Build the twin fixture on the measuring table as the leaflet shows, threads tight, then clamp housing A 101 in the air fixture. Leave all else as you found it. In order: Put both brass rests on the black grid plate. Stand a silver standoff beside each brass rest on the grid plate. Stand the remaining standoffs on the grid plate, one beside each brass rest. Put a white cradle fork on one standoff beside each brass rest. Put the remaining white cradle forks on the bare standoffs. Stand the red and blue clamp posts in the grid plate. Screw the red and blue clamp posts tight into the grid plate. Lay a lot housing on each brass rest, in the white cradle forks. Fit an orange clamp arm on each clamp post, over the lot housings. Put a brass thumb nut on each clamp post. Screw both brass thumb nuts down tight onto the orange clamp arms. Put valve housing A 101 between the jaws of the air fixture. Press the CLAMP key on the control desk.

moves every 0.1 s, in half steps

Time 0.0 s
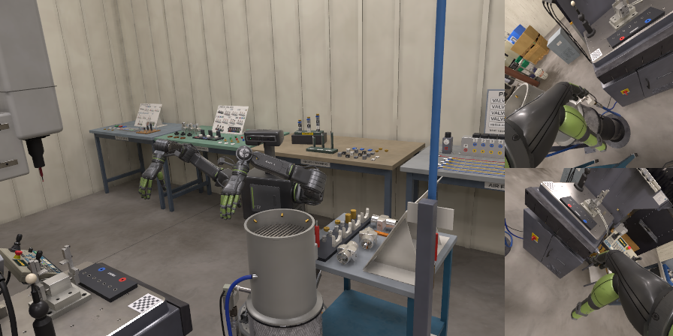C516 R378649702500600501451500413096t515488623i521606624m504606625r487607622l472604602e403627793 L469648624500600501549500587096t515512623i521394624m504394625r487393622l472396602e552629638

R502498501 L502498501
R502494501 L502496501
R502486501e500490500 L504488500e500490500
R504476500e500478500 L504476500e500478500
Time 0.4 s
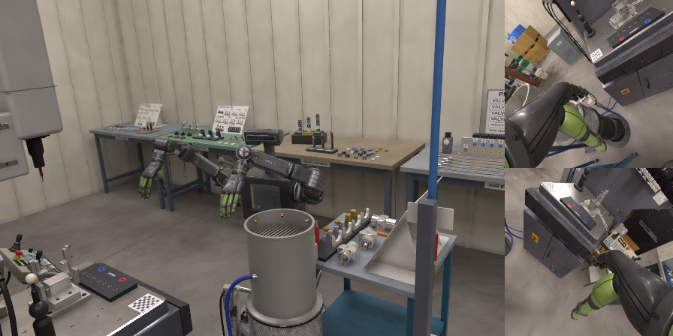C516 R378647702500600501451500413096t515488623i521606624m504606625r487607622l472604602e403626793 L470647624500600501549500587096t515512623i521394624m504394625r487393622l472396602e552628638

R504466500e499468502 L502466501e500468500
R502458501e500462500 L502460501e500460500
R502450501e501456498 L502452501e499456502
R503446499e503454497 L504446500e497454503
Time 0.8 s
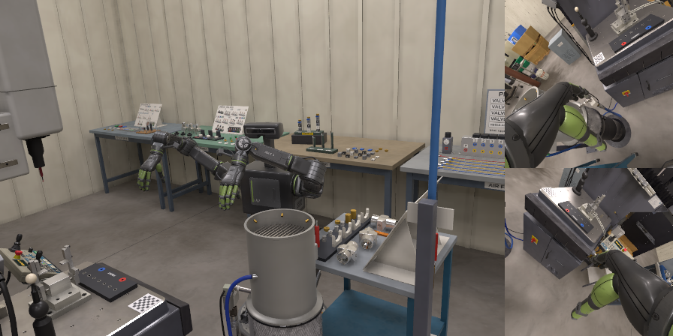C516 R378638702500600501451500413096t515488623i521606624m504606625r487607622l472604602e404618793 L469637624500600501549500587096t515512623i521394624m504394625r487393622l472396602e552620639

R504452500e501458498 L504452502e497458501
R504458502e500460500 L502458501e498460499
R504458502e499460502 L502460501e500460500
R502456501e500460500 L502456501e500458500
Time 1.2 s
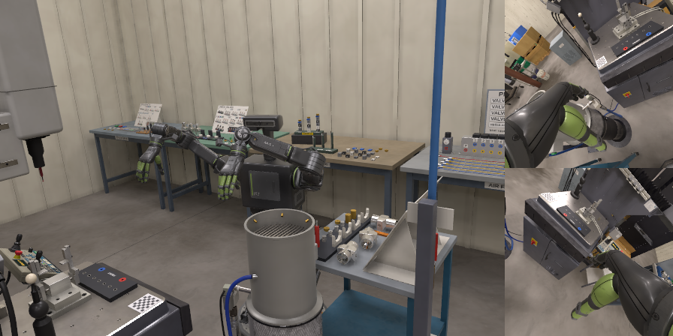C516 R378629702500600501451500413096t515488623i521606624m504606625r487607622l472604602e404608793 L469628624500600501549500587096t515512623i521394624m504394625r487393622l472396602e552611639

R502458501e500460500 L504458502e500460500
R504458502e500460500 L504458502e500460500
R504458500e499462502 L504460500e500460500
R504456500e500460500 L504456500e500460500
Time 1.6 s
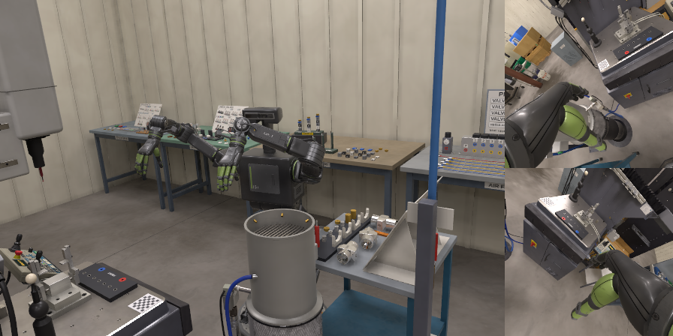C516 R378620702500600501451500413096t515488623i521606624m504606625r487607622l472604602e404600793 L469619624500600501549500587096t515512623i521394624m504394625r487393622l472396602e552602639

R504458502e500462500 L504458502e500460500
R504460502e499462502 L502462501e500462500
R504460502e499462502 L502460501e500460500
R502458501e500460500 L504458502e500460500
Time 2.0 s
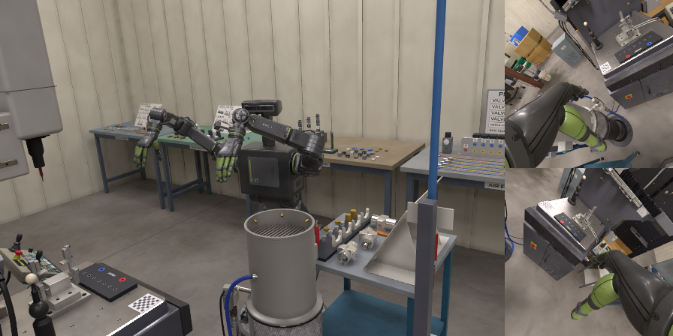C516 R378611702500600501451500413096t515488623i521606624m504606625r487607622l472604602e404591793 L469610624500600501549500587096t515512623i521394624m504394625r487393622l472396602e552593639

R502456501e500460500 L504458502e500460500
R504456502e500460500 L504458502e498460499
R504456502e500460500 L504456502e498460499
R504456502e498460499 L504458502e498460499
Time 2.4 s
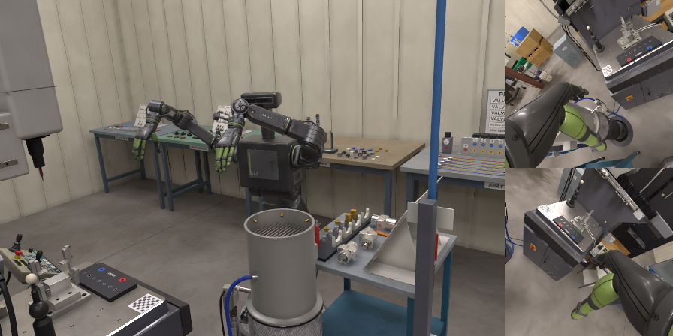C516 R378602702500600501451500413096t515488623i521606624m504606625r487607622l472604602e404582793 L469601624500600501549500587096t515512623i521394624m504394625r487393622l472396602e552584639

R504458502e498460499 L504458500e500460500
R504460500e498462499 L504460500e500460500
R504466500e497464501 L504468502e501464498
R504476502e497472503 L504478502e502472496
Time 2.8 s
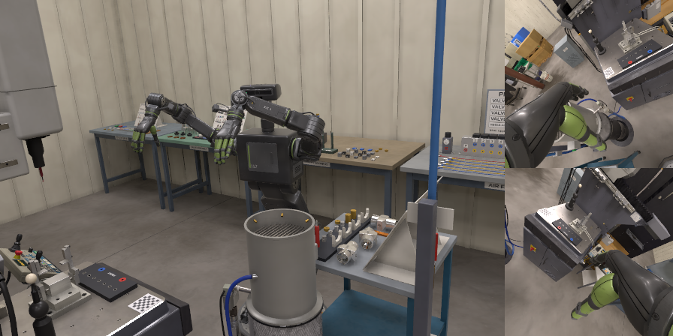C516 R378595702500600501451500413096t515488623i521606624m504606625r487607622l472604602e404574793 L469594624500600501549500587096t515512623i521394624m504394625r487393622l472396602e552576639

R504486502 L504488502
R504494502 L504494502
L504496502
hold
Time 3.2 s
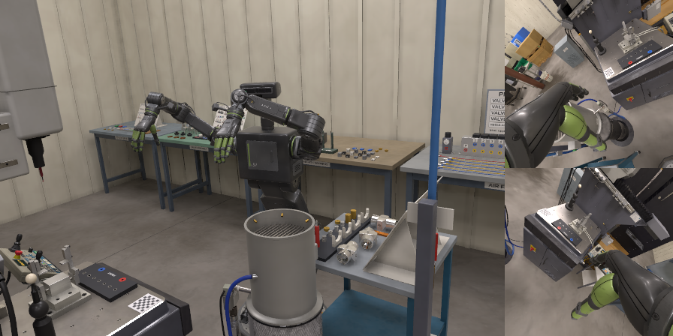C516 R378594702500600501451500413096t515488623i521606624m504606625r487607622l472604602e403572793 L469593624500600501549500587096t515512623i521394624m504394625r487393622l472396602e552574638

hold
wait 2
R499498502500498504500
R497498503501498507500
R494498504500496511500
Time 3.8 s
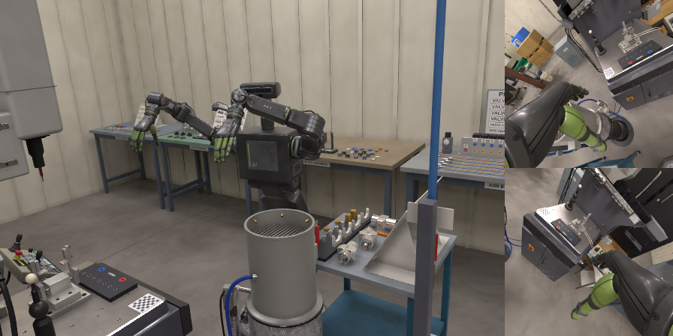C516 R377594702497600501451500413096t515488623i521606624m504606625r487607622l472604602e403572793 L469593624500600501549500587096t515512623i521394624m504394625r487393622l472396602e552574638

R491498505499494517500
R487500505501492522500
R484498506503490525500
R482496506503488529500
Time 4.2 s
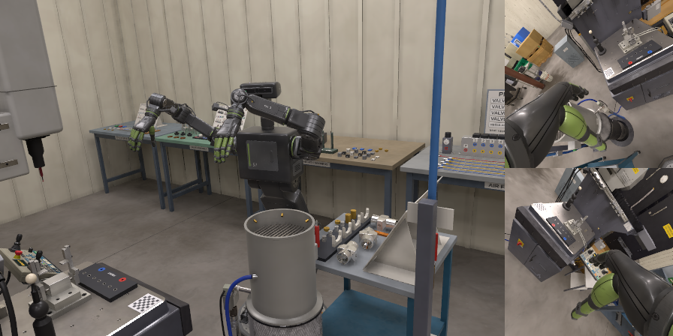C516 R373594703482598501457493410096t515488623i521606624m504606625r487607622l472604602e403574795 L469593624500600501549500587096t515512623i521394624m504394625r487393622l472396602e552574638

R480494507502486536500
R479492504503484540500
R479488504504484543500
R480482502504482547500
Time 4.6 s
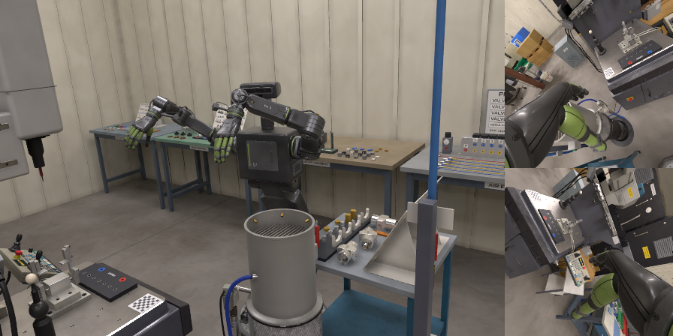C516 R366593704454589499471485406096t515488623i521606624m504606625r487607622l472604602e402578798 L469593624500600501549500587096t515512623i521394624m504394625r487393622l472396602e552574638

R483476499505480554500
R489472495506478559500
R494464493507476561500
R500458489507476566500e497524512
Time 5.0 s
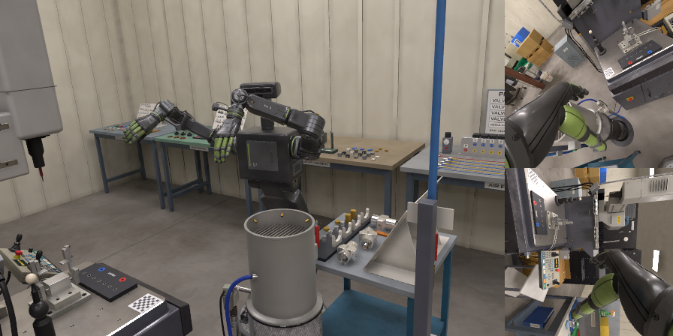C516 R362586703422562492495481402096t515488623i521606624m504606625r487607622l472604602e401585801 L469593624500600501549500587096t515512623i521394624m504394625r487393622l472396602e552574638

R510450487507476570500
R521442485506476574500
R531438483502476577500e491540507
R540434478501476581500e490540504
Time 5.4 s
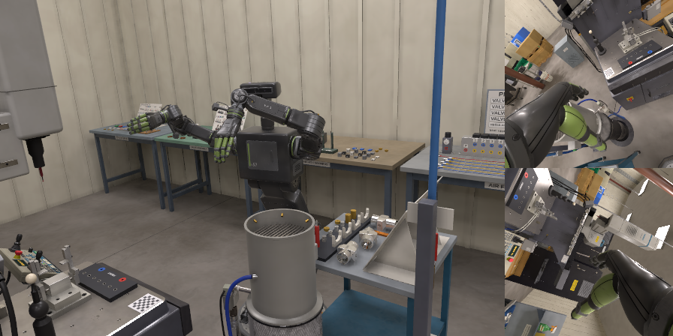C516 R364572699403512478521490403096t515488623i521606624m504606625r487607622l472604602e400592804 L469593624500600501549500587096t515512623i521394624m504394625r487393622l472396602e552574638

R549432475498476582500e487542499
R559436473496474581500e485546494
R565446469496472581500e483550489
R568462463497470579500e481550483
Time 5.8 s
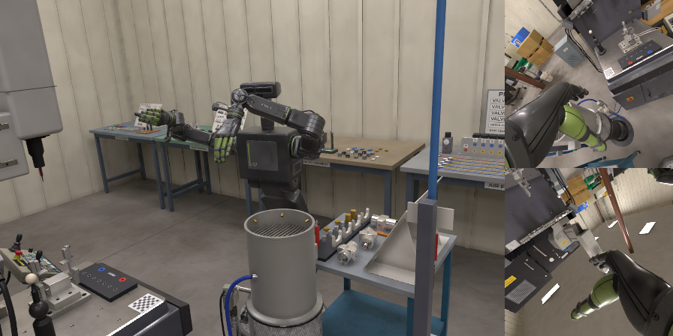C516 R376557692420456461540508409096t515488623i521606624m504606625r487607622l472604602e397601803 L469593624500600501549500587096t515512623i521394624m504394625r487393622l472396602e552574638

R568482457499468575500e480546476
R570502453503468571500e481540473
R573522450505466570500e483536469
R584540451509464571500e481532464
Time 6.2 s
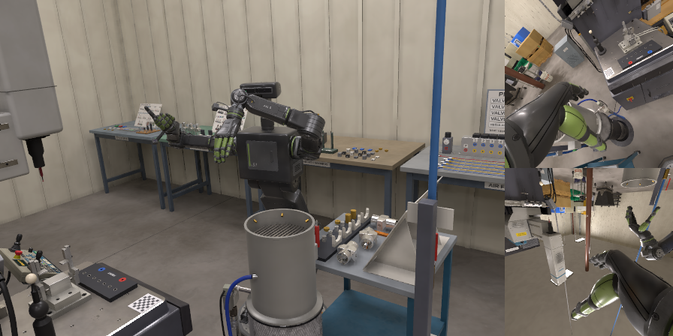C516 R393556681466424445550534421096t515488623i521606624m504606625r487607622l472604602e393610797 L469593624500600501549500587096t515512623i521394624m504394625r487393622l472396602e552574638

R594562451513464573500e482526460 Le500498500
R606582454515462578500e479522457
R618596461514458584500e480518450
R621614471515458589500e481508447
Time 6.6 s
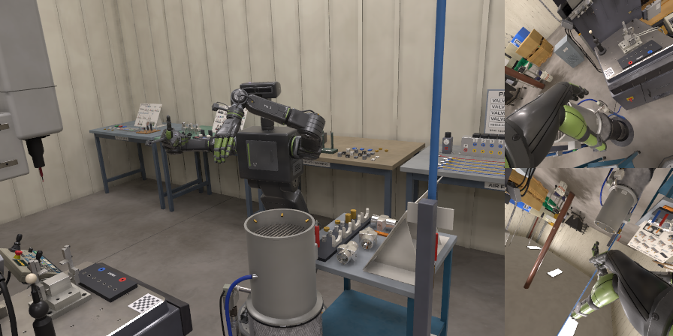C516 R417573670528428436539569439096t515488623i521606624m504606625r487607622l472604602e389615787 L469593624500600501549500587096t515512623i521394624m504394625r487393622l472396602e552574638

R615620483512458590500e484504445
R604622494510460589500e486500446
R588620502509462586500e488496447
R570612508507464586500e489490450
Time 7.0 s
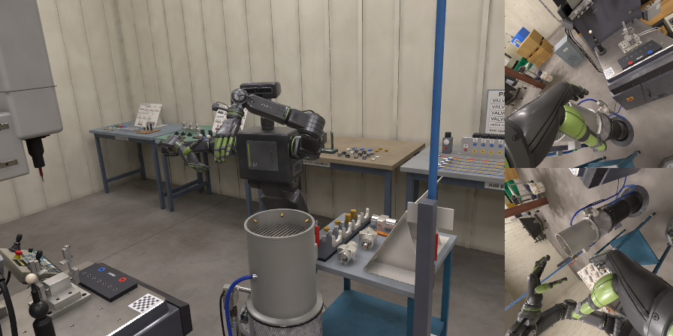C516 R442602669581471450501588452096t515488623i521606624m504606625r487607622l472604602e386615776 L469593624500600501549500587096t515512623i521394624m504394625r487393622l472396602e552574638

R550604510504468584500e491486449
R532596511501470581500e496486453
R518586510500472578500e496488453
R503574508499474574500e499480456
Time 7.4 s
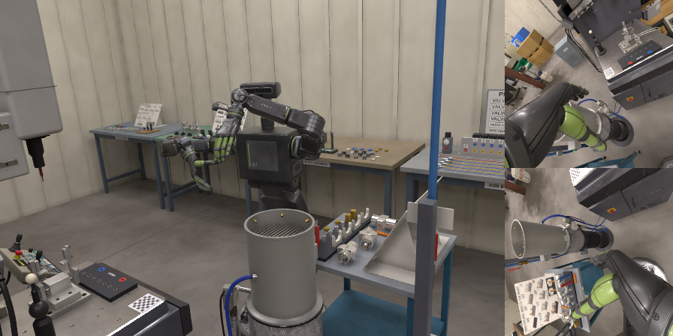C516 R450626671592527470461576448096t515488623i521606624m504606625r487607622l472604602e385613766 L469593624500600500549500587096t515512623i521394624m504394625r487393622l472396602e552574638

R491564505498476571500e500478459
R482550501498480566500e501478461
R477538499498482562500
R473528497497484559500
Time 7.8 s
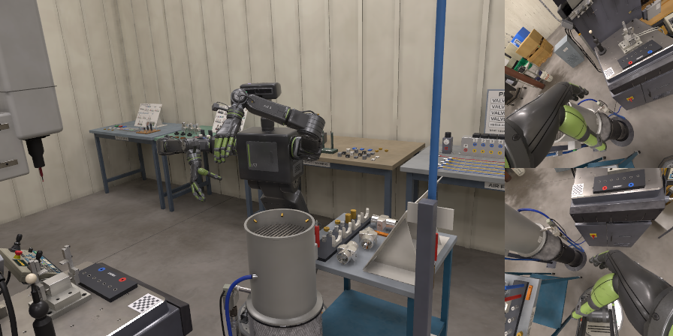C516 R445640672571569483438549439096t515488623i521606624m504606625r487607622l472604602e385608759 L469593624500600501549500587096t515512623i521394624m504394625r487393622l472396602e552574639

R471520497496488555500
R474512495497490549500e503480473
R474506494497490544500e504478476
R474500494496492540500e504480480
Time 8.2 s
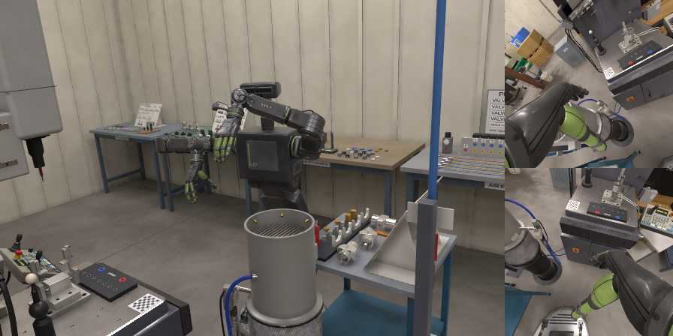C516 R437644671542590485430521432096t515488623i521606624m504606625r487607622l472604602e385604753 L469593624500600501549500587096t515512623i521394624m504394625r487393622l472396602e552573638

R480498496499494534500e504484480
R483494495497496529500e505486483
R486494496497498523500
R490492498497498516500
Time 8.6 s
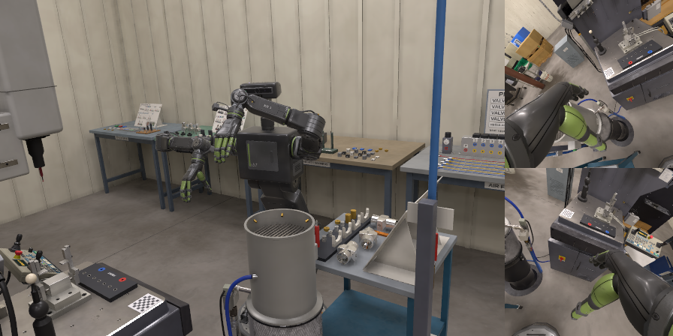C516 R432644669521596484429504430096t515488623i521606624m504606625r487607622l472604602e386601750 L469593624500600501549500587096t515512623i521394624m504394625r487393622l472396602e552574638

R494494500500498511500
R498496499500498506500
hold
hold
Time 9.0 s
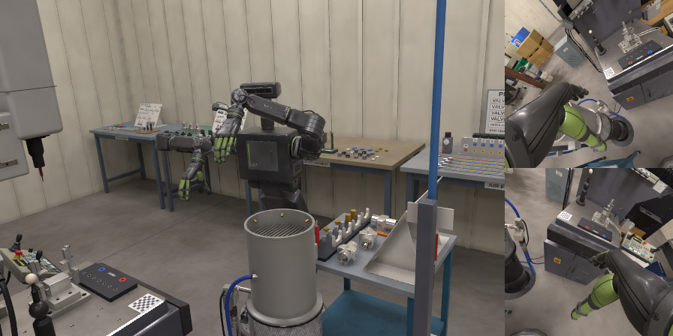C516 R430644669516597484430500429096t515488623i521606624m504606625r487607622l472604602e386601749 L469593624500600501549500587096t515512623i521394624m504394625r487393622l472396602e552574638

hold
hold
hold
R505496504
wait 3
Lm500502500
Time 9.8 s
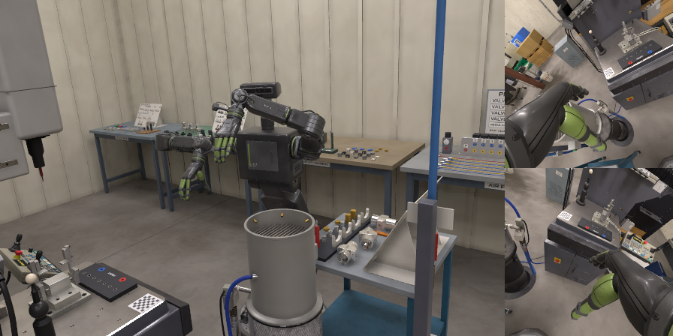C516 R431643669516597484430500429096t515488623i521606624m504606625r487607622l472604602e386601749 L469593624500600501549500587096t515512623i521394624m504394625r487393622l472396602e552574638

Li498500500m500519499r500511501l500502501
Li496500500m500544485r500542494l502524507
Li495500500m501554462r502563467l506554496
Lm502539457r503549448l507560468
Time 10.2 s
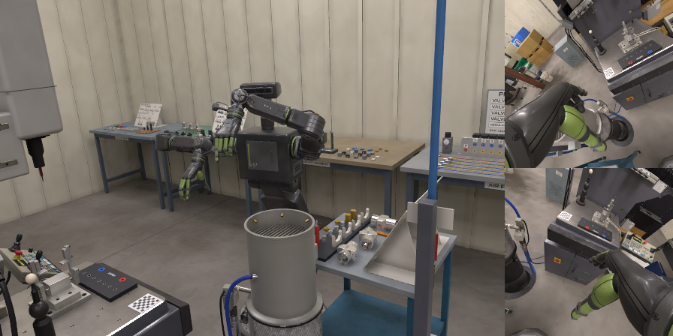C516 R431643669516597484430500429096t515488623i521606624m504606625r487607622l472604602e386601749 L469593624500600501549500587075t515512623i517395624m505449597r489452600l476440604e552574638

Li498500500m502516471l504536455
Lm501503489l501509466
Lm500501494r500500496l500499488
Lm500500495r500499495l501500495
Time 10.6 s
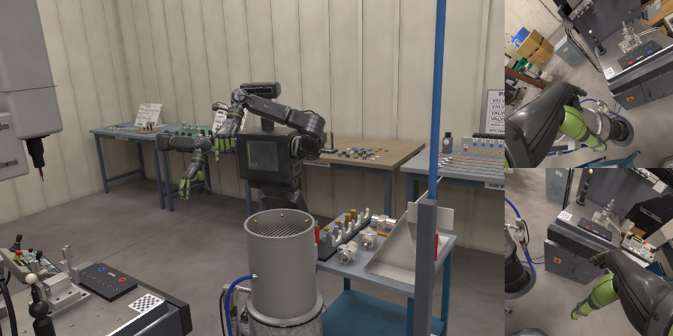C516 R431643669516597484430500429096t515488623i521606624m504606625r487607622l472604602e386601749 L469593624500600501549500587072t515512623i515394624m506457577r490461570l478462563e552574638

Rm500498500 Ll501499497
Ri498500500m500481499r500489501l500498501 Ll500499497
Ri496500500m500456485r500458494l502476507
Ri495500500m502446462r502437467l506446496
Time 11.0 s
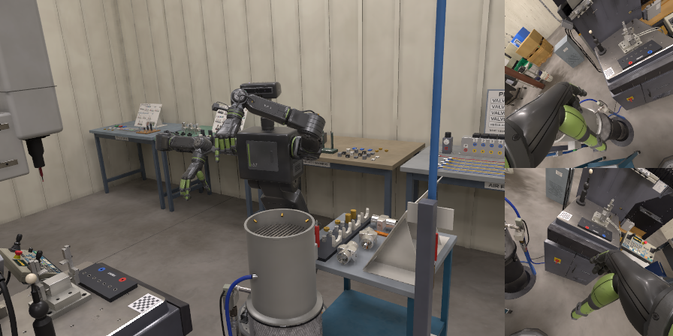C516 R431643669516597484430500429085t515488623i518606624m504570616r487574619l473587608e386601749 L469593624500600501549500587072t515512623i515394624m506456574r490460566l479461560e552574638

Rm502461457r503452448l507440468
Ri498500500m502484471l505464455
Rl501491466
Rm500499494l500501485
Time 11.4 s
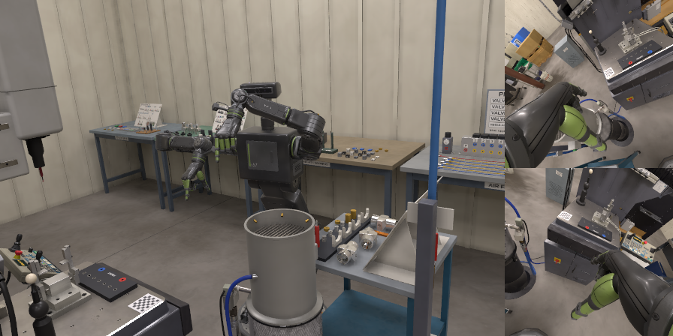C516 R431643669516597484430500429072t515488623i515605624m506543578r490540571l479538563e386601749 L469593624500600501549500587072t515512623i515394624m506456574r490460566l478461560e552574638

Rm500500495r500500498l500501496
Rr500500496l500501498 B499500502
B498501509
R504498502 B496501518
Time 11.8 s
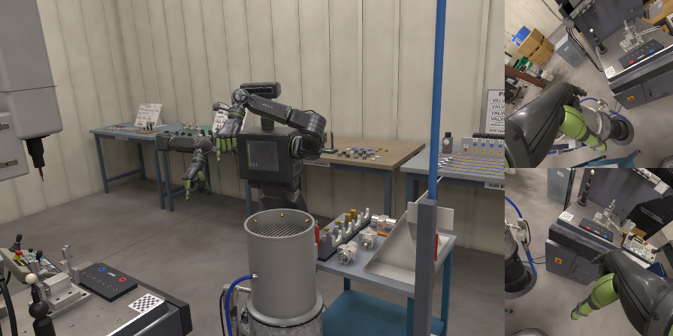C516 R432644668517597484431500428072t515488623i515606624m506543574r490540567l478539560e387601748 L472593623500600501548500588072t515512623i515394624m506456574r490460566l478461560e554574639

B494502528
B493502536
B491503544
B489503551
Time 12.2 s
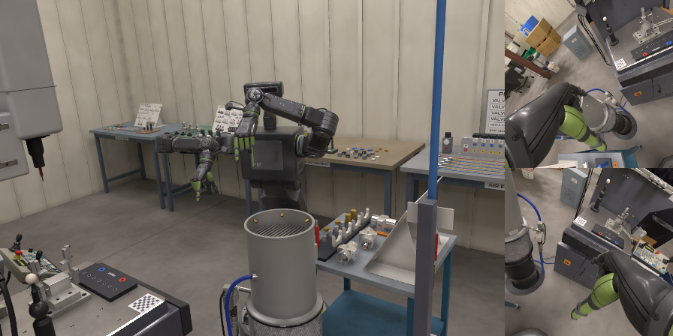C516 R444644661518597487440500420072t515488623i515606624m506543574r490540567l478539560e389601737 L489593621500600501537500593072t515512623i515394624m506456574r490460566l478461560e567574646

B488503558
B486503565
B485504570
B484504574
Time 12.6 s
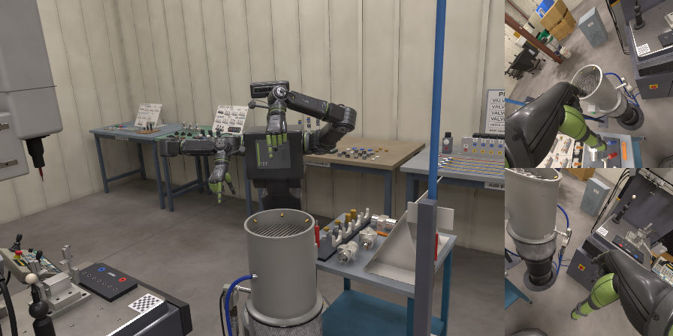C516 R466643653521597491457500410072t515488623i515606624m506543574r490540567l478539560e397601717 L518593623499600500518500598072t515512623i515394624m506456574r490460566l478461560e589574662

B484504577
B483505580
B483505581
B483504581
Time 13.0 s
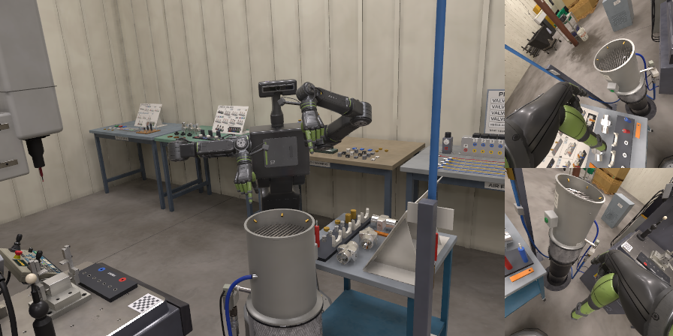C516 R495643650522597496480500402072t515488623i515606624m506543574r490540567l478539560e412601695 L553593633499600500493500600072t515512623i515394624m506456574r490460566l478461560e611574687

B483504580
B483504578
B484504575
B485504572
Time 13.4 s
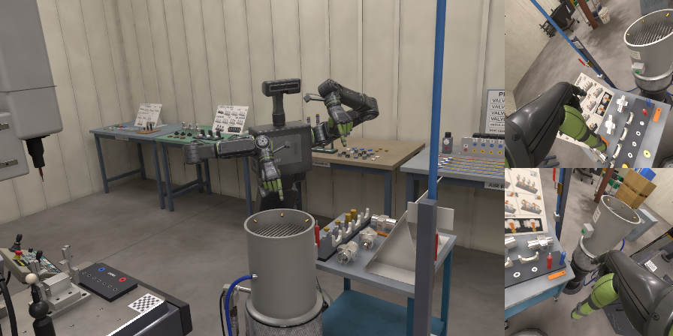C516 R522643653523597501504500400072t515488623i515606624m506543574r490540567l478539560e431601677 L582593650499600500470500595072t515512623i515394624m506456574r490460566l478461560e626574717

B486504567
B487503561
B488503554
B490503547
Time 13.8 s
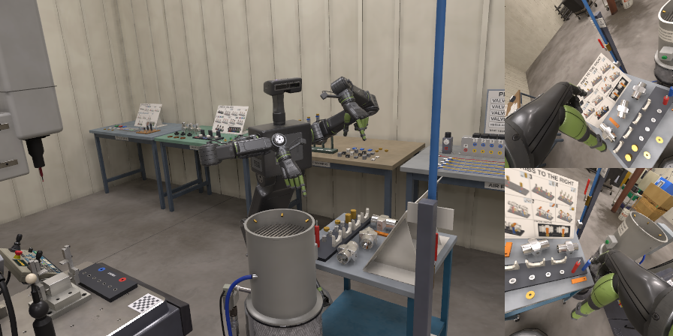C516 R542643660522597505522500402072t515488623i515606624m506543574r490540567l478539560e449601666 L602593668499600500454500589072t515512623i515394624m506456574r490460566l478461560e633574742

B492502539
B494502530
B495502522
B497501513
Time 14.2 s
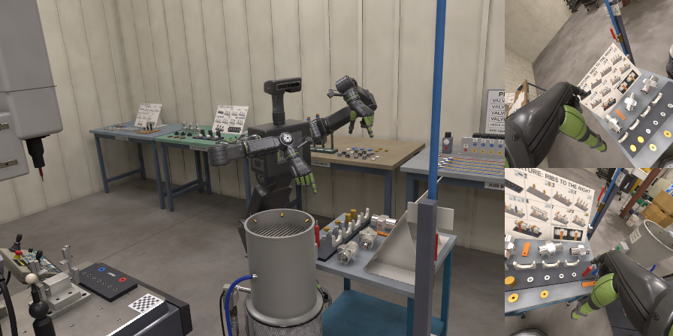C516 R551644664522597507530500405072t515488623i515606624m506543574r490540567l478539560e459601662 L610593677499600500446500584072t515512623i515394624m506456574r490460566l478461560e635574756

hold
hold
hold
hold
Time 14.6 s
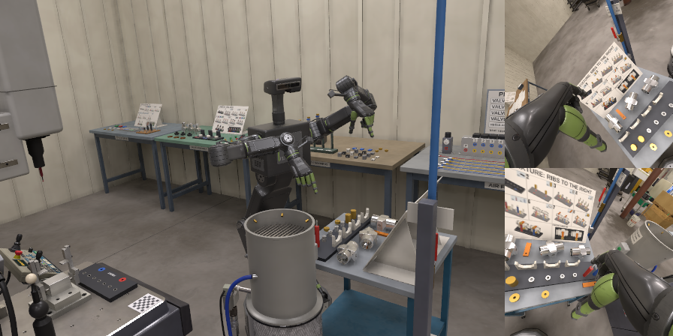C516 R551644664522597507530500405072t515488623i515606624m506543574r490540567l478539560e460601662 L610593677499600500446500584072t515512623i515394624m506456574r490460566l478461560e635574757

hold
hold
R510504508501498498500t500508502i500493502 L500510506499504502500t500492502i500507502
R521512513501496498500t500512502i500489502 L501526509499506502500t500488502i500511502
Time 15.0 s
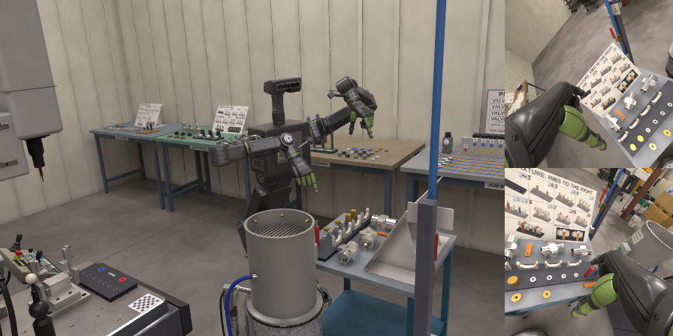C516 R553644665522597508531500405065t515492624i515601625m506543574r490540567l478539560e460601662 L609595678499600500448499585065t515508624i515399625m506456574r490460566l478461560e636574757

R533522518502494496500t500512501i500488501 L501544513499510502500t500488501i500513501
R545528523502492494500t500510500i500489500 L499558517498516504500t500490500i500511500
R560538532504488491500t500509499i500490499 L500578522499520508500t500491499i500510499
R571546537505486489500t500510500i500489500 L498592525499524508500t500490500i500511500
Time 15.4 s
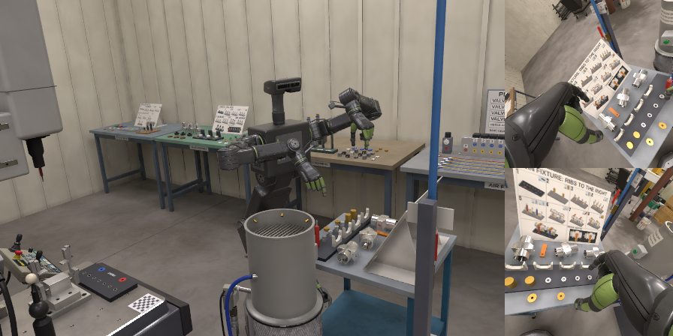C516 R564652670526596512538501408043t515507624i515585625m506543574r490540567l478539560e469604659 L609610681495600499459498591043t515493624i515415625m506456574r490460566l478461560e643583761

R575552538505484489500t500511500i500488500 L497600527499526508500t500489500i500512500e542564539
R574552540503484488500t500511500i500489500 L497600527497526507500t500489500i500507500e537562542
R574550540503484488500t500509500i500495500 L497600527497526507500t500491500i500505500e532564542
R575550538505486489500t500501500i500496500l501500499 L495600526499526508500t500499500i500505500
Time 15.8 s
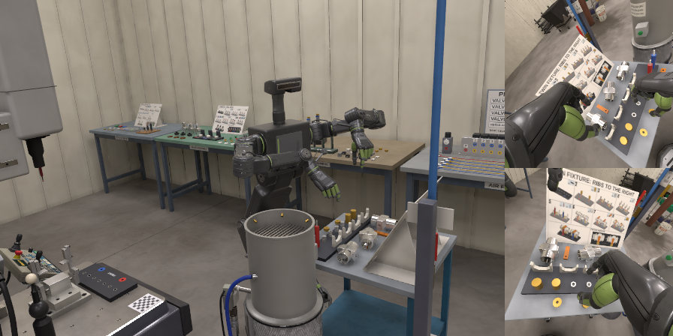C516 R581663679532593518549500413025t515519625i515575625m506543574r490540567l478539560e483613657 L608632687489599499478498597026t515481625i515425625m506456574r490460566l478461560e651597770

R575552538505486489500t501512498i502484497m500500498r500500498l501500498 L496602524499526508500t501487497i502518496m500500498r500500498l500500498
R571550537503486488500t500503499i500495499m500501500r500500499l500500499 L496602524499526508500t500496499i500505499m499500500r499500500l501500500
R557544530502488490500t499500500i499504500m500500501 L495602526499526508500t499500500i499495501m500500501r500500501
R539536521503492493500t499496501r500500501l500500501 L494602526499526508500t499505501l500500501
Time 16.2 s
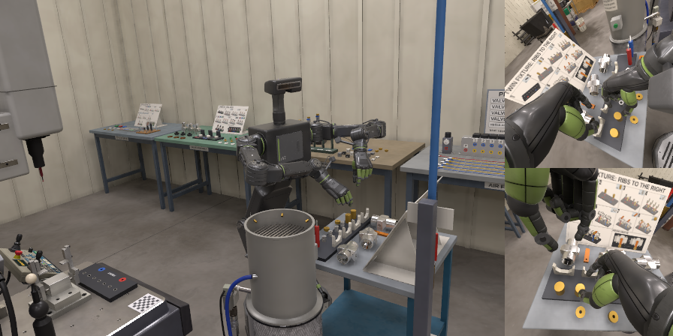C516 R595674686536590524557499418020t515522624i516570625m506544574r490540565l479539559e496622658 L607655692483599501498498600020t515478624i516429625m506457574r490460566l479461559e655612779

R520526510502496494500i499505501 L494602524499526508500e507546535
R505518504e506510502 L494598524497524507500
R497510501 L494582519497520507500
R496502498 L495562513498514506500
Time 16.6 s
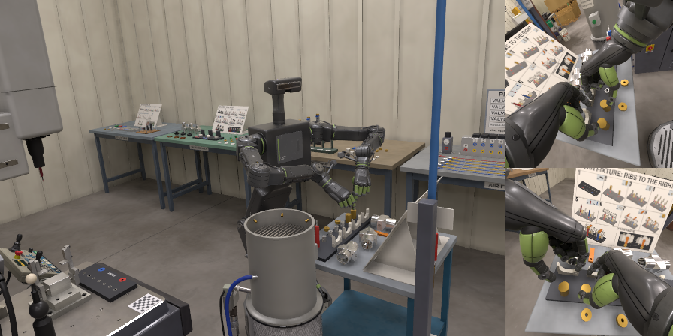C516 R597678687537589525558499419023t515520625i515574625m506543574r490540566l479539560e498625659 L606675697478597503514501599023t515479624i515427626m506456574r490460566l478461560e656621785

L498542506
R497498501 L497522501500502500500
L497510501
L497504501
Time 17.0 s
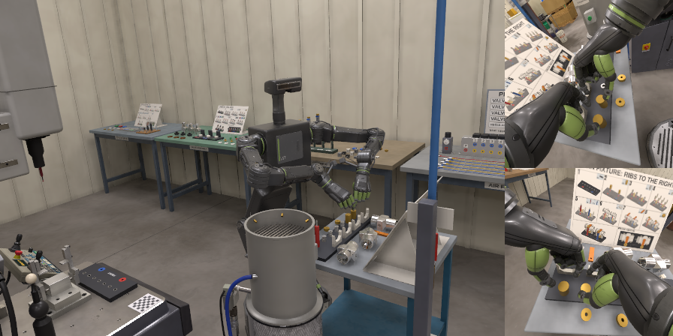C516 R597678687537589525558499419023t515520625i515574625m506543574r490540566l479539560e498626659 L606680697477597503516501599023t515479624i515427626m506456574r490460566l478461560e655624786

hold
hold
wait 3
R496498498 L495496502
R494498498
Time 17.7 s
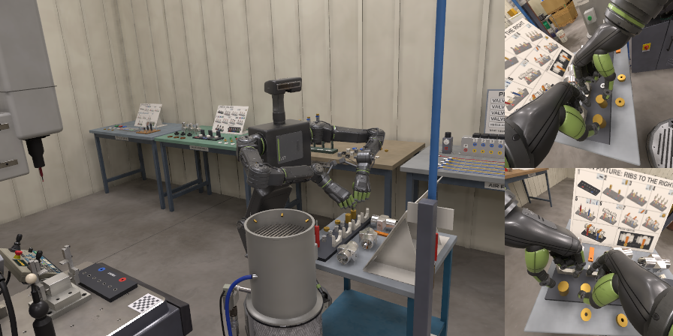C516 R597678686537589525558499419023t515520625i515574625m506543574r490540566l479539560e497626659 L605680697477597503516501599023t515479624i515427626m506456574r490460566l478461560e655624786

L497496501
hold
hold
R497516501 L496514505
R496534500 L497530507
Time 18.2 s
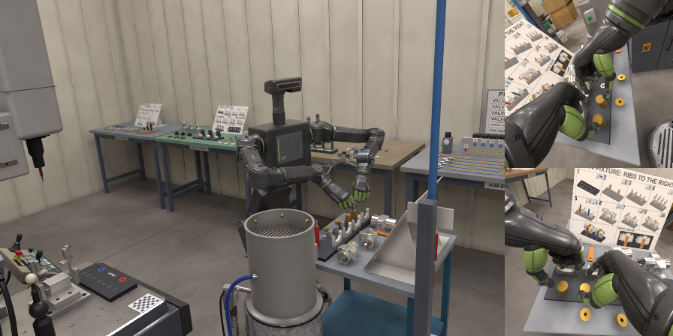C516 R597679686537589525558499419023t515520625i515574625m506543574r490540566l479539560e497626659 L605681697477597503516501599023t515479624i515427626m506456574r490460566l478461560e655624786

R496540500501500503500 L497534507502500501500
R496534498 L497530503
R498524499 L497522501
R497518501 L497516501
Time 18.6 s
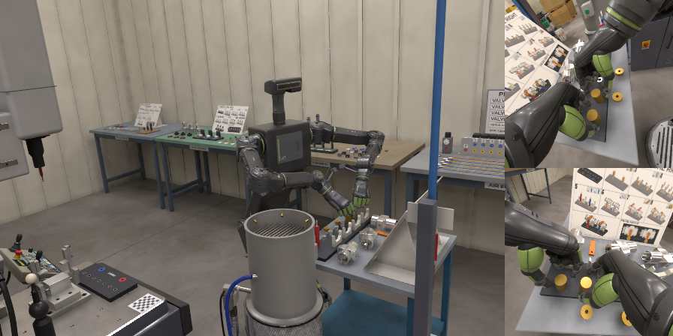C516 R597687686536590526558500419023t515520625i515574625m506543574r490540566l479539560e497631660 L605688698477597504516500599023t515479624i515427626m506456574r490460566l478461560e655628786

R497510501 L497508501
R497506501 L497504501
R497502501
L497500501
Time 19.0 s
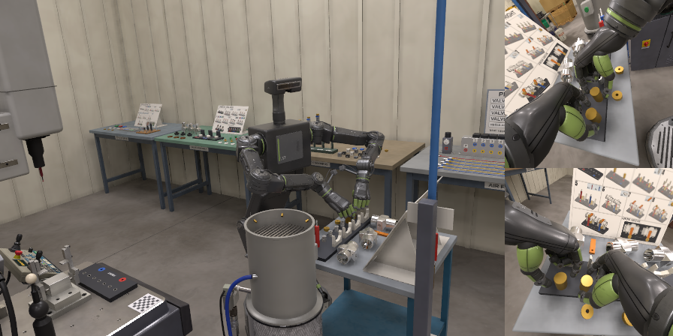C516 R597689686536590526558500419023t515520625i515574625m506543574r490540566l479539560e497632660 L605689698477597504516500599023t515479624i515427626m506456574r490460566l478461560e655628786

hold
hold
Rt500507500i500495500 Lt500495500i500506500
hold
Rt500506500i500494500 Lt500495500i500506500
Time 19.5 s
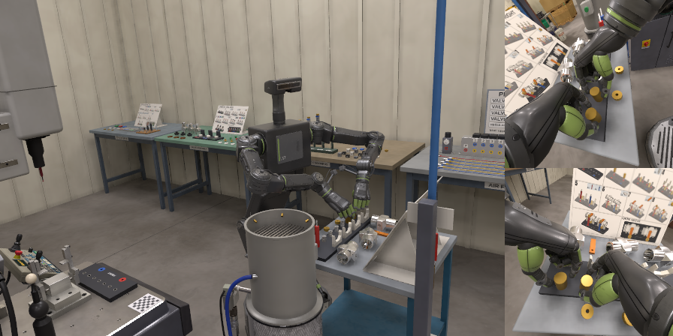C516 R597689686536590526558500419017t515525625i515570626m506543574r490540566l479539560e497632660 L605690698477597504516500599017t515476624i515431626m506456574r490460566l478461560e655628786

Rt500505500i500494500 Lt500496500i500506500
Rt500500499i500494500 Lt500497500i500506500
Rt500499500i500494500 Lt500501500i500506500
Rt500505499i500495499 Lt500498500i500505499
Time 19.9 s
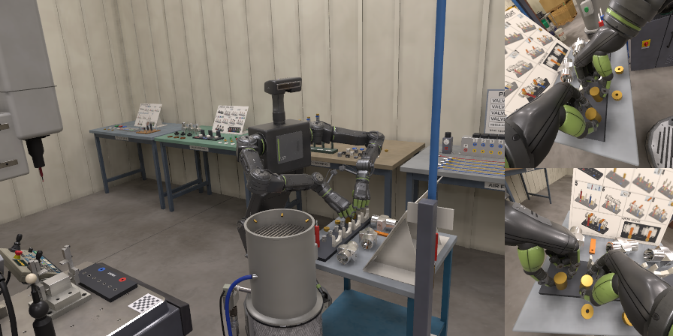C516 R597689686536590526558500419013t515526624i515565626m506543574r490540566l479539560e497632660 L605690698477597504516500599013t515474624i515436626m506456574r490460566l478461560e655628786

Rt501514497i501491497m500500497r500500498l500500498 Lt501490498i502510497m500500498r500500498l501500498
Rt502520494i503486494r500500497 Lt502483496i503515495m500500497r500500497
Rt502519494i503485494m500500497r500500497l501500497 Lt502481494i503516494m500500497r500500497l501500497
R497496501i503483495m500500497r500500497 L497496501t501481495i502517494m500500497r500500497
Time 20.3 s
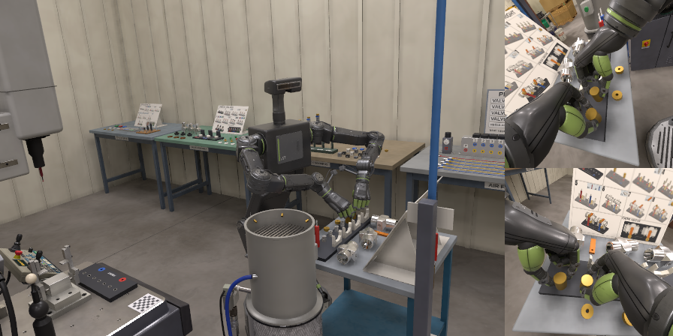C516 R596689686536590526558500419010t515530624i516565625m506543571r490540563l479540557e497632660 L605690698477597504516500599011t515473624i516438626m506456572r490460564l479461557e655628786

R497490501i502483495m500500497r500500497l501501498 L497490501i502518494m500500497r500500497l500500498
R498480499m500500497r500500497l500500498 L496478500t502482495m500500497r500500497l500500498
R496464498500502500500m500500497r500500497l500500498 L493462501m500500497r500500497l500500498
R492446494500504500500 L488446502
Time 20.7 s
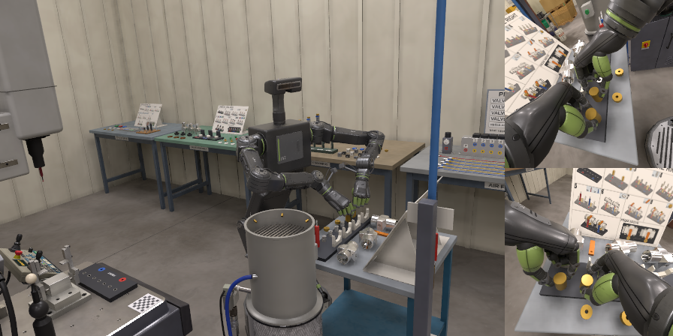C516 R596686686536590525558500418010t515530624i516565625m506544567r491540560l479540555e497630660 L605686698477597504516500599010t515472624i515437626m506456568r490460560l479461555e655627786

R484422482501508498500m500500497r500501497l500501498 L473422502m500500497r500499497l500499498
R474406469500514500500 L455404503
R468400463500518500500 L446396504m500500497l500499498e501458472
R466400462500518500500t502517495m500501498r499501499l500501498 L442396504r499499499e498452464
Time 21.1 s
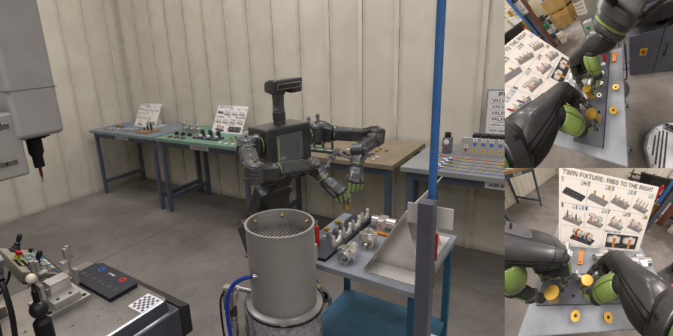C516 R592667680538590522549500413010t515530624i515565625m506544564r491540557l479541553e492619658 L597667699477597504516500599011t515472624i515437626m507456565r491459557l479459552e656620783

R466400462500518500500 L442398504e497450462
R468404463500518500500 L446402505m500499499r500499499l500499499
R472420469499514502500r500502499e478452501 L454418507
R480436476498510499500e480458502 L464434504
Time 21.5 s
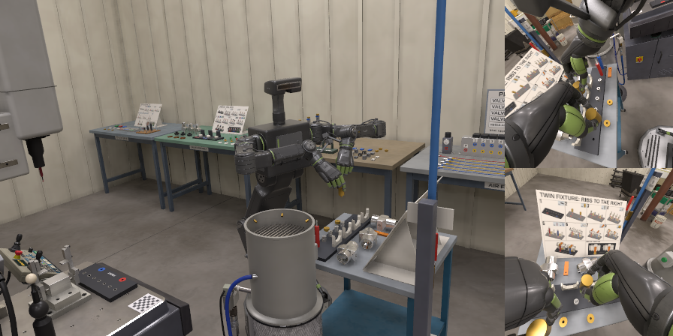C516 R585648672541590517538500408010t515530624i515565625m506545563r490542556l478542551e485608657 L586647699477597504516500599011t515472624i515437626m507455563r490458556l478458551e654609775

R490464487500506500500e488476502 L480464502r499498499
Re502498501
hold
R499498502
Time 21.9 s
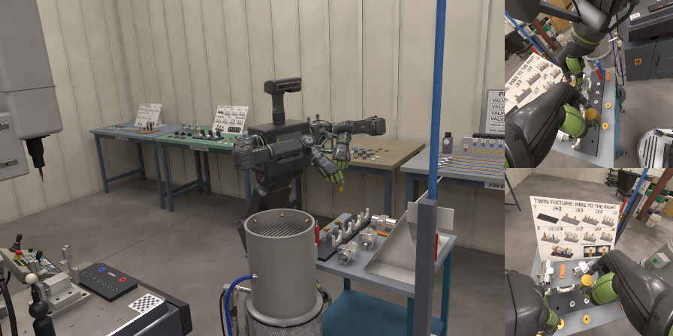C516 R584643670541590516536500407010t515530624i515565625m506545563r490543556l478542551e484605657 L584643699477597504516500599011t515472624i515437626m507455563r490457555l478458551e654607773

hold
hold
B501498498
B503494493
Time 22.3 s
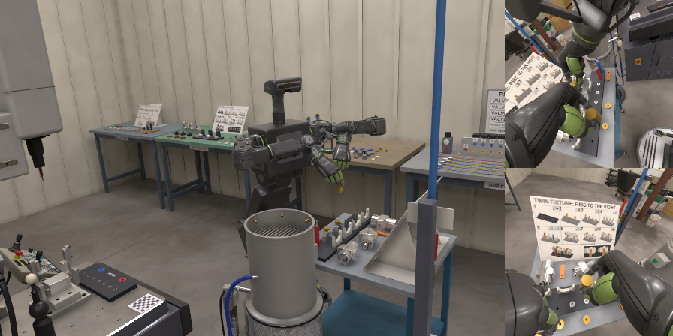C516 R584643670541590516535500406010t515530624i515565625m506545563r490543556l478542551e484605657 L584643699477597504516500599011t515472624i515437626m507455563r490457555l478458551e653607773

B507488486
B511481477
B514474469
B517467462
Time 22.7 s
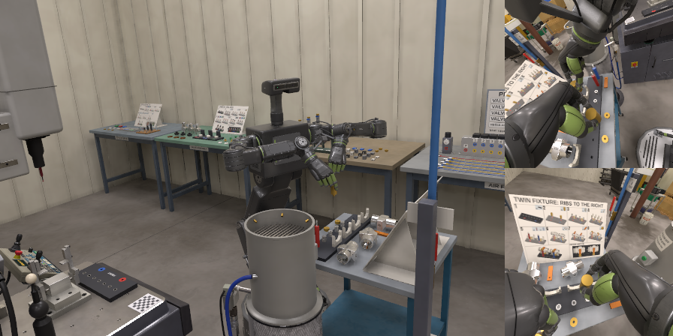C516 R573643658542590513529500404010t515530624i515565625m506545563r490543556l478542551e471605653 L575643688477597505523500597011t515472624i515437626m507455563r490457555l478458551e649607756

B520461456
B522456450
B524452445
B526447440
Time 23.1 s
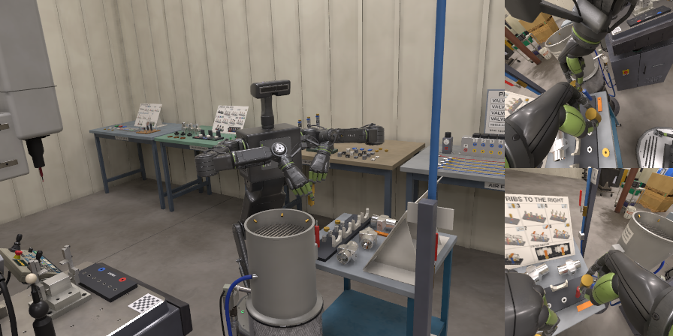C516 R544644635544590507515500401010t515530624i515565625m506545563r490543556l478542551e443605644 L550643664478597509537500593011t515472624i515437626m507455563r490457555l478458551e633607721

B527443435
B528440432
B530438429
B531437427
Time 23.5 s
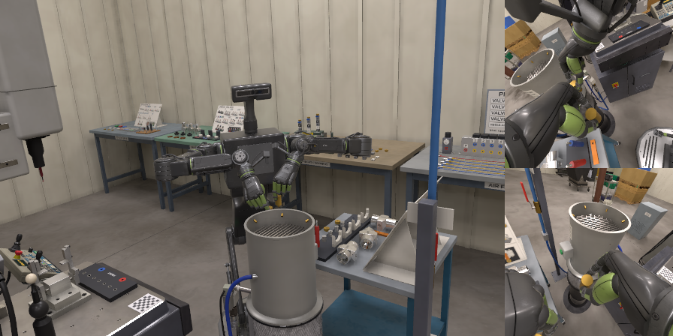C516 R499644610544590498494500400010t515530624i515565625m506545563r490543556l478542551e402605640 L510643638481597513555500583011t515472624i515437626m507455563r490457555l478458551e604607676

B530436426
B530436427
B530436428
B530438429
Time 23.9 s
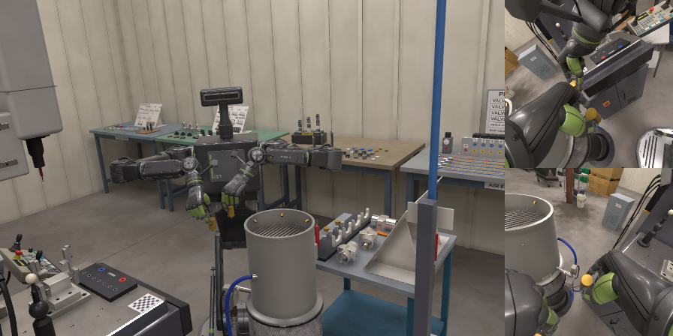C516 R445644595542590488472500404010t515530624i515565625m506545563r490543556l478542551e358605645 L463643619484597517572500569011t515472624i515437626m507455563r490457555l478458551e563607636

B529440431
B528443435
B526447439
L503496503 B524451444
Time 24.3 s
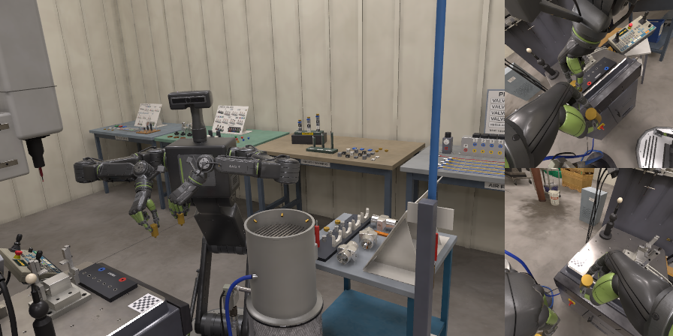C516 R395644591539590480454500411010t515530624i515565625m506545563r490543556l478542551e320605658 L417643611488597520585499553011t515472624i515437626m507455563r490457555l478458551e519607608

B522456450
B519462456
B517467462
B514473469
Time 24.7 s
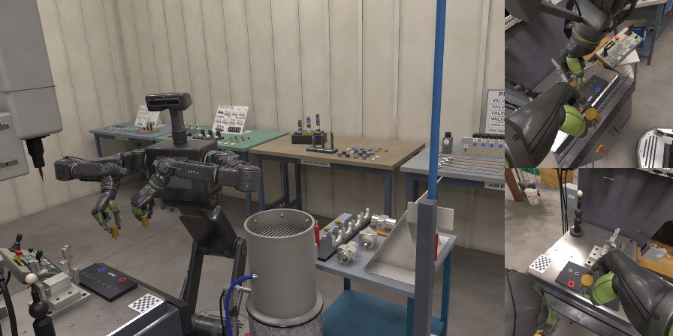C516 R360643595536590474442500419010t515530624i515565625m506545563r490543556l478542551e295605672 L385643612491597521591499541011t515472624i515437626m507455563r490457555l478458551e486607594

B511480477
B507487484
R508496501499500502500 B504494492
hold
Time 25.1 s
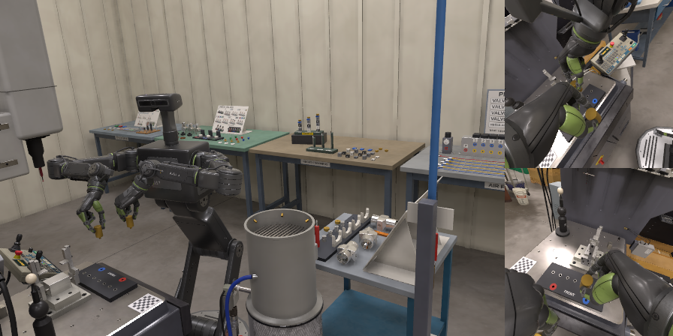C516 R347644598535590472437500422010t515530624i515565625m506545563r490543556l478542551e287605677 L373643613492597522593499536011t515472624i515437626m507455563r490457555l478458551e473607590

hold
hold
hold
R495498502
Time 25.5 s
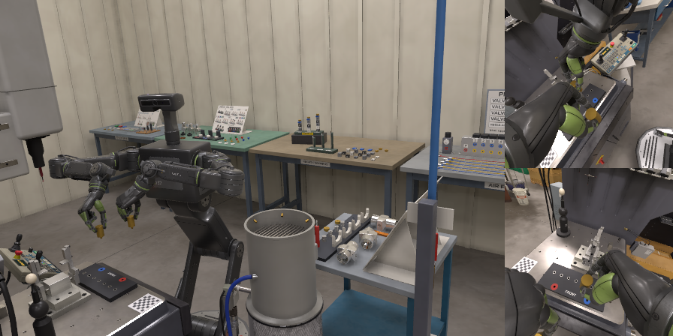C516 R349643597534590472438500422010t515530624i515565625m506545563r490543556l478542551e287605677 L374643613492597522593500536011t515472624i515437626m507455563r490457555l478458551e473607590

hold
hold
hold
R501498503 L502498501
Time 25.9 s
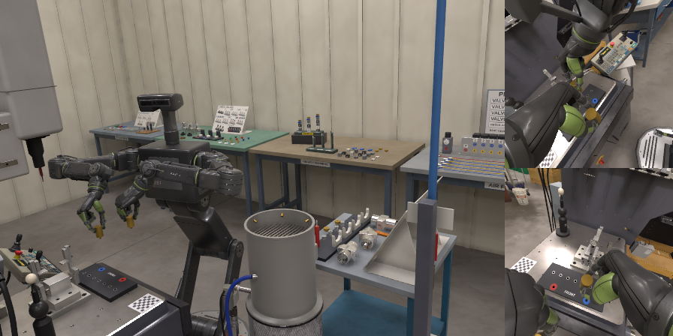C516 R348643597534590472438500422010t515530624i515565625m506545563r490543556l478542551e287605677 L374643613492597522593500536011t515472624i515437626m507455563r490457555l478458551e473607590

R496506500500502500500 L498504490
R490516498500506500500 L494512478
R485528494500510500500 L489522465
R480540490500512500500 L486532451
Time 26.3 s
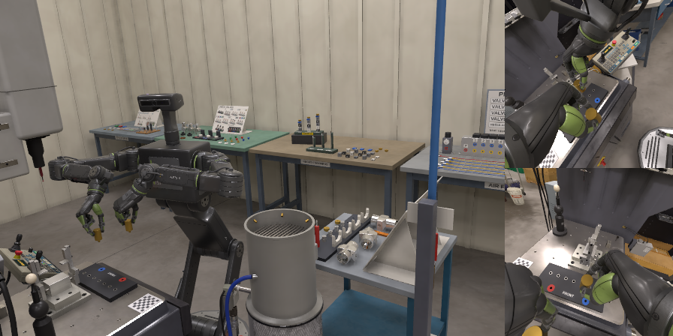C516 R346647596533590471434500425010t515530624i515565625m506545563r490543556l478542551e287607677 L372646608492597522593500536011t515472624i515437626m507455563r490457555l478458551e473609590

R473552487500516500500 L480544433
R466564483500520500500 L476552418
R464570483498522499500 L476556414
R468568484497522501500 L476556414e469526496
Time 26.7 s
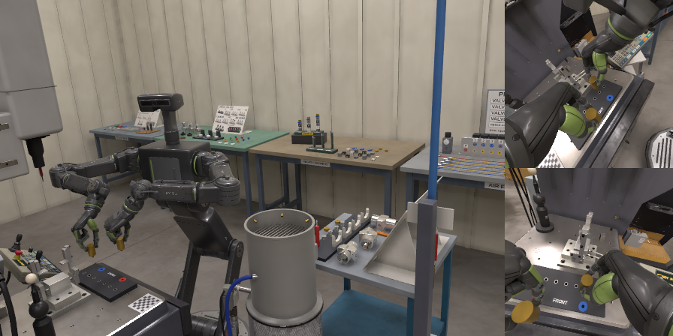C516 R339661592529590467425500434010t515530624i515565625m506545563r490543556l478542551e287615676 L367658591492597522593500536011t515472624i515437626m507455563r490457555l478458551e469616589

R474556489499516502500 L476556414e463526495
R483542493500510500500 L475556416e462530497
R492528499500506500500 L480550433497500501500e464528498
R499514502 L487536453
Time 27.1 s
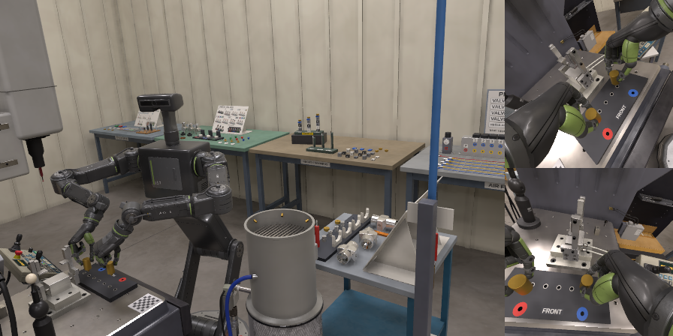C516 R335672589526590464419500441010t515530624i515565625m506545563r490543556l478542551e288621675 L362670572492597522593500536011t515472624i515437626m507455563r490457555l478458551e462622589

R500508504 L494526478
L498518495
R501498503 L500508500
L499502502
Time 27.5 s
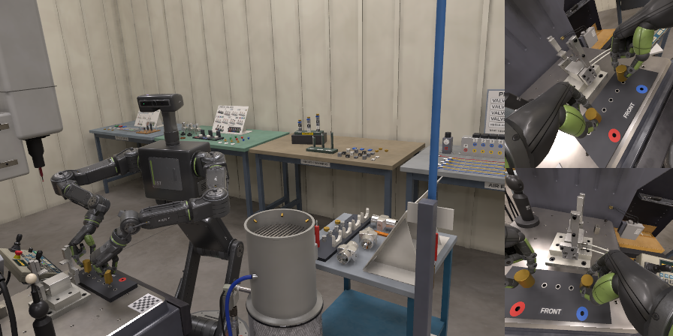C516 R335673589526590464419500442010t515530624i515565625m506545563r490543556l478542551e288622675 L361675569492597521593500536011t515472624i515437626m507455563r490457555l478458551e460625589

hold
L501498503
hold
hold
Rt502516496i503482494
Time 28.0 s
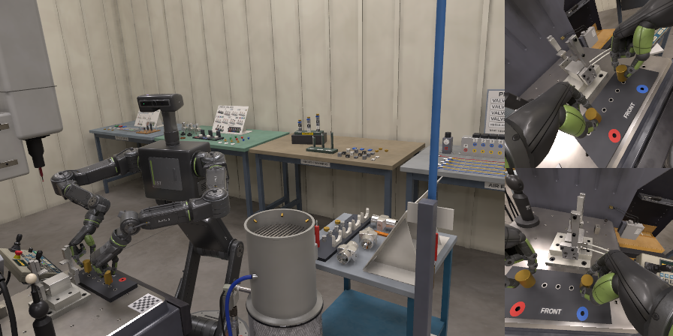C516 R335674589526590464419500442010t515530624i515565625m506545563r490543556l478542551e289622675 L361676569492597521593500536011t515472624i515437626m507455563r490457555l478458551e460625589

hold
hold
hold
hold
L503496503
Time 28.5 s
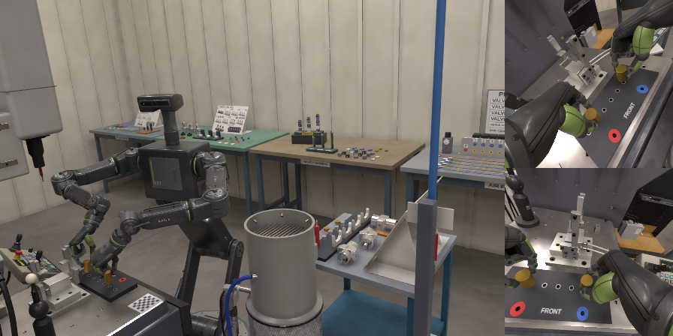C516 R335673589526590464419500441010t515529625i516565625m506545563r490543556l478542551e289622675 L361676569492597521593500536011t515472624i515437626m507455563r490457555l478458551e460625589

hold
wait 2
R501498503 L502496501
R498504504503500499500 L503496497499500502500
R498508504504500500500 L504498495500500504500
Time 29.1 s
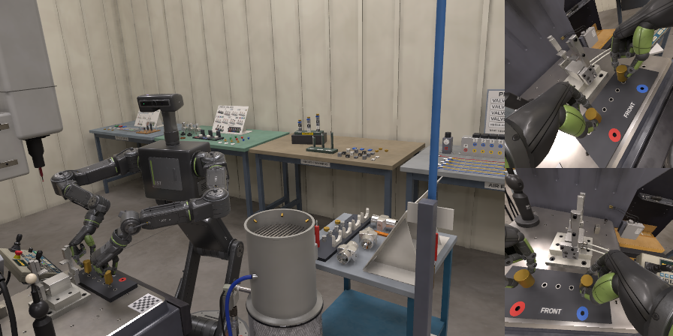C516 R334674590526590465419501441010t515529625i516565625m506545563r490543556l478542551e289622675 L361676569491597521593501536011t515472624i515437626m507455563r490457555l478458551e460625589

R500506504504500502500 L503500499
R501504503502500501500 L502502501
R501502503 L501502503
R501504503 L500502504
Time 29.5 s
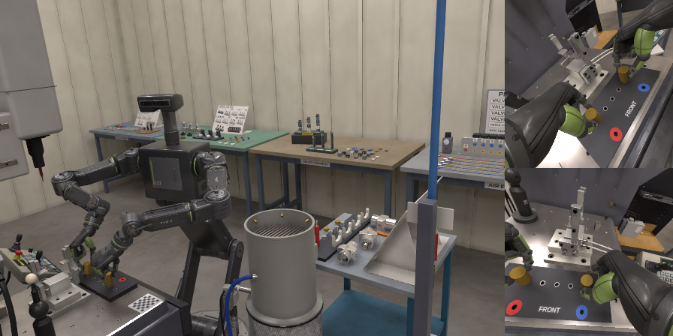C516 R334676590526591467419502442010t515529625i516565625m506545563r490543556l478542551e289622674 L362677568490597521593502536011t515472624i515437626m507455563r490457555l478458551e461626589

R501504503 L500504504
R501506503 L501506503
R501506503 L501506503
R501504503t503517495 L501504503
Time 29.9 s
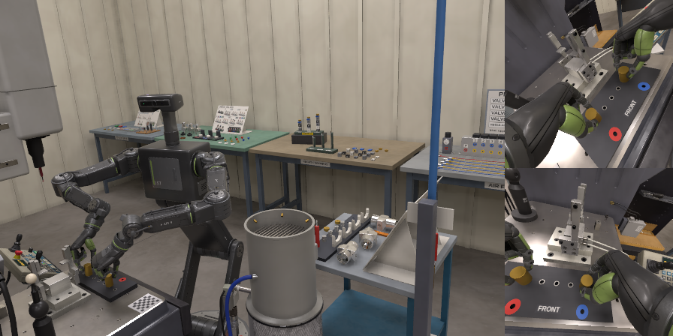C516 R334678590526591467419501442010t515529625i516565625m506545563r490543556l478542551e289623674 L362678568490597521593502536011t515472624i515437626m507455563r490457555l478458551e461627589

R501500503
L501498503
hold
hold
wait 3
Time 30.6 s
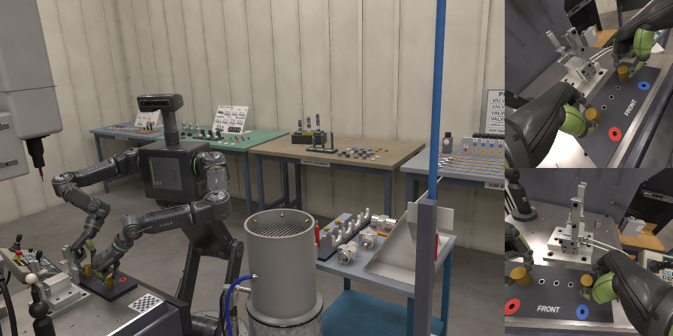C516 R334678590526591467419501442011t516529625i516565625m506545563r490543556l478542551e289624674 L362679568490597521593502536011t515472624i515437626m507455563r490457555l478458551e461627589

R504496502
hold
hold
Rt502516495i501483495 Li503517494
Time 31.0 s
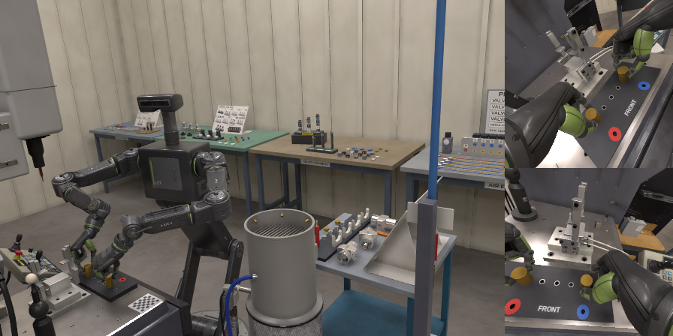C516 R335678590525591467419501442011t516529625i516565625m506545563r490543556l478542551e289624674 L362679568490597521593502536011t515472624i515437626m507455563r490457555l478458551e461627589

R501498503t501508498i500492498 Lt501491498i501508498
Rt500499500i501500500 Lt500501500i499500500
Rt500497500i501502500 Lt500502500i500498500
Rt500496500i501504500 Lt500504500i500496500
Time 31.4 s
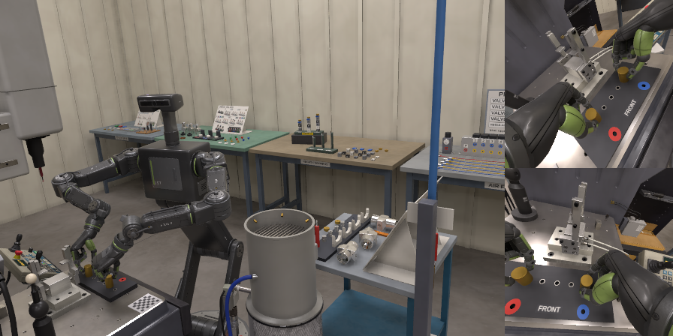C516 R335678590526591467419501442013t515527625i516567626m506545563r490543556l478542551e289624674 L362679568490597521593502536014t515474625i515435626m507455563r490457555l478458551e461627589

Rt500491500i500508500m500499503r500499502l500499502 Lt500509500i500489499m500501503r500502502l500501502
Rt500493500i500508500m500499507r500499504l500499503 Lt500506500i500491499m500502504r500501504l500501503
Rt500496500i499503500m500498507r500497505l501497504 Lt500502500i500495500m500502507r500502507l501502506
R501498503m500500506r500499506l501499505 Lm500500506l501501504
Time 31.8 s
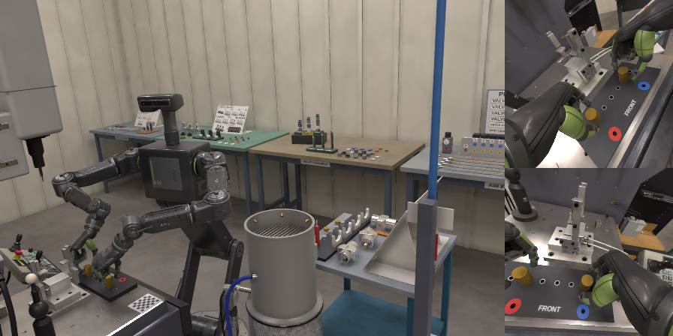C516 R335678590526591467419501442024t515520625i516575626m506543569r490541560l478540554e289624674 L362679568490597521593502536024t515481624i515426625m507457568r490459560l478460554e461627589

Rm500501505r500500504 Li500501500m500499506r500500504l500500503
Rm500501503r500501503l500500503 Lr500500502l500500502
R501492503m500500502r500500502 L501492503r500500502
R501482503l500500502 L501484503r500500502
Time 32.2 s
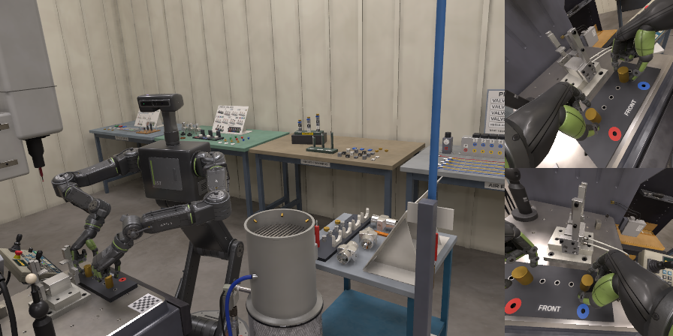C516 R335678590526591467419501442024t515520625i515574626m506543574r490541565l479539558e289623674 L362679568490597521593502536023t515480625i515427625m507456573r490459564l478460558e461627589

R504468506r500499501 L506470507498502499500m500500501r500500502l501500501
R511454511501498503500 L512458512498504499500r500501501
R528442527503494503500r500500501 L532452527494512500500
R550438545505490504500 L555454545490522498500l500501501e554474505
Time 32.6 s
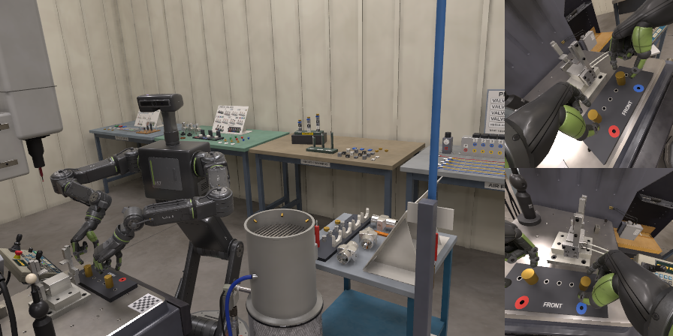C516 R338669593525591468420501440024t515520625i515574626m506543574r490540566l479539560e289619674 L365671571491598519595503532023t515480625i515427625m507456574r490460566l479460559e465624589

R563438557504488506500 L572458556488528497500e565474510
R568438559504488506500 L577460560488528497500
R560446553507490505500 L576464562488528497500
R548458542505492504500 L574464561488530497500
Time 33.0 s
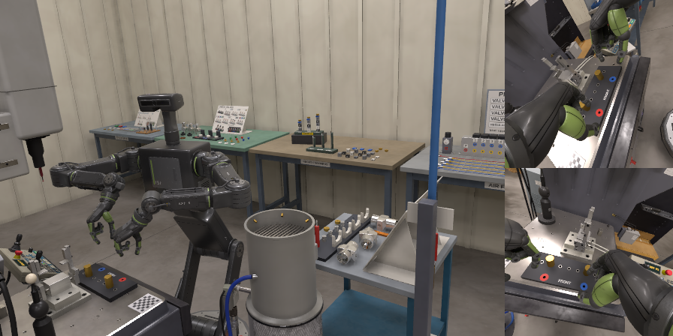C516 R351656605524593473425500434024t515520625i515574626m506543574r490540566l479539560e291611670 L381662583496599511599503512023t515480625i515427625m507456574r490460566l478461560e480619593

R530474528503494503500 L574464561488530497500
R512488514 L574464561489530495500
L566468556491526496500
L550474545493522497500
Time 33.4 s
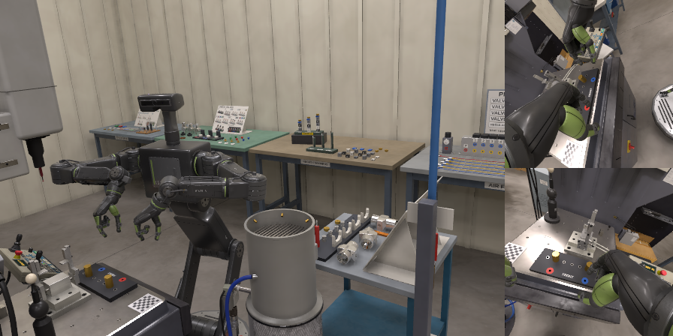C516 R355653608523594475427500432024t515520625i515574626m506543574r490540566l479539560e293609668 L397655595499600502600501491023t515480625i515427625m507456574r490460566l478461560e494616599

L531484528494514498500
L512492512
hold
L499498502
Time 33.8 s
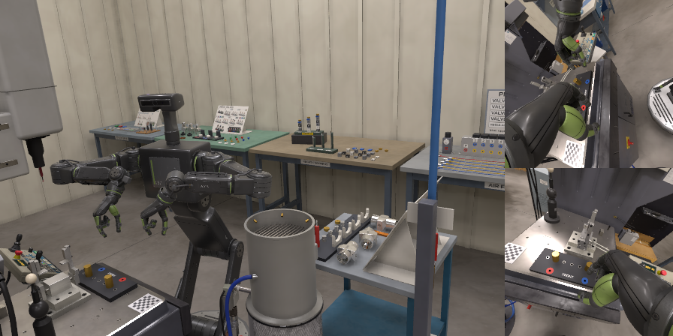C516 R355653608523594475427500432024t515520625i515574626m506543574r490540566l479539560e292609668 L401653599500600500599500485023t515480625i515427625m507456574r490460566l478461560e498615601

hold
hold
hold
L498498504e496492498
R498498504
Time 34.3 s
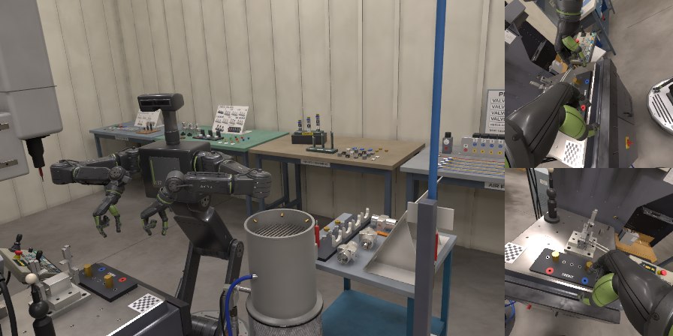C516 R355653608523594475427500432024t515520625i515574626m506543574r490540566l479539560e292608668 L401653599500600500599500485023t515480625i515427625m507456574r490460566l478461560e498614601

L498498504
hold
hold
hold
B498504505
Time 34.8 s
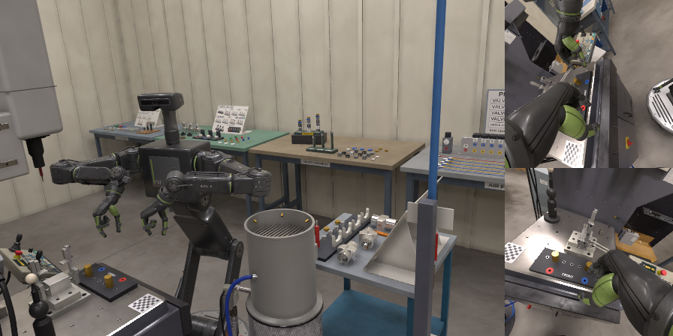C516 R355653608523594475427500432024t515520625i515574626m506543574r490540566l479539560e292608669 L401653599500600500599500485023t515480625i515427625m507456574r490460566l478461560e498614601

B496510514
B493516524
B489522533
B486528542
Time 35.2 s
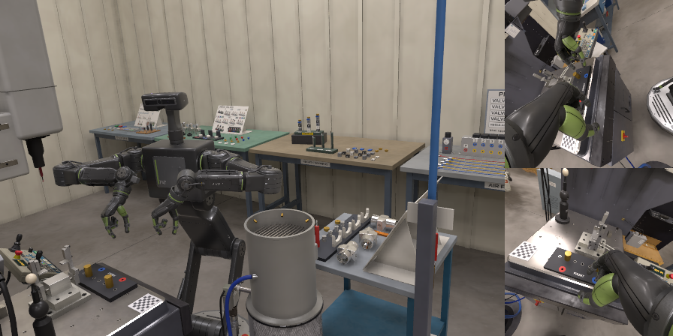C516 R367654605525594477432500427024t515520625i515574626m506543574r490540566l479539560e302608661 L414653598500600500600500491023t515480625i515427625m507456574r490460566l478461560e511614607

B483534550
B481538557
B478542563
B476546569
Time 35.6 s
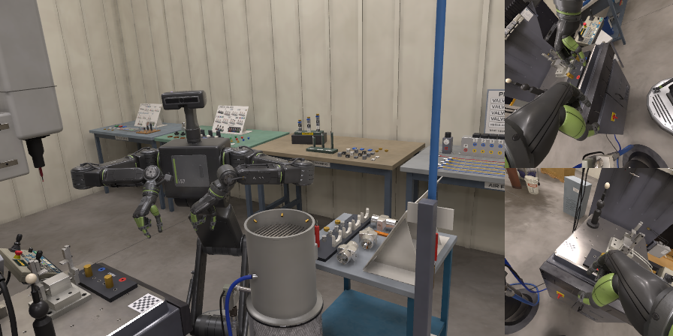C516 R403653600529594481445500416024t515520625i515574626m506543574r490540566l479539560e328608644 L450654601500600500600500508023t515480625i515427625m507456574r490460566l478461560e544614626

B474549573
B473551576
B472552579
B472553581
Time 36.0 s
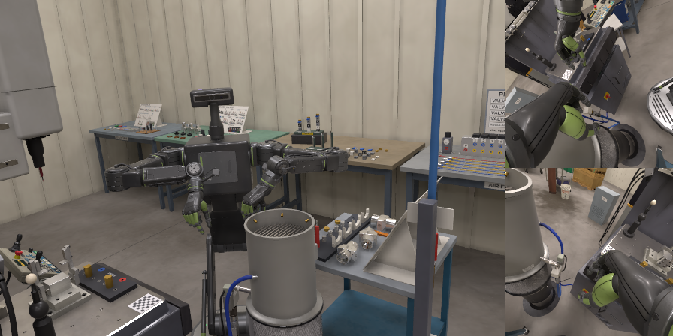C516 R452653603532594488466500406024t515520625i515574626m506543574r490540566l479539560e369608628 L497654615500600500595500531023t515480625i515427625m507456574r490460566l478461560e582614661

B472553581
B472553579
B472552577
B474549574
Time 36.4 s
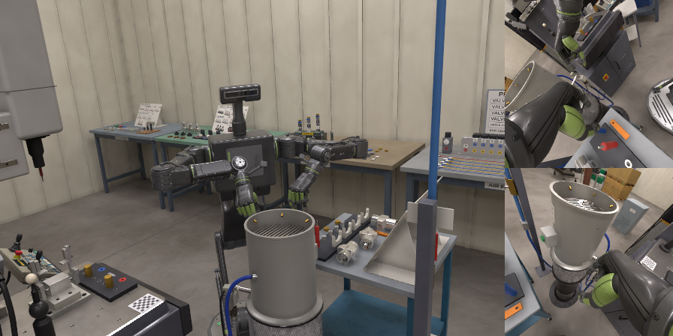C516 R500653618534594496489500401024t515520625i515574626m506543574r490540566l479539560e413608623 L541654641500600500585500553023t515480625i515427625m507456574r490460566l478461560e613614706

B476546570
B478543565
B480539558
B482534551
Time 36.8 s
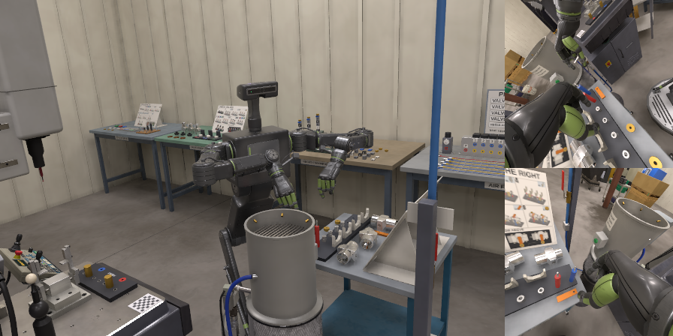C516 R536653639534594503509500400024t515520625i515574626m506543574r490540566l479539560e450608626 L572653669500600500573500569023t515480625i515427625m507456574r490460566l478461560e629614747

B485529543
B489523534
B492517525
B495511516
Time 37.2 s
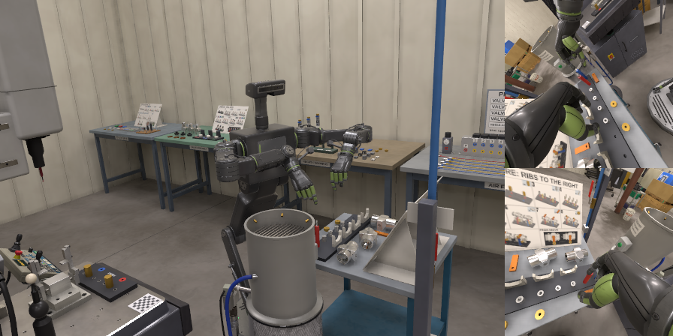C516 R554653653533594506520500402024t515520625i515574626m506543574r490540566l479539560e469608631 L586653688500600500565500576023t515480625i515427625m507456574r490460566l478461560e635614770

B498505507
hold
hold
hold
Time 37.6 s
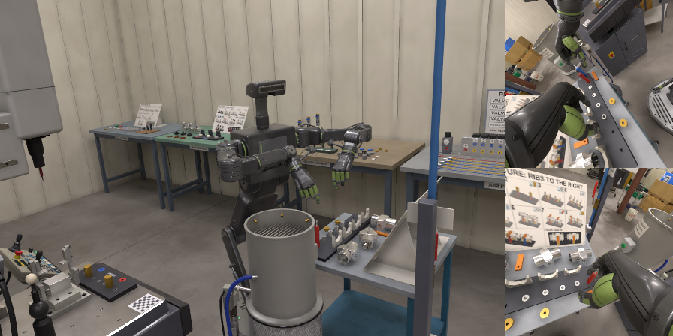C516 R556653654533594507521500402024t515520625i515574626m506543574r490540566l479539560e472608632 L587654689500600500564500577023t515480625i515427625m507456574r490460566l478461560e635614773

hold
hold
hold
hold
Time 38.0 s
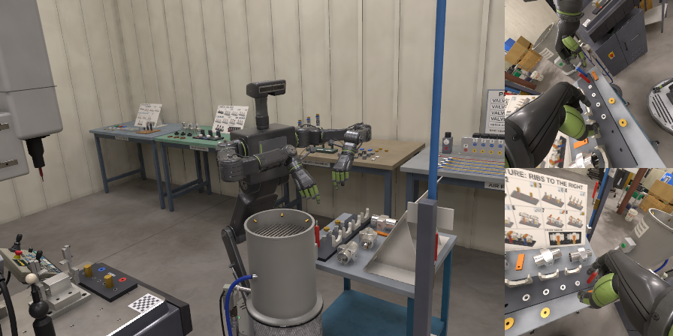C516 R556653655533594507521500402024t515520625i515574626m506543574r490540566l479539560e472608632 L587653690500600500564500577023t515480625i515427625m507456574r490460566l478461560e635614774

hold
R502508501500498500500t500505500i500495500 L496510494t500495500i500505500
R508518501t500505499i500495499r500500499 L497524488t500495499i500504499l501500499
R514530502500496500500t500504500i500496500r499500500 L498542480t500497500i500503500l501500500
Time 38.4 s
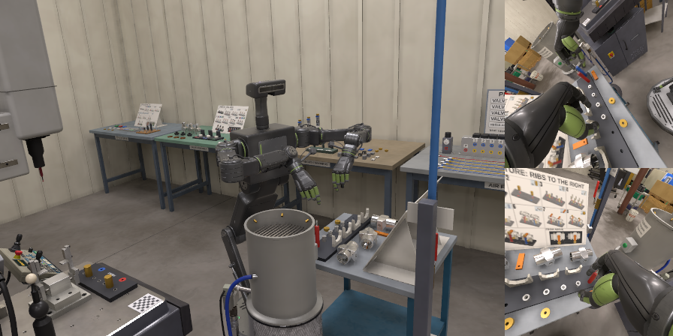C516 R557655655533594507522500402019t515523624i515570625m506543574r490540566l479539560e473609632 L587656688500600500564500577018t515476624i515430625m507456574r490460566l479461560e635615772

R520540500501492498500t500506499i500494499m500500499r500500499l500500499 L498556473t500495499i500505499m500500499l500500499
R527554498501490498500t500499500i500501500m500501500r500500501l500499500 L498576464500498500500t500500501i500501500m499500500l500499500
R533566499501490498500t500499500i500501500 L496588459t501495499i501504499m500500499
R535572500500490500500m500500501 L496578464t500502501i500498501m500500501
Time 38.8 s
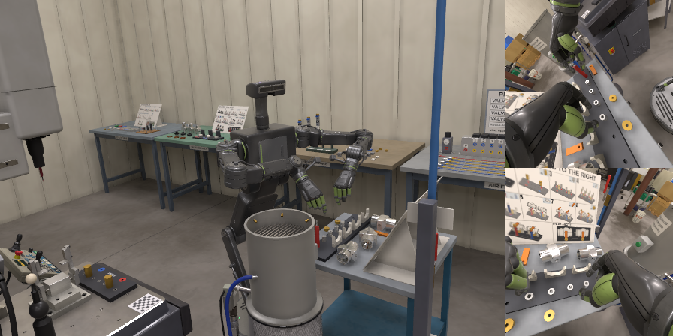C516 R563667654533594510529500404016t515525624i515569625m507544574r490540566l478539560e476617632 L587672681500600501563500578014t515473624i516433625m506456574r490460566l479461559e634622765

R534570501500490500500 L496560474t500502500
R525558502501492498500 L497540488l500501500e497512486
R516542503501494498500r500500499 L496524498
R506528502 L497508501
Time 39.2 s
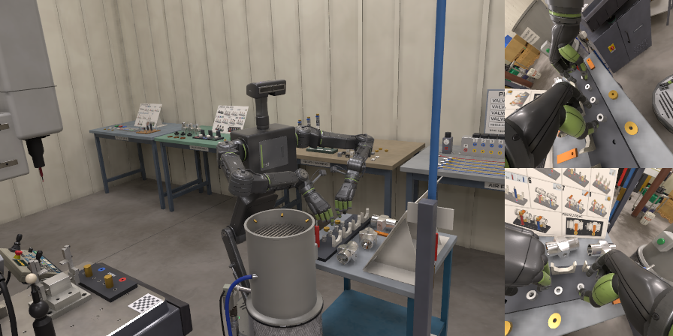C516 R570681654532594513534501406017t515525624i515569625m507543574r490540566l478539560e480624634 L587682677500600500563500578016t515475624i515431626m506457574r490460566l478461559e634626762

R499516502 L497502501
R498508499
R498502499
L497498501
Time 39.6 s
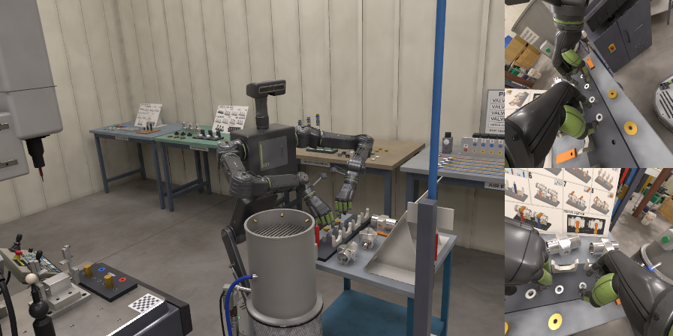C516 R570683654532594513535501406017t515525624i515569625m507543574r490540566l478539560e480626634 L587683677500600500563500578017t515475624i515431626m506456574r490460566l478461559e634626762

R497498501
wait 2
R497514501 L499516502499500502500
R497528501499498497500 L501532503
R499532502 L499536502501500503500
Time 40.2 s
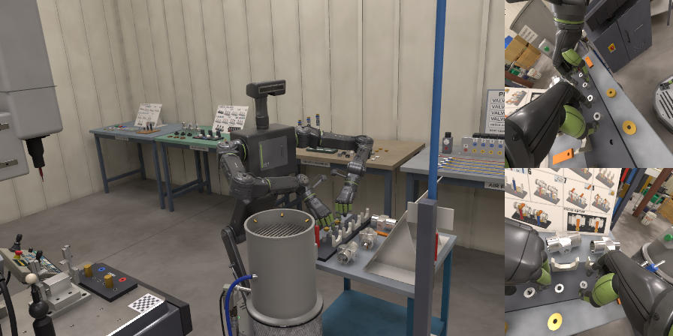C516 R570687654533594513535500406017t515525624i515569625m507543574r490540566l478539560e480628635 L587687677499600500563501578017t515475624i515431626m506456574r490460566l478461559e633628762

R499526502 L497530501
R497520501 L497524501
R496514500 L497516501
R497508501 L496510500
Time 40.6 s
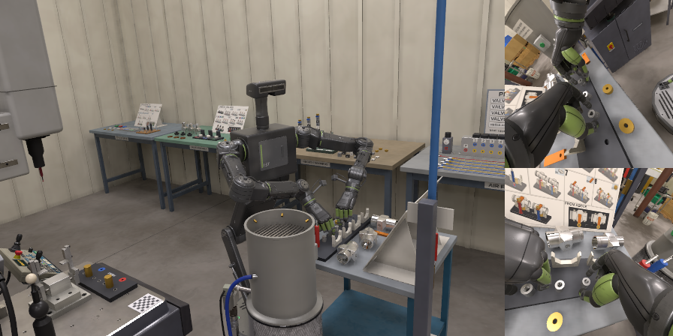C516 R570692654533594513536500407017t515525624i515569625m507543574r490540566l478539560e480631635 L588693677498600500563501578017t515475624i515431626m506456574r490460566l478461559e633630762

R497504501 L497504501
L497500501
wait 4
R498498499 L498498499
hold
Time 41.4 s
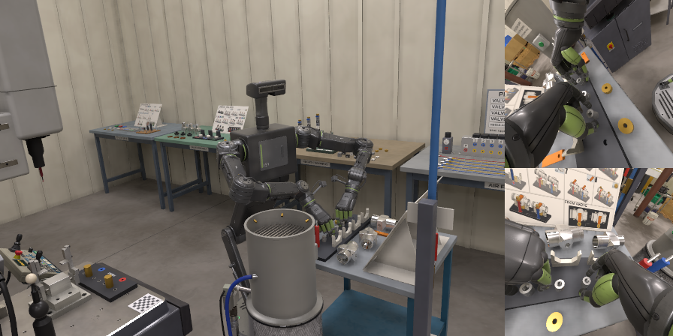C516 R570693654533594512536500407017t515525624i515569625m507543574r490540566l478539560e480631635 L587694677498600500563501578017t515475624i515431626m506456574r490460566l478461559e633631762

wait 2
Rt500505500i500496500 Lt500495500i500506500
hold
Ri500496500 Lt500495500i500506500
Rt500504500i500496500 Lt500496500i500506500
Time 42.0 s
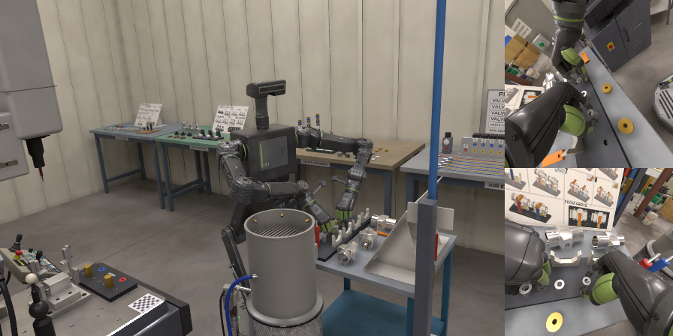C516 R570693654533594512536500407010t515529624i515565625m507543574r490540566l478539560e480631635 L587694677498600500563501578009t515471624i516437626m506456575r490460566l478461559e633631762

Ri500496500 Lt500496500i500506500
Rt499504500i500495500 Lt500496500
Rt499504500i500495500 Lt500495498i501507497m500500499
Rt500501500i500499500 Lt501488496i502513495m500500497r500500497l501499498
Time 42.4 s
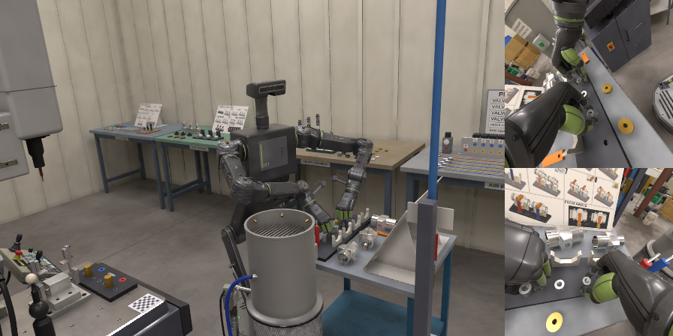C516 R570692654533594512536500407005t515532625i515561626m507543574r490540566l478539560e480631635 L587693677498600500563501578006t515469625i515440626m506456574r490460566l478461559e633631762

Rt501507498i501493498m500500499r500500499l501501499 Lt502483494i503517493
Rt501513495i502487495m500500497r500500497l501501497 Lm500500497r500500497l501499497
Rt502516494i503483493 Lt501489497i502511497m500500497r500500497
Ri503484494m500500497r500500497l501500497 Lt501493498i501507498m500500497l500500498
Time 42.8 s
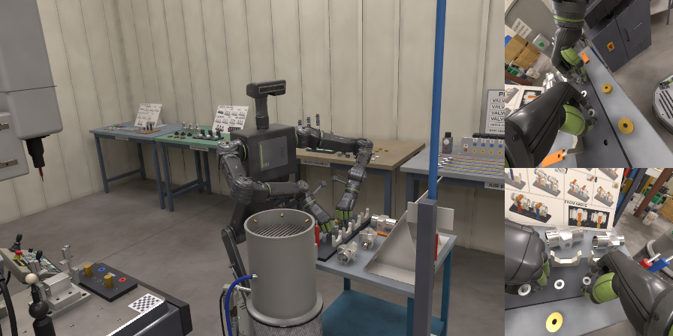C516 R570693654533594512536500407004t515533624i516560625m507544572r490540563l479539557e480631635 L588694677498600500563501578004t515468624i516441625m507456570r490460562l479460556e633631762

R497494501t502517494i503484494m500500497r500500497 L497494501m500500497r500500497l500500498
R497488501m500500497l500500498 L497488501m500500497l500500498
R497476501m500500497r500500497l500500498 L497476501m500500497r500499497l500499498
R496464500 L498464504
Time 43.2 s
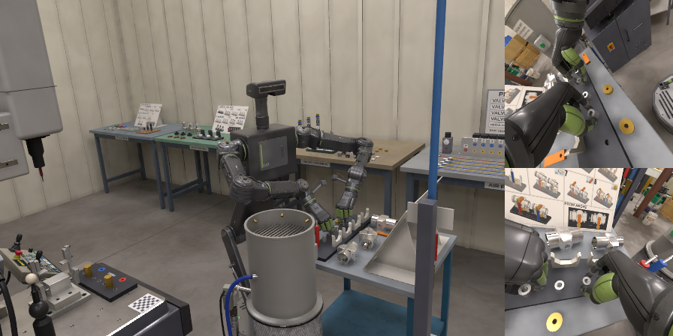C516 R570690654533594512536500407003t516533624i516559625m507544568r490540560l479539554e480630635 L588691677498600500563501578005t515468624i516441625m507456567r490460559l478460554e633630762

R487446499500496500500m500500497r500501497l500501498 L498446510500494500500m500500497l500499498
R477428499500488500500 L496424516500488500500
R467416497500482500500m500500497l500501498 L496412524501484498500m500499498r500499499
R460416496500482500500t502517495m500500497r500501498 L495412528501482498500t501492498e507460529
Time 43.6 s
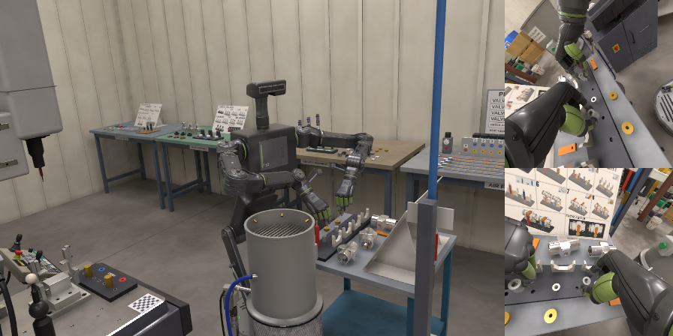C516 R566676654532594515543500409003t516533624i516559625m507544565r490541558l479541552e473621632 L588677680498600500557501582005t515468624i516441625m507456564r490459557l478459552e634624767

R460416498502482501500 L495412528500482500500t501490498i502510497r500499499e505458528
R460416498501480503500m500501499r499501499l500501499 L497412529500482500500t501488497i502512496r500499499
R464424498500482500500 L497422527503482499500t501487496i502513495l500499499
R470438498500486500500 L497436523503486499500t501485495i502515494m500500499r500499499
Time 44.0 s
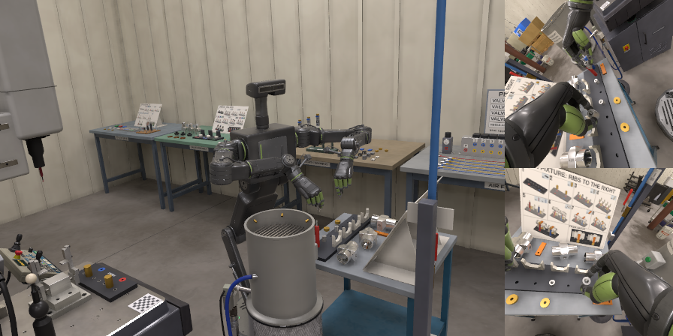C516 R558658654530594519554500416004t516533624i516559625m507545563r490542556l478542551e461609631 L587659686499600500545500589005t515468624i516441625m507455563r490458556l478458551e635616773

R481460499502492501500 L496458514502492501500t502483494i503516494
R492482499502496501500 L498482506t502486496i502513496
L498496504t501492498i501508498
Lt501494499i501507498
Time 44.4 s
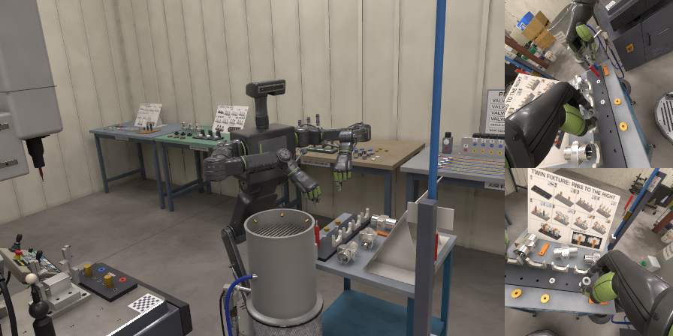C516 R555653653528594521558500419004t516533624i516559625m507545563r490542556l478542551e457606632 L587653688498600501542500591004t515468624i516441626m507455563r490457556l478458551e635614774

L497498501t501494498m500500501
Lt501493498 B501499498
Lr500500501l501501501 B503494492
B505488482
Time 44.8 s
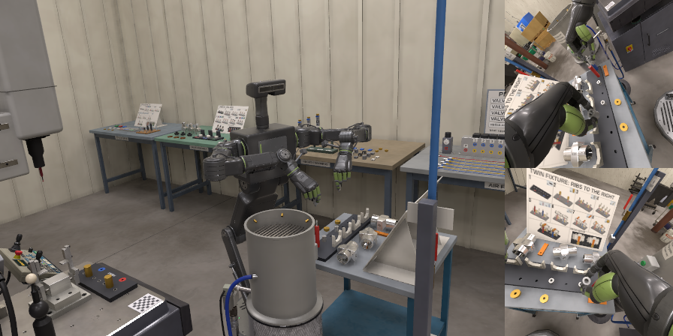C516 R554653652528594520557500418004t516533624i516559625m507545563r490542556l478542551e455606631 L586653687498600501543500590005t515468624i516441626m507455563r490457556l478458551e635614772

B508481472
B511474463
B513468455
B514463447
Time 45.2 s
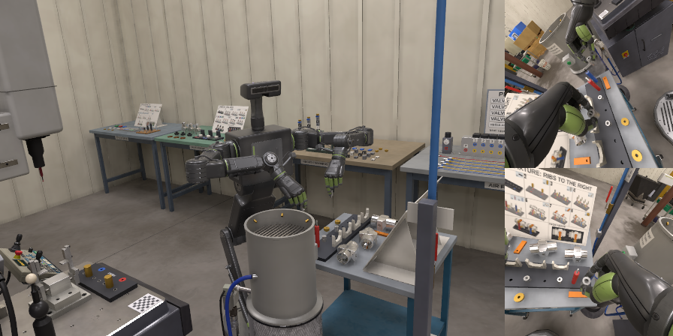C516 R537654638530594517548501412004t516533624i516559625m507545563r490542556l478542551e436607628 L572653669498600501552500585005t515468624i516441626m507455563r490457557l478459552e630614747

B516459440
B518454434
B519450429
B520448425
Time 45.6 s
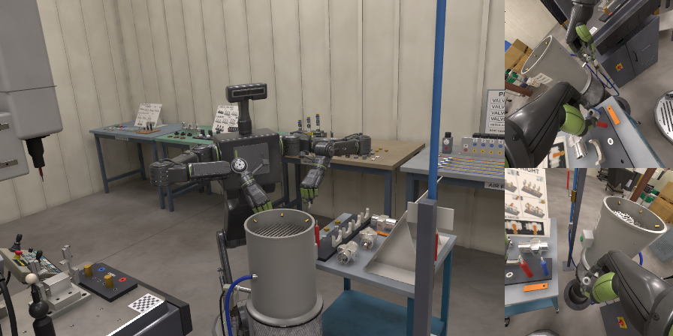C516 R501653617533594511530501405004t516533624i516559625m507545563r490542556l478542551e400606627 L542653641499600501568500573005t515468624i516441626m507455563r490457557l478459552e614614707

B520446422
B520444420
R498496506498500499500 L498496506498500499500 B521443419
R498496506 B521444420
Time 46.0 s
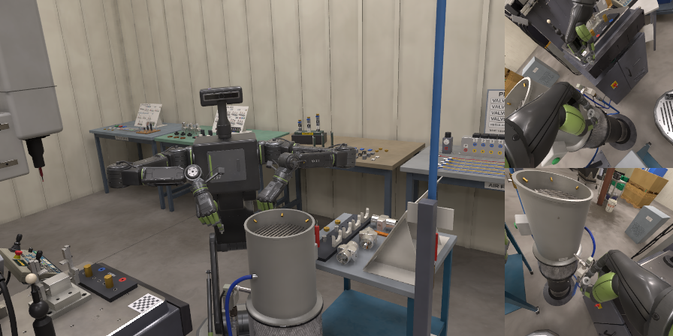C516 R453653602535594502506500400004t516533624i516559625m507545563r490542556l478542551e358606636 L498653615499600501584500555005t515468624i516441626m507455563r490457557l478459552e584614662

B520445421
B520446424
B519449428
B518453433
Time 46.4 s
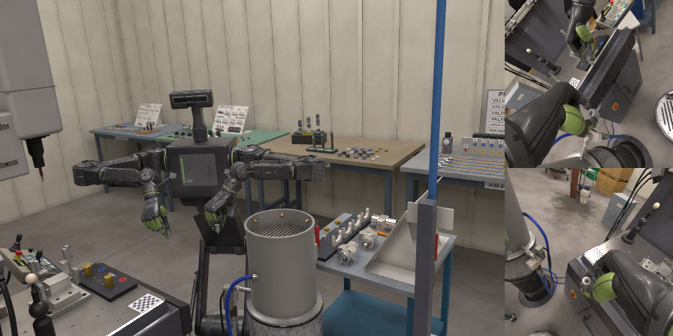C516 R404654599535594494483500402004t516533624i516559625m507545563r490542556l478542551e320606653 L451653601500600501594500534005t515468624i516441626m507455563r490457557l478459552e546614627

B516457438
Rt503517494i502485495r500501500 B515462445
B513468453
B511474461
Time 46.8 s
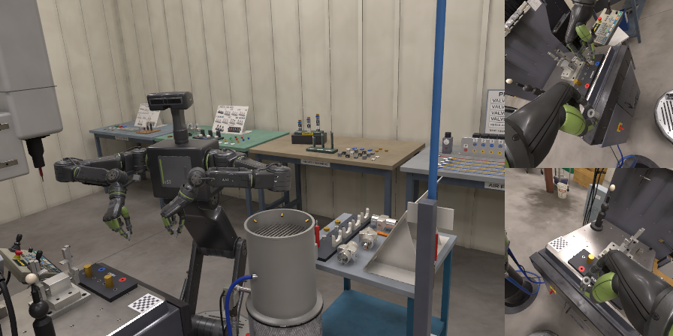C516 R368653604534593488466500406004t517534624i516560625m507545563r490543556l478542551e295606672 L415653598500600501598500518005t515468624i516441626m507455563r490457557l478459552e514614607

B509479470
B506485479
B503492488
hold
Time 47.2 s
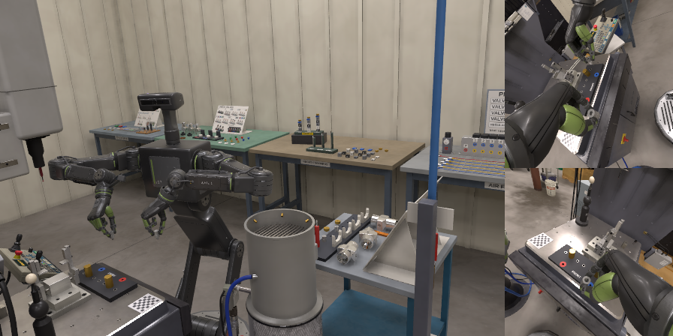C516 R354654608533593486460500409003t517534624i516560626m507545563r490543556l478542551e286606681 L400653599500600501599500511005t515468624i516441626m507455563r490457557l478459552e499614601

hold
hold
hold
Rt500516495i502483494
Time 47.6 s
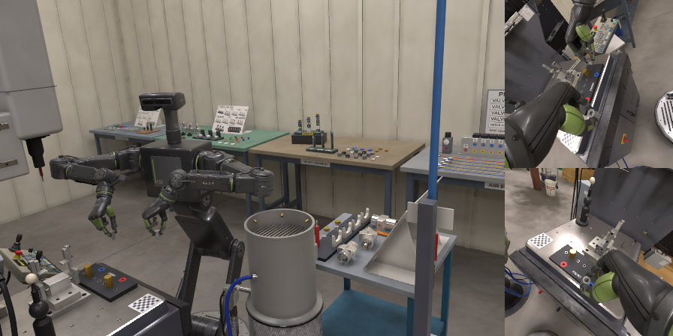C516 R355653607532594486460500409003t517534624i516560626m507545563r490543556l478542551e286606681 L401653598500600501599500511005t515468624i516441626m507455563r490457557l478459552e499614601

L497498503
hold
hold
hold
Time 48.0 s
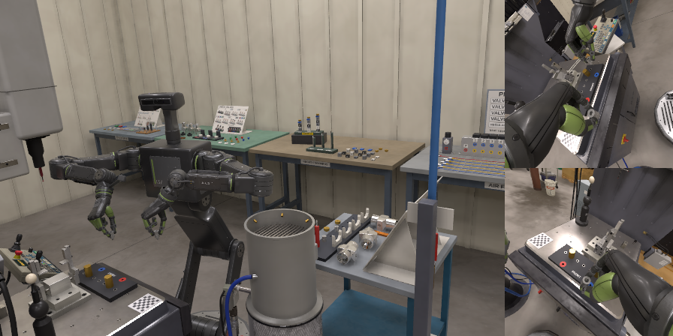C516 R355653608532594486460500409003t517534624i515560625m507545563r490543556l478542551e286606681 L401653598500600501599500511005t515468624i516441626m507455563r490457557l478459552e499614601

R492504499 L490502498500498500500
R481514494 L478508491500496500500
R467524486 L465514485500494500500
R456530481 L455518479500492500500
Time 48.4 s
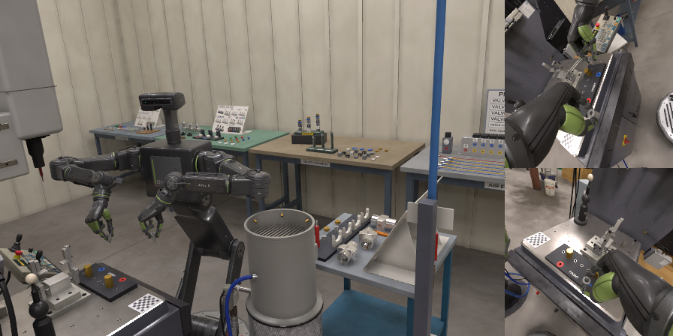C516 R351656605532594486460500409003t517534624i515560625m507545563r490543556l478542551e285608683 L397655596500600502599500513005t515468624i516441626m507455563r490457557l478459552e495615598

R443540476 L438524472498490499500
R432548471 L428530465497488501500
R428554470 L422534463499488502500t501492498
R430554471499502502500 L422534463499488502500t501490497i501510497r499500499
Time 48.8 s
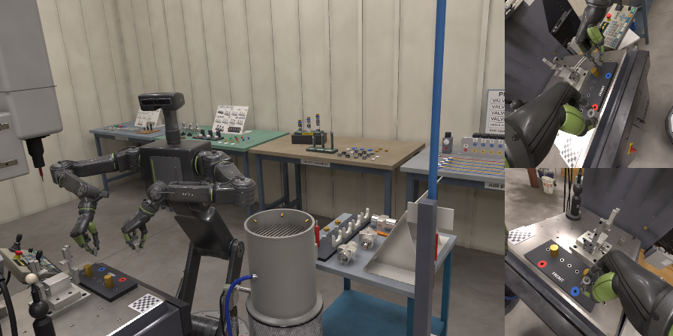C516 R337667599532594486460500408003t517534624i515560625m507545563r490543556l478542551e283614688 L382662588500600502598500521005t515468624i516441626m507455563r490457557l478459552e481619592

R445546477 L422534463497486501500t502488497i502511496l500499499
R463536484 L425534462497486501500t502487496i502513495r500499499e422514485
R483526495t499516494 L425534462497486501500t502485495i503515494m500500499e422512489
R496518500 L427532463497486501500t502484495i503516494
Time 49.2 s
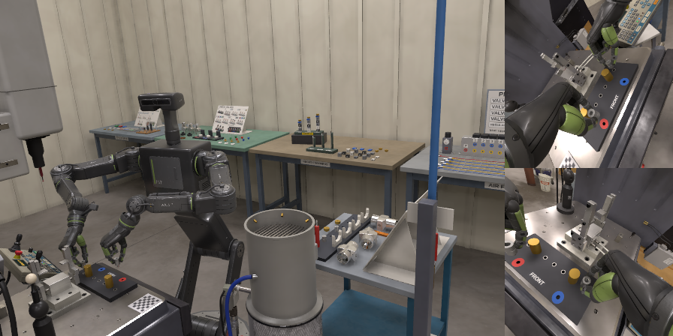C516 R328676595531594486459500409003t516534624i515560625m507545563r490543556l478542551e283618689 L365670579500600501595500531004t516468624i516442625m507455563r490457556l478458551e464622588

R502510501 L443530472499490502500
L461528479499494502500t501484495
L480522490497496501500
L494516498t501486496i501513496
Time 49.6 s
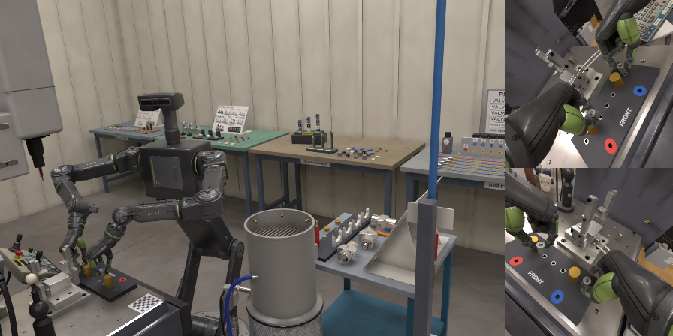C516 R328678595531594485459500409003t515535624i515561626m507545563r490543556l478542551e283619688 L355677574500600501593500536004t516467624i517442625m507455562r490457556l478458551e454626588

L502508501t501488496i501511496
R501498503 L502504501t501494498i501507498
Rt502515495
Lm500500501
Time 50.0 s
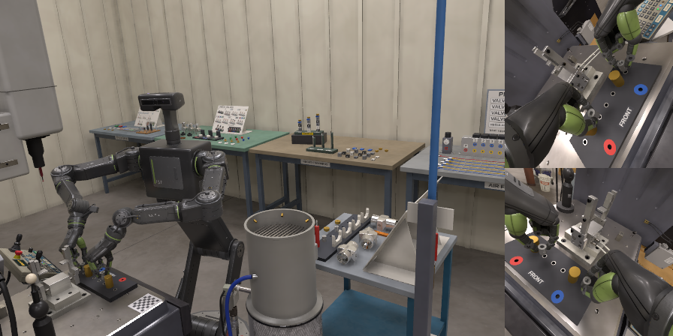C516 R328678595531594485459499409003t515534624i515560626m507545563r490543556l478542551e283619689 L355678574500600500593500536005t516468624i516441626m507455562r490457556l478458551e453627589

Ll500501501
hold
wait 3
R504496500 L506498502
hold
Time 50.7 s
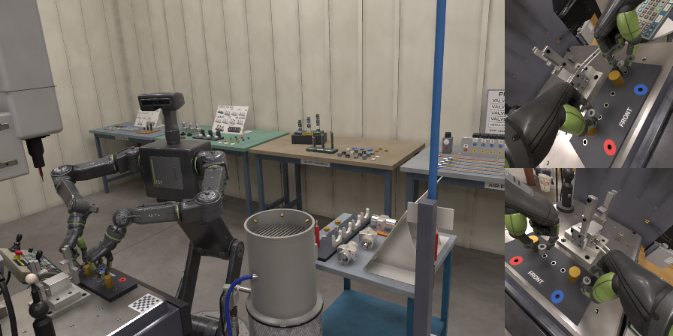C516 R328678595531594485459500409003t515534624i515560626m507545563r490543556l478542551e283619688 L355678574500600500593500536005t516468624i516441626m507455563r490457556l478459552e454627589

R504498502
hold
hold
L502498501502500501500
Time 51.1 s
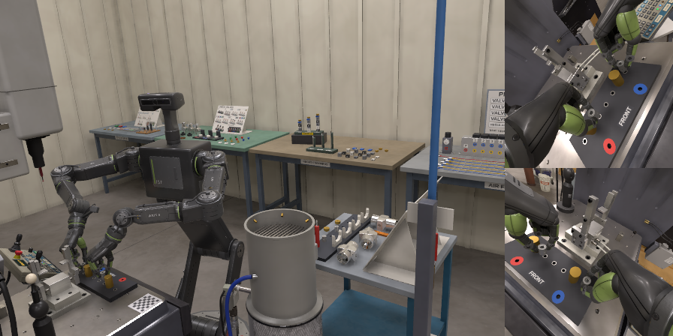C516 R328678595531594485459499409003t515534624i515560626m507545563r490543556l478542551e283619688 L355679574499600500593500536005t516468624i516441626m507455563r490457556l478459552e454627589

R501500503497500501500 L503502499502500505500
R500502504493500501500 L502506496505500509500
R500502506 L502506496503502508500
R500504504 L503504497
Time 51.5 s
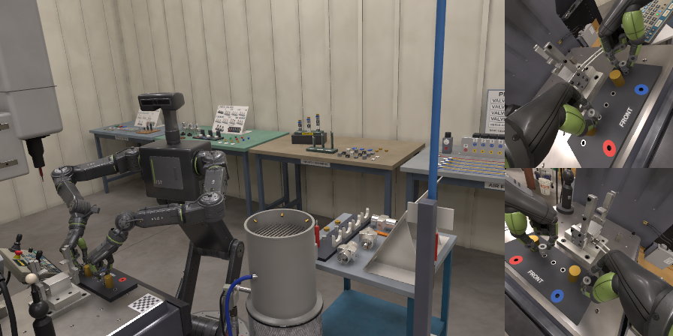C516 R328678595531594482459496409003t515534624i515560626m507545563r490543556l478542551e282620690 L355680573495600503593504535005t516468624i516441626m507455563r490457556l478459552e455628589

R502504501 L502504501
R502504501 L501506503
R502506501 L501506503
R502508501 L502506501
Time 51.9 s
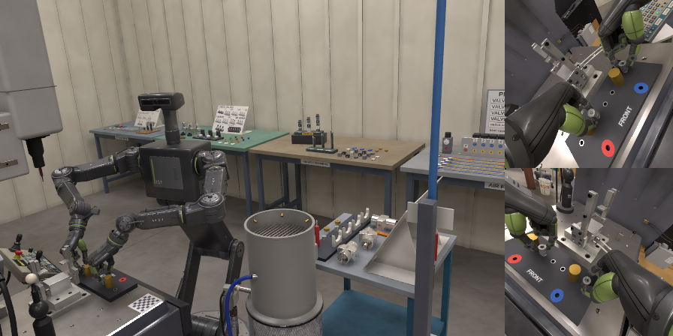C516 R327680595531594482459497409003t515534624i515560626m507545563r490543556l478542551e282621690 L355682573495600503593504536005t516468624i516441626m507455563r490457556l478459552e456629589

R502508501 L502506501
R501506503 L501506503
R503504503 L501504503
hold
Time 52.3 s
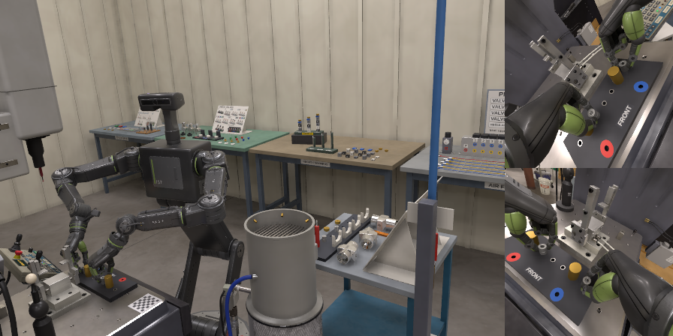C516 R327682595531593482459497409003t515534624i515560626m507545563r490543556l478542551e283622690 L355683573495600503593504535005t516468624i516441626m507455563r490457556l478459552e455630589

hold
hold
Rt501508498i502491497 Lt500496499i500504499
Rt501500500i500499500 Lt501500500i500501500
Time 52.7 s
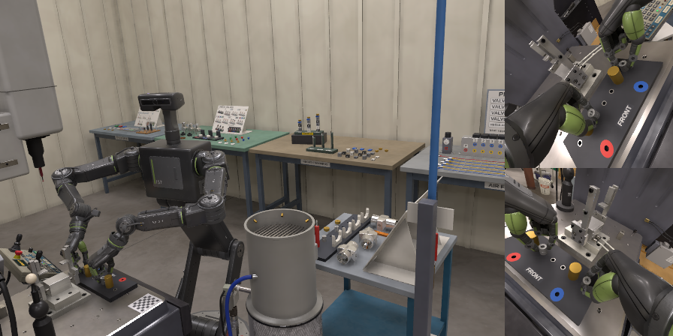C516 R327682595531594482459496409004t515534624i516561626m507545563r490543556l478542551e283622690 L355683573495600503593504535005t516468624i516441626m507455563r490457556l478459552e455630589

Rt500498500i500502500 Lt500502500i500498500
R502498501t500496500i499504500 Lt500504500i500496500
Rt500492500i500507500m500500502r500499502l500499501 Lt500508500i500490499m500500502r500501502l500500502
Ri500507500m500499505r500497503l501497503 Lt499506500i499492499m500499504r500500504l501501504
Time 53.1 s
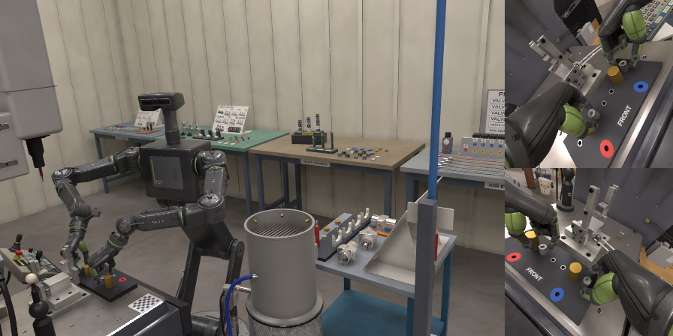C516 R328682595531594483459497409013t515528624i515567626m507545564r490542557l478541551e283622690 L355683573495600503593504535015t516475624i516434625m507455565r490457557l478459553e455630589

Ri500504500m500499503r500498506l501498505 Lt499502500i499495500m499500505r500501504l500501503
Ri500501500m499499507 Lm499500506r500503504l501502503
Rm499500506r500500503l500500502 Lr500503504l501501503
Rm500500506r500500502l500500502 Li500501500r500501505l501501504
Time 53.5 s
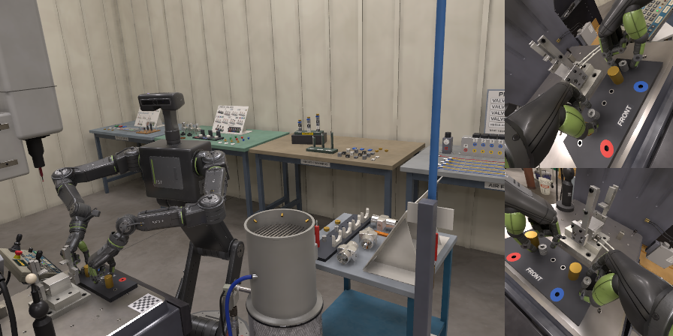C516 R328682595531594483459497409017t515525624i515570626m506543572r490540562l478539556e283622690 L355683573495600503593504535017t515475624i515430626m506455571r490460563l479461557e455630589

Rm500500502r500500502 Lm500500502l500500502
Rm500500501r500500502l501500502 Ll500500502
R501492503m500500501r500500502 L504492502
R501486503r500500502l500500502 L504484502m500500501
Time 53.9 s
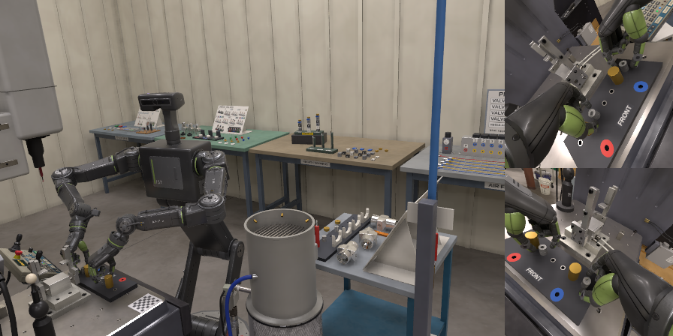C516 R327681595531594482459496409017t515525624i515570626m506543574r490540565l479539558e283622690 L355682573495600503593504535017t515475624i515430626m506455572r490460566l479461560e456630589

R502472505500504500500 L505468504500498500500
R502458510504512502500l500500501e500476496 L507452509500496500500m500501501
R504452517507520505500e499468493 L519434523500490500500
R505458524508528506500 L534420543499484497500m500501501
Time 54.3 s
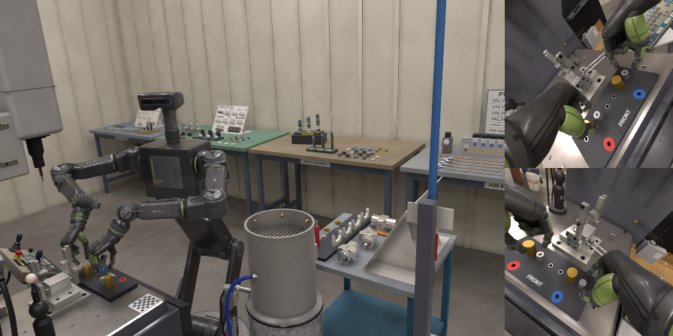C516 R327673598527595482449499414017t515525624i515570626m506543574r490540566l478539559e282617689 L358671576495600502591504541016t515475624i515431626m506456573r490460566l479461560e458625589

R507468531510534506500 L545416554500480496500m500500501e528456495
R506466533511536509500 L545410558499478497500e526448496
R505470535514536508500 L547414559499478497500
R505472535512536507500 L547414559500480496500
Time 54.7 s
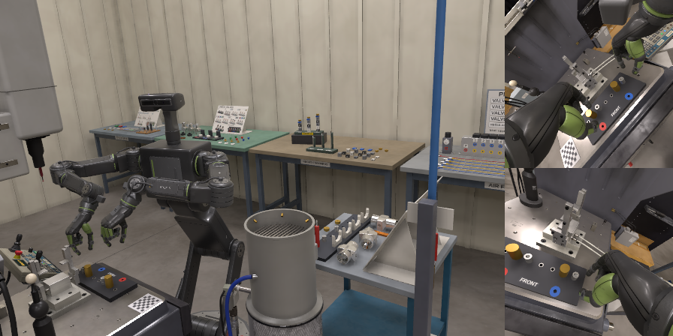C516 R328667605518597484428502431017t515525624i515570626m506543574r490540566l478539559e284613685 L368653589496600500584503555016t515475624i515431626m506456574r490460566l479461560e464616588

R503472534512536507500 L547414559500480496500
R503472534514538508500 L546414561500480496500
R506470533514538508500 L541422556500480496500
R506472533512536507500e522470464 L533436546502484496500
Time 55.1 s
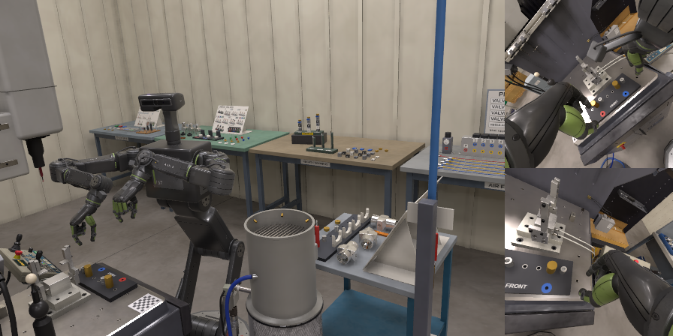C516 R328661612509599489411503454017t515525624i515570626m506543574r490540566l478539559e287609678 L377636600499600499575501566016t515475624i515431626m506456574r490460566l479461560e465605588

R505472535512536507500e523458466 L522458531502490496500
R503472534512536507500e526442470 L511480515
R504472532514536508500e529434471
R504472532514536508500e532436475
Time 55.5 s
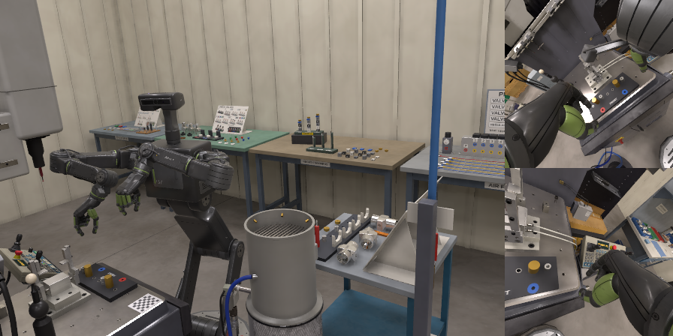C516 R329655619502600497402501479017t515525624i515570626m506543574r490540566l478539559e292597672 L379632603500600500573500569016t515475624i515431626m506456574r490460566l479461560e465601589

R504476526510528506500e527450481
R503486514506514502500
hold
hold
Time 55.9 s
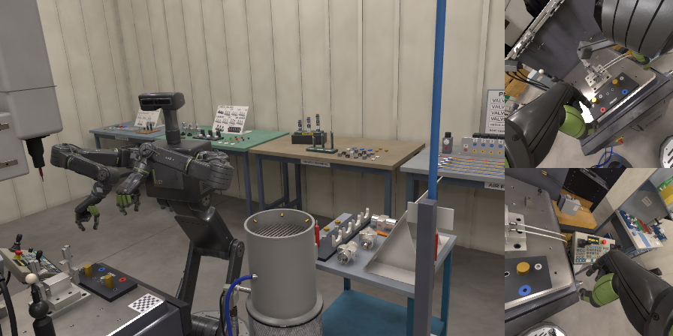C516 R329653622500600500401500489017t515525624i515570626m506543574r490540566l478539559e296591670 L379632603500600500573500569016t515475624i515431626m506456574r490460566l479461560e465600589

hold
hold
hold
B499503505
B497509513
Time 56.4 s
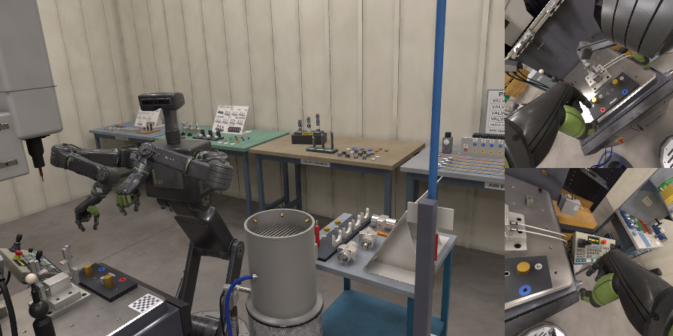C516 R329653621500600500401500488017t515525624i515570626m506543574r490540566l478539559e296591669 L380632603500600500572500569016t515475624i515431626m506456574r490460566l479461560e466600589

R504498502 B494516523
B491523532
B488529540
B486535548
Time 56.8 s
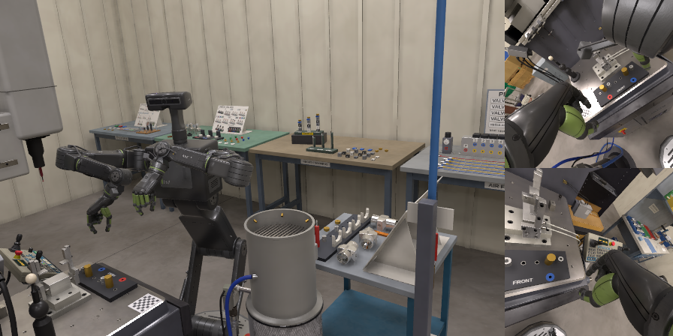C516 R347654613500600500402500479017t515525624i515570626m506543574r490540566l478539559e310591658 L399632600500600500566500575016t515475624i515431626m506456574r490460566l479461560e486600594

B483540556
B481544563
L501498503 B480547568
B478550573
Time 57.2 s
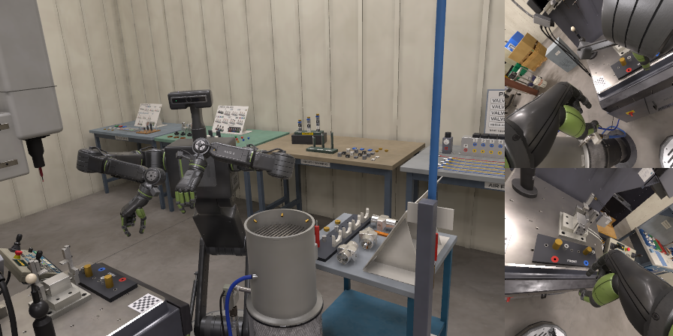C516 R385653603500600500408500462017t515525624i515570626m506543574r490540566l478539559e340591640 L438632599500600500551500586016t515475624i515431626m506456574r490460566l479461560e524600609

B476553576
B476555579
B476555580
B475556581
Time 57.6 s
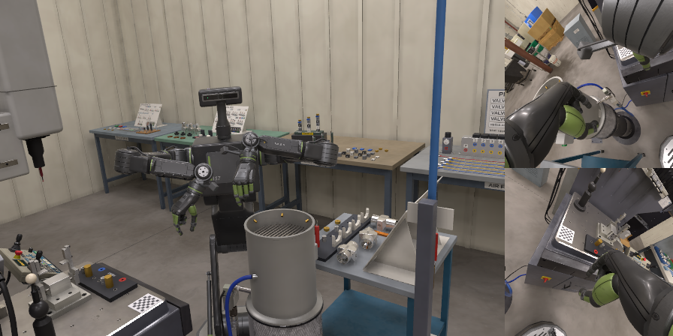C516 R435653599500600500419500441017t515525624i515570626m506543574r490540566l478539559e382591624 L488632608500600500529500596016t515475624i515431626m506456574r490460566l479461560e569600638

B475555580
B476554578
B477552575
B478549570
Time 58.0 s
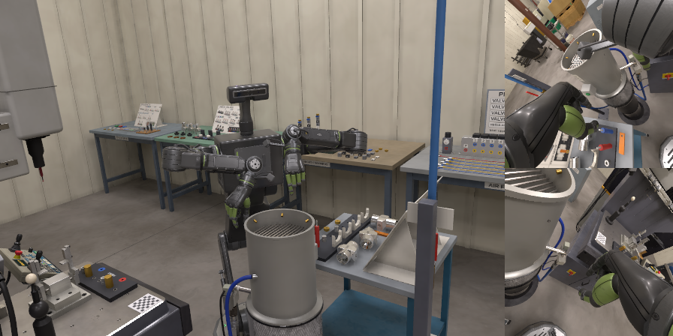C516 R484653608500600500436500423017t515525624i515570626m506543574r490540566l478539559e427591620 L534632629500600500505500600016t515475624i515431626m506456574r490460566l479461560e605600677

B480545565
B483541559
B485536552
B487531544
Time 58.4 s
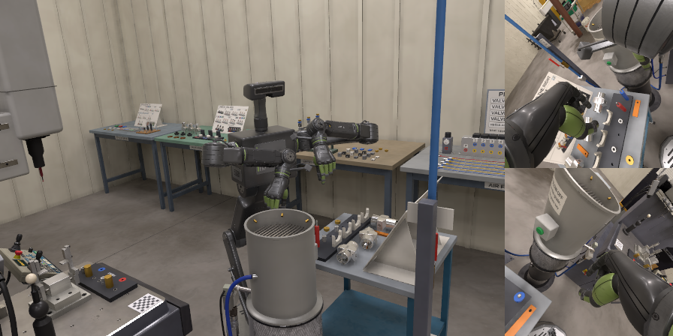C516 R520653622500600500451500413017t515525624i515570626m506543574r490540566l478539559e460591623 L564632652500600500487500599016t515475624i515431626m506456574r490460566l479461560e625600712

B490526536
B493519527
B495513518
B498506509
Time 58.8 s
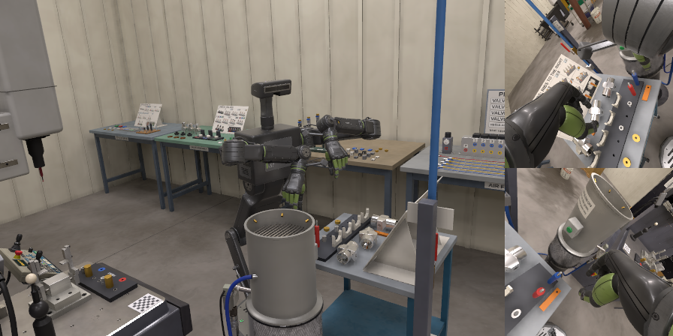C516 R536653632499600500459500409017t515525624i515570626m506543574r490540566l478539559e477591627 L578632665500600500478500598016t515475624i515431626m506456574r490460566l479461560e633600730

hold
hold
hold
hold
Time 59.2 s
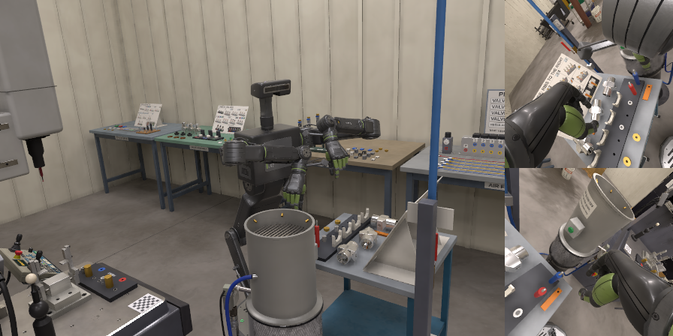C516 R535654631500600501459500409017t515525624i515570626m506543574r490540566l478539559e477591628 L577632665500600500478500598016t515475624i515431626m506456574r490460566l479461560e633600731

hold
hold
hold
hold
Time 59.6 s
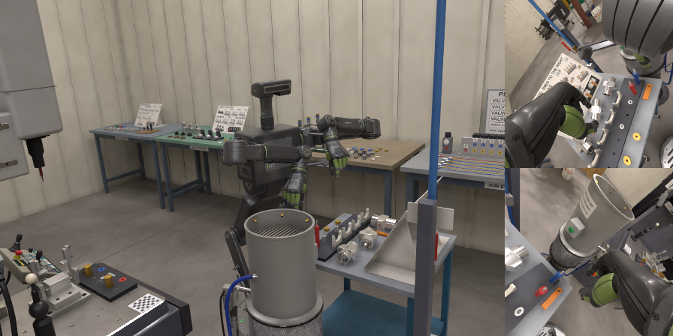C516 R536653632500600500459500409017t515525624i515570626m506543574r490540566l478539559e478591628 L578632665500600500478500598016t515475624i515431626m506456574r490460566l479461560e634600732

R503500508500508500500 L492510503500498500500
R511504520500516500500e534488508 L487524510500494500500
R522506531500524500500e556476517 L482540516500490500500
R529508538498534499500e571464528 L477554519500486500500
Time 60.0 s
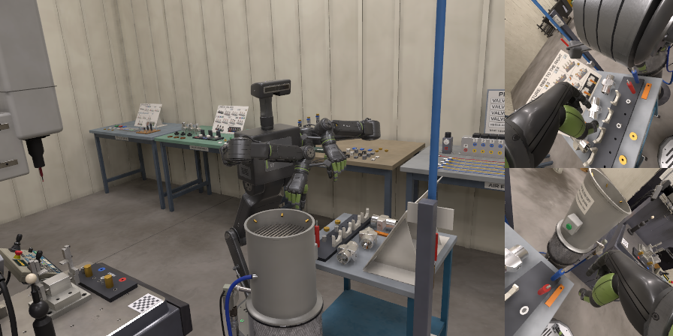C516 R538654635500600501449500414017t515525624i515570626m506543574r490540566l478539559e484588629 L575637667500600500474500597016t515475624i515431626m506456574r490460566l479461560e633602730

R531514539498538499500e576468532 L472574521499480502500
R533518535500538500500e571490528 L472590521499476502500
R534524527500538500500e563512520 L486598512500476500500
R533532520500538500500 L507602499500476500500
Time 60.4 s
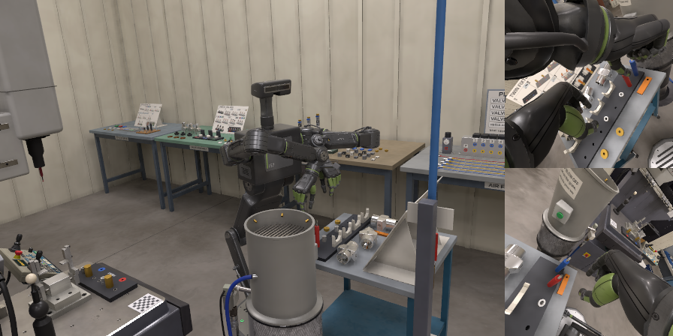C516 R546659643500600500426500432017t515525624i515570626m506543574r490540566l478539559e500585635 L571656671499600500459499591016t515475624i515431626m506456574r490460566l479461560e630612724

R531536513501538498500 L527600487500476500500
R531540509501538498500 L536594481500478500500
R531540504500538500500 L531576483497482501500
R530540502498538499500 L522558490497486501500
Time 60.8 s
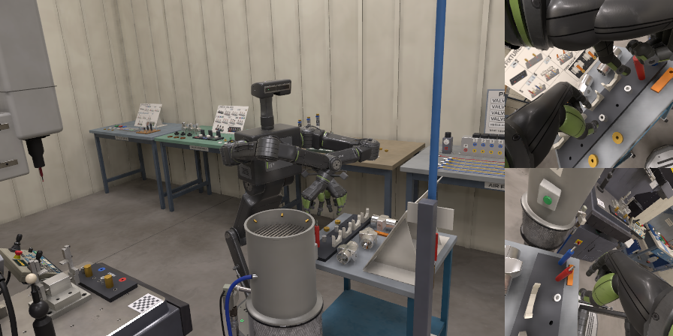C516 R554668644500600500410500457017t515525624i515570626m506543574r490540566l478539559e510594638 L577677667498600500444499583016t515475624i515431626m506456574r490460566l479461560e630624726

R528542501499538497500 L510538496500492500500e500516504
R525542502499538497500 L501522498
R522542500498532499500e528552512 L496508500
R517538501500526500500e517556507 L497504501
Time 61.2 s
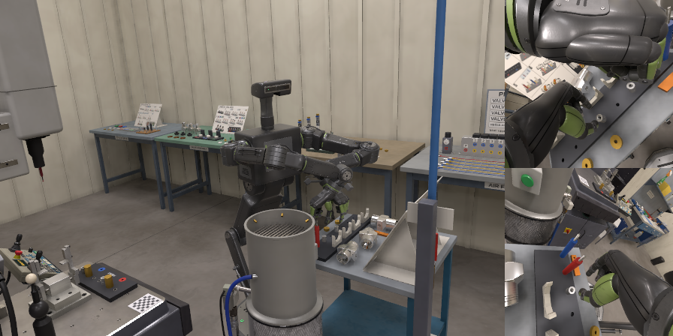C516 R560677644500600499401500483017t515525624i515570626m506543574r490540566l478539559e517604641 L579683667498600500441499581016t515475624i515431626m506456574r490460566l479461560e630627726

R509528499501516498500e508548501
R502518501e501532498
R497508501e501516498
R497504501e500506500
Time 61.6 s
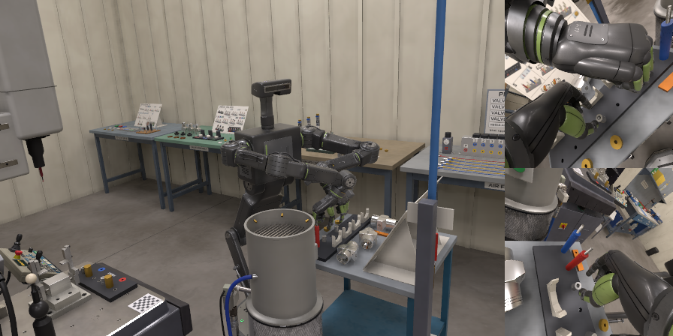C516 R562682644500600500400500490017t515525624i515570626m506543574r490540566l478539559e517611641 L579684666498600500441499581016t515475624i515431626m506456574r490460566l479461560e630627726

Re500502500
R497498501
hold
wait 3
R496498500 L496498500
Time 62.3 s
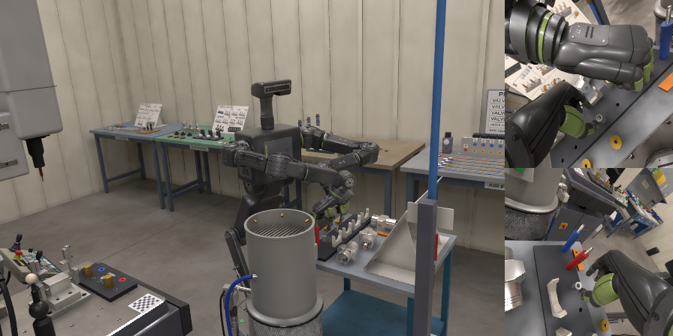C516 R562683644501600500400501490017t515525624i515570626m506543574r490540566l478539559e517611641 L579683666498600500441499581016t515475624i515431626m506456574r490460566l479461560e630627726

R494498500 L494498498
hold
L497498501
hold
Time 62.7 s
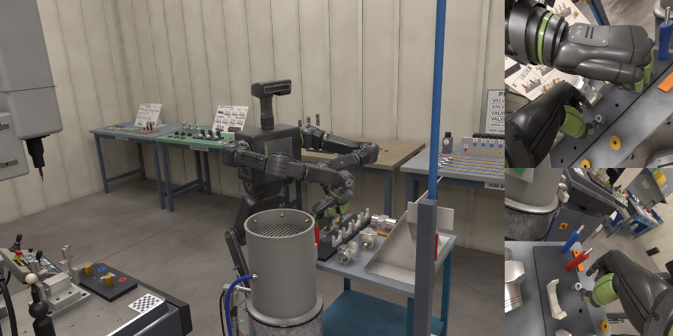C516 R561683644501600500400501490017t515525624i515570626m506543574r490540566l478539559e517611640 L579683666498600500441499581016t515475624i515431626m506456574r490460566l479461560e630627726

R499500502 L499500502
R502514501 L498516504
R504530502e502538505 L498530506499502497500
R503534503e500550504 L498534504
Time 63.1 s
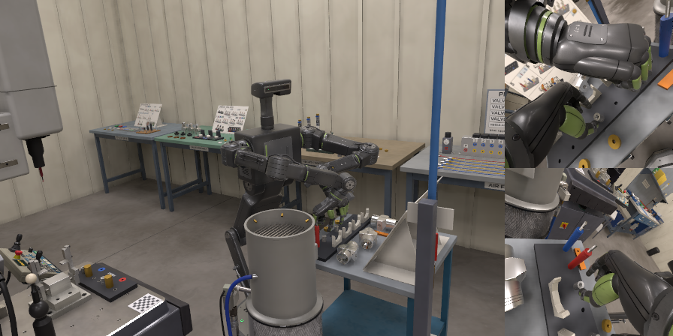C516 R562686644501600500400501490017t515525624i515570626m506543574r490540566l478539559e518615641 L579687667499600500442499581016t515475624i515431626m506456574r490460566l479461560e630629726

R499530502e498544504 L497532501
R497522501e497534503 L497526503
R497514501e497524503 L497516501
R497510501e501518503 L497510501
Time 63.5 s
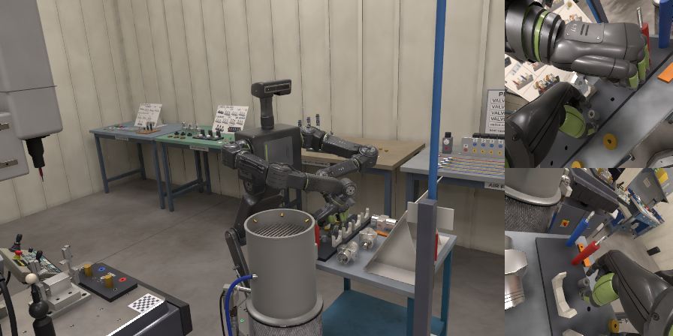C516 R562691644501600500400501490017t515525624i515570626m506543574r490540566l478539559e517623642 L579693667499600500442499582016t515475624i515431626m506456574r490460566l479461560e629632727

R497506501e501514503 L497504501
Re499510502
hold
L497500501
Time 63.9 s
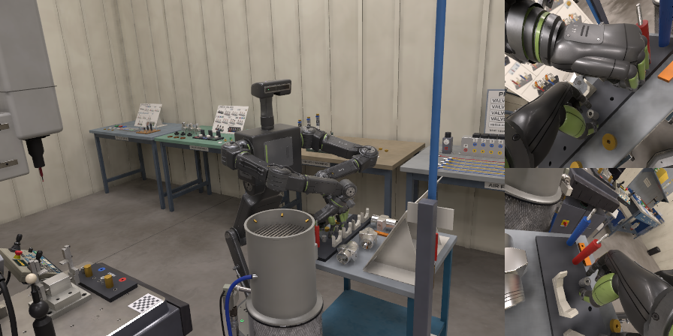C516 R562692644501600500400501490017t515525624i515570626m506543574r490540566l478539559e517625642 L579694667499600500442499582016t515475624i515431626m506456574r490460566l479461560e629633727

hold
Rt500505500i500493500 Lt500496500i500506500
hold
Ri500493499 Li500506500
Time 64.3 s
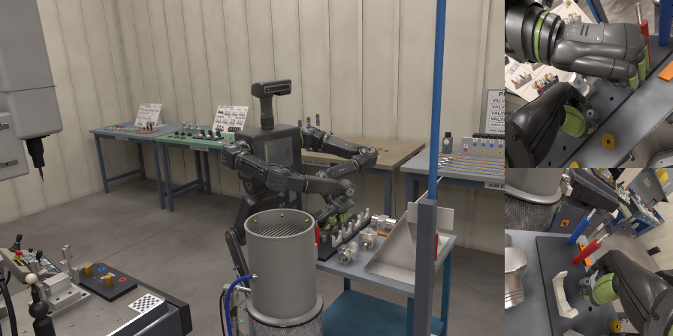C516 R562693644501600500400501490011t515528624i515565626m506543574r490540566l478539559e517625642 L579694667499600500442499582011t515472624i515435626m506456574r490460566l479461560e629633727

Rt500504500i501493499 Lt500497501i501506500
Lt500497501i501506500
Rt500499500i499500500 Lt500496500i501507500
Rt500506498i500494498m500500499r500500499l500500499 Lt500493499i500502499
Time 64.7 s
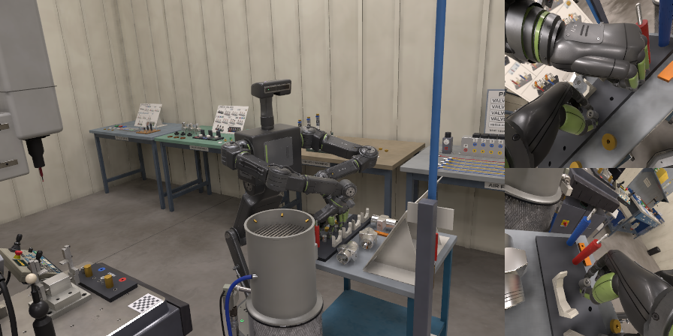C516 R562692644501600500400501490007t515530625i516561626m506543574r490540566l478539559e517625642 L579694667499600500442500582006t515470625i516440626m506456574r490460566l479461560e629633727

Rt501512496i502488496m500500497r500500497l501500497 Lt501492498i501508497l500500499
Rt501517495i503484494 Lt501487496i502514495m500500497r500500497l501500497
Rt501515495m500500497r500500497l501501497 Lt501482494i503519493
Rt501516495i502484494m500500497r500500497 Lm500500497r500500497l501499497
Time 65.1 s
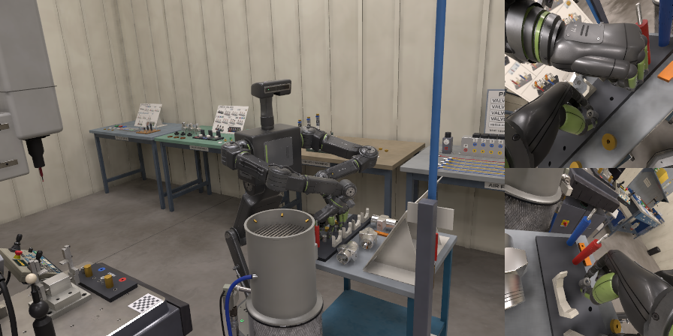C516 R562693644501600500400501490005t515532624i516560625m506543571r490540563l479539556e517625642 L579694667499600500442499582004t515468625i516441626m506456572r490460563l479461557e629633727

R497494501m500500497r500500497l500500498 Lt502482494m500500497r500500497l501500497
R497486501t502515495m500500497r500500497l500500498 Li503519493m500500497r500500497l500500498
R497472501t502510497i502489496m500500497l500501498e502476496 L497492501m500500497r500500497l500500498
R495460502498498499500t501506499i501493498m500500497r500501497l500501498e502458494 L497482501
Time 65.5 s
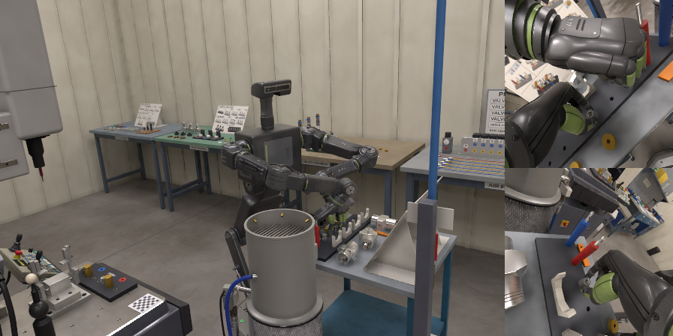C516 R562690644501600500400501490005t516532624i516559625m507544567r490540559l479540554e517622641 L579693667499600500442499582004t515468625i516442626m506456568r490460560l479461554e629633727

R486444507498486499500m500500497l500501498e496438490 L497468501m500500497r500499497l500499498
R476430511500472500500i501494498e487416486 L494454500500504500500e503486499
R467426512502464501500t500508498i501493498m500501498r500501499l500501499e480406490 L485436500501516498500e508462497
R462428508502462501500t500510497i501491497e474406494 L474420500501530498500m500500497r499499499l500499499e510442496
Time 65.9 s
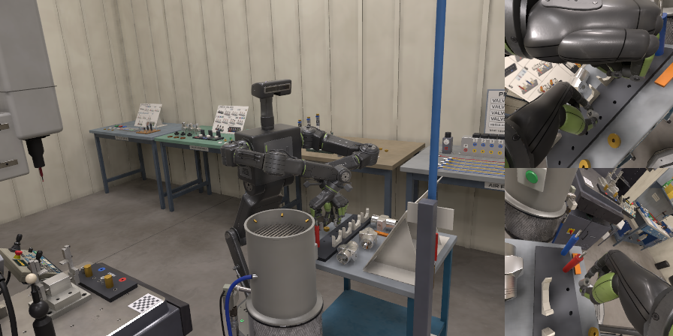C516 R558676646501600499404501472006t516531624i516560625m507544564r490541557l478541552e514605639 L578684667499600500447500585004t515468625i516442626m506456566r491459557l479460552e630628726

R455434494502464501500t501512497i502489497r500501499e463414491 L468412498500536500500e510440498
R448442478501464503500t501513496i502487496m500501499r499501499e454422491 L465412496500536500500e507446499
R446450464499464502500t501514496i503485495e443436487 L465412496500536500500m500499499r500499499l500499499e505446498
R447456456500464500500t501515495i503484494r500501499e433450485 L467416497502536501500
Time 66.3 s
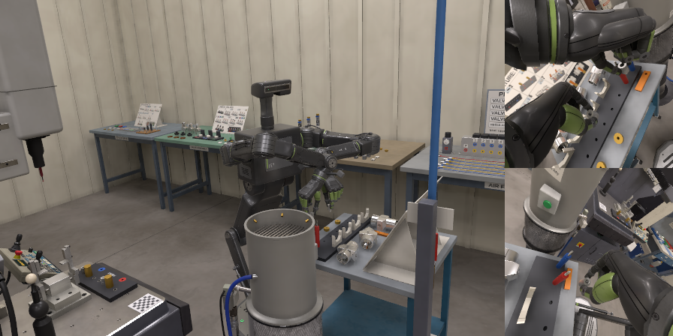C516 R548664642501600499415500447005t516532624i516559625m507545563r490542556l478542551e504588636 L571665666499600500471500596004t515468625i516442626m507455563r490458557l478458551e632615726

R448456454502462501500e430444492 L470428498502530501500
R449458457499464502500t501516495i502483494e430446497 L478444500500522500500
R456464464499470502500e437466495 L487468501500512500500
R467474475500478500500e448482495 L495490502500504500500
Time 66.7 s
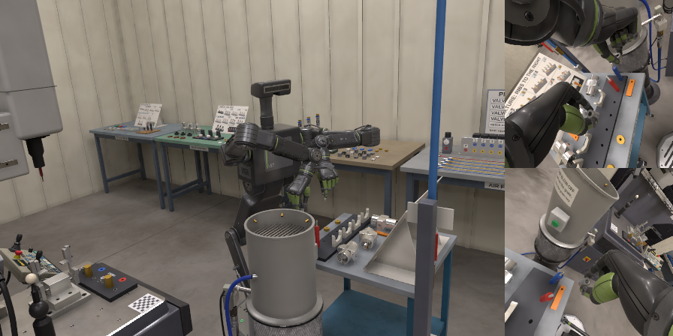C516 R537655633501600500433500426005t516532624i516559625m507545563r490543556l478542551e488577635 L567653665499600500488500599004t515468625i516442626m507455563r490458556l478458551e632608726

R482484486500488500500
hold
hold
hold
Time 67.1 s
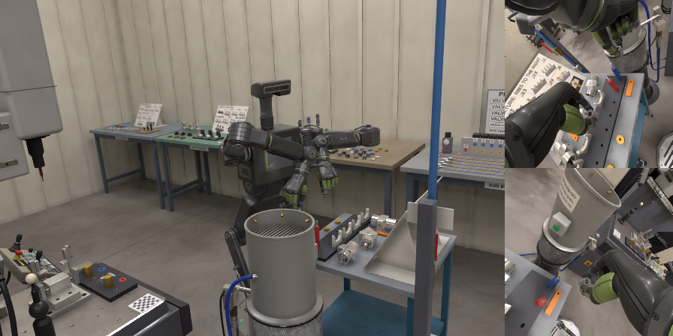C516 R535653631501600500437500423005t516532624i516559625m507545563r490543556l478542551e484576634 L567654665499600500488500599004t515468625i516442626m507455563r490458556l478458551e632608726

L499498502
hold
B500498498
B502493492
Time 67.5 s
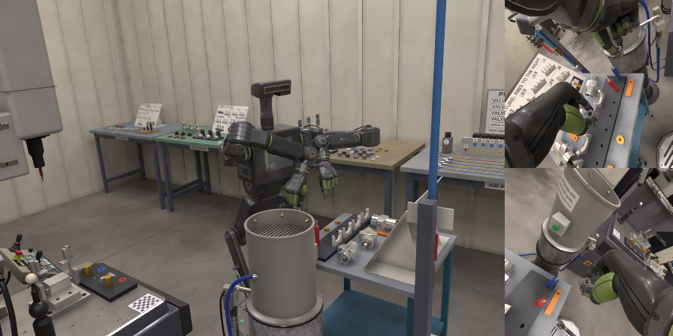C516 R535653630501600500436500423005t516532624i516559625m507545563r490543556l478542551e484576634 L566654665499600500489500599004t515468625i516442626m507455563r490458556l478458551e631608725

B504485483
B505476473
B506468465
B508460457
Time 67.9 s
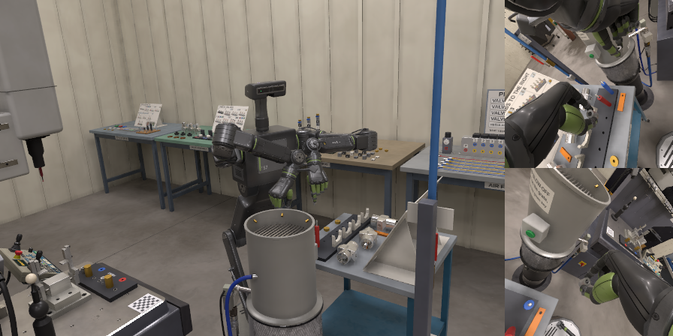C516 R516654620500600500430500429005t516532624i516559625m507545563r490543556l478542551e468576630 L551654652499600500498500600004t515468625i516442626m507455563r490458556l478458551e622608709

B509454450
B510449443
B510444438
B510440434
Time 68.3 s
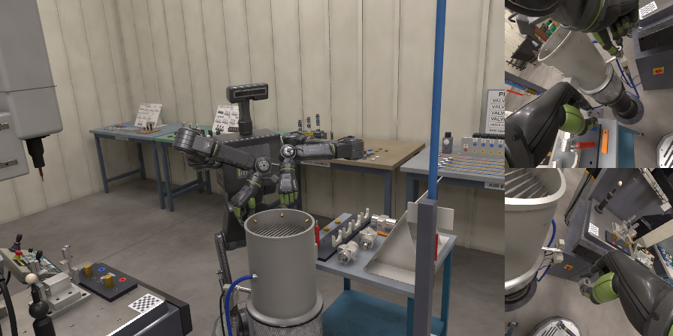C516 R477654606500600500418500443005t516532624i516559625m507545563r490543556l478542551e433576623 L517654631499600500515500599004t515468625i516442626m507455563r490458556l478458551e599608676

B511438431
B511436429
B511435429
B511435429
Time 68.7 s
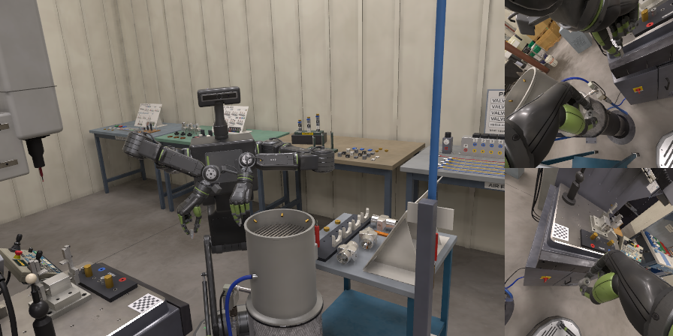C516 R426654597500600500408500462005t516532624i516559625m507545563r490543556l478542551e388576624 L470654613499600500536500593004t515468625i516442626m507455563r490458556l478458551e561608641

B511437430
B510440434
B510444438
B509449443
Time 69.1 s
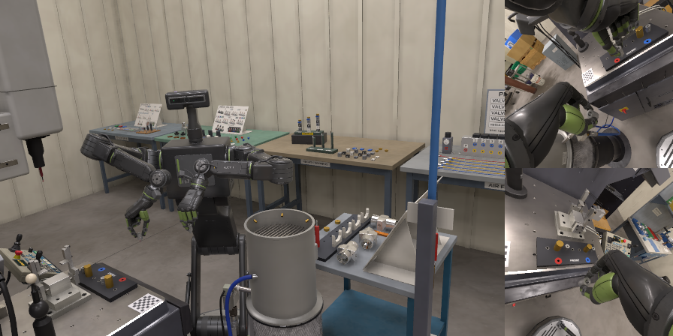C516 R379654600501600499402501481005t516532624i516559625m507545563r490543556l478542551e347576634 L425654607500600500554500584004t515468625i516442626m507455563r490458556l478458551e519608615

B508454449
B508460457
B507468465
B505476473
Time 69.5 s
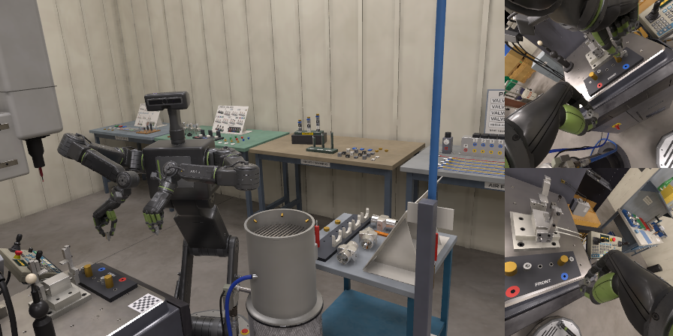C516 R350654606501600499400501493005t516532624i516559625m507545563r490543556l478542551e320576645 L397654608500600500564500577004t515468625i516442626m507455563r490458556l478458551e489608603

B503484481
B502492490
Rt500516495i503482493
hold
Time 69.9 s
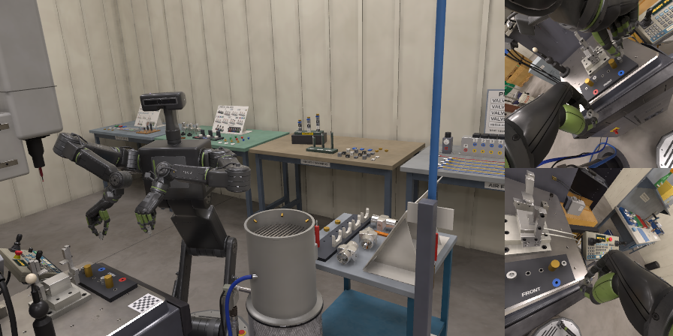C516 R345653608500600499400500495005t516532624i516559625m507545563r490543556l478542551e314576649 L392653608500600500566500575004t515468625i516442626m507455563r490458556l478458551e480608600

hold
hold
hold
hold
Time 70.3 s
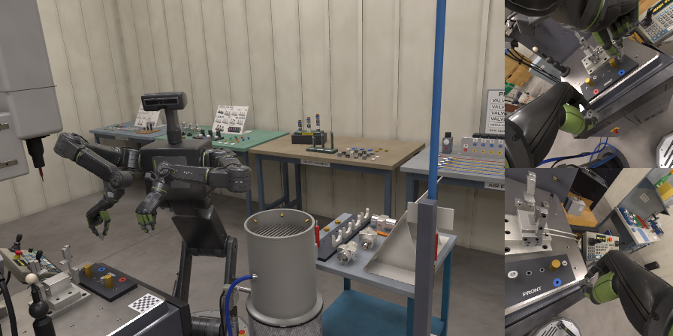C516 R345654608500600499400500495005t516532624i516559625m507545563r490543556l478542551e314576649 L392654608500600501566500575004t515468625i516442626m507455563r490458556l478458551e480608600

hold
hold
R502498501500498500500 L502498501
R500502496500490500500 L499504493500502500500
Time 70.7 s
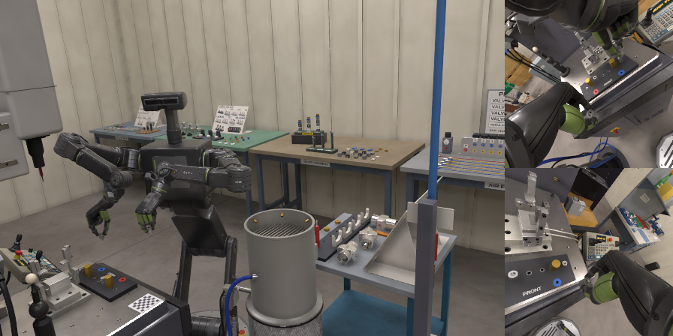C516 R345654608500600499400500494005t516532624i516559625m507545563r490543556l478542551e314576649 L392654608500600500566500575004t515468625i516442626m507455563r490458556l478458551e480608600

R498508490500482500500 L495510481500506500500
R495514485500472500500 L491518464500510500500
R498518480500464500500 L490524452500514500500
R499518478498462499500 L485532437500518500500
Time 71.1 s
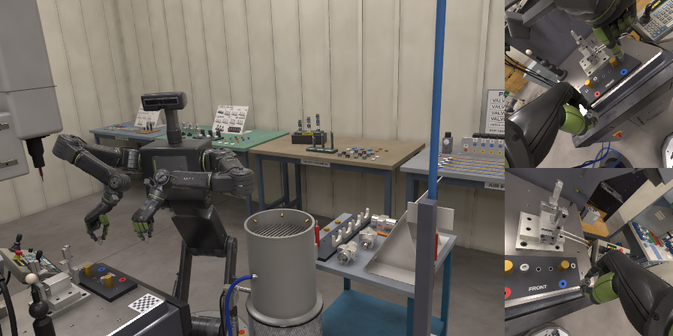C516 R345657604500600500404500471005t515532624i516559625m507545563r490543556l478542551e312578649 L390658599500600501572499569004t515468625i516442626m507455563r490458556l478458551e482611601

R496518479498462499500 L482540423499522502500
R496518479500462500500 L483542417499524502500
R496518479500462500500 L480542418499524502500e492520499
R496516479498460499500 L471540420499524502500e468516493
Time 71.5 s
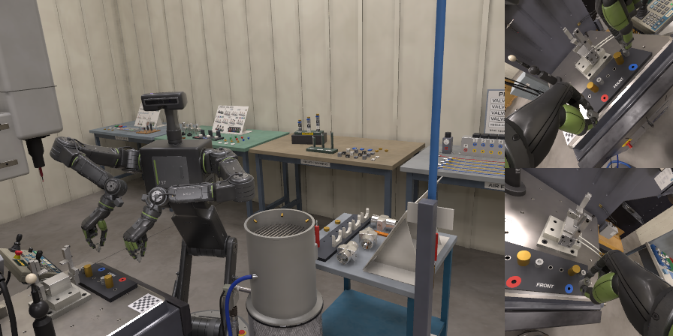C516 R344661598500600499416500445005t515532624i516559625m507545563r490543556l478542551e308580650 L385668580499600501583500555004t515468625i516442626m507455563r490458556l478458551e482617601

R496518479498460499500 L460536425499524502500e450518490
R496518479500462500500 L443530435499524502500e431520488
R496518479500462500500 L432522445499524502500e418520489
R494518478498462499500 L438518461499520502500e422520493
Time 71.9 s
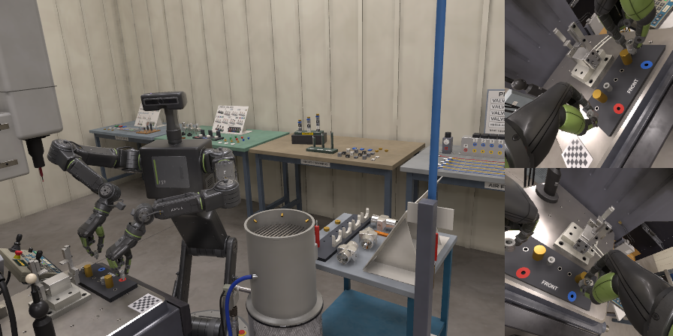C516 R343666593500600500436500423005t515532624i516559625m507545563r490543556l478542551e304583653 L373675566499600501592500540004t515468625i516442626m507455563r490458556l478458551e469620599

R496518479498462499500 L454516476499514502500e438518498
R498516480500462500500e474532511 L474514489e465512500
R500518480500462500500e474540511 L492514499
R499518478498462499500 L501510503
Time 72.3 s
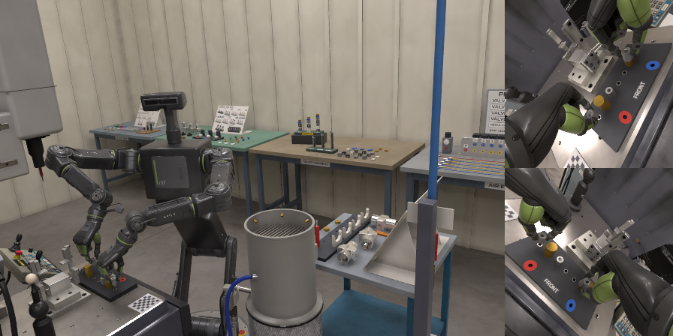C516 R342670588500600499461499408005t515532624i516559625m507545563r490543556l478542551e298589655 L368679563499600501593501536004t515468625i516442626m507455563r490458556l478458551e461623599

R498520480498462499500
R499522482498468499500
R500524485500474500500e491526501 L501498503
R501520492500484500500e492532499
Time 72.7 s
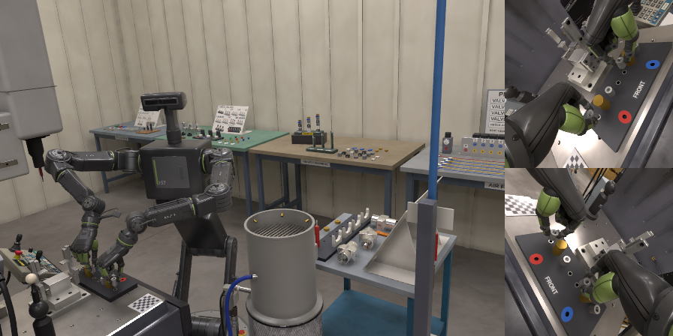C516 R341676584500600499483499401005t515532624i516559625m507545563r490543556l478542551e296594657 L368679563499600501593501536004t515468625i516442626m507455563r490458556l478458551e461624599

R501512498e490526502
R501504503
hold
R503498503
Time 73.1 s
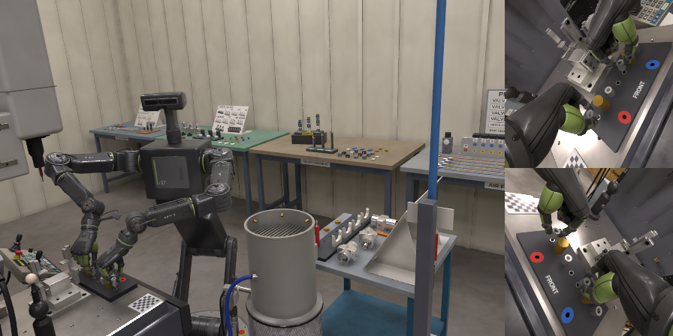C516 R341677584500600499484499401005t515532624i516559625m507545563r490543556l478542551e294597657 L368679563499600501593501536004t515468625i516442626m507455563r490458556l478458551e461624599

hold
L502498501
R502498501
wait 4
R504496502 L504496502
L506496502
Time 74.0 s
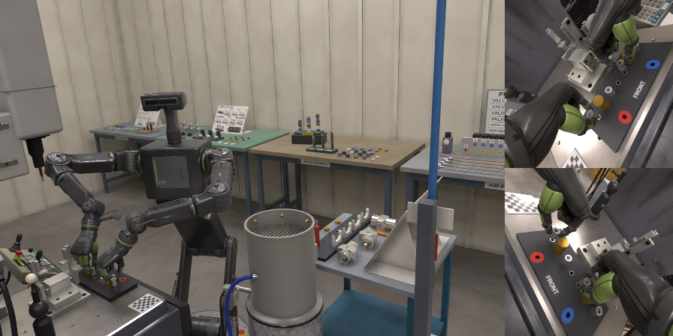C516 R341677583500600499484499401005t515532624i516559625m507545563r490543556l478542551e294597657 L368679563499600501593501536004t515468625i516442626m507455563r490458556l478458551e461624599

Lt501483494r500499500
R504498502
hold
hold
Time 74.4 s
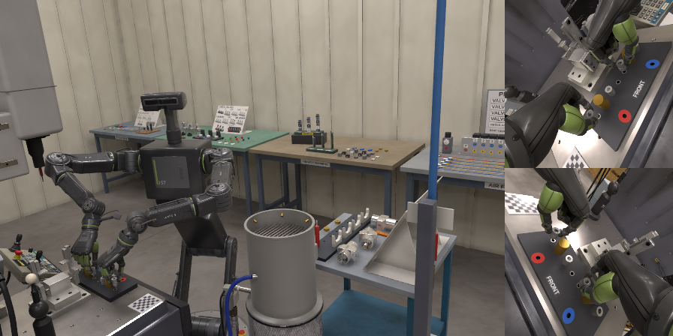C516 R342677583500600499484499401005t515532624i516559625m507545563r490543556l478542551e295597657 L369679563499600501593501536004t515468624i516442626m507455563r490457556l478458551e462624599

R501500503498500499500 L501500503
R500502504497500497500 L499504502500500504500
R500504504497500497500 L498506499
R501506503 L500504500
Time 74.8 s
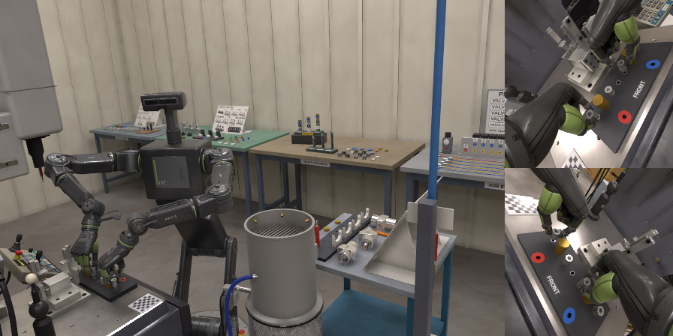C516 R341678584502600497484498401005t515532624i516559625m507545563r490543556l478542551e294598658 L368680563497600501593503536004t515468624i516442626m507455563r490457556l478458551e462625599

R502506501 L501504503
R502504501 L503506503
R502504501 L504506502
R502506501 L502506501
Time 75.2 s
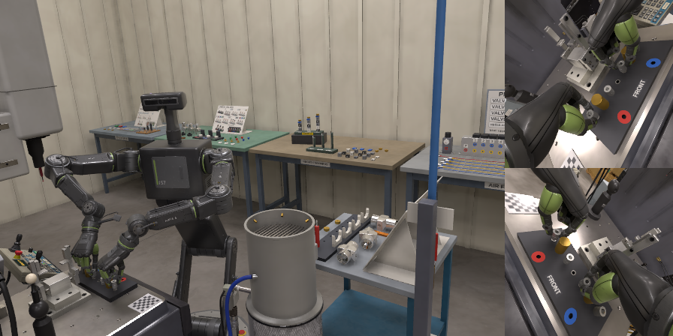C516 R341680583502600497484498401005t515532624i516559625m507545563r490543556l478542551e294599657 L368681563497600501593503536004t515468624i516442626m507455563r490457556l478458551e461626599

R501508503 L501508503
R501506503 L503506503
R501504503 L503502503
hold
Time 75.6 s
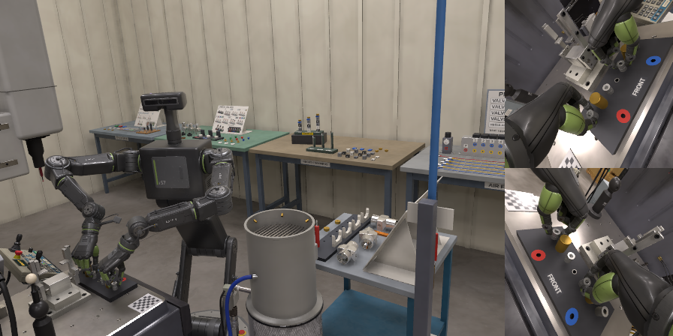C516 R341681583502600497484498401005t515532624i516559625m507545563r490543556l478542551e294600657 L368683563497600501593503536004t514468624i516442626m507455563r490457556l478458551e461626599

R504498502
hold
L502498501
hold
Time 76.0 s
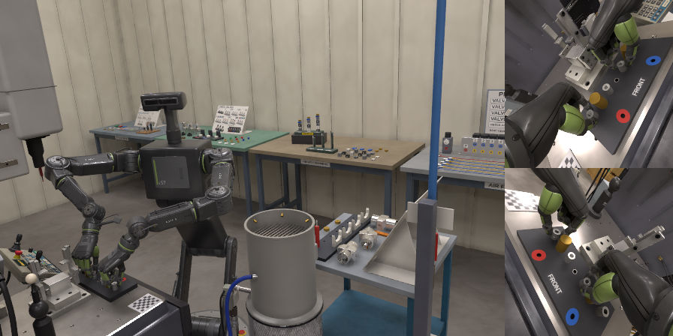C516 R341681583502600497484498401005t515532624i516559625m507545563r490543556l478542551e294600657 L368683563497600501593503536004t514468624i516442626m507455563r490457556l478458551e461627599

hold
Rt500508498i502491497 Lt501491498i502510497
Rt501500500i500499500 Lt500499500i500501500
Rt500498500i500502500 Lt500502500i500498500
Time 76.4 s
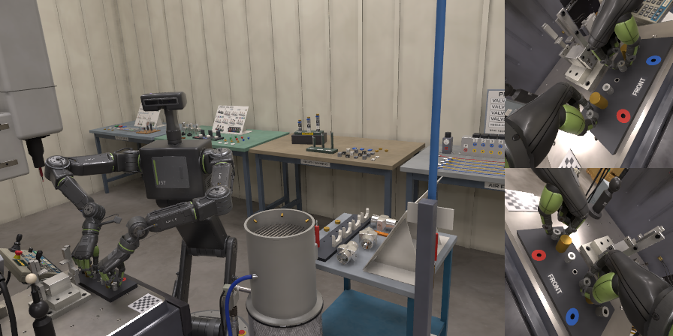C516 R341681583502600497484498401006t515531624i516560626m507545563r490543556l478542551e294600657 L368683563497600501593503536006t514469625i516441626m507455563r490457556l478458551e461627599

Rt500496500i499504500 Lt500504500i499496500
Rt499490500i499511500m500500502r500499502l500499501 Lt500510499i499488499m500500502r500501502l500501501
Rt500479500i500523500m500498507r500497503l500500503 Lt501521500i500477499m500502506r500500504l501503503
Rt500476500i500526500m500499504r500498506l500499504 Lt501525500i500473499m500501504r500501504l500501504
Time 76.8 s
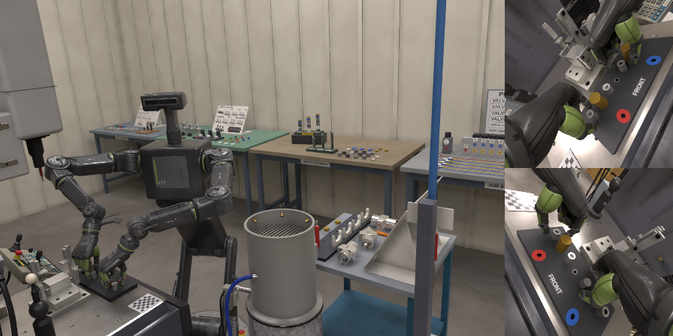C516 R341681583502600497484498401024t515520625i515573626m507545566r490541558l478541552e294600657 L368683563497600501593503536024t514480625i515428626m507455565r490457558l478459552e461627599

Rt500483500m499499507r500499504 Lt500517500m500501507r500503504l500501503
Ri500507499m499500506l501498505 Li500492500m500500506r500503504l500499504
Rt500498500r500500502l501498503 Lr500501505
Rm500500502r500500502l501499503 Lm500500502l500500502
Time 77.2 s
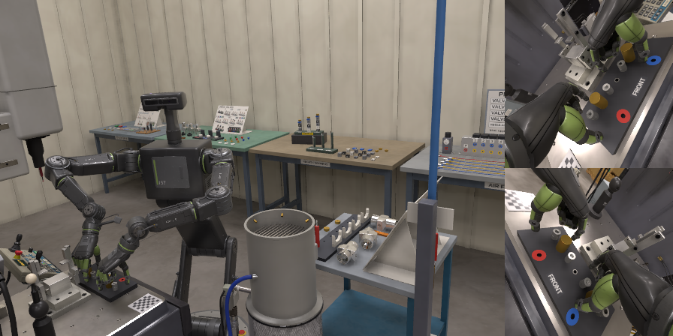C516 R341681583502600497484498401049t515503625i515590625m506544573r490540562l479539558e294600657 L368683563497600501593503536049t515497625i515409625m507456573r490460564l478459557e461627599

Rr500500502
Rr500500502 Lm500500501l500501501
Rr500500502
R501492503r500500502 L503492503l501500501
R501486503 L503486503t501499500l501500501
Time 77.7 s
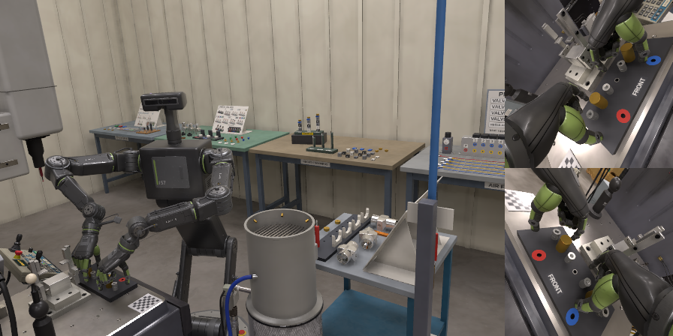C516 R341681583502600497484498401049t515503625i515590625m506544574r490540565l479539559e294600657 L368683563497600501593503536049t514497624i515410625m507456574r490460566l478460559e461626599

R504476502498500499500 L505474504
R507464503499502497500 L510460506502500501500l500501501
R518454503497510492500 L529450514506502502500
R536450507493522486500 L554448527512504503500
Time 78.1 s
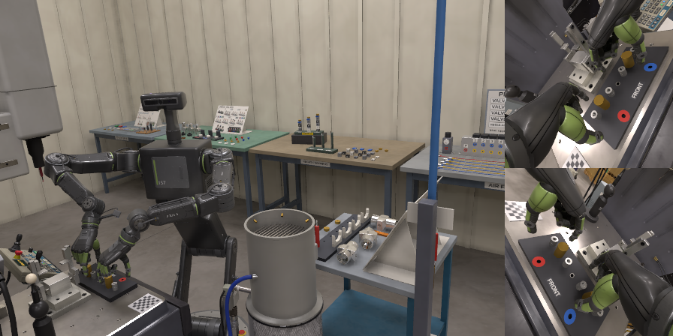C516 R343674584505600496481497402049t515503625i515590625m506544574r490540566l479539559e293597658 L371675564496600503593503535048t515497624i515410625m507456574r490460566l479461560e465623599

R550452510491530481500 L574452535514506504500e574480505
R555456508491530479500 L578458541514506504500
R557458509491530479500e520492478 L575466549516506503500
R557458509491530479500e521488476 L566474560516506503500
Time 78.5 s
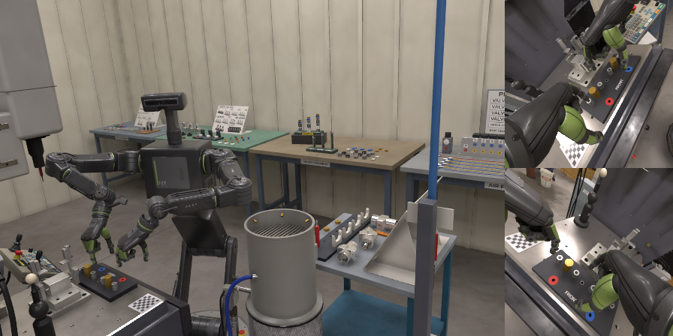C516 R355664585518597487459495409049t515503625i515590625m506544574r490540566l479539559e296596656 L386666574494599513595502532048t515497624i515410625m507456574r490460566l478461560e482620601

R554460510490530478500e523494475 L560486569516506503500
R554462512490530478500e526496474 L555494575516506503500
R550464510491528479500 L554494579516504503500
R546468509493524482500 L554496579516504503500
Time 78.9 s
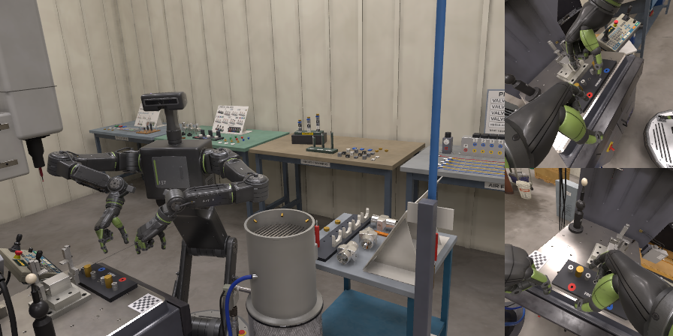C516 R367656586530592475439498421049t515503625i515590625m506544574r490540566l479539559e301594651 L398664590492597524596501529048t515497624i515410625m507456574r490460566l478461560e497620607

R532478507497518488500 L548496572514506504500
R514488504498508495500 L539496558512506503500
L523498538
L507498518504502500500
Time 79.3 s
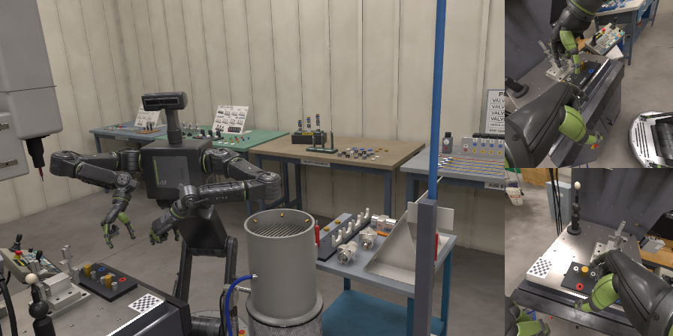C516 R372653587532590470433500426049t515503625i515590625m506544574r490540566l479539559e304594648 L407663602491594532597501526048t515497624i515410625m507456574r490460566l478461560e506621613

hold
hold
hold
hold
hold
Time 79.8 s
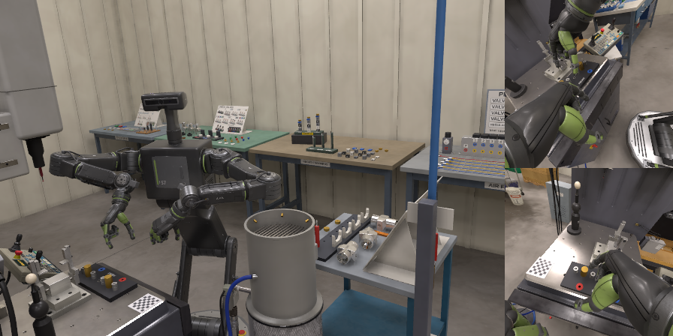C516 R371653587532590470433500426049t515503625i515590625m506544574r490540566l479539559e304594648 L407663603491594533597500525048t515497624i515410625m507456574r490460566l478461560e506621613

R498498504 L497498503
hold
hold
hold
hold
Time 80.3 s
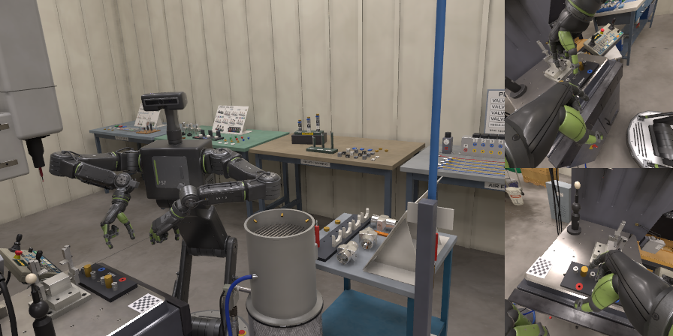C516 R371653587532590470433500426049t515503625i515590625m506544574r490540566l479539559e304594648 L407663603491594533597500525048t515497624i515410625m507456574r490460566l478461560e506621613

B498504503
B494510509
B490518515
B486526521
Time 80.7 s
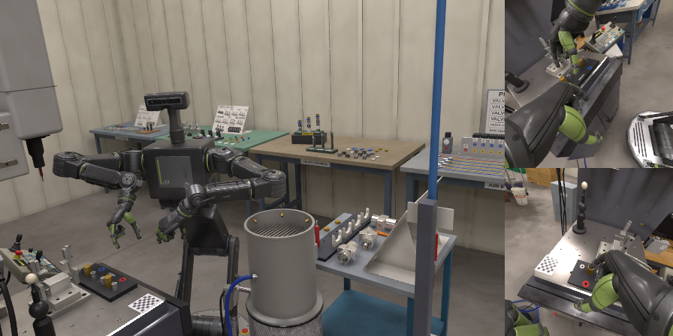C516 R380654587534590471435500424049t515503625i515590625m506544574r490540566l479539559e310594647 L415663604491594533596500528048t515497624i515410625m507456574r490460566l478461560e513621616

R509496504 B482533527
B479538532
B476543536
B472548541
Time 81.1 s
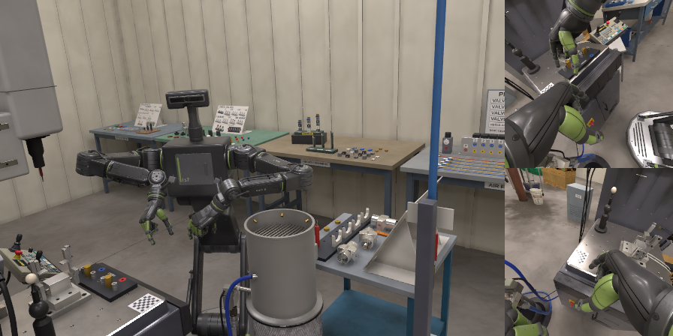C516 R412653590536590475443500418049t515503625i515590625m506544574r490540566l479539559e333594642 L445663610487594532593500538048t515497624i515410625m507456574r490460566l478461560e539621631

B469552545
B468556547
B466558549
B465560551
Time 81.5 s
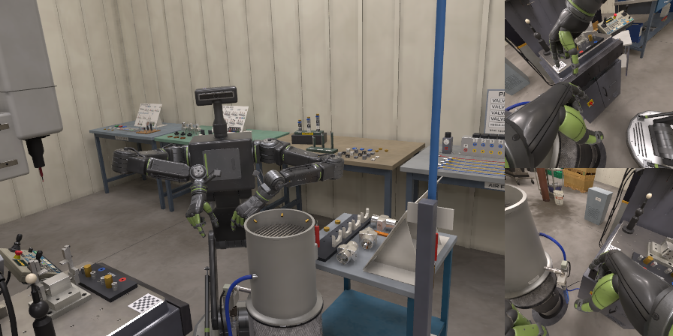C516 R455653599539590480456500410049t515503625i515590625m506544574r490540566l479539559e369594640 L486663625482594529586500551048t515497624i515410625m507456574r490460566l478461560e574621658

B464561552
B465560551
B466558550
B467557548
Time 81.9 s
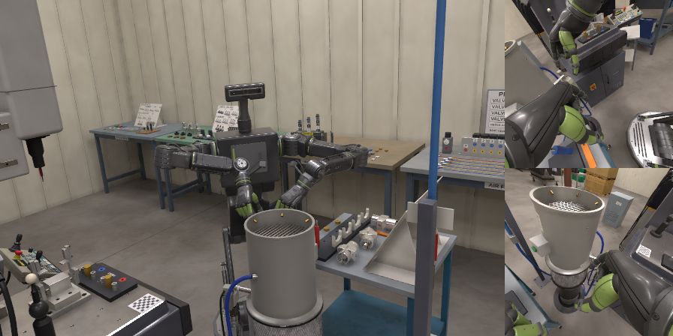C516 R500653617542590487470500404049t515503625i515590625m506544574r490540566l479539559e408594643 L526663646478594526577501564048t515497624i515410625m507456574r490460566l478461560e608621693

B468554546
B471550543
B474546539
B477541534
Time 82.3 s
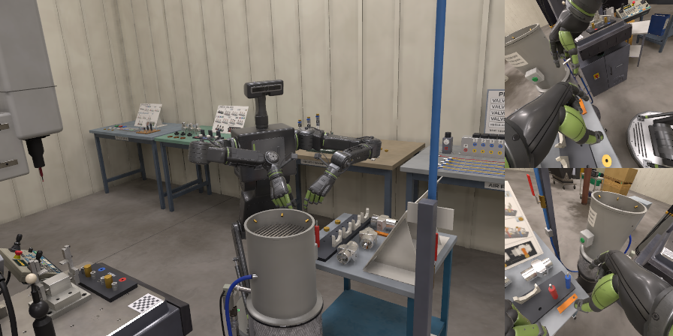C516 R534653635543590492483500402049t515503625i515590625m506544574r490540566l479539559e440594650 L556663668475594523568501573048t515497624i515410625m507456574r490460566l478461560e632621726

B480535529
B484528524
B488521518
B492514512
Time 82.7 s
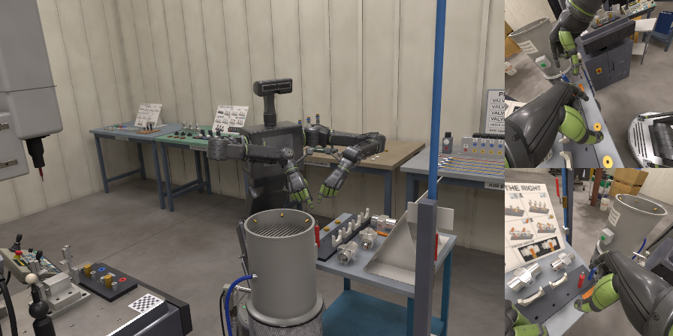C516 R551653647544590495489500401049t515503625i515590625m506544574r490540566l479539559e458594656 L570663681473594521563501577048t515497624i515410625m507456574r490460566l478461560e644621746

B497507506
hold
hold
hold
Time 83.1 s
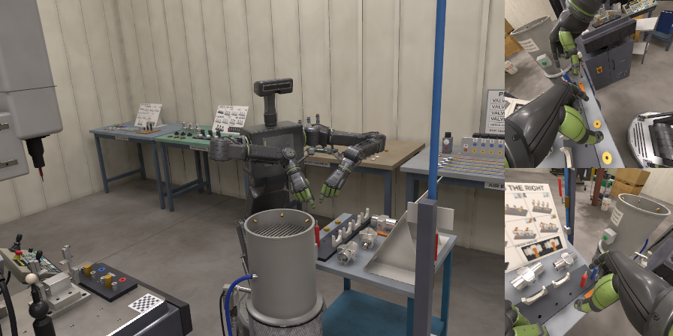C516 R551654647544590495490500401049t515503625i515590625m506544574r490540566l479539559e461594657 L571664681473594522563500578048t515497624i515410625m507456574r490460566l478461560e645621748

hold
hold
hold
hold
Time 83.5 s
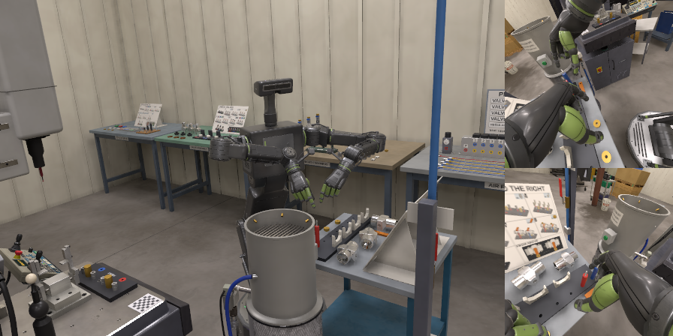C516 R552653648544590495490500401049t515503625i515590625m506544574r490540566l479539559e461594657 L571663682473594521563500578048t515497624i515410625m507456574r490460566l478461560e645621749

hold
hold
R507502503500504500500 L509500504
R517508507500510500500 L523504507
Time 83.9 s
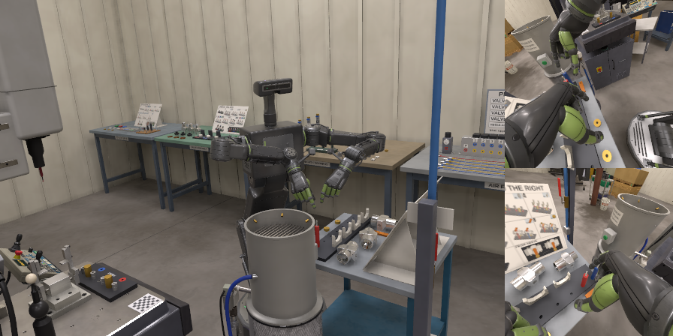C516 R553654648544590495488500401049t515503625i515590625m506544574r490540566l479539559e463594657 L573664682473594521563500578048t515497624i515410625m507456574r490460566l478461560e645621750

R531514509500516500500 L540508508
R544520510500520500500 L554510510
R557528513498526499500 L571514512
R567534515498532499500 L584518516
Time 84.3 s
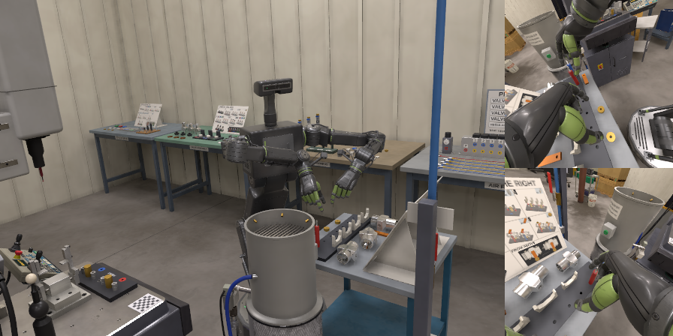C516 R564660650542590487471500404049t515503625i515590625m506544574r490540566l479539559e478597657 L586667684473594521563500578048t515497624i515410625m507456574r490460566l478461560e647622757

R573536518500536500500 L591520516499502502500
R573536518501536498500 L592520519
R573538518499536497500e606560538 L591520516e504496528
R567538515498534499500e594578544 L585520514e502496512
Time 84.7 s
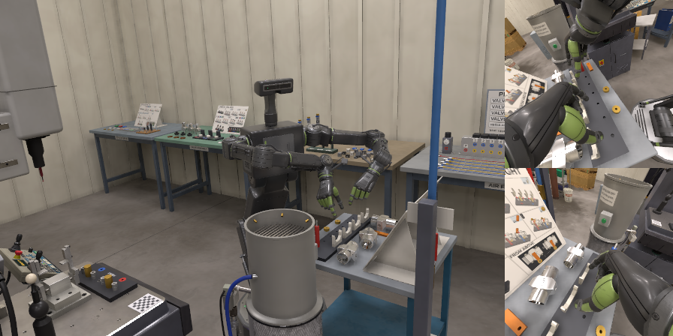C516 R580669653537590476446500416049t515503625i515590625m506544574r490540566l479539559e503607663 L607672688472594521563501577048t515497624i515410625m507456574r490460566l478461560e649622767

R551534513498526499500e574572542 L568520513
R533528509499518497500e549558534 L547520511
R516522504e522546520 L524518506
R502514501500502500500e509530510 L504514502
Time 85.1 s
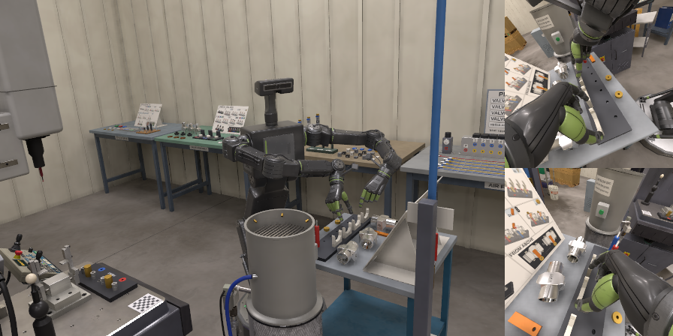C516 R587675654535590472437501423049t515503625i515590625m506544574r490540566l479539559e514620670 L617676689473594521563501577048t515497624i515410625m507456574r490460566l478461560e649623769

R496508500 L496510500
R497504503 L496504500502500501500
R499498502
hold
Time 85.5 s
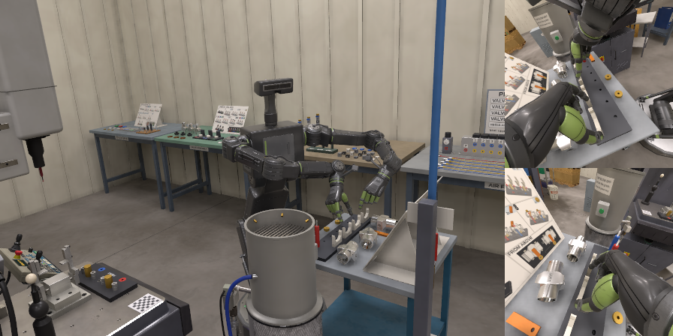C516 R587676654534590472437500423049t515503625i515590625m506544574r490540566l479539559e514622670 L616678689472594522563501577048t515497624i515410625m507456574r490460566l478461560e649623769

hold
L497498501
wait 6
R498514499 L497512501
R501530498e507528509 L500526500499498497500
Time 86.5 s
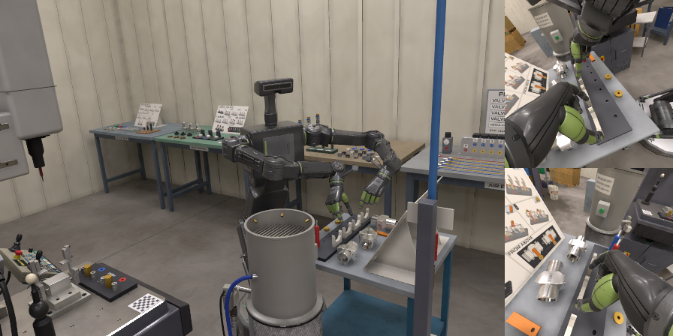C516 R587677654535590472437500423049t515503625i515590625m506544574r490540566l479539559e514623671 L616679689472594522563501577048t515497624i515410625m507456574r490460566l478461560e649624769

R500534500e504540510 L500532500
R497530501e501536509 L497528501500498500500
R496522500 L497520501
R496516500 L497512501
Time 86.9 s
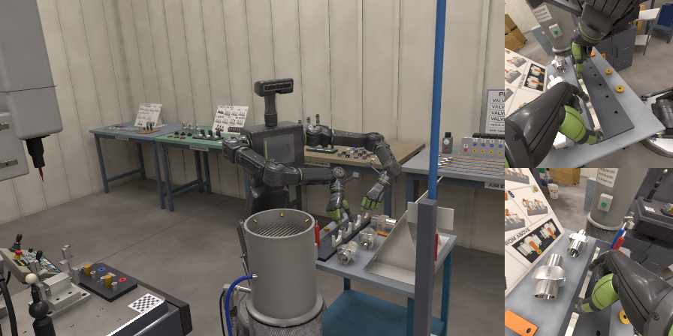C516 R588684653534590472437500423049t515503625i515590625m506544574r490540566l479539559e514630672 L617685689472594521562501578048t515497624i515410625m507456574r490460566l478461560e648626768

R497510503 L495508502
R498504504 L497504501
L497500501
L497498501
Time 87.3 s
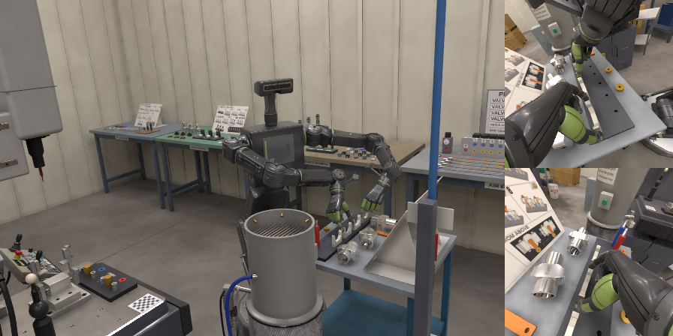C516 R588686653534590472437500423049t515503625i515590625m506544574r490540566l479539559e514630672 L616687689472594521562501578048t515497624i515410625m507456574r490460566l478461560e648626768

hold
R496498500
Rt500504500i500494500 Lt500496500i500505500
R497498501
Ri500494500 Lt500496500i500505500
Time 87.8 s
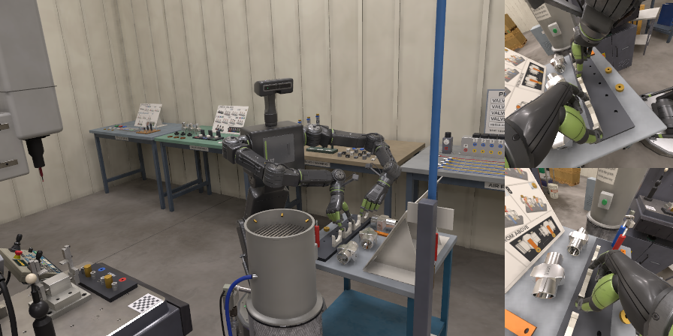C516 R588686653534590472437500423044t515506625i515585625m506544574r490540566l479539559e514630672 L616687689472594521562501578044t515494624i515414625m507456574r490460566l478461560e648626768

Rt500503500i500494500 Lt500496500i500505500
Rt500503500i500499500 Lt500496500i500505500
Rt500499500i500499500 Lt500498500i500503500
Rt500507500i500491500m500500499r500500499 Lt501490500i501510500m500500498r500500498l501499498
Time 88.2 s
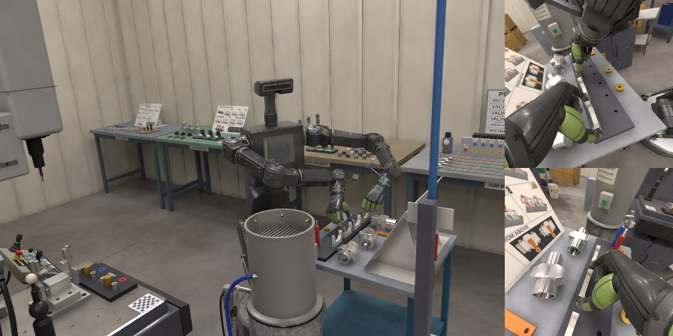C516 R588686653534590472437500423042t515507625i515584625m506544574r490540566l479539559e514630672 L616687689472594521562501578041t515492624i515416625m507456574r490460566l478461560e648626768

Rt500515499i501483499m500500497r500500497l500500498 Lt501482499i502517499m500500497r500500497
R497496501t501520498i502479497 Lt501479498i502520498m500500497r500500497l501500497
R497490501m500500497r500500497l501500497 L497490501t501478497i501520497m500500497r500500497l500500497
R497480501t501521498i502478497m500500497r500500497 L497482501i501521497m500500497r500500497
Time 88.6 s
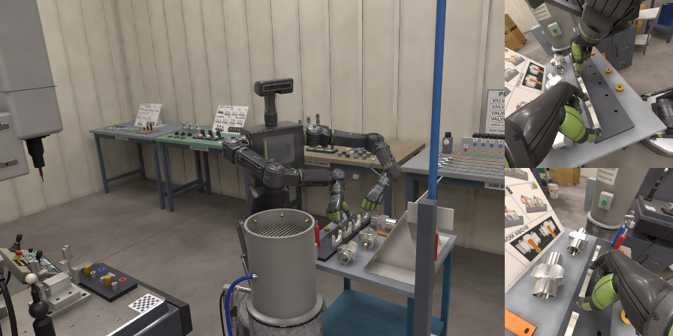C516 R588685653534590472437500423040t515508624i515582625m506544571r490540563l479539557e514630672 L617686689472594521562501578039t515490625i515417626m507456571r490460562l479461556e648626768

R490466502t502521498m500500497r500500497l501501498 L493466501m500500497r500500497l500500498
R479456504500496500500m500500497r500500497l500500498 L484452502500496500500m500500497r500500497l501499498
R445452507500484500500 L461438501501486498500
R413452511500474500500m500500497r500501497l500500498e413460444 L437430500501476498500m500500497r500499498l500499498
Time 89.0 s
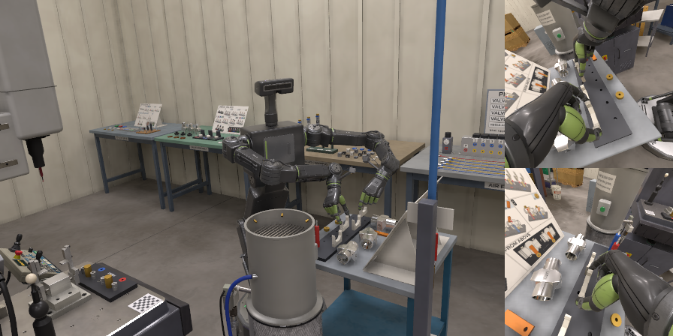C516 R583677654536590474441500419040t515508625i515581625m506544567r491540560l479539554e508625667 L613677689472594520558500581039t515490624i515417626m507456567r490460559l479460554e649623770

R397456513500470500500e400428443 L420428499500470500500
R394460514500470500500m501500497l500501498e399422456 L418430498500470500500m500500497r499499498l500500498e503476508
R393464516502470501500m500501498r499501499e391444465 L419434501500470500500
R401462515502472501500 L425432499500470500500
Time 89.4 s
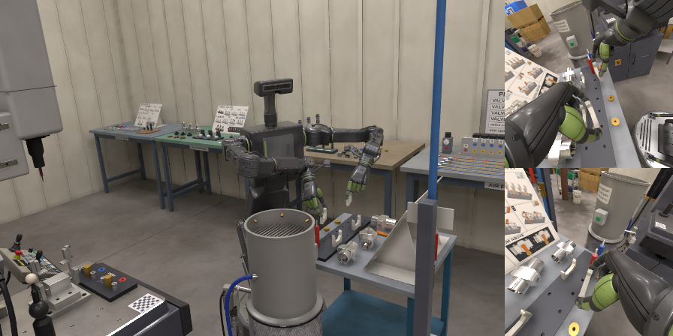C516 R560668658541589482461500408040t515508625i515581625m506544564r490541557l479540552e485611657 L596662688469594513539500592039t515490624i515417626m507456563r490459557l479459552e650617773

R415472512501476503500 L433448500502476501500m500499499r500498499l500499499
R435476510500482500500t501521498r500501499l500501499 L448458500499482502500
R465486507500490500500 L471476501499490502500
L491492501500496500500
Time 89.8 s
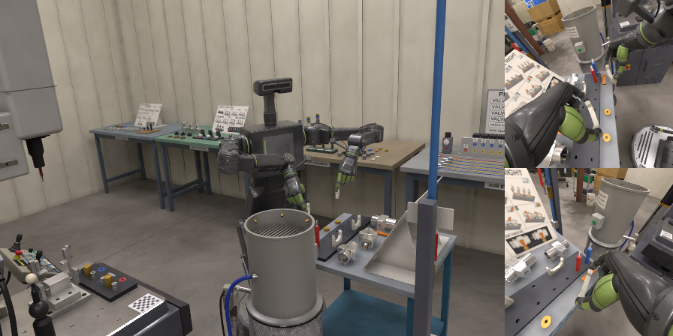C516 R546663660543589488474500404040t515508625i515581625m506545563r490542556l478541551e468607655 L585653688467594509526500596039t515490624i515417626m507455563r490457556l478458551e650615769

R499498502 L499498502
hold
hold
B502496496
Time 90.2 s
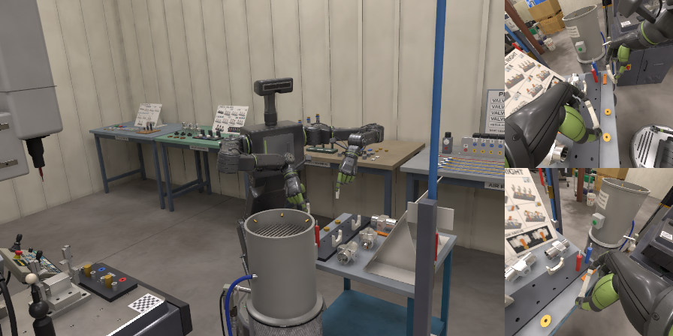C516 R547663660543590488474500404040t515508625i515581625m506545563r490542556l478541551e468607655 L585654688467594509526500597039t515490624i515417626m507455563r490457556l478458551e650615769

B506490489
L494498498 B511483480
B516476472
B520468464
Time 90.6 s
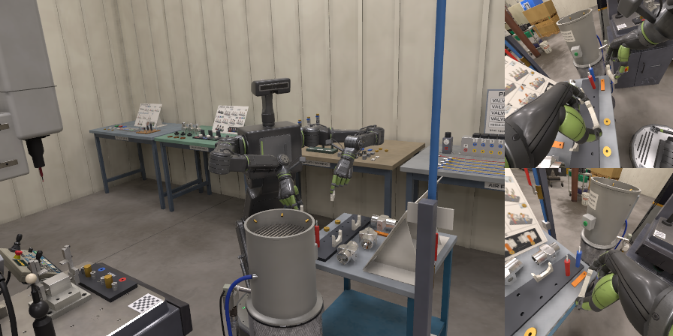C516 R536663652542590486468500405040t515508625i515581625m506545563r490542556l478541551e456607651 L576653678467594510531501595039t515490624i515417626m507455563r490457556l478458551e645615755

B523462458
B526457451
B528452446
B530448441
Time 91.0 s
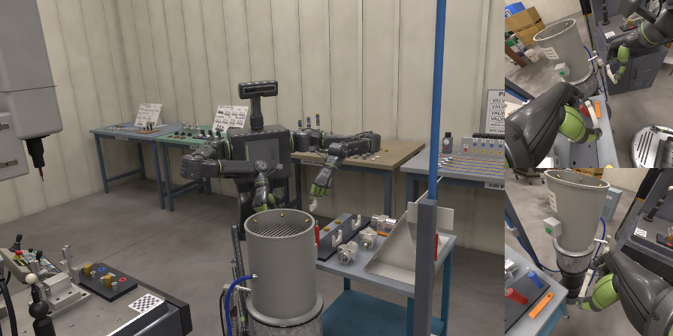C516 R506664633540590480455500411040t515508625i515581625m506545563r490542556l478541551e427607645 L549654653469594515545500589039t515490624i515417626m507455563r490457556l478458551e628615720

B532444437
B534442434
B535440433
B535439432
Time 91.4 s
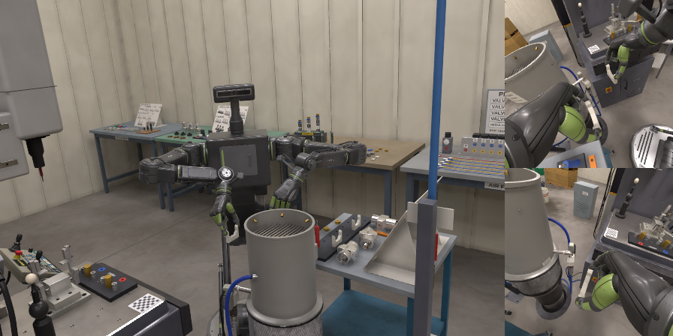C516 R461664616535590473438500421040t515508625i515581625m506545563r490542556l478541551e386607642 L507654626473594521562500579039t515490624i515417626m507455563r490457556l478458551e599615676

B535439432
Rt500522498r500501499l500501500 B534440433
B533442436
B531446439
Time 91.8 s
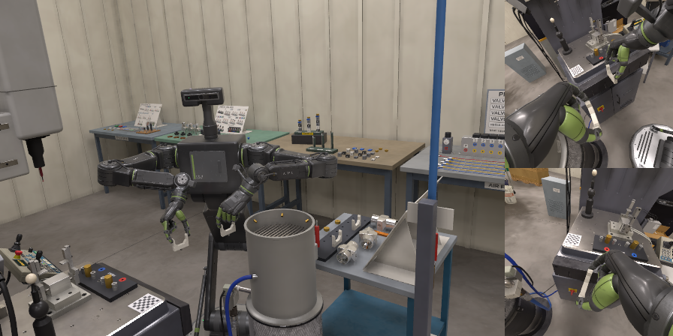C516 R412664607529590466424500435040t515508625i515581625m506545563r490543556l478542551e345607648 L460654608478594526576500565039t515490624i515417626m507455563r490457556l478458551e559615639

B529450443
B527454448
B525459454
B521465461
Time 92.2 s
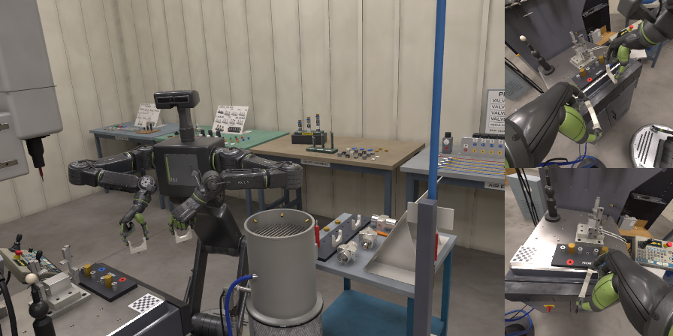C516 R373663608523590462414500449040t514508625i515581625m506545563r490543556l478542551e313607659 L420653602482594530586500552039t515490624i515417626m507455563r490457556l478458551e524615616

B517472468
B513479475
B509486483
B505493492
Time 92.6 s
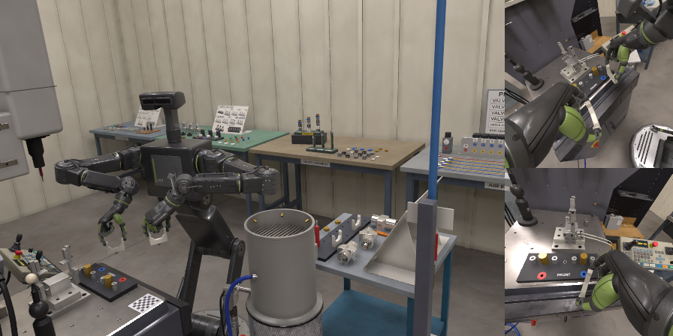C516 R354663611520589460410500456040t514508625i515581625m506545563r490543556l478542551e299607666 L400653601485594531590500544039t515490624i515417626m507455563r490457556l478458551e505615607

hold
hold
hold
hold
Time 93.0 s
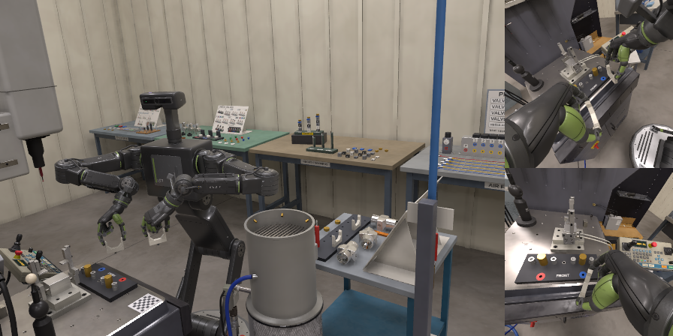C516 R354663611520590460410500456040t514508625i515581625m506545563r490543556l478542551e298607666 L400653600484594531590500544039t515490624i515417626m507455563r490457556l478458551e504615606

hold
hold
hold
hold
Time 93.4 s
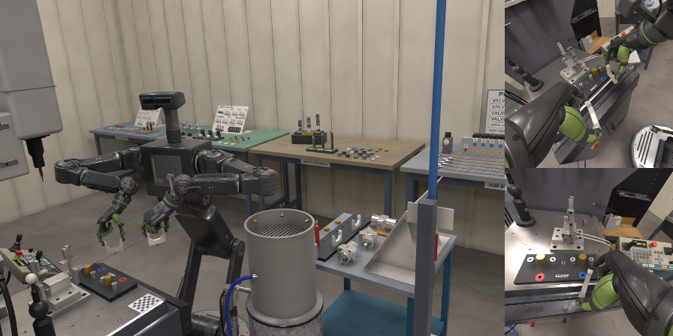C516 R354664611520590460410500456040t514508625i515581625m506545563r490543556l478542551e298607666 L400654600485594531590500544039t515490624i515417626m507455563r490457556l478458551e504615606

R499498502 L499498502
R490498498500496500500t502522498 L488500497500496500500
R479496493500492500500 L474502489500494500500
R467494486498486499500 L458504480500490500500
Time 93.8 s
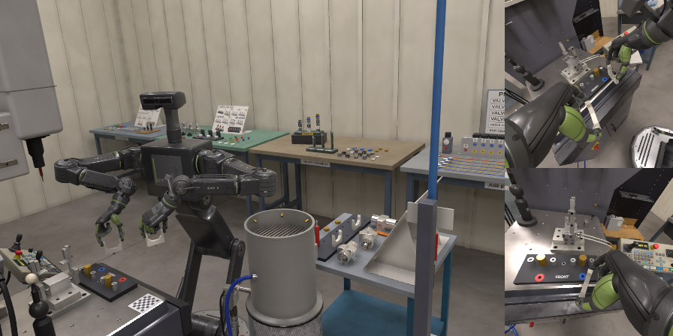C516 R352663609521590461412500453040t514508625i515581625m506545563r490543556l478542551e296606669 L398654599484594531589500546039t515490624i515417626m507455563r490457556l478458551e501615604

R455496477498480499500 L447508471500484500500
R443496470500474500500 L429512462500480500500
R433494463500468500500 L415514454499476502500
R428494461500466500500 L411514449499474502500
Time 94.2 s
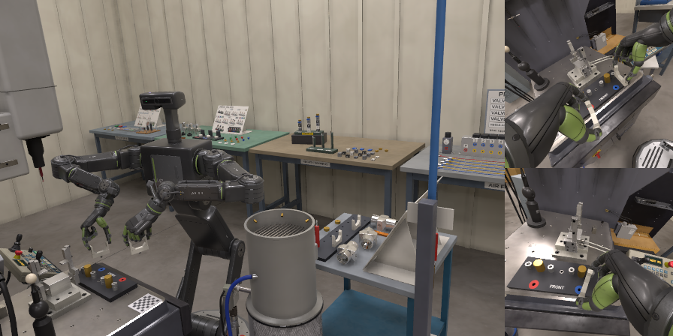C516 R340663602528590465422500437040t515508625i515581625m506545563r490543556l478542551e288605681 L383657590480594529581500558039t515490624i515417626m507455563r490457556l478458551e488618596

R429494462498468499500 L411514449499472502500
R443500470498474499500 L411514449497472501500e405506473
R459506478498482499500 L414516451497474501500e411506480
R480510490 L431516458499480502500e425508488
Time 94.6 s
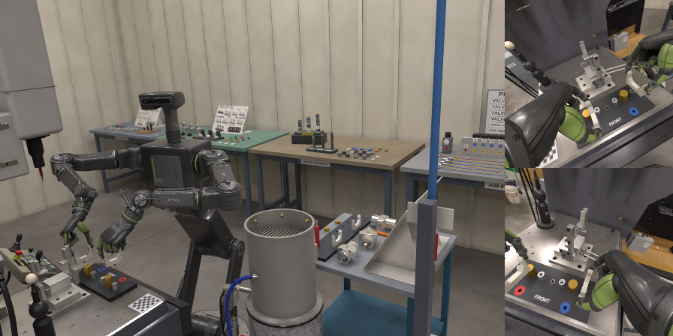C516 R328663595534589471436499423040t515508625i515581625m506545563r490543556l478542551e284605690 L363661578474593524568500573039t515490624i515417626m507455563r490457556l478458551e468620590

R496510500500498500500 L451518471500484500500
R502506501 L474516485
L493516495497496501500
L501510498
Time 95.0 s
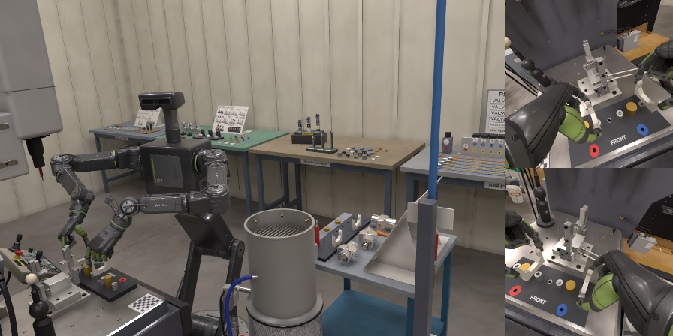C516 R327665595534589471437499423040t515508625i515581625m506545563r490543556l478542551e284606690 L355665573473594522563500578039t515490624i515417626m507455563r490457556l478458551e461622590

R503498503
hold
hold
R502498501
hold
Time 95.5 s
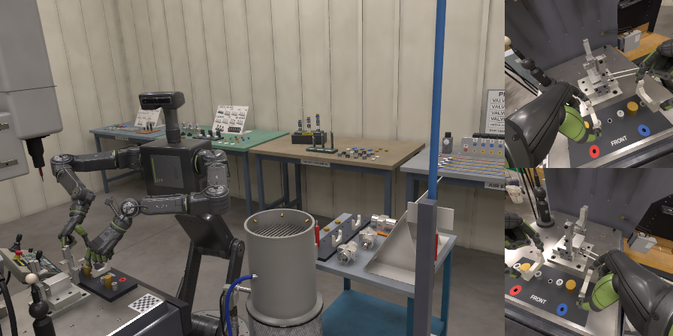C516 R327665595534589471437499423040t515508625i515581625m506545563r490543556l478542551e284606690 L355666573472594522563501578039t515490624i515417626m507455563r490457556l478458551e461623590

hold
L503498503
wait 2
L502498501
R504498502
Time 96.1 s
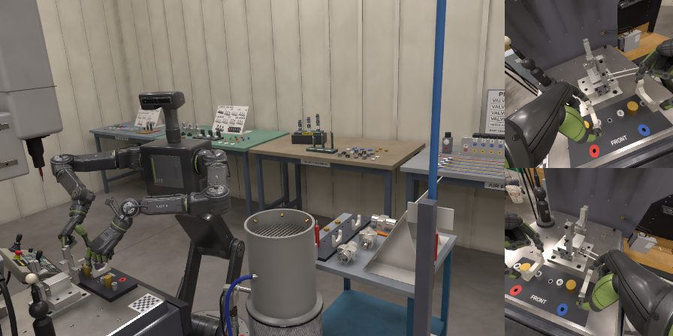C516 R327665595534589471437499423040t515508625i515581625m506545563r490543556l478542551e284606690 L356666573472594522563501578039t515490624i515417626m507455563r490457556l478458551e461623590

L504498502
hold
Rt503522498
hold
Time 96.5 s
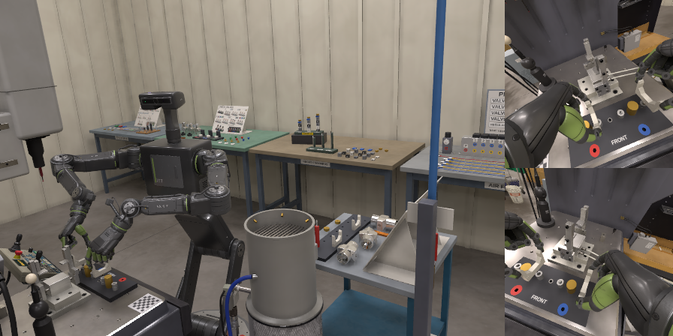C516 R327665595534589471437499423040t515508625i515581625m506545563r490543556l478542551e284606690 L356666573472594522563501578039t515490624i515417626m507455563r490457556l478458551e461623590

R502498501 L500500504
R503500499 L500502506
R504502500501502503500 L500506506499500502500
R504502502 L500506504
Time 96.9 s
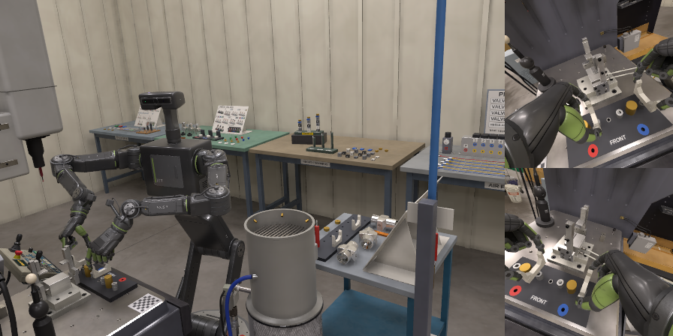C516 R328666594533590471436499423040t516508625i515581625m506545563r490543556l478542551e284606689 L355667574472593522563501578039t515490624i515417626m507455563r490457556l478458551e461623590

R504504502 L503504503
R501504503 L501504503
R501506503 L502506501
R501506503t500522498 L502508501
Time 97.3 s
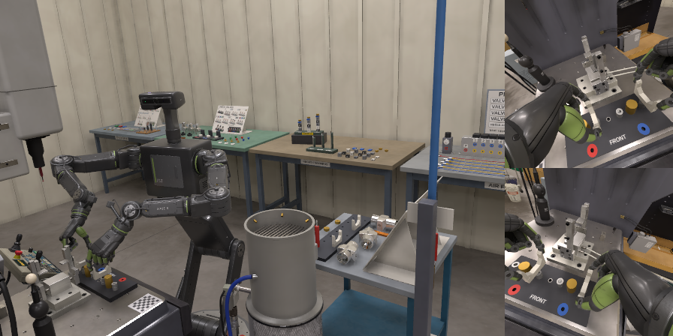C516 R328668595533590471436499423040t516508625i515581625m506545563r490543556l478542551e284607689 L356669574471593521563501578039t515490624i515417626m507455563r490457556l478458551e461624590

R502506501 L502508501
R502506501 L501506503
R502504501 L501502503
L501500503
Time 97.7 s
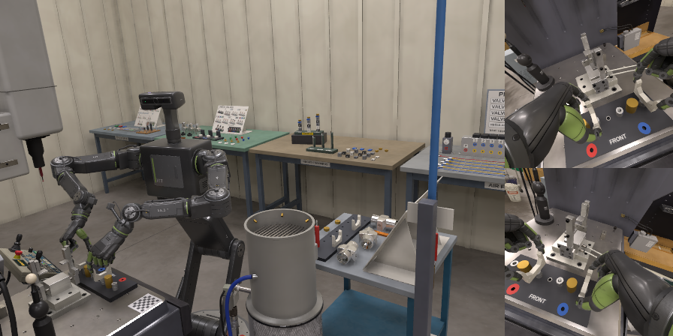C516 R328669594533590471436499423040t515508625i515581625m506545563r490543556l478542551e284608688 L356670574471593522563501578039t515490624i515417626m507455563r490457556l478458551e461625590

R501498503
hold
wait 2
Rt500511499i501489499 Lt501490499i501511499
Rt499500500i500499500 Lt500499500i500501500
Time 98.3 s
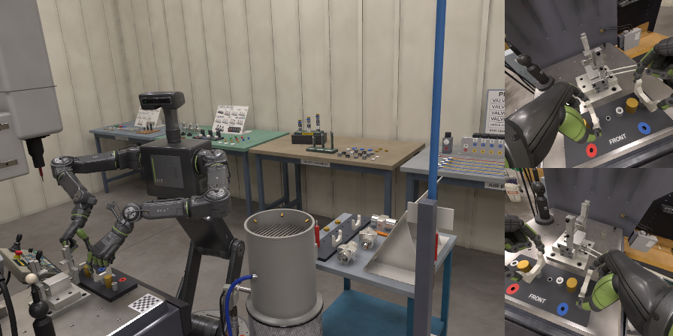C516 R328669594533590471436499423040t515508625i515581625m506545563r490543556l478542551e284608688 L355670574471593522563501578039t515491624i515417626m507455563r490457556l478458551e461625590

Rt500498500i500502500 Lt500502500i500498500
Rt500496500i500504500 Lt500504500i500496500
Rt500495500i500508500m500499503r500499502l500499501 Lt500505500i500494500m500501503r500501502l500501501
Ri500507500m500500506r500498506l501498505 Lm500501507r500503503l501503503
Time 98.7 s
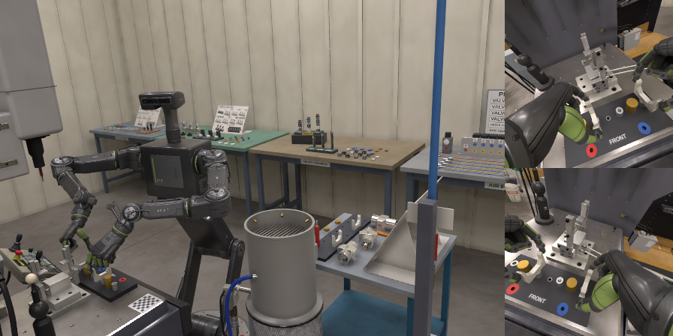C516 R328669595533590471436499423047t515503624i515586625m506544564r490543556l478542551e284608688 L355670574471593522563501578046t515495624i515412626m507456563r490457556l478459551e461625590

Rt501500500m500500506r500499504l500499503 Lt500502500m500502507r500502506l501502505
Rt500502500i500501500m500500506r500497504l501499505 Lm500500506r500501504
Rm500499505r500498504l500500503 Lm500500505l500500502
Rl500500502 Lr500500502l500500502
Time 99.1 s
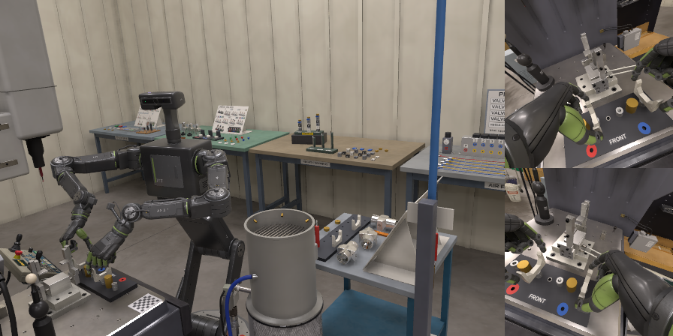C516 R328669594533590471436499423049t515503624i515591625m506544572r490539562l478540557e284608688 L355670574471593522563501578049t515497624i515410626m507457572r490460562l479461556e461625590

R502494501m500500502l500500502 L503492503
R502486501r500500502 L503484503r500500502l500500502
R506476502 L502468501500502500500r500500502l500500502
R509464504500504500500r500501501l501499501 L502450501500506500500r500500502
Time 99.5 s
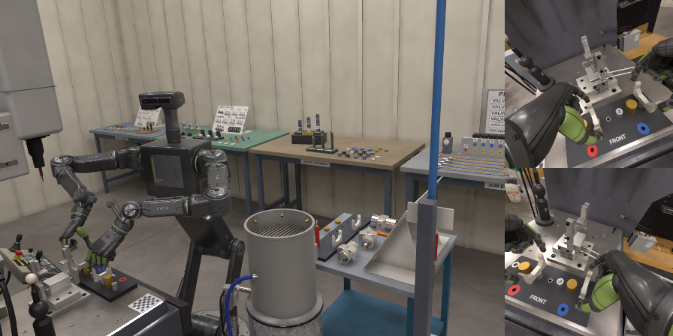C516 R328667594533590471436499423049t515503624i515591625m506544574r490539565l478540559e284607688 L356667574472593522563501577049t515497624i515410626m507457574r490460564l478461558e461624590

R525456508500514500500r500501501e509472484 L518442514500516500500r500500502l501500501
R551458513500526500500 L544448534500528500500
R571462517500534500500 L569468548501534498500e564480507
R577466517500538500500 L583490556501536498500
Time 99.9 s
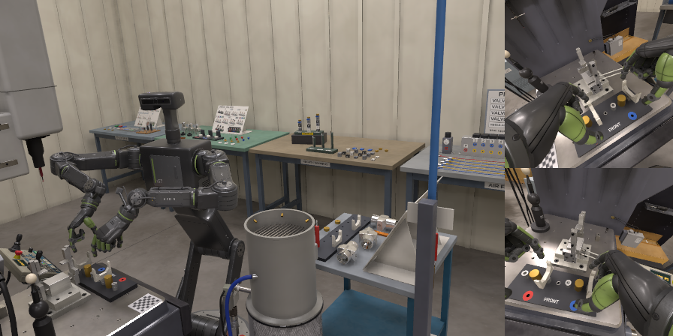C516 R337658597528590466424500435049t515503624i515591625m506544574r490540566l479539560e288602681 L364657580476594526576501565049t515497624i515410626m507457574r490460566l479461559e470619591

R571472517502536501500 L587508561500536500500
R559478514501530503500 L588514565500536500500
R537484509499520502500 L587514567501536498500
R515492506500510500500 L585514566501538498500
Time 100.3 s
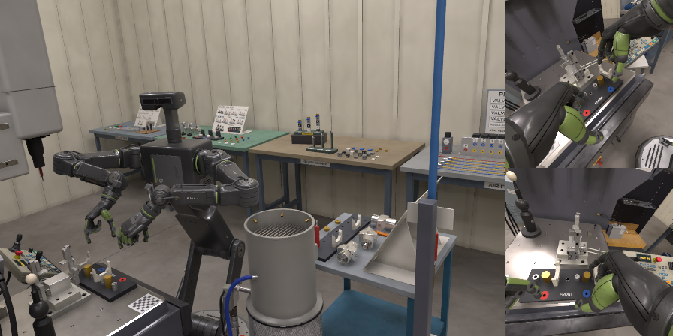C516 R349653599520590461411499454049t515503624i515591625m506544574r490540566l479539560e298598668 L383659594484594531590501543049t515497624i515410626m507457574r490460566l479461559e488620596

L582514567501538498500
R498498504 L584514568501536498500
L577514560501532498500e560488538
L562510548501528498500e541490530
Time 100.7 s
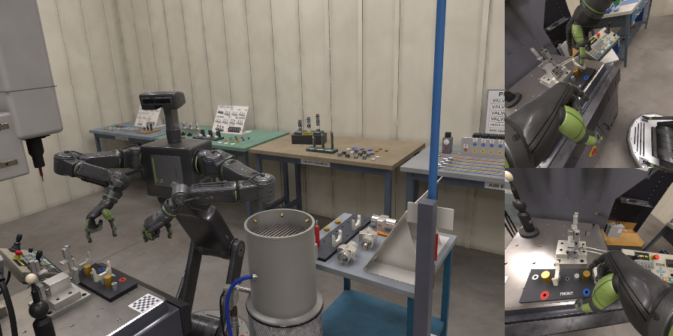C516 R349653599519590461411500455049t515503624i515591625m506544574r490540566l479539560e298598667 L401662608493594533598501519049t515497624i515410626m507457574r490460566l479461559e503619605

L541506532501520498500
L517502516
hold
hold
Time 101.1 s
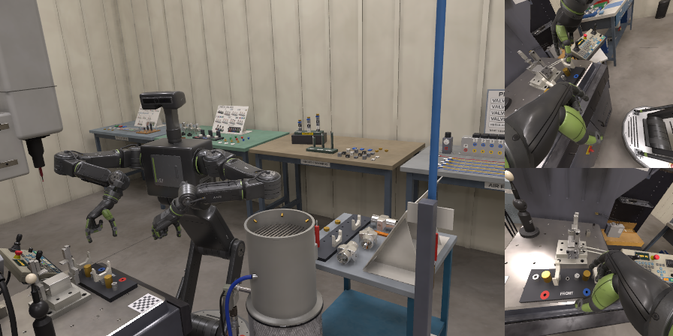C516 R350653599519590461411500455049t515503624i515591625m506544574r490540566l479539560e298598667 L407663612496594534600500510049t515497624i515410626m507457574r490460566l479461559e506618608

hold
hold
hold
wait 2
B499502502
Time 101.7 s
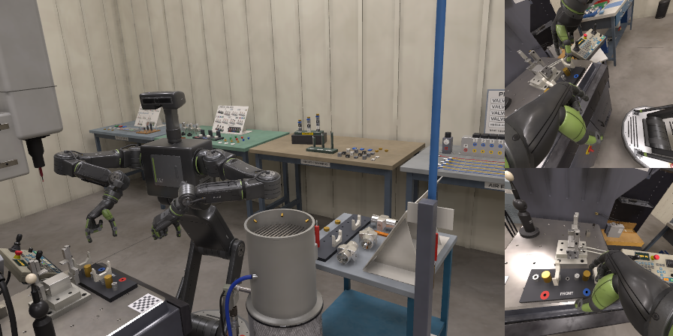C516 R350653599519590461411500455049t515503624i515591625m506544574r490540566l479539560e298598667 L407663612496594534599500510049t515497624i515410626m507457574r490460566l479461559e506618608

B496507509
B491515520
B486523531
B482531540
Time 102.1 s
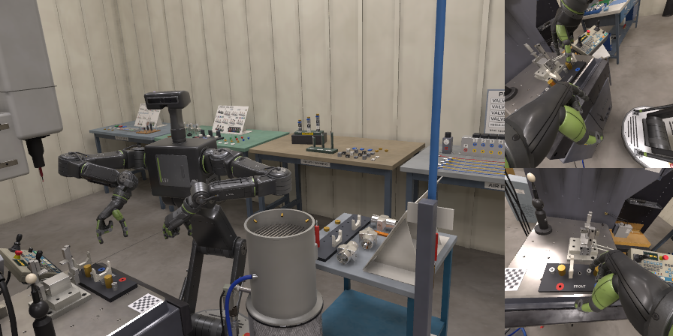C516 R365654596523590462414500449049t515503624i515591625m506544574r490540566l479539560e307598662 L421663612495594534599500517049t515497624i515410626m507457574r490460566l479461559e518618614

B478538548
B474543556
B470548564
L498498504 B468552569
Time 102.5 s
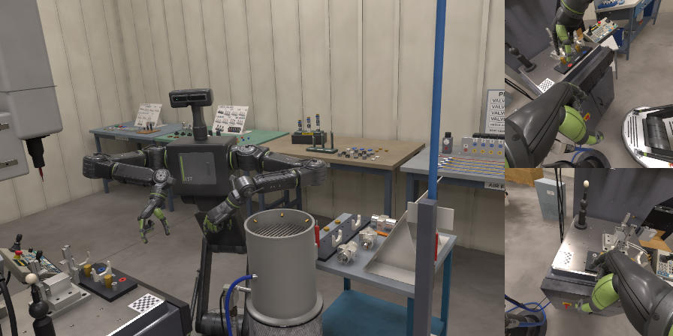C516 R408653591529590467425500434049t515503624i515591625m506544574r490540566l479539560e337598647 L460663618488594532594500534049t515497624i515410626m507457574r490460566l479461559e553618635

B466554573
B464556576
B463557577
B463557576
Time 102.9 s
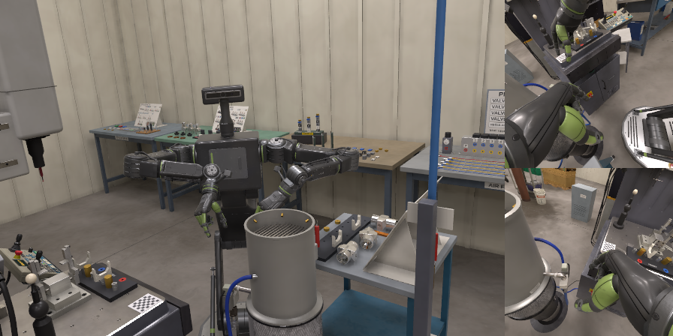C516 R463653598535590474442500419049t515503624i515591625m506544574r490540566l479539560e380598635 L508663635481594529584500555049t515497624i515410626m507457574r490460566l479461559e593618673

B464556575
B466554572
B468551567
B471546561
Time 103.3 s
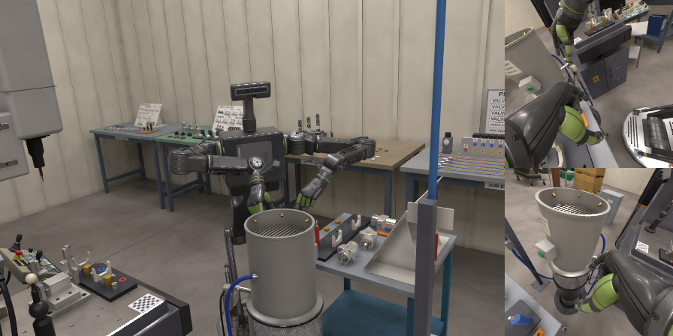C516 R511653615540590482460499408049t515503624i515591625m506544574r490540566l479539560e423598634 L547663661475594524570500571049t515497624i515410626m507457574r490460566l479461559e623618717

B475541554
B479534546
B484528537
B488521528
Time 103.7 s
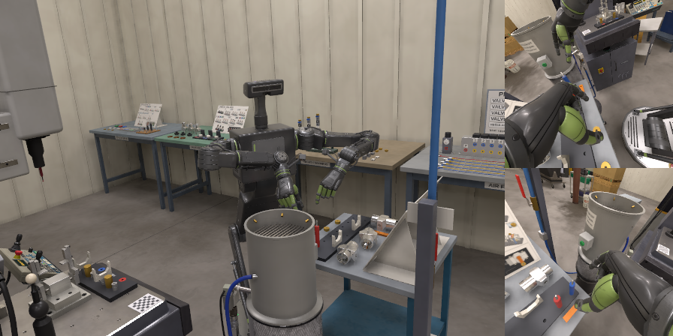C516 R538653631542590488473499404049t515503624i515591625m506544574r490540566l479539560e450598638 L568663681472594520560500580049t515497624i515410626m507457574r490460566l479461559e637619748

B493513517
B497505507
hold
hold
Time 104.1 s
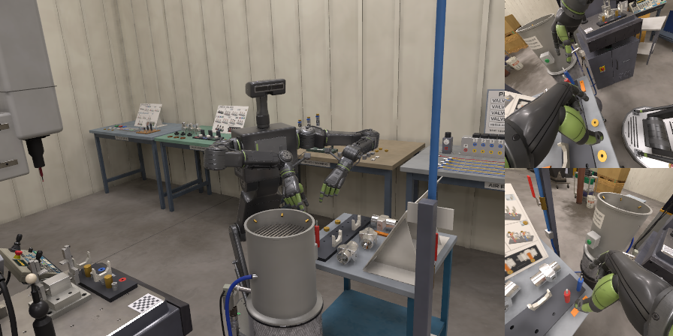C516 R542654633542590489475500403049t515503624i515591625m506544574r490540566l479539560e456598639 L570663683472594520558500581049t515497624i515410626m507457574r490460566l479461559e639619755

hold
hold
hold
hold
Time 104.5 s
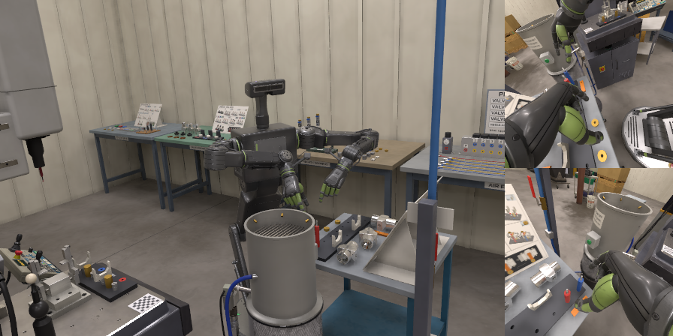C516 R542653633542590489475499403049t515503624i515591625m506544574r490540566l479539560e457598639 L570663684472594520558500581049t515497624i515410626m507457574r490460566l479461559e639618756

hold
hold
R506504502500504500500 L506500496
R521512507500508500500 L520504493
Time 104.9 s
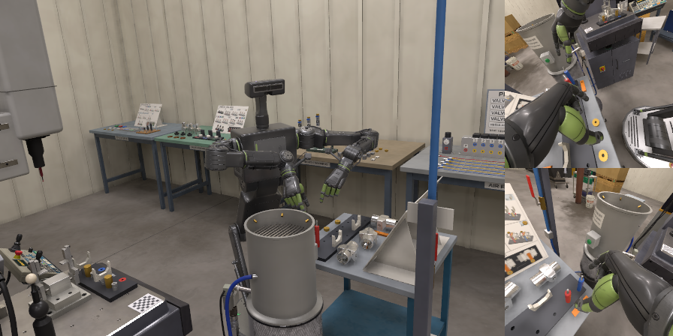C516 R543654633542590488473500404049t515503624i515591625m506544574r490540566l479539560e458598639 L572664683472594520558500581049t515497624i515410626m507457574r490460566l479461559e639619756

R536520507500514500500 L535510489500502500500
R549528508498520499500 L549514482
R563538509498526499500 L565518475500504500500
R576544510499530497500 L576520469500504500500
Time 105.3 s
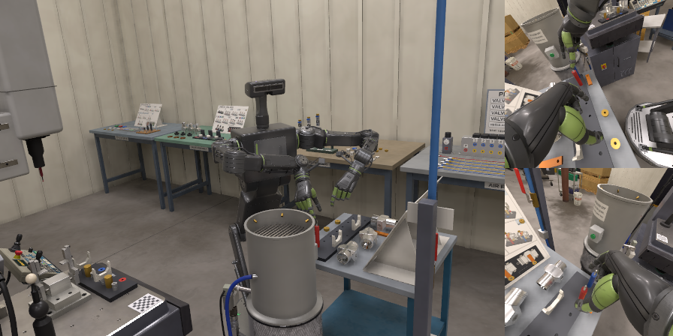C516 R556662634539590481457499410049t515503624i515591625m506544574r490540566l479539560e475603641 L584668678472594520560500580049t515497624i515410626m507457574r490460566l479461559e639620757

R582548511499534497500 L581524467500504500500
R578548511498532499500e608570543 L578526470500504500500e499508487
R563542511500526500500e580578542 L562524476500504500500
R540536508501518498500e552566535 L542520483
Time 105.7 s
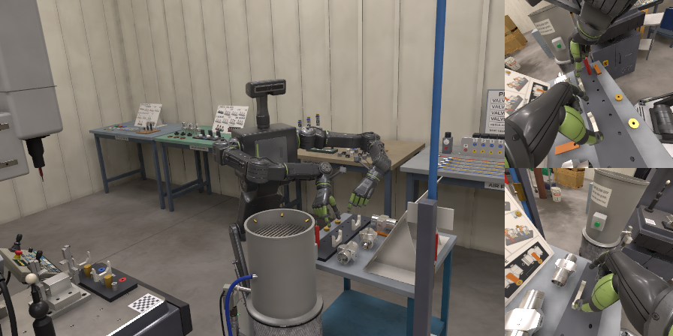C516 R572672636534590473439500421049t515503624i515591625m506544574r490540566l479539560e497617649 L601674672472594521562501578049t515497624i515410626m507457574r490460566l479461559e638621753

R517526505499510497500 L519518491
R501518503 L503514497
R497508501 L496508500
L497504501
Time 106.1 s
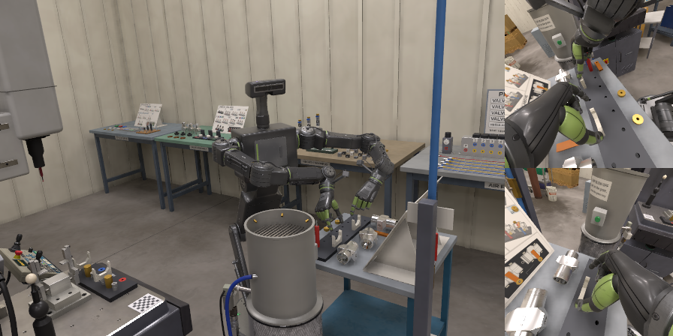C516 R573676636534589472437500423049t515503624i515591625m506544574r490540566l479539560e500622652 L602677671473594521562500578049t515497624i515410626m507457574r490460566l479461559e638623751

R497500501
L497498501
R497498501
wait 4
R496498500
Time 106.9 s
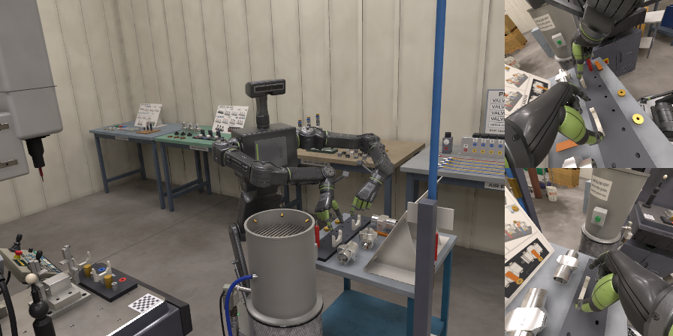C516 R573676636534589472437500423049t515503624i515591625m506544574r490540566l479539560e500622652 L602677671473594521562500578049t515497624i515410626m507457574r490460566l479461559e638623751

hold
hold
hold
R497514501 L497514503
R497530501 L498530504
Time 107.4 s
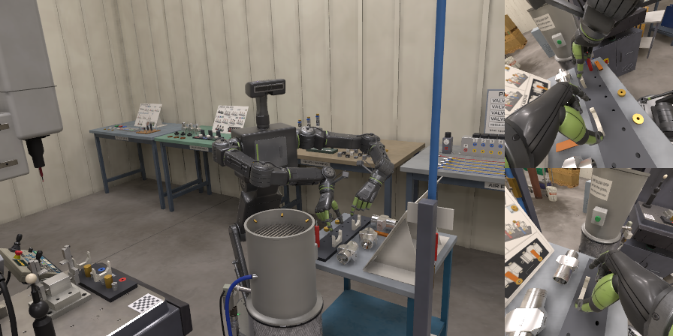C516 R573677636534589472437500423049t515503624i515591625m506544574r490540566l479539560e500623652 L602678671473594521562500578049t515497624i515410626m507457574r490460566l479461559e638623751

R498534504e501536509 L498534504
R498530504e498544510 L497530501
R497522501 L497522501
R496516500 L497516503
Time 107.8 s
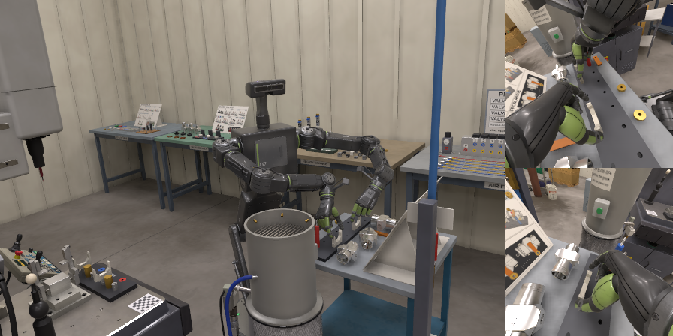C516 R573684636534590472437500423049t515503624i515591625m506544574r490540566l479539560e500630654 L602685671473594521562500578049t515497624i515410626m507457574r490460566l479461559e638626751

R497508503 L497508501
R497504503 L497504501
R497502501
hold
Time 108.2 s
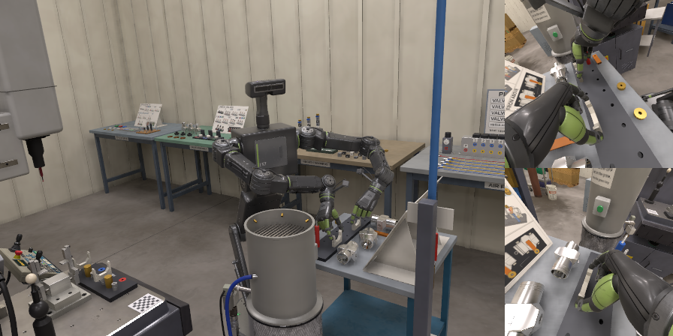C516 R573686636534589472437500423049t515503624i515591625m506544574r490540566l479539560e500631654 L602687672473594521562500578049t515497624i515410626m507457574r490460566l479461559e637626751

hold
hold
Rt500504500i500495500 Lt500494500i500504500
hold
Rt500504500i500495500 Lt500495500i500504500
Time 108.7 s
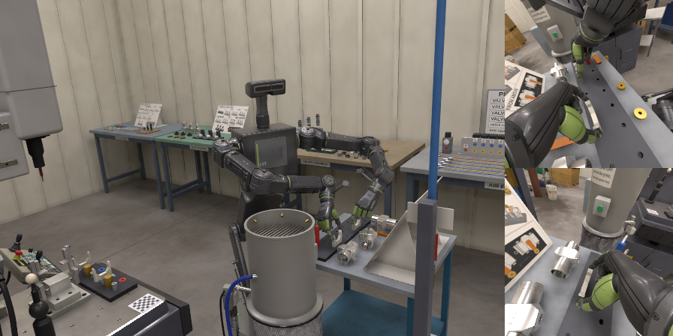C516 R573686636534589472437500423043t515507624i515586625m506544574r490540566l479539560e500631654 L602687672473594521562500578042t515492624i515413626m507457574r490460566l479461559e637626751

Rt500504500i500495500 Lt500495500i500504500
Rt500504500i500495500 Li500504500
Rt500502500i500497500 Lt500497500i500502500
Rt501510500i501490500m500500498r500500498l500500498 Lt501490500i501510500m500500498r500500498l500500499
Rt501518499i502482499m500500497r500500497 Lt501482499i502518499m500500497r500500497l500500497
R497494501t501521498i502480498m500500497r500500497l501500497 Lt501479498i502520498m500500497r500500497
R497486501t501522497i501480497m500500497r500500497 Lt501479497i501521497m500500497r500500497l501500497
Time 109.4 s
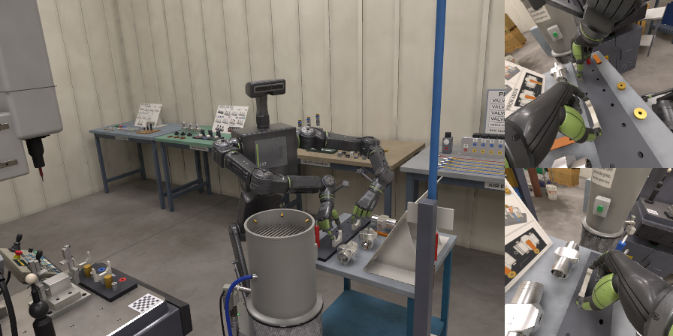C516 R573686636534589472437500423039t515509625i515582626m506544571r490540563l479539557e500630654 L602687672473594521562500578038t515490625i516416626m507457571r490460563l479461557e637626751

R497474503m500500497r500500497l501500498 L497494501t501479497m500500497r500500497
R494460504500498500500i502479497m500500497r500500497l500500498 L497486501m500500497r500500497l501499498
R485442515500494500500m500500497r500500497l500500498 L493472501m500500497r500500497l500500498
R474426535501488498500 L487458501500498500500
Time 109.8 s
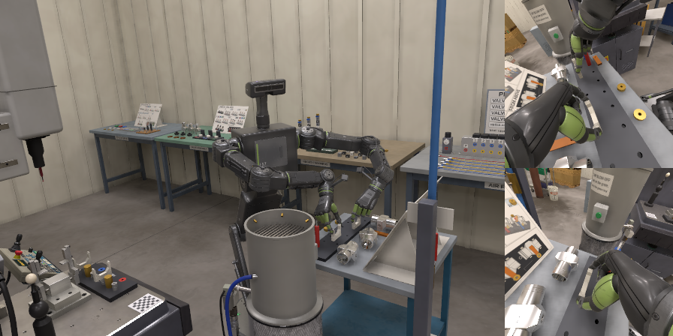C516 R572678637535590472438500421039t514510624i515583626m506544567r491540560l479539554e499626652 L602684671473594521562500579038t515490624i515416625m507457567r490460560l479460554e638625751

R464418545501484498500m500500497r500501497l500501498 L462450497500494500500i502520498m500500497r500499497l500499498
R456418549500482500500 L427450493500486500500
R441436538499482502500m500500497l500501498e461434475 L402454489500480500500
R418466515499482502500t502520498m500501498r499501499 L396458489500478500500m500499498r499499499l500499499
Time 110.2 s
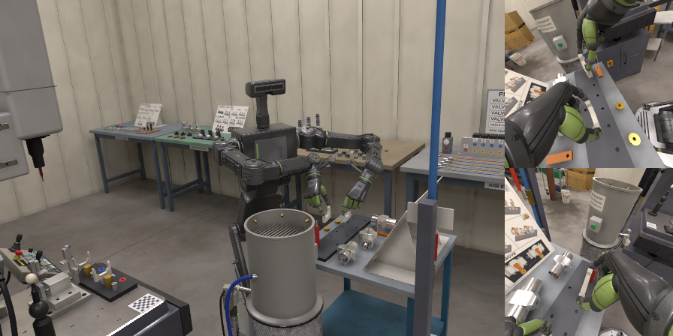C516 R563662647539589477449500414039t514510624i515583626m506544564r491541557l479540552e491615646 L589674670471594519554500584038t515489624i515416626m507457564r490459557l479459552e638622751

R402492496500482500500e415412471 L394458488500478500500
R396510484502482501500e402416474 L394460490500476500500e497492460
R403510483502486501500r500502499l500501499e405454484 L404460492500478500500m500499500r500498499
R423508487502488501500e418488489 L423466492500484500500
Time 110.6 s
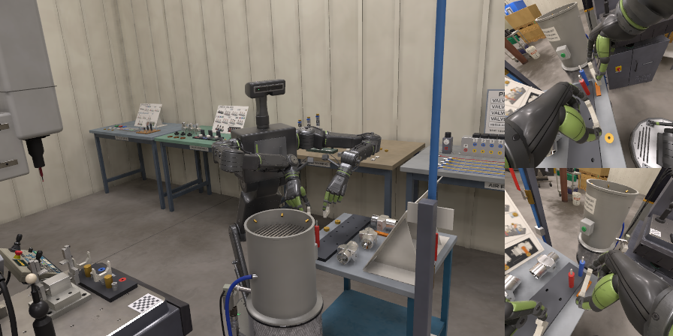C516 R542662645542589482461500408039t515509624i515583626m506545563r490542556l478541551e470601640 L567665667468594513540500592038t515489624i515416626m507455563r490458556l478459551e637620742

R450508494501492503500 L450482496500490500500
R479502498 L478490500499494502500
hold
L501498503
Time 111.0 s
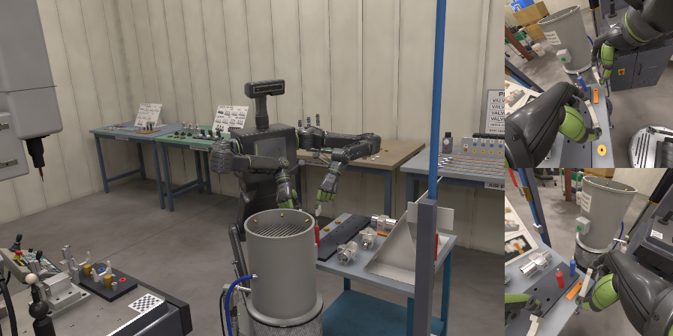C516 R536663644542589484464500407039t515509624i515583626m506545563r490543556l478542551e463601639 L560663666467594512536500593039t515489624i515416626m507455563r490457556l478459551e636620738

hold
hold
hold
L496498500
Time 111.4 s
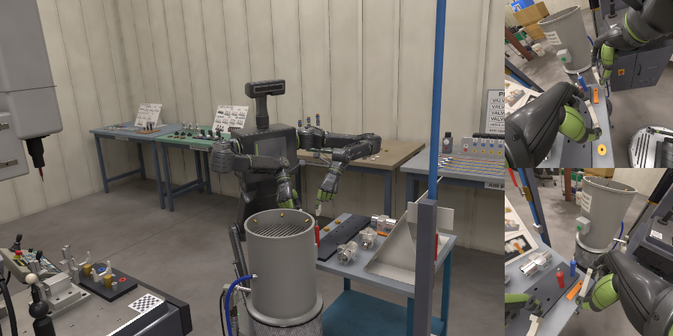C516 R536663644541590484464500407039t515509624i515583626m506545563r490543556l478542551e463601639 L560663666467594512536500593039t515489624i515416626m507455563r490457556l478459551e636620738

hold
hold
hold
B501498498
B503492493
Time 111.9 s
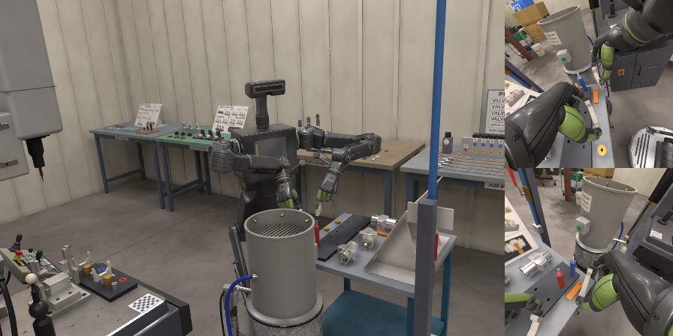C516 R536663644541590484464500407039t515509624i515583626m506545563r490543556l478542551e463601639 L560663666467594512536500593039t515489624i515416626m507455563r490457556l478459551e636620738

L496498500501500498500 B507484486
B510475478
B513466470
R490498498501498498500 B516459463
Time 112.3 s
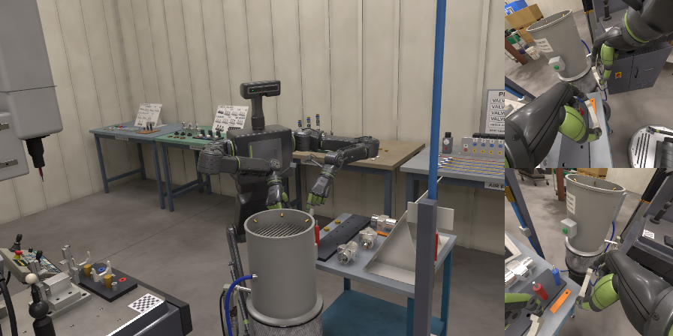C516 R521663635540590481458500409039t515509624i515583626m506545563r490543556l478542551e447601635 L547663655468594515542500591039t515489624i515416626m507455563r490457556l478459551e627620721

R493498501 B519452458
B520447453
B521442449
B522439445
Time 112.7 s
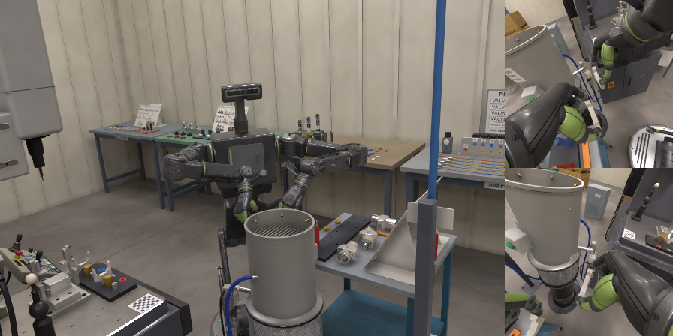C516 R486664618538590476446500416039t515509624i515583626m506545563r490543556l478542551e413601628 L515663634471594519554500584039t515489624i515416626m507455563r490457556l478459551e604620689

B523437443
B524435442
B524435443
B523437445
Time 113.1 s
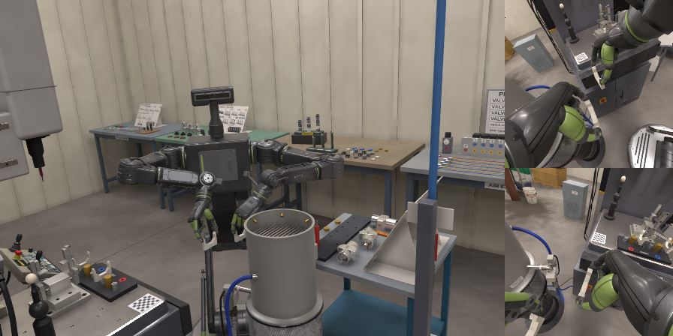C516 R441664604533589470432500426039t515509624i515583626m506545563r490543556l478542551e371601627 L472663615475594524568500573039t515489624i515416626m507455563r490457556l478459551e569620654

B522440447
R502496505 B521444450
B519449454
B517454459
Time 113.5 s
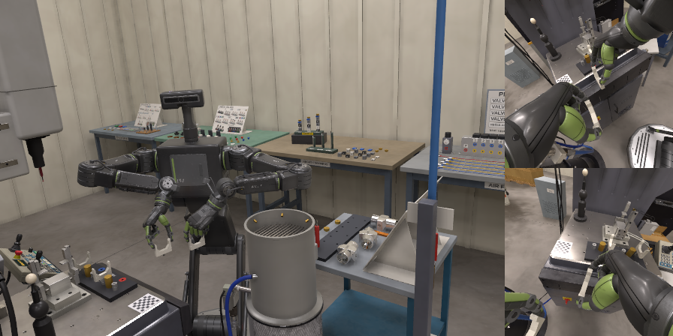C516 R399664599528589465422500438039t515509624i515583626m506545563r490543556l478542551e334601632 L431663605479594527578499562039t515489624i515416626m507455563r490457556l478459551e534620628

B515461465
B512469472
B509478480
B506486488
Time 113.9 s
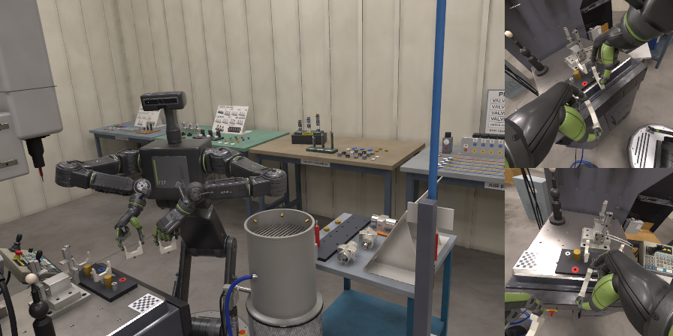C516 R374664599525589463417500445039t515509624i515583626m506545563r490543556l478542551e313601638 L407663603482594529584499555039t515489624i515416626m507455563r490457556l478459551e512620616

hold
hold
hold
hold
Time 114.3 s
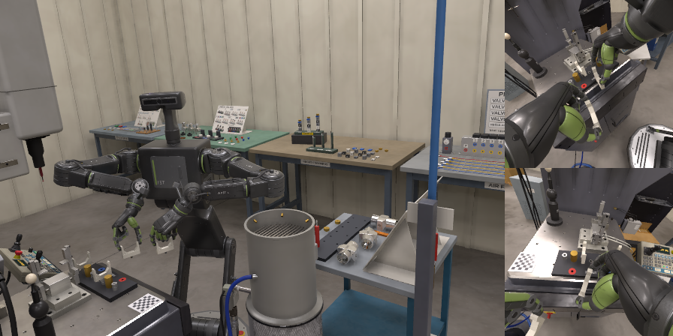C516 R374663599524589463416500445039t515509624i515583626m506545563r490543556l478542551e311601638 L406663602481594529584500554039t515489624i515416626m507455563r490457556l478459551e510620615

hold
hold
hold
hold
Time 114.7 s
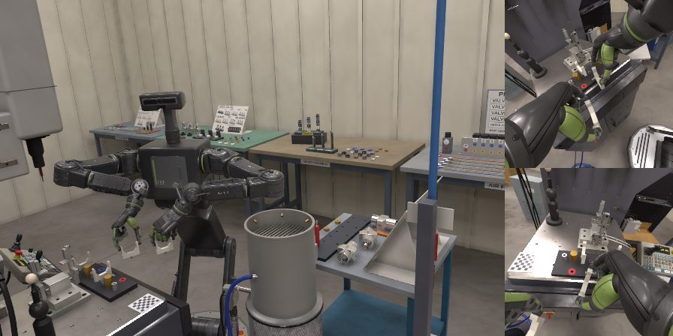C516 R373664599525589463416500445039t515509624i515583626m506545563r490543556l478542551e311601638 L406663602481594529584500554039t515489624i515416626m507455563r490457556l478459551e510620615

hold
R490496498500498500500 L492498494500498500500
R475496492500494500500 L479498483500494500500
R461496486500490500500 L464496467500492500500
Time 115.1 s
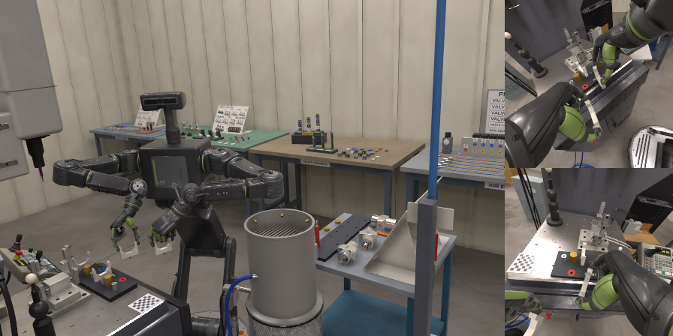C516 R371663597525590463417500444039t515509624i515583626m506545563r490543556l478542551e308601640 L404663600481594529583500556039t515489624i515416626m507455563r490457556l478459551e508620614

R447496482500486500500 L453496456500490500500
R431494473500482500500 L440496442498486499500
R419492466498478499500 L429494431498482499500
R413492464498476499500 L425494425499480502500
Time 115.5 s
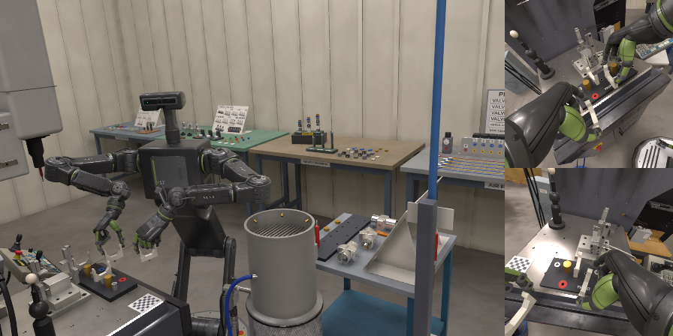C516 R357662591530590467426500433039t515509624i515583626m506545563r490543556l478542551e294600653 L392663587478594527577499564039t515489624i515416626m507455563r490457556l478459551e495622606

R414492466500476500500 L425494425499480502500e419496466
R431496473499482502500 L427496426498480499500
R451504482499488502500 L431496427498482499500
R476510490500492500500 L443500439499484502500
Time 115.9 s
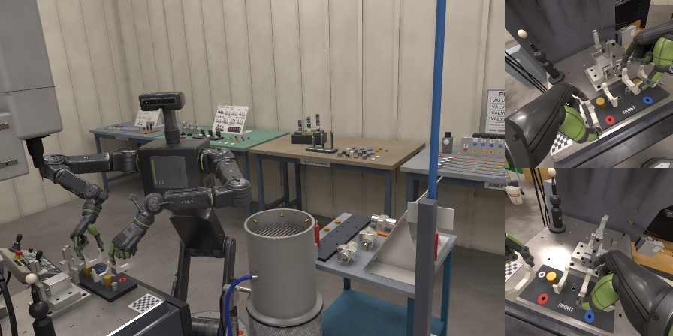C516 R342662585533590471436499423039t515509624i515583626m506545563r490543556l478542551e285600665 L375663570475594524567499574039t515489624i515416626m507455563r490457556l478459551e477621599

R493512497 L458506456499488502500
R502508501 L480512476497494501500
R503502503 L495514491
R505500504 L503510499
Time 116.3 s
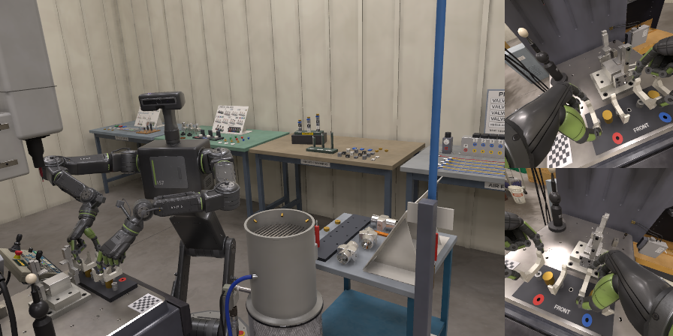C516 R340664584534590472437499422039t515509624i515583626m506545563r490543556l478542551e285602666 L369666563473594522563500577039t515489624i515416626m507455563r490457556l478459551e469623598

R504498502
L501500503
hold
hold
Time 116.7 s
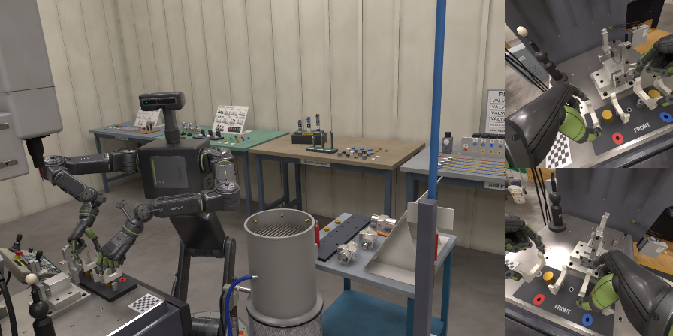C516 R341665584534590471437499422039t515509624i515583626m506545563r490543556l478542551e285602666 L369666563473594522563500577039t515489624i515416626m507455563r490457556l478459551e469623598

hold
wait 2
R504498502 L506496502
R506498502 L508496501
hold
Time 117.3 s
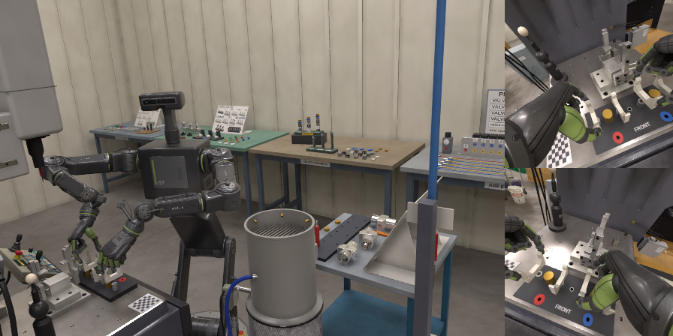C516 R341665584534590471437499422039t515509624i515583626m506545563r490543556l478542551e285602666 L369666563473594522563500577039t515489624i515416626m507455563r490457556l478459551e469623598

hold
hold
R501500503 L501498503500498500500
R501504503 L499502502
R501506503499502502500 L497504501499498502500
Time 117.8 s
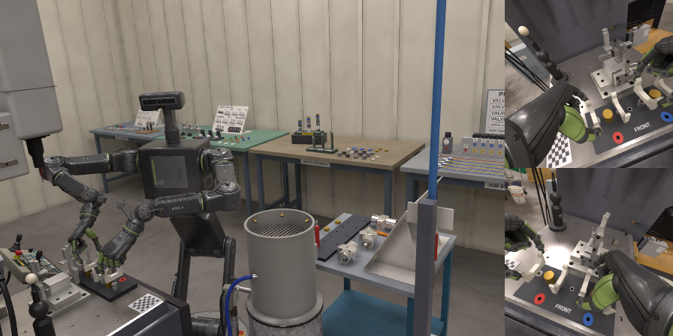C516 R341665584534590471437499422039t515509624i515583626m506545563r490543556l478542551e285602666 L369666563473594522563500578039t515489624i515416626m507455563r490457556l478459551e469623598

R502506501 L500504500
R504506502 L502504501
R502506501 L504504502
R501504503 L503506503
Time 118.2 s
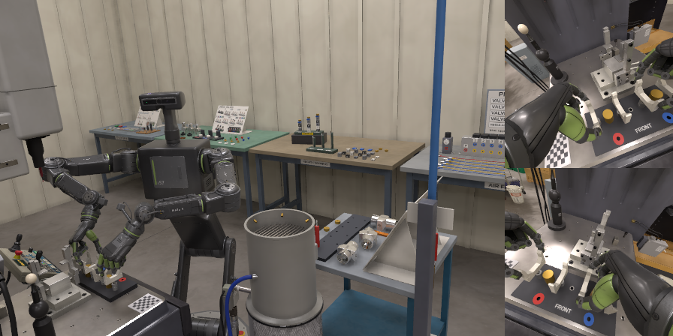C516 R341667584533590471436499423039t515509624i515583626m506545563r490543556l478542551e285603665 L369668563472594521562501578039t515489624i515416626m507455563r490457556l478459551e469624598

R501504503 L501506503
R501506503 L501506503
R502508501 L501506503
R502506501 L501506503
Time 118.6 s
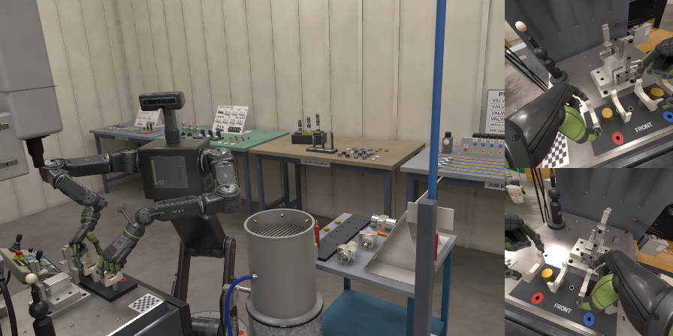C516 R341669584533590471436499423039t515509624i515583626m506545563r490543556l478542551e285604665 L369670563472594521562501578039t515489624i515416626m507455563r490457556l478459551e469625598

hold
hold
hold
Rt502520498i501480497 Lt501480498i502519498
Rt501510500i501491500 Lt500491500i501509500
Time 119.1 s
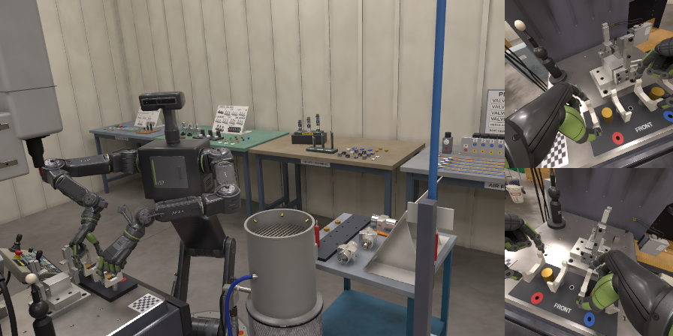C516 R341669584533590471436499423040t515509624i515583625m506545563r490543556l478542551e285604665 L369670563472594521562501578039t515489624i515416626m507455563r490457556l478459551e469625599

Rt500499500i501500500 Lt500501500i499500500
Rt499498500i500502500 Lt500502500i499498500
Rt500496500i500504500 Lt500504500i500496500
Rt500495500i500506500m500499503r500499502l500499502 Lt500506500i500494500m500501503r500502502l500501502
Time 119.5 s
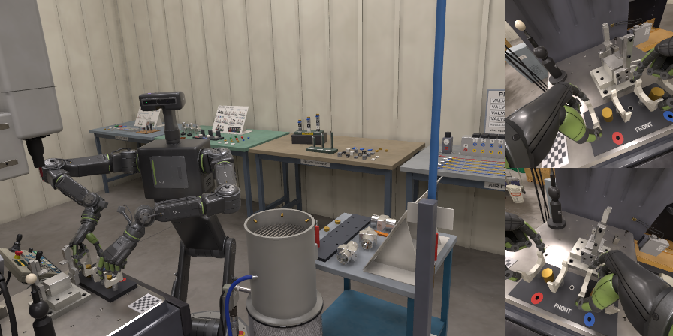C516 R341669584533590471436499423044t515506624i515585626m506545563r490543556l478542551e285604665 L369670563472594521562501578043t515492625i514413626m507455563r490457556l478459551e469625599

Rt500496500m500499507r500499504l500499503 Lm500501506r500503504l500501503
Rt500498500m500498507r500497505l501498506 Li500499500m500500506r500502507l501503504
Rm500500506r500499506l500499504 Lm500500506l501501505
Rm500500504 Lt500499500m500501505r500501503
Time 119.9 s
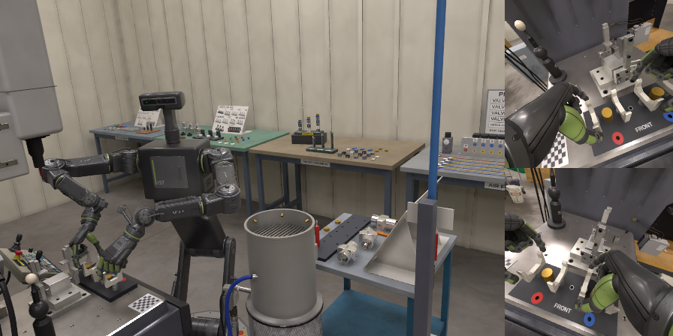C516 R341669584533590471436499423049t515503624i515590626m506543571r490540562l478540556e285604665 L369670563472594521562501578049t515497625i515410626m507456570r490460562l479461556e469625599

Rt500501500m500501503r500501503l500500502 Lm500501504r500500502l500500503
R501492503r500500502 L502492501r500500502
R503486503m500500501e503488497 L502484501r500500502l500500502
R507476505r500499501l501500501 L504470506
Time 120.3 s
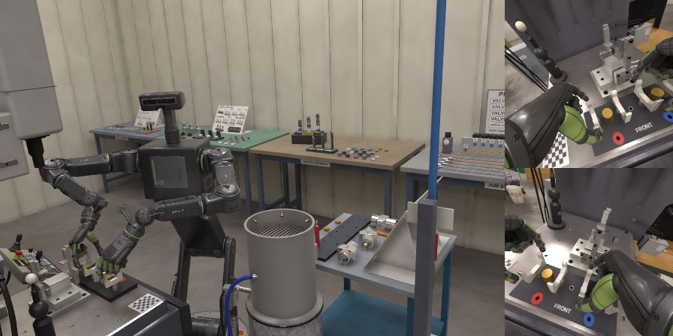C516 R341668584533590471436499423049t515503624i515590626m506544574r490541565l478540558e285603665 L369669563472594521562500578048t515496624i515410626m507457574r490460565l479461559e469625598

R512464507500498500500 L507456509r500500501e508472497
R532468518500490500500r500500501l500500501 L516444524497502497500
R558482533500482500500 L529436545496506494500
R572494539502478501500 L537434557496508494500
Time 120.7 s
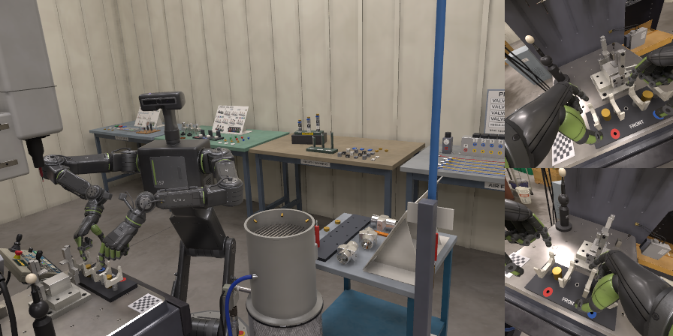C516 R348663588535590473442499419049t515503624i515590626m506543574r490540566l478539559e286600665 L372658568475595520564501577048t515496625i515410626m507457574r490460566l479461560e474618598

R578500537503476499500 L540436560496506494500
R582502532501476498500e519496469 L540436560494506493500
R583502530500476500500e527494461 L539438562494506493500
R574500525500478500500 L538438564496508494500
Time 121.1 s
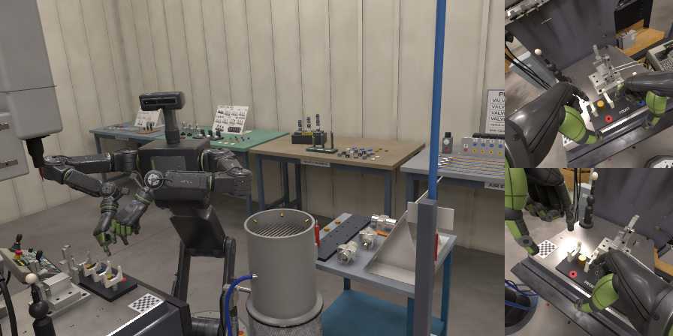C516 R365663596539590481457499410049t515503624i515590626m506543574r490540566l478539559e290599658 L381645581480596517567501574048t515496625i515410626m507457574r490460566l479461560e482610600

R557498520501482498500 L538436564496508494500
R536498513501490498500 L535444556496506494500
R515498506500496500500 L526454546496504494500
L515472530500504496500
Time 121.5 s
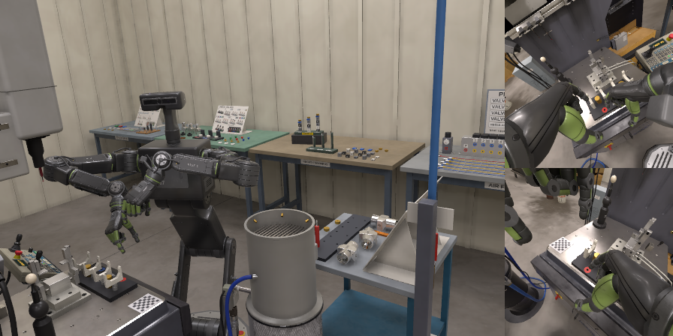C516 R374663598541590485465500406049t515503624i515590626m506543574r490540566l478539559e293600654 L388633593484598514570501571048t515496625i515410626m507457574r490460566l479461560e487603602

R499498502 L505486513
hold
hold
hold
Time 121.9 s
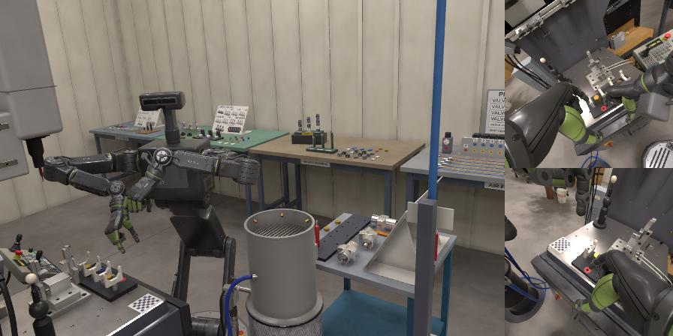C516 R374663598541590485465500406049t515503624i515590626m506543574r490540566l478539559e293600654 L389632594485598515571500570048t515496625i515410626m507457574r490460566l479461560e487602602

hold
hold
R499498502 L498498504
hold
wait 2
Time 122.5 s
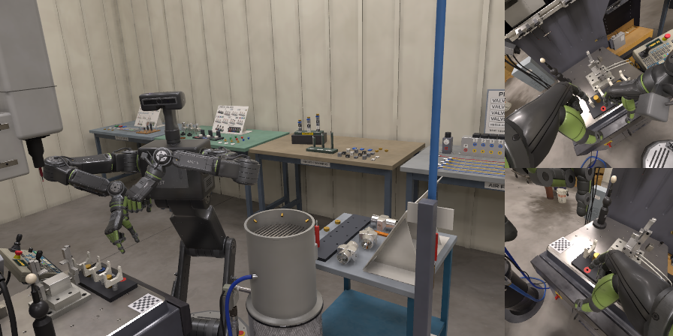C516 R374663598541590485465500406049t515503624i515590626m506543574r490540566l478539559e293600654 L388632594485598515571500570048t515496625i515410626m507457574r490460566l479461560e487602602

B499503504
B497510513
B493519526
B489529539
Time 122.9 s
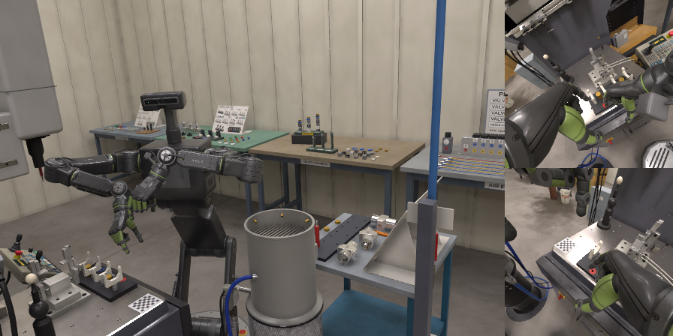C516 R380664597542590486469500405049t515503624i515590626m506543574r490540566l478539559e300600650 L395632594486598514568499573048t515496625i515410626m507457574r490460566l479461560e496602606

B485538550
B483545559
B480550567
B478553572
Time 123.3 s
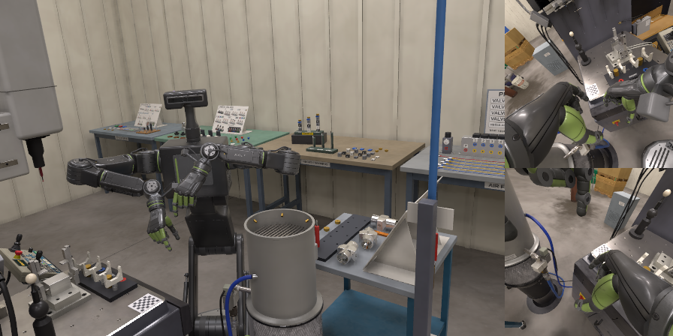C516 R421663597543590494486500401049t515503624i515590626m506543574r490540566l478539559e330600634 L436632596482598512554500584048t515496625i515410626m507457574r490460566l479461560e531602625

B477555575
L498498506498500499500 B478555575
R498498504 B478553573
L499498502 B479550569
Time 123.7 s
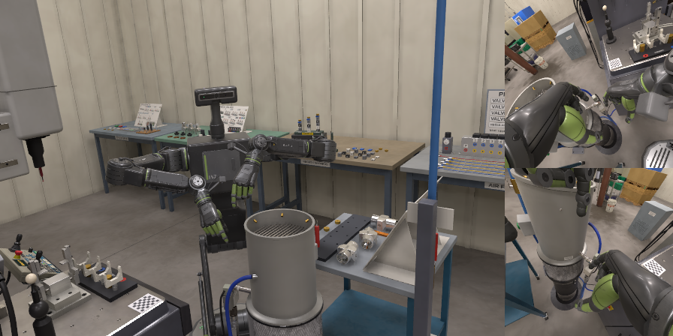C516 R469663607544590504509500400049t515503624i515590626m506543574r490540566l478539559e372600623 L484632609480598507534500594048t515496625i515410626m507457574r490460566l479461560e570602659

B482546562
B485539553
B488531543
B491523531
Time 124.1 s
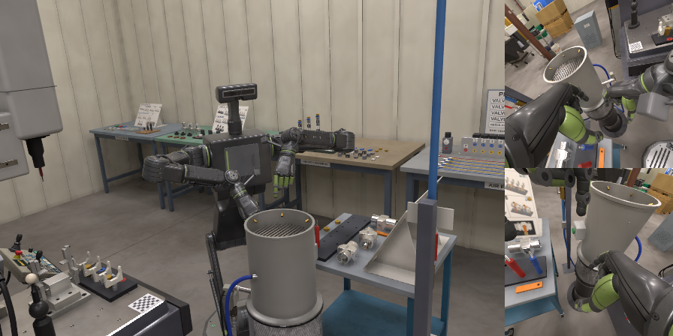C516 R503663621542590511525500403049t515503624i515590626m506543574r490540566l478539559e404600620 L517632626479598503518500598048t515496625i515410626m507457574r490460566l479461560e593602688

B495513517
hold
hold
hold
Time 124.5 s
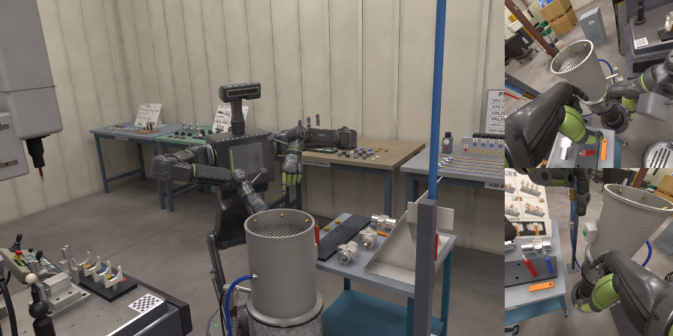C516 R507663624542590512528500404049t515503624i515590626m506543574r490540566l478539559e409600621 L522632629480598503515500599048t515496625i515410626m507457574r490460566l479461560e596602694

hold
hold
hold
hold
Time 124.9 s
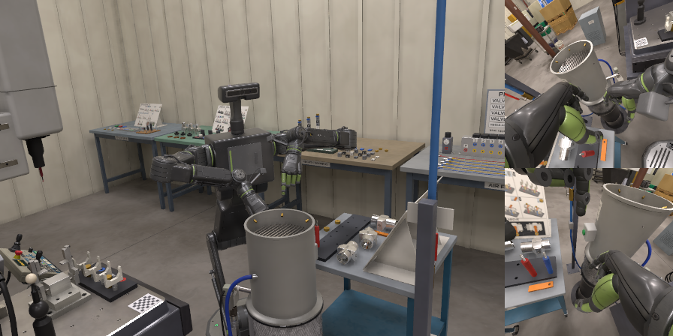C516 R507663624542590512528500404049t515503624i515590626m506543574r490540566l478539559e410600620 L522632629480598503515500599048t515496625i515410626m507457574r490460566l479461560e597602694

hold
hold
R511498500500496500500t500509500i500491500 L506506502t500491500i500508500
R525498502500494500500t500511500i500489500 L517516505t500489500i500510500
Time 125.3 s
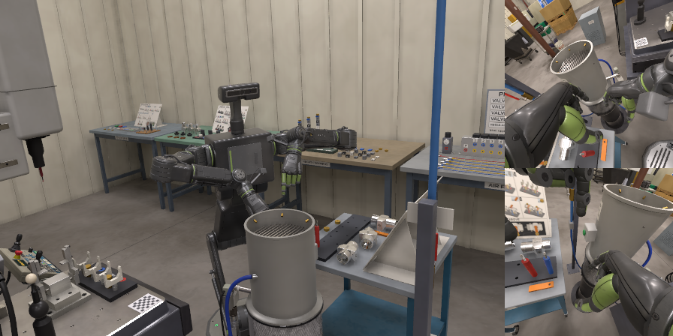C516 R508663623542590513529500404045t515506625i515588626m506543574r490540566l478539559e411600620 L522632629480598503515500599044t515494625i515412626m507457574r490460566l479461560e597603695

R541498500500490500500t500511500i500489500 L530526506t500489500i500510500
R557498498500484500500t500510500i500489500 L540536508t500490500i500511500
R575498497500480500500t500509500i500495500 L553548509t500491500i500511500
R588498496501476498500t500507500i500494500 L563560511t500493500i500507500
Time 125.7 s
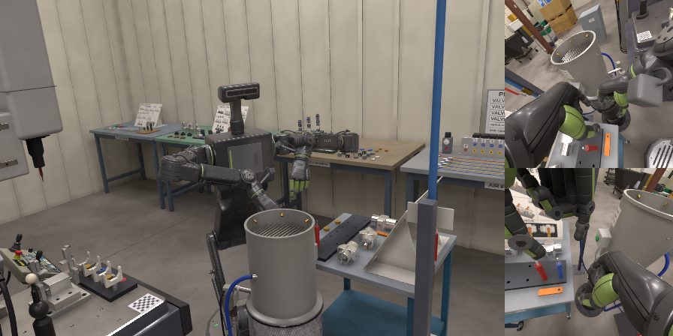C516 R521663623540590517540500408024t515519625i515574626m506543574r490540566l478539559e420599619 L531641630480598503515500599023t515480625i515427626m507457574r490460566l479461560e601608702

R596498495499474497500t500503500e577494498 L567564511t500497500
R593500496498474499500 L565564510i500503499
R577502498498480499500t501507498i501491498m500500499r500500499l501500499 L565564510t500499500i500501500
R555506499501486498500t500501500i499499500m500500501r499500500l501500500 L561562510500500500500
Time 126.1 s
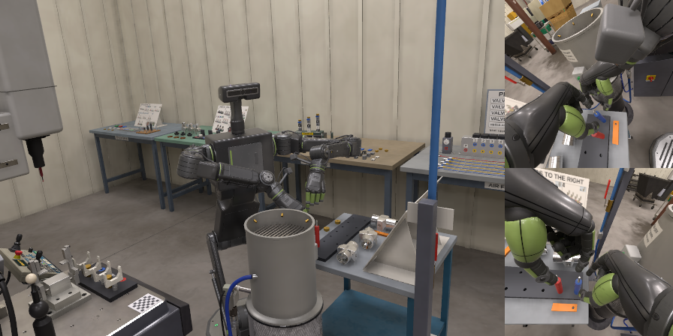C516 R540664622537590524556500417017t515524624i516569625m506543574r490540566l479539559e436598619 L546655632479598503515500599018t515477625i515431625m507457574r490460566l479461560e606616715

R526512500501492498500i499501500m500500501 L546554509
R504514500 L530542506500500500500
R496508500 L514530502
R496502500r501500500 L502518501
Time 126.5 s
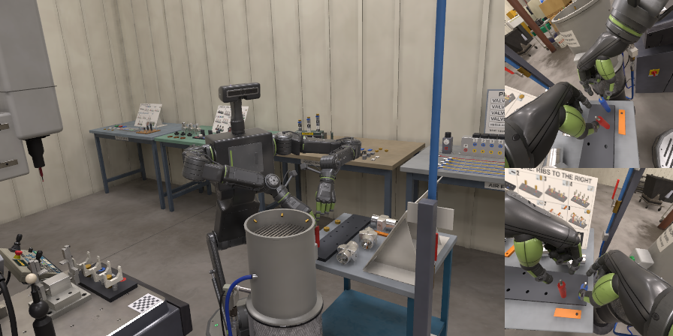C516 R544667622536590526559500419018t515524625i515569625m506543574r489540566l479540559e440601619 L554665634479598503515500599018t515476625i515430626m507457574r490460566l479461560e607620721

R497500501 L497508501
L497502501e501492498
Le501494498
hold
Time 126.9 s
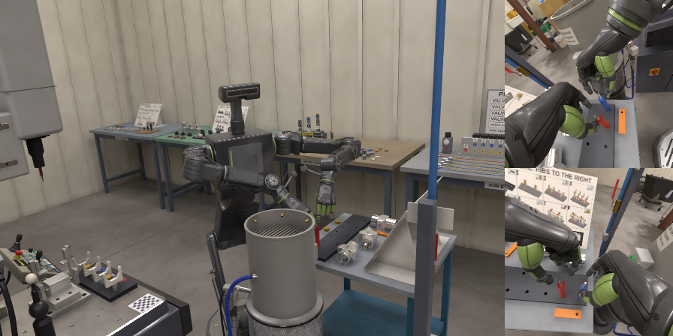C516 R544667622536590526559500419018t515524625i515569625m506543574r490540566l479540559e440601619 L554667634479598503515500599018t515476625i515430626m507457574r490460566l479461560e607619721

hold
hold
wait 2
R496498498 L496498500
hold
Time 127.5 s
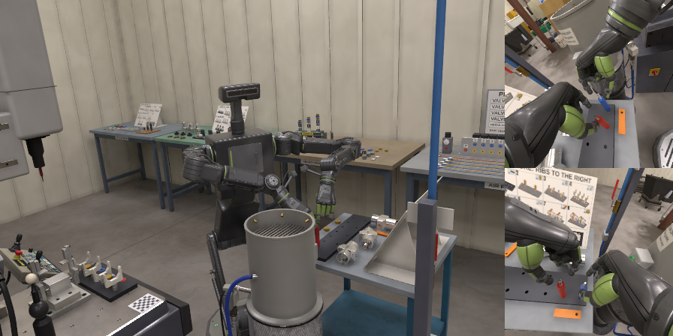C516 R544667622536590526559499419018t515524625i515569625m506543574r490540566l479540559e440601619 L554667633479598503515500599018t515476625i515430626m507457574r490460566l479461560e607619721

hold
hold
R497514503 L494514504
R496528505501500498500 L492532508499502502500
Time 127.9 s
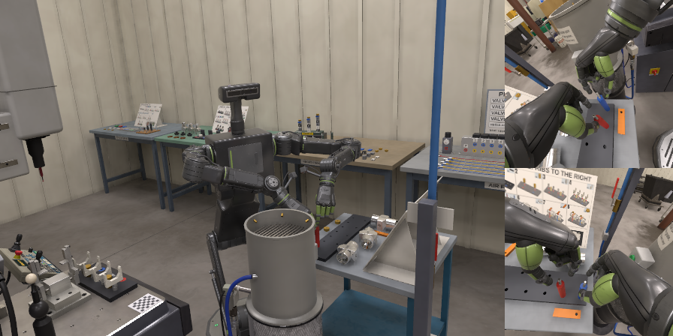C516 R544669622536590526559500419018t515524625i515569625m506543574r490540566l479540559e440602619 L553669634479598503515500599018t515476625i515430626m507457574r490460566l479461560e607620721

R496532505 L492536508
R497528503 L496532505
R497520503 L497524503
R497514503 L497516501
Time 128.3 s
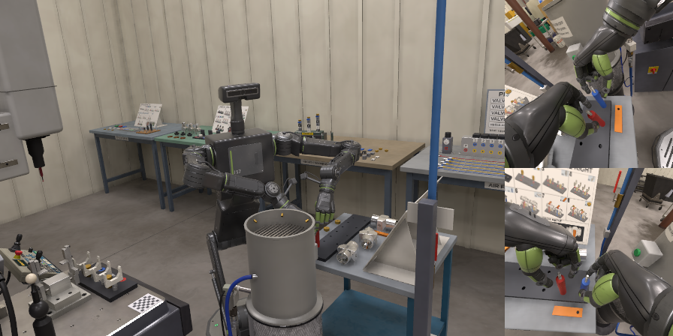C516 R544675622537589526559499419018t515524625i515569625m506543574r490540566l479540559e440607618 L553676635478598503516501599018t515476625i515430626m507457574r490460566l479461560e607623721

R497508501 L497510501
R497506501 L497506501
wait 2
L497498501
hold
Rt500506500i500495500 Lt500494500i500507500
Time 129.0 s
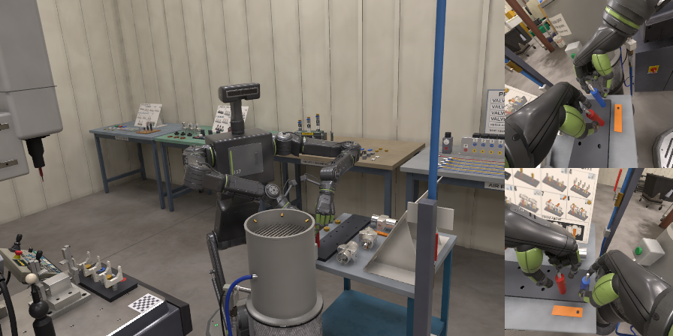C516 R544676622537589526559499419018t515524625i515569625m506543574r490540566l479540559e440609618 L553677635478598503516501599018t515476625i515430626m507457574r490460566l479461560e607624721

hold
Rt500506500i500495500 Lt500494500i501508500
Rt500505500i500495500 Lt500495500i501507500
Rt500505500i500495500 Lt500495500i501507500
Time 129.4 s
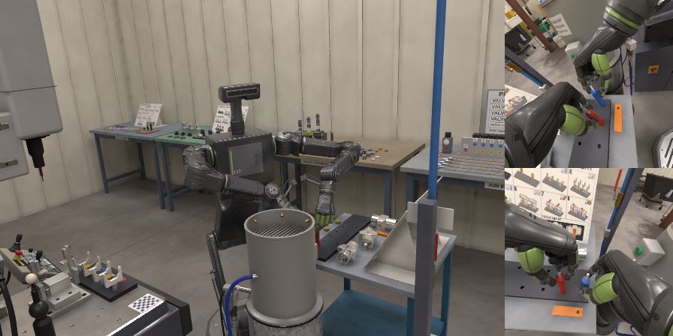C516 R544676622537589526559499419008t515531625i515564626m506543574r490540566l479540559e440609618 L553677635478598503516501599007t515470625i516439626m507457574r490460566l479461560e607624721

Rt500505500i501495500 Lt500498499i500504499
Rt500504499i500496499 Lt501491497i502510496m500500499r500500499l500500499
Rt501511496i502489496m500500498r500500498l500500499 Lt502483494i503516493m500500497r500500497l501500497
Rt502518493i503482493m500500497r500500497l500500497 Lt502478493i503520492
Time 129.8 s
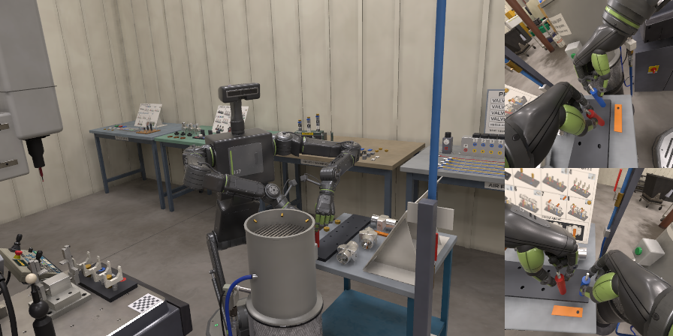C516 R544676622537589526559499419005t515533625i515561625m506543574r491540566l479539559e440609618 L553677635478598503516501599005t515469624i516441625m507457573r490460565l479461559e607624721

Rt502520493i503481493m500500497 Lt502479493m500500497r500500497l501499497
Rt502520493i503481493m500500497r500500497l501500498 L497496501m500500497r500500497
R497490503m500500497r499500497l501501498 L497490501m500500497r500500497l500500498
R497480503m500500497l500500498 L497480501m500500497r500500497l500500498
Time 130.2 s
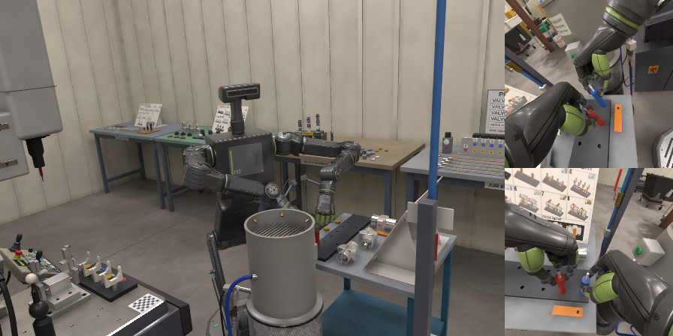C516 R544676622537589526559500419004t515533624i516560625m506544570r490540562l479540556e440608618 L553677634478597503516501599004t515468624i516441626m507456569r490460561l479460555e607623721

R497464501m500500497r500500497l500500498 L497466503
R491452501e495462502 L493452501500498500500m500500497r500499497l500499498
R462442502500494500500m500500497r500501497l500501498e462446502 L477432499500492500500
R432442502500488500500 L458416496500484500500m500500497l500499498
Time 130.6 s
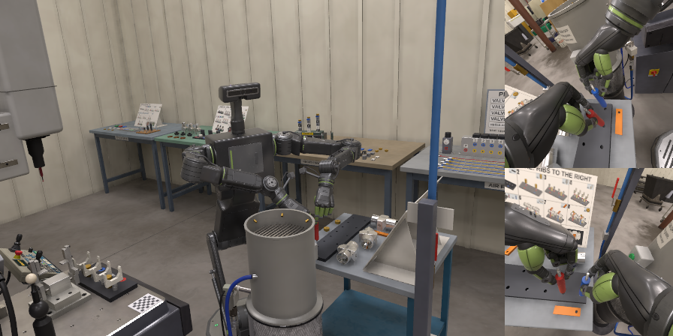C516 R541667622536589527560499420004t515533624i516560625m506544567r490540559l479540553e436600619 L551667634478597502513501599004t515468624i516441626m507456565r490459558l479459553e607620720

R410450503500486500500m500500497l500501498 L440416492501476498500
R401460504502484501500m500500497r500501498 L430420490501474498500m500499498r499499499e482466434
R399466503502484501500 L428424489500474500500
R403468505502484501500 L430424490500474500500
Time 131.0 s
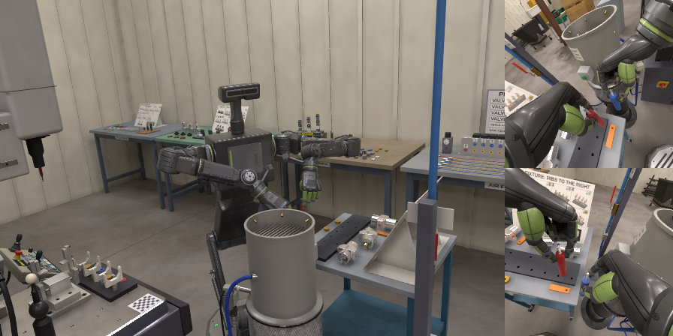C516 R521657622534589530568499427004t515533624i516560625m506544563r490542556l478541551e415592621 L538650632478598499495500600005t515468624i516441626m507455563r490459557l478459552e604613707

R417474506502486501500m500501499r499502499l500501500 L431424493500474500500r500498499l500499499
R438480504502488501500e442480524 L433426494500476500500
R466488503 L444438494500480500500
L457452495500484500500
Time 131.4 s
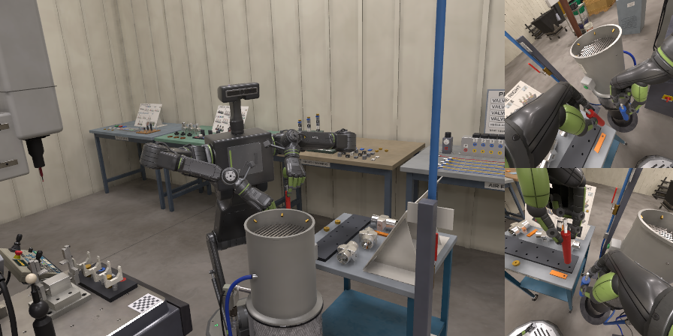C516 R507653623531589533574500432005t515533624i516560625m506545562r489543556l478542551e401588626 L524635629479598495477500597005t515468624i516441626m507455563r490457556l478458551e595604691

L477474499
hold
L503498503499500502500
hold
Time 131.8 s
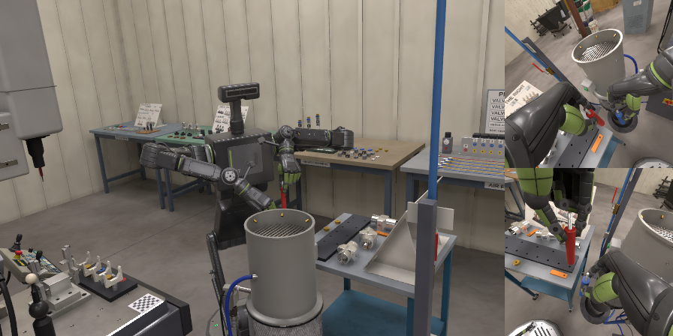C516 R507653623531589534574500432005t515533624i516560625m506545562r489543556l478542551e401588626 L521632629479598494474500596005t515468624i516441626m507455563r490457556l478458551e592601688

hold
hold
hold
L501500503
R500498504
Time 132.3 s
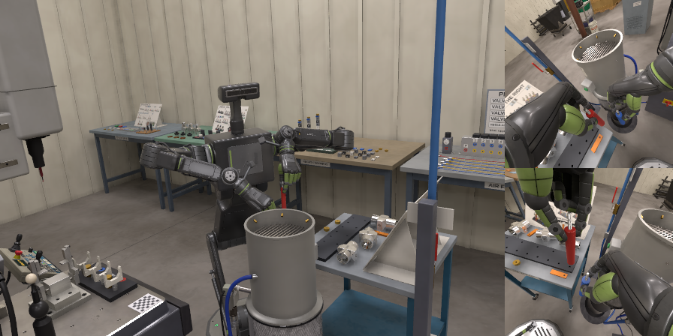C516 R507653623531589534574500432005t515533624i516560625m506545562r489543556l478542551e401588626 L521632629479598494474500596005t515468624i516441626m507455563r490457556l478458551e592601688

L500498504
hold
hold
B501499498
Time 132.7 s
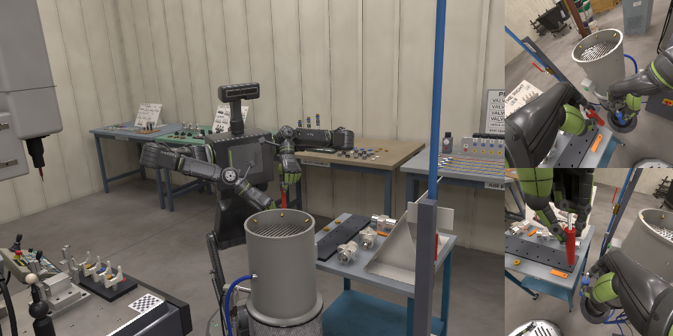C516 R507653623531589534574500432005t515533624i516560625m506545562r489543556l478542551e401588626 L521632629479598494474500596005t515468624i516441626m507455563r490457556l478458551e592601689

B503495490
B505490480
B507485469
B510480459
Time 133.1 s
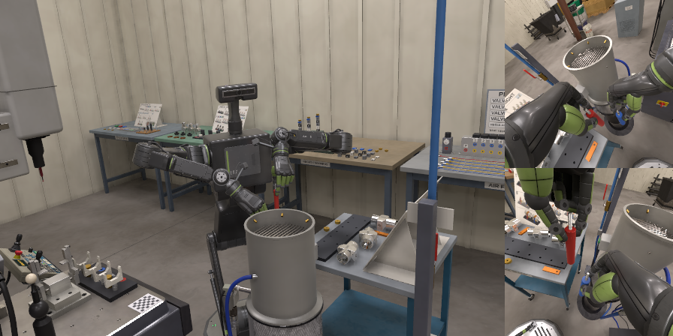C516 R496653617533589531569500427005t515533624i516560625m506545562r489543556l478542551e393588627 L511632622478597495481500598005t515468624i516441626m507455563r490457556l478458551e587601679

B513475449
B514471441
R497498501 B515467435
B516465430
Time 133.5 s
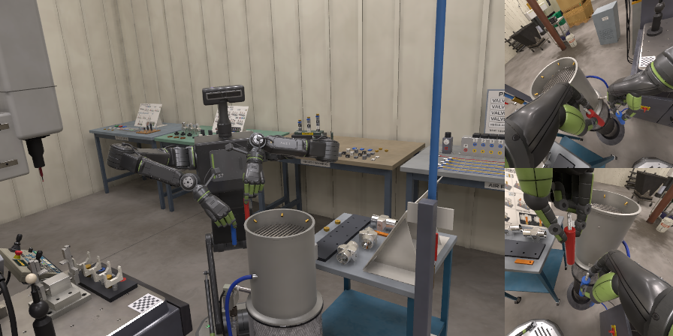C516 R465654605538589525554500416005t515533624i516560625m506545562r489543556l478542551e367588633 L481632607478597500499500600005t515468624i516441626m507455563r490457556l478458551e567601650

B517463425
L498496504 B518461422
B518461421
B517461422
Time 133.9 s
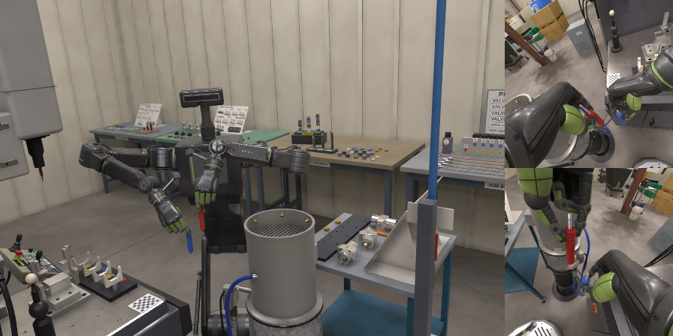C516 R423654598543589515533500406005t515533624i516560625m506545562r489543556l478542551e335588648 L439632596478598505523500597005t515468624i516441626m507455563r490457556l478458551e534601619

B517462424
B517464428
B516467432
B514470439
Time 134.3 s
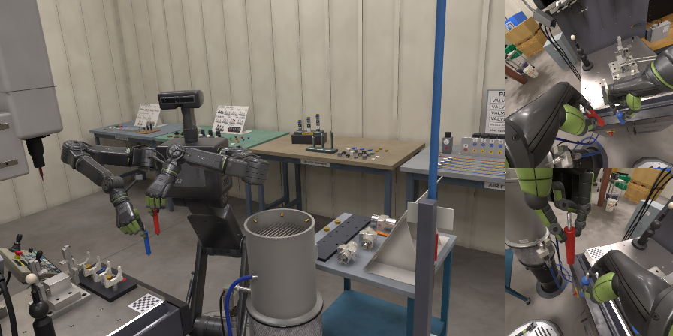C516 R384653600545589505512500401005t515533624i516560625m506545562r489543556l478542551e309587669 L399632595480598509543500590005t515468624i516441626m507455563r490457556l478458551e496601596

B512473447
B511478455
B509483464
B506488475
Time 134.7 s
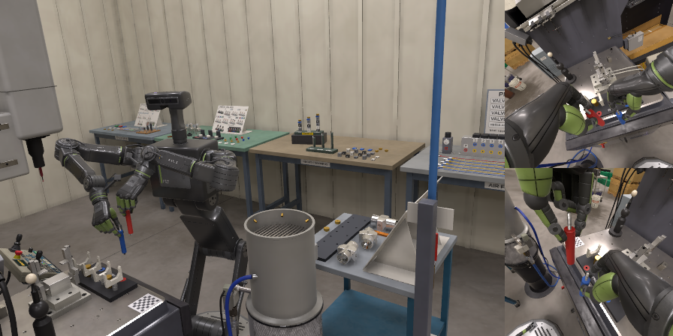C516 R362653606546589500499500400005t515533624i516560625m506545562r489543556l478542551e295587685 L376632599482598512554500584005t515468624i516441626m507455563r490457556l478458551e470601587

B504493486
hold
hold
hold
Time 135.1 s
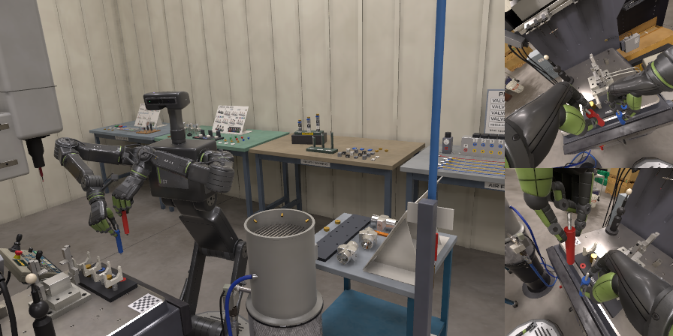C516 R360653606545589499498500400005t515533624i516560625m506545562r489543556l478542551e293587688 L374632599481598512555500583005t515468624i516441626m507455563r490457556l478458551e465601585

hold
hold
R492500499 L498506495500496500500
R483502495 L499518487500492500500
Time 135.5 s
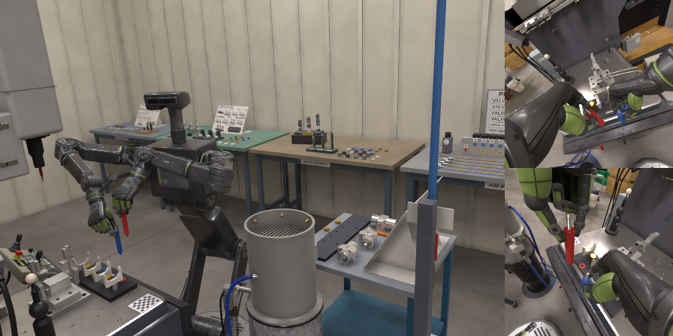C516 R359654606545589499497500400005t515533624i516560625m506545562r489543556l478542551e292588688 L373633599481598512554500584005t515468624i516441626m507455563r490457556l478458551e465602585

R473506491 L499530478500486500500
R464508487499500502500 L496538468500480500500
R451512482 L494552456500474500500
R441516480497500501500 L493564449498468499500
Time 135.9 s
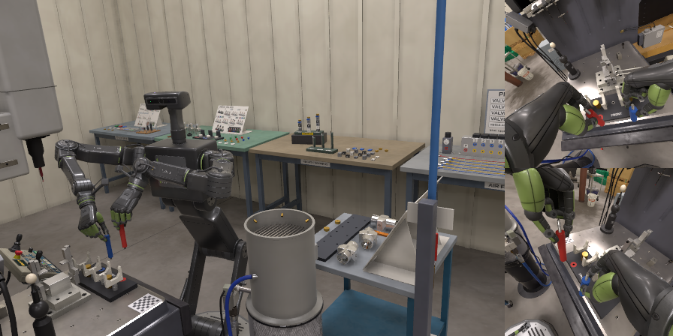C516 R349656602545589499497500400005t515533624i516560625m506545562r489543556l478542551e291590689 L372644590480598509539500592005t515468624i516441626m507455563r490457556l478458551e464607585

R451518484 L492570447498466499500
R465518490 L491568449499468502500
R484516496 L496558459499474502500e482526501
R498512499 L498546473498482499500
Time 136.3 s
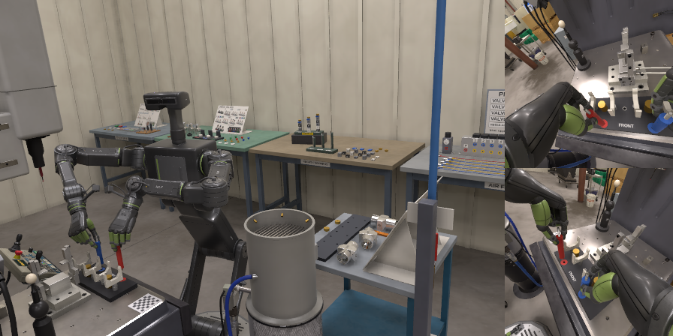C516 R342661600545590498497499400005t515533624i516560625m506545562r489543556l478542551e289595691 L370658579479598504518500598005t515468624i516441626m507455563r490457556l478458551e460614585

R506506502 L501530487498490499500
R504500502 L503518497
L502508501
hold
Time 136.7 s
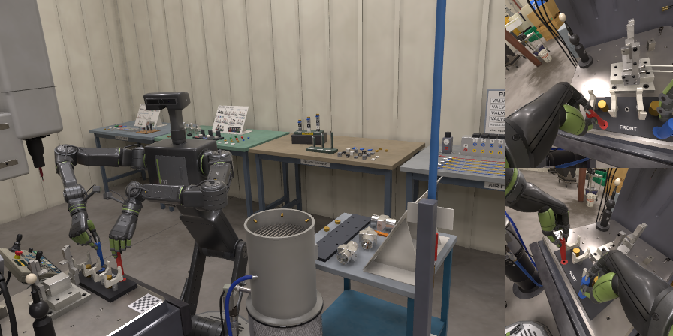C516 R342661600544590498497499400005t515533624i516560625m506545562r489543556l478542551e289596690 L370662578479598503516500599005t515468624i516441626m507455563r490457556l478458551e459616585

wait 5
R504498502
hold
hold
hold
L504500502
R502498501497500501500 L503506503498500499500
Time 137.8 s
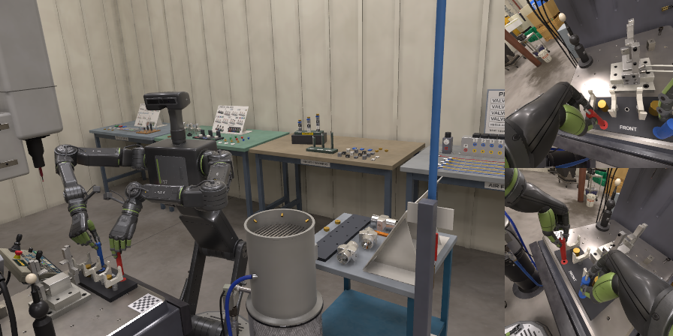C516 R342662600544590497497498400005t515533624i516560625m506545562r489543556l478542551e290596690 L370662578479598503516500599005t515468624i516441626m507455563r490457556l478458551e459616585

R501500498e502496494 L503510503
R500502500497500501500 L501508503498500499500
R500504500 L501506503
R502504501 L501506503
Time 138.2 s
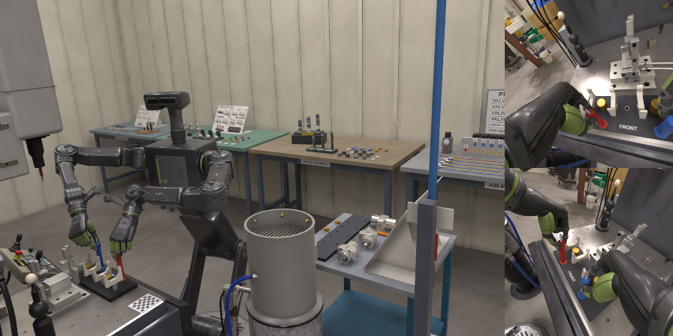C516 R342663599544590496497497400005t515533624i516560625m506545562r489543556l478542551e290595690 L370665578480598502516501599005t515468624i516441626m507455563r490457556l478458551e458617585

R502504501 L501504503
R503504503 L502504501
R503506503 L504506502
R502504501 L504506502
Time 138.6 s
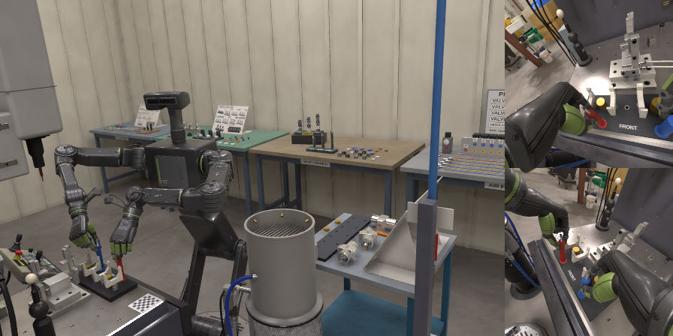C516 R342664599544590496497497400005t515533624i516560625m506545562r489543556l478542551e290596689 L370666578480598502516501599005t515468624i516441626m507455563r490457556l478458551e458618585

R502502501
hold
hold
R504500502500508500500 L502502501500508500500
R503502503500518500500e500498500 L502502501500518500500
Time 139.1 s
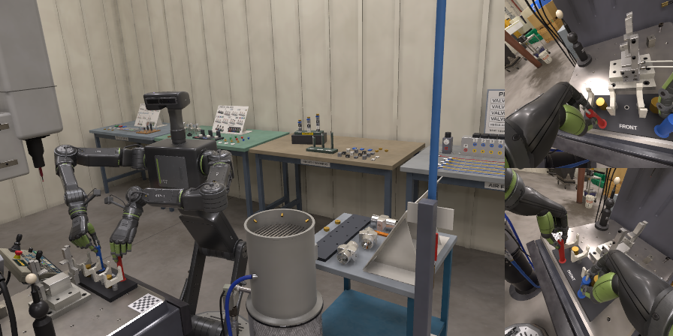C516 R342664599544590495495497400005t515533624i516560625m506545562r489543556l478542551e290596689 L370666578480598502518502598005t515468624i516441626m507455563r490457556l478458551e459619585

R505502504499526502500t504520493 L502502501500528500500
R505502504500534500500 L502502501500534500500
R505500504500538500500 L502502501500536500500
R506500502500538500500 L502502501500538500500
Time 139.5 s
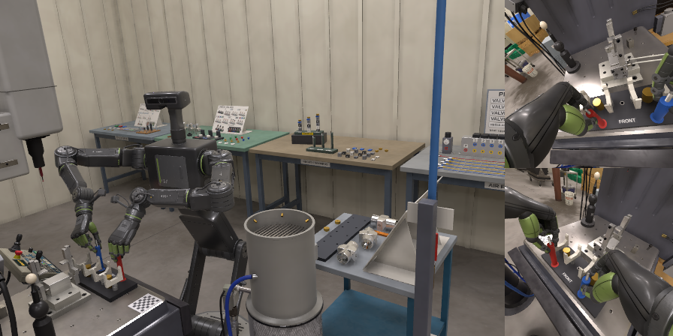C516 R342665600542590485472497404004t515534624i516560625m506545562r489543556l478542551e289598691 L370666579481598507540502592005t515468624i516441626m507455563r490457556l478458551e465618585

R506500502500538500500 L502502501500538500500e528492501
R504500502499534502500 L500502500500534500500
R504498502499522502500 L502502501500522500500
L502502501
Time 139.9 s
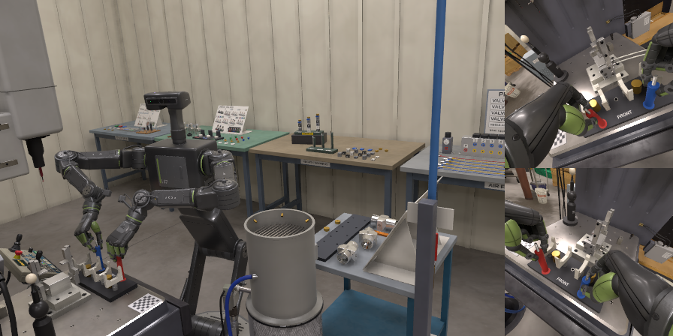C516 R342665600537590476451497413004t515533624i516560625m506545562r489543556l478542551e289602689 L370666579482598511560502580005t515468624i516441626m507455563r490457556l478458551e469617585

hold
hold
R504496500500516500500 L502498501500516500500
R504494502500530500500 L502494501500530500500
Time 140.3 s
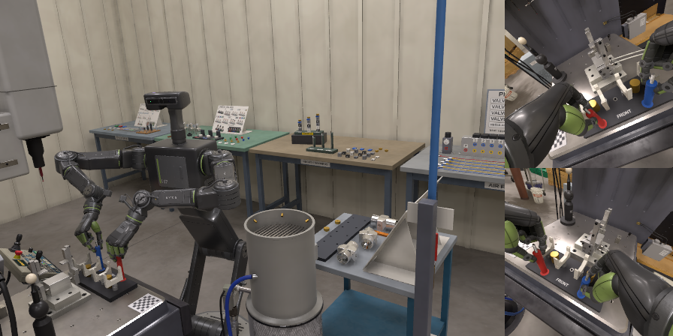C516 R342665600536590475447497416004t515533624i516560625m506545562r489543556l478542551e289603688 L370666579483598511564502577005t515468624i516441626m507455563r490457556l478458551e470617585

R504494502498528499500 L502494501500530500500
R504494502497522501500 L502494501500522500500
hold
hold
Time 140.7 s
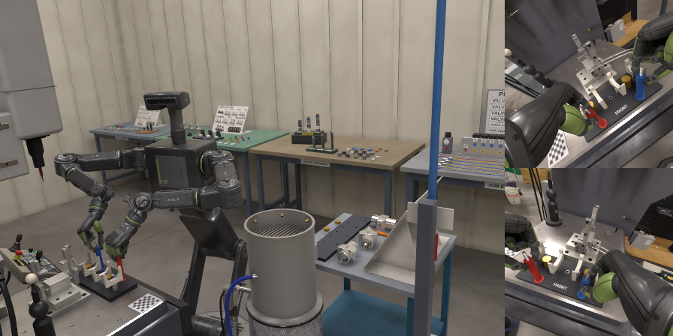C516 R342665600531590469434497425004t514533624i516560625m506545562r489543556l478542551e290604685 L370666579486598514576502566005t515468624i516441626m507455563r490457556l478458551e472616585

R503494499
Rt505520493
R502498501
hold
hold
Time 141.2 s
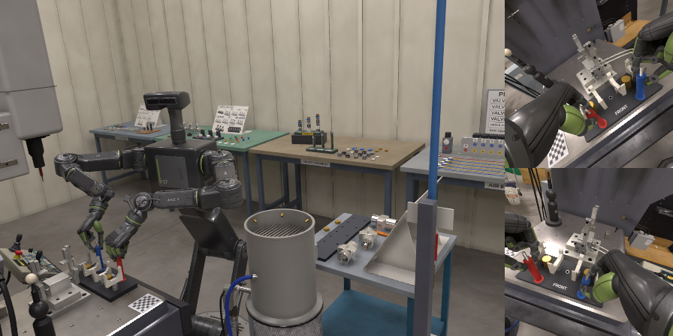C516 R342665600531590469434497425004t515533624i516560625m506545562r489543556l478542551e290604685 L370666579485598514575502566005t515468624i516441626m507455563r490457556l478458551e472616585

R502496501
Rt505517494i503484494 L501496503500502500500t503483494i503517493
Rt502507498i501493498 Lt501493498i501507498
R503494499t500499500i500501500 Lt500501500i500499500
Rt500497500i500503500 Lt500503500i500497500
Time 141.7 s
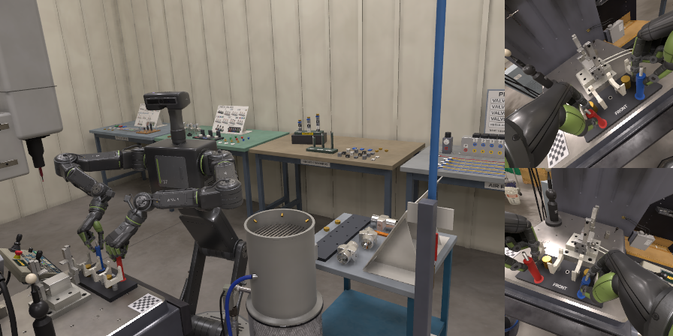C516 R342665600531590469434497425006t514532624i516561626m506545562r489543556l478542551e290604685 L370666579485598514576502565007t515469624i515440626m507455563r490457556l478458551e472616585

R503494499t500496500i499504500 L504496502t500504500i500496500
Rt501495500i499505500m500499504r500498504l501498502 Lt500505500i499493500m500501504r500502504l500502503
Rt501497500l500499503 Lt500502500i499495500r500501503l500501503
Rm500499507r500498507l501498505 Lm499501508r500502506l500501503
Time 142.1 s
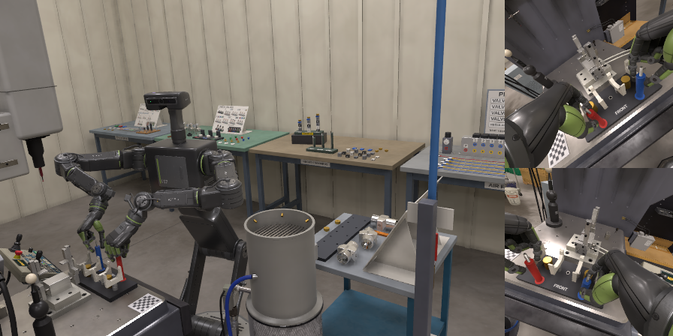C516 R342664599531590469434497425014t515527624i515567626m507544565r490541559l478541553e290604685 L370665579485598514576502565014t515474624i515433626m507456566r490458559l478459553e472616585

Rl500499503 Lr500500504l501502504
R502498501507498505500r500500504 L502502501502492501500m500499504r500500504
R504500500512496512500i500499500m500500502r500500502l500500502 L504506502504484500500m500500502r500500502l501501503
R505500498513494514500m500500502r500500502 L505504504503460499500m500500502r500500502
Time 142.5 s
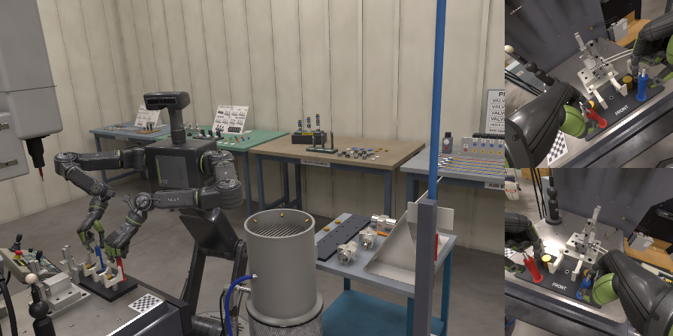C516 R342664599528592473435497424014t515527624i515568626m507543570r490541564l478540557e291602682 L370666579485598515572501569014t515473624i515432626m507456572r490459563l479461557e472617585

R504500500515494515500m500500502 L505500504500434500500m500500502r500500502l500500502
R503498499515496515500m500500502r500500501l501500501 L502498505500420500500
R503498499515492515500m500500502l501500501 L502496505500418500500r500501501e432500497
R501498498509470510500m500500502 L500496504500444500500r500501501
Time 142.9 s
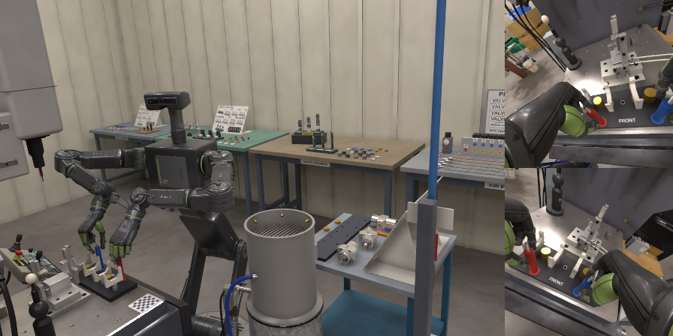C516 R343665599518597485439499421014t515527624i515567626m507543573r490541566l479540558e295598677 L371667579479598506526499597014t515473624i515432626m507457574r490459566l478461559e462618585

R500500500505442504500l500499501 L501496503498478499500
R500500500502426501500e480492542 L501498503
R502498501500424500500
R502496501498430499500e497480516 L501498503500500500500
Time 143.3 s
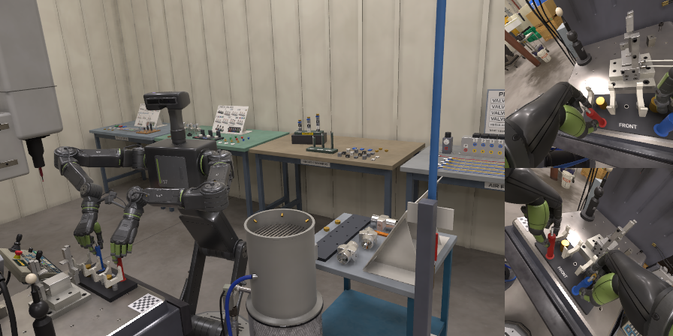C516 R343665599520598497484500401013t515527624i515567626m507543574r490540566l478539559e292596683 L370667579479598503516500599014t515473624i515432626m507456574r490460566l478461559e459618585

R503496499499438497500
R503496497499446497500
R504498500498464499500e494528500
R504498502498484499500
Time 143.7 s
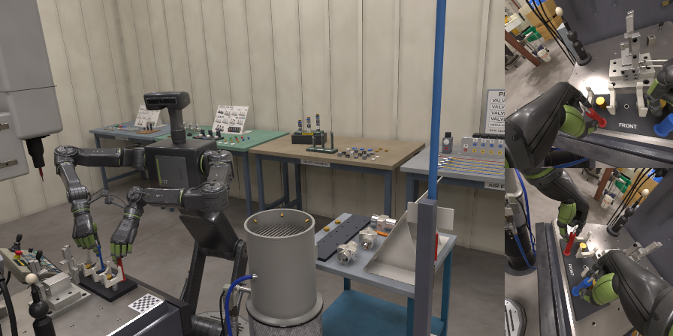C516 R343665598521598503522499402013t515527624i515567626m507543574r490540566l478539559e292596684 L370667579479598504516500599014t515473624i515432626m507456574r490460566l478461559e459618585

R501498503
hold
Rt500503500i501495500 L504498502t500496500i501506500
R503498503500504500500t500505500i501494500 L502498501500502500500t500495500i501507500
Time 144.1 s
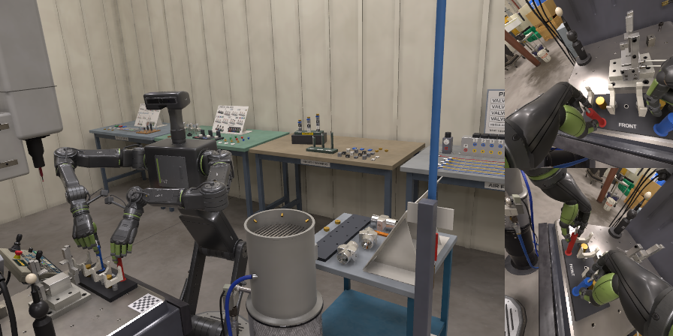C516 R343665599521598504523498403012t515527624i515566626m507543574r490540566l478539559e291597684 L370667579479598504516500599012t515473624i515434626m507456574r490460566l478461559e459618585

R501498503499508502500i501494500 L502498501500506500500t500495500i501507500
R501498503499510502500t499504500i500494500 L502498501500510500500t500496500i501507500
R502498501500508500500t499500500i500494500 L502498501500510500500t499500500i500503499
R502498501500508500500t500503499i500496499 L502498501500510500500t500496498i501507497r500500499
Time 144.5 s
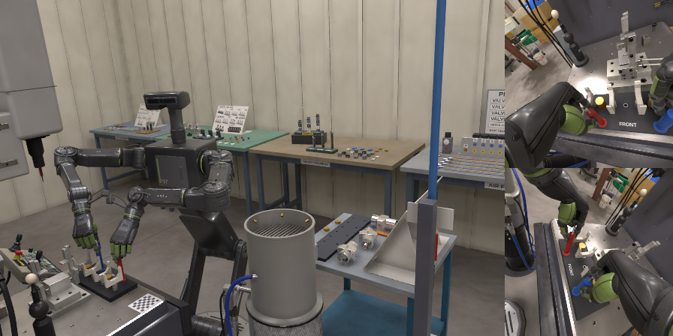C516 R343665599521598502518498402007t515530625i515560626m507543574r490540566l478539559e291596684 L371667579479598505522500598006t515469625i516439627m507456574r490460566l478461559e461618585

R501498503502512501500t501509498i501492497m500501498r500500498l501501498 L501498503500510500500t501490497i502511496m500500497r500500497l501499498
R500500504502526501500t502515496i502489495m500500497r500500497e500500500 L501498503500526500500t501487496i502514495
R500500504499544502500i502488495m500500497l501501497e499516497 L500498500500546500500m500500497r500500497l501499497
R500498504499556502500t501515496i502487496m500500497r500500497 L500496500500556500500m500500497r500500497
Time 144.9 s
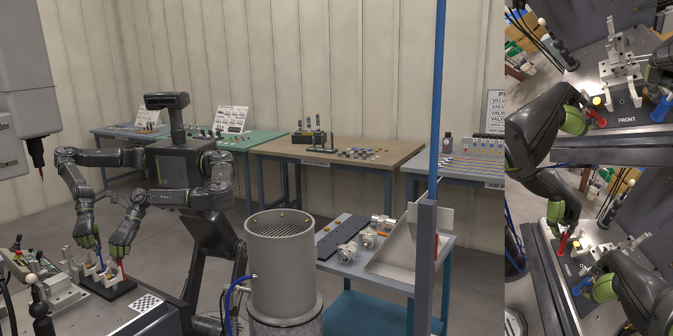C516 R343665599521598499498499400005t515532624i516559625m507543571r490540563l479540557e291597685 L370667578481598509541500591004t515468624i516440625m507456571r490460563l479460557e466618585

R500496504499566502500t501514496i502486496m500500497r500500497l501500498 L500498500500564500500m500500497r500500497l500500498
R501496503499574502500t501513496m500500497r500500497l500500498 L499500502503574499500m500500497r500500497l500500498e532488502
R501496503497578501500m500500497r500500497l500500498 L501500503503578499500e517478501
R500496504497578501500 L499498502500576500500m500500497r500499497l500499498
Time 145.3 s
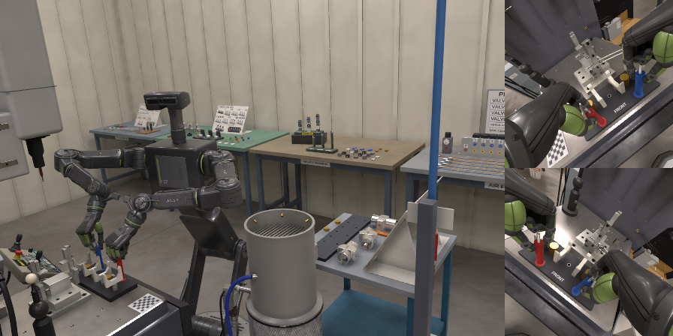C516 R343665599517598488448499415005t515532624i516559626m507544567r490540560l479540554e294598678 L370667578489598518581499558004t515467624i515440626m507456567r490460560l479460554e472615585

R502496505499576502500m500500497r500501497l500501498 L498498504500576500500
R503496503500576500500 L500498504502576501500m500500497r500499498l500499498
R503496503500576500500t502514496m500500497l500501498 L500498506502578501500
R504494506499578502500 L499498508502580501500
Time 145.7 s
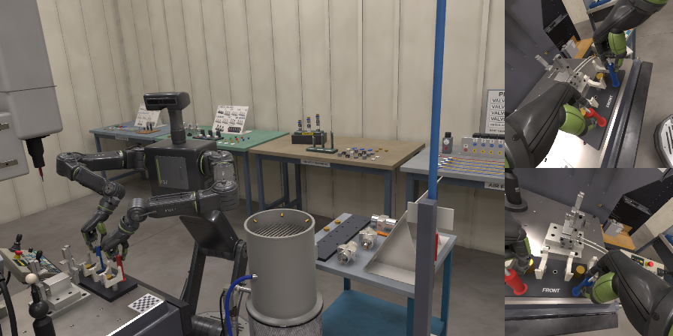C516 R343665599509598481410499457005t514532624i516559626m507544564r490541557l478541552e303599664 L370667578499598521600499506004t515467624i515440626m507456564r490459557l478459552e467618585

R505494504501582503500m500501498r500501499l500501499e559502436 L499498508502584501500m500499499r499499499l500499499
R505494504501570503500e557488448 L501498509502572501500
R504494506499538502500 L501498509500538500500
hold
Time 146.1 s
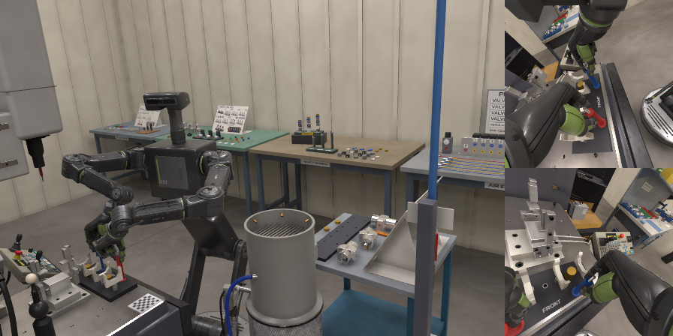C516 R343665599498598479400498503005t514532624i516559626m507545563r490542556l478542551e313598654 L370667578508598520592501460005t514467624i516440625m507455563r490458556l478458551e455621585

hold
L503498508
R501494503501496498500t501507498i501492497 L504498506500498500500t501494499i501508498
R501494503499488497500t500501500i500499500 L502498505500490500500t500499500i500501500
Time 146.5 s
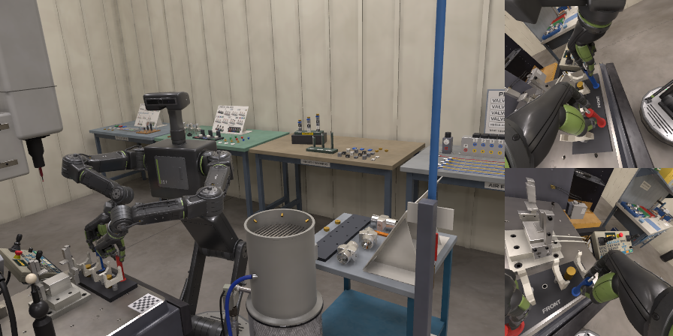C516 R343665599498598479400499502005t515532624i515560626m507545563r490542556l478542551e313598654 L370667578508598520592501460005t514468624i515440626m507455563r490458556l478458551e455621585

R499496502497468497500t500498500i500502500 L503498503500468500500t501502500i500498500
R497496501499438497500t500496500i500503500 L504500500500436500500t501504500i500496500
R497498501500418500500t500493500i499508499m500500502r500499502l500499501 L505500498498418499500t501504500i499496500
R497500501500418500500t500495500i499507499m500499505r500499504l501498503 L504498500498418499500t500502500
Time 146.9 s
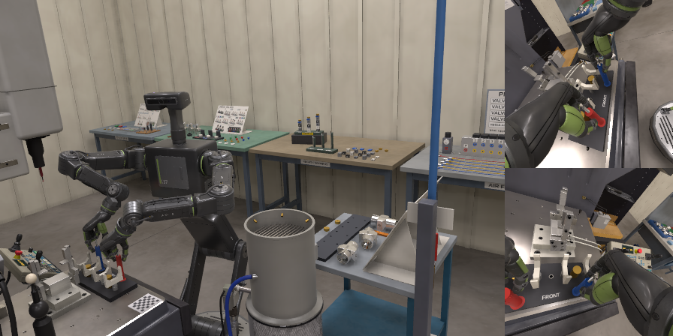C516 R343665599508598480408499462012t515528625i515564626m507545563r490542557l478542551e305596663 L370667578500598521600500499011t514472624i515436626m507455563r490458556l478458551e466620585

R497500501500424500500t501499500i500503500m500499504l501498506 L502498501500422500500
R496500500500426500500m499499507r500499506l500500504 L502498501499426502500i500498500m500500502r500501502l500501501e527492503
R498500499501428498500t500501500m499500504l500500502 L503498503499428502500t501500500m500502504r500500504l500501502e509524504
R500500500501428498500m499501504r500500504l500500502 L503498503502426501500t501501500m500503505r500501503l501502505e498552506
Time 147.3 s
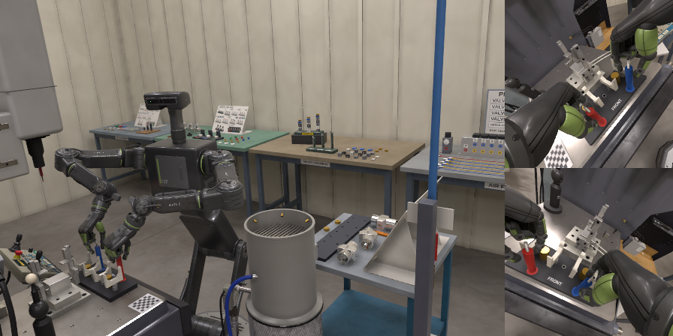C516 R343665599517598487442499418014t515526625i515568626m506543570r490540563l478540556e296596676 L370667578489598518585500552013t514472624i515433626m507456565r490459558l478459552e473619586

R500500500501424498500i500499499m500500502r500500502e478494547 L503498503500422500500m499501506r500501506l501501503
R500500500501424498500m500500502r500500502e488480534 L503496503500422500500l501502504
R500498500500432500500m500500502l500500501 L503496503500430500500r500500504e457516499
R500498500500440500500m500500502 L503498503500440500500m500500502l501501503
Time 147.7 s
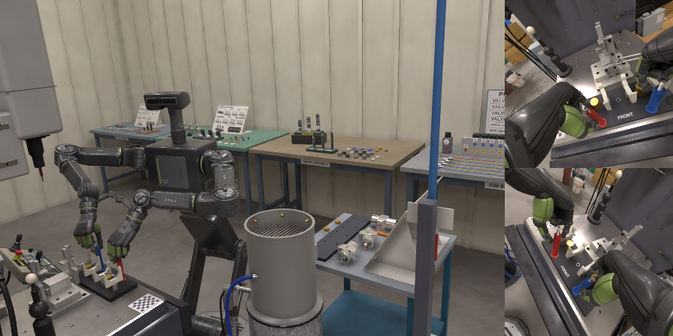C516 R343665599520598498493499400014t515526625i515567625m506543573r490540566l478540558e293593683 L370666578480598510545500589013t515473624i515432626m506457571r490460564l479461557e467625586

R500500500501446498500 L502500505501444498500m500500502r500500502l500500502
R501496498499456497500l501499501 L502498505501456498500m500500502
L501498503499478497500m500499502l500500501
R503498503498494499500
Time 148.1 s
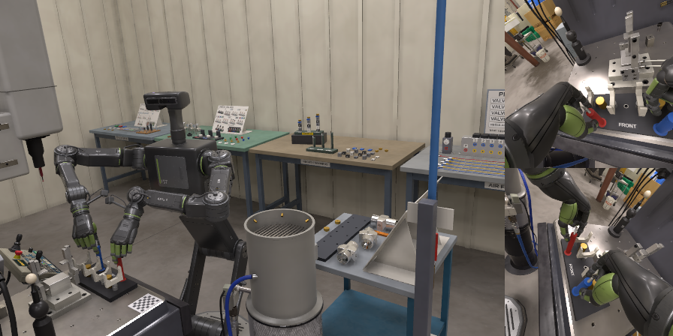C516 R343665598521598504523499403014t515526625i515567625m506543574r490540566l479539559e292595684 L370667579479598504516500599013t515473624i515432626m506457573r490460566l478461559e459627586

L503498503500500500500
Lm500500501
hold
hold
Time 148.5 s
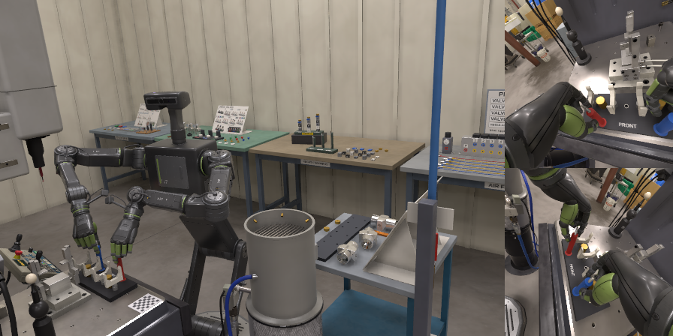C516 R343665599521598503523498403014t515526625i515567625m506543574r490540566l479539560e292595684 L370667579479598504516500599013t515473624i515432626m506457574r490460566l478461560e459627586

hold
R499500502
hold
R501500503502500501500
hold
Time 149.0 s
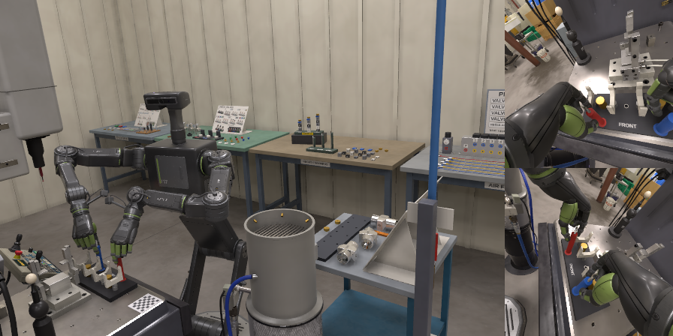C516 R342665599521598504523499403014t515526625i515567625m506543574r490540566l479539560e292595684 L370667579479598504516500599013t515473624i515432626m506457574r490460566l478461560e459627586

hold
R502498501499504502500t500505500i500496500 L502498501500504500500t500496500i500507499
R501496503499508502500t500506500 L502498501500506500500
R501496503500508500500i500496500 L502498501500508500500i500507500
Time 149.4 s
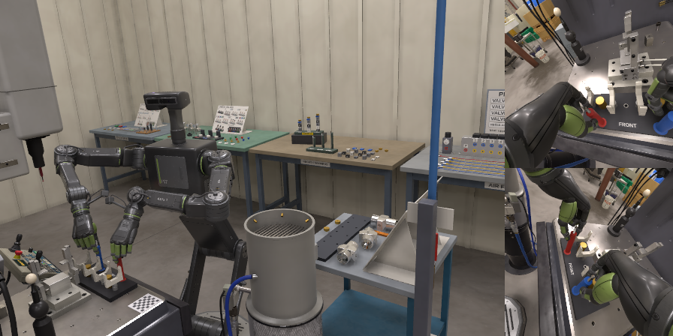C516 R343665599520598503520499402009t515530625i516564625m506543574r490540566l479539560e292594684 L370667579479598504519500598008t515470624i515437625m506457574r490460566l478461560e460627586

R502498501500510500500t500505500i500496500 L502498501500510500500t500497500i500503500
R502498501500510500500t500500499i500496500 L502498501500510500500i500499500
R503498503499512502500t500500499i500496500e500502500 L502500501500512500500t500501500i500503499
R503500503499528502500t500504499i500498500e497512501 L502500501500530500500t500496499i501509498m500500499r500500499l500500499e524490499
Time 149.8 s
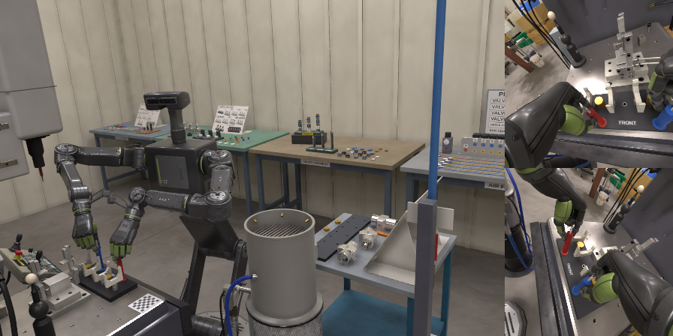C516 R342665599521598502513499401007t515530624i515561626m506543574r490540566l479539560e292594684 L370667579480598506527500596007t515469624i515438626m506457574r490460566l478461560e462627586

R501500503500548500500t501510498i501494498m500500499r500500498l500500499e496522498 L500498500500548500500t501491497i502513496m500500497r500500497l501500497
R501498503500558500500t502514496i502490496m500500497r500500497l500500497 L500496500500556500500t501488496i502515495
R501498503499570502500t503515496i502488496r500500497l501500497 L500498500500570500500t501489497m500500497r500500497l501499497
R501496503497584501500m500500497r500500497 L499500502503584499500m500500497r500500497e532480501
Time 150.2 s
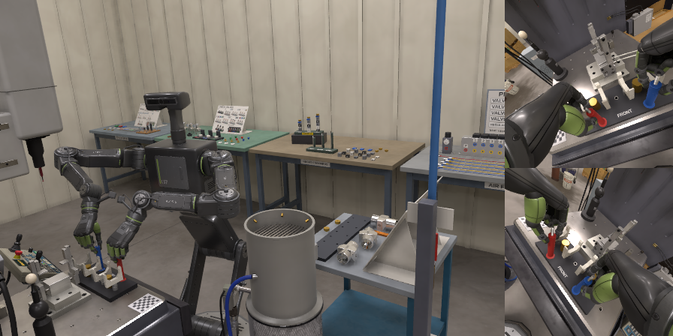C516 R342665599520598494471500404005t514532624i516560625m506544572r490540564l479539557e292597682 L370667578485598514564499577004t515468624i516440625m506456571r490460563l479461556e470625586

R501494503497588501500m500500497r500500497l501501498 L499498502503586499500m500500497l501499498
R502494501499582502500m500500497r500500497l500500498 L499498502502582501500m500500497r500500497l500500498
R504494502499580502500m500500497r500500497l500500498 L498498504501580503500m500500497l500500498
R503494503498580504500t504515496i501490496m500500497r500500497l500500498 L498498506502582501500m500500497r500499497l500500498
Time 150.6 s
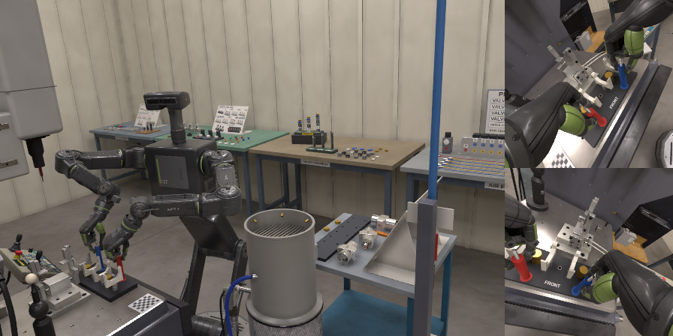C516 R343665599513598483420500439005t513532624i516559625m506544568r491540560l479539554e300598669 L370667578495598520597499526004t515468624i515440626m506456568r490460560l479460554e470623586

R504494502501582503500 L498498506502584501500
R502494501501586503500m500500497r500501498l500501498 L499498508502588501500m500500497r500499498l500499498
R504494502501590503500e571490434 L498498510500592500500
R504494502499594502500e575480440 L498498510500594500500
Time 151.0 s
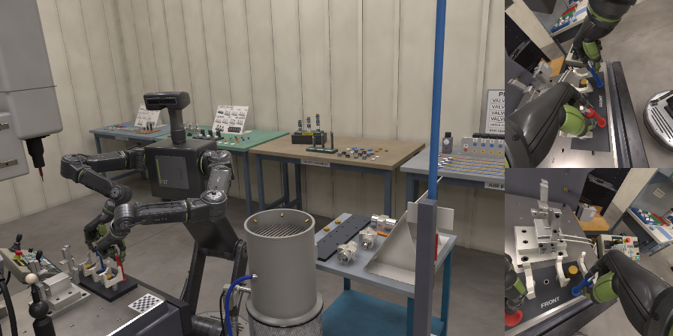C516 R343666599500598480400499499005t513532625i516560625m506544565r491541558l479540552e312598655 L369667578508598519593500462005t514468624i516440626m507456564r490459557l478459551e455625586

R504494502499594502500m500501498r499501499l500501499e576476449 L500498511501592498500m500499498r500499499l500499499e384478518
R502494501499590502500e570478458 L500498511501588498500e381468526
R502492501500578500500 L502496512501578498500
R501492503500546500500t506514496r500501499 L502496510501548498500
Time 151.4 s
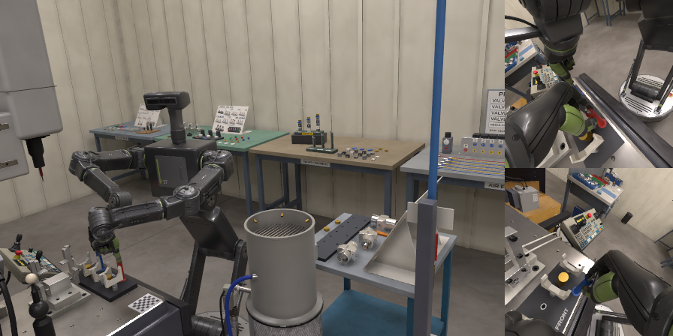C516 R343666599487598484420499560005t513533624i516561625m507545563r490541557l478541551e326595646 L369667578518598511552501414006t514469624i516441625m507455562r490458556l478458551e432620591

hold
Lt503487496i502511496r499499499
hold
R501498503
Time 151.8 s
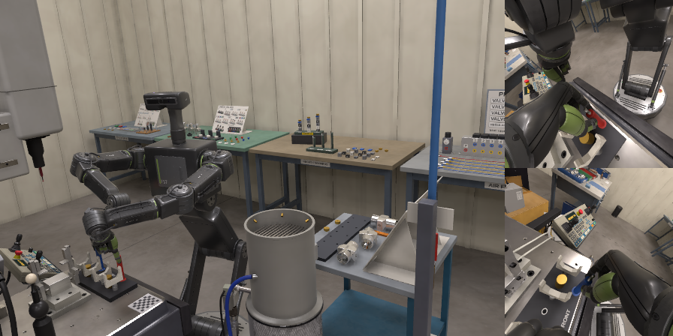C516 R343666599485598485424499565005t514533624i516561625m507545563r490542556l478541551e327596646 L369667578519598510545501411006t514470624i516442625m507455562r490457556l478458550e428620592

hold
hold
L504496506498500499500
Rt504511497i501491497r500501500 Lt503490497i501508497
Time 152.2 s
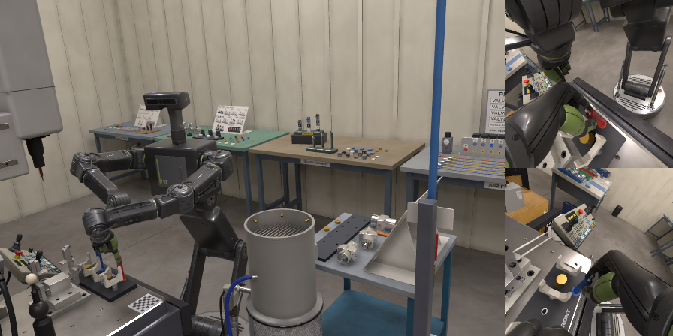C516 R343666599486598485424499565005t514533624i516561625m507545563r490542556l478541551e327596646 L369667578519598510545500411006t514470624i516442625m507455562r489457556l478458550e429619592

R498494504498494499500t502504499i501496499 L504498502500492500500t501496499i500503499
R498492504496482498500t500499500i500501500r500499500 L504498500500482500500t500501500i500499500
R497494503498454499500t500497500i500503500r500499500 L505498498500454500500t500503500i500497500
R497496503501426498500t500496500i499505500 L506498496500424500500t501505500i500496500
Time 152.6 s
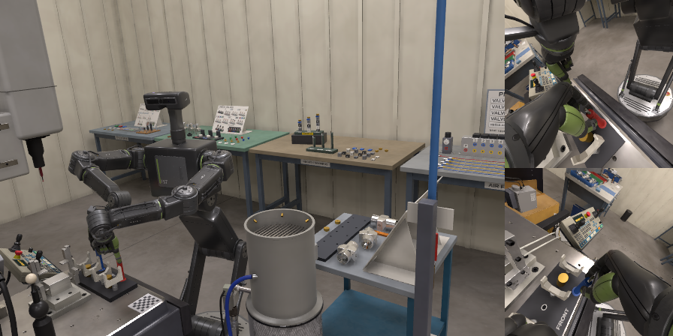C516 R343665599489598481414500551009t514530625i516562625m507545563r490542556l478541551e324594648 L369667578516598513559501419009t514471624i516440625m507455562r489457556l478458550e435621589

R497498503501412498500i500503500 L506498496500408500500e615518475
R498500504500408500500 L505498498498406499500t500501500
R497498503500408500500t501498500i500501500m500499505r500500503l500500503 L504498500498406499500t500499500
R495498502500410500500t501499500m500498507r500499504l500499503 L504500500500406500500
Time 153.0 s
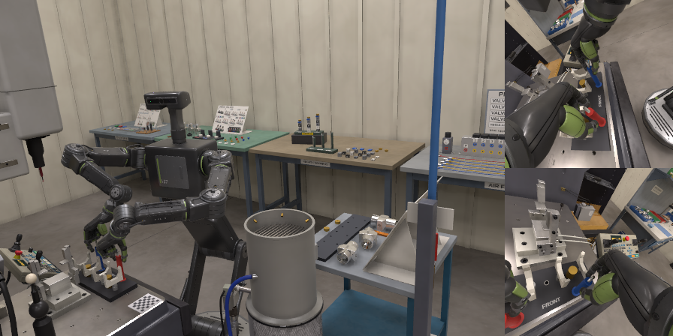C516 R343665599503598479401500484013t514527625i515566625m507544564r490542557l478541552e313588658 L370667578505598520597500475014t514474624i516436625m507455562r489457556l478458550e459624586

R496500500500414500500m500499504r500499507l501498506 L504498500499410502500e576480499
R497500501500420500500m500500506 L504498502499418502500
R497498501500424500500r500500504l500500503 L505498504500422500500i499501499e532492502
R498498499500424500500m500501505l500500502 L504498506500422500500e517522505
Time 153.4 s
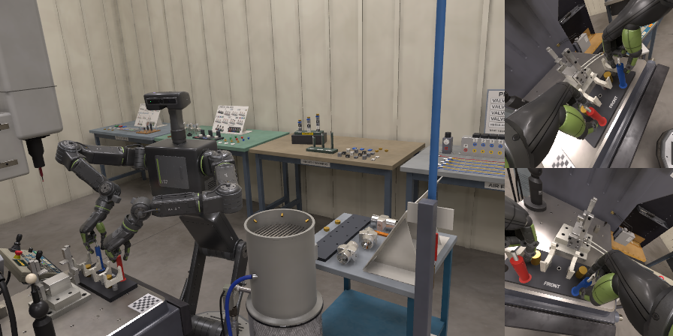C516 R343665599514598484429499430013t515527625i515567625m507543572r490540564l479539558e301588671 L371667578492598520593500537013t514474624i515436625m507455562r489457556l478458550e472620586

R498500499501424498500r500500502 L502498505500420500500e498540506
R498500499501420498500e475494548 L503498503500416500500i500501500
R500500500501418498500l500500501e494474530 L503496503499416502500
R500498500501430498500 L501496503499428502500
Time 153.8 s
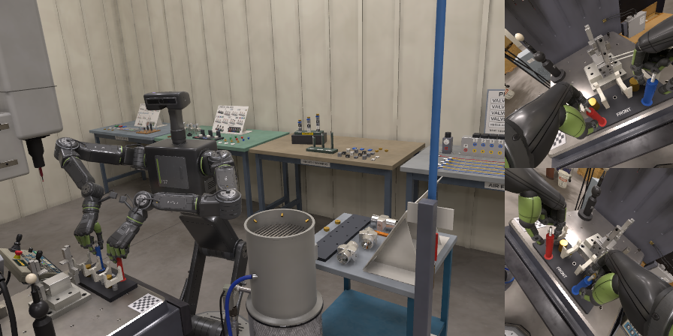C516 R343666599520598496482500402014t515527625i515567625m507544574r490540566l479539559e296585681 L371667579482598512556500583013t514474624i515436625m507455562r489457556l478458550e469626586

R499496497501448498500 L501498503500444500500
R500496496500456500500e496512500 L502498505501454498500i500498500m500500503r500501502l500501501
R503496497498458499500 L502498505501458498500i500497500m500501504r500502506l501502505
R502498501499470497500 L500498504501472498500m500501508r500501504l501501504
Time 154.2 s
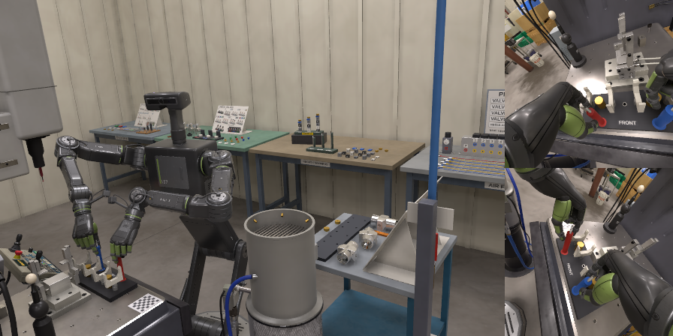C516 R343665599521598503518499402014t515527625i515567625m507544574r490540566l479539560e295587682 L371667579479598505521500598013t514474624i515435625m507456565r490459558l478460552e461628586

R501498503 Lm500501504r501502504l500500504
L502498501498498499500r500501505l500501504
L504498502t501500500m500500502l501501504
hold
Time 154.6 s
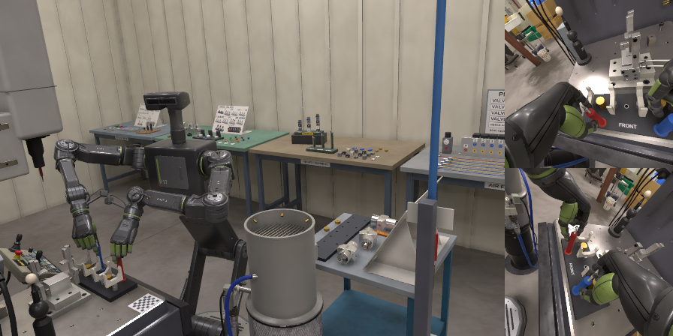C516 R342665599521598504523499403014t515527625i515567625m507544574r490540566l479539560e294589682 L370667579479598503516500599014t515474624i515433625m507457569r490460564l478461558e459628586

Lr500500502
Lm499500502l500500501
Rt500506500i500496500e498506499 L502498501500502500500t500496500i500503500m499500504
R501498503500504500500e495510502 L502498501500504500500
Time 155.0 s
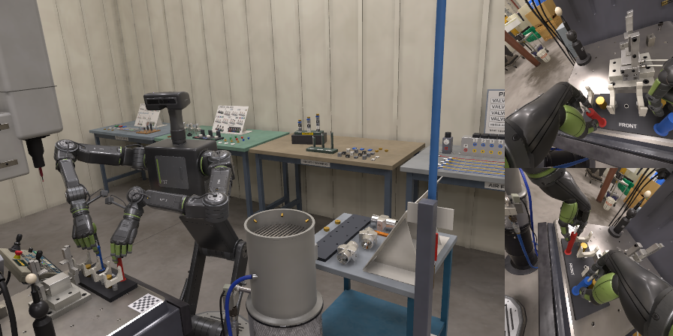C516 R342665599521598503523499403010t515530625i515565625m507544574r490540566l479539560e294589682 L370667579479598504517500599011t515472624i515434625m506457573r490460566l479461560e459628586

R501498503500508500500t500506500i500495500e497506501 L502498501500508500500t500496500i500504500
R503498503499510502500i500495500e501502498 L502498501500510500500t500497500i500504500
R504498502499510502500t500500499i500495500 L502498501500510500500t500497500i500504500
R502498501500510500500t501505498i501496499e498508499 L502498501500508500500t499497500i500504500
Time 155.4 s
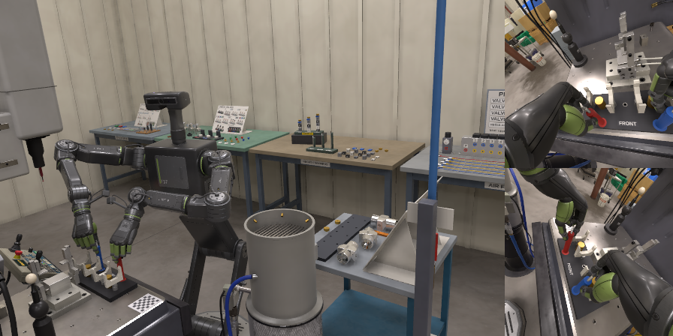C516 R342665599521598502515499401007t515531625i515561626m507544574r490540566l479539560e294589683 L370667579480598505524500597006t515469624i515438626m506457574r490460566l478461560e461628586

R502498501500516500500t501511497i501492497m500500498r500500498l500500498e496512500 L502498501500516500500t500499500i500502500
R502500505502532501500t502516496i502489496m500500497r500500497l501500497e496514500 L502498501500534500500t500494498i501506498m500500498r500499498l500500499
R503498503499546502500m500500497e494528500 L501498498500546500500t501490497i502511496m500500497r500500497l501500497
R501498503499554502500i502488496m500500497r500500497l501501497e493538495 L501498498502552501500t501488496i502512496m500500497r500500497
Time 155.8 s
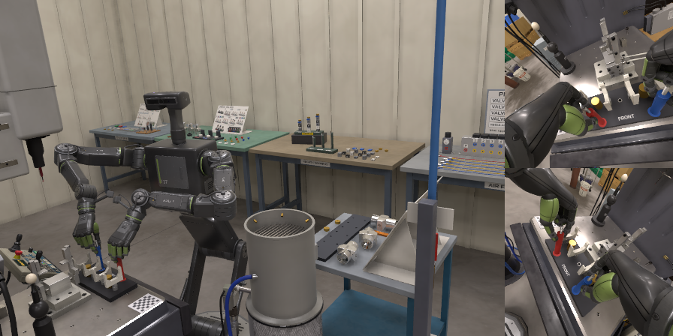C516 R342665599520598497489499401005t514533624i516561625m507544571r490540563l479539557e292593684 L370667578482598510549500587004t516468624i516440625m506456572r490460564l479461558e466627586

R501498503499566502500m500500497r500500497 L501498498502566501500t500488496i502512496m500500497r500500497l501499497
R502496501497580501500m500500497l500500498 L501500498501580498500m500500497r500500497
R504496502497584501500m500500497r500500497l500500498 L501498498500584500500m500500497r500500497l500500498e513486499
R502496501499584502500 L500498500502582501500t500489497m500500497r500500497l500500498
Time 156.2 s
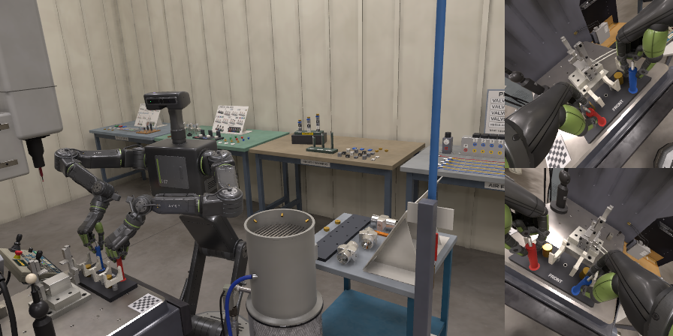C516 R342665599516598486437499423005t514533625i516560625m507544567r491540559l479540554e295597677 L370667578491598519589499547004t516467624i516439625m506456569r490460560l479460555e472624586

R502494501499582502500m500500497r500501497l500501498 L498498499502582501500
R504496502499584502500 L497498501502584501500m500500497r500499497l500499498
R502494501499586502500t503515495m500500497l500501498e561494428 L498498504502586501500
R502494501499588502500r499501499 L498498504502590501500m500500497l500499498
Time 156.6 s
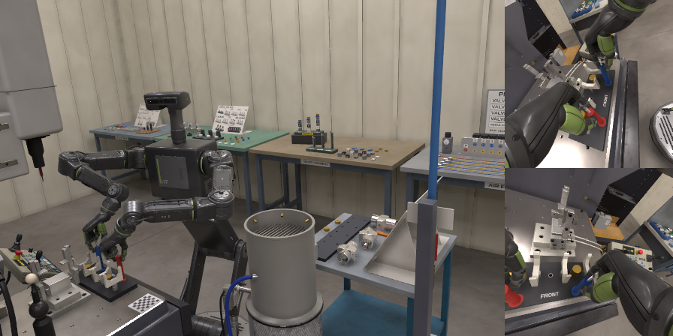C516 R343665599504598479403499475005t513532625i516560625m507544564r491541557l479541552e306597662 L370667578504598521599499486004t516467624i516439625m506456565r490459557l478459552e464626586

R504494502501592503500e571494434 L498498506500594500500
R504494502502594501500e572490441 L497498507500594500500m500499498r500499499l500499499
R502494501499592502500t505515496m500501499r500501499e570486451 L497498507500592500500
R502494501499588502500e566484461 L499498508500588500500e380466528
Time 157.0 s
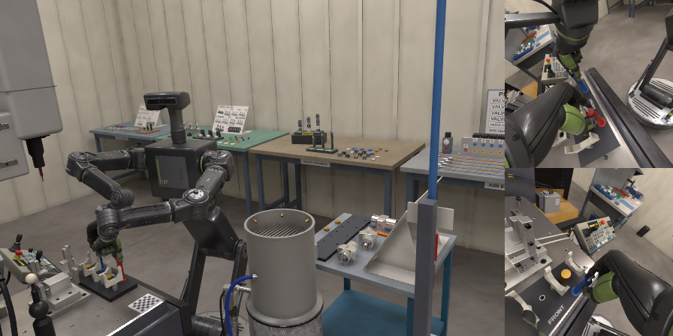C516 R343666599490598481409499542005t513533625i516560625m507545563r490542556l478541551e321596649 L370667578516598514567500426004t515467624i516439625m506455563r490458556l478458551e441624588

R502494501500576500500 L499496508500576500500r500498499
R501494503500544500500 L499496508500542500500
R499494502 L501496507
L502496505498502499500
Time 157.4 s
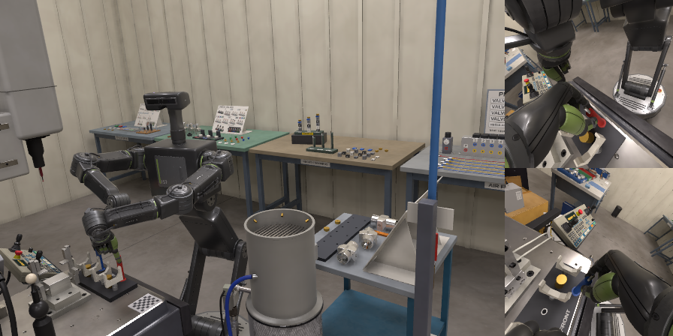C516 R343666599485598485424498565005t514533625i516561625m507545563r490543556l478541551e327596646 L369667578519598510545500411005t515467624i516440625m506455563r490457556l478458551e428620592

hold
hold
R500498504
hold
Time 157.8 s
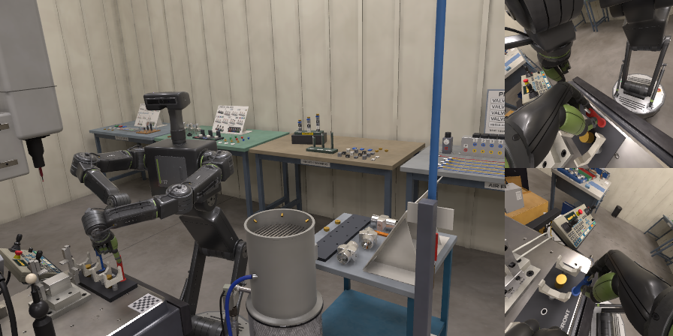C516 R343666599485598485424499565005t515533625i516560625m507545563r490543556l478541551e327596646 L369667578519598510545500411005t515468624i516440625m506455563r490457556l478458551e428620592

R499496502500500500500
R499496502
R500498504
hold
hold
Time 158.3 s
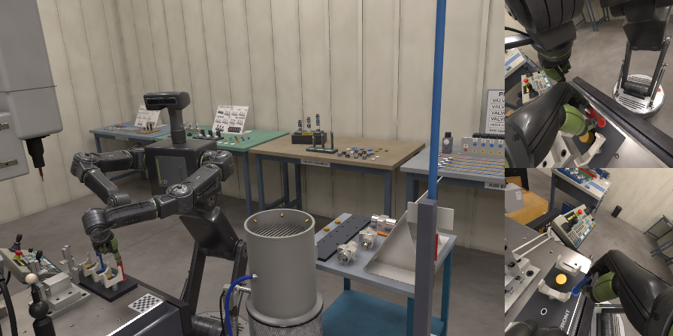C516 R343666600485598485424498565005t515533625i516560625m507545563r490543556l478541551e327596646 L369667578519598509545500411005t515468624i516440625m506455563r490457556l478458551e428620592

Lt502488496
Rt503512496i501491497 Lt502489497i501509497
R499496502499494497500t501505499i500496499 L503496503501494503500t501496499i501504499
R497494501497484497500t500499500i500501500 L504498502501484503500t500501500i500499500
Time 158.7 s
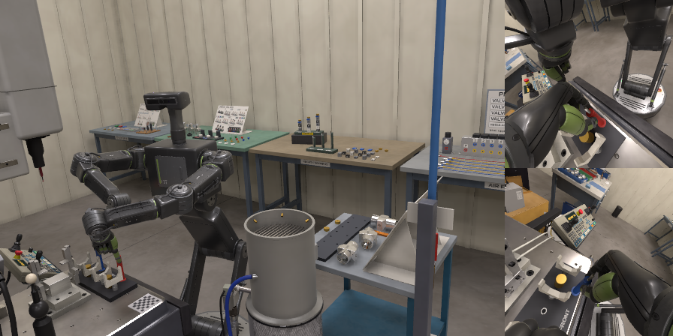C516 R343666599486598485423499564006t515533625i515561625m507545563r490543556l478541551e326596646 L369667578518598510546500411005t515468624i516439625m506455563r490457556l478458551e429620592

R497494503496458498500t500497500i500503500 L504498502499456502500t500503500i500497500
R497496503498428499500t500496500i500504500 L504498500500426500500t500504500i500496500
R497496503500412500500t500495499i500505500m500498503r500500503l500500502 L507498499500412500500e612522476
R497498503502408501500i500503500m500499504r500499504l500499503 L507498499500406500500t500502500m500501503r500502502l500501502
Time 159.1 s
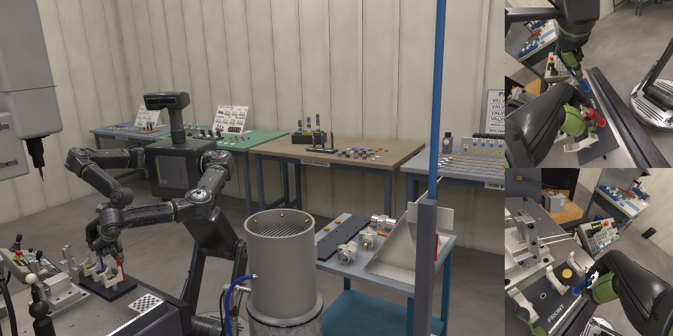C516 R343665599496598479402500521012t515528625i515565625m507545563r490543557l478541551e319591652 L370667578512598517581500442011t515472624i516435625m506455563r490457556l478458551e447624587

R497498503500408500500t500498500m499499508r500497504l501498506 L506498500500406500500i499499500m500502504r500501504
R495500502500410500500m499499507r500498505 L504498500499406502500t500501500i499499500m500501507r500502507l501502505e593492496
R496500500500414500500t500501500m500500505r500499505l500500503 L502500501499412502500m500500504l500501503
R497498501500420500500r500501503l500500502 L504498502500418500500m500500503r500501505l500500503
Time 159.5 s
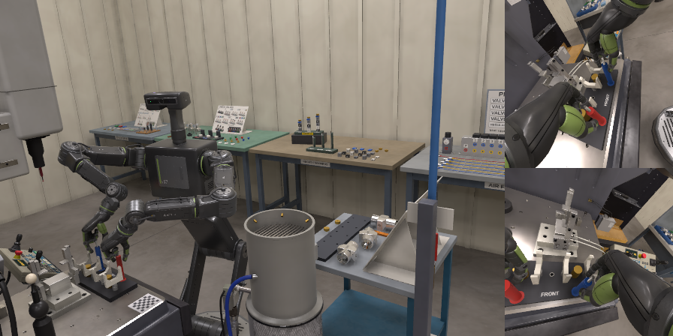C516 R343665599509598481411499455014t515526625i516567625m506543572r490540563l479540557e307588664 L370667578498598521600500507012t515473624i515433625m506457569r490459562l478460556e468623586

R497498501501422498500m500500502r500500502l500500502 L503498503500420500500m500500502r500500502l500500502e532492502
R498498499501422498500r500500502 L502498505500420500500m500500502r500500502e517520505
R498498499500420500500 L502498505500418500500m500500502l500500502e502534505
R498500499501418498500e475496548 L503498503500414500500m500500502l501501502
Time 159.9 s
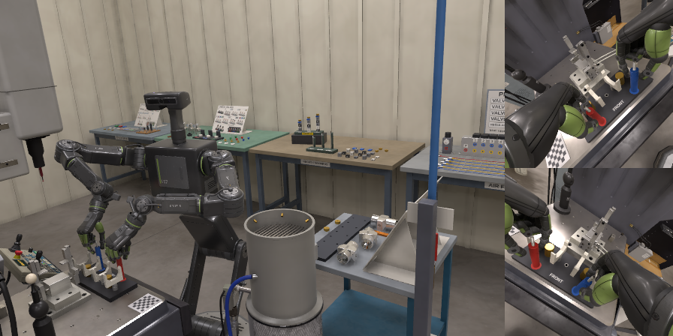C516 R343665599518598490452499412014t515527624i516567625m506543573r490540566l479540559e297588677 L371667578487598517579500562012t515473624i515433625m506457571r490459565l478460558e472625587

R498500499501418498500m500501501e494476530 L503496503499414502500m500500502r500500501
R498498499501430498500 L503496503499428502500
R499496497501448498500 L501498503500446500500m500499502
R502496496498456499500e496512500 L501498503501454498500
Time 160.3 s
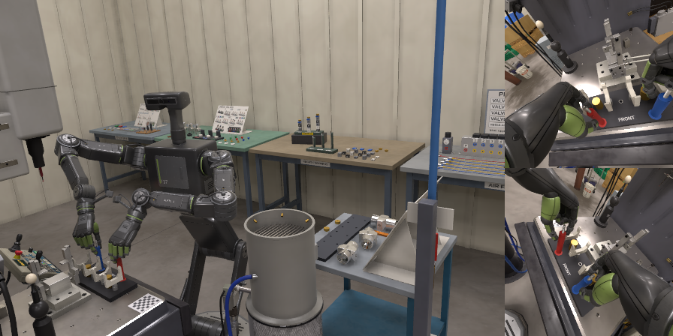C516 R343665599521598500502500400014t515527624i516567625m506544574r490540566l479540559e297583681 L370667579479597508537500593012t515473624i515433625m506457573r490459566l479461559e465628586

R503498497498458499500e481546505 L503498503501456498500
R502498501501470498500 L500498504501470498500
hold
hold
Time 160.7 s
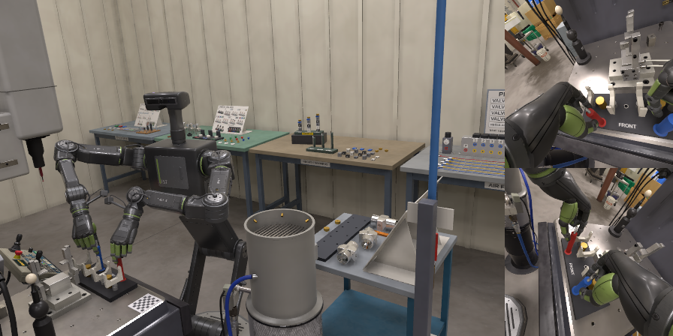C516 R342665599521598504523499403014t515527624i516567625m506544574r490540566l479540559e294590682 L370667579479598504516499599013t515473624i515433625m506457574r490459566l479461559e459628586

hold
R504498502
hold
hold
R502498501
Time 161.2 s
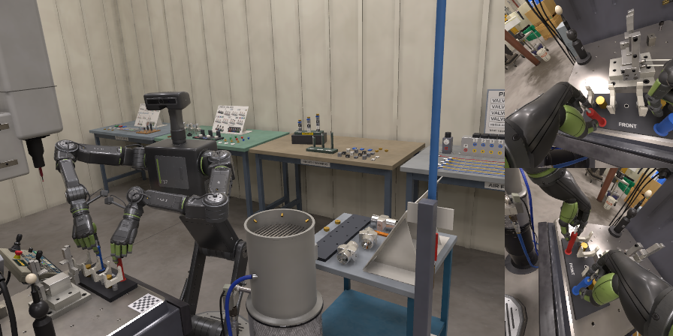C516 R342665599521598504523499403014t515527624i516567625m506544574r490540566l479540559e294590682 L370667579479598504516499599013t515473624i515433625m506457574r490459566l479461559e459628586

hold
hold
R504498502499504502500t500503500i500497500e498506499 L504498502500504500500t500497500i500504500
R503498503499508502500t500505500i500495500 L502498501500508500500t500496500i500505500
R501498503498508499500i500495500 L502498501500508500500t500496500i500505500
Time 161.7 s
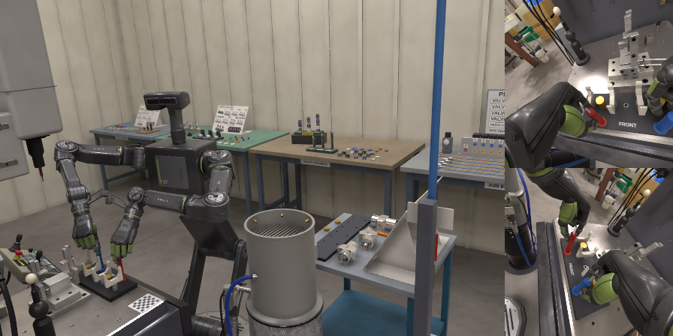C516 R343665599520598503520499402010t515529624i516564626m506544574r490540566l479540559e294590683 L370667579479598505519499598009t515471624i515436626m506456574r490459566l479461559e460628586

R502498501498508499500t500504500i500495500e497506501 L502498501500508500500t500496500i500505500
R502498501500510500500t500499500i500495500e497508501 L502498501500510500500t500497500
R501498503500512500500i500494500e498508499 L502498501500512500500t501500500i500503499
R501498503501528503500t500504499i500497499e498508499 L502498501499528502500t500495499i501507498m500500499r500500499
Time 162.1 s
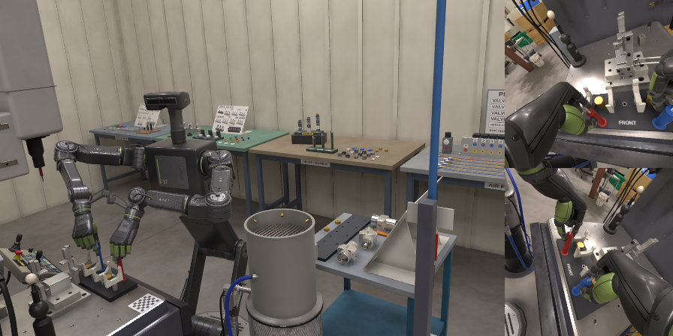C516 R343665599521598501513499401008t515529625i515560626m506544574r490540566l479540559e293591683 L370667579480598506526499596006t515469625i515439626m506456575r490459566l479461559e462628586

R502500505501544503500t501510498i501492497m500500498r500500498l500500499e493522501 L503498499499544502500t501490497i502511496m500500497r500500497l500500497
R502498505499552502500t501514496i502488495m500500497r500500497l500500497e493538497 L503498499500552500500t500489497l501500497
R500498504498562499500t502514496i502487495m500500497r500500497l501500497e500536485 L500500500501562498500t500492497m500500497r500500497
R501496503497578501500m500500497r500500497 L500500500501578498500t499491497i502511497m500500497r500500497l501499498
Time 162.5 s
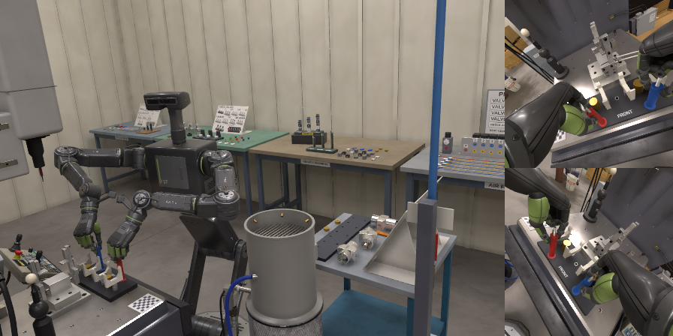C516 R343665599520598494475500403005t514532624i516560625m506544572r490540563l479540557e292597683 L370667578484598513561499579004t516467624i516439625m507456571r491460563l479461557e470626586

R501494503499588502500t503512497m500500497r500500497l501501498 L500500500500588500500t500490497i502512496m500500497l500500498e518480499
R503494503499586502500m500500497r500500497l500500498 L500498500502586501500t500490497i502513496m500500497r499500497l500500498
R503494503499582502500m500500497r500500497l500500498 L500498500502582501500m500500497l500500498
R503494503499582502500 L499498502502584501500m500500497r500499497l500499498
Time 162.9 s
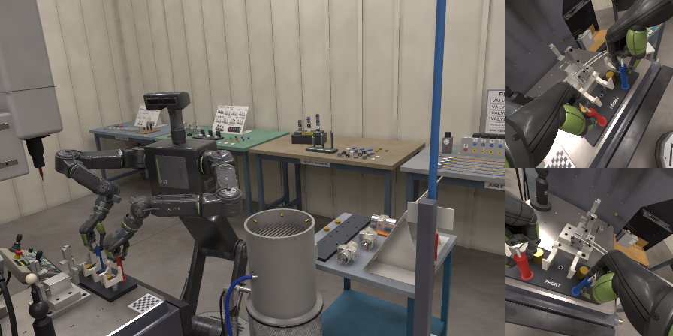C516 R343665599513598484422499437006t514531624i516559625m507544568r490540560l479540554e299598670 L370667578495598520596499528004t516467624i516439625m507456568r490460560l479461554e470624586

R503494503499584502500t503513496m500500497r500501497l500501498e558494429 L498498504502586501500m500500497l500499498
R506494502499588502500 L498498504502588501500
R506494502499592502500i502488496m500500497l500501498e572494433 L498498506502592501500m500500497r500499498l500499499
R506494502500594500500m500500497r499501499e573492440 L498498506500594500500
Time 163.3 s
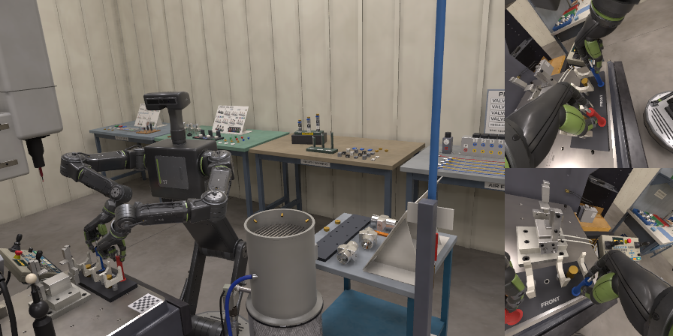C516 R343666599500598479400499497005t514532624i516559625m507544565r490541557l479541552e312597655 L370667577508598520593500464004t515467624i516439626m507456564r490459557l479459552e455626586

R506494502502592501500e571486450 L499498508500594500500
R504494502502588501500e571484456 L499498508500590500500t500492498i502512496m500499499r499499499l500499499
R504492502499580502500m500501499r500502499l500501499e557490468 L501496509500580500500t500496499i501508498m500499500
R504492502499550502500 L503496508500548500500t500494498i501508497
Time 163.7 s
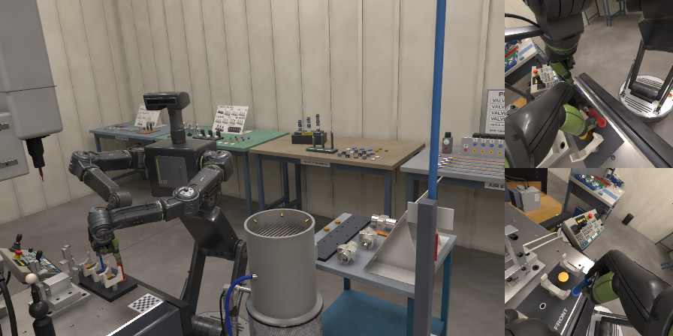C516 R343666599487598484419499559005t514532624i516560626m507545563r490542556l478542551e326595646 L369667578518598511552500414005t515468624i515440625m507455562r490457556l478458551e431621591

R504492502500518500500 Lt500495499i501507498
L505496504498502499500i501505499m500500501r500500501l501501501
Lt501495499m500501502
R503498503 Li501506498r500500502l501501502
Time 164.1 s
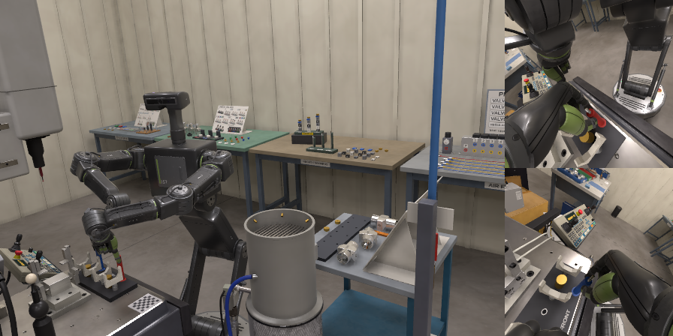C516 R343666599485598485424498565006t514532624i516560626m507545562r490543556l478542551e327595645 L369667578519598510545500411006t514468624i516439626m507455564r490458557l478459551e428620592

hold
Lt501493498i501508498
L503498503
Rt504510497i502489496 Lt501494499i501506499
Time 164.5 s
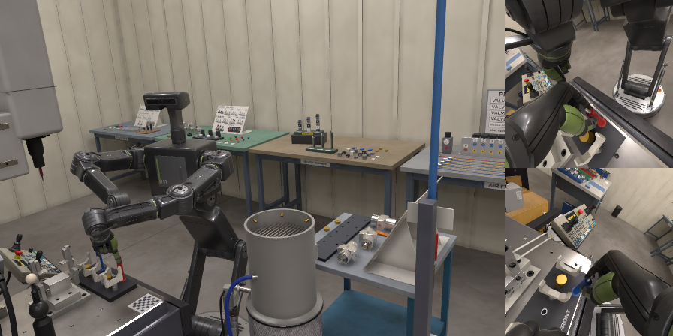C516 R343666599485598485424499565006t514532624i516560626m507545562r490543556l478542551e327595645 L369667578519598510545500411005t515468624i515439626m507456564r490458558l479459553e428620592

R501494503498494499500t502504499i501495499 L503498503499494502500t500498499i500503499
R499492502496484498500t500499500i500501500 L504498502501484503500t500501500i500499500
R498494504497458497500t499497500i499503500 L504498500501458503500t500503500i500497500
R497496503499428497500t499496500i499504500 L505500498500428500500t500505500i500496499
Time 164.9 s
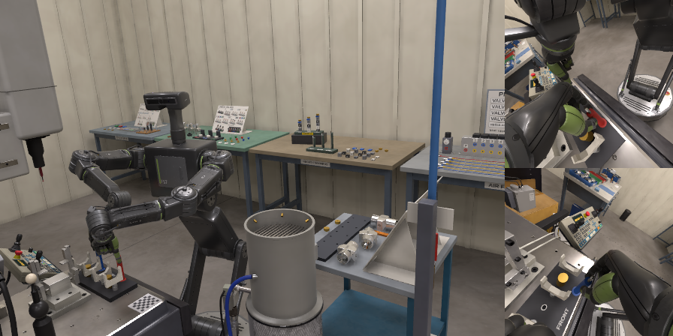C516 R343665599489598481415501552009t515530624i516562626m507545562r490543556l478542551e324593648 L369667578516598513559501419008t514470624i515438626m507456565r490458558l479459553e434622590

R497498503500412500500t500495500i499505500m500499504r500498503l500498503 L507500499500410500500t500503500e615526475
R497498501500408500500t501498500m500500505r500497504l500499503 L506498500500406500500
R497498501500408500500m500499507r500498507l501498505 L506496500500406500500i500498500m500500501r500501501l500500501
R495498502500410500500m500499503l501499504 L504498502499406502500m500500502e595496496
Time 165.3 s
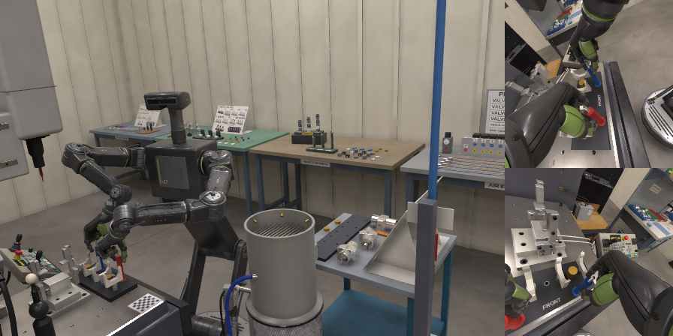C516 R343665599503598479401500486014t515527624i515567626m507545567r490540561l478540554e314588657 L370667577506598520597500474013t514473624i515434625m507456565r490458558l479459553e459626586

R495500502500414500500m500498505r500499503l500500503 L504498502499410502500r500500502
R497500501500418500500r500500502l500500502 L503498503500416500500t501500500m500501503r500500502l500500502
R497498501500418500500r500500502l500500502e451498564 L502498505500418500500m500502504l500500502e533510505
R498498499500418500500m499500502 L502498505500416500500m500502504r500500502e513542510
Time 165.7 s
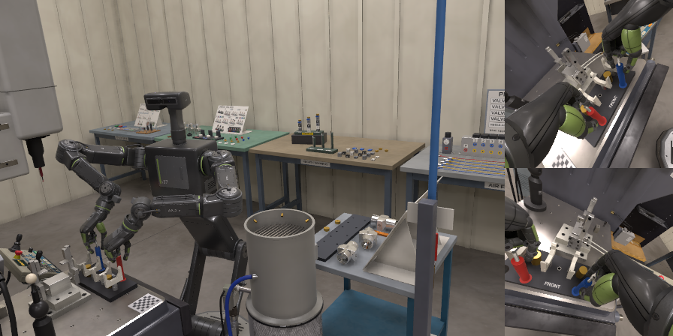C516 R343665599514598485429499429013t515527624i515567626m507542572r490540565l478540558e302586671 L371667578492598519593500537013t515473624i515433625m507457569r490458561l478459555e472625586

R498500499501418498500m499501502r500500501 L503498503500414500500m499500502r500500502l500500502e494544508
R498500499501414498500r500500501 L503496503500412500500m499500502r500500502
R498500499501418498500l501499501e495476528 L502496505499416502500m500500502r500500502l500500502
R498498499501436498500 L500498504499432502500m500500502r500500502
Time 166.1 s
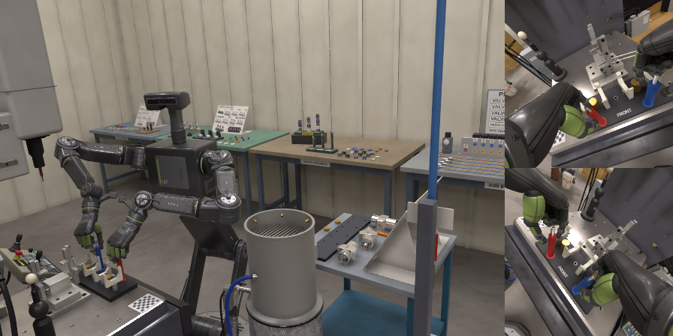C516 R343666599520598497485500401014t515527624i515567626m506543574r490540566l478540559e297584681 L371667579481598511553500585012t515473624i516433625m506458572r490458563l478459557e468631587

R500494496501452498500 L501498503500448500500
R502496496500458500500e493516501 L503498503501456498500m500499501r500501501l501501501
R503498499498458499500 L502500505501460498500m500499501r500501501
R501500503498472499500 L500500504501474498500m500499501
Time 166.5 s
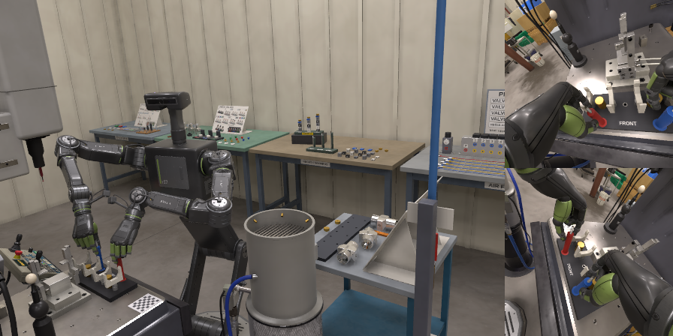C516 R343665598520598503519499402014t515527624i515567626m506543574r490540566l479539560e296586682 L371667579478597505521500598012t515473624i516433625m506458573r490459565l478460559e460633588

Lm500499501r500501501l500501501
R503496503500498500500 Lm500499501
L504496502500500500500
hold
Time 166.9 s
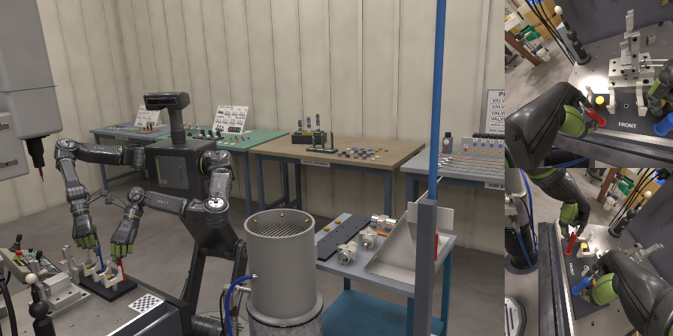C516 R343665599521598504523499403014t515527624i515567626m506543574r490540566l479539560e295588682 L370667579479598504516500599013t515473624i516433625m506457574r490460566l478461560e459633588

R502500501t500504500i501493499 L502498501t500496500i500503500
R502500501500504500500e496510498 L502500501500504500500
R501498503500508500500t500504500i501494500e498506499 L502500501500506500500t500496500i500503500
R501498503500508500500t500504500i500496500e497506501 L502498501500508500500t500497500i500504500
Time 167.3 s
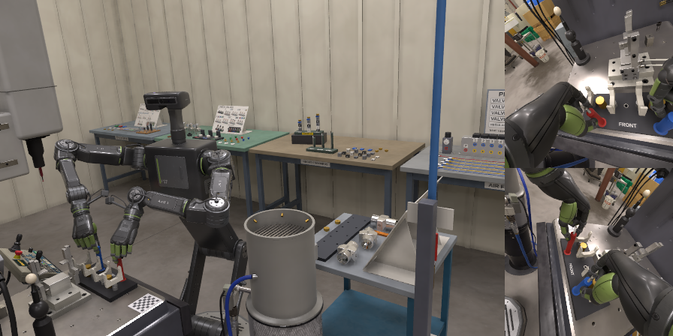C516 R343665599521598503520499402008t515530624i516561625m506543574r490540566l479539560e294589682 L370667579479598504518500598008t515469624i516436625m506457574r490460566l478461560e459633588

R501498503499508502500t500500499i499500500e500502500 L503498503500510500500t500497500
R501498503500510500500t500504499i500495498m500500499r500500499l500500499e501502498 L502496501500510500500t500499500i500504500
R504498502500512500500t501509497i502490496m500500497r500500497l500500497e498506499 L502498501500512500500t500498499i500502499
R501498503499526502500t501512497i502488496e495512502 L501498498500524500500t500494498i501507498m500500498r500500498l501500499
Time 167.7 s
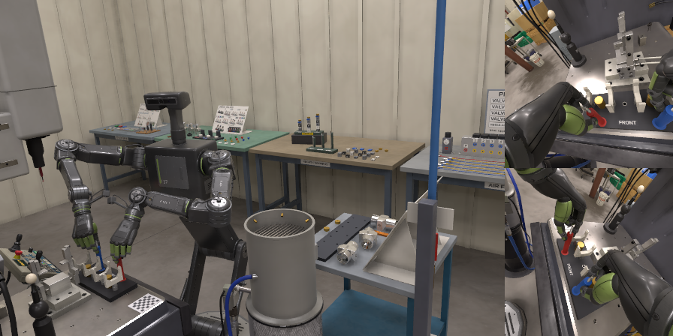C516 R343665599521598502513499401006t515531624i516560625m506544573r490540565l479539558e294589683 L371667579480598506526499596006t515468624i515438625m506456574r490460566l478461560e461633588

R500498504499542502500m500500497r500500497l501500497e492522503 L500498500500542500500t501488496i502511496m500500497r500500497l501500497
R503498503500550500500m500500497r500500497e492532499 L503496499500550500500m500500497r500500497
R501496503500558500500m500500497r500500497l501501498e496536490 L501498498500558500500t501488497i502511497m500500497r500500497l501500497
R501496503499574502500t502511497m500500497r500500497l500501498 L499498497500574500500t500489497m500500497r500500497
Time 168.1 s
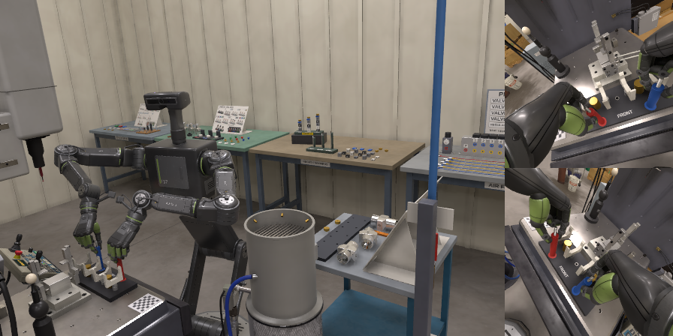C516 R343665599520598495477500403005t514532624i516560625m506544569r490540561l479539555e292595683 L370667578484598513559499581004t516467624i516439625m506456571r490460562l479461556e469631588

R503496503499586502500m500500497r500500497l500500498 L501498498500586500500m500500497r500500497l501499498
R503494503497588501500m500500497l500500498 L500498500502588501500m500500497r500500497l500500498e504478495
R503494503497586501500 L498498499502586501500
R503494503499586502500m500500497r500501498l500501499e557496422 L497498501501586503500i501512496m500500497r500499497l500500498
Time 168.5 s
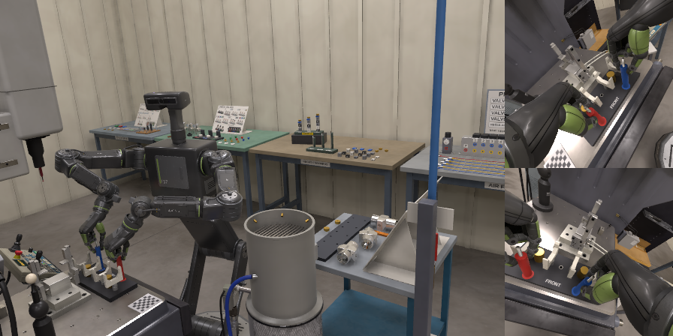C516 R343665599513598483424499436005t514531624i516559625m506544566r490540558l479540552e299597670 L370667578495598521595499530004t516466624i516439625m507456567r490460559l479461554e470628587

R503494503501588503500e566490421 L498498504502588501500
R504494502501592503500 L498498504500592500500m500500497l500499498
R506494502501592503500m500501499r499501499l500501499e572494433 L498498506500594500500
R505494504499592502500e572490441 L498498506500594500500m500499498r499499499l500499499
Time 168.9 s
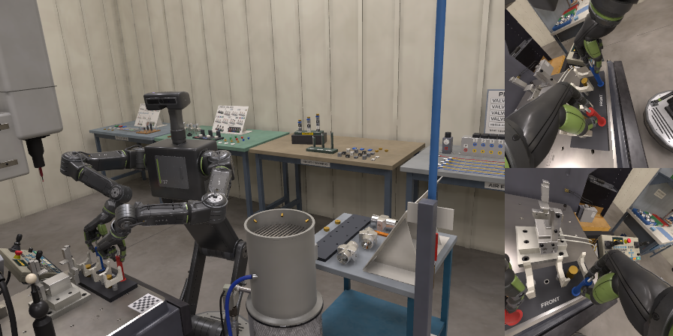C516 R343666599500598479400499497006t514531624i516559625m506544563r490541557l478541552e313596655 L370667577508598520593499464004t516466624i515438625m507456564r490459557l479460552e455628587

R504494502499592502500e568492451 L497496507500594500500
R504494502500590500500t504512496r500502499e565492458 L499496508500590500500
R504492502500580500500e560488467 L499496508500580500500r500498499l500499500
R504492502500550500500 L501496509500548500500
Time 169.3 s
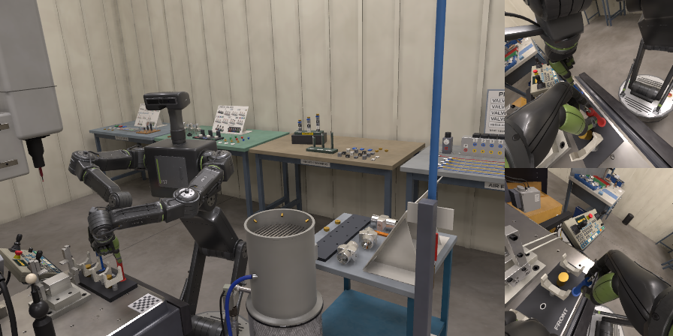C516 R343666599487598484419499559006t514532624i516560625m506545563r490543556l478542551e326594646 L369667577518598511552500414004t515466624i515439625m507455563r490458556l478459551e430622591

L501496507500518500500
hold
L504496506498500499500
hold
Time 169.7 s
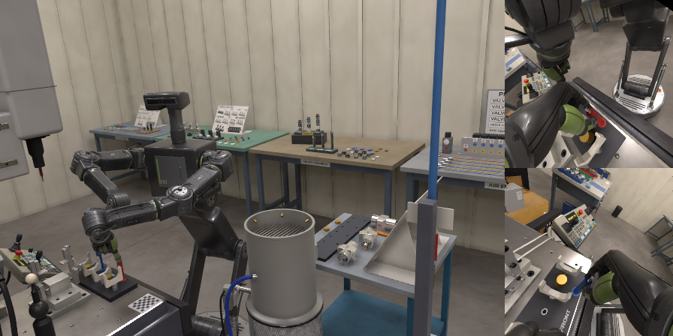C516 R343666599486598485424499565006t514532624i516560625m506545563r490543556l478542551e328594646 L369667578519598510545500411005t515467624i516439625m507455563r490457556l478458551e428621593

hold
R501498503
hold
Rt504510497i502488496
hold
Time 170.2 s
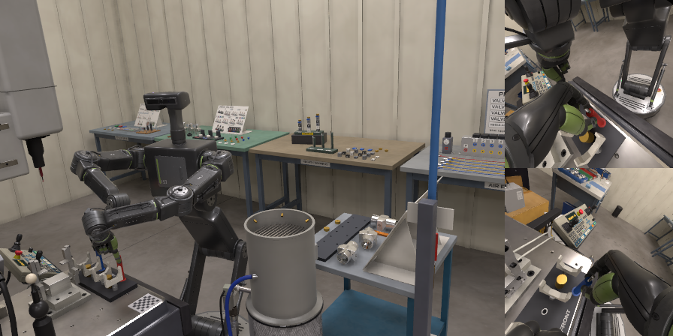C516 R343666599486598485424499565005t515532624i516560625m506545563r490543556l478542551e328594646 L369667578519598510545500411005t514467624i516439625m507455563r490457556l478458551e428621593

R501496503t503509498i501490497 Lt501490497i501509497
R501494503498494499500t501504499i500496499 L503496503499494502500t501496499i501504499
R500494504496486498500t500499500i500501500 L504498502501484503500t500501500i500499500
R500494504498458499500t500497500i500503500 L504498500501456503500t500503500i500497500
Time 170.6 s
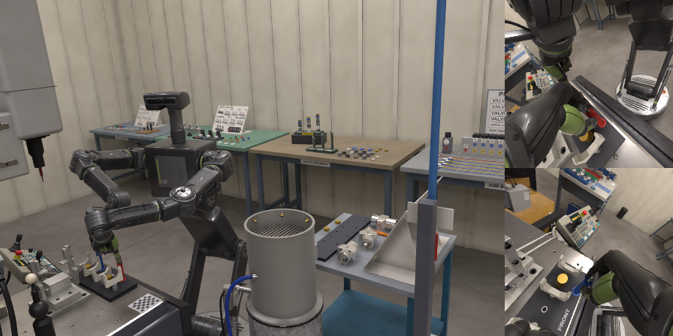C516 R343665599488598482418500557008t515531624i516562626m506545563r490543556l478542551e326593646 L369667578517598512553501415007t514469624i516438625m507455563r490457556l478458551e430622592

R498496504501428498500t500496500i500504500 L504498500500426500500t500504500i500496500
R497498503500412500500 L507498499500410500500
R497498503500408500500t500499500i500503500m500500502r500499502l500499501 L507498499500406500500t500502500m500501503r500502502l500501502e614518483
R497498503500408500500m500500504r500498506l501498505 L504498500500406500500m500501506r500501504l501502503
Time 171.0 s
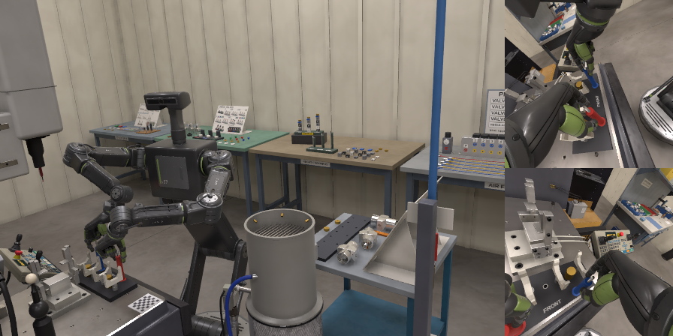C516 R343665599501598478400500495013t515528624i516566626m506545564r490542557l478541552e317588654 L370667577507598520594500465012t514472624i516434625m507456564r490458557l478459552e453628587

R495500502500410500500t500500501m500499504r500499505l500499504 L504498500500406500500t501501500i500499500m500500506r500503505l501502505
R496500500500414500500t500499501m500499507r500499503l500499503 L504498502499410502500
R497500501500418500500i499500500m500500504r500500502l500500502 L503498503499414502500m499499503r500501505l500500504
R497498501501418498500m500501504r500500502e449498563 L503500503500416500500i499500500e534502501
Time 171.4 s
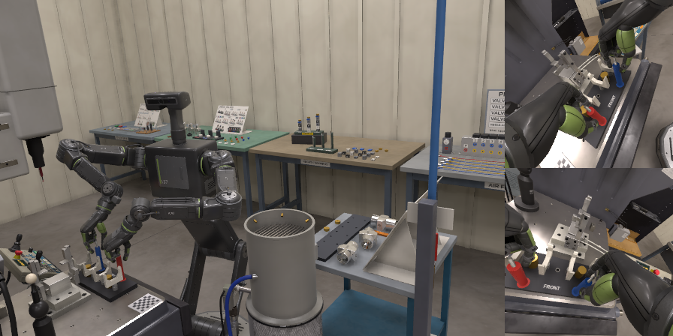C516 R343665599513598483424499435014t514527625i515567626m506544570r490541562l478540556e305586667 L371667578493598520595500530013t515473624i516433625m506455570r490460563l478461558e470627587

R496498498501418498500m500500502r500500502l501500502 L503498503500416500500m500500502r500499503e512524507
R496498498500418500500m500500502r500500502 L504498506500416500500m500500502r500500502l501500501
R498502499501414498500m500500502r500500502l500500502 L502496505500412500500m500500502
R500500500503418499500r500500502e499474523 L500496504500416500500m500500502r500500501
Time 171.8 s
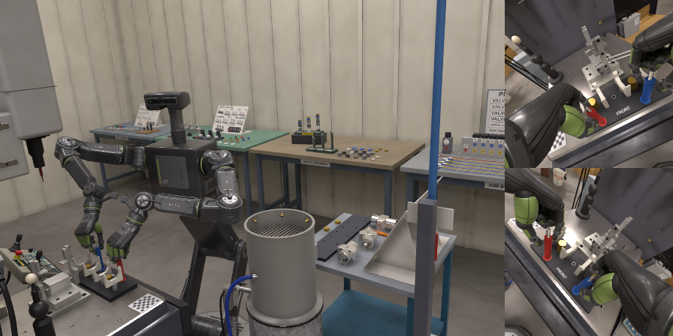C516 R343666599520598495478500402014t514527625i515567626m506544573r490541565l478540559e297586680 L371667578483598513559500581013t515473624i515433625m506456572r490460566l479461559e470631588

R498498499501436498500m500500502l500500501 L500498504500434500500l500500501
R499496497499454497500r500499501 L503498503500450500500m500500501
R502496496498460499500e496510500 L503498503501458498500m500501501
R503496497500460500500e478546506 L502500505501460498500
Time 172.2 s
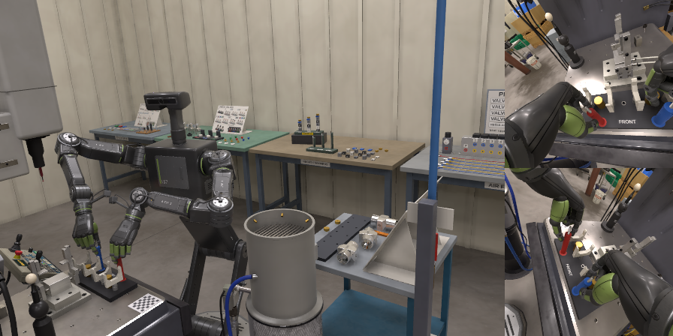C516 R343665598521598502514499401014t514527625i515567626m507544574r490540566l478540559e298582681 L371667578479598506525500597013t515473624i515433625m506456574r490460566l479461560e462633588

R501498503500470500500 L500498504500472500500
L501498503498488499500
hold
L504498502
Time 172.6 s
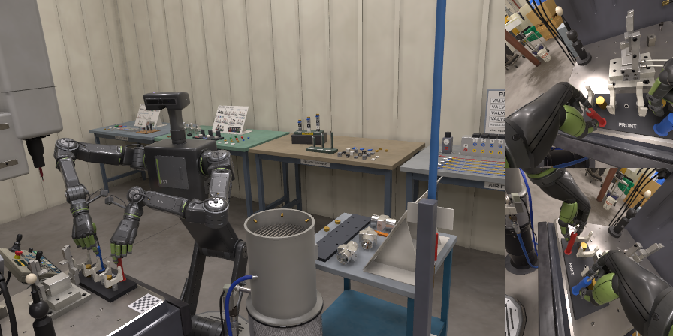C516 R342665599520598504523499403014t514527625i515567626m507544574r490540566l478540559e295588682 L370667579479598503516500599013t515473624i515433625m506457574r490460566l479461560e459634588

hold
hold
R502500501500504500500t501506500i501494500 L499498502500504500500t500496500i501505500
R502498501500508500500e498504499 L499498502502508501500
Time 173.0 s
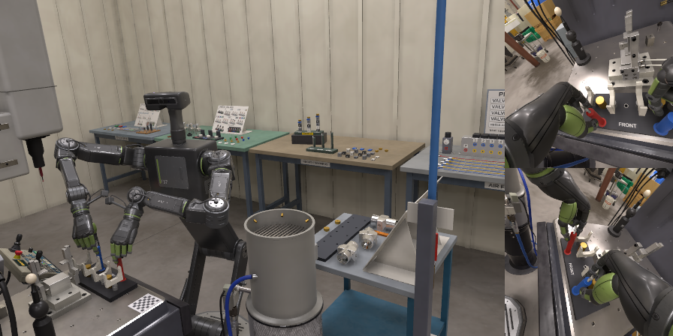C516 R343665599520598503521499402009t515530625i515564626m507544574r490540566l478540559e295587682 L370667579479598504518500598009t515471624i515436625m506457574r490460566l479461560e459634588

R503496503500508500500t501506500i501494500e497506501 L502498501500508500500t500496500i500505500
R501498503500508500500t500501500i500494500e497506501 L504498502500508500500t500497500i500505500
R502498501500510500500t500504499i500497499e498506499 L504498502500510500500t500497500i500501500
R503498503500512500500t501509497i501493497m500500498r500500499l501500499e501502498 L502498501500514500500t500499500i501504499
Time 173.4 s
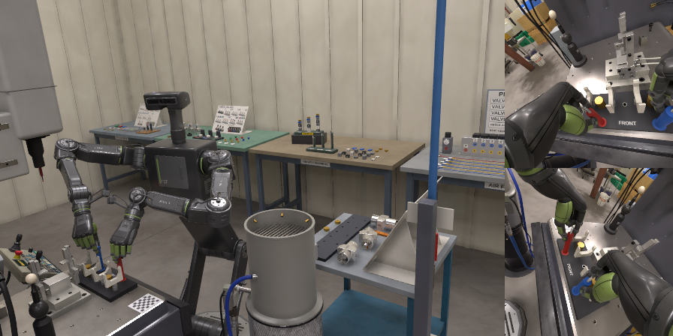C516 R343665599521598502514499401007t515531625i515560626m507544574r490540566l478540559e295588682 L370667579479598506525500597006t515468624i515438626m506457574r490460566l479461560e461633588

R502500505499526502500t502514496i502489496m500500497r500500497l501500497e500502500 L503498499500526500500t500494498i501509497m500500499r500500498l500500498
R501498503499542502500t502515495i502487495m500500497e492518503 L503498499500540500500t501490497i502513496m500500497r500500497
R501498503499548502500m500500497r500500497l500500498e489534500 L501498498500548500500t500488496i502513496r500500497l501500497
R501498503499554502500t502513496m500500497r500500497l500500498e492536492 L501498498500554500500i502513496m500500497r500500497
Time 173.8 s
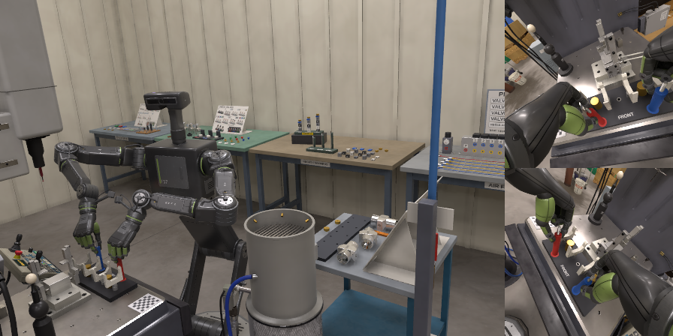C516 R343665599520598496484499401005t515533624i516560625m507544571r490540562l479540556e293592683 L370667578483598512553500585004t516467624i516440625m506457571r490460563l479461557e467632588

R501496503499572502500m500500497l501501498 L501500498501570498500m500500497r500500497l501499498
R501496503497586501500m500500497r500500497l501501498 L501500498503586499500m500500497r500500497l500500498
R501494503497588501500 L500498500502590501500m500500497r500500497l500500498e508484497
R503494503499586502500i502488496m500500497r500501497l500500498 L500498500501586503500
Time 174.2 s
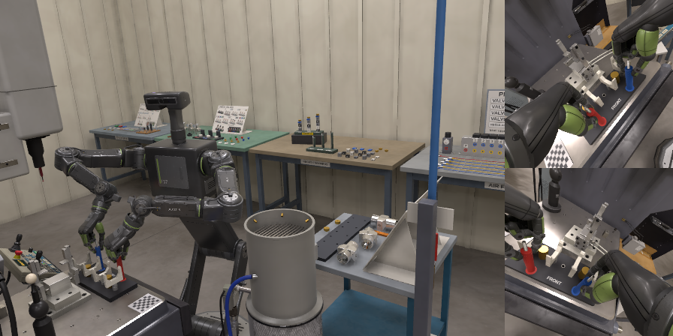C516 R343665599514598485430499428005t515532624i516560625m507544567r490540559l479541554e297595674 L370667578493598520592499539004t516467624i515439626m507456567r490460559l479460554e471629587

R503494503499586502500 L498498499501586503500m500500497r500499497l500499498
R503494503499588502500t502514496m500500497l500500498e561490426 L499498502502588501500
R504494502499590502500 L498498504500592500500t499489497i502514495m500500497l500499498
R504494502501592503500t503514496m500501498r499501499l500501499e567502435 L498498504500594500500
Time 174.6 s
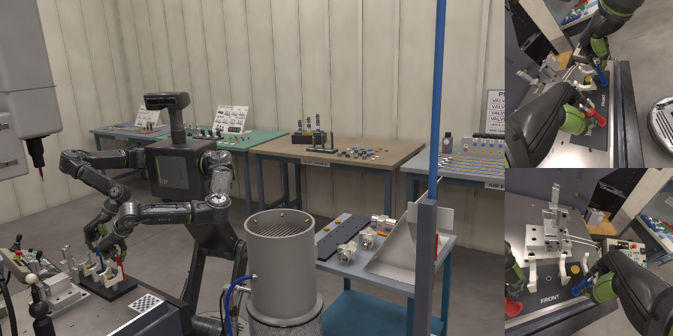C516 R343666599502598479401499487005t513532624i516560625m507545564r490541557l479541551e309595659 L370667577506598520596500474004t516467624i515439626m507456564r490459557l478459552e460629587

R504494502502594501500e570494443 L498498506500594500500m500499498r500499499l500499499
R504494502500594500500e568496451 L497498507501594498500e382468518
R504492502499590502500r500502499e563496459 L499498508501590498500t499491497i502512496r499499499e377460524
R504492502499582502500e553504466 L499496508500582500500t499495499i501508498r499498499
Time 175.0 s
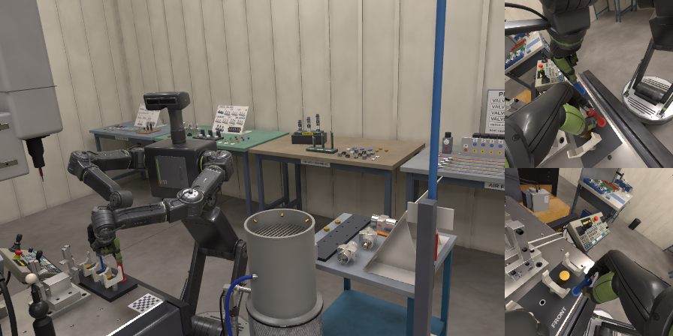C516 R343666599488598483415499552006t513532624i516560625m507545563r490542556l478541551e323595648 L369667577518598513559500419005t515467624i515439625m507455563r490458556l478458551e437624589

R504492502500554500500e533508479 L501496507500552500500t499496499i501507498m500500501r500499500
L502496505500520500500m500500502r500500502l501501501
Li501506498
Lm500500502
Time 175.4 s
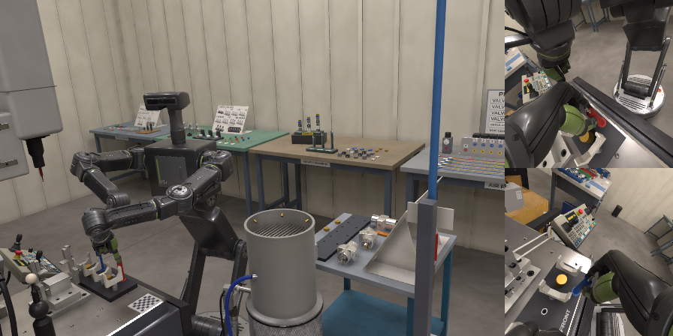C516 R343666599486598485424499565005t514533624i516560625m507545563r490543556l478541551e327596646 L369667577519598510545500411006t515468624i515439625m507455564r490458558l479459552e427621593

hold
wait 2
Rt505513496
L504496506
hold
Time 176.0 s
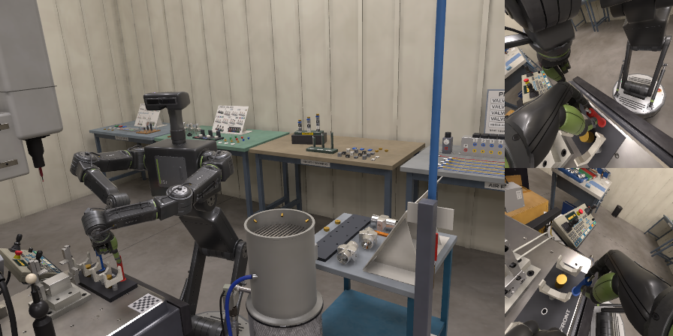C516 R343666599486598485424499565006t514532624i516560625m507545563r490543556l478541551e327596646 L369667578519598510545500411006t515468624i515439625m507455565r490458558l479459552e428621592

hold
R501498503
Lt501495499r500500501l500500501
hold
R501496503
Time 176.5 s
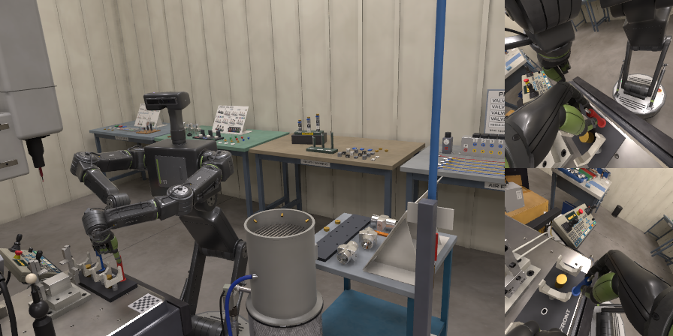C516 R343666599486598485424499565005t515533624i516560625m507545563r490543556l478541551e327596646 L369667578519598510545500411006t514468624i515439625m507455565r490458559l478459553e428621592

Rt504512496i502489496 Li501505499
R501494503498494499500t502505499i501495499 L503498503499494502500t500498499i500502499
R500494504496486498500t500499500i500501500 L503498503501486503500t500501500i500499500
R498494504498462499500t500497500i500502500 L504498500501460503500t500503500i500497500
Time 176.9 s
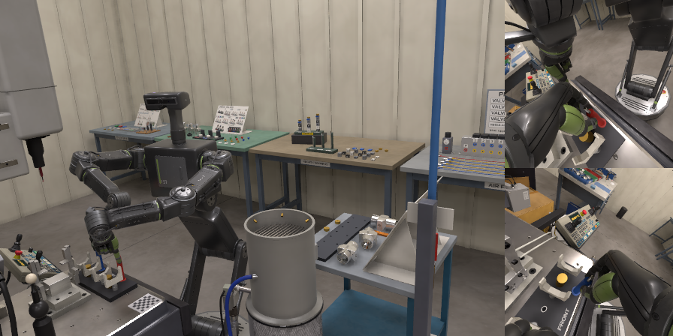C516 R343665599488598482419501558008t515531625i516562626m507545563r490543556l478541551e326595646 L369667578517598512553501415008t514470624i515438625m507455566r490458559l478459553e430622591

R497494503500430500500t500496500i500504500 L504498500500430500500t500505500i500496500
R497496503500412500500t500495500i499505500m500500502r500499502l500499502 L507498499500412500500
R498500504500410500500t500497500m500498506r500500504l500498505 L507498499500406500500t500502500m500500502r500501501l500501501e614520483
R497500503500410500500m500499504r500499503l500499504 L507498499500406500500t501500500i500499500m500501505r500502503
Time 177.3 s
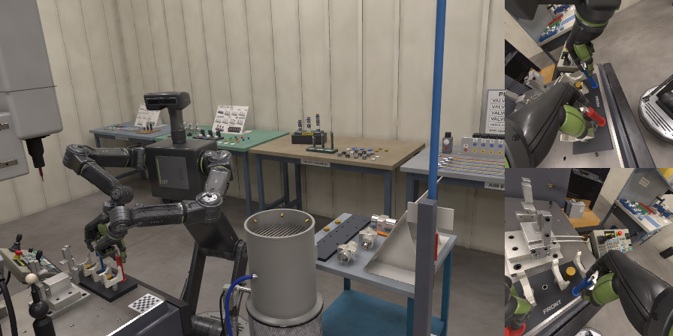C516 R343665599500598478400500497014t515526625i515567626m507544567r490543559l478540554e317589654 L370667578507598520593500464014t514474624i515434625m507456567r490459560l478460554e452627587

R496498500501408498500m499499506r500498506 L504498500500406500500r500501505l500500503
R496498500501412498500m499500505l500500502 L504498502499410502500m500501503
R497500501500418500500m500500505r500501503 L503496503499414502500m499500502r500500502l500500502
R497500501500420500500r500500502e452498562 L502498505500418500500i499500500m499500502r500500502l500500502
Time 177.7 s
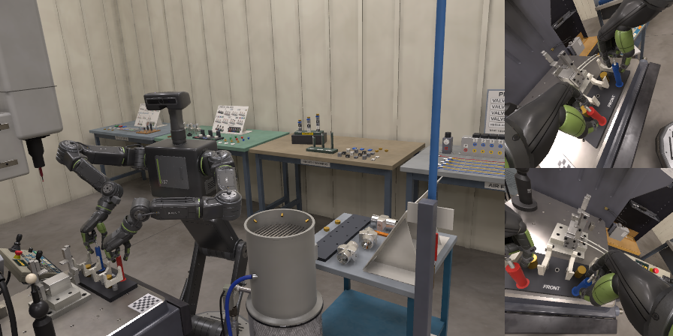C516 R343665599513598483423499437014t515526624i515567626m506544573r490541564l478540557e305587667 L371667578494598520596500529013t515473624i516434625m506457571r490460564l478460557e470627587

R498498499500418500500m500500502l501500502 L502498505500418500500m500500502e515520506
R498498499501416498500 L502498505500414500500m500500502e494540508
R498500499501414498500r500500501 L503498503500410500500r500500501
R498500499501418498500r500500501l500500501e491480531 L503496503500414500500m500499502l501501501
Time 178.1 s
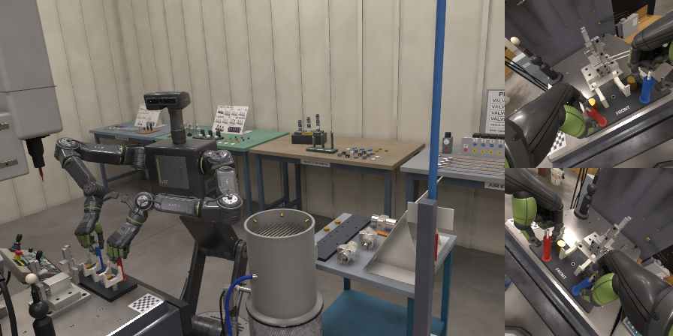C516 R343665599520598495476500403014t515526624i515567626m506543574r490541566l479540559e296587680 L371667578483598513560500580013t515473624i515433625m506457573r490460566l478460558e471631588

R498500499501434498500l500499501 L502498505500432500500
R500496496499450497500 L502500505500448500500m500500501
R502496496498456499500e496510500 L503500503501454498500l500500501
R503496497500458500500e481544505 L502500505501458498500e460494498
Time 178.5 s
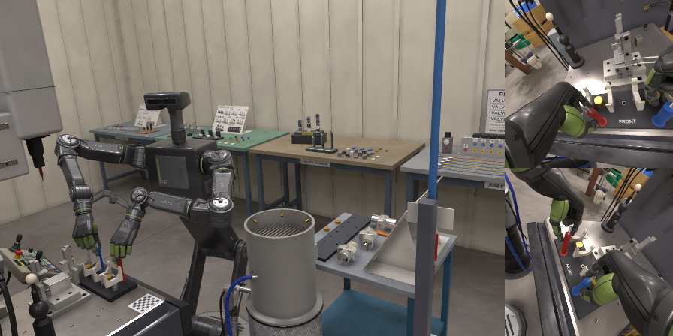C516 R343665598521598502515499401014t515526624i515567626m506543574r490540566l478539560e297584681 L371667579479598506524500597013t515473624i515433625m506457574r490460566l478461559e462634588

R502498501500472500500 L500498504501472498500
R500498504500488500500
L502496501500498500500
hold
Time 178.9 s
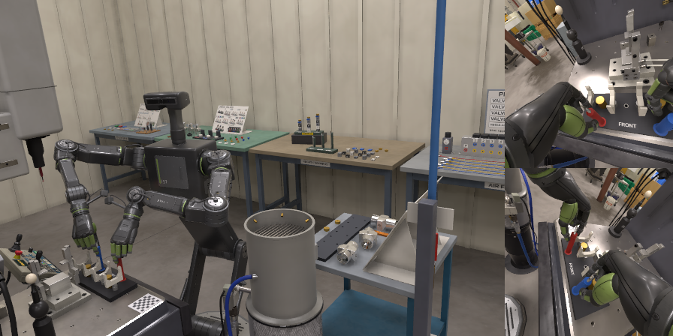C516 R343665599520598504523499403014t515526624i515567626m506543574r490540566l478539560e294589682 L370667579479598504516500599013t515473624i515433625m506457574r490460566l478461560e459632587

hold
hold
hold
L500500500
hold
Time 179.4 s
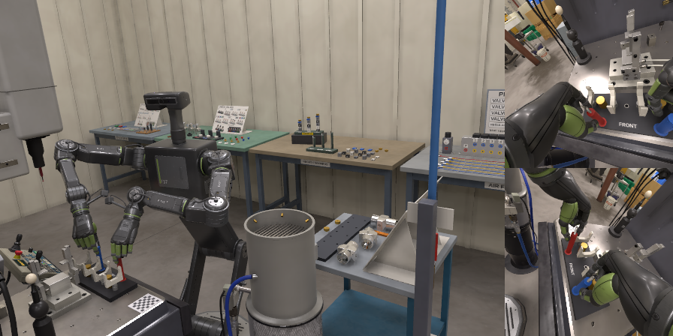C516 R343665599520598504523499403014t515526624i515567626m506543574r490540566l478539560e294589682 L371667579479598504516500599013t515473624i515433625m506457574r490460566l478461560e459632587

hold
hold
R502498501500504500500t500506500i500494500 L501498503500504500500t500495500i501505500
R502498501500508500500e497506501 L502498501500508500500
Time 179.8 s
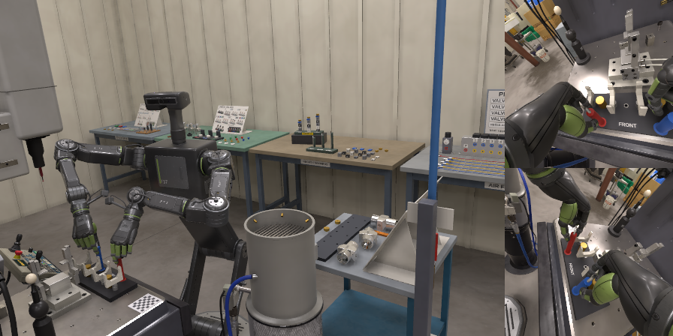C516 R343665599520598504521499402010t515529625i515564626m506543574r490540566l478539560e295589682 L370667579479598504518499598009t515471624i515436625m506457574r490460566l478461560e459632587

R501498503500508500500i501494500e497508503 L502498501500510500500t500495500i500505500
R501498503498510499500t501500500i501494500e497508503 L502498501500510500500t500496500i500505500
R502498501497510501500t500501500i500497500 L502498501500508500500t500499500i500502500
R504498502500512500500t501507498i501495498m500500499r500500499e498506499 L502498501500512500500t501495498i501506498m500500499r500500499l501500499
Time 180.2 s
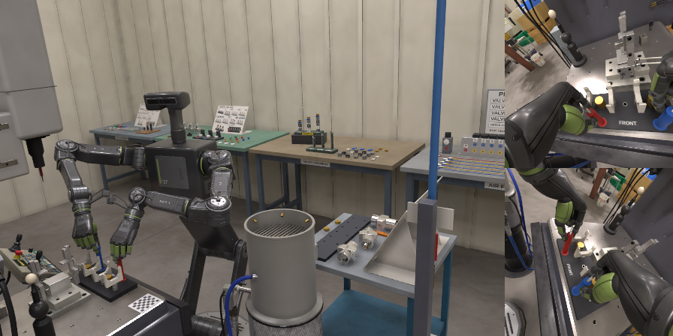C516 R343665599521598502514499401007t514530625i516560626m506543574r490540566l478539560e294590683 L370667578480598506525499597006t515469625i515438626m506457574r490460566l478461560e461632587

R503500503502526501500t501512496i501491496m500500497r500500497l501501498e496512500 L502498501500526500500t501490497i502510496m500500497r500500497l501500497
R500500504501542503500t502515495i502488495e493522501 L503498499500542500500t501488496i502512495
R501498503499550502500m500500497r500500497l501500497e492532499 L501498498499550502500m500500497r500500497l501500497
R501496503497560501500m500500497r500500497l500500498e499534487 L501498498500560500500t500488496i502512496m500500497r500500497
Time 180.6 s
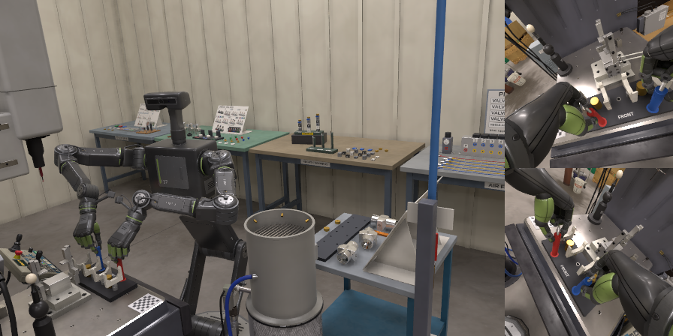C516 R343665599520598496483500402005t514532624i516560625m506544571r490540563l479539557e293594683 L371667578483598512554500584004t516467624i516440625m507456571r490460562l479460556e467631587

R501496503497574501500t502512497m500500497r500500497l500500498 L501498498501574498500m500500497r500500497l500500498
R501496503497584501500m500500497r500500497l500500498 L501498498500584500500m500500497r500500497l500500498e520478498
R501494503499584502500 L499498497502584501500
R503494503499582502500t503513496m500500497r500501497l500501498 L498498499502582501500t500489497m500500497r500499497l500499498
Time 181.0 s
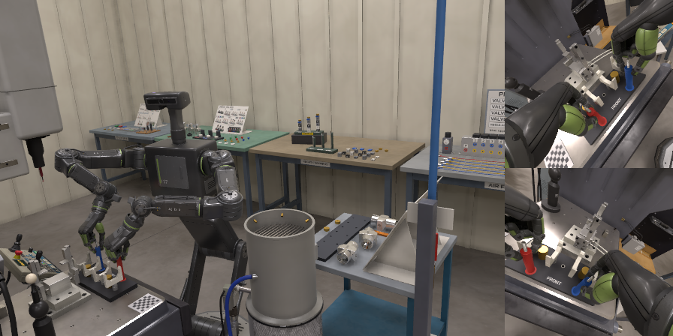C516 R343665599514598485430499429005t514532624i516559625m506544567r490540559l479540554e297597674 L370667578493598520592499538004t516467624i516439625m507456568r490460559l479460554e471627587

R503494503499584502500 L497498501501582503500
R503494503499584502500m500500497r500501498l500501498e559494427 L499498502502584501500t499489497i502513496m500500497l500499498
R503494503499588502500 L498498504502588501500m500500497r500499498
R504494502500592500500m500501498r499501499l500501498e569496434 L498498504500592500500
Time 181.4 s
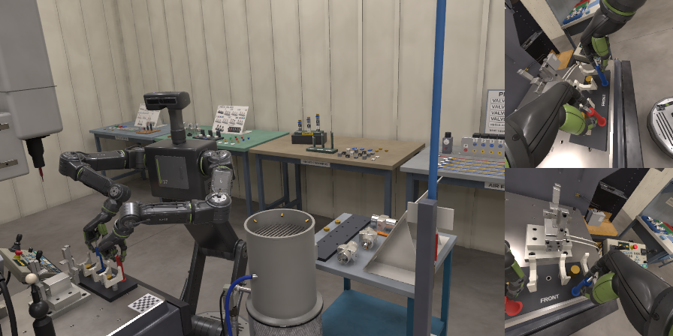C516 R343666599502598479401499486005t514532624i516559625m507544564r490541557l478541552e308597659 L370667577505598521597500476004t515466624i515439625m507456564r490459557l478459552e461628586

R506494502502592501500e571490441 L498498506500594500500m500499498r499499499l500499499
R506492502501592503500e574484447 L497496507500594500500
R504494502499590502500r500501499e566490456 L497498507500590500500e380462523
R504492502500584500500e560492465 L499496508500584500500
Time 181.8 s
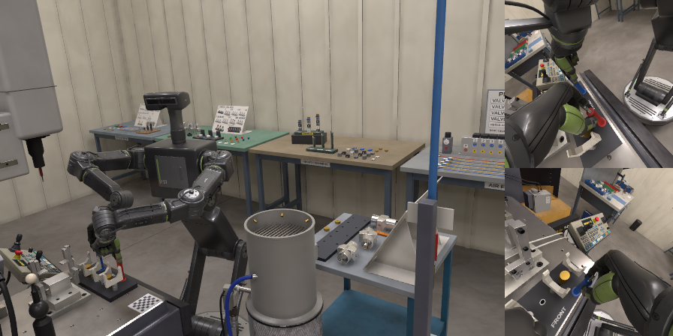C516 R343666599488598482414499551006t514532624i516560625m507545563r490543556l478542551e323595648 L369667577517598513560500420004t515466624i515439625m507455562r490458556l478458551e437624589

R503492503500556500500e540496478 L501496507500556500500
R503492503500522500500 L502496505500522500500
hold
hold
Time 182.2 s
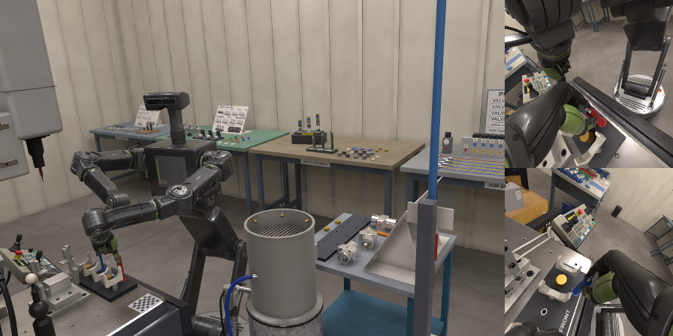C516 R343666599486598485424499565006t514532624i516560625m507545563r490543556l478542551e328595646 L369667577519598510545500411004t515467624i516439625m507455562r490458556l478458551e427621592

hold
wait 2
L504494506
hold
hold
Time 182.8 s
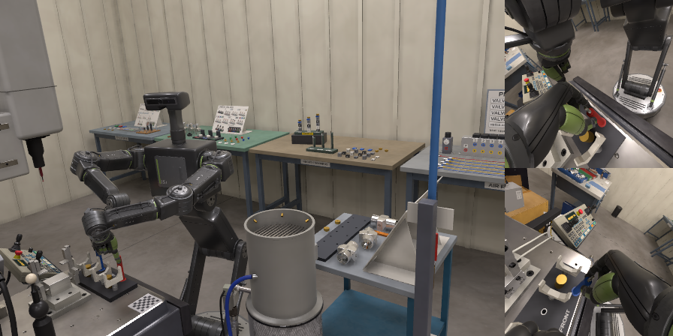C516 R343666599486598485424499565006t514532624i516560625m507545563r490543556l478542551e328595646 L369667577519598510545500411004t514467624i515439625m507455562r490458556l478458551e428621592

R501498503
hold
hold
Lt502489497r500499500
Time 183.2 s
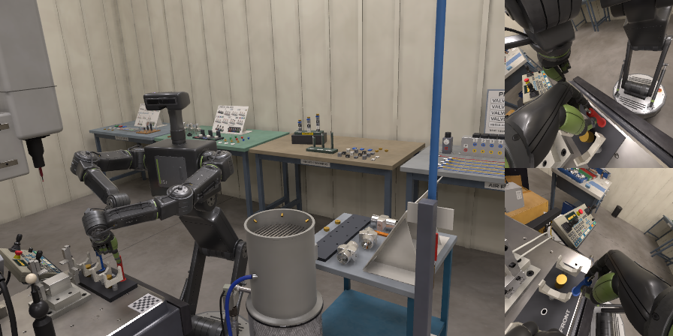C516 R343666599486598485424499565006t514532624i516560625m507545563r490543556l478542551e328595646 L369667577519598510545500411004t514467624i515439625m507455562r490458556l478458551e428621592

Ri501489497 Lt503489497i502512496
R501494503498496499500t502506499i501495499 L503496503500496500500t501495499i501506499
R500492504496488498500t500499500i501500500 L505496504501488503500t499500500i500499500r500501500
R498494504496464498500t500497500i500502500 L506496502501464503500t500502500i500498500
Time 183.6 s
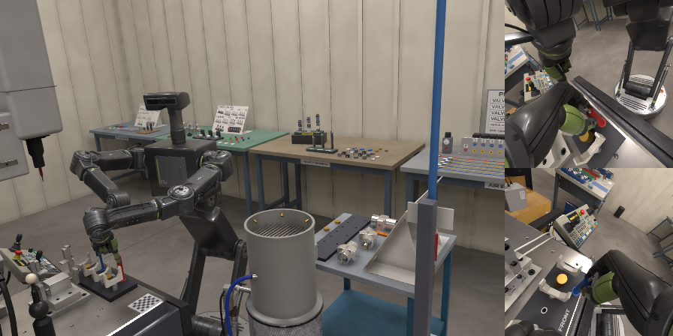C516 R343666599487598483421500561007t515531624i516561626m507545563r490543556l478542551e327594646 L369667578518598511549501413006t513468624i515438626m507455562r490458556l478458551e430621591

R498496504498434499500t500496500i500504500 L506498500500432500500t500504500i499496500
R498498504500414500500 L507498499500412500500t501504500i500496500
R497498503502408501500i499503500m500500502r500499502l500499501 L507498499500406500500e614518481
R495498502502408501500i499502500m500500504r500497503l501497503 L504498500500406500500t501502500m500501505r500500503l500502504
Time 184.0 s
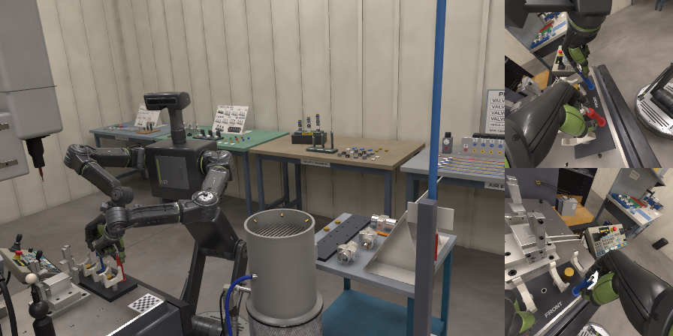C516 R343665599498598478400500507013t514528624i516565626m507545564r490542556l478541551e318588654 L370667578509598519589500454012t514472624i515434626m507455562r490458556l478458551e452626586

R496500500500410500500m500500505r500498506l501498505 L504500500500406500500m500501506r500501503l500501503
R496500500501412498500i500501500m500499507r500499504 L504500502497410501500m500501506l500500503
R497498501501416498500m500500504r500500503l500500502e445494564 L503498503499414502500m500500502r500500502l501500502
R497498501500420500500r500500502l500500502 L503498503500418500500m500500501r500500502
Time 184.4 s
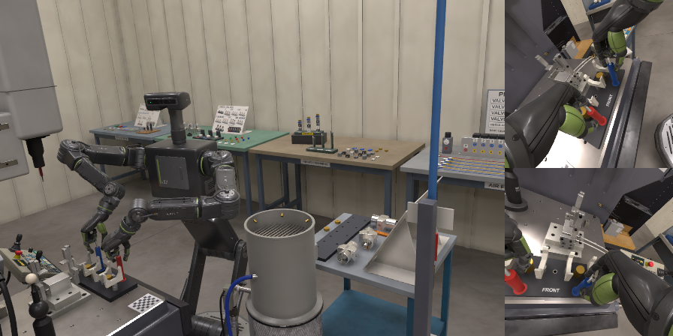C516 R343665599512598482417500444013t514527624i515567626m507544571r490540562l479539556e306586667 L371667578495598520598500520013t514473624i515433626m507457569r490459560l478459555e470625586

R497500501500420500500m499500502r500500502 L502498505500420500500m500500502l500500502e517514505
R498500499501420498500r500500502l501500502 L502498505502418501500m500501503r500500502l500500502e499540508
R498500499501418498500m500500502r500500502 L503498503502414501500t501500500m499501503r500500502
R498500499501416498500m500500502r500500502l500500502e491480533 L503498503500414500500m499500502r500500502l500500501
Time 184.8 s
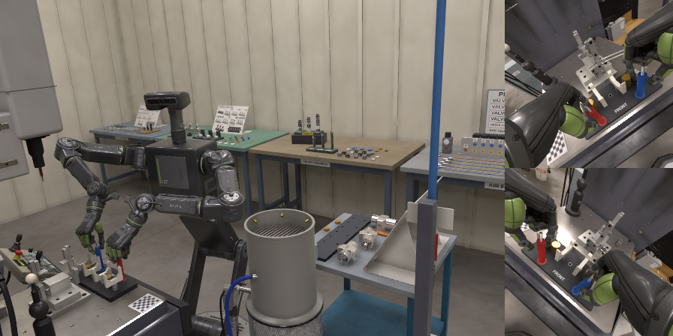C516 R343665599519598493465500406014t514527624i515567626m506544573r490540565l479539558e297586679 L371667578484598515569500572012t514473624i516433626m507458571r490459562l478460557e471629587

R498498499501430498500e511462511 L502498505498428499500m500500502r500500502l500500501
R499496497499450497500l500500501 L502498505500446500500m500499502r500500502
R502496496499458497500e501502498 L503498503501456498500r500500502
R503496497500460500500e481540505 L503500503501458498500m500499501r500500502l501501501
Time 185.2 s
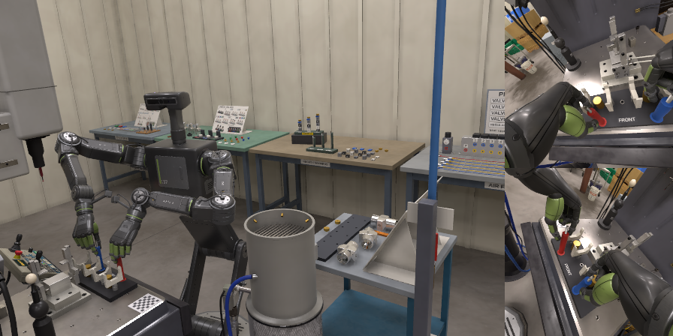C516 R343665599521598501508499400013t514527624i515567626m506544574r490540566l478539559e298581681 L371666579479598507531500595013t515473624i516433626m506457574r490459565l478460558e463631587

R502498501500466500500 L500498504500466500500e466492499
hold
R501498503 L501498503499496497500l500501501
hold
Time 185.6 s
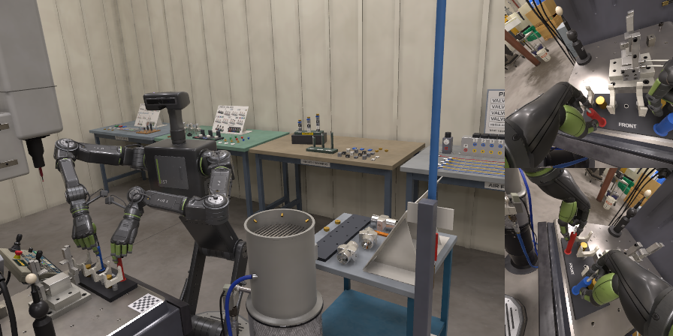C516 R342665599521598504523499403013t514527624i515567626m506544574r490540566l479539559e295588682 L370667579479598503516500599013t515473624i516433626m506457574r490459566l479461559e459630587

L504498502500500500500
hold
R502498501500498500500
L500500500
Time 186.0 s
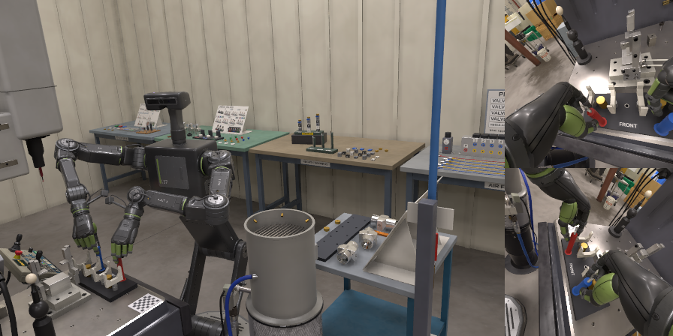C516 R343665598520598504523499403013t514527624i515567626m506544574r490540566l479539559e295588682 L371667579479598503516500599013t515473624i516433626m506457574r490459566l478461560e459630587

R501498503
hold
hold
R501498503500504500500t501505500i500494500 L501498503500504500500t500495500i500505500
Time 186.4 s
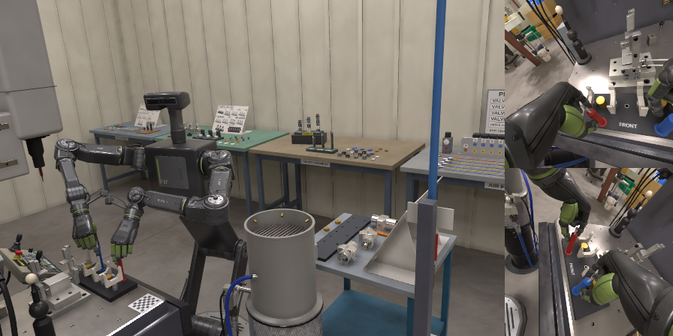C516 R343665599521598504523499403013t514527624i515567626m506544574r490540566l479539559e295588682 L371667579479598504516500599013t515473624i516434626m506457574r490459566l478461560e459630587

R501498503500508500500e500500500 L502498501500508500500
R504498502499510502500t500505500i500493500e498506499 L502498501500510500500t500495500i500506500
R502498501499510502500t500499500i501493500 L502498501500510500500t500496500i500506500
R501498503500510500500t500502499i500497499 L502498501500508500500t500498500i500501500
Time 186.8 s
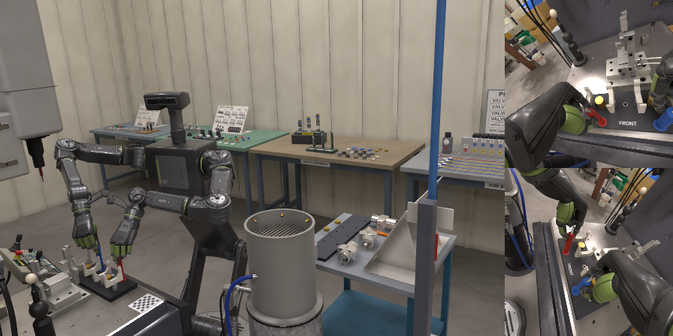C516 R343665598521598502516499401008t515530625i516560627m506544574r490540566l479539559e295588682 L371667579480598505523500597006t515468625i515438626m506457574r490459566l478461560e461630587

R501500503500512500500t501508498i501493497m500500499r500500499l500500499e497506501 L502498501500512500500t500496499i501506498l501500499
R500500504499526502500t502513496i502489495m500500497r500500497l501500497e495514502 L502498501500526500500t501491497i502511496m500500497r500500497l501499498
R500498504499542502500t502514496i502488496e492520503 L501498498500542500500t500487496i502514495l501500497
R503498503500550500500m500500497r500500497l501501497e493532497 L501498498500548500500m500500497r500500497l501500497
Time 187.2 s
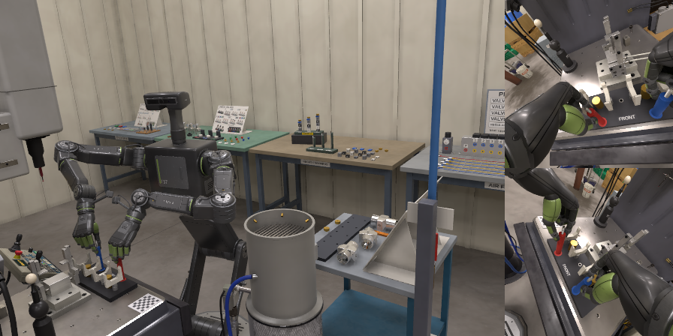C516 R343665599520598498493500400005t515532624i516560625m506544571r490540563l479539557e294590683 L371667578482598510545499589004t516467624i516440625m506456572r490459563l479461557e465629587

R501498503500556500500i502487496m500500497r500500497e496536490 L501498498500556500500t500488496m500500497r500500497
R501496503497570501500m500500497l500500498 L501498498502572501500m500500497r500500497l500500498
R503496503497582501500m500500497r500500497l500500498 L501498498502582501500m500500497r500500497l500500498e524482499
R503496503497584501500 L500498500500584500500
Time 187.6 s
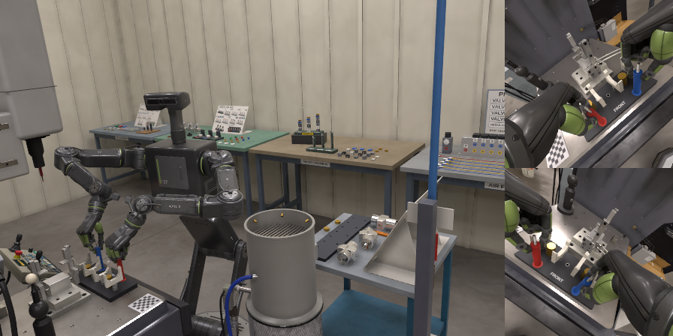C516 R343665599517598487443499418005t514532624i516559626m506544568r490540560l479540554e295595678 L370667578490598518585499553004t516467624i515439625m507456568r490460560l479461554e472627587

R503494503499584502500m500500497r500501497l500501498 L498498499500582500500m500500497r500499497l500499498
R503494503499584502500 L498498499502584501500
R503494503501584503500i501488496m500500497r500501498l500501498e556494428 L499498502502584501500m500500497r500499498l500499498
R503494503501586503500e568494427 L498498504502588501500
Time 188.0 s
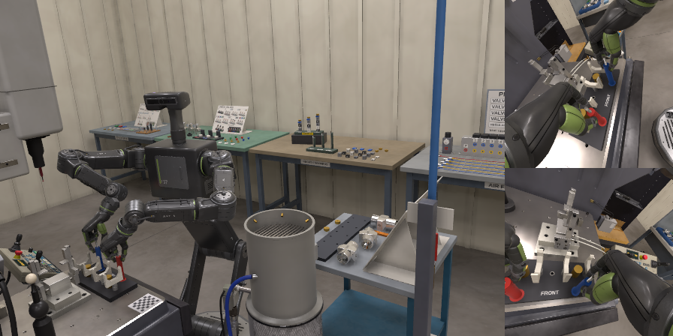C516 R343666599506598480405499467006t514531624i516559626m506544565r490541557l478541552e305595663 L370667577502598521600499494004t516467624i515439625m507456565r490459557l479460552e465627586

R506494502499590502500t504513497m500501498r500501499l500501499 L498498504502592501500m500499498r499499498l500499499
R506494502500592500500e571494441 L498498506500594500500
R504494502500594500500 L497498507501594498500e381474515
R506494502501590503500t504513496m500500499r499501499e566496456 L499496508501590498500e377464524
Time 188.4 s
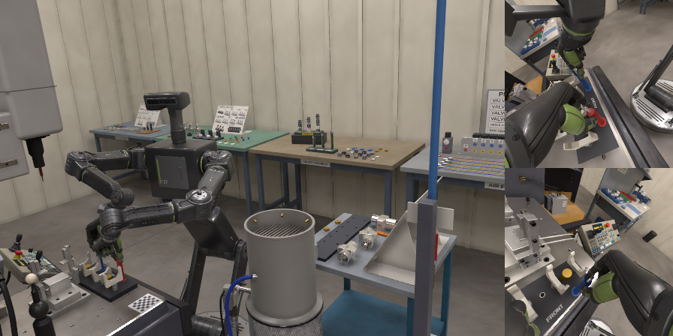C516 R343666599492598481406499535006t514532624i516559626m506545563r490542556l478542551e319596651 L369667577515598516573500432004t515467624i515439626m507455563r490458556l478459551e444625587

R506494502502586501500e560494465 L499496508500586500500e377466535
R504494502500560500500 L501496507500560500500
L501496507500526500500
R501494503500504500500
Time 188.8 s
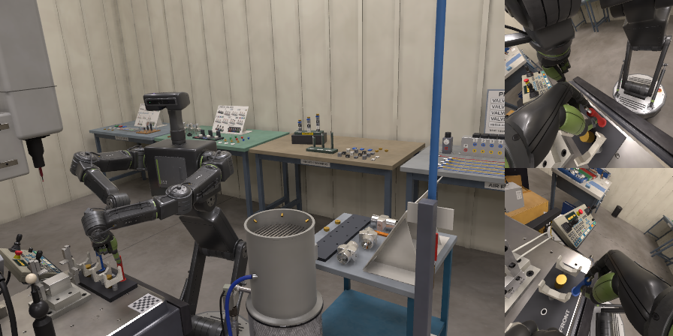C516 R343666599486598485424499565006t515532624i516560626m506545563r490542556l478542551e327595646 L369667577519598510545500411005t515467624i515439625m507455563r490458556l478459551e427620592

hold
hold
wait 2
L504494506
hold
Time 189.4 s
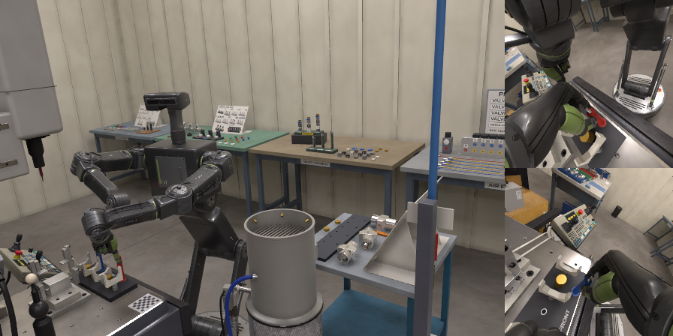C516 R343666599486598485424499565006t515532624i516560626m506545563r490542556l478542551e327595646 L369667577519598510545500411005t515467624i515440625m507455563r490458556l478459551e427620592

hold
R501498503
hold
hold
hold
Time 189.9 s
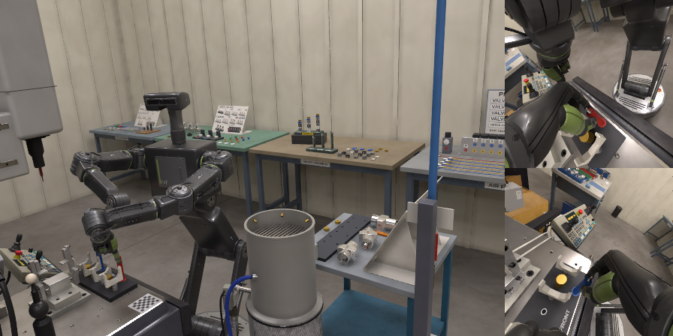C516 R343666599486598485424499565006t515532624i516560626m506545563r490542556l478542551e327595646 L369667578519598510545500411005t514467624i515440625m507455563r490458556l478459551e428620592

hold
R501494503498492499500t502506498i501494498 L503494503499492502500t501494498i501506498
R500494504496480498500t500499500i500499500 L503494503501480503500t500499500i500500501
R498494504496452498500t500498500i500502500 L504496502501450503500t500502500i500498500
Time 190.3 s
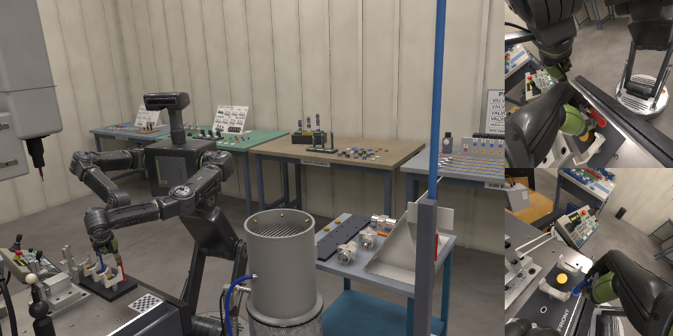C516 R343666599487598483419500559007t515531624i515561626m506545563r490542556l478542551e326594647 L369667578518598511551501414006t514468624i515439626m507455563r490458556l478459551e431621591

R497494503498424499500t500496500i500504500 L505498498500422500500t501504500i500496500
R498498504500410500500t500495500i499507499m500500502r500499502l500499501 L509498499500410500500t501504499i500496499e615518475
R498498504500408500500m500497504r501497503l501497503 L507498499500406500500t500502500e613512485
R497500503500410500500t500499500i499503500m500499504r500499506l500499504 L506498500500406500500t500501500i499498500m500500502r500501502l500501502
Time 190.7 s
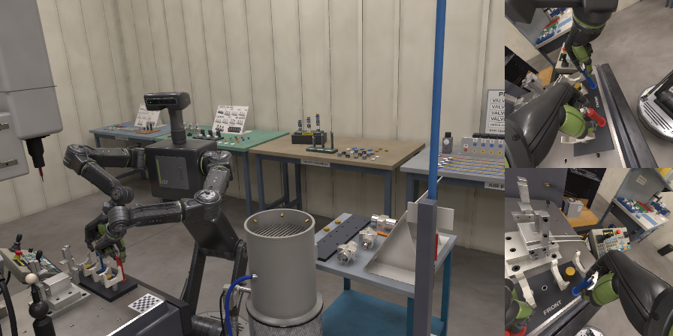C516 R343665599500598478400500500015t515526624i515567625m506544565r490541558l478540552e316588655 L370667578508598520592500460012t514472624i516435625m507455563r490458556l478459551e455625586

R496500500501410498500m500499507r500499504l500499503 L504500502500406500500m500499503r500502503l500501504
R496500500501414498500i500499500m500500506l500500502 L504500502500410500500i500499500m500500502
R496498500500418500500m500501504r500500502l500500503 L503498503500416500500m500499503r500501503l501501503
R496498500500420500500m500500502r500500502 L504498506500420500500m500502505l501501503e531506504
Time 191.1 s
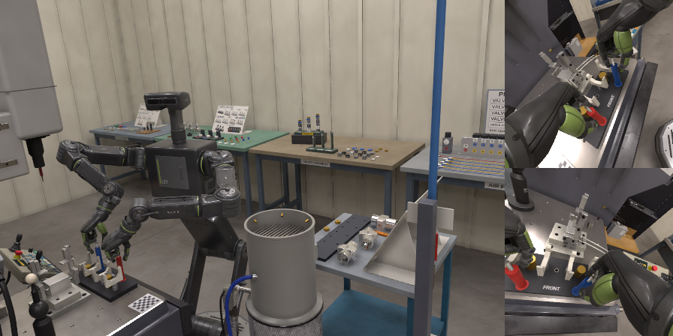C516 R343665599513598483421499439014t515526624i515568625m507543571r490540562l478539556e304587668 L371667578495598520597500526013t514472624i515433625m507455566r490460560l478460555e471623586

R498498499500420500500m500500502r500500502l501500502e459500561 L504498506500420500500m499501504r500499504e512534507
R498500499501420498500m500500502r500500502l501500502 L503498503500416500500r500499504e491540507
R499500497503416499500m500500502r500500502 L501496503500412500500m500500502l501500502
R498500499501420498500r500500502e496478524 L501498503499418502500t501501501m500500502r500500502
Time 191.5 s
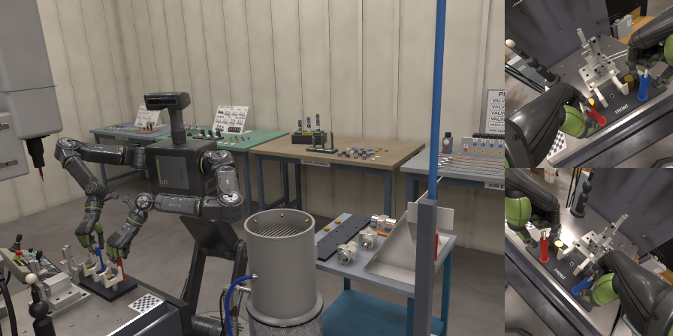C516 R343666599519598494472500404014t515526624i515567625m507543574r490540565l479540559e297586680 L371667579484598514564500577013t514472624i515433625m506456570r490459564l479461558e470630587

R499496497499438497500 L500498504500434500500m500500502r500500502
R501496498499452497500 L502498505501450498500m500500502l500500501
R503498499500458500500e491522501 L502498505499456497500m500500502
R503496499500460500500 L503500503499460497500m500500502
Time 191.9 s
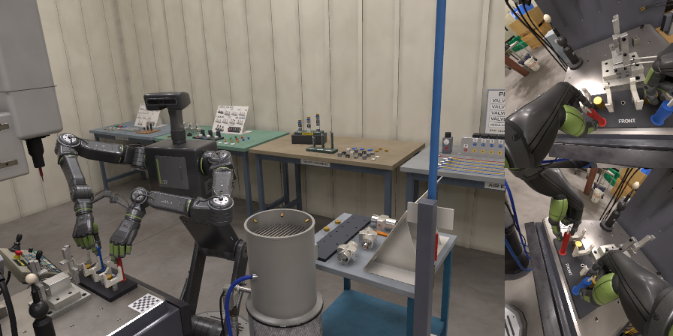C516 R343665599521598502512499401014t515526624i515567625m507543574r490540566l479540559e297584681 L371667579479598506527500596014t515473625i515433625m506456573r490459566l479461560e462632587

R502498501500474500500 L501498503500474500500
Rl500499500
R503498503500498500500 L503498503
hold
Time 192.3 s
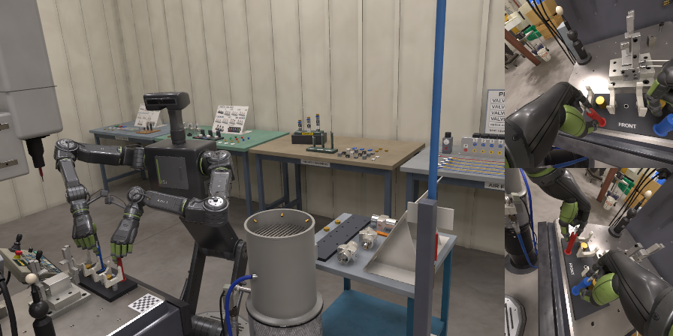C516 R343665599520598504523499403014t515526624i515567625m507543574r490540566l478539559e295589682 L370667579479598504516500599014t515473625i515433625m506456574r490459566l479461560e459632587

R502498501
hold
hold
hold
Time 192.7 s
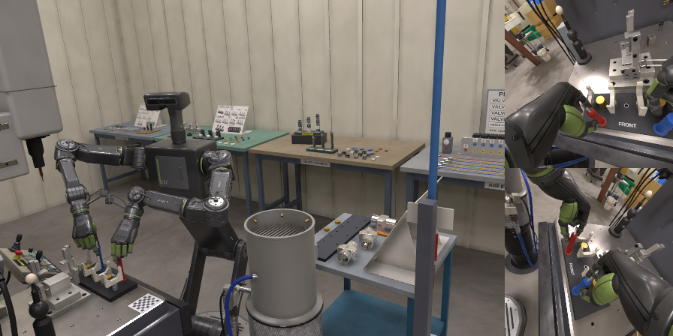C516 R343665598520598504523499403014t515526624i515567625m507543574r490540566l478539559e295589682 L371667579479598504516500599014t515473625i515433625m506456574r490459566l479461560e459632587

L500498500
L501500498
hold
hold
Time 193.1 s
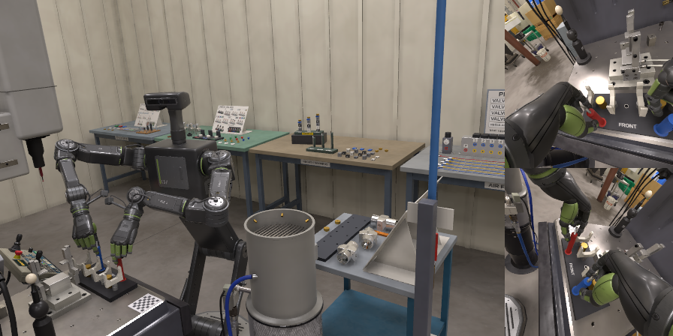C516 R343665599520598504523499403014t515526624i515567625m507543574r490540566l478539559e295589682 L370667579479598504516500599014t515473625i515433625m506456574r490459566l479461560e459632587

hold
R501498503500504500500t501505500i501495500e497508501 L502498501500504500500t500494500i500505500
R501498503500508500500e497508503 L502496501500508500500
R503498503500510500500t500505500i500495500e497504501 L502496501500510500500t500494500i500505500
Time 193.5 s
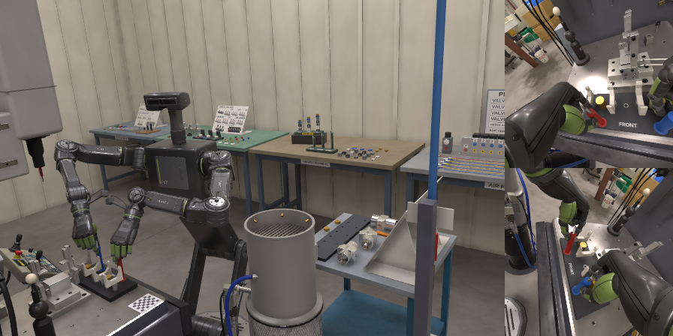C516 R342665599521598504520499402008t515530624i516563625m507543574r490540566l478539559e294590683 L370667578479598505520500598007t515469625i515437625m506456574r490459566l479461560e460632587

R504496502498510499500t500504500i500495500e497504501 L501498503500510500500i500505500
R502498501498510499500t500499500i500495500 L502498501500508500500t500499499i500505500
R502500501499512502500t500501500i500498500e498508499 L502498501500512500500t500494498i500504499
R501500503501526503500t501507498i501495498m500500499r500500499e498510499 L503498499500526500500t501489497i502508497m500500498r500500498l500500498
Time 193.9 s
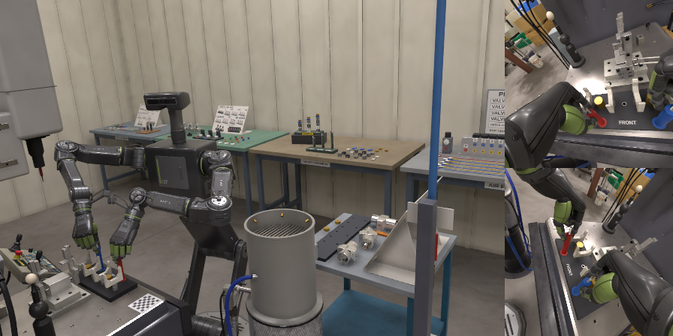C516 R343665599521598501510499401007t515530625i515560626m507543574r490540566l478539559e294590683 L370667578480598507529500596005t515468625i515439626m506456574r490459566l479461560e461632587

R502500505502542501500t501513496i501491496m500500497r500500497l501501498e492520503 L503498499500542500500t501485495i502512495m500500497r500500497l501500497
R502498505499550502500t502515496i502488496l501501497e492534499 L503498499500550500500m500500497r500500497
R501498503499560502500t502513497i502487496m500500497r500500497e497534488 L501498498500560500500t500486496i502512496m500500497r500500497l501499497
R501496503497574501500t503512497m500500497r500500497l501500498 L499498497500574500500m500500497r500500497
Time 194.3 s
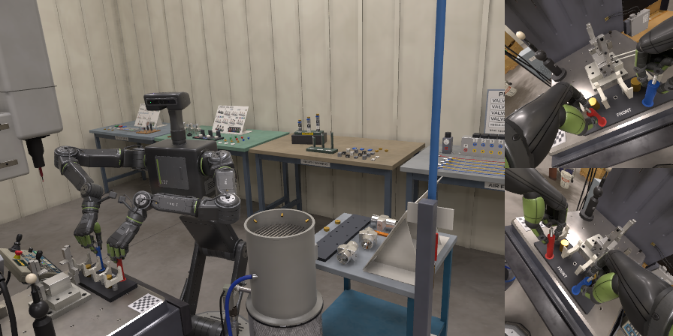C516 R343665599519598493470500405005t514532624i516560625m507543571r490540563l479540556e293596683 L370667578485598514565499576004t516467624i516439625m506456570r490459562l479460556e469630587

R501496503497584501500m500500497r500500497l500500498 L499500497500584500500m500500497r500500497l500500498e520478498
R501496503497584501500m500500497r500500497l500500498 L499498497502584501500m500500497r500500497l500500498
R503496503499582502500 L499498497502582501500
R503494503500582500500i502488496m500500497r500501497l500501498 L498498499502582501500m500500497r500499497l500499498
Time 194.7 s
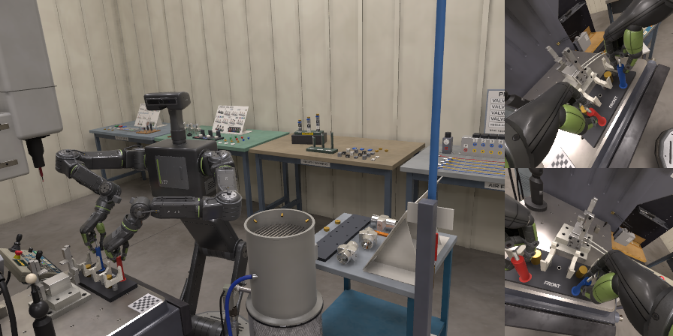C516 R343666599512598482420499441005t514532624i516560625m507543567r490540559l479540554e299597671 L370667578496598521597499524004t516466624i516439625m507456567r490459559l479460553e470627587

R504494502500584500500e561488426 L497498501502584501500
R504494502501588503500t503513496m500500497l500501498 L497498503500588500500m500500497l500499498
R503494503501592503500e570496432 L497498503500592500500
R503494503499592502500m500501498r500501499l500501499e571494441 L496498505502594501500m500499498r500499499l500499499
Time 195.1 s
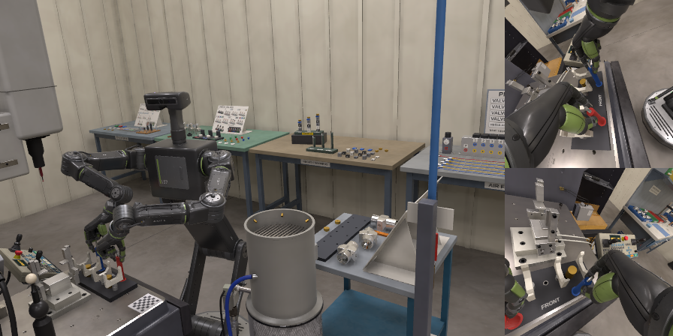C516 R343666599499598479400499503005t514532624i516560625m507544564r490541557l478541552e312597656 L370667577509598519591499459004t516466624i516438625m507456564r490459557l478459551e455628586

R504494502499592502500e569494449 L497498507502594501500e383476516
R506494502502590501500e566492456 L497498507500590500500e380462523
R504494502502584501500t504513496r499501499l500500499e562488465 L497496507500584500500
R504492502500556500500 L499496508500556500500
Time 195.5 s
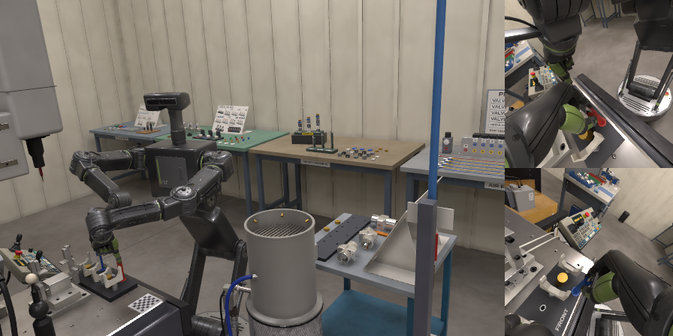C516 R343666599486598485421498561005t514532624i516560626m507545563r490542556l478542551e326595646 L369667577519598511549501413004t516466624i516439625m507455563r490458556l478458551e431621591

R503492503498522499500 L501496507498522499500
hold
R501494503500500500500
L502496505500500500500
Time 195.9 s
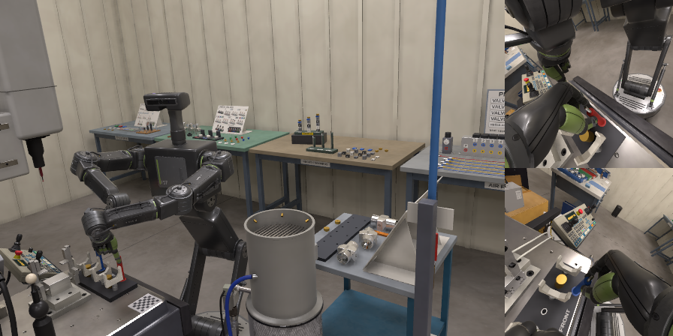C516 R343666599486598485424499565005t514532624i516560626m507545563r490542556l478542551e327595646 L369667577519598510545500411004t516466624i516439625m507455563r490458556l478458551e427620592

hold
R501498503
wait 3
Rt504512497i502488496r500501500 Lt500488497r500499499
R500494504498492499500t502506498i501494498 L502496505499492502500t500494498i501506498
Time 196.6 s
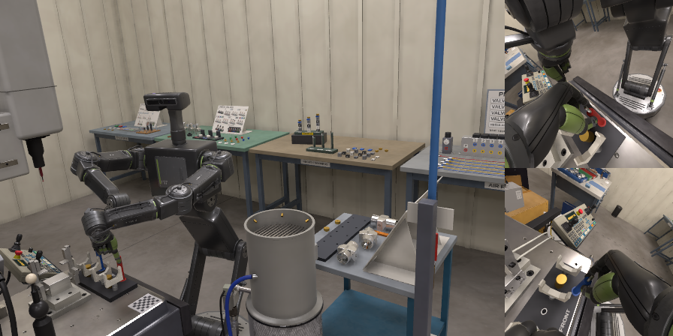C516 R343666599486598485424499565005t514532624i516560626m507545563r490542556l478542551e327595646 L369667577519598510545500411005t515466625i516439625m507455563r490458556l478458551e427620593

R498494504496480498500t500499500i500501500r500499500 L503498503501480503500t500500499i500499500r500501500
R498494504496452498500t500498500i500502500r500499500 L504498500501452503500t500502500i500497500r500501501
R497494503500424500500t500496500i500504500 L504498500499422502500t501504500i500496500
R497496503502410501500t500495500i499506500m500500502r500499502l501499502 L507498499500408500500t500506500i499495500m500501503r500501502l500501502e615524475
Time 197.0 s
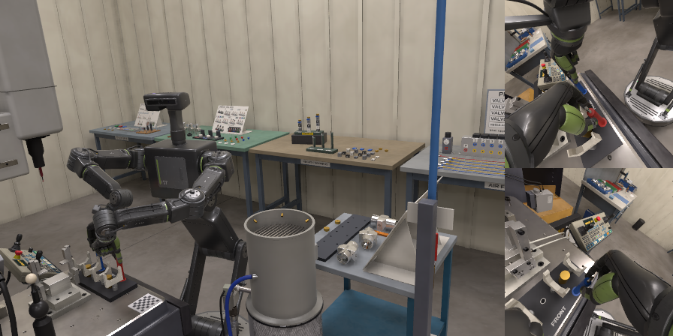C516 R343665599493598480406500535010t515529624i516563626m507545563r490542556l478542551e322591650 L369667577514598515573501432009t515469625i516436625m507455563r490458556l478458551e442625588

R497498503500408500500i499504500m500497504r500499503l500499503 L507498499500406500500t500504500i499497500m500502507l500501503
R497500503501408498500t500499500m499499507r500499507l501498506 L507500499500406500500m500502507r500501506l501502506
R495500502501410498500m499500504l500499504 L504500500500408500500m500500505r500501504e592492498
R496500500500414500500m500500503 L504498502500412500500m500499505l500500503
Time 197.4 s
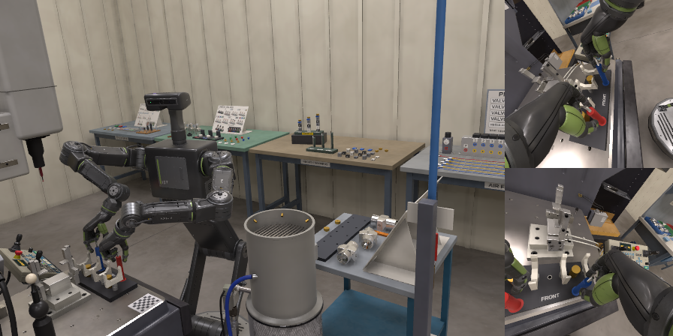C516 R343665599507598480406500466014t514526624i515567626m506543569r490540562l478539556e310587661 L370667577501598521600500494013t515473625i515433625m507457570r490460562l479461557e464626586

R496498500500418500500m500500502r500500502l500500502 L503498503500416500500r500500502l500500502e551488502
R498498499500420500500m500500502r500500502 L504498506500418500500e530516506
R498500499501422498500m500500502r500500502l501500502e457502560 L504498506500418500500r500500502e511542509
R498500499501420498500m500500502 L503498503500416500500r500500502l501500501
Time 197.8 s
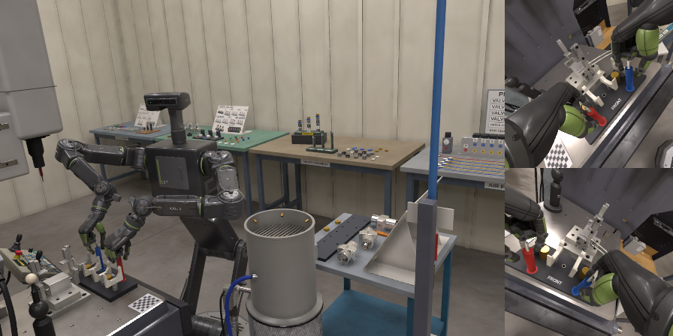C516 R343665599517598488443500418014t514527624i515567626m506543571r490540565l478539558e299587675 L371667578489598518585500553014t515474625i515433625m507456574r490460564l478461559e472628587

R498500499501416498500m500500502r500500501l501500501e476494546 L503498503500414500500r500500502
R498500499501420498500m500501502e499474523 L502496505500418500500
R499498497499438497500 L502498505500434500500
R500496496498452499500 L503498503500450500500
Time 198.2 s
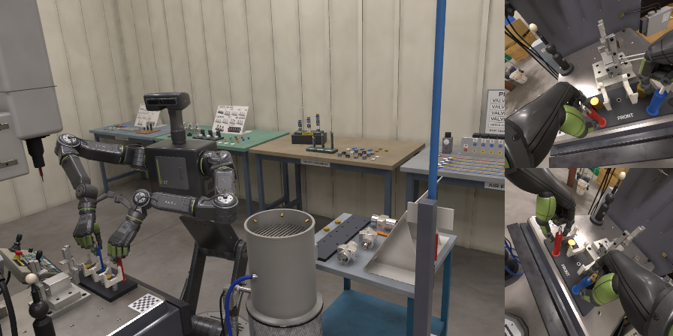C516 R343666599521598499496500400014t514527624i515567626m507543574r490540566l479539559e298583681 L370667579480598509543500590014t515474625i515433625m507456574r490460566l479461559e466631587

R502496496500456500500e491520501 L503500503501456498500
R503496499500460500500 L501500503501460498500
R501500503501474498500 L500498504499474497500
L500498504
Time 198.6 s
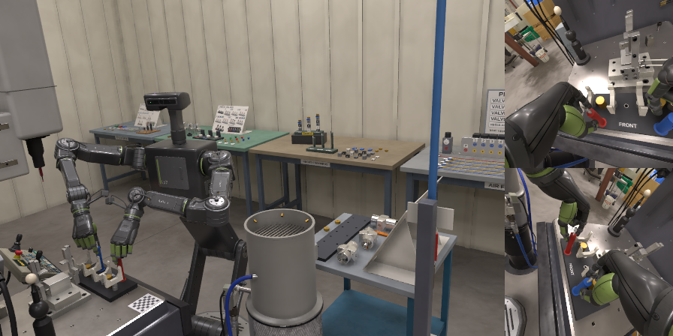C516 R343665598521598504523499403014t514527624i515567626m507543574r490540566l479539559e295588682 L370667579479598504516500599014t515474625i515433625m507456574r490460566l479461559e459632587

hold
hold
hold
hold
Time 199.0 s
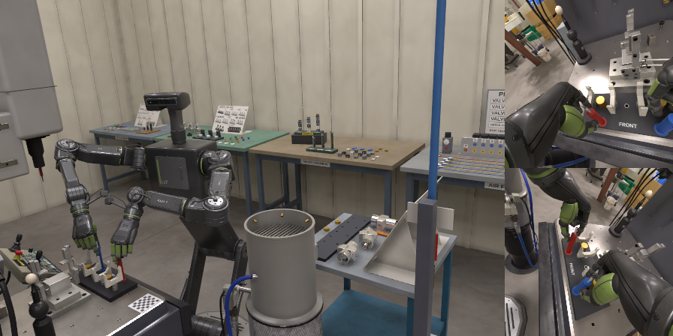C516 R343665599521598504523499403014t514527624i515567626m507543574r490540566l479539559e295589682 L371667579479598504516500599014t515474625i515433625m507456574r490460566l479461559e458632587

R501498503499504502500t501505500i501493500e497506501 L502498501500504500500t500494500i500505500
R501498503499508502500e497506503 L502498501500508500500
R501498503500510500500t500505500i500493500e497506503 L502498501500510500500t500495500i500505500
R501496503500510500500t500504500i500493500e500502500 L502498501500510500500t500495500i501505500
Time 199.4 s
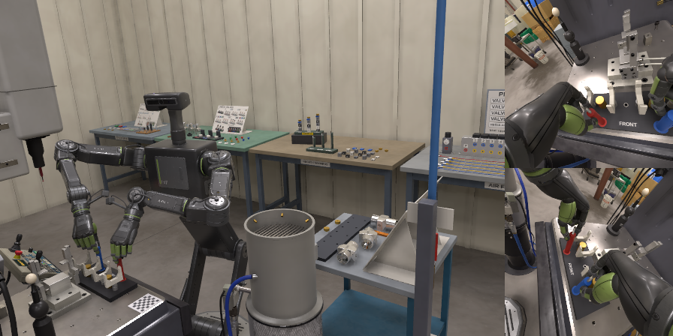C516 R343665599521598503519499402007t515531625i516561626m507543574r490540566l479539559e294589683 L371667579480598505521500598007t515469625i515437626m507456574r490460566l479461559e460632587

R502498501500508500500t500503499i500495498e501500498 L502498501500510500500t500500499i501506500
R502498501500512500500t501508497i502491496m500500498r500500498l500500499e498506499 L502498501500512500500t500495498i500505498
R501500503499528502500t501513496i502487495m500500497r500500497l500500497e495510502 L500498500499526502500t500490497i501509497m500500498r500500498l500500498
R502498505499542502500t502513496m500500497r500500497e492520503 L500498500500542500500t501485496i502512496m500500497r500500497
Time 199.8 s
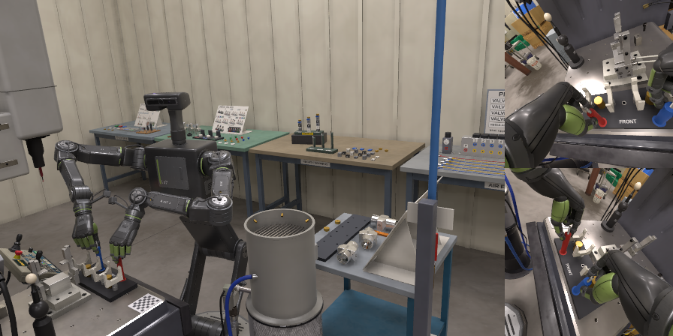C516 R343665599521598501506499400005t515531624i516559625m507544572r490540564l479539558e294590683 L370667578480598507533500594005t515468624i515440625m507456573r490460565l479461559e463631587

R502496505499550502500t502513496m500500497r500500497l501501497e492534499 L501498498502550501500t501490497i501507497m500500497l500500497
R501496503500560500500m500500497r500500497 L501498498502558501500t501495499i501505499m500500497r500500497
R501496503497574501500m500500497r500500497l501501498 L499498497500574500500t500495499m500500497r500500497l500500498
R501496503497584501500m500500497r500500497l500500498 L499498497500584500500m500500497l500499498
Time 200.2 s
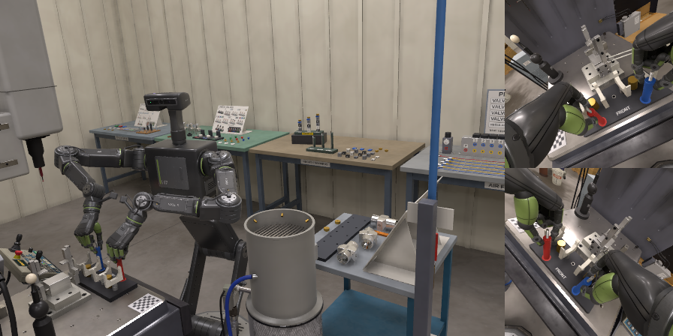C516 R343666599519598492462499407005t515532624i516560626m507544569r490540561l479540555e294595680 L370667578486598516571499570005t516468624i516439626m507456569r491460561l479460556e471630587

R503494503497586501500 L498498499500586500500t500493498i501506498m500500497r499499498l500499498e503484497
R503494503499586502500m500500497r500501497l500500498 L498498499500586500500t500492497i501508497m500500497r499499498l500499498
R503494503499584502500 L497500501502586501500t499491497i501509497m500500497r500499498l500499498
R503494503500584500500m500500497l500501498e558496429 L497498503502586501500t500489496i502511496m500500497r500499498l500499498
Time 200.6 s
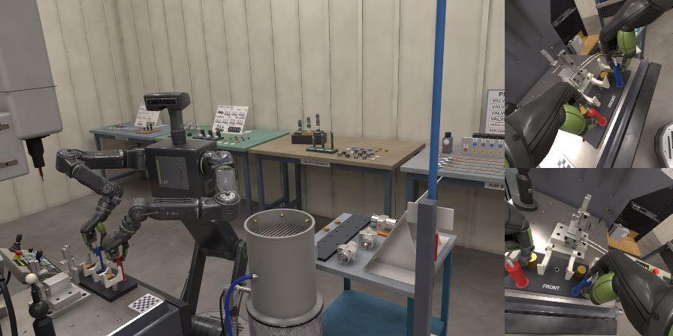C516 R343666599510598481414499448005t514531624i516559626m507544565r490541557l479540552e302596666 L370667577498598521599499514004t516467624i515439625m507456565r490459559l478459553e467628586

R503494503500588500500 L498498506500588500500t499488496i502512496r500499498l500499498
R505494504501592503500m500501498r500501499l500501499e569496434 L498498506499592502500m500499498
R505494504501594503500e573492440 L497496507500594500500r500499499
R506492502502592501500e569494449 L497496507500594500500t500490497i502511496
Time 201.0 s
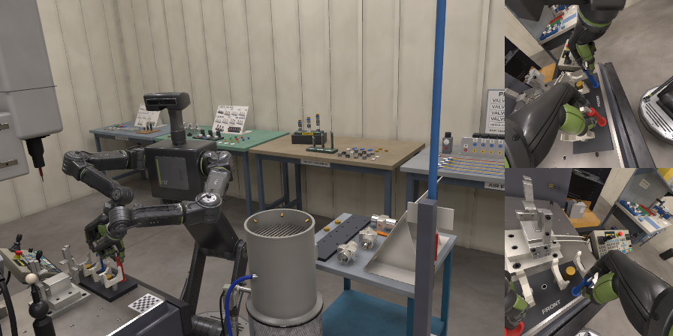C516 R343666599496598479401499513006t514531624i516559626m507545563r490542556l478542551e317595653 L370667577511598518586500449004t515466624i515439625m507455563r490458557l478458551e449627587

R506492502500590500500e564498457 L497496507500590500500t500494499i501508498r500499499
R506494502500582500500e557492468 L498496510500582500500t500496499i501506498m500501501r500499500
R504492502500552500500 L501496509500552500500t500494499i501507498m500501502r500500501l501501501
R503492503500520500500 Lt500492498i501508498
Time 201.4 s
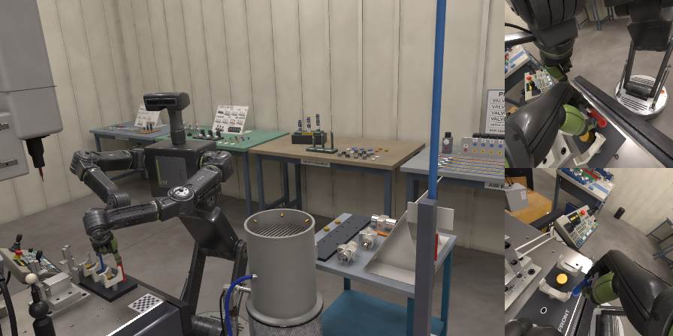C516 R343666599486598485423499564006t514532624i516559626m507545563r490542556l478542551e327595646 L369667577519598510546501411005t515468624i516439625m507456563r490457557l478458551e428622592

L505496504498504499500t500492498i501506499m499500500
Lt500494499i501505499m499500500
L502498505m500500501
R501498503 Lr500500501l500500501
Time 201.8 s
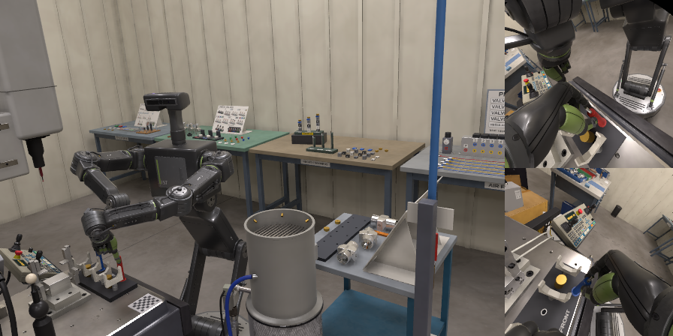C516 R343666599486598485424499565006t514532624i516559626m507545563r490542556l478542551e328595646 L369667577519598510545500411005t515468625i516439626m506456564r490458557l479459552e427621593

Lt500494498m500500502
Rt504512497r499501499
hold
Rt503511497i502489496r500501500 Lt501495499i501505499
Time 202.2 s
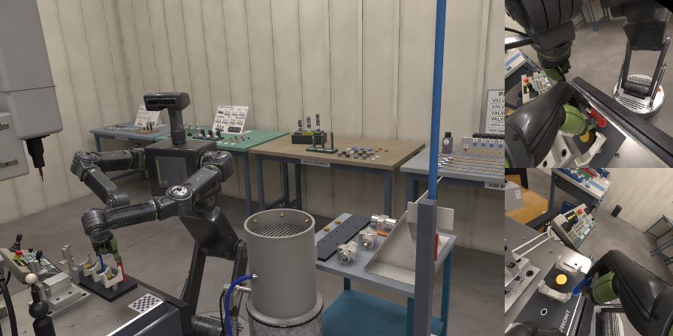C516 R343666599486598485424499565006t515532624i516559626m507545563r490543556l478542551e328595646 L369667577519598509545500411005t515468624i516439625m506456566r490458558l478459553e427621593

R501494503498494499500t501505499i501495499 L503498503499494502500t500498499i500502499
R501492503496486498500t499500500i500501500r500499500 L503498503501486503500t500501500i500499500
R499492502496460498500t499497500i499502500r500499500 L504498500501460503500t500502500i500497500
R497496503498430499500t499495500i499504500 L505498498500428500500t500504500i500495500
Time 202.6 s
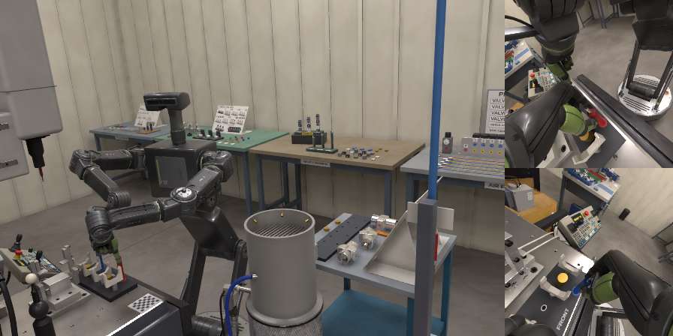C516 R343665599489598481415501553008t514530624i515562626m507545563r490542556l478542551e325593648 L369667577517598512557501418008t515470625i516438625m506456566r490458558l478459553e433624590

R498498504500414500500t500494500i499507499m500500502r500499502l500499501 L507498499500412500500t500504500i499495500m500500502r500500502l500500502
R498498504500410500500t501498500i500505499m500499507r500499506l501498505 L509498499500408500500r500500503e614524483
R495498502500408500500m500499505r500499505l500499504 L507498499500406500500m500500502r500502505l501502503e609508489
R495500502500408500500m500498505l500500504 L504498500500406500500m500500502r500502504l501502503
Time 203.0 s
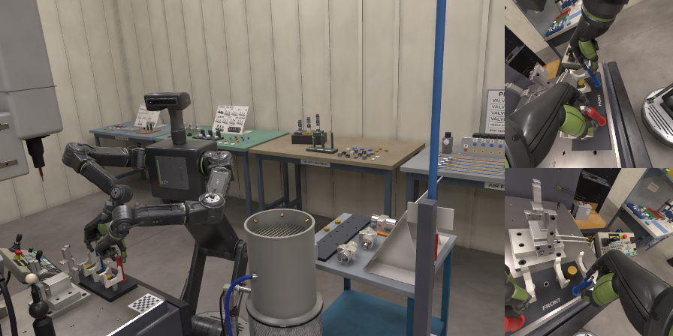C516 R343665599503598478401500488015t515526624i515567625m507544568r490541561l478540555e314587657 L370667577506598520596500472014t515473624i515433626m506456568r490458562l478460555e457628586

R496500500500412500500i500499500m499498504r500500502l500499504 L504498502499410502500m500500502r500502503l500502503
R496498500500418500500r500500502l501499504 L503498503499414502500m500500502r500500502l500500502
R497498501500420500500m500500502r500500502e449500563 L505498504500416500500m500500502r500500502l500500502e540500504
R498500499500418500500m500501502r500500502 L505498504500416500500i500501500m500500502e517522507
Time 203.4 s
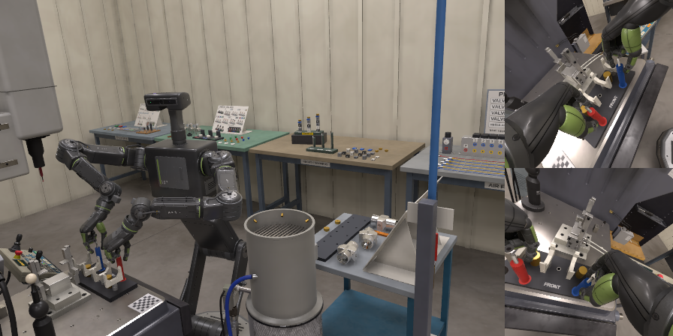C516 R343665599514598484428499431013t515526624i515567625m506542572r490541563l479539559e302586671 L371667578492598519593500536014t515474625i515433626m507456570r490460565l479461559e471628587

R498500499501416498500r500500502 L505498504500414500500m500500502
R498500499503414499500r500500502 L502498505500412500500m500500502
R498500499501418498500m500501501e495476528 L500496506500416500500m500500502
R499498497501434498500m500501501 L500498504500432500500m500500502
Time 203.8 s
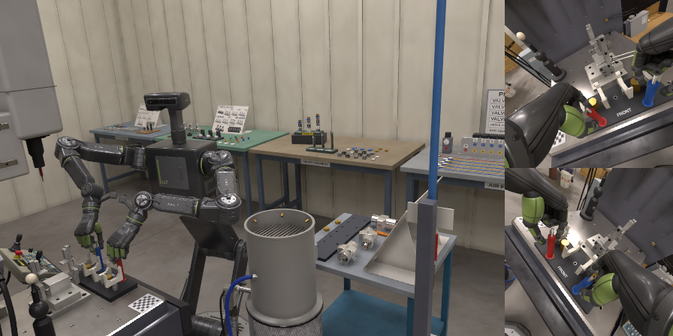C516 R343666599520598497484500401014t515526624i515567625m506543573r490541566l479539559e297584681 L370667578482598512554500584014t515474625i515433626m507456573r490460566l479461559e468631587

R499496497500450500500m500501501 L503498503500448500500
R502496496498458499500e495510502 L505498504500456500500
R503496497498460499500e475552509 L502498505501458498500
R502498501501470498500 L500498504501470498500
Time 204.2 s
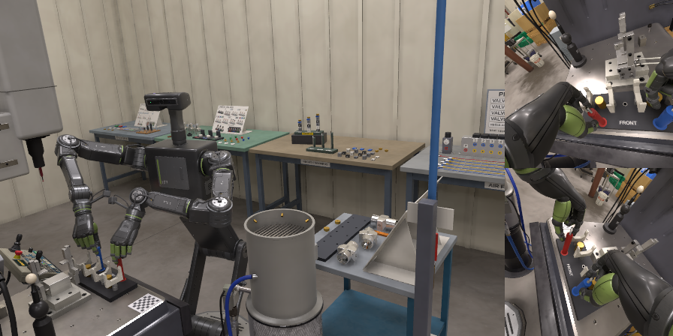C516 R343665598520598503518499402014t515526624i515567625m506543574r490541566l479539559e296586682 L371667579479598505521500598014t515474625i515433626m507456574r490460566l479461559e460633587

hold
hold
hold
hold
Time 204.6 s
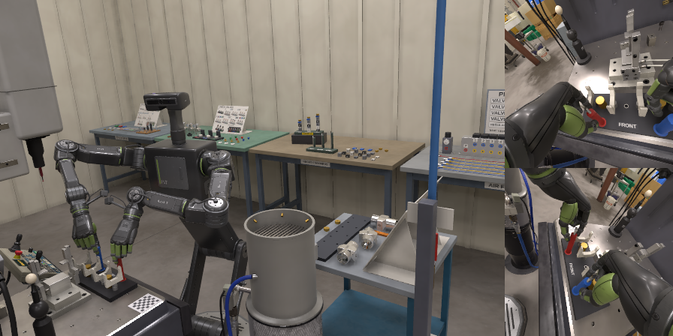C516 R343665599521598504523499403014t515526624i515567625m506543574r490541566l479539559e295589682 L370667579479598504516500599014t515474625i515433626m507456574r490460566l479461559e459633588

hold
Rt500505500i500496500 Lt500494500i500506500
hold
Ri500496500 Lt500495500i500506500
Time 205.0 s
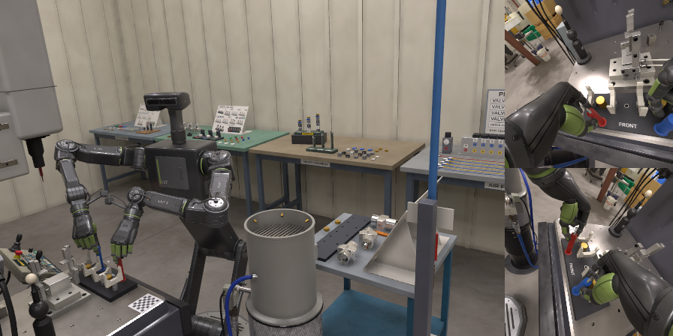C516 R343665599521598504523499403009t515530624i515564625m506543574r490541566l479539559e295589682 L370667579479598504516500599007t515469625i515437626m507456574r490460566l479461559e459633588

Rt500499500i500496500 Lt500495500i500504500
Ri500496500 Lt501497499i501505499
Ri501496500 Lt502483494i503519493m500500498r500500498l500499499
Rt500502500i500498500 Lt504470487i506531485m500500497r500500497l501500497
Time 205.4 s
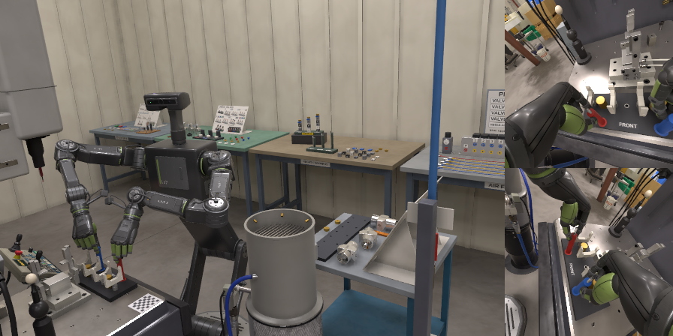C516 R343665598521598504523499403008t515529624i516560626m506544574r490541566l479539559e295589682 L371667578479598504516500599004t515467624i515440626m507456573r490460565l479461559e459633588

Rt501517495i502485494m500500498r500500499l500500499 Lt505464482i508536480m500500497l501500497
Rt503530489i505473487m500500497r500500497l500500497 Li507535481m500500497r500500497l501500497
Rt504536483i507467481m500500497 Lt505464482i508536480m500500497r500500497
R501498503499506502500m500500497r500500497l501501497 L501498503500506500500m500500497l500500498
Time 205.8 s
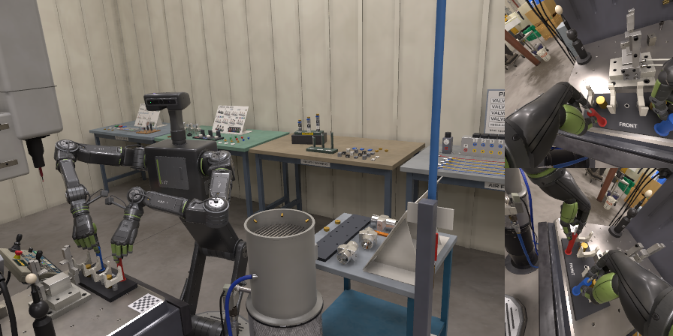C516 R343665598521598504522499403004t515532624i516558625m506544571r490541563l479539556e295589682 L371667579479598504517500599003t515466624i516440625m507456569r491460561l479461555e459633588

R500498504499522502500t505535483i507467481m500500497r500500497 L500498500500522500500m500500497r500500497l500500498
R500498504499536502500m500500497l501501498e513470495 L500498500500538500500
R500498504500542500500m500500497r500500497l500500498e500500500 L501498498500544500500m500500497r499499497l500499498
R499498502500544500500e491524501 L501498498500542500500
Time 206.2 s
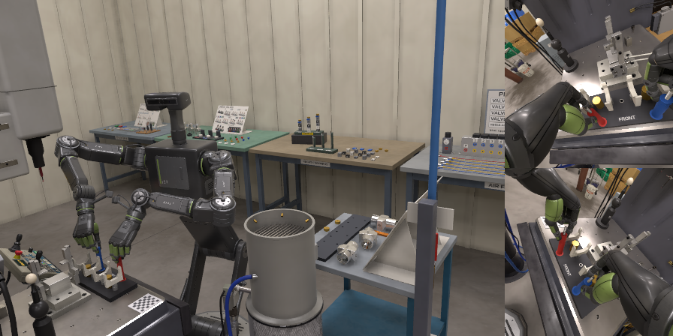C516 R343665599521598499497500400004t514533624i516558625m507544567r490541560l479540554e296585682 L371667578481598509543500590003t515466624i516440625m507456566r490460558l479460553e464632587

R499496502498540499500m500500497r500501497l500500498e489532500 L500498500500536500500t504465482m500500497l500499498
R499496502497534501500t504528488i505472486m500500497l500501498e493528497 L500498500500532500500
R499496502499532502500t504525491i505475489m500500497r499501498 L500498500500530500500m500499498r500499499l500499499
R499496502500530500500i504476489m500501498r499501498l500501499 L501498498500530500500
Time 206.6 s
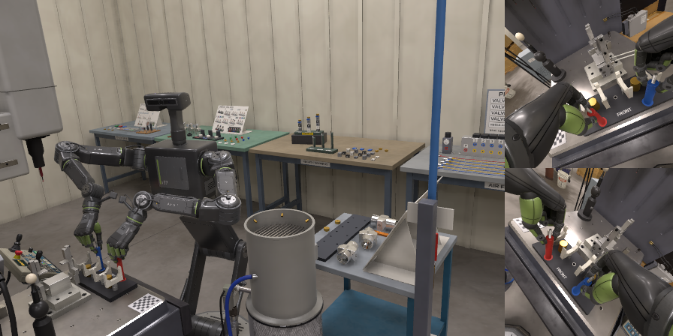C516 R343665599520598493471499404005t515532624i516558625m507544564r490542557l478541552e295591681 L371667578484598513563500577003t515466624i516440625m507455563r490459557l478459551e469631587

R501496503500530500500t504529488i506472486l500501499 L500498500500530500500
R501496503499530502500t504531486i506471485m500501499r500501499 L500498500500530500500r500498499
R501496503499534502500 L500498500502536501500
R500496504500542500500t504532485i506470484r500501500 L500498500502542501500
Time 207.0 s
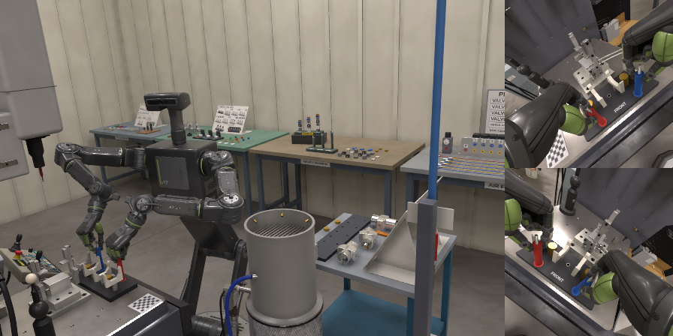C516 R343665599517598489448499415005t515532624i516558625m507545563r490542556l478542551e296591678 L370667578488598518581500559003t516466624i516440625m507455563r490457556l478459551e471631588

R501496503500546500500t505535483i507467481 L500498500500544500500
R501496503499546502500i507466481 L499498502500546500500
R500494504499546502500 L497498501500548500500
R500494504499544502500 L498498504500546500500
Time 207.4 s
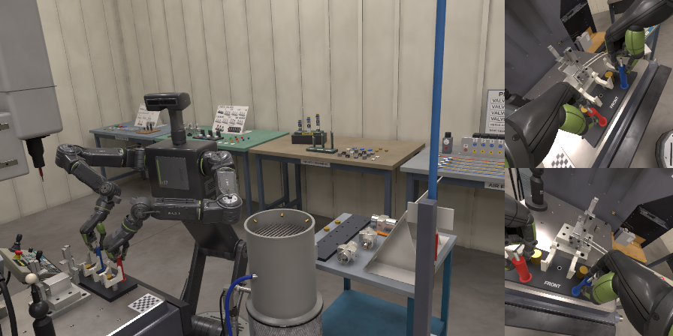C516 R343666599512598483422499437005t514532624i516558625m507545563r490543556l478542551e301591670 L370667577494598521596500528003t519466624i516441625m507455563r490457556l478459551e470631587

R501498503500486500500 L503498503500486500500
L502498505t499465483
hold
hold
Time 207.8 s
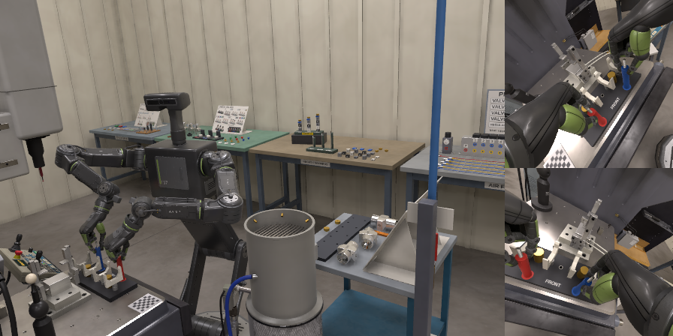C516 R343666599514598484428499430005t514532624i516558625m507545563r490543556l478542551e300592671 L370667578492598520592500538003t517466624i516440625m507455563r490457556l478459551e471630587

hold
R501498503500506500500t505529488i505472486 L501498503500506500500
R501498503500512500500t505521492i504479491m500500499r500501498l500500499 L499498502500514500500
R501496503500514500500t504516495i502484494r500501499 L499498502500516500500
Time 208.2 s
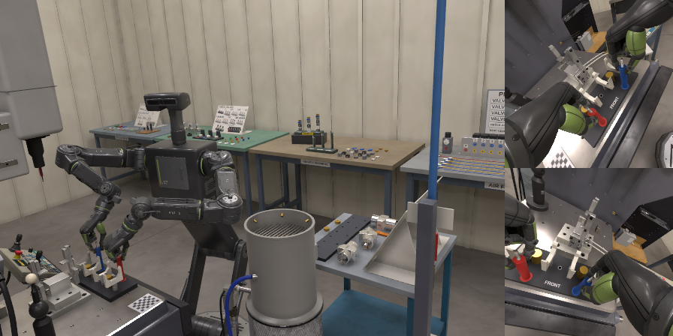C516 R343666599513598484424499434005t515532624i516559625m507545562r490543555l478542550e301592670 L370667577493598521595500532003t518466624i516441625m507455563r490457556l478459551e470631587

R501496503500516500500 L499498502500516500500
R503498503500516500500l500500501 L500498504500518500500t499465483
R503498503499516502500 L500498504500518500500
R503496503499516502500 L500498504500518500500
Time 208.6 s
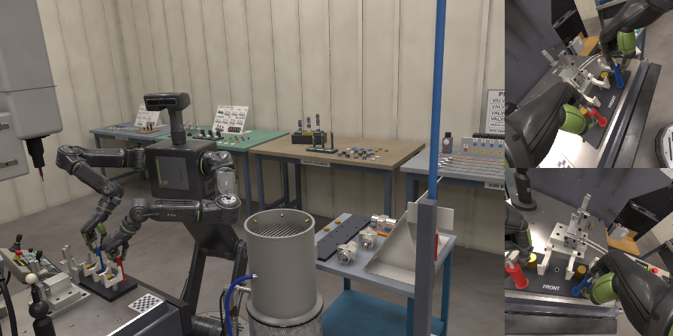C516 R343666599510598482417499444006t515532624i516559625m507545562r490544555l478542551e303592667 L370667577496598521598500520003t519466624i516441625m507455563r490457556l478459551e469631587

R503496503500516500500i503484494m500500501l501500500 L500496504500518500500
R501498503500516500500 L500498504500516500500
R501496503500516500500t504520493i503480492 L500498506500516500500
R503496503500512500500t504519494i503482493 Lt497465482i507536479
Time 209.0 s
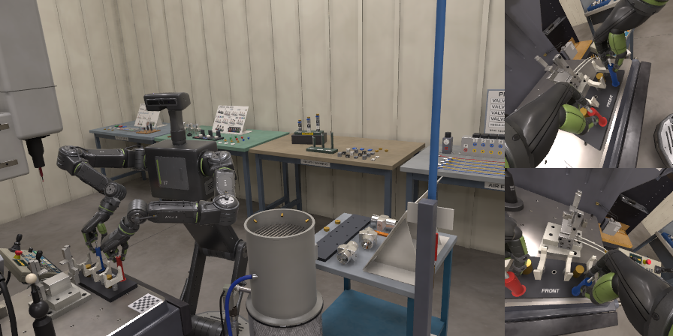C516 R343666599509598481411499455005t514532624i516559625m507545563r490544555l478542550e305592664 L370667577498598521600500509003t519466624i516440625m507455563r490457556l478459551e467631587

R501498503500506500500t504516495i503484494
R501496503500504500500
R501496503500506500500t504518494i503482493
R501496503498506499500t504516495i502484494
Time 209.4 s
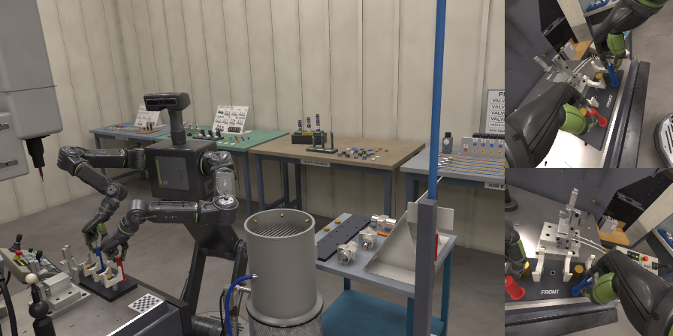C516 R343666599508598481409499458005t515532624i517559625m507545563r490544555l478542550e306592663 L370667577498598521600500509003t518466624i516440625m507455563r490457556l478459551e466631587

R503496503498506499500
R503496503499510502500t505520493i503480491r500499500
R503496503500512500500t504516495i503484494 Lt496465482i507537479
R501496503500508500500t505520493i503480491
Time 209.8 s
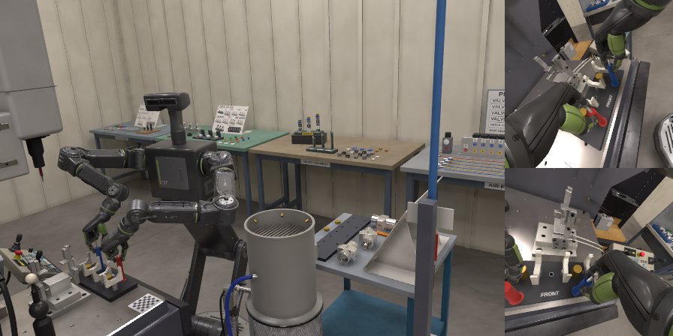C516 R343666599507598480406499465005t515532624i517559625m507545563r490543555l478542551e307592662 L370667577498598521600500509003t518466624i516440625m507455563r490457556l478459551e467631587

Rt505523491i503476489
Rt506527489i504473487
Rt505526490i504475489
Rt504518494i503483493m500500499r500501500
Rt504516495i502484494
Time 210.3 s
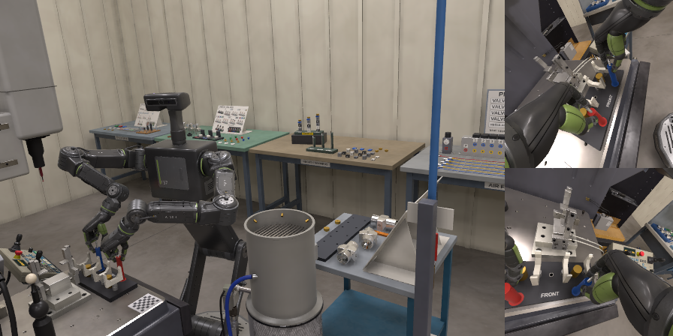C516 R343666599506598480406499465005t515532624i516559625m507545562r490543555l478542551e308593661 L370667577498598521600500509003t518466624i516440625m507455563r490457556l478459551e467631587

R501496503500512500500i502484494 Lt497481493i504520492
R503496503500530500500 Lt501500500i500501500
R503496503500542500500m500500501e530502469 L502496505501502498500t500502500i499498500
R505496504500546500500t505518494i503482493 Lt500504500i499496500
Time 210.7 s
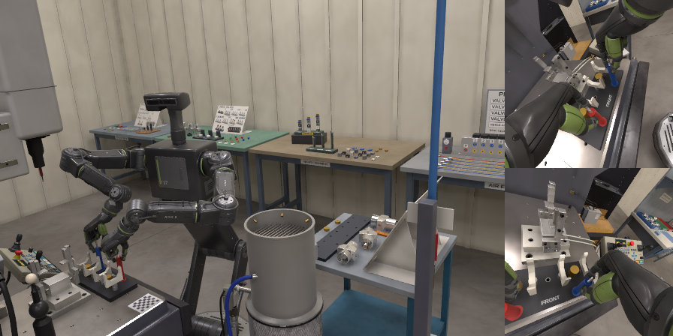C516 R343666599502598479401499488005t513532624i516559625m507545562r490544555l478542551e311593658 L370667577498598522600500508007t517468624i515437626m507455563r490457556l478459551e466631587

R505496504499540502500t506522492i504478491 L501496503t499509499i499492499m500500502r500501502l500501501
R502496505499526502500t508525490i505475488 L501494503t499508500i500491499m500503504r500503503l501503503
R500498504500490500500t508526489i505473487 L500496504t499505500i500495500m499501505r500501505l501502505
Rt509526489 Lt499501500i500499500m499500506r500501504
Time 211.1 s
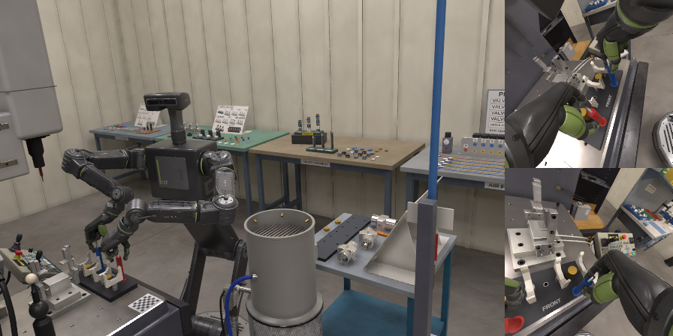C516 R343666599500598479400499495004t513533624i516559625m507545563r490544555l478542551e314594655 L370666578499598522600500508018t516476624i515429625m506457567r490459560l479461555e466631587

Lt499500500i500501500m500500506l500500502
Lm500500506r500500502l500500502
Li500501500m500500503r500500502
R499496502500502500500t508531486i506468483 L502496501m500500502r500500502l500500502
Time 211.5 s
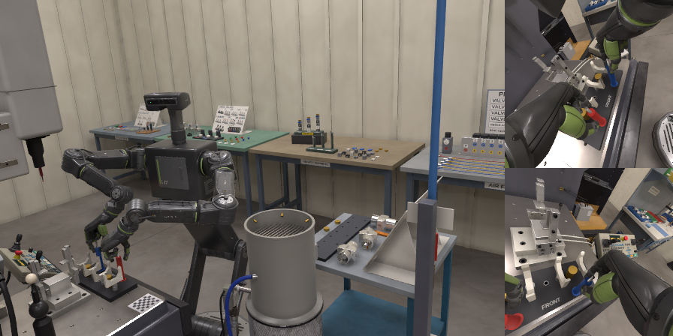C516 R343666599500598479400499495004t514533624i517559625m507545563r490544555l478542551e314594655 L370667578499598522600500508018t516476624i515430625m506457573r490459563l478461557e466631587

R499496502500510500500t509534484i507465481 L501488503m500500501r500500502
R501496503500514500500i507466481 L501476503r500500502l501500502
R501496503500516500500 L502462501r500500502
R501496503500516500500t510534483 L510450498
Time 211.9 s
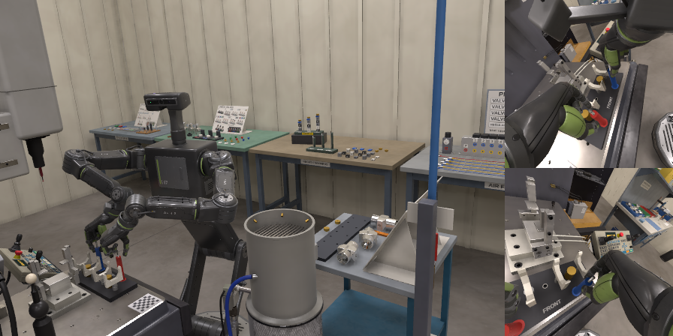C516 R343666599498598479400499505004t513533624i516559625m507545563r490544555l478542551e315594654 L370661577499598522600500508017t516476624i515430625m506457574r490459565l479461559e466629587

R501496503500518500500 L532446490
R503496503500516500500 L547456485
R503496503500512500500 L544474488
L534490492
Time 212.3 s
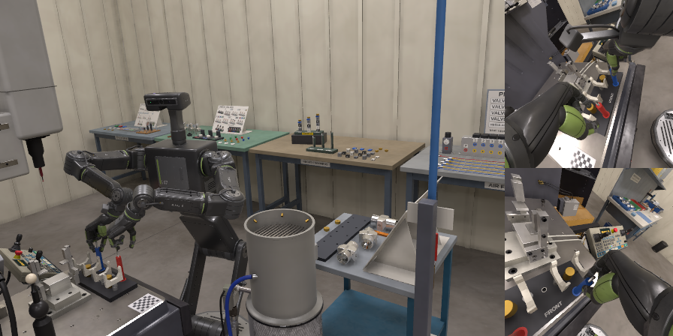C516 R343666599496598480401499514004t512534623i516559625m507545563r490544555l478542551e317595652 L379654574499598521600500508017t516476624i515430625m506457574r490459566l479461560e472625586

R500496504498506499500 L526494494500500500500
R500496504498506499500 L526494494
R500496504500506500500 L528494495
R500496504500506500500t513534484i507467482 L526494494
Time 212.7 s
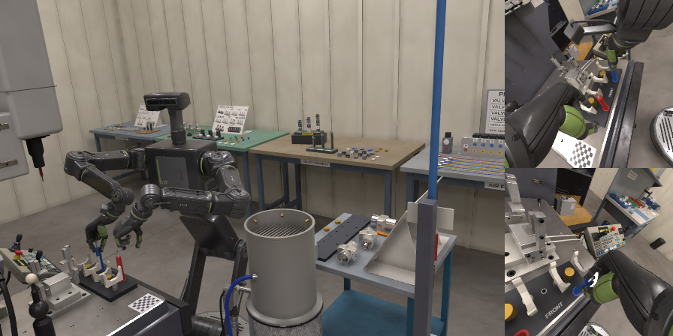C516 R343666599495598480402499518004t512534623i516559625m507545563r490544555l478542551e318595652 L385653572498598521600500509017t516476624i515430625m506457574r490459566l479461560e477625587

R500496504500506500500 L519496495
R500496504500506500500 L514496497
R500496504500506500500 L513496499
R500496504500506500500 L513496499
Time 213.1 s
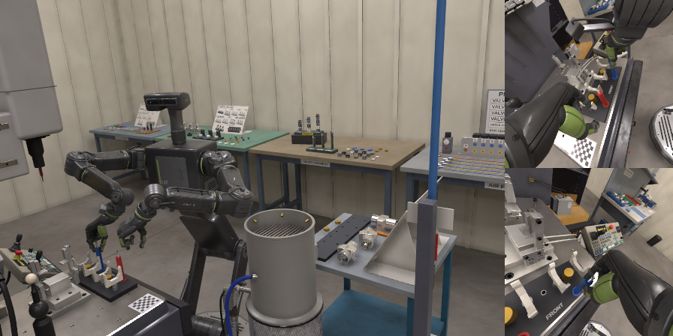C516 R343666599495598480402499522004t512534623i516559625m507545563r490544555l478542551e318596651 L389652571498598521600500508017t516476624i515430625m506457574r490459566l479461560e480625588

R500496504500506500500 L513496499
R500496504500508500500 L512496498
hold
R501496503500506500500t514534483
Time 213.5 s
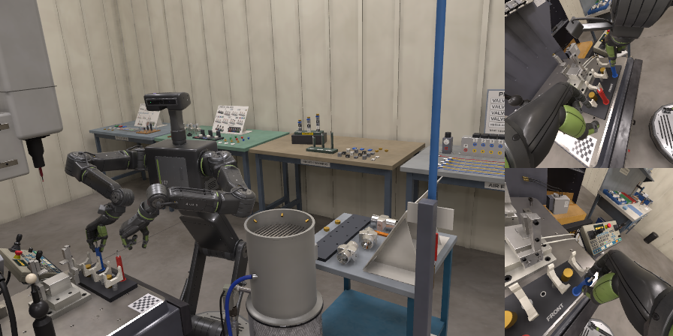C516 R343666599494598480403499526004t512533623i516559625m507545563r490544555l478542551e319596651 L391652570498598521600500509017t516476624i515430625m506457574r490459566l479461560e481625588

R501496503500506500500 L500498504
R500496504500506500500 L500498504
R501496503500506500500
R501496503500506500500
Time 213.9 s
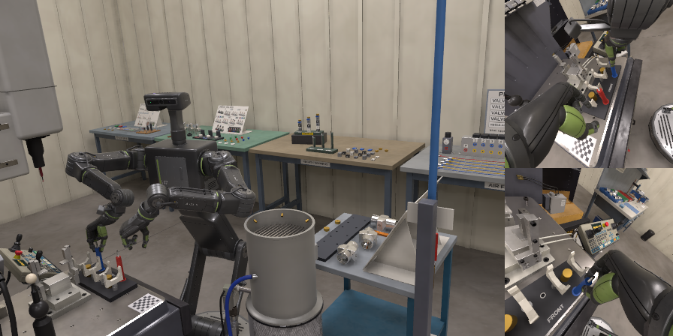C516 R343666599493598481404499529004t512534623i516559625m507545563r490544555l478542551e320597650 L391652570498598521600500509017t516476624i515430625m506457574r490459566l479461560e481625588

hold
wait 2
Rt515534483
L498496504
hold
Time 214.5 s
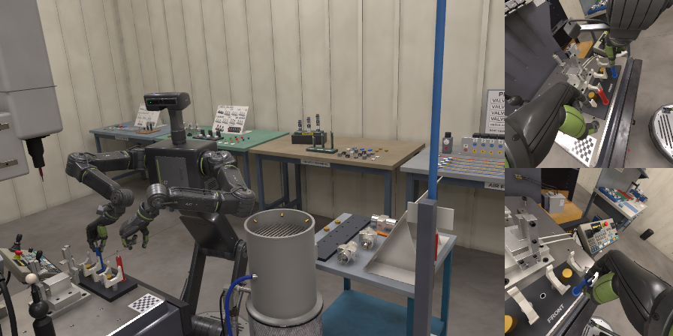C516 R343666599493598481405499530004t513533624i516559625m507545563r490544555l478542551e320597650 L390652570498598521600500508017t516476624i515430625m506457574r490459566l479461560e481625588

hold
Rt513530487i505471486 L493494501500494500500t500504500i500496500e493494497
Rt506513496i502487495 L483488499500490500500t500516500i500484500e489488495
Rt500499500i500501500 L469480496499484502500t500527500i500473500
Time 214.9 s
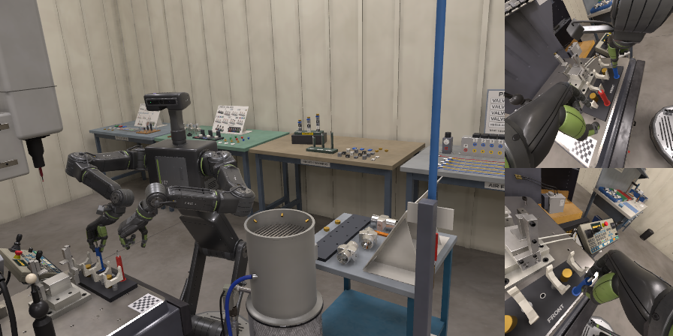C516 R343666599493598481405499530004t513533624i517560626m507545563r490544555l478542551e320597650 L389651570498598522599500512026t516482624i515424626m506457574r490459566l479461560e480624588

Rt500497500i499502500 L464474493500478500500
R500490504t500495500i499504500 L466456494500470500500t499513500
R500484504t501491500i499508499m500498503r500498504l500498503 L473434497498464499500
R498474504t502493500i499509499m500499504r500499504e506476502 L494422504498462499500t500501500
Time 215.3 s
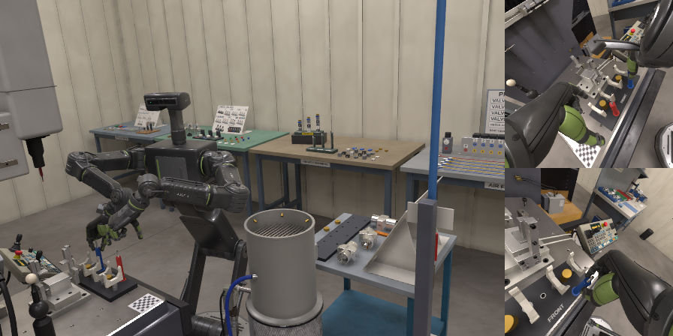C516 R343664599493598481405499530013t513527624i516565625m507545564r490543557l478541551e320596650 L382642568493598521594500533060t515504625i515403625m506457574r490459566l479461560e476619586

R500466506t502496501i499505500m500498507r500499504l501498506e508460506 L514420508497462501500
R508458516500490500500m499499507r500497504l501499503e503456512 L526420511497462501500
R518458529503478499500i500499500m499500506r500498504 L528420512500462500500
R523472538504470500500m500500502r500498503l500500502 L526422511500462500500
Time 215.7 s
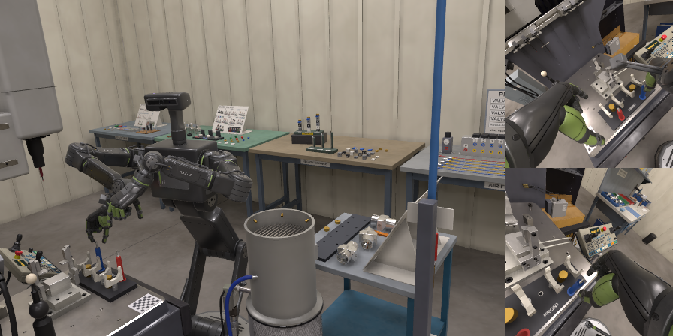C516 R345656602494598481403499523019t514523625i515571625m506543572r490540562l479539556e320587653 L386625569487598517581500559059t515504624i515402625m506457574r490459566l479461560e479610587

R528490542504464500500m500501502r500500502e493472517 L524424510500462500500
R530502543506462500500r500500502e500466515 L520436510501468498500
R531508539507462499500l500500502e502476510 L516452509501476498500
R536514533507462499500m500500501r500500502 L508474506
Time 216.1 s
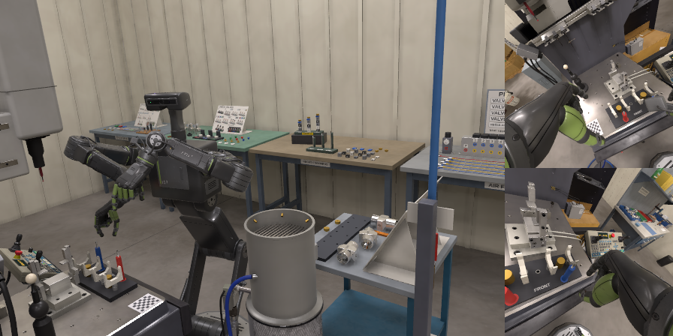C516 R352656611499599484400498495019t515523625i515570625m506544573r490540565l478539558e319581656 L390612570484598514565500576059t515504624i515402625m506457574r490459566l479461560e480602587

R539516527504462500500
R542520524504462500500e499522491 L499498502500500500500
R542520520507462499500
R537520516505466498500
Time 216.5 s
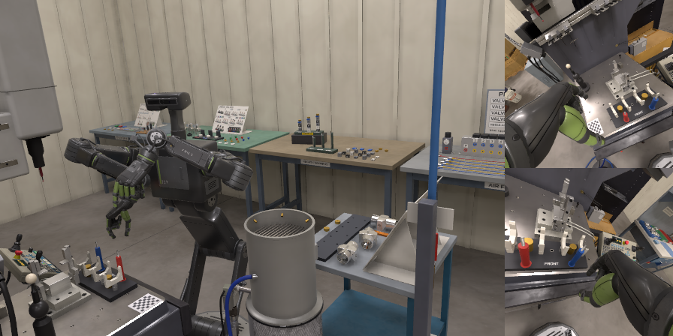C516 R361661616503599489406499466019t515523625i515570625m506543574r490540566l478539559e319583655 L391611570484598514564500577059t515504624i515402625m506457574r490459566l479461560e480601588

R531514513503472499500
R518508510503484499500
hold
hold
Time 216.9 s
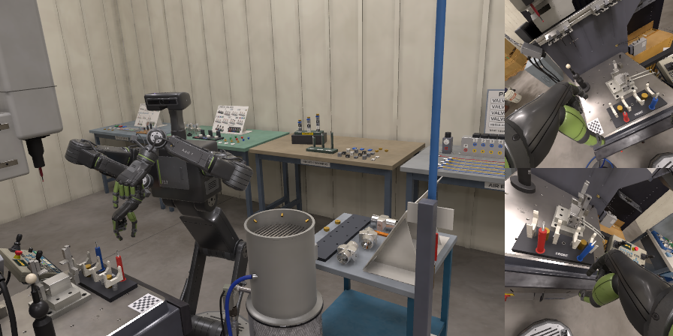C516 R366663617505599491411500454019t515523625i515570625m506543574r490540566l478539559e320584654 L391611570484598513564500577059t515504624i515402625m506457574r490459566l479461560e480601588

R498498504
hold
B499503505
B498507513
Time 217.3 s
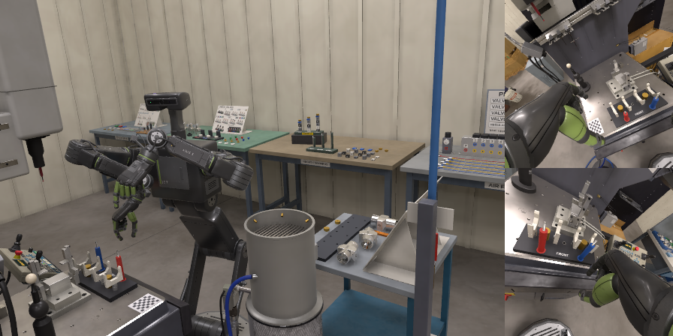C516 R367663617506599491412501453019t515523625i515570625m506543574r490540566l478539559e321584653 L392611570484598513563500578059t515504624i515402625m506457574r490459566l479461560e481601588

B497512522
B495517532
B493522541
B492526548
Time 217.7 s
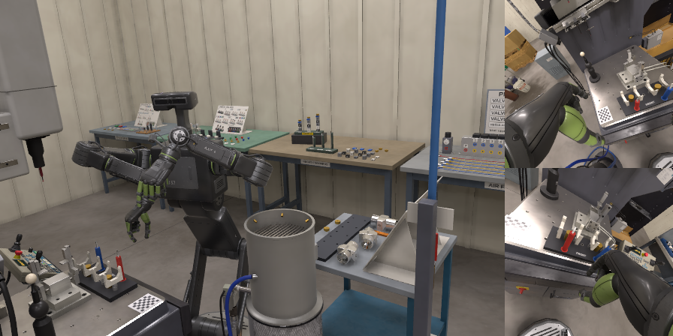C516 R384663611507599492417501444019t515523625i515570625m506543574r490540566l478539559e333584643 L414611567483598512554500584059t515504624i515402625m506457574r490459566l479461560e498601593

B491530555
B489534562
B488536568
B487539573
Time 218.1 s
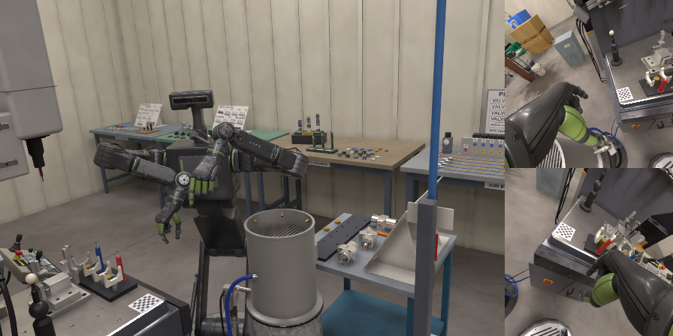C516 R417663604508599493430501429019t515523625i515570625m506543574r490540566l478539559e359584627 L455611567480598508537500593059t515504624i515402625m506457574r490459566l479461560e531601608

B486541577
B485542579
B485542580
B485543581
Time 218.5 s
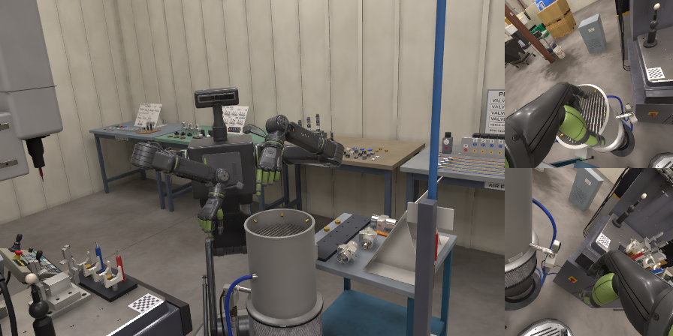C516 R460663605509599495449501414019t515523625i515570625m506543574r490540566l478539559e397584613 L506611578479598503514500599059t515504624i515402625m506457574r490459566l479461560e568601636

B486543580
B486542578
B486540575
B487538572
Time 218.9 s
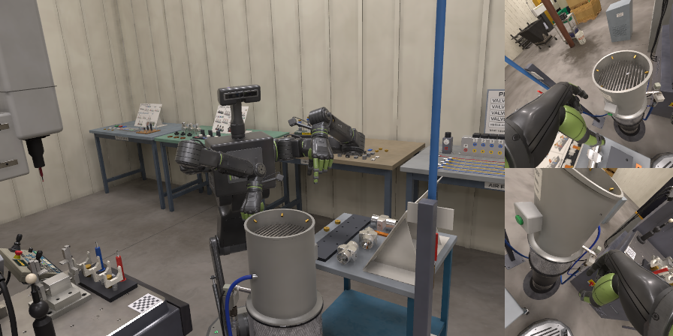C516 R500663615510599498470501405019t515523625i515570625m506543574r490540566l478539559e437584609 L551611600479598498490500600059t515504624i515402625m506457574r490459566l479461560e598601671

B488536567
B489533561
B491529554
B493525547
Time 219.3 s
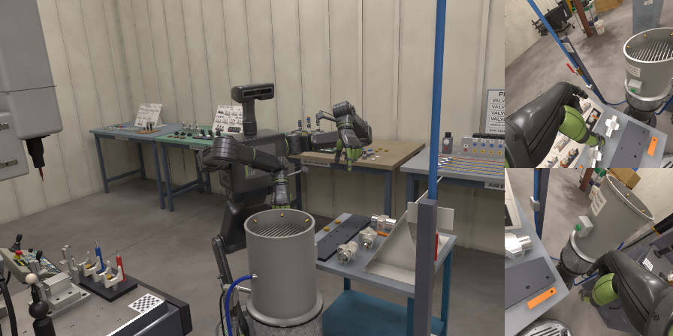C516 R527663630510599499488500401019t515523625i515570625m506543574r490540566l478539559e468584612 L580611624479598494472500596059t515504624i515402625m506457574r490459566l479461560e615601704

B494520538
B495516529
B497511521
B498506512
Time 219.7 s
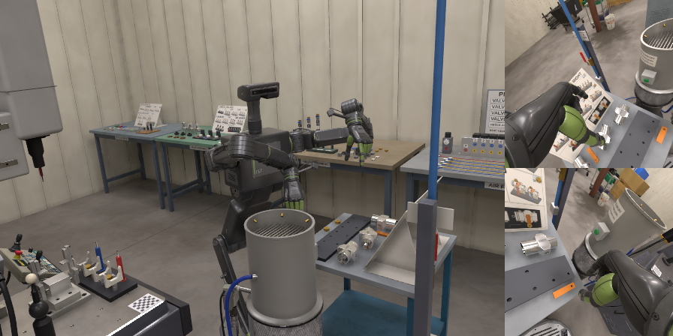C516 R539663638510599500496500400019t515523625i515570625m506543574r490540566l478539559e483584616 L592611636480598492465500594059t515504624i515402625m506457574r490459566l479461560e621601721

hold
hold
hold
hold
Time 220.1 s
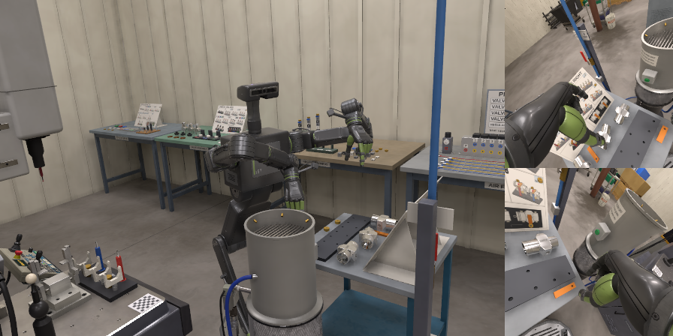C516 R539663638510599500496501400019t515523625i515570625m506543574r490540566l478539559e485584616 L592611636480598493465500594059t515504624i515402625m506457574r490459566l479461560e621601722

hold
R508500497500492500500t501495500i500505500 L500506504500496500500
R515504489500482500500t501483500i500517500 L501518503500490500500
R524510480500472500500t500473500i500526500 L504530502500484500500
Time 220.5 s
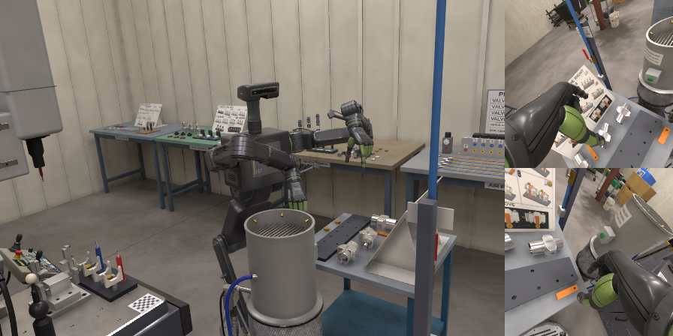C516 R542664636510600501505501400036t515512625i515582626m506543574r490540566l478539559e484585616 L593614637480598492460500592059t515504624i515402625m506457574r490459566l479461560e622602723

R531512474501466498500 L504542502500478500500
R535512474501462498500 L507556505500470500500
R535510474499460497500i500503500 L512568507500464500500
R535510474499460497500 L514572508500462500500
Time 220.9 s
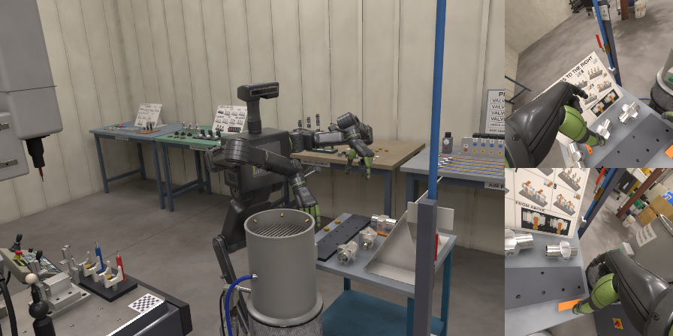C516 R550667630510599504534500406061t515495625i515598625m506543574r490540566l478539559e480587613 L596627638482598487440499580060t515504624i515402625m506457574r490459566l479461560e623607726

R535512474501462498500 L512572507500462500500
R535512474500462500500 L510572506501462498500
R537512474501462498500 L510574506501462498500e500522496
R537512474501462498500 L510574506500462500500
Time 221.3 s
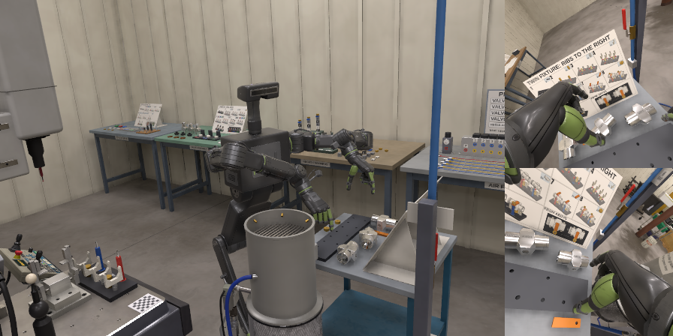C516 R559670625508599507559501419061t515495625i515598625m506543574r490540566l478539559e476590611 L599644639487598483419499559060t515504624i515402625m506457574r490459566l479461560e623612726

R535512474499462497500e494514493 L512572507500462500500
R535510474499460497500e499506497 L512572507500462500500
R537512474501460498500e503512497 L513574505500462500500
R537512474501462498500e509514499 L512574507500462500500
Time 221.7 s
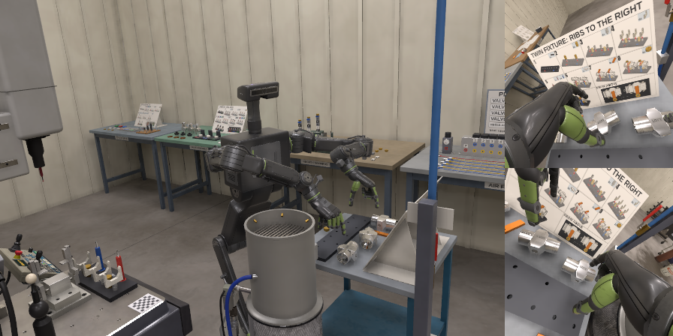C516 R567673619507599509580500441061t515495625i515598625m506543574r490540566l478539559e476593610 L602660640491598480406499534060t515504624i515402625m506457574r490459566l479461560e622619723

R537512474501462498500e514512502 L510572506501462498500
R534514475500462500500e523518503 L510574506501462498500
R534512475500462500500 L510570506500464500500
R533516477501464498500 L507558505500472500500
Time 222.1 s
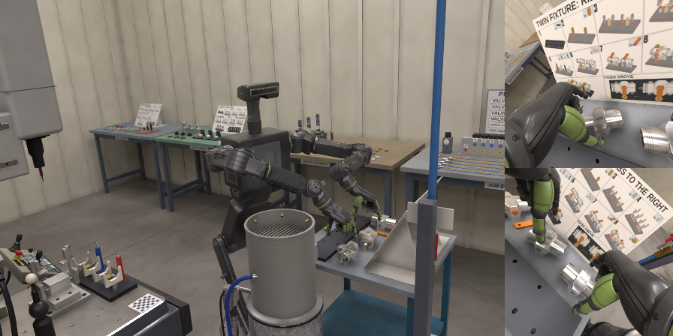C516 R575676613504599510594500465061t515495625i515598625m506543574r490540566l478539559e480596611 L605677641497598479400498507060t515504624i515402625m506457574r490459566l479461560e619627719

R529520482501468498500 L503544503500482500500
R515518489499480497500 L501528503500490500500
R503514497 L499516502
L496506500
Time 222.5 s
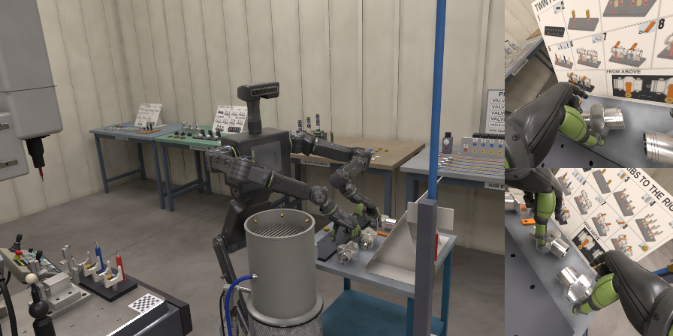C516 R579680610504599510597499477061t515495625i515598625m506543574r490540566l478539559e483604611 L606683641498598479400498500060t515504624i515402625m506457574r490459566l479461560e618632718

R497502503
L497498501
hold
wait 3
R495498502
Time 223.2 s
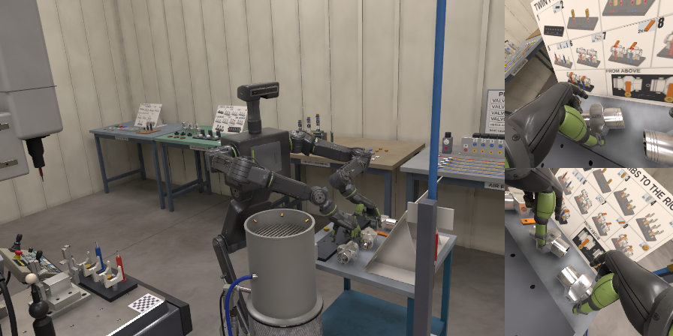C516 R579680610504599510597499477061t515495625i515598625m506543574r490540566l478539559e483604611 L606683641498598479400498501060t515504624i515402625m506457574r490459566l479461560e618632718

hold
hold
hold
R496514498500498500500 L498512499501500498500
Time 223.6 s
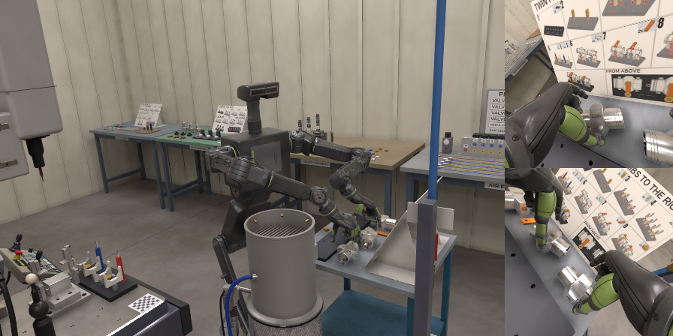C516 R578681610504599510597498477061t515495625i515598625m506543574r490540566l478539559e483604611 L606683641499598479400499501060t515504624i515402625m506457574r490459566l479461560e618632718

R495528496500496500500 L499528497499500497500
R496534498501496498500 L497532497
R497530501 L498528499501498498500
R497522501 L497522501
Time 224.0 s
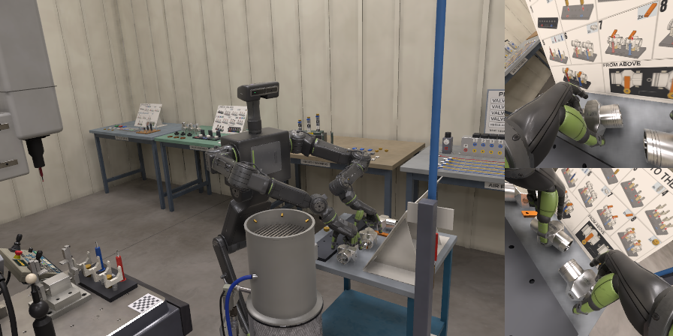C516 R578688610504599511598498479061t515495625i515598625m506543574r490540566l478539559e483609610 L606690641500598479400500500060t515504624i515402625m506457574r490459566l479461560e617635717

R497514503 L497514501
R497508503 L497506501
R497506501 L497504501
hold
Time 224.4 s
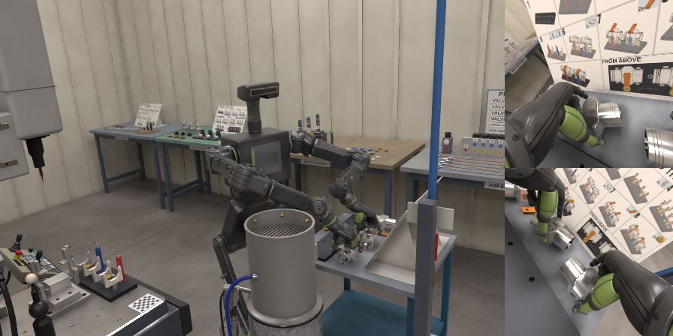C516 R578690610504599511598498479061t515495625i515598625m506543574r490540566l478539559e483611611 L606692641500598479400500500060t515504624i515402625m506457574r490459566l479461560e616636717

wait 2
Rt500504500i500495500 Lt500495500i500505500
hold
Rt500503500i500496500 Lt500496500i500505500
Rt500503500i500496500 Lt500496500i500505500
Rt500503500i500496500 Lt500496500i500505500
Rt500503500i500496500 Lt500496500i499500500
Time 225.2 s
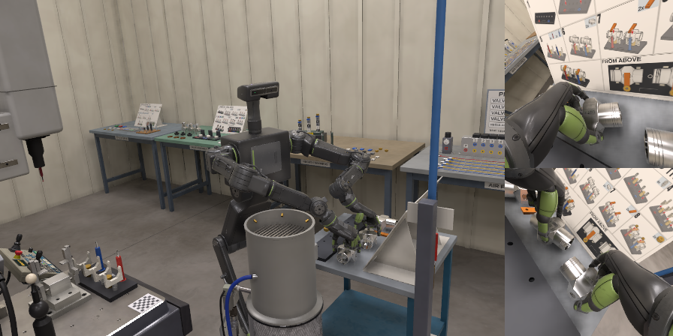C516 R578690610504599511598498479050t515502625i515590625m506543574r490540566l478539559e483611611 L606692641500598479400500500048t515497624i515410625m506457574r490459566l479461560e616636717

Rt500503500i500501500 Lt499500500i500501500
Rt500503500 Lt500489500i501513500m500500499r500500499l500500499
Lt501478499i502524499m500500497r500500497l500500497
Rt500498500 Lt502469497i502530497
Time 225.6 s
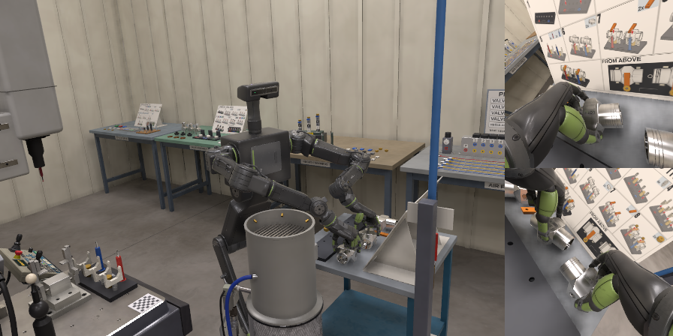C516 R578690610504599511598498479049t515504625i515591626m506543574r490540566l478539559e483611611 L606692641500598479400500500046t515495624i515413625m506457572r490459564l479461558e616637717

Rt500509500i500489500m500500499r500501499l501500499 Lm500500497r500500497l501500497
Rt501521499i501478499m500500497r500500497l501500497 Lt502468496i502530496m500500497r500500497l501499497
Rt502529497i502471497 Lm500500497
Rm500500497r500500497l501500497 Lm500500497r500500497l500500498
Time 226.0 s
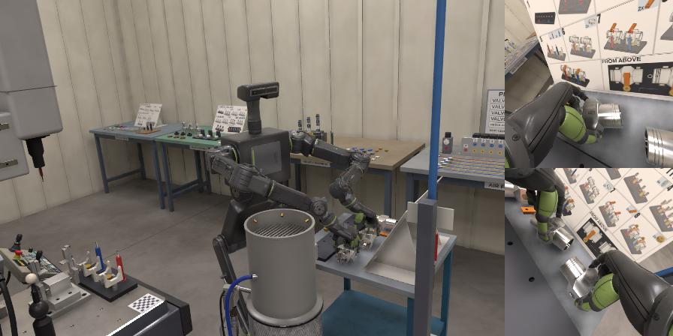C516 R578690609504599511598498479044t515506625i515588625m506543571r491540563l479539557e483611611 L606692641500598479400500500045t515495624i515413625m506457568r490459560l479460554e616637717

R498494504t501530496i502470496m500500497r500500497 L499494502t502469496m500500497l500500498
R498486504m500500497r500500497l500500498 L499490502m500500497r500499497
R497472503m500500497r500500497l500500498 L497480501
R495458502m500500497r499500497l500500498e498474499 L497466501m500499497l500499499
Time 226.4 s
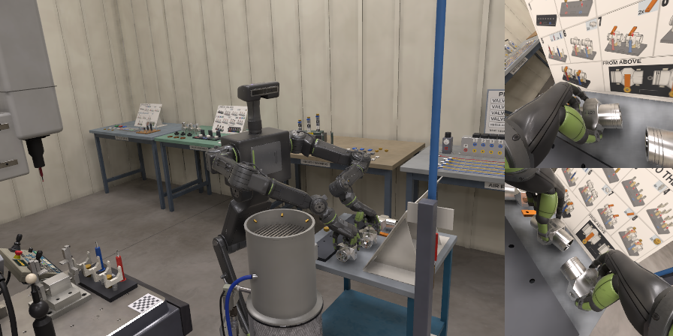C516 R578687610504599511598498479044t515507625i514588625m506544567r491540560l479539554e483610610 L606690641500598479400500500045t515494624i515413625m506456565r491458557l479460552e616636717

R485440509498504499500 L494452504498508499500r499499498
R470424520499512502500m500500497r500501498l500501498 L490434509500518500500e516464513
R455418531499518502500 L486428513500528500500t503469496m500499499r499499499l500499499e519460523
R444422540500522500500 L480430516500536500500e519462532
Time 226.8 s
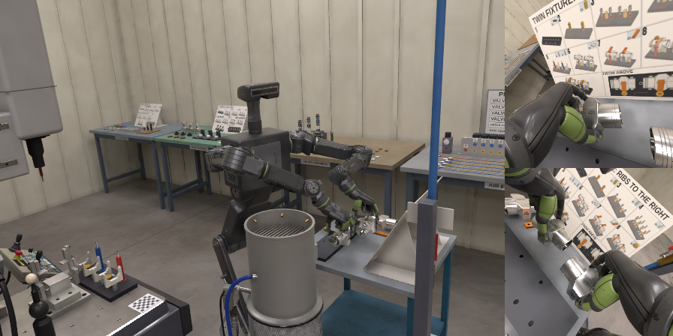C516 R571672615505599510595498470044t515507625i514588625m506544564r491540558l479540552e478594611 L604677643497598479401500516045t515494624i515413625m506455563r490458556l478459551e619629721

R441424542500522500500i504469496m500501498r499501499l500501499 L477436519500538500500e518466536
R441426542499522502500 L477438519500538500500e515468537
R442428541501522503500 L475438518500538500500e513468536
R442428541502522501500r500502499 L475438518500540500500
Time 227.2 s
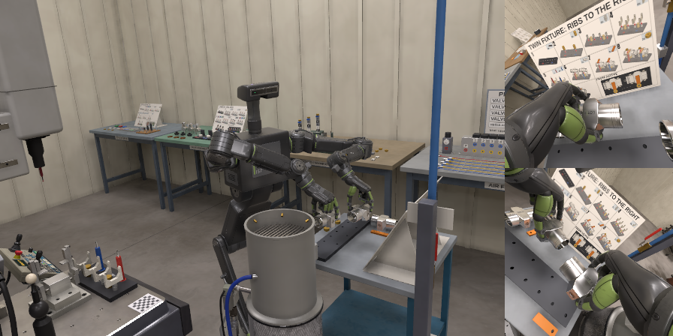C516 R559657624506599509589499454045t515507625i516588626m506545562r490541557l478541551e467579613 L599664647491598481410500544046t515494624i515413625m506455562r490457556l478459551e623622729

R441428542502522501500 L475438518500540500500
R441426542499520502500 L475438518500538500500
R441426542499520502500 L475438518500538500500
R441428542501522503500 L477438519500538500500
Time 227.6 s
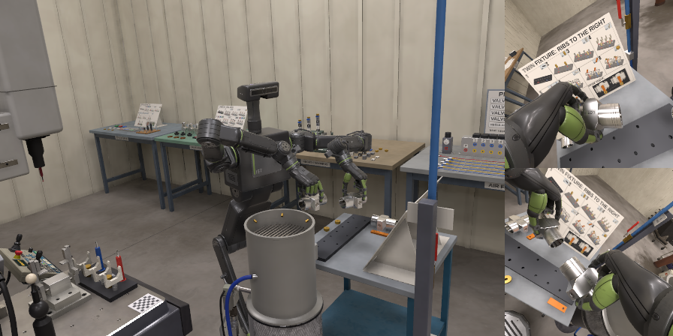C516 R547641633508599508580499441045t515507625i516588626m506545562r490543556l478541551e456568618 L594651650486598484427500568046t515494624i515413625m506455562r490457556l478459551e625616737

R447434538501520503500 L477438519500538500500
R456446532501516503500 L474438520502540501500
R472464521501510503500 L475438518502540501500
R488484508 L475438518499538502500e500476522
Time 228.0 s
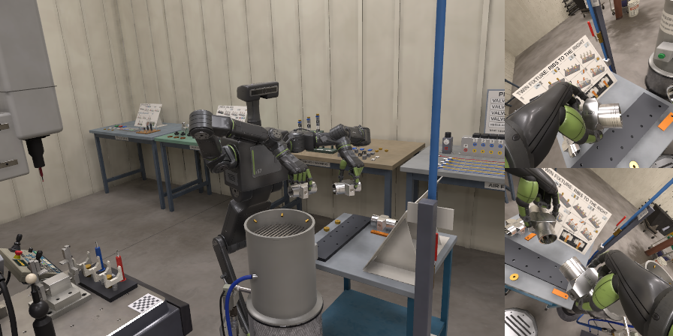C516 R539632639507599507574500433045t515507625i516588626m506545562r490543556l478541551e449561623 L588638655482598490450500586046t515494624i515413625m506455562r490457556l478459551e625612742

L475438518499538502500e499478517
R497498501 L475438518500540500500e500482511
L474440520500540500500e498484504
L473436519500538500500e500482500
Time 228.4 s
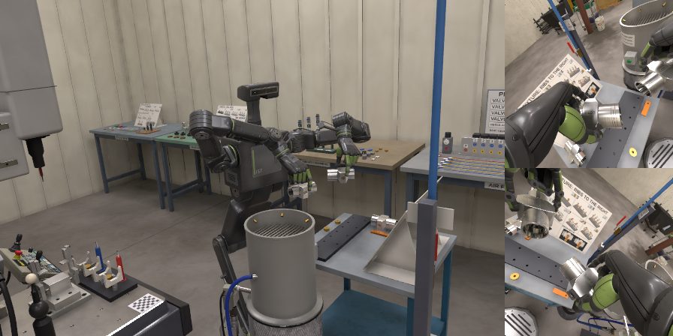C516 R539632639507599508574500433045t515507625i516588626m506545562r490543556l478541551e449561623 L583626658479598495477500597046t515494624i515413625m506455562r490457556l478459551e625607745

L473438519500538500500
L473438519502540501500
R498496499 L476442516502536501500
L479452513500530500500
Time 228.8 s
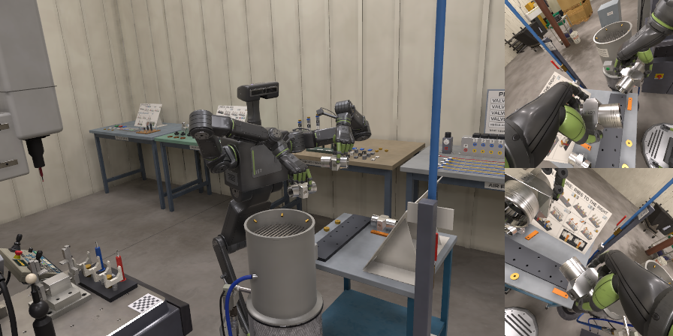C516 R539632639507599508574500433045t515507625i516588626m506545562r490543556l478541551e449561623 L579613662479598501505500600046t515494624i515413625m506455562r490457556l478459551e625604743

Rt503529496 L485468511500520500500
L491484507500508500500
hold
L497496501
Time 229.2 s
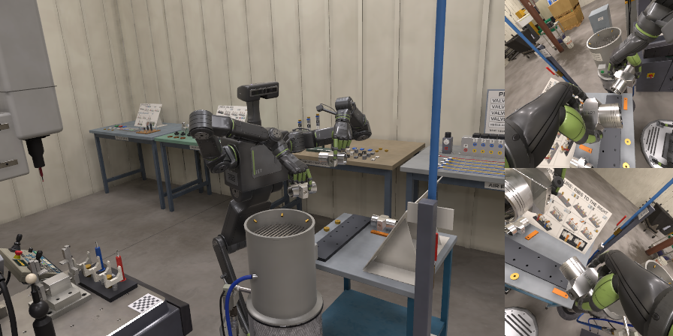C516 R539632639507599508574500433045t516507625i516588626m506545562r490543556l478541551e449561623 L577611663479598502511500599046t515494624i515413625m506455562r490457556l478459551e624602741

L497496501500500500500
B500499497
B501497490
R496496500 B503493479
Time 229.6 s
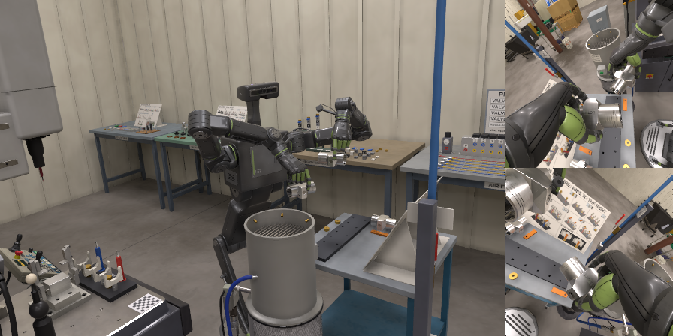C516 R537632637507599508573500431045t516507625i516588626m506545562r490543556l478541551e448561623 L576611661479598502513500599046t515494624i515413625m506455562r490457556l478459551e624602739

R494496498501500498500 B505489468
B506485458
B507482449
L496496500 B507480440
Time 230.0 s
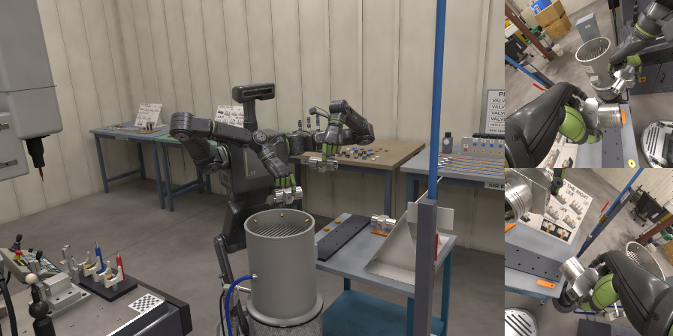C516 R520632625508599507563500422045t516507625i516588626m506545562r490543556l478541551e431562624 L562611644479598506526500596046t515494624i515413625m506455562r490457556l478459551e621602717

B508478433
B509476428
B509474425
B509473422
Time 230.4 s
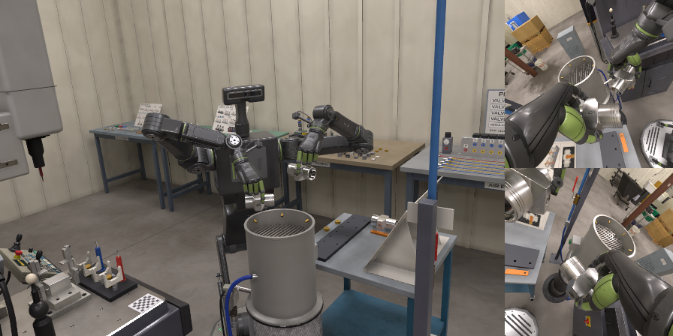C516 R491632614510599505544500410045t516507625i516588626m506545562r490543556l478541551e405561632 L536611622481598510547500588046t515494624i515413625m506455562r490457556l478459551e610602682

B509473421
B509474422
B509474425
B509476430
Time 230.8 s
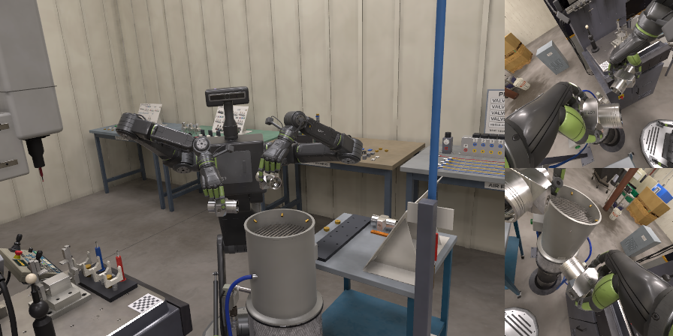C516 R458632608511599503522500402045t516507625i516588626m506545562r490543556l478541551e378561646 L503611606484598514566500575046t515494624i515413625m506455562r490457556l478459551e590602647

Lt504469496 B508478435
B507481442
B507483450
B506486460
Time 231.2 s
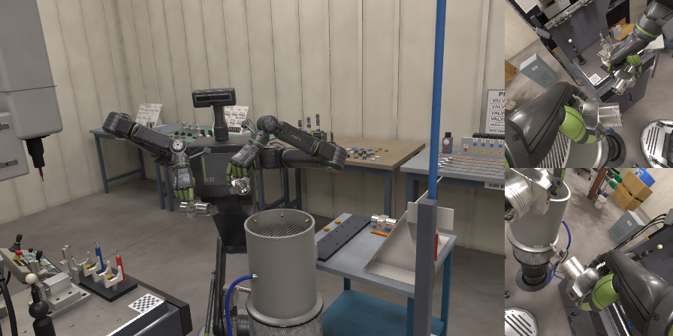C516 R433632609511599501505500400045t516507625i516588626m506545562r490543556l478541551e360561661 L478611600487598517578500563046t516494625i515413625m506455562r490457556l478459551e569602623

B504490470
B502494481
B501497491
B502499494
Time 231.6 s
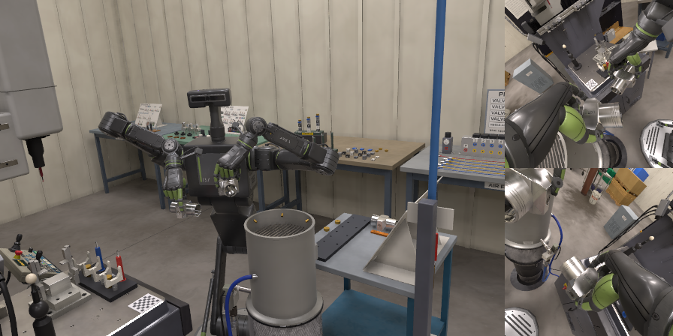C516 R426632610511599500500500400045t516507625i516588626m506545562r490543556l478541551e355561667 L470611599488598517581500559046t516495625i515413625m506455562r490457556l478459551e560602616

B505499487
R500498500 B508497475
B512495464
B516494454
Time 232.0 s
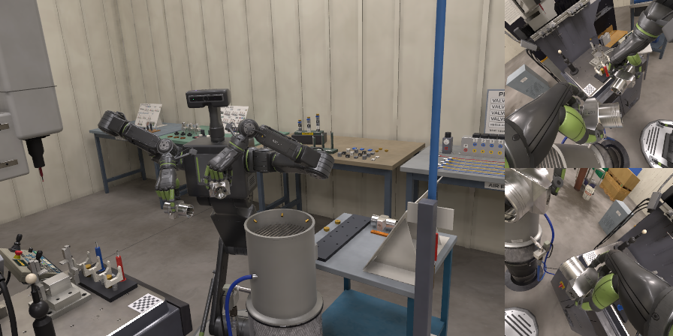C516 R417632610511599499492500400045t516507625i516588626m506545562r490543556l478541551e351561671 L460611594489598518586500552046t516495625i515413625m506455562r490457556l478459551e552603606

B519493445
Lt501469496 B521492438
B522491432
B524490427
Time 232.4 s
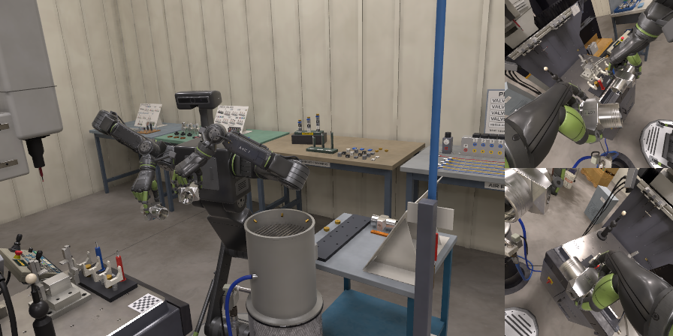C516 R394632612510599497472500404045t516507625i516588626m506545562r490543556l478541551e341561684 L433611588493598520594500534046t515494625i515413625m506455562r490457556l478459551e527603583

B525489423
B526489422
B526489422
B526490423
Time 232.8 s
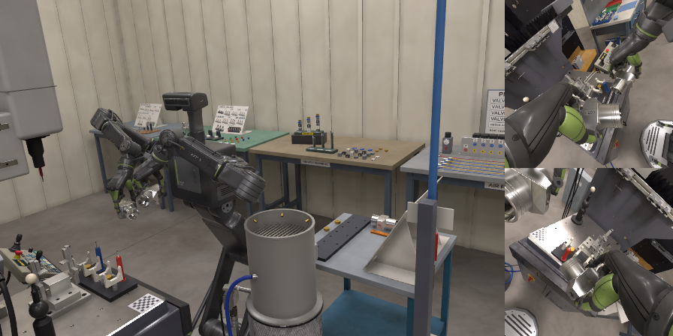C516 R366632620510599495450500413045t516507625i516588626m506545562r490543556l478541551e333561703 L399611588498598521599500511046t515494624i515413625m506455562r490457556l478459551e490602561

B524490426
B523491431
B521492438
B518493445
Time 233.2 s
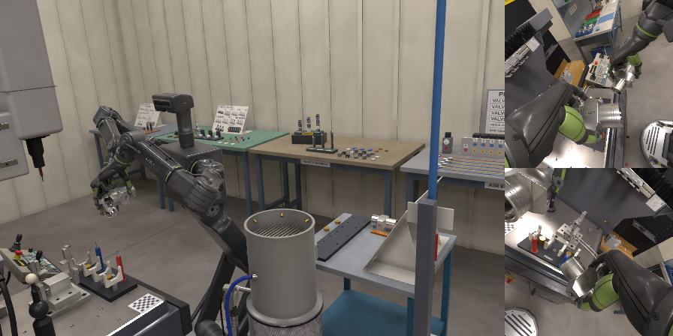C516 R346632632508599493434500425045t516507625i516588626m506545562r490543556l478541551e329561721 L371611594502598521600500491046t515494624i515413625m506455562r490457556l478459551e454602549

B515493453
B512495463
B509497473
B506498484
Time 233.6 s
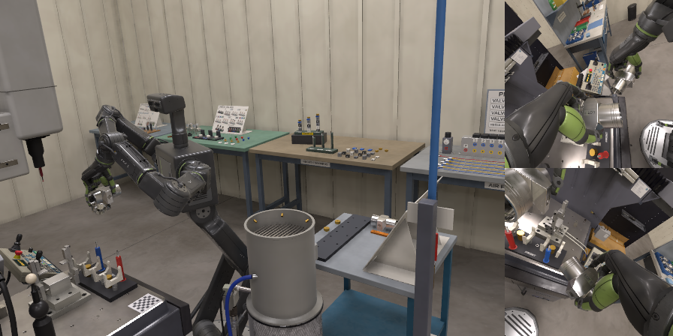C516 R336632641508599492426500432045t516507625i516588626m506545562r490543556l478541551e329561731 L357611600504598521598500480046t515494625i515413625m506455562r490457556l478459551e432602546

hold
hold
hold
hold
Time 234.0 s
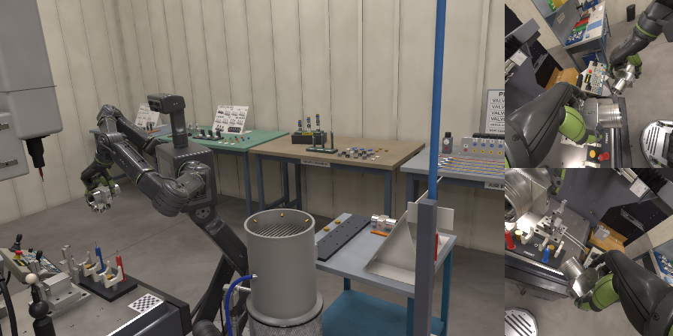C516 R336632641507599492426500432045t516507625i516588626m506545562r490543556l478541551e329561732 L357611600504598521598500480046t515494624i515413625m506455562r490457556l478459551e430602546

Rt500529496
hold
hold
hold
hold
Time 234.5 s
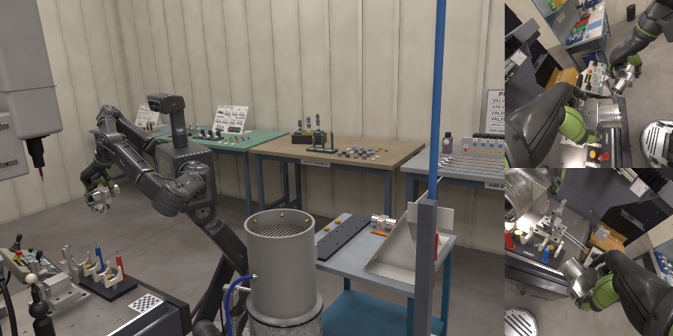C516 R336632641508599492426500432044t515507625i516588626m506545562r490543556l478541551e329561732 L357611600504598521598500480046t515494624i515413625m506455562r490457556l478459551e430603546

R491492507500498500500 L494504498500508500500
R476488511500496500500 L484512491500518500500
R459484520500496500500 L472522488500528500500
R446478525500494500500 L468526484500536500500
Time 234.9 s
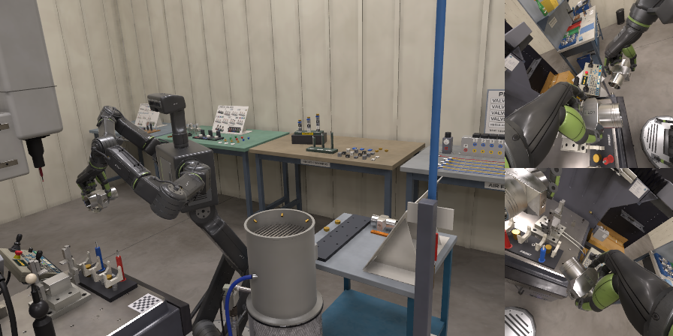C516 R331630642507599492428500431044t515507625i516588626m506545562r490543556l478541551e328564736 L354614598507598520595500468046t515494624i515413625m506455562r490457556l478459551e428605546

R428472533498490499500 L466530483500540500500
R413466537498488499500t502529496 L466530483499540502500
R408464539500486500500 L468530484499538502500
R411466536500486500500e495530533 L469530481499538502500
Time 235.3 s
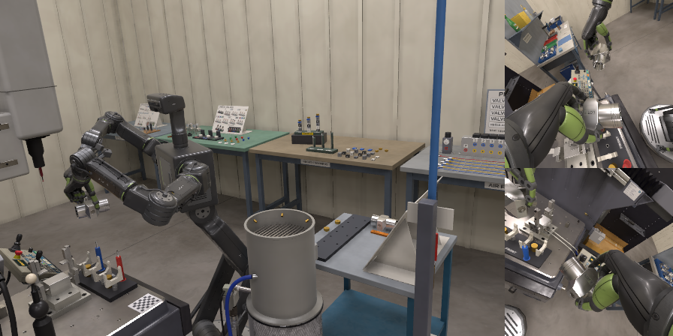C516 R313624649508599492434500425045t515507625i516588626m506545562r490543556l478541551e326572748 L346621593512598518581501442046t515494624i515413625m506455562r490457556l478459551e420610547

R422476515500488500500e491520505 L473532478500538500500
R441488486499488502500e483512478 L480534476500538500500
R486510451499486502500e479502452 L491536475499540502500
R531528426499486502500e480494433 L501536472499540502500
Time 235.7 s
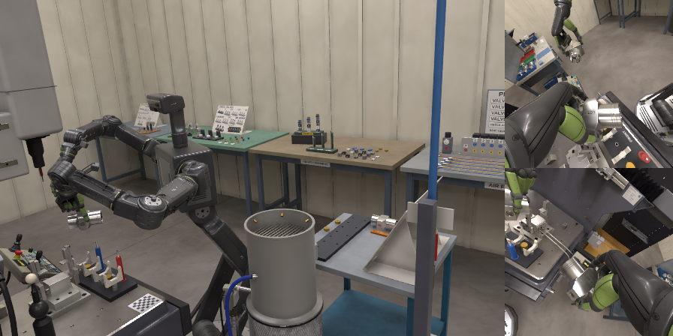C516 R300622647509599493441500419045t515507625i516588626m506545562r490543556l478541551e324575746 L341629588516598513561501421046t515494624i515413625m506455562r490457556l478459551e412614550

R553540416499488502500e482492423 L516536472500538500500
R557540416499488502500e485496418 L526534474500538500500
R557538416499488502500t503529496i501470496e486500414 L532530476499538502500
R555538417500488500500e490504411 L533530479497538501500
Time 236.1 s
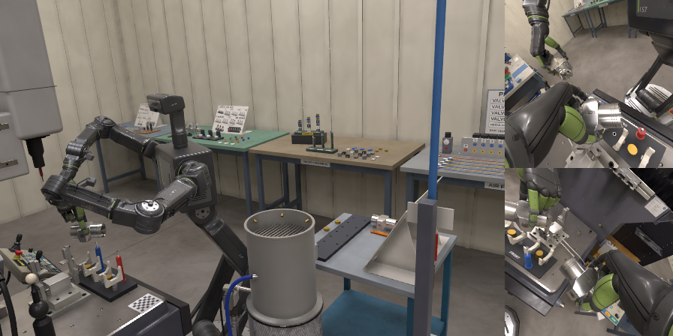C516 R311632628509599494450500414045t515507625i515588625m506545562r490543556l478541551e320574728 L345638581519598508535501406046t515494624i515413625m506455562r490457556l478459551e410618551

R552538418498488499500e494506411 L533526479498538499500
R549540419497488501500e497512410 L533528479500540500500e500500500
R551540420497486501500e501518409 L535528480500540500500e505486498
R553538420498486499500e506522409 L535526480498538499500e506480496
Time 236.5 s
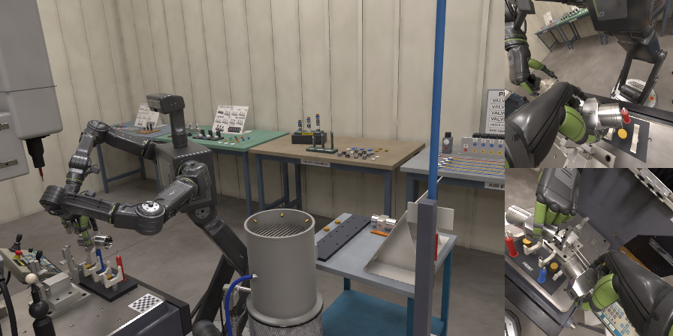C516 R322641609510599495458500409044t517507625i514588625m506545562r490543556l478541551e320575708 L353645576520598502506501400046t515494624i515413625m506455562r490457556l478459551e411618550

R553538420498488499500e510528409 L535526480498538499500e506480496
R550538423497488501500t500529496e515530413 L532528481500538500500e505480498
R539536438497490501500 L531530483500538500500e503488499
R527528457499494502500 L529530484500534500500e503492499
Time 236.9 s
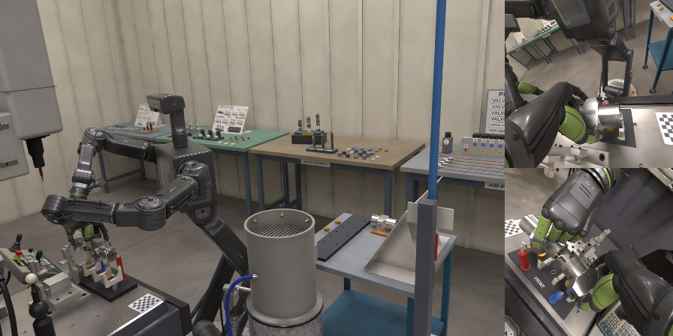C516 R333650592510599496467500406044t517507625i514588625m506545562r490543556l478541551e323581690 L360652571520598496477501403046t515494624i515413625m506455562r490457556l478459551e413614549

R515522480 L516526494500520500500e504494500
R506518496498498499500 L506518500e500496500
R501506503t499529496i504469496 L502506505497500501500
R500500506 L500500504
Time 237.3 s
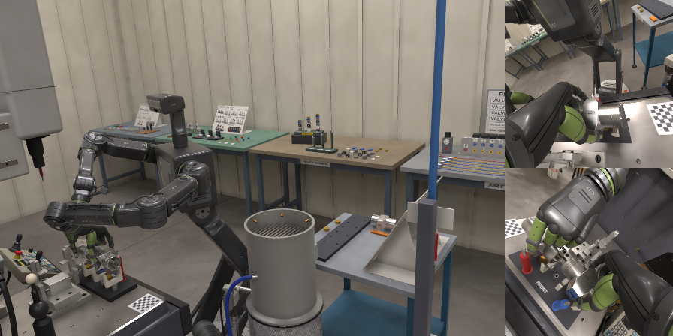C516 R335655589510599496469499405044t516507625i514588625m506545562r490543556l478541551e324584687 L362657569519598495469501405046t515494624i515413625m506455562r490457556l478459551e414613549

hold
R501498503
hold
hold
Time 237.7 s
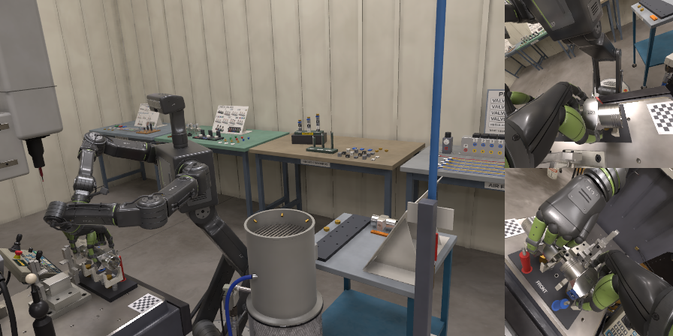C516 R334655589510599496469499405044t514507625i516588626m506545562r490543556l478541551e324584686 L362657569519598494469500405046t515494624i515413625m506455562r490457556l478459551e414613549

hold
R500508506496496500500 L501504503497496501500
R499520508494492500500 L500514500494492504500
R500526506496494500500 L500518500
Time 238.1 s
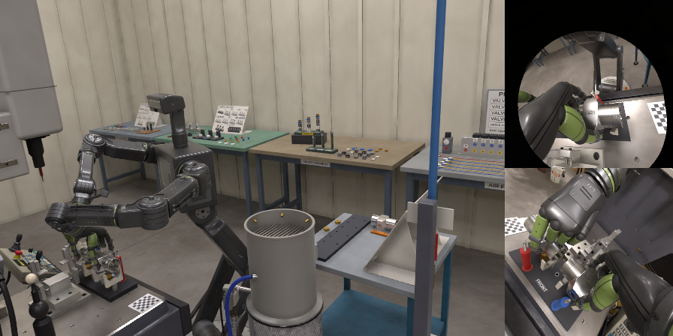C516 R334659590510599494472497404044t514507625i516588626m506545562r490543556l478541551e323586687 L362660569517598492472498404046t515494624i515413625m506455562r490457556l478459551e415614549

R501520503 L501518503
R503520503 L503520503
R503518503498500499500 L503518503
R503516503t503529496 L501514503
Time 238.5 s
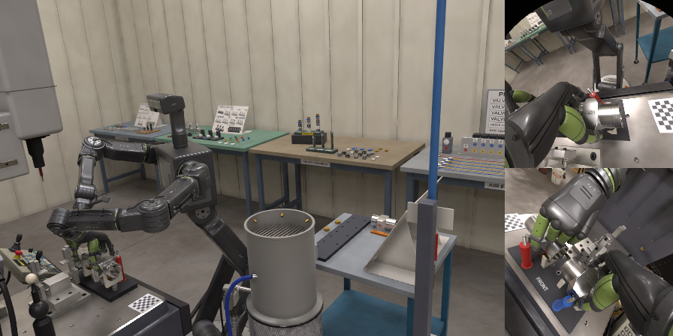C516 R334664589511599493472496404044t514507625i516588626m506545562r490543556l478541551e322589687 L362665569517598492472498404046t515494624i515413625m506455562r490457556l478459551e416616549

R501512503 L500512504
R501508503 L500510504
R501504503 L501506503
R503502503 L503502503
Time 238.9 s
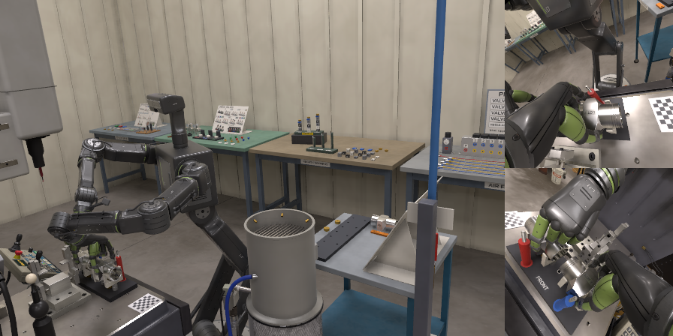C516 R334666589511599493472496404045t515507625i516588626m506545562r490543556l478541551e322591686 L362667569517598492472497404046t515494624i515413625m506455562r490457556l478459551e416617549

R502502505 L503500503
R502500505
hold
L500496504
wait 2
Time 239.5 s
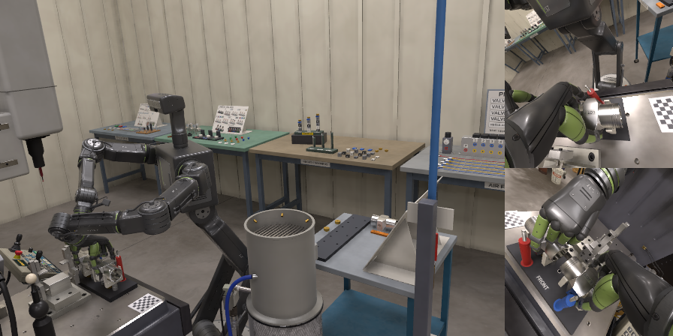C516 R334666589511599493472496404044t515507625i516588626m506545562r490543556l478541551e322591686 L362668569517598492472497404046t515494624i515413625m506455562r490457556l478459551e416618549

hold
R501500503t500515499i500484499 Lt502484499i501515499
Rt499500500i500499500 Lt501500500i500501500
Rt500498500i500502500 Lt500502500i500498500
Rt500497500i500504500 Lt500504500i500496500
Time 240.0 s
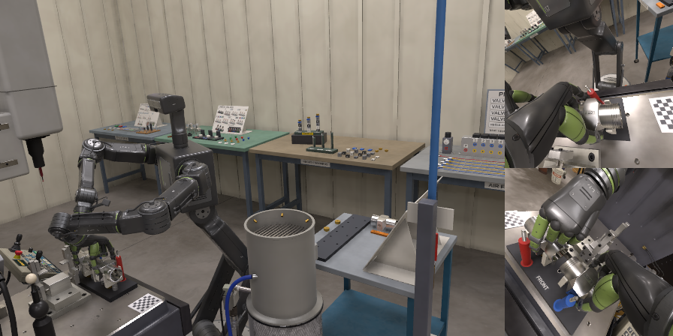C516 R334667589511599493472496404048t515505624i516590625m506545562r490543556l478541551e322591686 L362668569517598492472497404049t516497624i515411625m506455562r490457556l478459551e416618549

Rt500491500i500509500m500499503r500499502l500499501 Lt499508500i500491500m500501503r500501502l500501501
R503496503i500508500m500499506r500497503l501497503 Lm500501506r501503503l501503503
R503496503t500495500i500503500m500500506r500498506l500498505 Lt500504500r500502506l501502505
Rm500500506r500499504 Lm500500506r500501504
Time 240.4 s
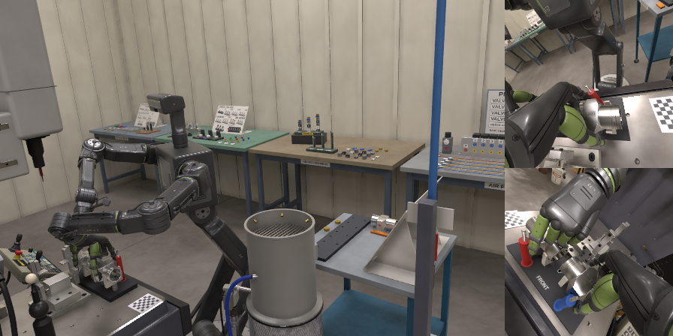C516 R334667589511599493472496404060t515496624i516598625m506544568r490540560l479539554e322591686 L362668569517598492472497404060t515504624i515402625m506456568r490460560l479461554e416618549

Rm500500506r500500503l500500502 Lt500499500m500500505r500500503l500500502
Rr500500502l501500502 Li500501500m500501505r500500502l500500502
Rr500500502 Lr500500502
Rm500500501r500500502l501500502 Lr500500502l501500502
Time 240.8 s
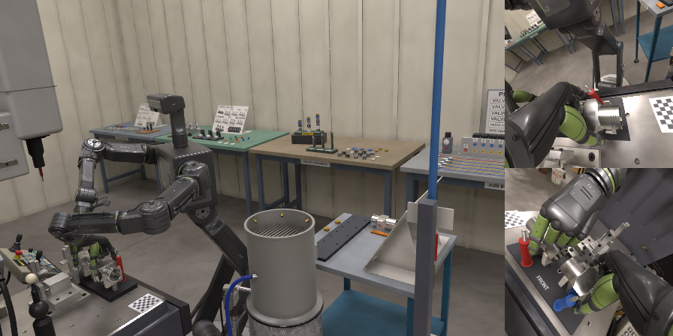C516 R334667589511599493472496404059t515496625i516597626m506544574r490540563l479539557e322591686 L362668569517598492472497404058t515503624i515403625m506457574r490460563l478461557e416618549

R500492504r500500502l500500502 L501494503r500500502
R501486503r500500502 L501488503r500500502l500500502
R501472503 L501476503
R503456503 L503462503
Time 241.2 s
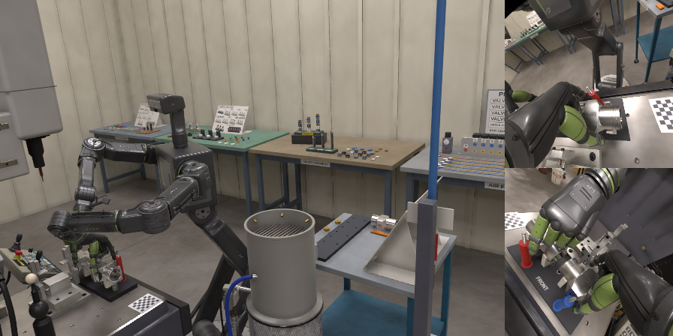C516 R334664589511599493472496404059t515496625i516597626m506543574r490540566l478539559e322590687 L362665569517598492472498404058t515503624i515403625m506457574r490460566l478461559e416617549

R500436504499506497500 L507448509499492497500e505478498
R500418504499520493500 L512436518500478496500e516470494
R498406504496530490500 L517430527502468496500
R500404504496530490500 L523432533502464494500
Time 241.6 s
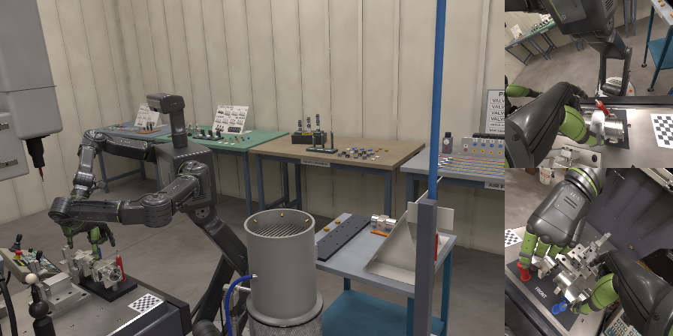C516 R334647589514598489460496408059t515496625i516597626m506543574r490540566l478539559e323581690 L364653572521598495486498401058t515503624i515403625m506457574r490460566l478461560e420611547

R500402504496530490500e521450513 L526432537503464493500
R500404504497532488500e524450510 L526434537503462493500
R498404504496532490500e524456510 L526434537502462494500
R498404504496530490500e525460508 L525434539502462494500
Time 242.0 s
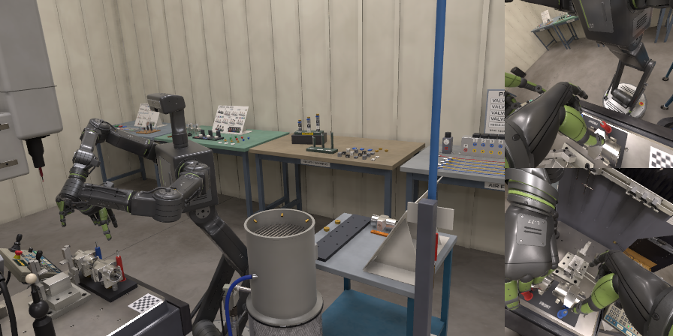C516 R334626589519596482439497421059t515496625i516597626m506543574r490540566l478539559e328570693 L369638580525597504514500401058t515503624i515403625m506457574r490460566l478461560e428607546

R500414504496528490500 L525436539503462493500
R500430504497522492500 L528434538503462493500
R500454504498514495500 L525440534502466494500
R501478503 L521452528502472494500
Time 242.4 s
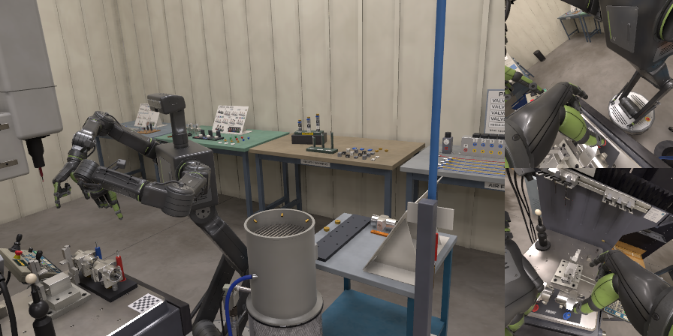C516 R334611590522595476427500432059t515496625i516597626m506543574r490540566l478539559e332563695 L375625588528595513541500409058t515503624i515403625m506457574r490460566l478461560e436603545

L511468520502482496500
L504486510
hold
L501498503500500500500
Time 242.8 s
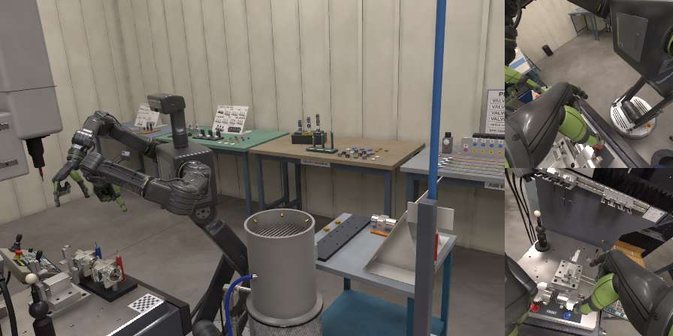C516 R334611589522595476427500432059t515496625i516597626m506543574r490540566l478539559e333563695 L376621590528595516548500412058t515503624i515403625m506457574r490460566l478461560e438602545

hold
B499500502
B497501508
B495502518
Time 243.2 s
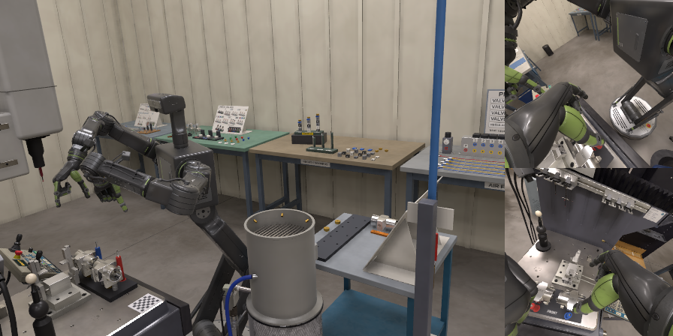C516 R335611589522595476427500431059t515496625i516597626m506543574r490540566l478539559e333563694 L377621590528595516549500413058t515503624i515403625m506457574r490460566l478461560e440602546

B492503528
B489505536
B486506544
B484506552
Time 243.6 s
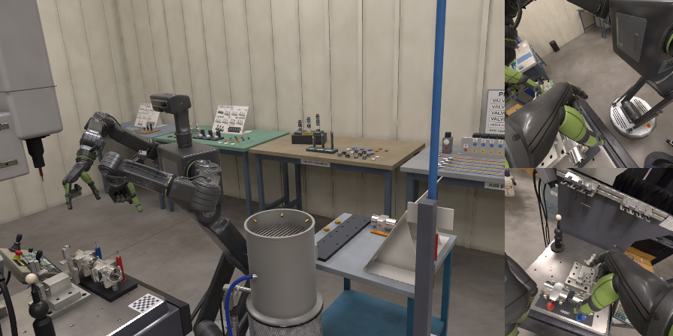C516 R350611580525595479435500424059t515496625i516597626m506543574r490540566l478539559e337563685 L392621586526595519558500418058t515503624i515403625m506457574r490460566l478461560e459602548

B482506559
B480507565
B479507571
B478508575
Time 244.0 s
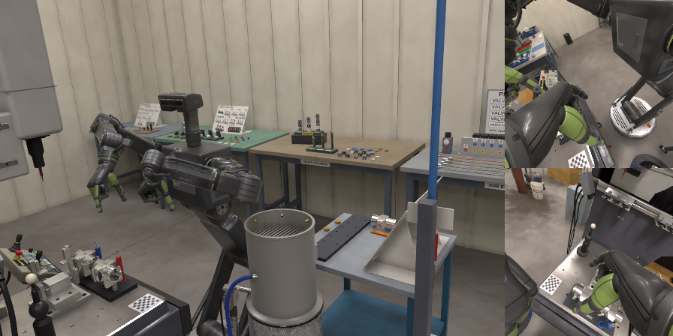C516 R379611570528595484451500413059t515496625i516597626m506543574r490540566l478539559e346563669 L419621583522595524572500431058t515503624i515403625m506457574r490460566l478461560e492602559

B476508578
B475508580
B475508581
B475509581
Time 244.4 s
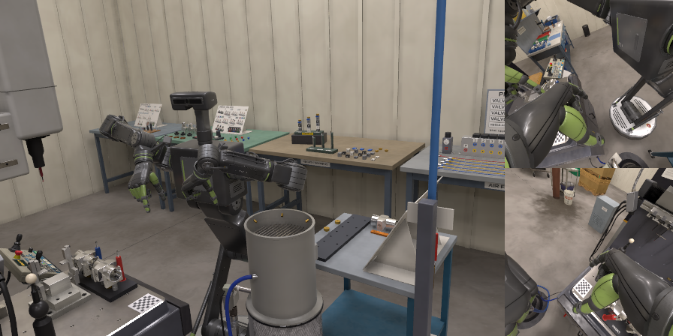C516 R418611564531595492474500404059t515496625i516597626m506543574r490540566l478539559e361563653 L453621587516595528587501451058t515503624i515403625m506457574r490460566l478461560e530602582

B476509579
B477508576
B478507573
B479507569
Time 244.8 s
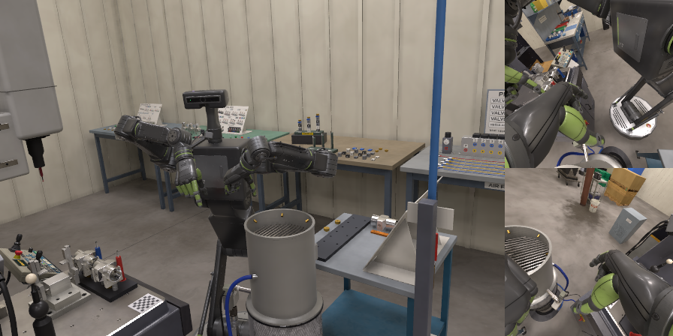C516 R455611568532595499497500400059t515496625i516597626m506543574r490540566l478539559e379563641 L484621598509595531596501472058t515503624i515403625m506457574r490460566l478461560e559602611

B480507564
B482507557
B485506550
B488505542
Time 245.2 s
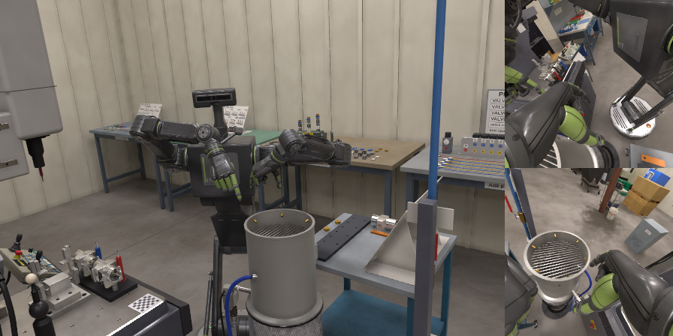C516 R482611577532595505515500401059t515496625i516597626m506543574r490540566l478539559e394563635 L506621612503595532599501490058t515503624i515403625m506457574r490460566l478461560e577602637

B490504533
B493503524
B495501515
B498500507
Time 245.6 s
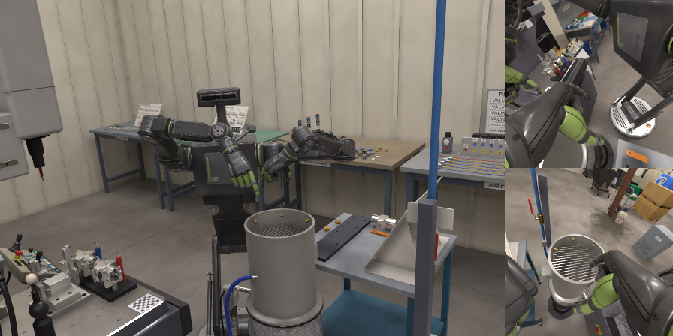C516 R493611582532595507522500403059t515496625i516597626m506543574r490540566l478539559e401563633 L514621619500595532600500498058t515503624i515403625m506457574r490460566l478461560e584602650

B500502506
B500504512
B499507522
B498511532
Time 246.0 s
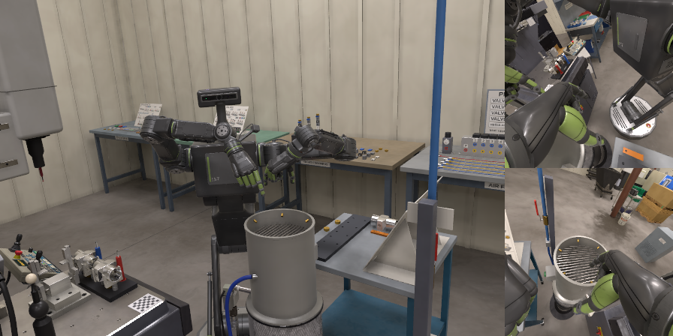C516 R499611583532594509526500403059t515496625i516597626m506543574r490540566l478539559e406563631 L518621620499595533600500501058t515503624i515403625m506457574r490460566l478461560e587602655

B498514541
B497516549
B497518556
B496520562
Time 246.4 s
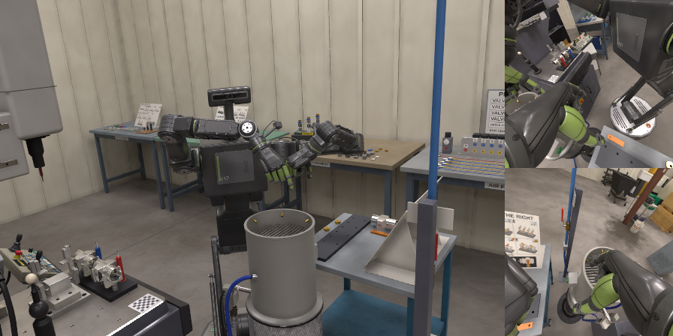C516 R524611591530595513540500408059t515496625i516597626m506543574r490540566l478539559e424563625 L537621631495595532599500516058t515503624i515403625m506457574r490460566l478461560e600602675

B496521568
B495523573
B495524577
B495525579
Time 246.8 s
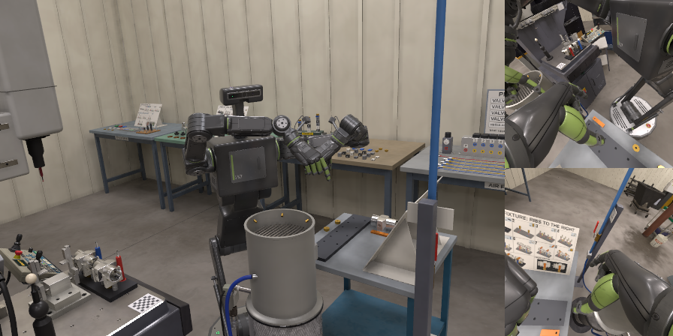C516 R556611609526595519559500419059t515496625i516597626m506543574r490540566l478539559e452563621 L561621651488595530593500537058t515503624i515403625m506457574r490460566l478461560e613602708

B495526581
B494526581
B494525580
B495525578
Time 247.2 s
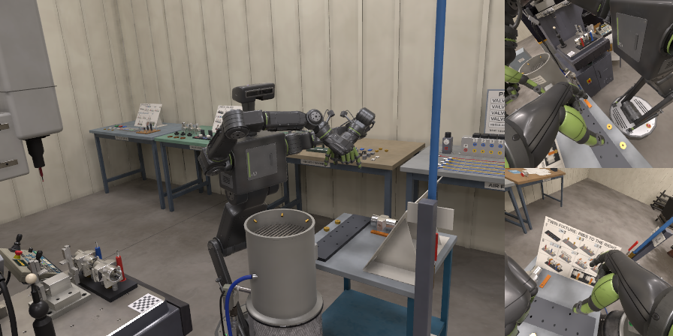C516 R588611638521595525577500436059t515496625i516597626m506543574r490540566l478539559e483563623 L582621679481595526581501559058t515503624i515403625m506457574r490460566l478461560e618602747

B496524575
B496522570
B496521565
B496519559
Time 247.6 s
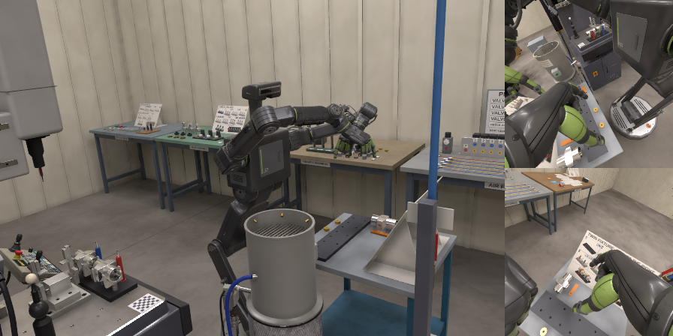C516 R609611668515595529589500454059t515496625i516597626m506543574r490540566l478539559e510563631 L594621708476595521566500575058t515503624i515403625m506457574r490460566l478461560e616602781

B497517553
B497514545
B498511536
B499509527
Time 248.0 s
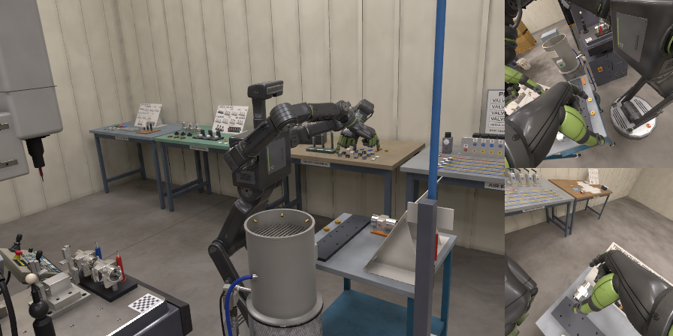C516 R619611691511595530594500467059t515496625i516597626m506543574r490540566l478539559e526563640 L599621728473595517555501583058t515503624i515403625m506457574r490460566l478461560e609602803

B499506518
B499503509
hold
hold
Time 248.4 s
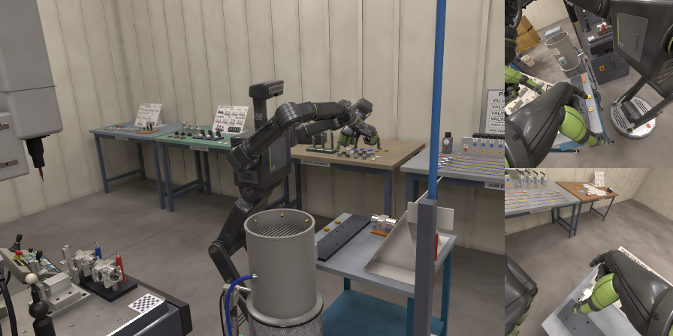C516 R621611696510595531595500470059t515496625i516597626m506543574r490540566l478539559e530563642 L599621732472595517552500585058t515503624i515403625m506457574r490460566l478461560e608602808

hold
hold
hold
R498508495500502500500
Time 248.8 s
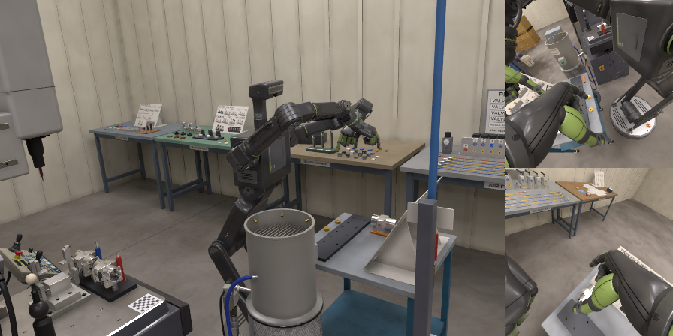C516 R621611696510595531595500470059t515496625i516597626m506543574r490540566l478539559e530563642 L599621732472595517552500585058t515503624i515403625m506457574r490460566l478461560e607602808

R497522486500504500500
R497538477500506500500
R498550469501510498500
R497566460501514498500
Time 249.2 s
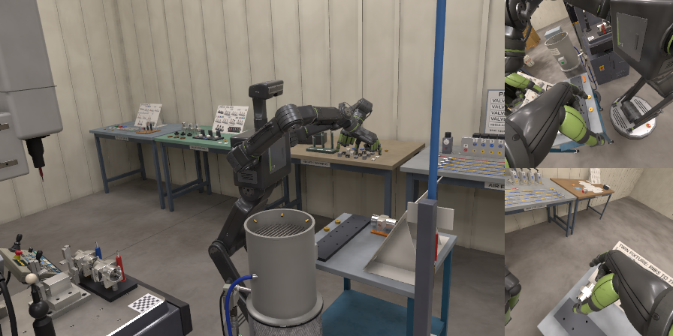C516 R621619691511594531594500466059t515496625i516597626m506543574r490540566l478539559e530565640 L599621732472595517552500585058t515503624i515403625m506457574r490460566l478461560e608602808

R498580454498516499500
R499588452498516499500
R500588452501516498500
R500588452501516498500e516552472
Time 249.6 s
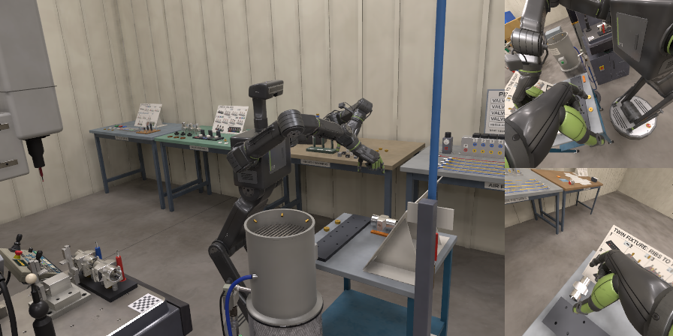C516 R622638681515594529589500455059t515496625i516597626m506543574r490540566l478539559e532570636 L599621732472595517552500585058t515503624i515403625m506457574r490460566l478461560e608602808

R499588450501516498500e517574459
R499588450499516497500e516576463
R499586452499516497500e513580469
R498586454500518500500e511578474
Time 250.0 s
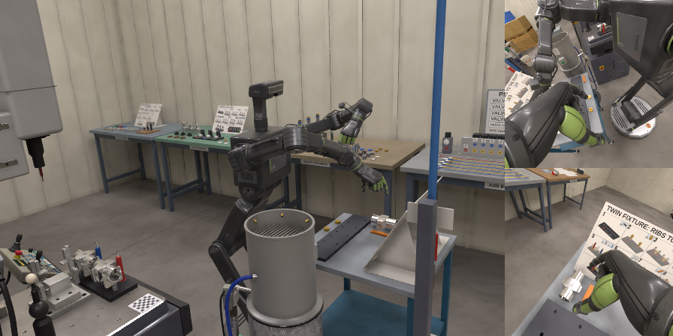C516 R623658670519594527583499444059t515496625i516597626m506543574r490540566l478539559e535586628 L600621732472595517552500585058t515503624i515403625m506457574r490460566l478461560e608602808

R500586452500518500500e511566485
R500588452499516497500
R500586454499514497500
R498572462501512498500
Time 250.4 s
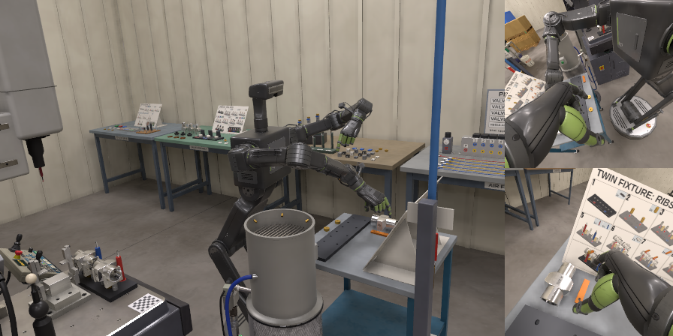C516 R624677660523594524576499435059t515496625i516597626m506543574r490540566l478539559e536600625 L599621732472595517552500585058t515503624i515403625m506457574r490460566l478461560e607602808

R497554475500510500500
R497536488
R498520495
R498508499
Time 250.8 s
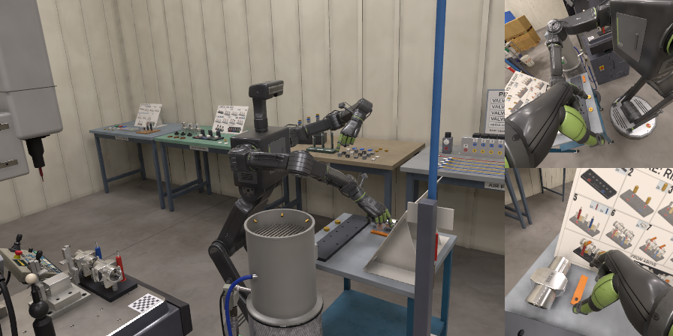C516 R624687656524594524573499431059t515496625i516597626m506543574r490540566l478539559e537607625 L599621732472595517552500585058t515503624i515403625m506457574r490460566l478461560e607602808

R497502501
R497500501
hold
hold
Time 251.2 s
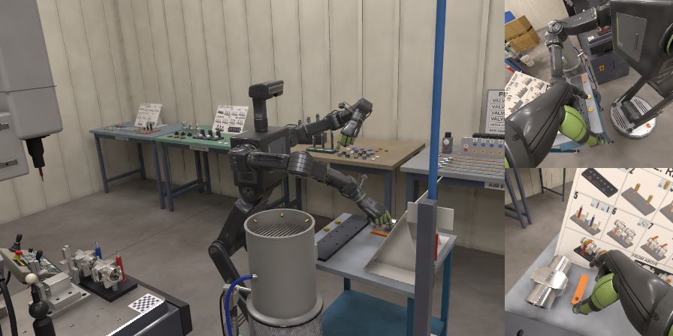C516 R624687656524594523573499431059t515496625i516597626m506543574r490540566l478539559e537607625 L599621732472595517552500585058t515503624i515403625m506457574r490460566l478461560e607602808

hold
R497516503e502522501
R498532506e502544501 Le502500496
R497538503502500501500
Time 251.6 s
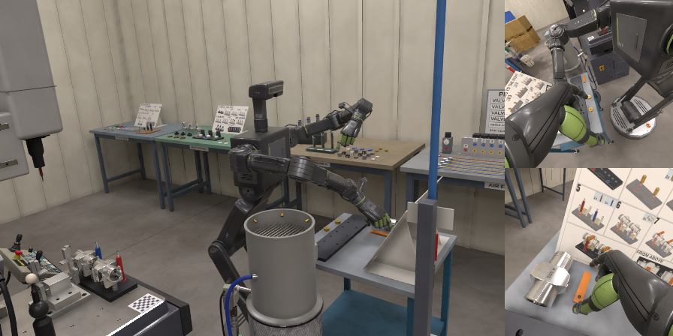C516 R624692657523594524573499431059t515496625i516597626m506543574r490540566l478539559e537612625 L599621732472595517552500585058t515503624i515403625m506457574r490460566l478461560e607603808

R497532501
R497526501
R496518500
R496510500
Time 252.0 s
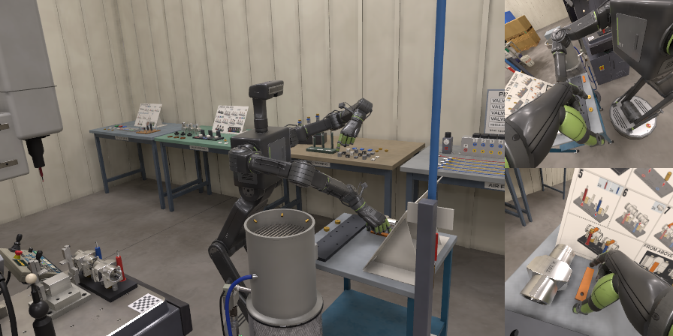C516 R624698657523594524573500431059t515496625i516597626m506543574r490540566l478539559e538617626 L600621732472595517552500585058t515503624i515403625m506457574r490460566l478461560e607602808

R498506499
hold
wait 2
Rt500505500i500495500
hold
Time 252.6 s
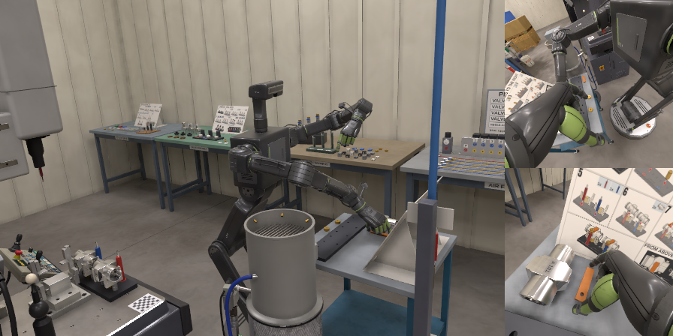C516 R624698657523594524573500431058t516496624i516595625m506543574r490540566l478539559e538617626 L599621732472595517552500585058t515503624i515403625m506457574r490460566l478461560e607602808

Rt500506500
Rt499507500i499494500
Rt499507500
R496504500t499508500i499494500
Rt499508500i500494500
Ri500494500
Rt499506501i500495501
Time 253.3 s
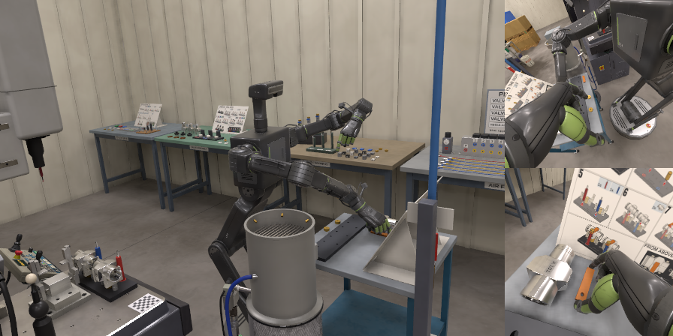C516 R624698657523594524573500431050t516502624i515590625m506543574r490540566l478539559e538617626 L599621732472595517552500585058t515503624i515403625m506457574r490460566l478461560e607602808

Rt499512501i500490501m500500498r500500498l500501498
Rt500518500i501484500m500500497r500500497l501500497
Rm500500497r500500497l501501497
R496502500m500500497r500500497l501501498 L498502495500498500500
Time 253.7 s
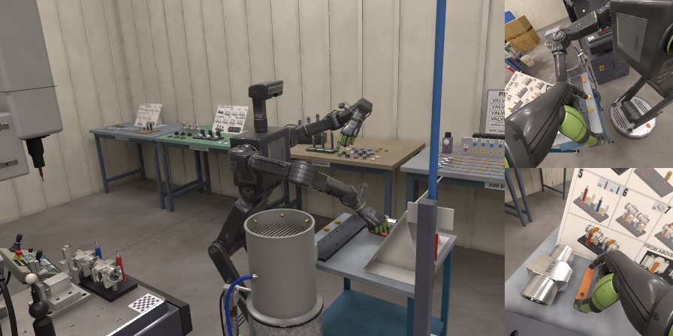C516 R624698657523594524573500431048t516503624i515589625m506544571r490540563l479539557e538617626 L599621732472595517552500585058t515503624i515403625m506457574r490460566l478461560e607602808

R496496500m500500497r500500497l501501498 L499508487500494500500
R496482500 L499516478500488500500
R496462498i501484500m500500497r500500497l500500498 L499524467500480500500
R496438498 L499534456501474498500
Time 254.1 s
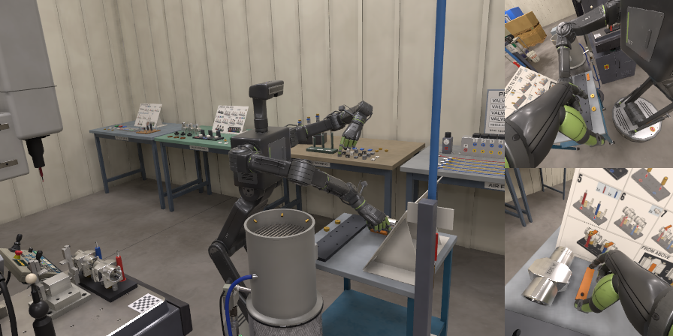C516 R624694657523594524573500431048t515504624i515589625m506544568r490540560l479540554e537614625 L600625727471595514544500590058t515503624i515403625m506457574r490460566l478461560e608603808

R498416499500502500500m500500497r500501497l500500498 L500544444501468498500
R498404499 L501550435498464499500
R498400499500504500500m500500497l500501498 L503554432498462499500
R498402499m500501498r499501499 L504554434500460500500
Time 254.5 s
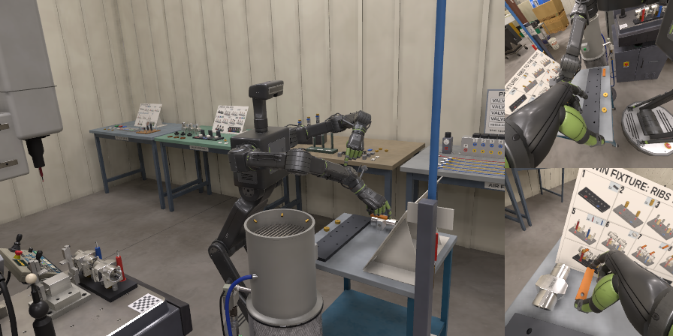C516 R624675657524594524571499430048t515504624i515589625m506544565r490541557l479541552e535602623 L601636714468595507520500598058t515503624i515403625m506457574r490460566l478461560e610606805

R497400501499504502500 L504552434500460500500e510502476
R496400498499504502500e489440506 L502552434499462497500
R496402500500504500500m500501499r500501499l500501500e489446506 L502552434499462497500
R498400499e487452505 L501546440498464499500
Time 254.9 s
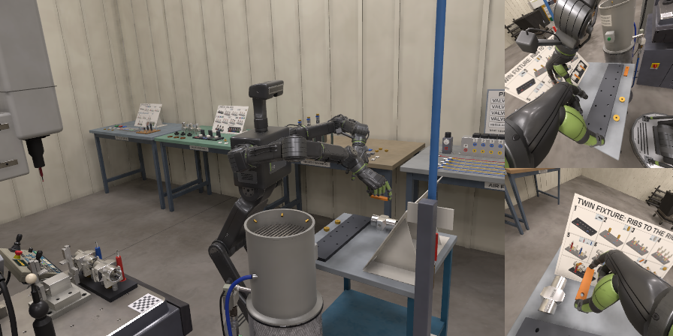C516 R624653657525594523569499428049t515504624i515589625m506545563r490542556l478542551e532590624 L602647699467594498492499600058t515503624i515403625m506457574r490460566l478461560e612606799

R498404499502502501500e487454510 L501538451498472499500
R498410499502504501500 L501524468499482497500
R496428500 L497510486499490497500
R497452501
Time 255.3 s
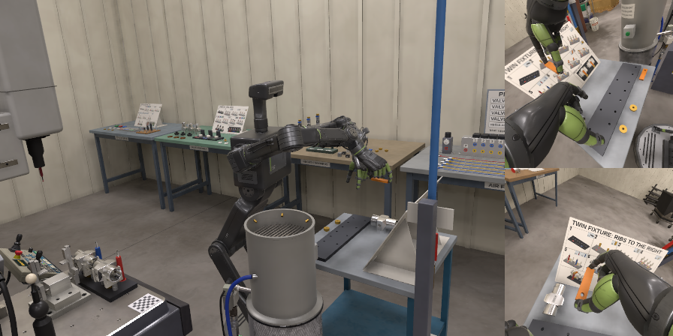C516 R624635657525594523568500426049t515504624i515589625m506545562r490542556l478542551e529581626 L603654692468594493477500597058t515503624i515403625m506457574r490460566l478461560e614607794

R498478499
R497494501
hold
R496498498t502516500r500501500
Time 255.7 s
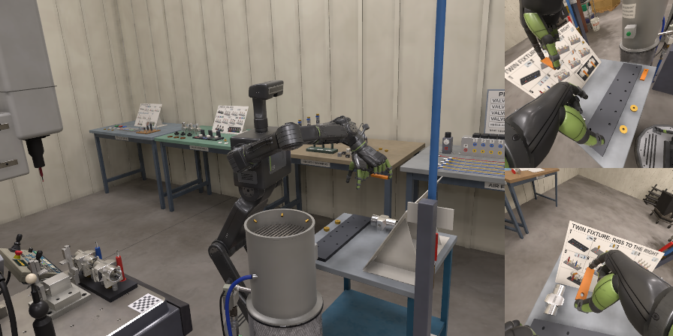C516 R624632657525594523568500426049t515504624i515589625m506545562r490542556l478542551e529580626 L603654692468595492477500597058t515503624i515403625m506457574r490460566l478461560e614607794

hold
hold
R497498497
hold
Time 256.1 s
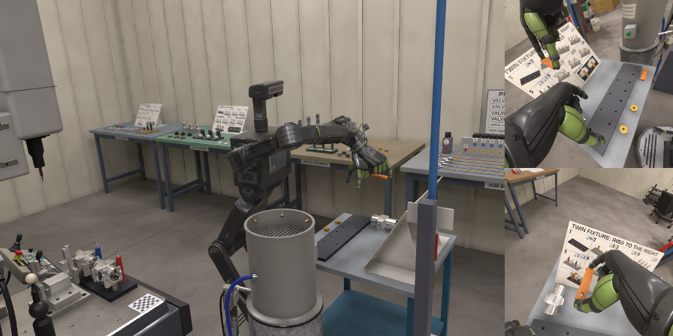C516 R624632657525594523568500426049t516504624i515589625m506545562r490543556l478542551e529580626 L603654692468595492477500597058t515503624i515403625m506457574r490460566l478461560e614607794

hold
hold
B499498501
B494492503
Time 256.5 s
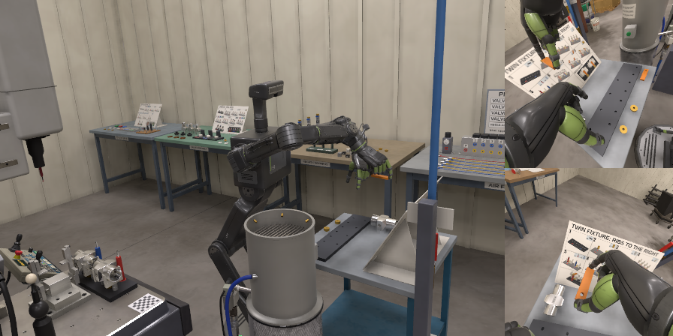C516 R624633657524594523568500426049t516504624i515589625m506545562r490543556l478542551e528580626 L603654692468595492477500597058t515503624i515403625m506457574r490460566l478461560e613607794

B488483507
B482474510
B476466513
B471460515
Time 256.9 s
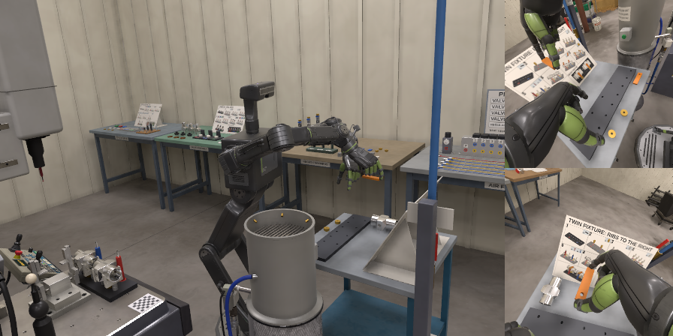C516 R612632655524594524570500429049t516504624i515589625m506545562r490543556l478542551e519580621 L589654689469595491474500596058t515503624i515403625m506457574r490460566l478461560e600606792

B467454518
B465450520
B463447521
B462446521
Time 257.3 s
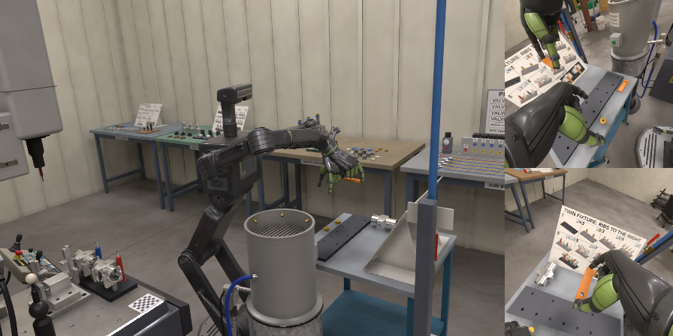C516 R591632652522594525574500433049t516504624i515589625m506545562r490543556l478542551e501580613 L567654685469595489468500595058t515503624i515403625m506457574r490460566l478461560e572606788

B463446521
B464447520
B466451519
B469456517
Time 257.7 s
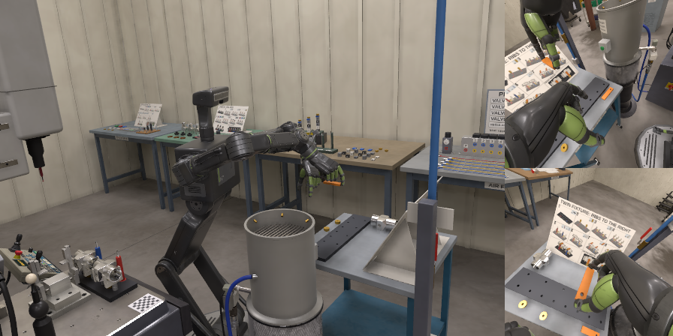C516 R570632646521594527578500438049t516504624i515589625m506545562r490543556l478542551e483580602 L544653677470595488462500592058t515503624i515403625m506457574r490460566l478461560e542607782

B473462515
B478469512
B484477509
B490486505
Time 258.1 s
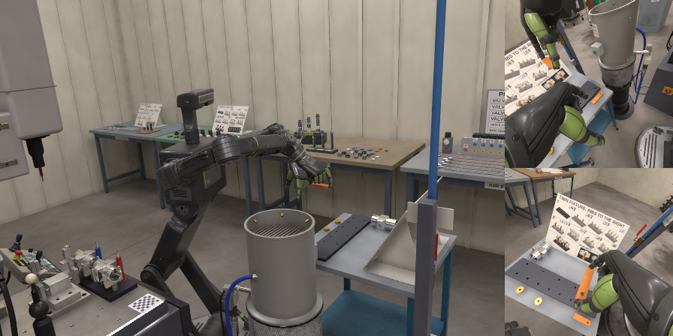C516 R559632642520594527580500440049t516504624i515589625m506545562r490543556l478542551e472580595 L531653673471595487459500591058t515503624i515403625m506457574r490460566l478461560e525607776

B495494502
hold
hold
hold
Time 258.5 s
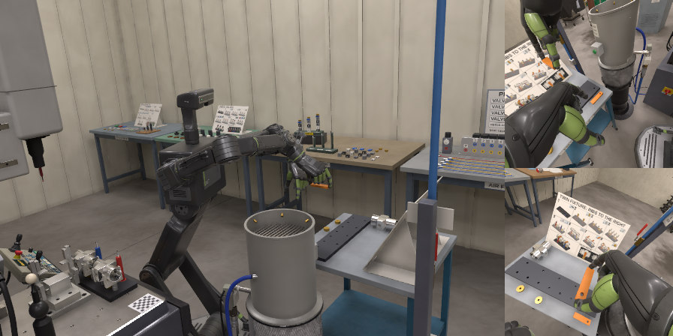C516 R559633643520594527580500441049t516504624i515589625m506545562r490543556l478542551e471580594 L532654673470595487459500591058t515503624i515403625m506457574r490460566l478461560e523607776

hold
hold
hold
hold
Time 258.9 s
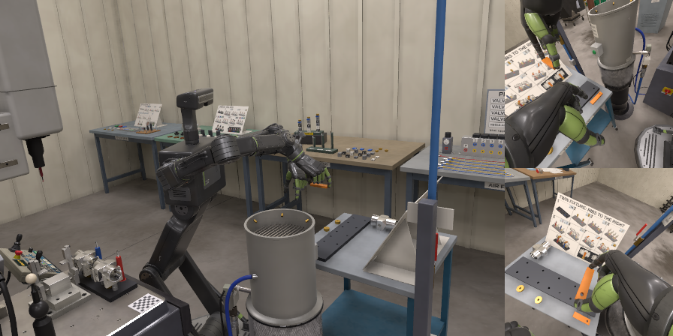C516 R559632643520594527580500440049t516504624i515589625m506545562r490543556l478542551e471580594 L531653673471595487459500591058t515503624i515403625m506457574r490460566l478461560e523607776

hold
Rt500516500
L496498498500498500500
L498504490500486500500
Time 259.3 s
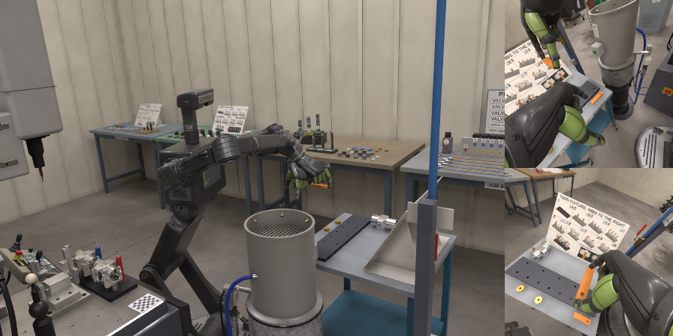C516 R559632643520594527580500441049t516504624i515589625m506545562r490543556l478542551e471580594 L531654673470595486457500590058t515503624i515403625m506457574r490460566l478461560e523607776

L501512483501474498500
L502516479501466498500
L503518477498462499500
L504518476498462499500
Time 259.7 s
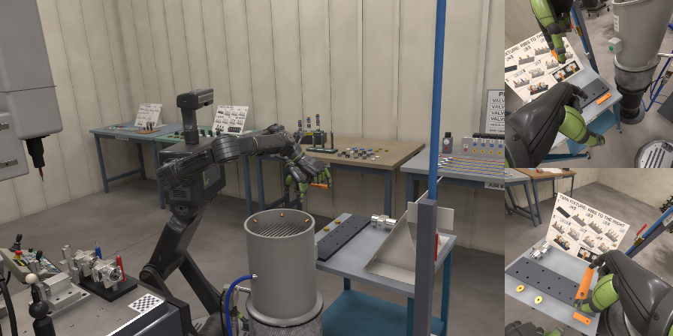C516 R559632643520594527580500440049t516504624i515589625m506545562r490543556l478542551e471580594 L532658668475595479436500577058t515503624i515403625m506457574r490460566l478461560e524606774

L502518475500460500500
L502518475500460500500
L502518475498460499500
L502518475498460499500
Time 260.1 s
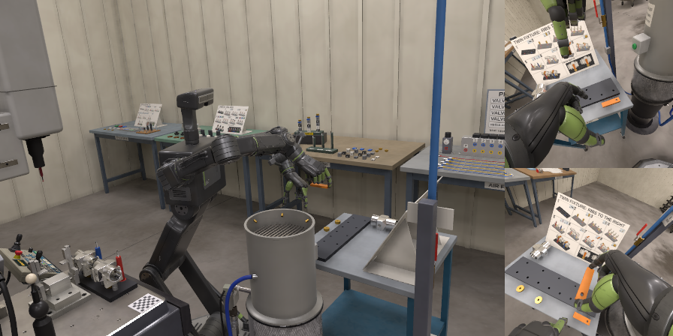C516 R559632643520594527580500440049t516504624i515589625m506545562r490543556l478542551e471580594 L534662663482594473416500554058t515503624i515403625m506457574r490460566l478461560e527608767

L501518477500460500500e516508451
L501518477500460500500
L502518475501462498500
L500518474501462498500
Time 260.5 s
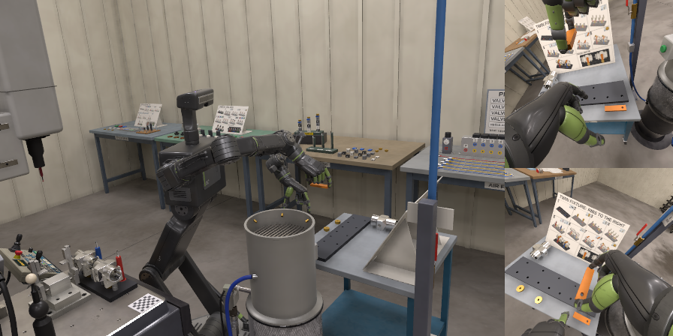C516 R559632643520594527580500441049t516504624i515589625m506545562r490543556l478542551e471580594 L535667658491595469404500528058t515503624i515403625m506457574r490460566l478461560e530611755

L499520476500460500500
L501518477498460499500
L502518475498462499500
L500518474500462500500
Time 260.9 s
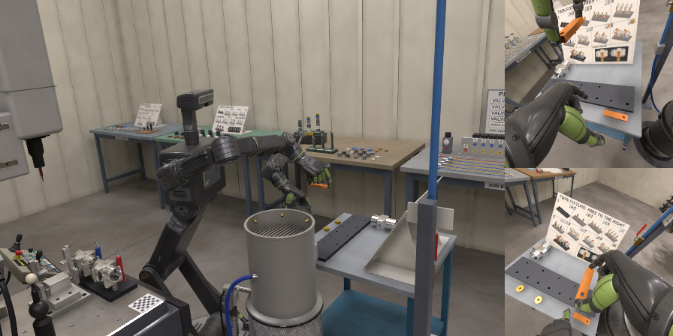C516 R559632643520594527580500440049t516504624i515589625m506545562r490543556l478542551e471580594 L537672652500594467400500499058t515503624i515403625m506457574r490460566l478461560e532616742

L499520476500462500500e496516427
L499520476500462500500
L501520477500462500500
L501518477500460500500
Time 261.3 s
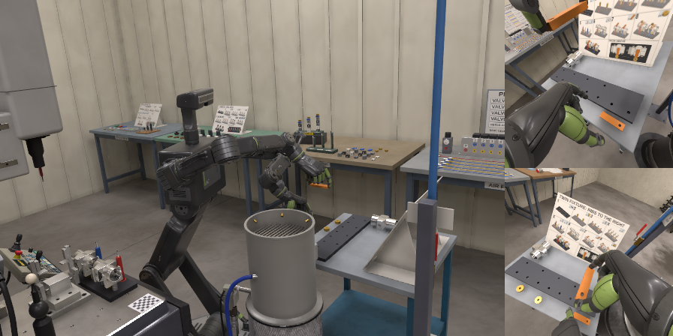C516 R559632643520594527580500440049t516504624i515589625m506545562r490543556l478542551e471580594 L538676647509595469405499470058t515503624i515403625m506457574r490460566l478461560e531620727

L501518477500460500500
L501520477500462500500
L501520477500462500500e478520439
L501520477500462500500e475518440
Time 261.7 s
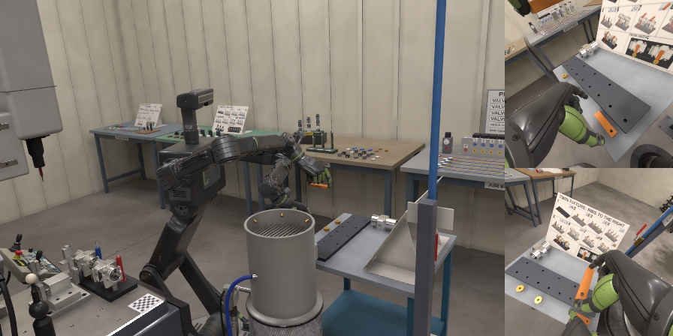C516 R559632643520594527580500440049t516504624i515589625m506545562r490543556l478542551e471580594 L539681641518595473418499443058t515503624i515403625m506457574r490460566l478461560e527625714

L501520477500462500500e472520438
L501528477500462500500e468528443
L500534478500464500500e465526444
L500526489500478500500
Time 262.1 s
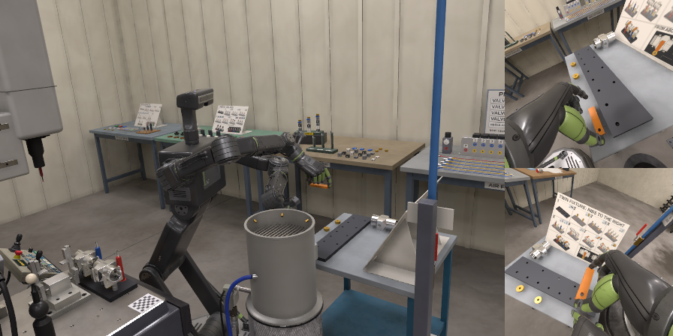C516 R559632643520594527580500440049t516504624i515589625m506545562r490543556l478542551e471580594 L540688636524595479436499423058t515503624i515403625m506457574r490460566l478461560e520630701

L499512497
hold
hold
L498498504
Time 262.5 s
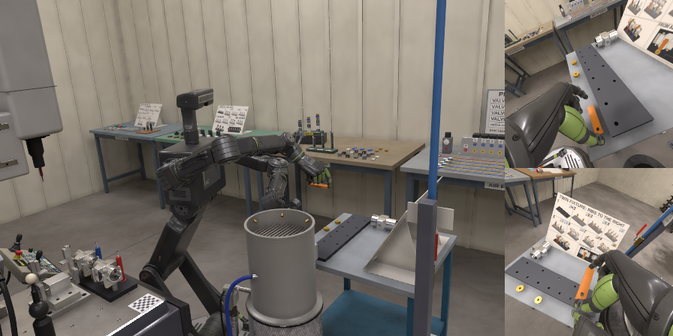C516 R559632643520594527580500441049t516504624i515589625m506545562r490543556l478542551e471580594 L540689636524595480437499422058t515503624i515403625m506457574r490460566l478461560e519631699

hold
L499498502
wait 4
L500498504
hold
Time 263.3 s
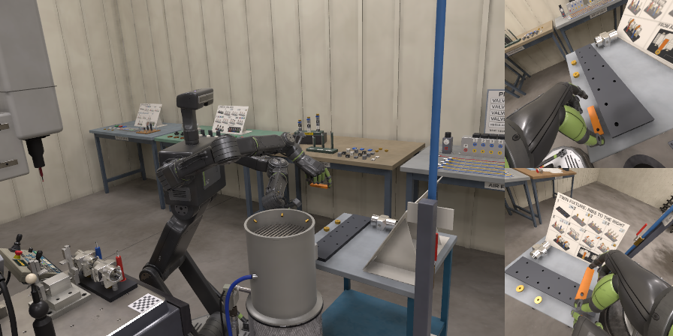C516 R559632643520594527580500441049t516504624i515589625m506545562r490543556l478542551e471580594 L541689637524595479437499422058t515503624i515403625m506457574r490460566l478461560e519632700

hold
hold
L499516508499502497500e498520506
L499534513e495538513
L500540511501502498500e492538510
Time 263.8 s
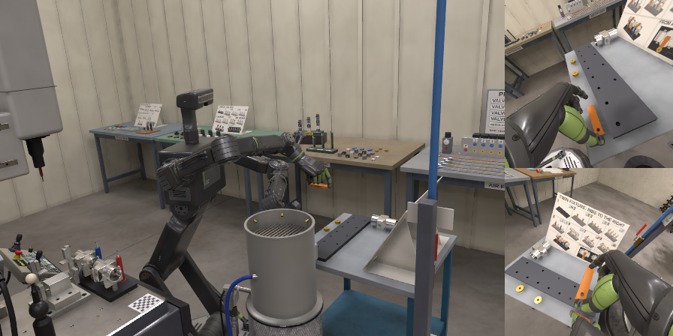C516 R559632643520594527580500441049t516504624i515589625m506545562r490543556l478542551e471580594 L541693638525595479436500423058t515503624i515403625m506457574r490460566l478461560e519636701

L500534504e490532504
L499526502e488528502
L497518501e490522502
L499510502
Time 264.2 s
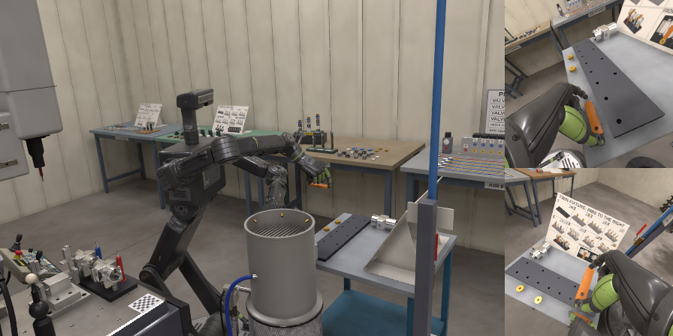C516 R559632643520594527580500440049t516504624i515589625m506545562r490543556l478542551e471580594 L541699638525595479436500424058t515503624i515403625m506457574r490460566l478461560e517642702

L499506502
hold
hold
L497504501
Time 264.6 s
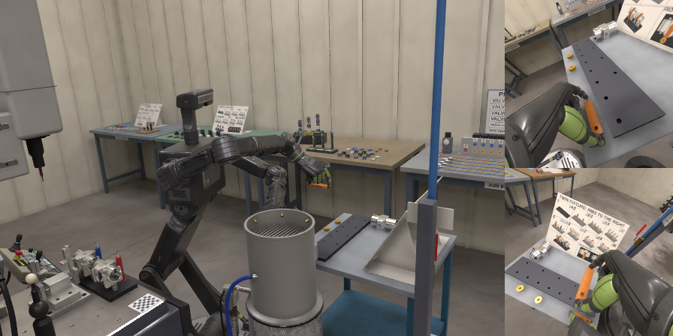C516 R559632643520594527580500441049t516504624i515589625m506545562r490543556l478542551e471580594 L541700638525594478436499424059t515504624i515403625m506457574r490460566l478461560e517642702

hold
Lt500494500i501505500
hold
Li500505500
Lt499492500i499506500
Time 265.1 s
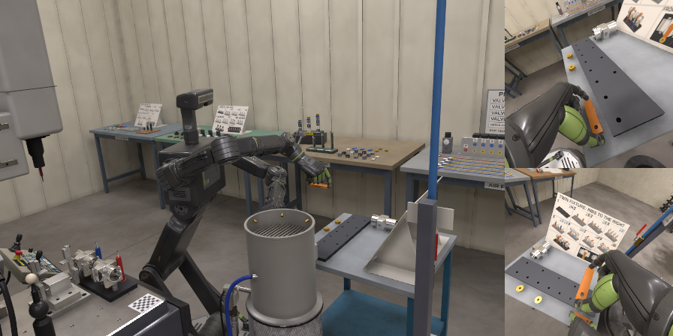C516 R558632643520594527580500441049t516504624i515589625m506545562r490543556l478542551e471580594 L541700638525594478435499424055t516503624i515407625m506457574r490460566l478461560e517642702

Li499506500
Lt499492500i500506500
Lt499496500i500507500
Lt499492501
Lt499486501i501511501m500500497r500500498l501499498
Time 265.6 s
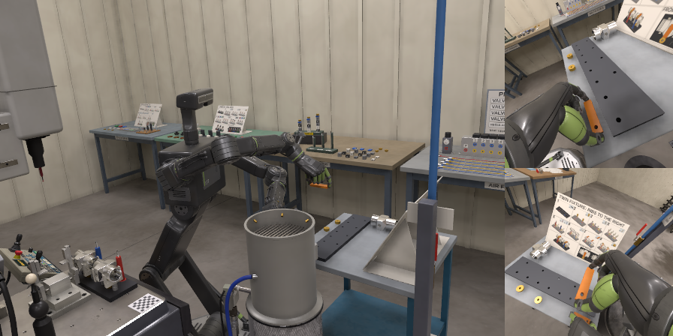C516 R558632643520594527580500441049t516504624i515589625m506545562r490543556l478542551e471580594 L541700638525594478435500424050t516499624i515412625m506457574r490460566l478461560e517642702

Lt499481500i501515500r500500497
R497496501 Lm500500497r500500497l501500497
R492488499 L500500504i501515500m500500497r500500497l501500497
R485478494500502500500 L500492504m500500497r500500497
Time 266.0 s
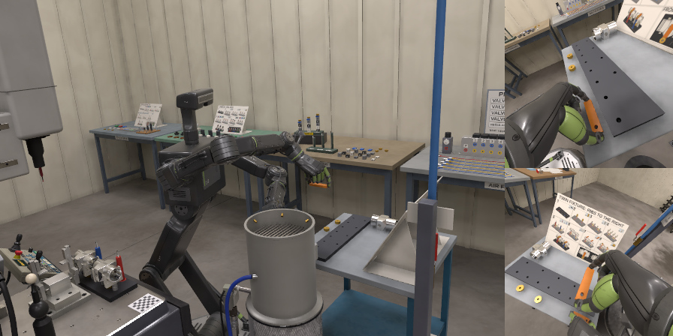C516 R558631642520594527580500440049t516504624i515589625m506545562r490543556l478542551e470580594 L541699638525594479436500424048t516498624i515412625m506457569r490460562l479461556e517642702

R474464489500504500500 L500478504m500500497r500500497l500500498
R463450484500506500500 L497460503500502500500t501483500i501516499m500500497r500500497l500500498
R452436480500506500500 L491440511500514500500
R445426477498506499500 L484428522501526498500m500500497r500499498l500499498
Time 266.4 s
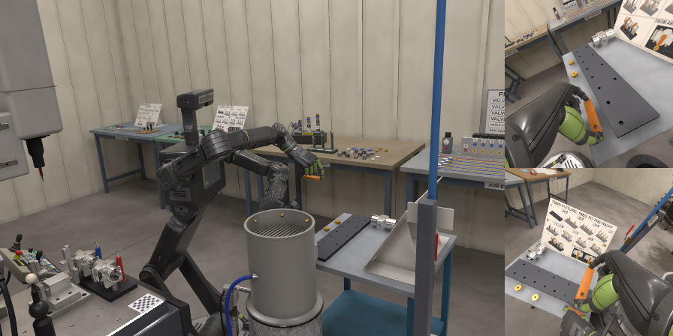C516 R549620638522594527578500437049t516504624i515589625m506545562r490543556l478542551e464574590 L540690639524594477430500428048t515497624i515412625m506457566r490460559l479460553e519639705

R450434479498506499500 L481426531498534499500e538460553
R462450486499506502500 L477430538500536500500e537458561
R481472494 L478434541500538500500i501516500m500499498r500499499l500499499e532462563
L477434538500538500500e528456562
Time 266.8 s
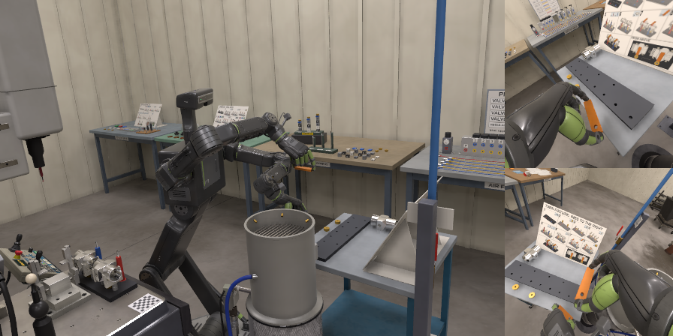C516 R543611635522594525576500434049t516504624i515589625m506545562r490543556l478542551e457569587 L534675647517594471413500450048t515497624i515412625m506456563r490459557l478459552e527631717

L476434537500538500500e526440561
L476434537502540501500t502483500m500499500r499499499l500499499e522432561
L473434539502540501500e516442565
L474436537502536501500
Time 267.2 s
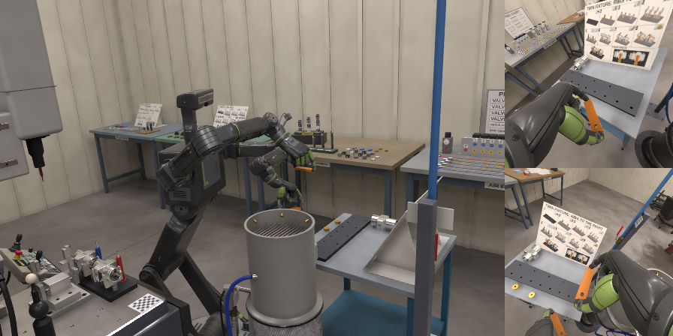C516 R543611635522594525576500435049t516504624i515589625m506545562r490543556l478542551e457570587 L529661655508594468402500478049t516497624i515411625m506455563r490458556l478458551e532618731

L479444530500532500500
L484458523500524500500
L492476514500514500500
hold
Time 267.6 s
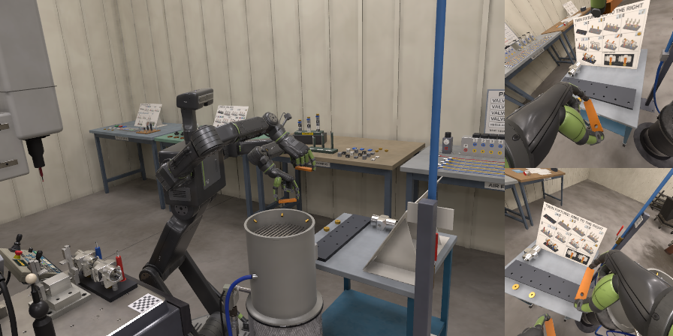C516 R543611635522594525576500435049t516504624i515589625m506545562r490543556l478542551e457569587 L526654659503594467400501493049t517497624i515411625m506455563r490458556l478458551e532613740

hold
hold
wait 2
R497496503
R498496504 L496498498
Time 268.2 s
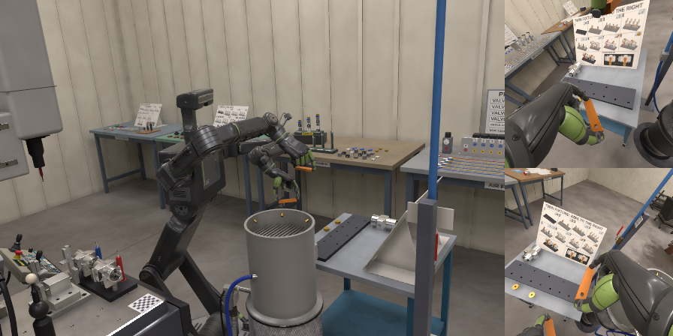C516 R543611635522594525576500434049t516504624i515589625m506545562r490543556l478542551e457569587 L526654659503594467400501493049t517497624i515411625m506455563r490458556l478458551e532613741

R498498504
L497498501
hold
hold
B500500498
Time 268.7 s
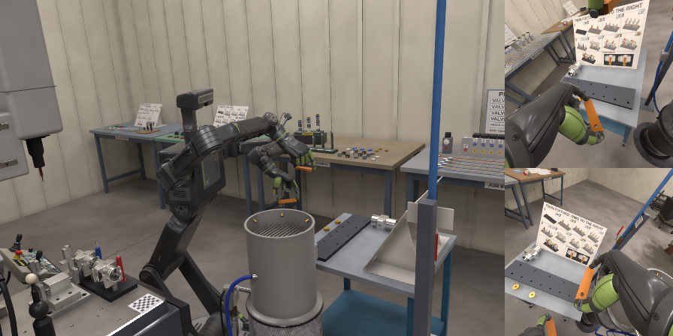C516 R543611635522594525576500434049t516504624i515589625m506545562r490543556l478542551e457569587 L526654659503594467400500493049t517497624i515411625m506455563r490458556l478458551e532613740

B499500493
B499500487
B498500479
B497500472
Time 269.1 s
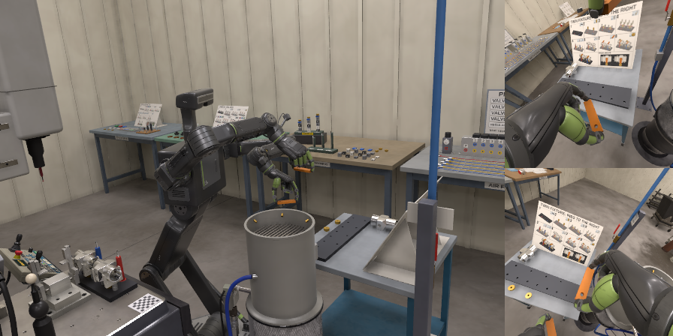C516 R541611631523594524573500432049t516504624i515589625m506545562r490543556l478542551e453569586 L524654655501594467400500497049t517497624i515411625m506455563r490458556l478458551e533613736

B496500465
Lt500483500r500499499 B496500459
B495501452
B495501446
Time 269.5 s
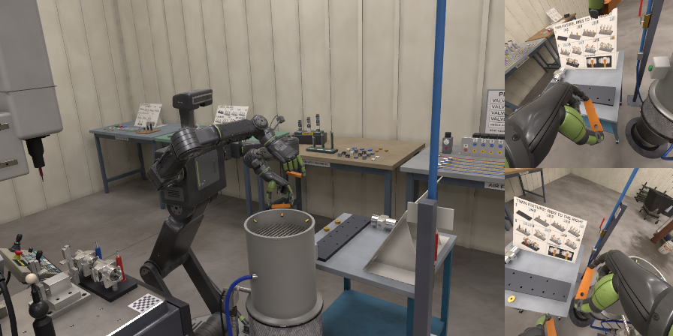C516 R530611618526594521564500423049t516504624i515589625m506545562r490543556l478542551e438569584 L517654644497594467400500509049t516497624i515411625m506455563r490457556l478458551e536613723

B494500441
B494500436
B493501432
B493501428
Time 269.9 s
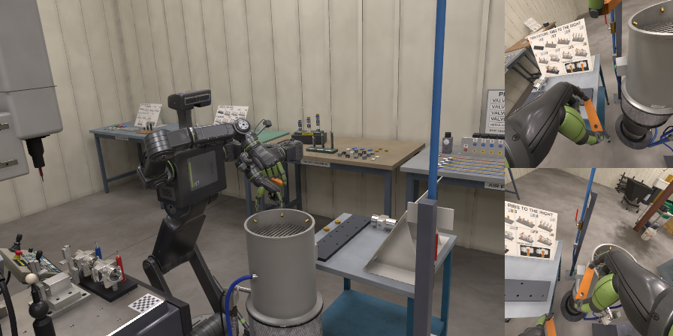C516 R512611600529594516548500412049t516504624i515589625m506545562r490543556l478542551e415569585 L504654628491594468404500528049t516497624i515411625m506455563r490457556l478458551e538613702

B493501424
B492501421
B492500419
B492500418
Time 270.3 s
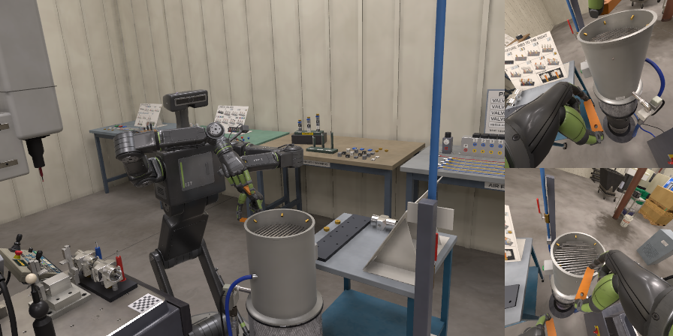C516 R485611583532594509526500403049t516504624i515589625m506545562r490543556l478542551e386569591 L484654612484594471413500550049t516497624i515411625m506455563r490457556l478458551e534613676

B492501417
B491501416
B492501417
B492501418
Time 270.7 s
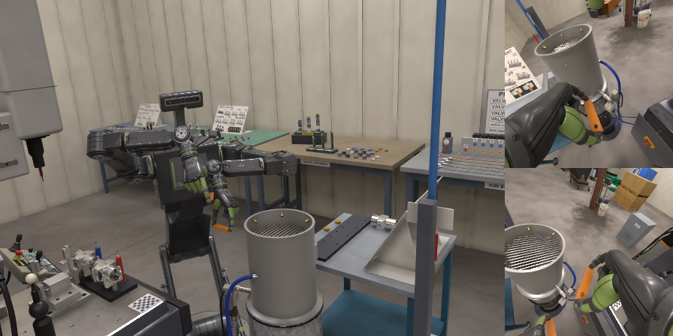C516 R452611573534594500501500400049t516504624i515589625m506545562r490543556l478542551e359569606 L458654601477594476429501570049t516497624i515411625m506455563r490457556l478458551e524613650

B492501419
B492501421
B492501424
B493500428
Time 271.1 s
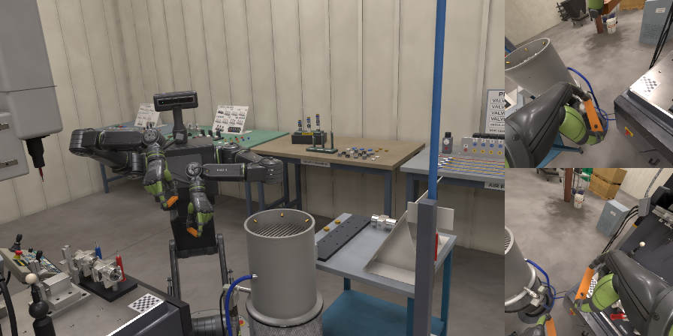C516 R420611571533594492477500403049t516504624i515589625m506545562r490543556l478542551e338569625 L433654597472594482448500585049t516497624i515411625m506455563r490457556l478458551e508613629

B494500432
B494501436
B494501441
B494500447
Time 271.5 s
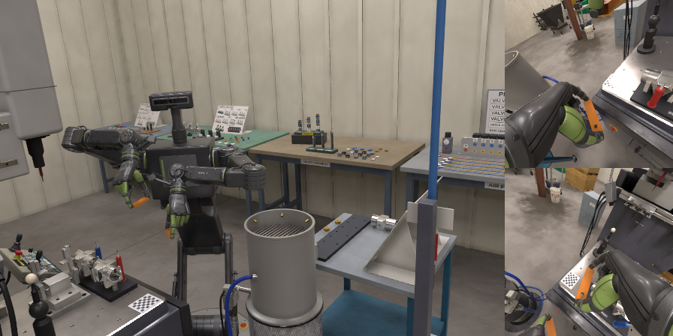C516 R394611575531594486458500409049t516504624i515589625m506545562r490543556l478542551e324569645 L412654598469594488465500594049t516497624i515411625m506455563r490457556l478458551e492613615

B495500453
B496500459
B497500465
B497500472
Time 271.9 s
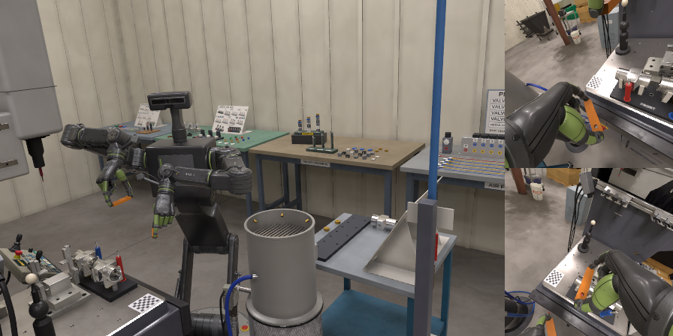C516 R377611581528594482447500415049t516504624i515589625m506545562r490543556l478542551e317569659 L398654602468594492478501598049t516497624i515411625m506455563r490457556l478458551e480613608

B498500479
B499500486
B499500493
hold
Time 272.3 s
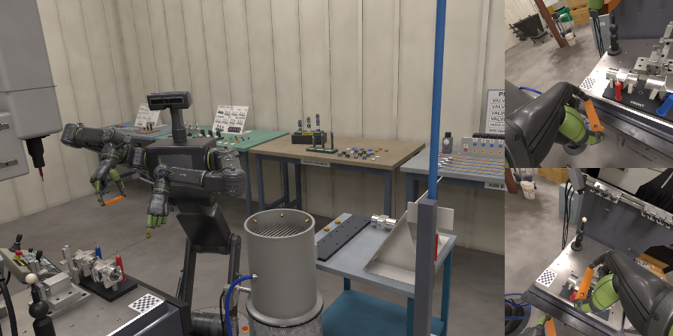C516 R372611583528594481443500418049t516504624i515589625m506545562r490543556l478542551e315569664 L393654603468594494482501598049t516497624i515411625m506455563r490457556l478458551e475613605

hold
hold
hold
R491508505 L496496494500504500500
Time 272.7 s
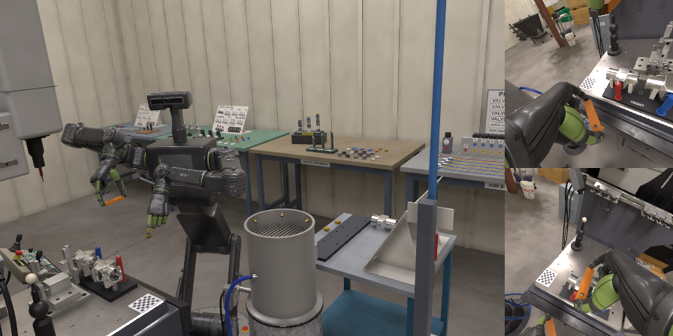C516 R372611583527594481443500418049t516504624i515589625m506545562r490543556l478542551e315569664 L393654603468594494483500599049t516497624i515411625m506455563r490457556l478458551e475613606

R481518509 L494496484500510500500
R469532513 L487494473500516500500
R459542515 L482492464500522500500
R447558519 L477492451500530500500
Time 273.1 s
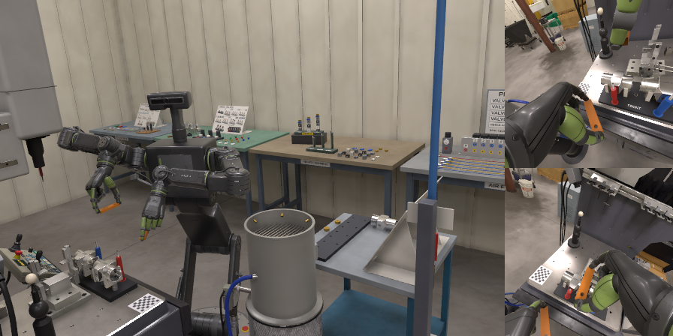C516 R364620586527594481443500418049t516504624i515589625m506545562r490543556l478542551e309573666 L390653596467594499497500600049t516497624i515411625m506455563r490457556l478458551e478613606

R436570523 L472490443500536500500
R431576525498498499500 L467490439500538500500e513494501
R430576527 L462490441499540502500
R430576527 L455490446499540502500
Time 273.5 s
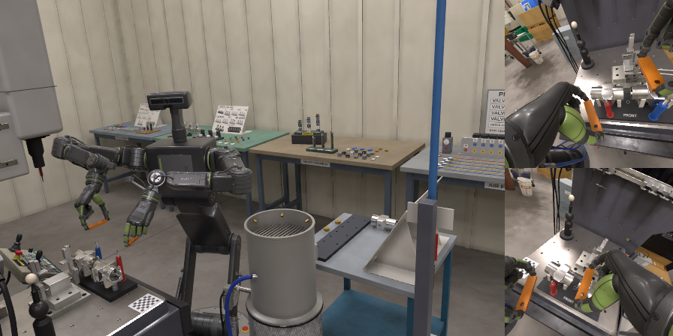C516 R349637591528594480444499417049t516504624i515589625m506545562r490543556l478542551e297583674 L382651583468594508526500597049t516497624i515411625m506455563r490457556l478458551e481612606

R435574525e462542538 L450494455500538500500
R448564520 L443496461500538500500
R464550513499500502500 L440498468501538503500
R484534508 L451504477501530503500
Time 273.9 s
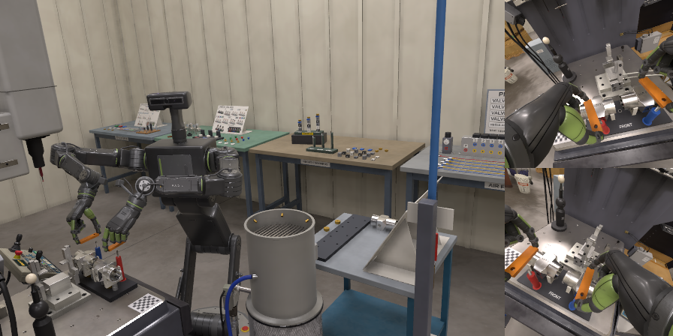C516 R338650594527594480444499417049t516504624i515589625m506545562r490543556l478542551e290591681 L370651574472594517551500586049t516497624i515411625m506455563r490457556l478458551e472613605

R496520505 L469510487500518500500
R503510503 L484512496500508500500
L497510501499504502500
R504498502 L503506503
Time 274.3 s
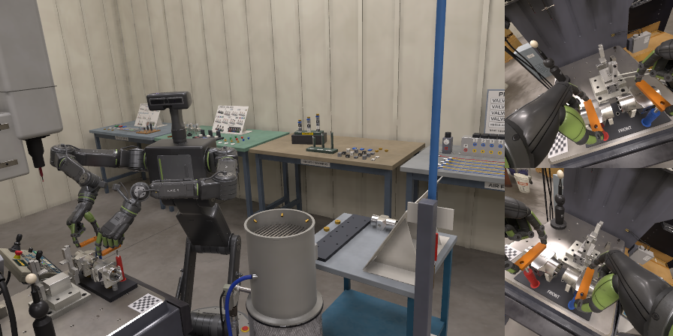C516 R338653594527594480444499417049t516504624i515589625m506545562r490543556l478542551e290593682 L367654573473594519557500582049t516497624i515411625m506455563r490457556l478458551e467615605

L503502503
hold
hold
hold
R504500502501500498500 L502500501
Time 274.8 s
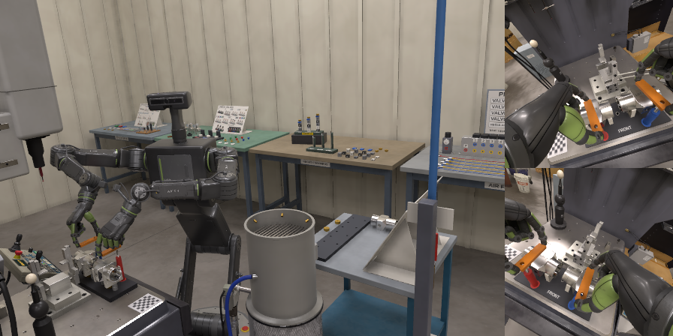C516 R338653594527594480444499417049t516504624i515589625m506545562r490543556l478542551e290593681 L366654573473594519557500582049t516497624i515411625m506455563r490457556l478458551e467616605

R504504502503500497500 L502502501500498500500
R502506501 L502504501502498501500
R502504501 L502504501
R504504502 L502504501
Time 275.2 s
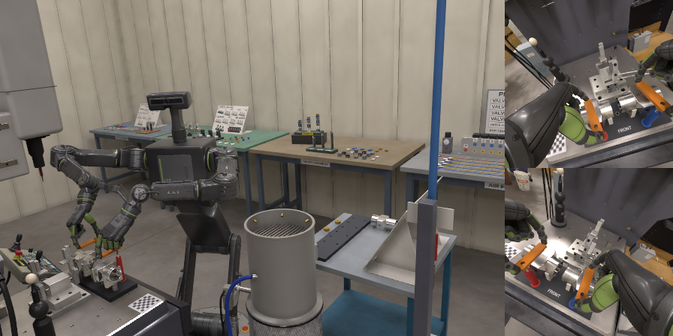C516 R338654594529594482444501417049t516504624i515589625m506545562r490543556l478542551e290594681 L366655573472594520556499583049t516497624i515411625m506455563r490457556l478458551e467616605

R504504502 L502502501
R503504503 L504504502
R503506503 L504504502
hold
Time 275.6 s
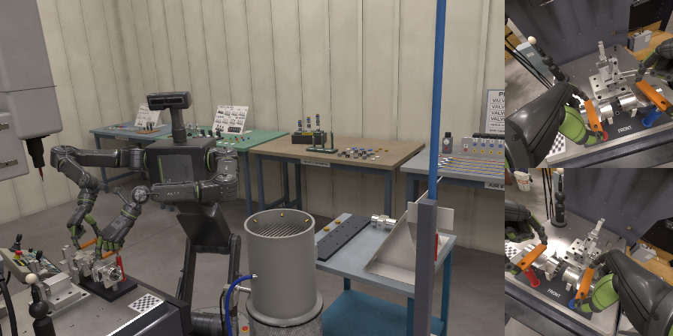C516 R338655594529594481444501417049t516504624i515589625m506545562r490543556l478542551e290594681 L366657573472594520556499583049t516497624i515411625m506455563r490457556l478458551e467617605

R504506502 L502500501
L501500503
hold
hold
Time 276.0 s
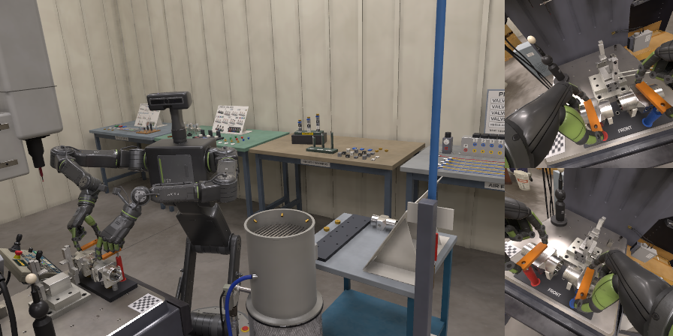C516 R338656594529594482444501417049t516503624i515589625m506545562r490543556l478542551e290595680 L366657573472594520556499583049t516497624i515411625m506455563r490457556l478458551e467617605

hold
hold
hold
L504496502
hold
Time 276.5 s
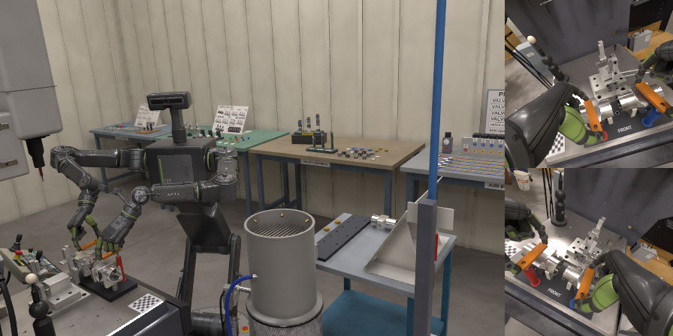C516 R338656594529594482444501417049t516503624i515589625m506545562r490543556l478542551e290595681 L366657573472594520556499583049t516497624i515411625m506455563r490457556l478458551e467617605

hold
L504498502
hold
R502498501
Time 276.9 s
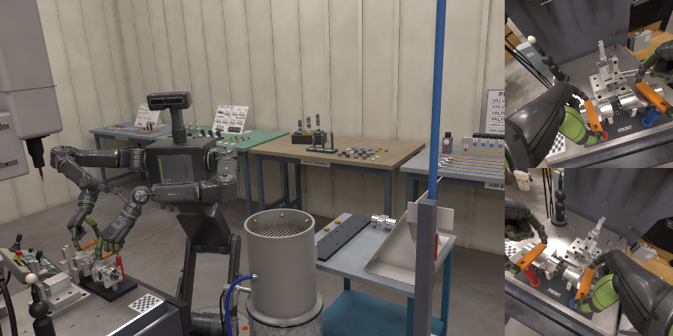C516 R338656594529594482444501417049t516503624i515589625m506545562r490543556l478542551e290595681 L366657573472594520556499583049t516497624i515411625m506455563r490457556l478458551e467617605

R502500501 L502502501
R502504501 L502504501
R502508501 L501508503
R502508501 L501508503
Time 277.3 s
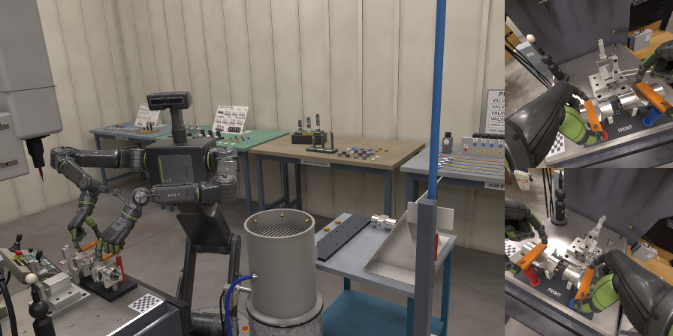C516 R338657594529594482444501417049t516503624i515589625m506545562r490543556l478542551e290595680 L366659573472594520556499583049t516497624i515411625m506455563r490457556l478458551e467618605

R502508501 L503510503
R502510501 L504510502
R502510501 L502510501
R502510501 L502508501e500496500
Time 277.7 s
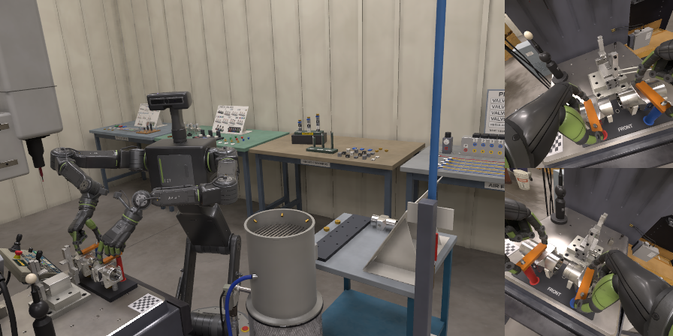C516 R338660594529594482444501417049t516503624i515588626m506545562r490543556l478542551e290596680 L366661573472594520556499583049t516497624i515411625m506455563r490457556l478458551e467620605

R502506501 L502506501e502496501
Le497502501
hold
hold
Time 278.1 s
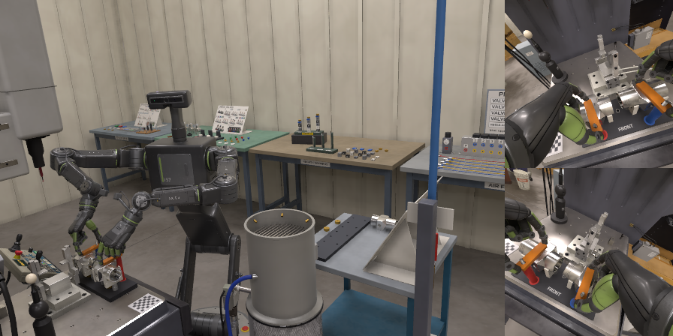C516 R339661594528594482444501417049t516503624i515588626m506545562r490543556l478542551e290596679 L366662573472594520556499583049t516497624i515411625m506455563r490457556l478458551e467619605

L503498503
hold
Rt500509500i500493500 Lt500492500i500508500
Rt500499500i500499500 Lt499500500i500501500
Rt500498500i500502500 Lt500502500i500498500
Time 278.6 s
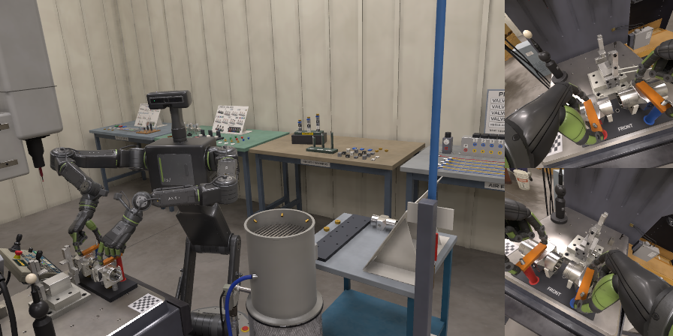C516 R338661594528594482444501417051t516501624i515589625m506545562r490543556l478542551e290596679 L366662573472594520556499583050t516498624i515410625m506455563r490457556l478458551e467619605

Rt500496500i500504500 Lt500504500i500496500
Rt500494500i500508500m500499503r500499502l500499501 Lt500507500i500492500m500501503r500501502l500501501
Rt499495500m500499506r500500504l501498505 Lt500505500m500501507r500502506l501502505
Rt499499500r500499504l500499503 Lt500502500i501497500m500502507r500501504l500501503
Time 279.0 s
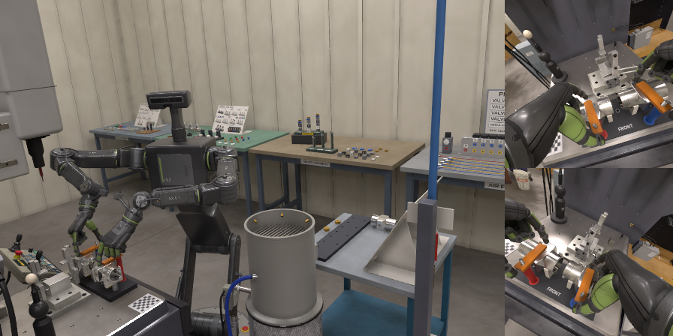C516 R338661594528594482444501417061t516495624i515597625m506544566r490542558l478541553e290596679 L366662573472594520556499583060t515505624i515402625m506456566r490459558l478459553e467619605

Rm500500506l501498503 Lm500500506r500502504l501501505
Rm500500505r500497504l501498503 Li500501500m500500504r500502503l500500503
Rm500499505r500498504 Lm500500503r500502503l500500502
R503492503r500499504 L502492501m500500502r500500502l500500502
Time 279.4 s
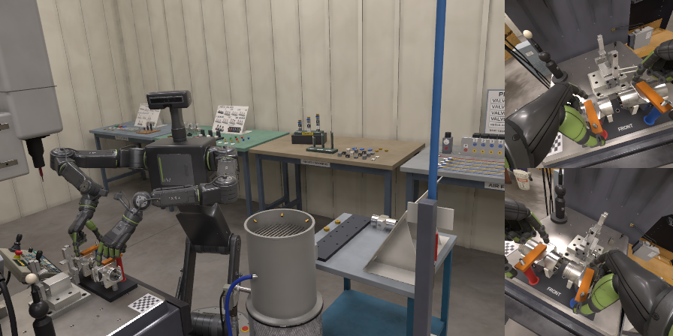C516 R338661594529594482444501417060t515496624i515597625m506544573r490540563l479538557e290596679 L366662573472594520556499583059t515504624i515403625m506457573r490461563l478460557e467619605

R503484503l500500502 L501484503r500500502
R507470503 L505470504
R513456505 L510456506498502499500r500499501l501501501
R538462512501504503500l500501501 L534456512496510498500r500499501
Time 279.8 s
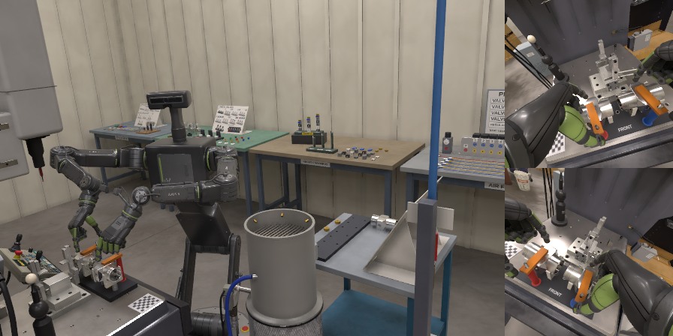C516 R339655594529594481444501417059t515496624i515597625m506543574r490540566l479538559e290594680 L367656573472594519556500583059t515504624i515403625m506456574r490461565l478460559e468616605

R575490523504508506500 L565474525496526498500r500499501
R601514529505508509500e549480430 L587492535494536498500
R606524532505510509500e565482419 L591508541493538495500e583506515
R603526533505510509500 L586518547493538495500
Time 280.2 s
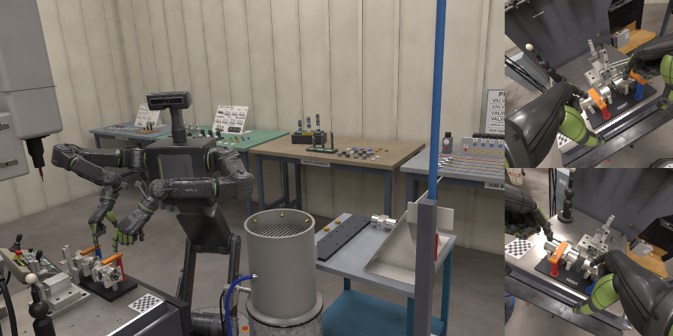C516 R358657600523596483438501421059t515496624i515597625m506543574r490540566l479539560e300590667 L383654580479596521573501568059t515504624i515403625m506456574r490460566l479461559e484617607

R601528534505510509500 L579522555495540496500
R589528531506508507500 L575530560496540494500
R572520524504506506500 L572530561494540493500
R547510518503506503500 L566526556495536496500
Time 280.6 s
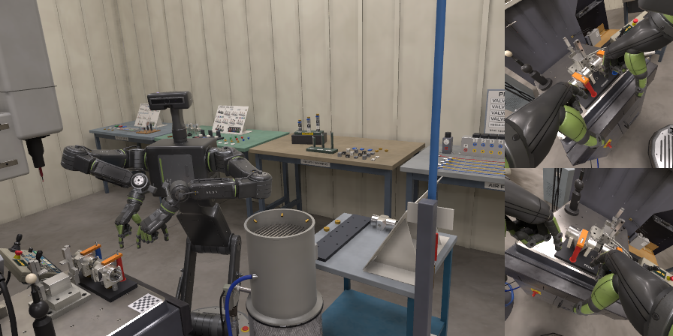C516 R377663606516598485433500425059t515496624i515597625m506543574r490540566l479539560e317590650 L401660592489597520590501544059t515504624i515403625m506456574r490460566l479461559e500620613

R520504510 L554522547497528497500
L534514532497520497500
L511506515
hold
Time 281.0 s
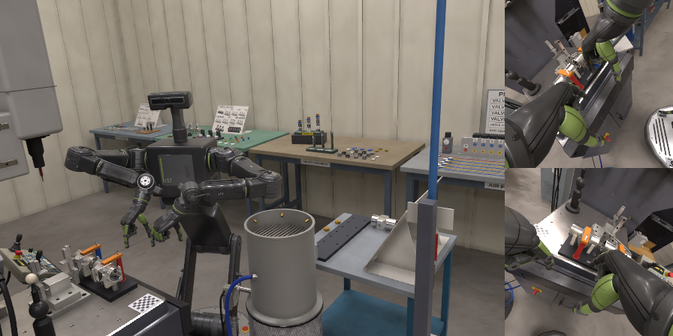C516 R380663607515598486432500426059t515496624i515597625m506543574r490540566l479539560e320590649 L409663599493598519595501530059t515504624i515403625m506456574r490460566l479461559e507622617

hold
hold
hold
hold
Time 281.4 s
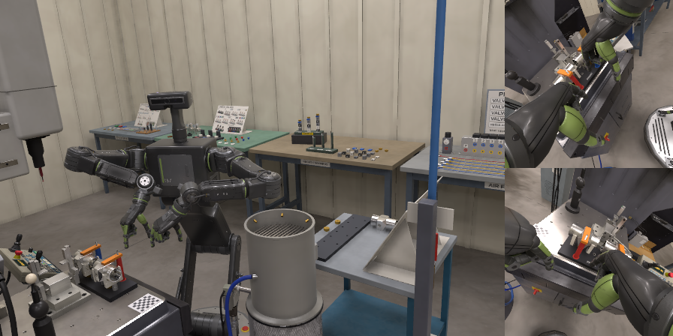C516 R380663607516598486432500426059t515496624i515597625m506543574r490540566l479539560e320590649 L409664599493598520595500530059t515504624i515403625m506456574r490460566l479461559e507622617

R498498504
L497496503
hold
hold
hold
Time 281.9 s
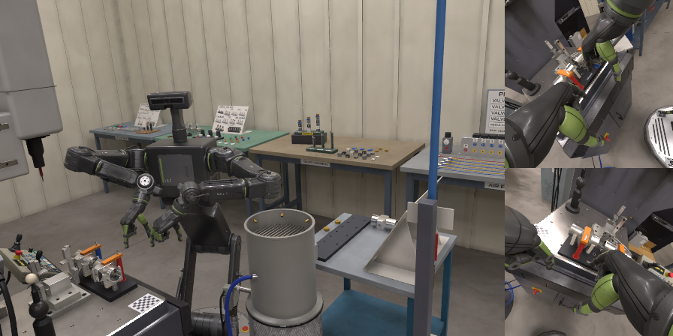C516 R380663607516598486432500426059t515496624i515597625m506543574r490540566l479539560e320590649 L409663599493598520595500530059t515504624i515403625m506456574r490460566l479461559e506622617

B499502502
B496508510
B492516521
B487524532
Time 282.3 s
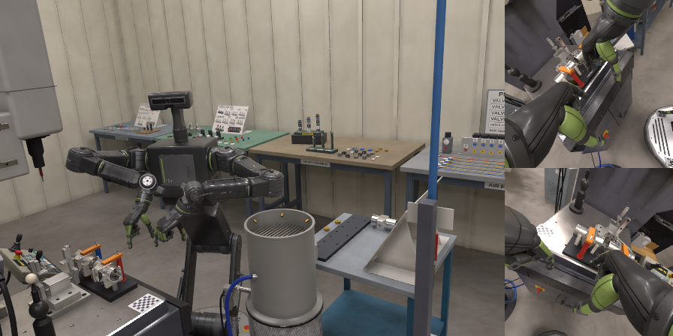C516 R385664606517598486435501424059t515496624i515597625m506543574r490540566l479539560e325590646 L414663599493598520594500533059t515504624i515403625m506456574r490460566l479461559e513622621

B482532542
L509498504 B478539551
B474544559
B471549566
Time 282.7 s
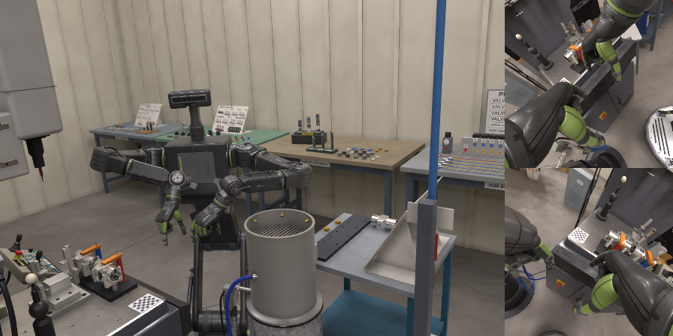C516 R420663608518598489447500415059t515496624i515597625m506543574r490540566l479539560e354590639 L450663606490598518588500547059t515504624i515403625m506456574r490460566l479461559e543621642

B469553572
B467556576
B465557578
B464558578
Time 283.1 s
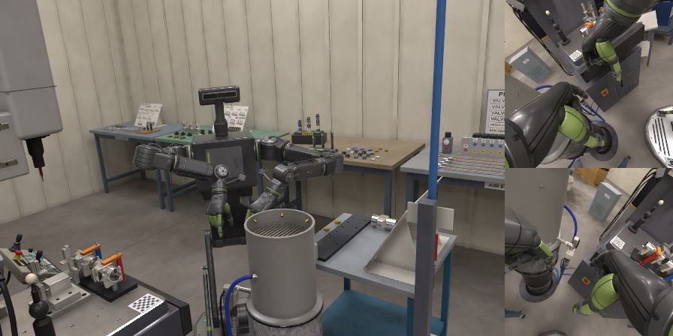C516 R469664620520598493467500406059t515496624i515597625m506543574r490540566l479539560e398590635 L499663624486598516576500565059t515504624i515403625m506456574r490460566l479461559e582621681

B465558578
B467556576
B469552572
B471549566
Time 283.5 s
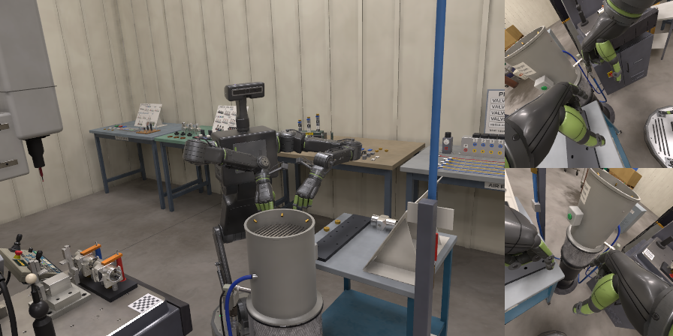C516 R516663645521598498490500401059t515496624i515597625m506543574r490540566l479539560e442590642 L544663655483598512559501581059t515504624i515403625m506456574r490460566l479461559e611622728

B474544559
B478538551
B482531542
B487524532
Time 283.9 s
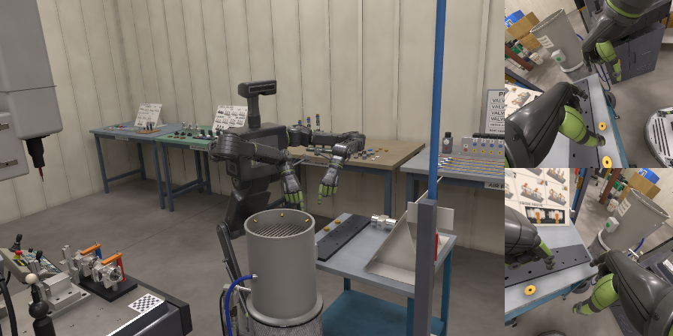C516 R543663667521598501506500400059t515496624i515597625m506543574r490540566l479539560e471590653 L569663682481598509545501589059t515504624i515403625m506456574r490460566l479461559e624622764

B492516521
B496508510
hold
hold
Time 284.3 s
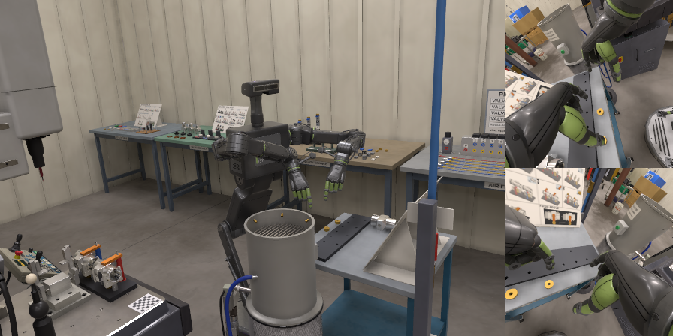C516 R550664673521598502510500400059t515496624i515597625m506543574r490540566l479539560e478591656 L575663689481598508541500591059t515504624i515403625m506456574r490460566l479461559e626622773

hold
hold
hold
hold
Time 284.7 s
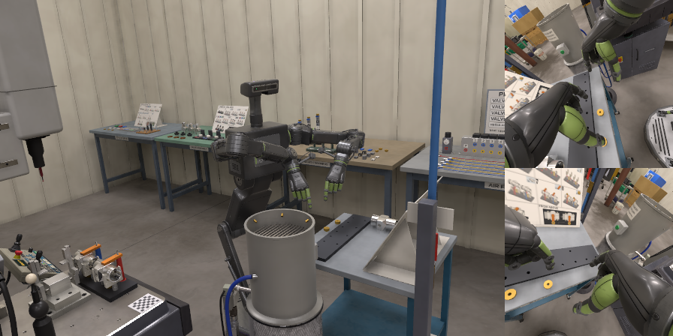C516 R549663673521598502510500400059t515496624i515597625m506543574r490540566l479539560e479590656 L575663689481598508541500591059t515504624i515403625m506456574r490460566l479461559e626622774

hold
hold
R506508502t500503500i500498500 L501508503t499496500i500503500
R517518505t500513500i500488500 L508520506t499487500i500513500
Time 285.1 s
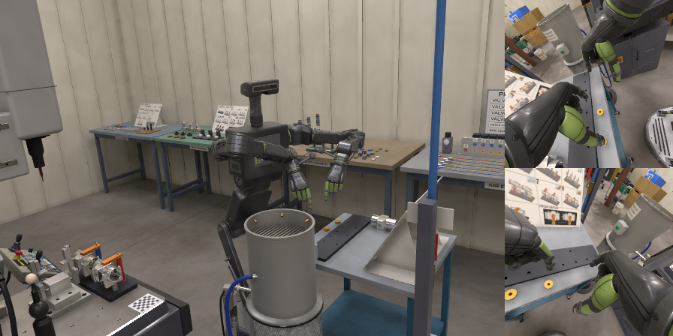C516 R550664673521598502510500400058t515497624i515597625m506543574r490540566l479539560e480591656 L575664689481598508541500591058t515503624i515404625m506456574r490460566l479461559e626622774

R532530507t500513500 L518536510t500487500i500513500
R544540510t500512500i500489500 L525550513t500488500i500512500
R560556512499500497500t500512500i500489500 L533566514t500488500i500512500
R568564513t500511500i500488500 L535576515t500489500i500510500
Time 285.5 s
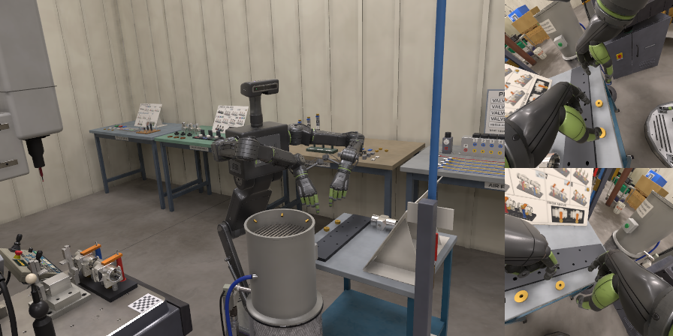C516 R560674675521598502510500400034t515513624i515581626m506543574r490540566l479539560e490598659 L581675691481598508541500591033t515487624i515421625m506456574r490460566l479461559e626626779

R557560513t500501500i500498500 L529570514t500492500i500505500
R539548510t500505499i500494499m500500499r500500499l500500499 L520554510499500497500t500498500i500503500
R517532505t500502500i500497500m500500501r500500501l501500500 L507534505t500498500
R502520501t500503500m500500501r500500501 L499518502i500505499
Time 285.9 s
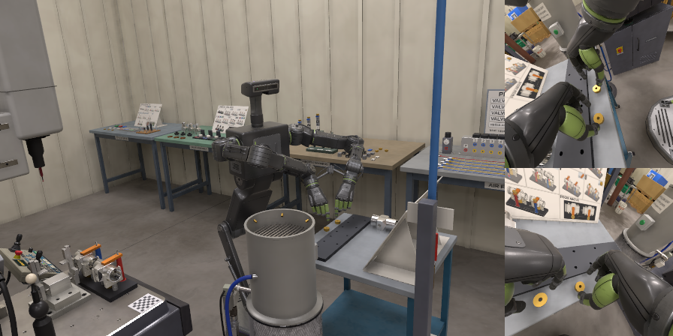C516 R570685677521598502510500400024t515520624i515573625m506543574r490540565l479539559e499606663 L586688693482598508541500591023t515480624i515427625m506456574r490460566l479461559e626631782

R496510498t500502500i500497500m500501500 L496508500t500501500i500501500
R498504499501500498500t501508499i501491498m500500498r500501498l500500498 L496502500t500499500
Rt500502500i500497500m500501500r500500499l500500499 L497500501
R497498501t500499501i500503501m500500501r500500501l500500501 Lt500499500
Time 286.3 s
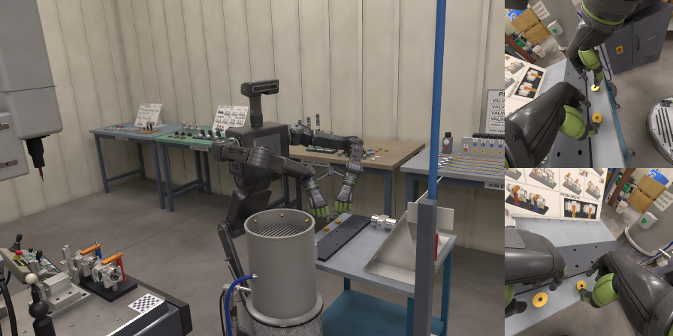C516 R570687676522598502510500400016t516525624i516567625m506543573r490540565l479539559e500608663 L586689693482598508541500591022t515479624i515428625m506456574r490460566l479461559e625632782

Ri499505501r500500501l500500501
hold
Rt500499500
hold
R497500501 L497500501
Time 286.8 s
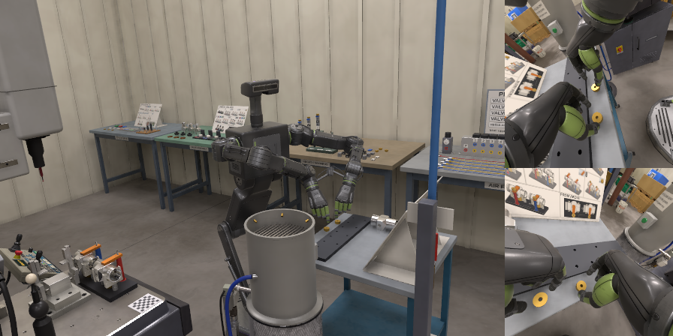C516 R570687677522597502510500400022t515521625i515572626m506544574r490540566l479539560e500608663 L586689694482598508541500591021t515479624i515428625m506456574r490460566l479461559e625632782

R497516497 L496512500501500503500
R496534494 L496526500500498504500e498508495
R495538496498500499500 L496530498
R494534498 L496526498
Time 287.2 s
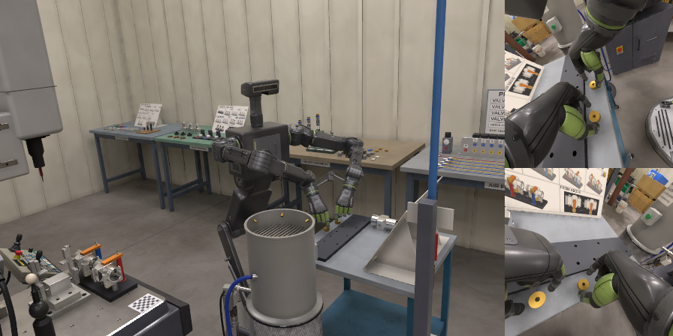C516 R570694675522597501510499400022t515521625i515572626m506544574r490540566l479539560e500612663 L586695693480598508541501591021t515479624i515428625m506456574r490460566l479461559e625633781

R496524500 L495520502
R497518503 L497514503
R497510501 L497508501
R497506501 L497504501
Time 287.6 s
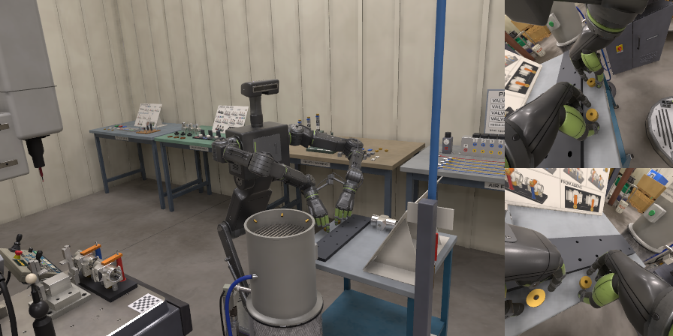C516 R570697675522597501510499400022t515521625i515572626m506544574r490540566l479539560e501615663 L585698693480598508540501591021t515479624i515428625m506456574r490460566l479461559e625635781

hold
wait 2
Rt500506500i500494500 Lt500495500i500505500
hold
Rt500506500i500494500 Lt500495500i500505500
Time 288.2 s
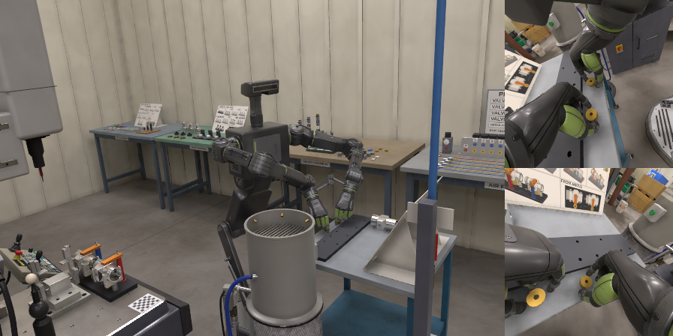C516 R570698675522597501510499400016t515525625i515568626m506544574r490540566l479539560e501615663 L585698693480598508540501591016t515475624i515432625m506456574r490460566l479461559e625635781

Rt499505500i500494500 Lt500496500i500505500
Rt500505500i501494500 Lt500496500i500505500
Rt500501499i500497499 Lt500499500i500506500
Rt500506498i501493498m500500499r500500499l500500499 Lt500496499i500505499
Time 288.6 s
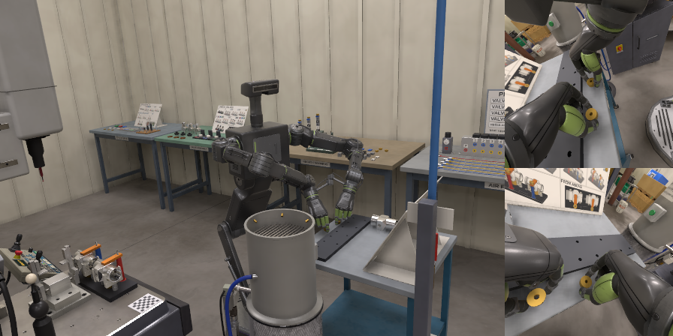C516 R570698675522597501510499400012t515527625i515565626m506544574r490540566l479539560e501615663 L585698693480598508540501591012t515473625i515435626m506456574r490460566l479461559e625635781

Rt501512496i502488496m500500497r500500497l500500497 Lt501490497i502510497m500500497r500500497l500500498
Rt501516496i502486496 Lt501484495i502513495
R497492501m500500497r500500497l501501497 L497492501t501485496m500500497r500500497l501500497
R497482501i502486495m500500497r500500497 L497482501t501485496i502514495m500500497r500500497
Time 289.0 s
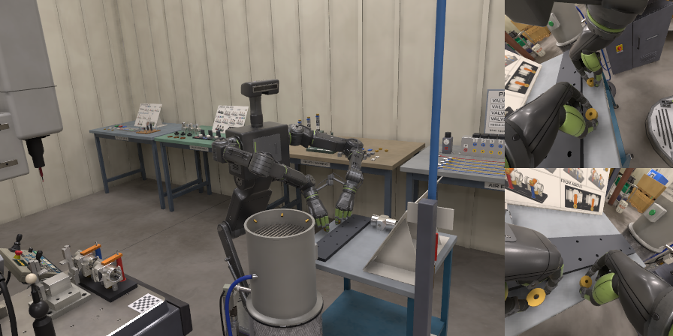C516 R570697675522597501510499400010t515529624i515564626m506544571r490540563l479540556e501615663 L585698693480598508540501591010t515471624i515436625m507456571r490460563l479461557e625635781

R496468498i502485495m500500497r500500497l501501498 L496468498m500500497r500500497l501499498
R493456495500496500500m500500497r500500497l500500498 L493456497500496500500m500500497r500500497l500500498
R481438483500482500500 L482436492500482500500
R468424473502470501500i502486496m500500497r500501497l500500498 L469422485501470498500t502485496i502514496m500500497r500499497l500500498
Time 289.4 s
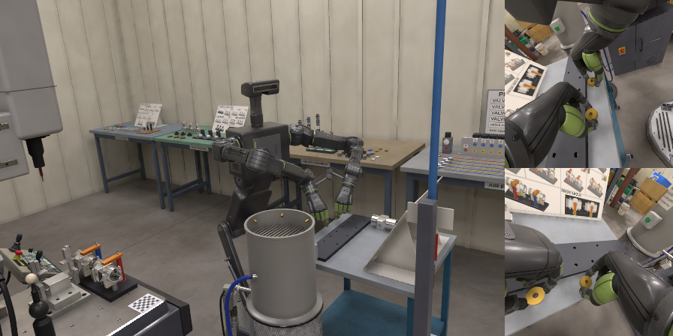C516 R568688674522598503515499401010t515528624i515563625m507544568r490540559l479540554e496608661 L584689693479598507535501594010t515472624i515437625m507456568r490460560l479460554e626631782

R458418465502464501500 L461416479501464498500
R455420462500464500500m500500497l500501498 L457418478500462500500m500500497l500499498
R457422462500464500500m500500497r499501499 L457418480500462500500
R458422465502464501500 L458418480500462500500m500499498r499499499l500499498e497470455
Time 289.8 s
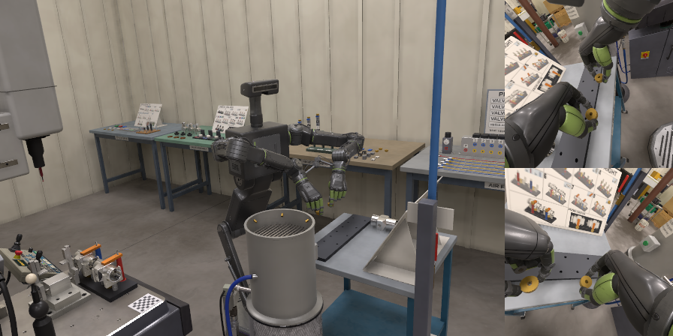C516 R559671666520598508541499409010t515529624i515563626m507544564r490541557l478541552e476594654 L576671688479598502509500600010t515471624i515436625m507456564r490459557l478460552e626626777

R458422465502464501500 L458418480499462502500e494466448
R459422463502462501500m500501499r500501499 L457420480499462502500
R457422462502462501500 L455420479500464500500r500499499l500499500
R458422465502464501500 L457420480500464500500
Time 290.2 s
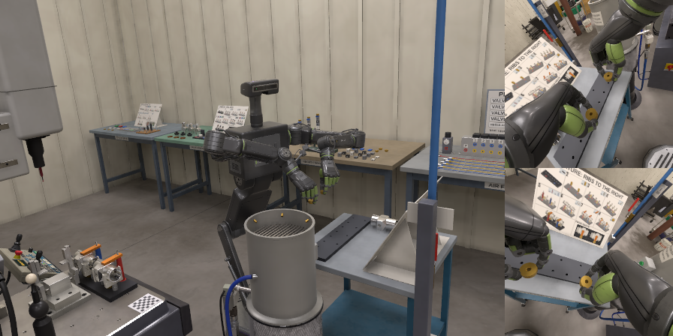C516 R551654658517598514565500424011t515529624i515563626m507545562r490542556l478541551e454585655 L567654683479598495481501598010t515471624i515436625m507455563r490458556l478459551e624619764

R465434470500470500500e440480514 L463432484502470501500
R476450479500478500500e459486511 L472448490502478501500
R487474490500488500500 L486472496500488500500
hold
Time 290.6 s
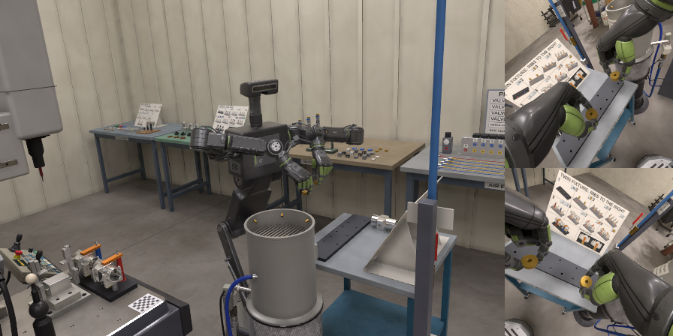C516 R545643653515597517577500436011t515529624i515563626m507545562r490542556l478541551e444582657 L561643679480598492464500593010t515471624i515436625m507455563r490458556l478458551e620612754

R500498504
L501498503500500500500
hold
R499498502
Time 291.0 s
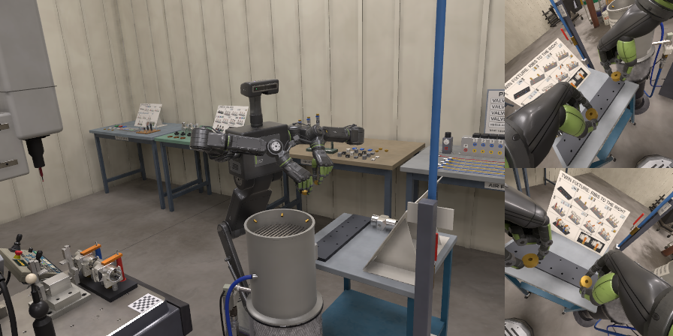C516 R545643653515597517577500436011t515529624i515563626m507545562r490542556l478541551e444582657 L561643679480598492464500593010t515471624i515436625m507455563r490458556l478458551e620612753

B502497495
B506492487
B510486477
B514481468
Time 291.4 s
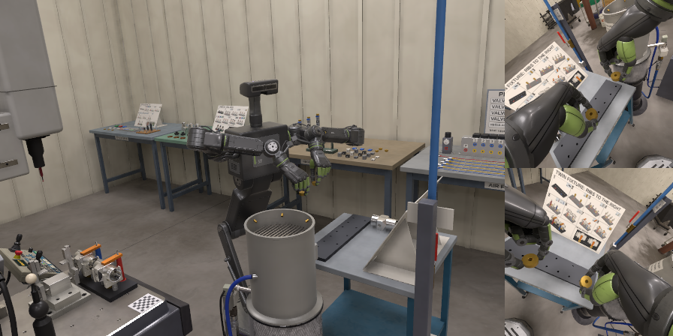C516 R540643649515598516574500433011t515529624i515563626m507545562r490542556l478541551e438582655 L557643674479598493467500595010t515471624i515436625m507455563r490458556l478458551e618612745

B518475460
B521470452
B524465444
B526461437
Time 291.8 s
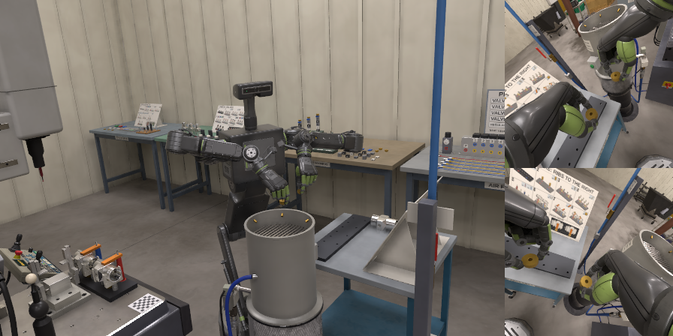C516 R516644629517597514564500423011t515529624i515563626m507545562r490542556l478541551e416582651 L537643652479598496481500598010t515471624i515436625m507455563r490458556l478458551e607612714

B528457431
B530454427
B531452424
B532450421
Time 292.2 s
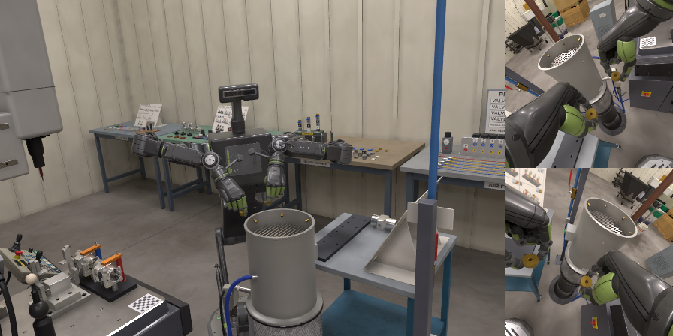C516 R475644607520597510546500411011t515529624i515563626m507545562r490542556l478541551e382582650 L500643625478598501503500600010t515471624i515436625m507455563r490458556l478458551e583612670

B533449419
B533449419
B532450420
B532451422
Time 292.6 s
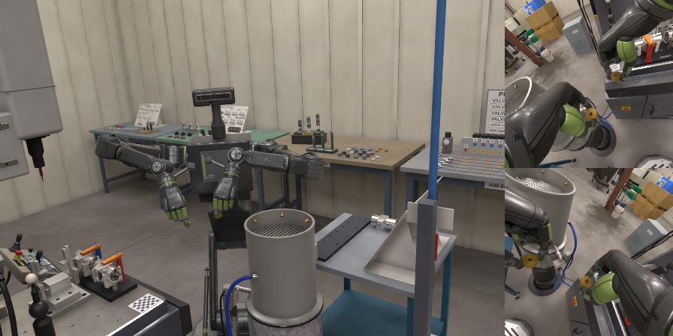C516 R424644594522597505522500403011t515529624i515563626m507545562r490542556l478541551e345582658 L453643605479598506528500596010t515471624i515436625m507455563r490458556l478458551e544612629

B531453425
B529456429
B527459434
B525463440
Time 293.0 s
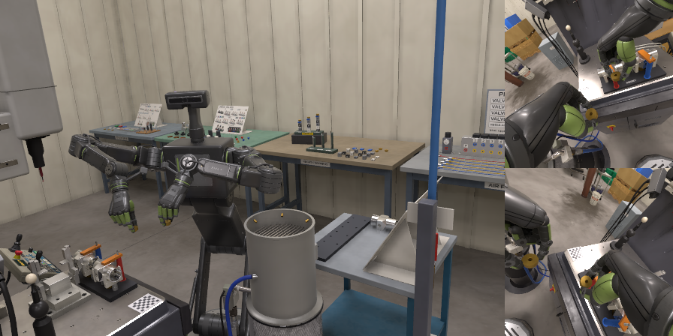C516 R377644593523597500501500400011t515529624i515563626m507545562r490542556l478541551e314582673 L408643598481598510548500588010t515471624i515436625m507455563r490458556l478458551e502612601

Rt502514496 B522467447
L506498502 B519472455
B516477463
B513483472
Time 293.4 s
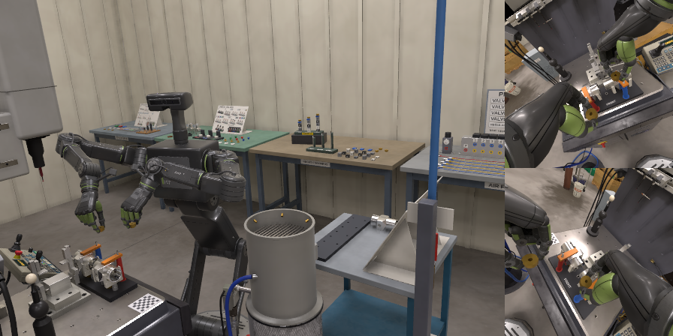C516 R347644599523597497487500401011t516529624i515563626m507545562r490542556l478541551e297582686 L378643599483598513560500580010t515471624i515436625m507455563r490458556l478458551e473612588

B509489481
B504494490
hold
hold
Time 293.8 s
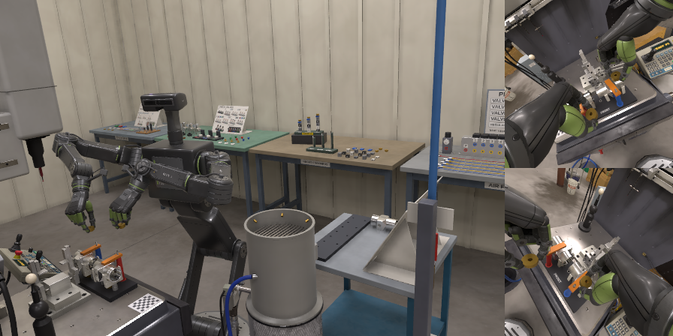C516 R340644600522597496483500401011t516529624i515563626m507545562r490542556l478541551e292582690 L370643599483598514563500578010t515471624i515436625m507455563r490458556l478458551e465612585

hold
hold
hold
hold
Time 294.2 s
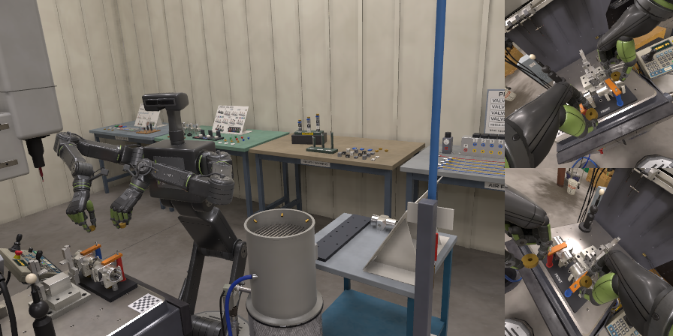C516 R340643600522597496483500401011t516529624i515563626m507545562r490542556l478541551e292582690 L371643599483598513563500578010t515471624i515436625m507455563r490458556l478458551e464612585

hold
hold
hold
R504498502 L503498499500498500500
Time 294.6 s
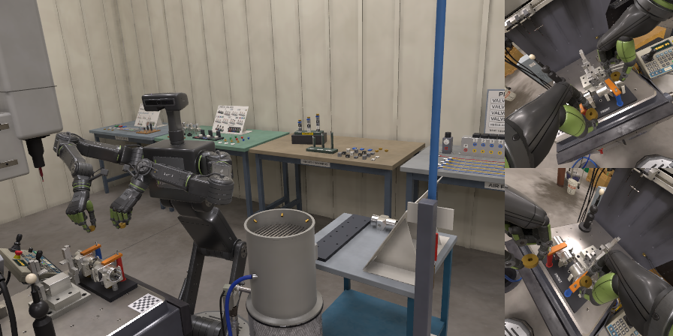C516 R340643600522597496483500401011t516529624i515563626m507545562r490542556l478541551e292582690 L371643599483598513563500578010t515471624i515436625m507455563r490458556l478458551e464612585

R507506499500494500500 L500502489500490500500
R510514496500486500500 L501506477500482500500
R513524495499480502500 L500508463500472500500
R516528494499480502500 L500510454500464500500
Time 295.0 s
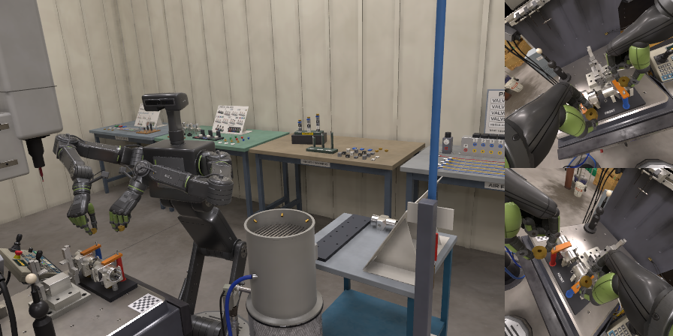C516 R342647599522598498492499400011t516529624i515563626m507545562r490542556l478541551e292584688 L371645594482598512552500585010t515471624i515436625m507455563r490458556l478458551e463613585

R512524498500486500500 L499512450500462500500
R504514500 L501514451500462500500
R501506503 L501518451498462499500
R501502503 L500520454498464499500
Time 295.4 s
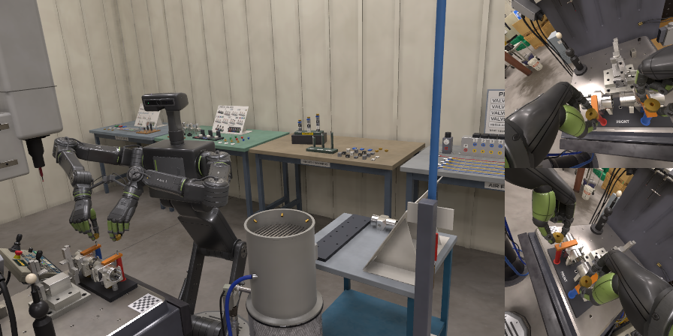C516 R343651599522598499498500400011t516529624i515563626m507545562r490542556l478541551e292587686 L370649582480598506525499597010t515471624i515436625m507455563r490458556l478458551e460614585

L501520472499478502500
L501516492499492502500
L502510501
L502504501
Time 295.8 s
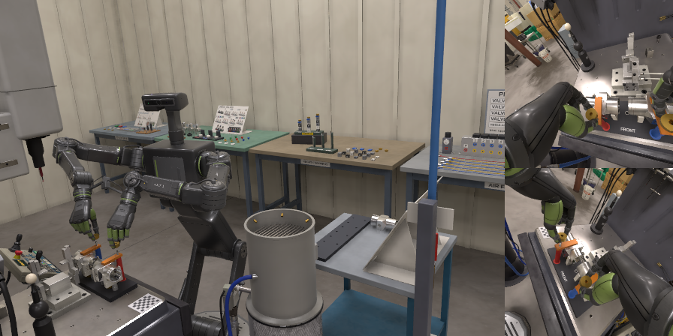C516 R343651599522598499498500400011t516529624i515563626m507545562r490542556l478541551e292587686 L370653578479598504515500599010t515471624i515436625m507455563r490458556l478458551e458616585

hold
hold
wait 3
R504498502 L504496502
hold
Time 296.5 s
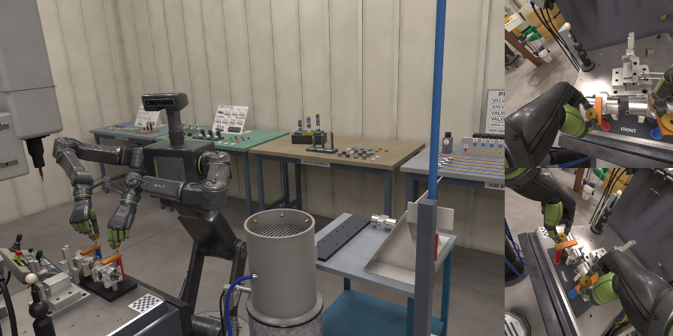C516 R343651599522598499498500400011t516529624i515563626m507545562r490542556l478541551e292587686 L370653578479598504516500599010t515471624i515436625m507455563r490458556l478458551e458617585

hold
hold
R501500503499500502500 L501500503
R499504502 L501506503
R499508502 L501508503
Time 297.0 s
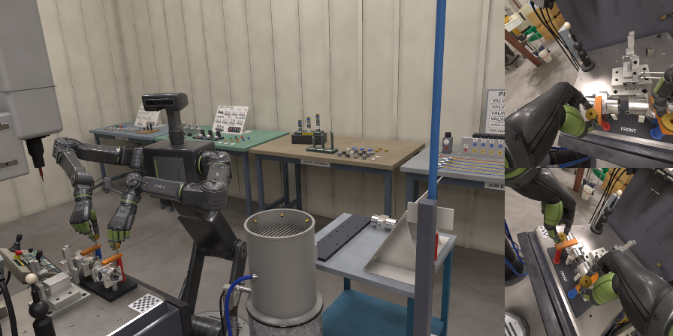C516 R343652599521598499498499400011t516529624i515563626m507545562r490542556l478541551e292587686 L370654578479598504516500599010t515471624i515436625m507455563r490458556l478458551e458617585

R501506503 L501506503
R501504503 L501504503e500498500
R501504503 L501504503500502500500e500496500
R501504503 L502504501
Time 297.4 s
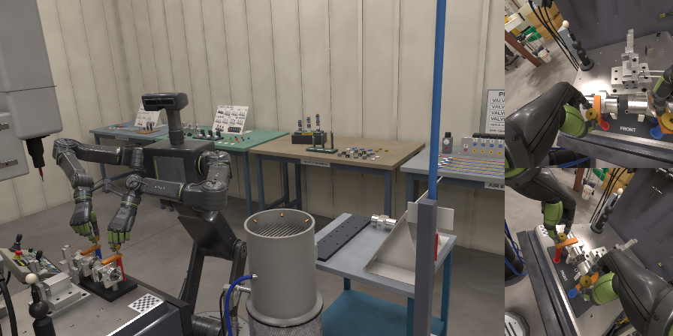C516 R343654599521598499498499400011t516529624i515563626m507545562r490542556l478541551e292588686 L370655578479598504516500599010t515471624i515436625m507455563r490458556l478458551e459617585

R501504503 L504504502
R502502501 L504502502
R502502501 L502502501
hold
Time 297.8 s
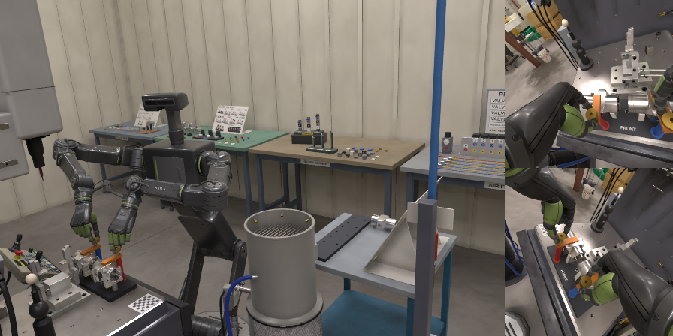C516 R343655599521598499498499400011t516529624i515563626m507545562r490542556l478541551e292588685 L370656578479598504516500599010t515471624i515436625m507455563r490458556l478458551e459617585

hold
hold
R503502503 L501500503
R503504503t500514496 L501504503
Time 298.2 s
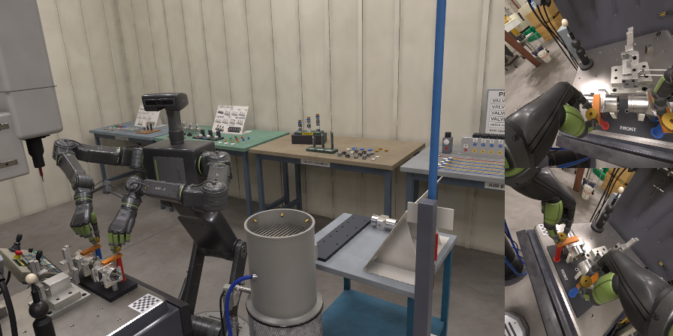C516 R343655599521598499498499400011t516529624i515563626m507545562r490542556l478541551e292588685 L370657578479598504516500599010t515471624i515436625m507455563r490458556l478458551e459618585

R502506501 L502508501
R502508501 L504508502
R502506501 L504506502
R504502502
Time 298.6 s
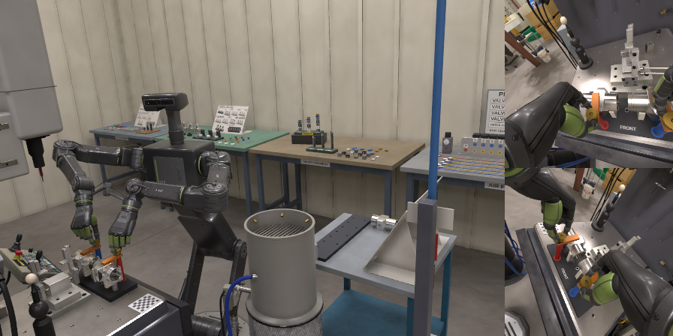C516 R342657599521598499498499400011t515528624i515563625m507545562r490542556l478541551e291589685 L370659578479598504516500599010t515471624i515436625m507455563r490458556l478458551e459619585

hold
L502498501
hold
hold
R503498503499532502500 L503498499500532500500
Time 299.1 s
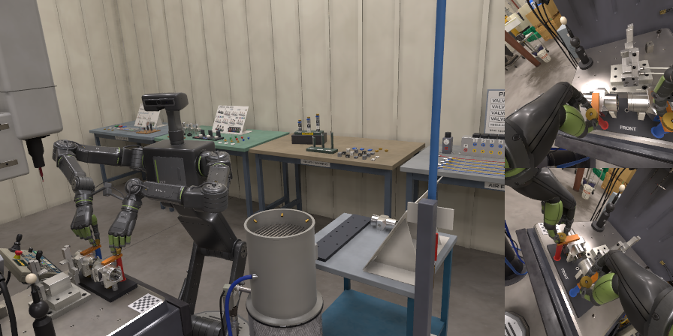C516 R342657599521598498495499400011t515528624i515563625m507545562r490542556l478541551e291589685 L370659578479598505519500598010t515471624i515436625m507455563r490458556l478458551e459619585

R502498505499562502500e511496479 L502498496501568498500t502486497r500499500
R503496503499578502500 L503500497500584500500
R503496503499584502500t503513497 L502500496500590500500
R503496503497582501500 L499500497500590500500
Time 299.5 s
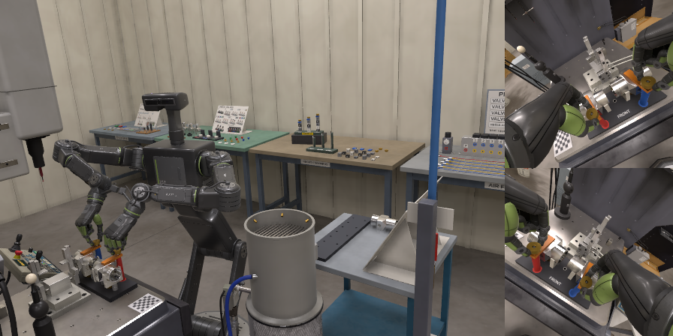C516 R343657599516598487441499419011t514528624i515563626m507545562r490542556l478541551e295588678 L370659578487598516573499568011t518472625i515437625m507455563r490457556l478458551e470619586

R503496503499578502500 L499500497502584501500t499487496i502513496
R503496503499576502500 L498500499502582501500
R503496503499576502500e558490435 L498500499502584501500
R505496504501578503500i502488496 L497500501502586501500
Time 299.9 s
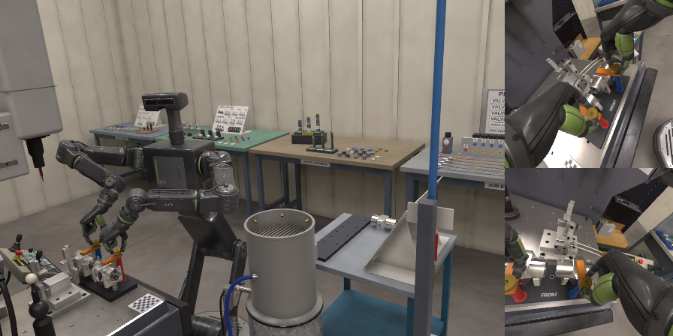C516 R343657599506598480407499465011t514528625i515563625m507545562r490542556l478541551e306586665 L370659578498598522599499513011t518471624i515437625m507455563r490457556l478458551e468621586

R506496502502582501500 L497500501500590500500t497487496
R506494502500584500500 L497500503500594500500
R506494502499586502500 L498500504502594501500
R506496502502586501500e564502455 L498498506502594501500e389482512
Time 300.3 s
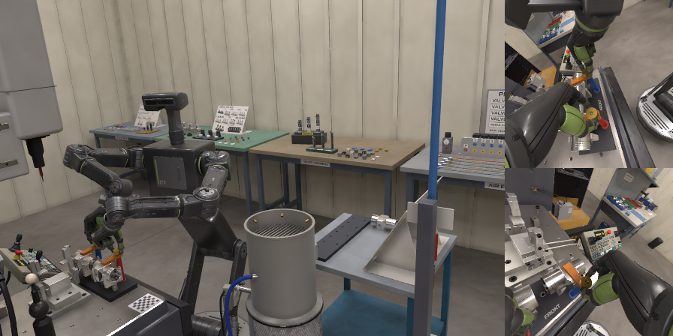C516 R343658600493598480404499527011t514529624i515564626m507545562r490542556l478541551e318589653 L369659577511598518585500447010t517471624i515436625m507455563r490457556l478458551e450623586

R506496502502586501500e568490463 L498498506500594500500
R506494502500576500500 L497498507500582500500
R504494502500542500500t504513496i502487496 L500498506500548500500
R501494503500512500500
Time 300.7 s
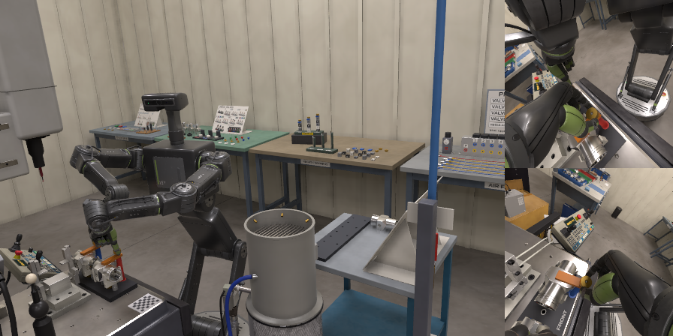C516 R343658599486598485424499565011t515529624i515564626m507545562r490542556l478541551e328589647 L369659577518598511552501414010t517471624i515436625m507455563r490457556l478458551e431618590

hold
hold
R501498503
hold
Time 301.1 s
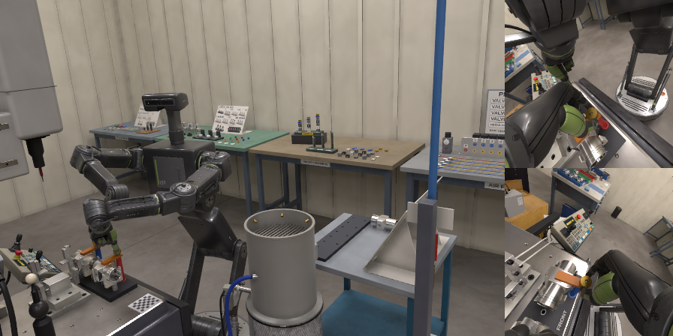C516 R343658600486598485424499565011t516529624i515564626m507545562r490542556l478541551e328589647 L369659578518598511552500414010t516471624i515436625m507455563r490457556l478458551e431618590

hold
hold
R501498503
Lt497488497i502514496
hold
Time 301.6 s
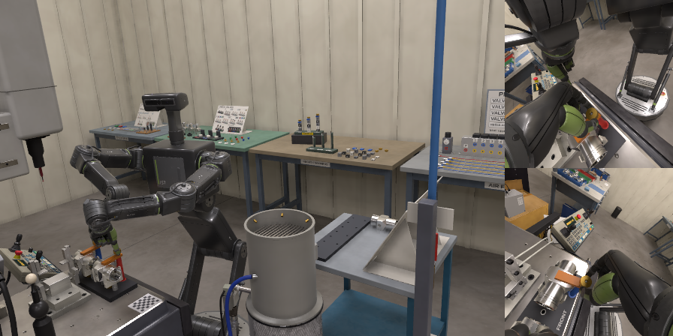C516 R343658600486598485424499565011t516529624i515564626m507545562r490542556l478541551e328589647 L369659578518598511552500414010t515471624i515436625m507455563r490457556l478458551e431618590

hold
Rt501511498i502488497 Lt498489497i502512496
R499496502t500504499i500495499 Lt500496499i501505499
R499492502t500499500i500501500e507492499 Lt500501500i500499500
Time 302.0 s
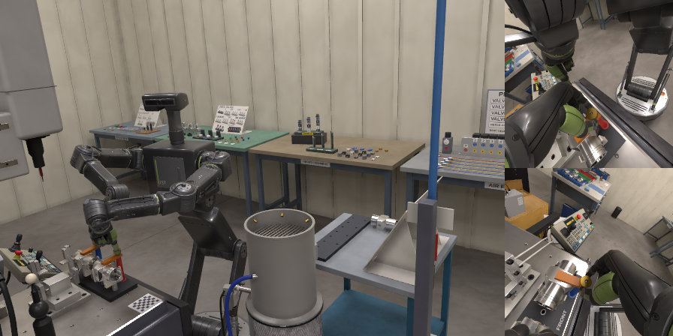C516 R343658600486598485424499565012t516528624i515564626m507545562r490542556l478541551e328589647 L369659578518598511552500414011t515472624i515435625m507455563r490457556l478458551e431618590

Rt500497500i500503500e509488499 Lt500503500i500497500
Rt500496500i500505500 Lt500505500i500496500
Rt500493500i500508500m500499504r500500503l500499502 Lt500507500i500493500m500501504r500502503l501502502
R501498503t500496500i500505500m500498507r500499504l500498505 L500498504t500504500i500495500m500502507r500501503l500501503
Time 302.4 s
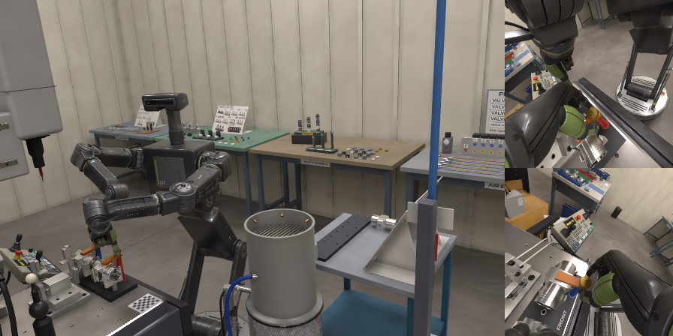C516 R343657599486598485424499565021t516522624i515572626m507544565r490542558l478541553e329587647 L369659577518598511552500414020t515478624i515429626m507456565r490458558l478459552e430618590

Rt499498500m500498508r500497504 Lm500502507r500502507l501502505
Rm499500506r500499505 Lm499500506l500501504
Rm499501505r500499505l501500502 Lm499499504r500500503
Rm500500502r500500504 Lm500500502r500500502l500500502
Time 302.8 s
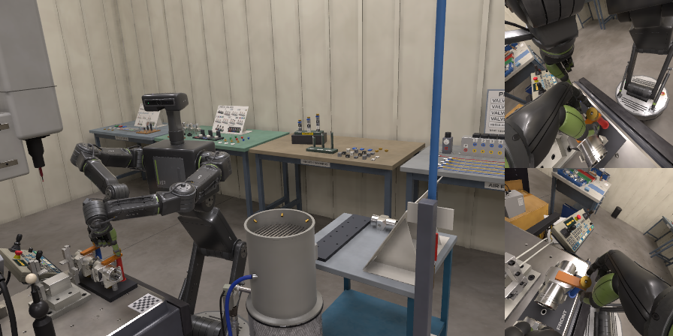C516 R343657599486598485424499565022t515521625i515573626m506543573r490540564l478539557e329587647 L369659577518598511551500414021t515479624i515427625m506457573r490459564l478460557e430618590

R499498502501494503500m500500502l501500502e507494499 L502496501506494502500m500500502r500500502
R499498502502484505500r500500501l500500502e511486500 L503496499510486506500l501500502
R499498502503458503500r500500501 L505496498508462508500r500500501
R498498504501430503500l500500501 L506496500501436503500
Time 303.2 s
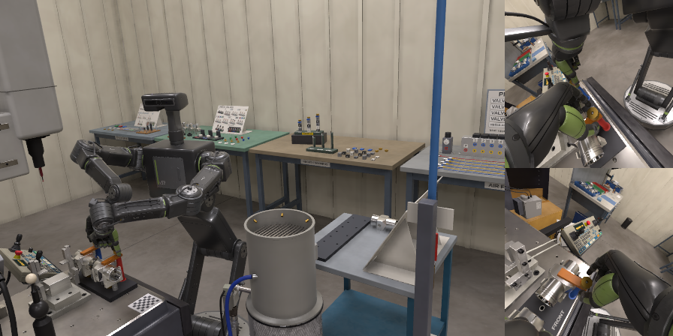C516 R343657599487598483411496545022t515521625i515573626m506543574r490540566l478539559e329584648 L369659577512598519568506427021t515479624i515427625m506457574r490459566l479461559e436620589

R498498506500414500500e448482537 L508498501500422500500
R496496505498410499500 L506498502500418500500
R495498502498410499500 L504498502500416500500e600504494
R495498502500412500500 L502498501500418500500
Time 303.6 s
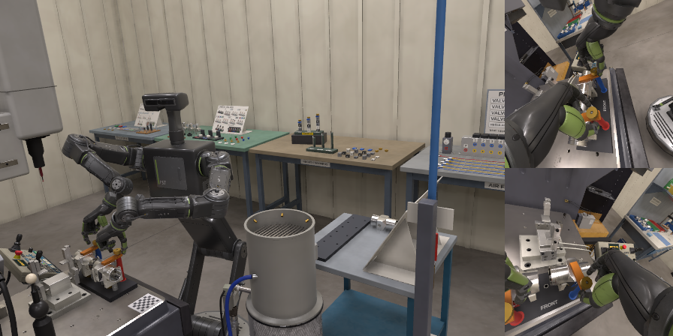C516 R343657599500598478402495479022t515521625i515573626m506543574r490540566l478539559e317580658 L370659577500598522598505479021t515479624i515427626m506457574r490459566l479461559e459624586

R495498502500412500500 L504496502499418502500
R496498500500410500500 L505498504499418502500
R496500500500412500500 L505498504500420500500
R496500500498414499500e441514573 L502498505500422500500e523496503
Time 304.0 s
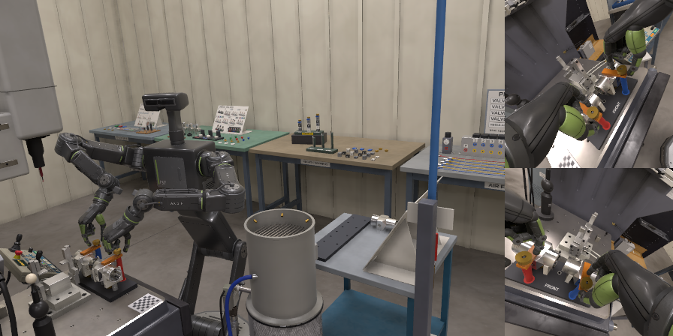C516 R343657599513598482437494423022t515521625i515573626m506543574r490540566l478539559e302580672 L371659577487598518592505538021t515479624i515427625m506457574r490459566l479461559e473621587

R497504501499440497500 L502496505500420500500e504508502
R497508501499476497500 L502498505500420500500
R500510500 L501500503499442502500
R500506500 L502506501500474500500
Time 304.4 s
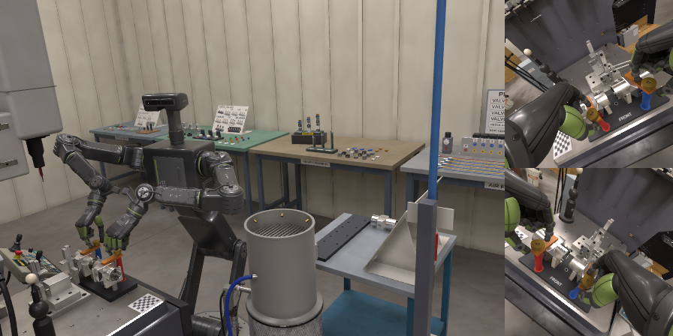C516 R343659599517597484453494412022t515521625i515572626m506543574r490540566l478539559e297582679 L370659578480597510565506576021t515479624i515427626m506457574r490459566l479461559e473622587

R500502500 L502510501
L502508501
L502504501
hold
Ri500500499
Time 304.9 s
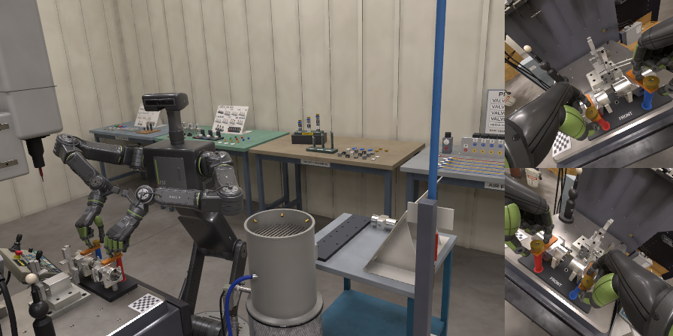C516 R343659599517597484453494412021t515521625i515572626m506543574r490540566l478539559e297583679 L371660578480598510565505576021t515479624i515427625m506457574r490459566l479461559e472623587

L499500502
Rt500503500i500498500 Lt500498500i500502500
R501494503t500505500i500497501 L501494503t500495500i500505500
R501486503t500505500 L501486503
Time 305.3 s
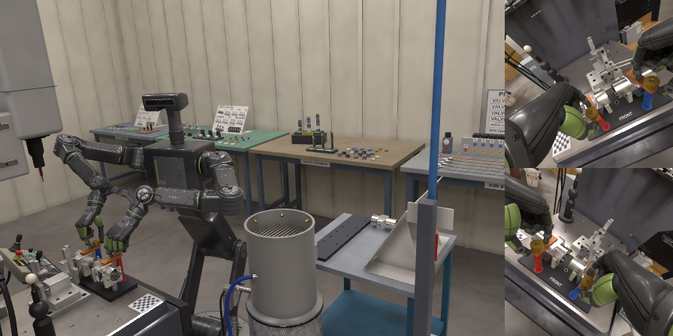C516 R343659599517597484452494412019t515524625i515571626m506543574r490540566l478539559e297582679 L371660578481598510564505576018t515476624i515429626m506457574r490459566l479461559e472623587

R501484503500502500500t500505500i500495500 L501484503500502500500t500496500i500505500
R501490503499506502500t500502500i500493500 L501492503500506500500t500496500i500505500
R501496503499508502500t500499500i500494500 L500496500500510500500t500496500i500505500
R502498501500510500500i500494500 L500498500500510500500t500501500i500505500
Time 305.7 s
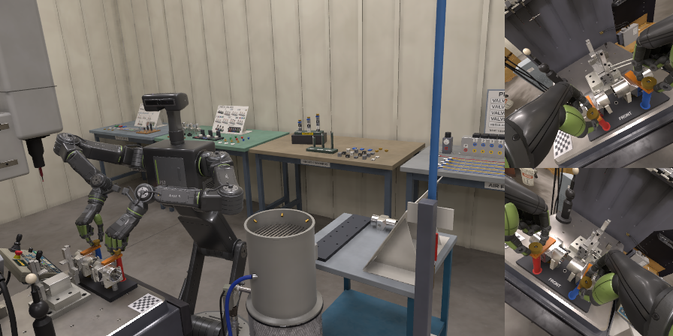C516 R343657599516597484449494414014t515526625i515565626m506543574r490540566l478539559e298581678 L371659578481598511568505574012t515473625i516435626m506457574r490459566l479461559e472622587

R502498501500510500500t500504499i500497499 L500498500499510502500t500497499i500504499
R501498503500510500500t501509498i501492497m500500499r500500499l500500499 L501498503500510500500t500491498i501507498m500500498r500500498l500500498
R502498505500530500500t501514497i502488496m500500497r500500497l501500497 L501500503501530498500t500486497i501510497m500500497r500500497e506494500
R503498503500556500500t501515497i502487496 L499500502501558498500i501510497m500500497r500500497l501500497e504488500
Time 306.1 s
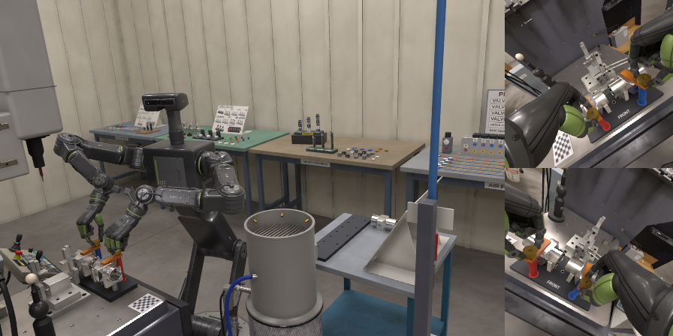C516 R343657599514597482438494422011t515527624i516563625m506543573r490540565l479539558e300581675 L370659578483598514577504564010t515472624i515436626m506457573r490459564l479460558e473622587

R503496503499572502500m500500497r500500497l501501497 L498498499500574500500i502511496m500500497r500500497
R505496504499576502500t502513497m500500497r500500497 L498498499502576501500t501489497i502512496m500500497r500500497l501499498
R505496504499578502500m500500497r500500497l500500498 L497498501502578501500m500500497r500500497l500500498
R503496503499582502500m500500497r500500497l500500498e568504437 L497498503499584502500m500500497r500500497l500500498
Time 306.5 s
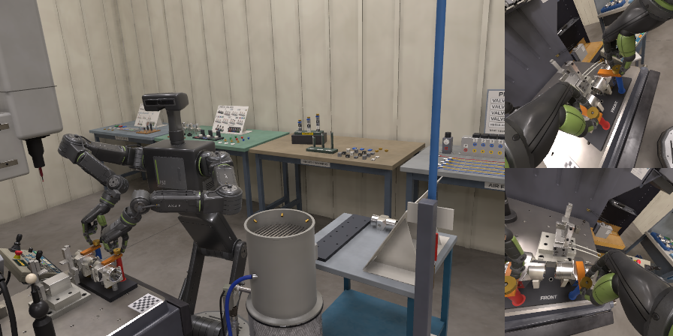C516 R343657599502597477406494467011t514528625i516563625m506543569r490540561l479540555e312580662 L370659577493597521599504514009t516470624i515436625m506457569r490460560l479460555e470622587

R504496502499588502500 L496498505499592502500
R506496502499592502500m500500497r500501497l500501498 L496498505502594501500t499490497m500500497r500499497l500499498
R506496502500592500500 L495498507502594501500
R506496502500584500500t504513497m500500497l500501498 L495498507500594500500m500500497l500499498e376470517
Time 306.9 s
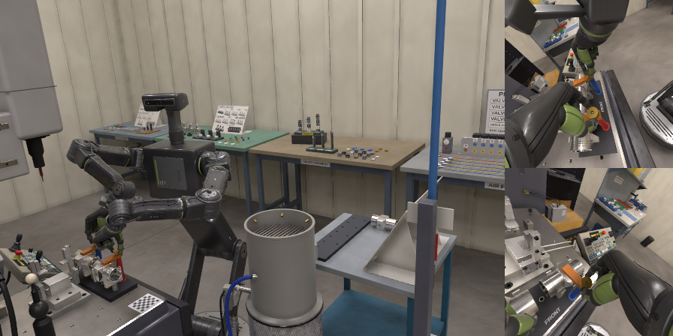C516 R343657599487597481406494534011t514528624i516563626m506544566r490541558l479541552e325585650 L369659577507597522585506448009t515470624i515436625m506456565r490459557l479459552e449623587

R506496502500574500500m500501498r499501499 L497498507498590499500e367460527
R504496502500546500500 L499496508498570499500m500499498r499499499l500499499e389468531
R503496503500516500500 L501496507500546500500
Rt502512497m500501499r500501499 L502496505500524500500
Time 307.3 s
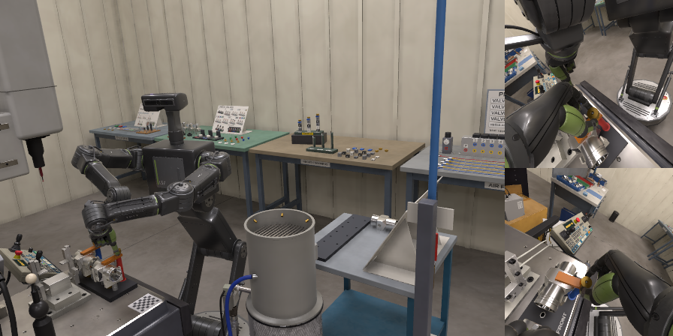C516 R343657599482598487424494565011t515528625i516563626m506544564r490541557l478541551e330589646 L369659577517597516548506412010t515471624i515436625m506456563r490458556l478458551e428617592

hold
hold
hold
hold
L505496504
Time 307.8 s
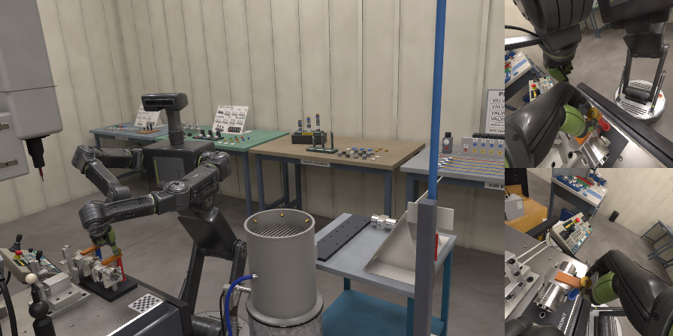C516 R343657600482597487424494565011t516528625i516563626m506545563r490542556l478541551e330589646 L369659577517597515545506411010t515471624i515436625m506456563r490458556l478458551e425617592

hold
L504496506
hold
hold
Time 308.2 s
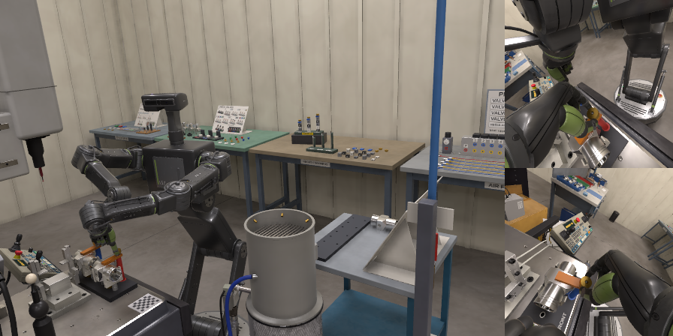C516 R343657599482598487424494564011t516528625i516563626m506545563r490542556l478541551e330589646 L369659577517597515545505411010t515471624i515436625m506456563r490458556l478458551e426617592

R501496503498492499500t501510497i501489497r500501500 L505496504499492502500t501491498i502509498r500499500
R499496502499480497500t500504499i500496499 L505496504498480504500t500497499i500504499
R498494504499452497500t500499500i500501500r500499500 L506496502499450502500t500501500i500499500r500501500
R498494504499424497500t500497500i500503500r500499500 L507496499500422500500t501503500i500497500r500501500
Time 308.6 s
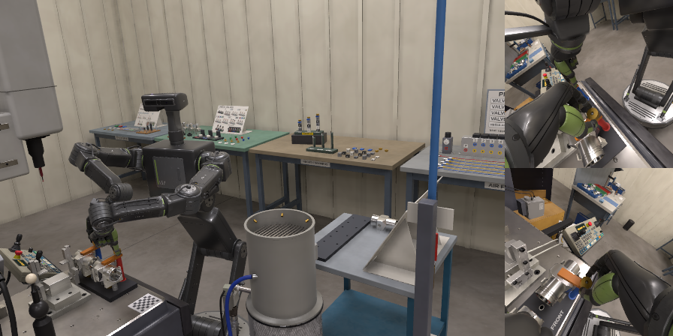C516 R343657599487598482409496542014t516527625i515565626m506545563r490542556l478541551e327587648 L369658577512598518567505426012t513473624i515435625m506456563r490458556l478458551e435619589

R497494503500410500500t500495500i501504500 L509494499500410500500t501504500i500495500e624520478
R497496503500408500500t499495500i500506500m500501503r500499502l501498502 L506494500499406502500t501503500e618512487
R495498502500410500500t500498500i500504500m500498507r500499506l500498505 L506498500499406502500
R495498502500410500500m500498507l500498505 L504500500500406500500m500500501e597488502
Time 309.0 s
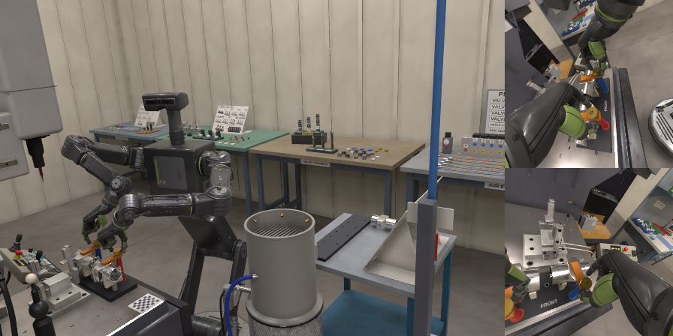C516 R343657599501598478403495474020t515523625i516571626m506544568r490541560l478539555e315581658 L370658577498598521599505486017t515476624i515431625m506456563r490458556l478458551e461622586

R495498502498414499500t500501500m500499507e438494565 L504500502500412500500m500501504r500501502l500501501
R495500502498420499500i499499500m500500505r500500502l501500502 L503496503499418502500
R496498500500424500500m500500502r500500502l501500502 L502496505499422502500t500501500m500501506r500501506l501502505e531484504
R497500501500428500500m500500502r500500502 L502500505502424501500i500499500m500500506l500501504e514516504
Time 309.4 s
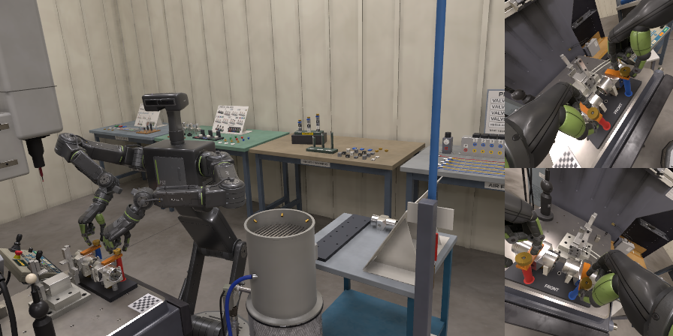C516 R343657599513598482436494424019t516523625i515571626m506543573r490541564l479539558e302581673 L371658578486598517590505544017t515476624i515430625m506457569r490460561l478460554e474617587

R498500499501426498500r500500502l500500502 L502500505502424501500m500500505r500500503l500501503e493532501
R496502498501420498500r500500502 L502498505500418500500m500499503r500500502l500500502
R496502498501418498500e483490541 L502498505500416500500m500500502r500500502
R497500501501432498500 L500496504499428502500m500500502r500500502l501500502e450508494
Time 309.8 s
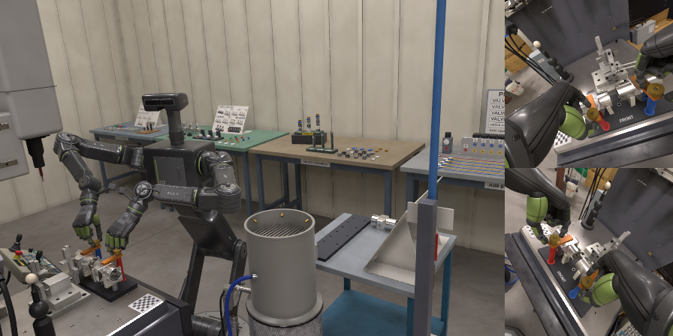C516 R343657599520598492489495401019t516523625i515570626m506543574r490541566l479539559e295582684 L371658579478597507550505587018t515477624i515429625m506457573r490460564l478460557e470621587

R499496497499448497500 L500498504500444500500r500500502
R502498496498456499500e490518502 L502502505501454498500r500500502l500500502
R502498496498458499500e477550503 L502500505501458498500e452492500
R501500503500470500500 L500498504498472499500l500500501
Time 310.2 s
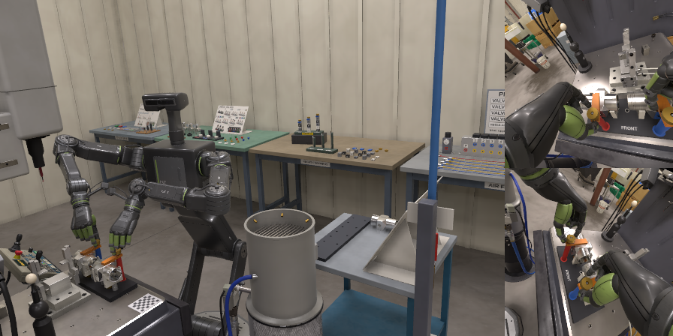C516 R343657598522597498521494402019t516523625i515570626m506543574r490541566l479539559e293584685 L371658579477597500518505598018t515477624i515429625m506457574r490460566l478460559e461621586

R500500504 L499498502498488499500
hold
R504498502500500500500
hold
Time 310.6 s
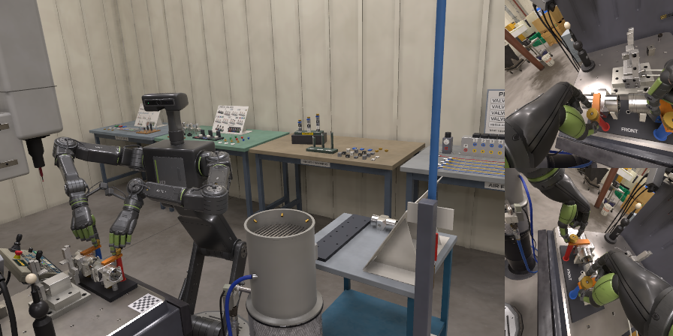C516 R343657599522598499524494403019t516523625i515570626m506543574r490541566l479539559e292587686 L371658579478597498516505599018t515477624i515429625m506457574r490460566l478461559e459621586

hold
L501498503
hold
R501498503500502500500t499506500i500493500 L501498503500502500500t500496500i500505500
R503498503500506500500e498504499 L502498501500506500500
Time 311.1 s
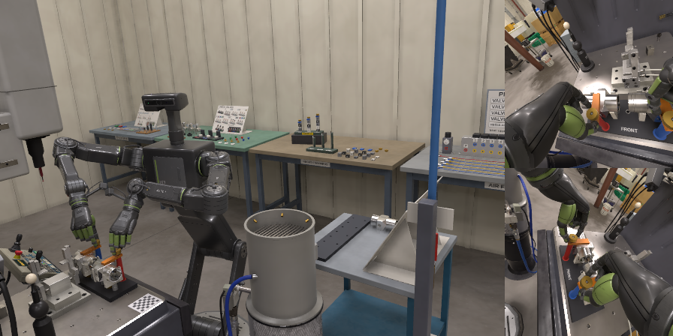C516 R343657599522597499522494403014t515526625i515567626m506543574r490541566l479539559e292587686 L370658579478597499517505598015t515475624i515432625m506457574r490460566l478461559e459621586

R504496502500508500500t500506500i501492500e498504499 L502498501500508500500t500496500i500505500
R502498501500508500500t500501499e498504499 L502498501500508500500t500497500i500505500
R502498501499508502500t501506498i501493498m500500499e500502500 L502498501500508500500t500497500i500505500
R501498503499510502500t502512497i502489496m500500497r500500497l501501498e503496499 L502498501500510500500t501500500i500502499
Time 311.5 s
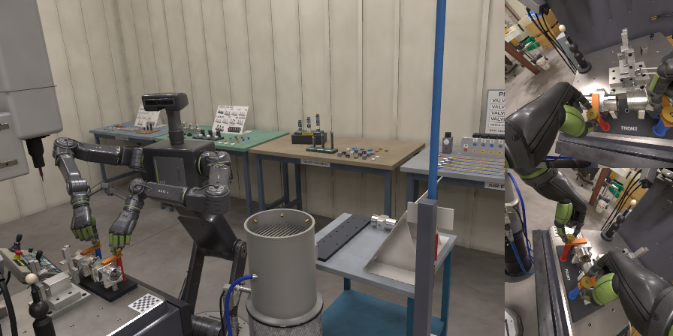C516 R343657599522598497516494402012t514527624i515563626m507544574r490541566l479539559e292587686 L370658579478598500523505597011t515472624i515435626m506457574r490460566l478461559e461621586

R501498503500516500500t502516496i502486495 L502498501500516500500t501495499i501506498m500500499r500500499l501500499
R503498503500532500500t502515496m500500497r500500497l501500497e499502497 L502498501500532500500t501490497i502510497m500500497r500500497l501500497
R503498503499544502500m500500497r500500497l500500498e493522497 L503498499500544500500t500488497i502512497
R503496503499550502500t502513497m500500497l500500498e493532491 L501498498500550500500m500500497r500500497l501500497
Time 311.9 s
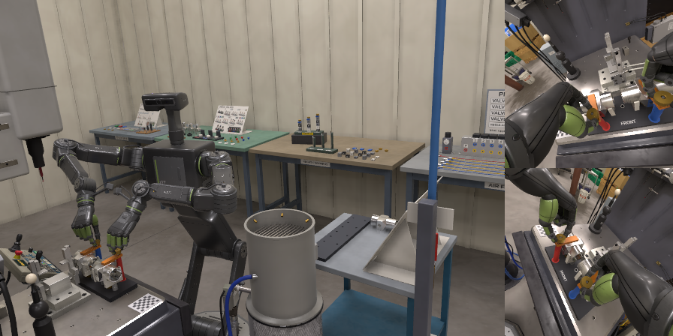C516 R343657599520598492491494401011t514528624i515563626m507544570r490541562l479539556e291588686 L371658578479598506547505588010t516471624i516436625m507457571r490460563l479460557e467621586

R503496503500562500500i502487496m500500497r500500497l500500498 L501500498501560498500t499488497i501512496m500500497r500500497
R503496503497576501500 L501500498501576498500m500500497l500500498e537490505
R503494503497584501500t503514496m500500497r500501497l500501498 L501500498502584501500m500500497r500500497l500500498e527482503
R503494503497582501500 L502500496502582501500
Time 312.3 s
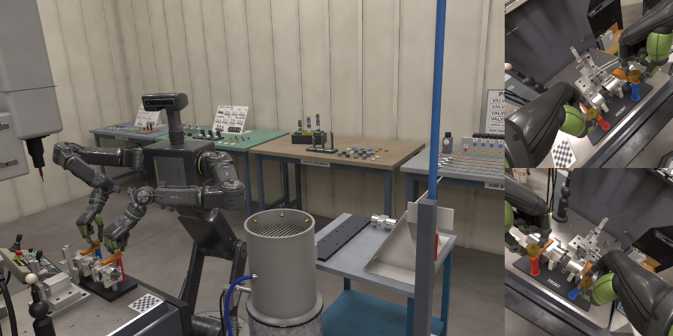C516 R343657599514597482439494421011t515528624i516563626m507544566r490541558l479540553e295590678 L370658578486598517587504549009t516471624i515436625m507457567r490460560l479460554e474618587

R503494503499578502500m500500497r500501498l500501498 L499500497502578501500t500489497m500500497r500499497l500499498
R504494502499580502500 L498500499500578500500
R506494502501582503500m500501498r499501498l500501498 L497500501500582500500t499489497i502513497m500500497l500499498
R506494502501584503500 L497500501502586501500m500499498r500499499
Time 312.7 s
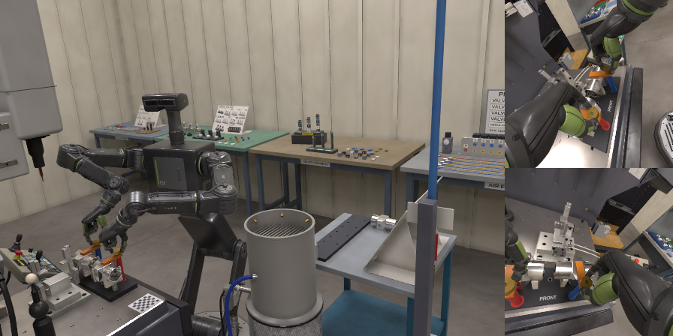C516 R343658599501597478405494469011t515528624i516563626m507545564r490542556l478541551e306590662 L370658577497598521600504492010t516471624i515436625m507456564r490459557l478459552e467621586

R506494502500588500500e577490435 L497500503502592501500
R506494502500592500500e579488442 L496500505501594498500
R504494502501594503500e584484449 L497498507501594498500t498489497m500499499r499499499l500499500
R504494502502590501500e581486458 L497498507501592498500e367472527
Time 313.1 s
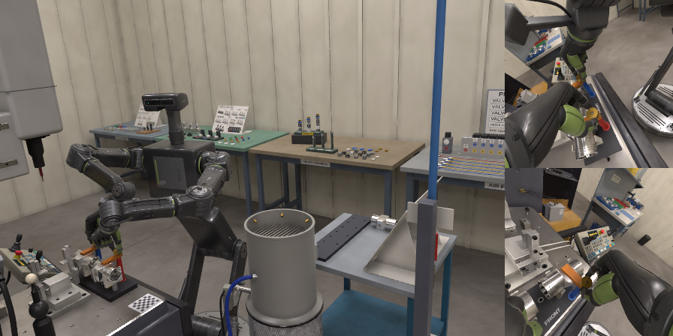C516 R343658599486598483407493536011t515528624i516563626m507545563r490542556l478542551e323588650 L369658577511598519572505431010t516471624i515436625m507455563r490458556l478458551e445621587

R504492500500584500500e564498466 L497498507501586498500e368466536
R504492502500556500500e539504480 L499498508499556497500
R503492503500522500500 L501498507499522497500
hold
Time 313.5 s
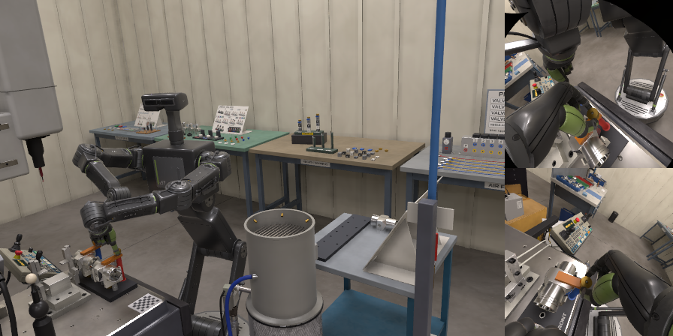C516 R343658599482598488424493565011t515528624i516564626m507545563r490542556l478542551e332588646 L369658577516598514546505411010t516471624i515436625m507455562r490458556l478458551e427616592

hold
R501498503 L502498505
hold
L502498505500502500500
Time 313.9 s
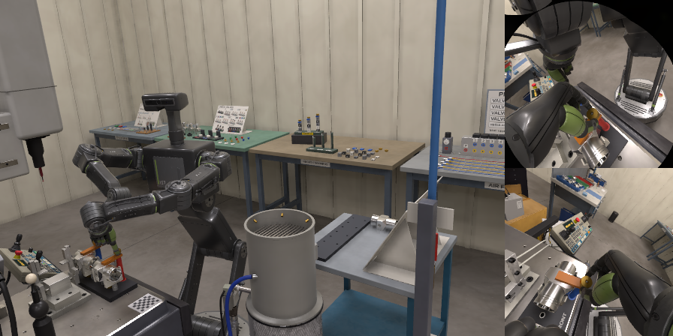C516 R343658599482598488424493565011t515528624i516564626m507545563r490542556l478542551e331588646 L369658577517598514545505411010t516471624i515436625m507455562r490458556l478458551e427616592

hold
Rt502513497m500500499r500501500 Lt498489497i502512496r500499499
R501494503498496499500t501506499i500494499 L502498505500494500500t499495499i501506499
R498492504497488497500t500499500i500501500m500500501r500499500 L503500503501486503500t501500500i500499500r500501500
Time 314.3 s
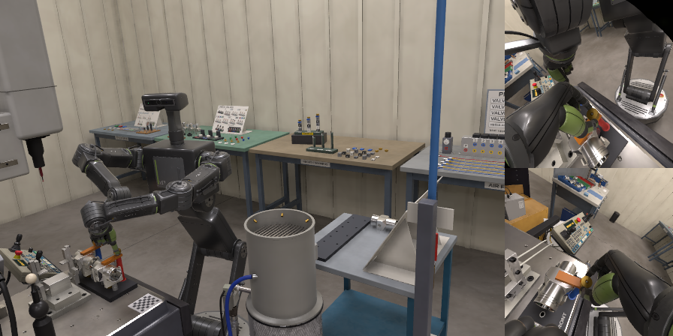C516 R343658599483598487422494563012t515528624i515564626m507545563r490543556l478542551e331588646 L369658578516598515548505412011t515472624i515436626m507455562r490457556l478458551e428616591

R498492504497464497500t500498500i500502500m500500501r500499500 L504498502501464503500t501502500i500497500r500501500
R498492504498432499500t500496500i500504500 L504498500500434500500t501504500i500496500
R497494503500414500500t500495500i500507500m500500502r500499502l500499502 L507496499500414500500t500504500i500496500e621520475
R497496503500408500500t500497500i500505499m500501504r500499503l500499503 L508494501500406500500t500502500i500496500m500501502r500500502l500501501
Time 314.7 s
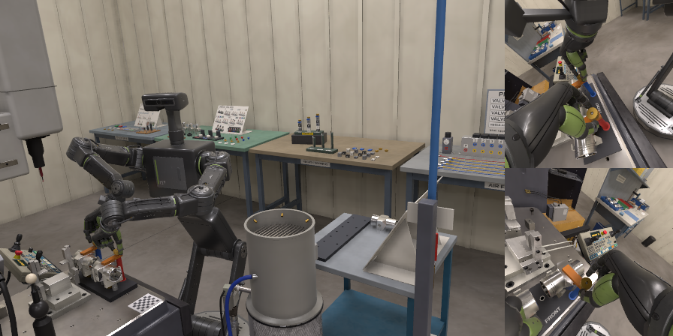C516 R343657599492598479401495516020t515523624i515570626m507545565r490541557l478541552e324582652 L370658577507598521584505446018t516476624i515431626m507455562r490458556l478458551e446620586

R497498503500408500500t500499500i500502499m500498507r500499507l500500504 L508494501500406500500m500501506r500500504l500500503
R496500505500410500500m499498507l500500504 L504496502499406502500i500499500r500501503l500501504e602490500
R495500502500414500500m499499505r500500504 L504498502499410502500m499500506r500501506
R495498502500420500500m500500502r500500502 L503498503500418500500t500501500m499500506l501502504
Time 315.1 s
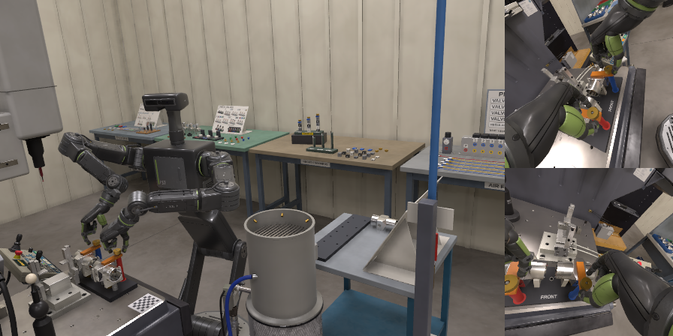C516 R343657599506598479413495451020t515523624i515571625m506543572r490540564l478541556e311579664 L371658577493598520599505511018t515476624i515429626m506456570r490459562l478459555e469618586

R496498500499426497500i500499500m500500502r500500502l500500502e443504563 L502498505500424500500r500500504
R496500500499430497500r500500502 L502498505500428500500m500500503r500500502l501501503e524486504
R497500501500430500500l501500501 L502496505502428501500r500500502e504516502
R498500499500426500500m500501501l501498502 L502498505502422501500e487528499
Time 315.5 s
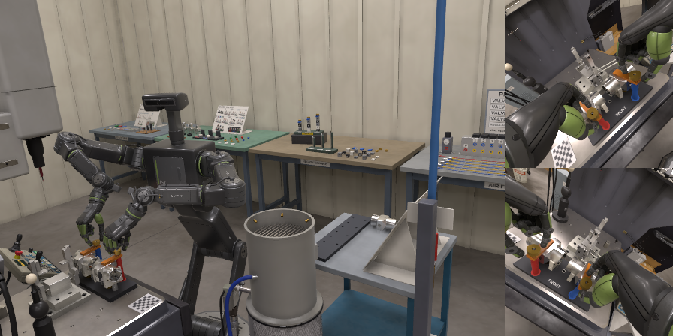C516 R343657599516598485452494412019t515523624i515571625m506543574r490540566l478540558e299580677 L371658578483597515579504561019t515477624i515429626m506456574r490460566l479461559e475616587

R498500499501418498500l501499501 L502500505500416500500l500500501
R498500499501424498500e491482531 L502498505497422501500
R496500498499440497500 L500498504497438501500
R499498497498454499500 L501498503500452500500
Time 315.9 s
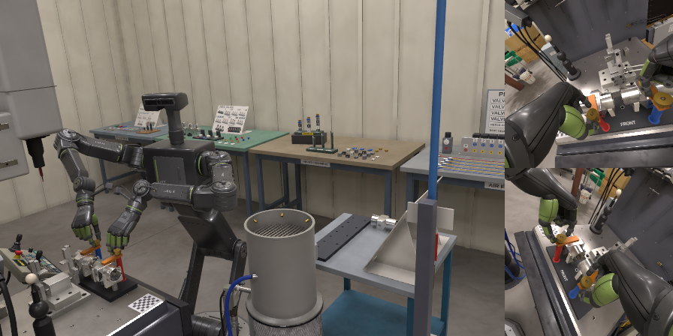C516 R343657599522597495501494400020t515523624i515571625m506544574r490540566l479540559e296578684 L370658579477597504538505592019t515477624i515429626m506456574r490459566l478461560e467618586

R501498498500460500500e488524502 L503500503501458498500
R503498499500462500500 L502500505501460498500
R501500503500474500500 L500498504500474500500
L498498504
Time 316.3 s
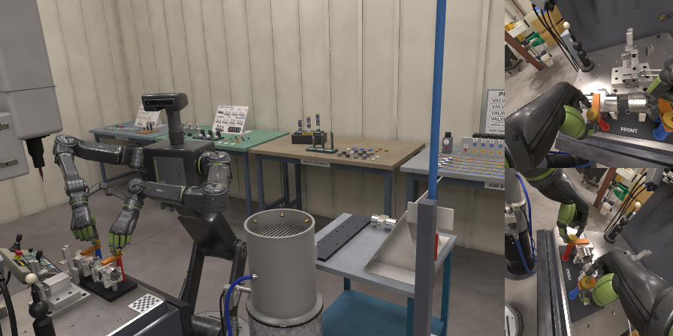C516 R342657599522598499523494403020t515523624i515571625m506544574r490540566l479540559e293584685 L370658579477597499516505599019t515477624i515429626m506456574r490459566l478461560e460619585

R503498503500498500500
hold
hold
hold
hold
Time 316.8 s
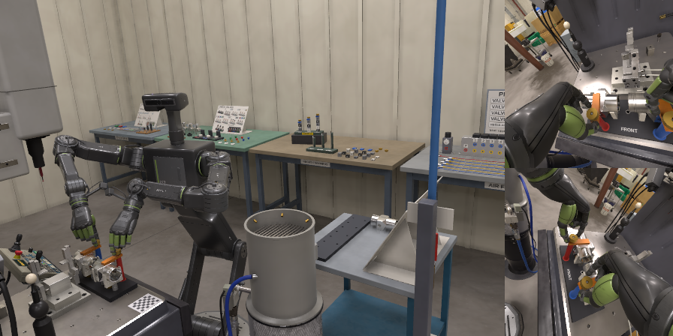C516 R343657599522598499523494403020t515523624i515571625m506544574r490540566l479540559e293585685 L370659579477597499516505599019t515477624i515429626m506456574r490459566l478461560e459619585

hold
L500500500
hold
hold
hold
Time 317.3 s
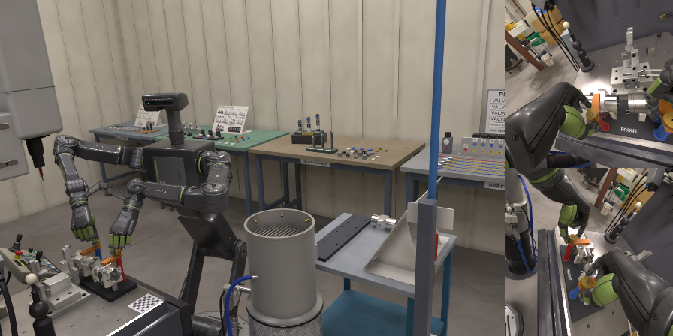C516 R343657599522598499523494403020t515523624i515571625m506544574r490540566l479540559e293585685 L370659579477597499516505599019t515477624i515429626m506456574r490459566l478461560e459619585

R502498501500504500500t500505500i500496500e496508498 L502498501501504498500t500496500i500505500
R501498503500508500500e497506501 L502498501501508498500
R501500503500508500500t500505500i500496500e500500500 L502498501500508500500t500496500i500506500
R503498503500508500500t500499500i500496500e500502500 L502498501499508502500t500496500i500506500
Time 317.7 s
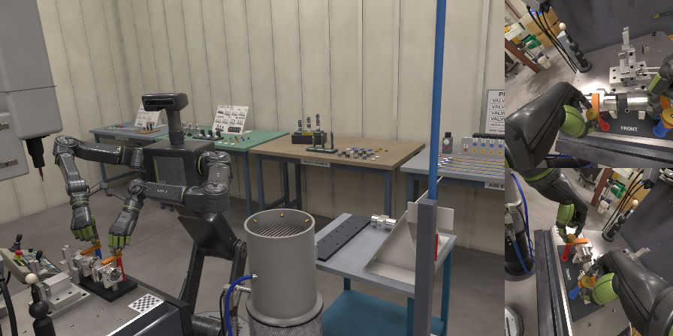C516 R343657599522597498518494402013t515527625i516567625m506544574r490540566l479540559e293585686 L370659579478598500521504598013t516473624i515434626m506456574r490459566l478461560e460619585

R504496502497510501500t500499500i500496500e498504499 L502496501499508502500t499501500i500506500
R502500501499512502500i500495500 L502498501500512500500t500497499i500504498
R501500503502526501500t500506499i500496499m500500499e499506497 L502498501500526500500t500491498i501508497m500500498r500500498l501500498
R502500505500540500500t501511498i501493498m500500497r500500498l500500498e494520500 L503498499500542500500t501486497i502512496m500500497r500500497
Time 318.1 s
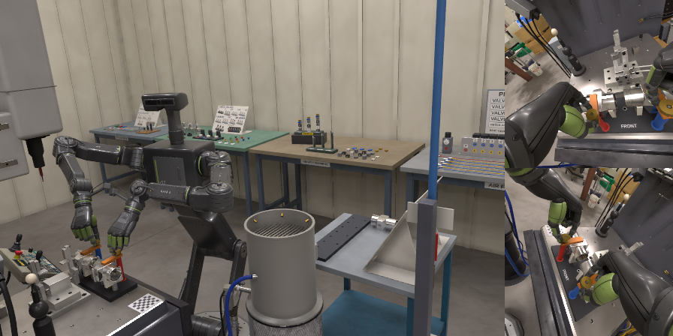C516 R343657599521598495503494400012t515527624i515564626m506544574r490540566l479540559e292586686 L370659578478598504536504593012t516473624i515437625m506456573r490459565l479461558e464619586

R502498505497548501500t501514496i502489496r500500497e492532494 L503498499500548500500m500500497r500500497l501500497
R501496503499554502500t502512497m500500497r500500497l501500497e496532483 L501498498500552500500t500487497i502512497m500500497r500500497
R502496501499566502500t502512497i501487496m500500497r500500497 L499500497501566498500t499487496i502513496m500500497r500500497l501500497
R502496501497574501500m500500497r500500497l501501498 L500500496500574500500m500500497r500500497e531490504
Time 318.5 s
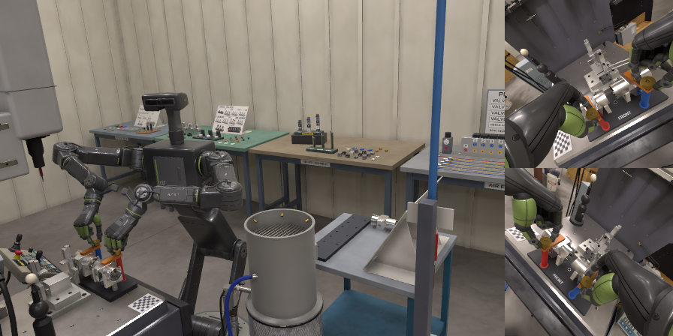C516 R343658599517598486460494409011t514528624i516563625m506544570r490540562l479540556e292591682 L370659578483598513573504568011t517472624i515437625m506456569r490460561l479461555e472619587

R502494501497560501500t502513497m500500497r500500497l500500498 L502498496499558502500
R501494503499538502500 L501498498499538502500t498488497m500500497r500499497l500500498
R501496503500528500500m500500497r500501497l500500498 L500498500500528500500
R501496503500526500500 L500498500500524500500t497488497m500500497r500499497l500499498
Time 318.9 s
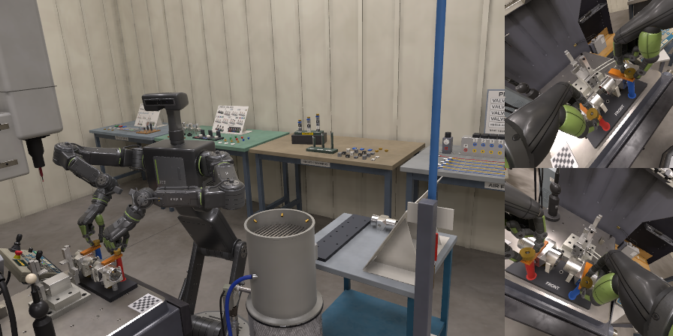C516 R343658599512597481435494424011t514528624i515563625m506544566r490541558l479540553e296590675 L370659578486598517589505545011t517472624i515437625m506456566r490459558l479461553e474618587

R501494503500524500500m500500497r500501498l500501498 L500498500500524500500
R501494503500524500500 L503498499500526500500m500499498r500499498l500499499
R501496503499524502500t503514496m500501498r500501498 L502498501501526498500
R501496503499538502500 L500500500501538498500
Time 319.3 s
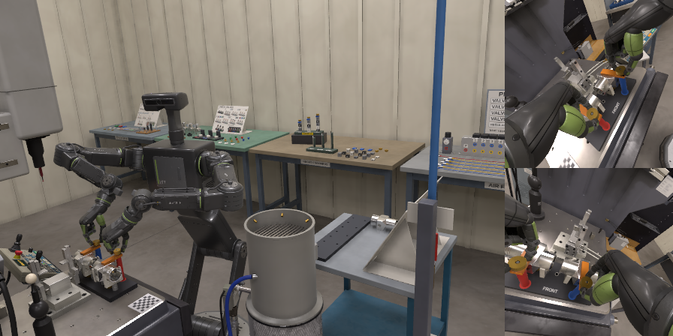C516 R343658599508597479421494439011t515528624i515563625m507545564r490542556l478541552e300590670 L370659578490598519597504526011t517472624i515437625m506455563r490458556l479460551e472619587

R503494503500560500500e548490447 L498500499501560498500m500500499r499499499l500499499
R504494502499576502500m500500499r499501499l500501499e567486435 L498498499502576501500
R504494502499586502500 L497498501502586501500
R504494502499590502500 L497498503500592500500
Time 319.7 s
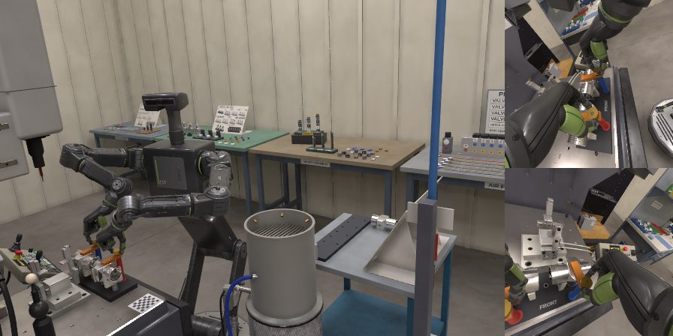C516 R343658599496597478400494493011t514528624i515563625m507545563r490543555l478542551e312589657 L369659577502598522595505469011t517471624i515436625m506455563r490457556l478459551e460622586

R504494502501592503500e577496446 L496498505500594500500e380488506
R504494502501592503500e584478455 L497498507501594498500
R504494502499588502500e574486464 L497498507501590498500
R504494502500574500500e555500473 L497498507501576498500
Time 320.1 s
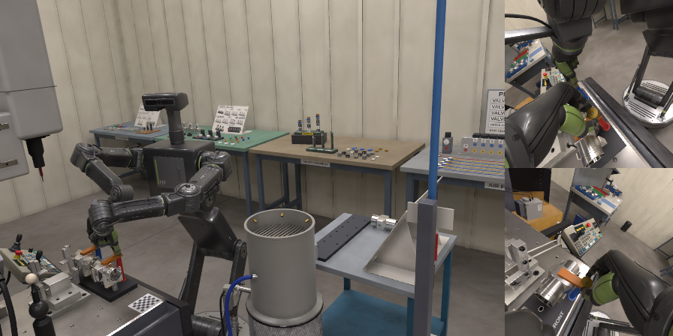C516 R343658599483598486417493556011t514529624i515564625m507545562r490543555l478542551e328587647 L369659577515598516556505417011t517471624i515436625m506455562r490457556l478459551e435618589

R503494503500540500500 L500496506501544498500
hold
L504496506498502499500
hold
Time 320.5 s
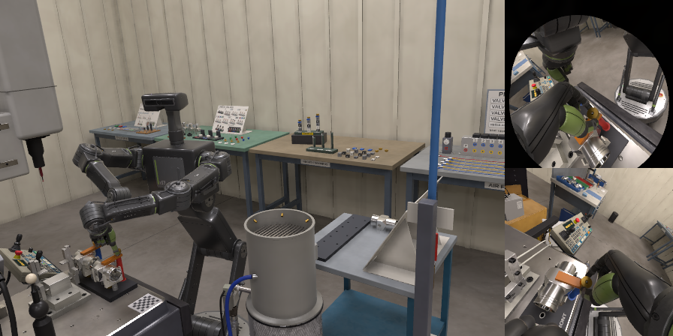C516 R343658599481598488424493565011t515529624i515564625m507545562r490543555l478542551e332588645 L369659577517598514545505411010t516471624i515436625m506455562r490457556l478459551e426616592

R501494503 L503498503
hold
hold
R501498503
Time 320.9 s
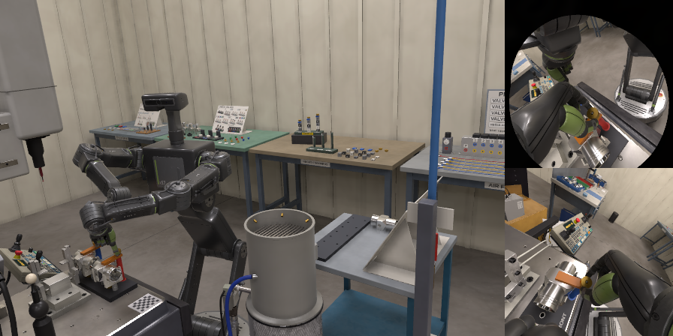C516 R343658599481598488424493564011t515529624i515564625m507545562r490543555l478542551e332588646 L369659577517598514545505411010t516471624i515436625m506455562r490457556l478459551e426616592

hold
hold
hold
R501494503497494497500t502510498i502490497 L503498503501492503500t499492498i502510498
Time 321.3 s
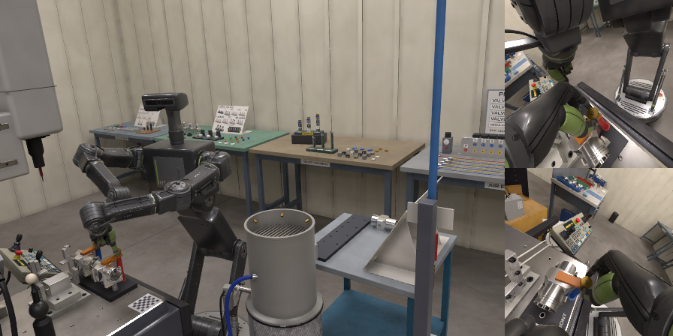C516 R343658599482598488423494564011t515529624i515564625m507545562r490543555l478542551e332588646 L369659577517598514546505411010t515471624i515436625m506455562r490457556l478459551e426616592

R498492504495480496500t501503499i501497499 L504498502501480503500t499497499i500503499
R498492504497450497500t500499500i500501500 L506498500501452503500t500501500i500499500
R498492504500424500500t500497500i500503500 L506496500500424500500t501503500i500497500
R498494504500412500500t500496500i500505500 L509494499500410500500t501505500i500495500e625518477
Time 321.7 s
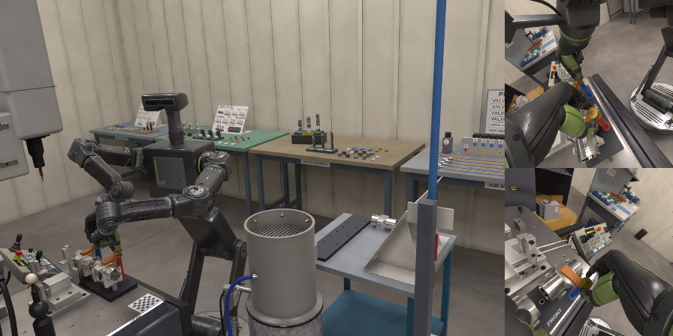C516 R343657599490598480404496526015t515526624i515566625m507545562r490543555l478542551e326583650 L369659577509598520578505438014t515474624i515433626m506455562r490457556l478459551e442620587

R497496503500408500500 L508494501500406500500e621506486
R495498502500408500500m500499503r500499502l500499502 L506496502500404500500t500502500
R495500502500410500500m500499506r500499504l500499503 L504498502500406500500m500501502r500501502l500501501
R495498502500416500500m500500507r500498507l501498506 L503498503500414500500m500501507r500501504l500501503
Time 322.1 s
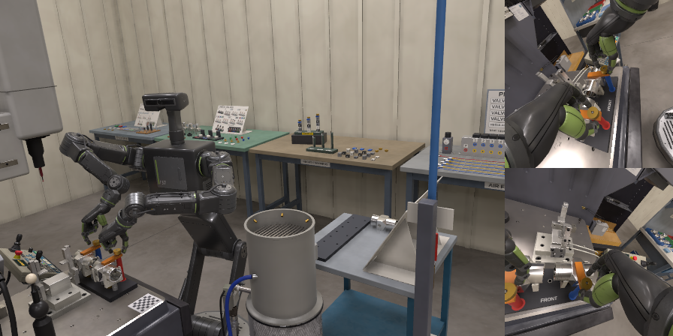C516 R343657599504598478409495459019t515523624i515570625m507544567r490541559l478541553e313579662 L370658577495598521600505503018t516477624i515430625m506456564r490458557l478459551e466620586

R497498503500424500500m500500506r500500505l501499504e441500562 L503498503499422502500m500502507r501503504l501502506
R497500501498428499500m500500505r500500502l500500503 L502498505499426502500i500499500m500501507r500501505
R497500501499428497500m500499504r500500502l500500502 L504498506502426501500m500500505e512500503
R497500501501426498500m500500502 L502498505502424501500m500500502r500501503l500500502e493526501
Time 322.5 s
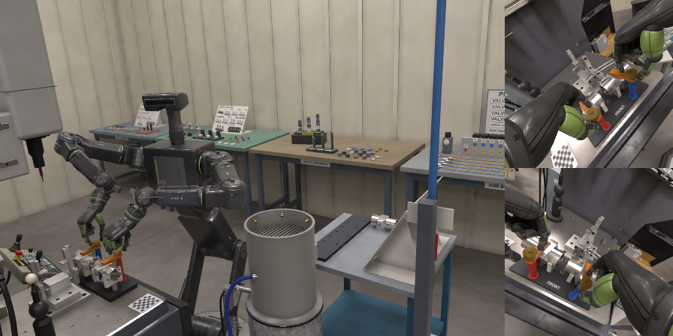C516 R343657599515597484445494417019t515523624i515570625m507543573r490541563l478540558e301580675 L371658578484597516583505555018t516477624i515429626m506457573r490460562l479461557e474617587

R496502500500424500500m500500501r500500502e468508551 L502500505500420500500m500499502r500500502l500500502
R496502498501422498500r500500502l501500501 L502500505500420500500r500500502
R498500499501432498500e498482521 L500496504499430502500r500500502l501500502
R498498499501448498500 L500498504500446500500r500500502
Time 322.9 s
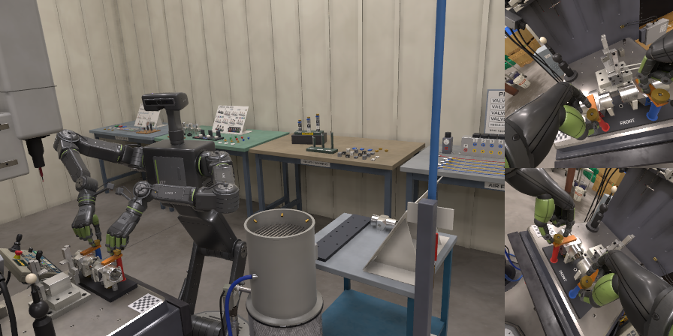C516 R343657599521598494496495400019t515523624i515570625m507543574r490541565l479540559e296579684 L370658578477597505543505590019t516477624i515429626m507456574r490460565l479461559e469620586

R501498498500458500500l500499501e502496501 L501500503501456498500l500500501
R503498497498460499500e481536503 L503500503499458497500
R503500499498464499500 L502498505498464499500
R499500502498478499500 L498498504500480500500
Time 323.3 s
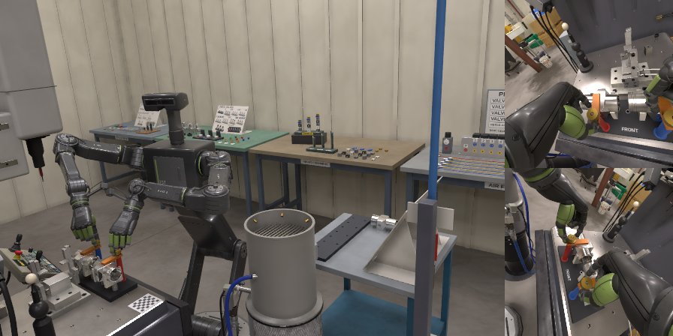C516 R343657598522598498522493403019t515523624i515570625m507543574r490541565l478539560e294583685 L370659579477597499517505598019t516477624i515429626m507456574r490460566l478461560e460621586

hold
L504498502
R506496502
hold
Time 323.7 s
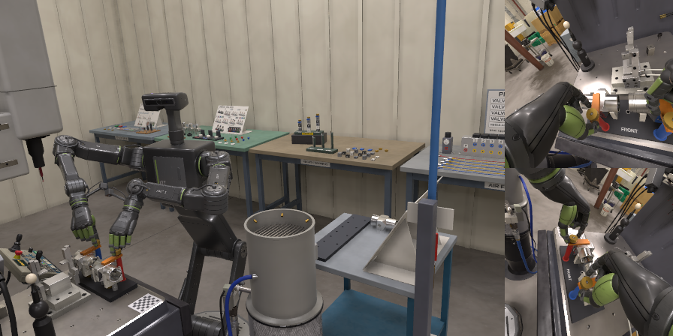C516 R343657599522597498524493403019t515523624i515570625m507543574r490541565l478539560e293585685 L370659578478597499516505599019t516477624i515429626m507456574r490460566l478461560e459621586

Rt500502500i500497500 Lt500499500i500503500
R501500503500502500500t500505500i500495500 L499498502500502500500t500496500i500505500
R501498503500506500500i500495500e497506501 L501498503500506500500i500505500
R501498503500510500500t500504500i500495500e498506499 L502498501500508500500t500497500i500505500
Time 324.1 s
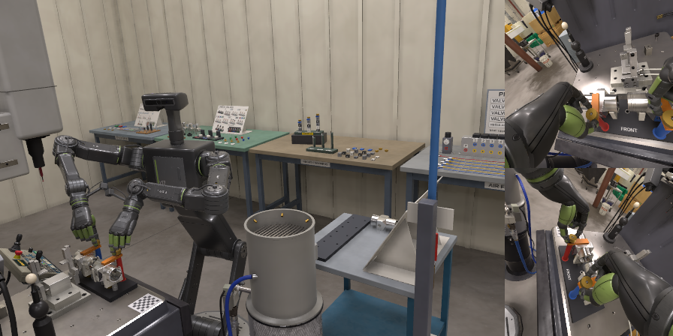C516 R343657599522597498520493402013t515527625i515566626m507543574r490541565l478539560e293585686 L370659579478597500519505598013t516473624i515434626m507456574r490460566l478461560e460621586

R501498503500510500500t500499500i500495500e501502498 L502498501500510500500t499497500i500505500
R502498501500508500500t500502499i500498499e501502498 L502498501500510500500t499501500i500506500
R502498501500510500500t500507498i500494498m500500499r500500499l501500499e498506499 L502498501500510500500t500497499i500504498
R503498503501522503500t501513497i501490497m500500497r500500497l501500497e499504497 L502498501500520500500t500491498i501508497m500500498r500499498l501500498
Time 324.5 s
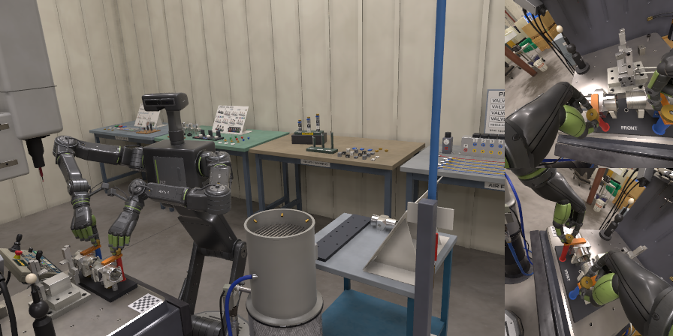C516 R343657599522597496512494401012t515527624i515564625m507544573r490541565l479539559e292585686 L370659578478598502527505596012t516473624i515437625m507456574r490460566l478461560e462621586

R502498505501538503500t502514497i502488497e497510497 L503498499500536500500t501486497i502512496m500500497r500500497
R503498503499546502500m500500497r500500497l501500497e493524495 L503498499500546500500i502511497m500500497r500500497l501500497
R501498503497550501500t501513497i502487496m500500497r500500497l501501497e494534489 L503498499500550500500i502512497m500500497r500500497
R501498503498564499500t501511497i501489496m500500497 L501500498501564498500m500500497r500500497l501500497
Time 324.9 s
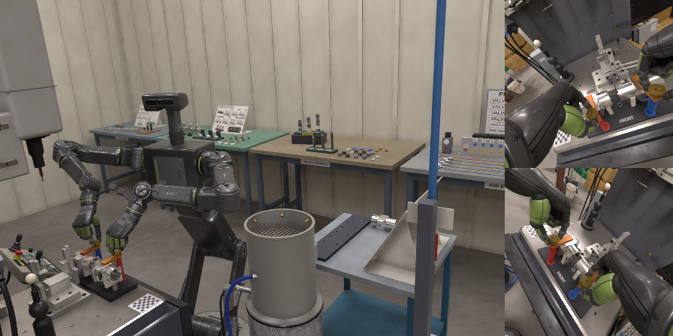C516 R343657599519598489477494403011t515528624i516564625m507544569r490541561l479539555e291590685 L370659578480598509559504581010t517471624i515436626m507456570r490460562l479461557e469620586

R501496503498580499500i501489497m500500497r500501497l500500498 L500500496501580498500t499489497i502513496m500500497r500500497
R504496502499584502500t501512497i501488497m500500497l500500498 L500500496500584500500e516492503
R504496502499582502500t502513497m500500497r500501497l500500498 L500500496502582501500m500500497r500499497l500500498
R501496503499580502500i502488496m500500497l500501498 L499500497502580501500
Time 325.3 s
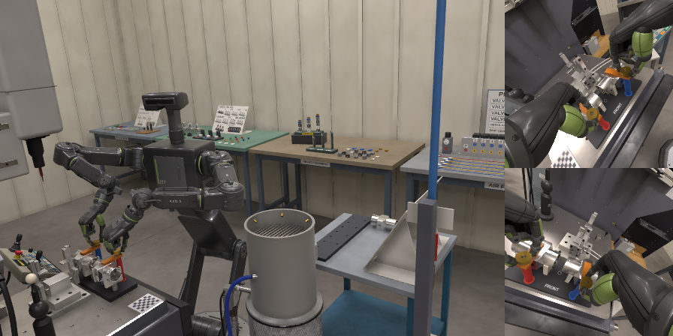C516 R343658599510597480425494434011t515528624i515563626m507544565r490541558l479540552e298589672 L370659578490598519595503532010t517472624i516437625m507456566r490460559l479461554e473619587

R501496503499580502500r500501498e563492427 L498500499501580503500m500500497r500499498l500499498
R503494503501582503500m500501498l500501499e571486430 L497498501501582503500
R503494503501586503500 L497498501502588501500m500499498r499499498l500499499
R504494502500590500500 L497498503500592500500
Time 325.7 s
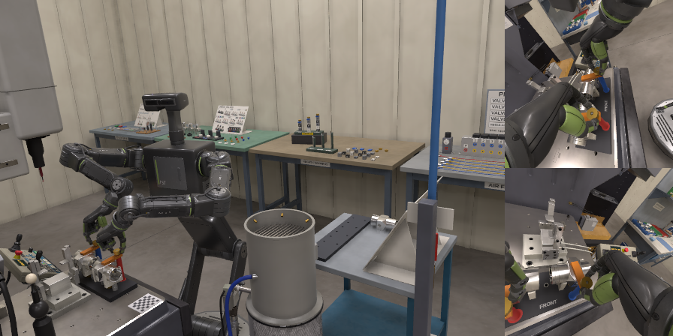C516 R343658599496597478401494491011t515528624i515563625m507545563r490542556l478541551e312588657 L370659577502598522595505470010t517471624i516436625m507455564r490459557l479460552e461623586

R506494502500592500500e573500446 L496498505500594500500
R505496504501592503500e580484453 L496498505501594498500t498489497m500500499r500498499l500499499e372472516
R504494502501588503500e573492461 L498498506501590498500
R504494502499576502500e560496471 L499498508500578500500
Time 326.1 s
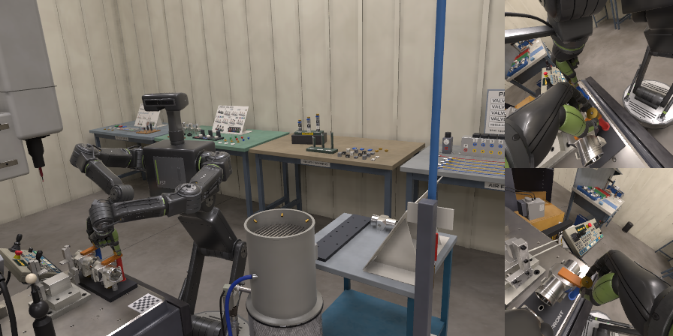C516 R343658599483598486417493555011t515529624i515564625m507545563r490542556l478541551e328588647 L369659577515598516557505418010t517471624i516436625m507455563r490457556l478459551e435619589

R503494503500544500500 L500498506500546500500
R503494503500514500500
hold
R501494503
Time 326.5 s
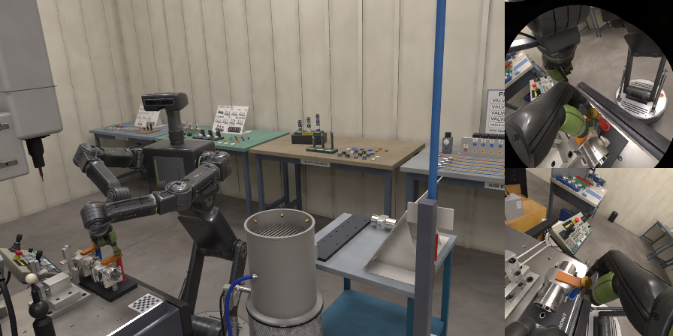C516 R343658599481598488424493565011t516528624i515564625m507545563r490542556l478541551e332588645 L369659577516598514545505411011t517471624i516436625m507455562r490457556l478459551e427617592

R501498503500500500500
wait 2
Lt497489497
R501498503
hold
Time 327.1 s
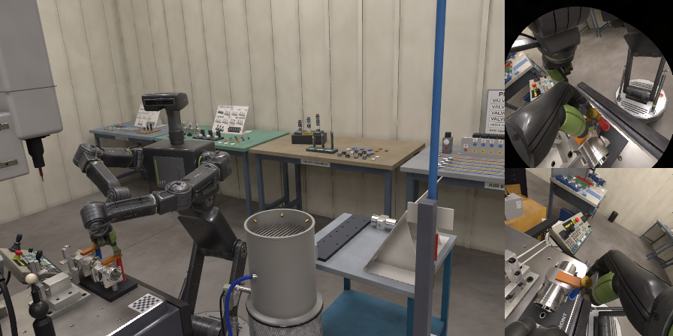C516 R343658599481598488424493565011t516529624i515564625m507545563r490542556l478541551e332588645 L369659577517598514545505411010t517471624i516436625m507455562r490457556l478459551e427617592

hold
hold
R498496504499492497500t501511497i502488497r500501499l500501500 L501498503500494500500t498490497i502512496
R498492504497478497500t500505499i501495499 L503498503501480503500t499496499i501505499
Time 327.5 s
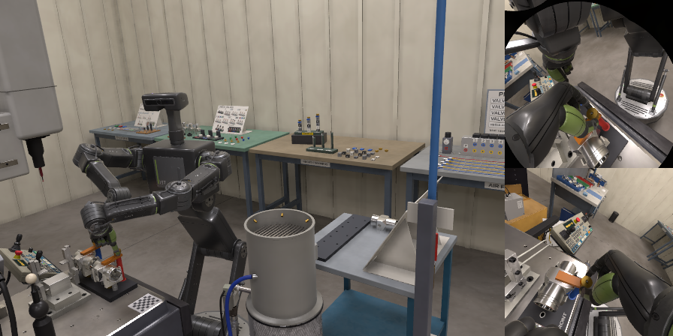C516 R343658599483598488423494563011t516528624i515564625m507545563r490542556l478541551e331588646 L369659577516598515547505412010t516471624i516436625m507455562r490457556l478459551e428617592

R497492503497450497500t500499500i500501500r500499500l500499500 L504498500501450503500t500501500i500499500
R497492503498424499500t500498500i500503500r500499501l500499500 L505496498500422500500t500502500i499497500
R497492503500410500500t500496500i500505500 L507494499501410498500t501504500i500496500e622514478
R497496503500408500500t500496500 L508494501501406498500i500497500
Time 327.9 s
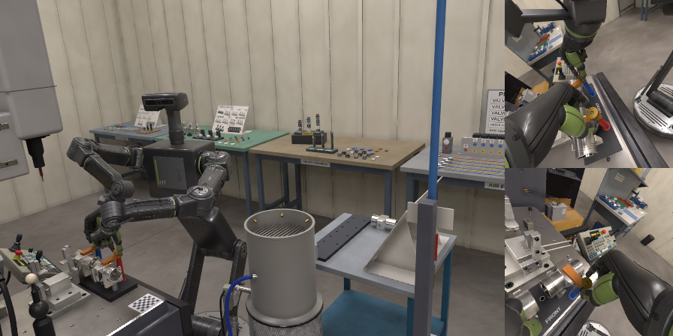C516 R343657599492598480402496517016t516526625i515567626m507545563r490542557l478541551e323581653 L370659577507598521583506445015t516474624i515433626m507455562r490457556l478459551e449621586

R496498505500410500500i500503500m500499502r500500502l501500501 L506496502500406500500t500502500
R496498505498410499500m500499506l501500503 L503498503500406500500
R497498503498416499500t499500500m500498507r500499505l501498504 L503498503500412500500i500499500m500501503r500501502l500501501
R496500500500424500500m499500506l500499505e445500559 L502496505500422500500t499501500m500502507r500504504l501503503
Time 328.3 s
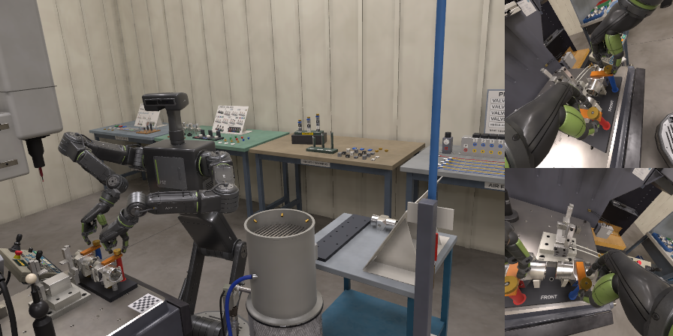C516 R343657599506597478412495452019t516523625i515570626m507543568r490541560l479540554e309579665 L370659577493598521599505510018t516476624i516431626m507455563r490457556l478459551e470619586

R496500500500426500500m499500505 L504498506500426500500m500502507r500501505l501502505
R497500501500428500500r500500502l500500503 L504500506500426500500m499500506r500501503e518500503
R497500501501428498500m500500502r500500502 L502498505499424502500i499500500m499499505r500499504l500500502e499526502
R498500499501424498500m500501502l501500502 L503498503500422500500m500500502l500500502
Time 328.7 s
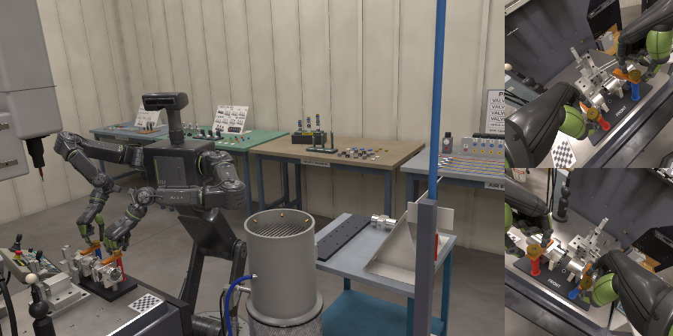C516 R343657599516598485451495413019t515523625i516571626m506543573r490541563l478539558e298580678 L371659578483598514579505561018t516477624i515430626m506457572r490459561l479461556e474619587

R498502499501422498500r500500502e478500543 L500498504500420500500m500500502r500499503
R498500499501432498500e500478522 L500496504499430502500r500500502l501500502
R498498499499448497500r500500502 L500498504499446502500
R501498498498458499500 L503500503500456500500r500501501l500500502
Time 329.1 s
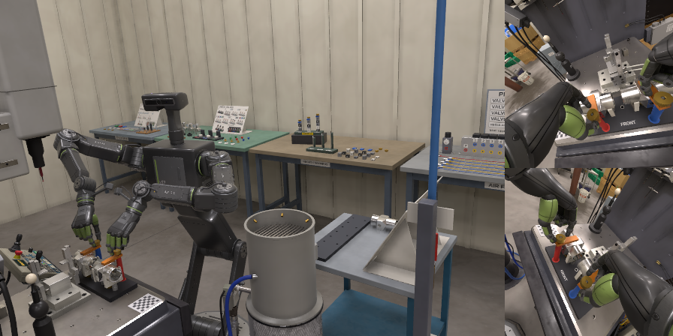C516 R343657599521598495500494400019t515523625i516571626m506544574r490541565l479539559e297578684 L370658578477597504540505591018t516477624i515430626m506457573r490459565l479461558e467620586

R501500498500462500500e487528501 L502500505501458498500r500501501
R503498499500464500500 L500500504501464498500r500501501
R501500503498478499500 L498498504501478498500
R501498503498492499500
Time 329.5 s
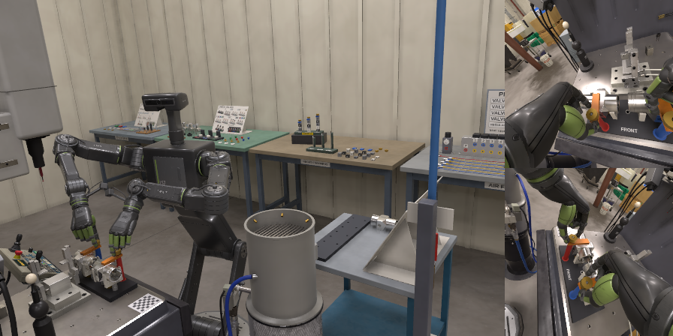C516 R343657599522598499523493403019t515523625i516571626m506544574r490541566l479539560e293584685 L370659578478597499516504599018t516477624i515430626m506457574r490460566l478461560e459621586

hold
hold
hold
Rt500502500i499498500 Li500503500
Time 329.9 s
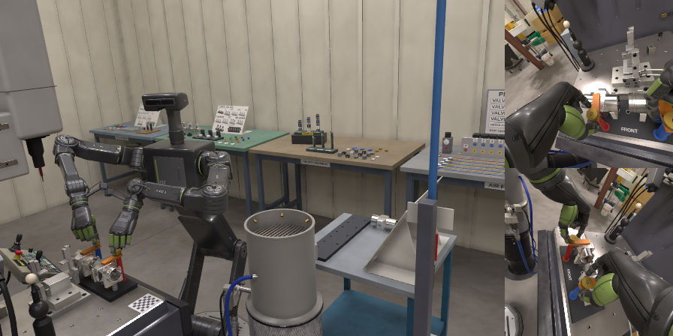C516 R343657599522597499523493403019t515523625i516571626m506544574r490541566l479539560e293585685 L370659578478598499516504599018t516477624i515430626m506457574r490460566l478461560e459621586

R499498502500504500500t500506500i500494500e498504499 L502500501500504500500t499496501i500506500
R499498502500508500500i500494500e498504499 L502500501500508500500i500507500
R501498503500508500500t500505500i500494500e501500498 L502498501500510500500t500495500i501507500
R503498503499508502500t500500499i500494500e501500498 L502498501500510500500i501507500
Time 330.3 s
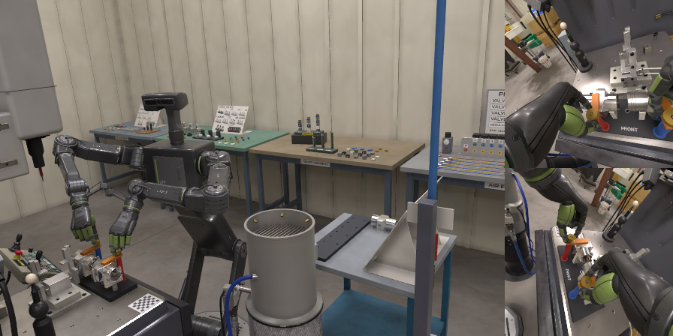C516 R342657599523597498519493402013t515527625i515565626m506544574r490541566l479539560e293584685 L370659578478598500520504598013t515474625i515435626m506457574r490460566l478461560e460621586

R504498502499510502500t500504499i500496499e498504499 L502498501500510500500t500494498i501506498
R502498501500512500500t500509498i501492497m500500498r500500498l500500499 L502498501500512500500t500489497i501510496m500500498r500500498l501499498
R501500503500526500500t501514497i502489496m500500497r499500497l500500497e498506499 L502498501500524500500t501485496i502513495m500500497r500500497
R502498505499540502500t501509498i501494498m500500497e494518500 L502498501500540500500m500500497r500500497l501500497
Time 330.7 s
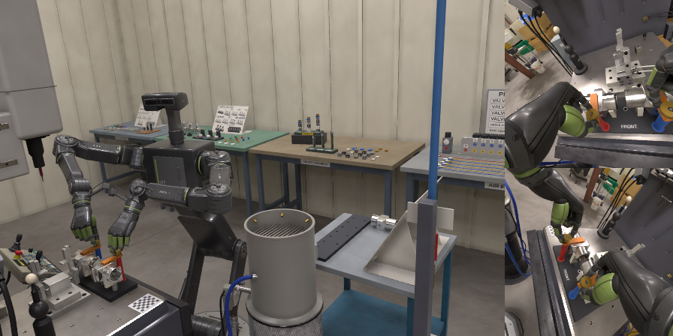C516 R343657599522598495507494400011t515528625i516563625m506544573r490541564l479539558e293585686 L370659578479598503532504595011t516473624i515437625m506457572r490460564l479460558e464620586

R503498503499546502500t501507499i500495499m500500497r500500497l501500497e492530494 L503498499499546502500m500500497r500500497l500500497
R502498501500552500500m500500497r500500497e496532483 L501498498500552500500m500500497r500500497
R501498503500568500500m500500497l500500498 L501498498501566498500m500500497r500500497l500500498
R503496503497580501500t502509498i501492498m500500497r500500497l500501498 L501500498501580498500t499487497i502513496m500500497r500500497l501499498e529488503
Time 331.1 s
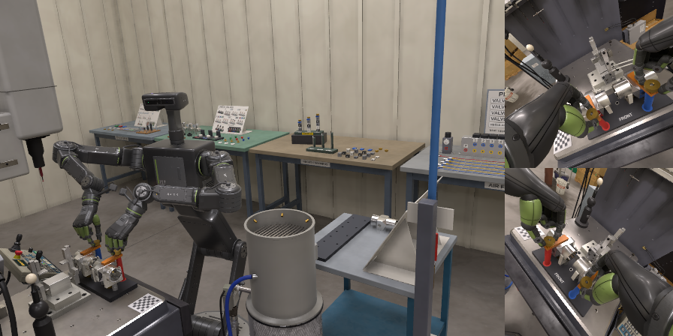C516 R343658599518598488467494406012t514528625i515564626m506544569r490540561l479539555e292590682 L370659578482598511567504574010t517472624i516437625m506456568r490460560l479460555e472620587

R504496502497582501500t502510497i501491497m500500497l500501498 L499500497502584501500
R504496502499580502500t502511497i501490497m500500497r500501497l500501498 L499498497502580501500m500500497r500499498l500499498
R503496503499580502500t503513497i502489497m500500497l500501498 L499498497502578501500
R504496502499580502500t503514496i502488496m500500497r500501498e566484426 L498498499502580501500
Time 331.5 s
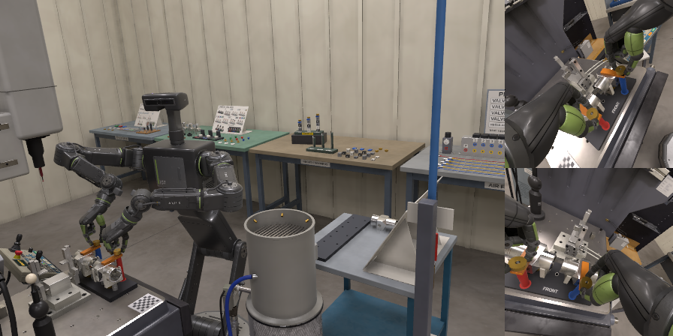C516 R343658599508597479419494442011t514528624i515563625m506544565r490541558l478541552e301589668 L370659578492598520597504523010t517472624i516437625m506456565r490459558l479459553e471620587

R504496502501582503500m500501498l500501499 L497498501501584503500m500499498r499499499l500499498
R504494502501588503500r500501499e572498433 L498498504501590503500
R504494502500592500500 L497498503502592501500
R504494502500594500500e574500447 L496498505501594498500t497488497r500499499
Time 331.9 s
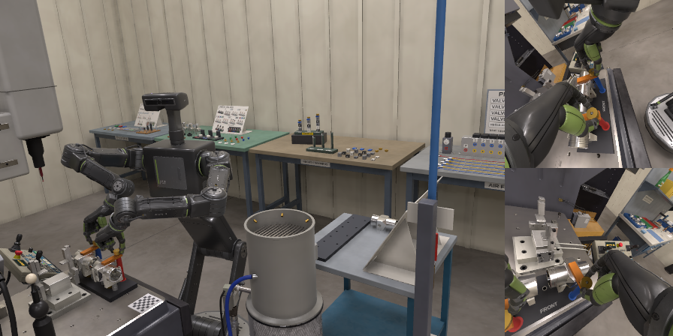C516 R343658599493597478400494502011t514528624i515563625m506545563r490542557l478542551e316589654 L369659577504598522591505459010t517471624i516436626m506455563r490458557l478458551e454623586

R504494502502592501500e582484454 L497498507501594498500e370472519
R504494502501588503500e575490462 L497498507500590500500e368464529
R504494502499572502500e557498472 L499496508500572500500
R502494501500538500500 L500496506501540498500
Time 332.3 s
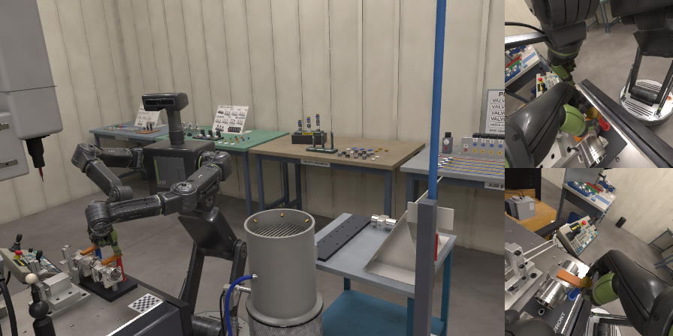C516 R343658599482597487421493561011t514529624i515564625m506545563r490542556l478542551e331588646 L369659577515598515550506413010t517471625i516436626m506455563r490458556l478458551e430617591

hold
hold
R501498503500500500500
Rt505513497m500500499r499501499
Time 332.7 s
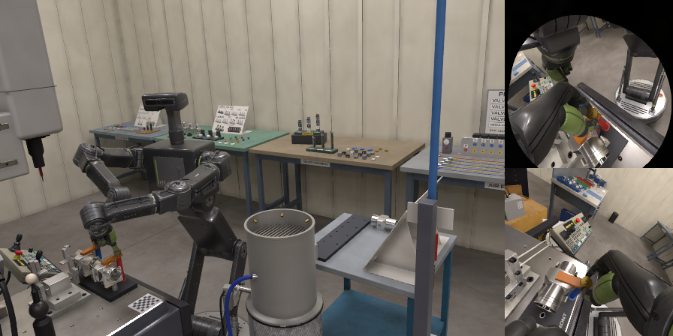C516 R343658599481598488424493564011t514529624i515564625m506545563r490542556l478542551e332588645 L369659577517597514545505411010t516471625i516436626m506455563r490458556l478458551e426616592

L502498505498500499500
hold
Rt503512497 Lt498489497r500499500
R499496502498496499500t501506499i501494499 L501498503502494501500t499495498i501507498
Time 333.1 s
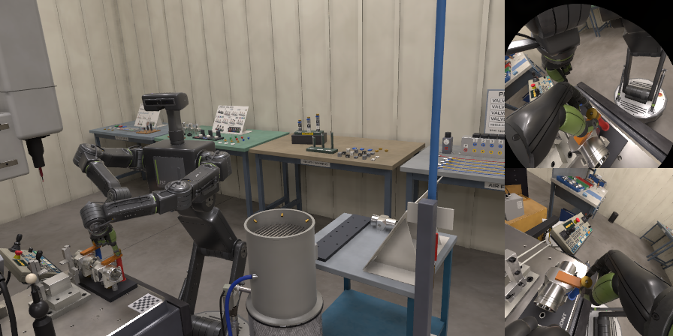C516 R343658599481598489424493564011t516529624i515564625m506545562r489543556l478542551e332588645 L369659577517598514545505411010t516471625i516436626m506455563r490458556l478458551e427616592

R498494504497488497500t500499500i500501500 L501498503501488503500t501500500i500499500r500501500
R498492504497464497500t500498500i500502500 L504498502501464503500t500502500i500497500r500501500
R497492503499432497500t500496500i500504500 L504496500499432502500t500504500i500496500
R498494504498414499500t500496500i500504500 L506494500500412500500t500505500i500495500m500501503r500501502l500501502e620520472
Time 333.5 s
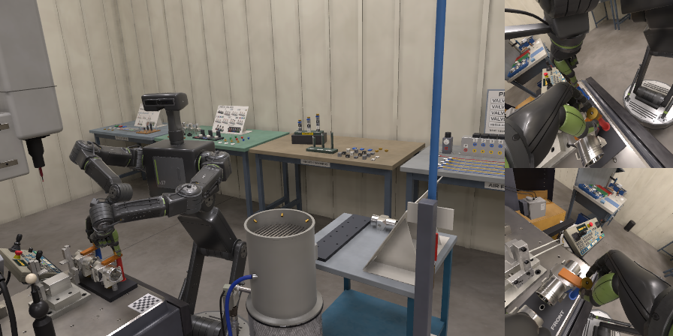C516 R343657599488598482409496540016t515526625i515567626m506545562r489543556l478542551e327584649 L369659577511598518568506427015t516474625i516433626m506455563r490458556l478458551e440619588

R498496506500410500500 L508494501500408500500t500503500m500501507r500501504l500501503
R496498505500408500500t500499500m500499504r500498504l501498502 L506496502500406500500t499501500m500502507l501502506e613504493
R495500502500408500500i500501500m500499506r500499503l500499503 L504498502500406500500m500500506r500501506l500501504
R495500502500414500500m500500506r500499507l501498505 L504498502500410500500m500500504
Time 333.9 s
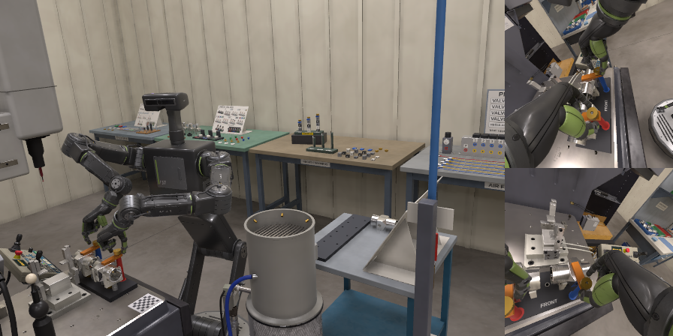C516 R343657599501598478404495472019t515523625i515570626m506544566r490541559l478540553e314579661 L370659577498598522599505488019t515477625i516429626m506457571r490460561l478460556e464620586

R497498503500422500500m500500506r500499505l500499504 L503498503499418502500r500500504l500500502e563470505
R497498501498426499500m500501503r500500503l500500503e444504561 L503498503499424502500i499501500m500500502r500500502
R497498501499428497500m500500502r500500502l500500502 L504498506500428500500r500500502e524486504
R497498501501430498500m500500502r500500502 L502496505502428501500l500500501e506524502
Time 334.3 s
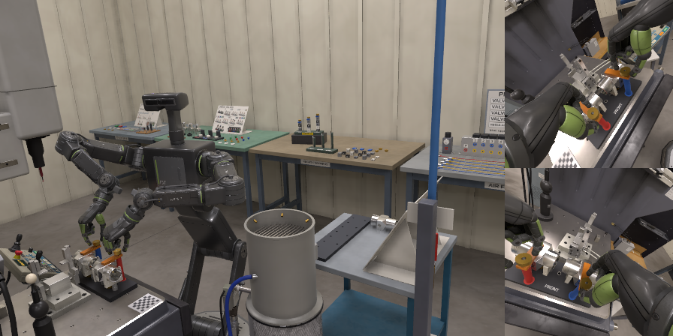C516 R343656599513597482435494424020t515523625i515570626m506545571r490541564l478540558e302579674 L370658578486598517590505544019t515477625i515429626m506457574r490460565l478460558e474614587

R496502500500428500500l501500501 L501500503502424501500m500499501e489538500
R497500497500424500500m500500502l501500501 L501496503500422500500l501500501
R498502499501426498500r500499501e489490530 L500498504500424500500
R498500499501440498500m500499501e508472512 L500498504499438502500
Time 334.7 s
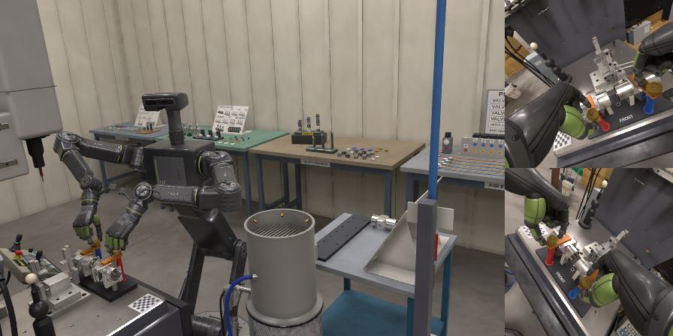C516 R343657599520598492486495401019t515523625i515570626m507544573r490541566l479539559e296580684 L370659578479597508553505585019t515477625i515430626m507456574r490460566l479460559e470619586

R498498499501454498500m500499501 L502498505498452499500
R501498498500460500500e496508500 L502500505501458498500l500501501
R503498499498462499500e471552507 L500500504501460498500
R502502501498470499500 L501500503498470499500
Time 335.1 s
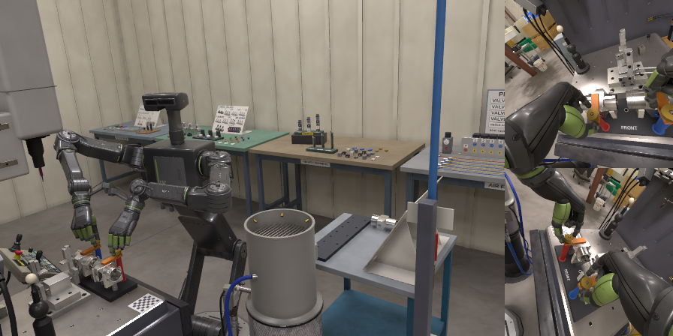C516 R343657599522598498517494402019t515523625i515570626m507543574r490540566l479539559e294581685 L371659578477597500522505597019t515477625i515430626m507456574r490460566l479461560e461620586

hold
R503498503500496500500
L504498502501500498500
hold
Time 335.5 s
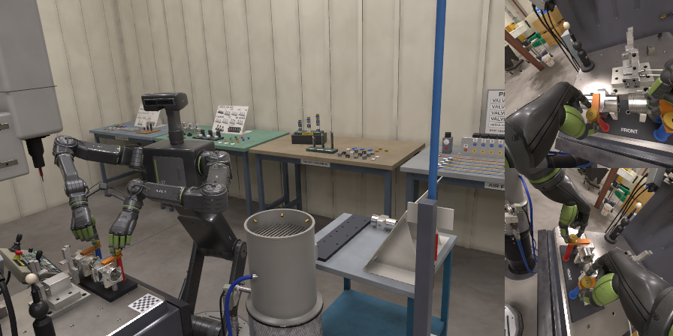C516 R343657599522597499524493403019t515523625i515570626m507543574r490540566l479539559e293585685 L370659578478598498516505599019t515477625i515430626m507456574r490460566l479461560e459620586

Rt500502500i500498500 L501498503t500498500i500503500
R499498502500504500500t500506500i500494500 L501498503500502500500t500494500i500506500
R499498502500506500500e501498498 L501498503500506500500i500507500
R501498503500508500500t500505500i500494500e500502500 L502498501500510500500t500495500i501507500
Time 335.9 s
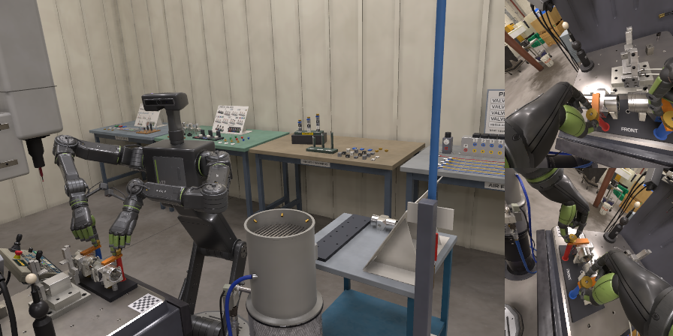C516 R343657599522597498521494403013t515527625i515566626m507543574r490540566l479539559e293585685 L370659579478598499518505598012t515473625i515435626m507456574r490460566l479461560e459619586

R504498502500510500500t499500500i500494500e500502500 L503498499500510500500t500499499i500503499
R504498502499510502500t500503499i500496499e501502498 L502498501502508501500t500494498i501507498m500500499r500500499l500499499
R502498501499510502500t501509497i501492497m500500498r500501498l500500499 L502498501500508500500t501489497i502511497m500500497r500500497l500500497
R501498503500518500500t502514496i502488496m500500497r500500497l500500497e498502499 L502498501500520500500t501486496i502513496l501500497
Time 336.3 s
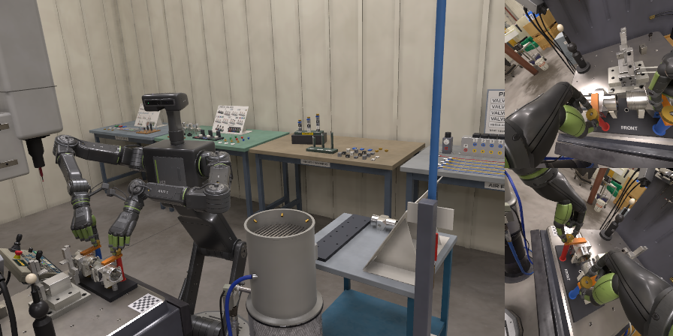C516 R343658599522598497514494401011t515527624i515563626m507543574r490540566l479539559e293584686 L370659578478598501525504597011t516472624i515437626m507456573r490460565l479461559e461620586

R502498505500534500500t502515496i502488496m500500497r500500497e493514501 L503498499500536500500m500500497r500500497l501499497
R503498503499546502500m500500497r500500497l501501498e490526498 L501498498499544502500t500486497i502513496m500500497r500500497l501499497
R503496503499548502500m500500497r500500497l501501498e493532491 L501498498499548502500t500487497m500500497r500500497
R501496503499558502500t502513497i502487496m500500497r500500497l501501498 L501500498501558498500m500500497r500500497l500500498
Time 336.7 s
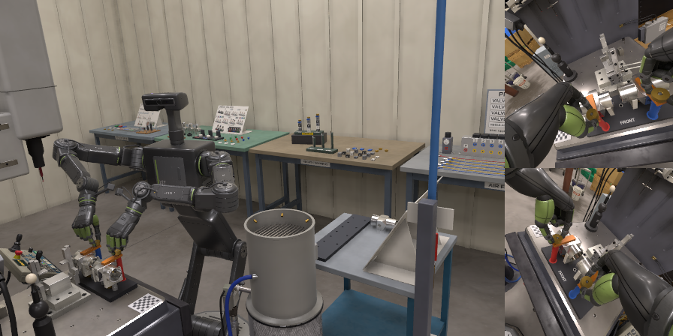C516 R343658599520598491485494401010t514529624i515564625m507544570r490540562l479540556e291589685 L370659578479598507553505585010t516472624i515437625m507456569r490460561l479460555e469619586

R501496503497572501500 L501500498501572498500e531490504
R504494502497578501500m500500497r500501497l500500498 L501500498502578501500m500500497r500499497l500500498
R504494502498578499500 L501500498502576501500
R504496502499576502500m500500497r500501497l500500498 L501500498500574500500t499486496m500500497l500499498
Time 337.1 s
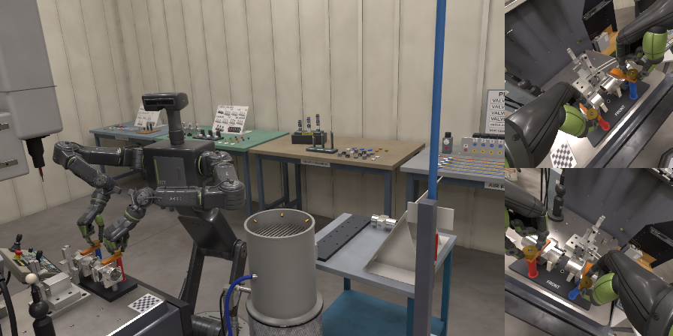C516 R343658599512597481435494424011t514528624i516563625m507544566r490541558l479541553e297589674 L370659578487598517589504545010t516472624i515437625m507456566r491459558l479460552e474618587

R504494502499576502500 L498500499500578500500m500500497r499499499
R504494502499578502500t503514496m500501498r500501499l500501498e564488429 L498500499502580501500
R504494502500584500500 L499500502502584501500
R504494502502590501500 L498500504502590501500t499487497m500499499r500499499l500499499
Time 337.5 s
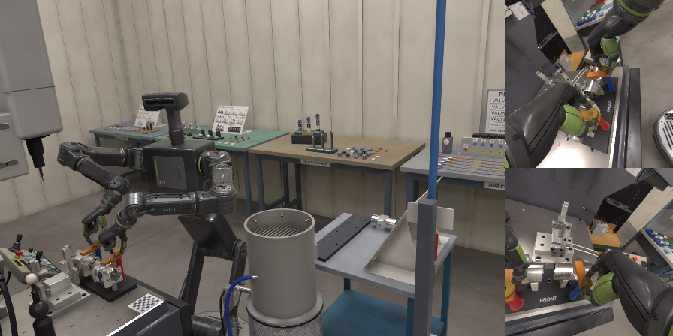C516 R343658599500597477404494473011t514528624i516563625m507544564r490542557l478542551e310588659 L370659578498598522599505487010t517471624i515437626m507456563r490459557l478459551e464622586

R504494502502592501500t504514496m500501499r500501499e575504440 L496498505501594498500e387496505
R504494502501594503500e580490449 L496498505501594498500
R504494502499592502500e579488457 L497498507500592500500e370470521
R504494502500586500500e569492466 L499498508500588500500e367466533
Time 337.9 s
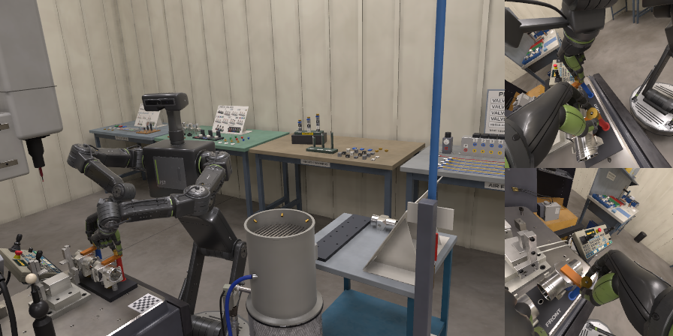C516 R343658599485597483409493541011t515528624i515563625m507545563r490543556l478542551e326588648 L369659577512598518569505427010t517471624i515436626m507455563r490458556l478458551e440619588

R502492501500562500500e551494478 L499498508499564497500
R502492501500528500500e526498489 L500498506499530497500t497488497r500499500
hold
hold
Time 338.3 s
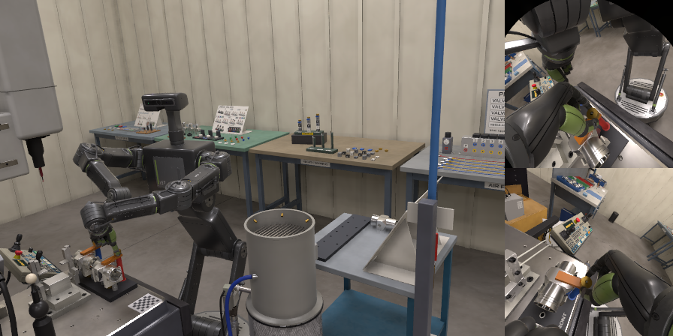C516 R343658599481598488424493564011t515528624i515564625m507545563r490543556l478542551e332587646 L369659577516598514545505411010t517471625i515436626m507455563r490457556l478458550e427616592

R501498503 L502498505
hold
hold
hold
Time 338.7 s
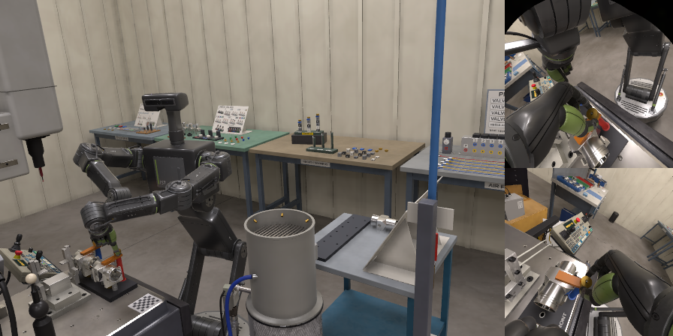C516 R343658599481598488424493564011t516529624i515564625m507545563r490543556l478542551e332587646 L369659577516598514545505411011t516471625i515436626m507455563r490457556l478458550e427616592

hold
R499494502499494497500t501507498i501493498 L502498505502492501500t499493498i501508498
R499492502497480497500t500501500i500499500 L503498503502480501500t500499500i500501500
R497492503497452497500t500498500i500502500 L504498502500450500500t500502500i500498500
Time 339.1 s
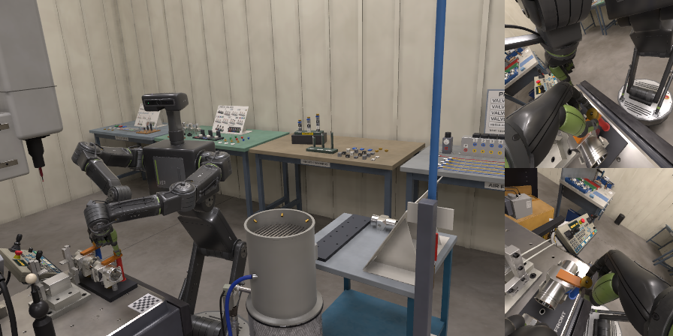C516 R343658599485598485417495555013t516528624i515565626m507545563r490543556l478542551e331586647 L369659577514598516555506417012t516472625i515435626m507455563r490457556l478458550e431617590

R497492503498424499500t500496500i500504500 L504496500500422500500t500504500i500496500
R498494506500410500500t500495500i500506500m500500502r500499502l500499501 L508496501500410500500t500505500i500494500m500500502r500501502l500501501e625514477
R498496506500408500500i500504500m500498506r500499504l500499503 L508496501500406500500m500501506r500503503l500501503
R497498503500408500500t500499500m500498507l501498506 L506496502500406500500t500501500m500502507r500502506l501502506
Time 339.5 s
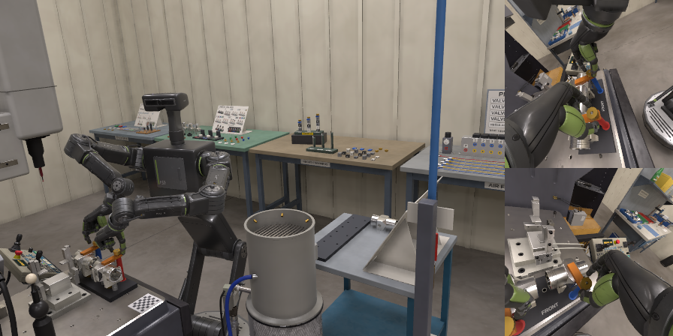C516 R343657599497598478401495491020t515523624i515570626m507544567r490541559l478541553e320579656 L370659577501598521595505469020t515477625i515429626m507456567r490459559l478459553e456620586

R495500502500410500500m499499507r500499506 L503498503500408500500m499501507r500501505l500501504
R495500502500418500500m499500505l500500502 L503498503500414500500m499500505r500501504e572474504
R495498502499424497500m500500502r500499505l500500502e441500562 L503496503500420500500i500501500m500500502r500500502l500500502
R497498503501426498500m500500502r500500502l500499502 L503496503502426501500m500500502r500500502e533478505
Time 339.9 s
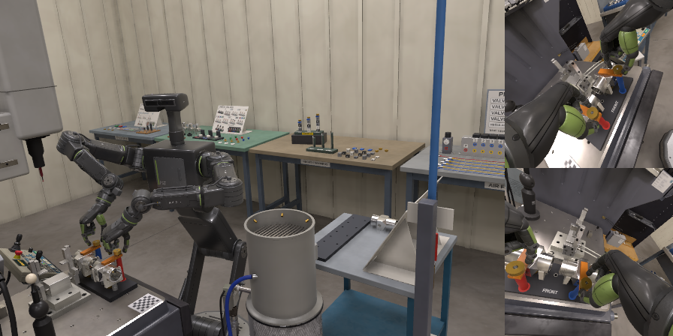C516 R343657599510597480424495435019t515523624i515571626m506543573r490540565l478539557e307578669 L370658578489598519595505530019t516477625i515429626m506457572r490460564l478460557e472615586

R497498501500428500500r500500502l501499503 L500496504501428503500m500500502r500500502e512502503
R496502498500430500500 L502502505500426500500r500500502l500500502e497532501
R496500498499428497500 L503498503500424500500
R498500499501424498500e476500542 L501496503500420500500
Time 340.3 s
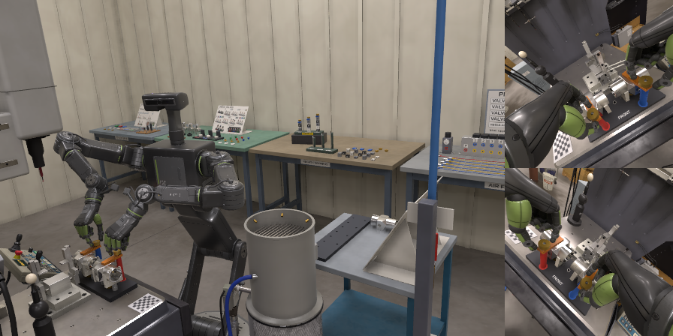C516 R343657599519598489470494405019t515523624i515571626m506543574r490540566l479539559e297580681 L371659578480597511565505576018t516477625i515430626m506457574r490460566l478460559e473618587

R497502501501432498500e500480522 L500498504500428500500l501501501
R498500499499448497500 L500498504497446501500
R501498498498458499500 L503500503498456499500
R501498498500460500500e488522502 L503500503501460498500
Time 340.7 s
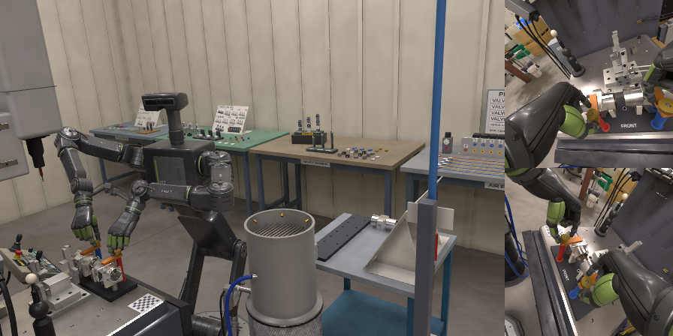C516 R343657599522598496509494401019t515523624i515571626m506543574r490540566l479539559e298576684 L370659578478597502530505595018t516477625i515430626m506457574r490460566l479461560e465618586

R503500499500462500500 L500500504500462500500
R501502503500476500500 L498498504500476500500
R500498504500490500500
hold
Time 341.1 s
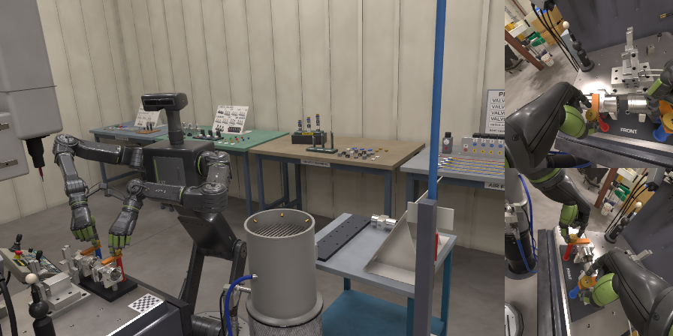C516 R342657599522597499524494403019t515523624i515571626m506543574r490540566l479539559e294584685 L370659578478597499516505599018t516477625i515430626m506457574r490460566l479461560e459619585

hold
hold
hold
R500498500500504500500t500505500i500494500e498506499 L502498501500504500500t500494500i500507500
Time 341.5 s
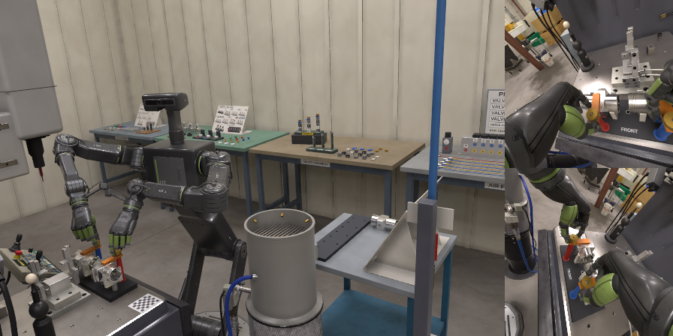C516 R343657599522598499523494403019t516523624i515570626m506543574r490540566l479539559e293584685 L370659578478597499517505598018t516476625i515430626m506457574r490460566l479461560e459619585

R500498500498508499500e498504499 L501498503500508500500
R501498503500510500500i500494500e500500500 L501498503500508500500t499494500i500508500
R503498503499510502500t499499500i500494500e500500500 L502498501500508500500t500499499i500504499
R503500503499510502500t500501499i500497499 L502498501500510500500t500494498i501508497m500500499r500500499l500500499
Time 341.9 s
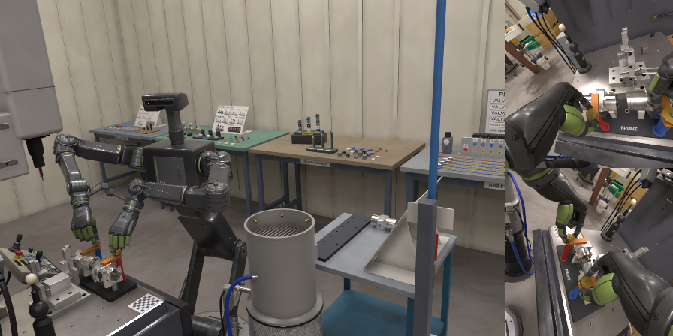C516 R343657599522598497516493402013t515526624i515564626m506543574r490540566l479539559e293584685 L370659578478598501523505597012t516473625i515436626m506457574r490460566l479461560e461619585

R501500503500512500500t501507499i501493498m500500499r500500499l500501499e501500498 L502498501500512500500t501489497i502512496m500500497r500500497l500500498
R501500503500524500500t501512497i502489496m500500497r500500497l500500498e498506499 L502498501500524500500t501485496i502514496l501500497
R502498505500538500500t501513497i502487496l501500497e494516498 L503498499500538500500m500500497r500500497
R503498503499546502500m500500497r500500497l501500497e492528494 L503498499500546500500t500486496m500500497r500500497l501499497
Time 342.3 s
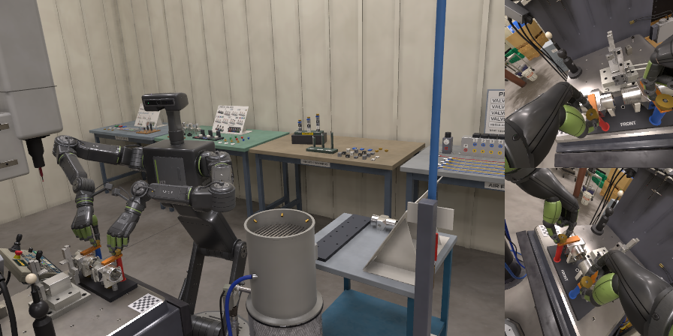C516 R343658599521598493495494400011t514528624i516563625m506543571r491540563l479539557e293585686 L370659578479598505543504590011t517472624i515437626m506456571r490460563l479461557e466619586

R501498503499550502500t502510498m500500497r500500497e492536488 L501498498500550500500m500500497r500500497
R501496503499562502500t502512497i501487496m500500497l500500498 L501500498501562498500m500500497r500500497l500500498
R501496503497574501500t503511497m500500497r499500497l500500498 L501500498501574498500t499487497m500500497r500500497l500500498e531488504
R503496503497578501500i501488496m500500497l500500498 L502500496502578501500
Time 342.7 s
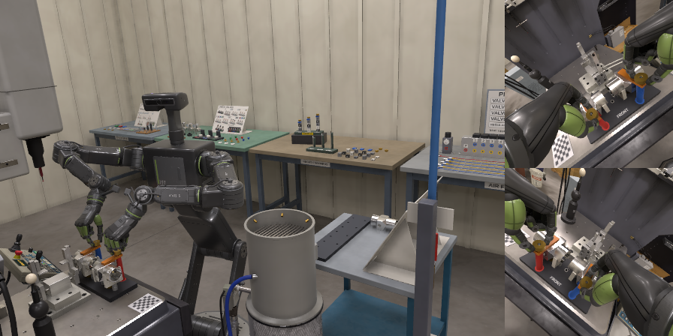C516 R343658599515598484449493414011t515527624i515563625m506544567r490540560l479539554e294589680 L370659578485598515581504559010t517472624i515436626m506456567r491460559l479460554e473617587

R503494503499576502500t502512497i501487496m500500497r500501497l500501498 L501500498502576501500m500500497r500499498l500499498
R503494503499576502500t502513497m500500497l500501498 L501500498500576500500
R503494503500578500500r500501498 L498500499500578500500
R503496503500580500500i502488496m500501498l500501499e568488431 L497500501502580501500t497487496i502514495m500499498r499499499l500499499
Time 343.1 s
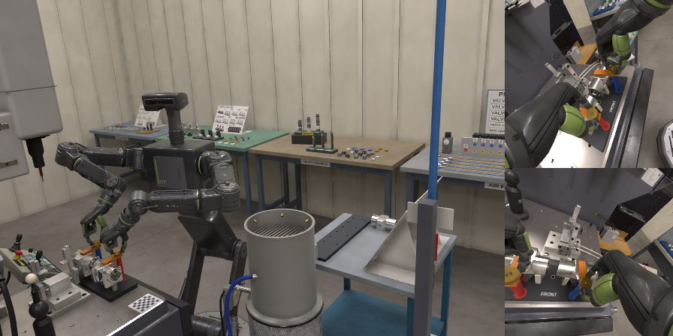C516 R343658599504597478410494456011t514527624i515563625m506544564r490541557l479540552e304588665 L370659578495598521600504506010t517472624i515437626m507456564r491459557l479459552e470619586

R504494502499584502500 L498500504502586501500
R506494502501590503500t503513497m500501499r500501499l500501499 L498498504502592501500
R506494502501592503500e572510441 L496498505502594501500r500499499e386494504
R504494502499590502500e574496453 L495498507502592501500
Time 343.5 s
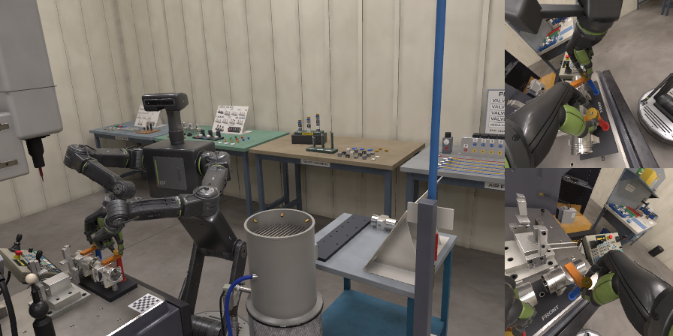C516 R343658599489598481403493521011t514528624i515563625m506545563r490542556l478541551e319589652 L369659577508598520582505443010t517471624i515436625m507455563r490458556l478459551e451621586

R504494502500568500500i502487496r499501499e559490468 L500498506500570500500
R504494502500544500500e540490482 L500496506500544500500
R501494503500530500500 L500496506499532497500
R501494503500528500500 L500498506499530497500
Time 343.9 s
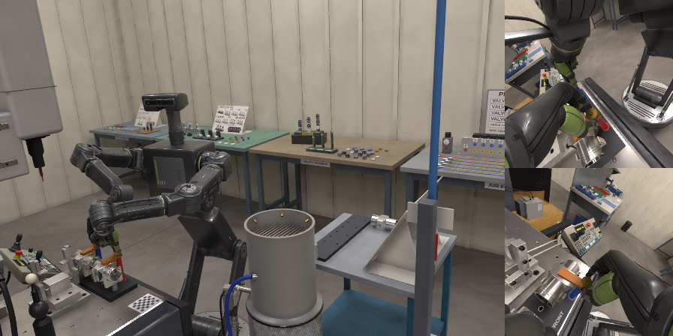C516 R343658599484598486415493552011t514528624i515564625m506545563r490543556l478542551e328587647 L369659578515598516558505419011t516471624i515436625m507455563r490458556l478459551e436619589

R502494501500528500500 L500498506500528500500
R502494501500526500500 L500498504500526500500
R501494503500516500500 L500498504500518500500
hold
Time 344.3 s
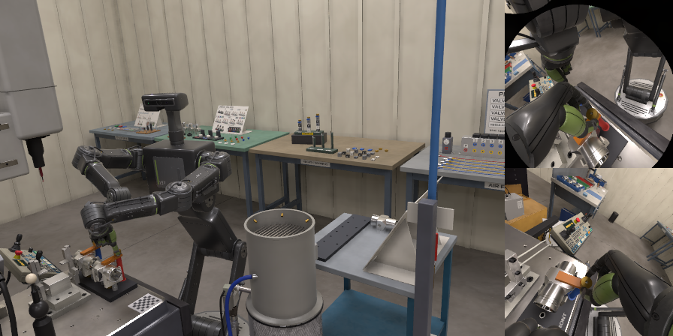C516 R343658599482598489424493565011t514528624i515564625m506545563r490543556l478542551e331590645 L369659578517598514545505411011t516472624i515436625m507455563r490458556l478459551e427617592

hold
R501498503
hold
hold
hold
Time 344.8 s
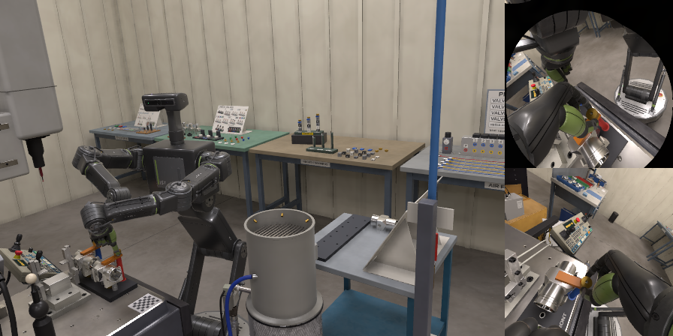C516 R343658599482598489424493564011t514528624i515564625m506545563r490543556l478542551e331590645 L369659578517598514545505411011t516472624i515436625m507455563r490458556l478459551e427617592

R501498503 Lt497487497r500499499
hold
hold
hold
hold
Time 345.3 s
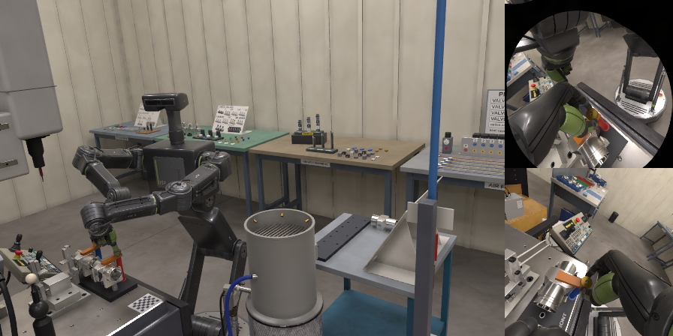C516 R343658599482598489424493564011t515528624i515564625m506545563r490543556l478542551e331590645 L369659578517598514545505411011t515472624i515436625m507455563r490457556l478459551e427617592

R501496503496492498500t502506499i501493499 L503498503500492500500t499493498i501507498
R499494502495480496500t499500500i500499500 L504498502501480503500t500501500i500501500
R498492504497452497500t500498500i500502500 L504498500501450503500t500502500i500498500
R497492503498424499500t500496500i500503500 L504496500500422500500t500504500i500496500
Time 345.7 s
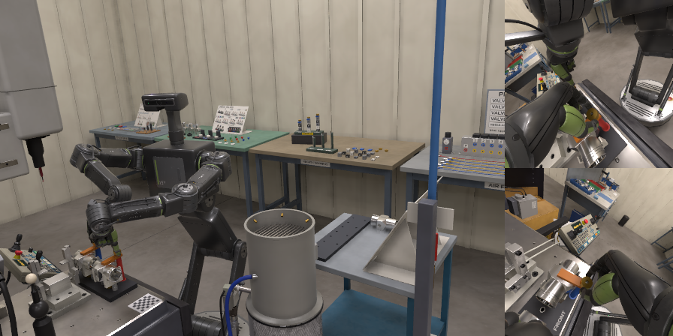C516 R343658599486598483413496549014t514527624i515565626m506545563r490543556l478542551e327587648 L369659578513598517561506421013t515474625i515435625m507455563r490457556l478459551e436619589

R498494504500410500500t500496500i500504500 L507494499500410500500t500504500i500495500e622516478
R498496506500408500500i500504500m500500501r500500501l500500501 L508494501500406500500m500500501r500500501
R496498505500408500500t500499500m500499505r500500503l500499504 L506496502500406500500t500501500m500501505r500501502l501502503
R495498502500410500500m500499506r500499503l500499503 L504498502500408500500m500502507r500502506l500502505
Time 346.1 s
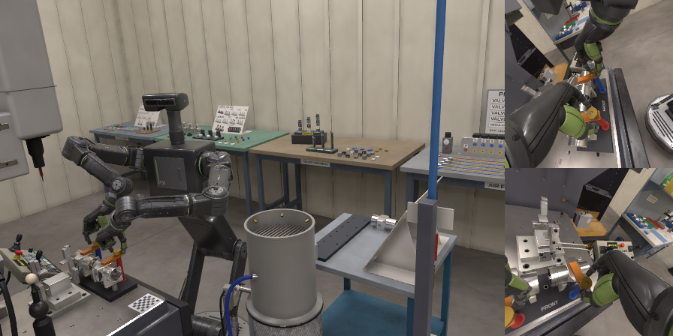C516 R343657599499598478402495482019t514523624i515570626m506544564r490542557l478541552e315581658 L370659577500598522597505477019t515477625i515430625m507456564r490458557l479459552e461621586

R495498502500418500500m500500506r500498506l501498505 L504500502500414500500m500501507r500501504
R495500502500424500500m500500506l501500503 L503498503499420502500m500500506r500501506e552474505
R496498500498426499500m500500505r500500504l500501503 L502498505499424502500m500499503r500501505l500500502
R496498500498428499500t501500500r500500502l500500502e451508564 L502498505500426500500m500500502e514500502
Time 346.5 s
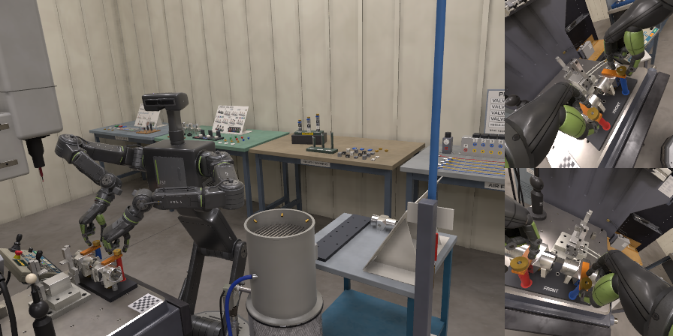C516 R343657599511597481429494429019t514523624i515571626m507544572r490541563l478540557e302582672 L370659578487598518593505537019t515477625i515430625m507457572r490460564l478461556e474617587

R497500501500426500500r500500502 L502498505502424501500m500500502l501500502e493530501
R498502499503420499500m500500501 L502498505502418501500
R498502499503418499500r500500502l501500501e480494542 L503498503500416500500l500500502
R498500499499430497500 L501498503498428499500
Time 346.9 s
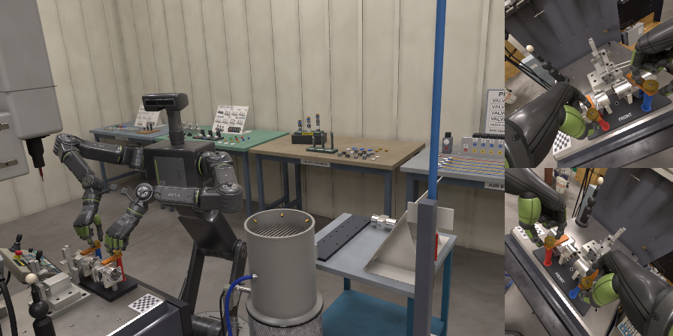C516 R343658599519598491481495402019t515523624i515571626m507544574r490541565l478540559e295582683 L371659578479597509557505582019t515477625i515430625m507457574r490460566l479461559e471621587

R499498497499448497500l501499501 L501498503498444499500l500500501
R499498497501456498500e495510502 L500500504500452500500
R501498498500456500500e481542503 L502500505500456500500
R502500501498468499500 L502500505501470498500
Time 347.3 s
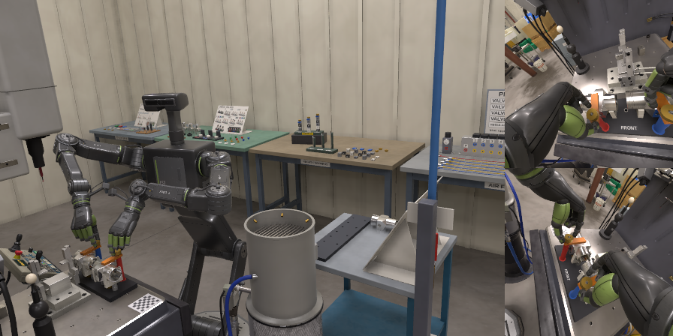C516 R343657599522598498518494402019t515523624i515571626m507544574r490540566l479539560e293584685 L370659578477597500522505597019t515477625i515430625m507457574r490460566l479461560e461621586

L501498503501486498500
hold
hold
hold
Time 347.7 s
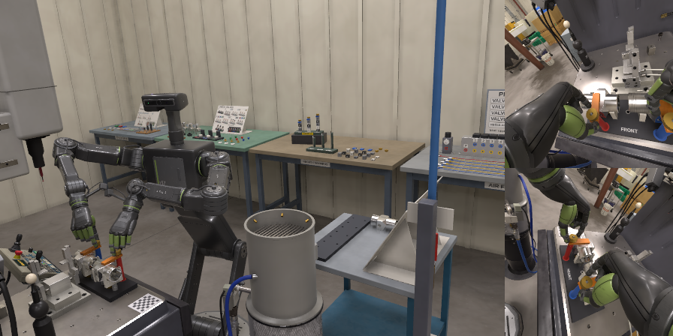C516 R343658599522598499523493403019t515523624i515571626m507544574r490540566l479539560e292587686 L370659579478598499516505599019t515477625i515430625m507457574r490460566l479461560e459621586

hold
R501498503500504500500t500505500i500493499 L499500502500504500500t500494500i500505500
R501498503500508500500e498504499 L499500502500508500500
R502496501500508500500t500505500i500494500e496510500 L502498501500510500500t500495500i500506500
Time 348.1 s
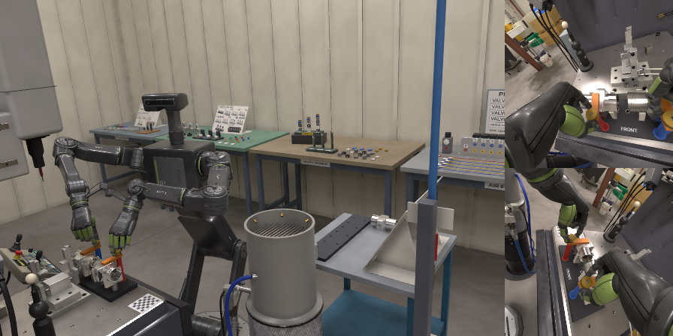C516 R343658599522597498521494402013t515527624i515565625m507544574r490540566l479539560e292587686 L370659579478598500519505598013t515473625i515433626m507457574r490460566l479461560e459621586

R502498501500508500500t500499500i500496500e498506499 L504498500500510500500t500500499i500506500
R502498501499510502500t500504499i500497499r500500499e501500498 L503498499500510500500t500499500i500502500
R503498503499512502500t501510497i501493497m500500497r500500497l500500498 L502498501500512500500t500493498i501505498m500500499l500500499
R503500503500526500500t501514496i502489496l501500497e501498498 L502498501500526500500t500487497i501509497m500500497r500500497l500500497
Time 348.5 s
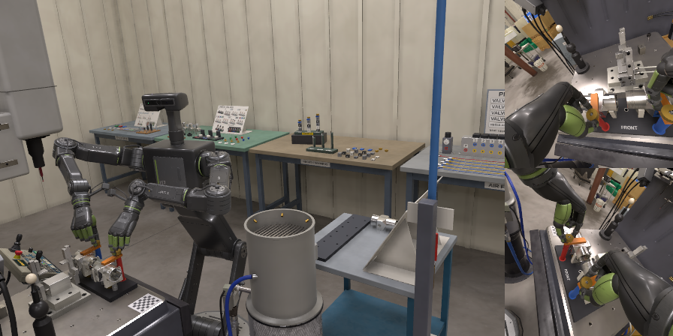C516 R343658599522598497513494401012t515527624i515564625m507544573r490540565l479539559e292587686 L370659578478598501527504596012t516473625i515436626m507457574r490460566l479461559e462621586

R503498503500542500500m500500497r500500497e497514497 L503498499500542500500t501485496i502512496l501500497
R501496503499550502500m500500497r500500497l501501497e495528491 L501498498500548500500m500500497r500500497
R501496503499558502500m500500497r500500497e500530480 L501498498500556500500m500500497r500500497l501499498
R501496503499572502500t502511497m500500497r500500497l500500498 L501500498500572500500t500487497m500500497l501499498
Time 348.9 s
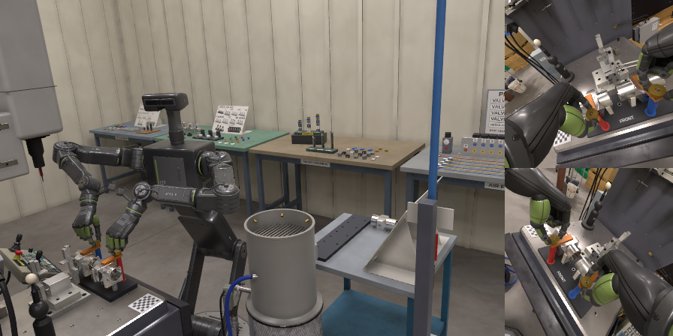C516 R343658599519598490478494403010t514529624i516564625m507544569r490540561l479540555e291592684 L370659578481598509558504581010t516471624i515436625m507456570r490460562l479460556e470621586

R504496502497582501500m500500497r500500497l500500498 L501500498500582500500m500500497r500500497l500500498e531492504
R504494502497582501500 L501498498502582501500m500500497r500500497l500500498
R503494503497580501500t503512497m500500497r500501497l500501498 L499498497502580501500
R503494503499580502500 L498500499502580501500t499488496i502513496m500500497r499499498l500499498
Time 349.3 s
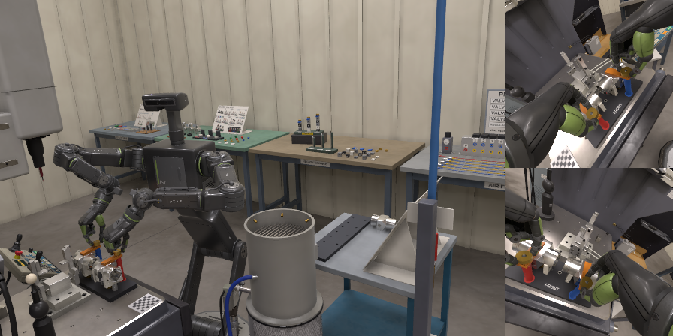C516 R343658599510597480426493433011t514528624i516564625m507544566r490540558l479540553e299591671 L370659578489598519594504534010t517471624i515436625m507456567r491460558l479460553e473620587

R504494502499580502500 L497498501502582501500
R504494502500582500500m500501498r500501499l500501499 L497498501502584501500
R504494502502588501500e577484435 L497498503500590500500t498488497m500499498r500499499l500499499
R504494502502592501500e584478440 L496498505500594500500
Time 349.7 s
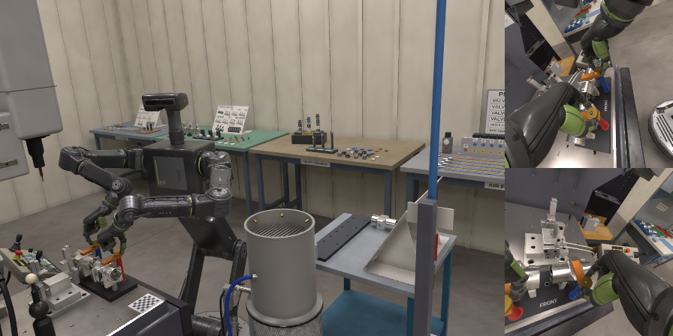C516 R343658599497598478401494488011t515528624i516564625m507545563r490542557l478541551e313590656 L370659578502598522596504472010t517471624i516436625m507456564r490459557l478459552e459623586

R504494502501594503500r499501499e583482448 L497498507502594501500
R504494502501592503500e579486457 L497498507502592501500r500498499e375470519
R504492502499588502500e569496464 L497498507500588500500
R504492502500566500500e547504476 L499496508499566497500
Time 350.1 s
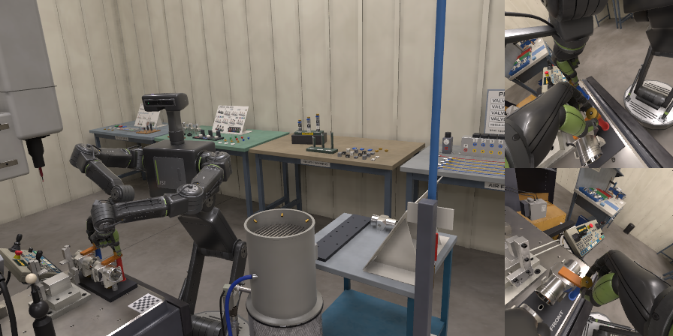C516 R343658599483597486416493554011t515529624i516564625m507545563r490542556l478541551e329588647 L369659577514598516557505418010t516471624i515436625m507455563r490457556l478458551e434618589

R502494501500530500500 L501496509501534498500
R501494503500508500500 L501496507
hold
L502496505498500499500
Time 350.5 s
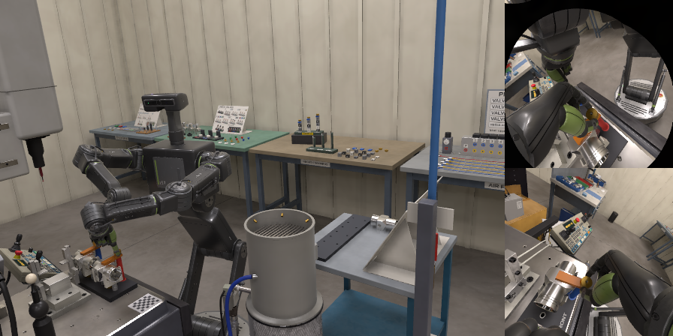C516 R343658599481598488424493565011t515529624i516564625m507545563r490542556l478541551e332589645 L369659578517598515545506411010t515471624i516436625m507455563r490457556l478458551e427617592

hold
hold
R500498504
hold
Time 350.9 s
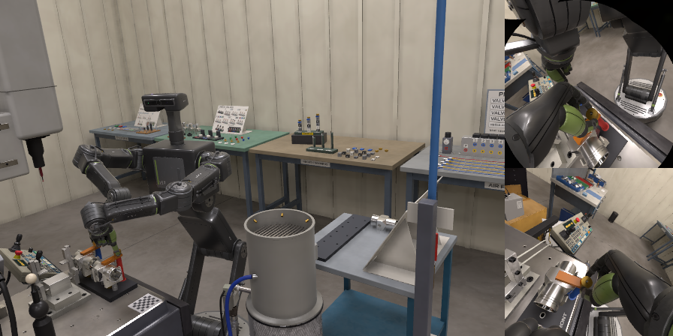C516 R343658599481598488424493565011t515529624i516564625m507545563r490542556l478541551e331589645 L369659578517598514545505411010t515471624i515436625m507455563r490457556l478458551e428617592

hold
hold
R499494502497492497500t502507498i501493498 L500498504502492501500t500492498i501508498
R498492504495480496500t500501500i500499500 L501498503501480503500t500499500i500501500
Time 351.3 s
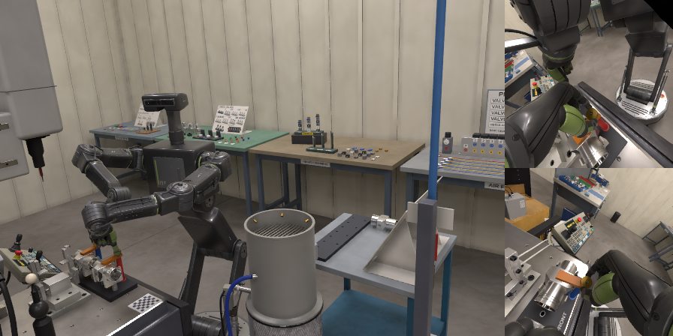C516 R343658599483598486421495561012t515528624i516564625m507545563r490542556l478541551e331588646 L369659578516597515549506413011t515471624i515436625m507455563r490457556l478458551e428617591

R498492504497450497500t500498500i500502500 L504496502501452503500t500502500i500498500
R498492504500422500500t500496500i500504500 L504496500499422502500t500504500i500496500
R498494504500410500500 L507496499500408500500t500504500i500496500e625516477
R498496504500410500500 L506496500500406500500
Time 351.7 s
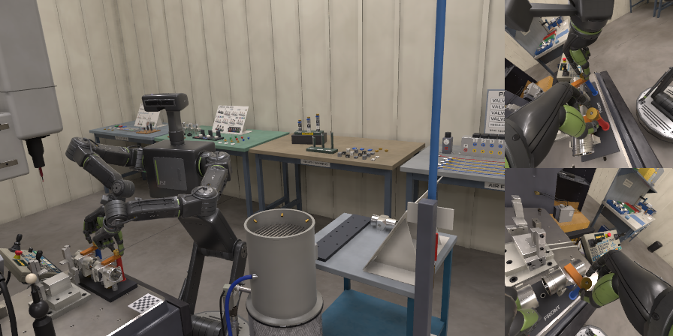C516 R343657599494598479400495508017t515524624i516568625m507545563r490542556l478541551e323582653 L370659577505598521588505453017t515476625i515431625m507455563r490457556l478458551e450621586

R496498505500410500500i500501500m500499505r500498503l500499503 L506496502500406500500m500501505r500501502l500500502
R495500502500410500500i500501500m500498507r500498506 L504498502500408500500i500499500m500501506r500502506l500501503
R495500502500416500500i500501500m500498507r500500505l501497504e438494561 L502500501500414500500m499500506r500501504l500501503
R495500502500424500500m499500506r500500503l501499504 L501498503500422500500m499500506l501503504
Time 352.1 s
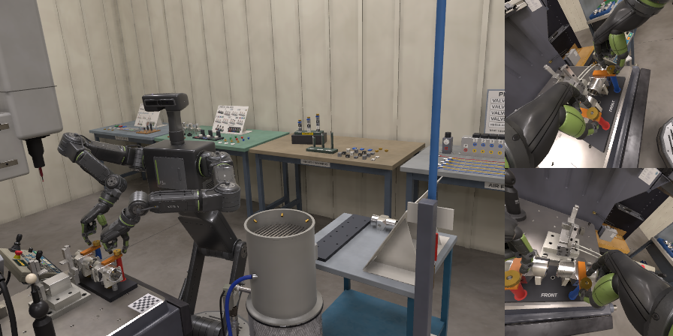C516 R343657599507598479416494446017t515524624i516569625m507543570r490541562l478539555e309579665 L370659578492598520598505517018t514477625i515430625m506456569r490459560l478459554e470619586

R496500500501426498500t500499500i500501500r500500502l501500504 L503498503500424500500m500500502r500500502l501502504
R496500500501426498500r500500502 L504498506500426500500m500500502e518502503
R497498501498426499500m500500502r500500502l500500502 L502498505499424502500m500500502r500500502e499528502
R498500499501422498500m500500501r500500502e467508553 L501498503500418500500r500500502l500500502
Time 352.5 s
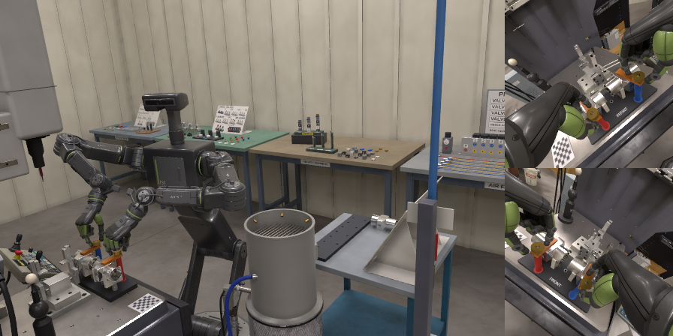C516 R343657599517598486459494409019t515523624i516571625m506543574r490541564l478539559e298582679 L371659578482598513574505567018t514477625i515430625m506457573r490459563l479461558e474619587

R498502499503418499500i499500500r500500502e486488539 L500498504500414500500m500500502r500500502
R498500499501430498500e502476520 L500496504499428502500r500500502
R498498499499448497500 L501498503499446502500
R501498498499458497500e495510502 L503500503500454500500r500501501
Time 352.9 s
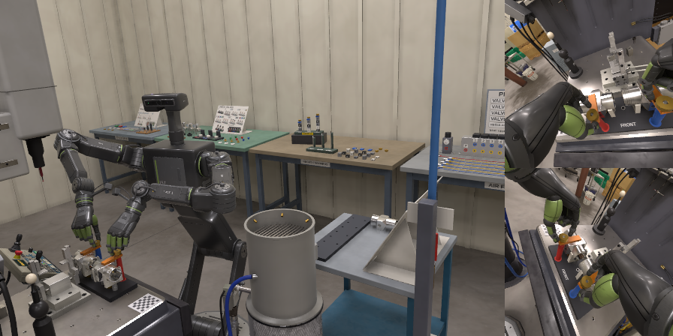C516 R343658599522598496505494400019t515523624i515571625m506543574r490541566l478539559e297578684 L370659578477597503534505594018t514477625i515430625m506457574r490459565l479461559e466620586

R503498497498460499500e477546503 L502500505501458498500
R502500501498468499500 L500500504501468498500r500501501
R498500504500482500500 L499498502499484497500
L501498503
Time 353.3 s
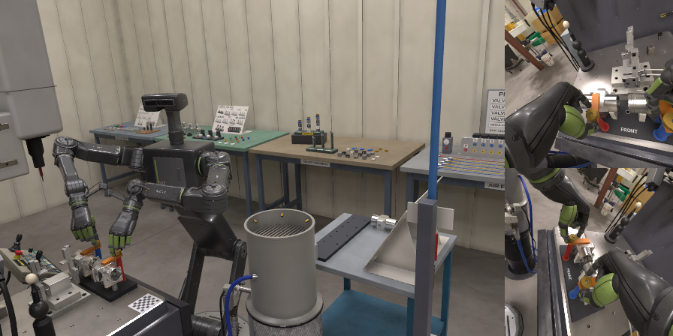C516 R342658599522598499524494403019t515523624i515571625m506543574r490541566l478539559e292586685 L370659578478598499516505599018t514477625i515430625m506457574r490460566l479461559e459620586

R504498502 L504498502500500500500
hold
hold
R502498501500504500500t500504500i500496500 L502498501500504500500t501494500i500505500
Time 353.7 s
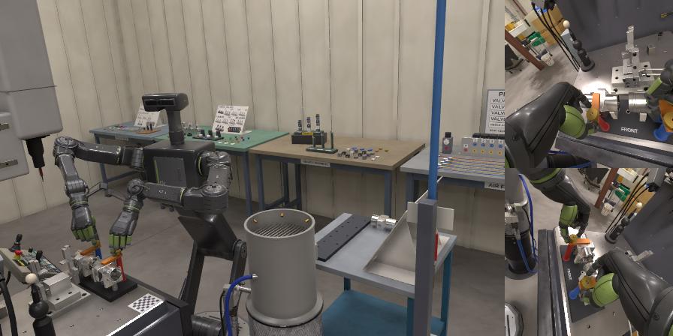C516 R343658599522598499523494403019t515523624i515571625m506543574r490541566l478539559e292586685 L370659578478598499516505599018t514477625i516430625m506457574r490460566l479461559e459620586

R501498503500508500500e500500500 L502498501500508500500
R501498503500510500500i500495500e497502501 L502498501500510500500t500494500i499505500
R501498503500510500500t500503500i500495500e497504501 L502498501500510500500t500500499i500505500
R502498501499510502500t500503500i500495500e501500498 L502498501500508500500t500498500i500501500
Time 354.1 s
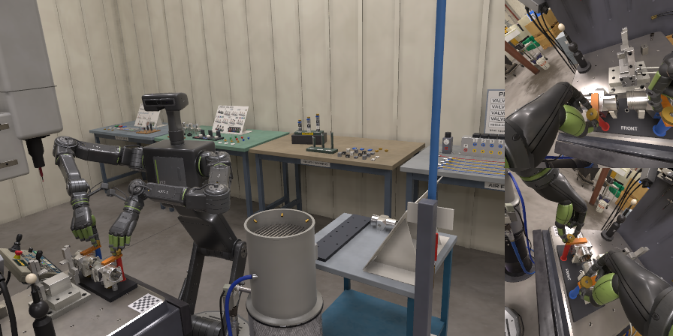C516 R343658599522597498516494402013t515527624i515566626m506543574r490541566l478539559e292586686 L370659578478598501523505597013t515474625i515435626m506457574r490460566l479461559e461620586

R502500501499512502500t500499500i500499500e498506499 L502498501500512500500t501493498i501505498r500500499
R503500503500526500500t500504499i500495498e498508499 L502498501500526500500t500487497i501509497m500500497r500500497l501499498
R503500503500542500500t500510498i501491497m500500497r500500497l501500498e494516498 L501498498500542500500t501485496i502513496
R503496503499548502500t501513497i502488497e492530492 L501498498500550500500t500486496m500500497r500500497l501500497
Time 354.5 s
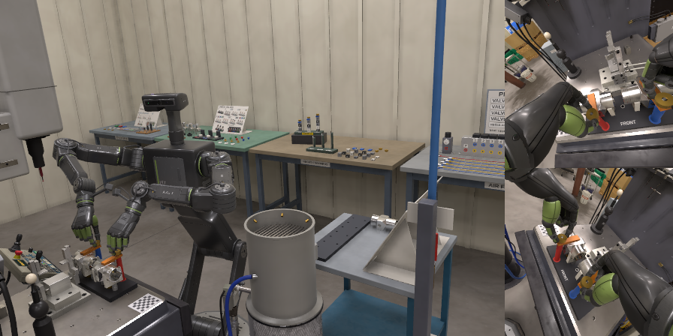C516 R343658599521598493494494400011t514528624i515564625m506543572r490541564l479539558e292588686 L370659578479598506545504589010t516472624i515436625m506457571r490460563l479460558e466620586

R501496503499556502500i502489497m500500497r500500497l501501497e496532483 L501498498500556500500m500500497r500500497l500500498
R501496503497572501500t503512497i502488497m500500497r500500497 L501500498500570500500m500500497r500500497l500500498
R503496503497584501500m500500497l501500498 L501500498500582500500m500500497r500500497l500500498
R504494502497582501500m500500497r500500497l500500498 L499498497502582501500e506492500
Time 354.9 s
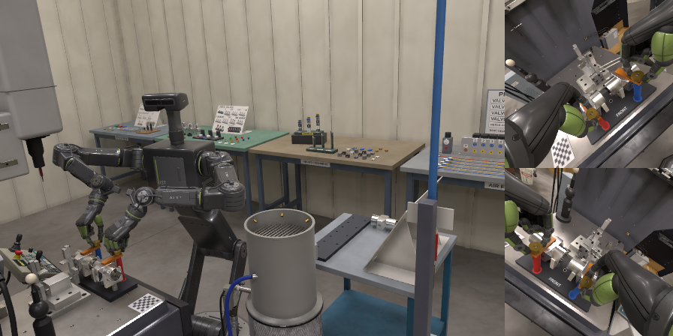C516 R343658599514598483443494418010t514528624i516563625m506543568r490541561l479540555e294592679 L370659578485598516584504553010t516471624i515436625m507456568r491460560l479461555e474620587

R504494502499580502500t503512497m500500497l500500498 L499498497502580501500m500500497r500499497l500499498
R503494503499580502500m500500497r500501497l500500498e558488424 L498498499500580500500
R503494503499580502500e568482427 L497498501502582501500m500500497l500499498
R504494502500582500500t504513497m500501497r500501498l500501498 L497498503502584501500t499487497r499499499l500499498
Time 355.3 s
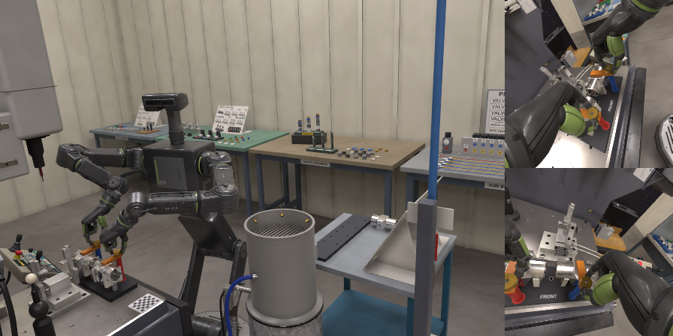C516 R343658599502597477407493464011t514528624i516563625m506543565r490541558l479540553e305590663 L370659577496598522600504497010t516471624i515436625m507456565r491459557l479459552e468621586

R504494502502588501500 L498498506502588501500
R504494502501592503500e574506438 L497498507502594501500m500499499r500499499l500499499
R504494502501594503500m500501499r500501499l500501499e583484446 L497498507500596500500
R504494502499592502500e581480458 L497498507500592500500t499490497i502512497m500499499r500499499
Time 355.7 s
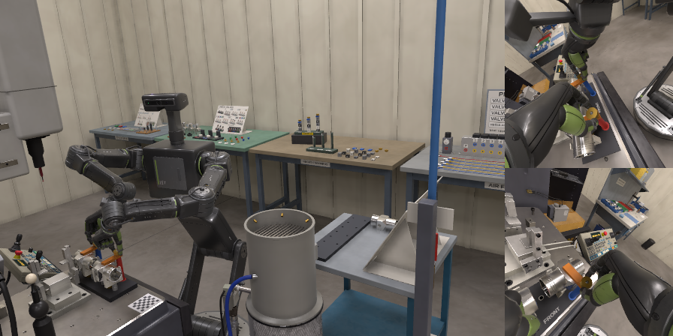C516 R343658599487598482405493531011t514528624i516564626m506545563r490542557l478542551e321589651 L370659577510598519575505434010t516470624i515435625m507455563r490458556l478458551e447621587

R504494502500588500500e573488466 L496498509500588500500t499488496i502513496r499499499
R504492502500566500500 L498496510500566500500t499490497
R502492501500532500500 L501496509499532497500t499488497i502514496
Lr500499500
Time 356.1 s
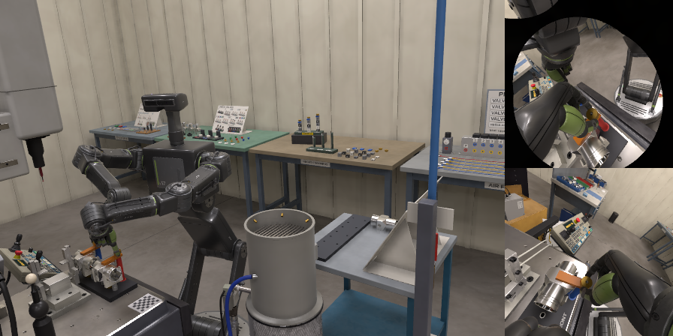C516 R343658599481598489424493565011t514529624i516564626m506545562r490542556l478542551e331589645 L369659578517597514545505411011t515472624i515436625m507455563r490457556l478458551e427618592

L502496505498500499500i502512497
Lt500486496
R501498503
Rt505512497
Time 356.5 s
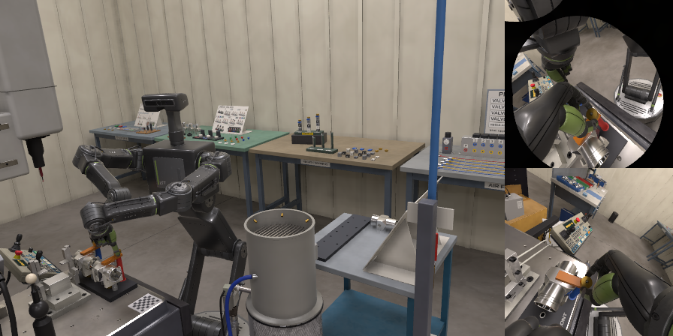C516 R343658599481598488424493565011t515529624i516564626m506545562r490542556l478542551e331589645 L369659578517597514545505411011t515472624i516436625m507455563r490457556l478458551e427617592

hold
hold
R501498503
hold
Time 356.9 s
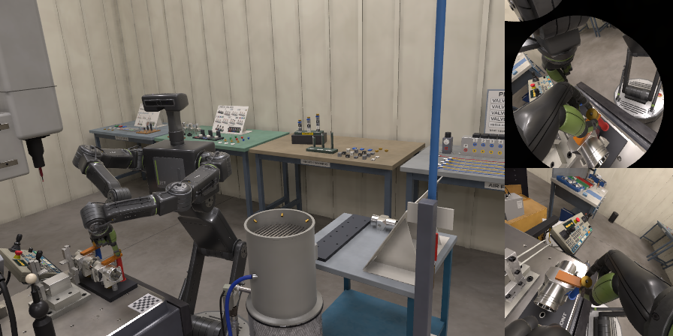C516 R343658599481598488424493564011t516529624i516564626m506545562r490542556l478542551e331589645 L369659578517597514545505411011t515472624i516436625m507455563r490457556l478458551e427617592

hold
hold
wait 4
R498494504497492497500t502509498i501490497 L503498503501492503500t500489497i501510497
R498492504495480496500t501503499i500496499 L504498502501480503500t500496499i500504499
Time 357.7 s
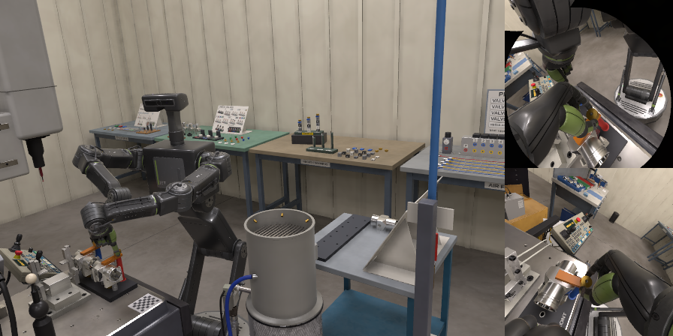C516 R343658599483598487422494563011t516529624i516564626m506545562r490542556l478542551e330589646 L369659578516598515547505412011t515472624i516436625m507455563r490457556l478458551e428618591

R497492503497452497500t500499500i500501500 L504498500501450503500t500501500i500499500
R497492503498424499500t500497500i500503500 L504496500499422502500t500503500i500497500
R498492504500410500500t500496500i501505500 L507496499500410500500t500505500i500495500e624518478
R498496506500408500500t499495500i500505500m500499505r500499504l500500502 L507496499500406500500
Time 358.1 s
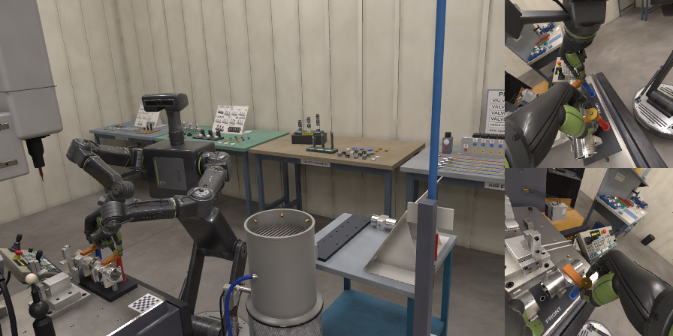C516 R343657599492598479402496517016t517525624i516567626m506545562r490542556l478542551e322583653 L370659577507598521583506445016t514475624i515432625m507455563r490457556l478458551e449622586

R496498505500408500500t499498500m500499506l501498505 L506496500500406500500
R495498502500410500500m500500506r500497504l500499503 L504498502500408500500m500501502r500501502l500501501
R495500502500416500500m500500506r500499505l501498505e438494561 L502498501500412500500t501500500m500501506r500502503l501502503
R496500500500422500500m500499505 L501498503500418500500r500503504l501503504
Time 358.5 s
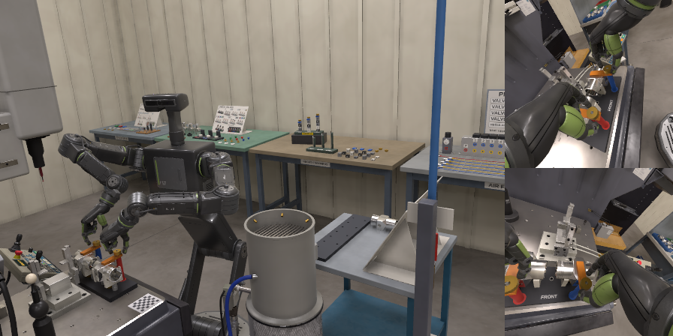C516 R343657599506598479413495452020t516523624i516571626m506544570r490540562l478540556e309580666 L370659577493598521599505510019t514478624i515430625m507456565r490458558l478459552e470621586

R496500500500424500500r500501503 L502498505499422502500m500500506r500501506l501501505
R496500500498426499500m500500502r500500502l500500502 L504498506499424502500t500499500i500499500m500500506e514510504
R497500501499426497500 L502496505500424500500r500500504l500500502e495536502
R498500499501420498500t499500500e469506552 L503498503502418501500l500500502
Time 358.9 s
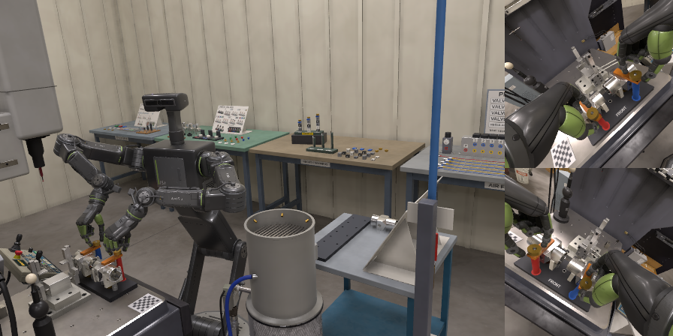C516 R343657599516597485453494412019t516523624i516571626m506544574r490540565l479539559e297582679 L371659578483598514578505562019t515477624i515429625m507456573r490459564l479461557e474622587

R498502499503418499500e489484537 L501498503500416500500r500500502
R498500499501434498500 L500498504500430500500l500500502
R499498497499450497500 L500498504500446500500r500500501
R501500498498458499500e495510502 L503502503501454498500
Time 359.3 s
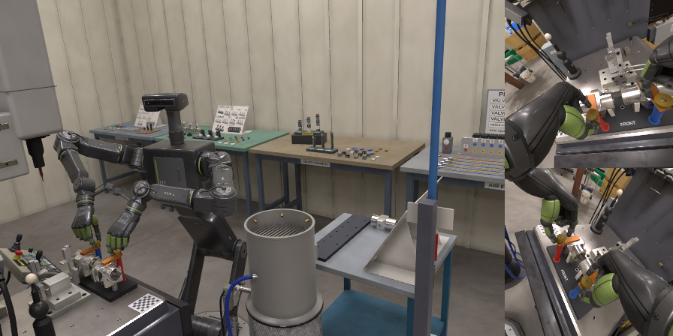C516 R343658599522598495502494400019t515523624i516571626m506544574r490540566l479539559e296579684 L370659578477597504537505593019t515477624i515429625m507456574r490459566l478461560e465623586

R503500499498458499500e479546504 L502502505501458498500e457496499
R502498501500468500500 L500498504498470499500
R499498502 L499496502498486499500
R501498503500496500500
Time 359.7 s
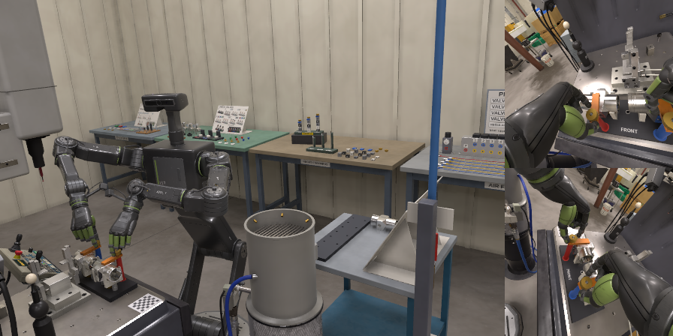C516 R343658599522598499523494403019t515523624i516571626m506544574r490540566l479539560e293586685 L370659578478597498516505599019t515477624i515429625m507456574r490460566l478461560e459623586

hold
hold
Rt500501500i499498500 Lt500499500i500501500
Rt500505500i499494500 Lt500495500i500505500
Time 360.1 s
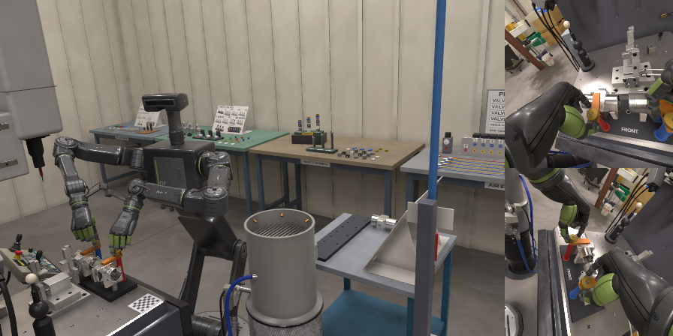C516 R343658599522598499524494403019t515523624i515570626m506544574r490540566l479539560e292586686 L370659578478597499516505599018t515476624i515429625m507456574r490460566l478461560e459623586

Rt500505500
Rt500505500i500493500 Lt500495500i500505500
Rt500500499i501493500 Lt500501500i500505500
Rt500502499i500497499 Li500505500
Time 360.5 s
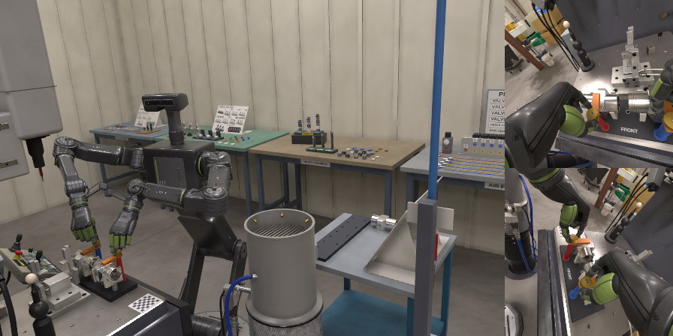C516 R343658599522597499524494403012t515527625i515564626m506544574r490540566l479539560e292586685 L370659579478597499516505599012t515473625i515435626m507456574r490460566l478461560e459623586

Rt502517495i503483494m500500499r500500499l500500499 Lt501491498i501508498l501500499
Rt503532489i505471487m500500497r500500497l501500497 Lt502475492i503522491m500500498r500500497l501500498
Rt505539483i508464481 Lt504463484i506533483m500500497l501500497
R503498503500512500500i506464481m500500497r500500497l501501497 L501498503500512500500t505462483i507535482m500500497r500500497
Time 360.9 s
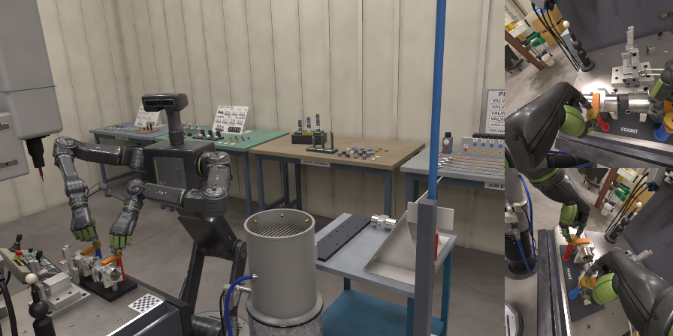C516 R343658599522598499524494403009t515529624i517563626m506544572r490540563l479539557e292586686 L370659578478598499516505599009t514471624i515438625m507456572r490460564l479461558e459623586

R501498503499530502500i506463480m500500497r500500497e516468494 L502498501500528500500t505462483i507535481m500500497r500500497l501500497e530492500
R501498503499540502500m500500497r500500497l500500498e510480496 L503498499500540500500m500500497r500500497
R503498503499542502500m500500497r500500497l500500498e499506497 L503498499500544500500m500500497r500500497l500500498
R503498503500552500500e490534492 L501498498500550500500m500500497r500500497l500500498
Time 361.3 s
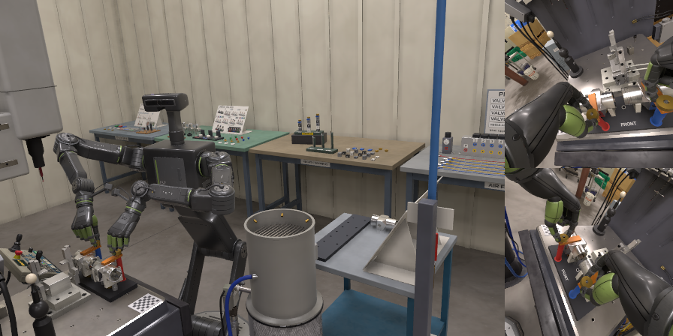C516 R343658599521598494498494400009t514530624i516563625m506544568r490540560l479540554e294583685 L370659578479598505541505591009t515471624i516438625m507456568r490460560l479461555e466621586

R501498503500572500500m500500497r500501497l500501498e495540476 L501500498501570498500
R501496503497584501500 L502500496501584498500m500500497r500499497l500499498
R503494503497584503500m500500497l500501498 L502500496502584501500e523490503
R504494502497580501500t506538482r499501499 L501500498502580501500
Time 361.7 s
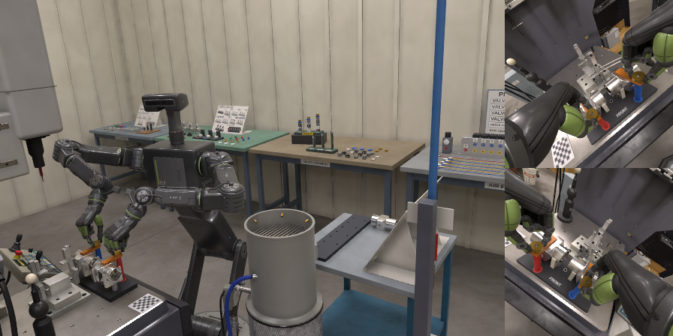C516 R343658599514598483445494417009t514529624i516562626m507544565r491541557l479541552e296588677 L370659578485598516584504555009t516471624i516437625m507456565r490459557l479460552e473620587

R502494501499578502500 L501500498500578500500m500499498r500499499l500499499
R501494503499578502500m500501499r499502499l500501499 L500500500502578501500
R504494502499582502500e570490427 L500500500502582501500
R504494502499588502500e577488430 L499500502502588501500r499498499
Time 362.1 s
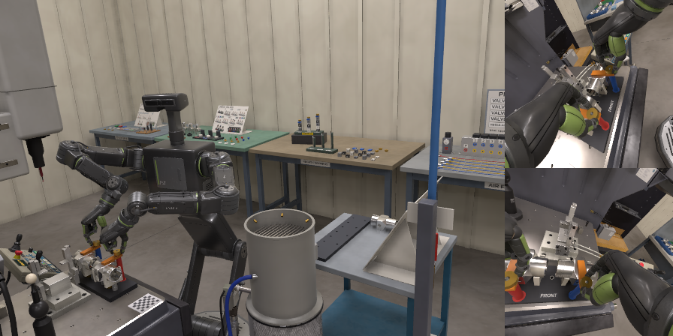C516 R343658599503597478408494462010t514529624i516562625m507545563r490543556l478542551e308586662 L370659578496598522600504499009t516470624i516437625m507455563r490458556l478459551e467622586

R504494502499592502500 L498500504502594501500
R504494502501594503500 L498500506502594501500
R504492502502582501500e560512456 L498498506500584500500e391482511
R503492503500564500500t508538482e552496470 L500498506500566500500
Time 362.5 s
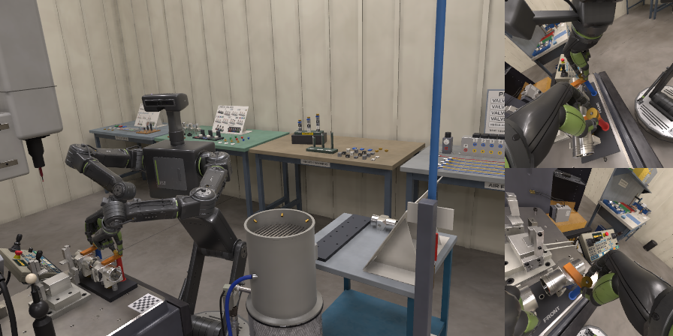C516 R343658599488598482404494527009t514530624i516563626m507545563r490543556l478542551e323588650 L369659577509598520578505438009t516470624i516437625m507455563r490457556l478459551e445621587

R503492503499552502500e540500478 L501498507500552500500
R504492502499548502500e538498481 L501498507498546499500
R502492501500536500500e534494486 L501498507499536497500
R501498503500494500500e496506500 L503498503500494500500
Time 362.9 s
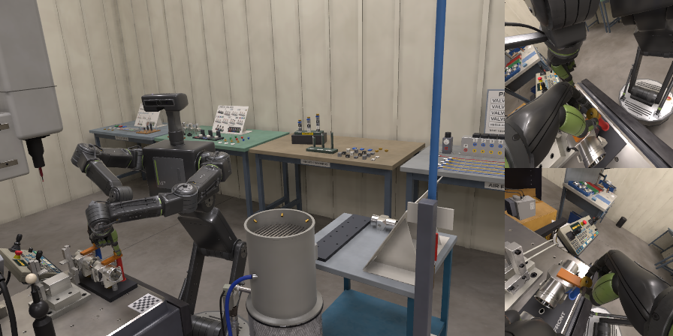C516 R343658599483598487419494558010t515530624i516563626m507545563r490543556l478542551e331587646 L369659578516598515553505415009t517470624i515437625m507455563r490457556l478459551e431618590

hold
hold
hold
hold
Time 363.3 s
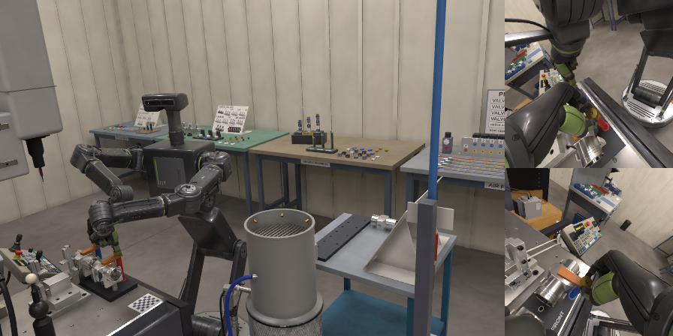C516 R343659599484598485414494551010t516530624i516563626m507545563r490543556l478542551e328588647 L369659578514598517560505420009t515470624i516437625m507455563r490457556l478459551e435619589

R501496503500498500500t504531488i506469486 L501498503500498500500t503470488i505530486
R501496503500496500500t502512496i502488496 L501498503500496500500t501488497i502512497
R498494504498492499500t500499500i500501500 L500498504499492502500t500501500i500499500
R497492503497482497500t500497500i500503500 L502498505501482503500t500503500i499497500
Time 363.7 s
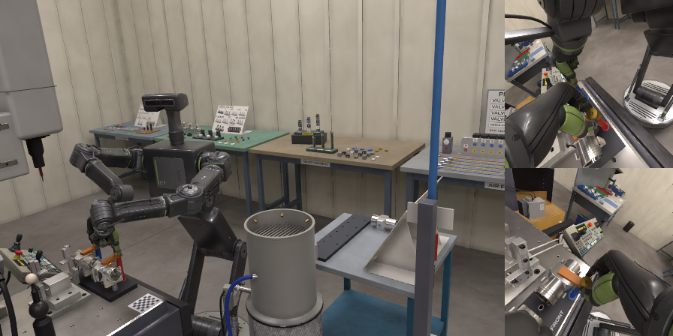C516 R343658599485598483412495547013t516527624i515565626m507545563r490543556l478542551e327588648 L369659578513598517563506423012t515472624i516435626m507455563r490457556l478459551e437619589

R496492505497456497500t500496500i500504500 L503496503501456503500t500504500i500496500
R496494505501430498500t499494500i500506500m500501503r500499502l500499501 L504496502500428500500t500506500i499494500m500501505r500501502l501502502
R496494505500416500500t499496500m500498507r500498506l501498505 L506494502500416500500i499496500m500502507r500502506l501502505e607508489
R497496503500414500500t499498500i500502500m500498508r500499504l500498504 L504494502500414500500t500502500m499502507r500501504l501502505
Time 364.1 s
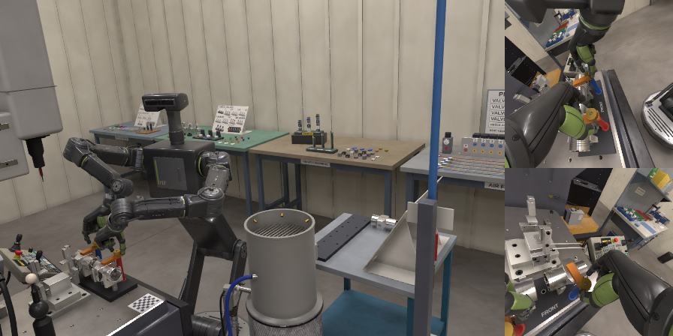C516 R343657599496597478400495495020t516522624i515571626m507544568r490541560l478540554e319583655 L370659578502598522593506465020t515478624i515429626m507457568r490459560l479461555e455622586

R497498503500416500500t499501500m500499507r500499503l501498506 L504496502500412500500t500499500m499500506r500503504
R495500502500416500500r501498504 L503498503499412502500m500500502r500502504l500500502
R495500502498420499500l501500504 L501496503499418502500m500500502l500500502
R497498501498424499500m499500501r500500502l500500502 L501496503500422500500m500500502
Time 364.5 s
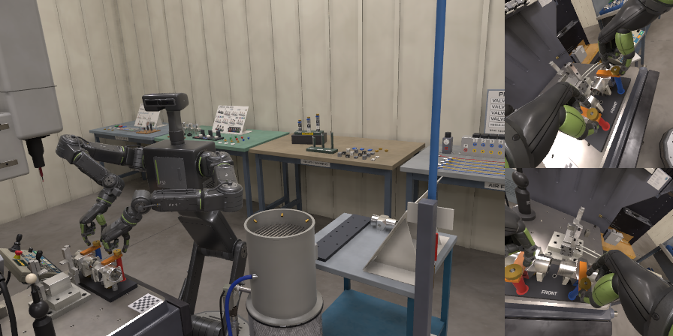C516 R343657599509597479422494438019t515523624i515571626m507544573r491539564l479539559e305581668 L370659578489598519596506527018t515477624i515429626m506457572r490461564l479461558e472619587

R497498501500424500500r500500502l500500501e449508565 L502498505500424500500r500499502l500500502e518492503
R497500501501424498500m500500501r500501501 L502500505500422500500e502512501
R498500499501422498500r500501501 L503498503502420501500m500499501
R498502499501420498500e476502546 L500498504500418500500
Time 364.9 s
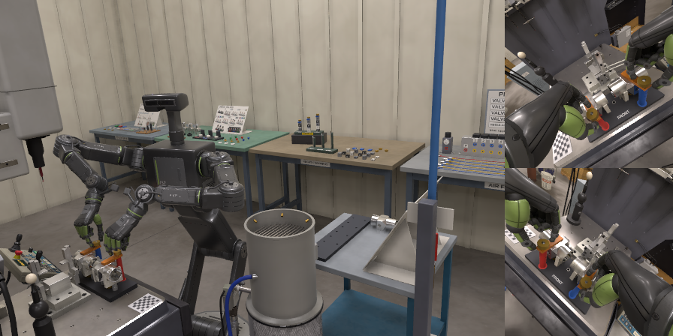C516 R343657599519598488470495405019t515523624i515571626m506543574r490540565l479539560e295584681 L370659579481597511566505575019t515477624i515429626m506457574r490460566l478461559e473620587

R498500499501426498500e499478523 L500498504500424500500
R498498499499442497500 L500498504500438500500
R500498496498454499500e497504503 L503500503500450500500
R502500496500456500500e482540501 L503500503500456500500
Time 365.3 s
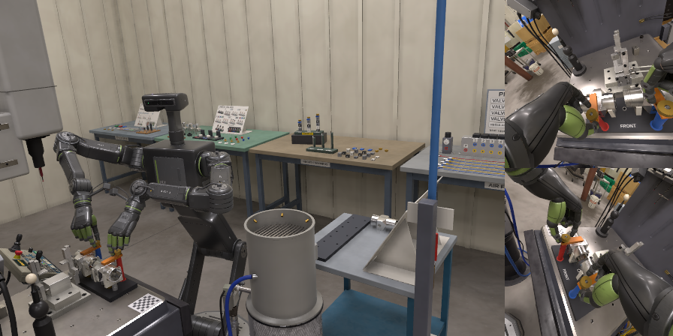C516 R342658599522598497512494401019t515523624i515571626m506543574r490540566l479539560e295581685 L370659579477597501527505596019t515477624i515429626m506457574r490460566l478461559e463620586

R502500501500464500500 L500500504501466498500
R501498503498482499500 L498498504499482497500
L501498503
R503498503500498500500
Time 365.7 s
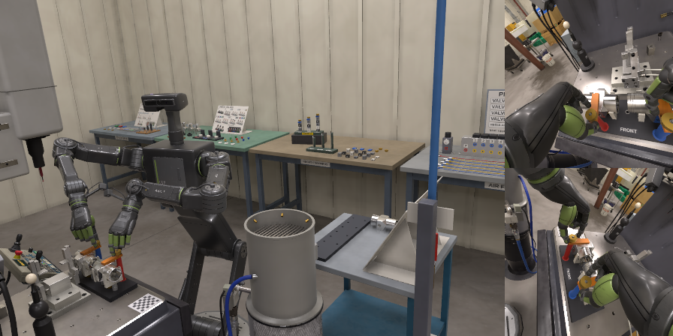C516 R342658599523597499524493403019t515523624i515571626m506543574r490540566l479539560e292587686 L370659579478598498515505599019t515477624i515429626m506457574r490460566l478461559e458620586

hold
hold
R502498501
Rt500505500i500493499 Lt500495500i500506500
hold
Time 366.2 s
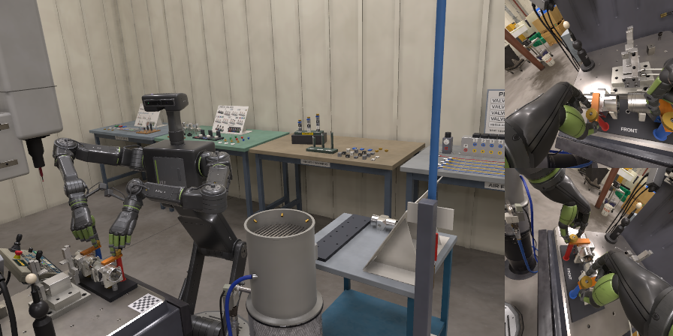C516 R342658599523597499524494403017t515524624i515569626m506543574r490540566l479539560e292588686 L370659579478598498516505599017t515476624i515430626m506457574r490460566l478461559e458620586

Rt500504500i500494500 Lt500495500i500506500
Rt500501500i500501500 Lt500496500i500504500
Rt501512497i502488497m500500499r500500499l500500499 Lt500496499i501507498
Rt502526491i504474490m500500497r500500497l501500497 Lt502481494i504521493m500500498r500500498l501499498
Rt504537483i506464482 Lt503468487i506533485m500500497r500500497
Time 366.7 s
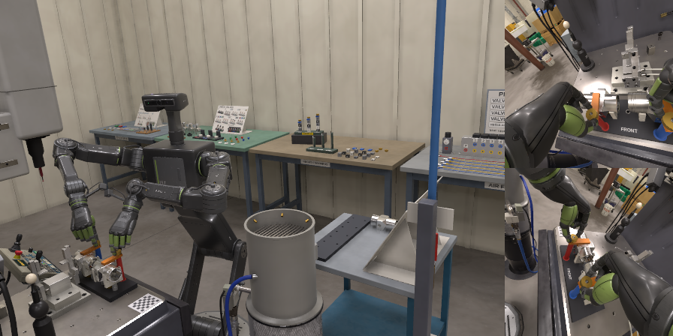C516 R343658599523597499524494403010t515529624i515564625m507544572r490540564l479539558e292588686 L370659579478598498516505599009t515471624i516436626m506456573r490460565l479461558e458620586

Rm500500497r500500497l501501497 Lt504464483i507537481m500500497r500500497l501499497
R499498502500510500500t504535485i506466484m500500497r500500497e500500500 L501498503500508500500t504465484i506536482m500500497r500500497
R499498502499528502500i506466483m500500497l500500498e502494501 L503498499500526500500m500500497r500500497l500500498
R501498503499542502500t504536483i505464481m500500497r499500497l500500498e497504503 L503498497500542500500t504467485m500500497r500500497l500500498
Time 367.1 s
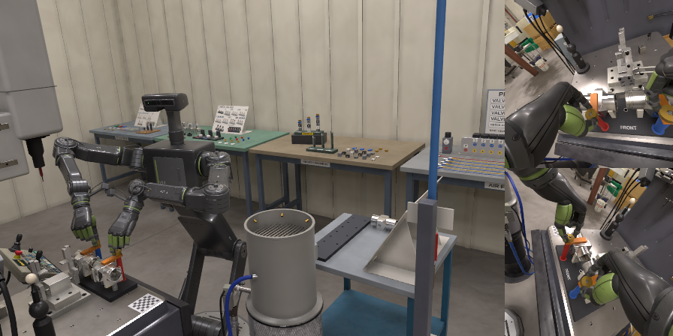C516 R343658599522597496511494401009t515530624i516564625m507544568r491540560l479540555e292587686 L370659579478598501528505596008t517470624i515436625m507456569r490460561l479460555e461620586

R499498502499548502500m500500497l500500498 L503498497500546500500t502473489i505529487m500500497r500500497l500500498
R497498501499542502500t505534485i505466483m500500497r500501497l500501498 L503498499500540500500t500469487i506532485m500500497r500499497l500499498
R497496501497528501500t505527489i503472488m500500497l500501498 L500498500500528500500t499465484i507535482m500500497r500499497l500499498
R497496501498520499500t506531487i504469486m500500497r500501498l500501498 L500498500500520500500t499464483i506537481m500500497l500499498
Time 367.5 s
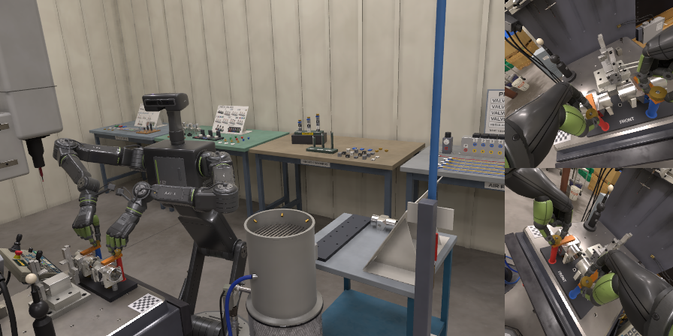C516 R343658599520597490485493401009t514530624i518563625m507544564r490541557l478541552e292588686 L370659579480598507552505585008t519470624i515437625m507456565r490459557l478459553e468620586

R497496501500518500500t507535484i504466483m500501498r500501499 L500496500500516500500i507537481r500499498l500499498
R499496502500516500500t507537483i505465481l500501499 L503498499502516501500m500499498
R500498500499514502500i507465482r499502499 L503498499502516501500r500498499
R500496500499514502500 L503498499500516500500
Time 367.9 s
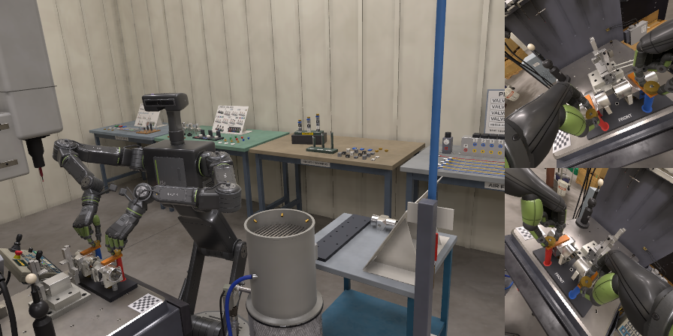C516 R343658599519597488474493404009t514530624i515563625m507545563r490543556l478542551e292589684 L370659579480598510562504579008t519470624i515437625m507455563r490457556l478458551e471620586

R499496502500516500500 L502498501500516500500
R499496502500516500500 L503498499500516500500
R499496502499516502500 L501498498500516500500t497464483
R499496502499516502500 L500498500500516500500
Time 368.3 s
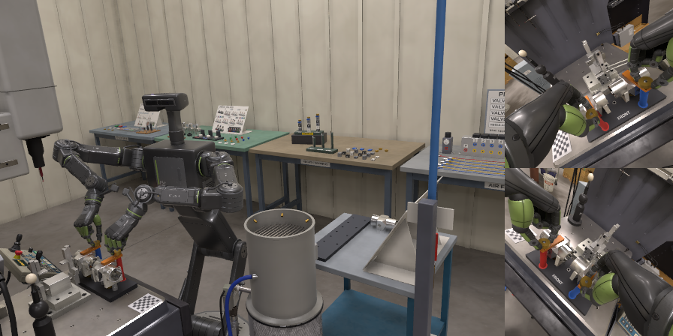C516 R343658599517597486463493407009t514530624i515563625m507545563r490543556l478542551e293589682 L370659579482598512571505571008t520470624i515437625m507455563r490457556l478458551e472620587

R501498503500500500500 L501498503500500500500
hold
hold
L502498501
Lt496464483
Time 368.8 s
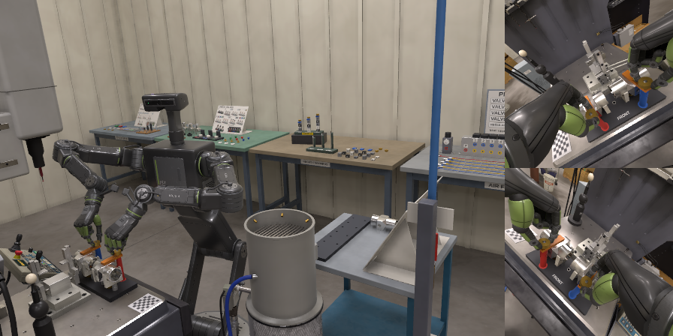C516 R343658599518597486464494407009t515530624i515563625m507545563r490543556l478542551e293589682 L370659579481598512569505572008t519470624i515437625m507455563r490457556l478458551e472620587

Lt498466485i507535482
Lt497482494i503518494
Lt501500500i500499500
Lt500502500i500498500
Lt500504500i500496500
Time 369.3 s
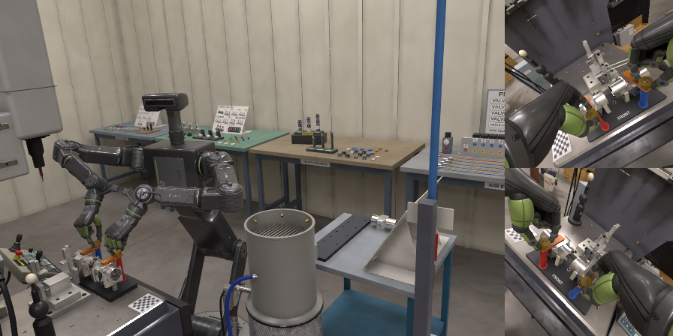C516 R343658599518597487464494407009t515530624i515563625m507545563r490543556l478542551e293589682 L370659579481598512569505572012t520472625i515435625m507455563r490457556l478458551e472620587

Lt498506500i500494500m500501503r500502502l500501502
Lt496506500m500501505r500501504l501502503
Lt496502500i500498500m500502507r500503505l501502506
Lm500500506r500501506l500500504
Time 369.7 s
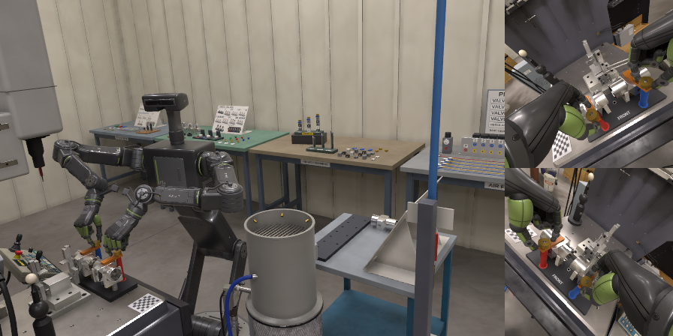C516 R343658599518597487464494407009t515530624i515563625m507545563r490543556l478542551e293589682 L370659578481598512569505572020t516478624i515429625m507457568r490459560l479460555e472620587

R501498503500512500500 L501498503500512500500m500500506l500500503
R501498503499532502500 L499498502500532500500m499499503r500499503l500500502
R501496503499544502500 L500498500500544500500m499500502r500500502
R501496503497546501500 L500498500500546500500m500500501r500500502l500500501
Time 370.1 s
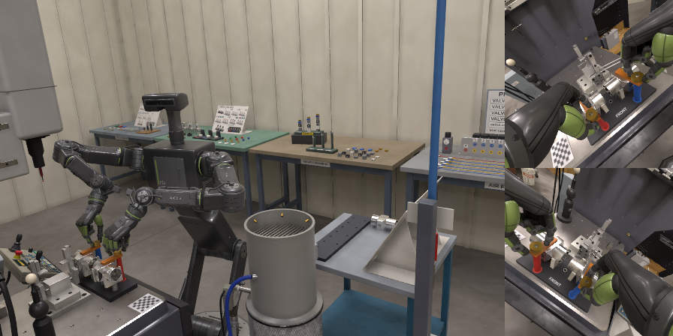C516 R343658599515598483447494416009t513530624i515563625m507545563r490543556l478542551e295588678 L370659578484598515582504557019t515477624i515430625m506457573r490459564l478460558e474620587

R501496503497546501500t509537483 L499498502500546500500l500500501
R501496503500546500500e534490456 L498498504500546500500
R501496503500538500500 L498498504500538500500l501501501
R500496504499526502500 L499496502500526500500
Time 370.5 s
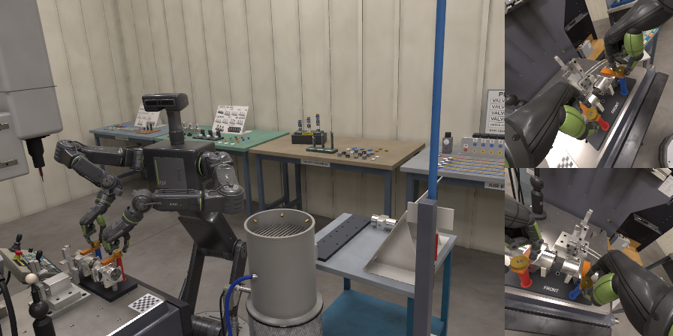C516 R343658599509597479423494437009t510530624i515563625m507545563r490543556l478542551e301587670 L370659578490598520596504528019t515477624i515430625m506457574r490459566l478461559e472621587

R500498504500496500500t513537483 L501498503500494500500
L500498504
hold
R499498502
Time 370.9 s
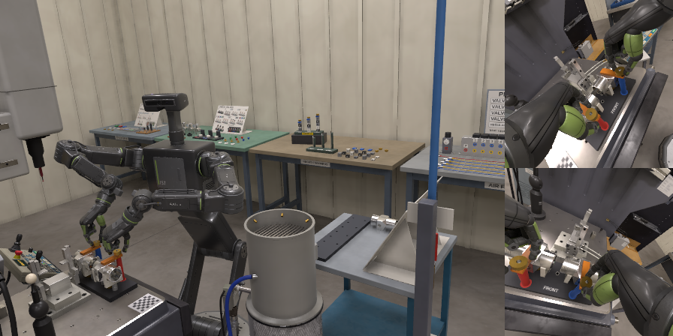C516 R343658599510597480424494435009t512530624i515563625m507545563r490543556l478542551e301587670 L370659579489598519595504530019t515477624i515430625m506457574r490459566l479461560e472621587

R501498503500500500500
Rt510529489i505473489
R501498503500498500500t503510497i501490497 L500498500499492502500
R499498502500496500500t500499500i500501500 L500498500499486502500
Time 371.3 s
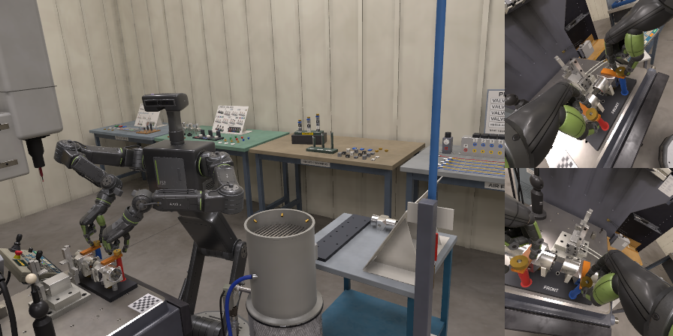C516 R343658599510597480425494434010t512530624i515564625m507545563r490543556l478542551e301587670 L370659578488597519594505533019t515477624i515430625m506457574r490459566l479461560e473621587

R497496501500492500500t500497500i500503500 L502496501499490502500
R495496502498490499500t501495500i501504500 L501494503
R497496501t502494500i500506500m500501503r500498504l500498504 L499494502
R499496502500498500500t503496500i500504500m500498507l500499503 L499494502
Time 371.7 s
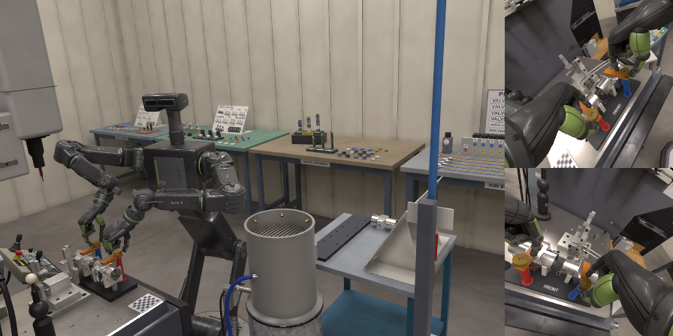C516 R342658599511597480429494430018t512524624i516569625m507545564r490542557l478541552e299587672 L370659578487597518593506537019t515477624i515430625m506457574r490459566l479461560e474621587

Rt502499500m500498508r500498506l501498505 L501486503
R501496503m500499507r500500504l501500503 L501478503498498499500
R501496503r500500504l500500503 L501474503
R499494502l500500502 L500474504500498500500
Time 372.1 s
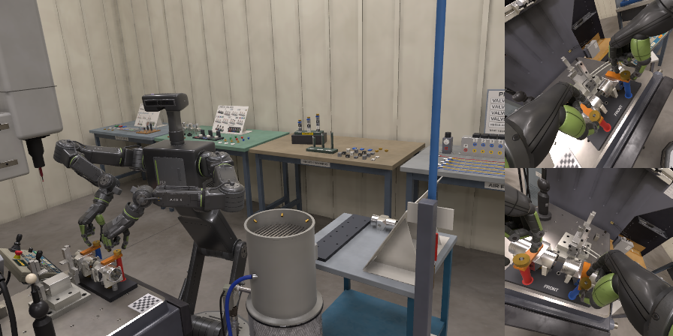C516 R343657599511597480429494430019t514523624i515571625m507543573r490541563l478540557e299587673 L370655578487598517593506537019t515477624i515430625m506457574r490459566l479461560e473619587

R499486502t501500501m499501501r500500502 L500482504
R501478503500498500500r500500502l501500501
R501474503m500500501l501500501
R501476503501498498500t500501500r500499501
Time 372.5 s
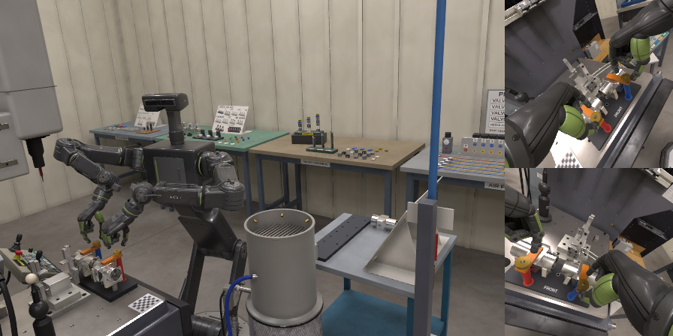C516 R343654599511597481429494429020t515523625i515571625m506544574r490541566l479540559e299585674 L370653578487598518592506538019t515477624i515430625m506457574r490459566l479461560e473619587

R499484502500498500500l500499501
hold
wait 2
Lt500501500i500498500m500500501
Lt499508502i501489502m499499512
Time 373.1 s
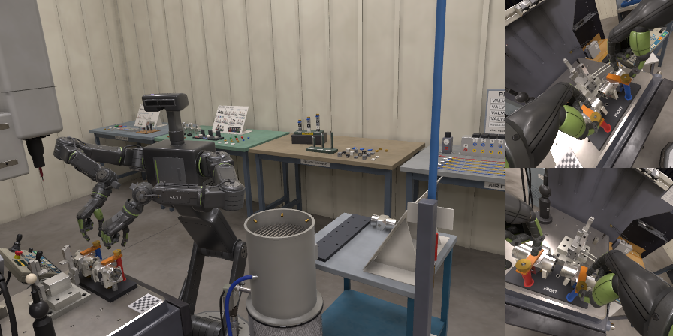C516 R342652599512597481430494429019t515523625i515571625m506543574r490540566l478539560e299585675 L370653578487598518592506538019t515477624i515429625m506457574r490459566l479461560e473619587

Lt499520502i502478502m498485535
Lt500529499i506473499m499457546
Lt501525496i506480497m500446535
Li506487497m502455514
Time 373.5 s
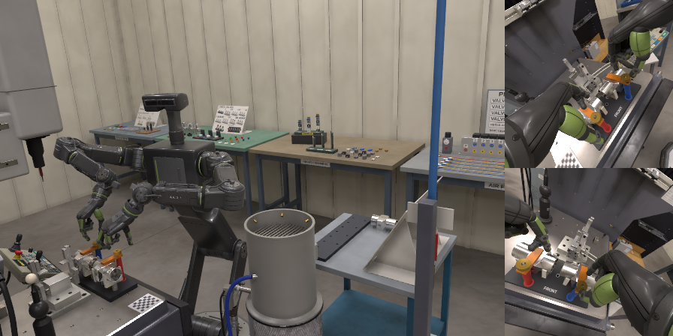C516 R342652599512597481430494429019t515523625i515571625m506543574r490540566l478539560e299585675 L370653578487598518592506538081t515506625i521400626m505418624r490459566l479461560e473619587

Lt500507498m501476501
Lm501490499
hold
hold
Rt500499500i500502501m500500501
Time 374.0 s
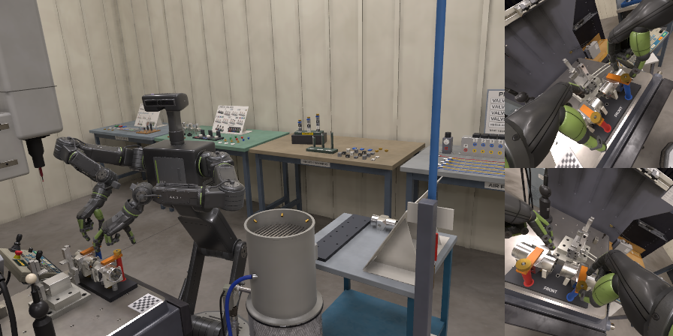C516 R342652599512597481430494429019t515523625i515571625m506543574r490540566l478539560e299585675 L370653578487598518592506538096t515513623i524394624m506394625r490459566l479461560e473619587

Rt500491501i501511502m499500512
Rt500478502i502519502m498516536
Rt500470499i505527499m499546546
Rt500475497i507522497m499558534
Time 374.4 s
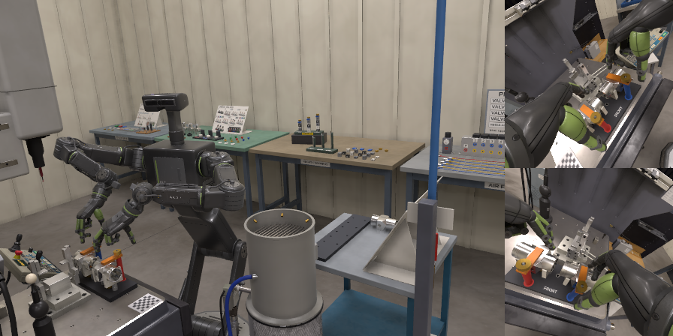C516 R342652599512597481430494429073t515497626i519597627m505573620r490540566l478539560e299585675 L370653578487598518592506538096t515513623i524394624m506394625r490459566l479461560e473619587

Ri506513497m502540512
Rm502522501
hold
hold
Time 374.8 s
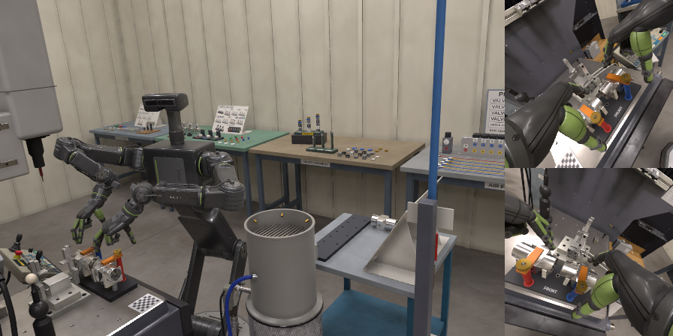C516 R342652599512597481430494429096t515488623i524605625m506606625r490540566l478539560e299585675 L370653578487598518592506538096t515513623i524394624m506394625r490459566l479461560e473619587

R501498503t500502501i500499501m500499500 Lt500497501i500501500m500501500
R503498503504500502500t500516502i500488501m500488500 L501498503496500498500t500482502i500512501m500512500
R505498504505500504500t500513502i500487501 L503498503493498497500i500514501m500512500
Rt501511500i500489500m500488500 Li500513500m500512500
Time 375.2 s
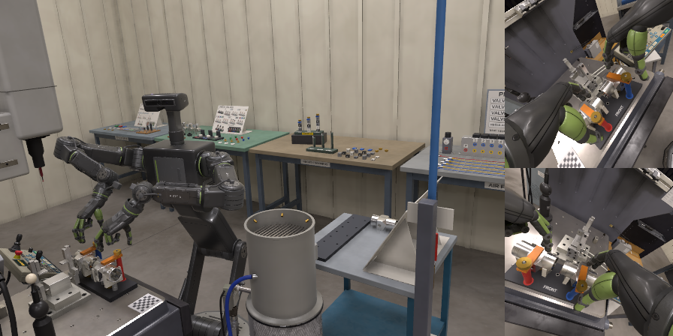C516 R343652599510598483430494429079t515500625i524592626m506595625r490540566l478539560e300584674 L370653578488598515592506538075t515496625i524407625m506405625r490459566l479461560e473618587

R501500503i500490500m500488500 L503500503t500491499i500512500m500512500
Ri500490500m500488500 Lt500489499i500512500m500512500
R501502503t500504499i500489500m500488500 L499502502t500487500i500512500m500512500
R501502503t499511500i500489500m500488500 L499502502t500488500i500512500m500512500
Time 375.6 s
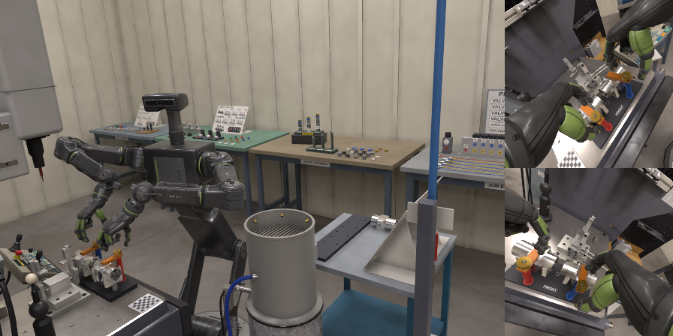C516 R343652599510598483430495429059t515506625i524579626m506580626r490540566l478539560e300584673 L370654578488598515592506539047t515483624i524423625m506420625r490459566l479461560e473618587

R501502503t499512500i500490500m500489500 L501502503i500505500m500511500
R501502503t500510500m500495500 L501502503t500498500i500505500m500505500
R501504503t500510500m500497500 L501504503t500502500i500501500m500501500
R499506502t501507499i500494499m500495499r500500499l501500499 L501506503t500495499i500505499m500503499r500500499l500500499
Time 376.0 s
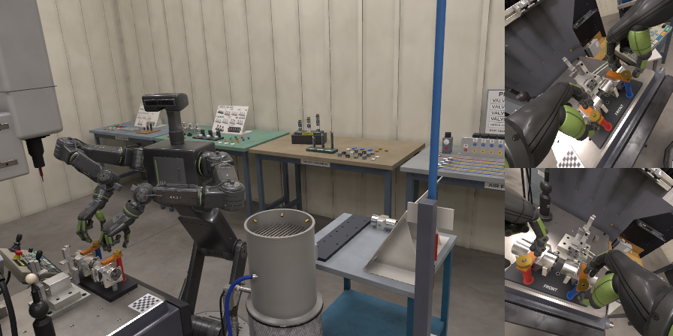C516 R343654599510598483430495429036t515520625i524571626m506571625r490540566l478539559e300585673 L371655578488598515592506539036t515479624i524428625m506428625r490459566l479461560e473619587

R499508502t500503500i500499500m500499500r500501500l501500500 L501508503t500498500i500501500m500502500r499500500l500499500
R499508502t500507499i500497499m500497499 L499508502t500494499i500503499m500503499l500500499
R501506503t500501500i500503500m500502500 L499506502t500502500i500499500m500499500r500500501l500500501
R501506503i500502500 L501506503t500502500
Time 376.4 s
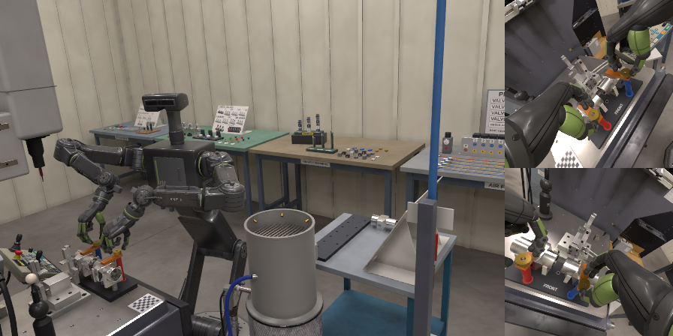C516 R343656599510598483430495429030t515525624i524569625m506570625r490541566l479539559e300586672 L370657578488598515592506539031t515476624i524430625m506430625r490460566l479461560e473620587

R500508504 L501506503t500502501i500498501m500499501
R501506503 L501506503
R501504503 L499506502
R501504503 L499504502
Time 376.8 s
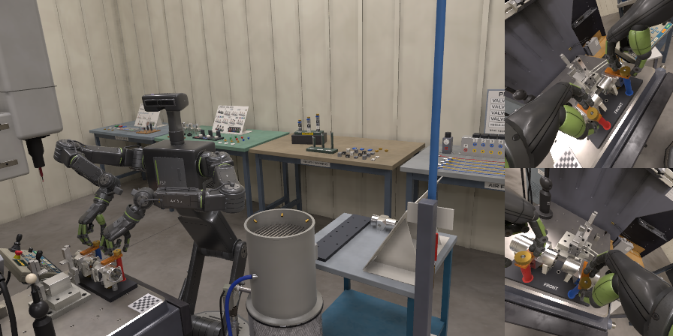C516 R343657599510598483430495429033t515523624i524570625m506571625r490541566l479539559e300587672 L370659578488598515592506539033t515477625i524429626m506429625r490460566l479461560e474621587

L501502503
R499500502
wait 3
R501498503
Rt500504500i500496500m500496500 Lt500494500i500506500m500505500
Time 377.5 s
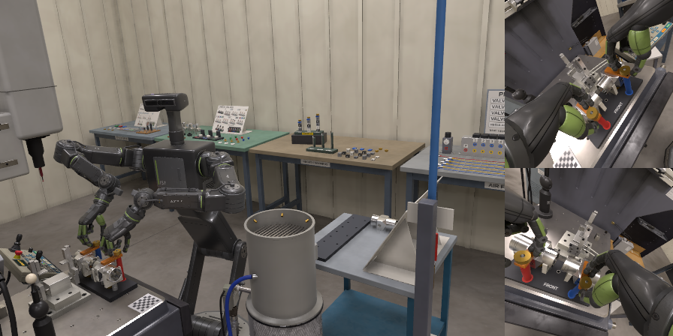C516 R343658599510598483430495429032t515523624i524570625m506571625r490541566l479539559e300587672 L371659578488598515592506539032t515477625i524429626m506429625r490460566l479461560e474621587

hold
Rt500504500i500495500m500495500 Lt500494500i500506500m500505500
Rt500504500i500495500m500496500 Lt500495500m500505500
Ri500495500m500496500 Lt500495500i500501500m500505500
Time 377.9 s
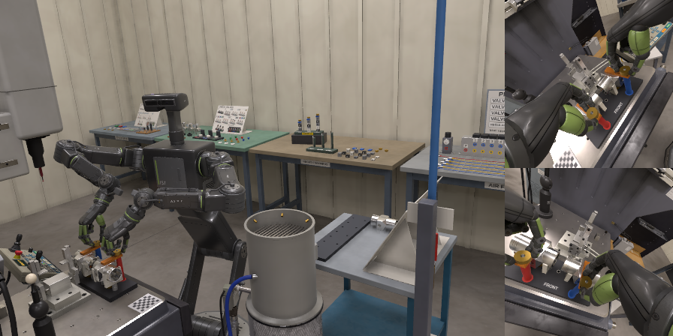C516 R343658599510598483430495429022t515528624i524564625m506565625r490541566l479539559e300587672 L371659578488598515592506539021t515471625i524434626m506436626r490460566l479461560e474621587

Rt500499500i500495500m500495500 Lt500501500m500503500
Ri500501500m500498500 Lt501485495i499510497m500507497r500500498l500500499
Rt501515496i499494498m500495498r500500499l500500499 Lt503472489i498517495m499513494r500500497l501500497
Rt503530489i498487495m499489494r500500497l500500498 Lt503471489m499513494r500500497
Rt503530488i498485495m499488494l501500497 L500498504i497516495r500500497l501500497
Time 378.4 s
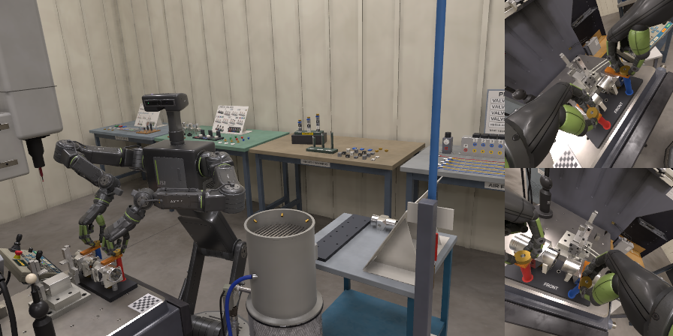C516 R343658599510598483430495429018t515530624i524562625m506563625r490541565l479539558e300587672 L371659578488598515592506539016t515468624i525436626m506438625r490460564l479461558e474621587

Rt503526491i498487496r500500497 L498498504500502500500r500500497
R499498502500506500500i497486496r500500497l501501497 L498498504500506500500t504472488i496517494r500500497l500500498
R499498502500512500500t503526490i497486495 L499498502500512500500t504471488m500512494r500500497l500500498
R499498502499514502500r500500497l500500498 L499498502500514500500t504470487i497518493l500499498
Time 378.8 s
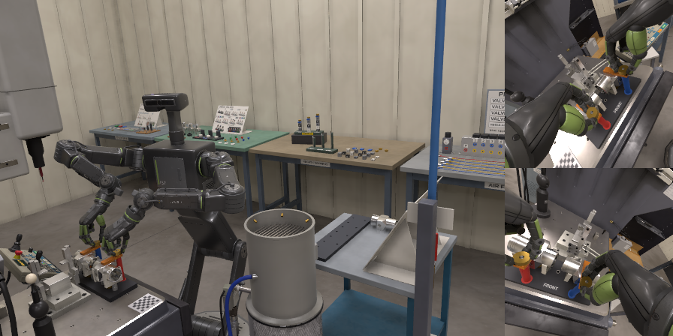C516 R343658599509598483427495432017t515530624i524562626m506563625r490541561l479540555e301587671 L371659578489598515594506535016t515468624i524435626m506439625r490460560l479461555e473621587

R499498502499514502500l500500498 L498498504500514500500t504468486i497520493m500513494r500499497l500499498
R499498502500514500500t505530488i497485494m500486494r500501497l500500498 L498498504500514500500t504465484i497522492m500515493l500499498
R498498504500514500500t506533485i497483493m500484492l500501498 L498498504500516500500t504463482i497523491m500516492l500499498
R498498504500514500500t507536483i497482492m499482491r500501498e514492487 L498498506500514500500r499499499
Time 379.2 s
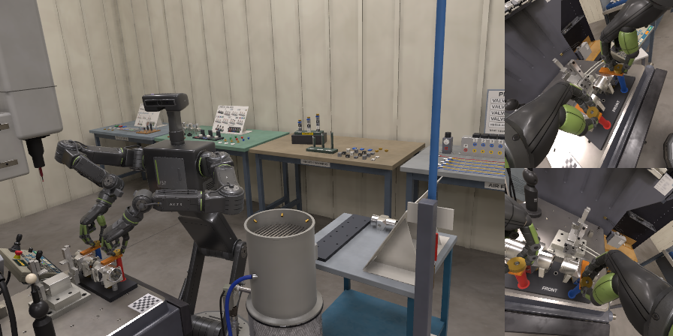C516 R343658599507598482421494439017t513530624i524561625m507563625r490541558l479540552e303587668 L371659578490598516597506524016t517468624i525435626m506439625r491459557l479459552e472622587

R498498504500514500500t508536483r500501498l500501499 L500496506500514500500r499499499l500499499
R498496504500510500500l500501499 L499496508500512500500t501463481
R498496504500508500500i496483493r500501499 L497496507500508500500
R498496504499506502500 L499496508500506500500t500464482r500499499e498496499
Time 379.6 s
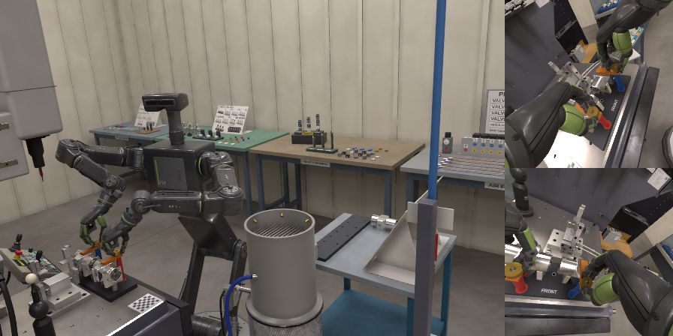C516 R343658599506598482416495446016t511531624i524560625m505563625r490542556l478541551e305586666 L371659577492598517598505517015t518468624i527436626m507439625r490458556l478458551e471622587

R498498504497506501500t511536483 L499496508500506500500
L499496508500506500500
R498496506500504500500 L499496508500506500500
R498496506500506500500 L499496508500506500500
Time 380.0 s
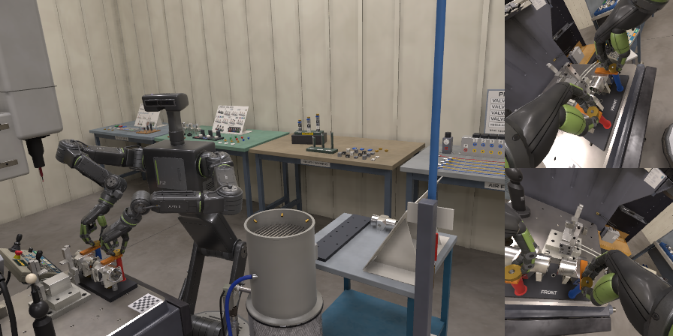C516 R343658599505598481415495448016t512531624i523561625m505563625r490542556l478541551e306586665 L371659577492598517599506514015t518468624i527436626m507439625r490457556l478458551e471622587

R498498504500506500500 L499496508500506500500
R498498504500506500500 L499496508500506500500
R498496504500506500500 L499496508500506500500
R498498504500506500500 L499496508500506500500
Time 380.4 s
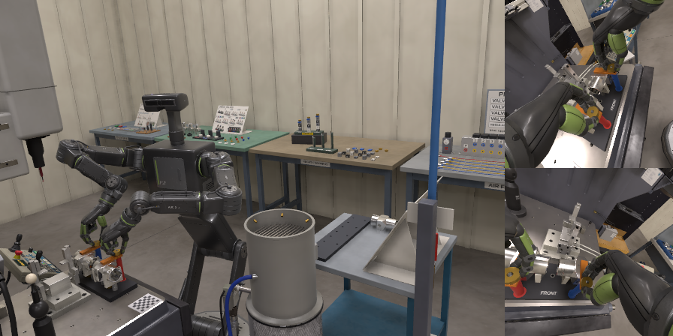C516 R343658599505598482413495451016t512531624i523561625m505563625r490542556l478541551e306586664 L371659577493598517599506511015t518468624i527436626m507439625r490457556l478458551e471622587

R498498506497506501500t512536483i497481492 L499496508502506501500t499464482i494523491m498515493
R498496506497506501500 L499496508502506501500
R498498504500506500500 L499496508500506500500
R498498504500506500500 L498496506500506500500
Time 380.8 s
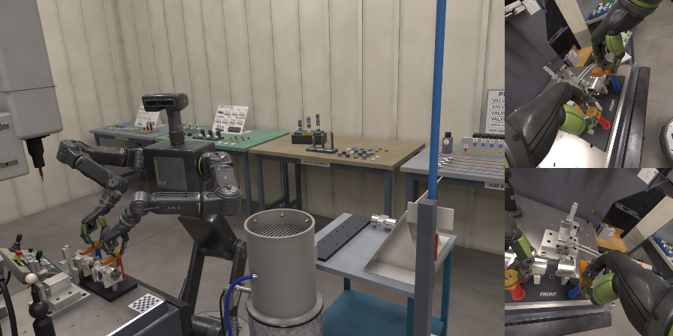C516 R343658599504598481411494455016t513531624i524561625m505563625r490542556l478541551e307586663 L371659578493598518600506507014t517467624i526436626m504440624r490457556l478458551e470622587

R498496504500506500500 L498496506500506500500
R498496504500506500500 L498496506500506500500
R498498504500506500500 L498496506500506500500
L498496506500506500500
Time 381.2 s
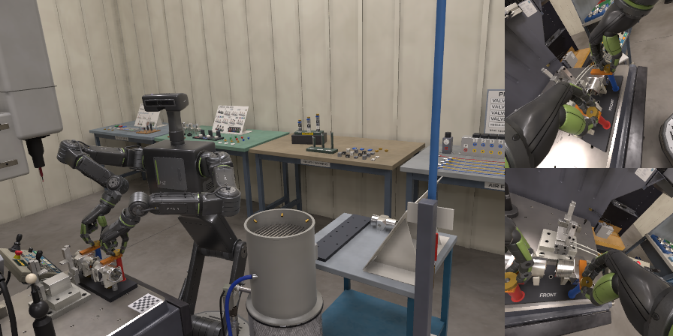C516 R343658599503598481409495458016t513531624i524561625m505563625r490542556l478541551e308586663 L371659578494598518600506504014t517467624i526436626m504440624r490457556l478458551e469623587

R498496504500506500500 L498496506500506500500
L498496506500506500500
R498498504497506501500t512537482 L498496506500506500500
R498498504497506501500 L498496506500506500500t499464482i495524490
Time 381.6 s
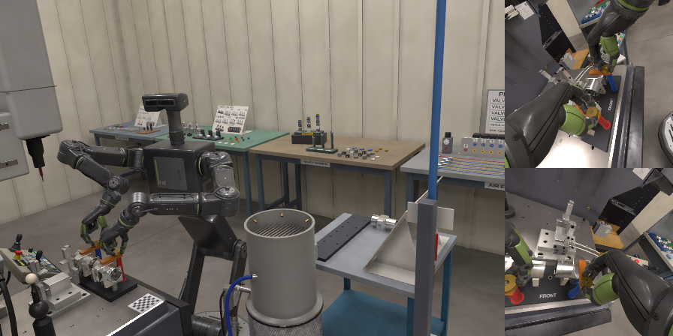C516 R343658599502598481408495461016t513531624i524561625m505563625r490542556l478541551e309586662 L371659578494598518600506500014t517467624i526436626m504440624r490457556l478458551e468623586

R498496504500506500500 L498496506500506500500
R498496504500506500500 L498496506500506500500
R498498504500506500500 L498496506500506500500
R498496504500506500500 L498496506500506500500
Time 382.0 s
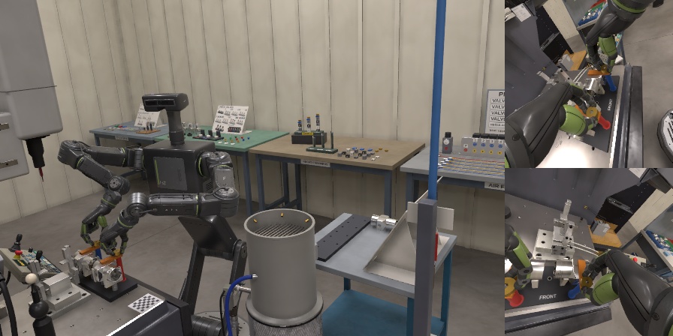C516 R343658599502598481407495464016t513531624i524561625m505563625r490542556l478541551e309586661 L370659578495598518600506496014t516467624i527436626m504440624r490457556l478458551e467623586

R498496504500506500500 L498496506500506500500
R498496504498506499500
R498496504497508501500 L498496506500506500500
Rt513537482 L498496506500506500500
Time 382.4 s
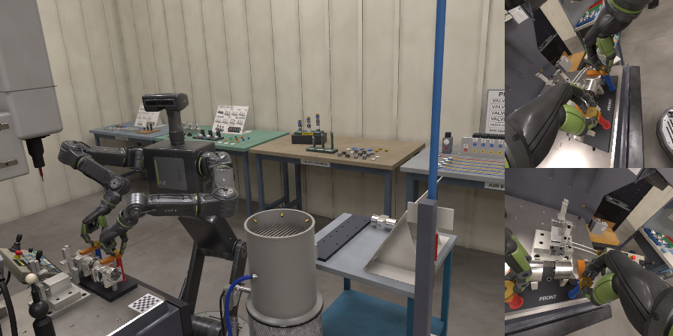C516 R343658599501598480406494467016t513531624i524561625m505563625r490542556l478541551e310586660 L370659578496598518600506493014t516467624i527437626m504440624r490457556l478458551e467623586

R498496504500506500500 L500496506500506500500
R498496504500506500500 L498496506500506500500
R498496504500506500500 L498496506500506500500
R498496504500506500500 L498496506500506500500t499464482i493524489
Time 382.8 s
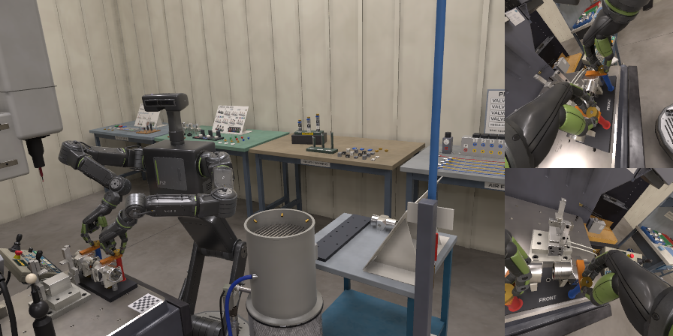C516 R343658599500598481405495470016t513531624i524561625m505563625r490542556l478541551e311586660 L370659577496598519599506490014t516467624i527437626m504440624r490457556l478458551e466624586

R498496504500508500500 L498496506500508500500
R498496504500510500500 L498496506500510500500
R498496504497512501500 L498498504500512500500
R498496504497510501500t514537482i496480491 L498498504500508500500t498464482i497524490m502515493
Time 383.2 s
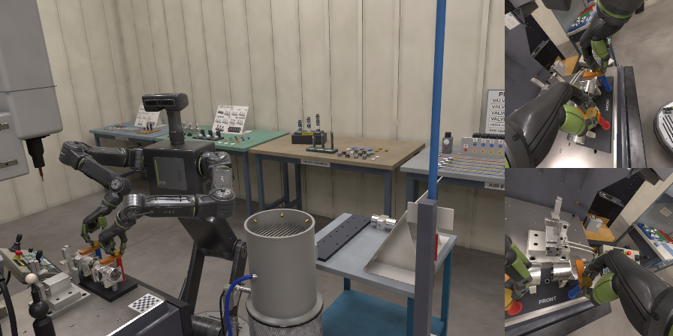C516 R343658599499598481403495476017t513531624i524561625m505563625r490542556l478541551e312587659 L370659578497598519598506483015t516468624i523436625m504440624r490457556l478458551e464624586

hold
R498498504500500500500 L498498504500500500500
Lm500514494
hold
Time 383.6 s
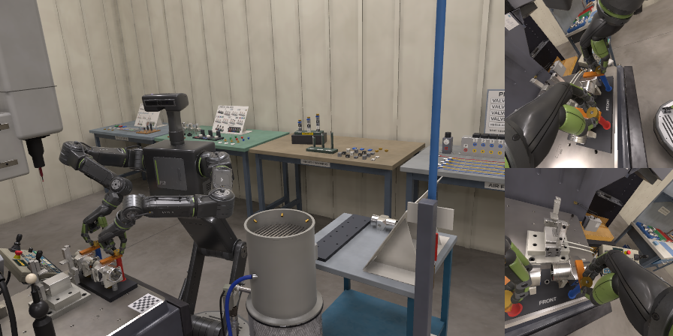C516 R343658599499598481403494476017t514531624i523562625m505563625r490542556l478541551e312587658 L370659577497598519598506483015t516468624i527438625m507439625r490457556l478458551e464624586

hold
hold
Rt513533486i498482493m500484492 L500498504500506500500
Rt506516495i499492497m500492497 L500496504500512500500
Rt500499500i499501500m500501500 L498496504500514500500t498463482i492524490m499513494
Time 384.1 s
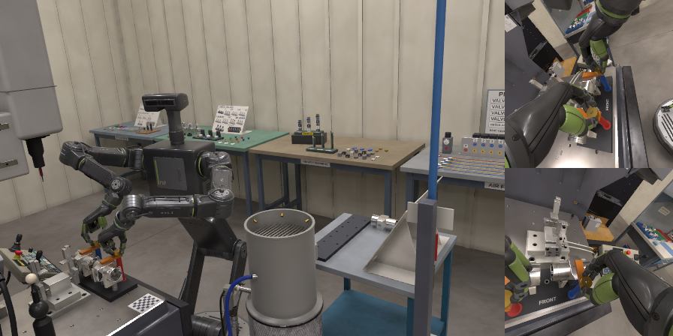C516 R343658599499598481403494476017t514530624i524562625m506563625r490542556l478541551e312587658 L370659577498598519598506480015t516468624i527437625m507439625r490457556l478458551e463624586

R499496502t500498500i499503500m499503500 L498498504500514500500
R501490503t501496500i499504500m500504500 L498498504500514500500i497523491
R501482503t501491500i500510500m500510500r500498502l500499502 L500498500500512500500i503522492m499515494
R499466502t501492500i500509500m501507500r500498506l500498505
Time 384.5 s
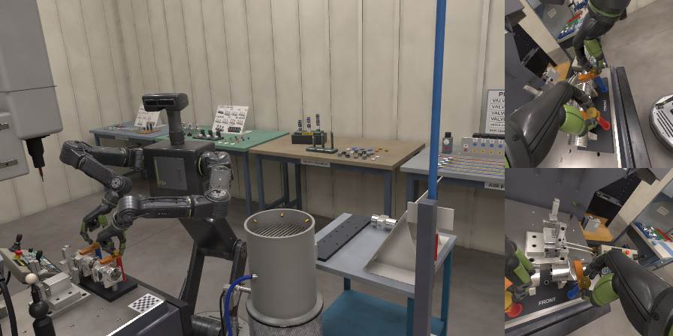C516 R343656599499598480403494477029t514524624i523568625m505569625r490542557l478541551e312586659 L370659578500598519596506471016t516469624i523436626m507438625r490457556l478458551e460625586

R497454507t501496500i501505500l500499504 L499498502i497523490m499515493
R487448527
R474450547r500500502l501500502
R462464564r500500502
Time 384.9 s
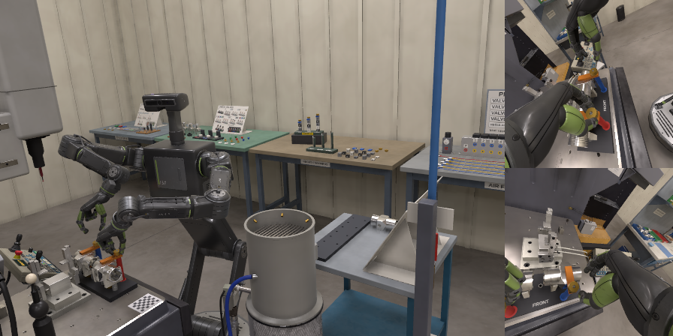C516 R340646604499598480403494477038t515520624i524573625m506573625r490540562l478540556e309580665 L370659578500598519595506470017t515469624i520436626m506438625r490457556l478458551e460625586

R459482572r500500502l500500502
R465492563r500500502l500500502
R474494546r500500502 Lt497462482i500522491
R488496523l500500501
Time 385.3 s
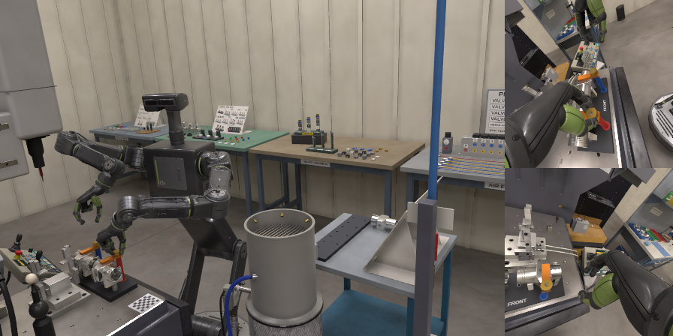C516 R333643617499598480403494477038t515520624i524573625m506573625r490540565l479540558e300579677 L370659578500598519595506470017t515469624i521436626m506438625r490457556l478458551e460625586

R497498507l500500501
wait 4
R499498502
hold
hold
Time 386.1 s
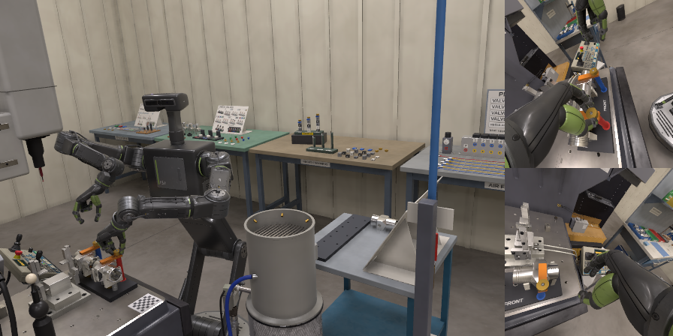C516 R332643618499598480403494477038t515520624i524573625m506573625r490540566l478540559e300579678 L370659578500598519595506470016t515469624i523437626m506439625r490457556l478458551e460625586

R499498502 L499498502500510500500
L501498503500518500500
L499498502499520502500
L499498502499518502500t496463481
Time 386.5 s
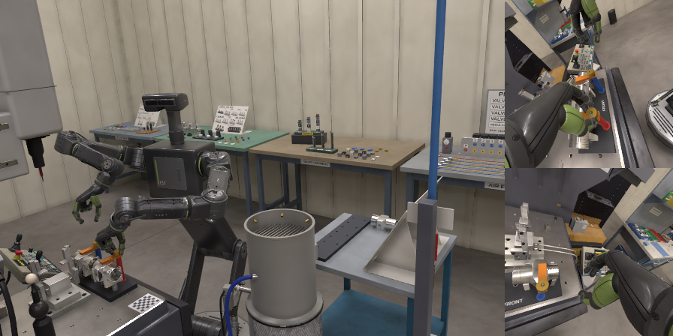C516 R332643618499598480403494477038t515520624i524573625m506573625r490540566l478540559e299579678 L370659578502598519592506462016t516469624i523437626m506439625r490457556l478458551e457625586

L499498502500518500500
L498498504500518500500
L498498504500512500500
hold
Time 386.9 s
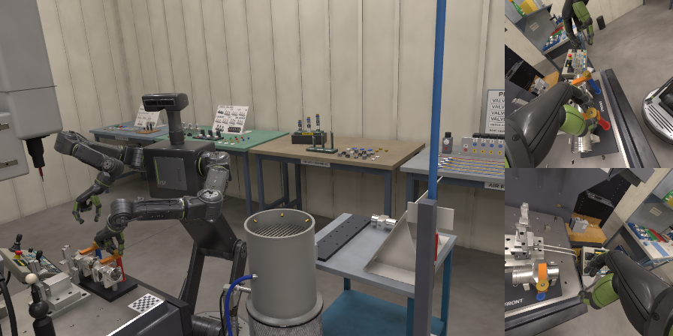C516 R332643618499598480403494477038t515520624i524573625m506573625r490540566l478540559e299579678 L370659578504598519588506453016t516469624i523437625m506439625r490457556l478458551e453625586

L501498503500498500500
Lt494463482
hold
hold
hold
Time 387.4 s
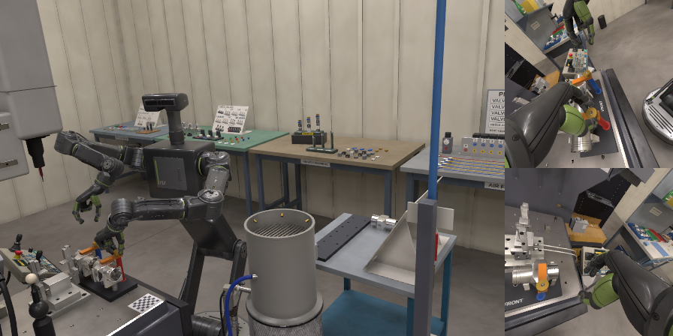C516 R332643618499598480403494477038t515520624i524573625m506573625r490540566l478540559e299579678 L370659578503598519589506454016t516469624i523437625m506439625r490457556l478458551e454625586

R500488504500496500500t500496500i500504500m500504500 Lt496480493i499511496m500507497
R500476504503490499500 Lt500501500i500501500m500501500
R498460506505482498500 Lt500502500i500498500m500498500
R497448507507476499500 L501496503t499503500i500496500m500496500
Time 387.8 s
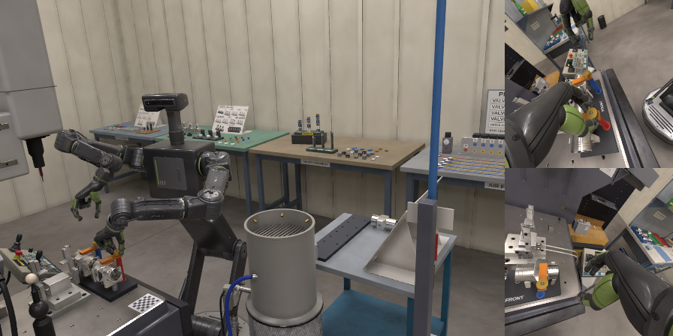C516 R332639618501598482405496470045t515517624i524577625m506576625r490540566l478540559e298577682 L370659577503598519588506454020t517472625i523435626m506438625r490457556l478458551e454625586

R496434509509472499500 L501490503t498509499i500490499m500489500r500501502l500501501
R498426510509468499500 L503480503t498523499i500479500m500475500r500503503l500501503
R499432508508470497500 L508466508500498500500t499530500i500471500m500469500r500502506l500501503
R499446508507476499500 L513452516500494500500i501479500r500501504l501501506
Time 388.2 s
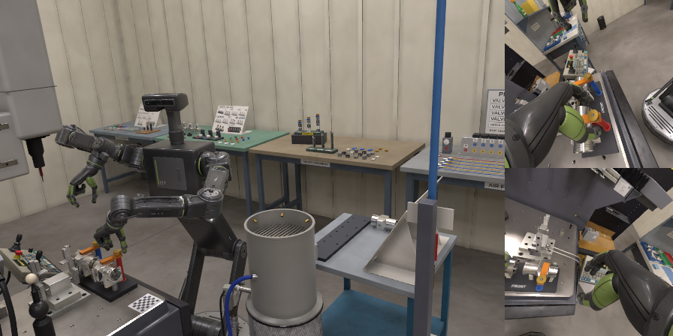C516 R331624620505599489414499449045t515517624i524577625m506577625r490540566l478540559e296574692 L370655578503598519589506454066t515493625i523412626m506413626r490460559l478459554e454623586

R500470504504486500500 L527446533499488497500
R501490503 L544444551500480496500m501497500r500500502l501501504
L552446561500478496500r500500502e571476502
L553448564502478496500r500500502e568472505
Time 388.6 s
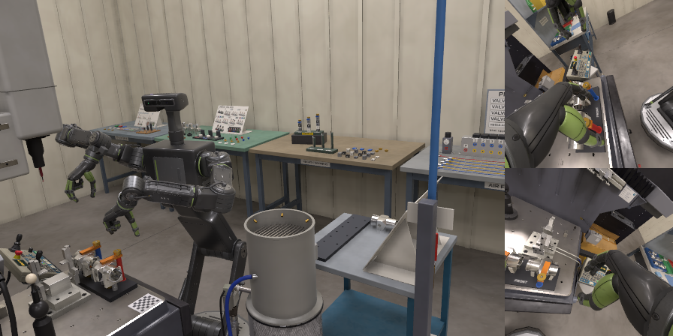C516 R331621621506599491417500444045t515517624i524577625m506577625r490540566l478540559e295574694 L378644588504598519594503466087t515505624i524403626m506402625r490460563l479461559e467618586

L553448566502476496500r500500502e566470508
L549452564502476496500r500500502
L540458554502482496500
L531468539502486496500
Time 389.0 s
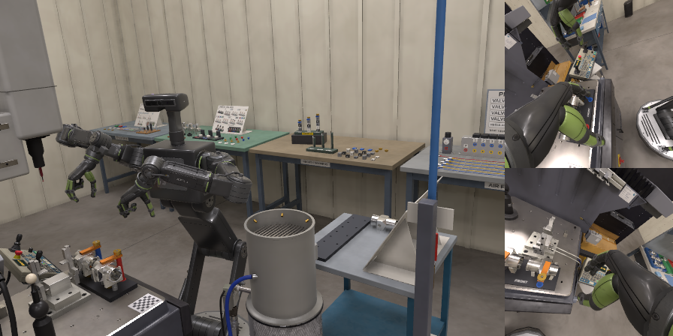C516 R331620621506599491417500444045t515517624i524577625m506577625r490540566l478540559e295574694 L388634601503598520598501481087t515505624i524403626m507402625r490460565l479461559e480613588

L517482522
L505494509
hold
hold
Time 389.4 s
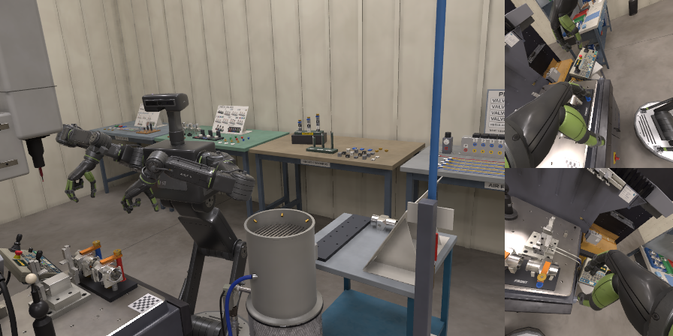C516 R331621621506599491417500444045t515517624i524577625m506577625r490540566l478540559e295574694 L390632604503598520599500485087t515505624i524403626m507402625r490460566l479461559e482611589

L501498503
Li499498500m499506500
Lt500503500i496496500m498527493
Lt500506499i493494499m499548471
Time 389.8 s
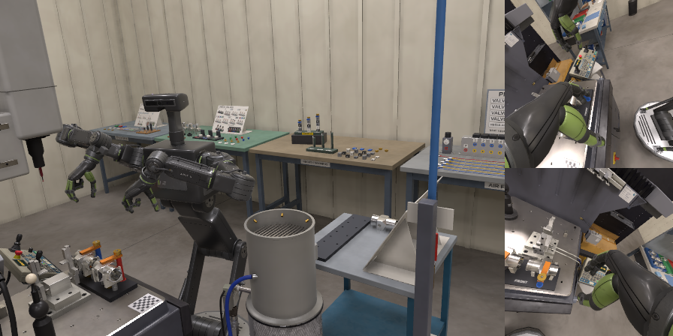C516 R331621621506599491417500444045t515517624i524577625m506577625r490540566l478540559e295574694 L390632604503598520599500484081t515507624i521398625m505423621r490460566l479461559e482611589

Lt500506499i493495498m500543455
Lt500504499
Lm501506483
Lm500502493
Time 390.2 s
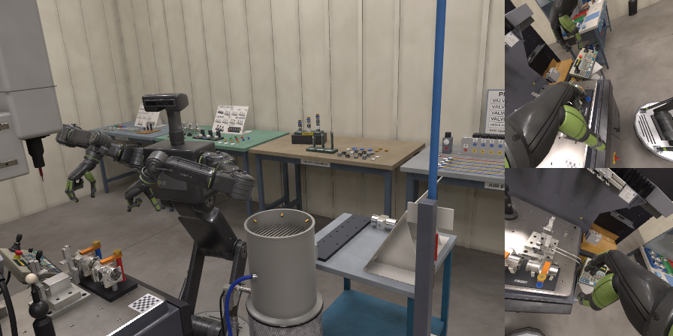C516 R331621621506599491417500444045t515517624i524577625m506577625r490540566l478540559e295574694 L390632604503598520599500484069t515512623i515398625m506456579r490460566l479461559e482611589

Lm500500495
hold
Rt500497501i499504501m500496498
Rt500488502i497514502m499480488
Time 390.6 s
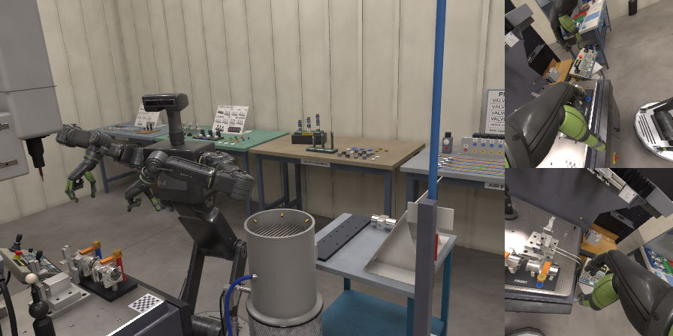C516 R331621621506599491417500444048t515514625i523580626m506573623r490540566l478540559e295574694 L390632604503598520599500484070t515512623i515398625m506456575r490460566l479461559e482611589

Rt500479500i495520500m499473472
Rt500477498i494522497m500475459
Rt500483497i494514496m501488466
Rm501496484
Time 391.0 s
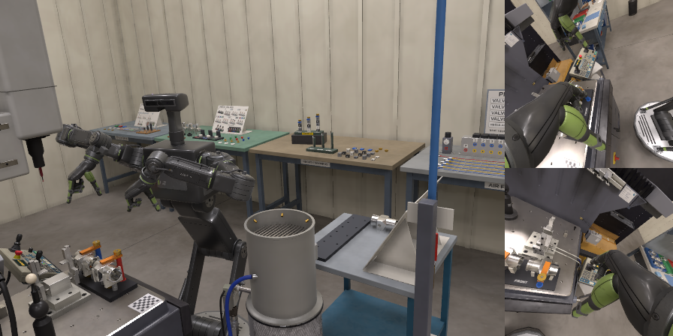C516 R331621621506599491417500444070t515489623i516604624m506544579r490540566l478540559e295574694 L390632604503598520599500484070t515512623i515398625m506456575r490460566l479461559e482611589

Rm501499493
Ri500503499m500500496
hold
hold
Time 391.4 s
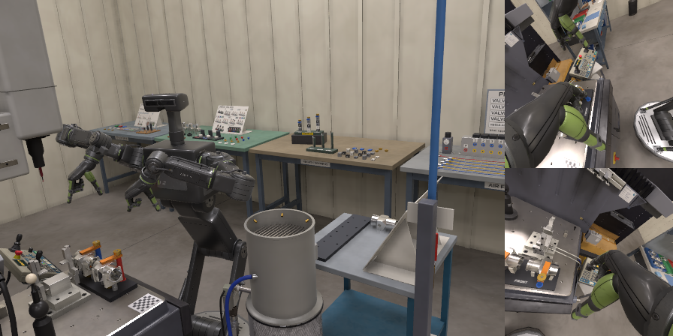C516 R331621621506599491417500444071t515487623i515603624m506544574r490540566l478540559e295574694 L390632604503598520599500484070t515512623i515398625m506456575r490460566l479461559e482611589

B499503504
B497508512
B494514522
B491521531
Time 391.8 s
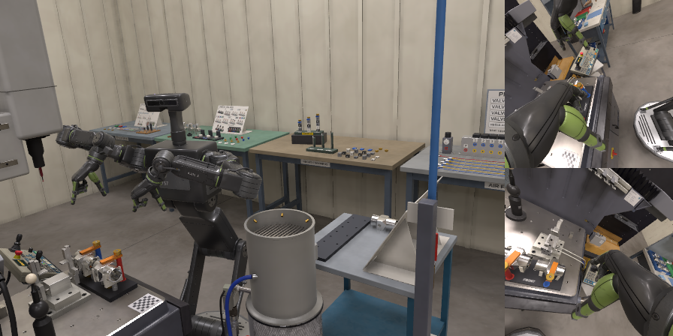C516 R338621617507599491420500440072t515487623i515604624m506544574r490540566l478540559e299574689 L398632603503598520599500489070t515512623i515398625m506456575r490460566l479461559e489611591

B488527539
B486532547
B483537555
B481541562
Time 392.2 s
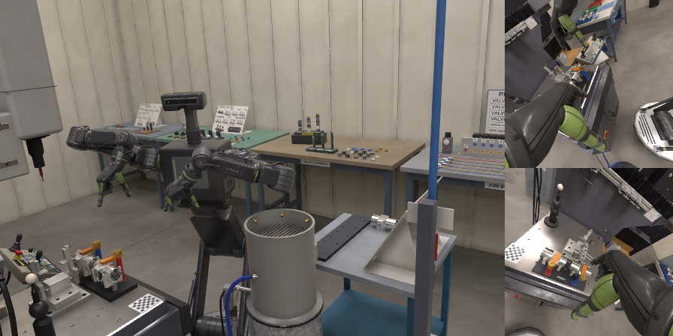C516 R369621606507599493430500429072t515487623i515604624m506544574r490540566l478540559e316574673 L430632601499598521600500504070t515512623i515398625m506456575r490460566l479461559e518611602

B479544567
B477547572
B476550576
B475552579
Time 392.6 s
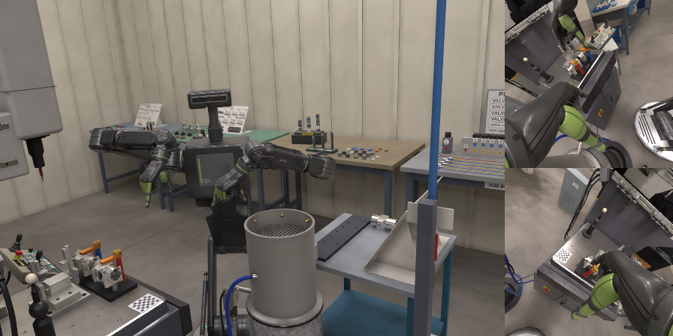C516 R414621598509599494447500415072t515487623i515604624m506544574r490540566l478540559e347574653 L475632607495598520596500526070t515512623i515398625m506456575r490460566l479461559e559611627

B474553580
B474553581
B474553580
B475552579
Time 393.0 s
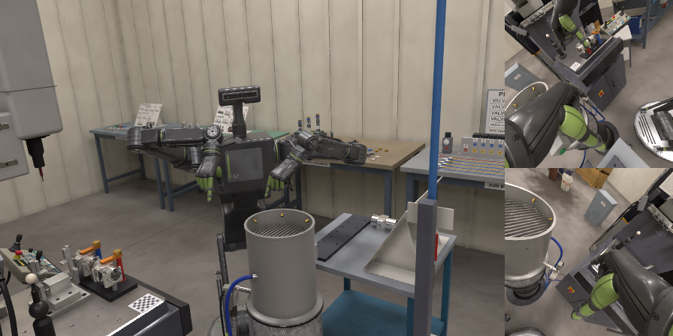C516 R465621602510599497470500405072t515487623i515604624m506544574r490540566l478540559e386574638 L522632625490598518587500549070t515512623i515398625m506456575r490460566l479461559e599611665

B476550576
B477547572
B479544567
B481540561
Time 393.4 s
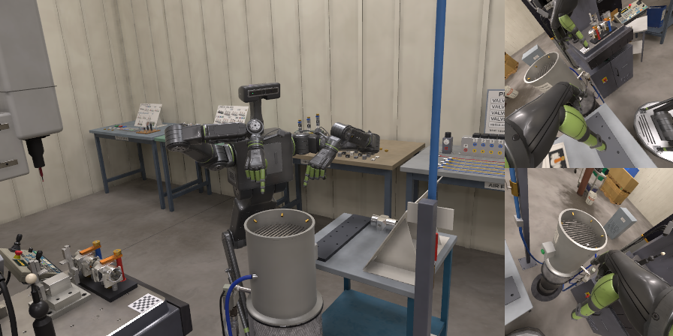C516 R507620615510599499491500400072t515487623i515604624m506544574r490540566l478540559e423574633 L558632650486598515575500567070t515512623i515398625m506456575r490460566l479461559e625611706

B483536555
B486532547
B489527539
B491520530
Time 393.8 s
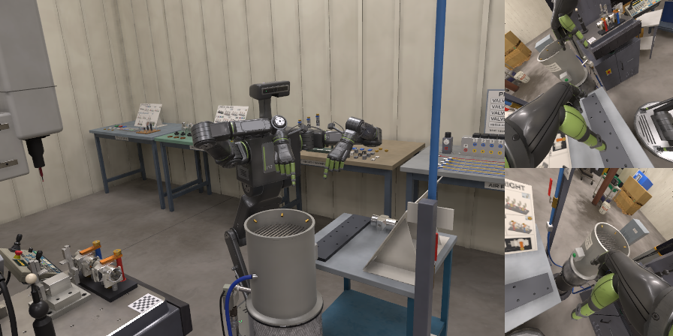C516 R532620628510599500504500400072t515487623i515604624m506544574r490540566l478540559e448574635 L577632670484598513565500576070t515512623i515398625m506456575r490460566l479461559e637611737

B494514522
B497508513
hold
hold
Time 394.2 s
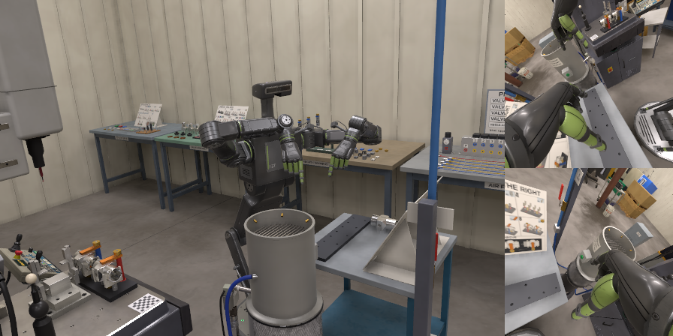C516 R537621631510599501508500400072t515487623i515604624m506544574r490540566l478540559e455574636 L581632674484598513562500578070t515512623i515398625m506456575r490460566l479461559e639611746

hold
hold
hold
hold
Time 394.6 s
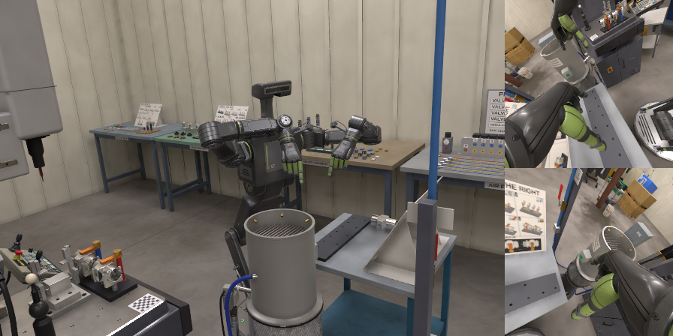C516 R537621631510599501508500400072t515487623i515604624m506544574r490540566l478540559e456574636 L581632674484598513562500578070t515512623i515398625m506456575r490460566l479461559e639611746

hold
hold
hold
hold
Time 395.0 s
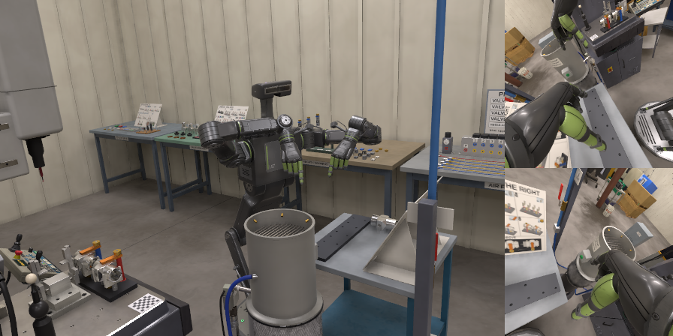C516 R537621631510599501508500400072t515487623i515604624m506544574r490540566l478540559e456574636 L581632674484598513562500578070t515512623i515398625m506456575r490460566l479461559e639611746

hold
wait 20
Rt501503501i500499500 L499500502t500499500i499501500
Rt501517502i500488501 L507506503500498500500t500496501i500504500
Ri500488501 L518516503500496500500t500493501i500503500
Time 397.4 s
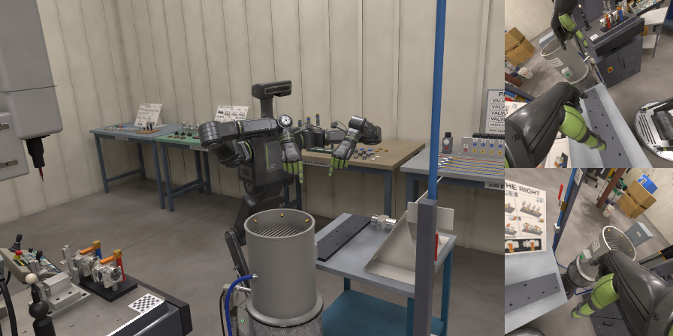C516 R537621631510599501508500400063t515493624i515599626m506544574r490540566l478540559e456574636 L582633674484598513562500578066t515510623i515403626m506456575r490460566l479461559e639612747

Rt500513500i500490499 L532526502500494500500t500489503i500504501m500500499
Rt500509499i500491499 L542538503500492500500t500496500i500497498
Rt500512500i500489500 L558550502500488500500t500491501i500502500r500499499
Rt500505500i500495500 L568560503500488500500t501481501i501515501m501500497r500500498l500500498
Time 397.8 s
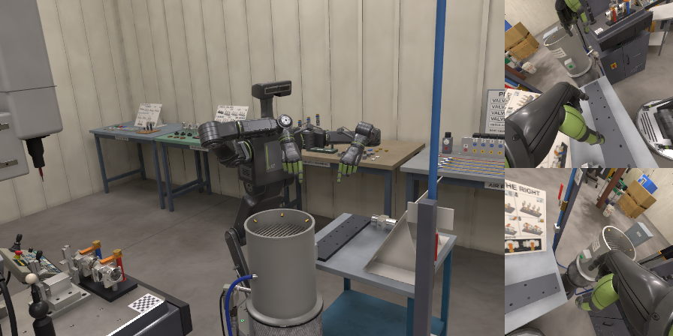C516 R537621631510599501508500400038t516510624i515583625m506544574r490540566l478540559e455574636 L591641674483598512557500582054t515501625i515408627m506456574r490460565l479461559e641616753

Rt500517499i501484499m500500498r500500498l501500499 L573566502500486500500t500504499i500494498m500500501r500500501l500500501
Rt500502500i500496500m500499500r500500501l501499500 L575566503500486500500t500499500i500494499m500501500r500500501l501500500
Rm500500501r500500501 L573564502500486500500t499512498i499484496m500500502l500500501
Rt499496500l500500501 L573564502500486500500t500499500i500494499m501500500
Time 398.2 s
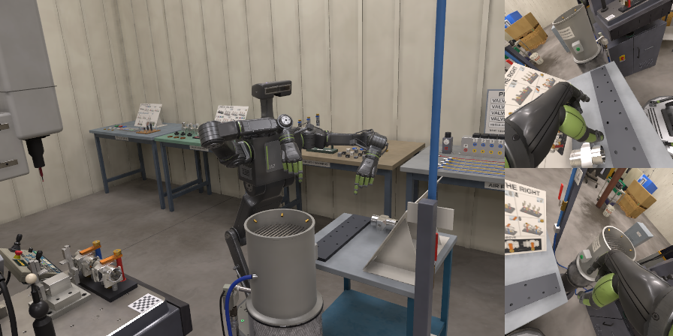C516 R537621631510599501508500400027t516517624i516576625m506543574r490540566l479539559e455574636 L607656675481598510548500588049t515498625i516410628m506457574r490460566l479461559e641622762

L573566502500486500500t500490500i500504500m500500497r500500497l500500498e498516525
L571566502498486499500t501484501i500511501e498514521
L573566502498486499500t500489501i500508501m500500497r500500497l501499497e497516512
L568564503500486500500t500515499i500485497m500500502r500500502l500500502
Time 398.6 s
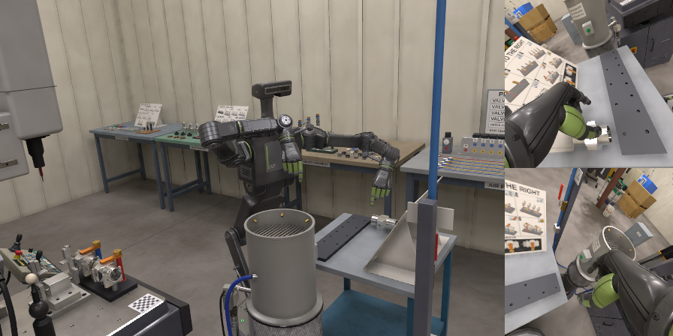C516 R537621631510599501508500400029t515517624i515577625m506544575r490540566l479539560e455574636 L624671675480598508538501592032t515486626i516420629m506456571r490460563l479461557e640625766

L553554503500488500500r500500502l500500502
L536544502500492500500m500500503r500500502
L517530501m500500502r500500502l500500501
L503518499i499495498
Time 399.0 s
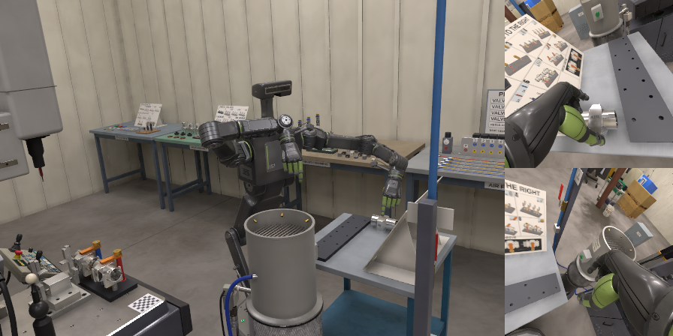C516 R537621631510599501508500400029t515517624i515577625m506544575r490540566l479539560e456574636 L633681675478597507532501595057t515504625i516407627m506457574r490460565l479461559e639629766

L497508501
L497502501
hold
L497498501
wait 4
L496496500
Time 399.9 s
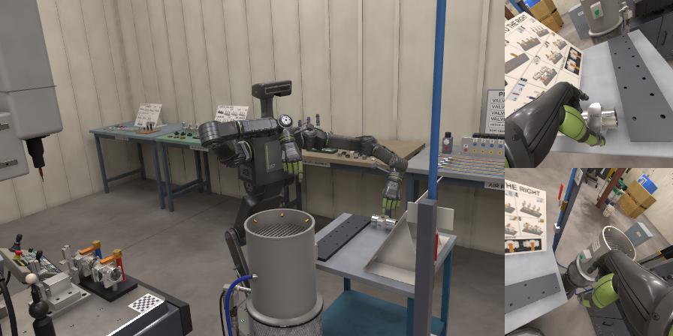C516 R537621631510599501508500400029t515517624i515577625m506544575r490540566l479539560e456574636 L633683675479597507532500595058t515504625i515407627m506457574r490460566l479461560e639630766

hold
hold
hold
L497512497
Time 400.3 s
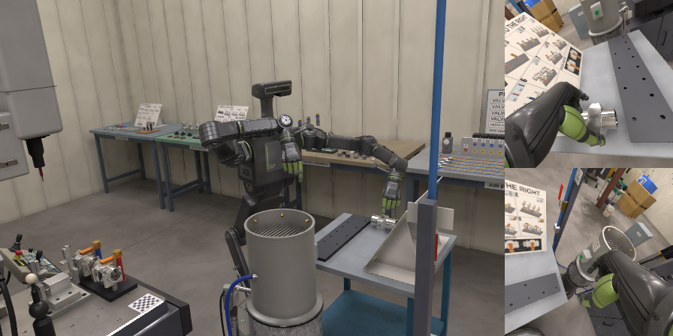C516 R537621631510599501508500400029t515517624i515577625m506544575r490540566l479539560e456574636 L633683675479598507532501595058t515504625i515406627m506457574r490460566l479461560e639630766

L496526494499500497500
L497532497
L497528501
L497520501500502500500
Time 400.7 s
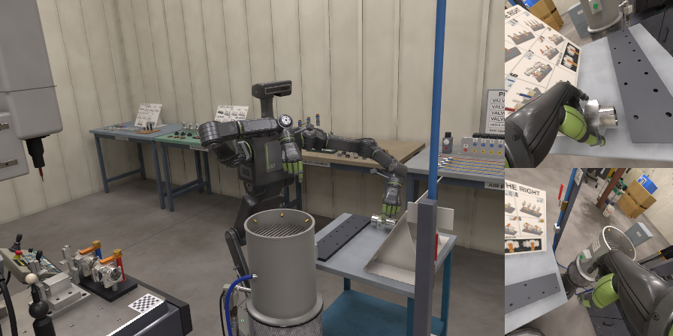C516 R537621631510599501508500400029t515517624i515577625m506544575r490540566l479539560e456574636 L633689674480598506533500595058t515504625i515406627m506457574r490460566l479461560e639632765

L497514501
L497508501
L497504501
hold
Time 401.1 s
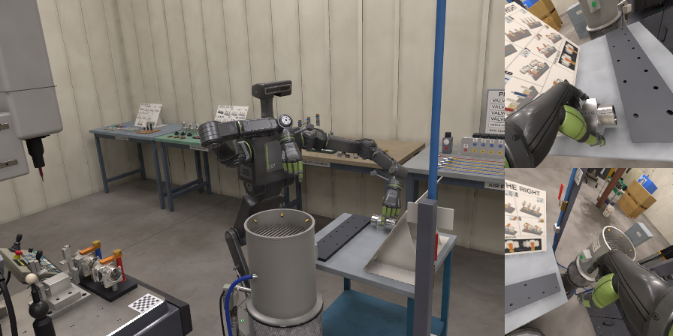C516 R537621631510599501508500400029t515517624i515577625m506544575r490540566l479539560e456574636 L633692674480598507533500594058t515504625i515406627m506457574r490460566l479461560e638633765

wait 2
Lt500496499i500496498
Li500496498
Lt500496500
Lt500494500i500496498
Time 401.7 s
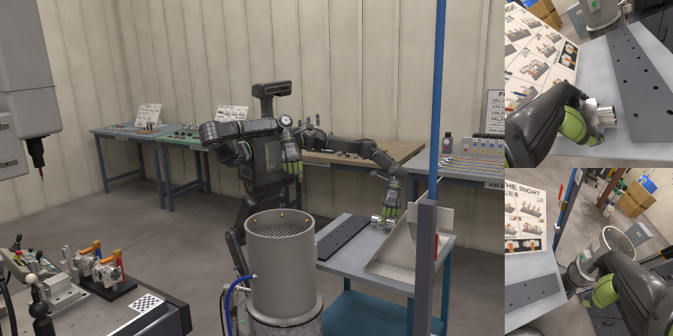C516 R537621631510599501508500400029t515517624i515577625m506544575r490540566l479539560e456574636 L633692674480598507533500594053t515500624i515407627m506457574r490460566l479461560e638633765

Lt500494500
Lt499499500i500493498
Lt500492501i500501501m500500499r500500499l500500499
Lt501481500i501514502m500500497r500500497l501500497
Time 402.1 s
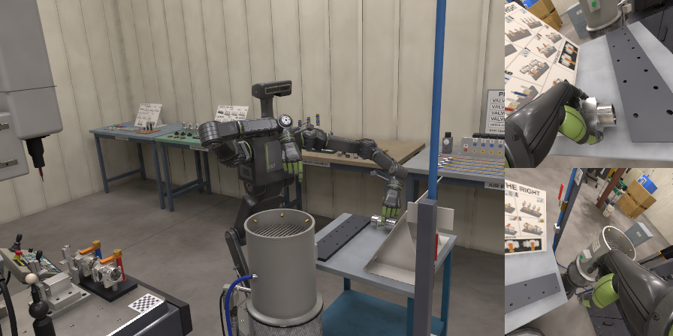C516 R537621631510599501508500400029t515517624i515577625m506544575r490540566l479539560e456574636 L633692674480598507533500594047t515494625i515407627m506456574r490460566l478461559e638633765

Lt501471497i501526501
Lm500500497r500500497l501499497
L497494501t501473496i501526499m500500497r500500497
L497488501t502473496i502526499m500500497r500500497l500500498
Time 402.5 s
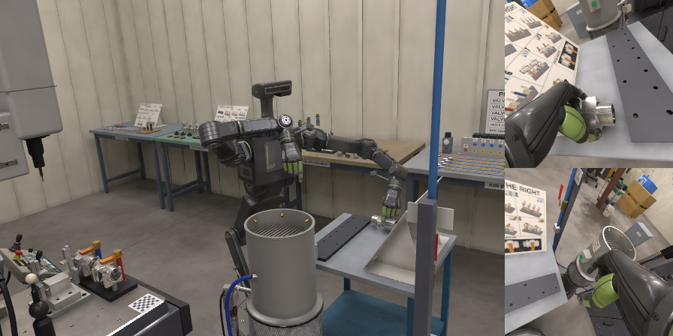C516 R537621631510599501508500400029t515517624i515577625m506544575r490540566l479539560e456574636 L633691674480598507533500594043t514491625i515409627m506456570r490460562l479460556e638633765

L497472501m500500497r500500497l500500498
L497454501m500500497r500500497l500500498
L488434503500494500500i501526499m500500497l500499498e507472509
L469416507500484500500m500500497r500499498l500499498e508460523
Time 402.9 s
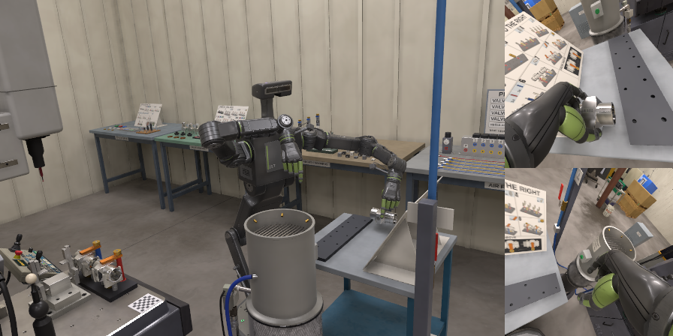C516 R537621631510599501508500400029t515517624i515577625m506544575r490540566l479539560e456574636 L631681675479598506530500595043t514491625i515409627m506456566r490460558l479459553e639630766

L454406511500478500500
L445404512500474500500t503473496m500499498l500499498
L443408513500474500500r499499499
L443408513500474500500
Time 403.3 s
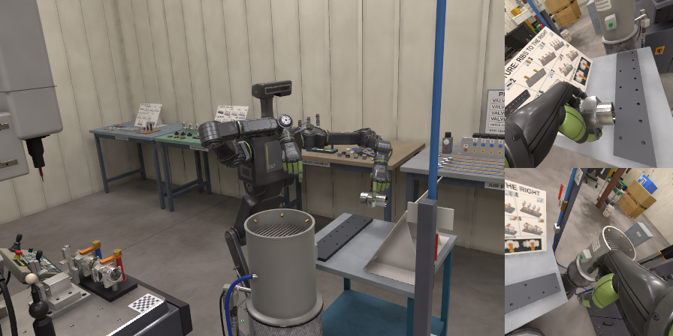C516 R537621631510599501508500400029t515517624i515577625m506544575r490540566l479539560e455574636 L619661677479598502512500599043t515490625i515409627m506455563r490459557l478458551e640621773

L441408512500474500500
L440408514500474500500r500498499
L440408514500474500500
L440408514502474501500
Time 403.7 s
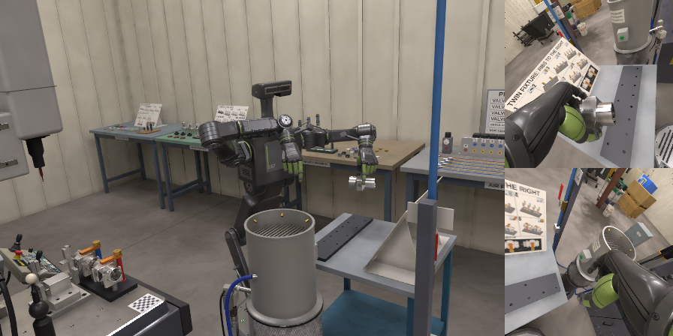C516 R537621631510599501508500400029t515517624i515577625m506544575r490540566l479539560e456574636 L607642680479598498492501600043t515490625i515409627m506455563r490457556l478458551e640616774

L441408512501476503500e502462468
L441408512499476502500e502458460
L444418514500478500500e499454456
L454434511502482501500
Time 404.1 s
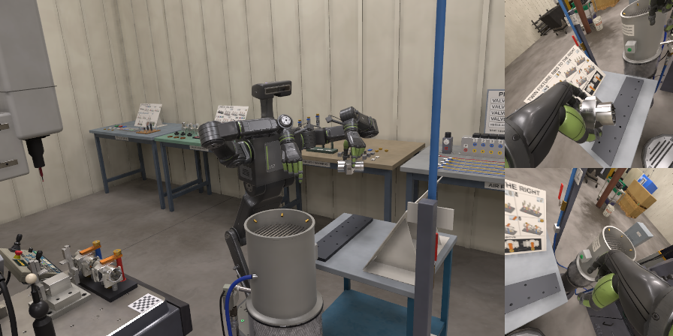C516 R537621631510599501508500400029t515517624i515577625m506544575r490540566l479539560e456574636 L595624682480598494475500597043t515490625i515409627m506455563r490457556l478458551e641607766

L471454507502488501500
L485480505500494500500
hold
hold
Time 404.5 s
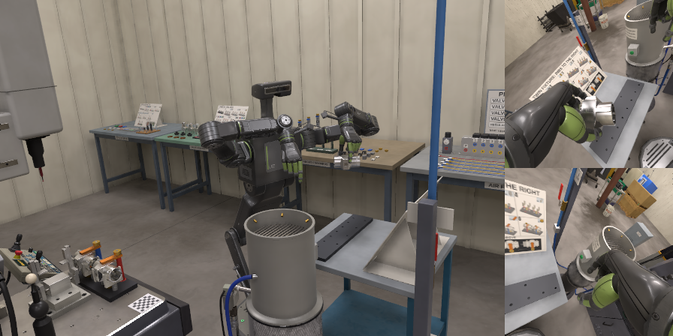C516 R537621631510599501508500400029t515517624i515577625m506544575r490540566l479539560e456574636 L593621682480598494471500596043t515490625i515409627m506455563r490457556l478458551e641603763

L499496502
B500499498
B502495493
B504489485
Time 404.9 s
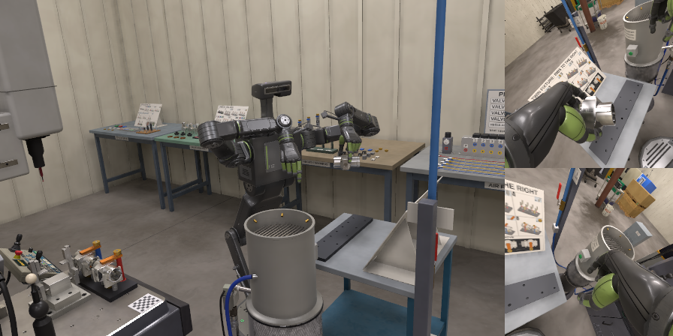C516 R535620630510599500506499400029t515517624i515577625m506544575r490540566l479539560e454574636 L592620681479598494472500596043t515491625i515409627m506455563r490457556l478458551e640603761

B505482476
B506476468
B508471461
B509466454
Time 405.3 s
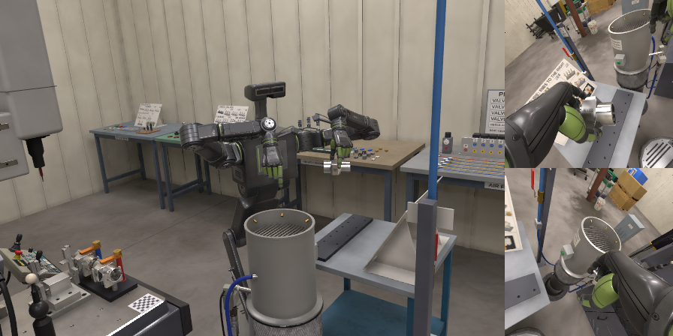C516 R515621619510599499496500400029t515517624i515577625m506544575r490540566l479539560e437575634 L576621663479598496483500598043t515490625i515409627m506455563r490457556l478458551e635603741

B510461447
B511456441
B512452435
L494496500 B512449430
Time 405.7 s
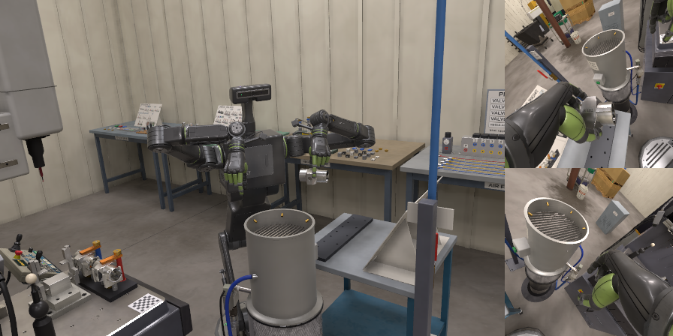C516 R478621606510599497477500403029t515517624i515577625m506544575r490540566l479539560e406574635 L547621638479598500501500600043t515490625i515409627m506455563r490457556l478458551e619603706

B512446426
Lt504473496i501526499 B513443423
B514441421
B514439419
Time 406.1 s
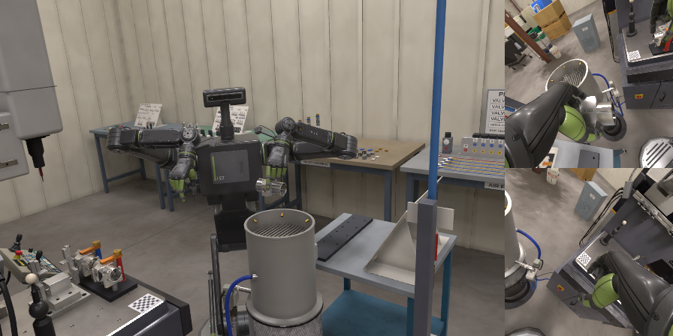C516 R428621600509599495455500411029t515517624i515577625m506544575r490540566l479539560e365574645 L502621615479598505525500597043t516491625i515409627m506455563r490457556l478458551e589603664

B514438418
B514439417
B513440418
B513440420
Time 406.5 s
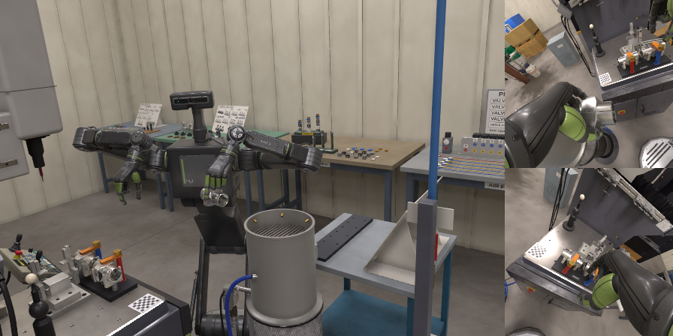C516 R374621606508599493434500425029t515517624i515577625m506544575r490540566l479539560e326574665 L450621602482598510548500588043t517491625i514409627m506455563r490457556l478458551e547603629

B513442422
Lt501473496 B513445425
B512448429
B512451434
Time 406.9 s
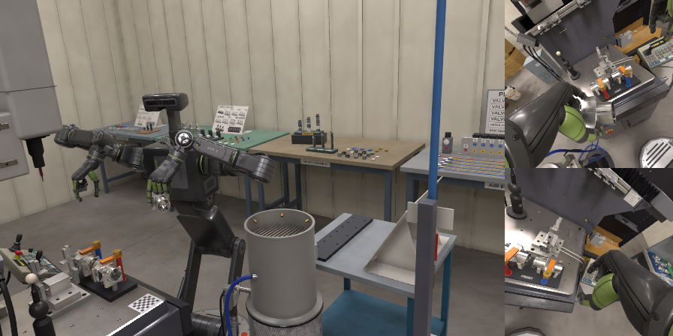C516 R330621624506599491419500441029t515517624i515577625m506544575r490540566l479539560e295574692 L403620603484598514566500575043t516490625i514409627m506455563r490457556l478458551e502603606

B511455439
B510459444
B509464451
B508469458
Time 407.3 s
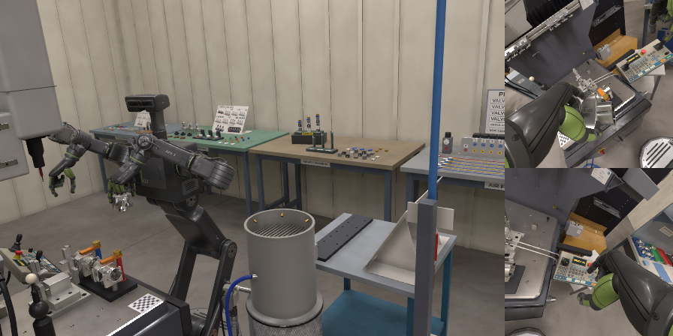C516 R300621642505599490411500455029t515517624i515577625m506544575r490540566l479539560e276574717 L369620610487598516578500563043t516490625i514409627m506455563r490457556l478458551e465603596

B507474465
B506480473
B504487482
B502493490
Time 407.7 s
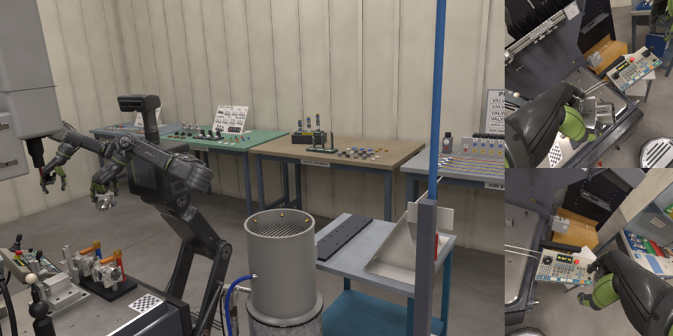C516 R288621652504599490408500462029t515517624i515577625m506544575r490540566l479539560e268574730 L354620615488598517582500557043t516490625i515409627m506455563r490457556l478458551e447603594

hold
Lt500473496i502526499
hold
hold
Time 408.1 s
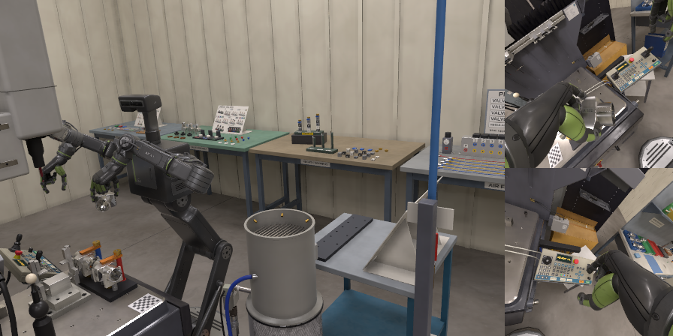C516 R289620652504599490408500462029t515517624i515577625m506544575r490540566l479539560e268574731 L355620615488598517582500557043t514490625i515409627m506455563r490457556l478458551e445603594

hold
hold
Lt504474496
hold
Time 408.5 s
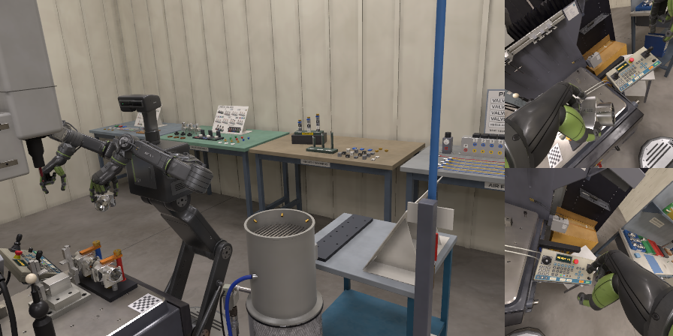C516 R288621652504599490407500462029t515517624i515577625m506544575r490540566l479539560e268574731 L354621615488598517582500557043t514490625i515409627m506455563r490457556l478458551e445603594

hold
L496498490500496500500
L486500477500492500500
L479504463500486500500
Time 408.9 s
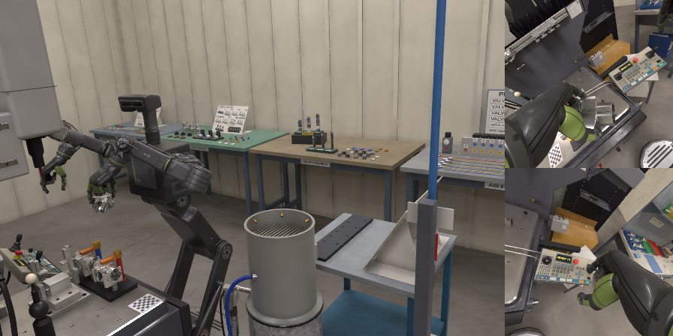C516 R288621652504599490407500462029t515517624i515577625m506544575r490540566l479539560e268574731 L352621611487598517580500560043t515490625i515409627m506455563r490457556l478458551e444603593

L472506447500482500500
L461508427500476500500
L454508413497470501500
L452510408497468501500
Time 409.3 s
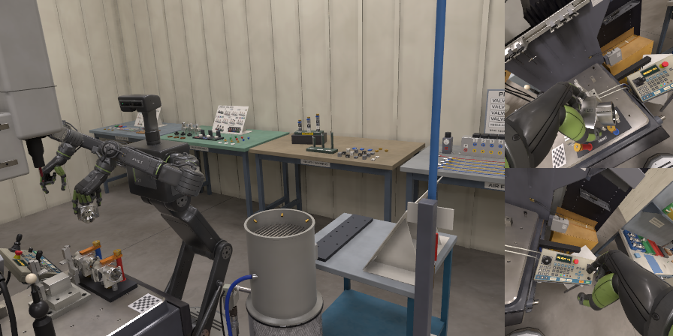C516 R288621652504599490407500462029t515517624i515577625m506544575r490540566l479539560e268574731 L343624593485598514567500574043t515490625i515409627m506455563r490457556l478458551e438605592

L450510407500468500500e456498492
L450510407500468500500
L450510407497468501500
L450512407497468501500
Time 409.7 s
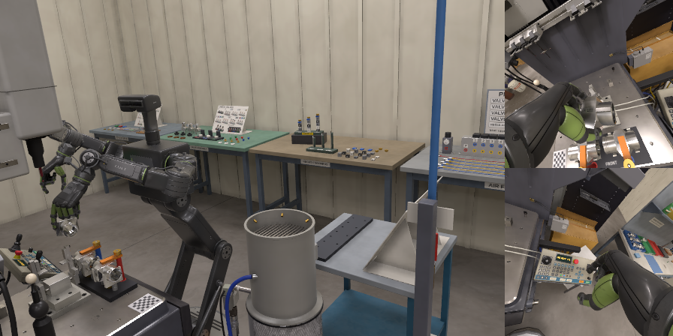C516 R288621652504599490407500462029t515517624i515577625m506544575r490540566l479539560e268574731 L332627572482598511547499588043t515490625i515409627m506455563r490457556l478458551e427604590

L453510411497468501500
L461512427497474501500
L472514447497482501500
L486514472497490501500
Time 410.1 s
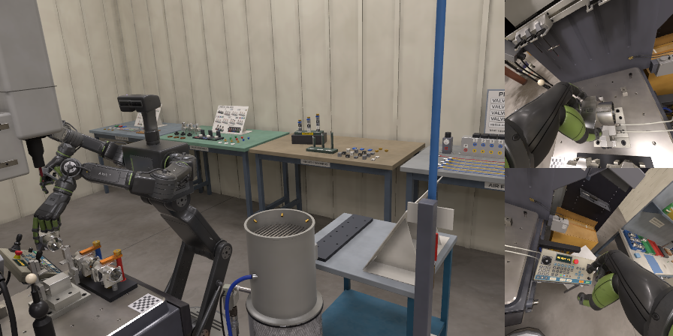C516 R288621652504599490407500462029t515517624i515577625m506544575r490540566l479539560e268574731 L324631557481598507532499595043t515490625i515409627m506455563r490457556l478458551e415605590

L495512491
L500506500
L501500503
hold
hold
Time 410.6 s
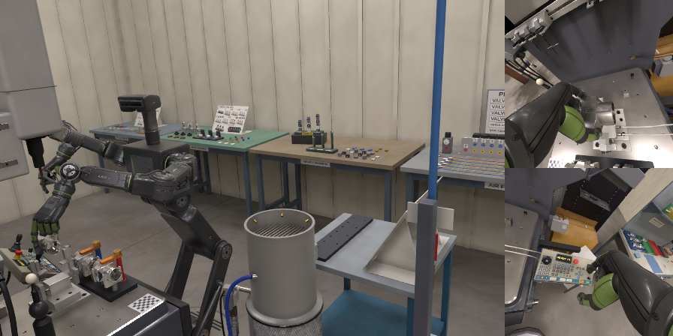C516 R288621652504599490407500462029t515517624i515577625m506544575r490540566l479539560e268574731 L324633556480598506531500595043t515490625i515409627m506455563r490457556l478458551e414606590

hold
L502518512498494504500e509502499
L501538518495488507500e510518498
L502546512e505522498
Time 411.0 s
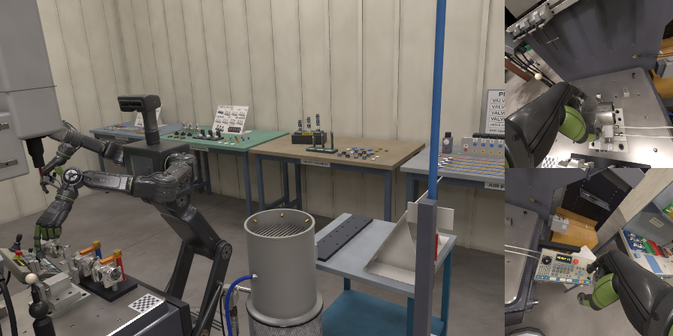C516 R288621652504599490407500462029t515517624i515577625m506544575r490540566l479539560e268574731 L324639558477597503526503596043t515490625i515409627m506455563r490457556l478458551e415608590

L500542504
L502534501
L501522503
L501516503
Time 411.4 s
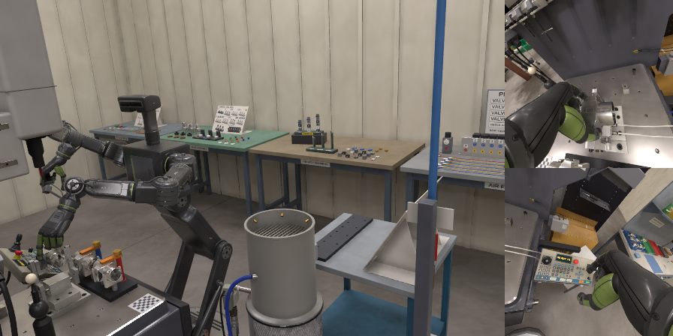C516 R288621652504599490407500462029t515517624i515577625m506544575r490540566l479539560e268574731 L323646558477597503526503596043t515490625i515409627m506455563r490457556l478458551e416612590

L501512503
L503508503
L501504503
L502502501
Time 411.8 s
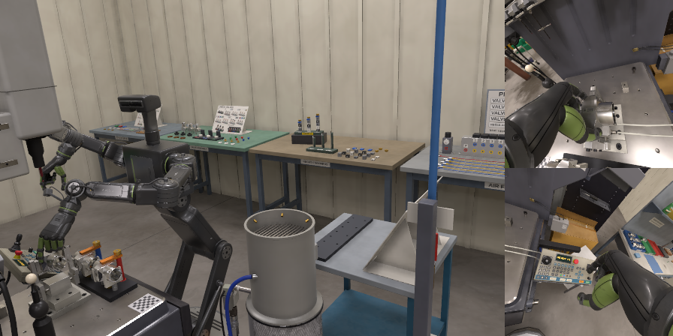C516 R288621652504599490407500462029t515517624i515577625m506544575r490540566l479539560e268574731 L323648558477597504526503596043t515490625i515409627m506455563r490457556l478458551e417613590

L502502501
L502502501
hold
L501502503
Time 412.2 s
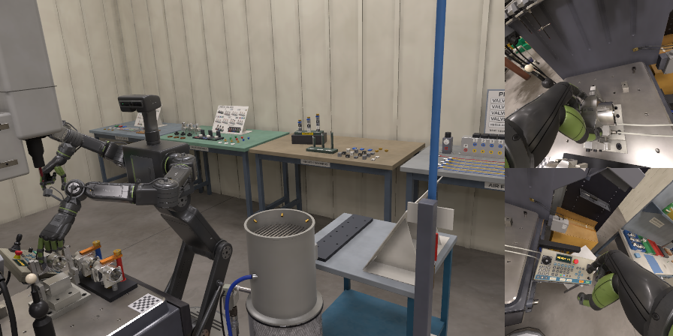C516 R288621652504599490407500462029t515517624i515577625m506544575r490540566l479539560e268574731 L323649558477597504526502596043t516490625i515409627m506455563r490457556l478458551e417613590

hold
L502496501500500500500
hold
hold
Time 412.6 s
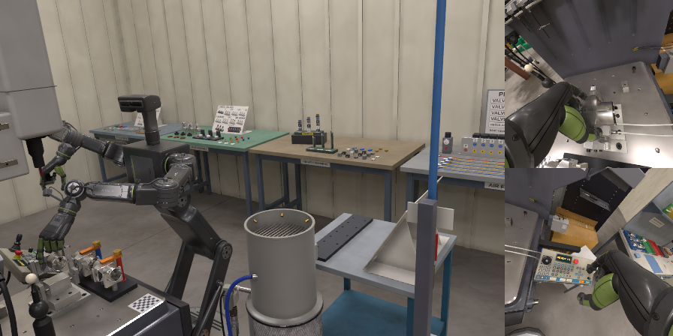C516 R288621652504599490407500462029t515517624i515577625m506544575r490540566l479539560e268574731 L324649558478597504526502596043t516490625i515409627m506455563r490457556l478458551e416613590

hold
L501496503500500500500
hold
hold
hold
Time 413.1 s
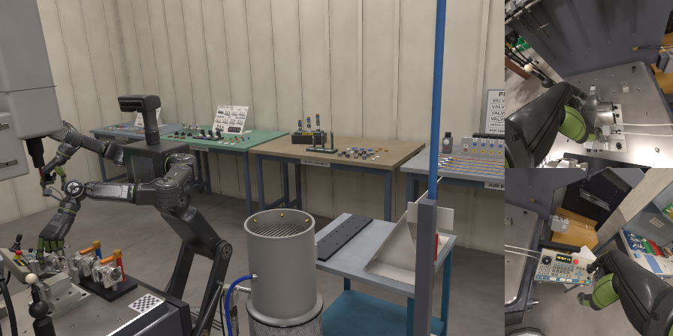C516 R288621652504599490407500462029t515517624i515577625m506544575r490540566l479539560e268574731 L323649558478597505526501596043t516490625i515409627m506455563r490457556l478458551e416613590

R501500503 Lt500475496
R497510501500498500500 L501500503t500488499i501512501
R494524498500496500500 L503502503497500501500t501500500i500499500
R491542496500492500500 Lt501502500i500498500
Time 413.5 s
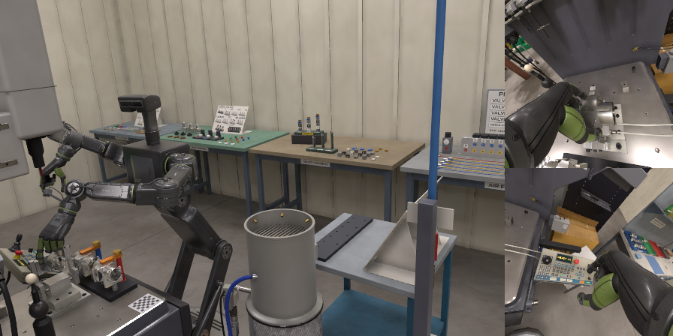C516 R287623652504599490408500461029t515517624i515577625m506544575r490540566l479539560e267576731 L323649558477597504526502596044t516491624i515407627m506455563r490457556l478458551e417613590

R487558495500488500500 Lt500503500i500498500
R482578492500486500500
R478592491498484499500 Lt500501500
R476600490498482499500e481552505 L499490502
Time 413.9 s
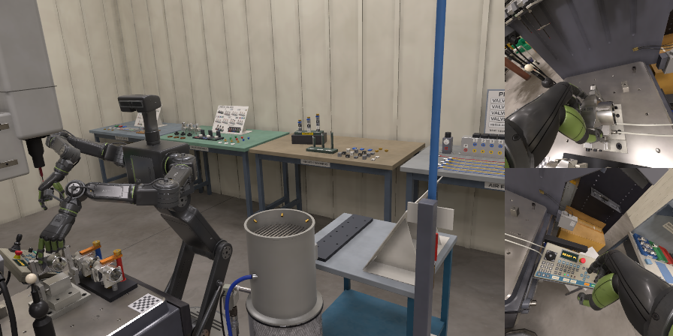C516 R283640649505599491413500451029t515517624i515577625m506544575r490540566l479539560e263585732 L324649558477597504526503596048t516493624i515405626m506455563r490457556l478458551e417613590

R477600488500480500500 L501478503
R477598488500480500500 L502458505t500503500m500500502r500501501l500501501
R477598488498482499500 L506442511t499507500i500501500m500501505r500501502l501503503
R477600488498482499500 L525442534t499506500i500503499m500502507r500502506l500501504
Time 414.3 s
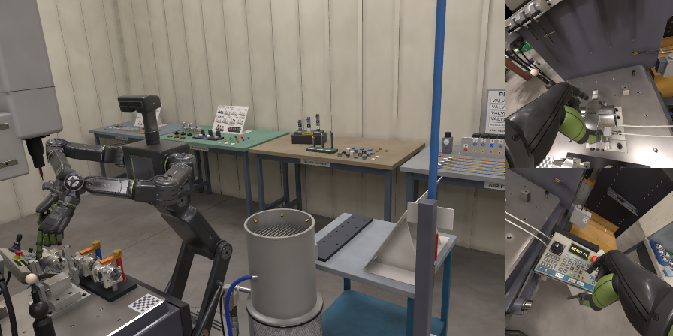C516 R278662646507599492421501439029t515517624i515577625m506544575r490540566l479539560e259597732 L324641559477597503526503596051t516496625i515406627m506456566r490458557l478460552e416610590

R477598488498482499500 L550452556i500502499m500501507r500501504l500501503
R483580493497486501500 L577468560i500500499m500500505l500500505e569486501
R489558495497490501500 L591480551m500499503r500502503
R495538496e499516491 L585486540r500502503l501500504
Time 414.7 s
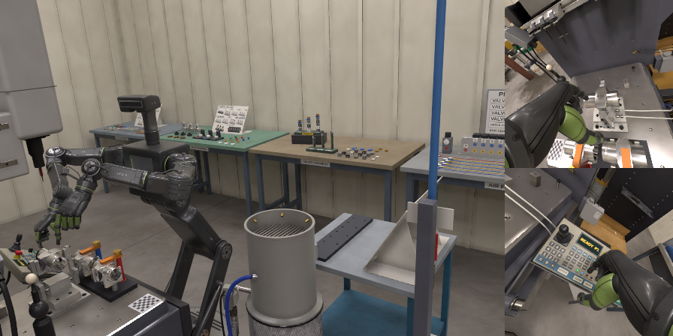C516 R274680644508599493428500431029t515517624i515577625m506544575r490540566l479539560e258607732 L338634571477597503526503596052t515500625i515407625m506457573r490460562l478461557e430607590

R499522497 L566490530m500500501r500501503
R500510500500500500500 L536496517
R499504502 Lr500499501
Lr500499501
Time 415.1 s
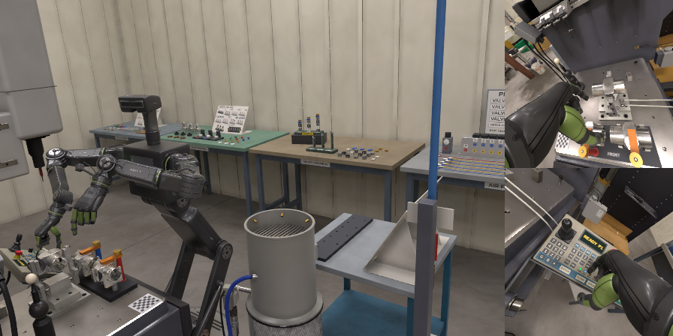C516 R274684644508599493428500430029t515517624i515577625m506544575r490540566l479539560e258608730 L347633575477597503526503596053t515500625i515407625m506457574r490461565l479461560e438608591

hold
hold
hold
hold
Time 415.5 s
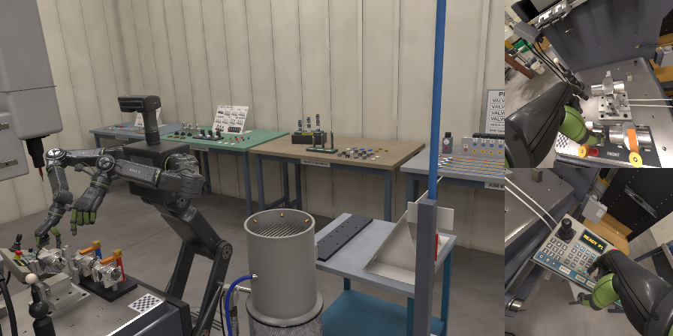C516 R273684644508599493428500430029t515517624i515577625m506544575r490540566l479539560e258608730 L347633575477597504526502596053t515500625i515407625m506457574r490460566l479461560e438608591

R505492504
R508488506
R510492508
R511498509
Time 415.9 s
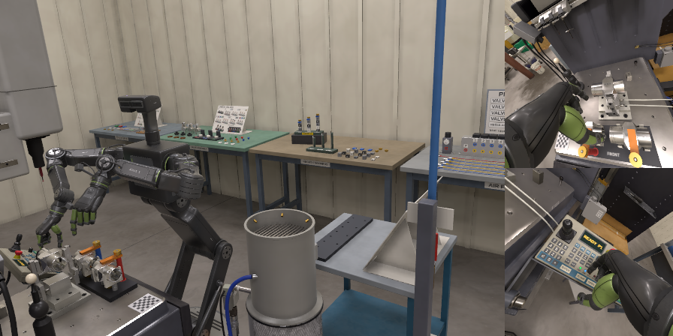C516 R275683645508599493428500430029t515517624i515577625m506544575r490540566l479539560e258607731 L347633575477597504526502596053t515500625i515407625m506457574r490460566l479461560e438608591

R508504508
R505506504
R501504503
R502502501
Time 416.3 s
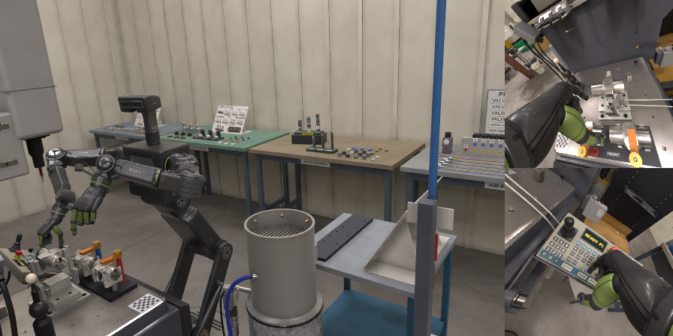C516 R275684646508599493428500430029t515517624i515577625m506544575r490540566l479539560e258608731 L347633575477597504526502596053t515500625i515407625m506457574r490460566l479461560e438608591

hold
hold
hold
R502508505
R506520507
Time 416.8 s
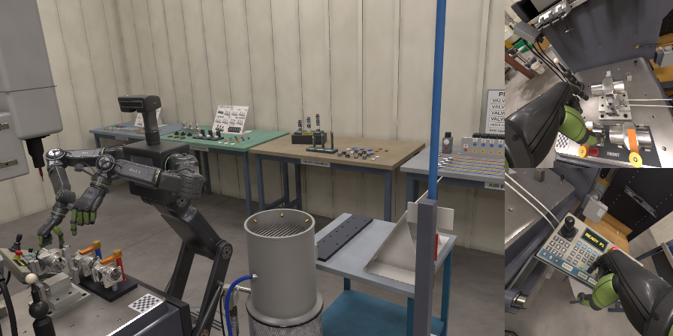C516 R276685646508599493428500430029t515517624i515577625m506544575r490540566l479539560e258609731 L347633575477597504526502596053t515500625i515407625m506457574r490460566l479461560e438608591

R506532507
R503538503
R499530502
R496516498
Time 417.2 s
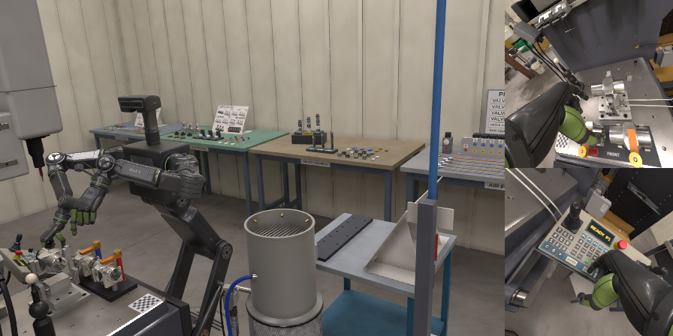C516 R276692646508599493428501430029t515517624i515577625m506544575r490540566l479539560e258613730 L347633575477597504526502596053t515500625i515407625m506457574r490460566l479461560e438608591

hold
hold
hold
R499500502
R498504499
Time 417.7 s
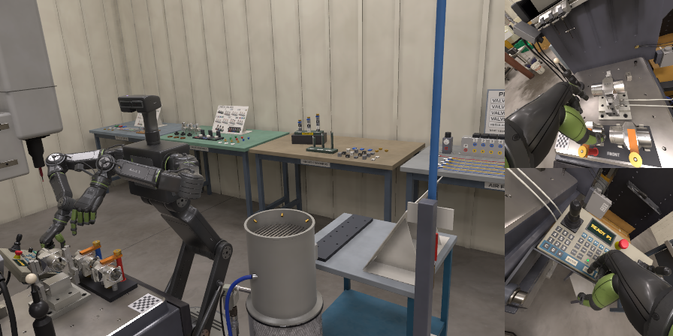C516 R276693646508599493428500430029t515517624i515577625m506544575r490540566l479539560e258613729 L347633575477597504526502596053t515500625i515407625m506457574r490460566l479461560e438608591

R498508499
R498508499
R498508499
R501498503500500500500i499501500
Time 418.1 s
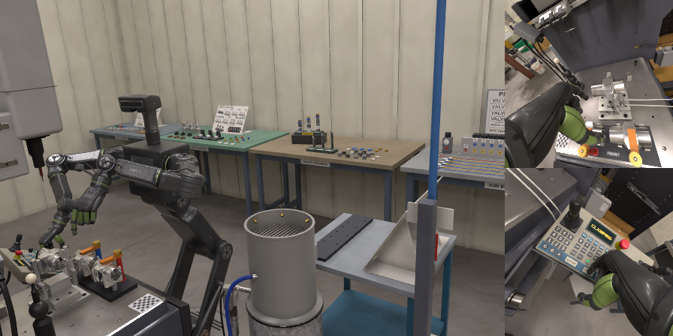C516 R275694645507599492428500430028t515517624i515575625m506544575r490540566l479539560e258614729 L347633575477597504526503596053t515500625i515407625m506457574r490460566l479461560e438608591

R503498503
Ri499502500
hold
Ri500503501
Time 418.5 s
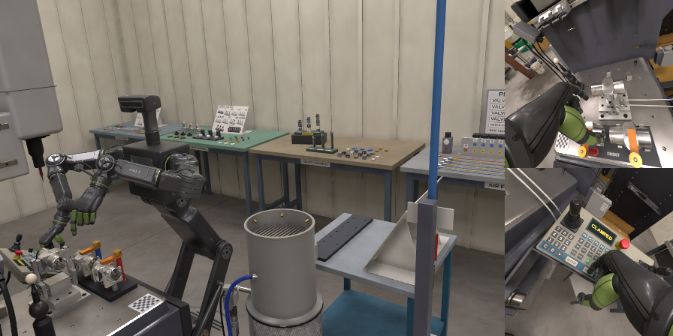C516 R275694645507599492428500430028t515516624i515576625m506544575r490540566l479539560e258614729 L347633575477597504526502596053t515500625i515407625m506457574r490460566l479461560e438608591

hold
hold
R505492504501500498500
R509478510i499503500
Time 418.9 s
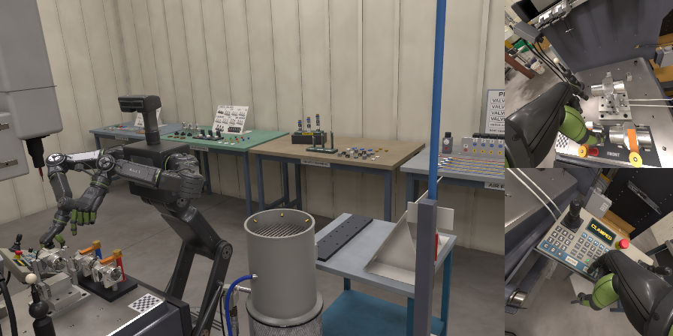C516 R276693646508599493428501430030t515516624i515578626m506544575r490540566l479539560e258614729 L347633575477597504526502596053t515500625i515407625m506457574r490460566l479461560e438608591

R515462515
R518450519i500499499
R515434515
R506418507
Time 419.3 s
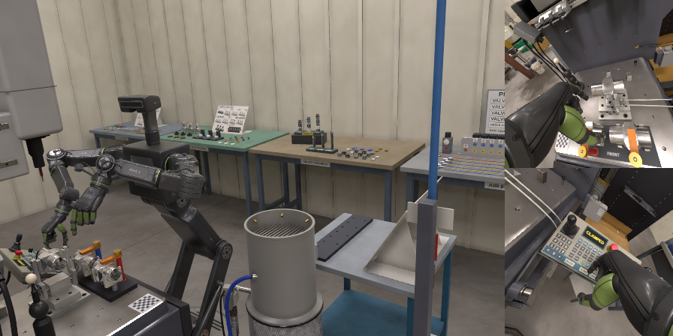C516 R279681649508599492428500430029t515516624i515577625m506544575r490540566l479539560e258609733 L347633575477597504526502596053t515500625i515407625m506457574r490460566l479461560e438608591

R501422503
R502438501
R502462501
hold
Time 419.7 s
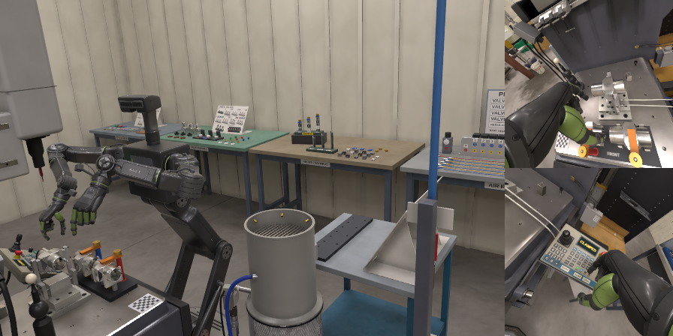C516 R279670649508599492428501430029t515516624i515577625m506544575r490540566l479539560e258603736 L347633575477597504526502596053t515500625i515407625m506457574r490460566l479461560e438608591

R499496502
hold
hold
L509492510
L520484519
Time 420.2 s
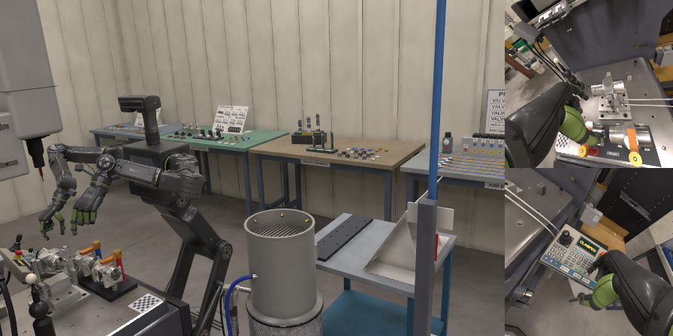C516 R279670649508599492428501430029t515516624i515577625m506544575r490540566l479539560e258603736 L347633575478597504526502596053t515500625i515407625m506457574r490460566l479461560e438608591

L534476532
L545468543
L549464549
L551464550
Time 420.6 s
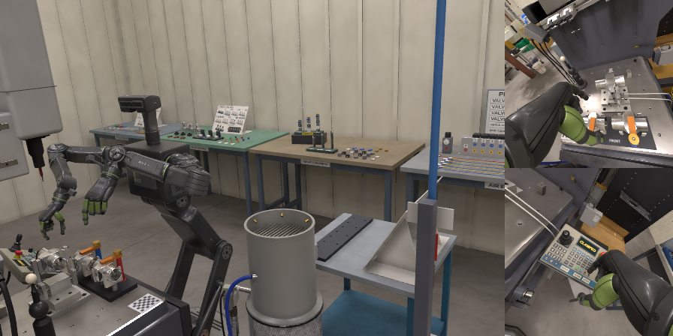C516 R279670649508599492428501430029t515516624i515577625m506544575r490540566l479539560e258603736 L356627584477597503526503596053t515500625i515407625m506457574r490460566l479461560e444606593

L543470542
L533476531
L520486519
hold
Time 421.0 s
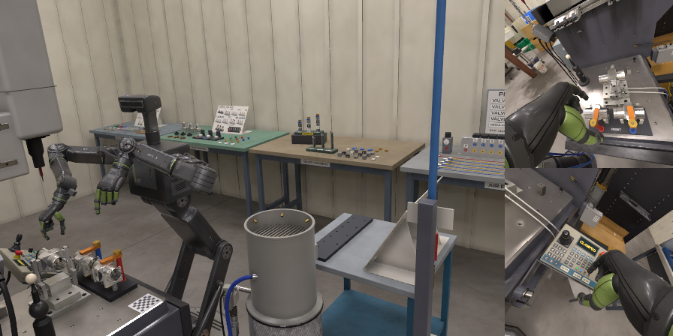C516 R279670649508599492428501430029t515516624i515577625m506544575r490540566l479539560e258603736 L363622590477597503526503596053t515500625i515407625m506457574r490460566l479461560e449604595

L501496503
hold
hold
hold
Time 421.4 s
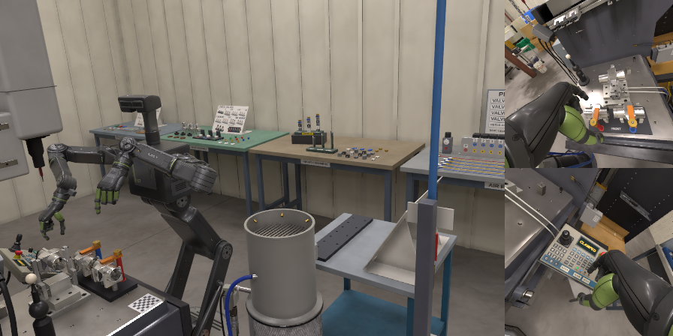C516 R279670649508599493428501430029t515516624i515577625m506544575r490540566l479539560e258603736 L363622590478597504526502596053t515500625i515407625m506457574r490460566l479461560e449604595

hold
hold
hold
hold
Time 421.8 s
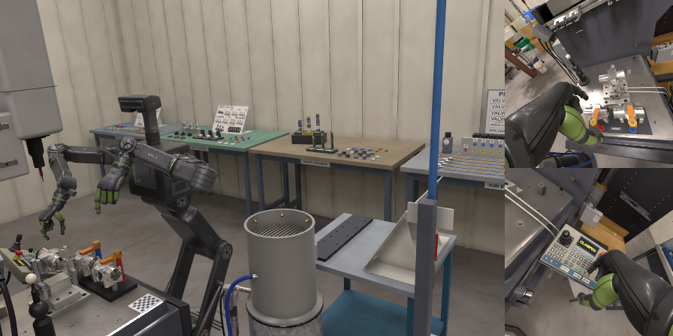C516 R279670649508599492428501430029t515516624i515577625m506544575r490540566l479539560e258603736 L363622590478597504526502596053t515500625i515407625m506457574r490460566l479461560e449604595

hold
hold
hold
hold
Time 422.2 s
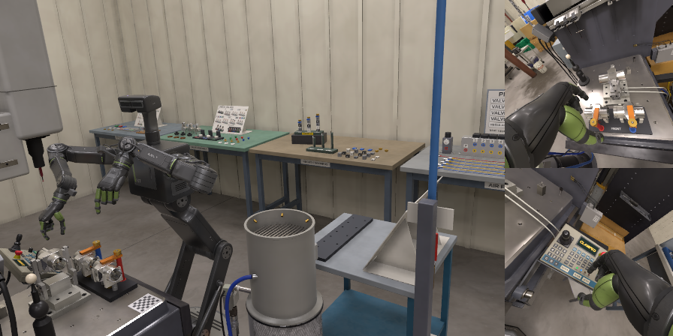C516 R279670649508599492428501430029t515516624i515577625m506544575r490540566l479539560e258603736 L363622590478597504526502596053t515500625i515407625m506457574r490460566l479461560e449604595

done
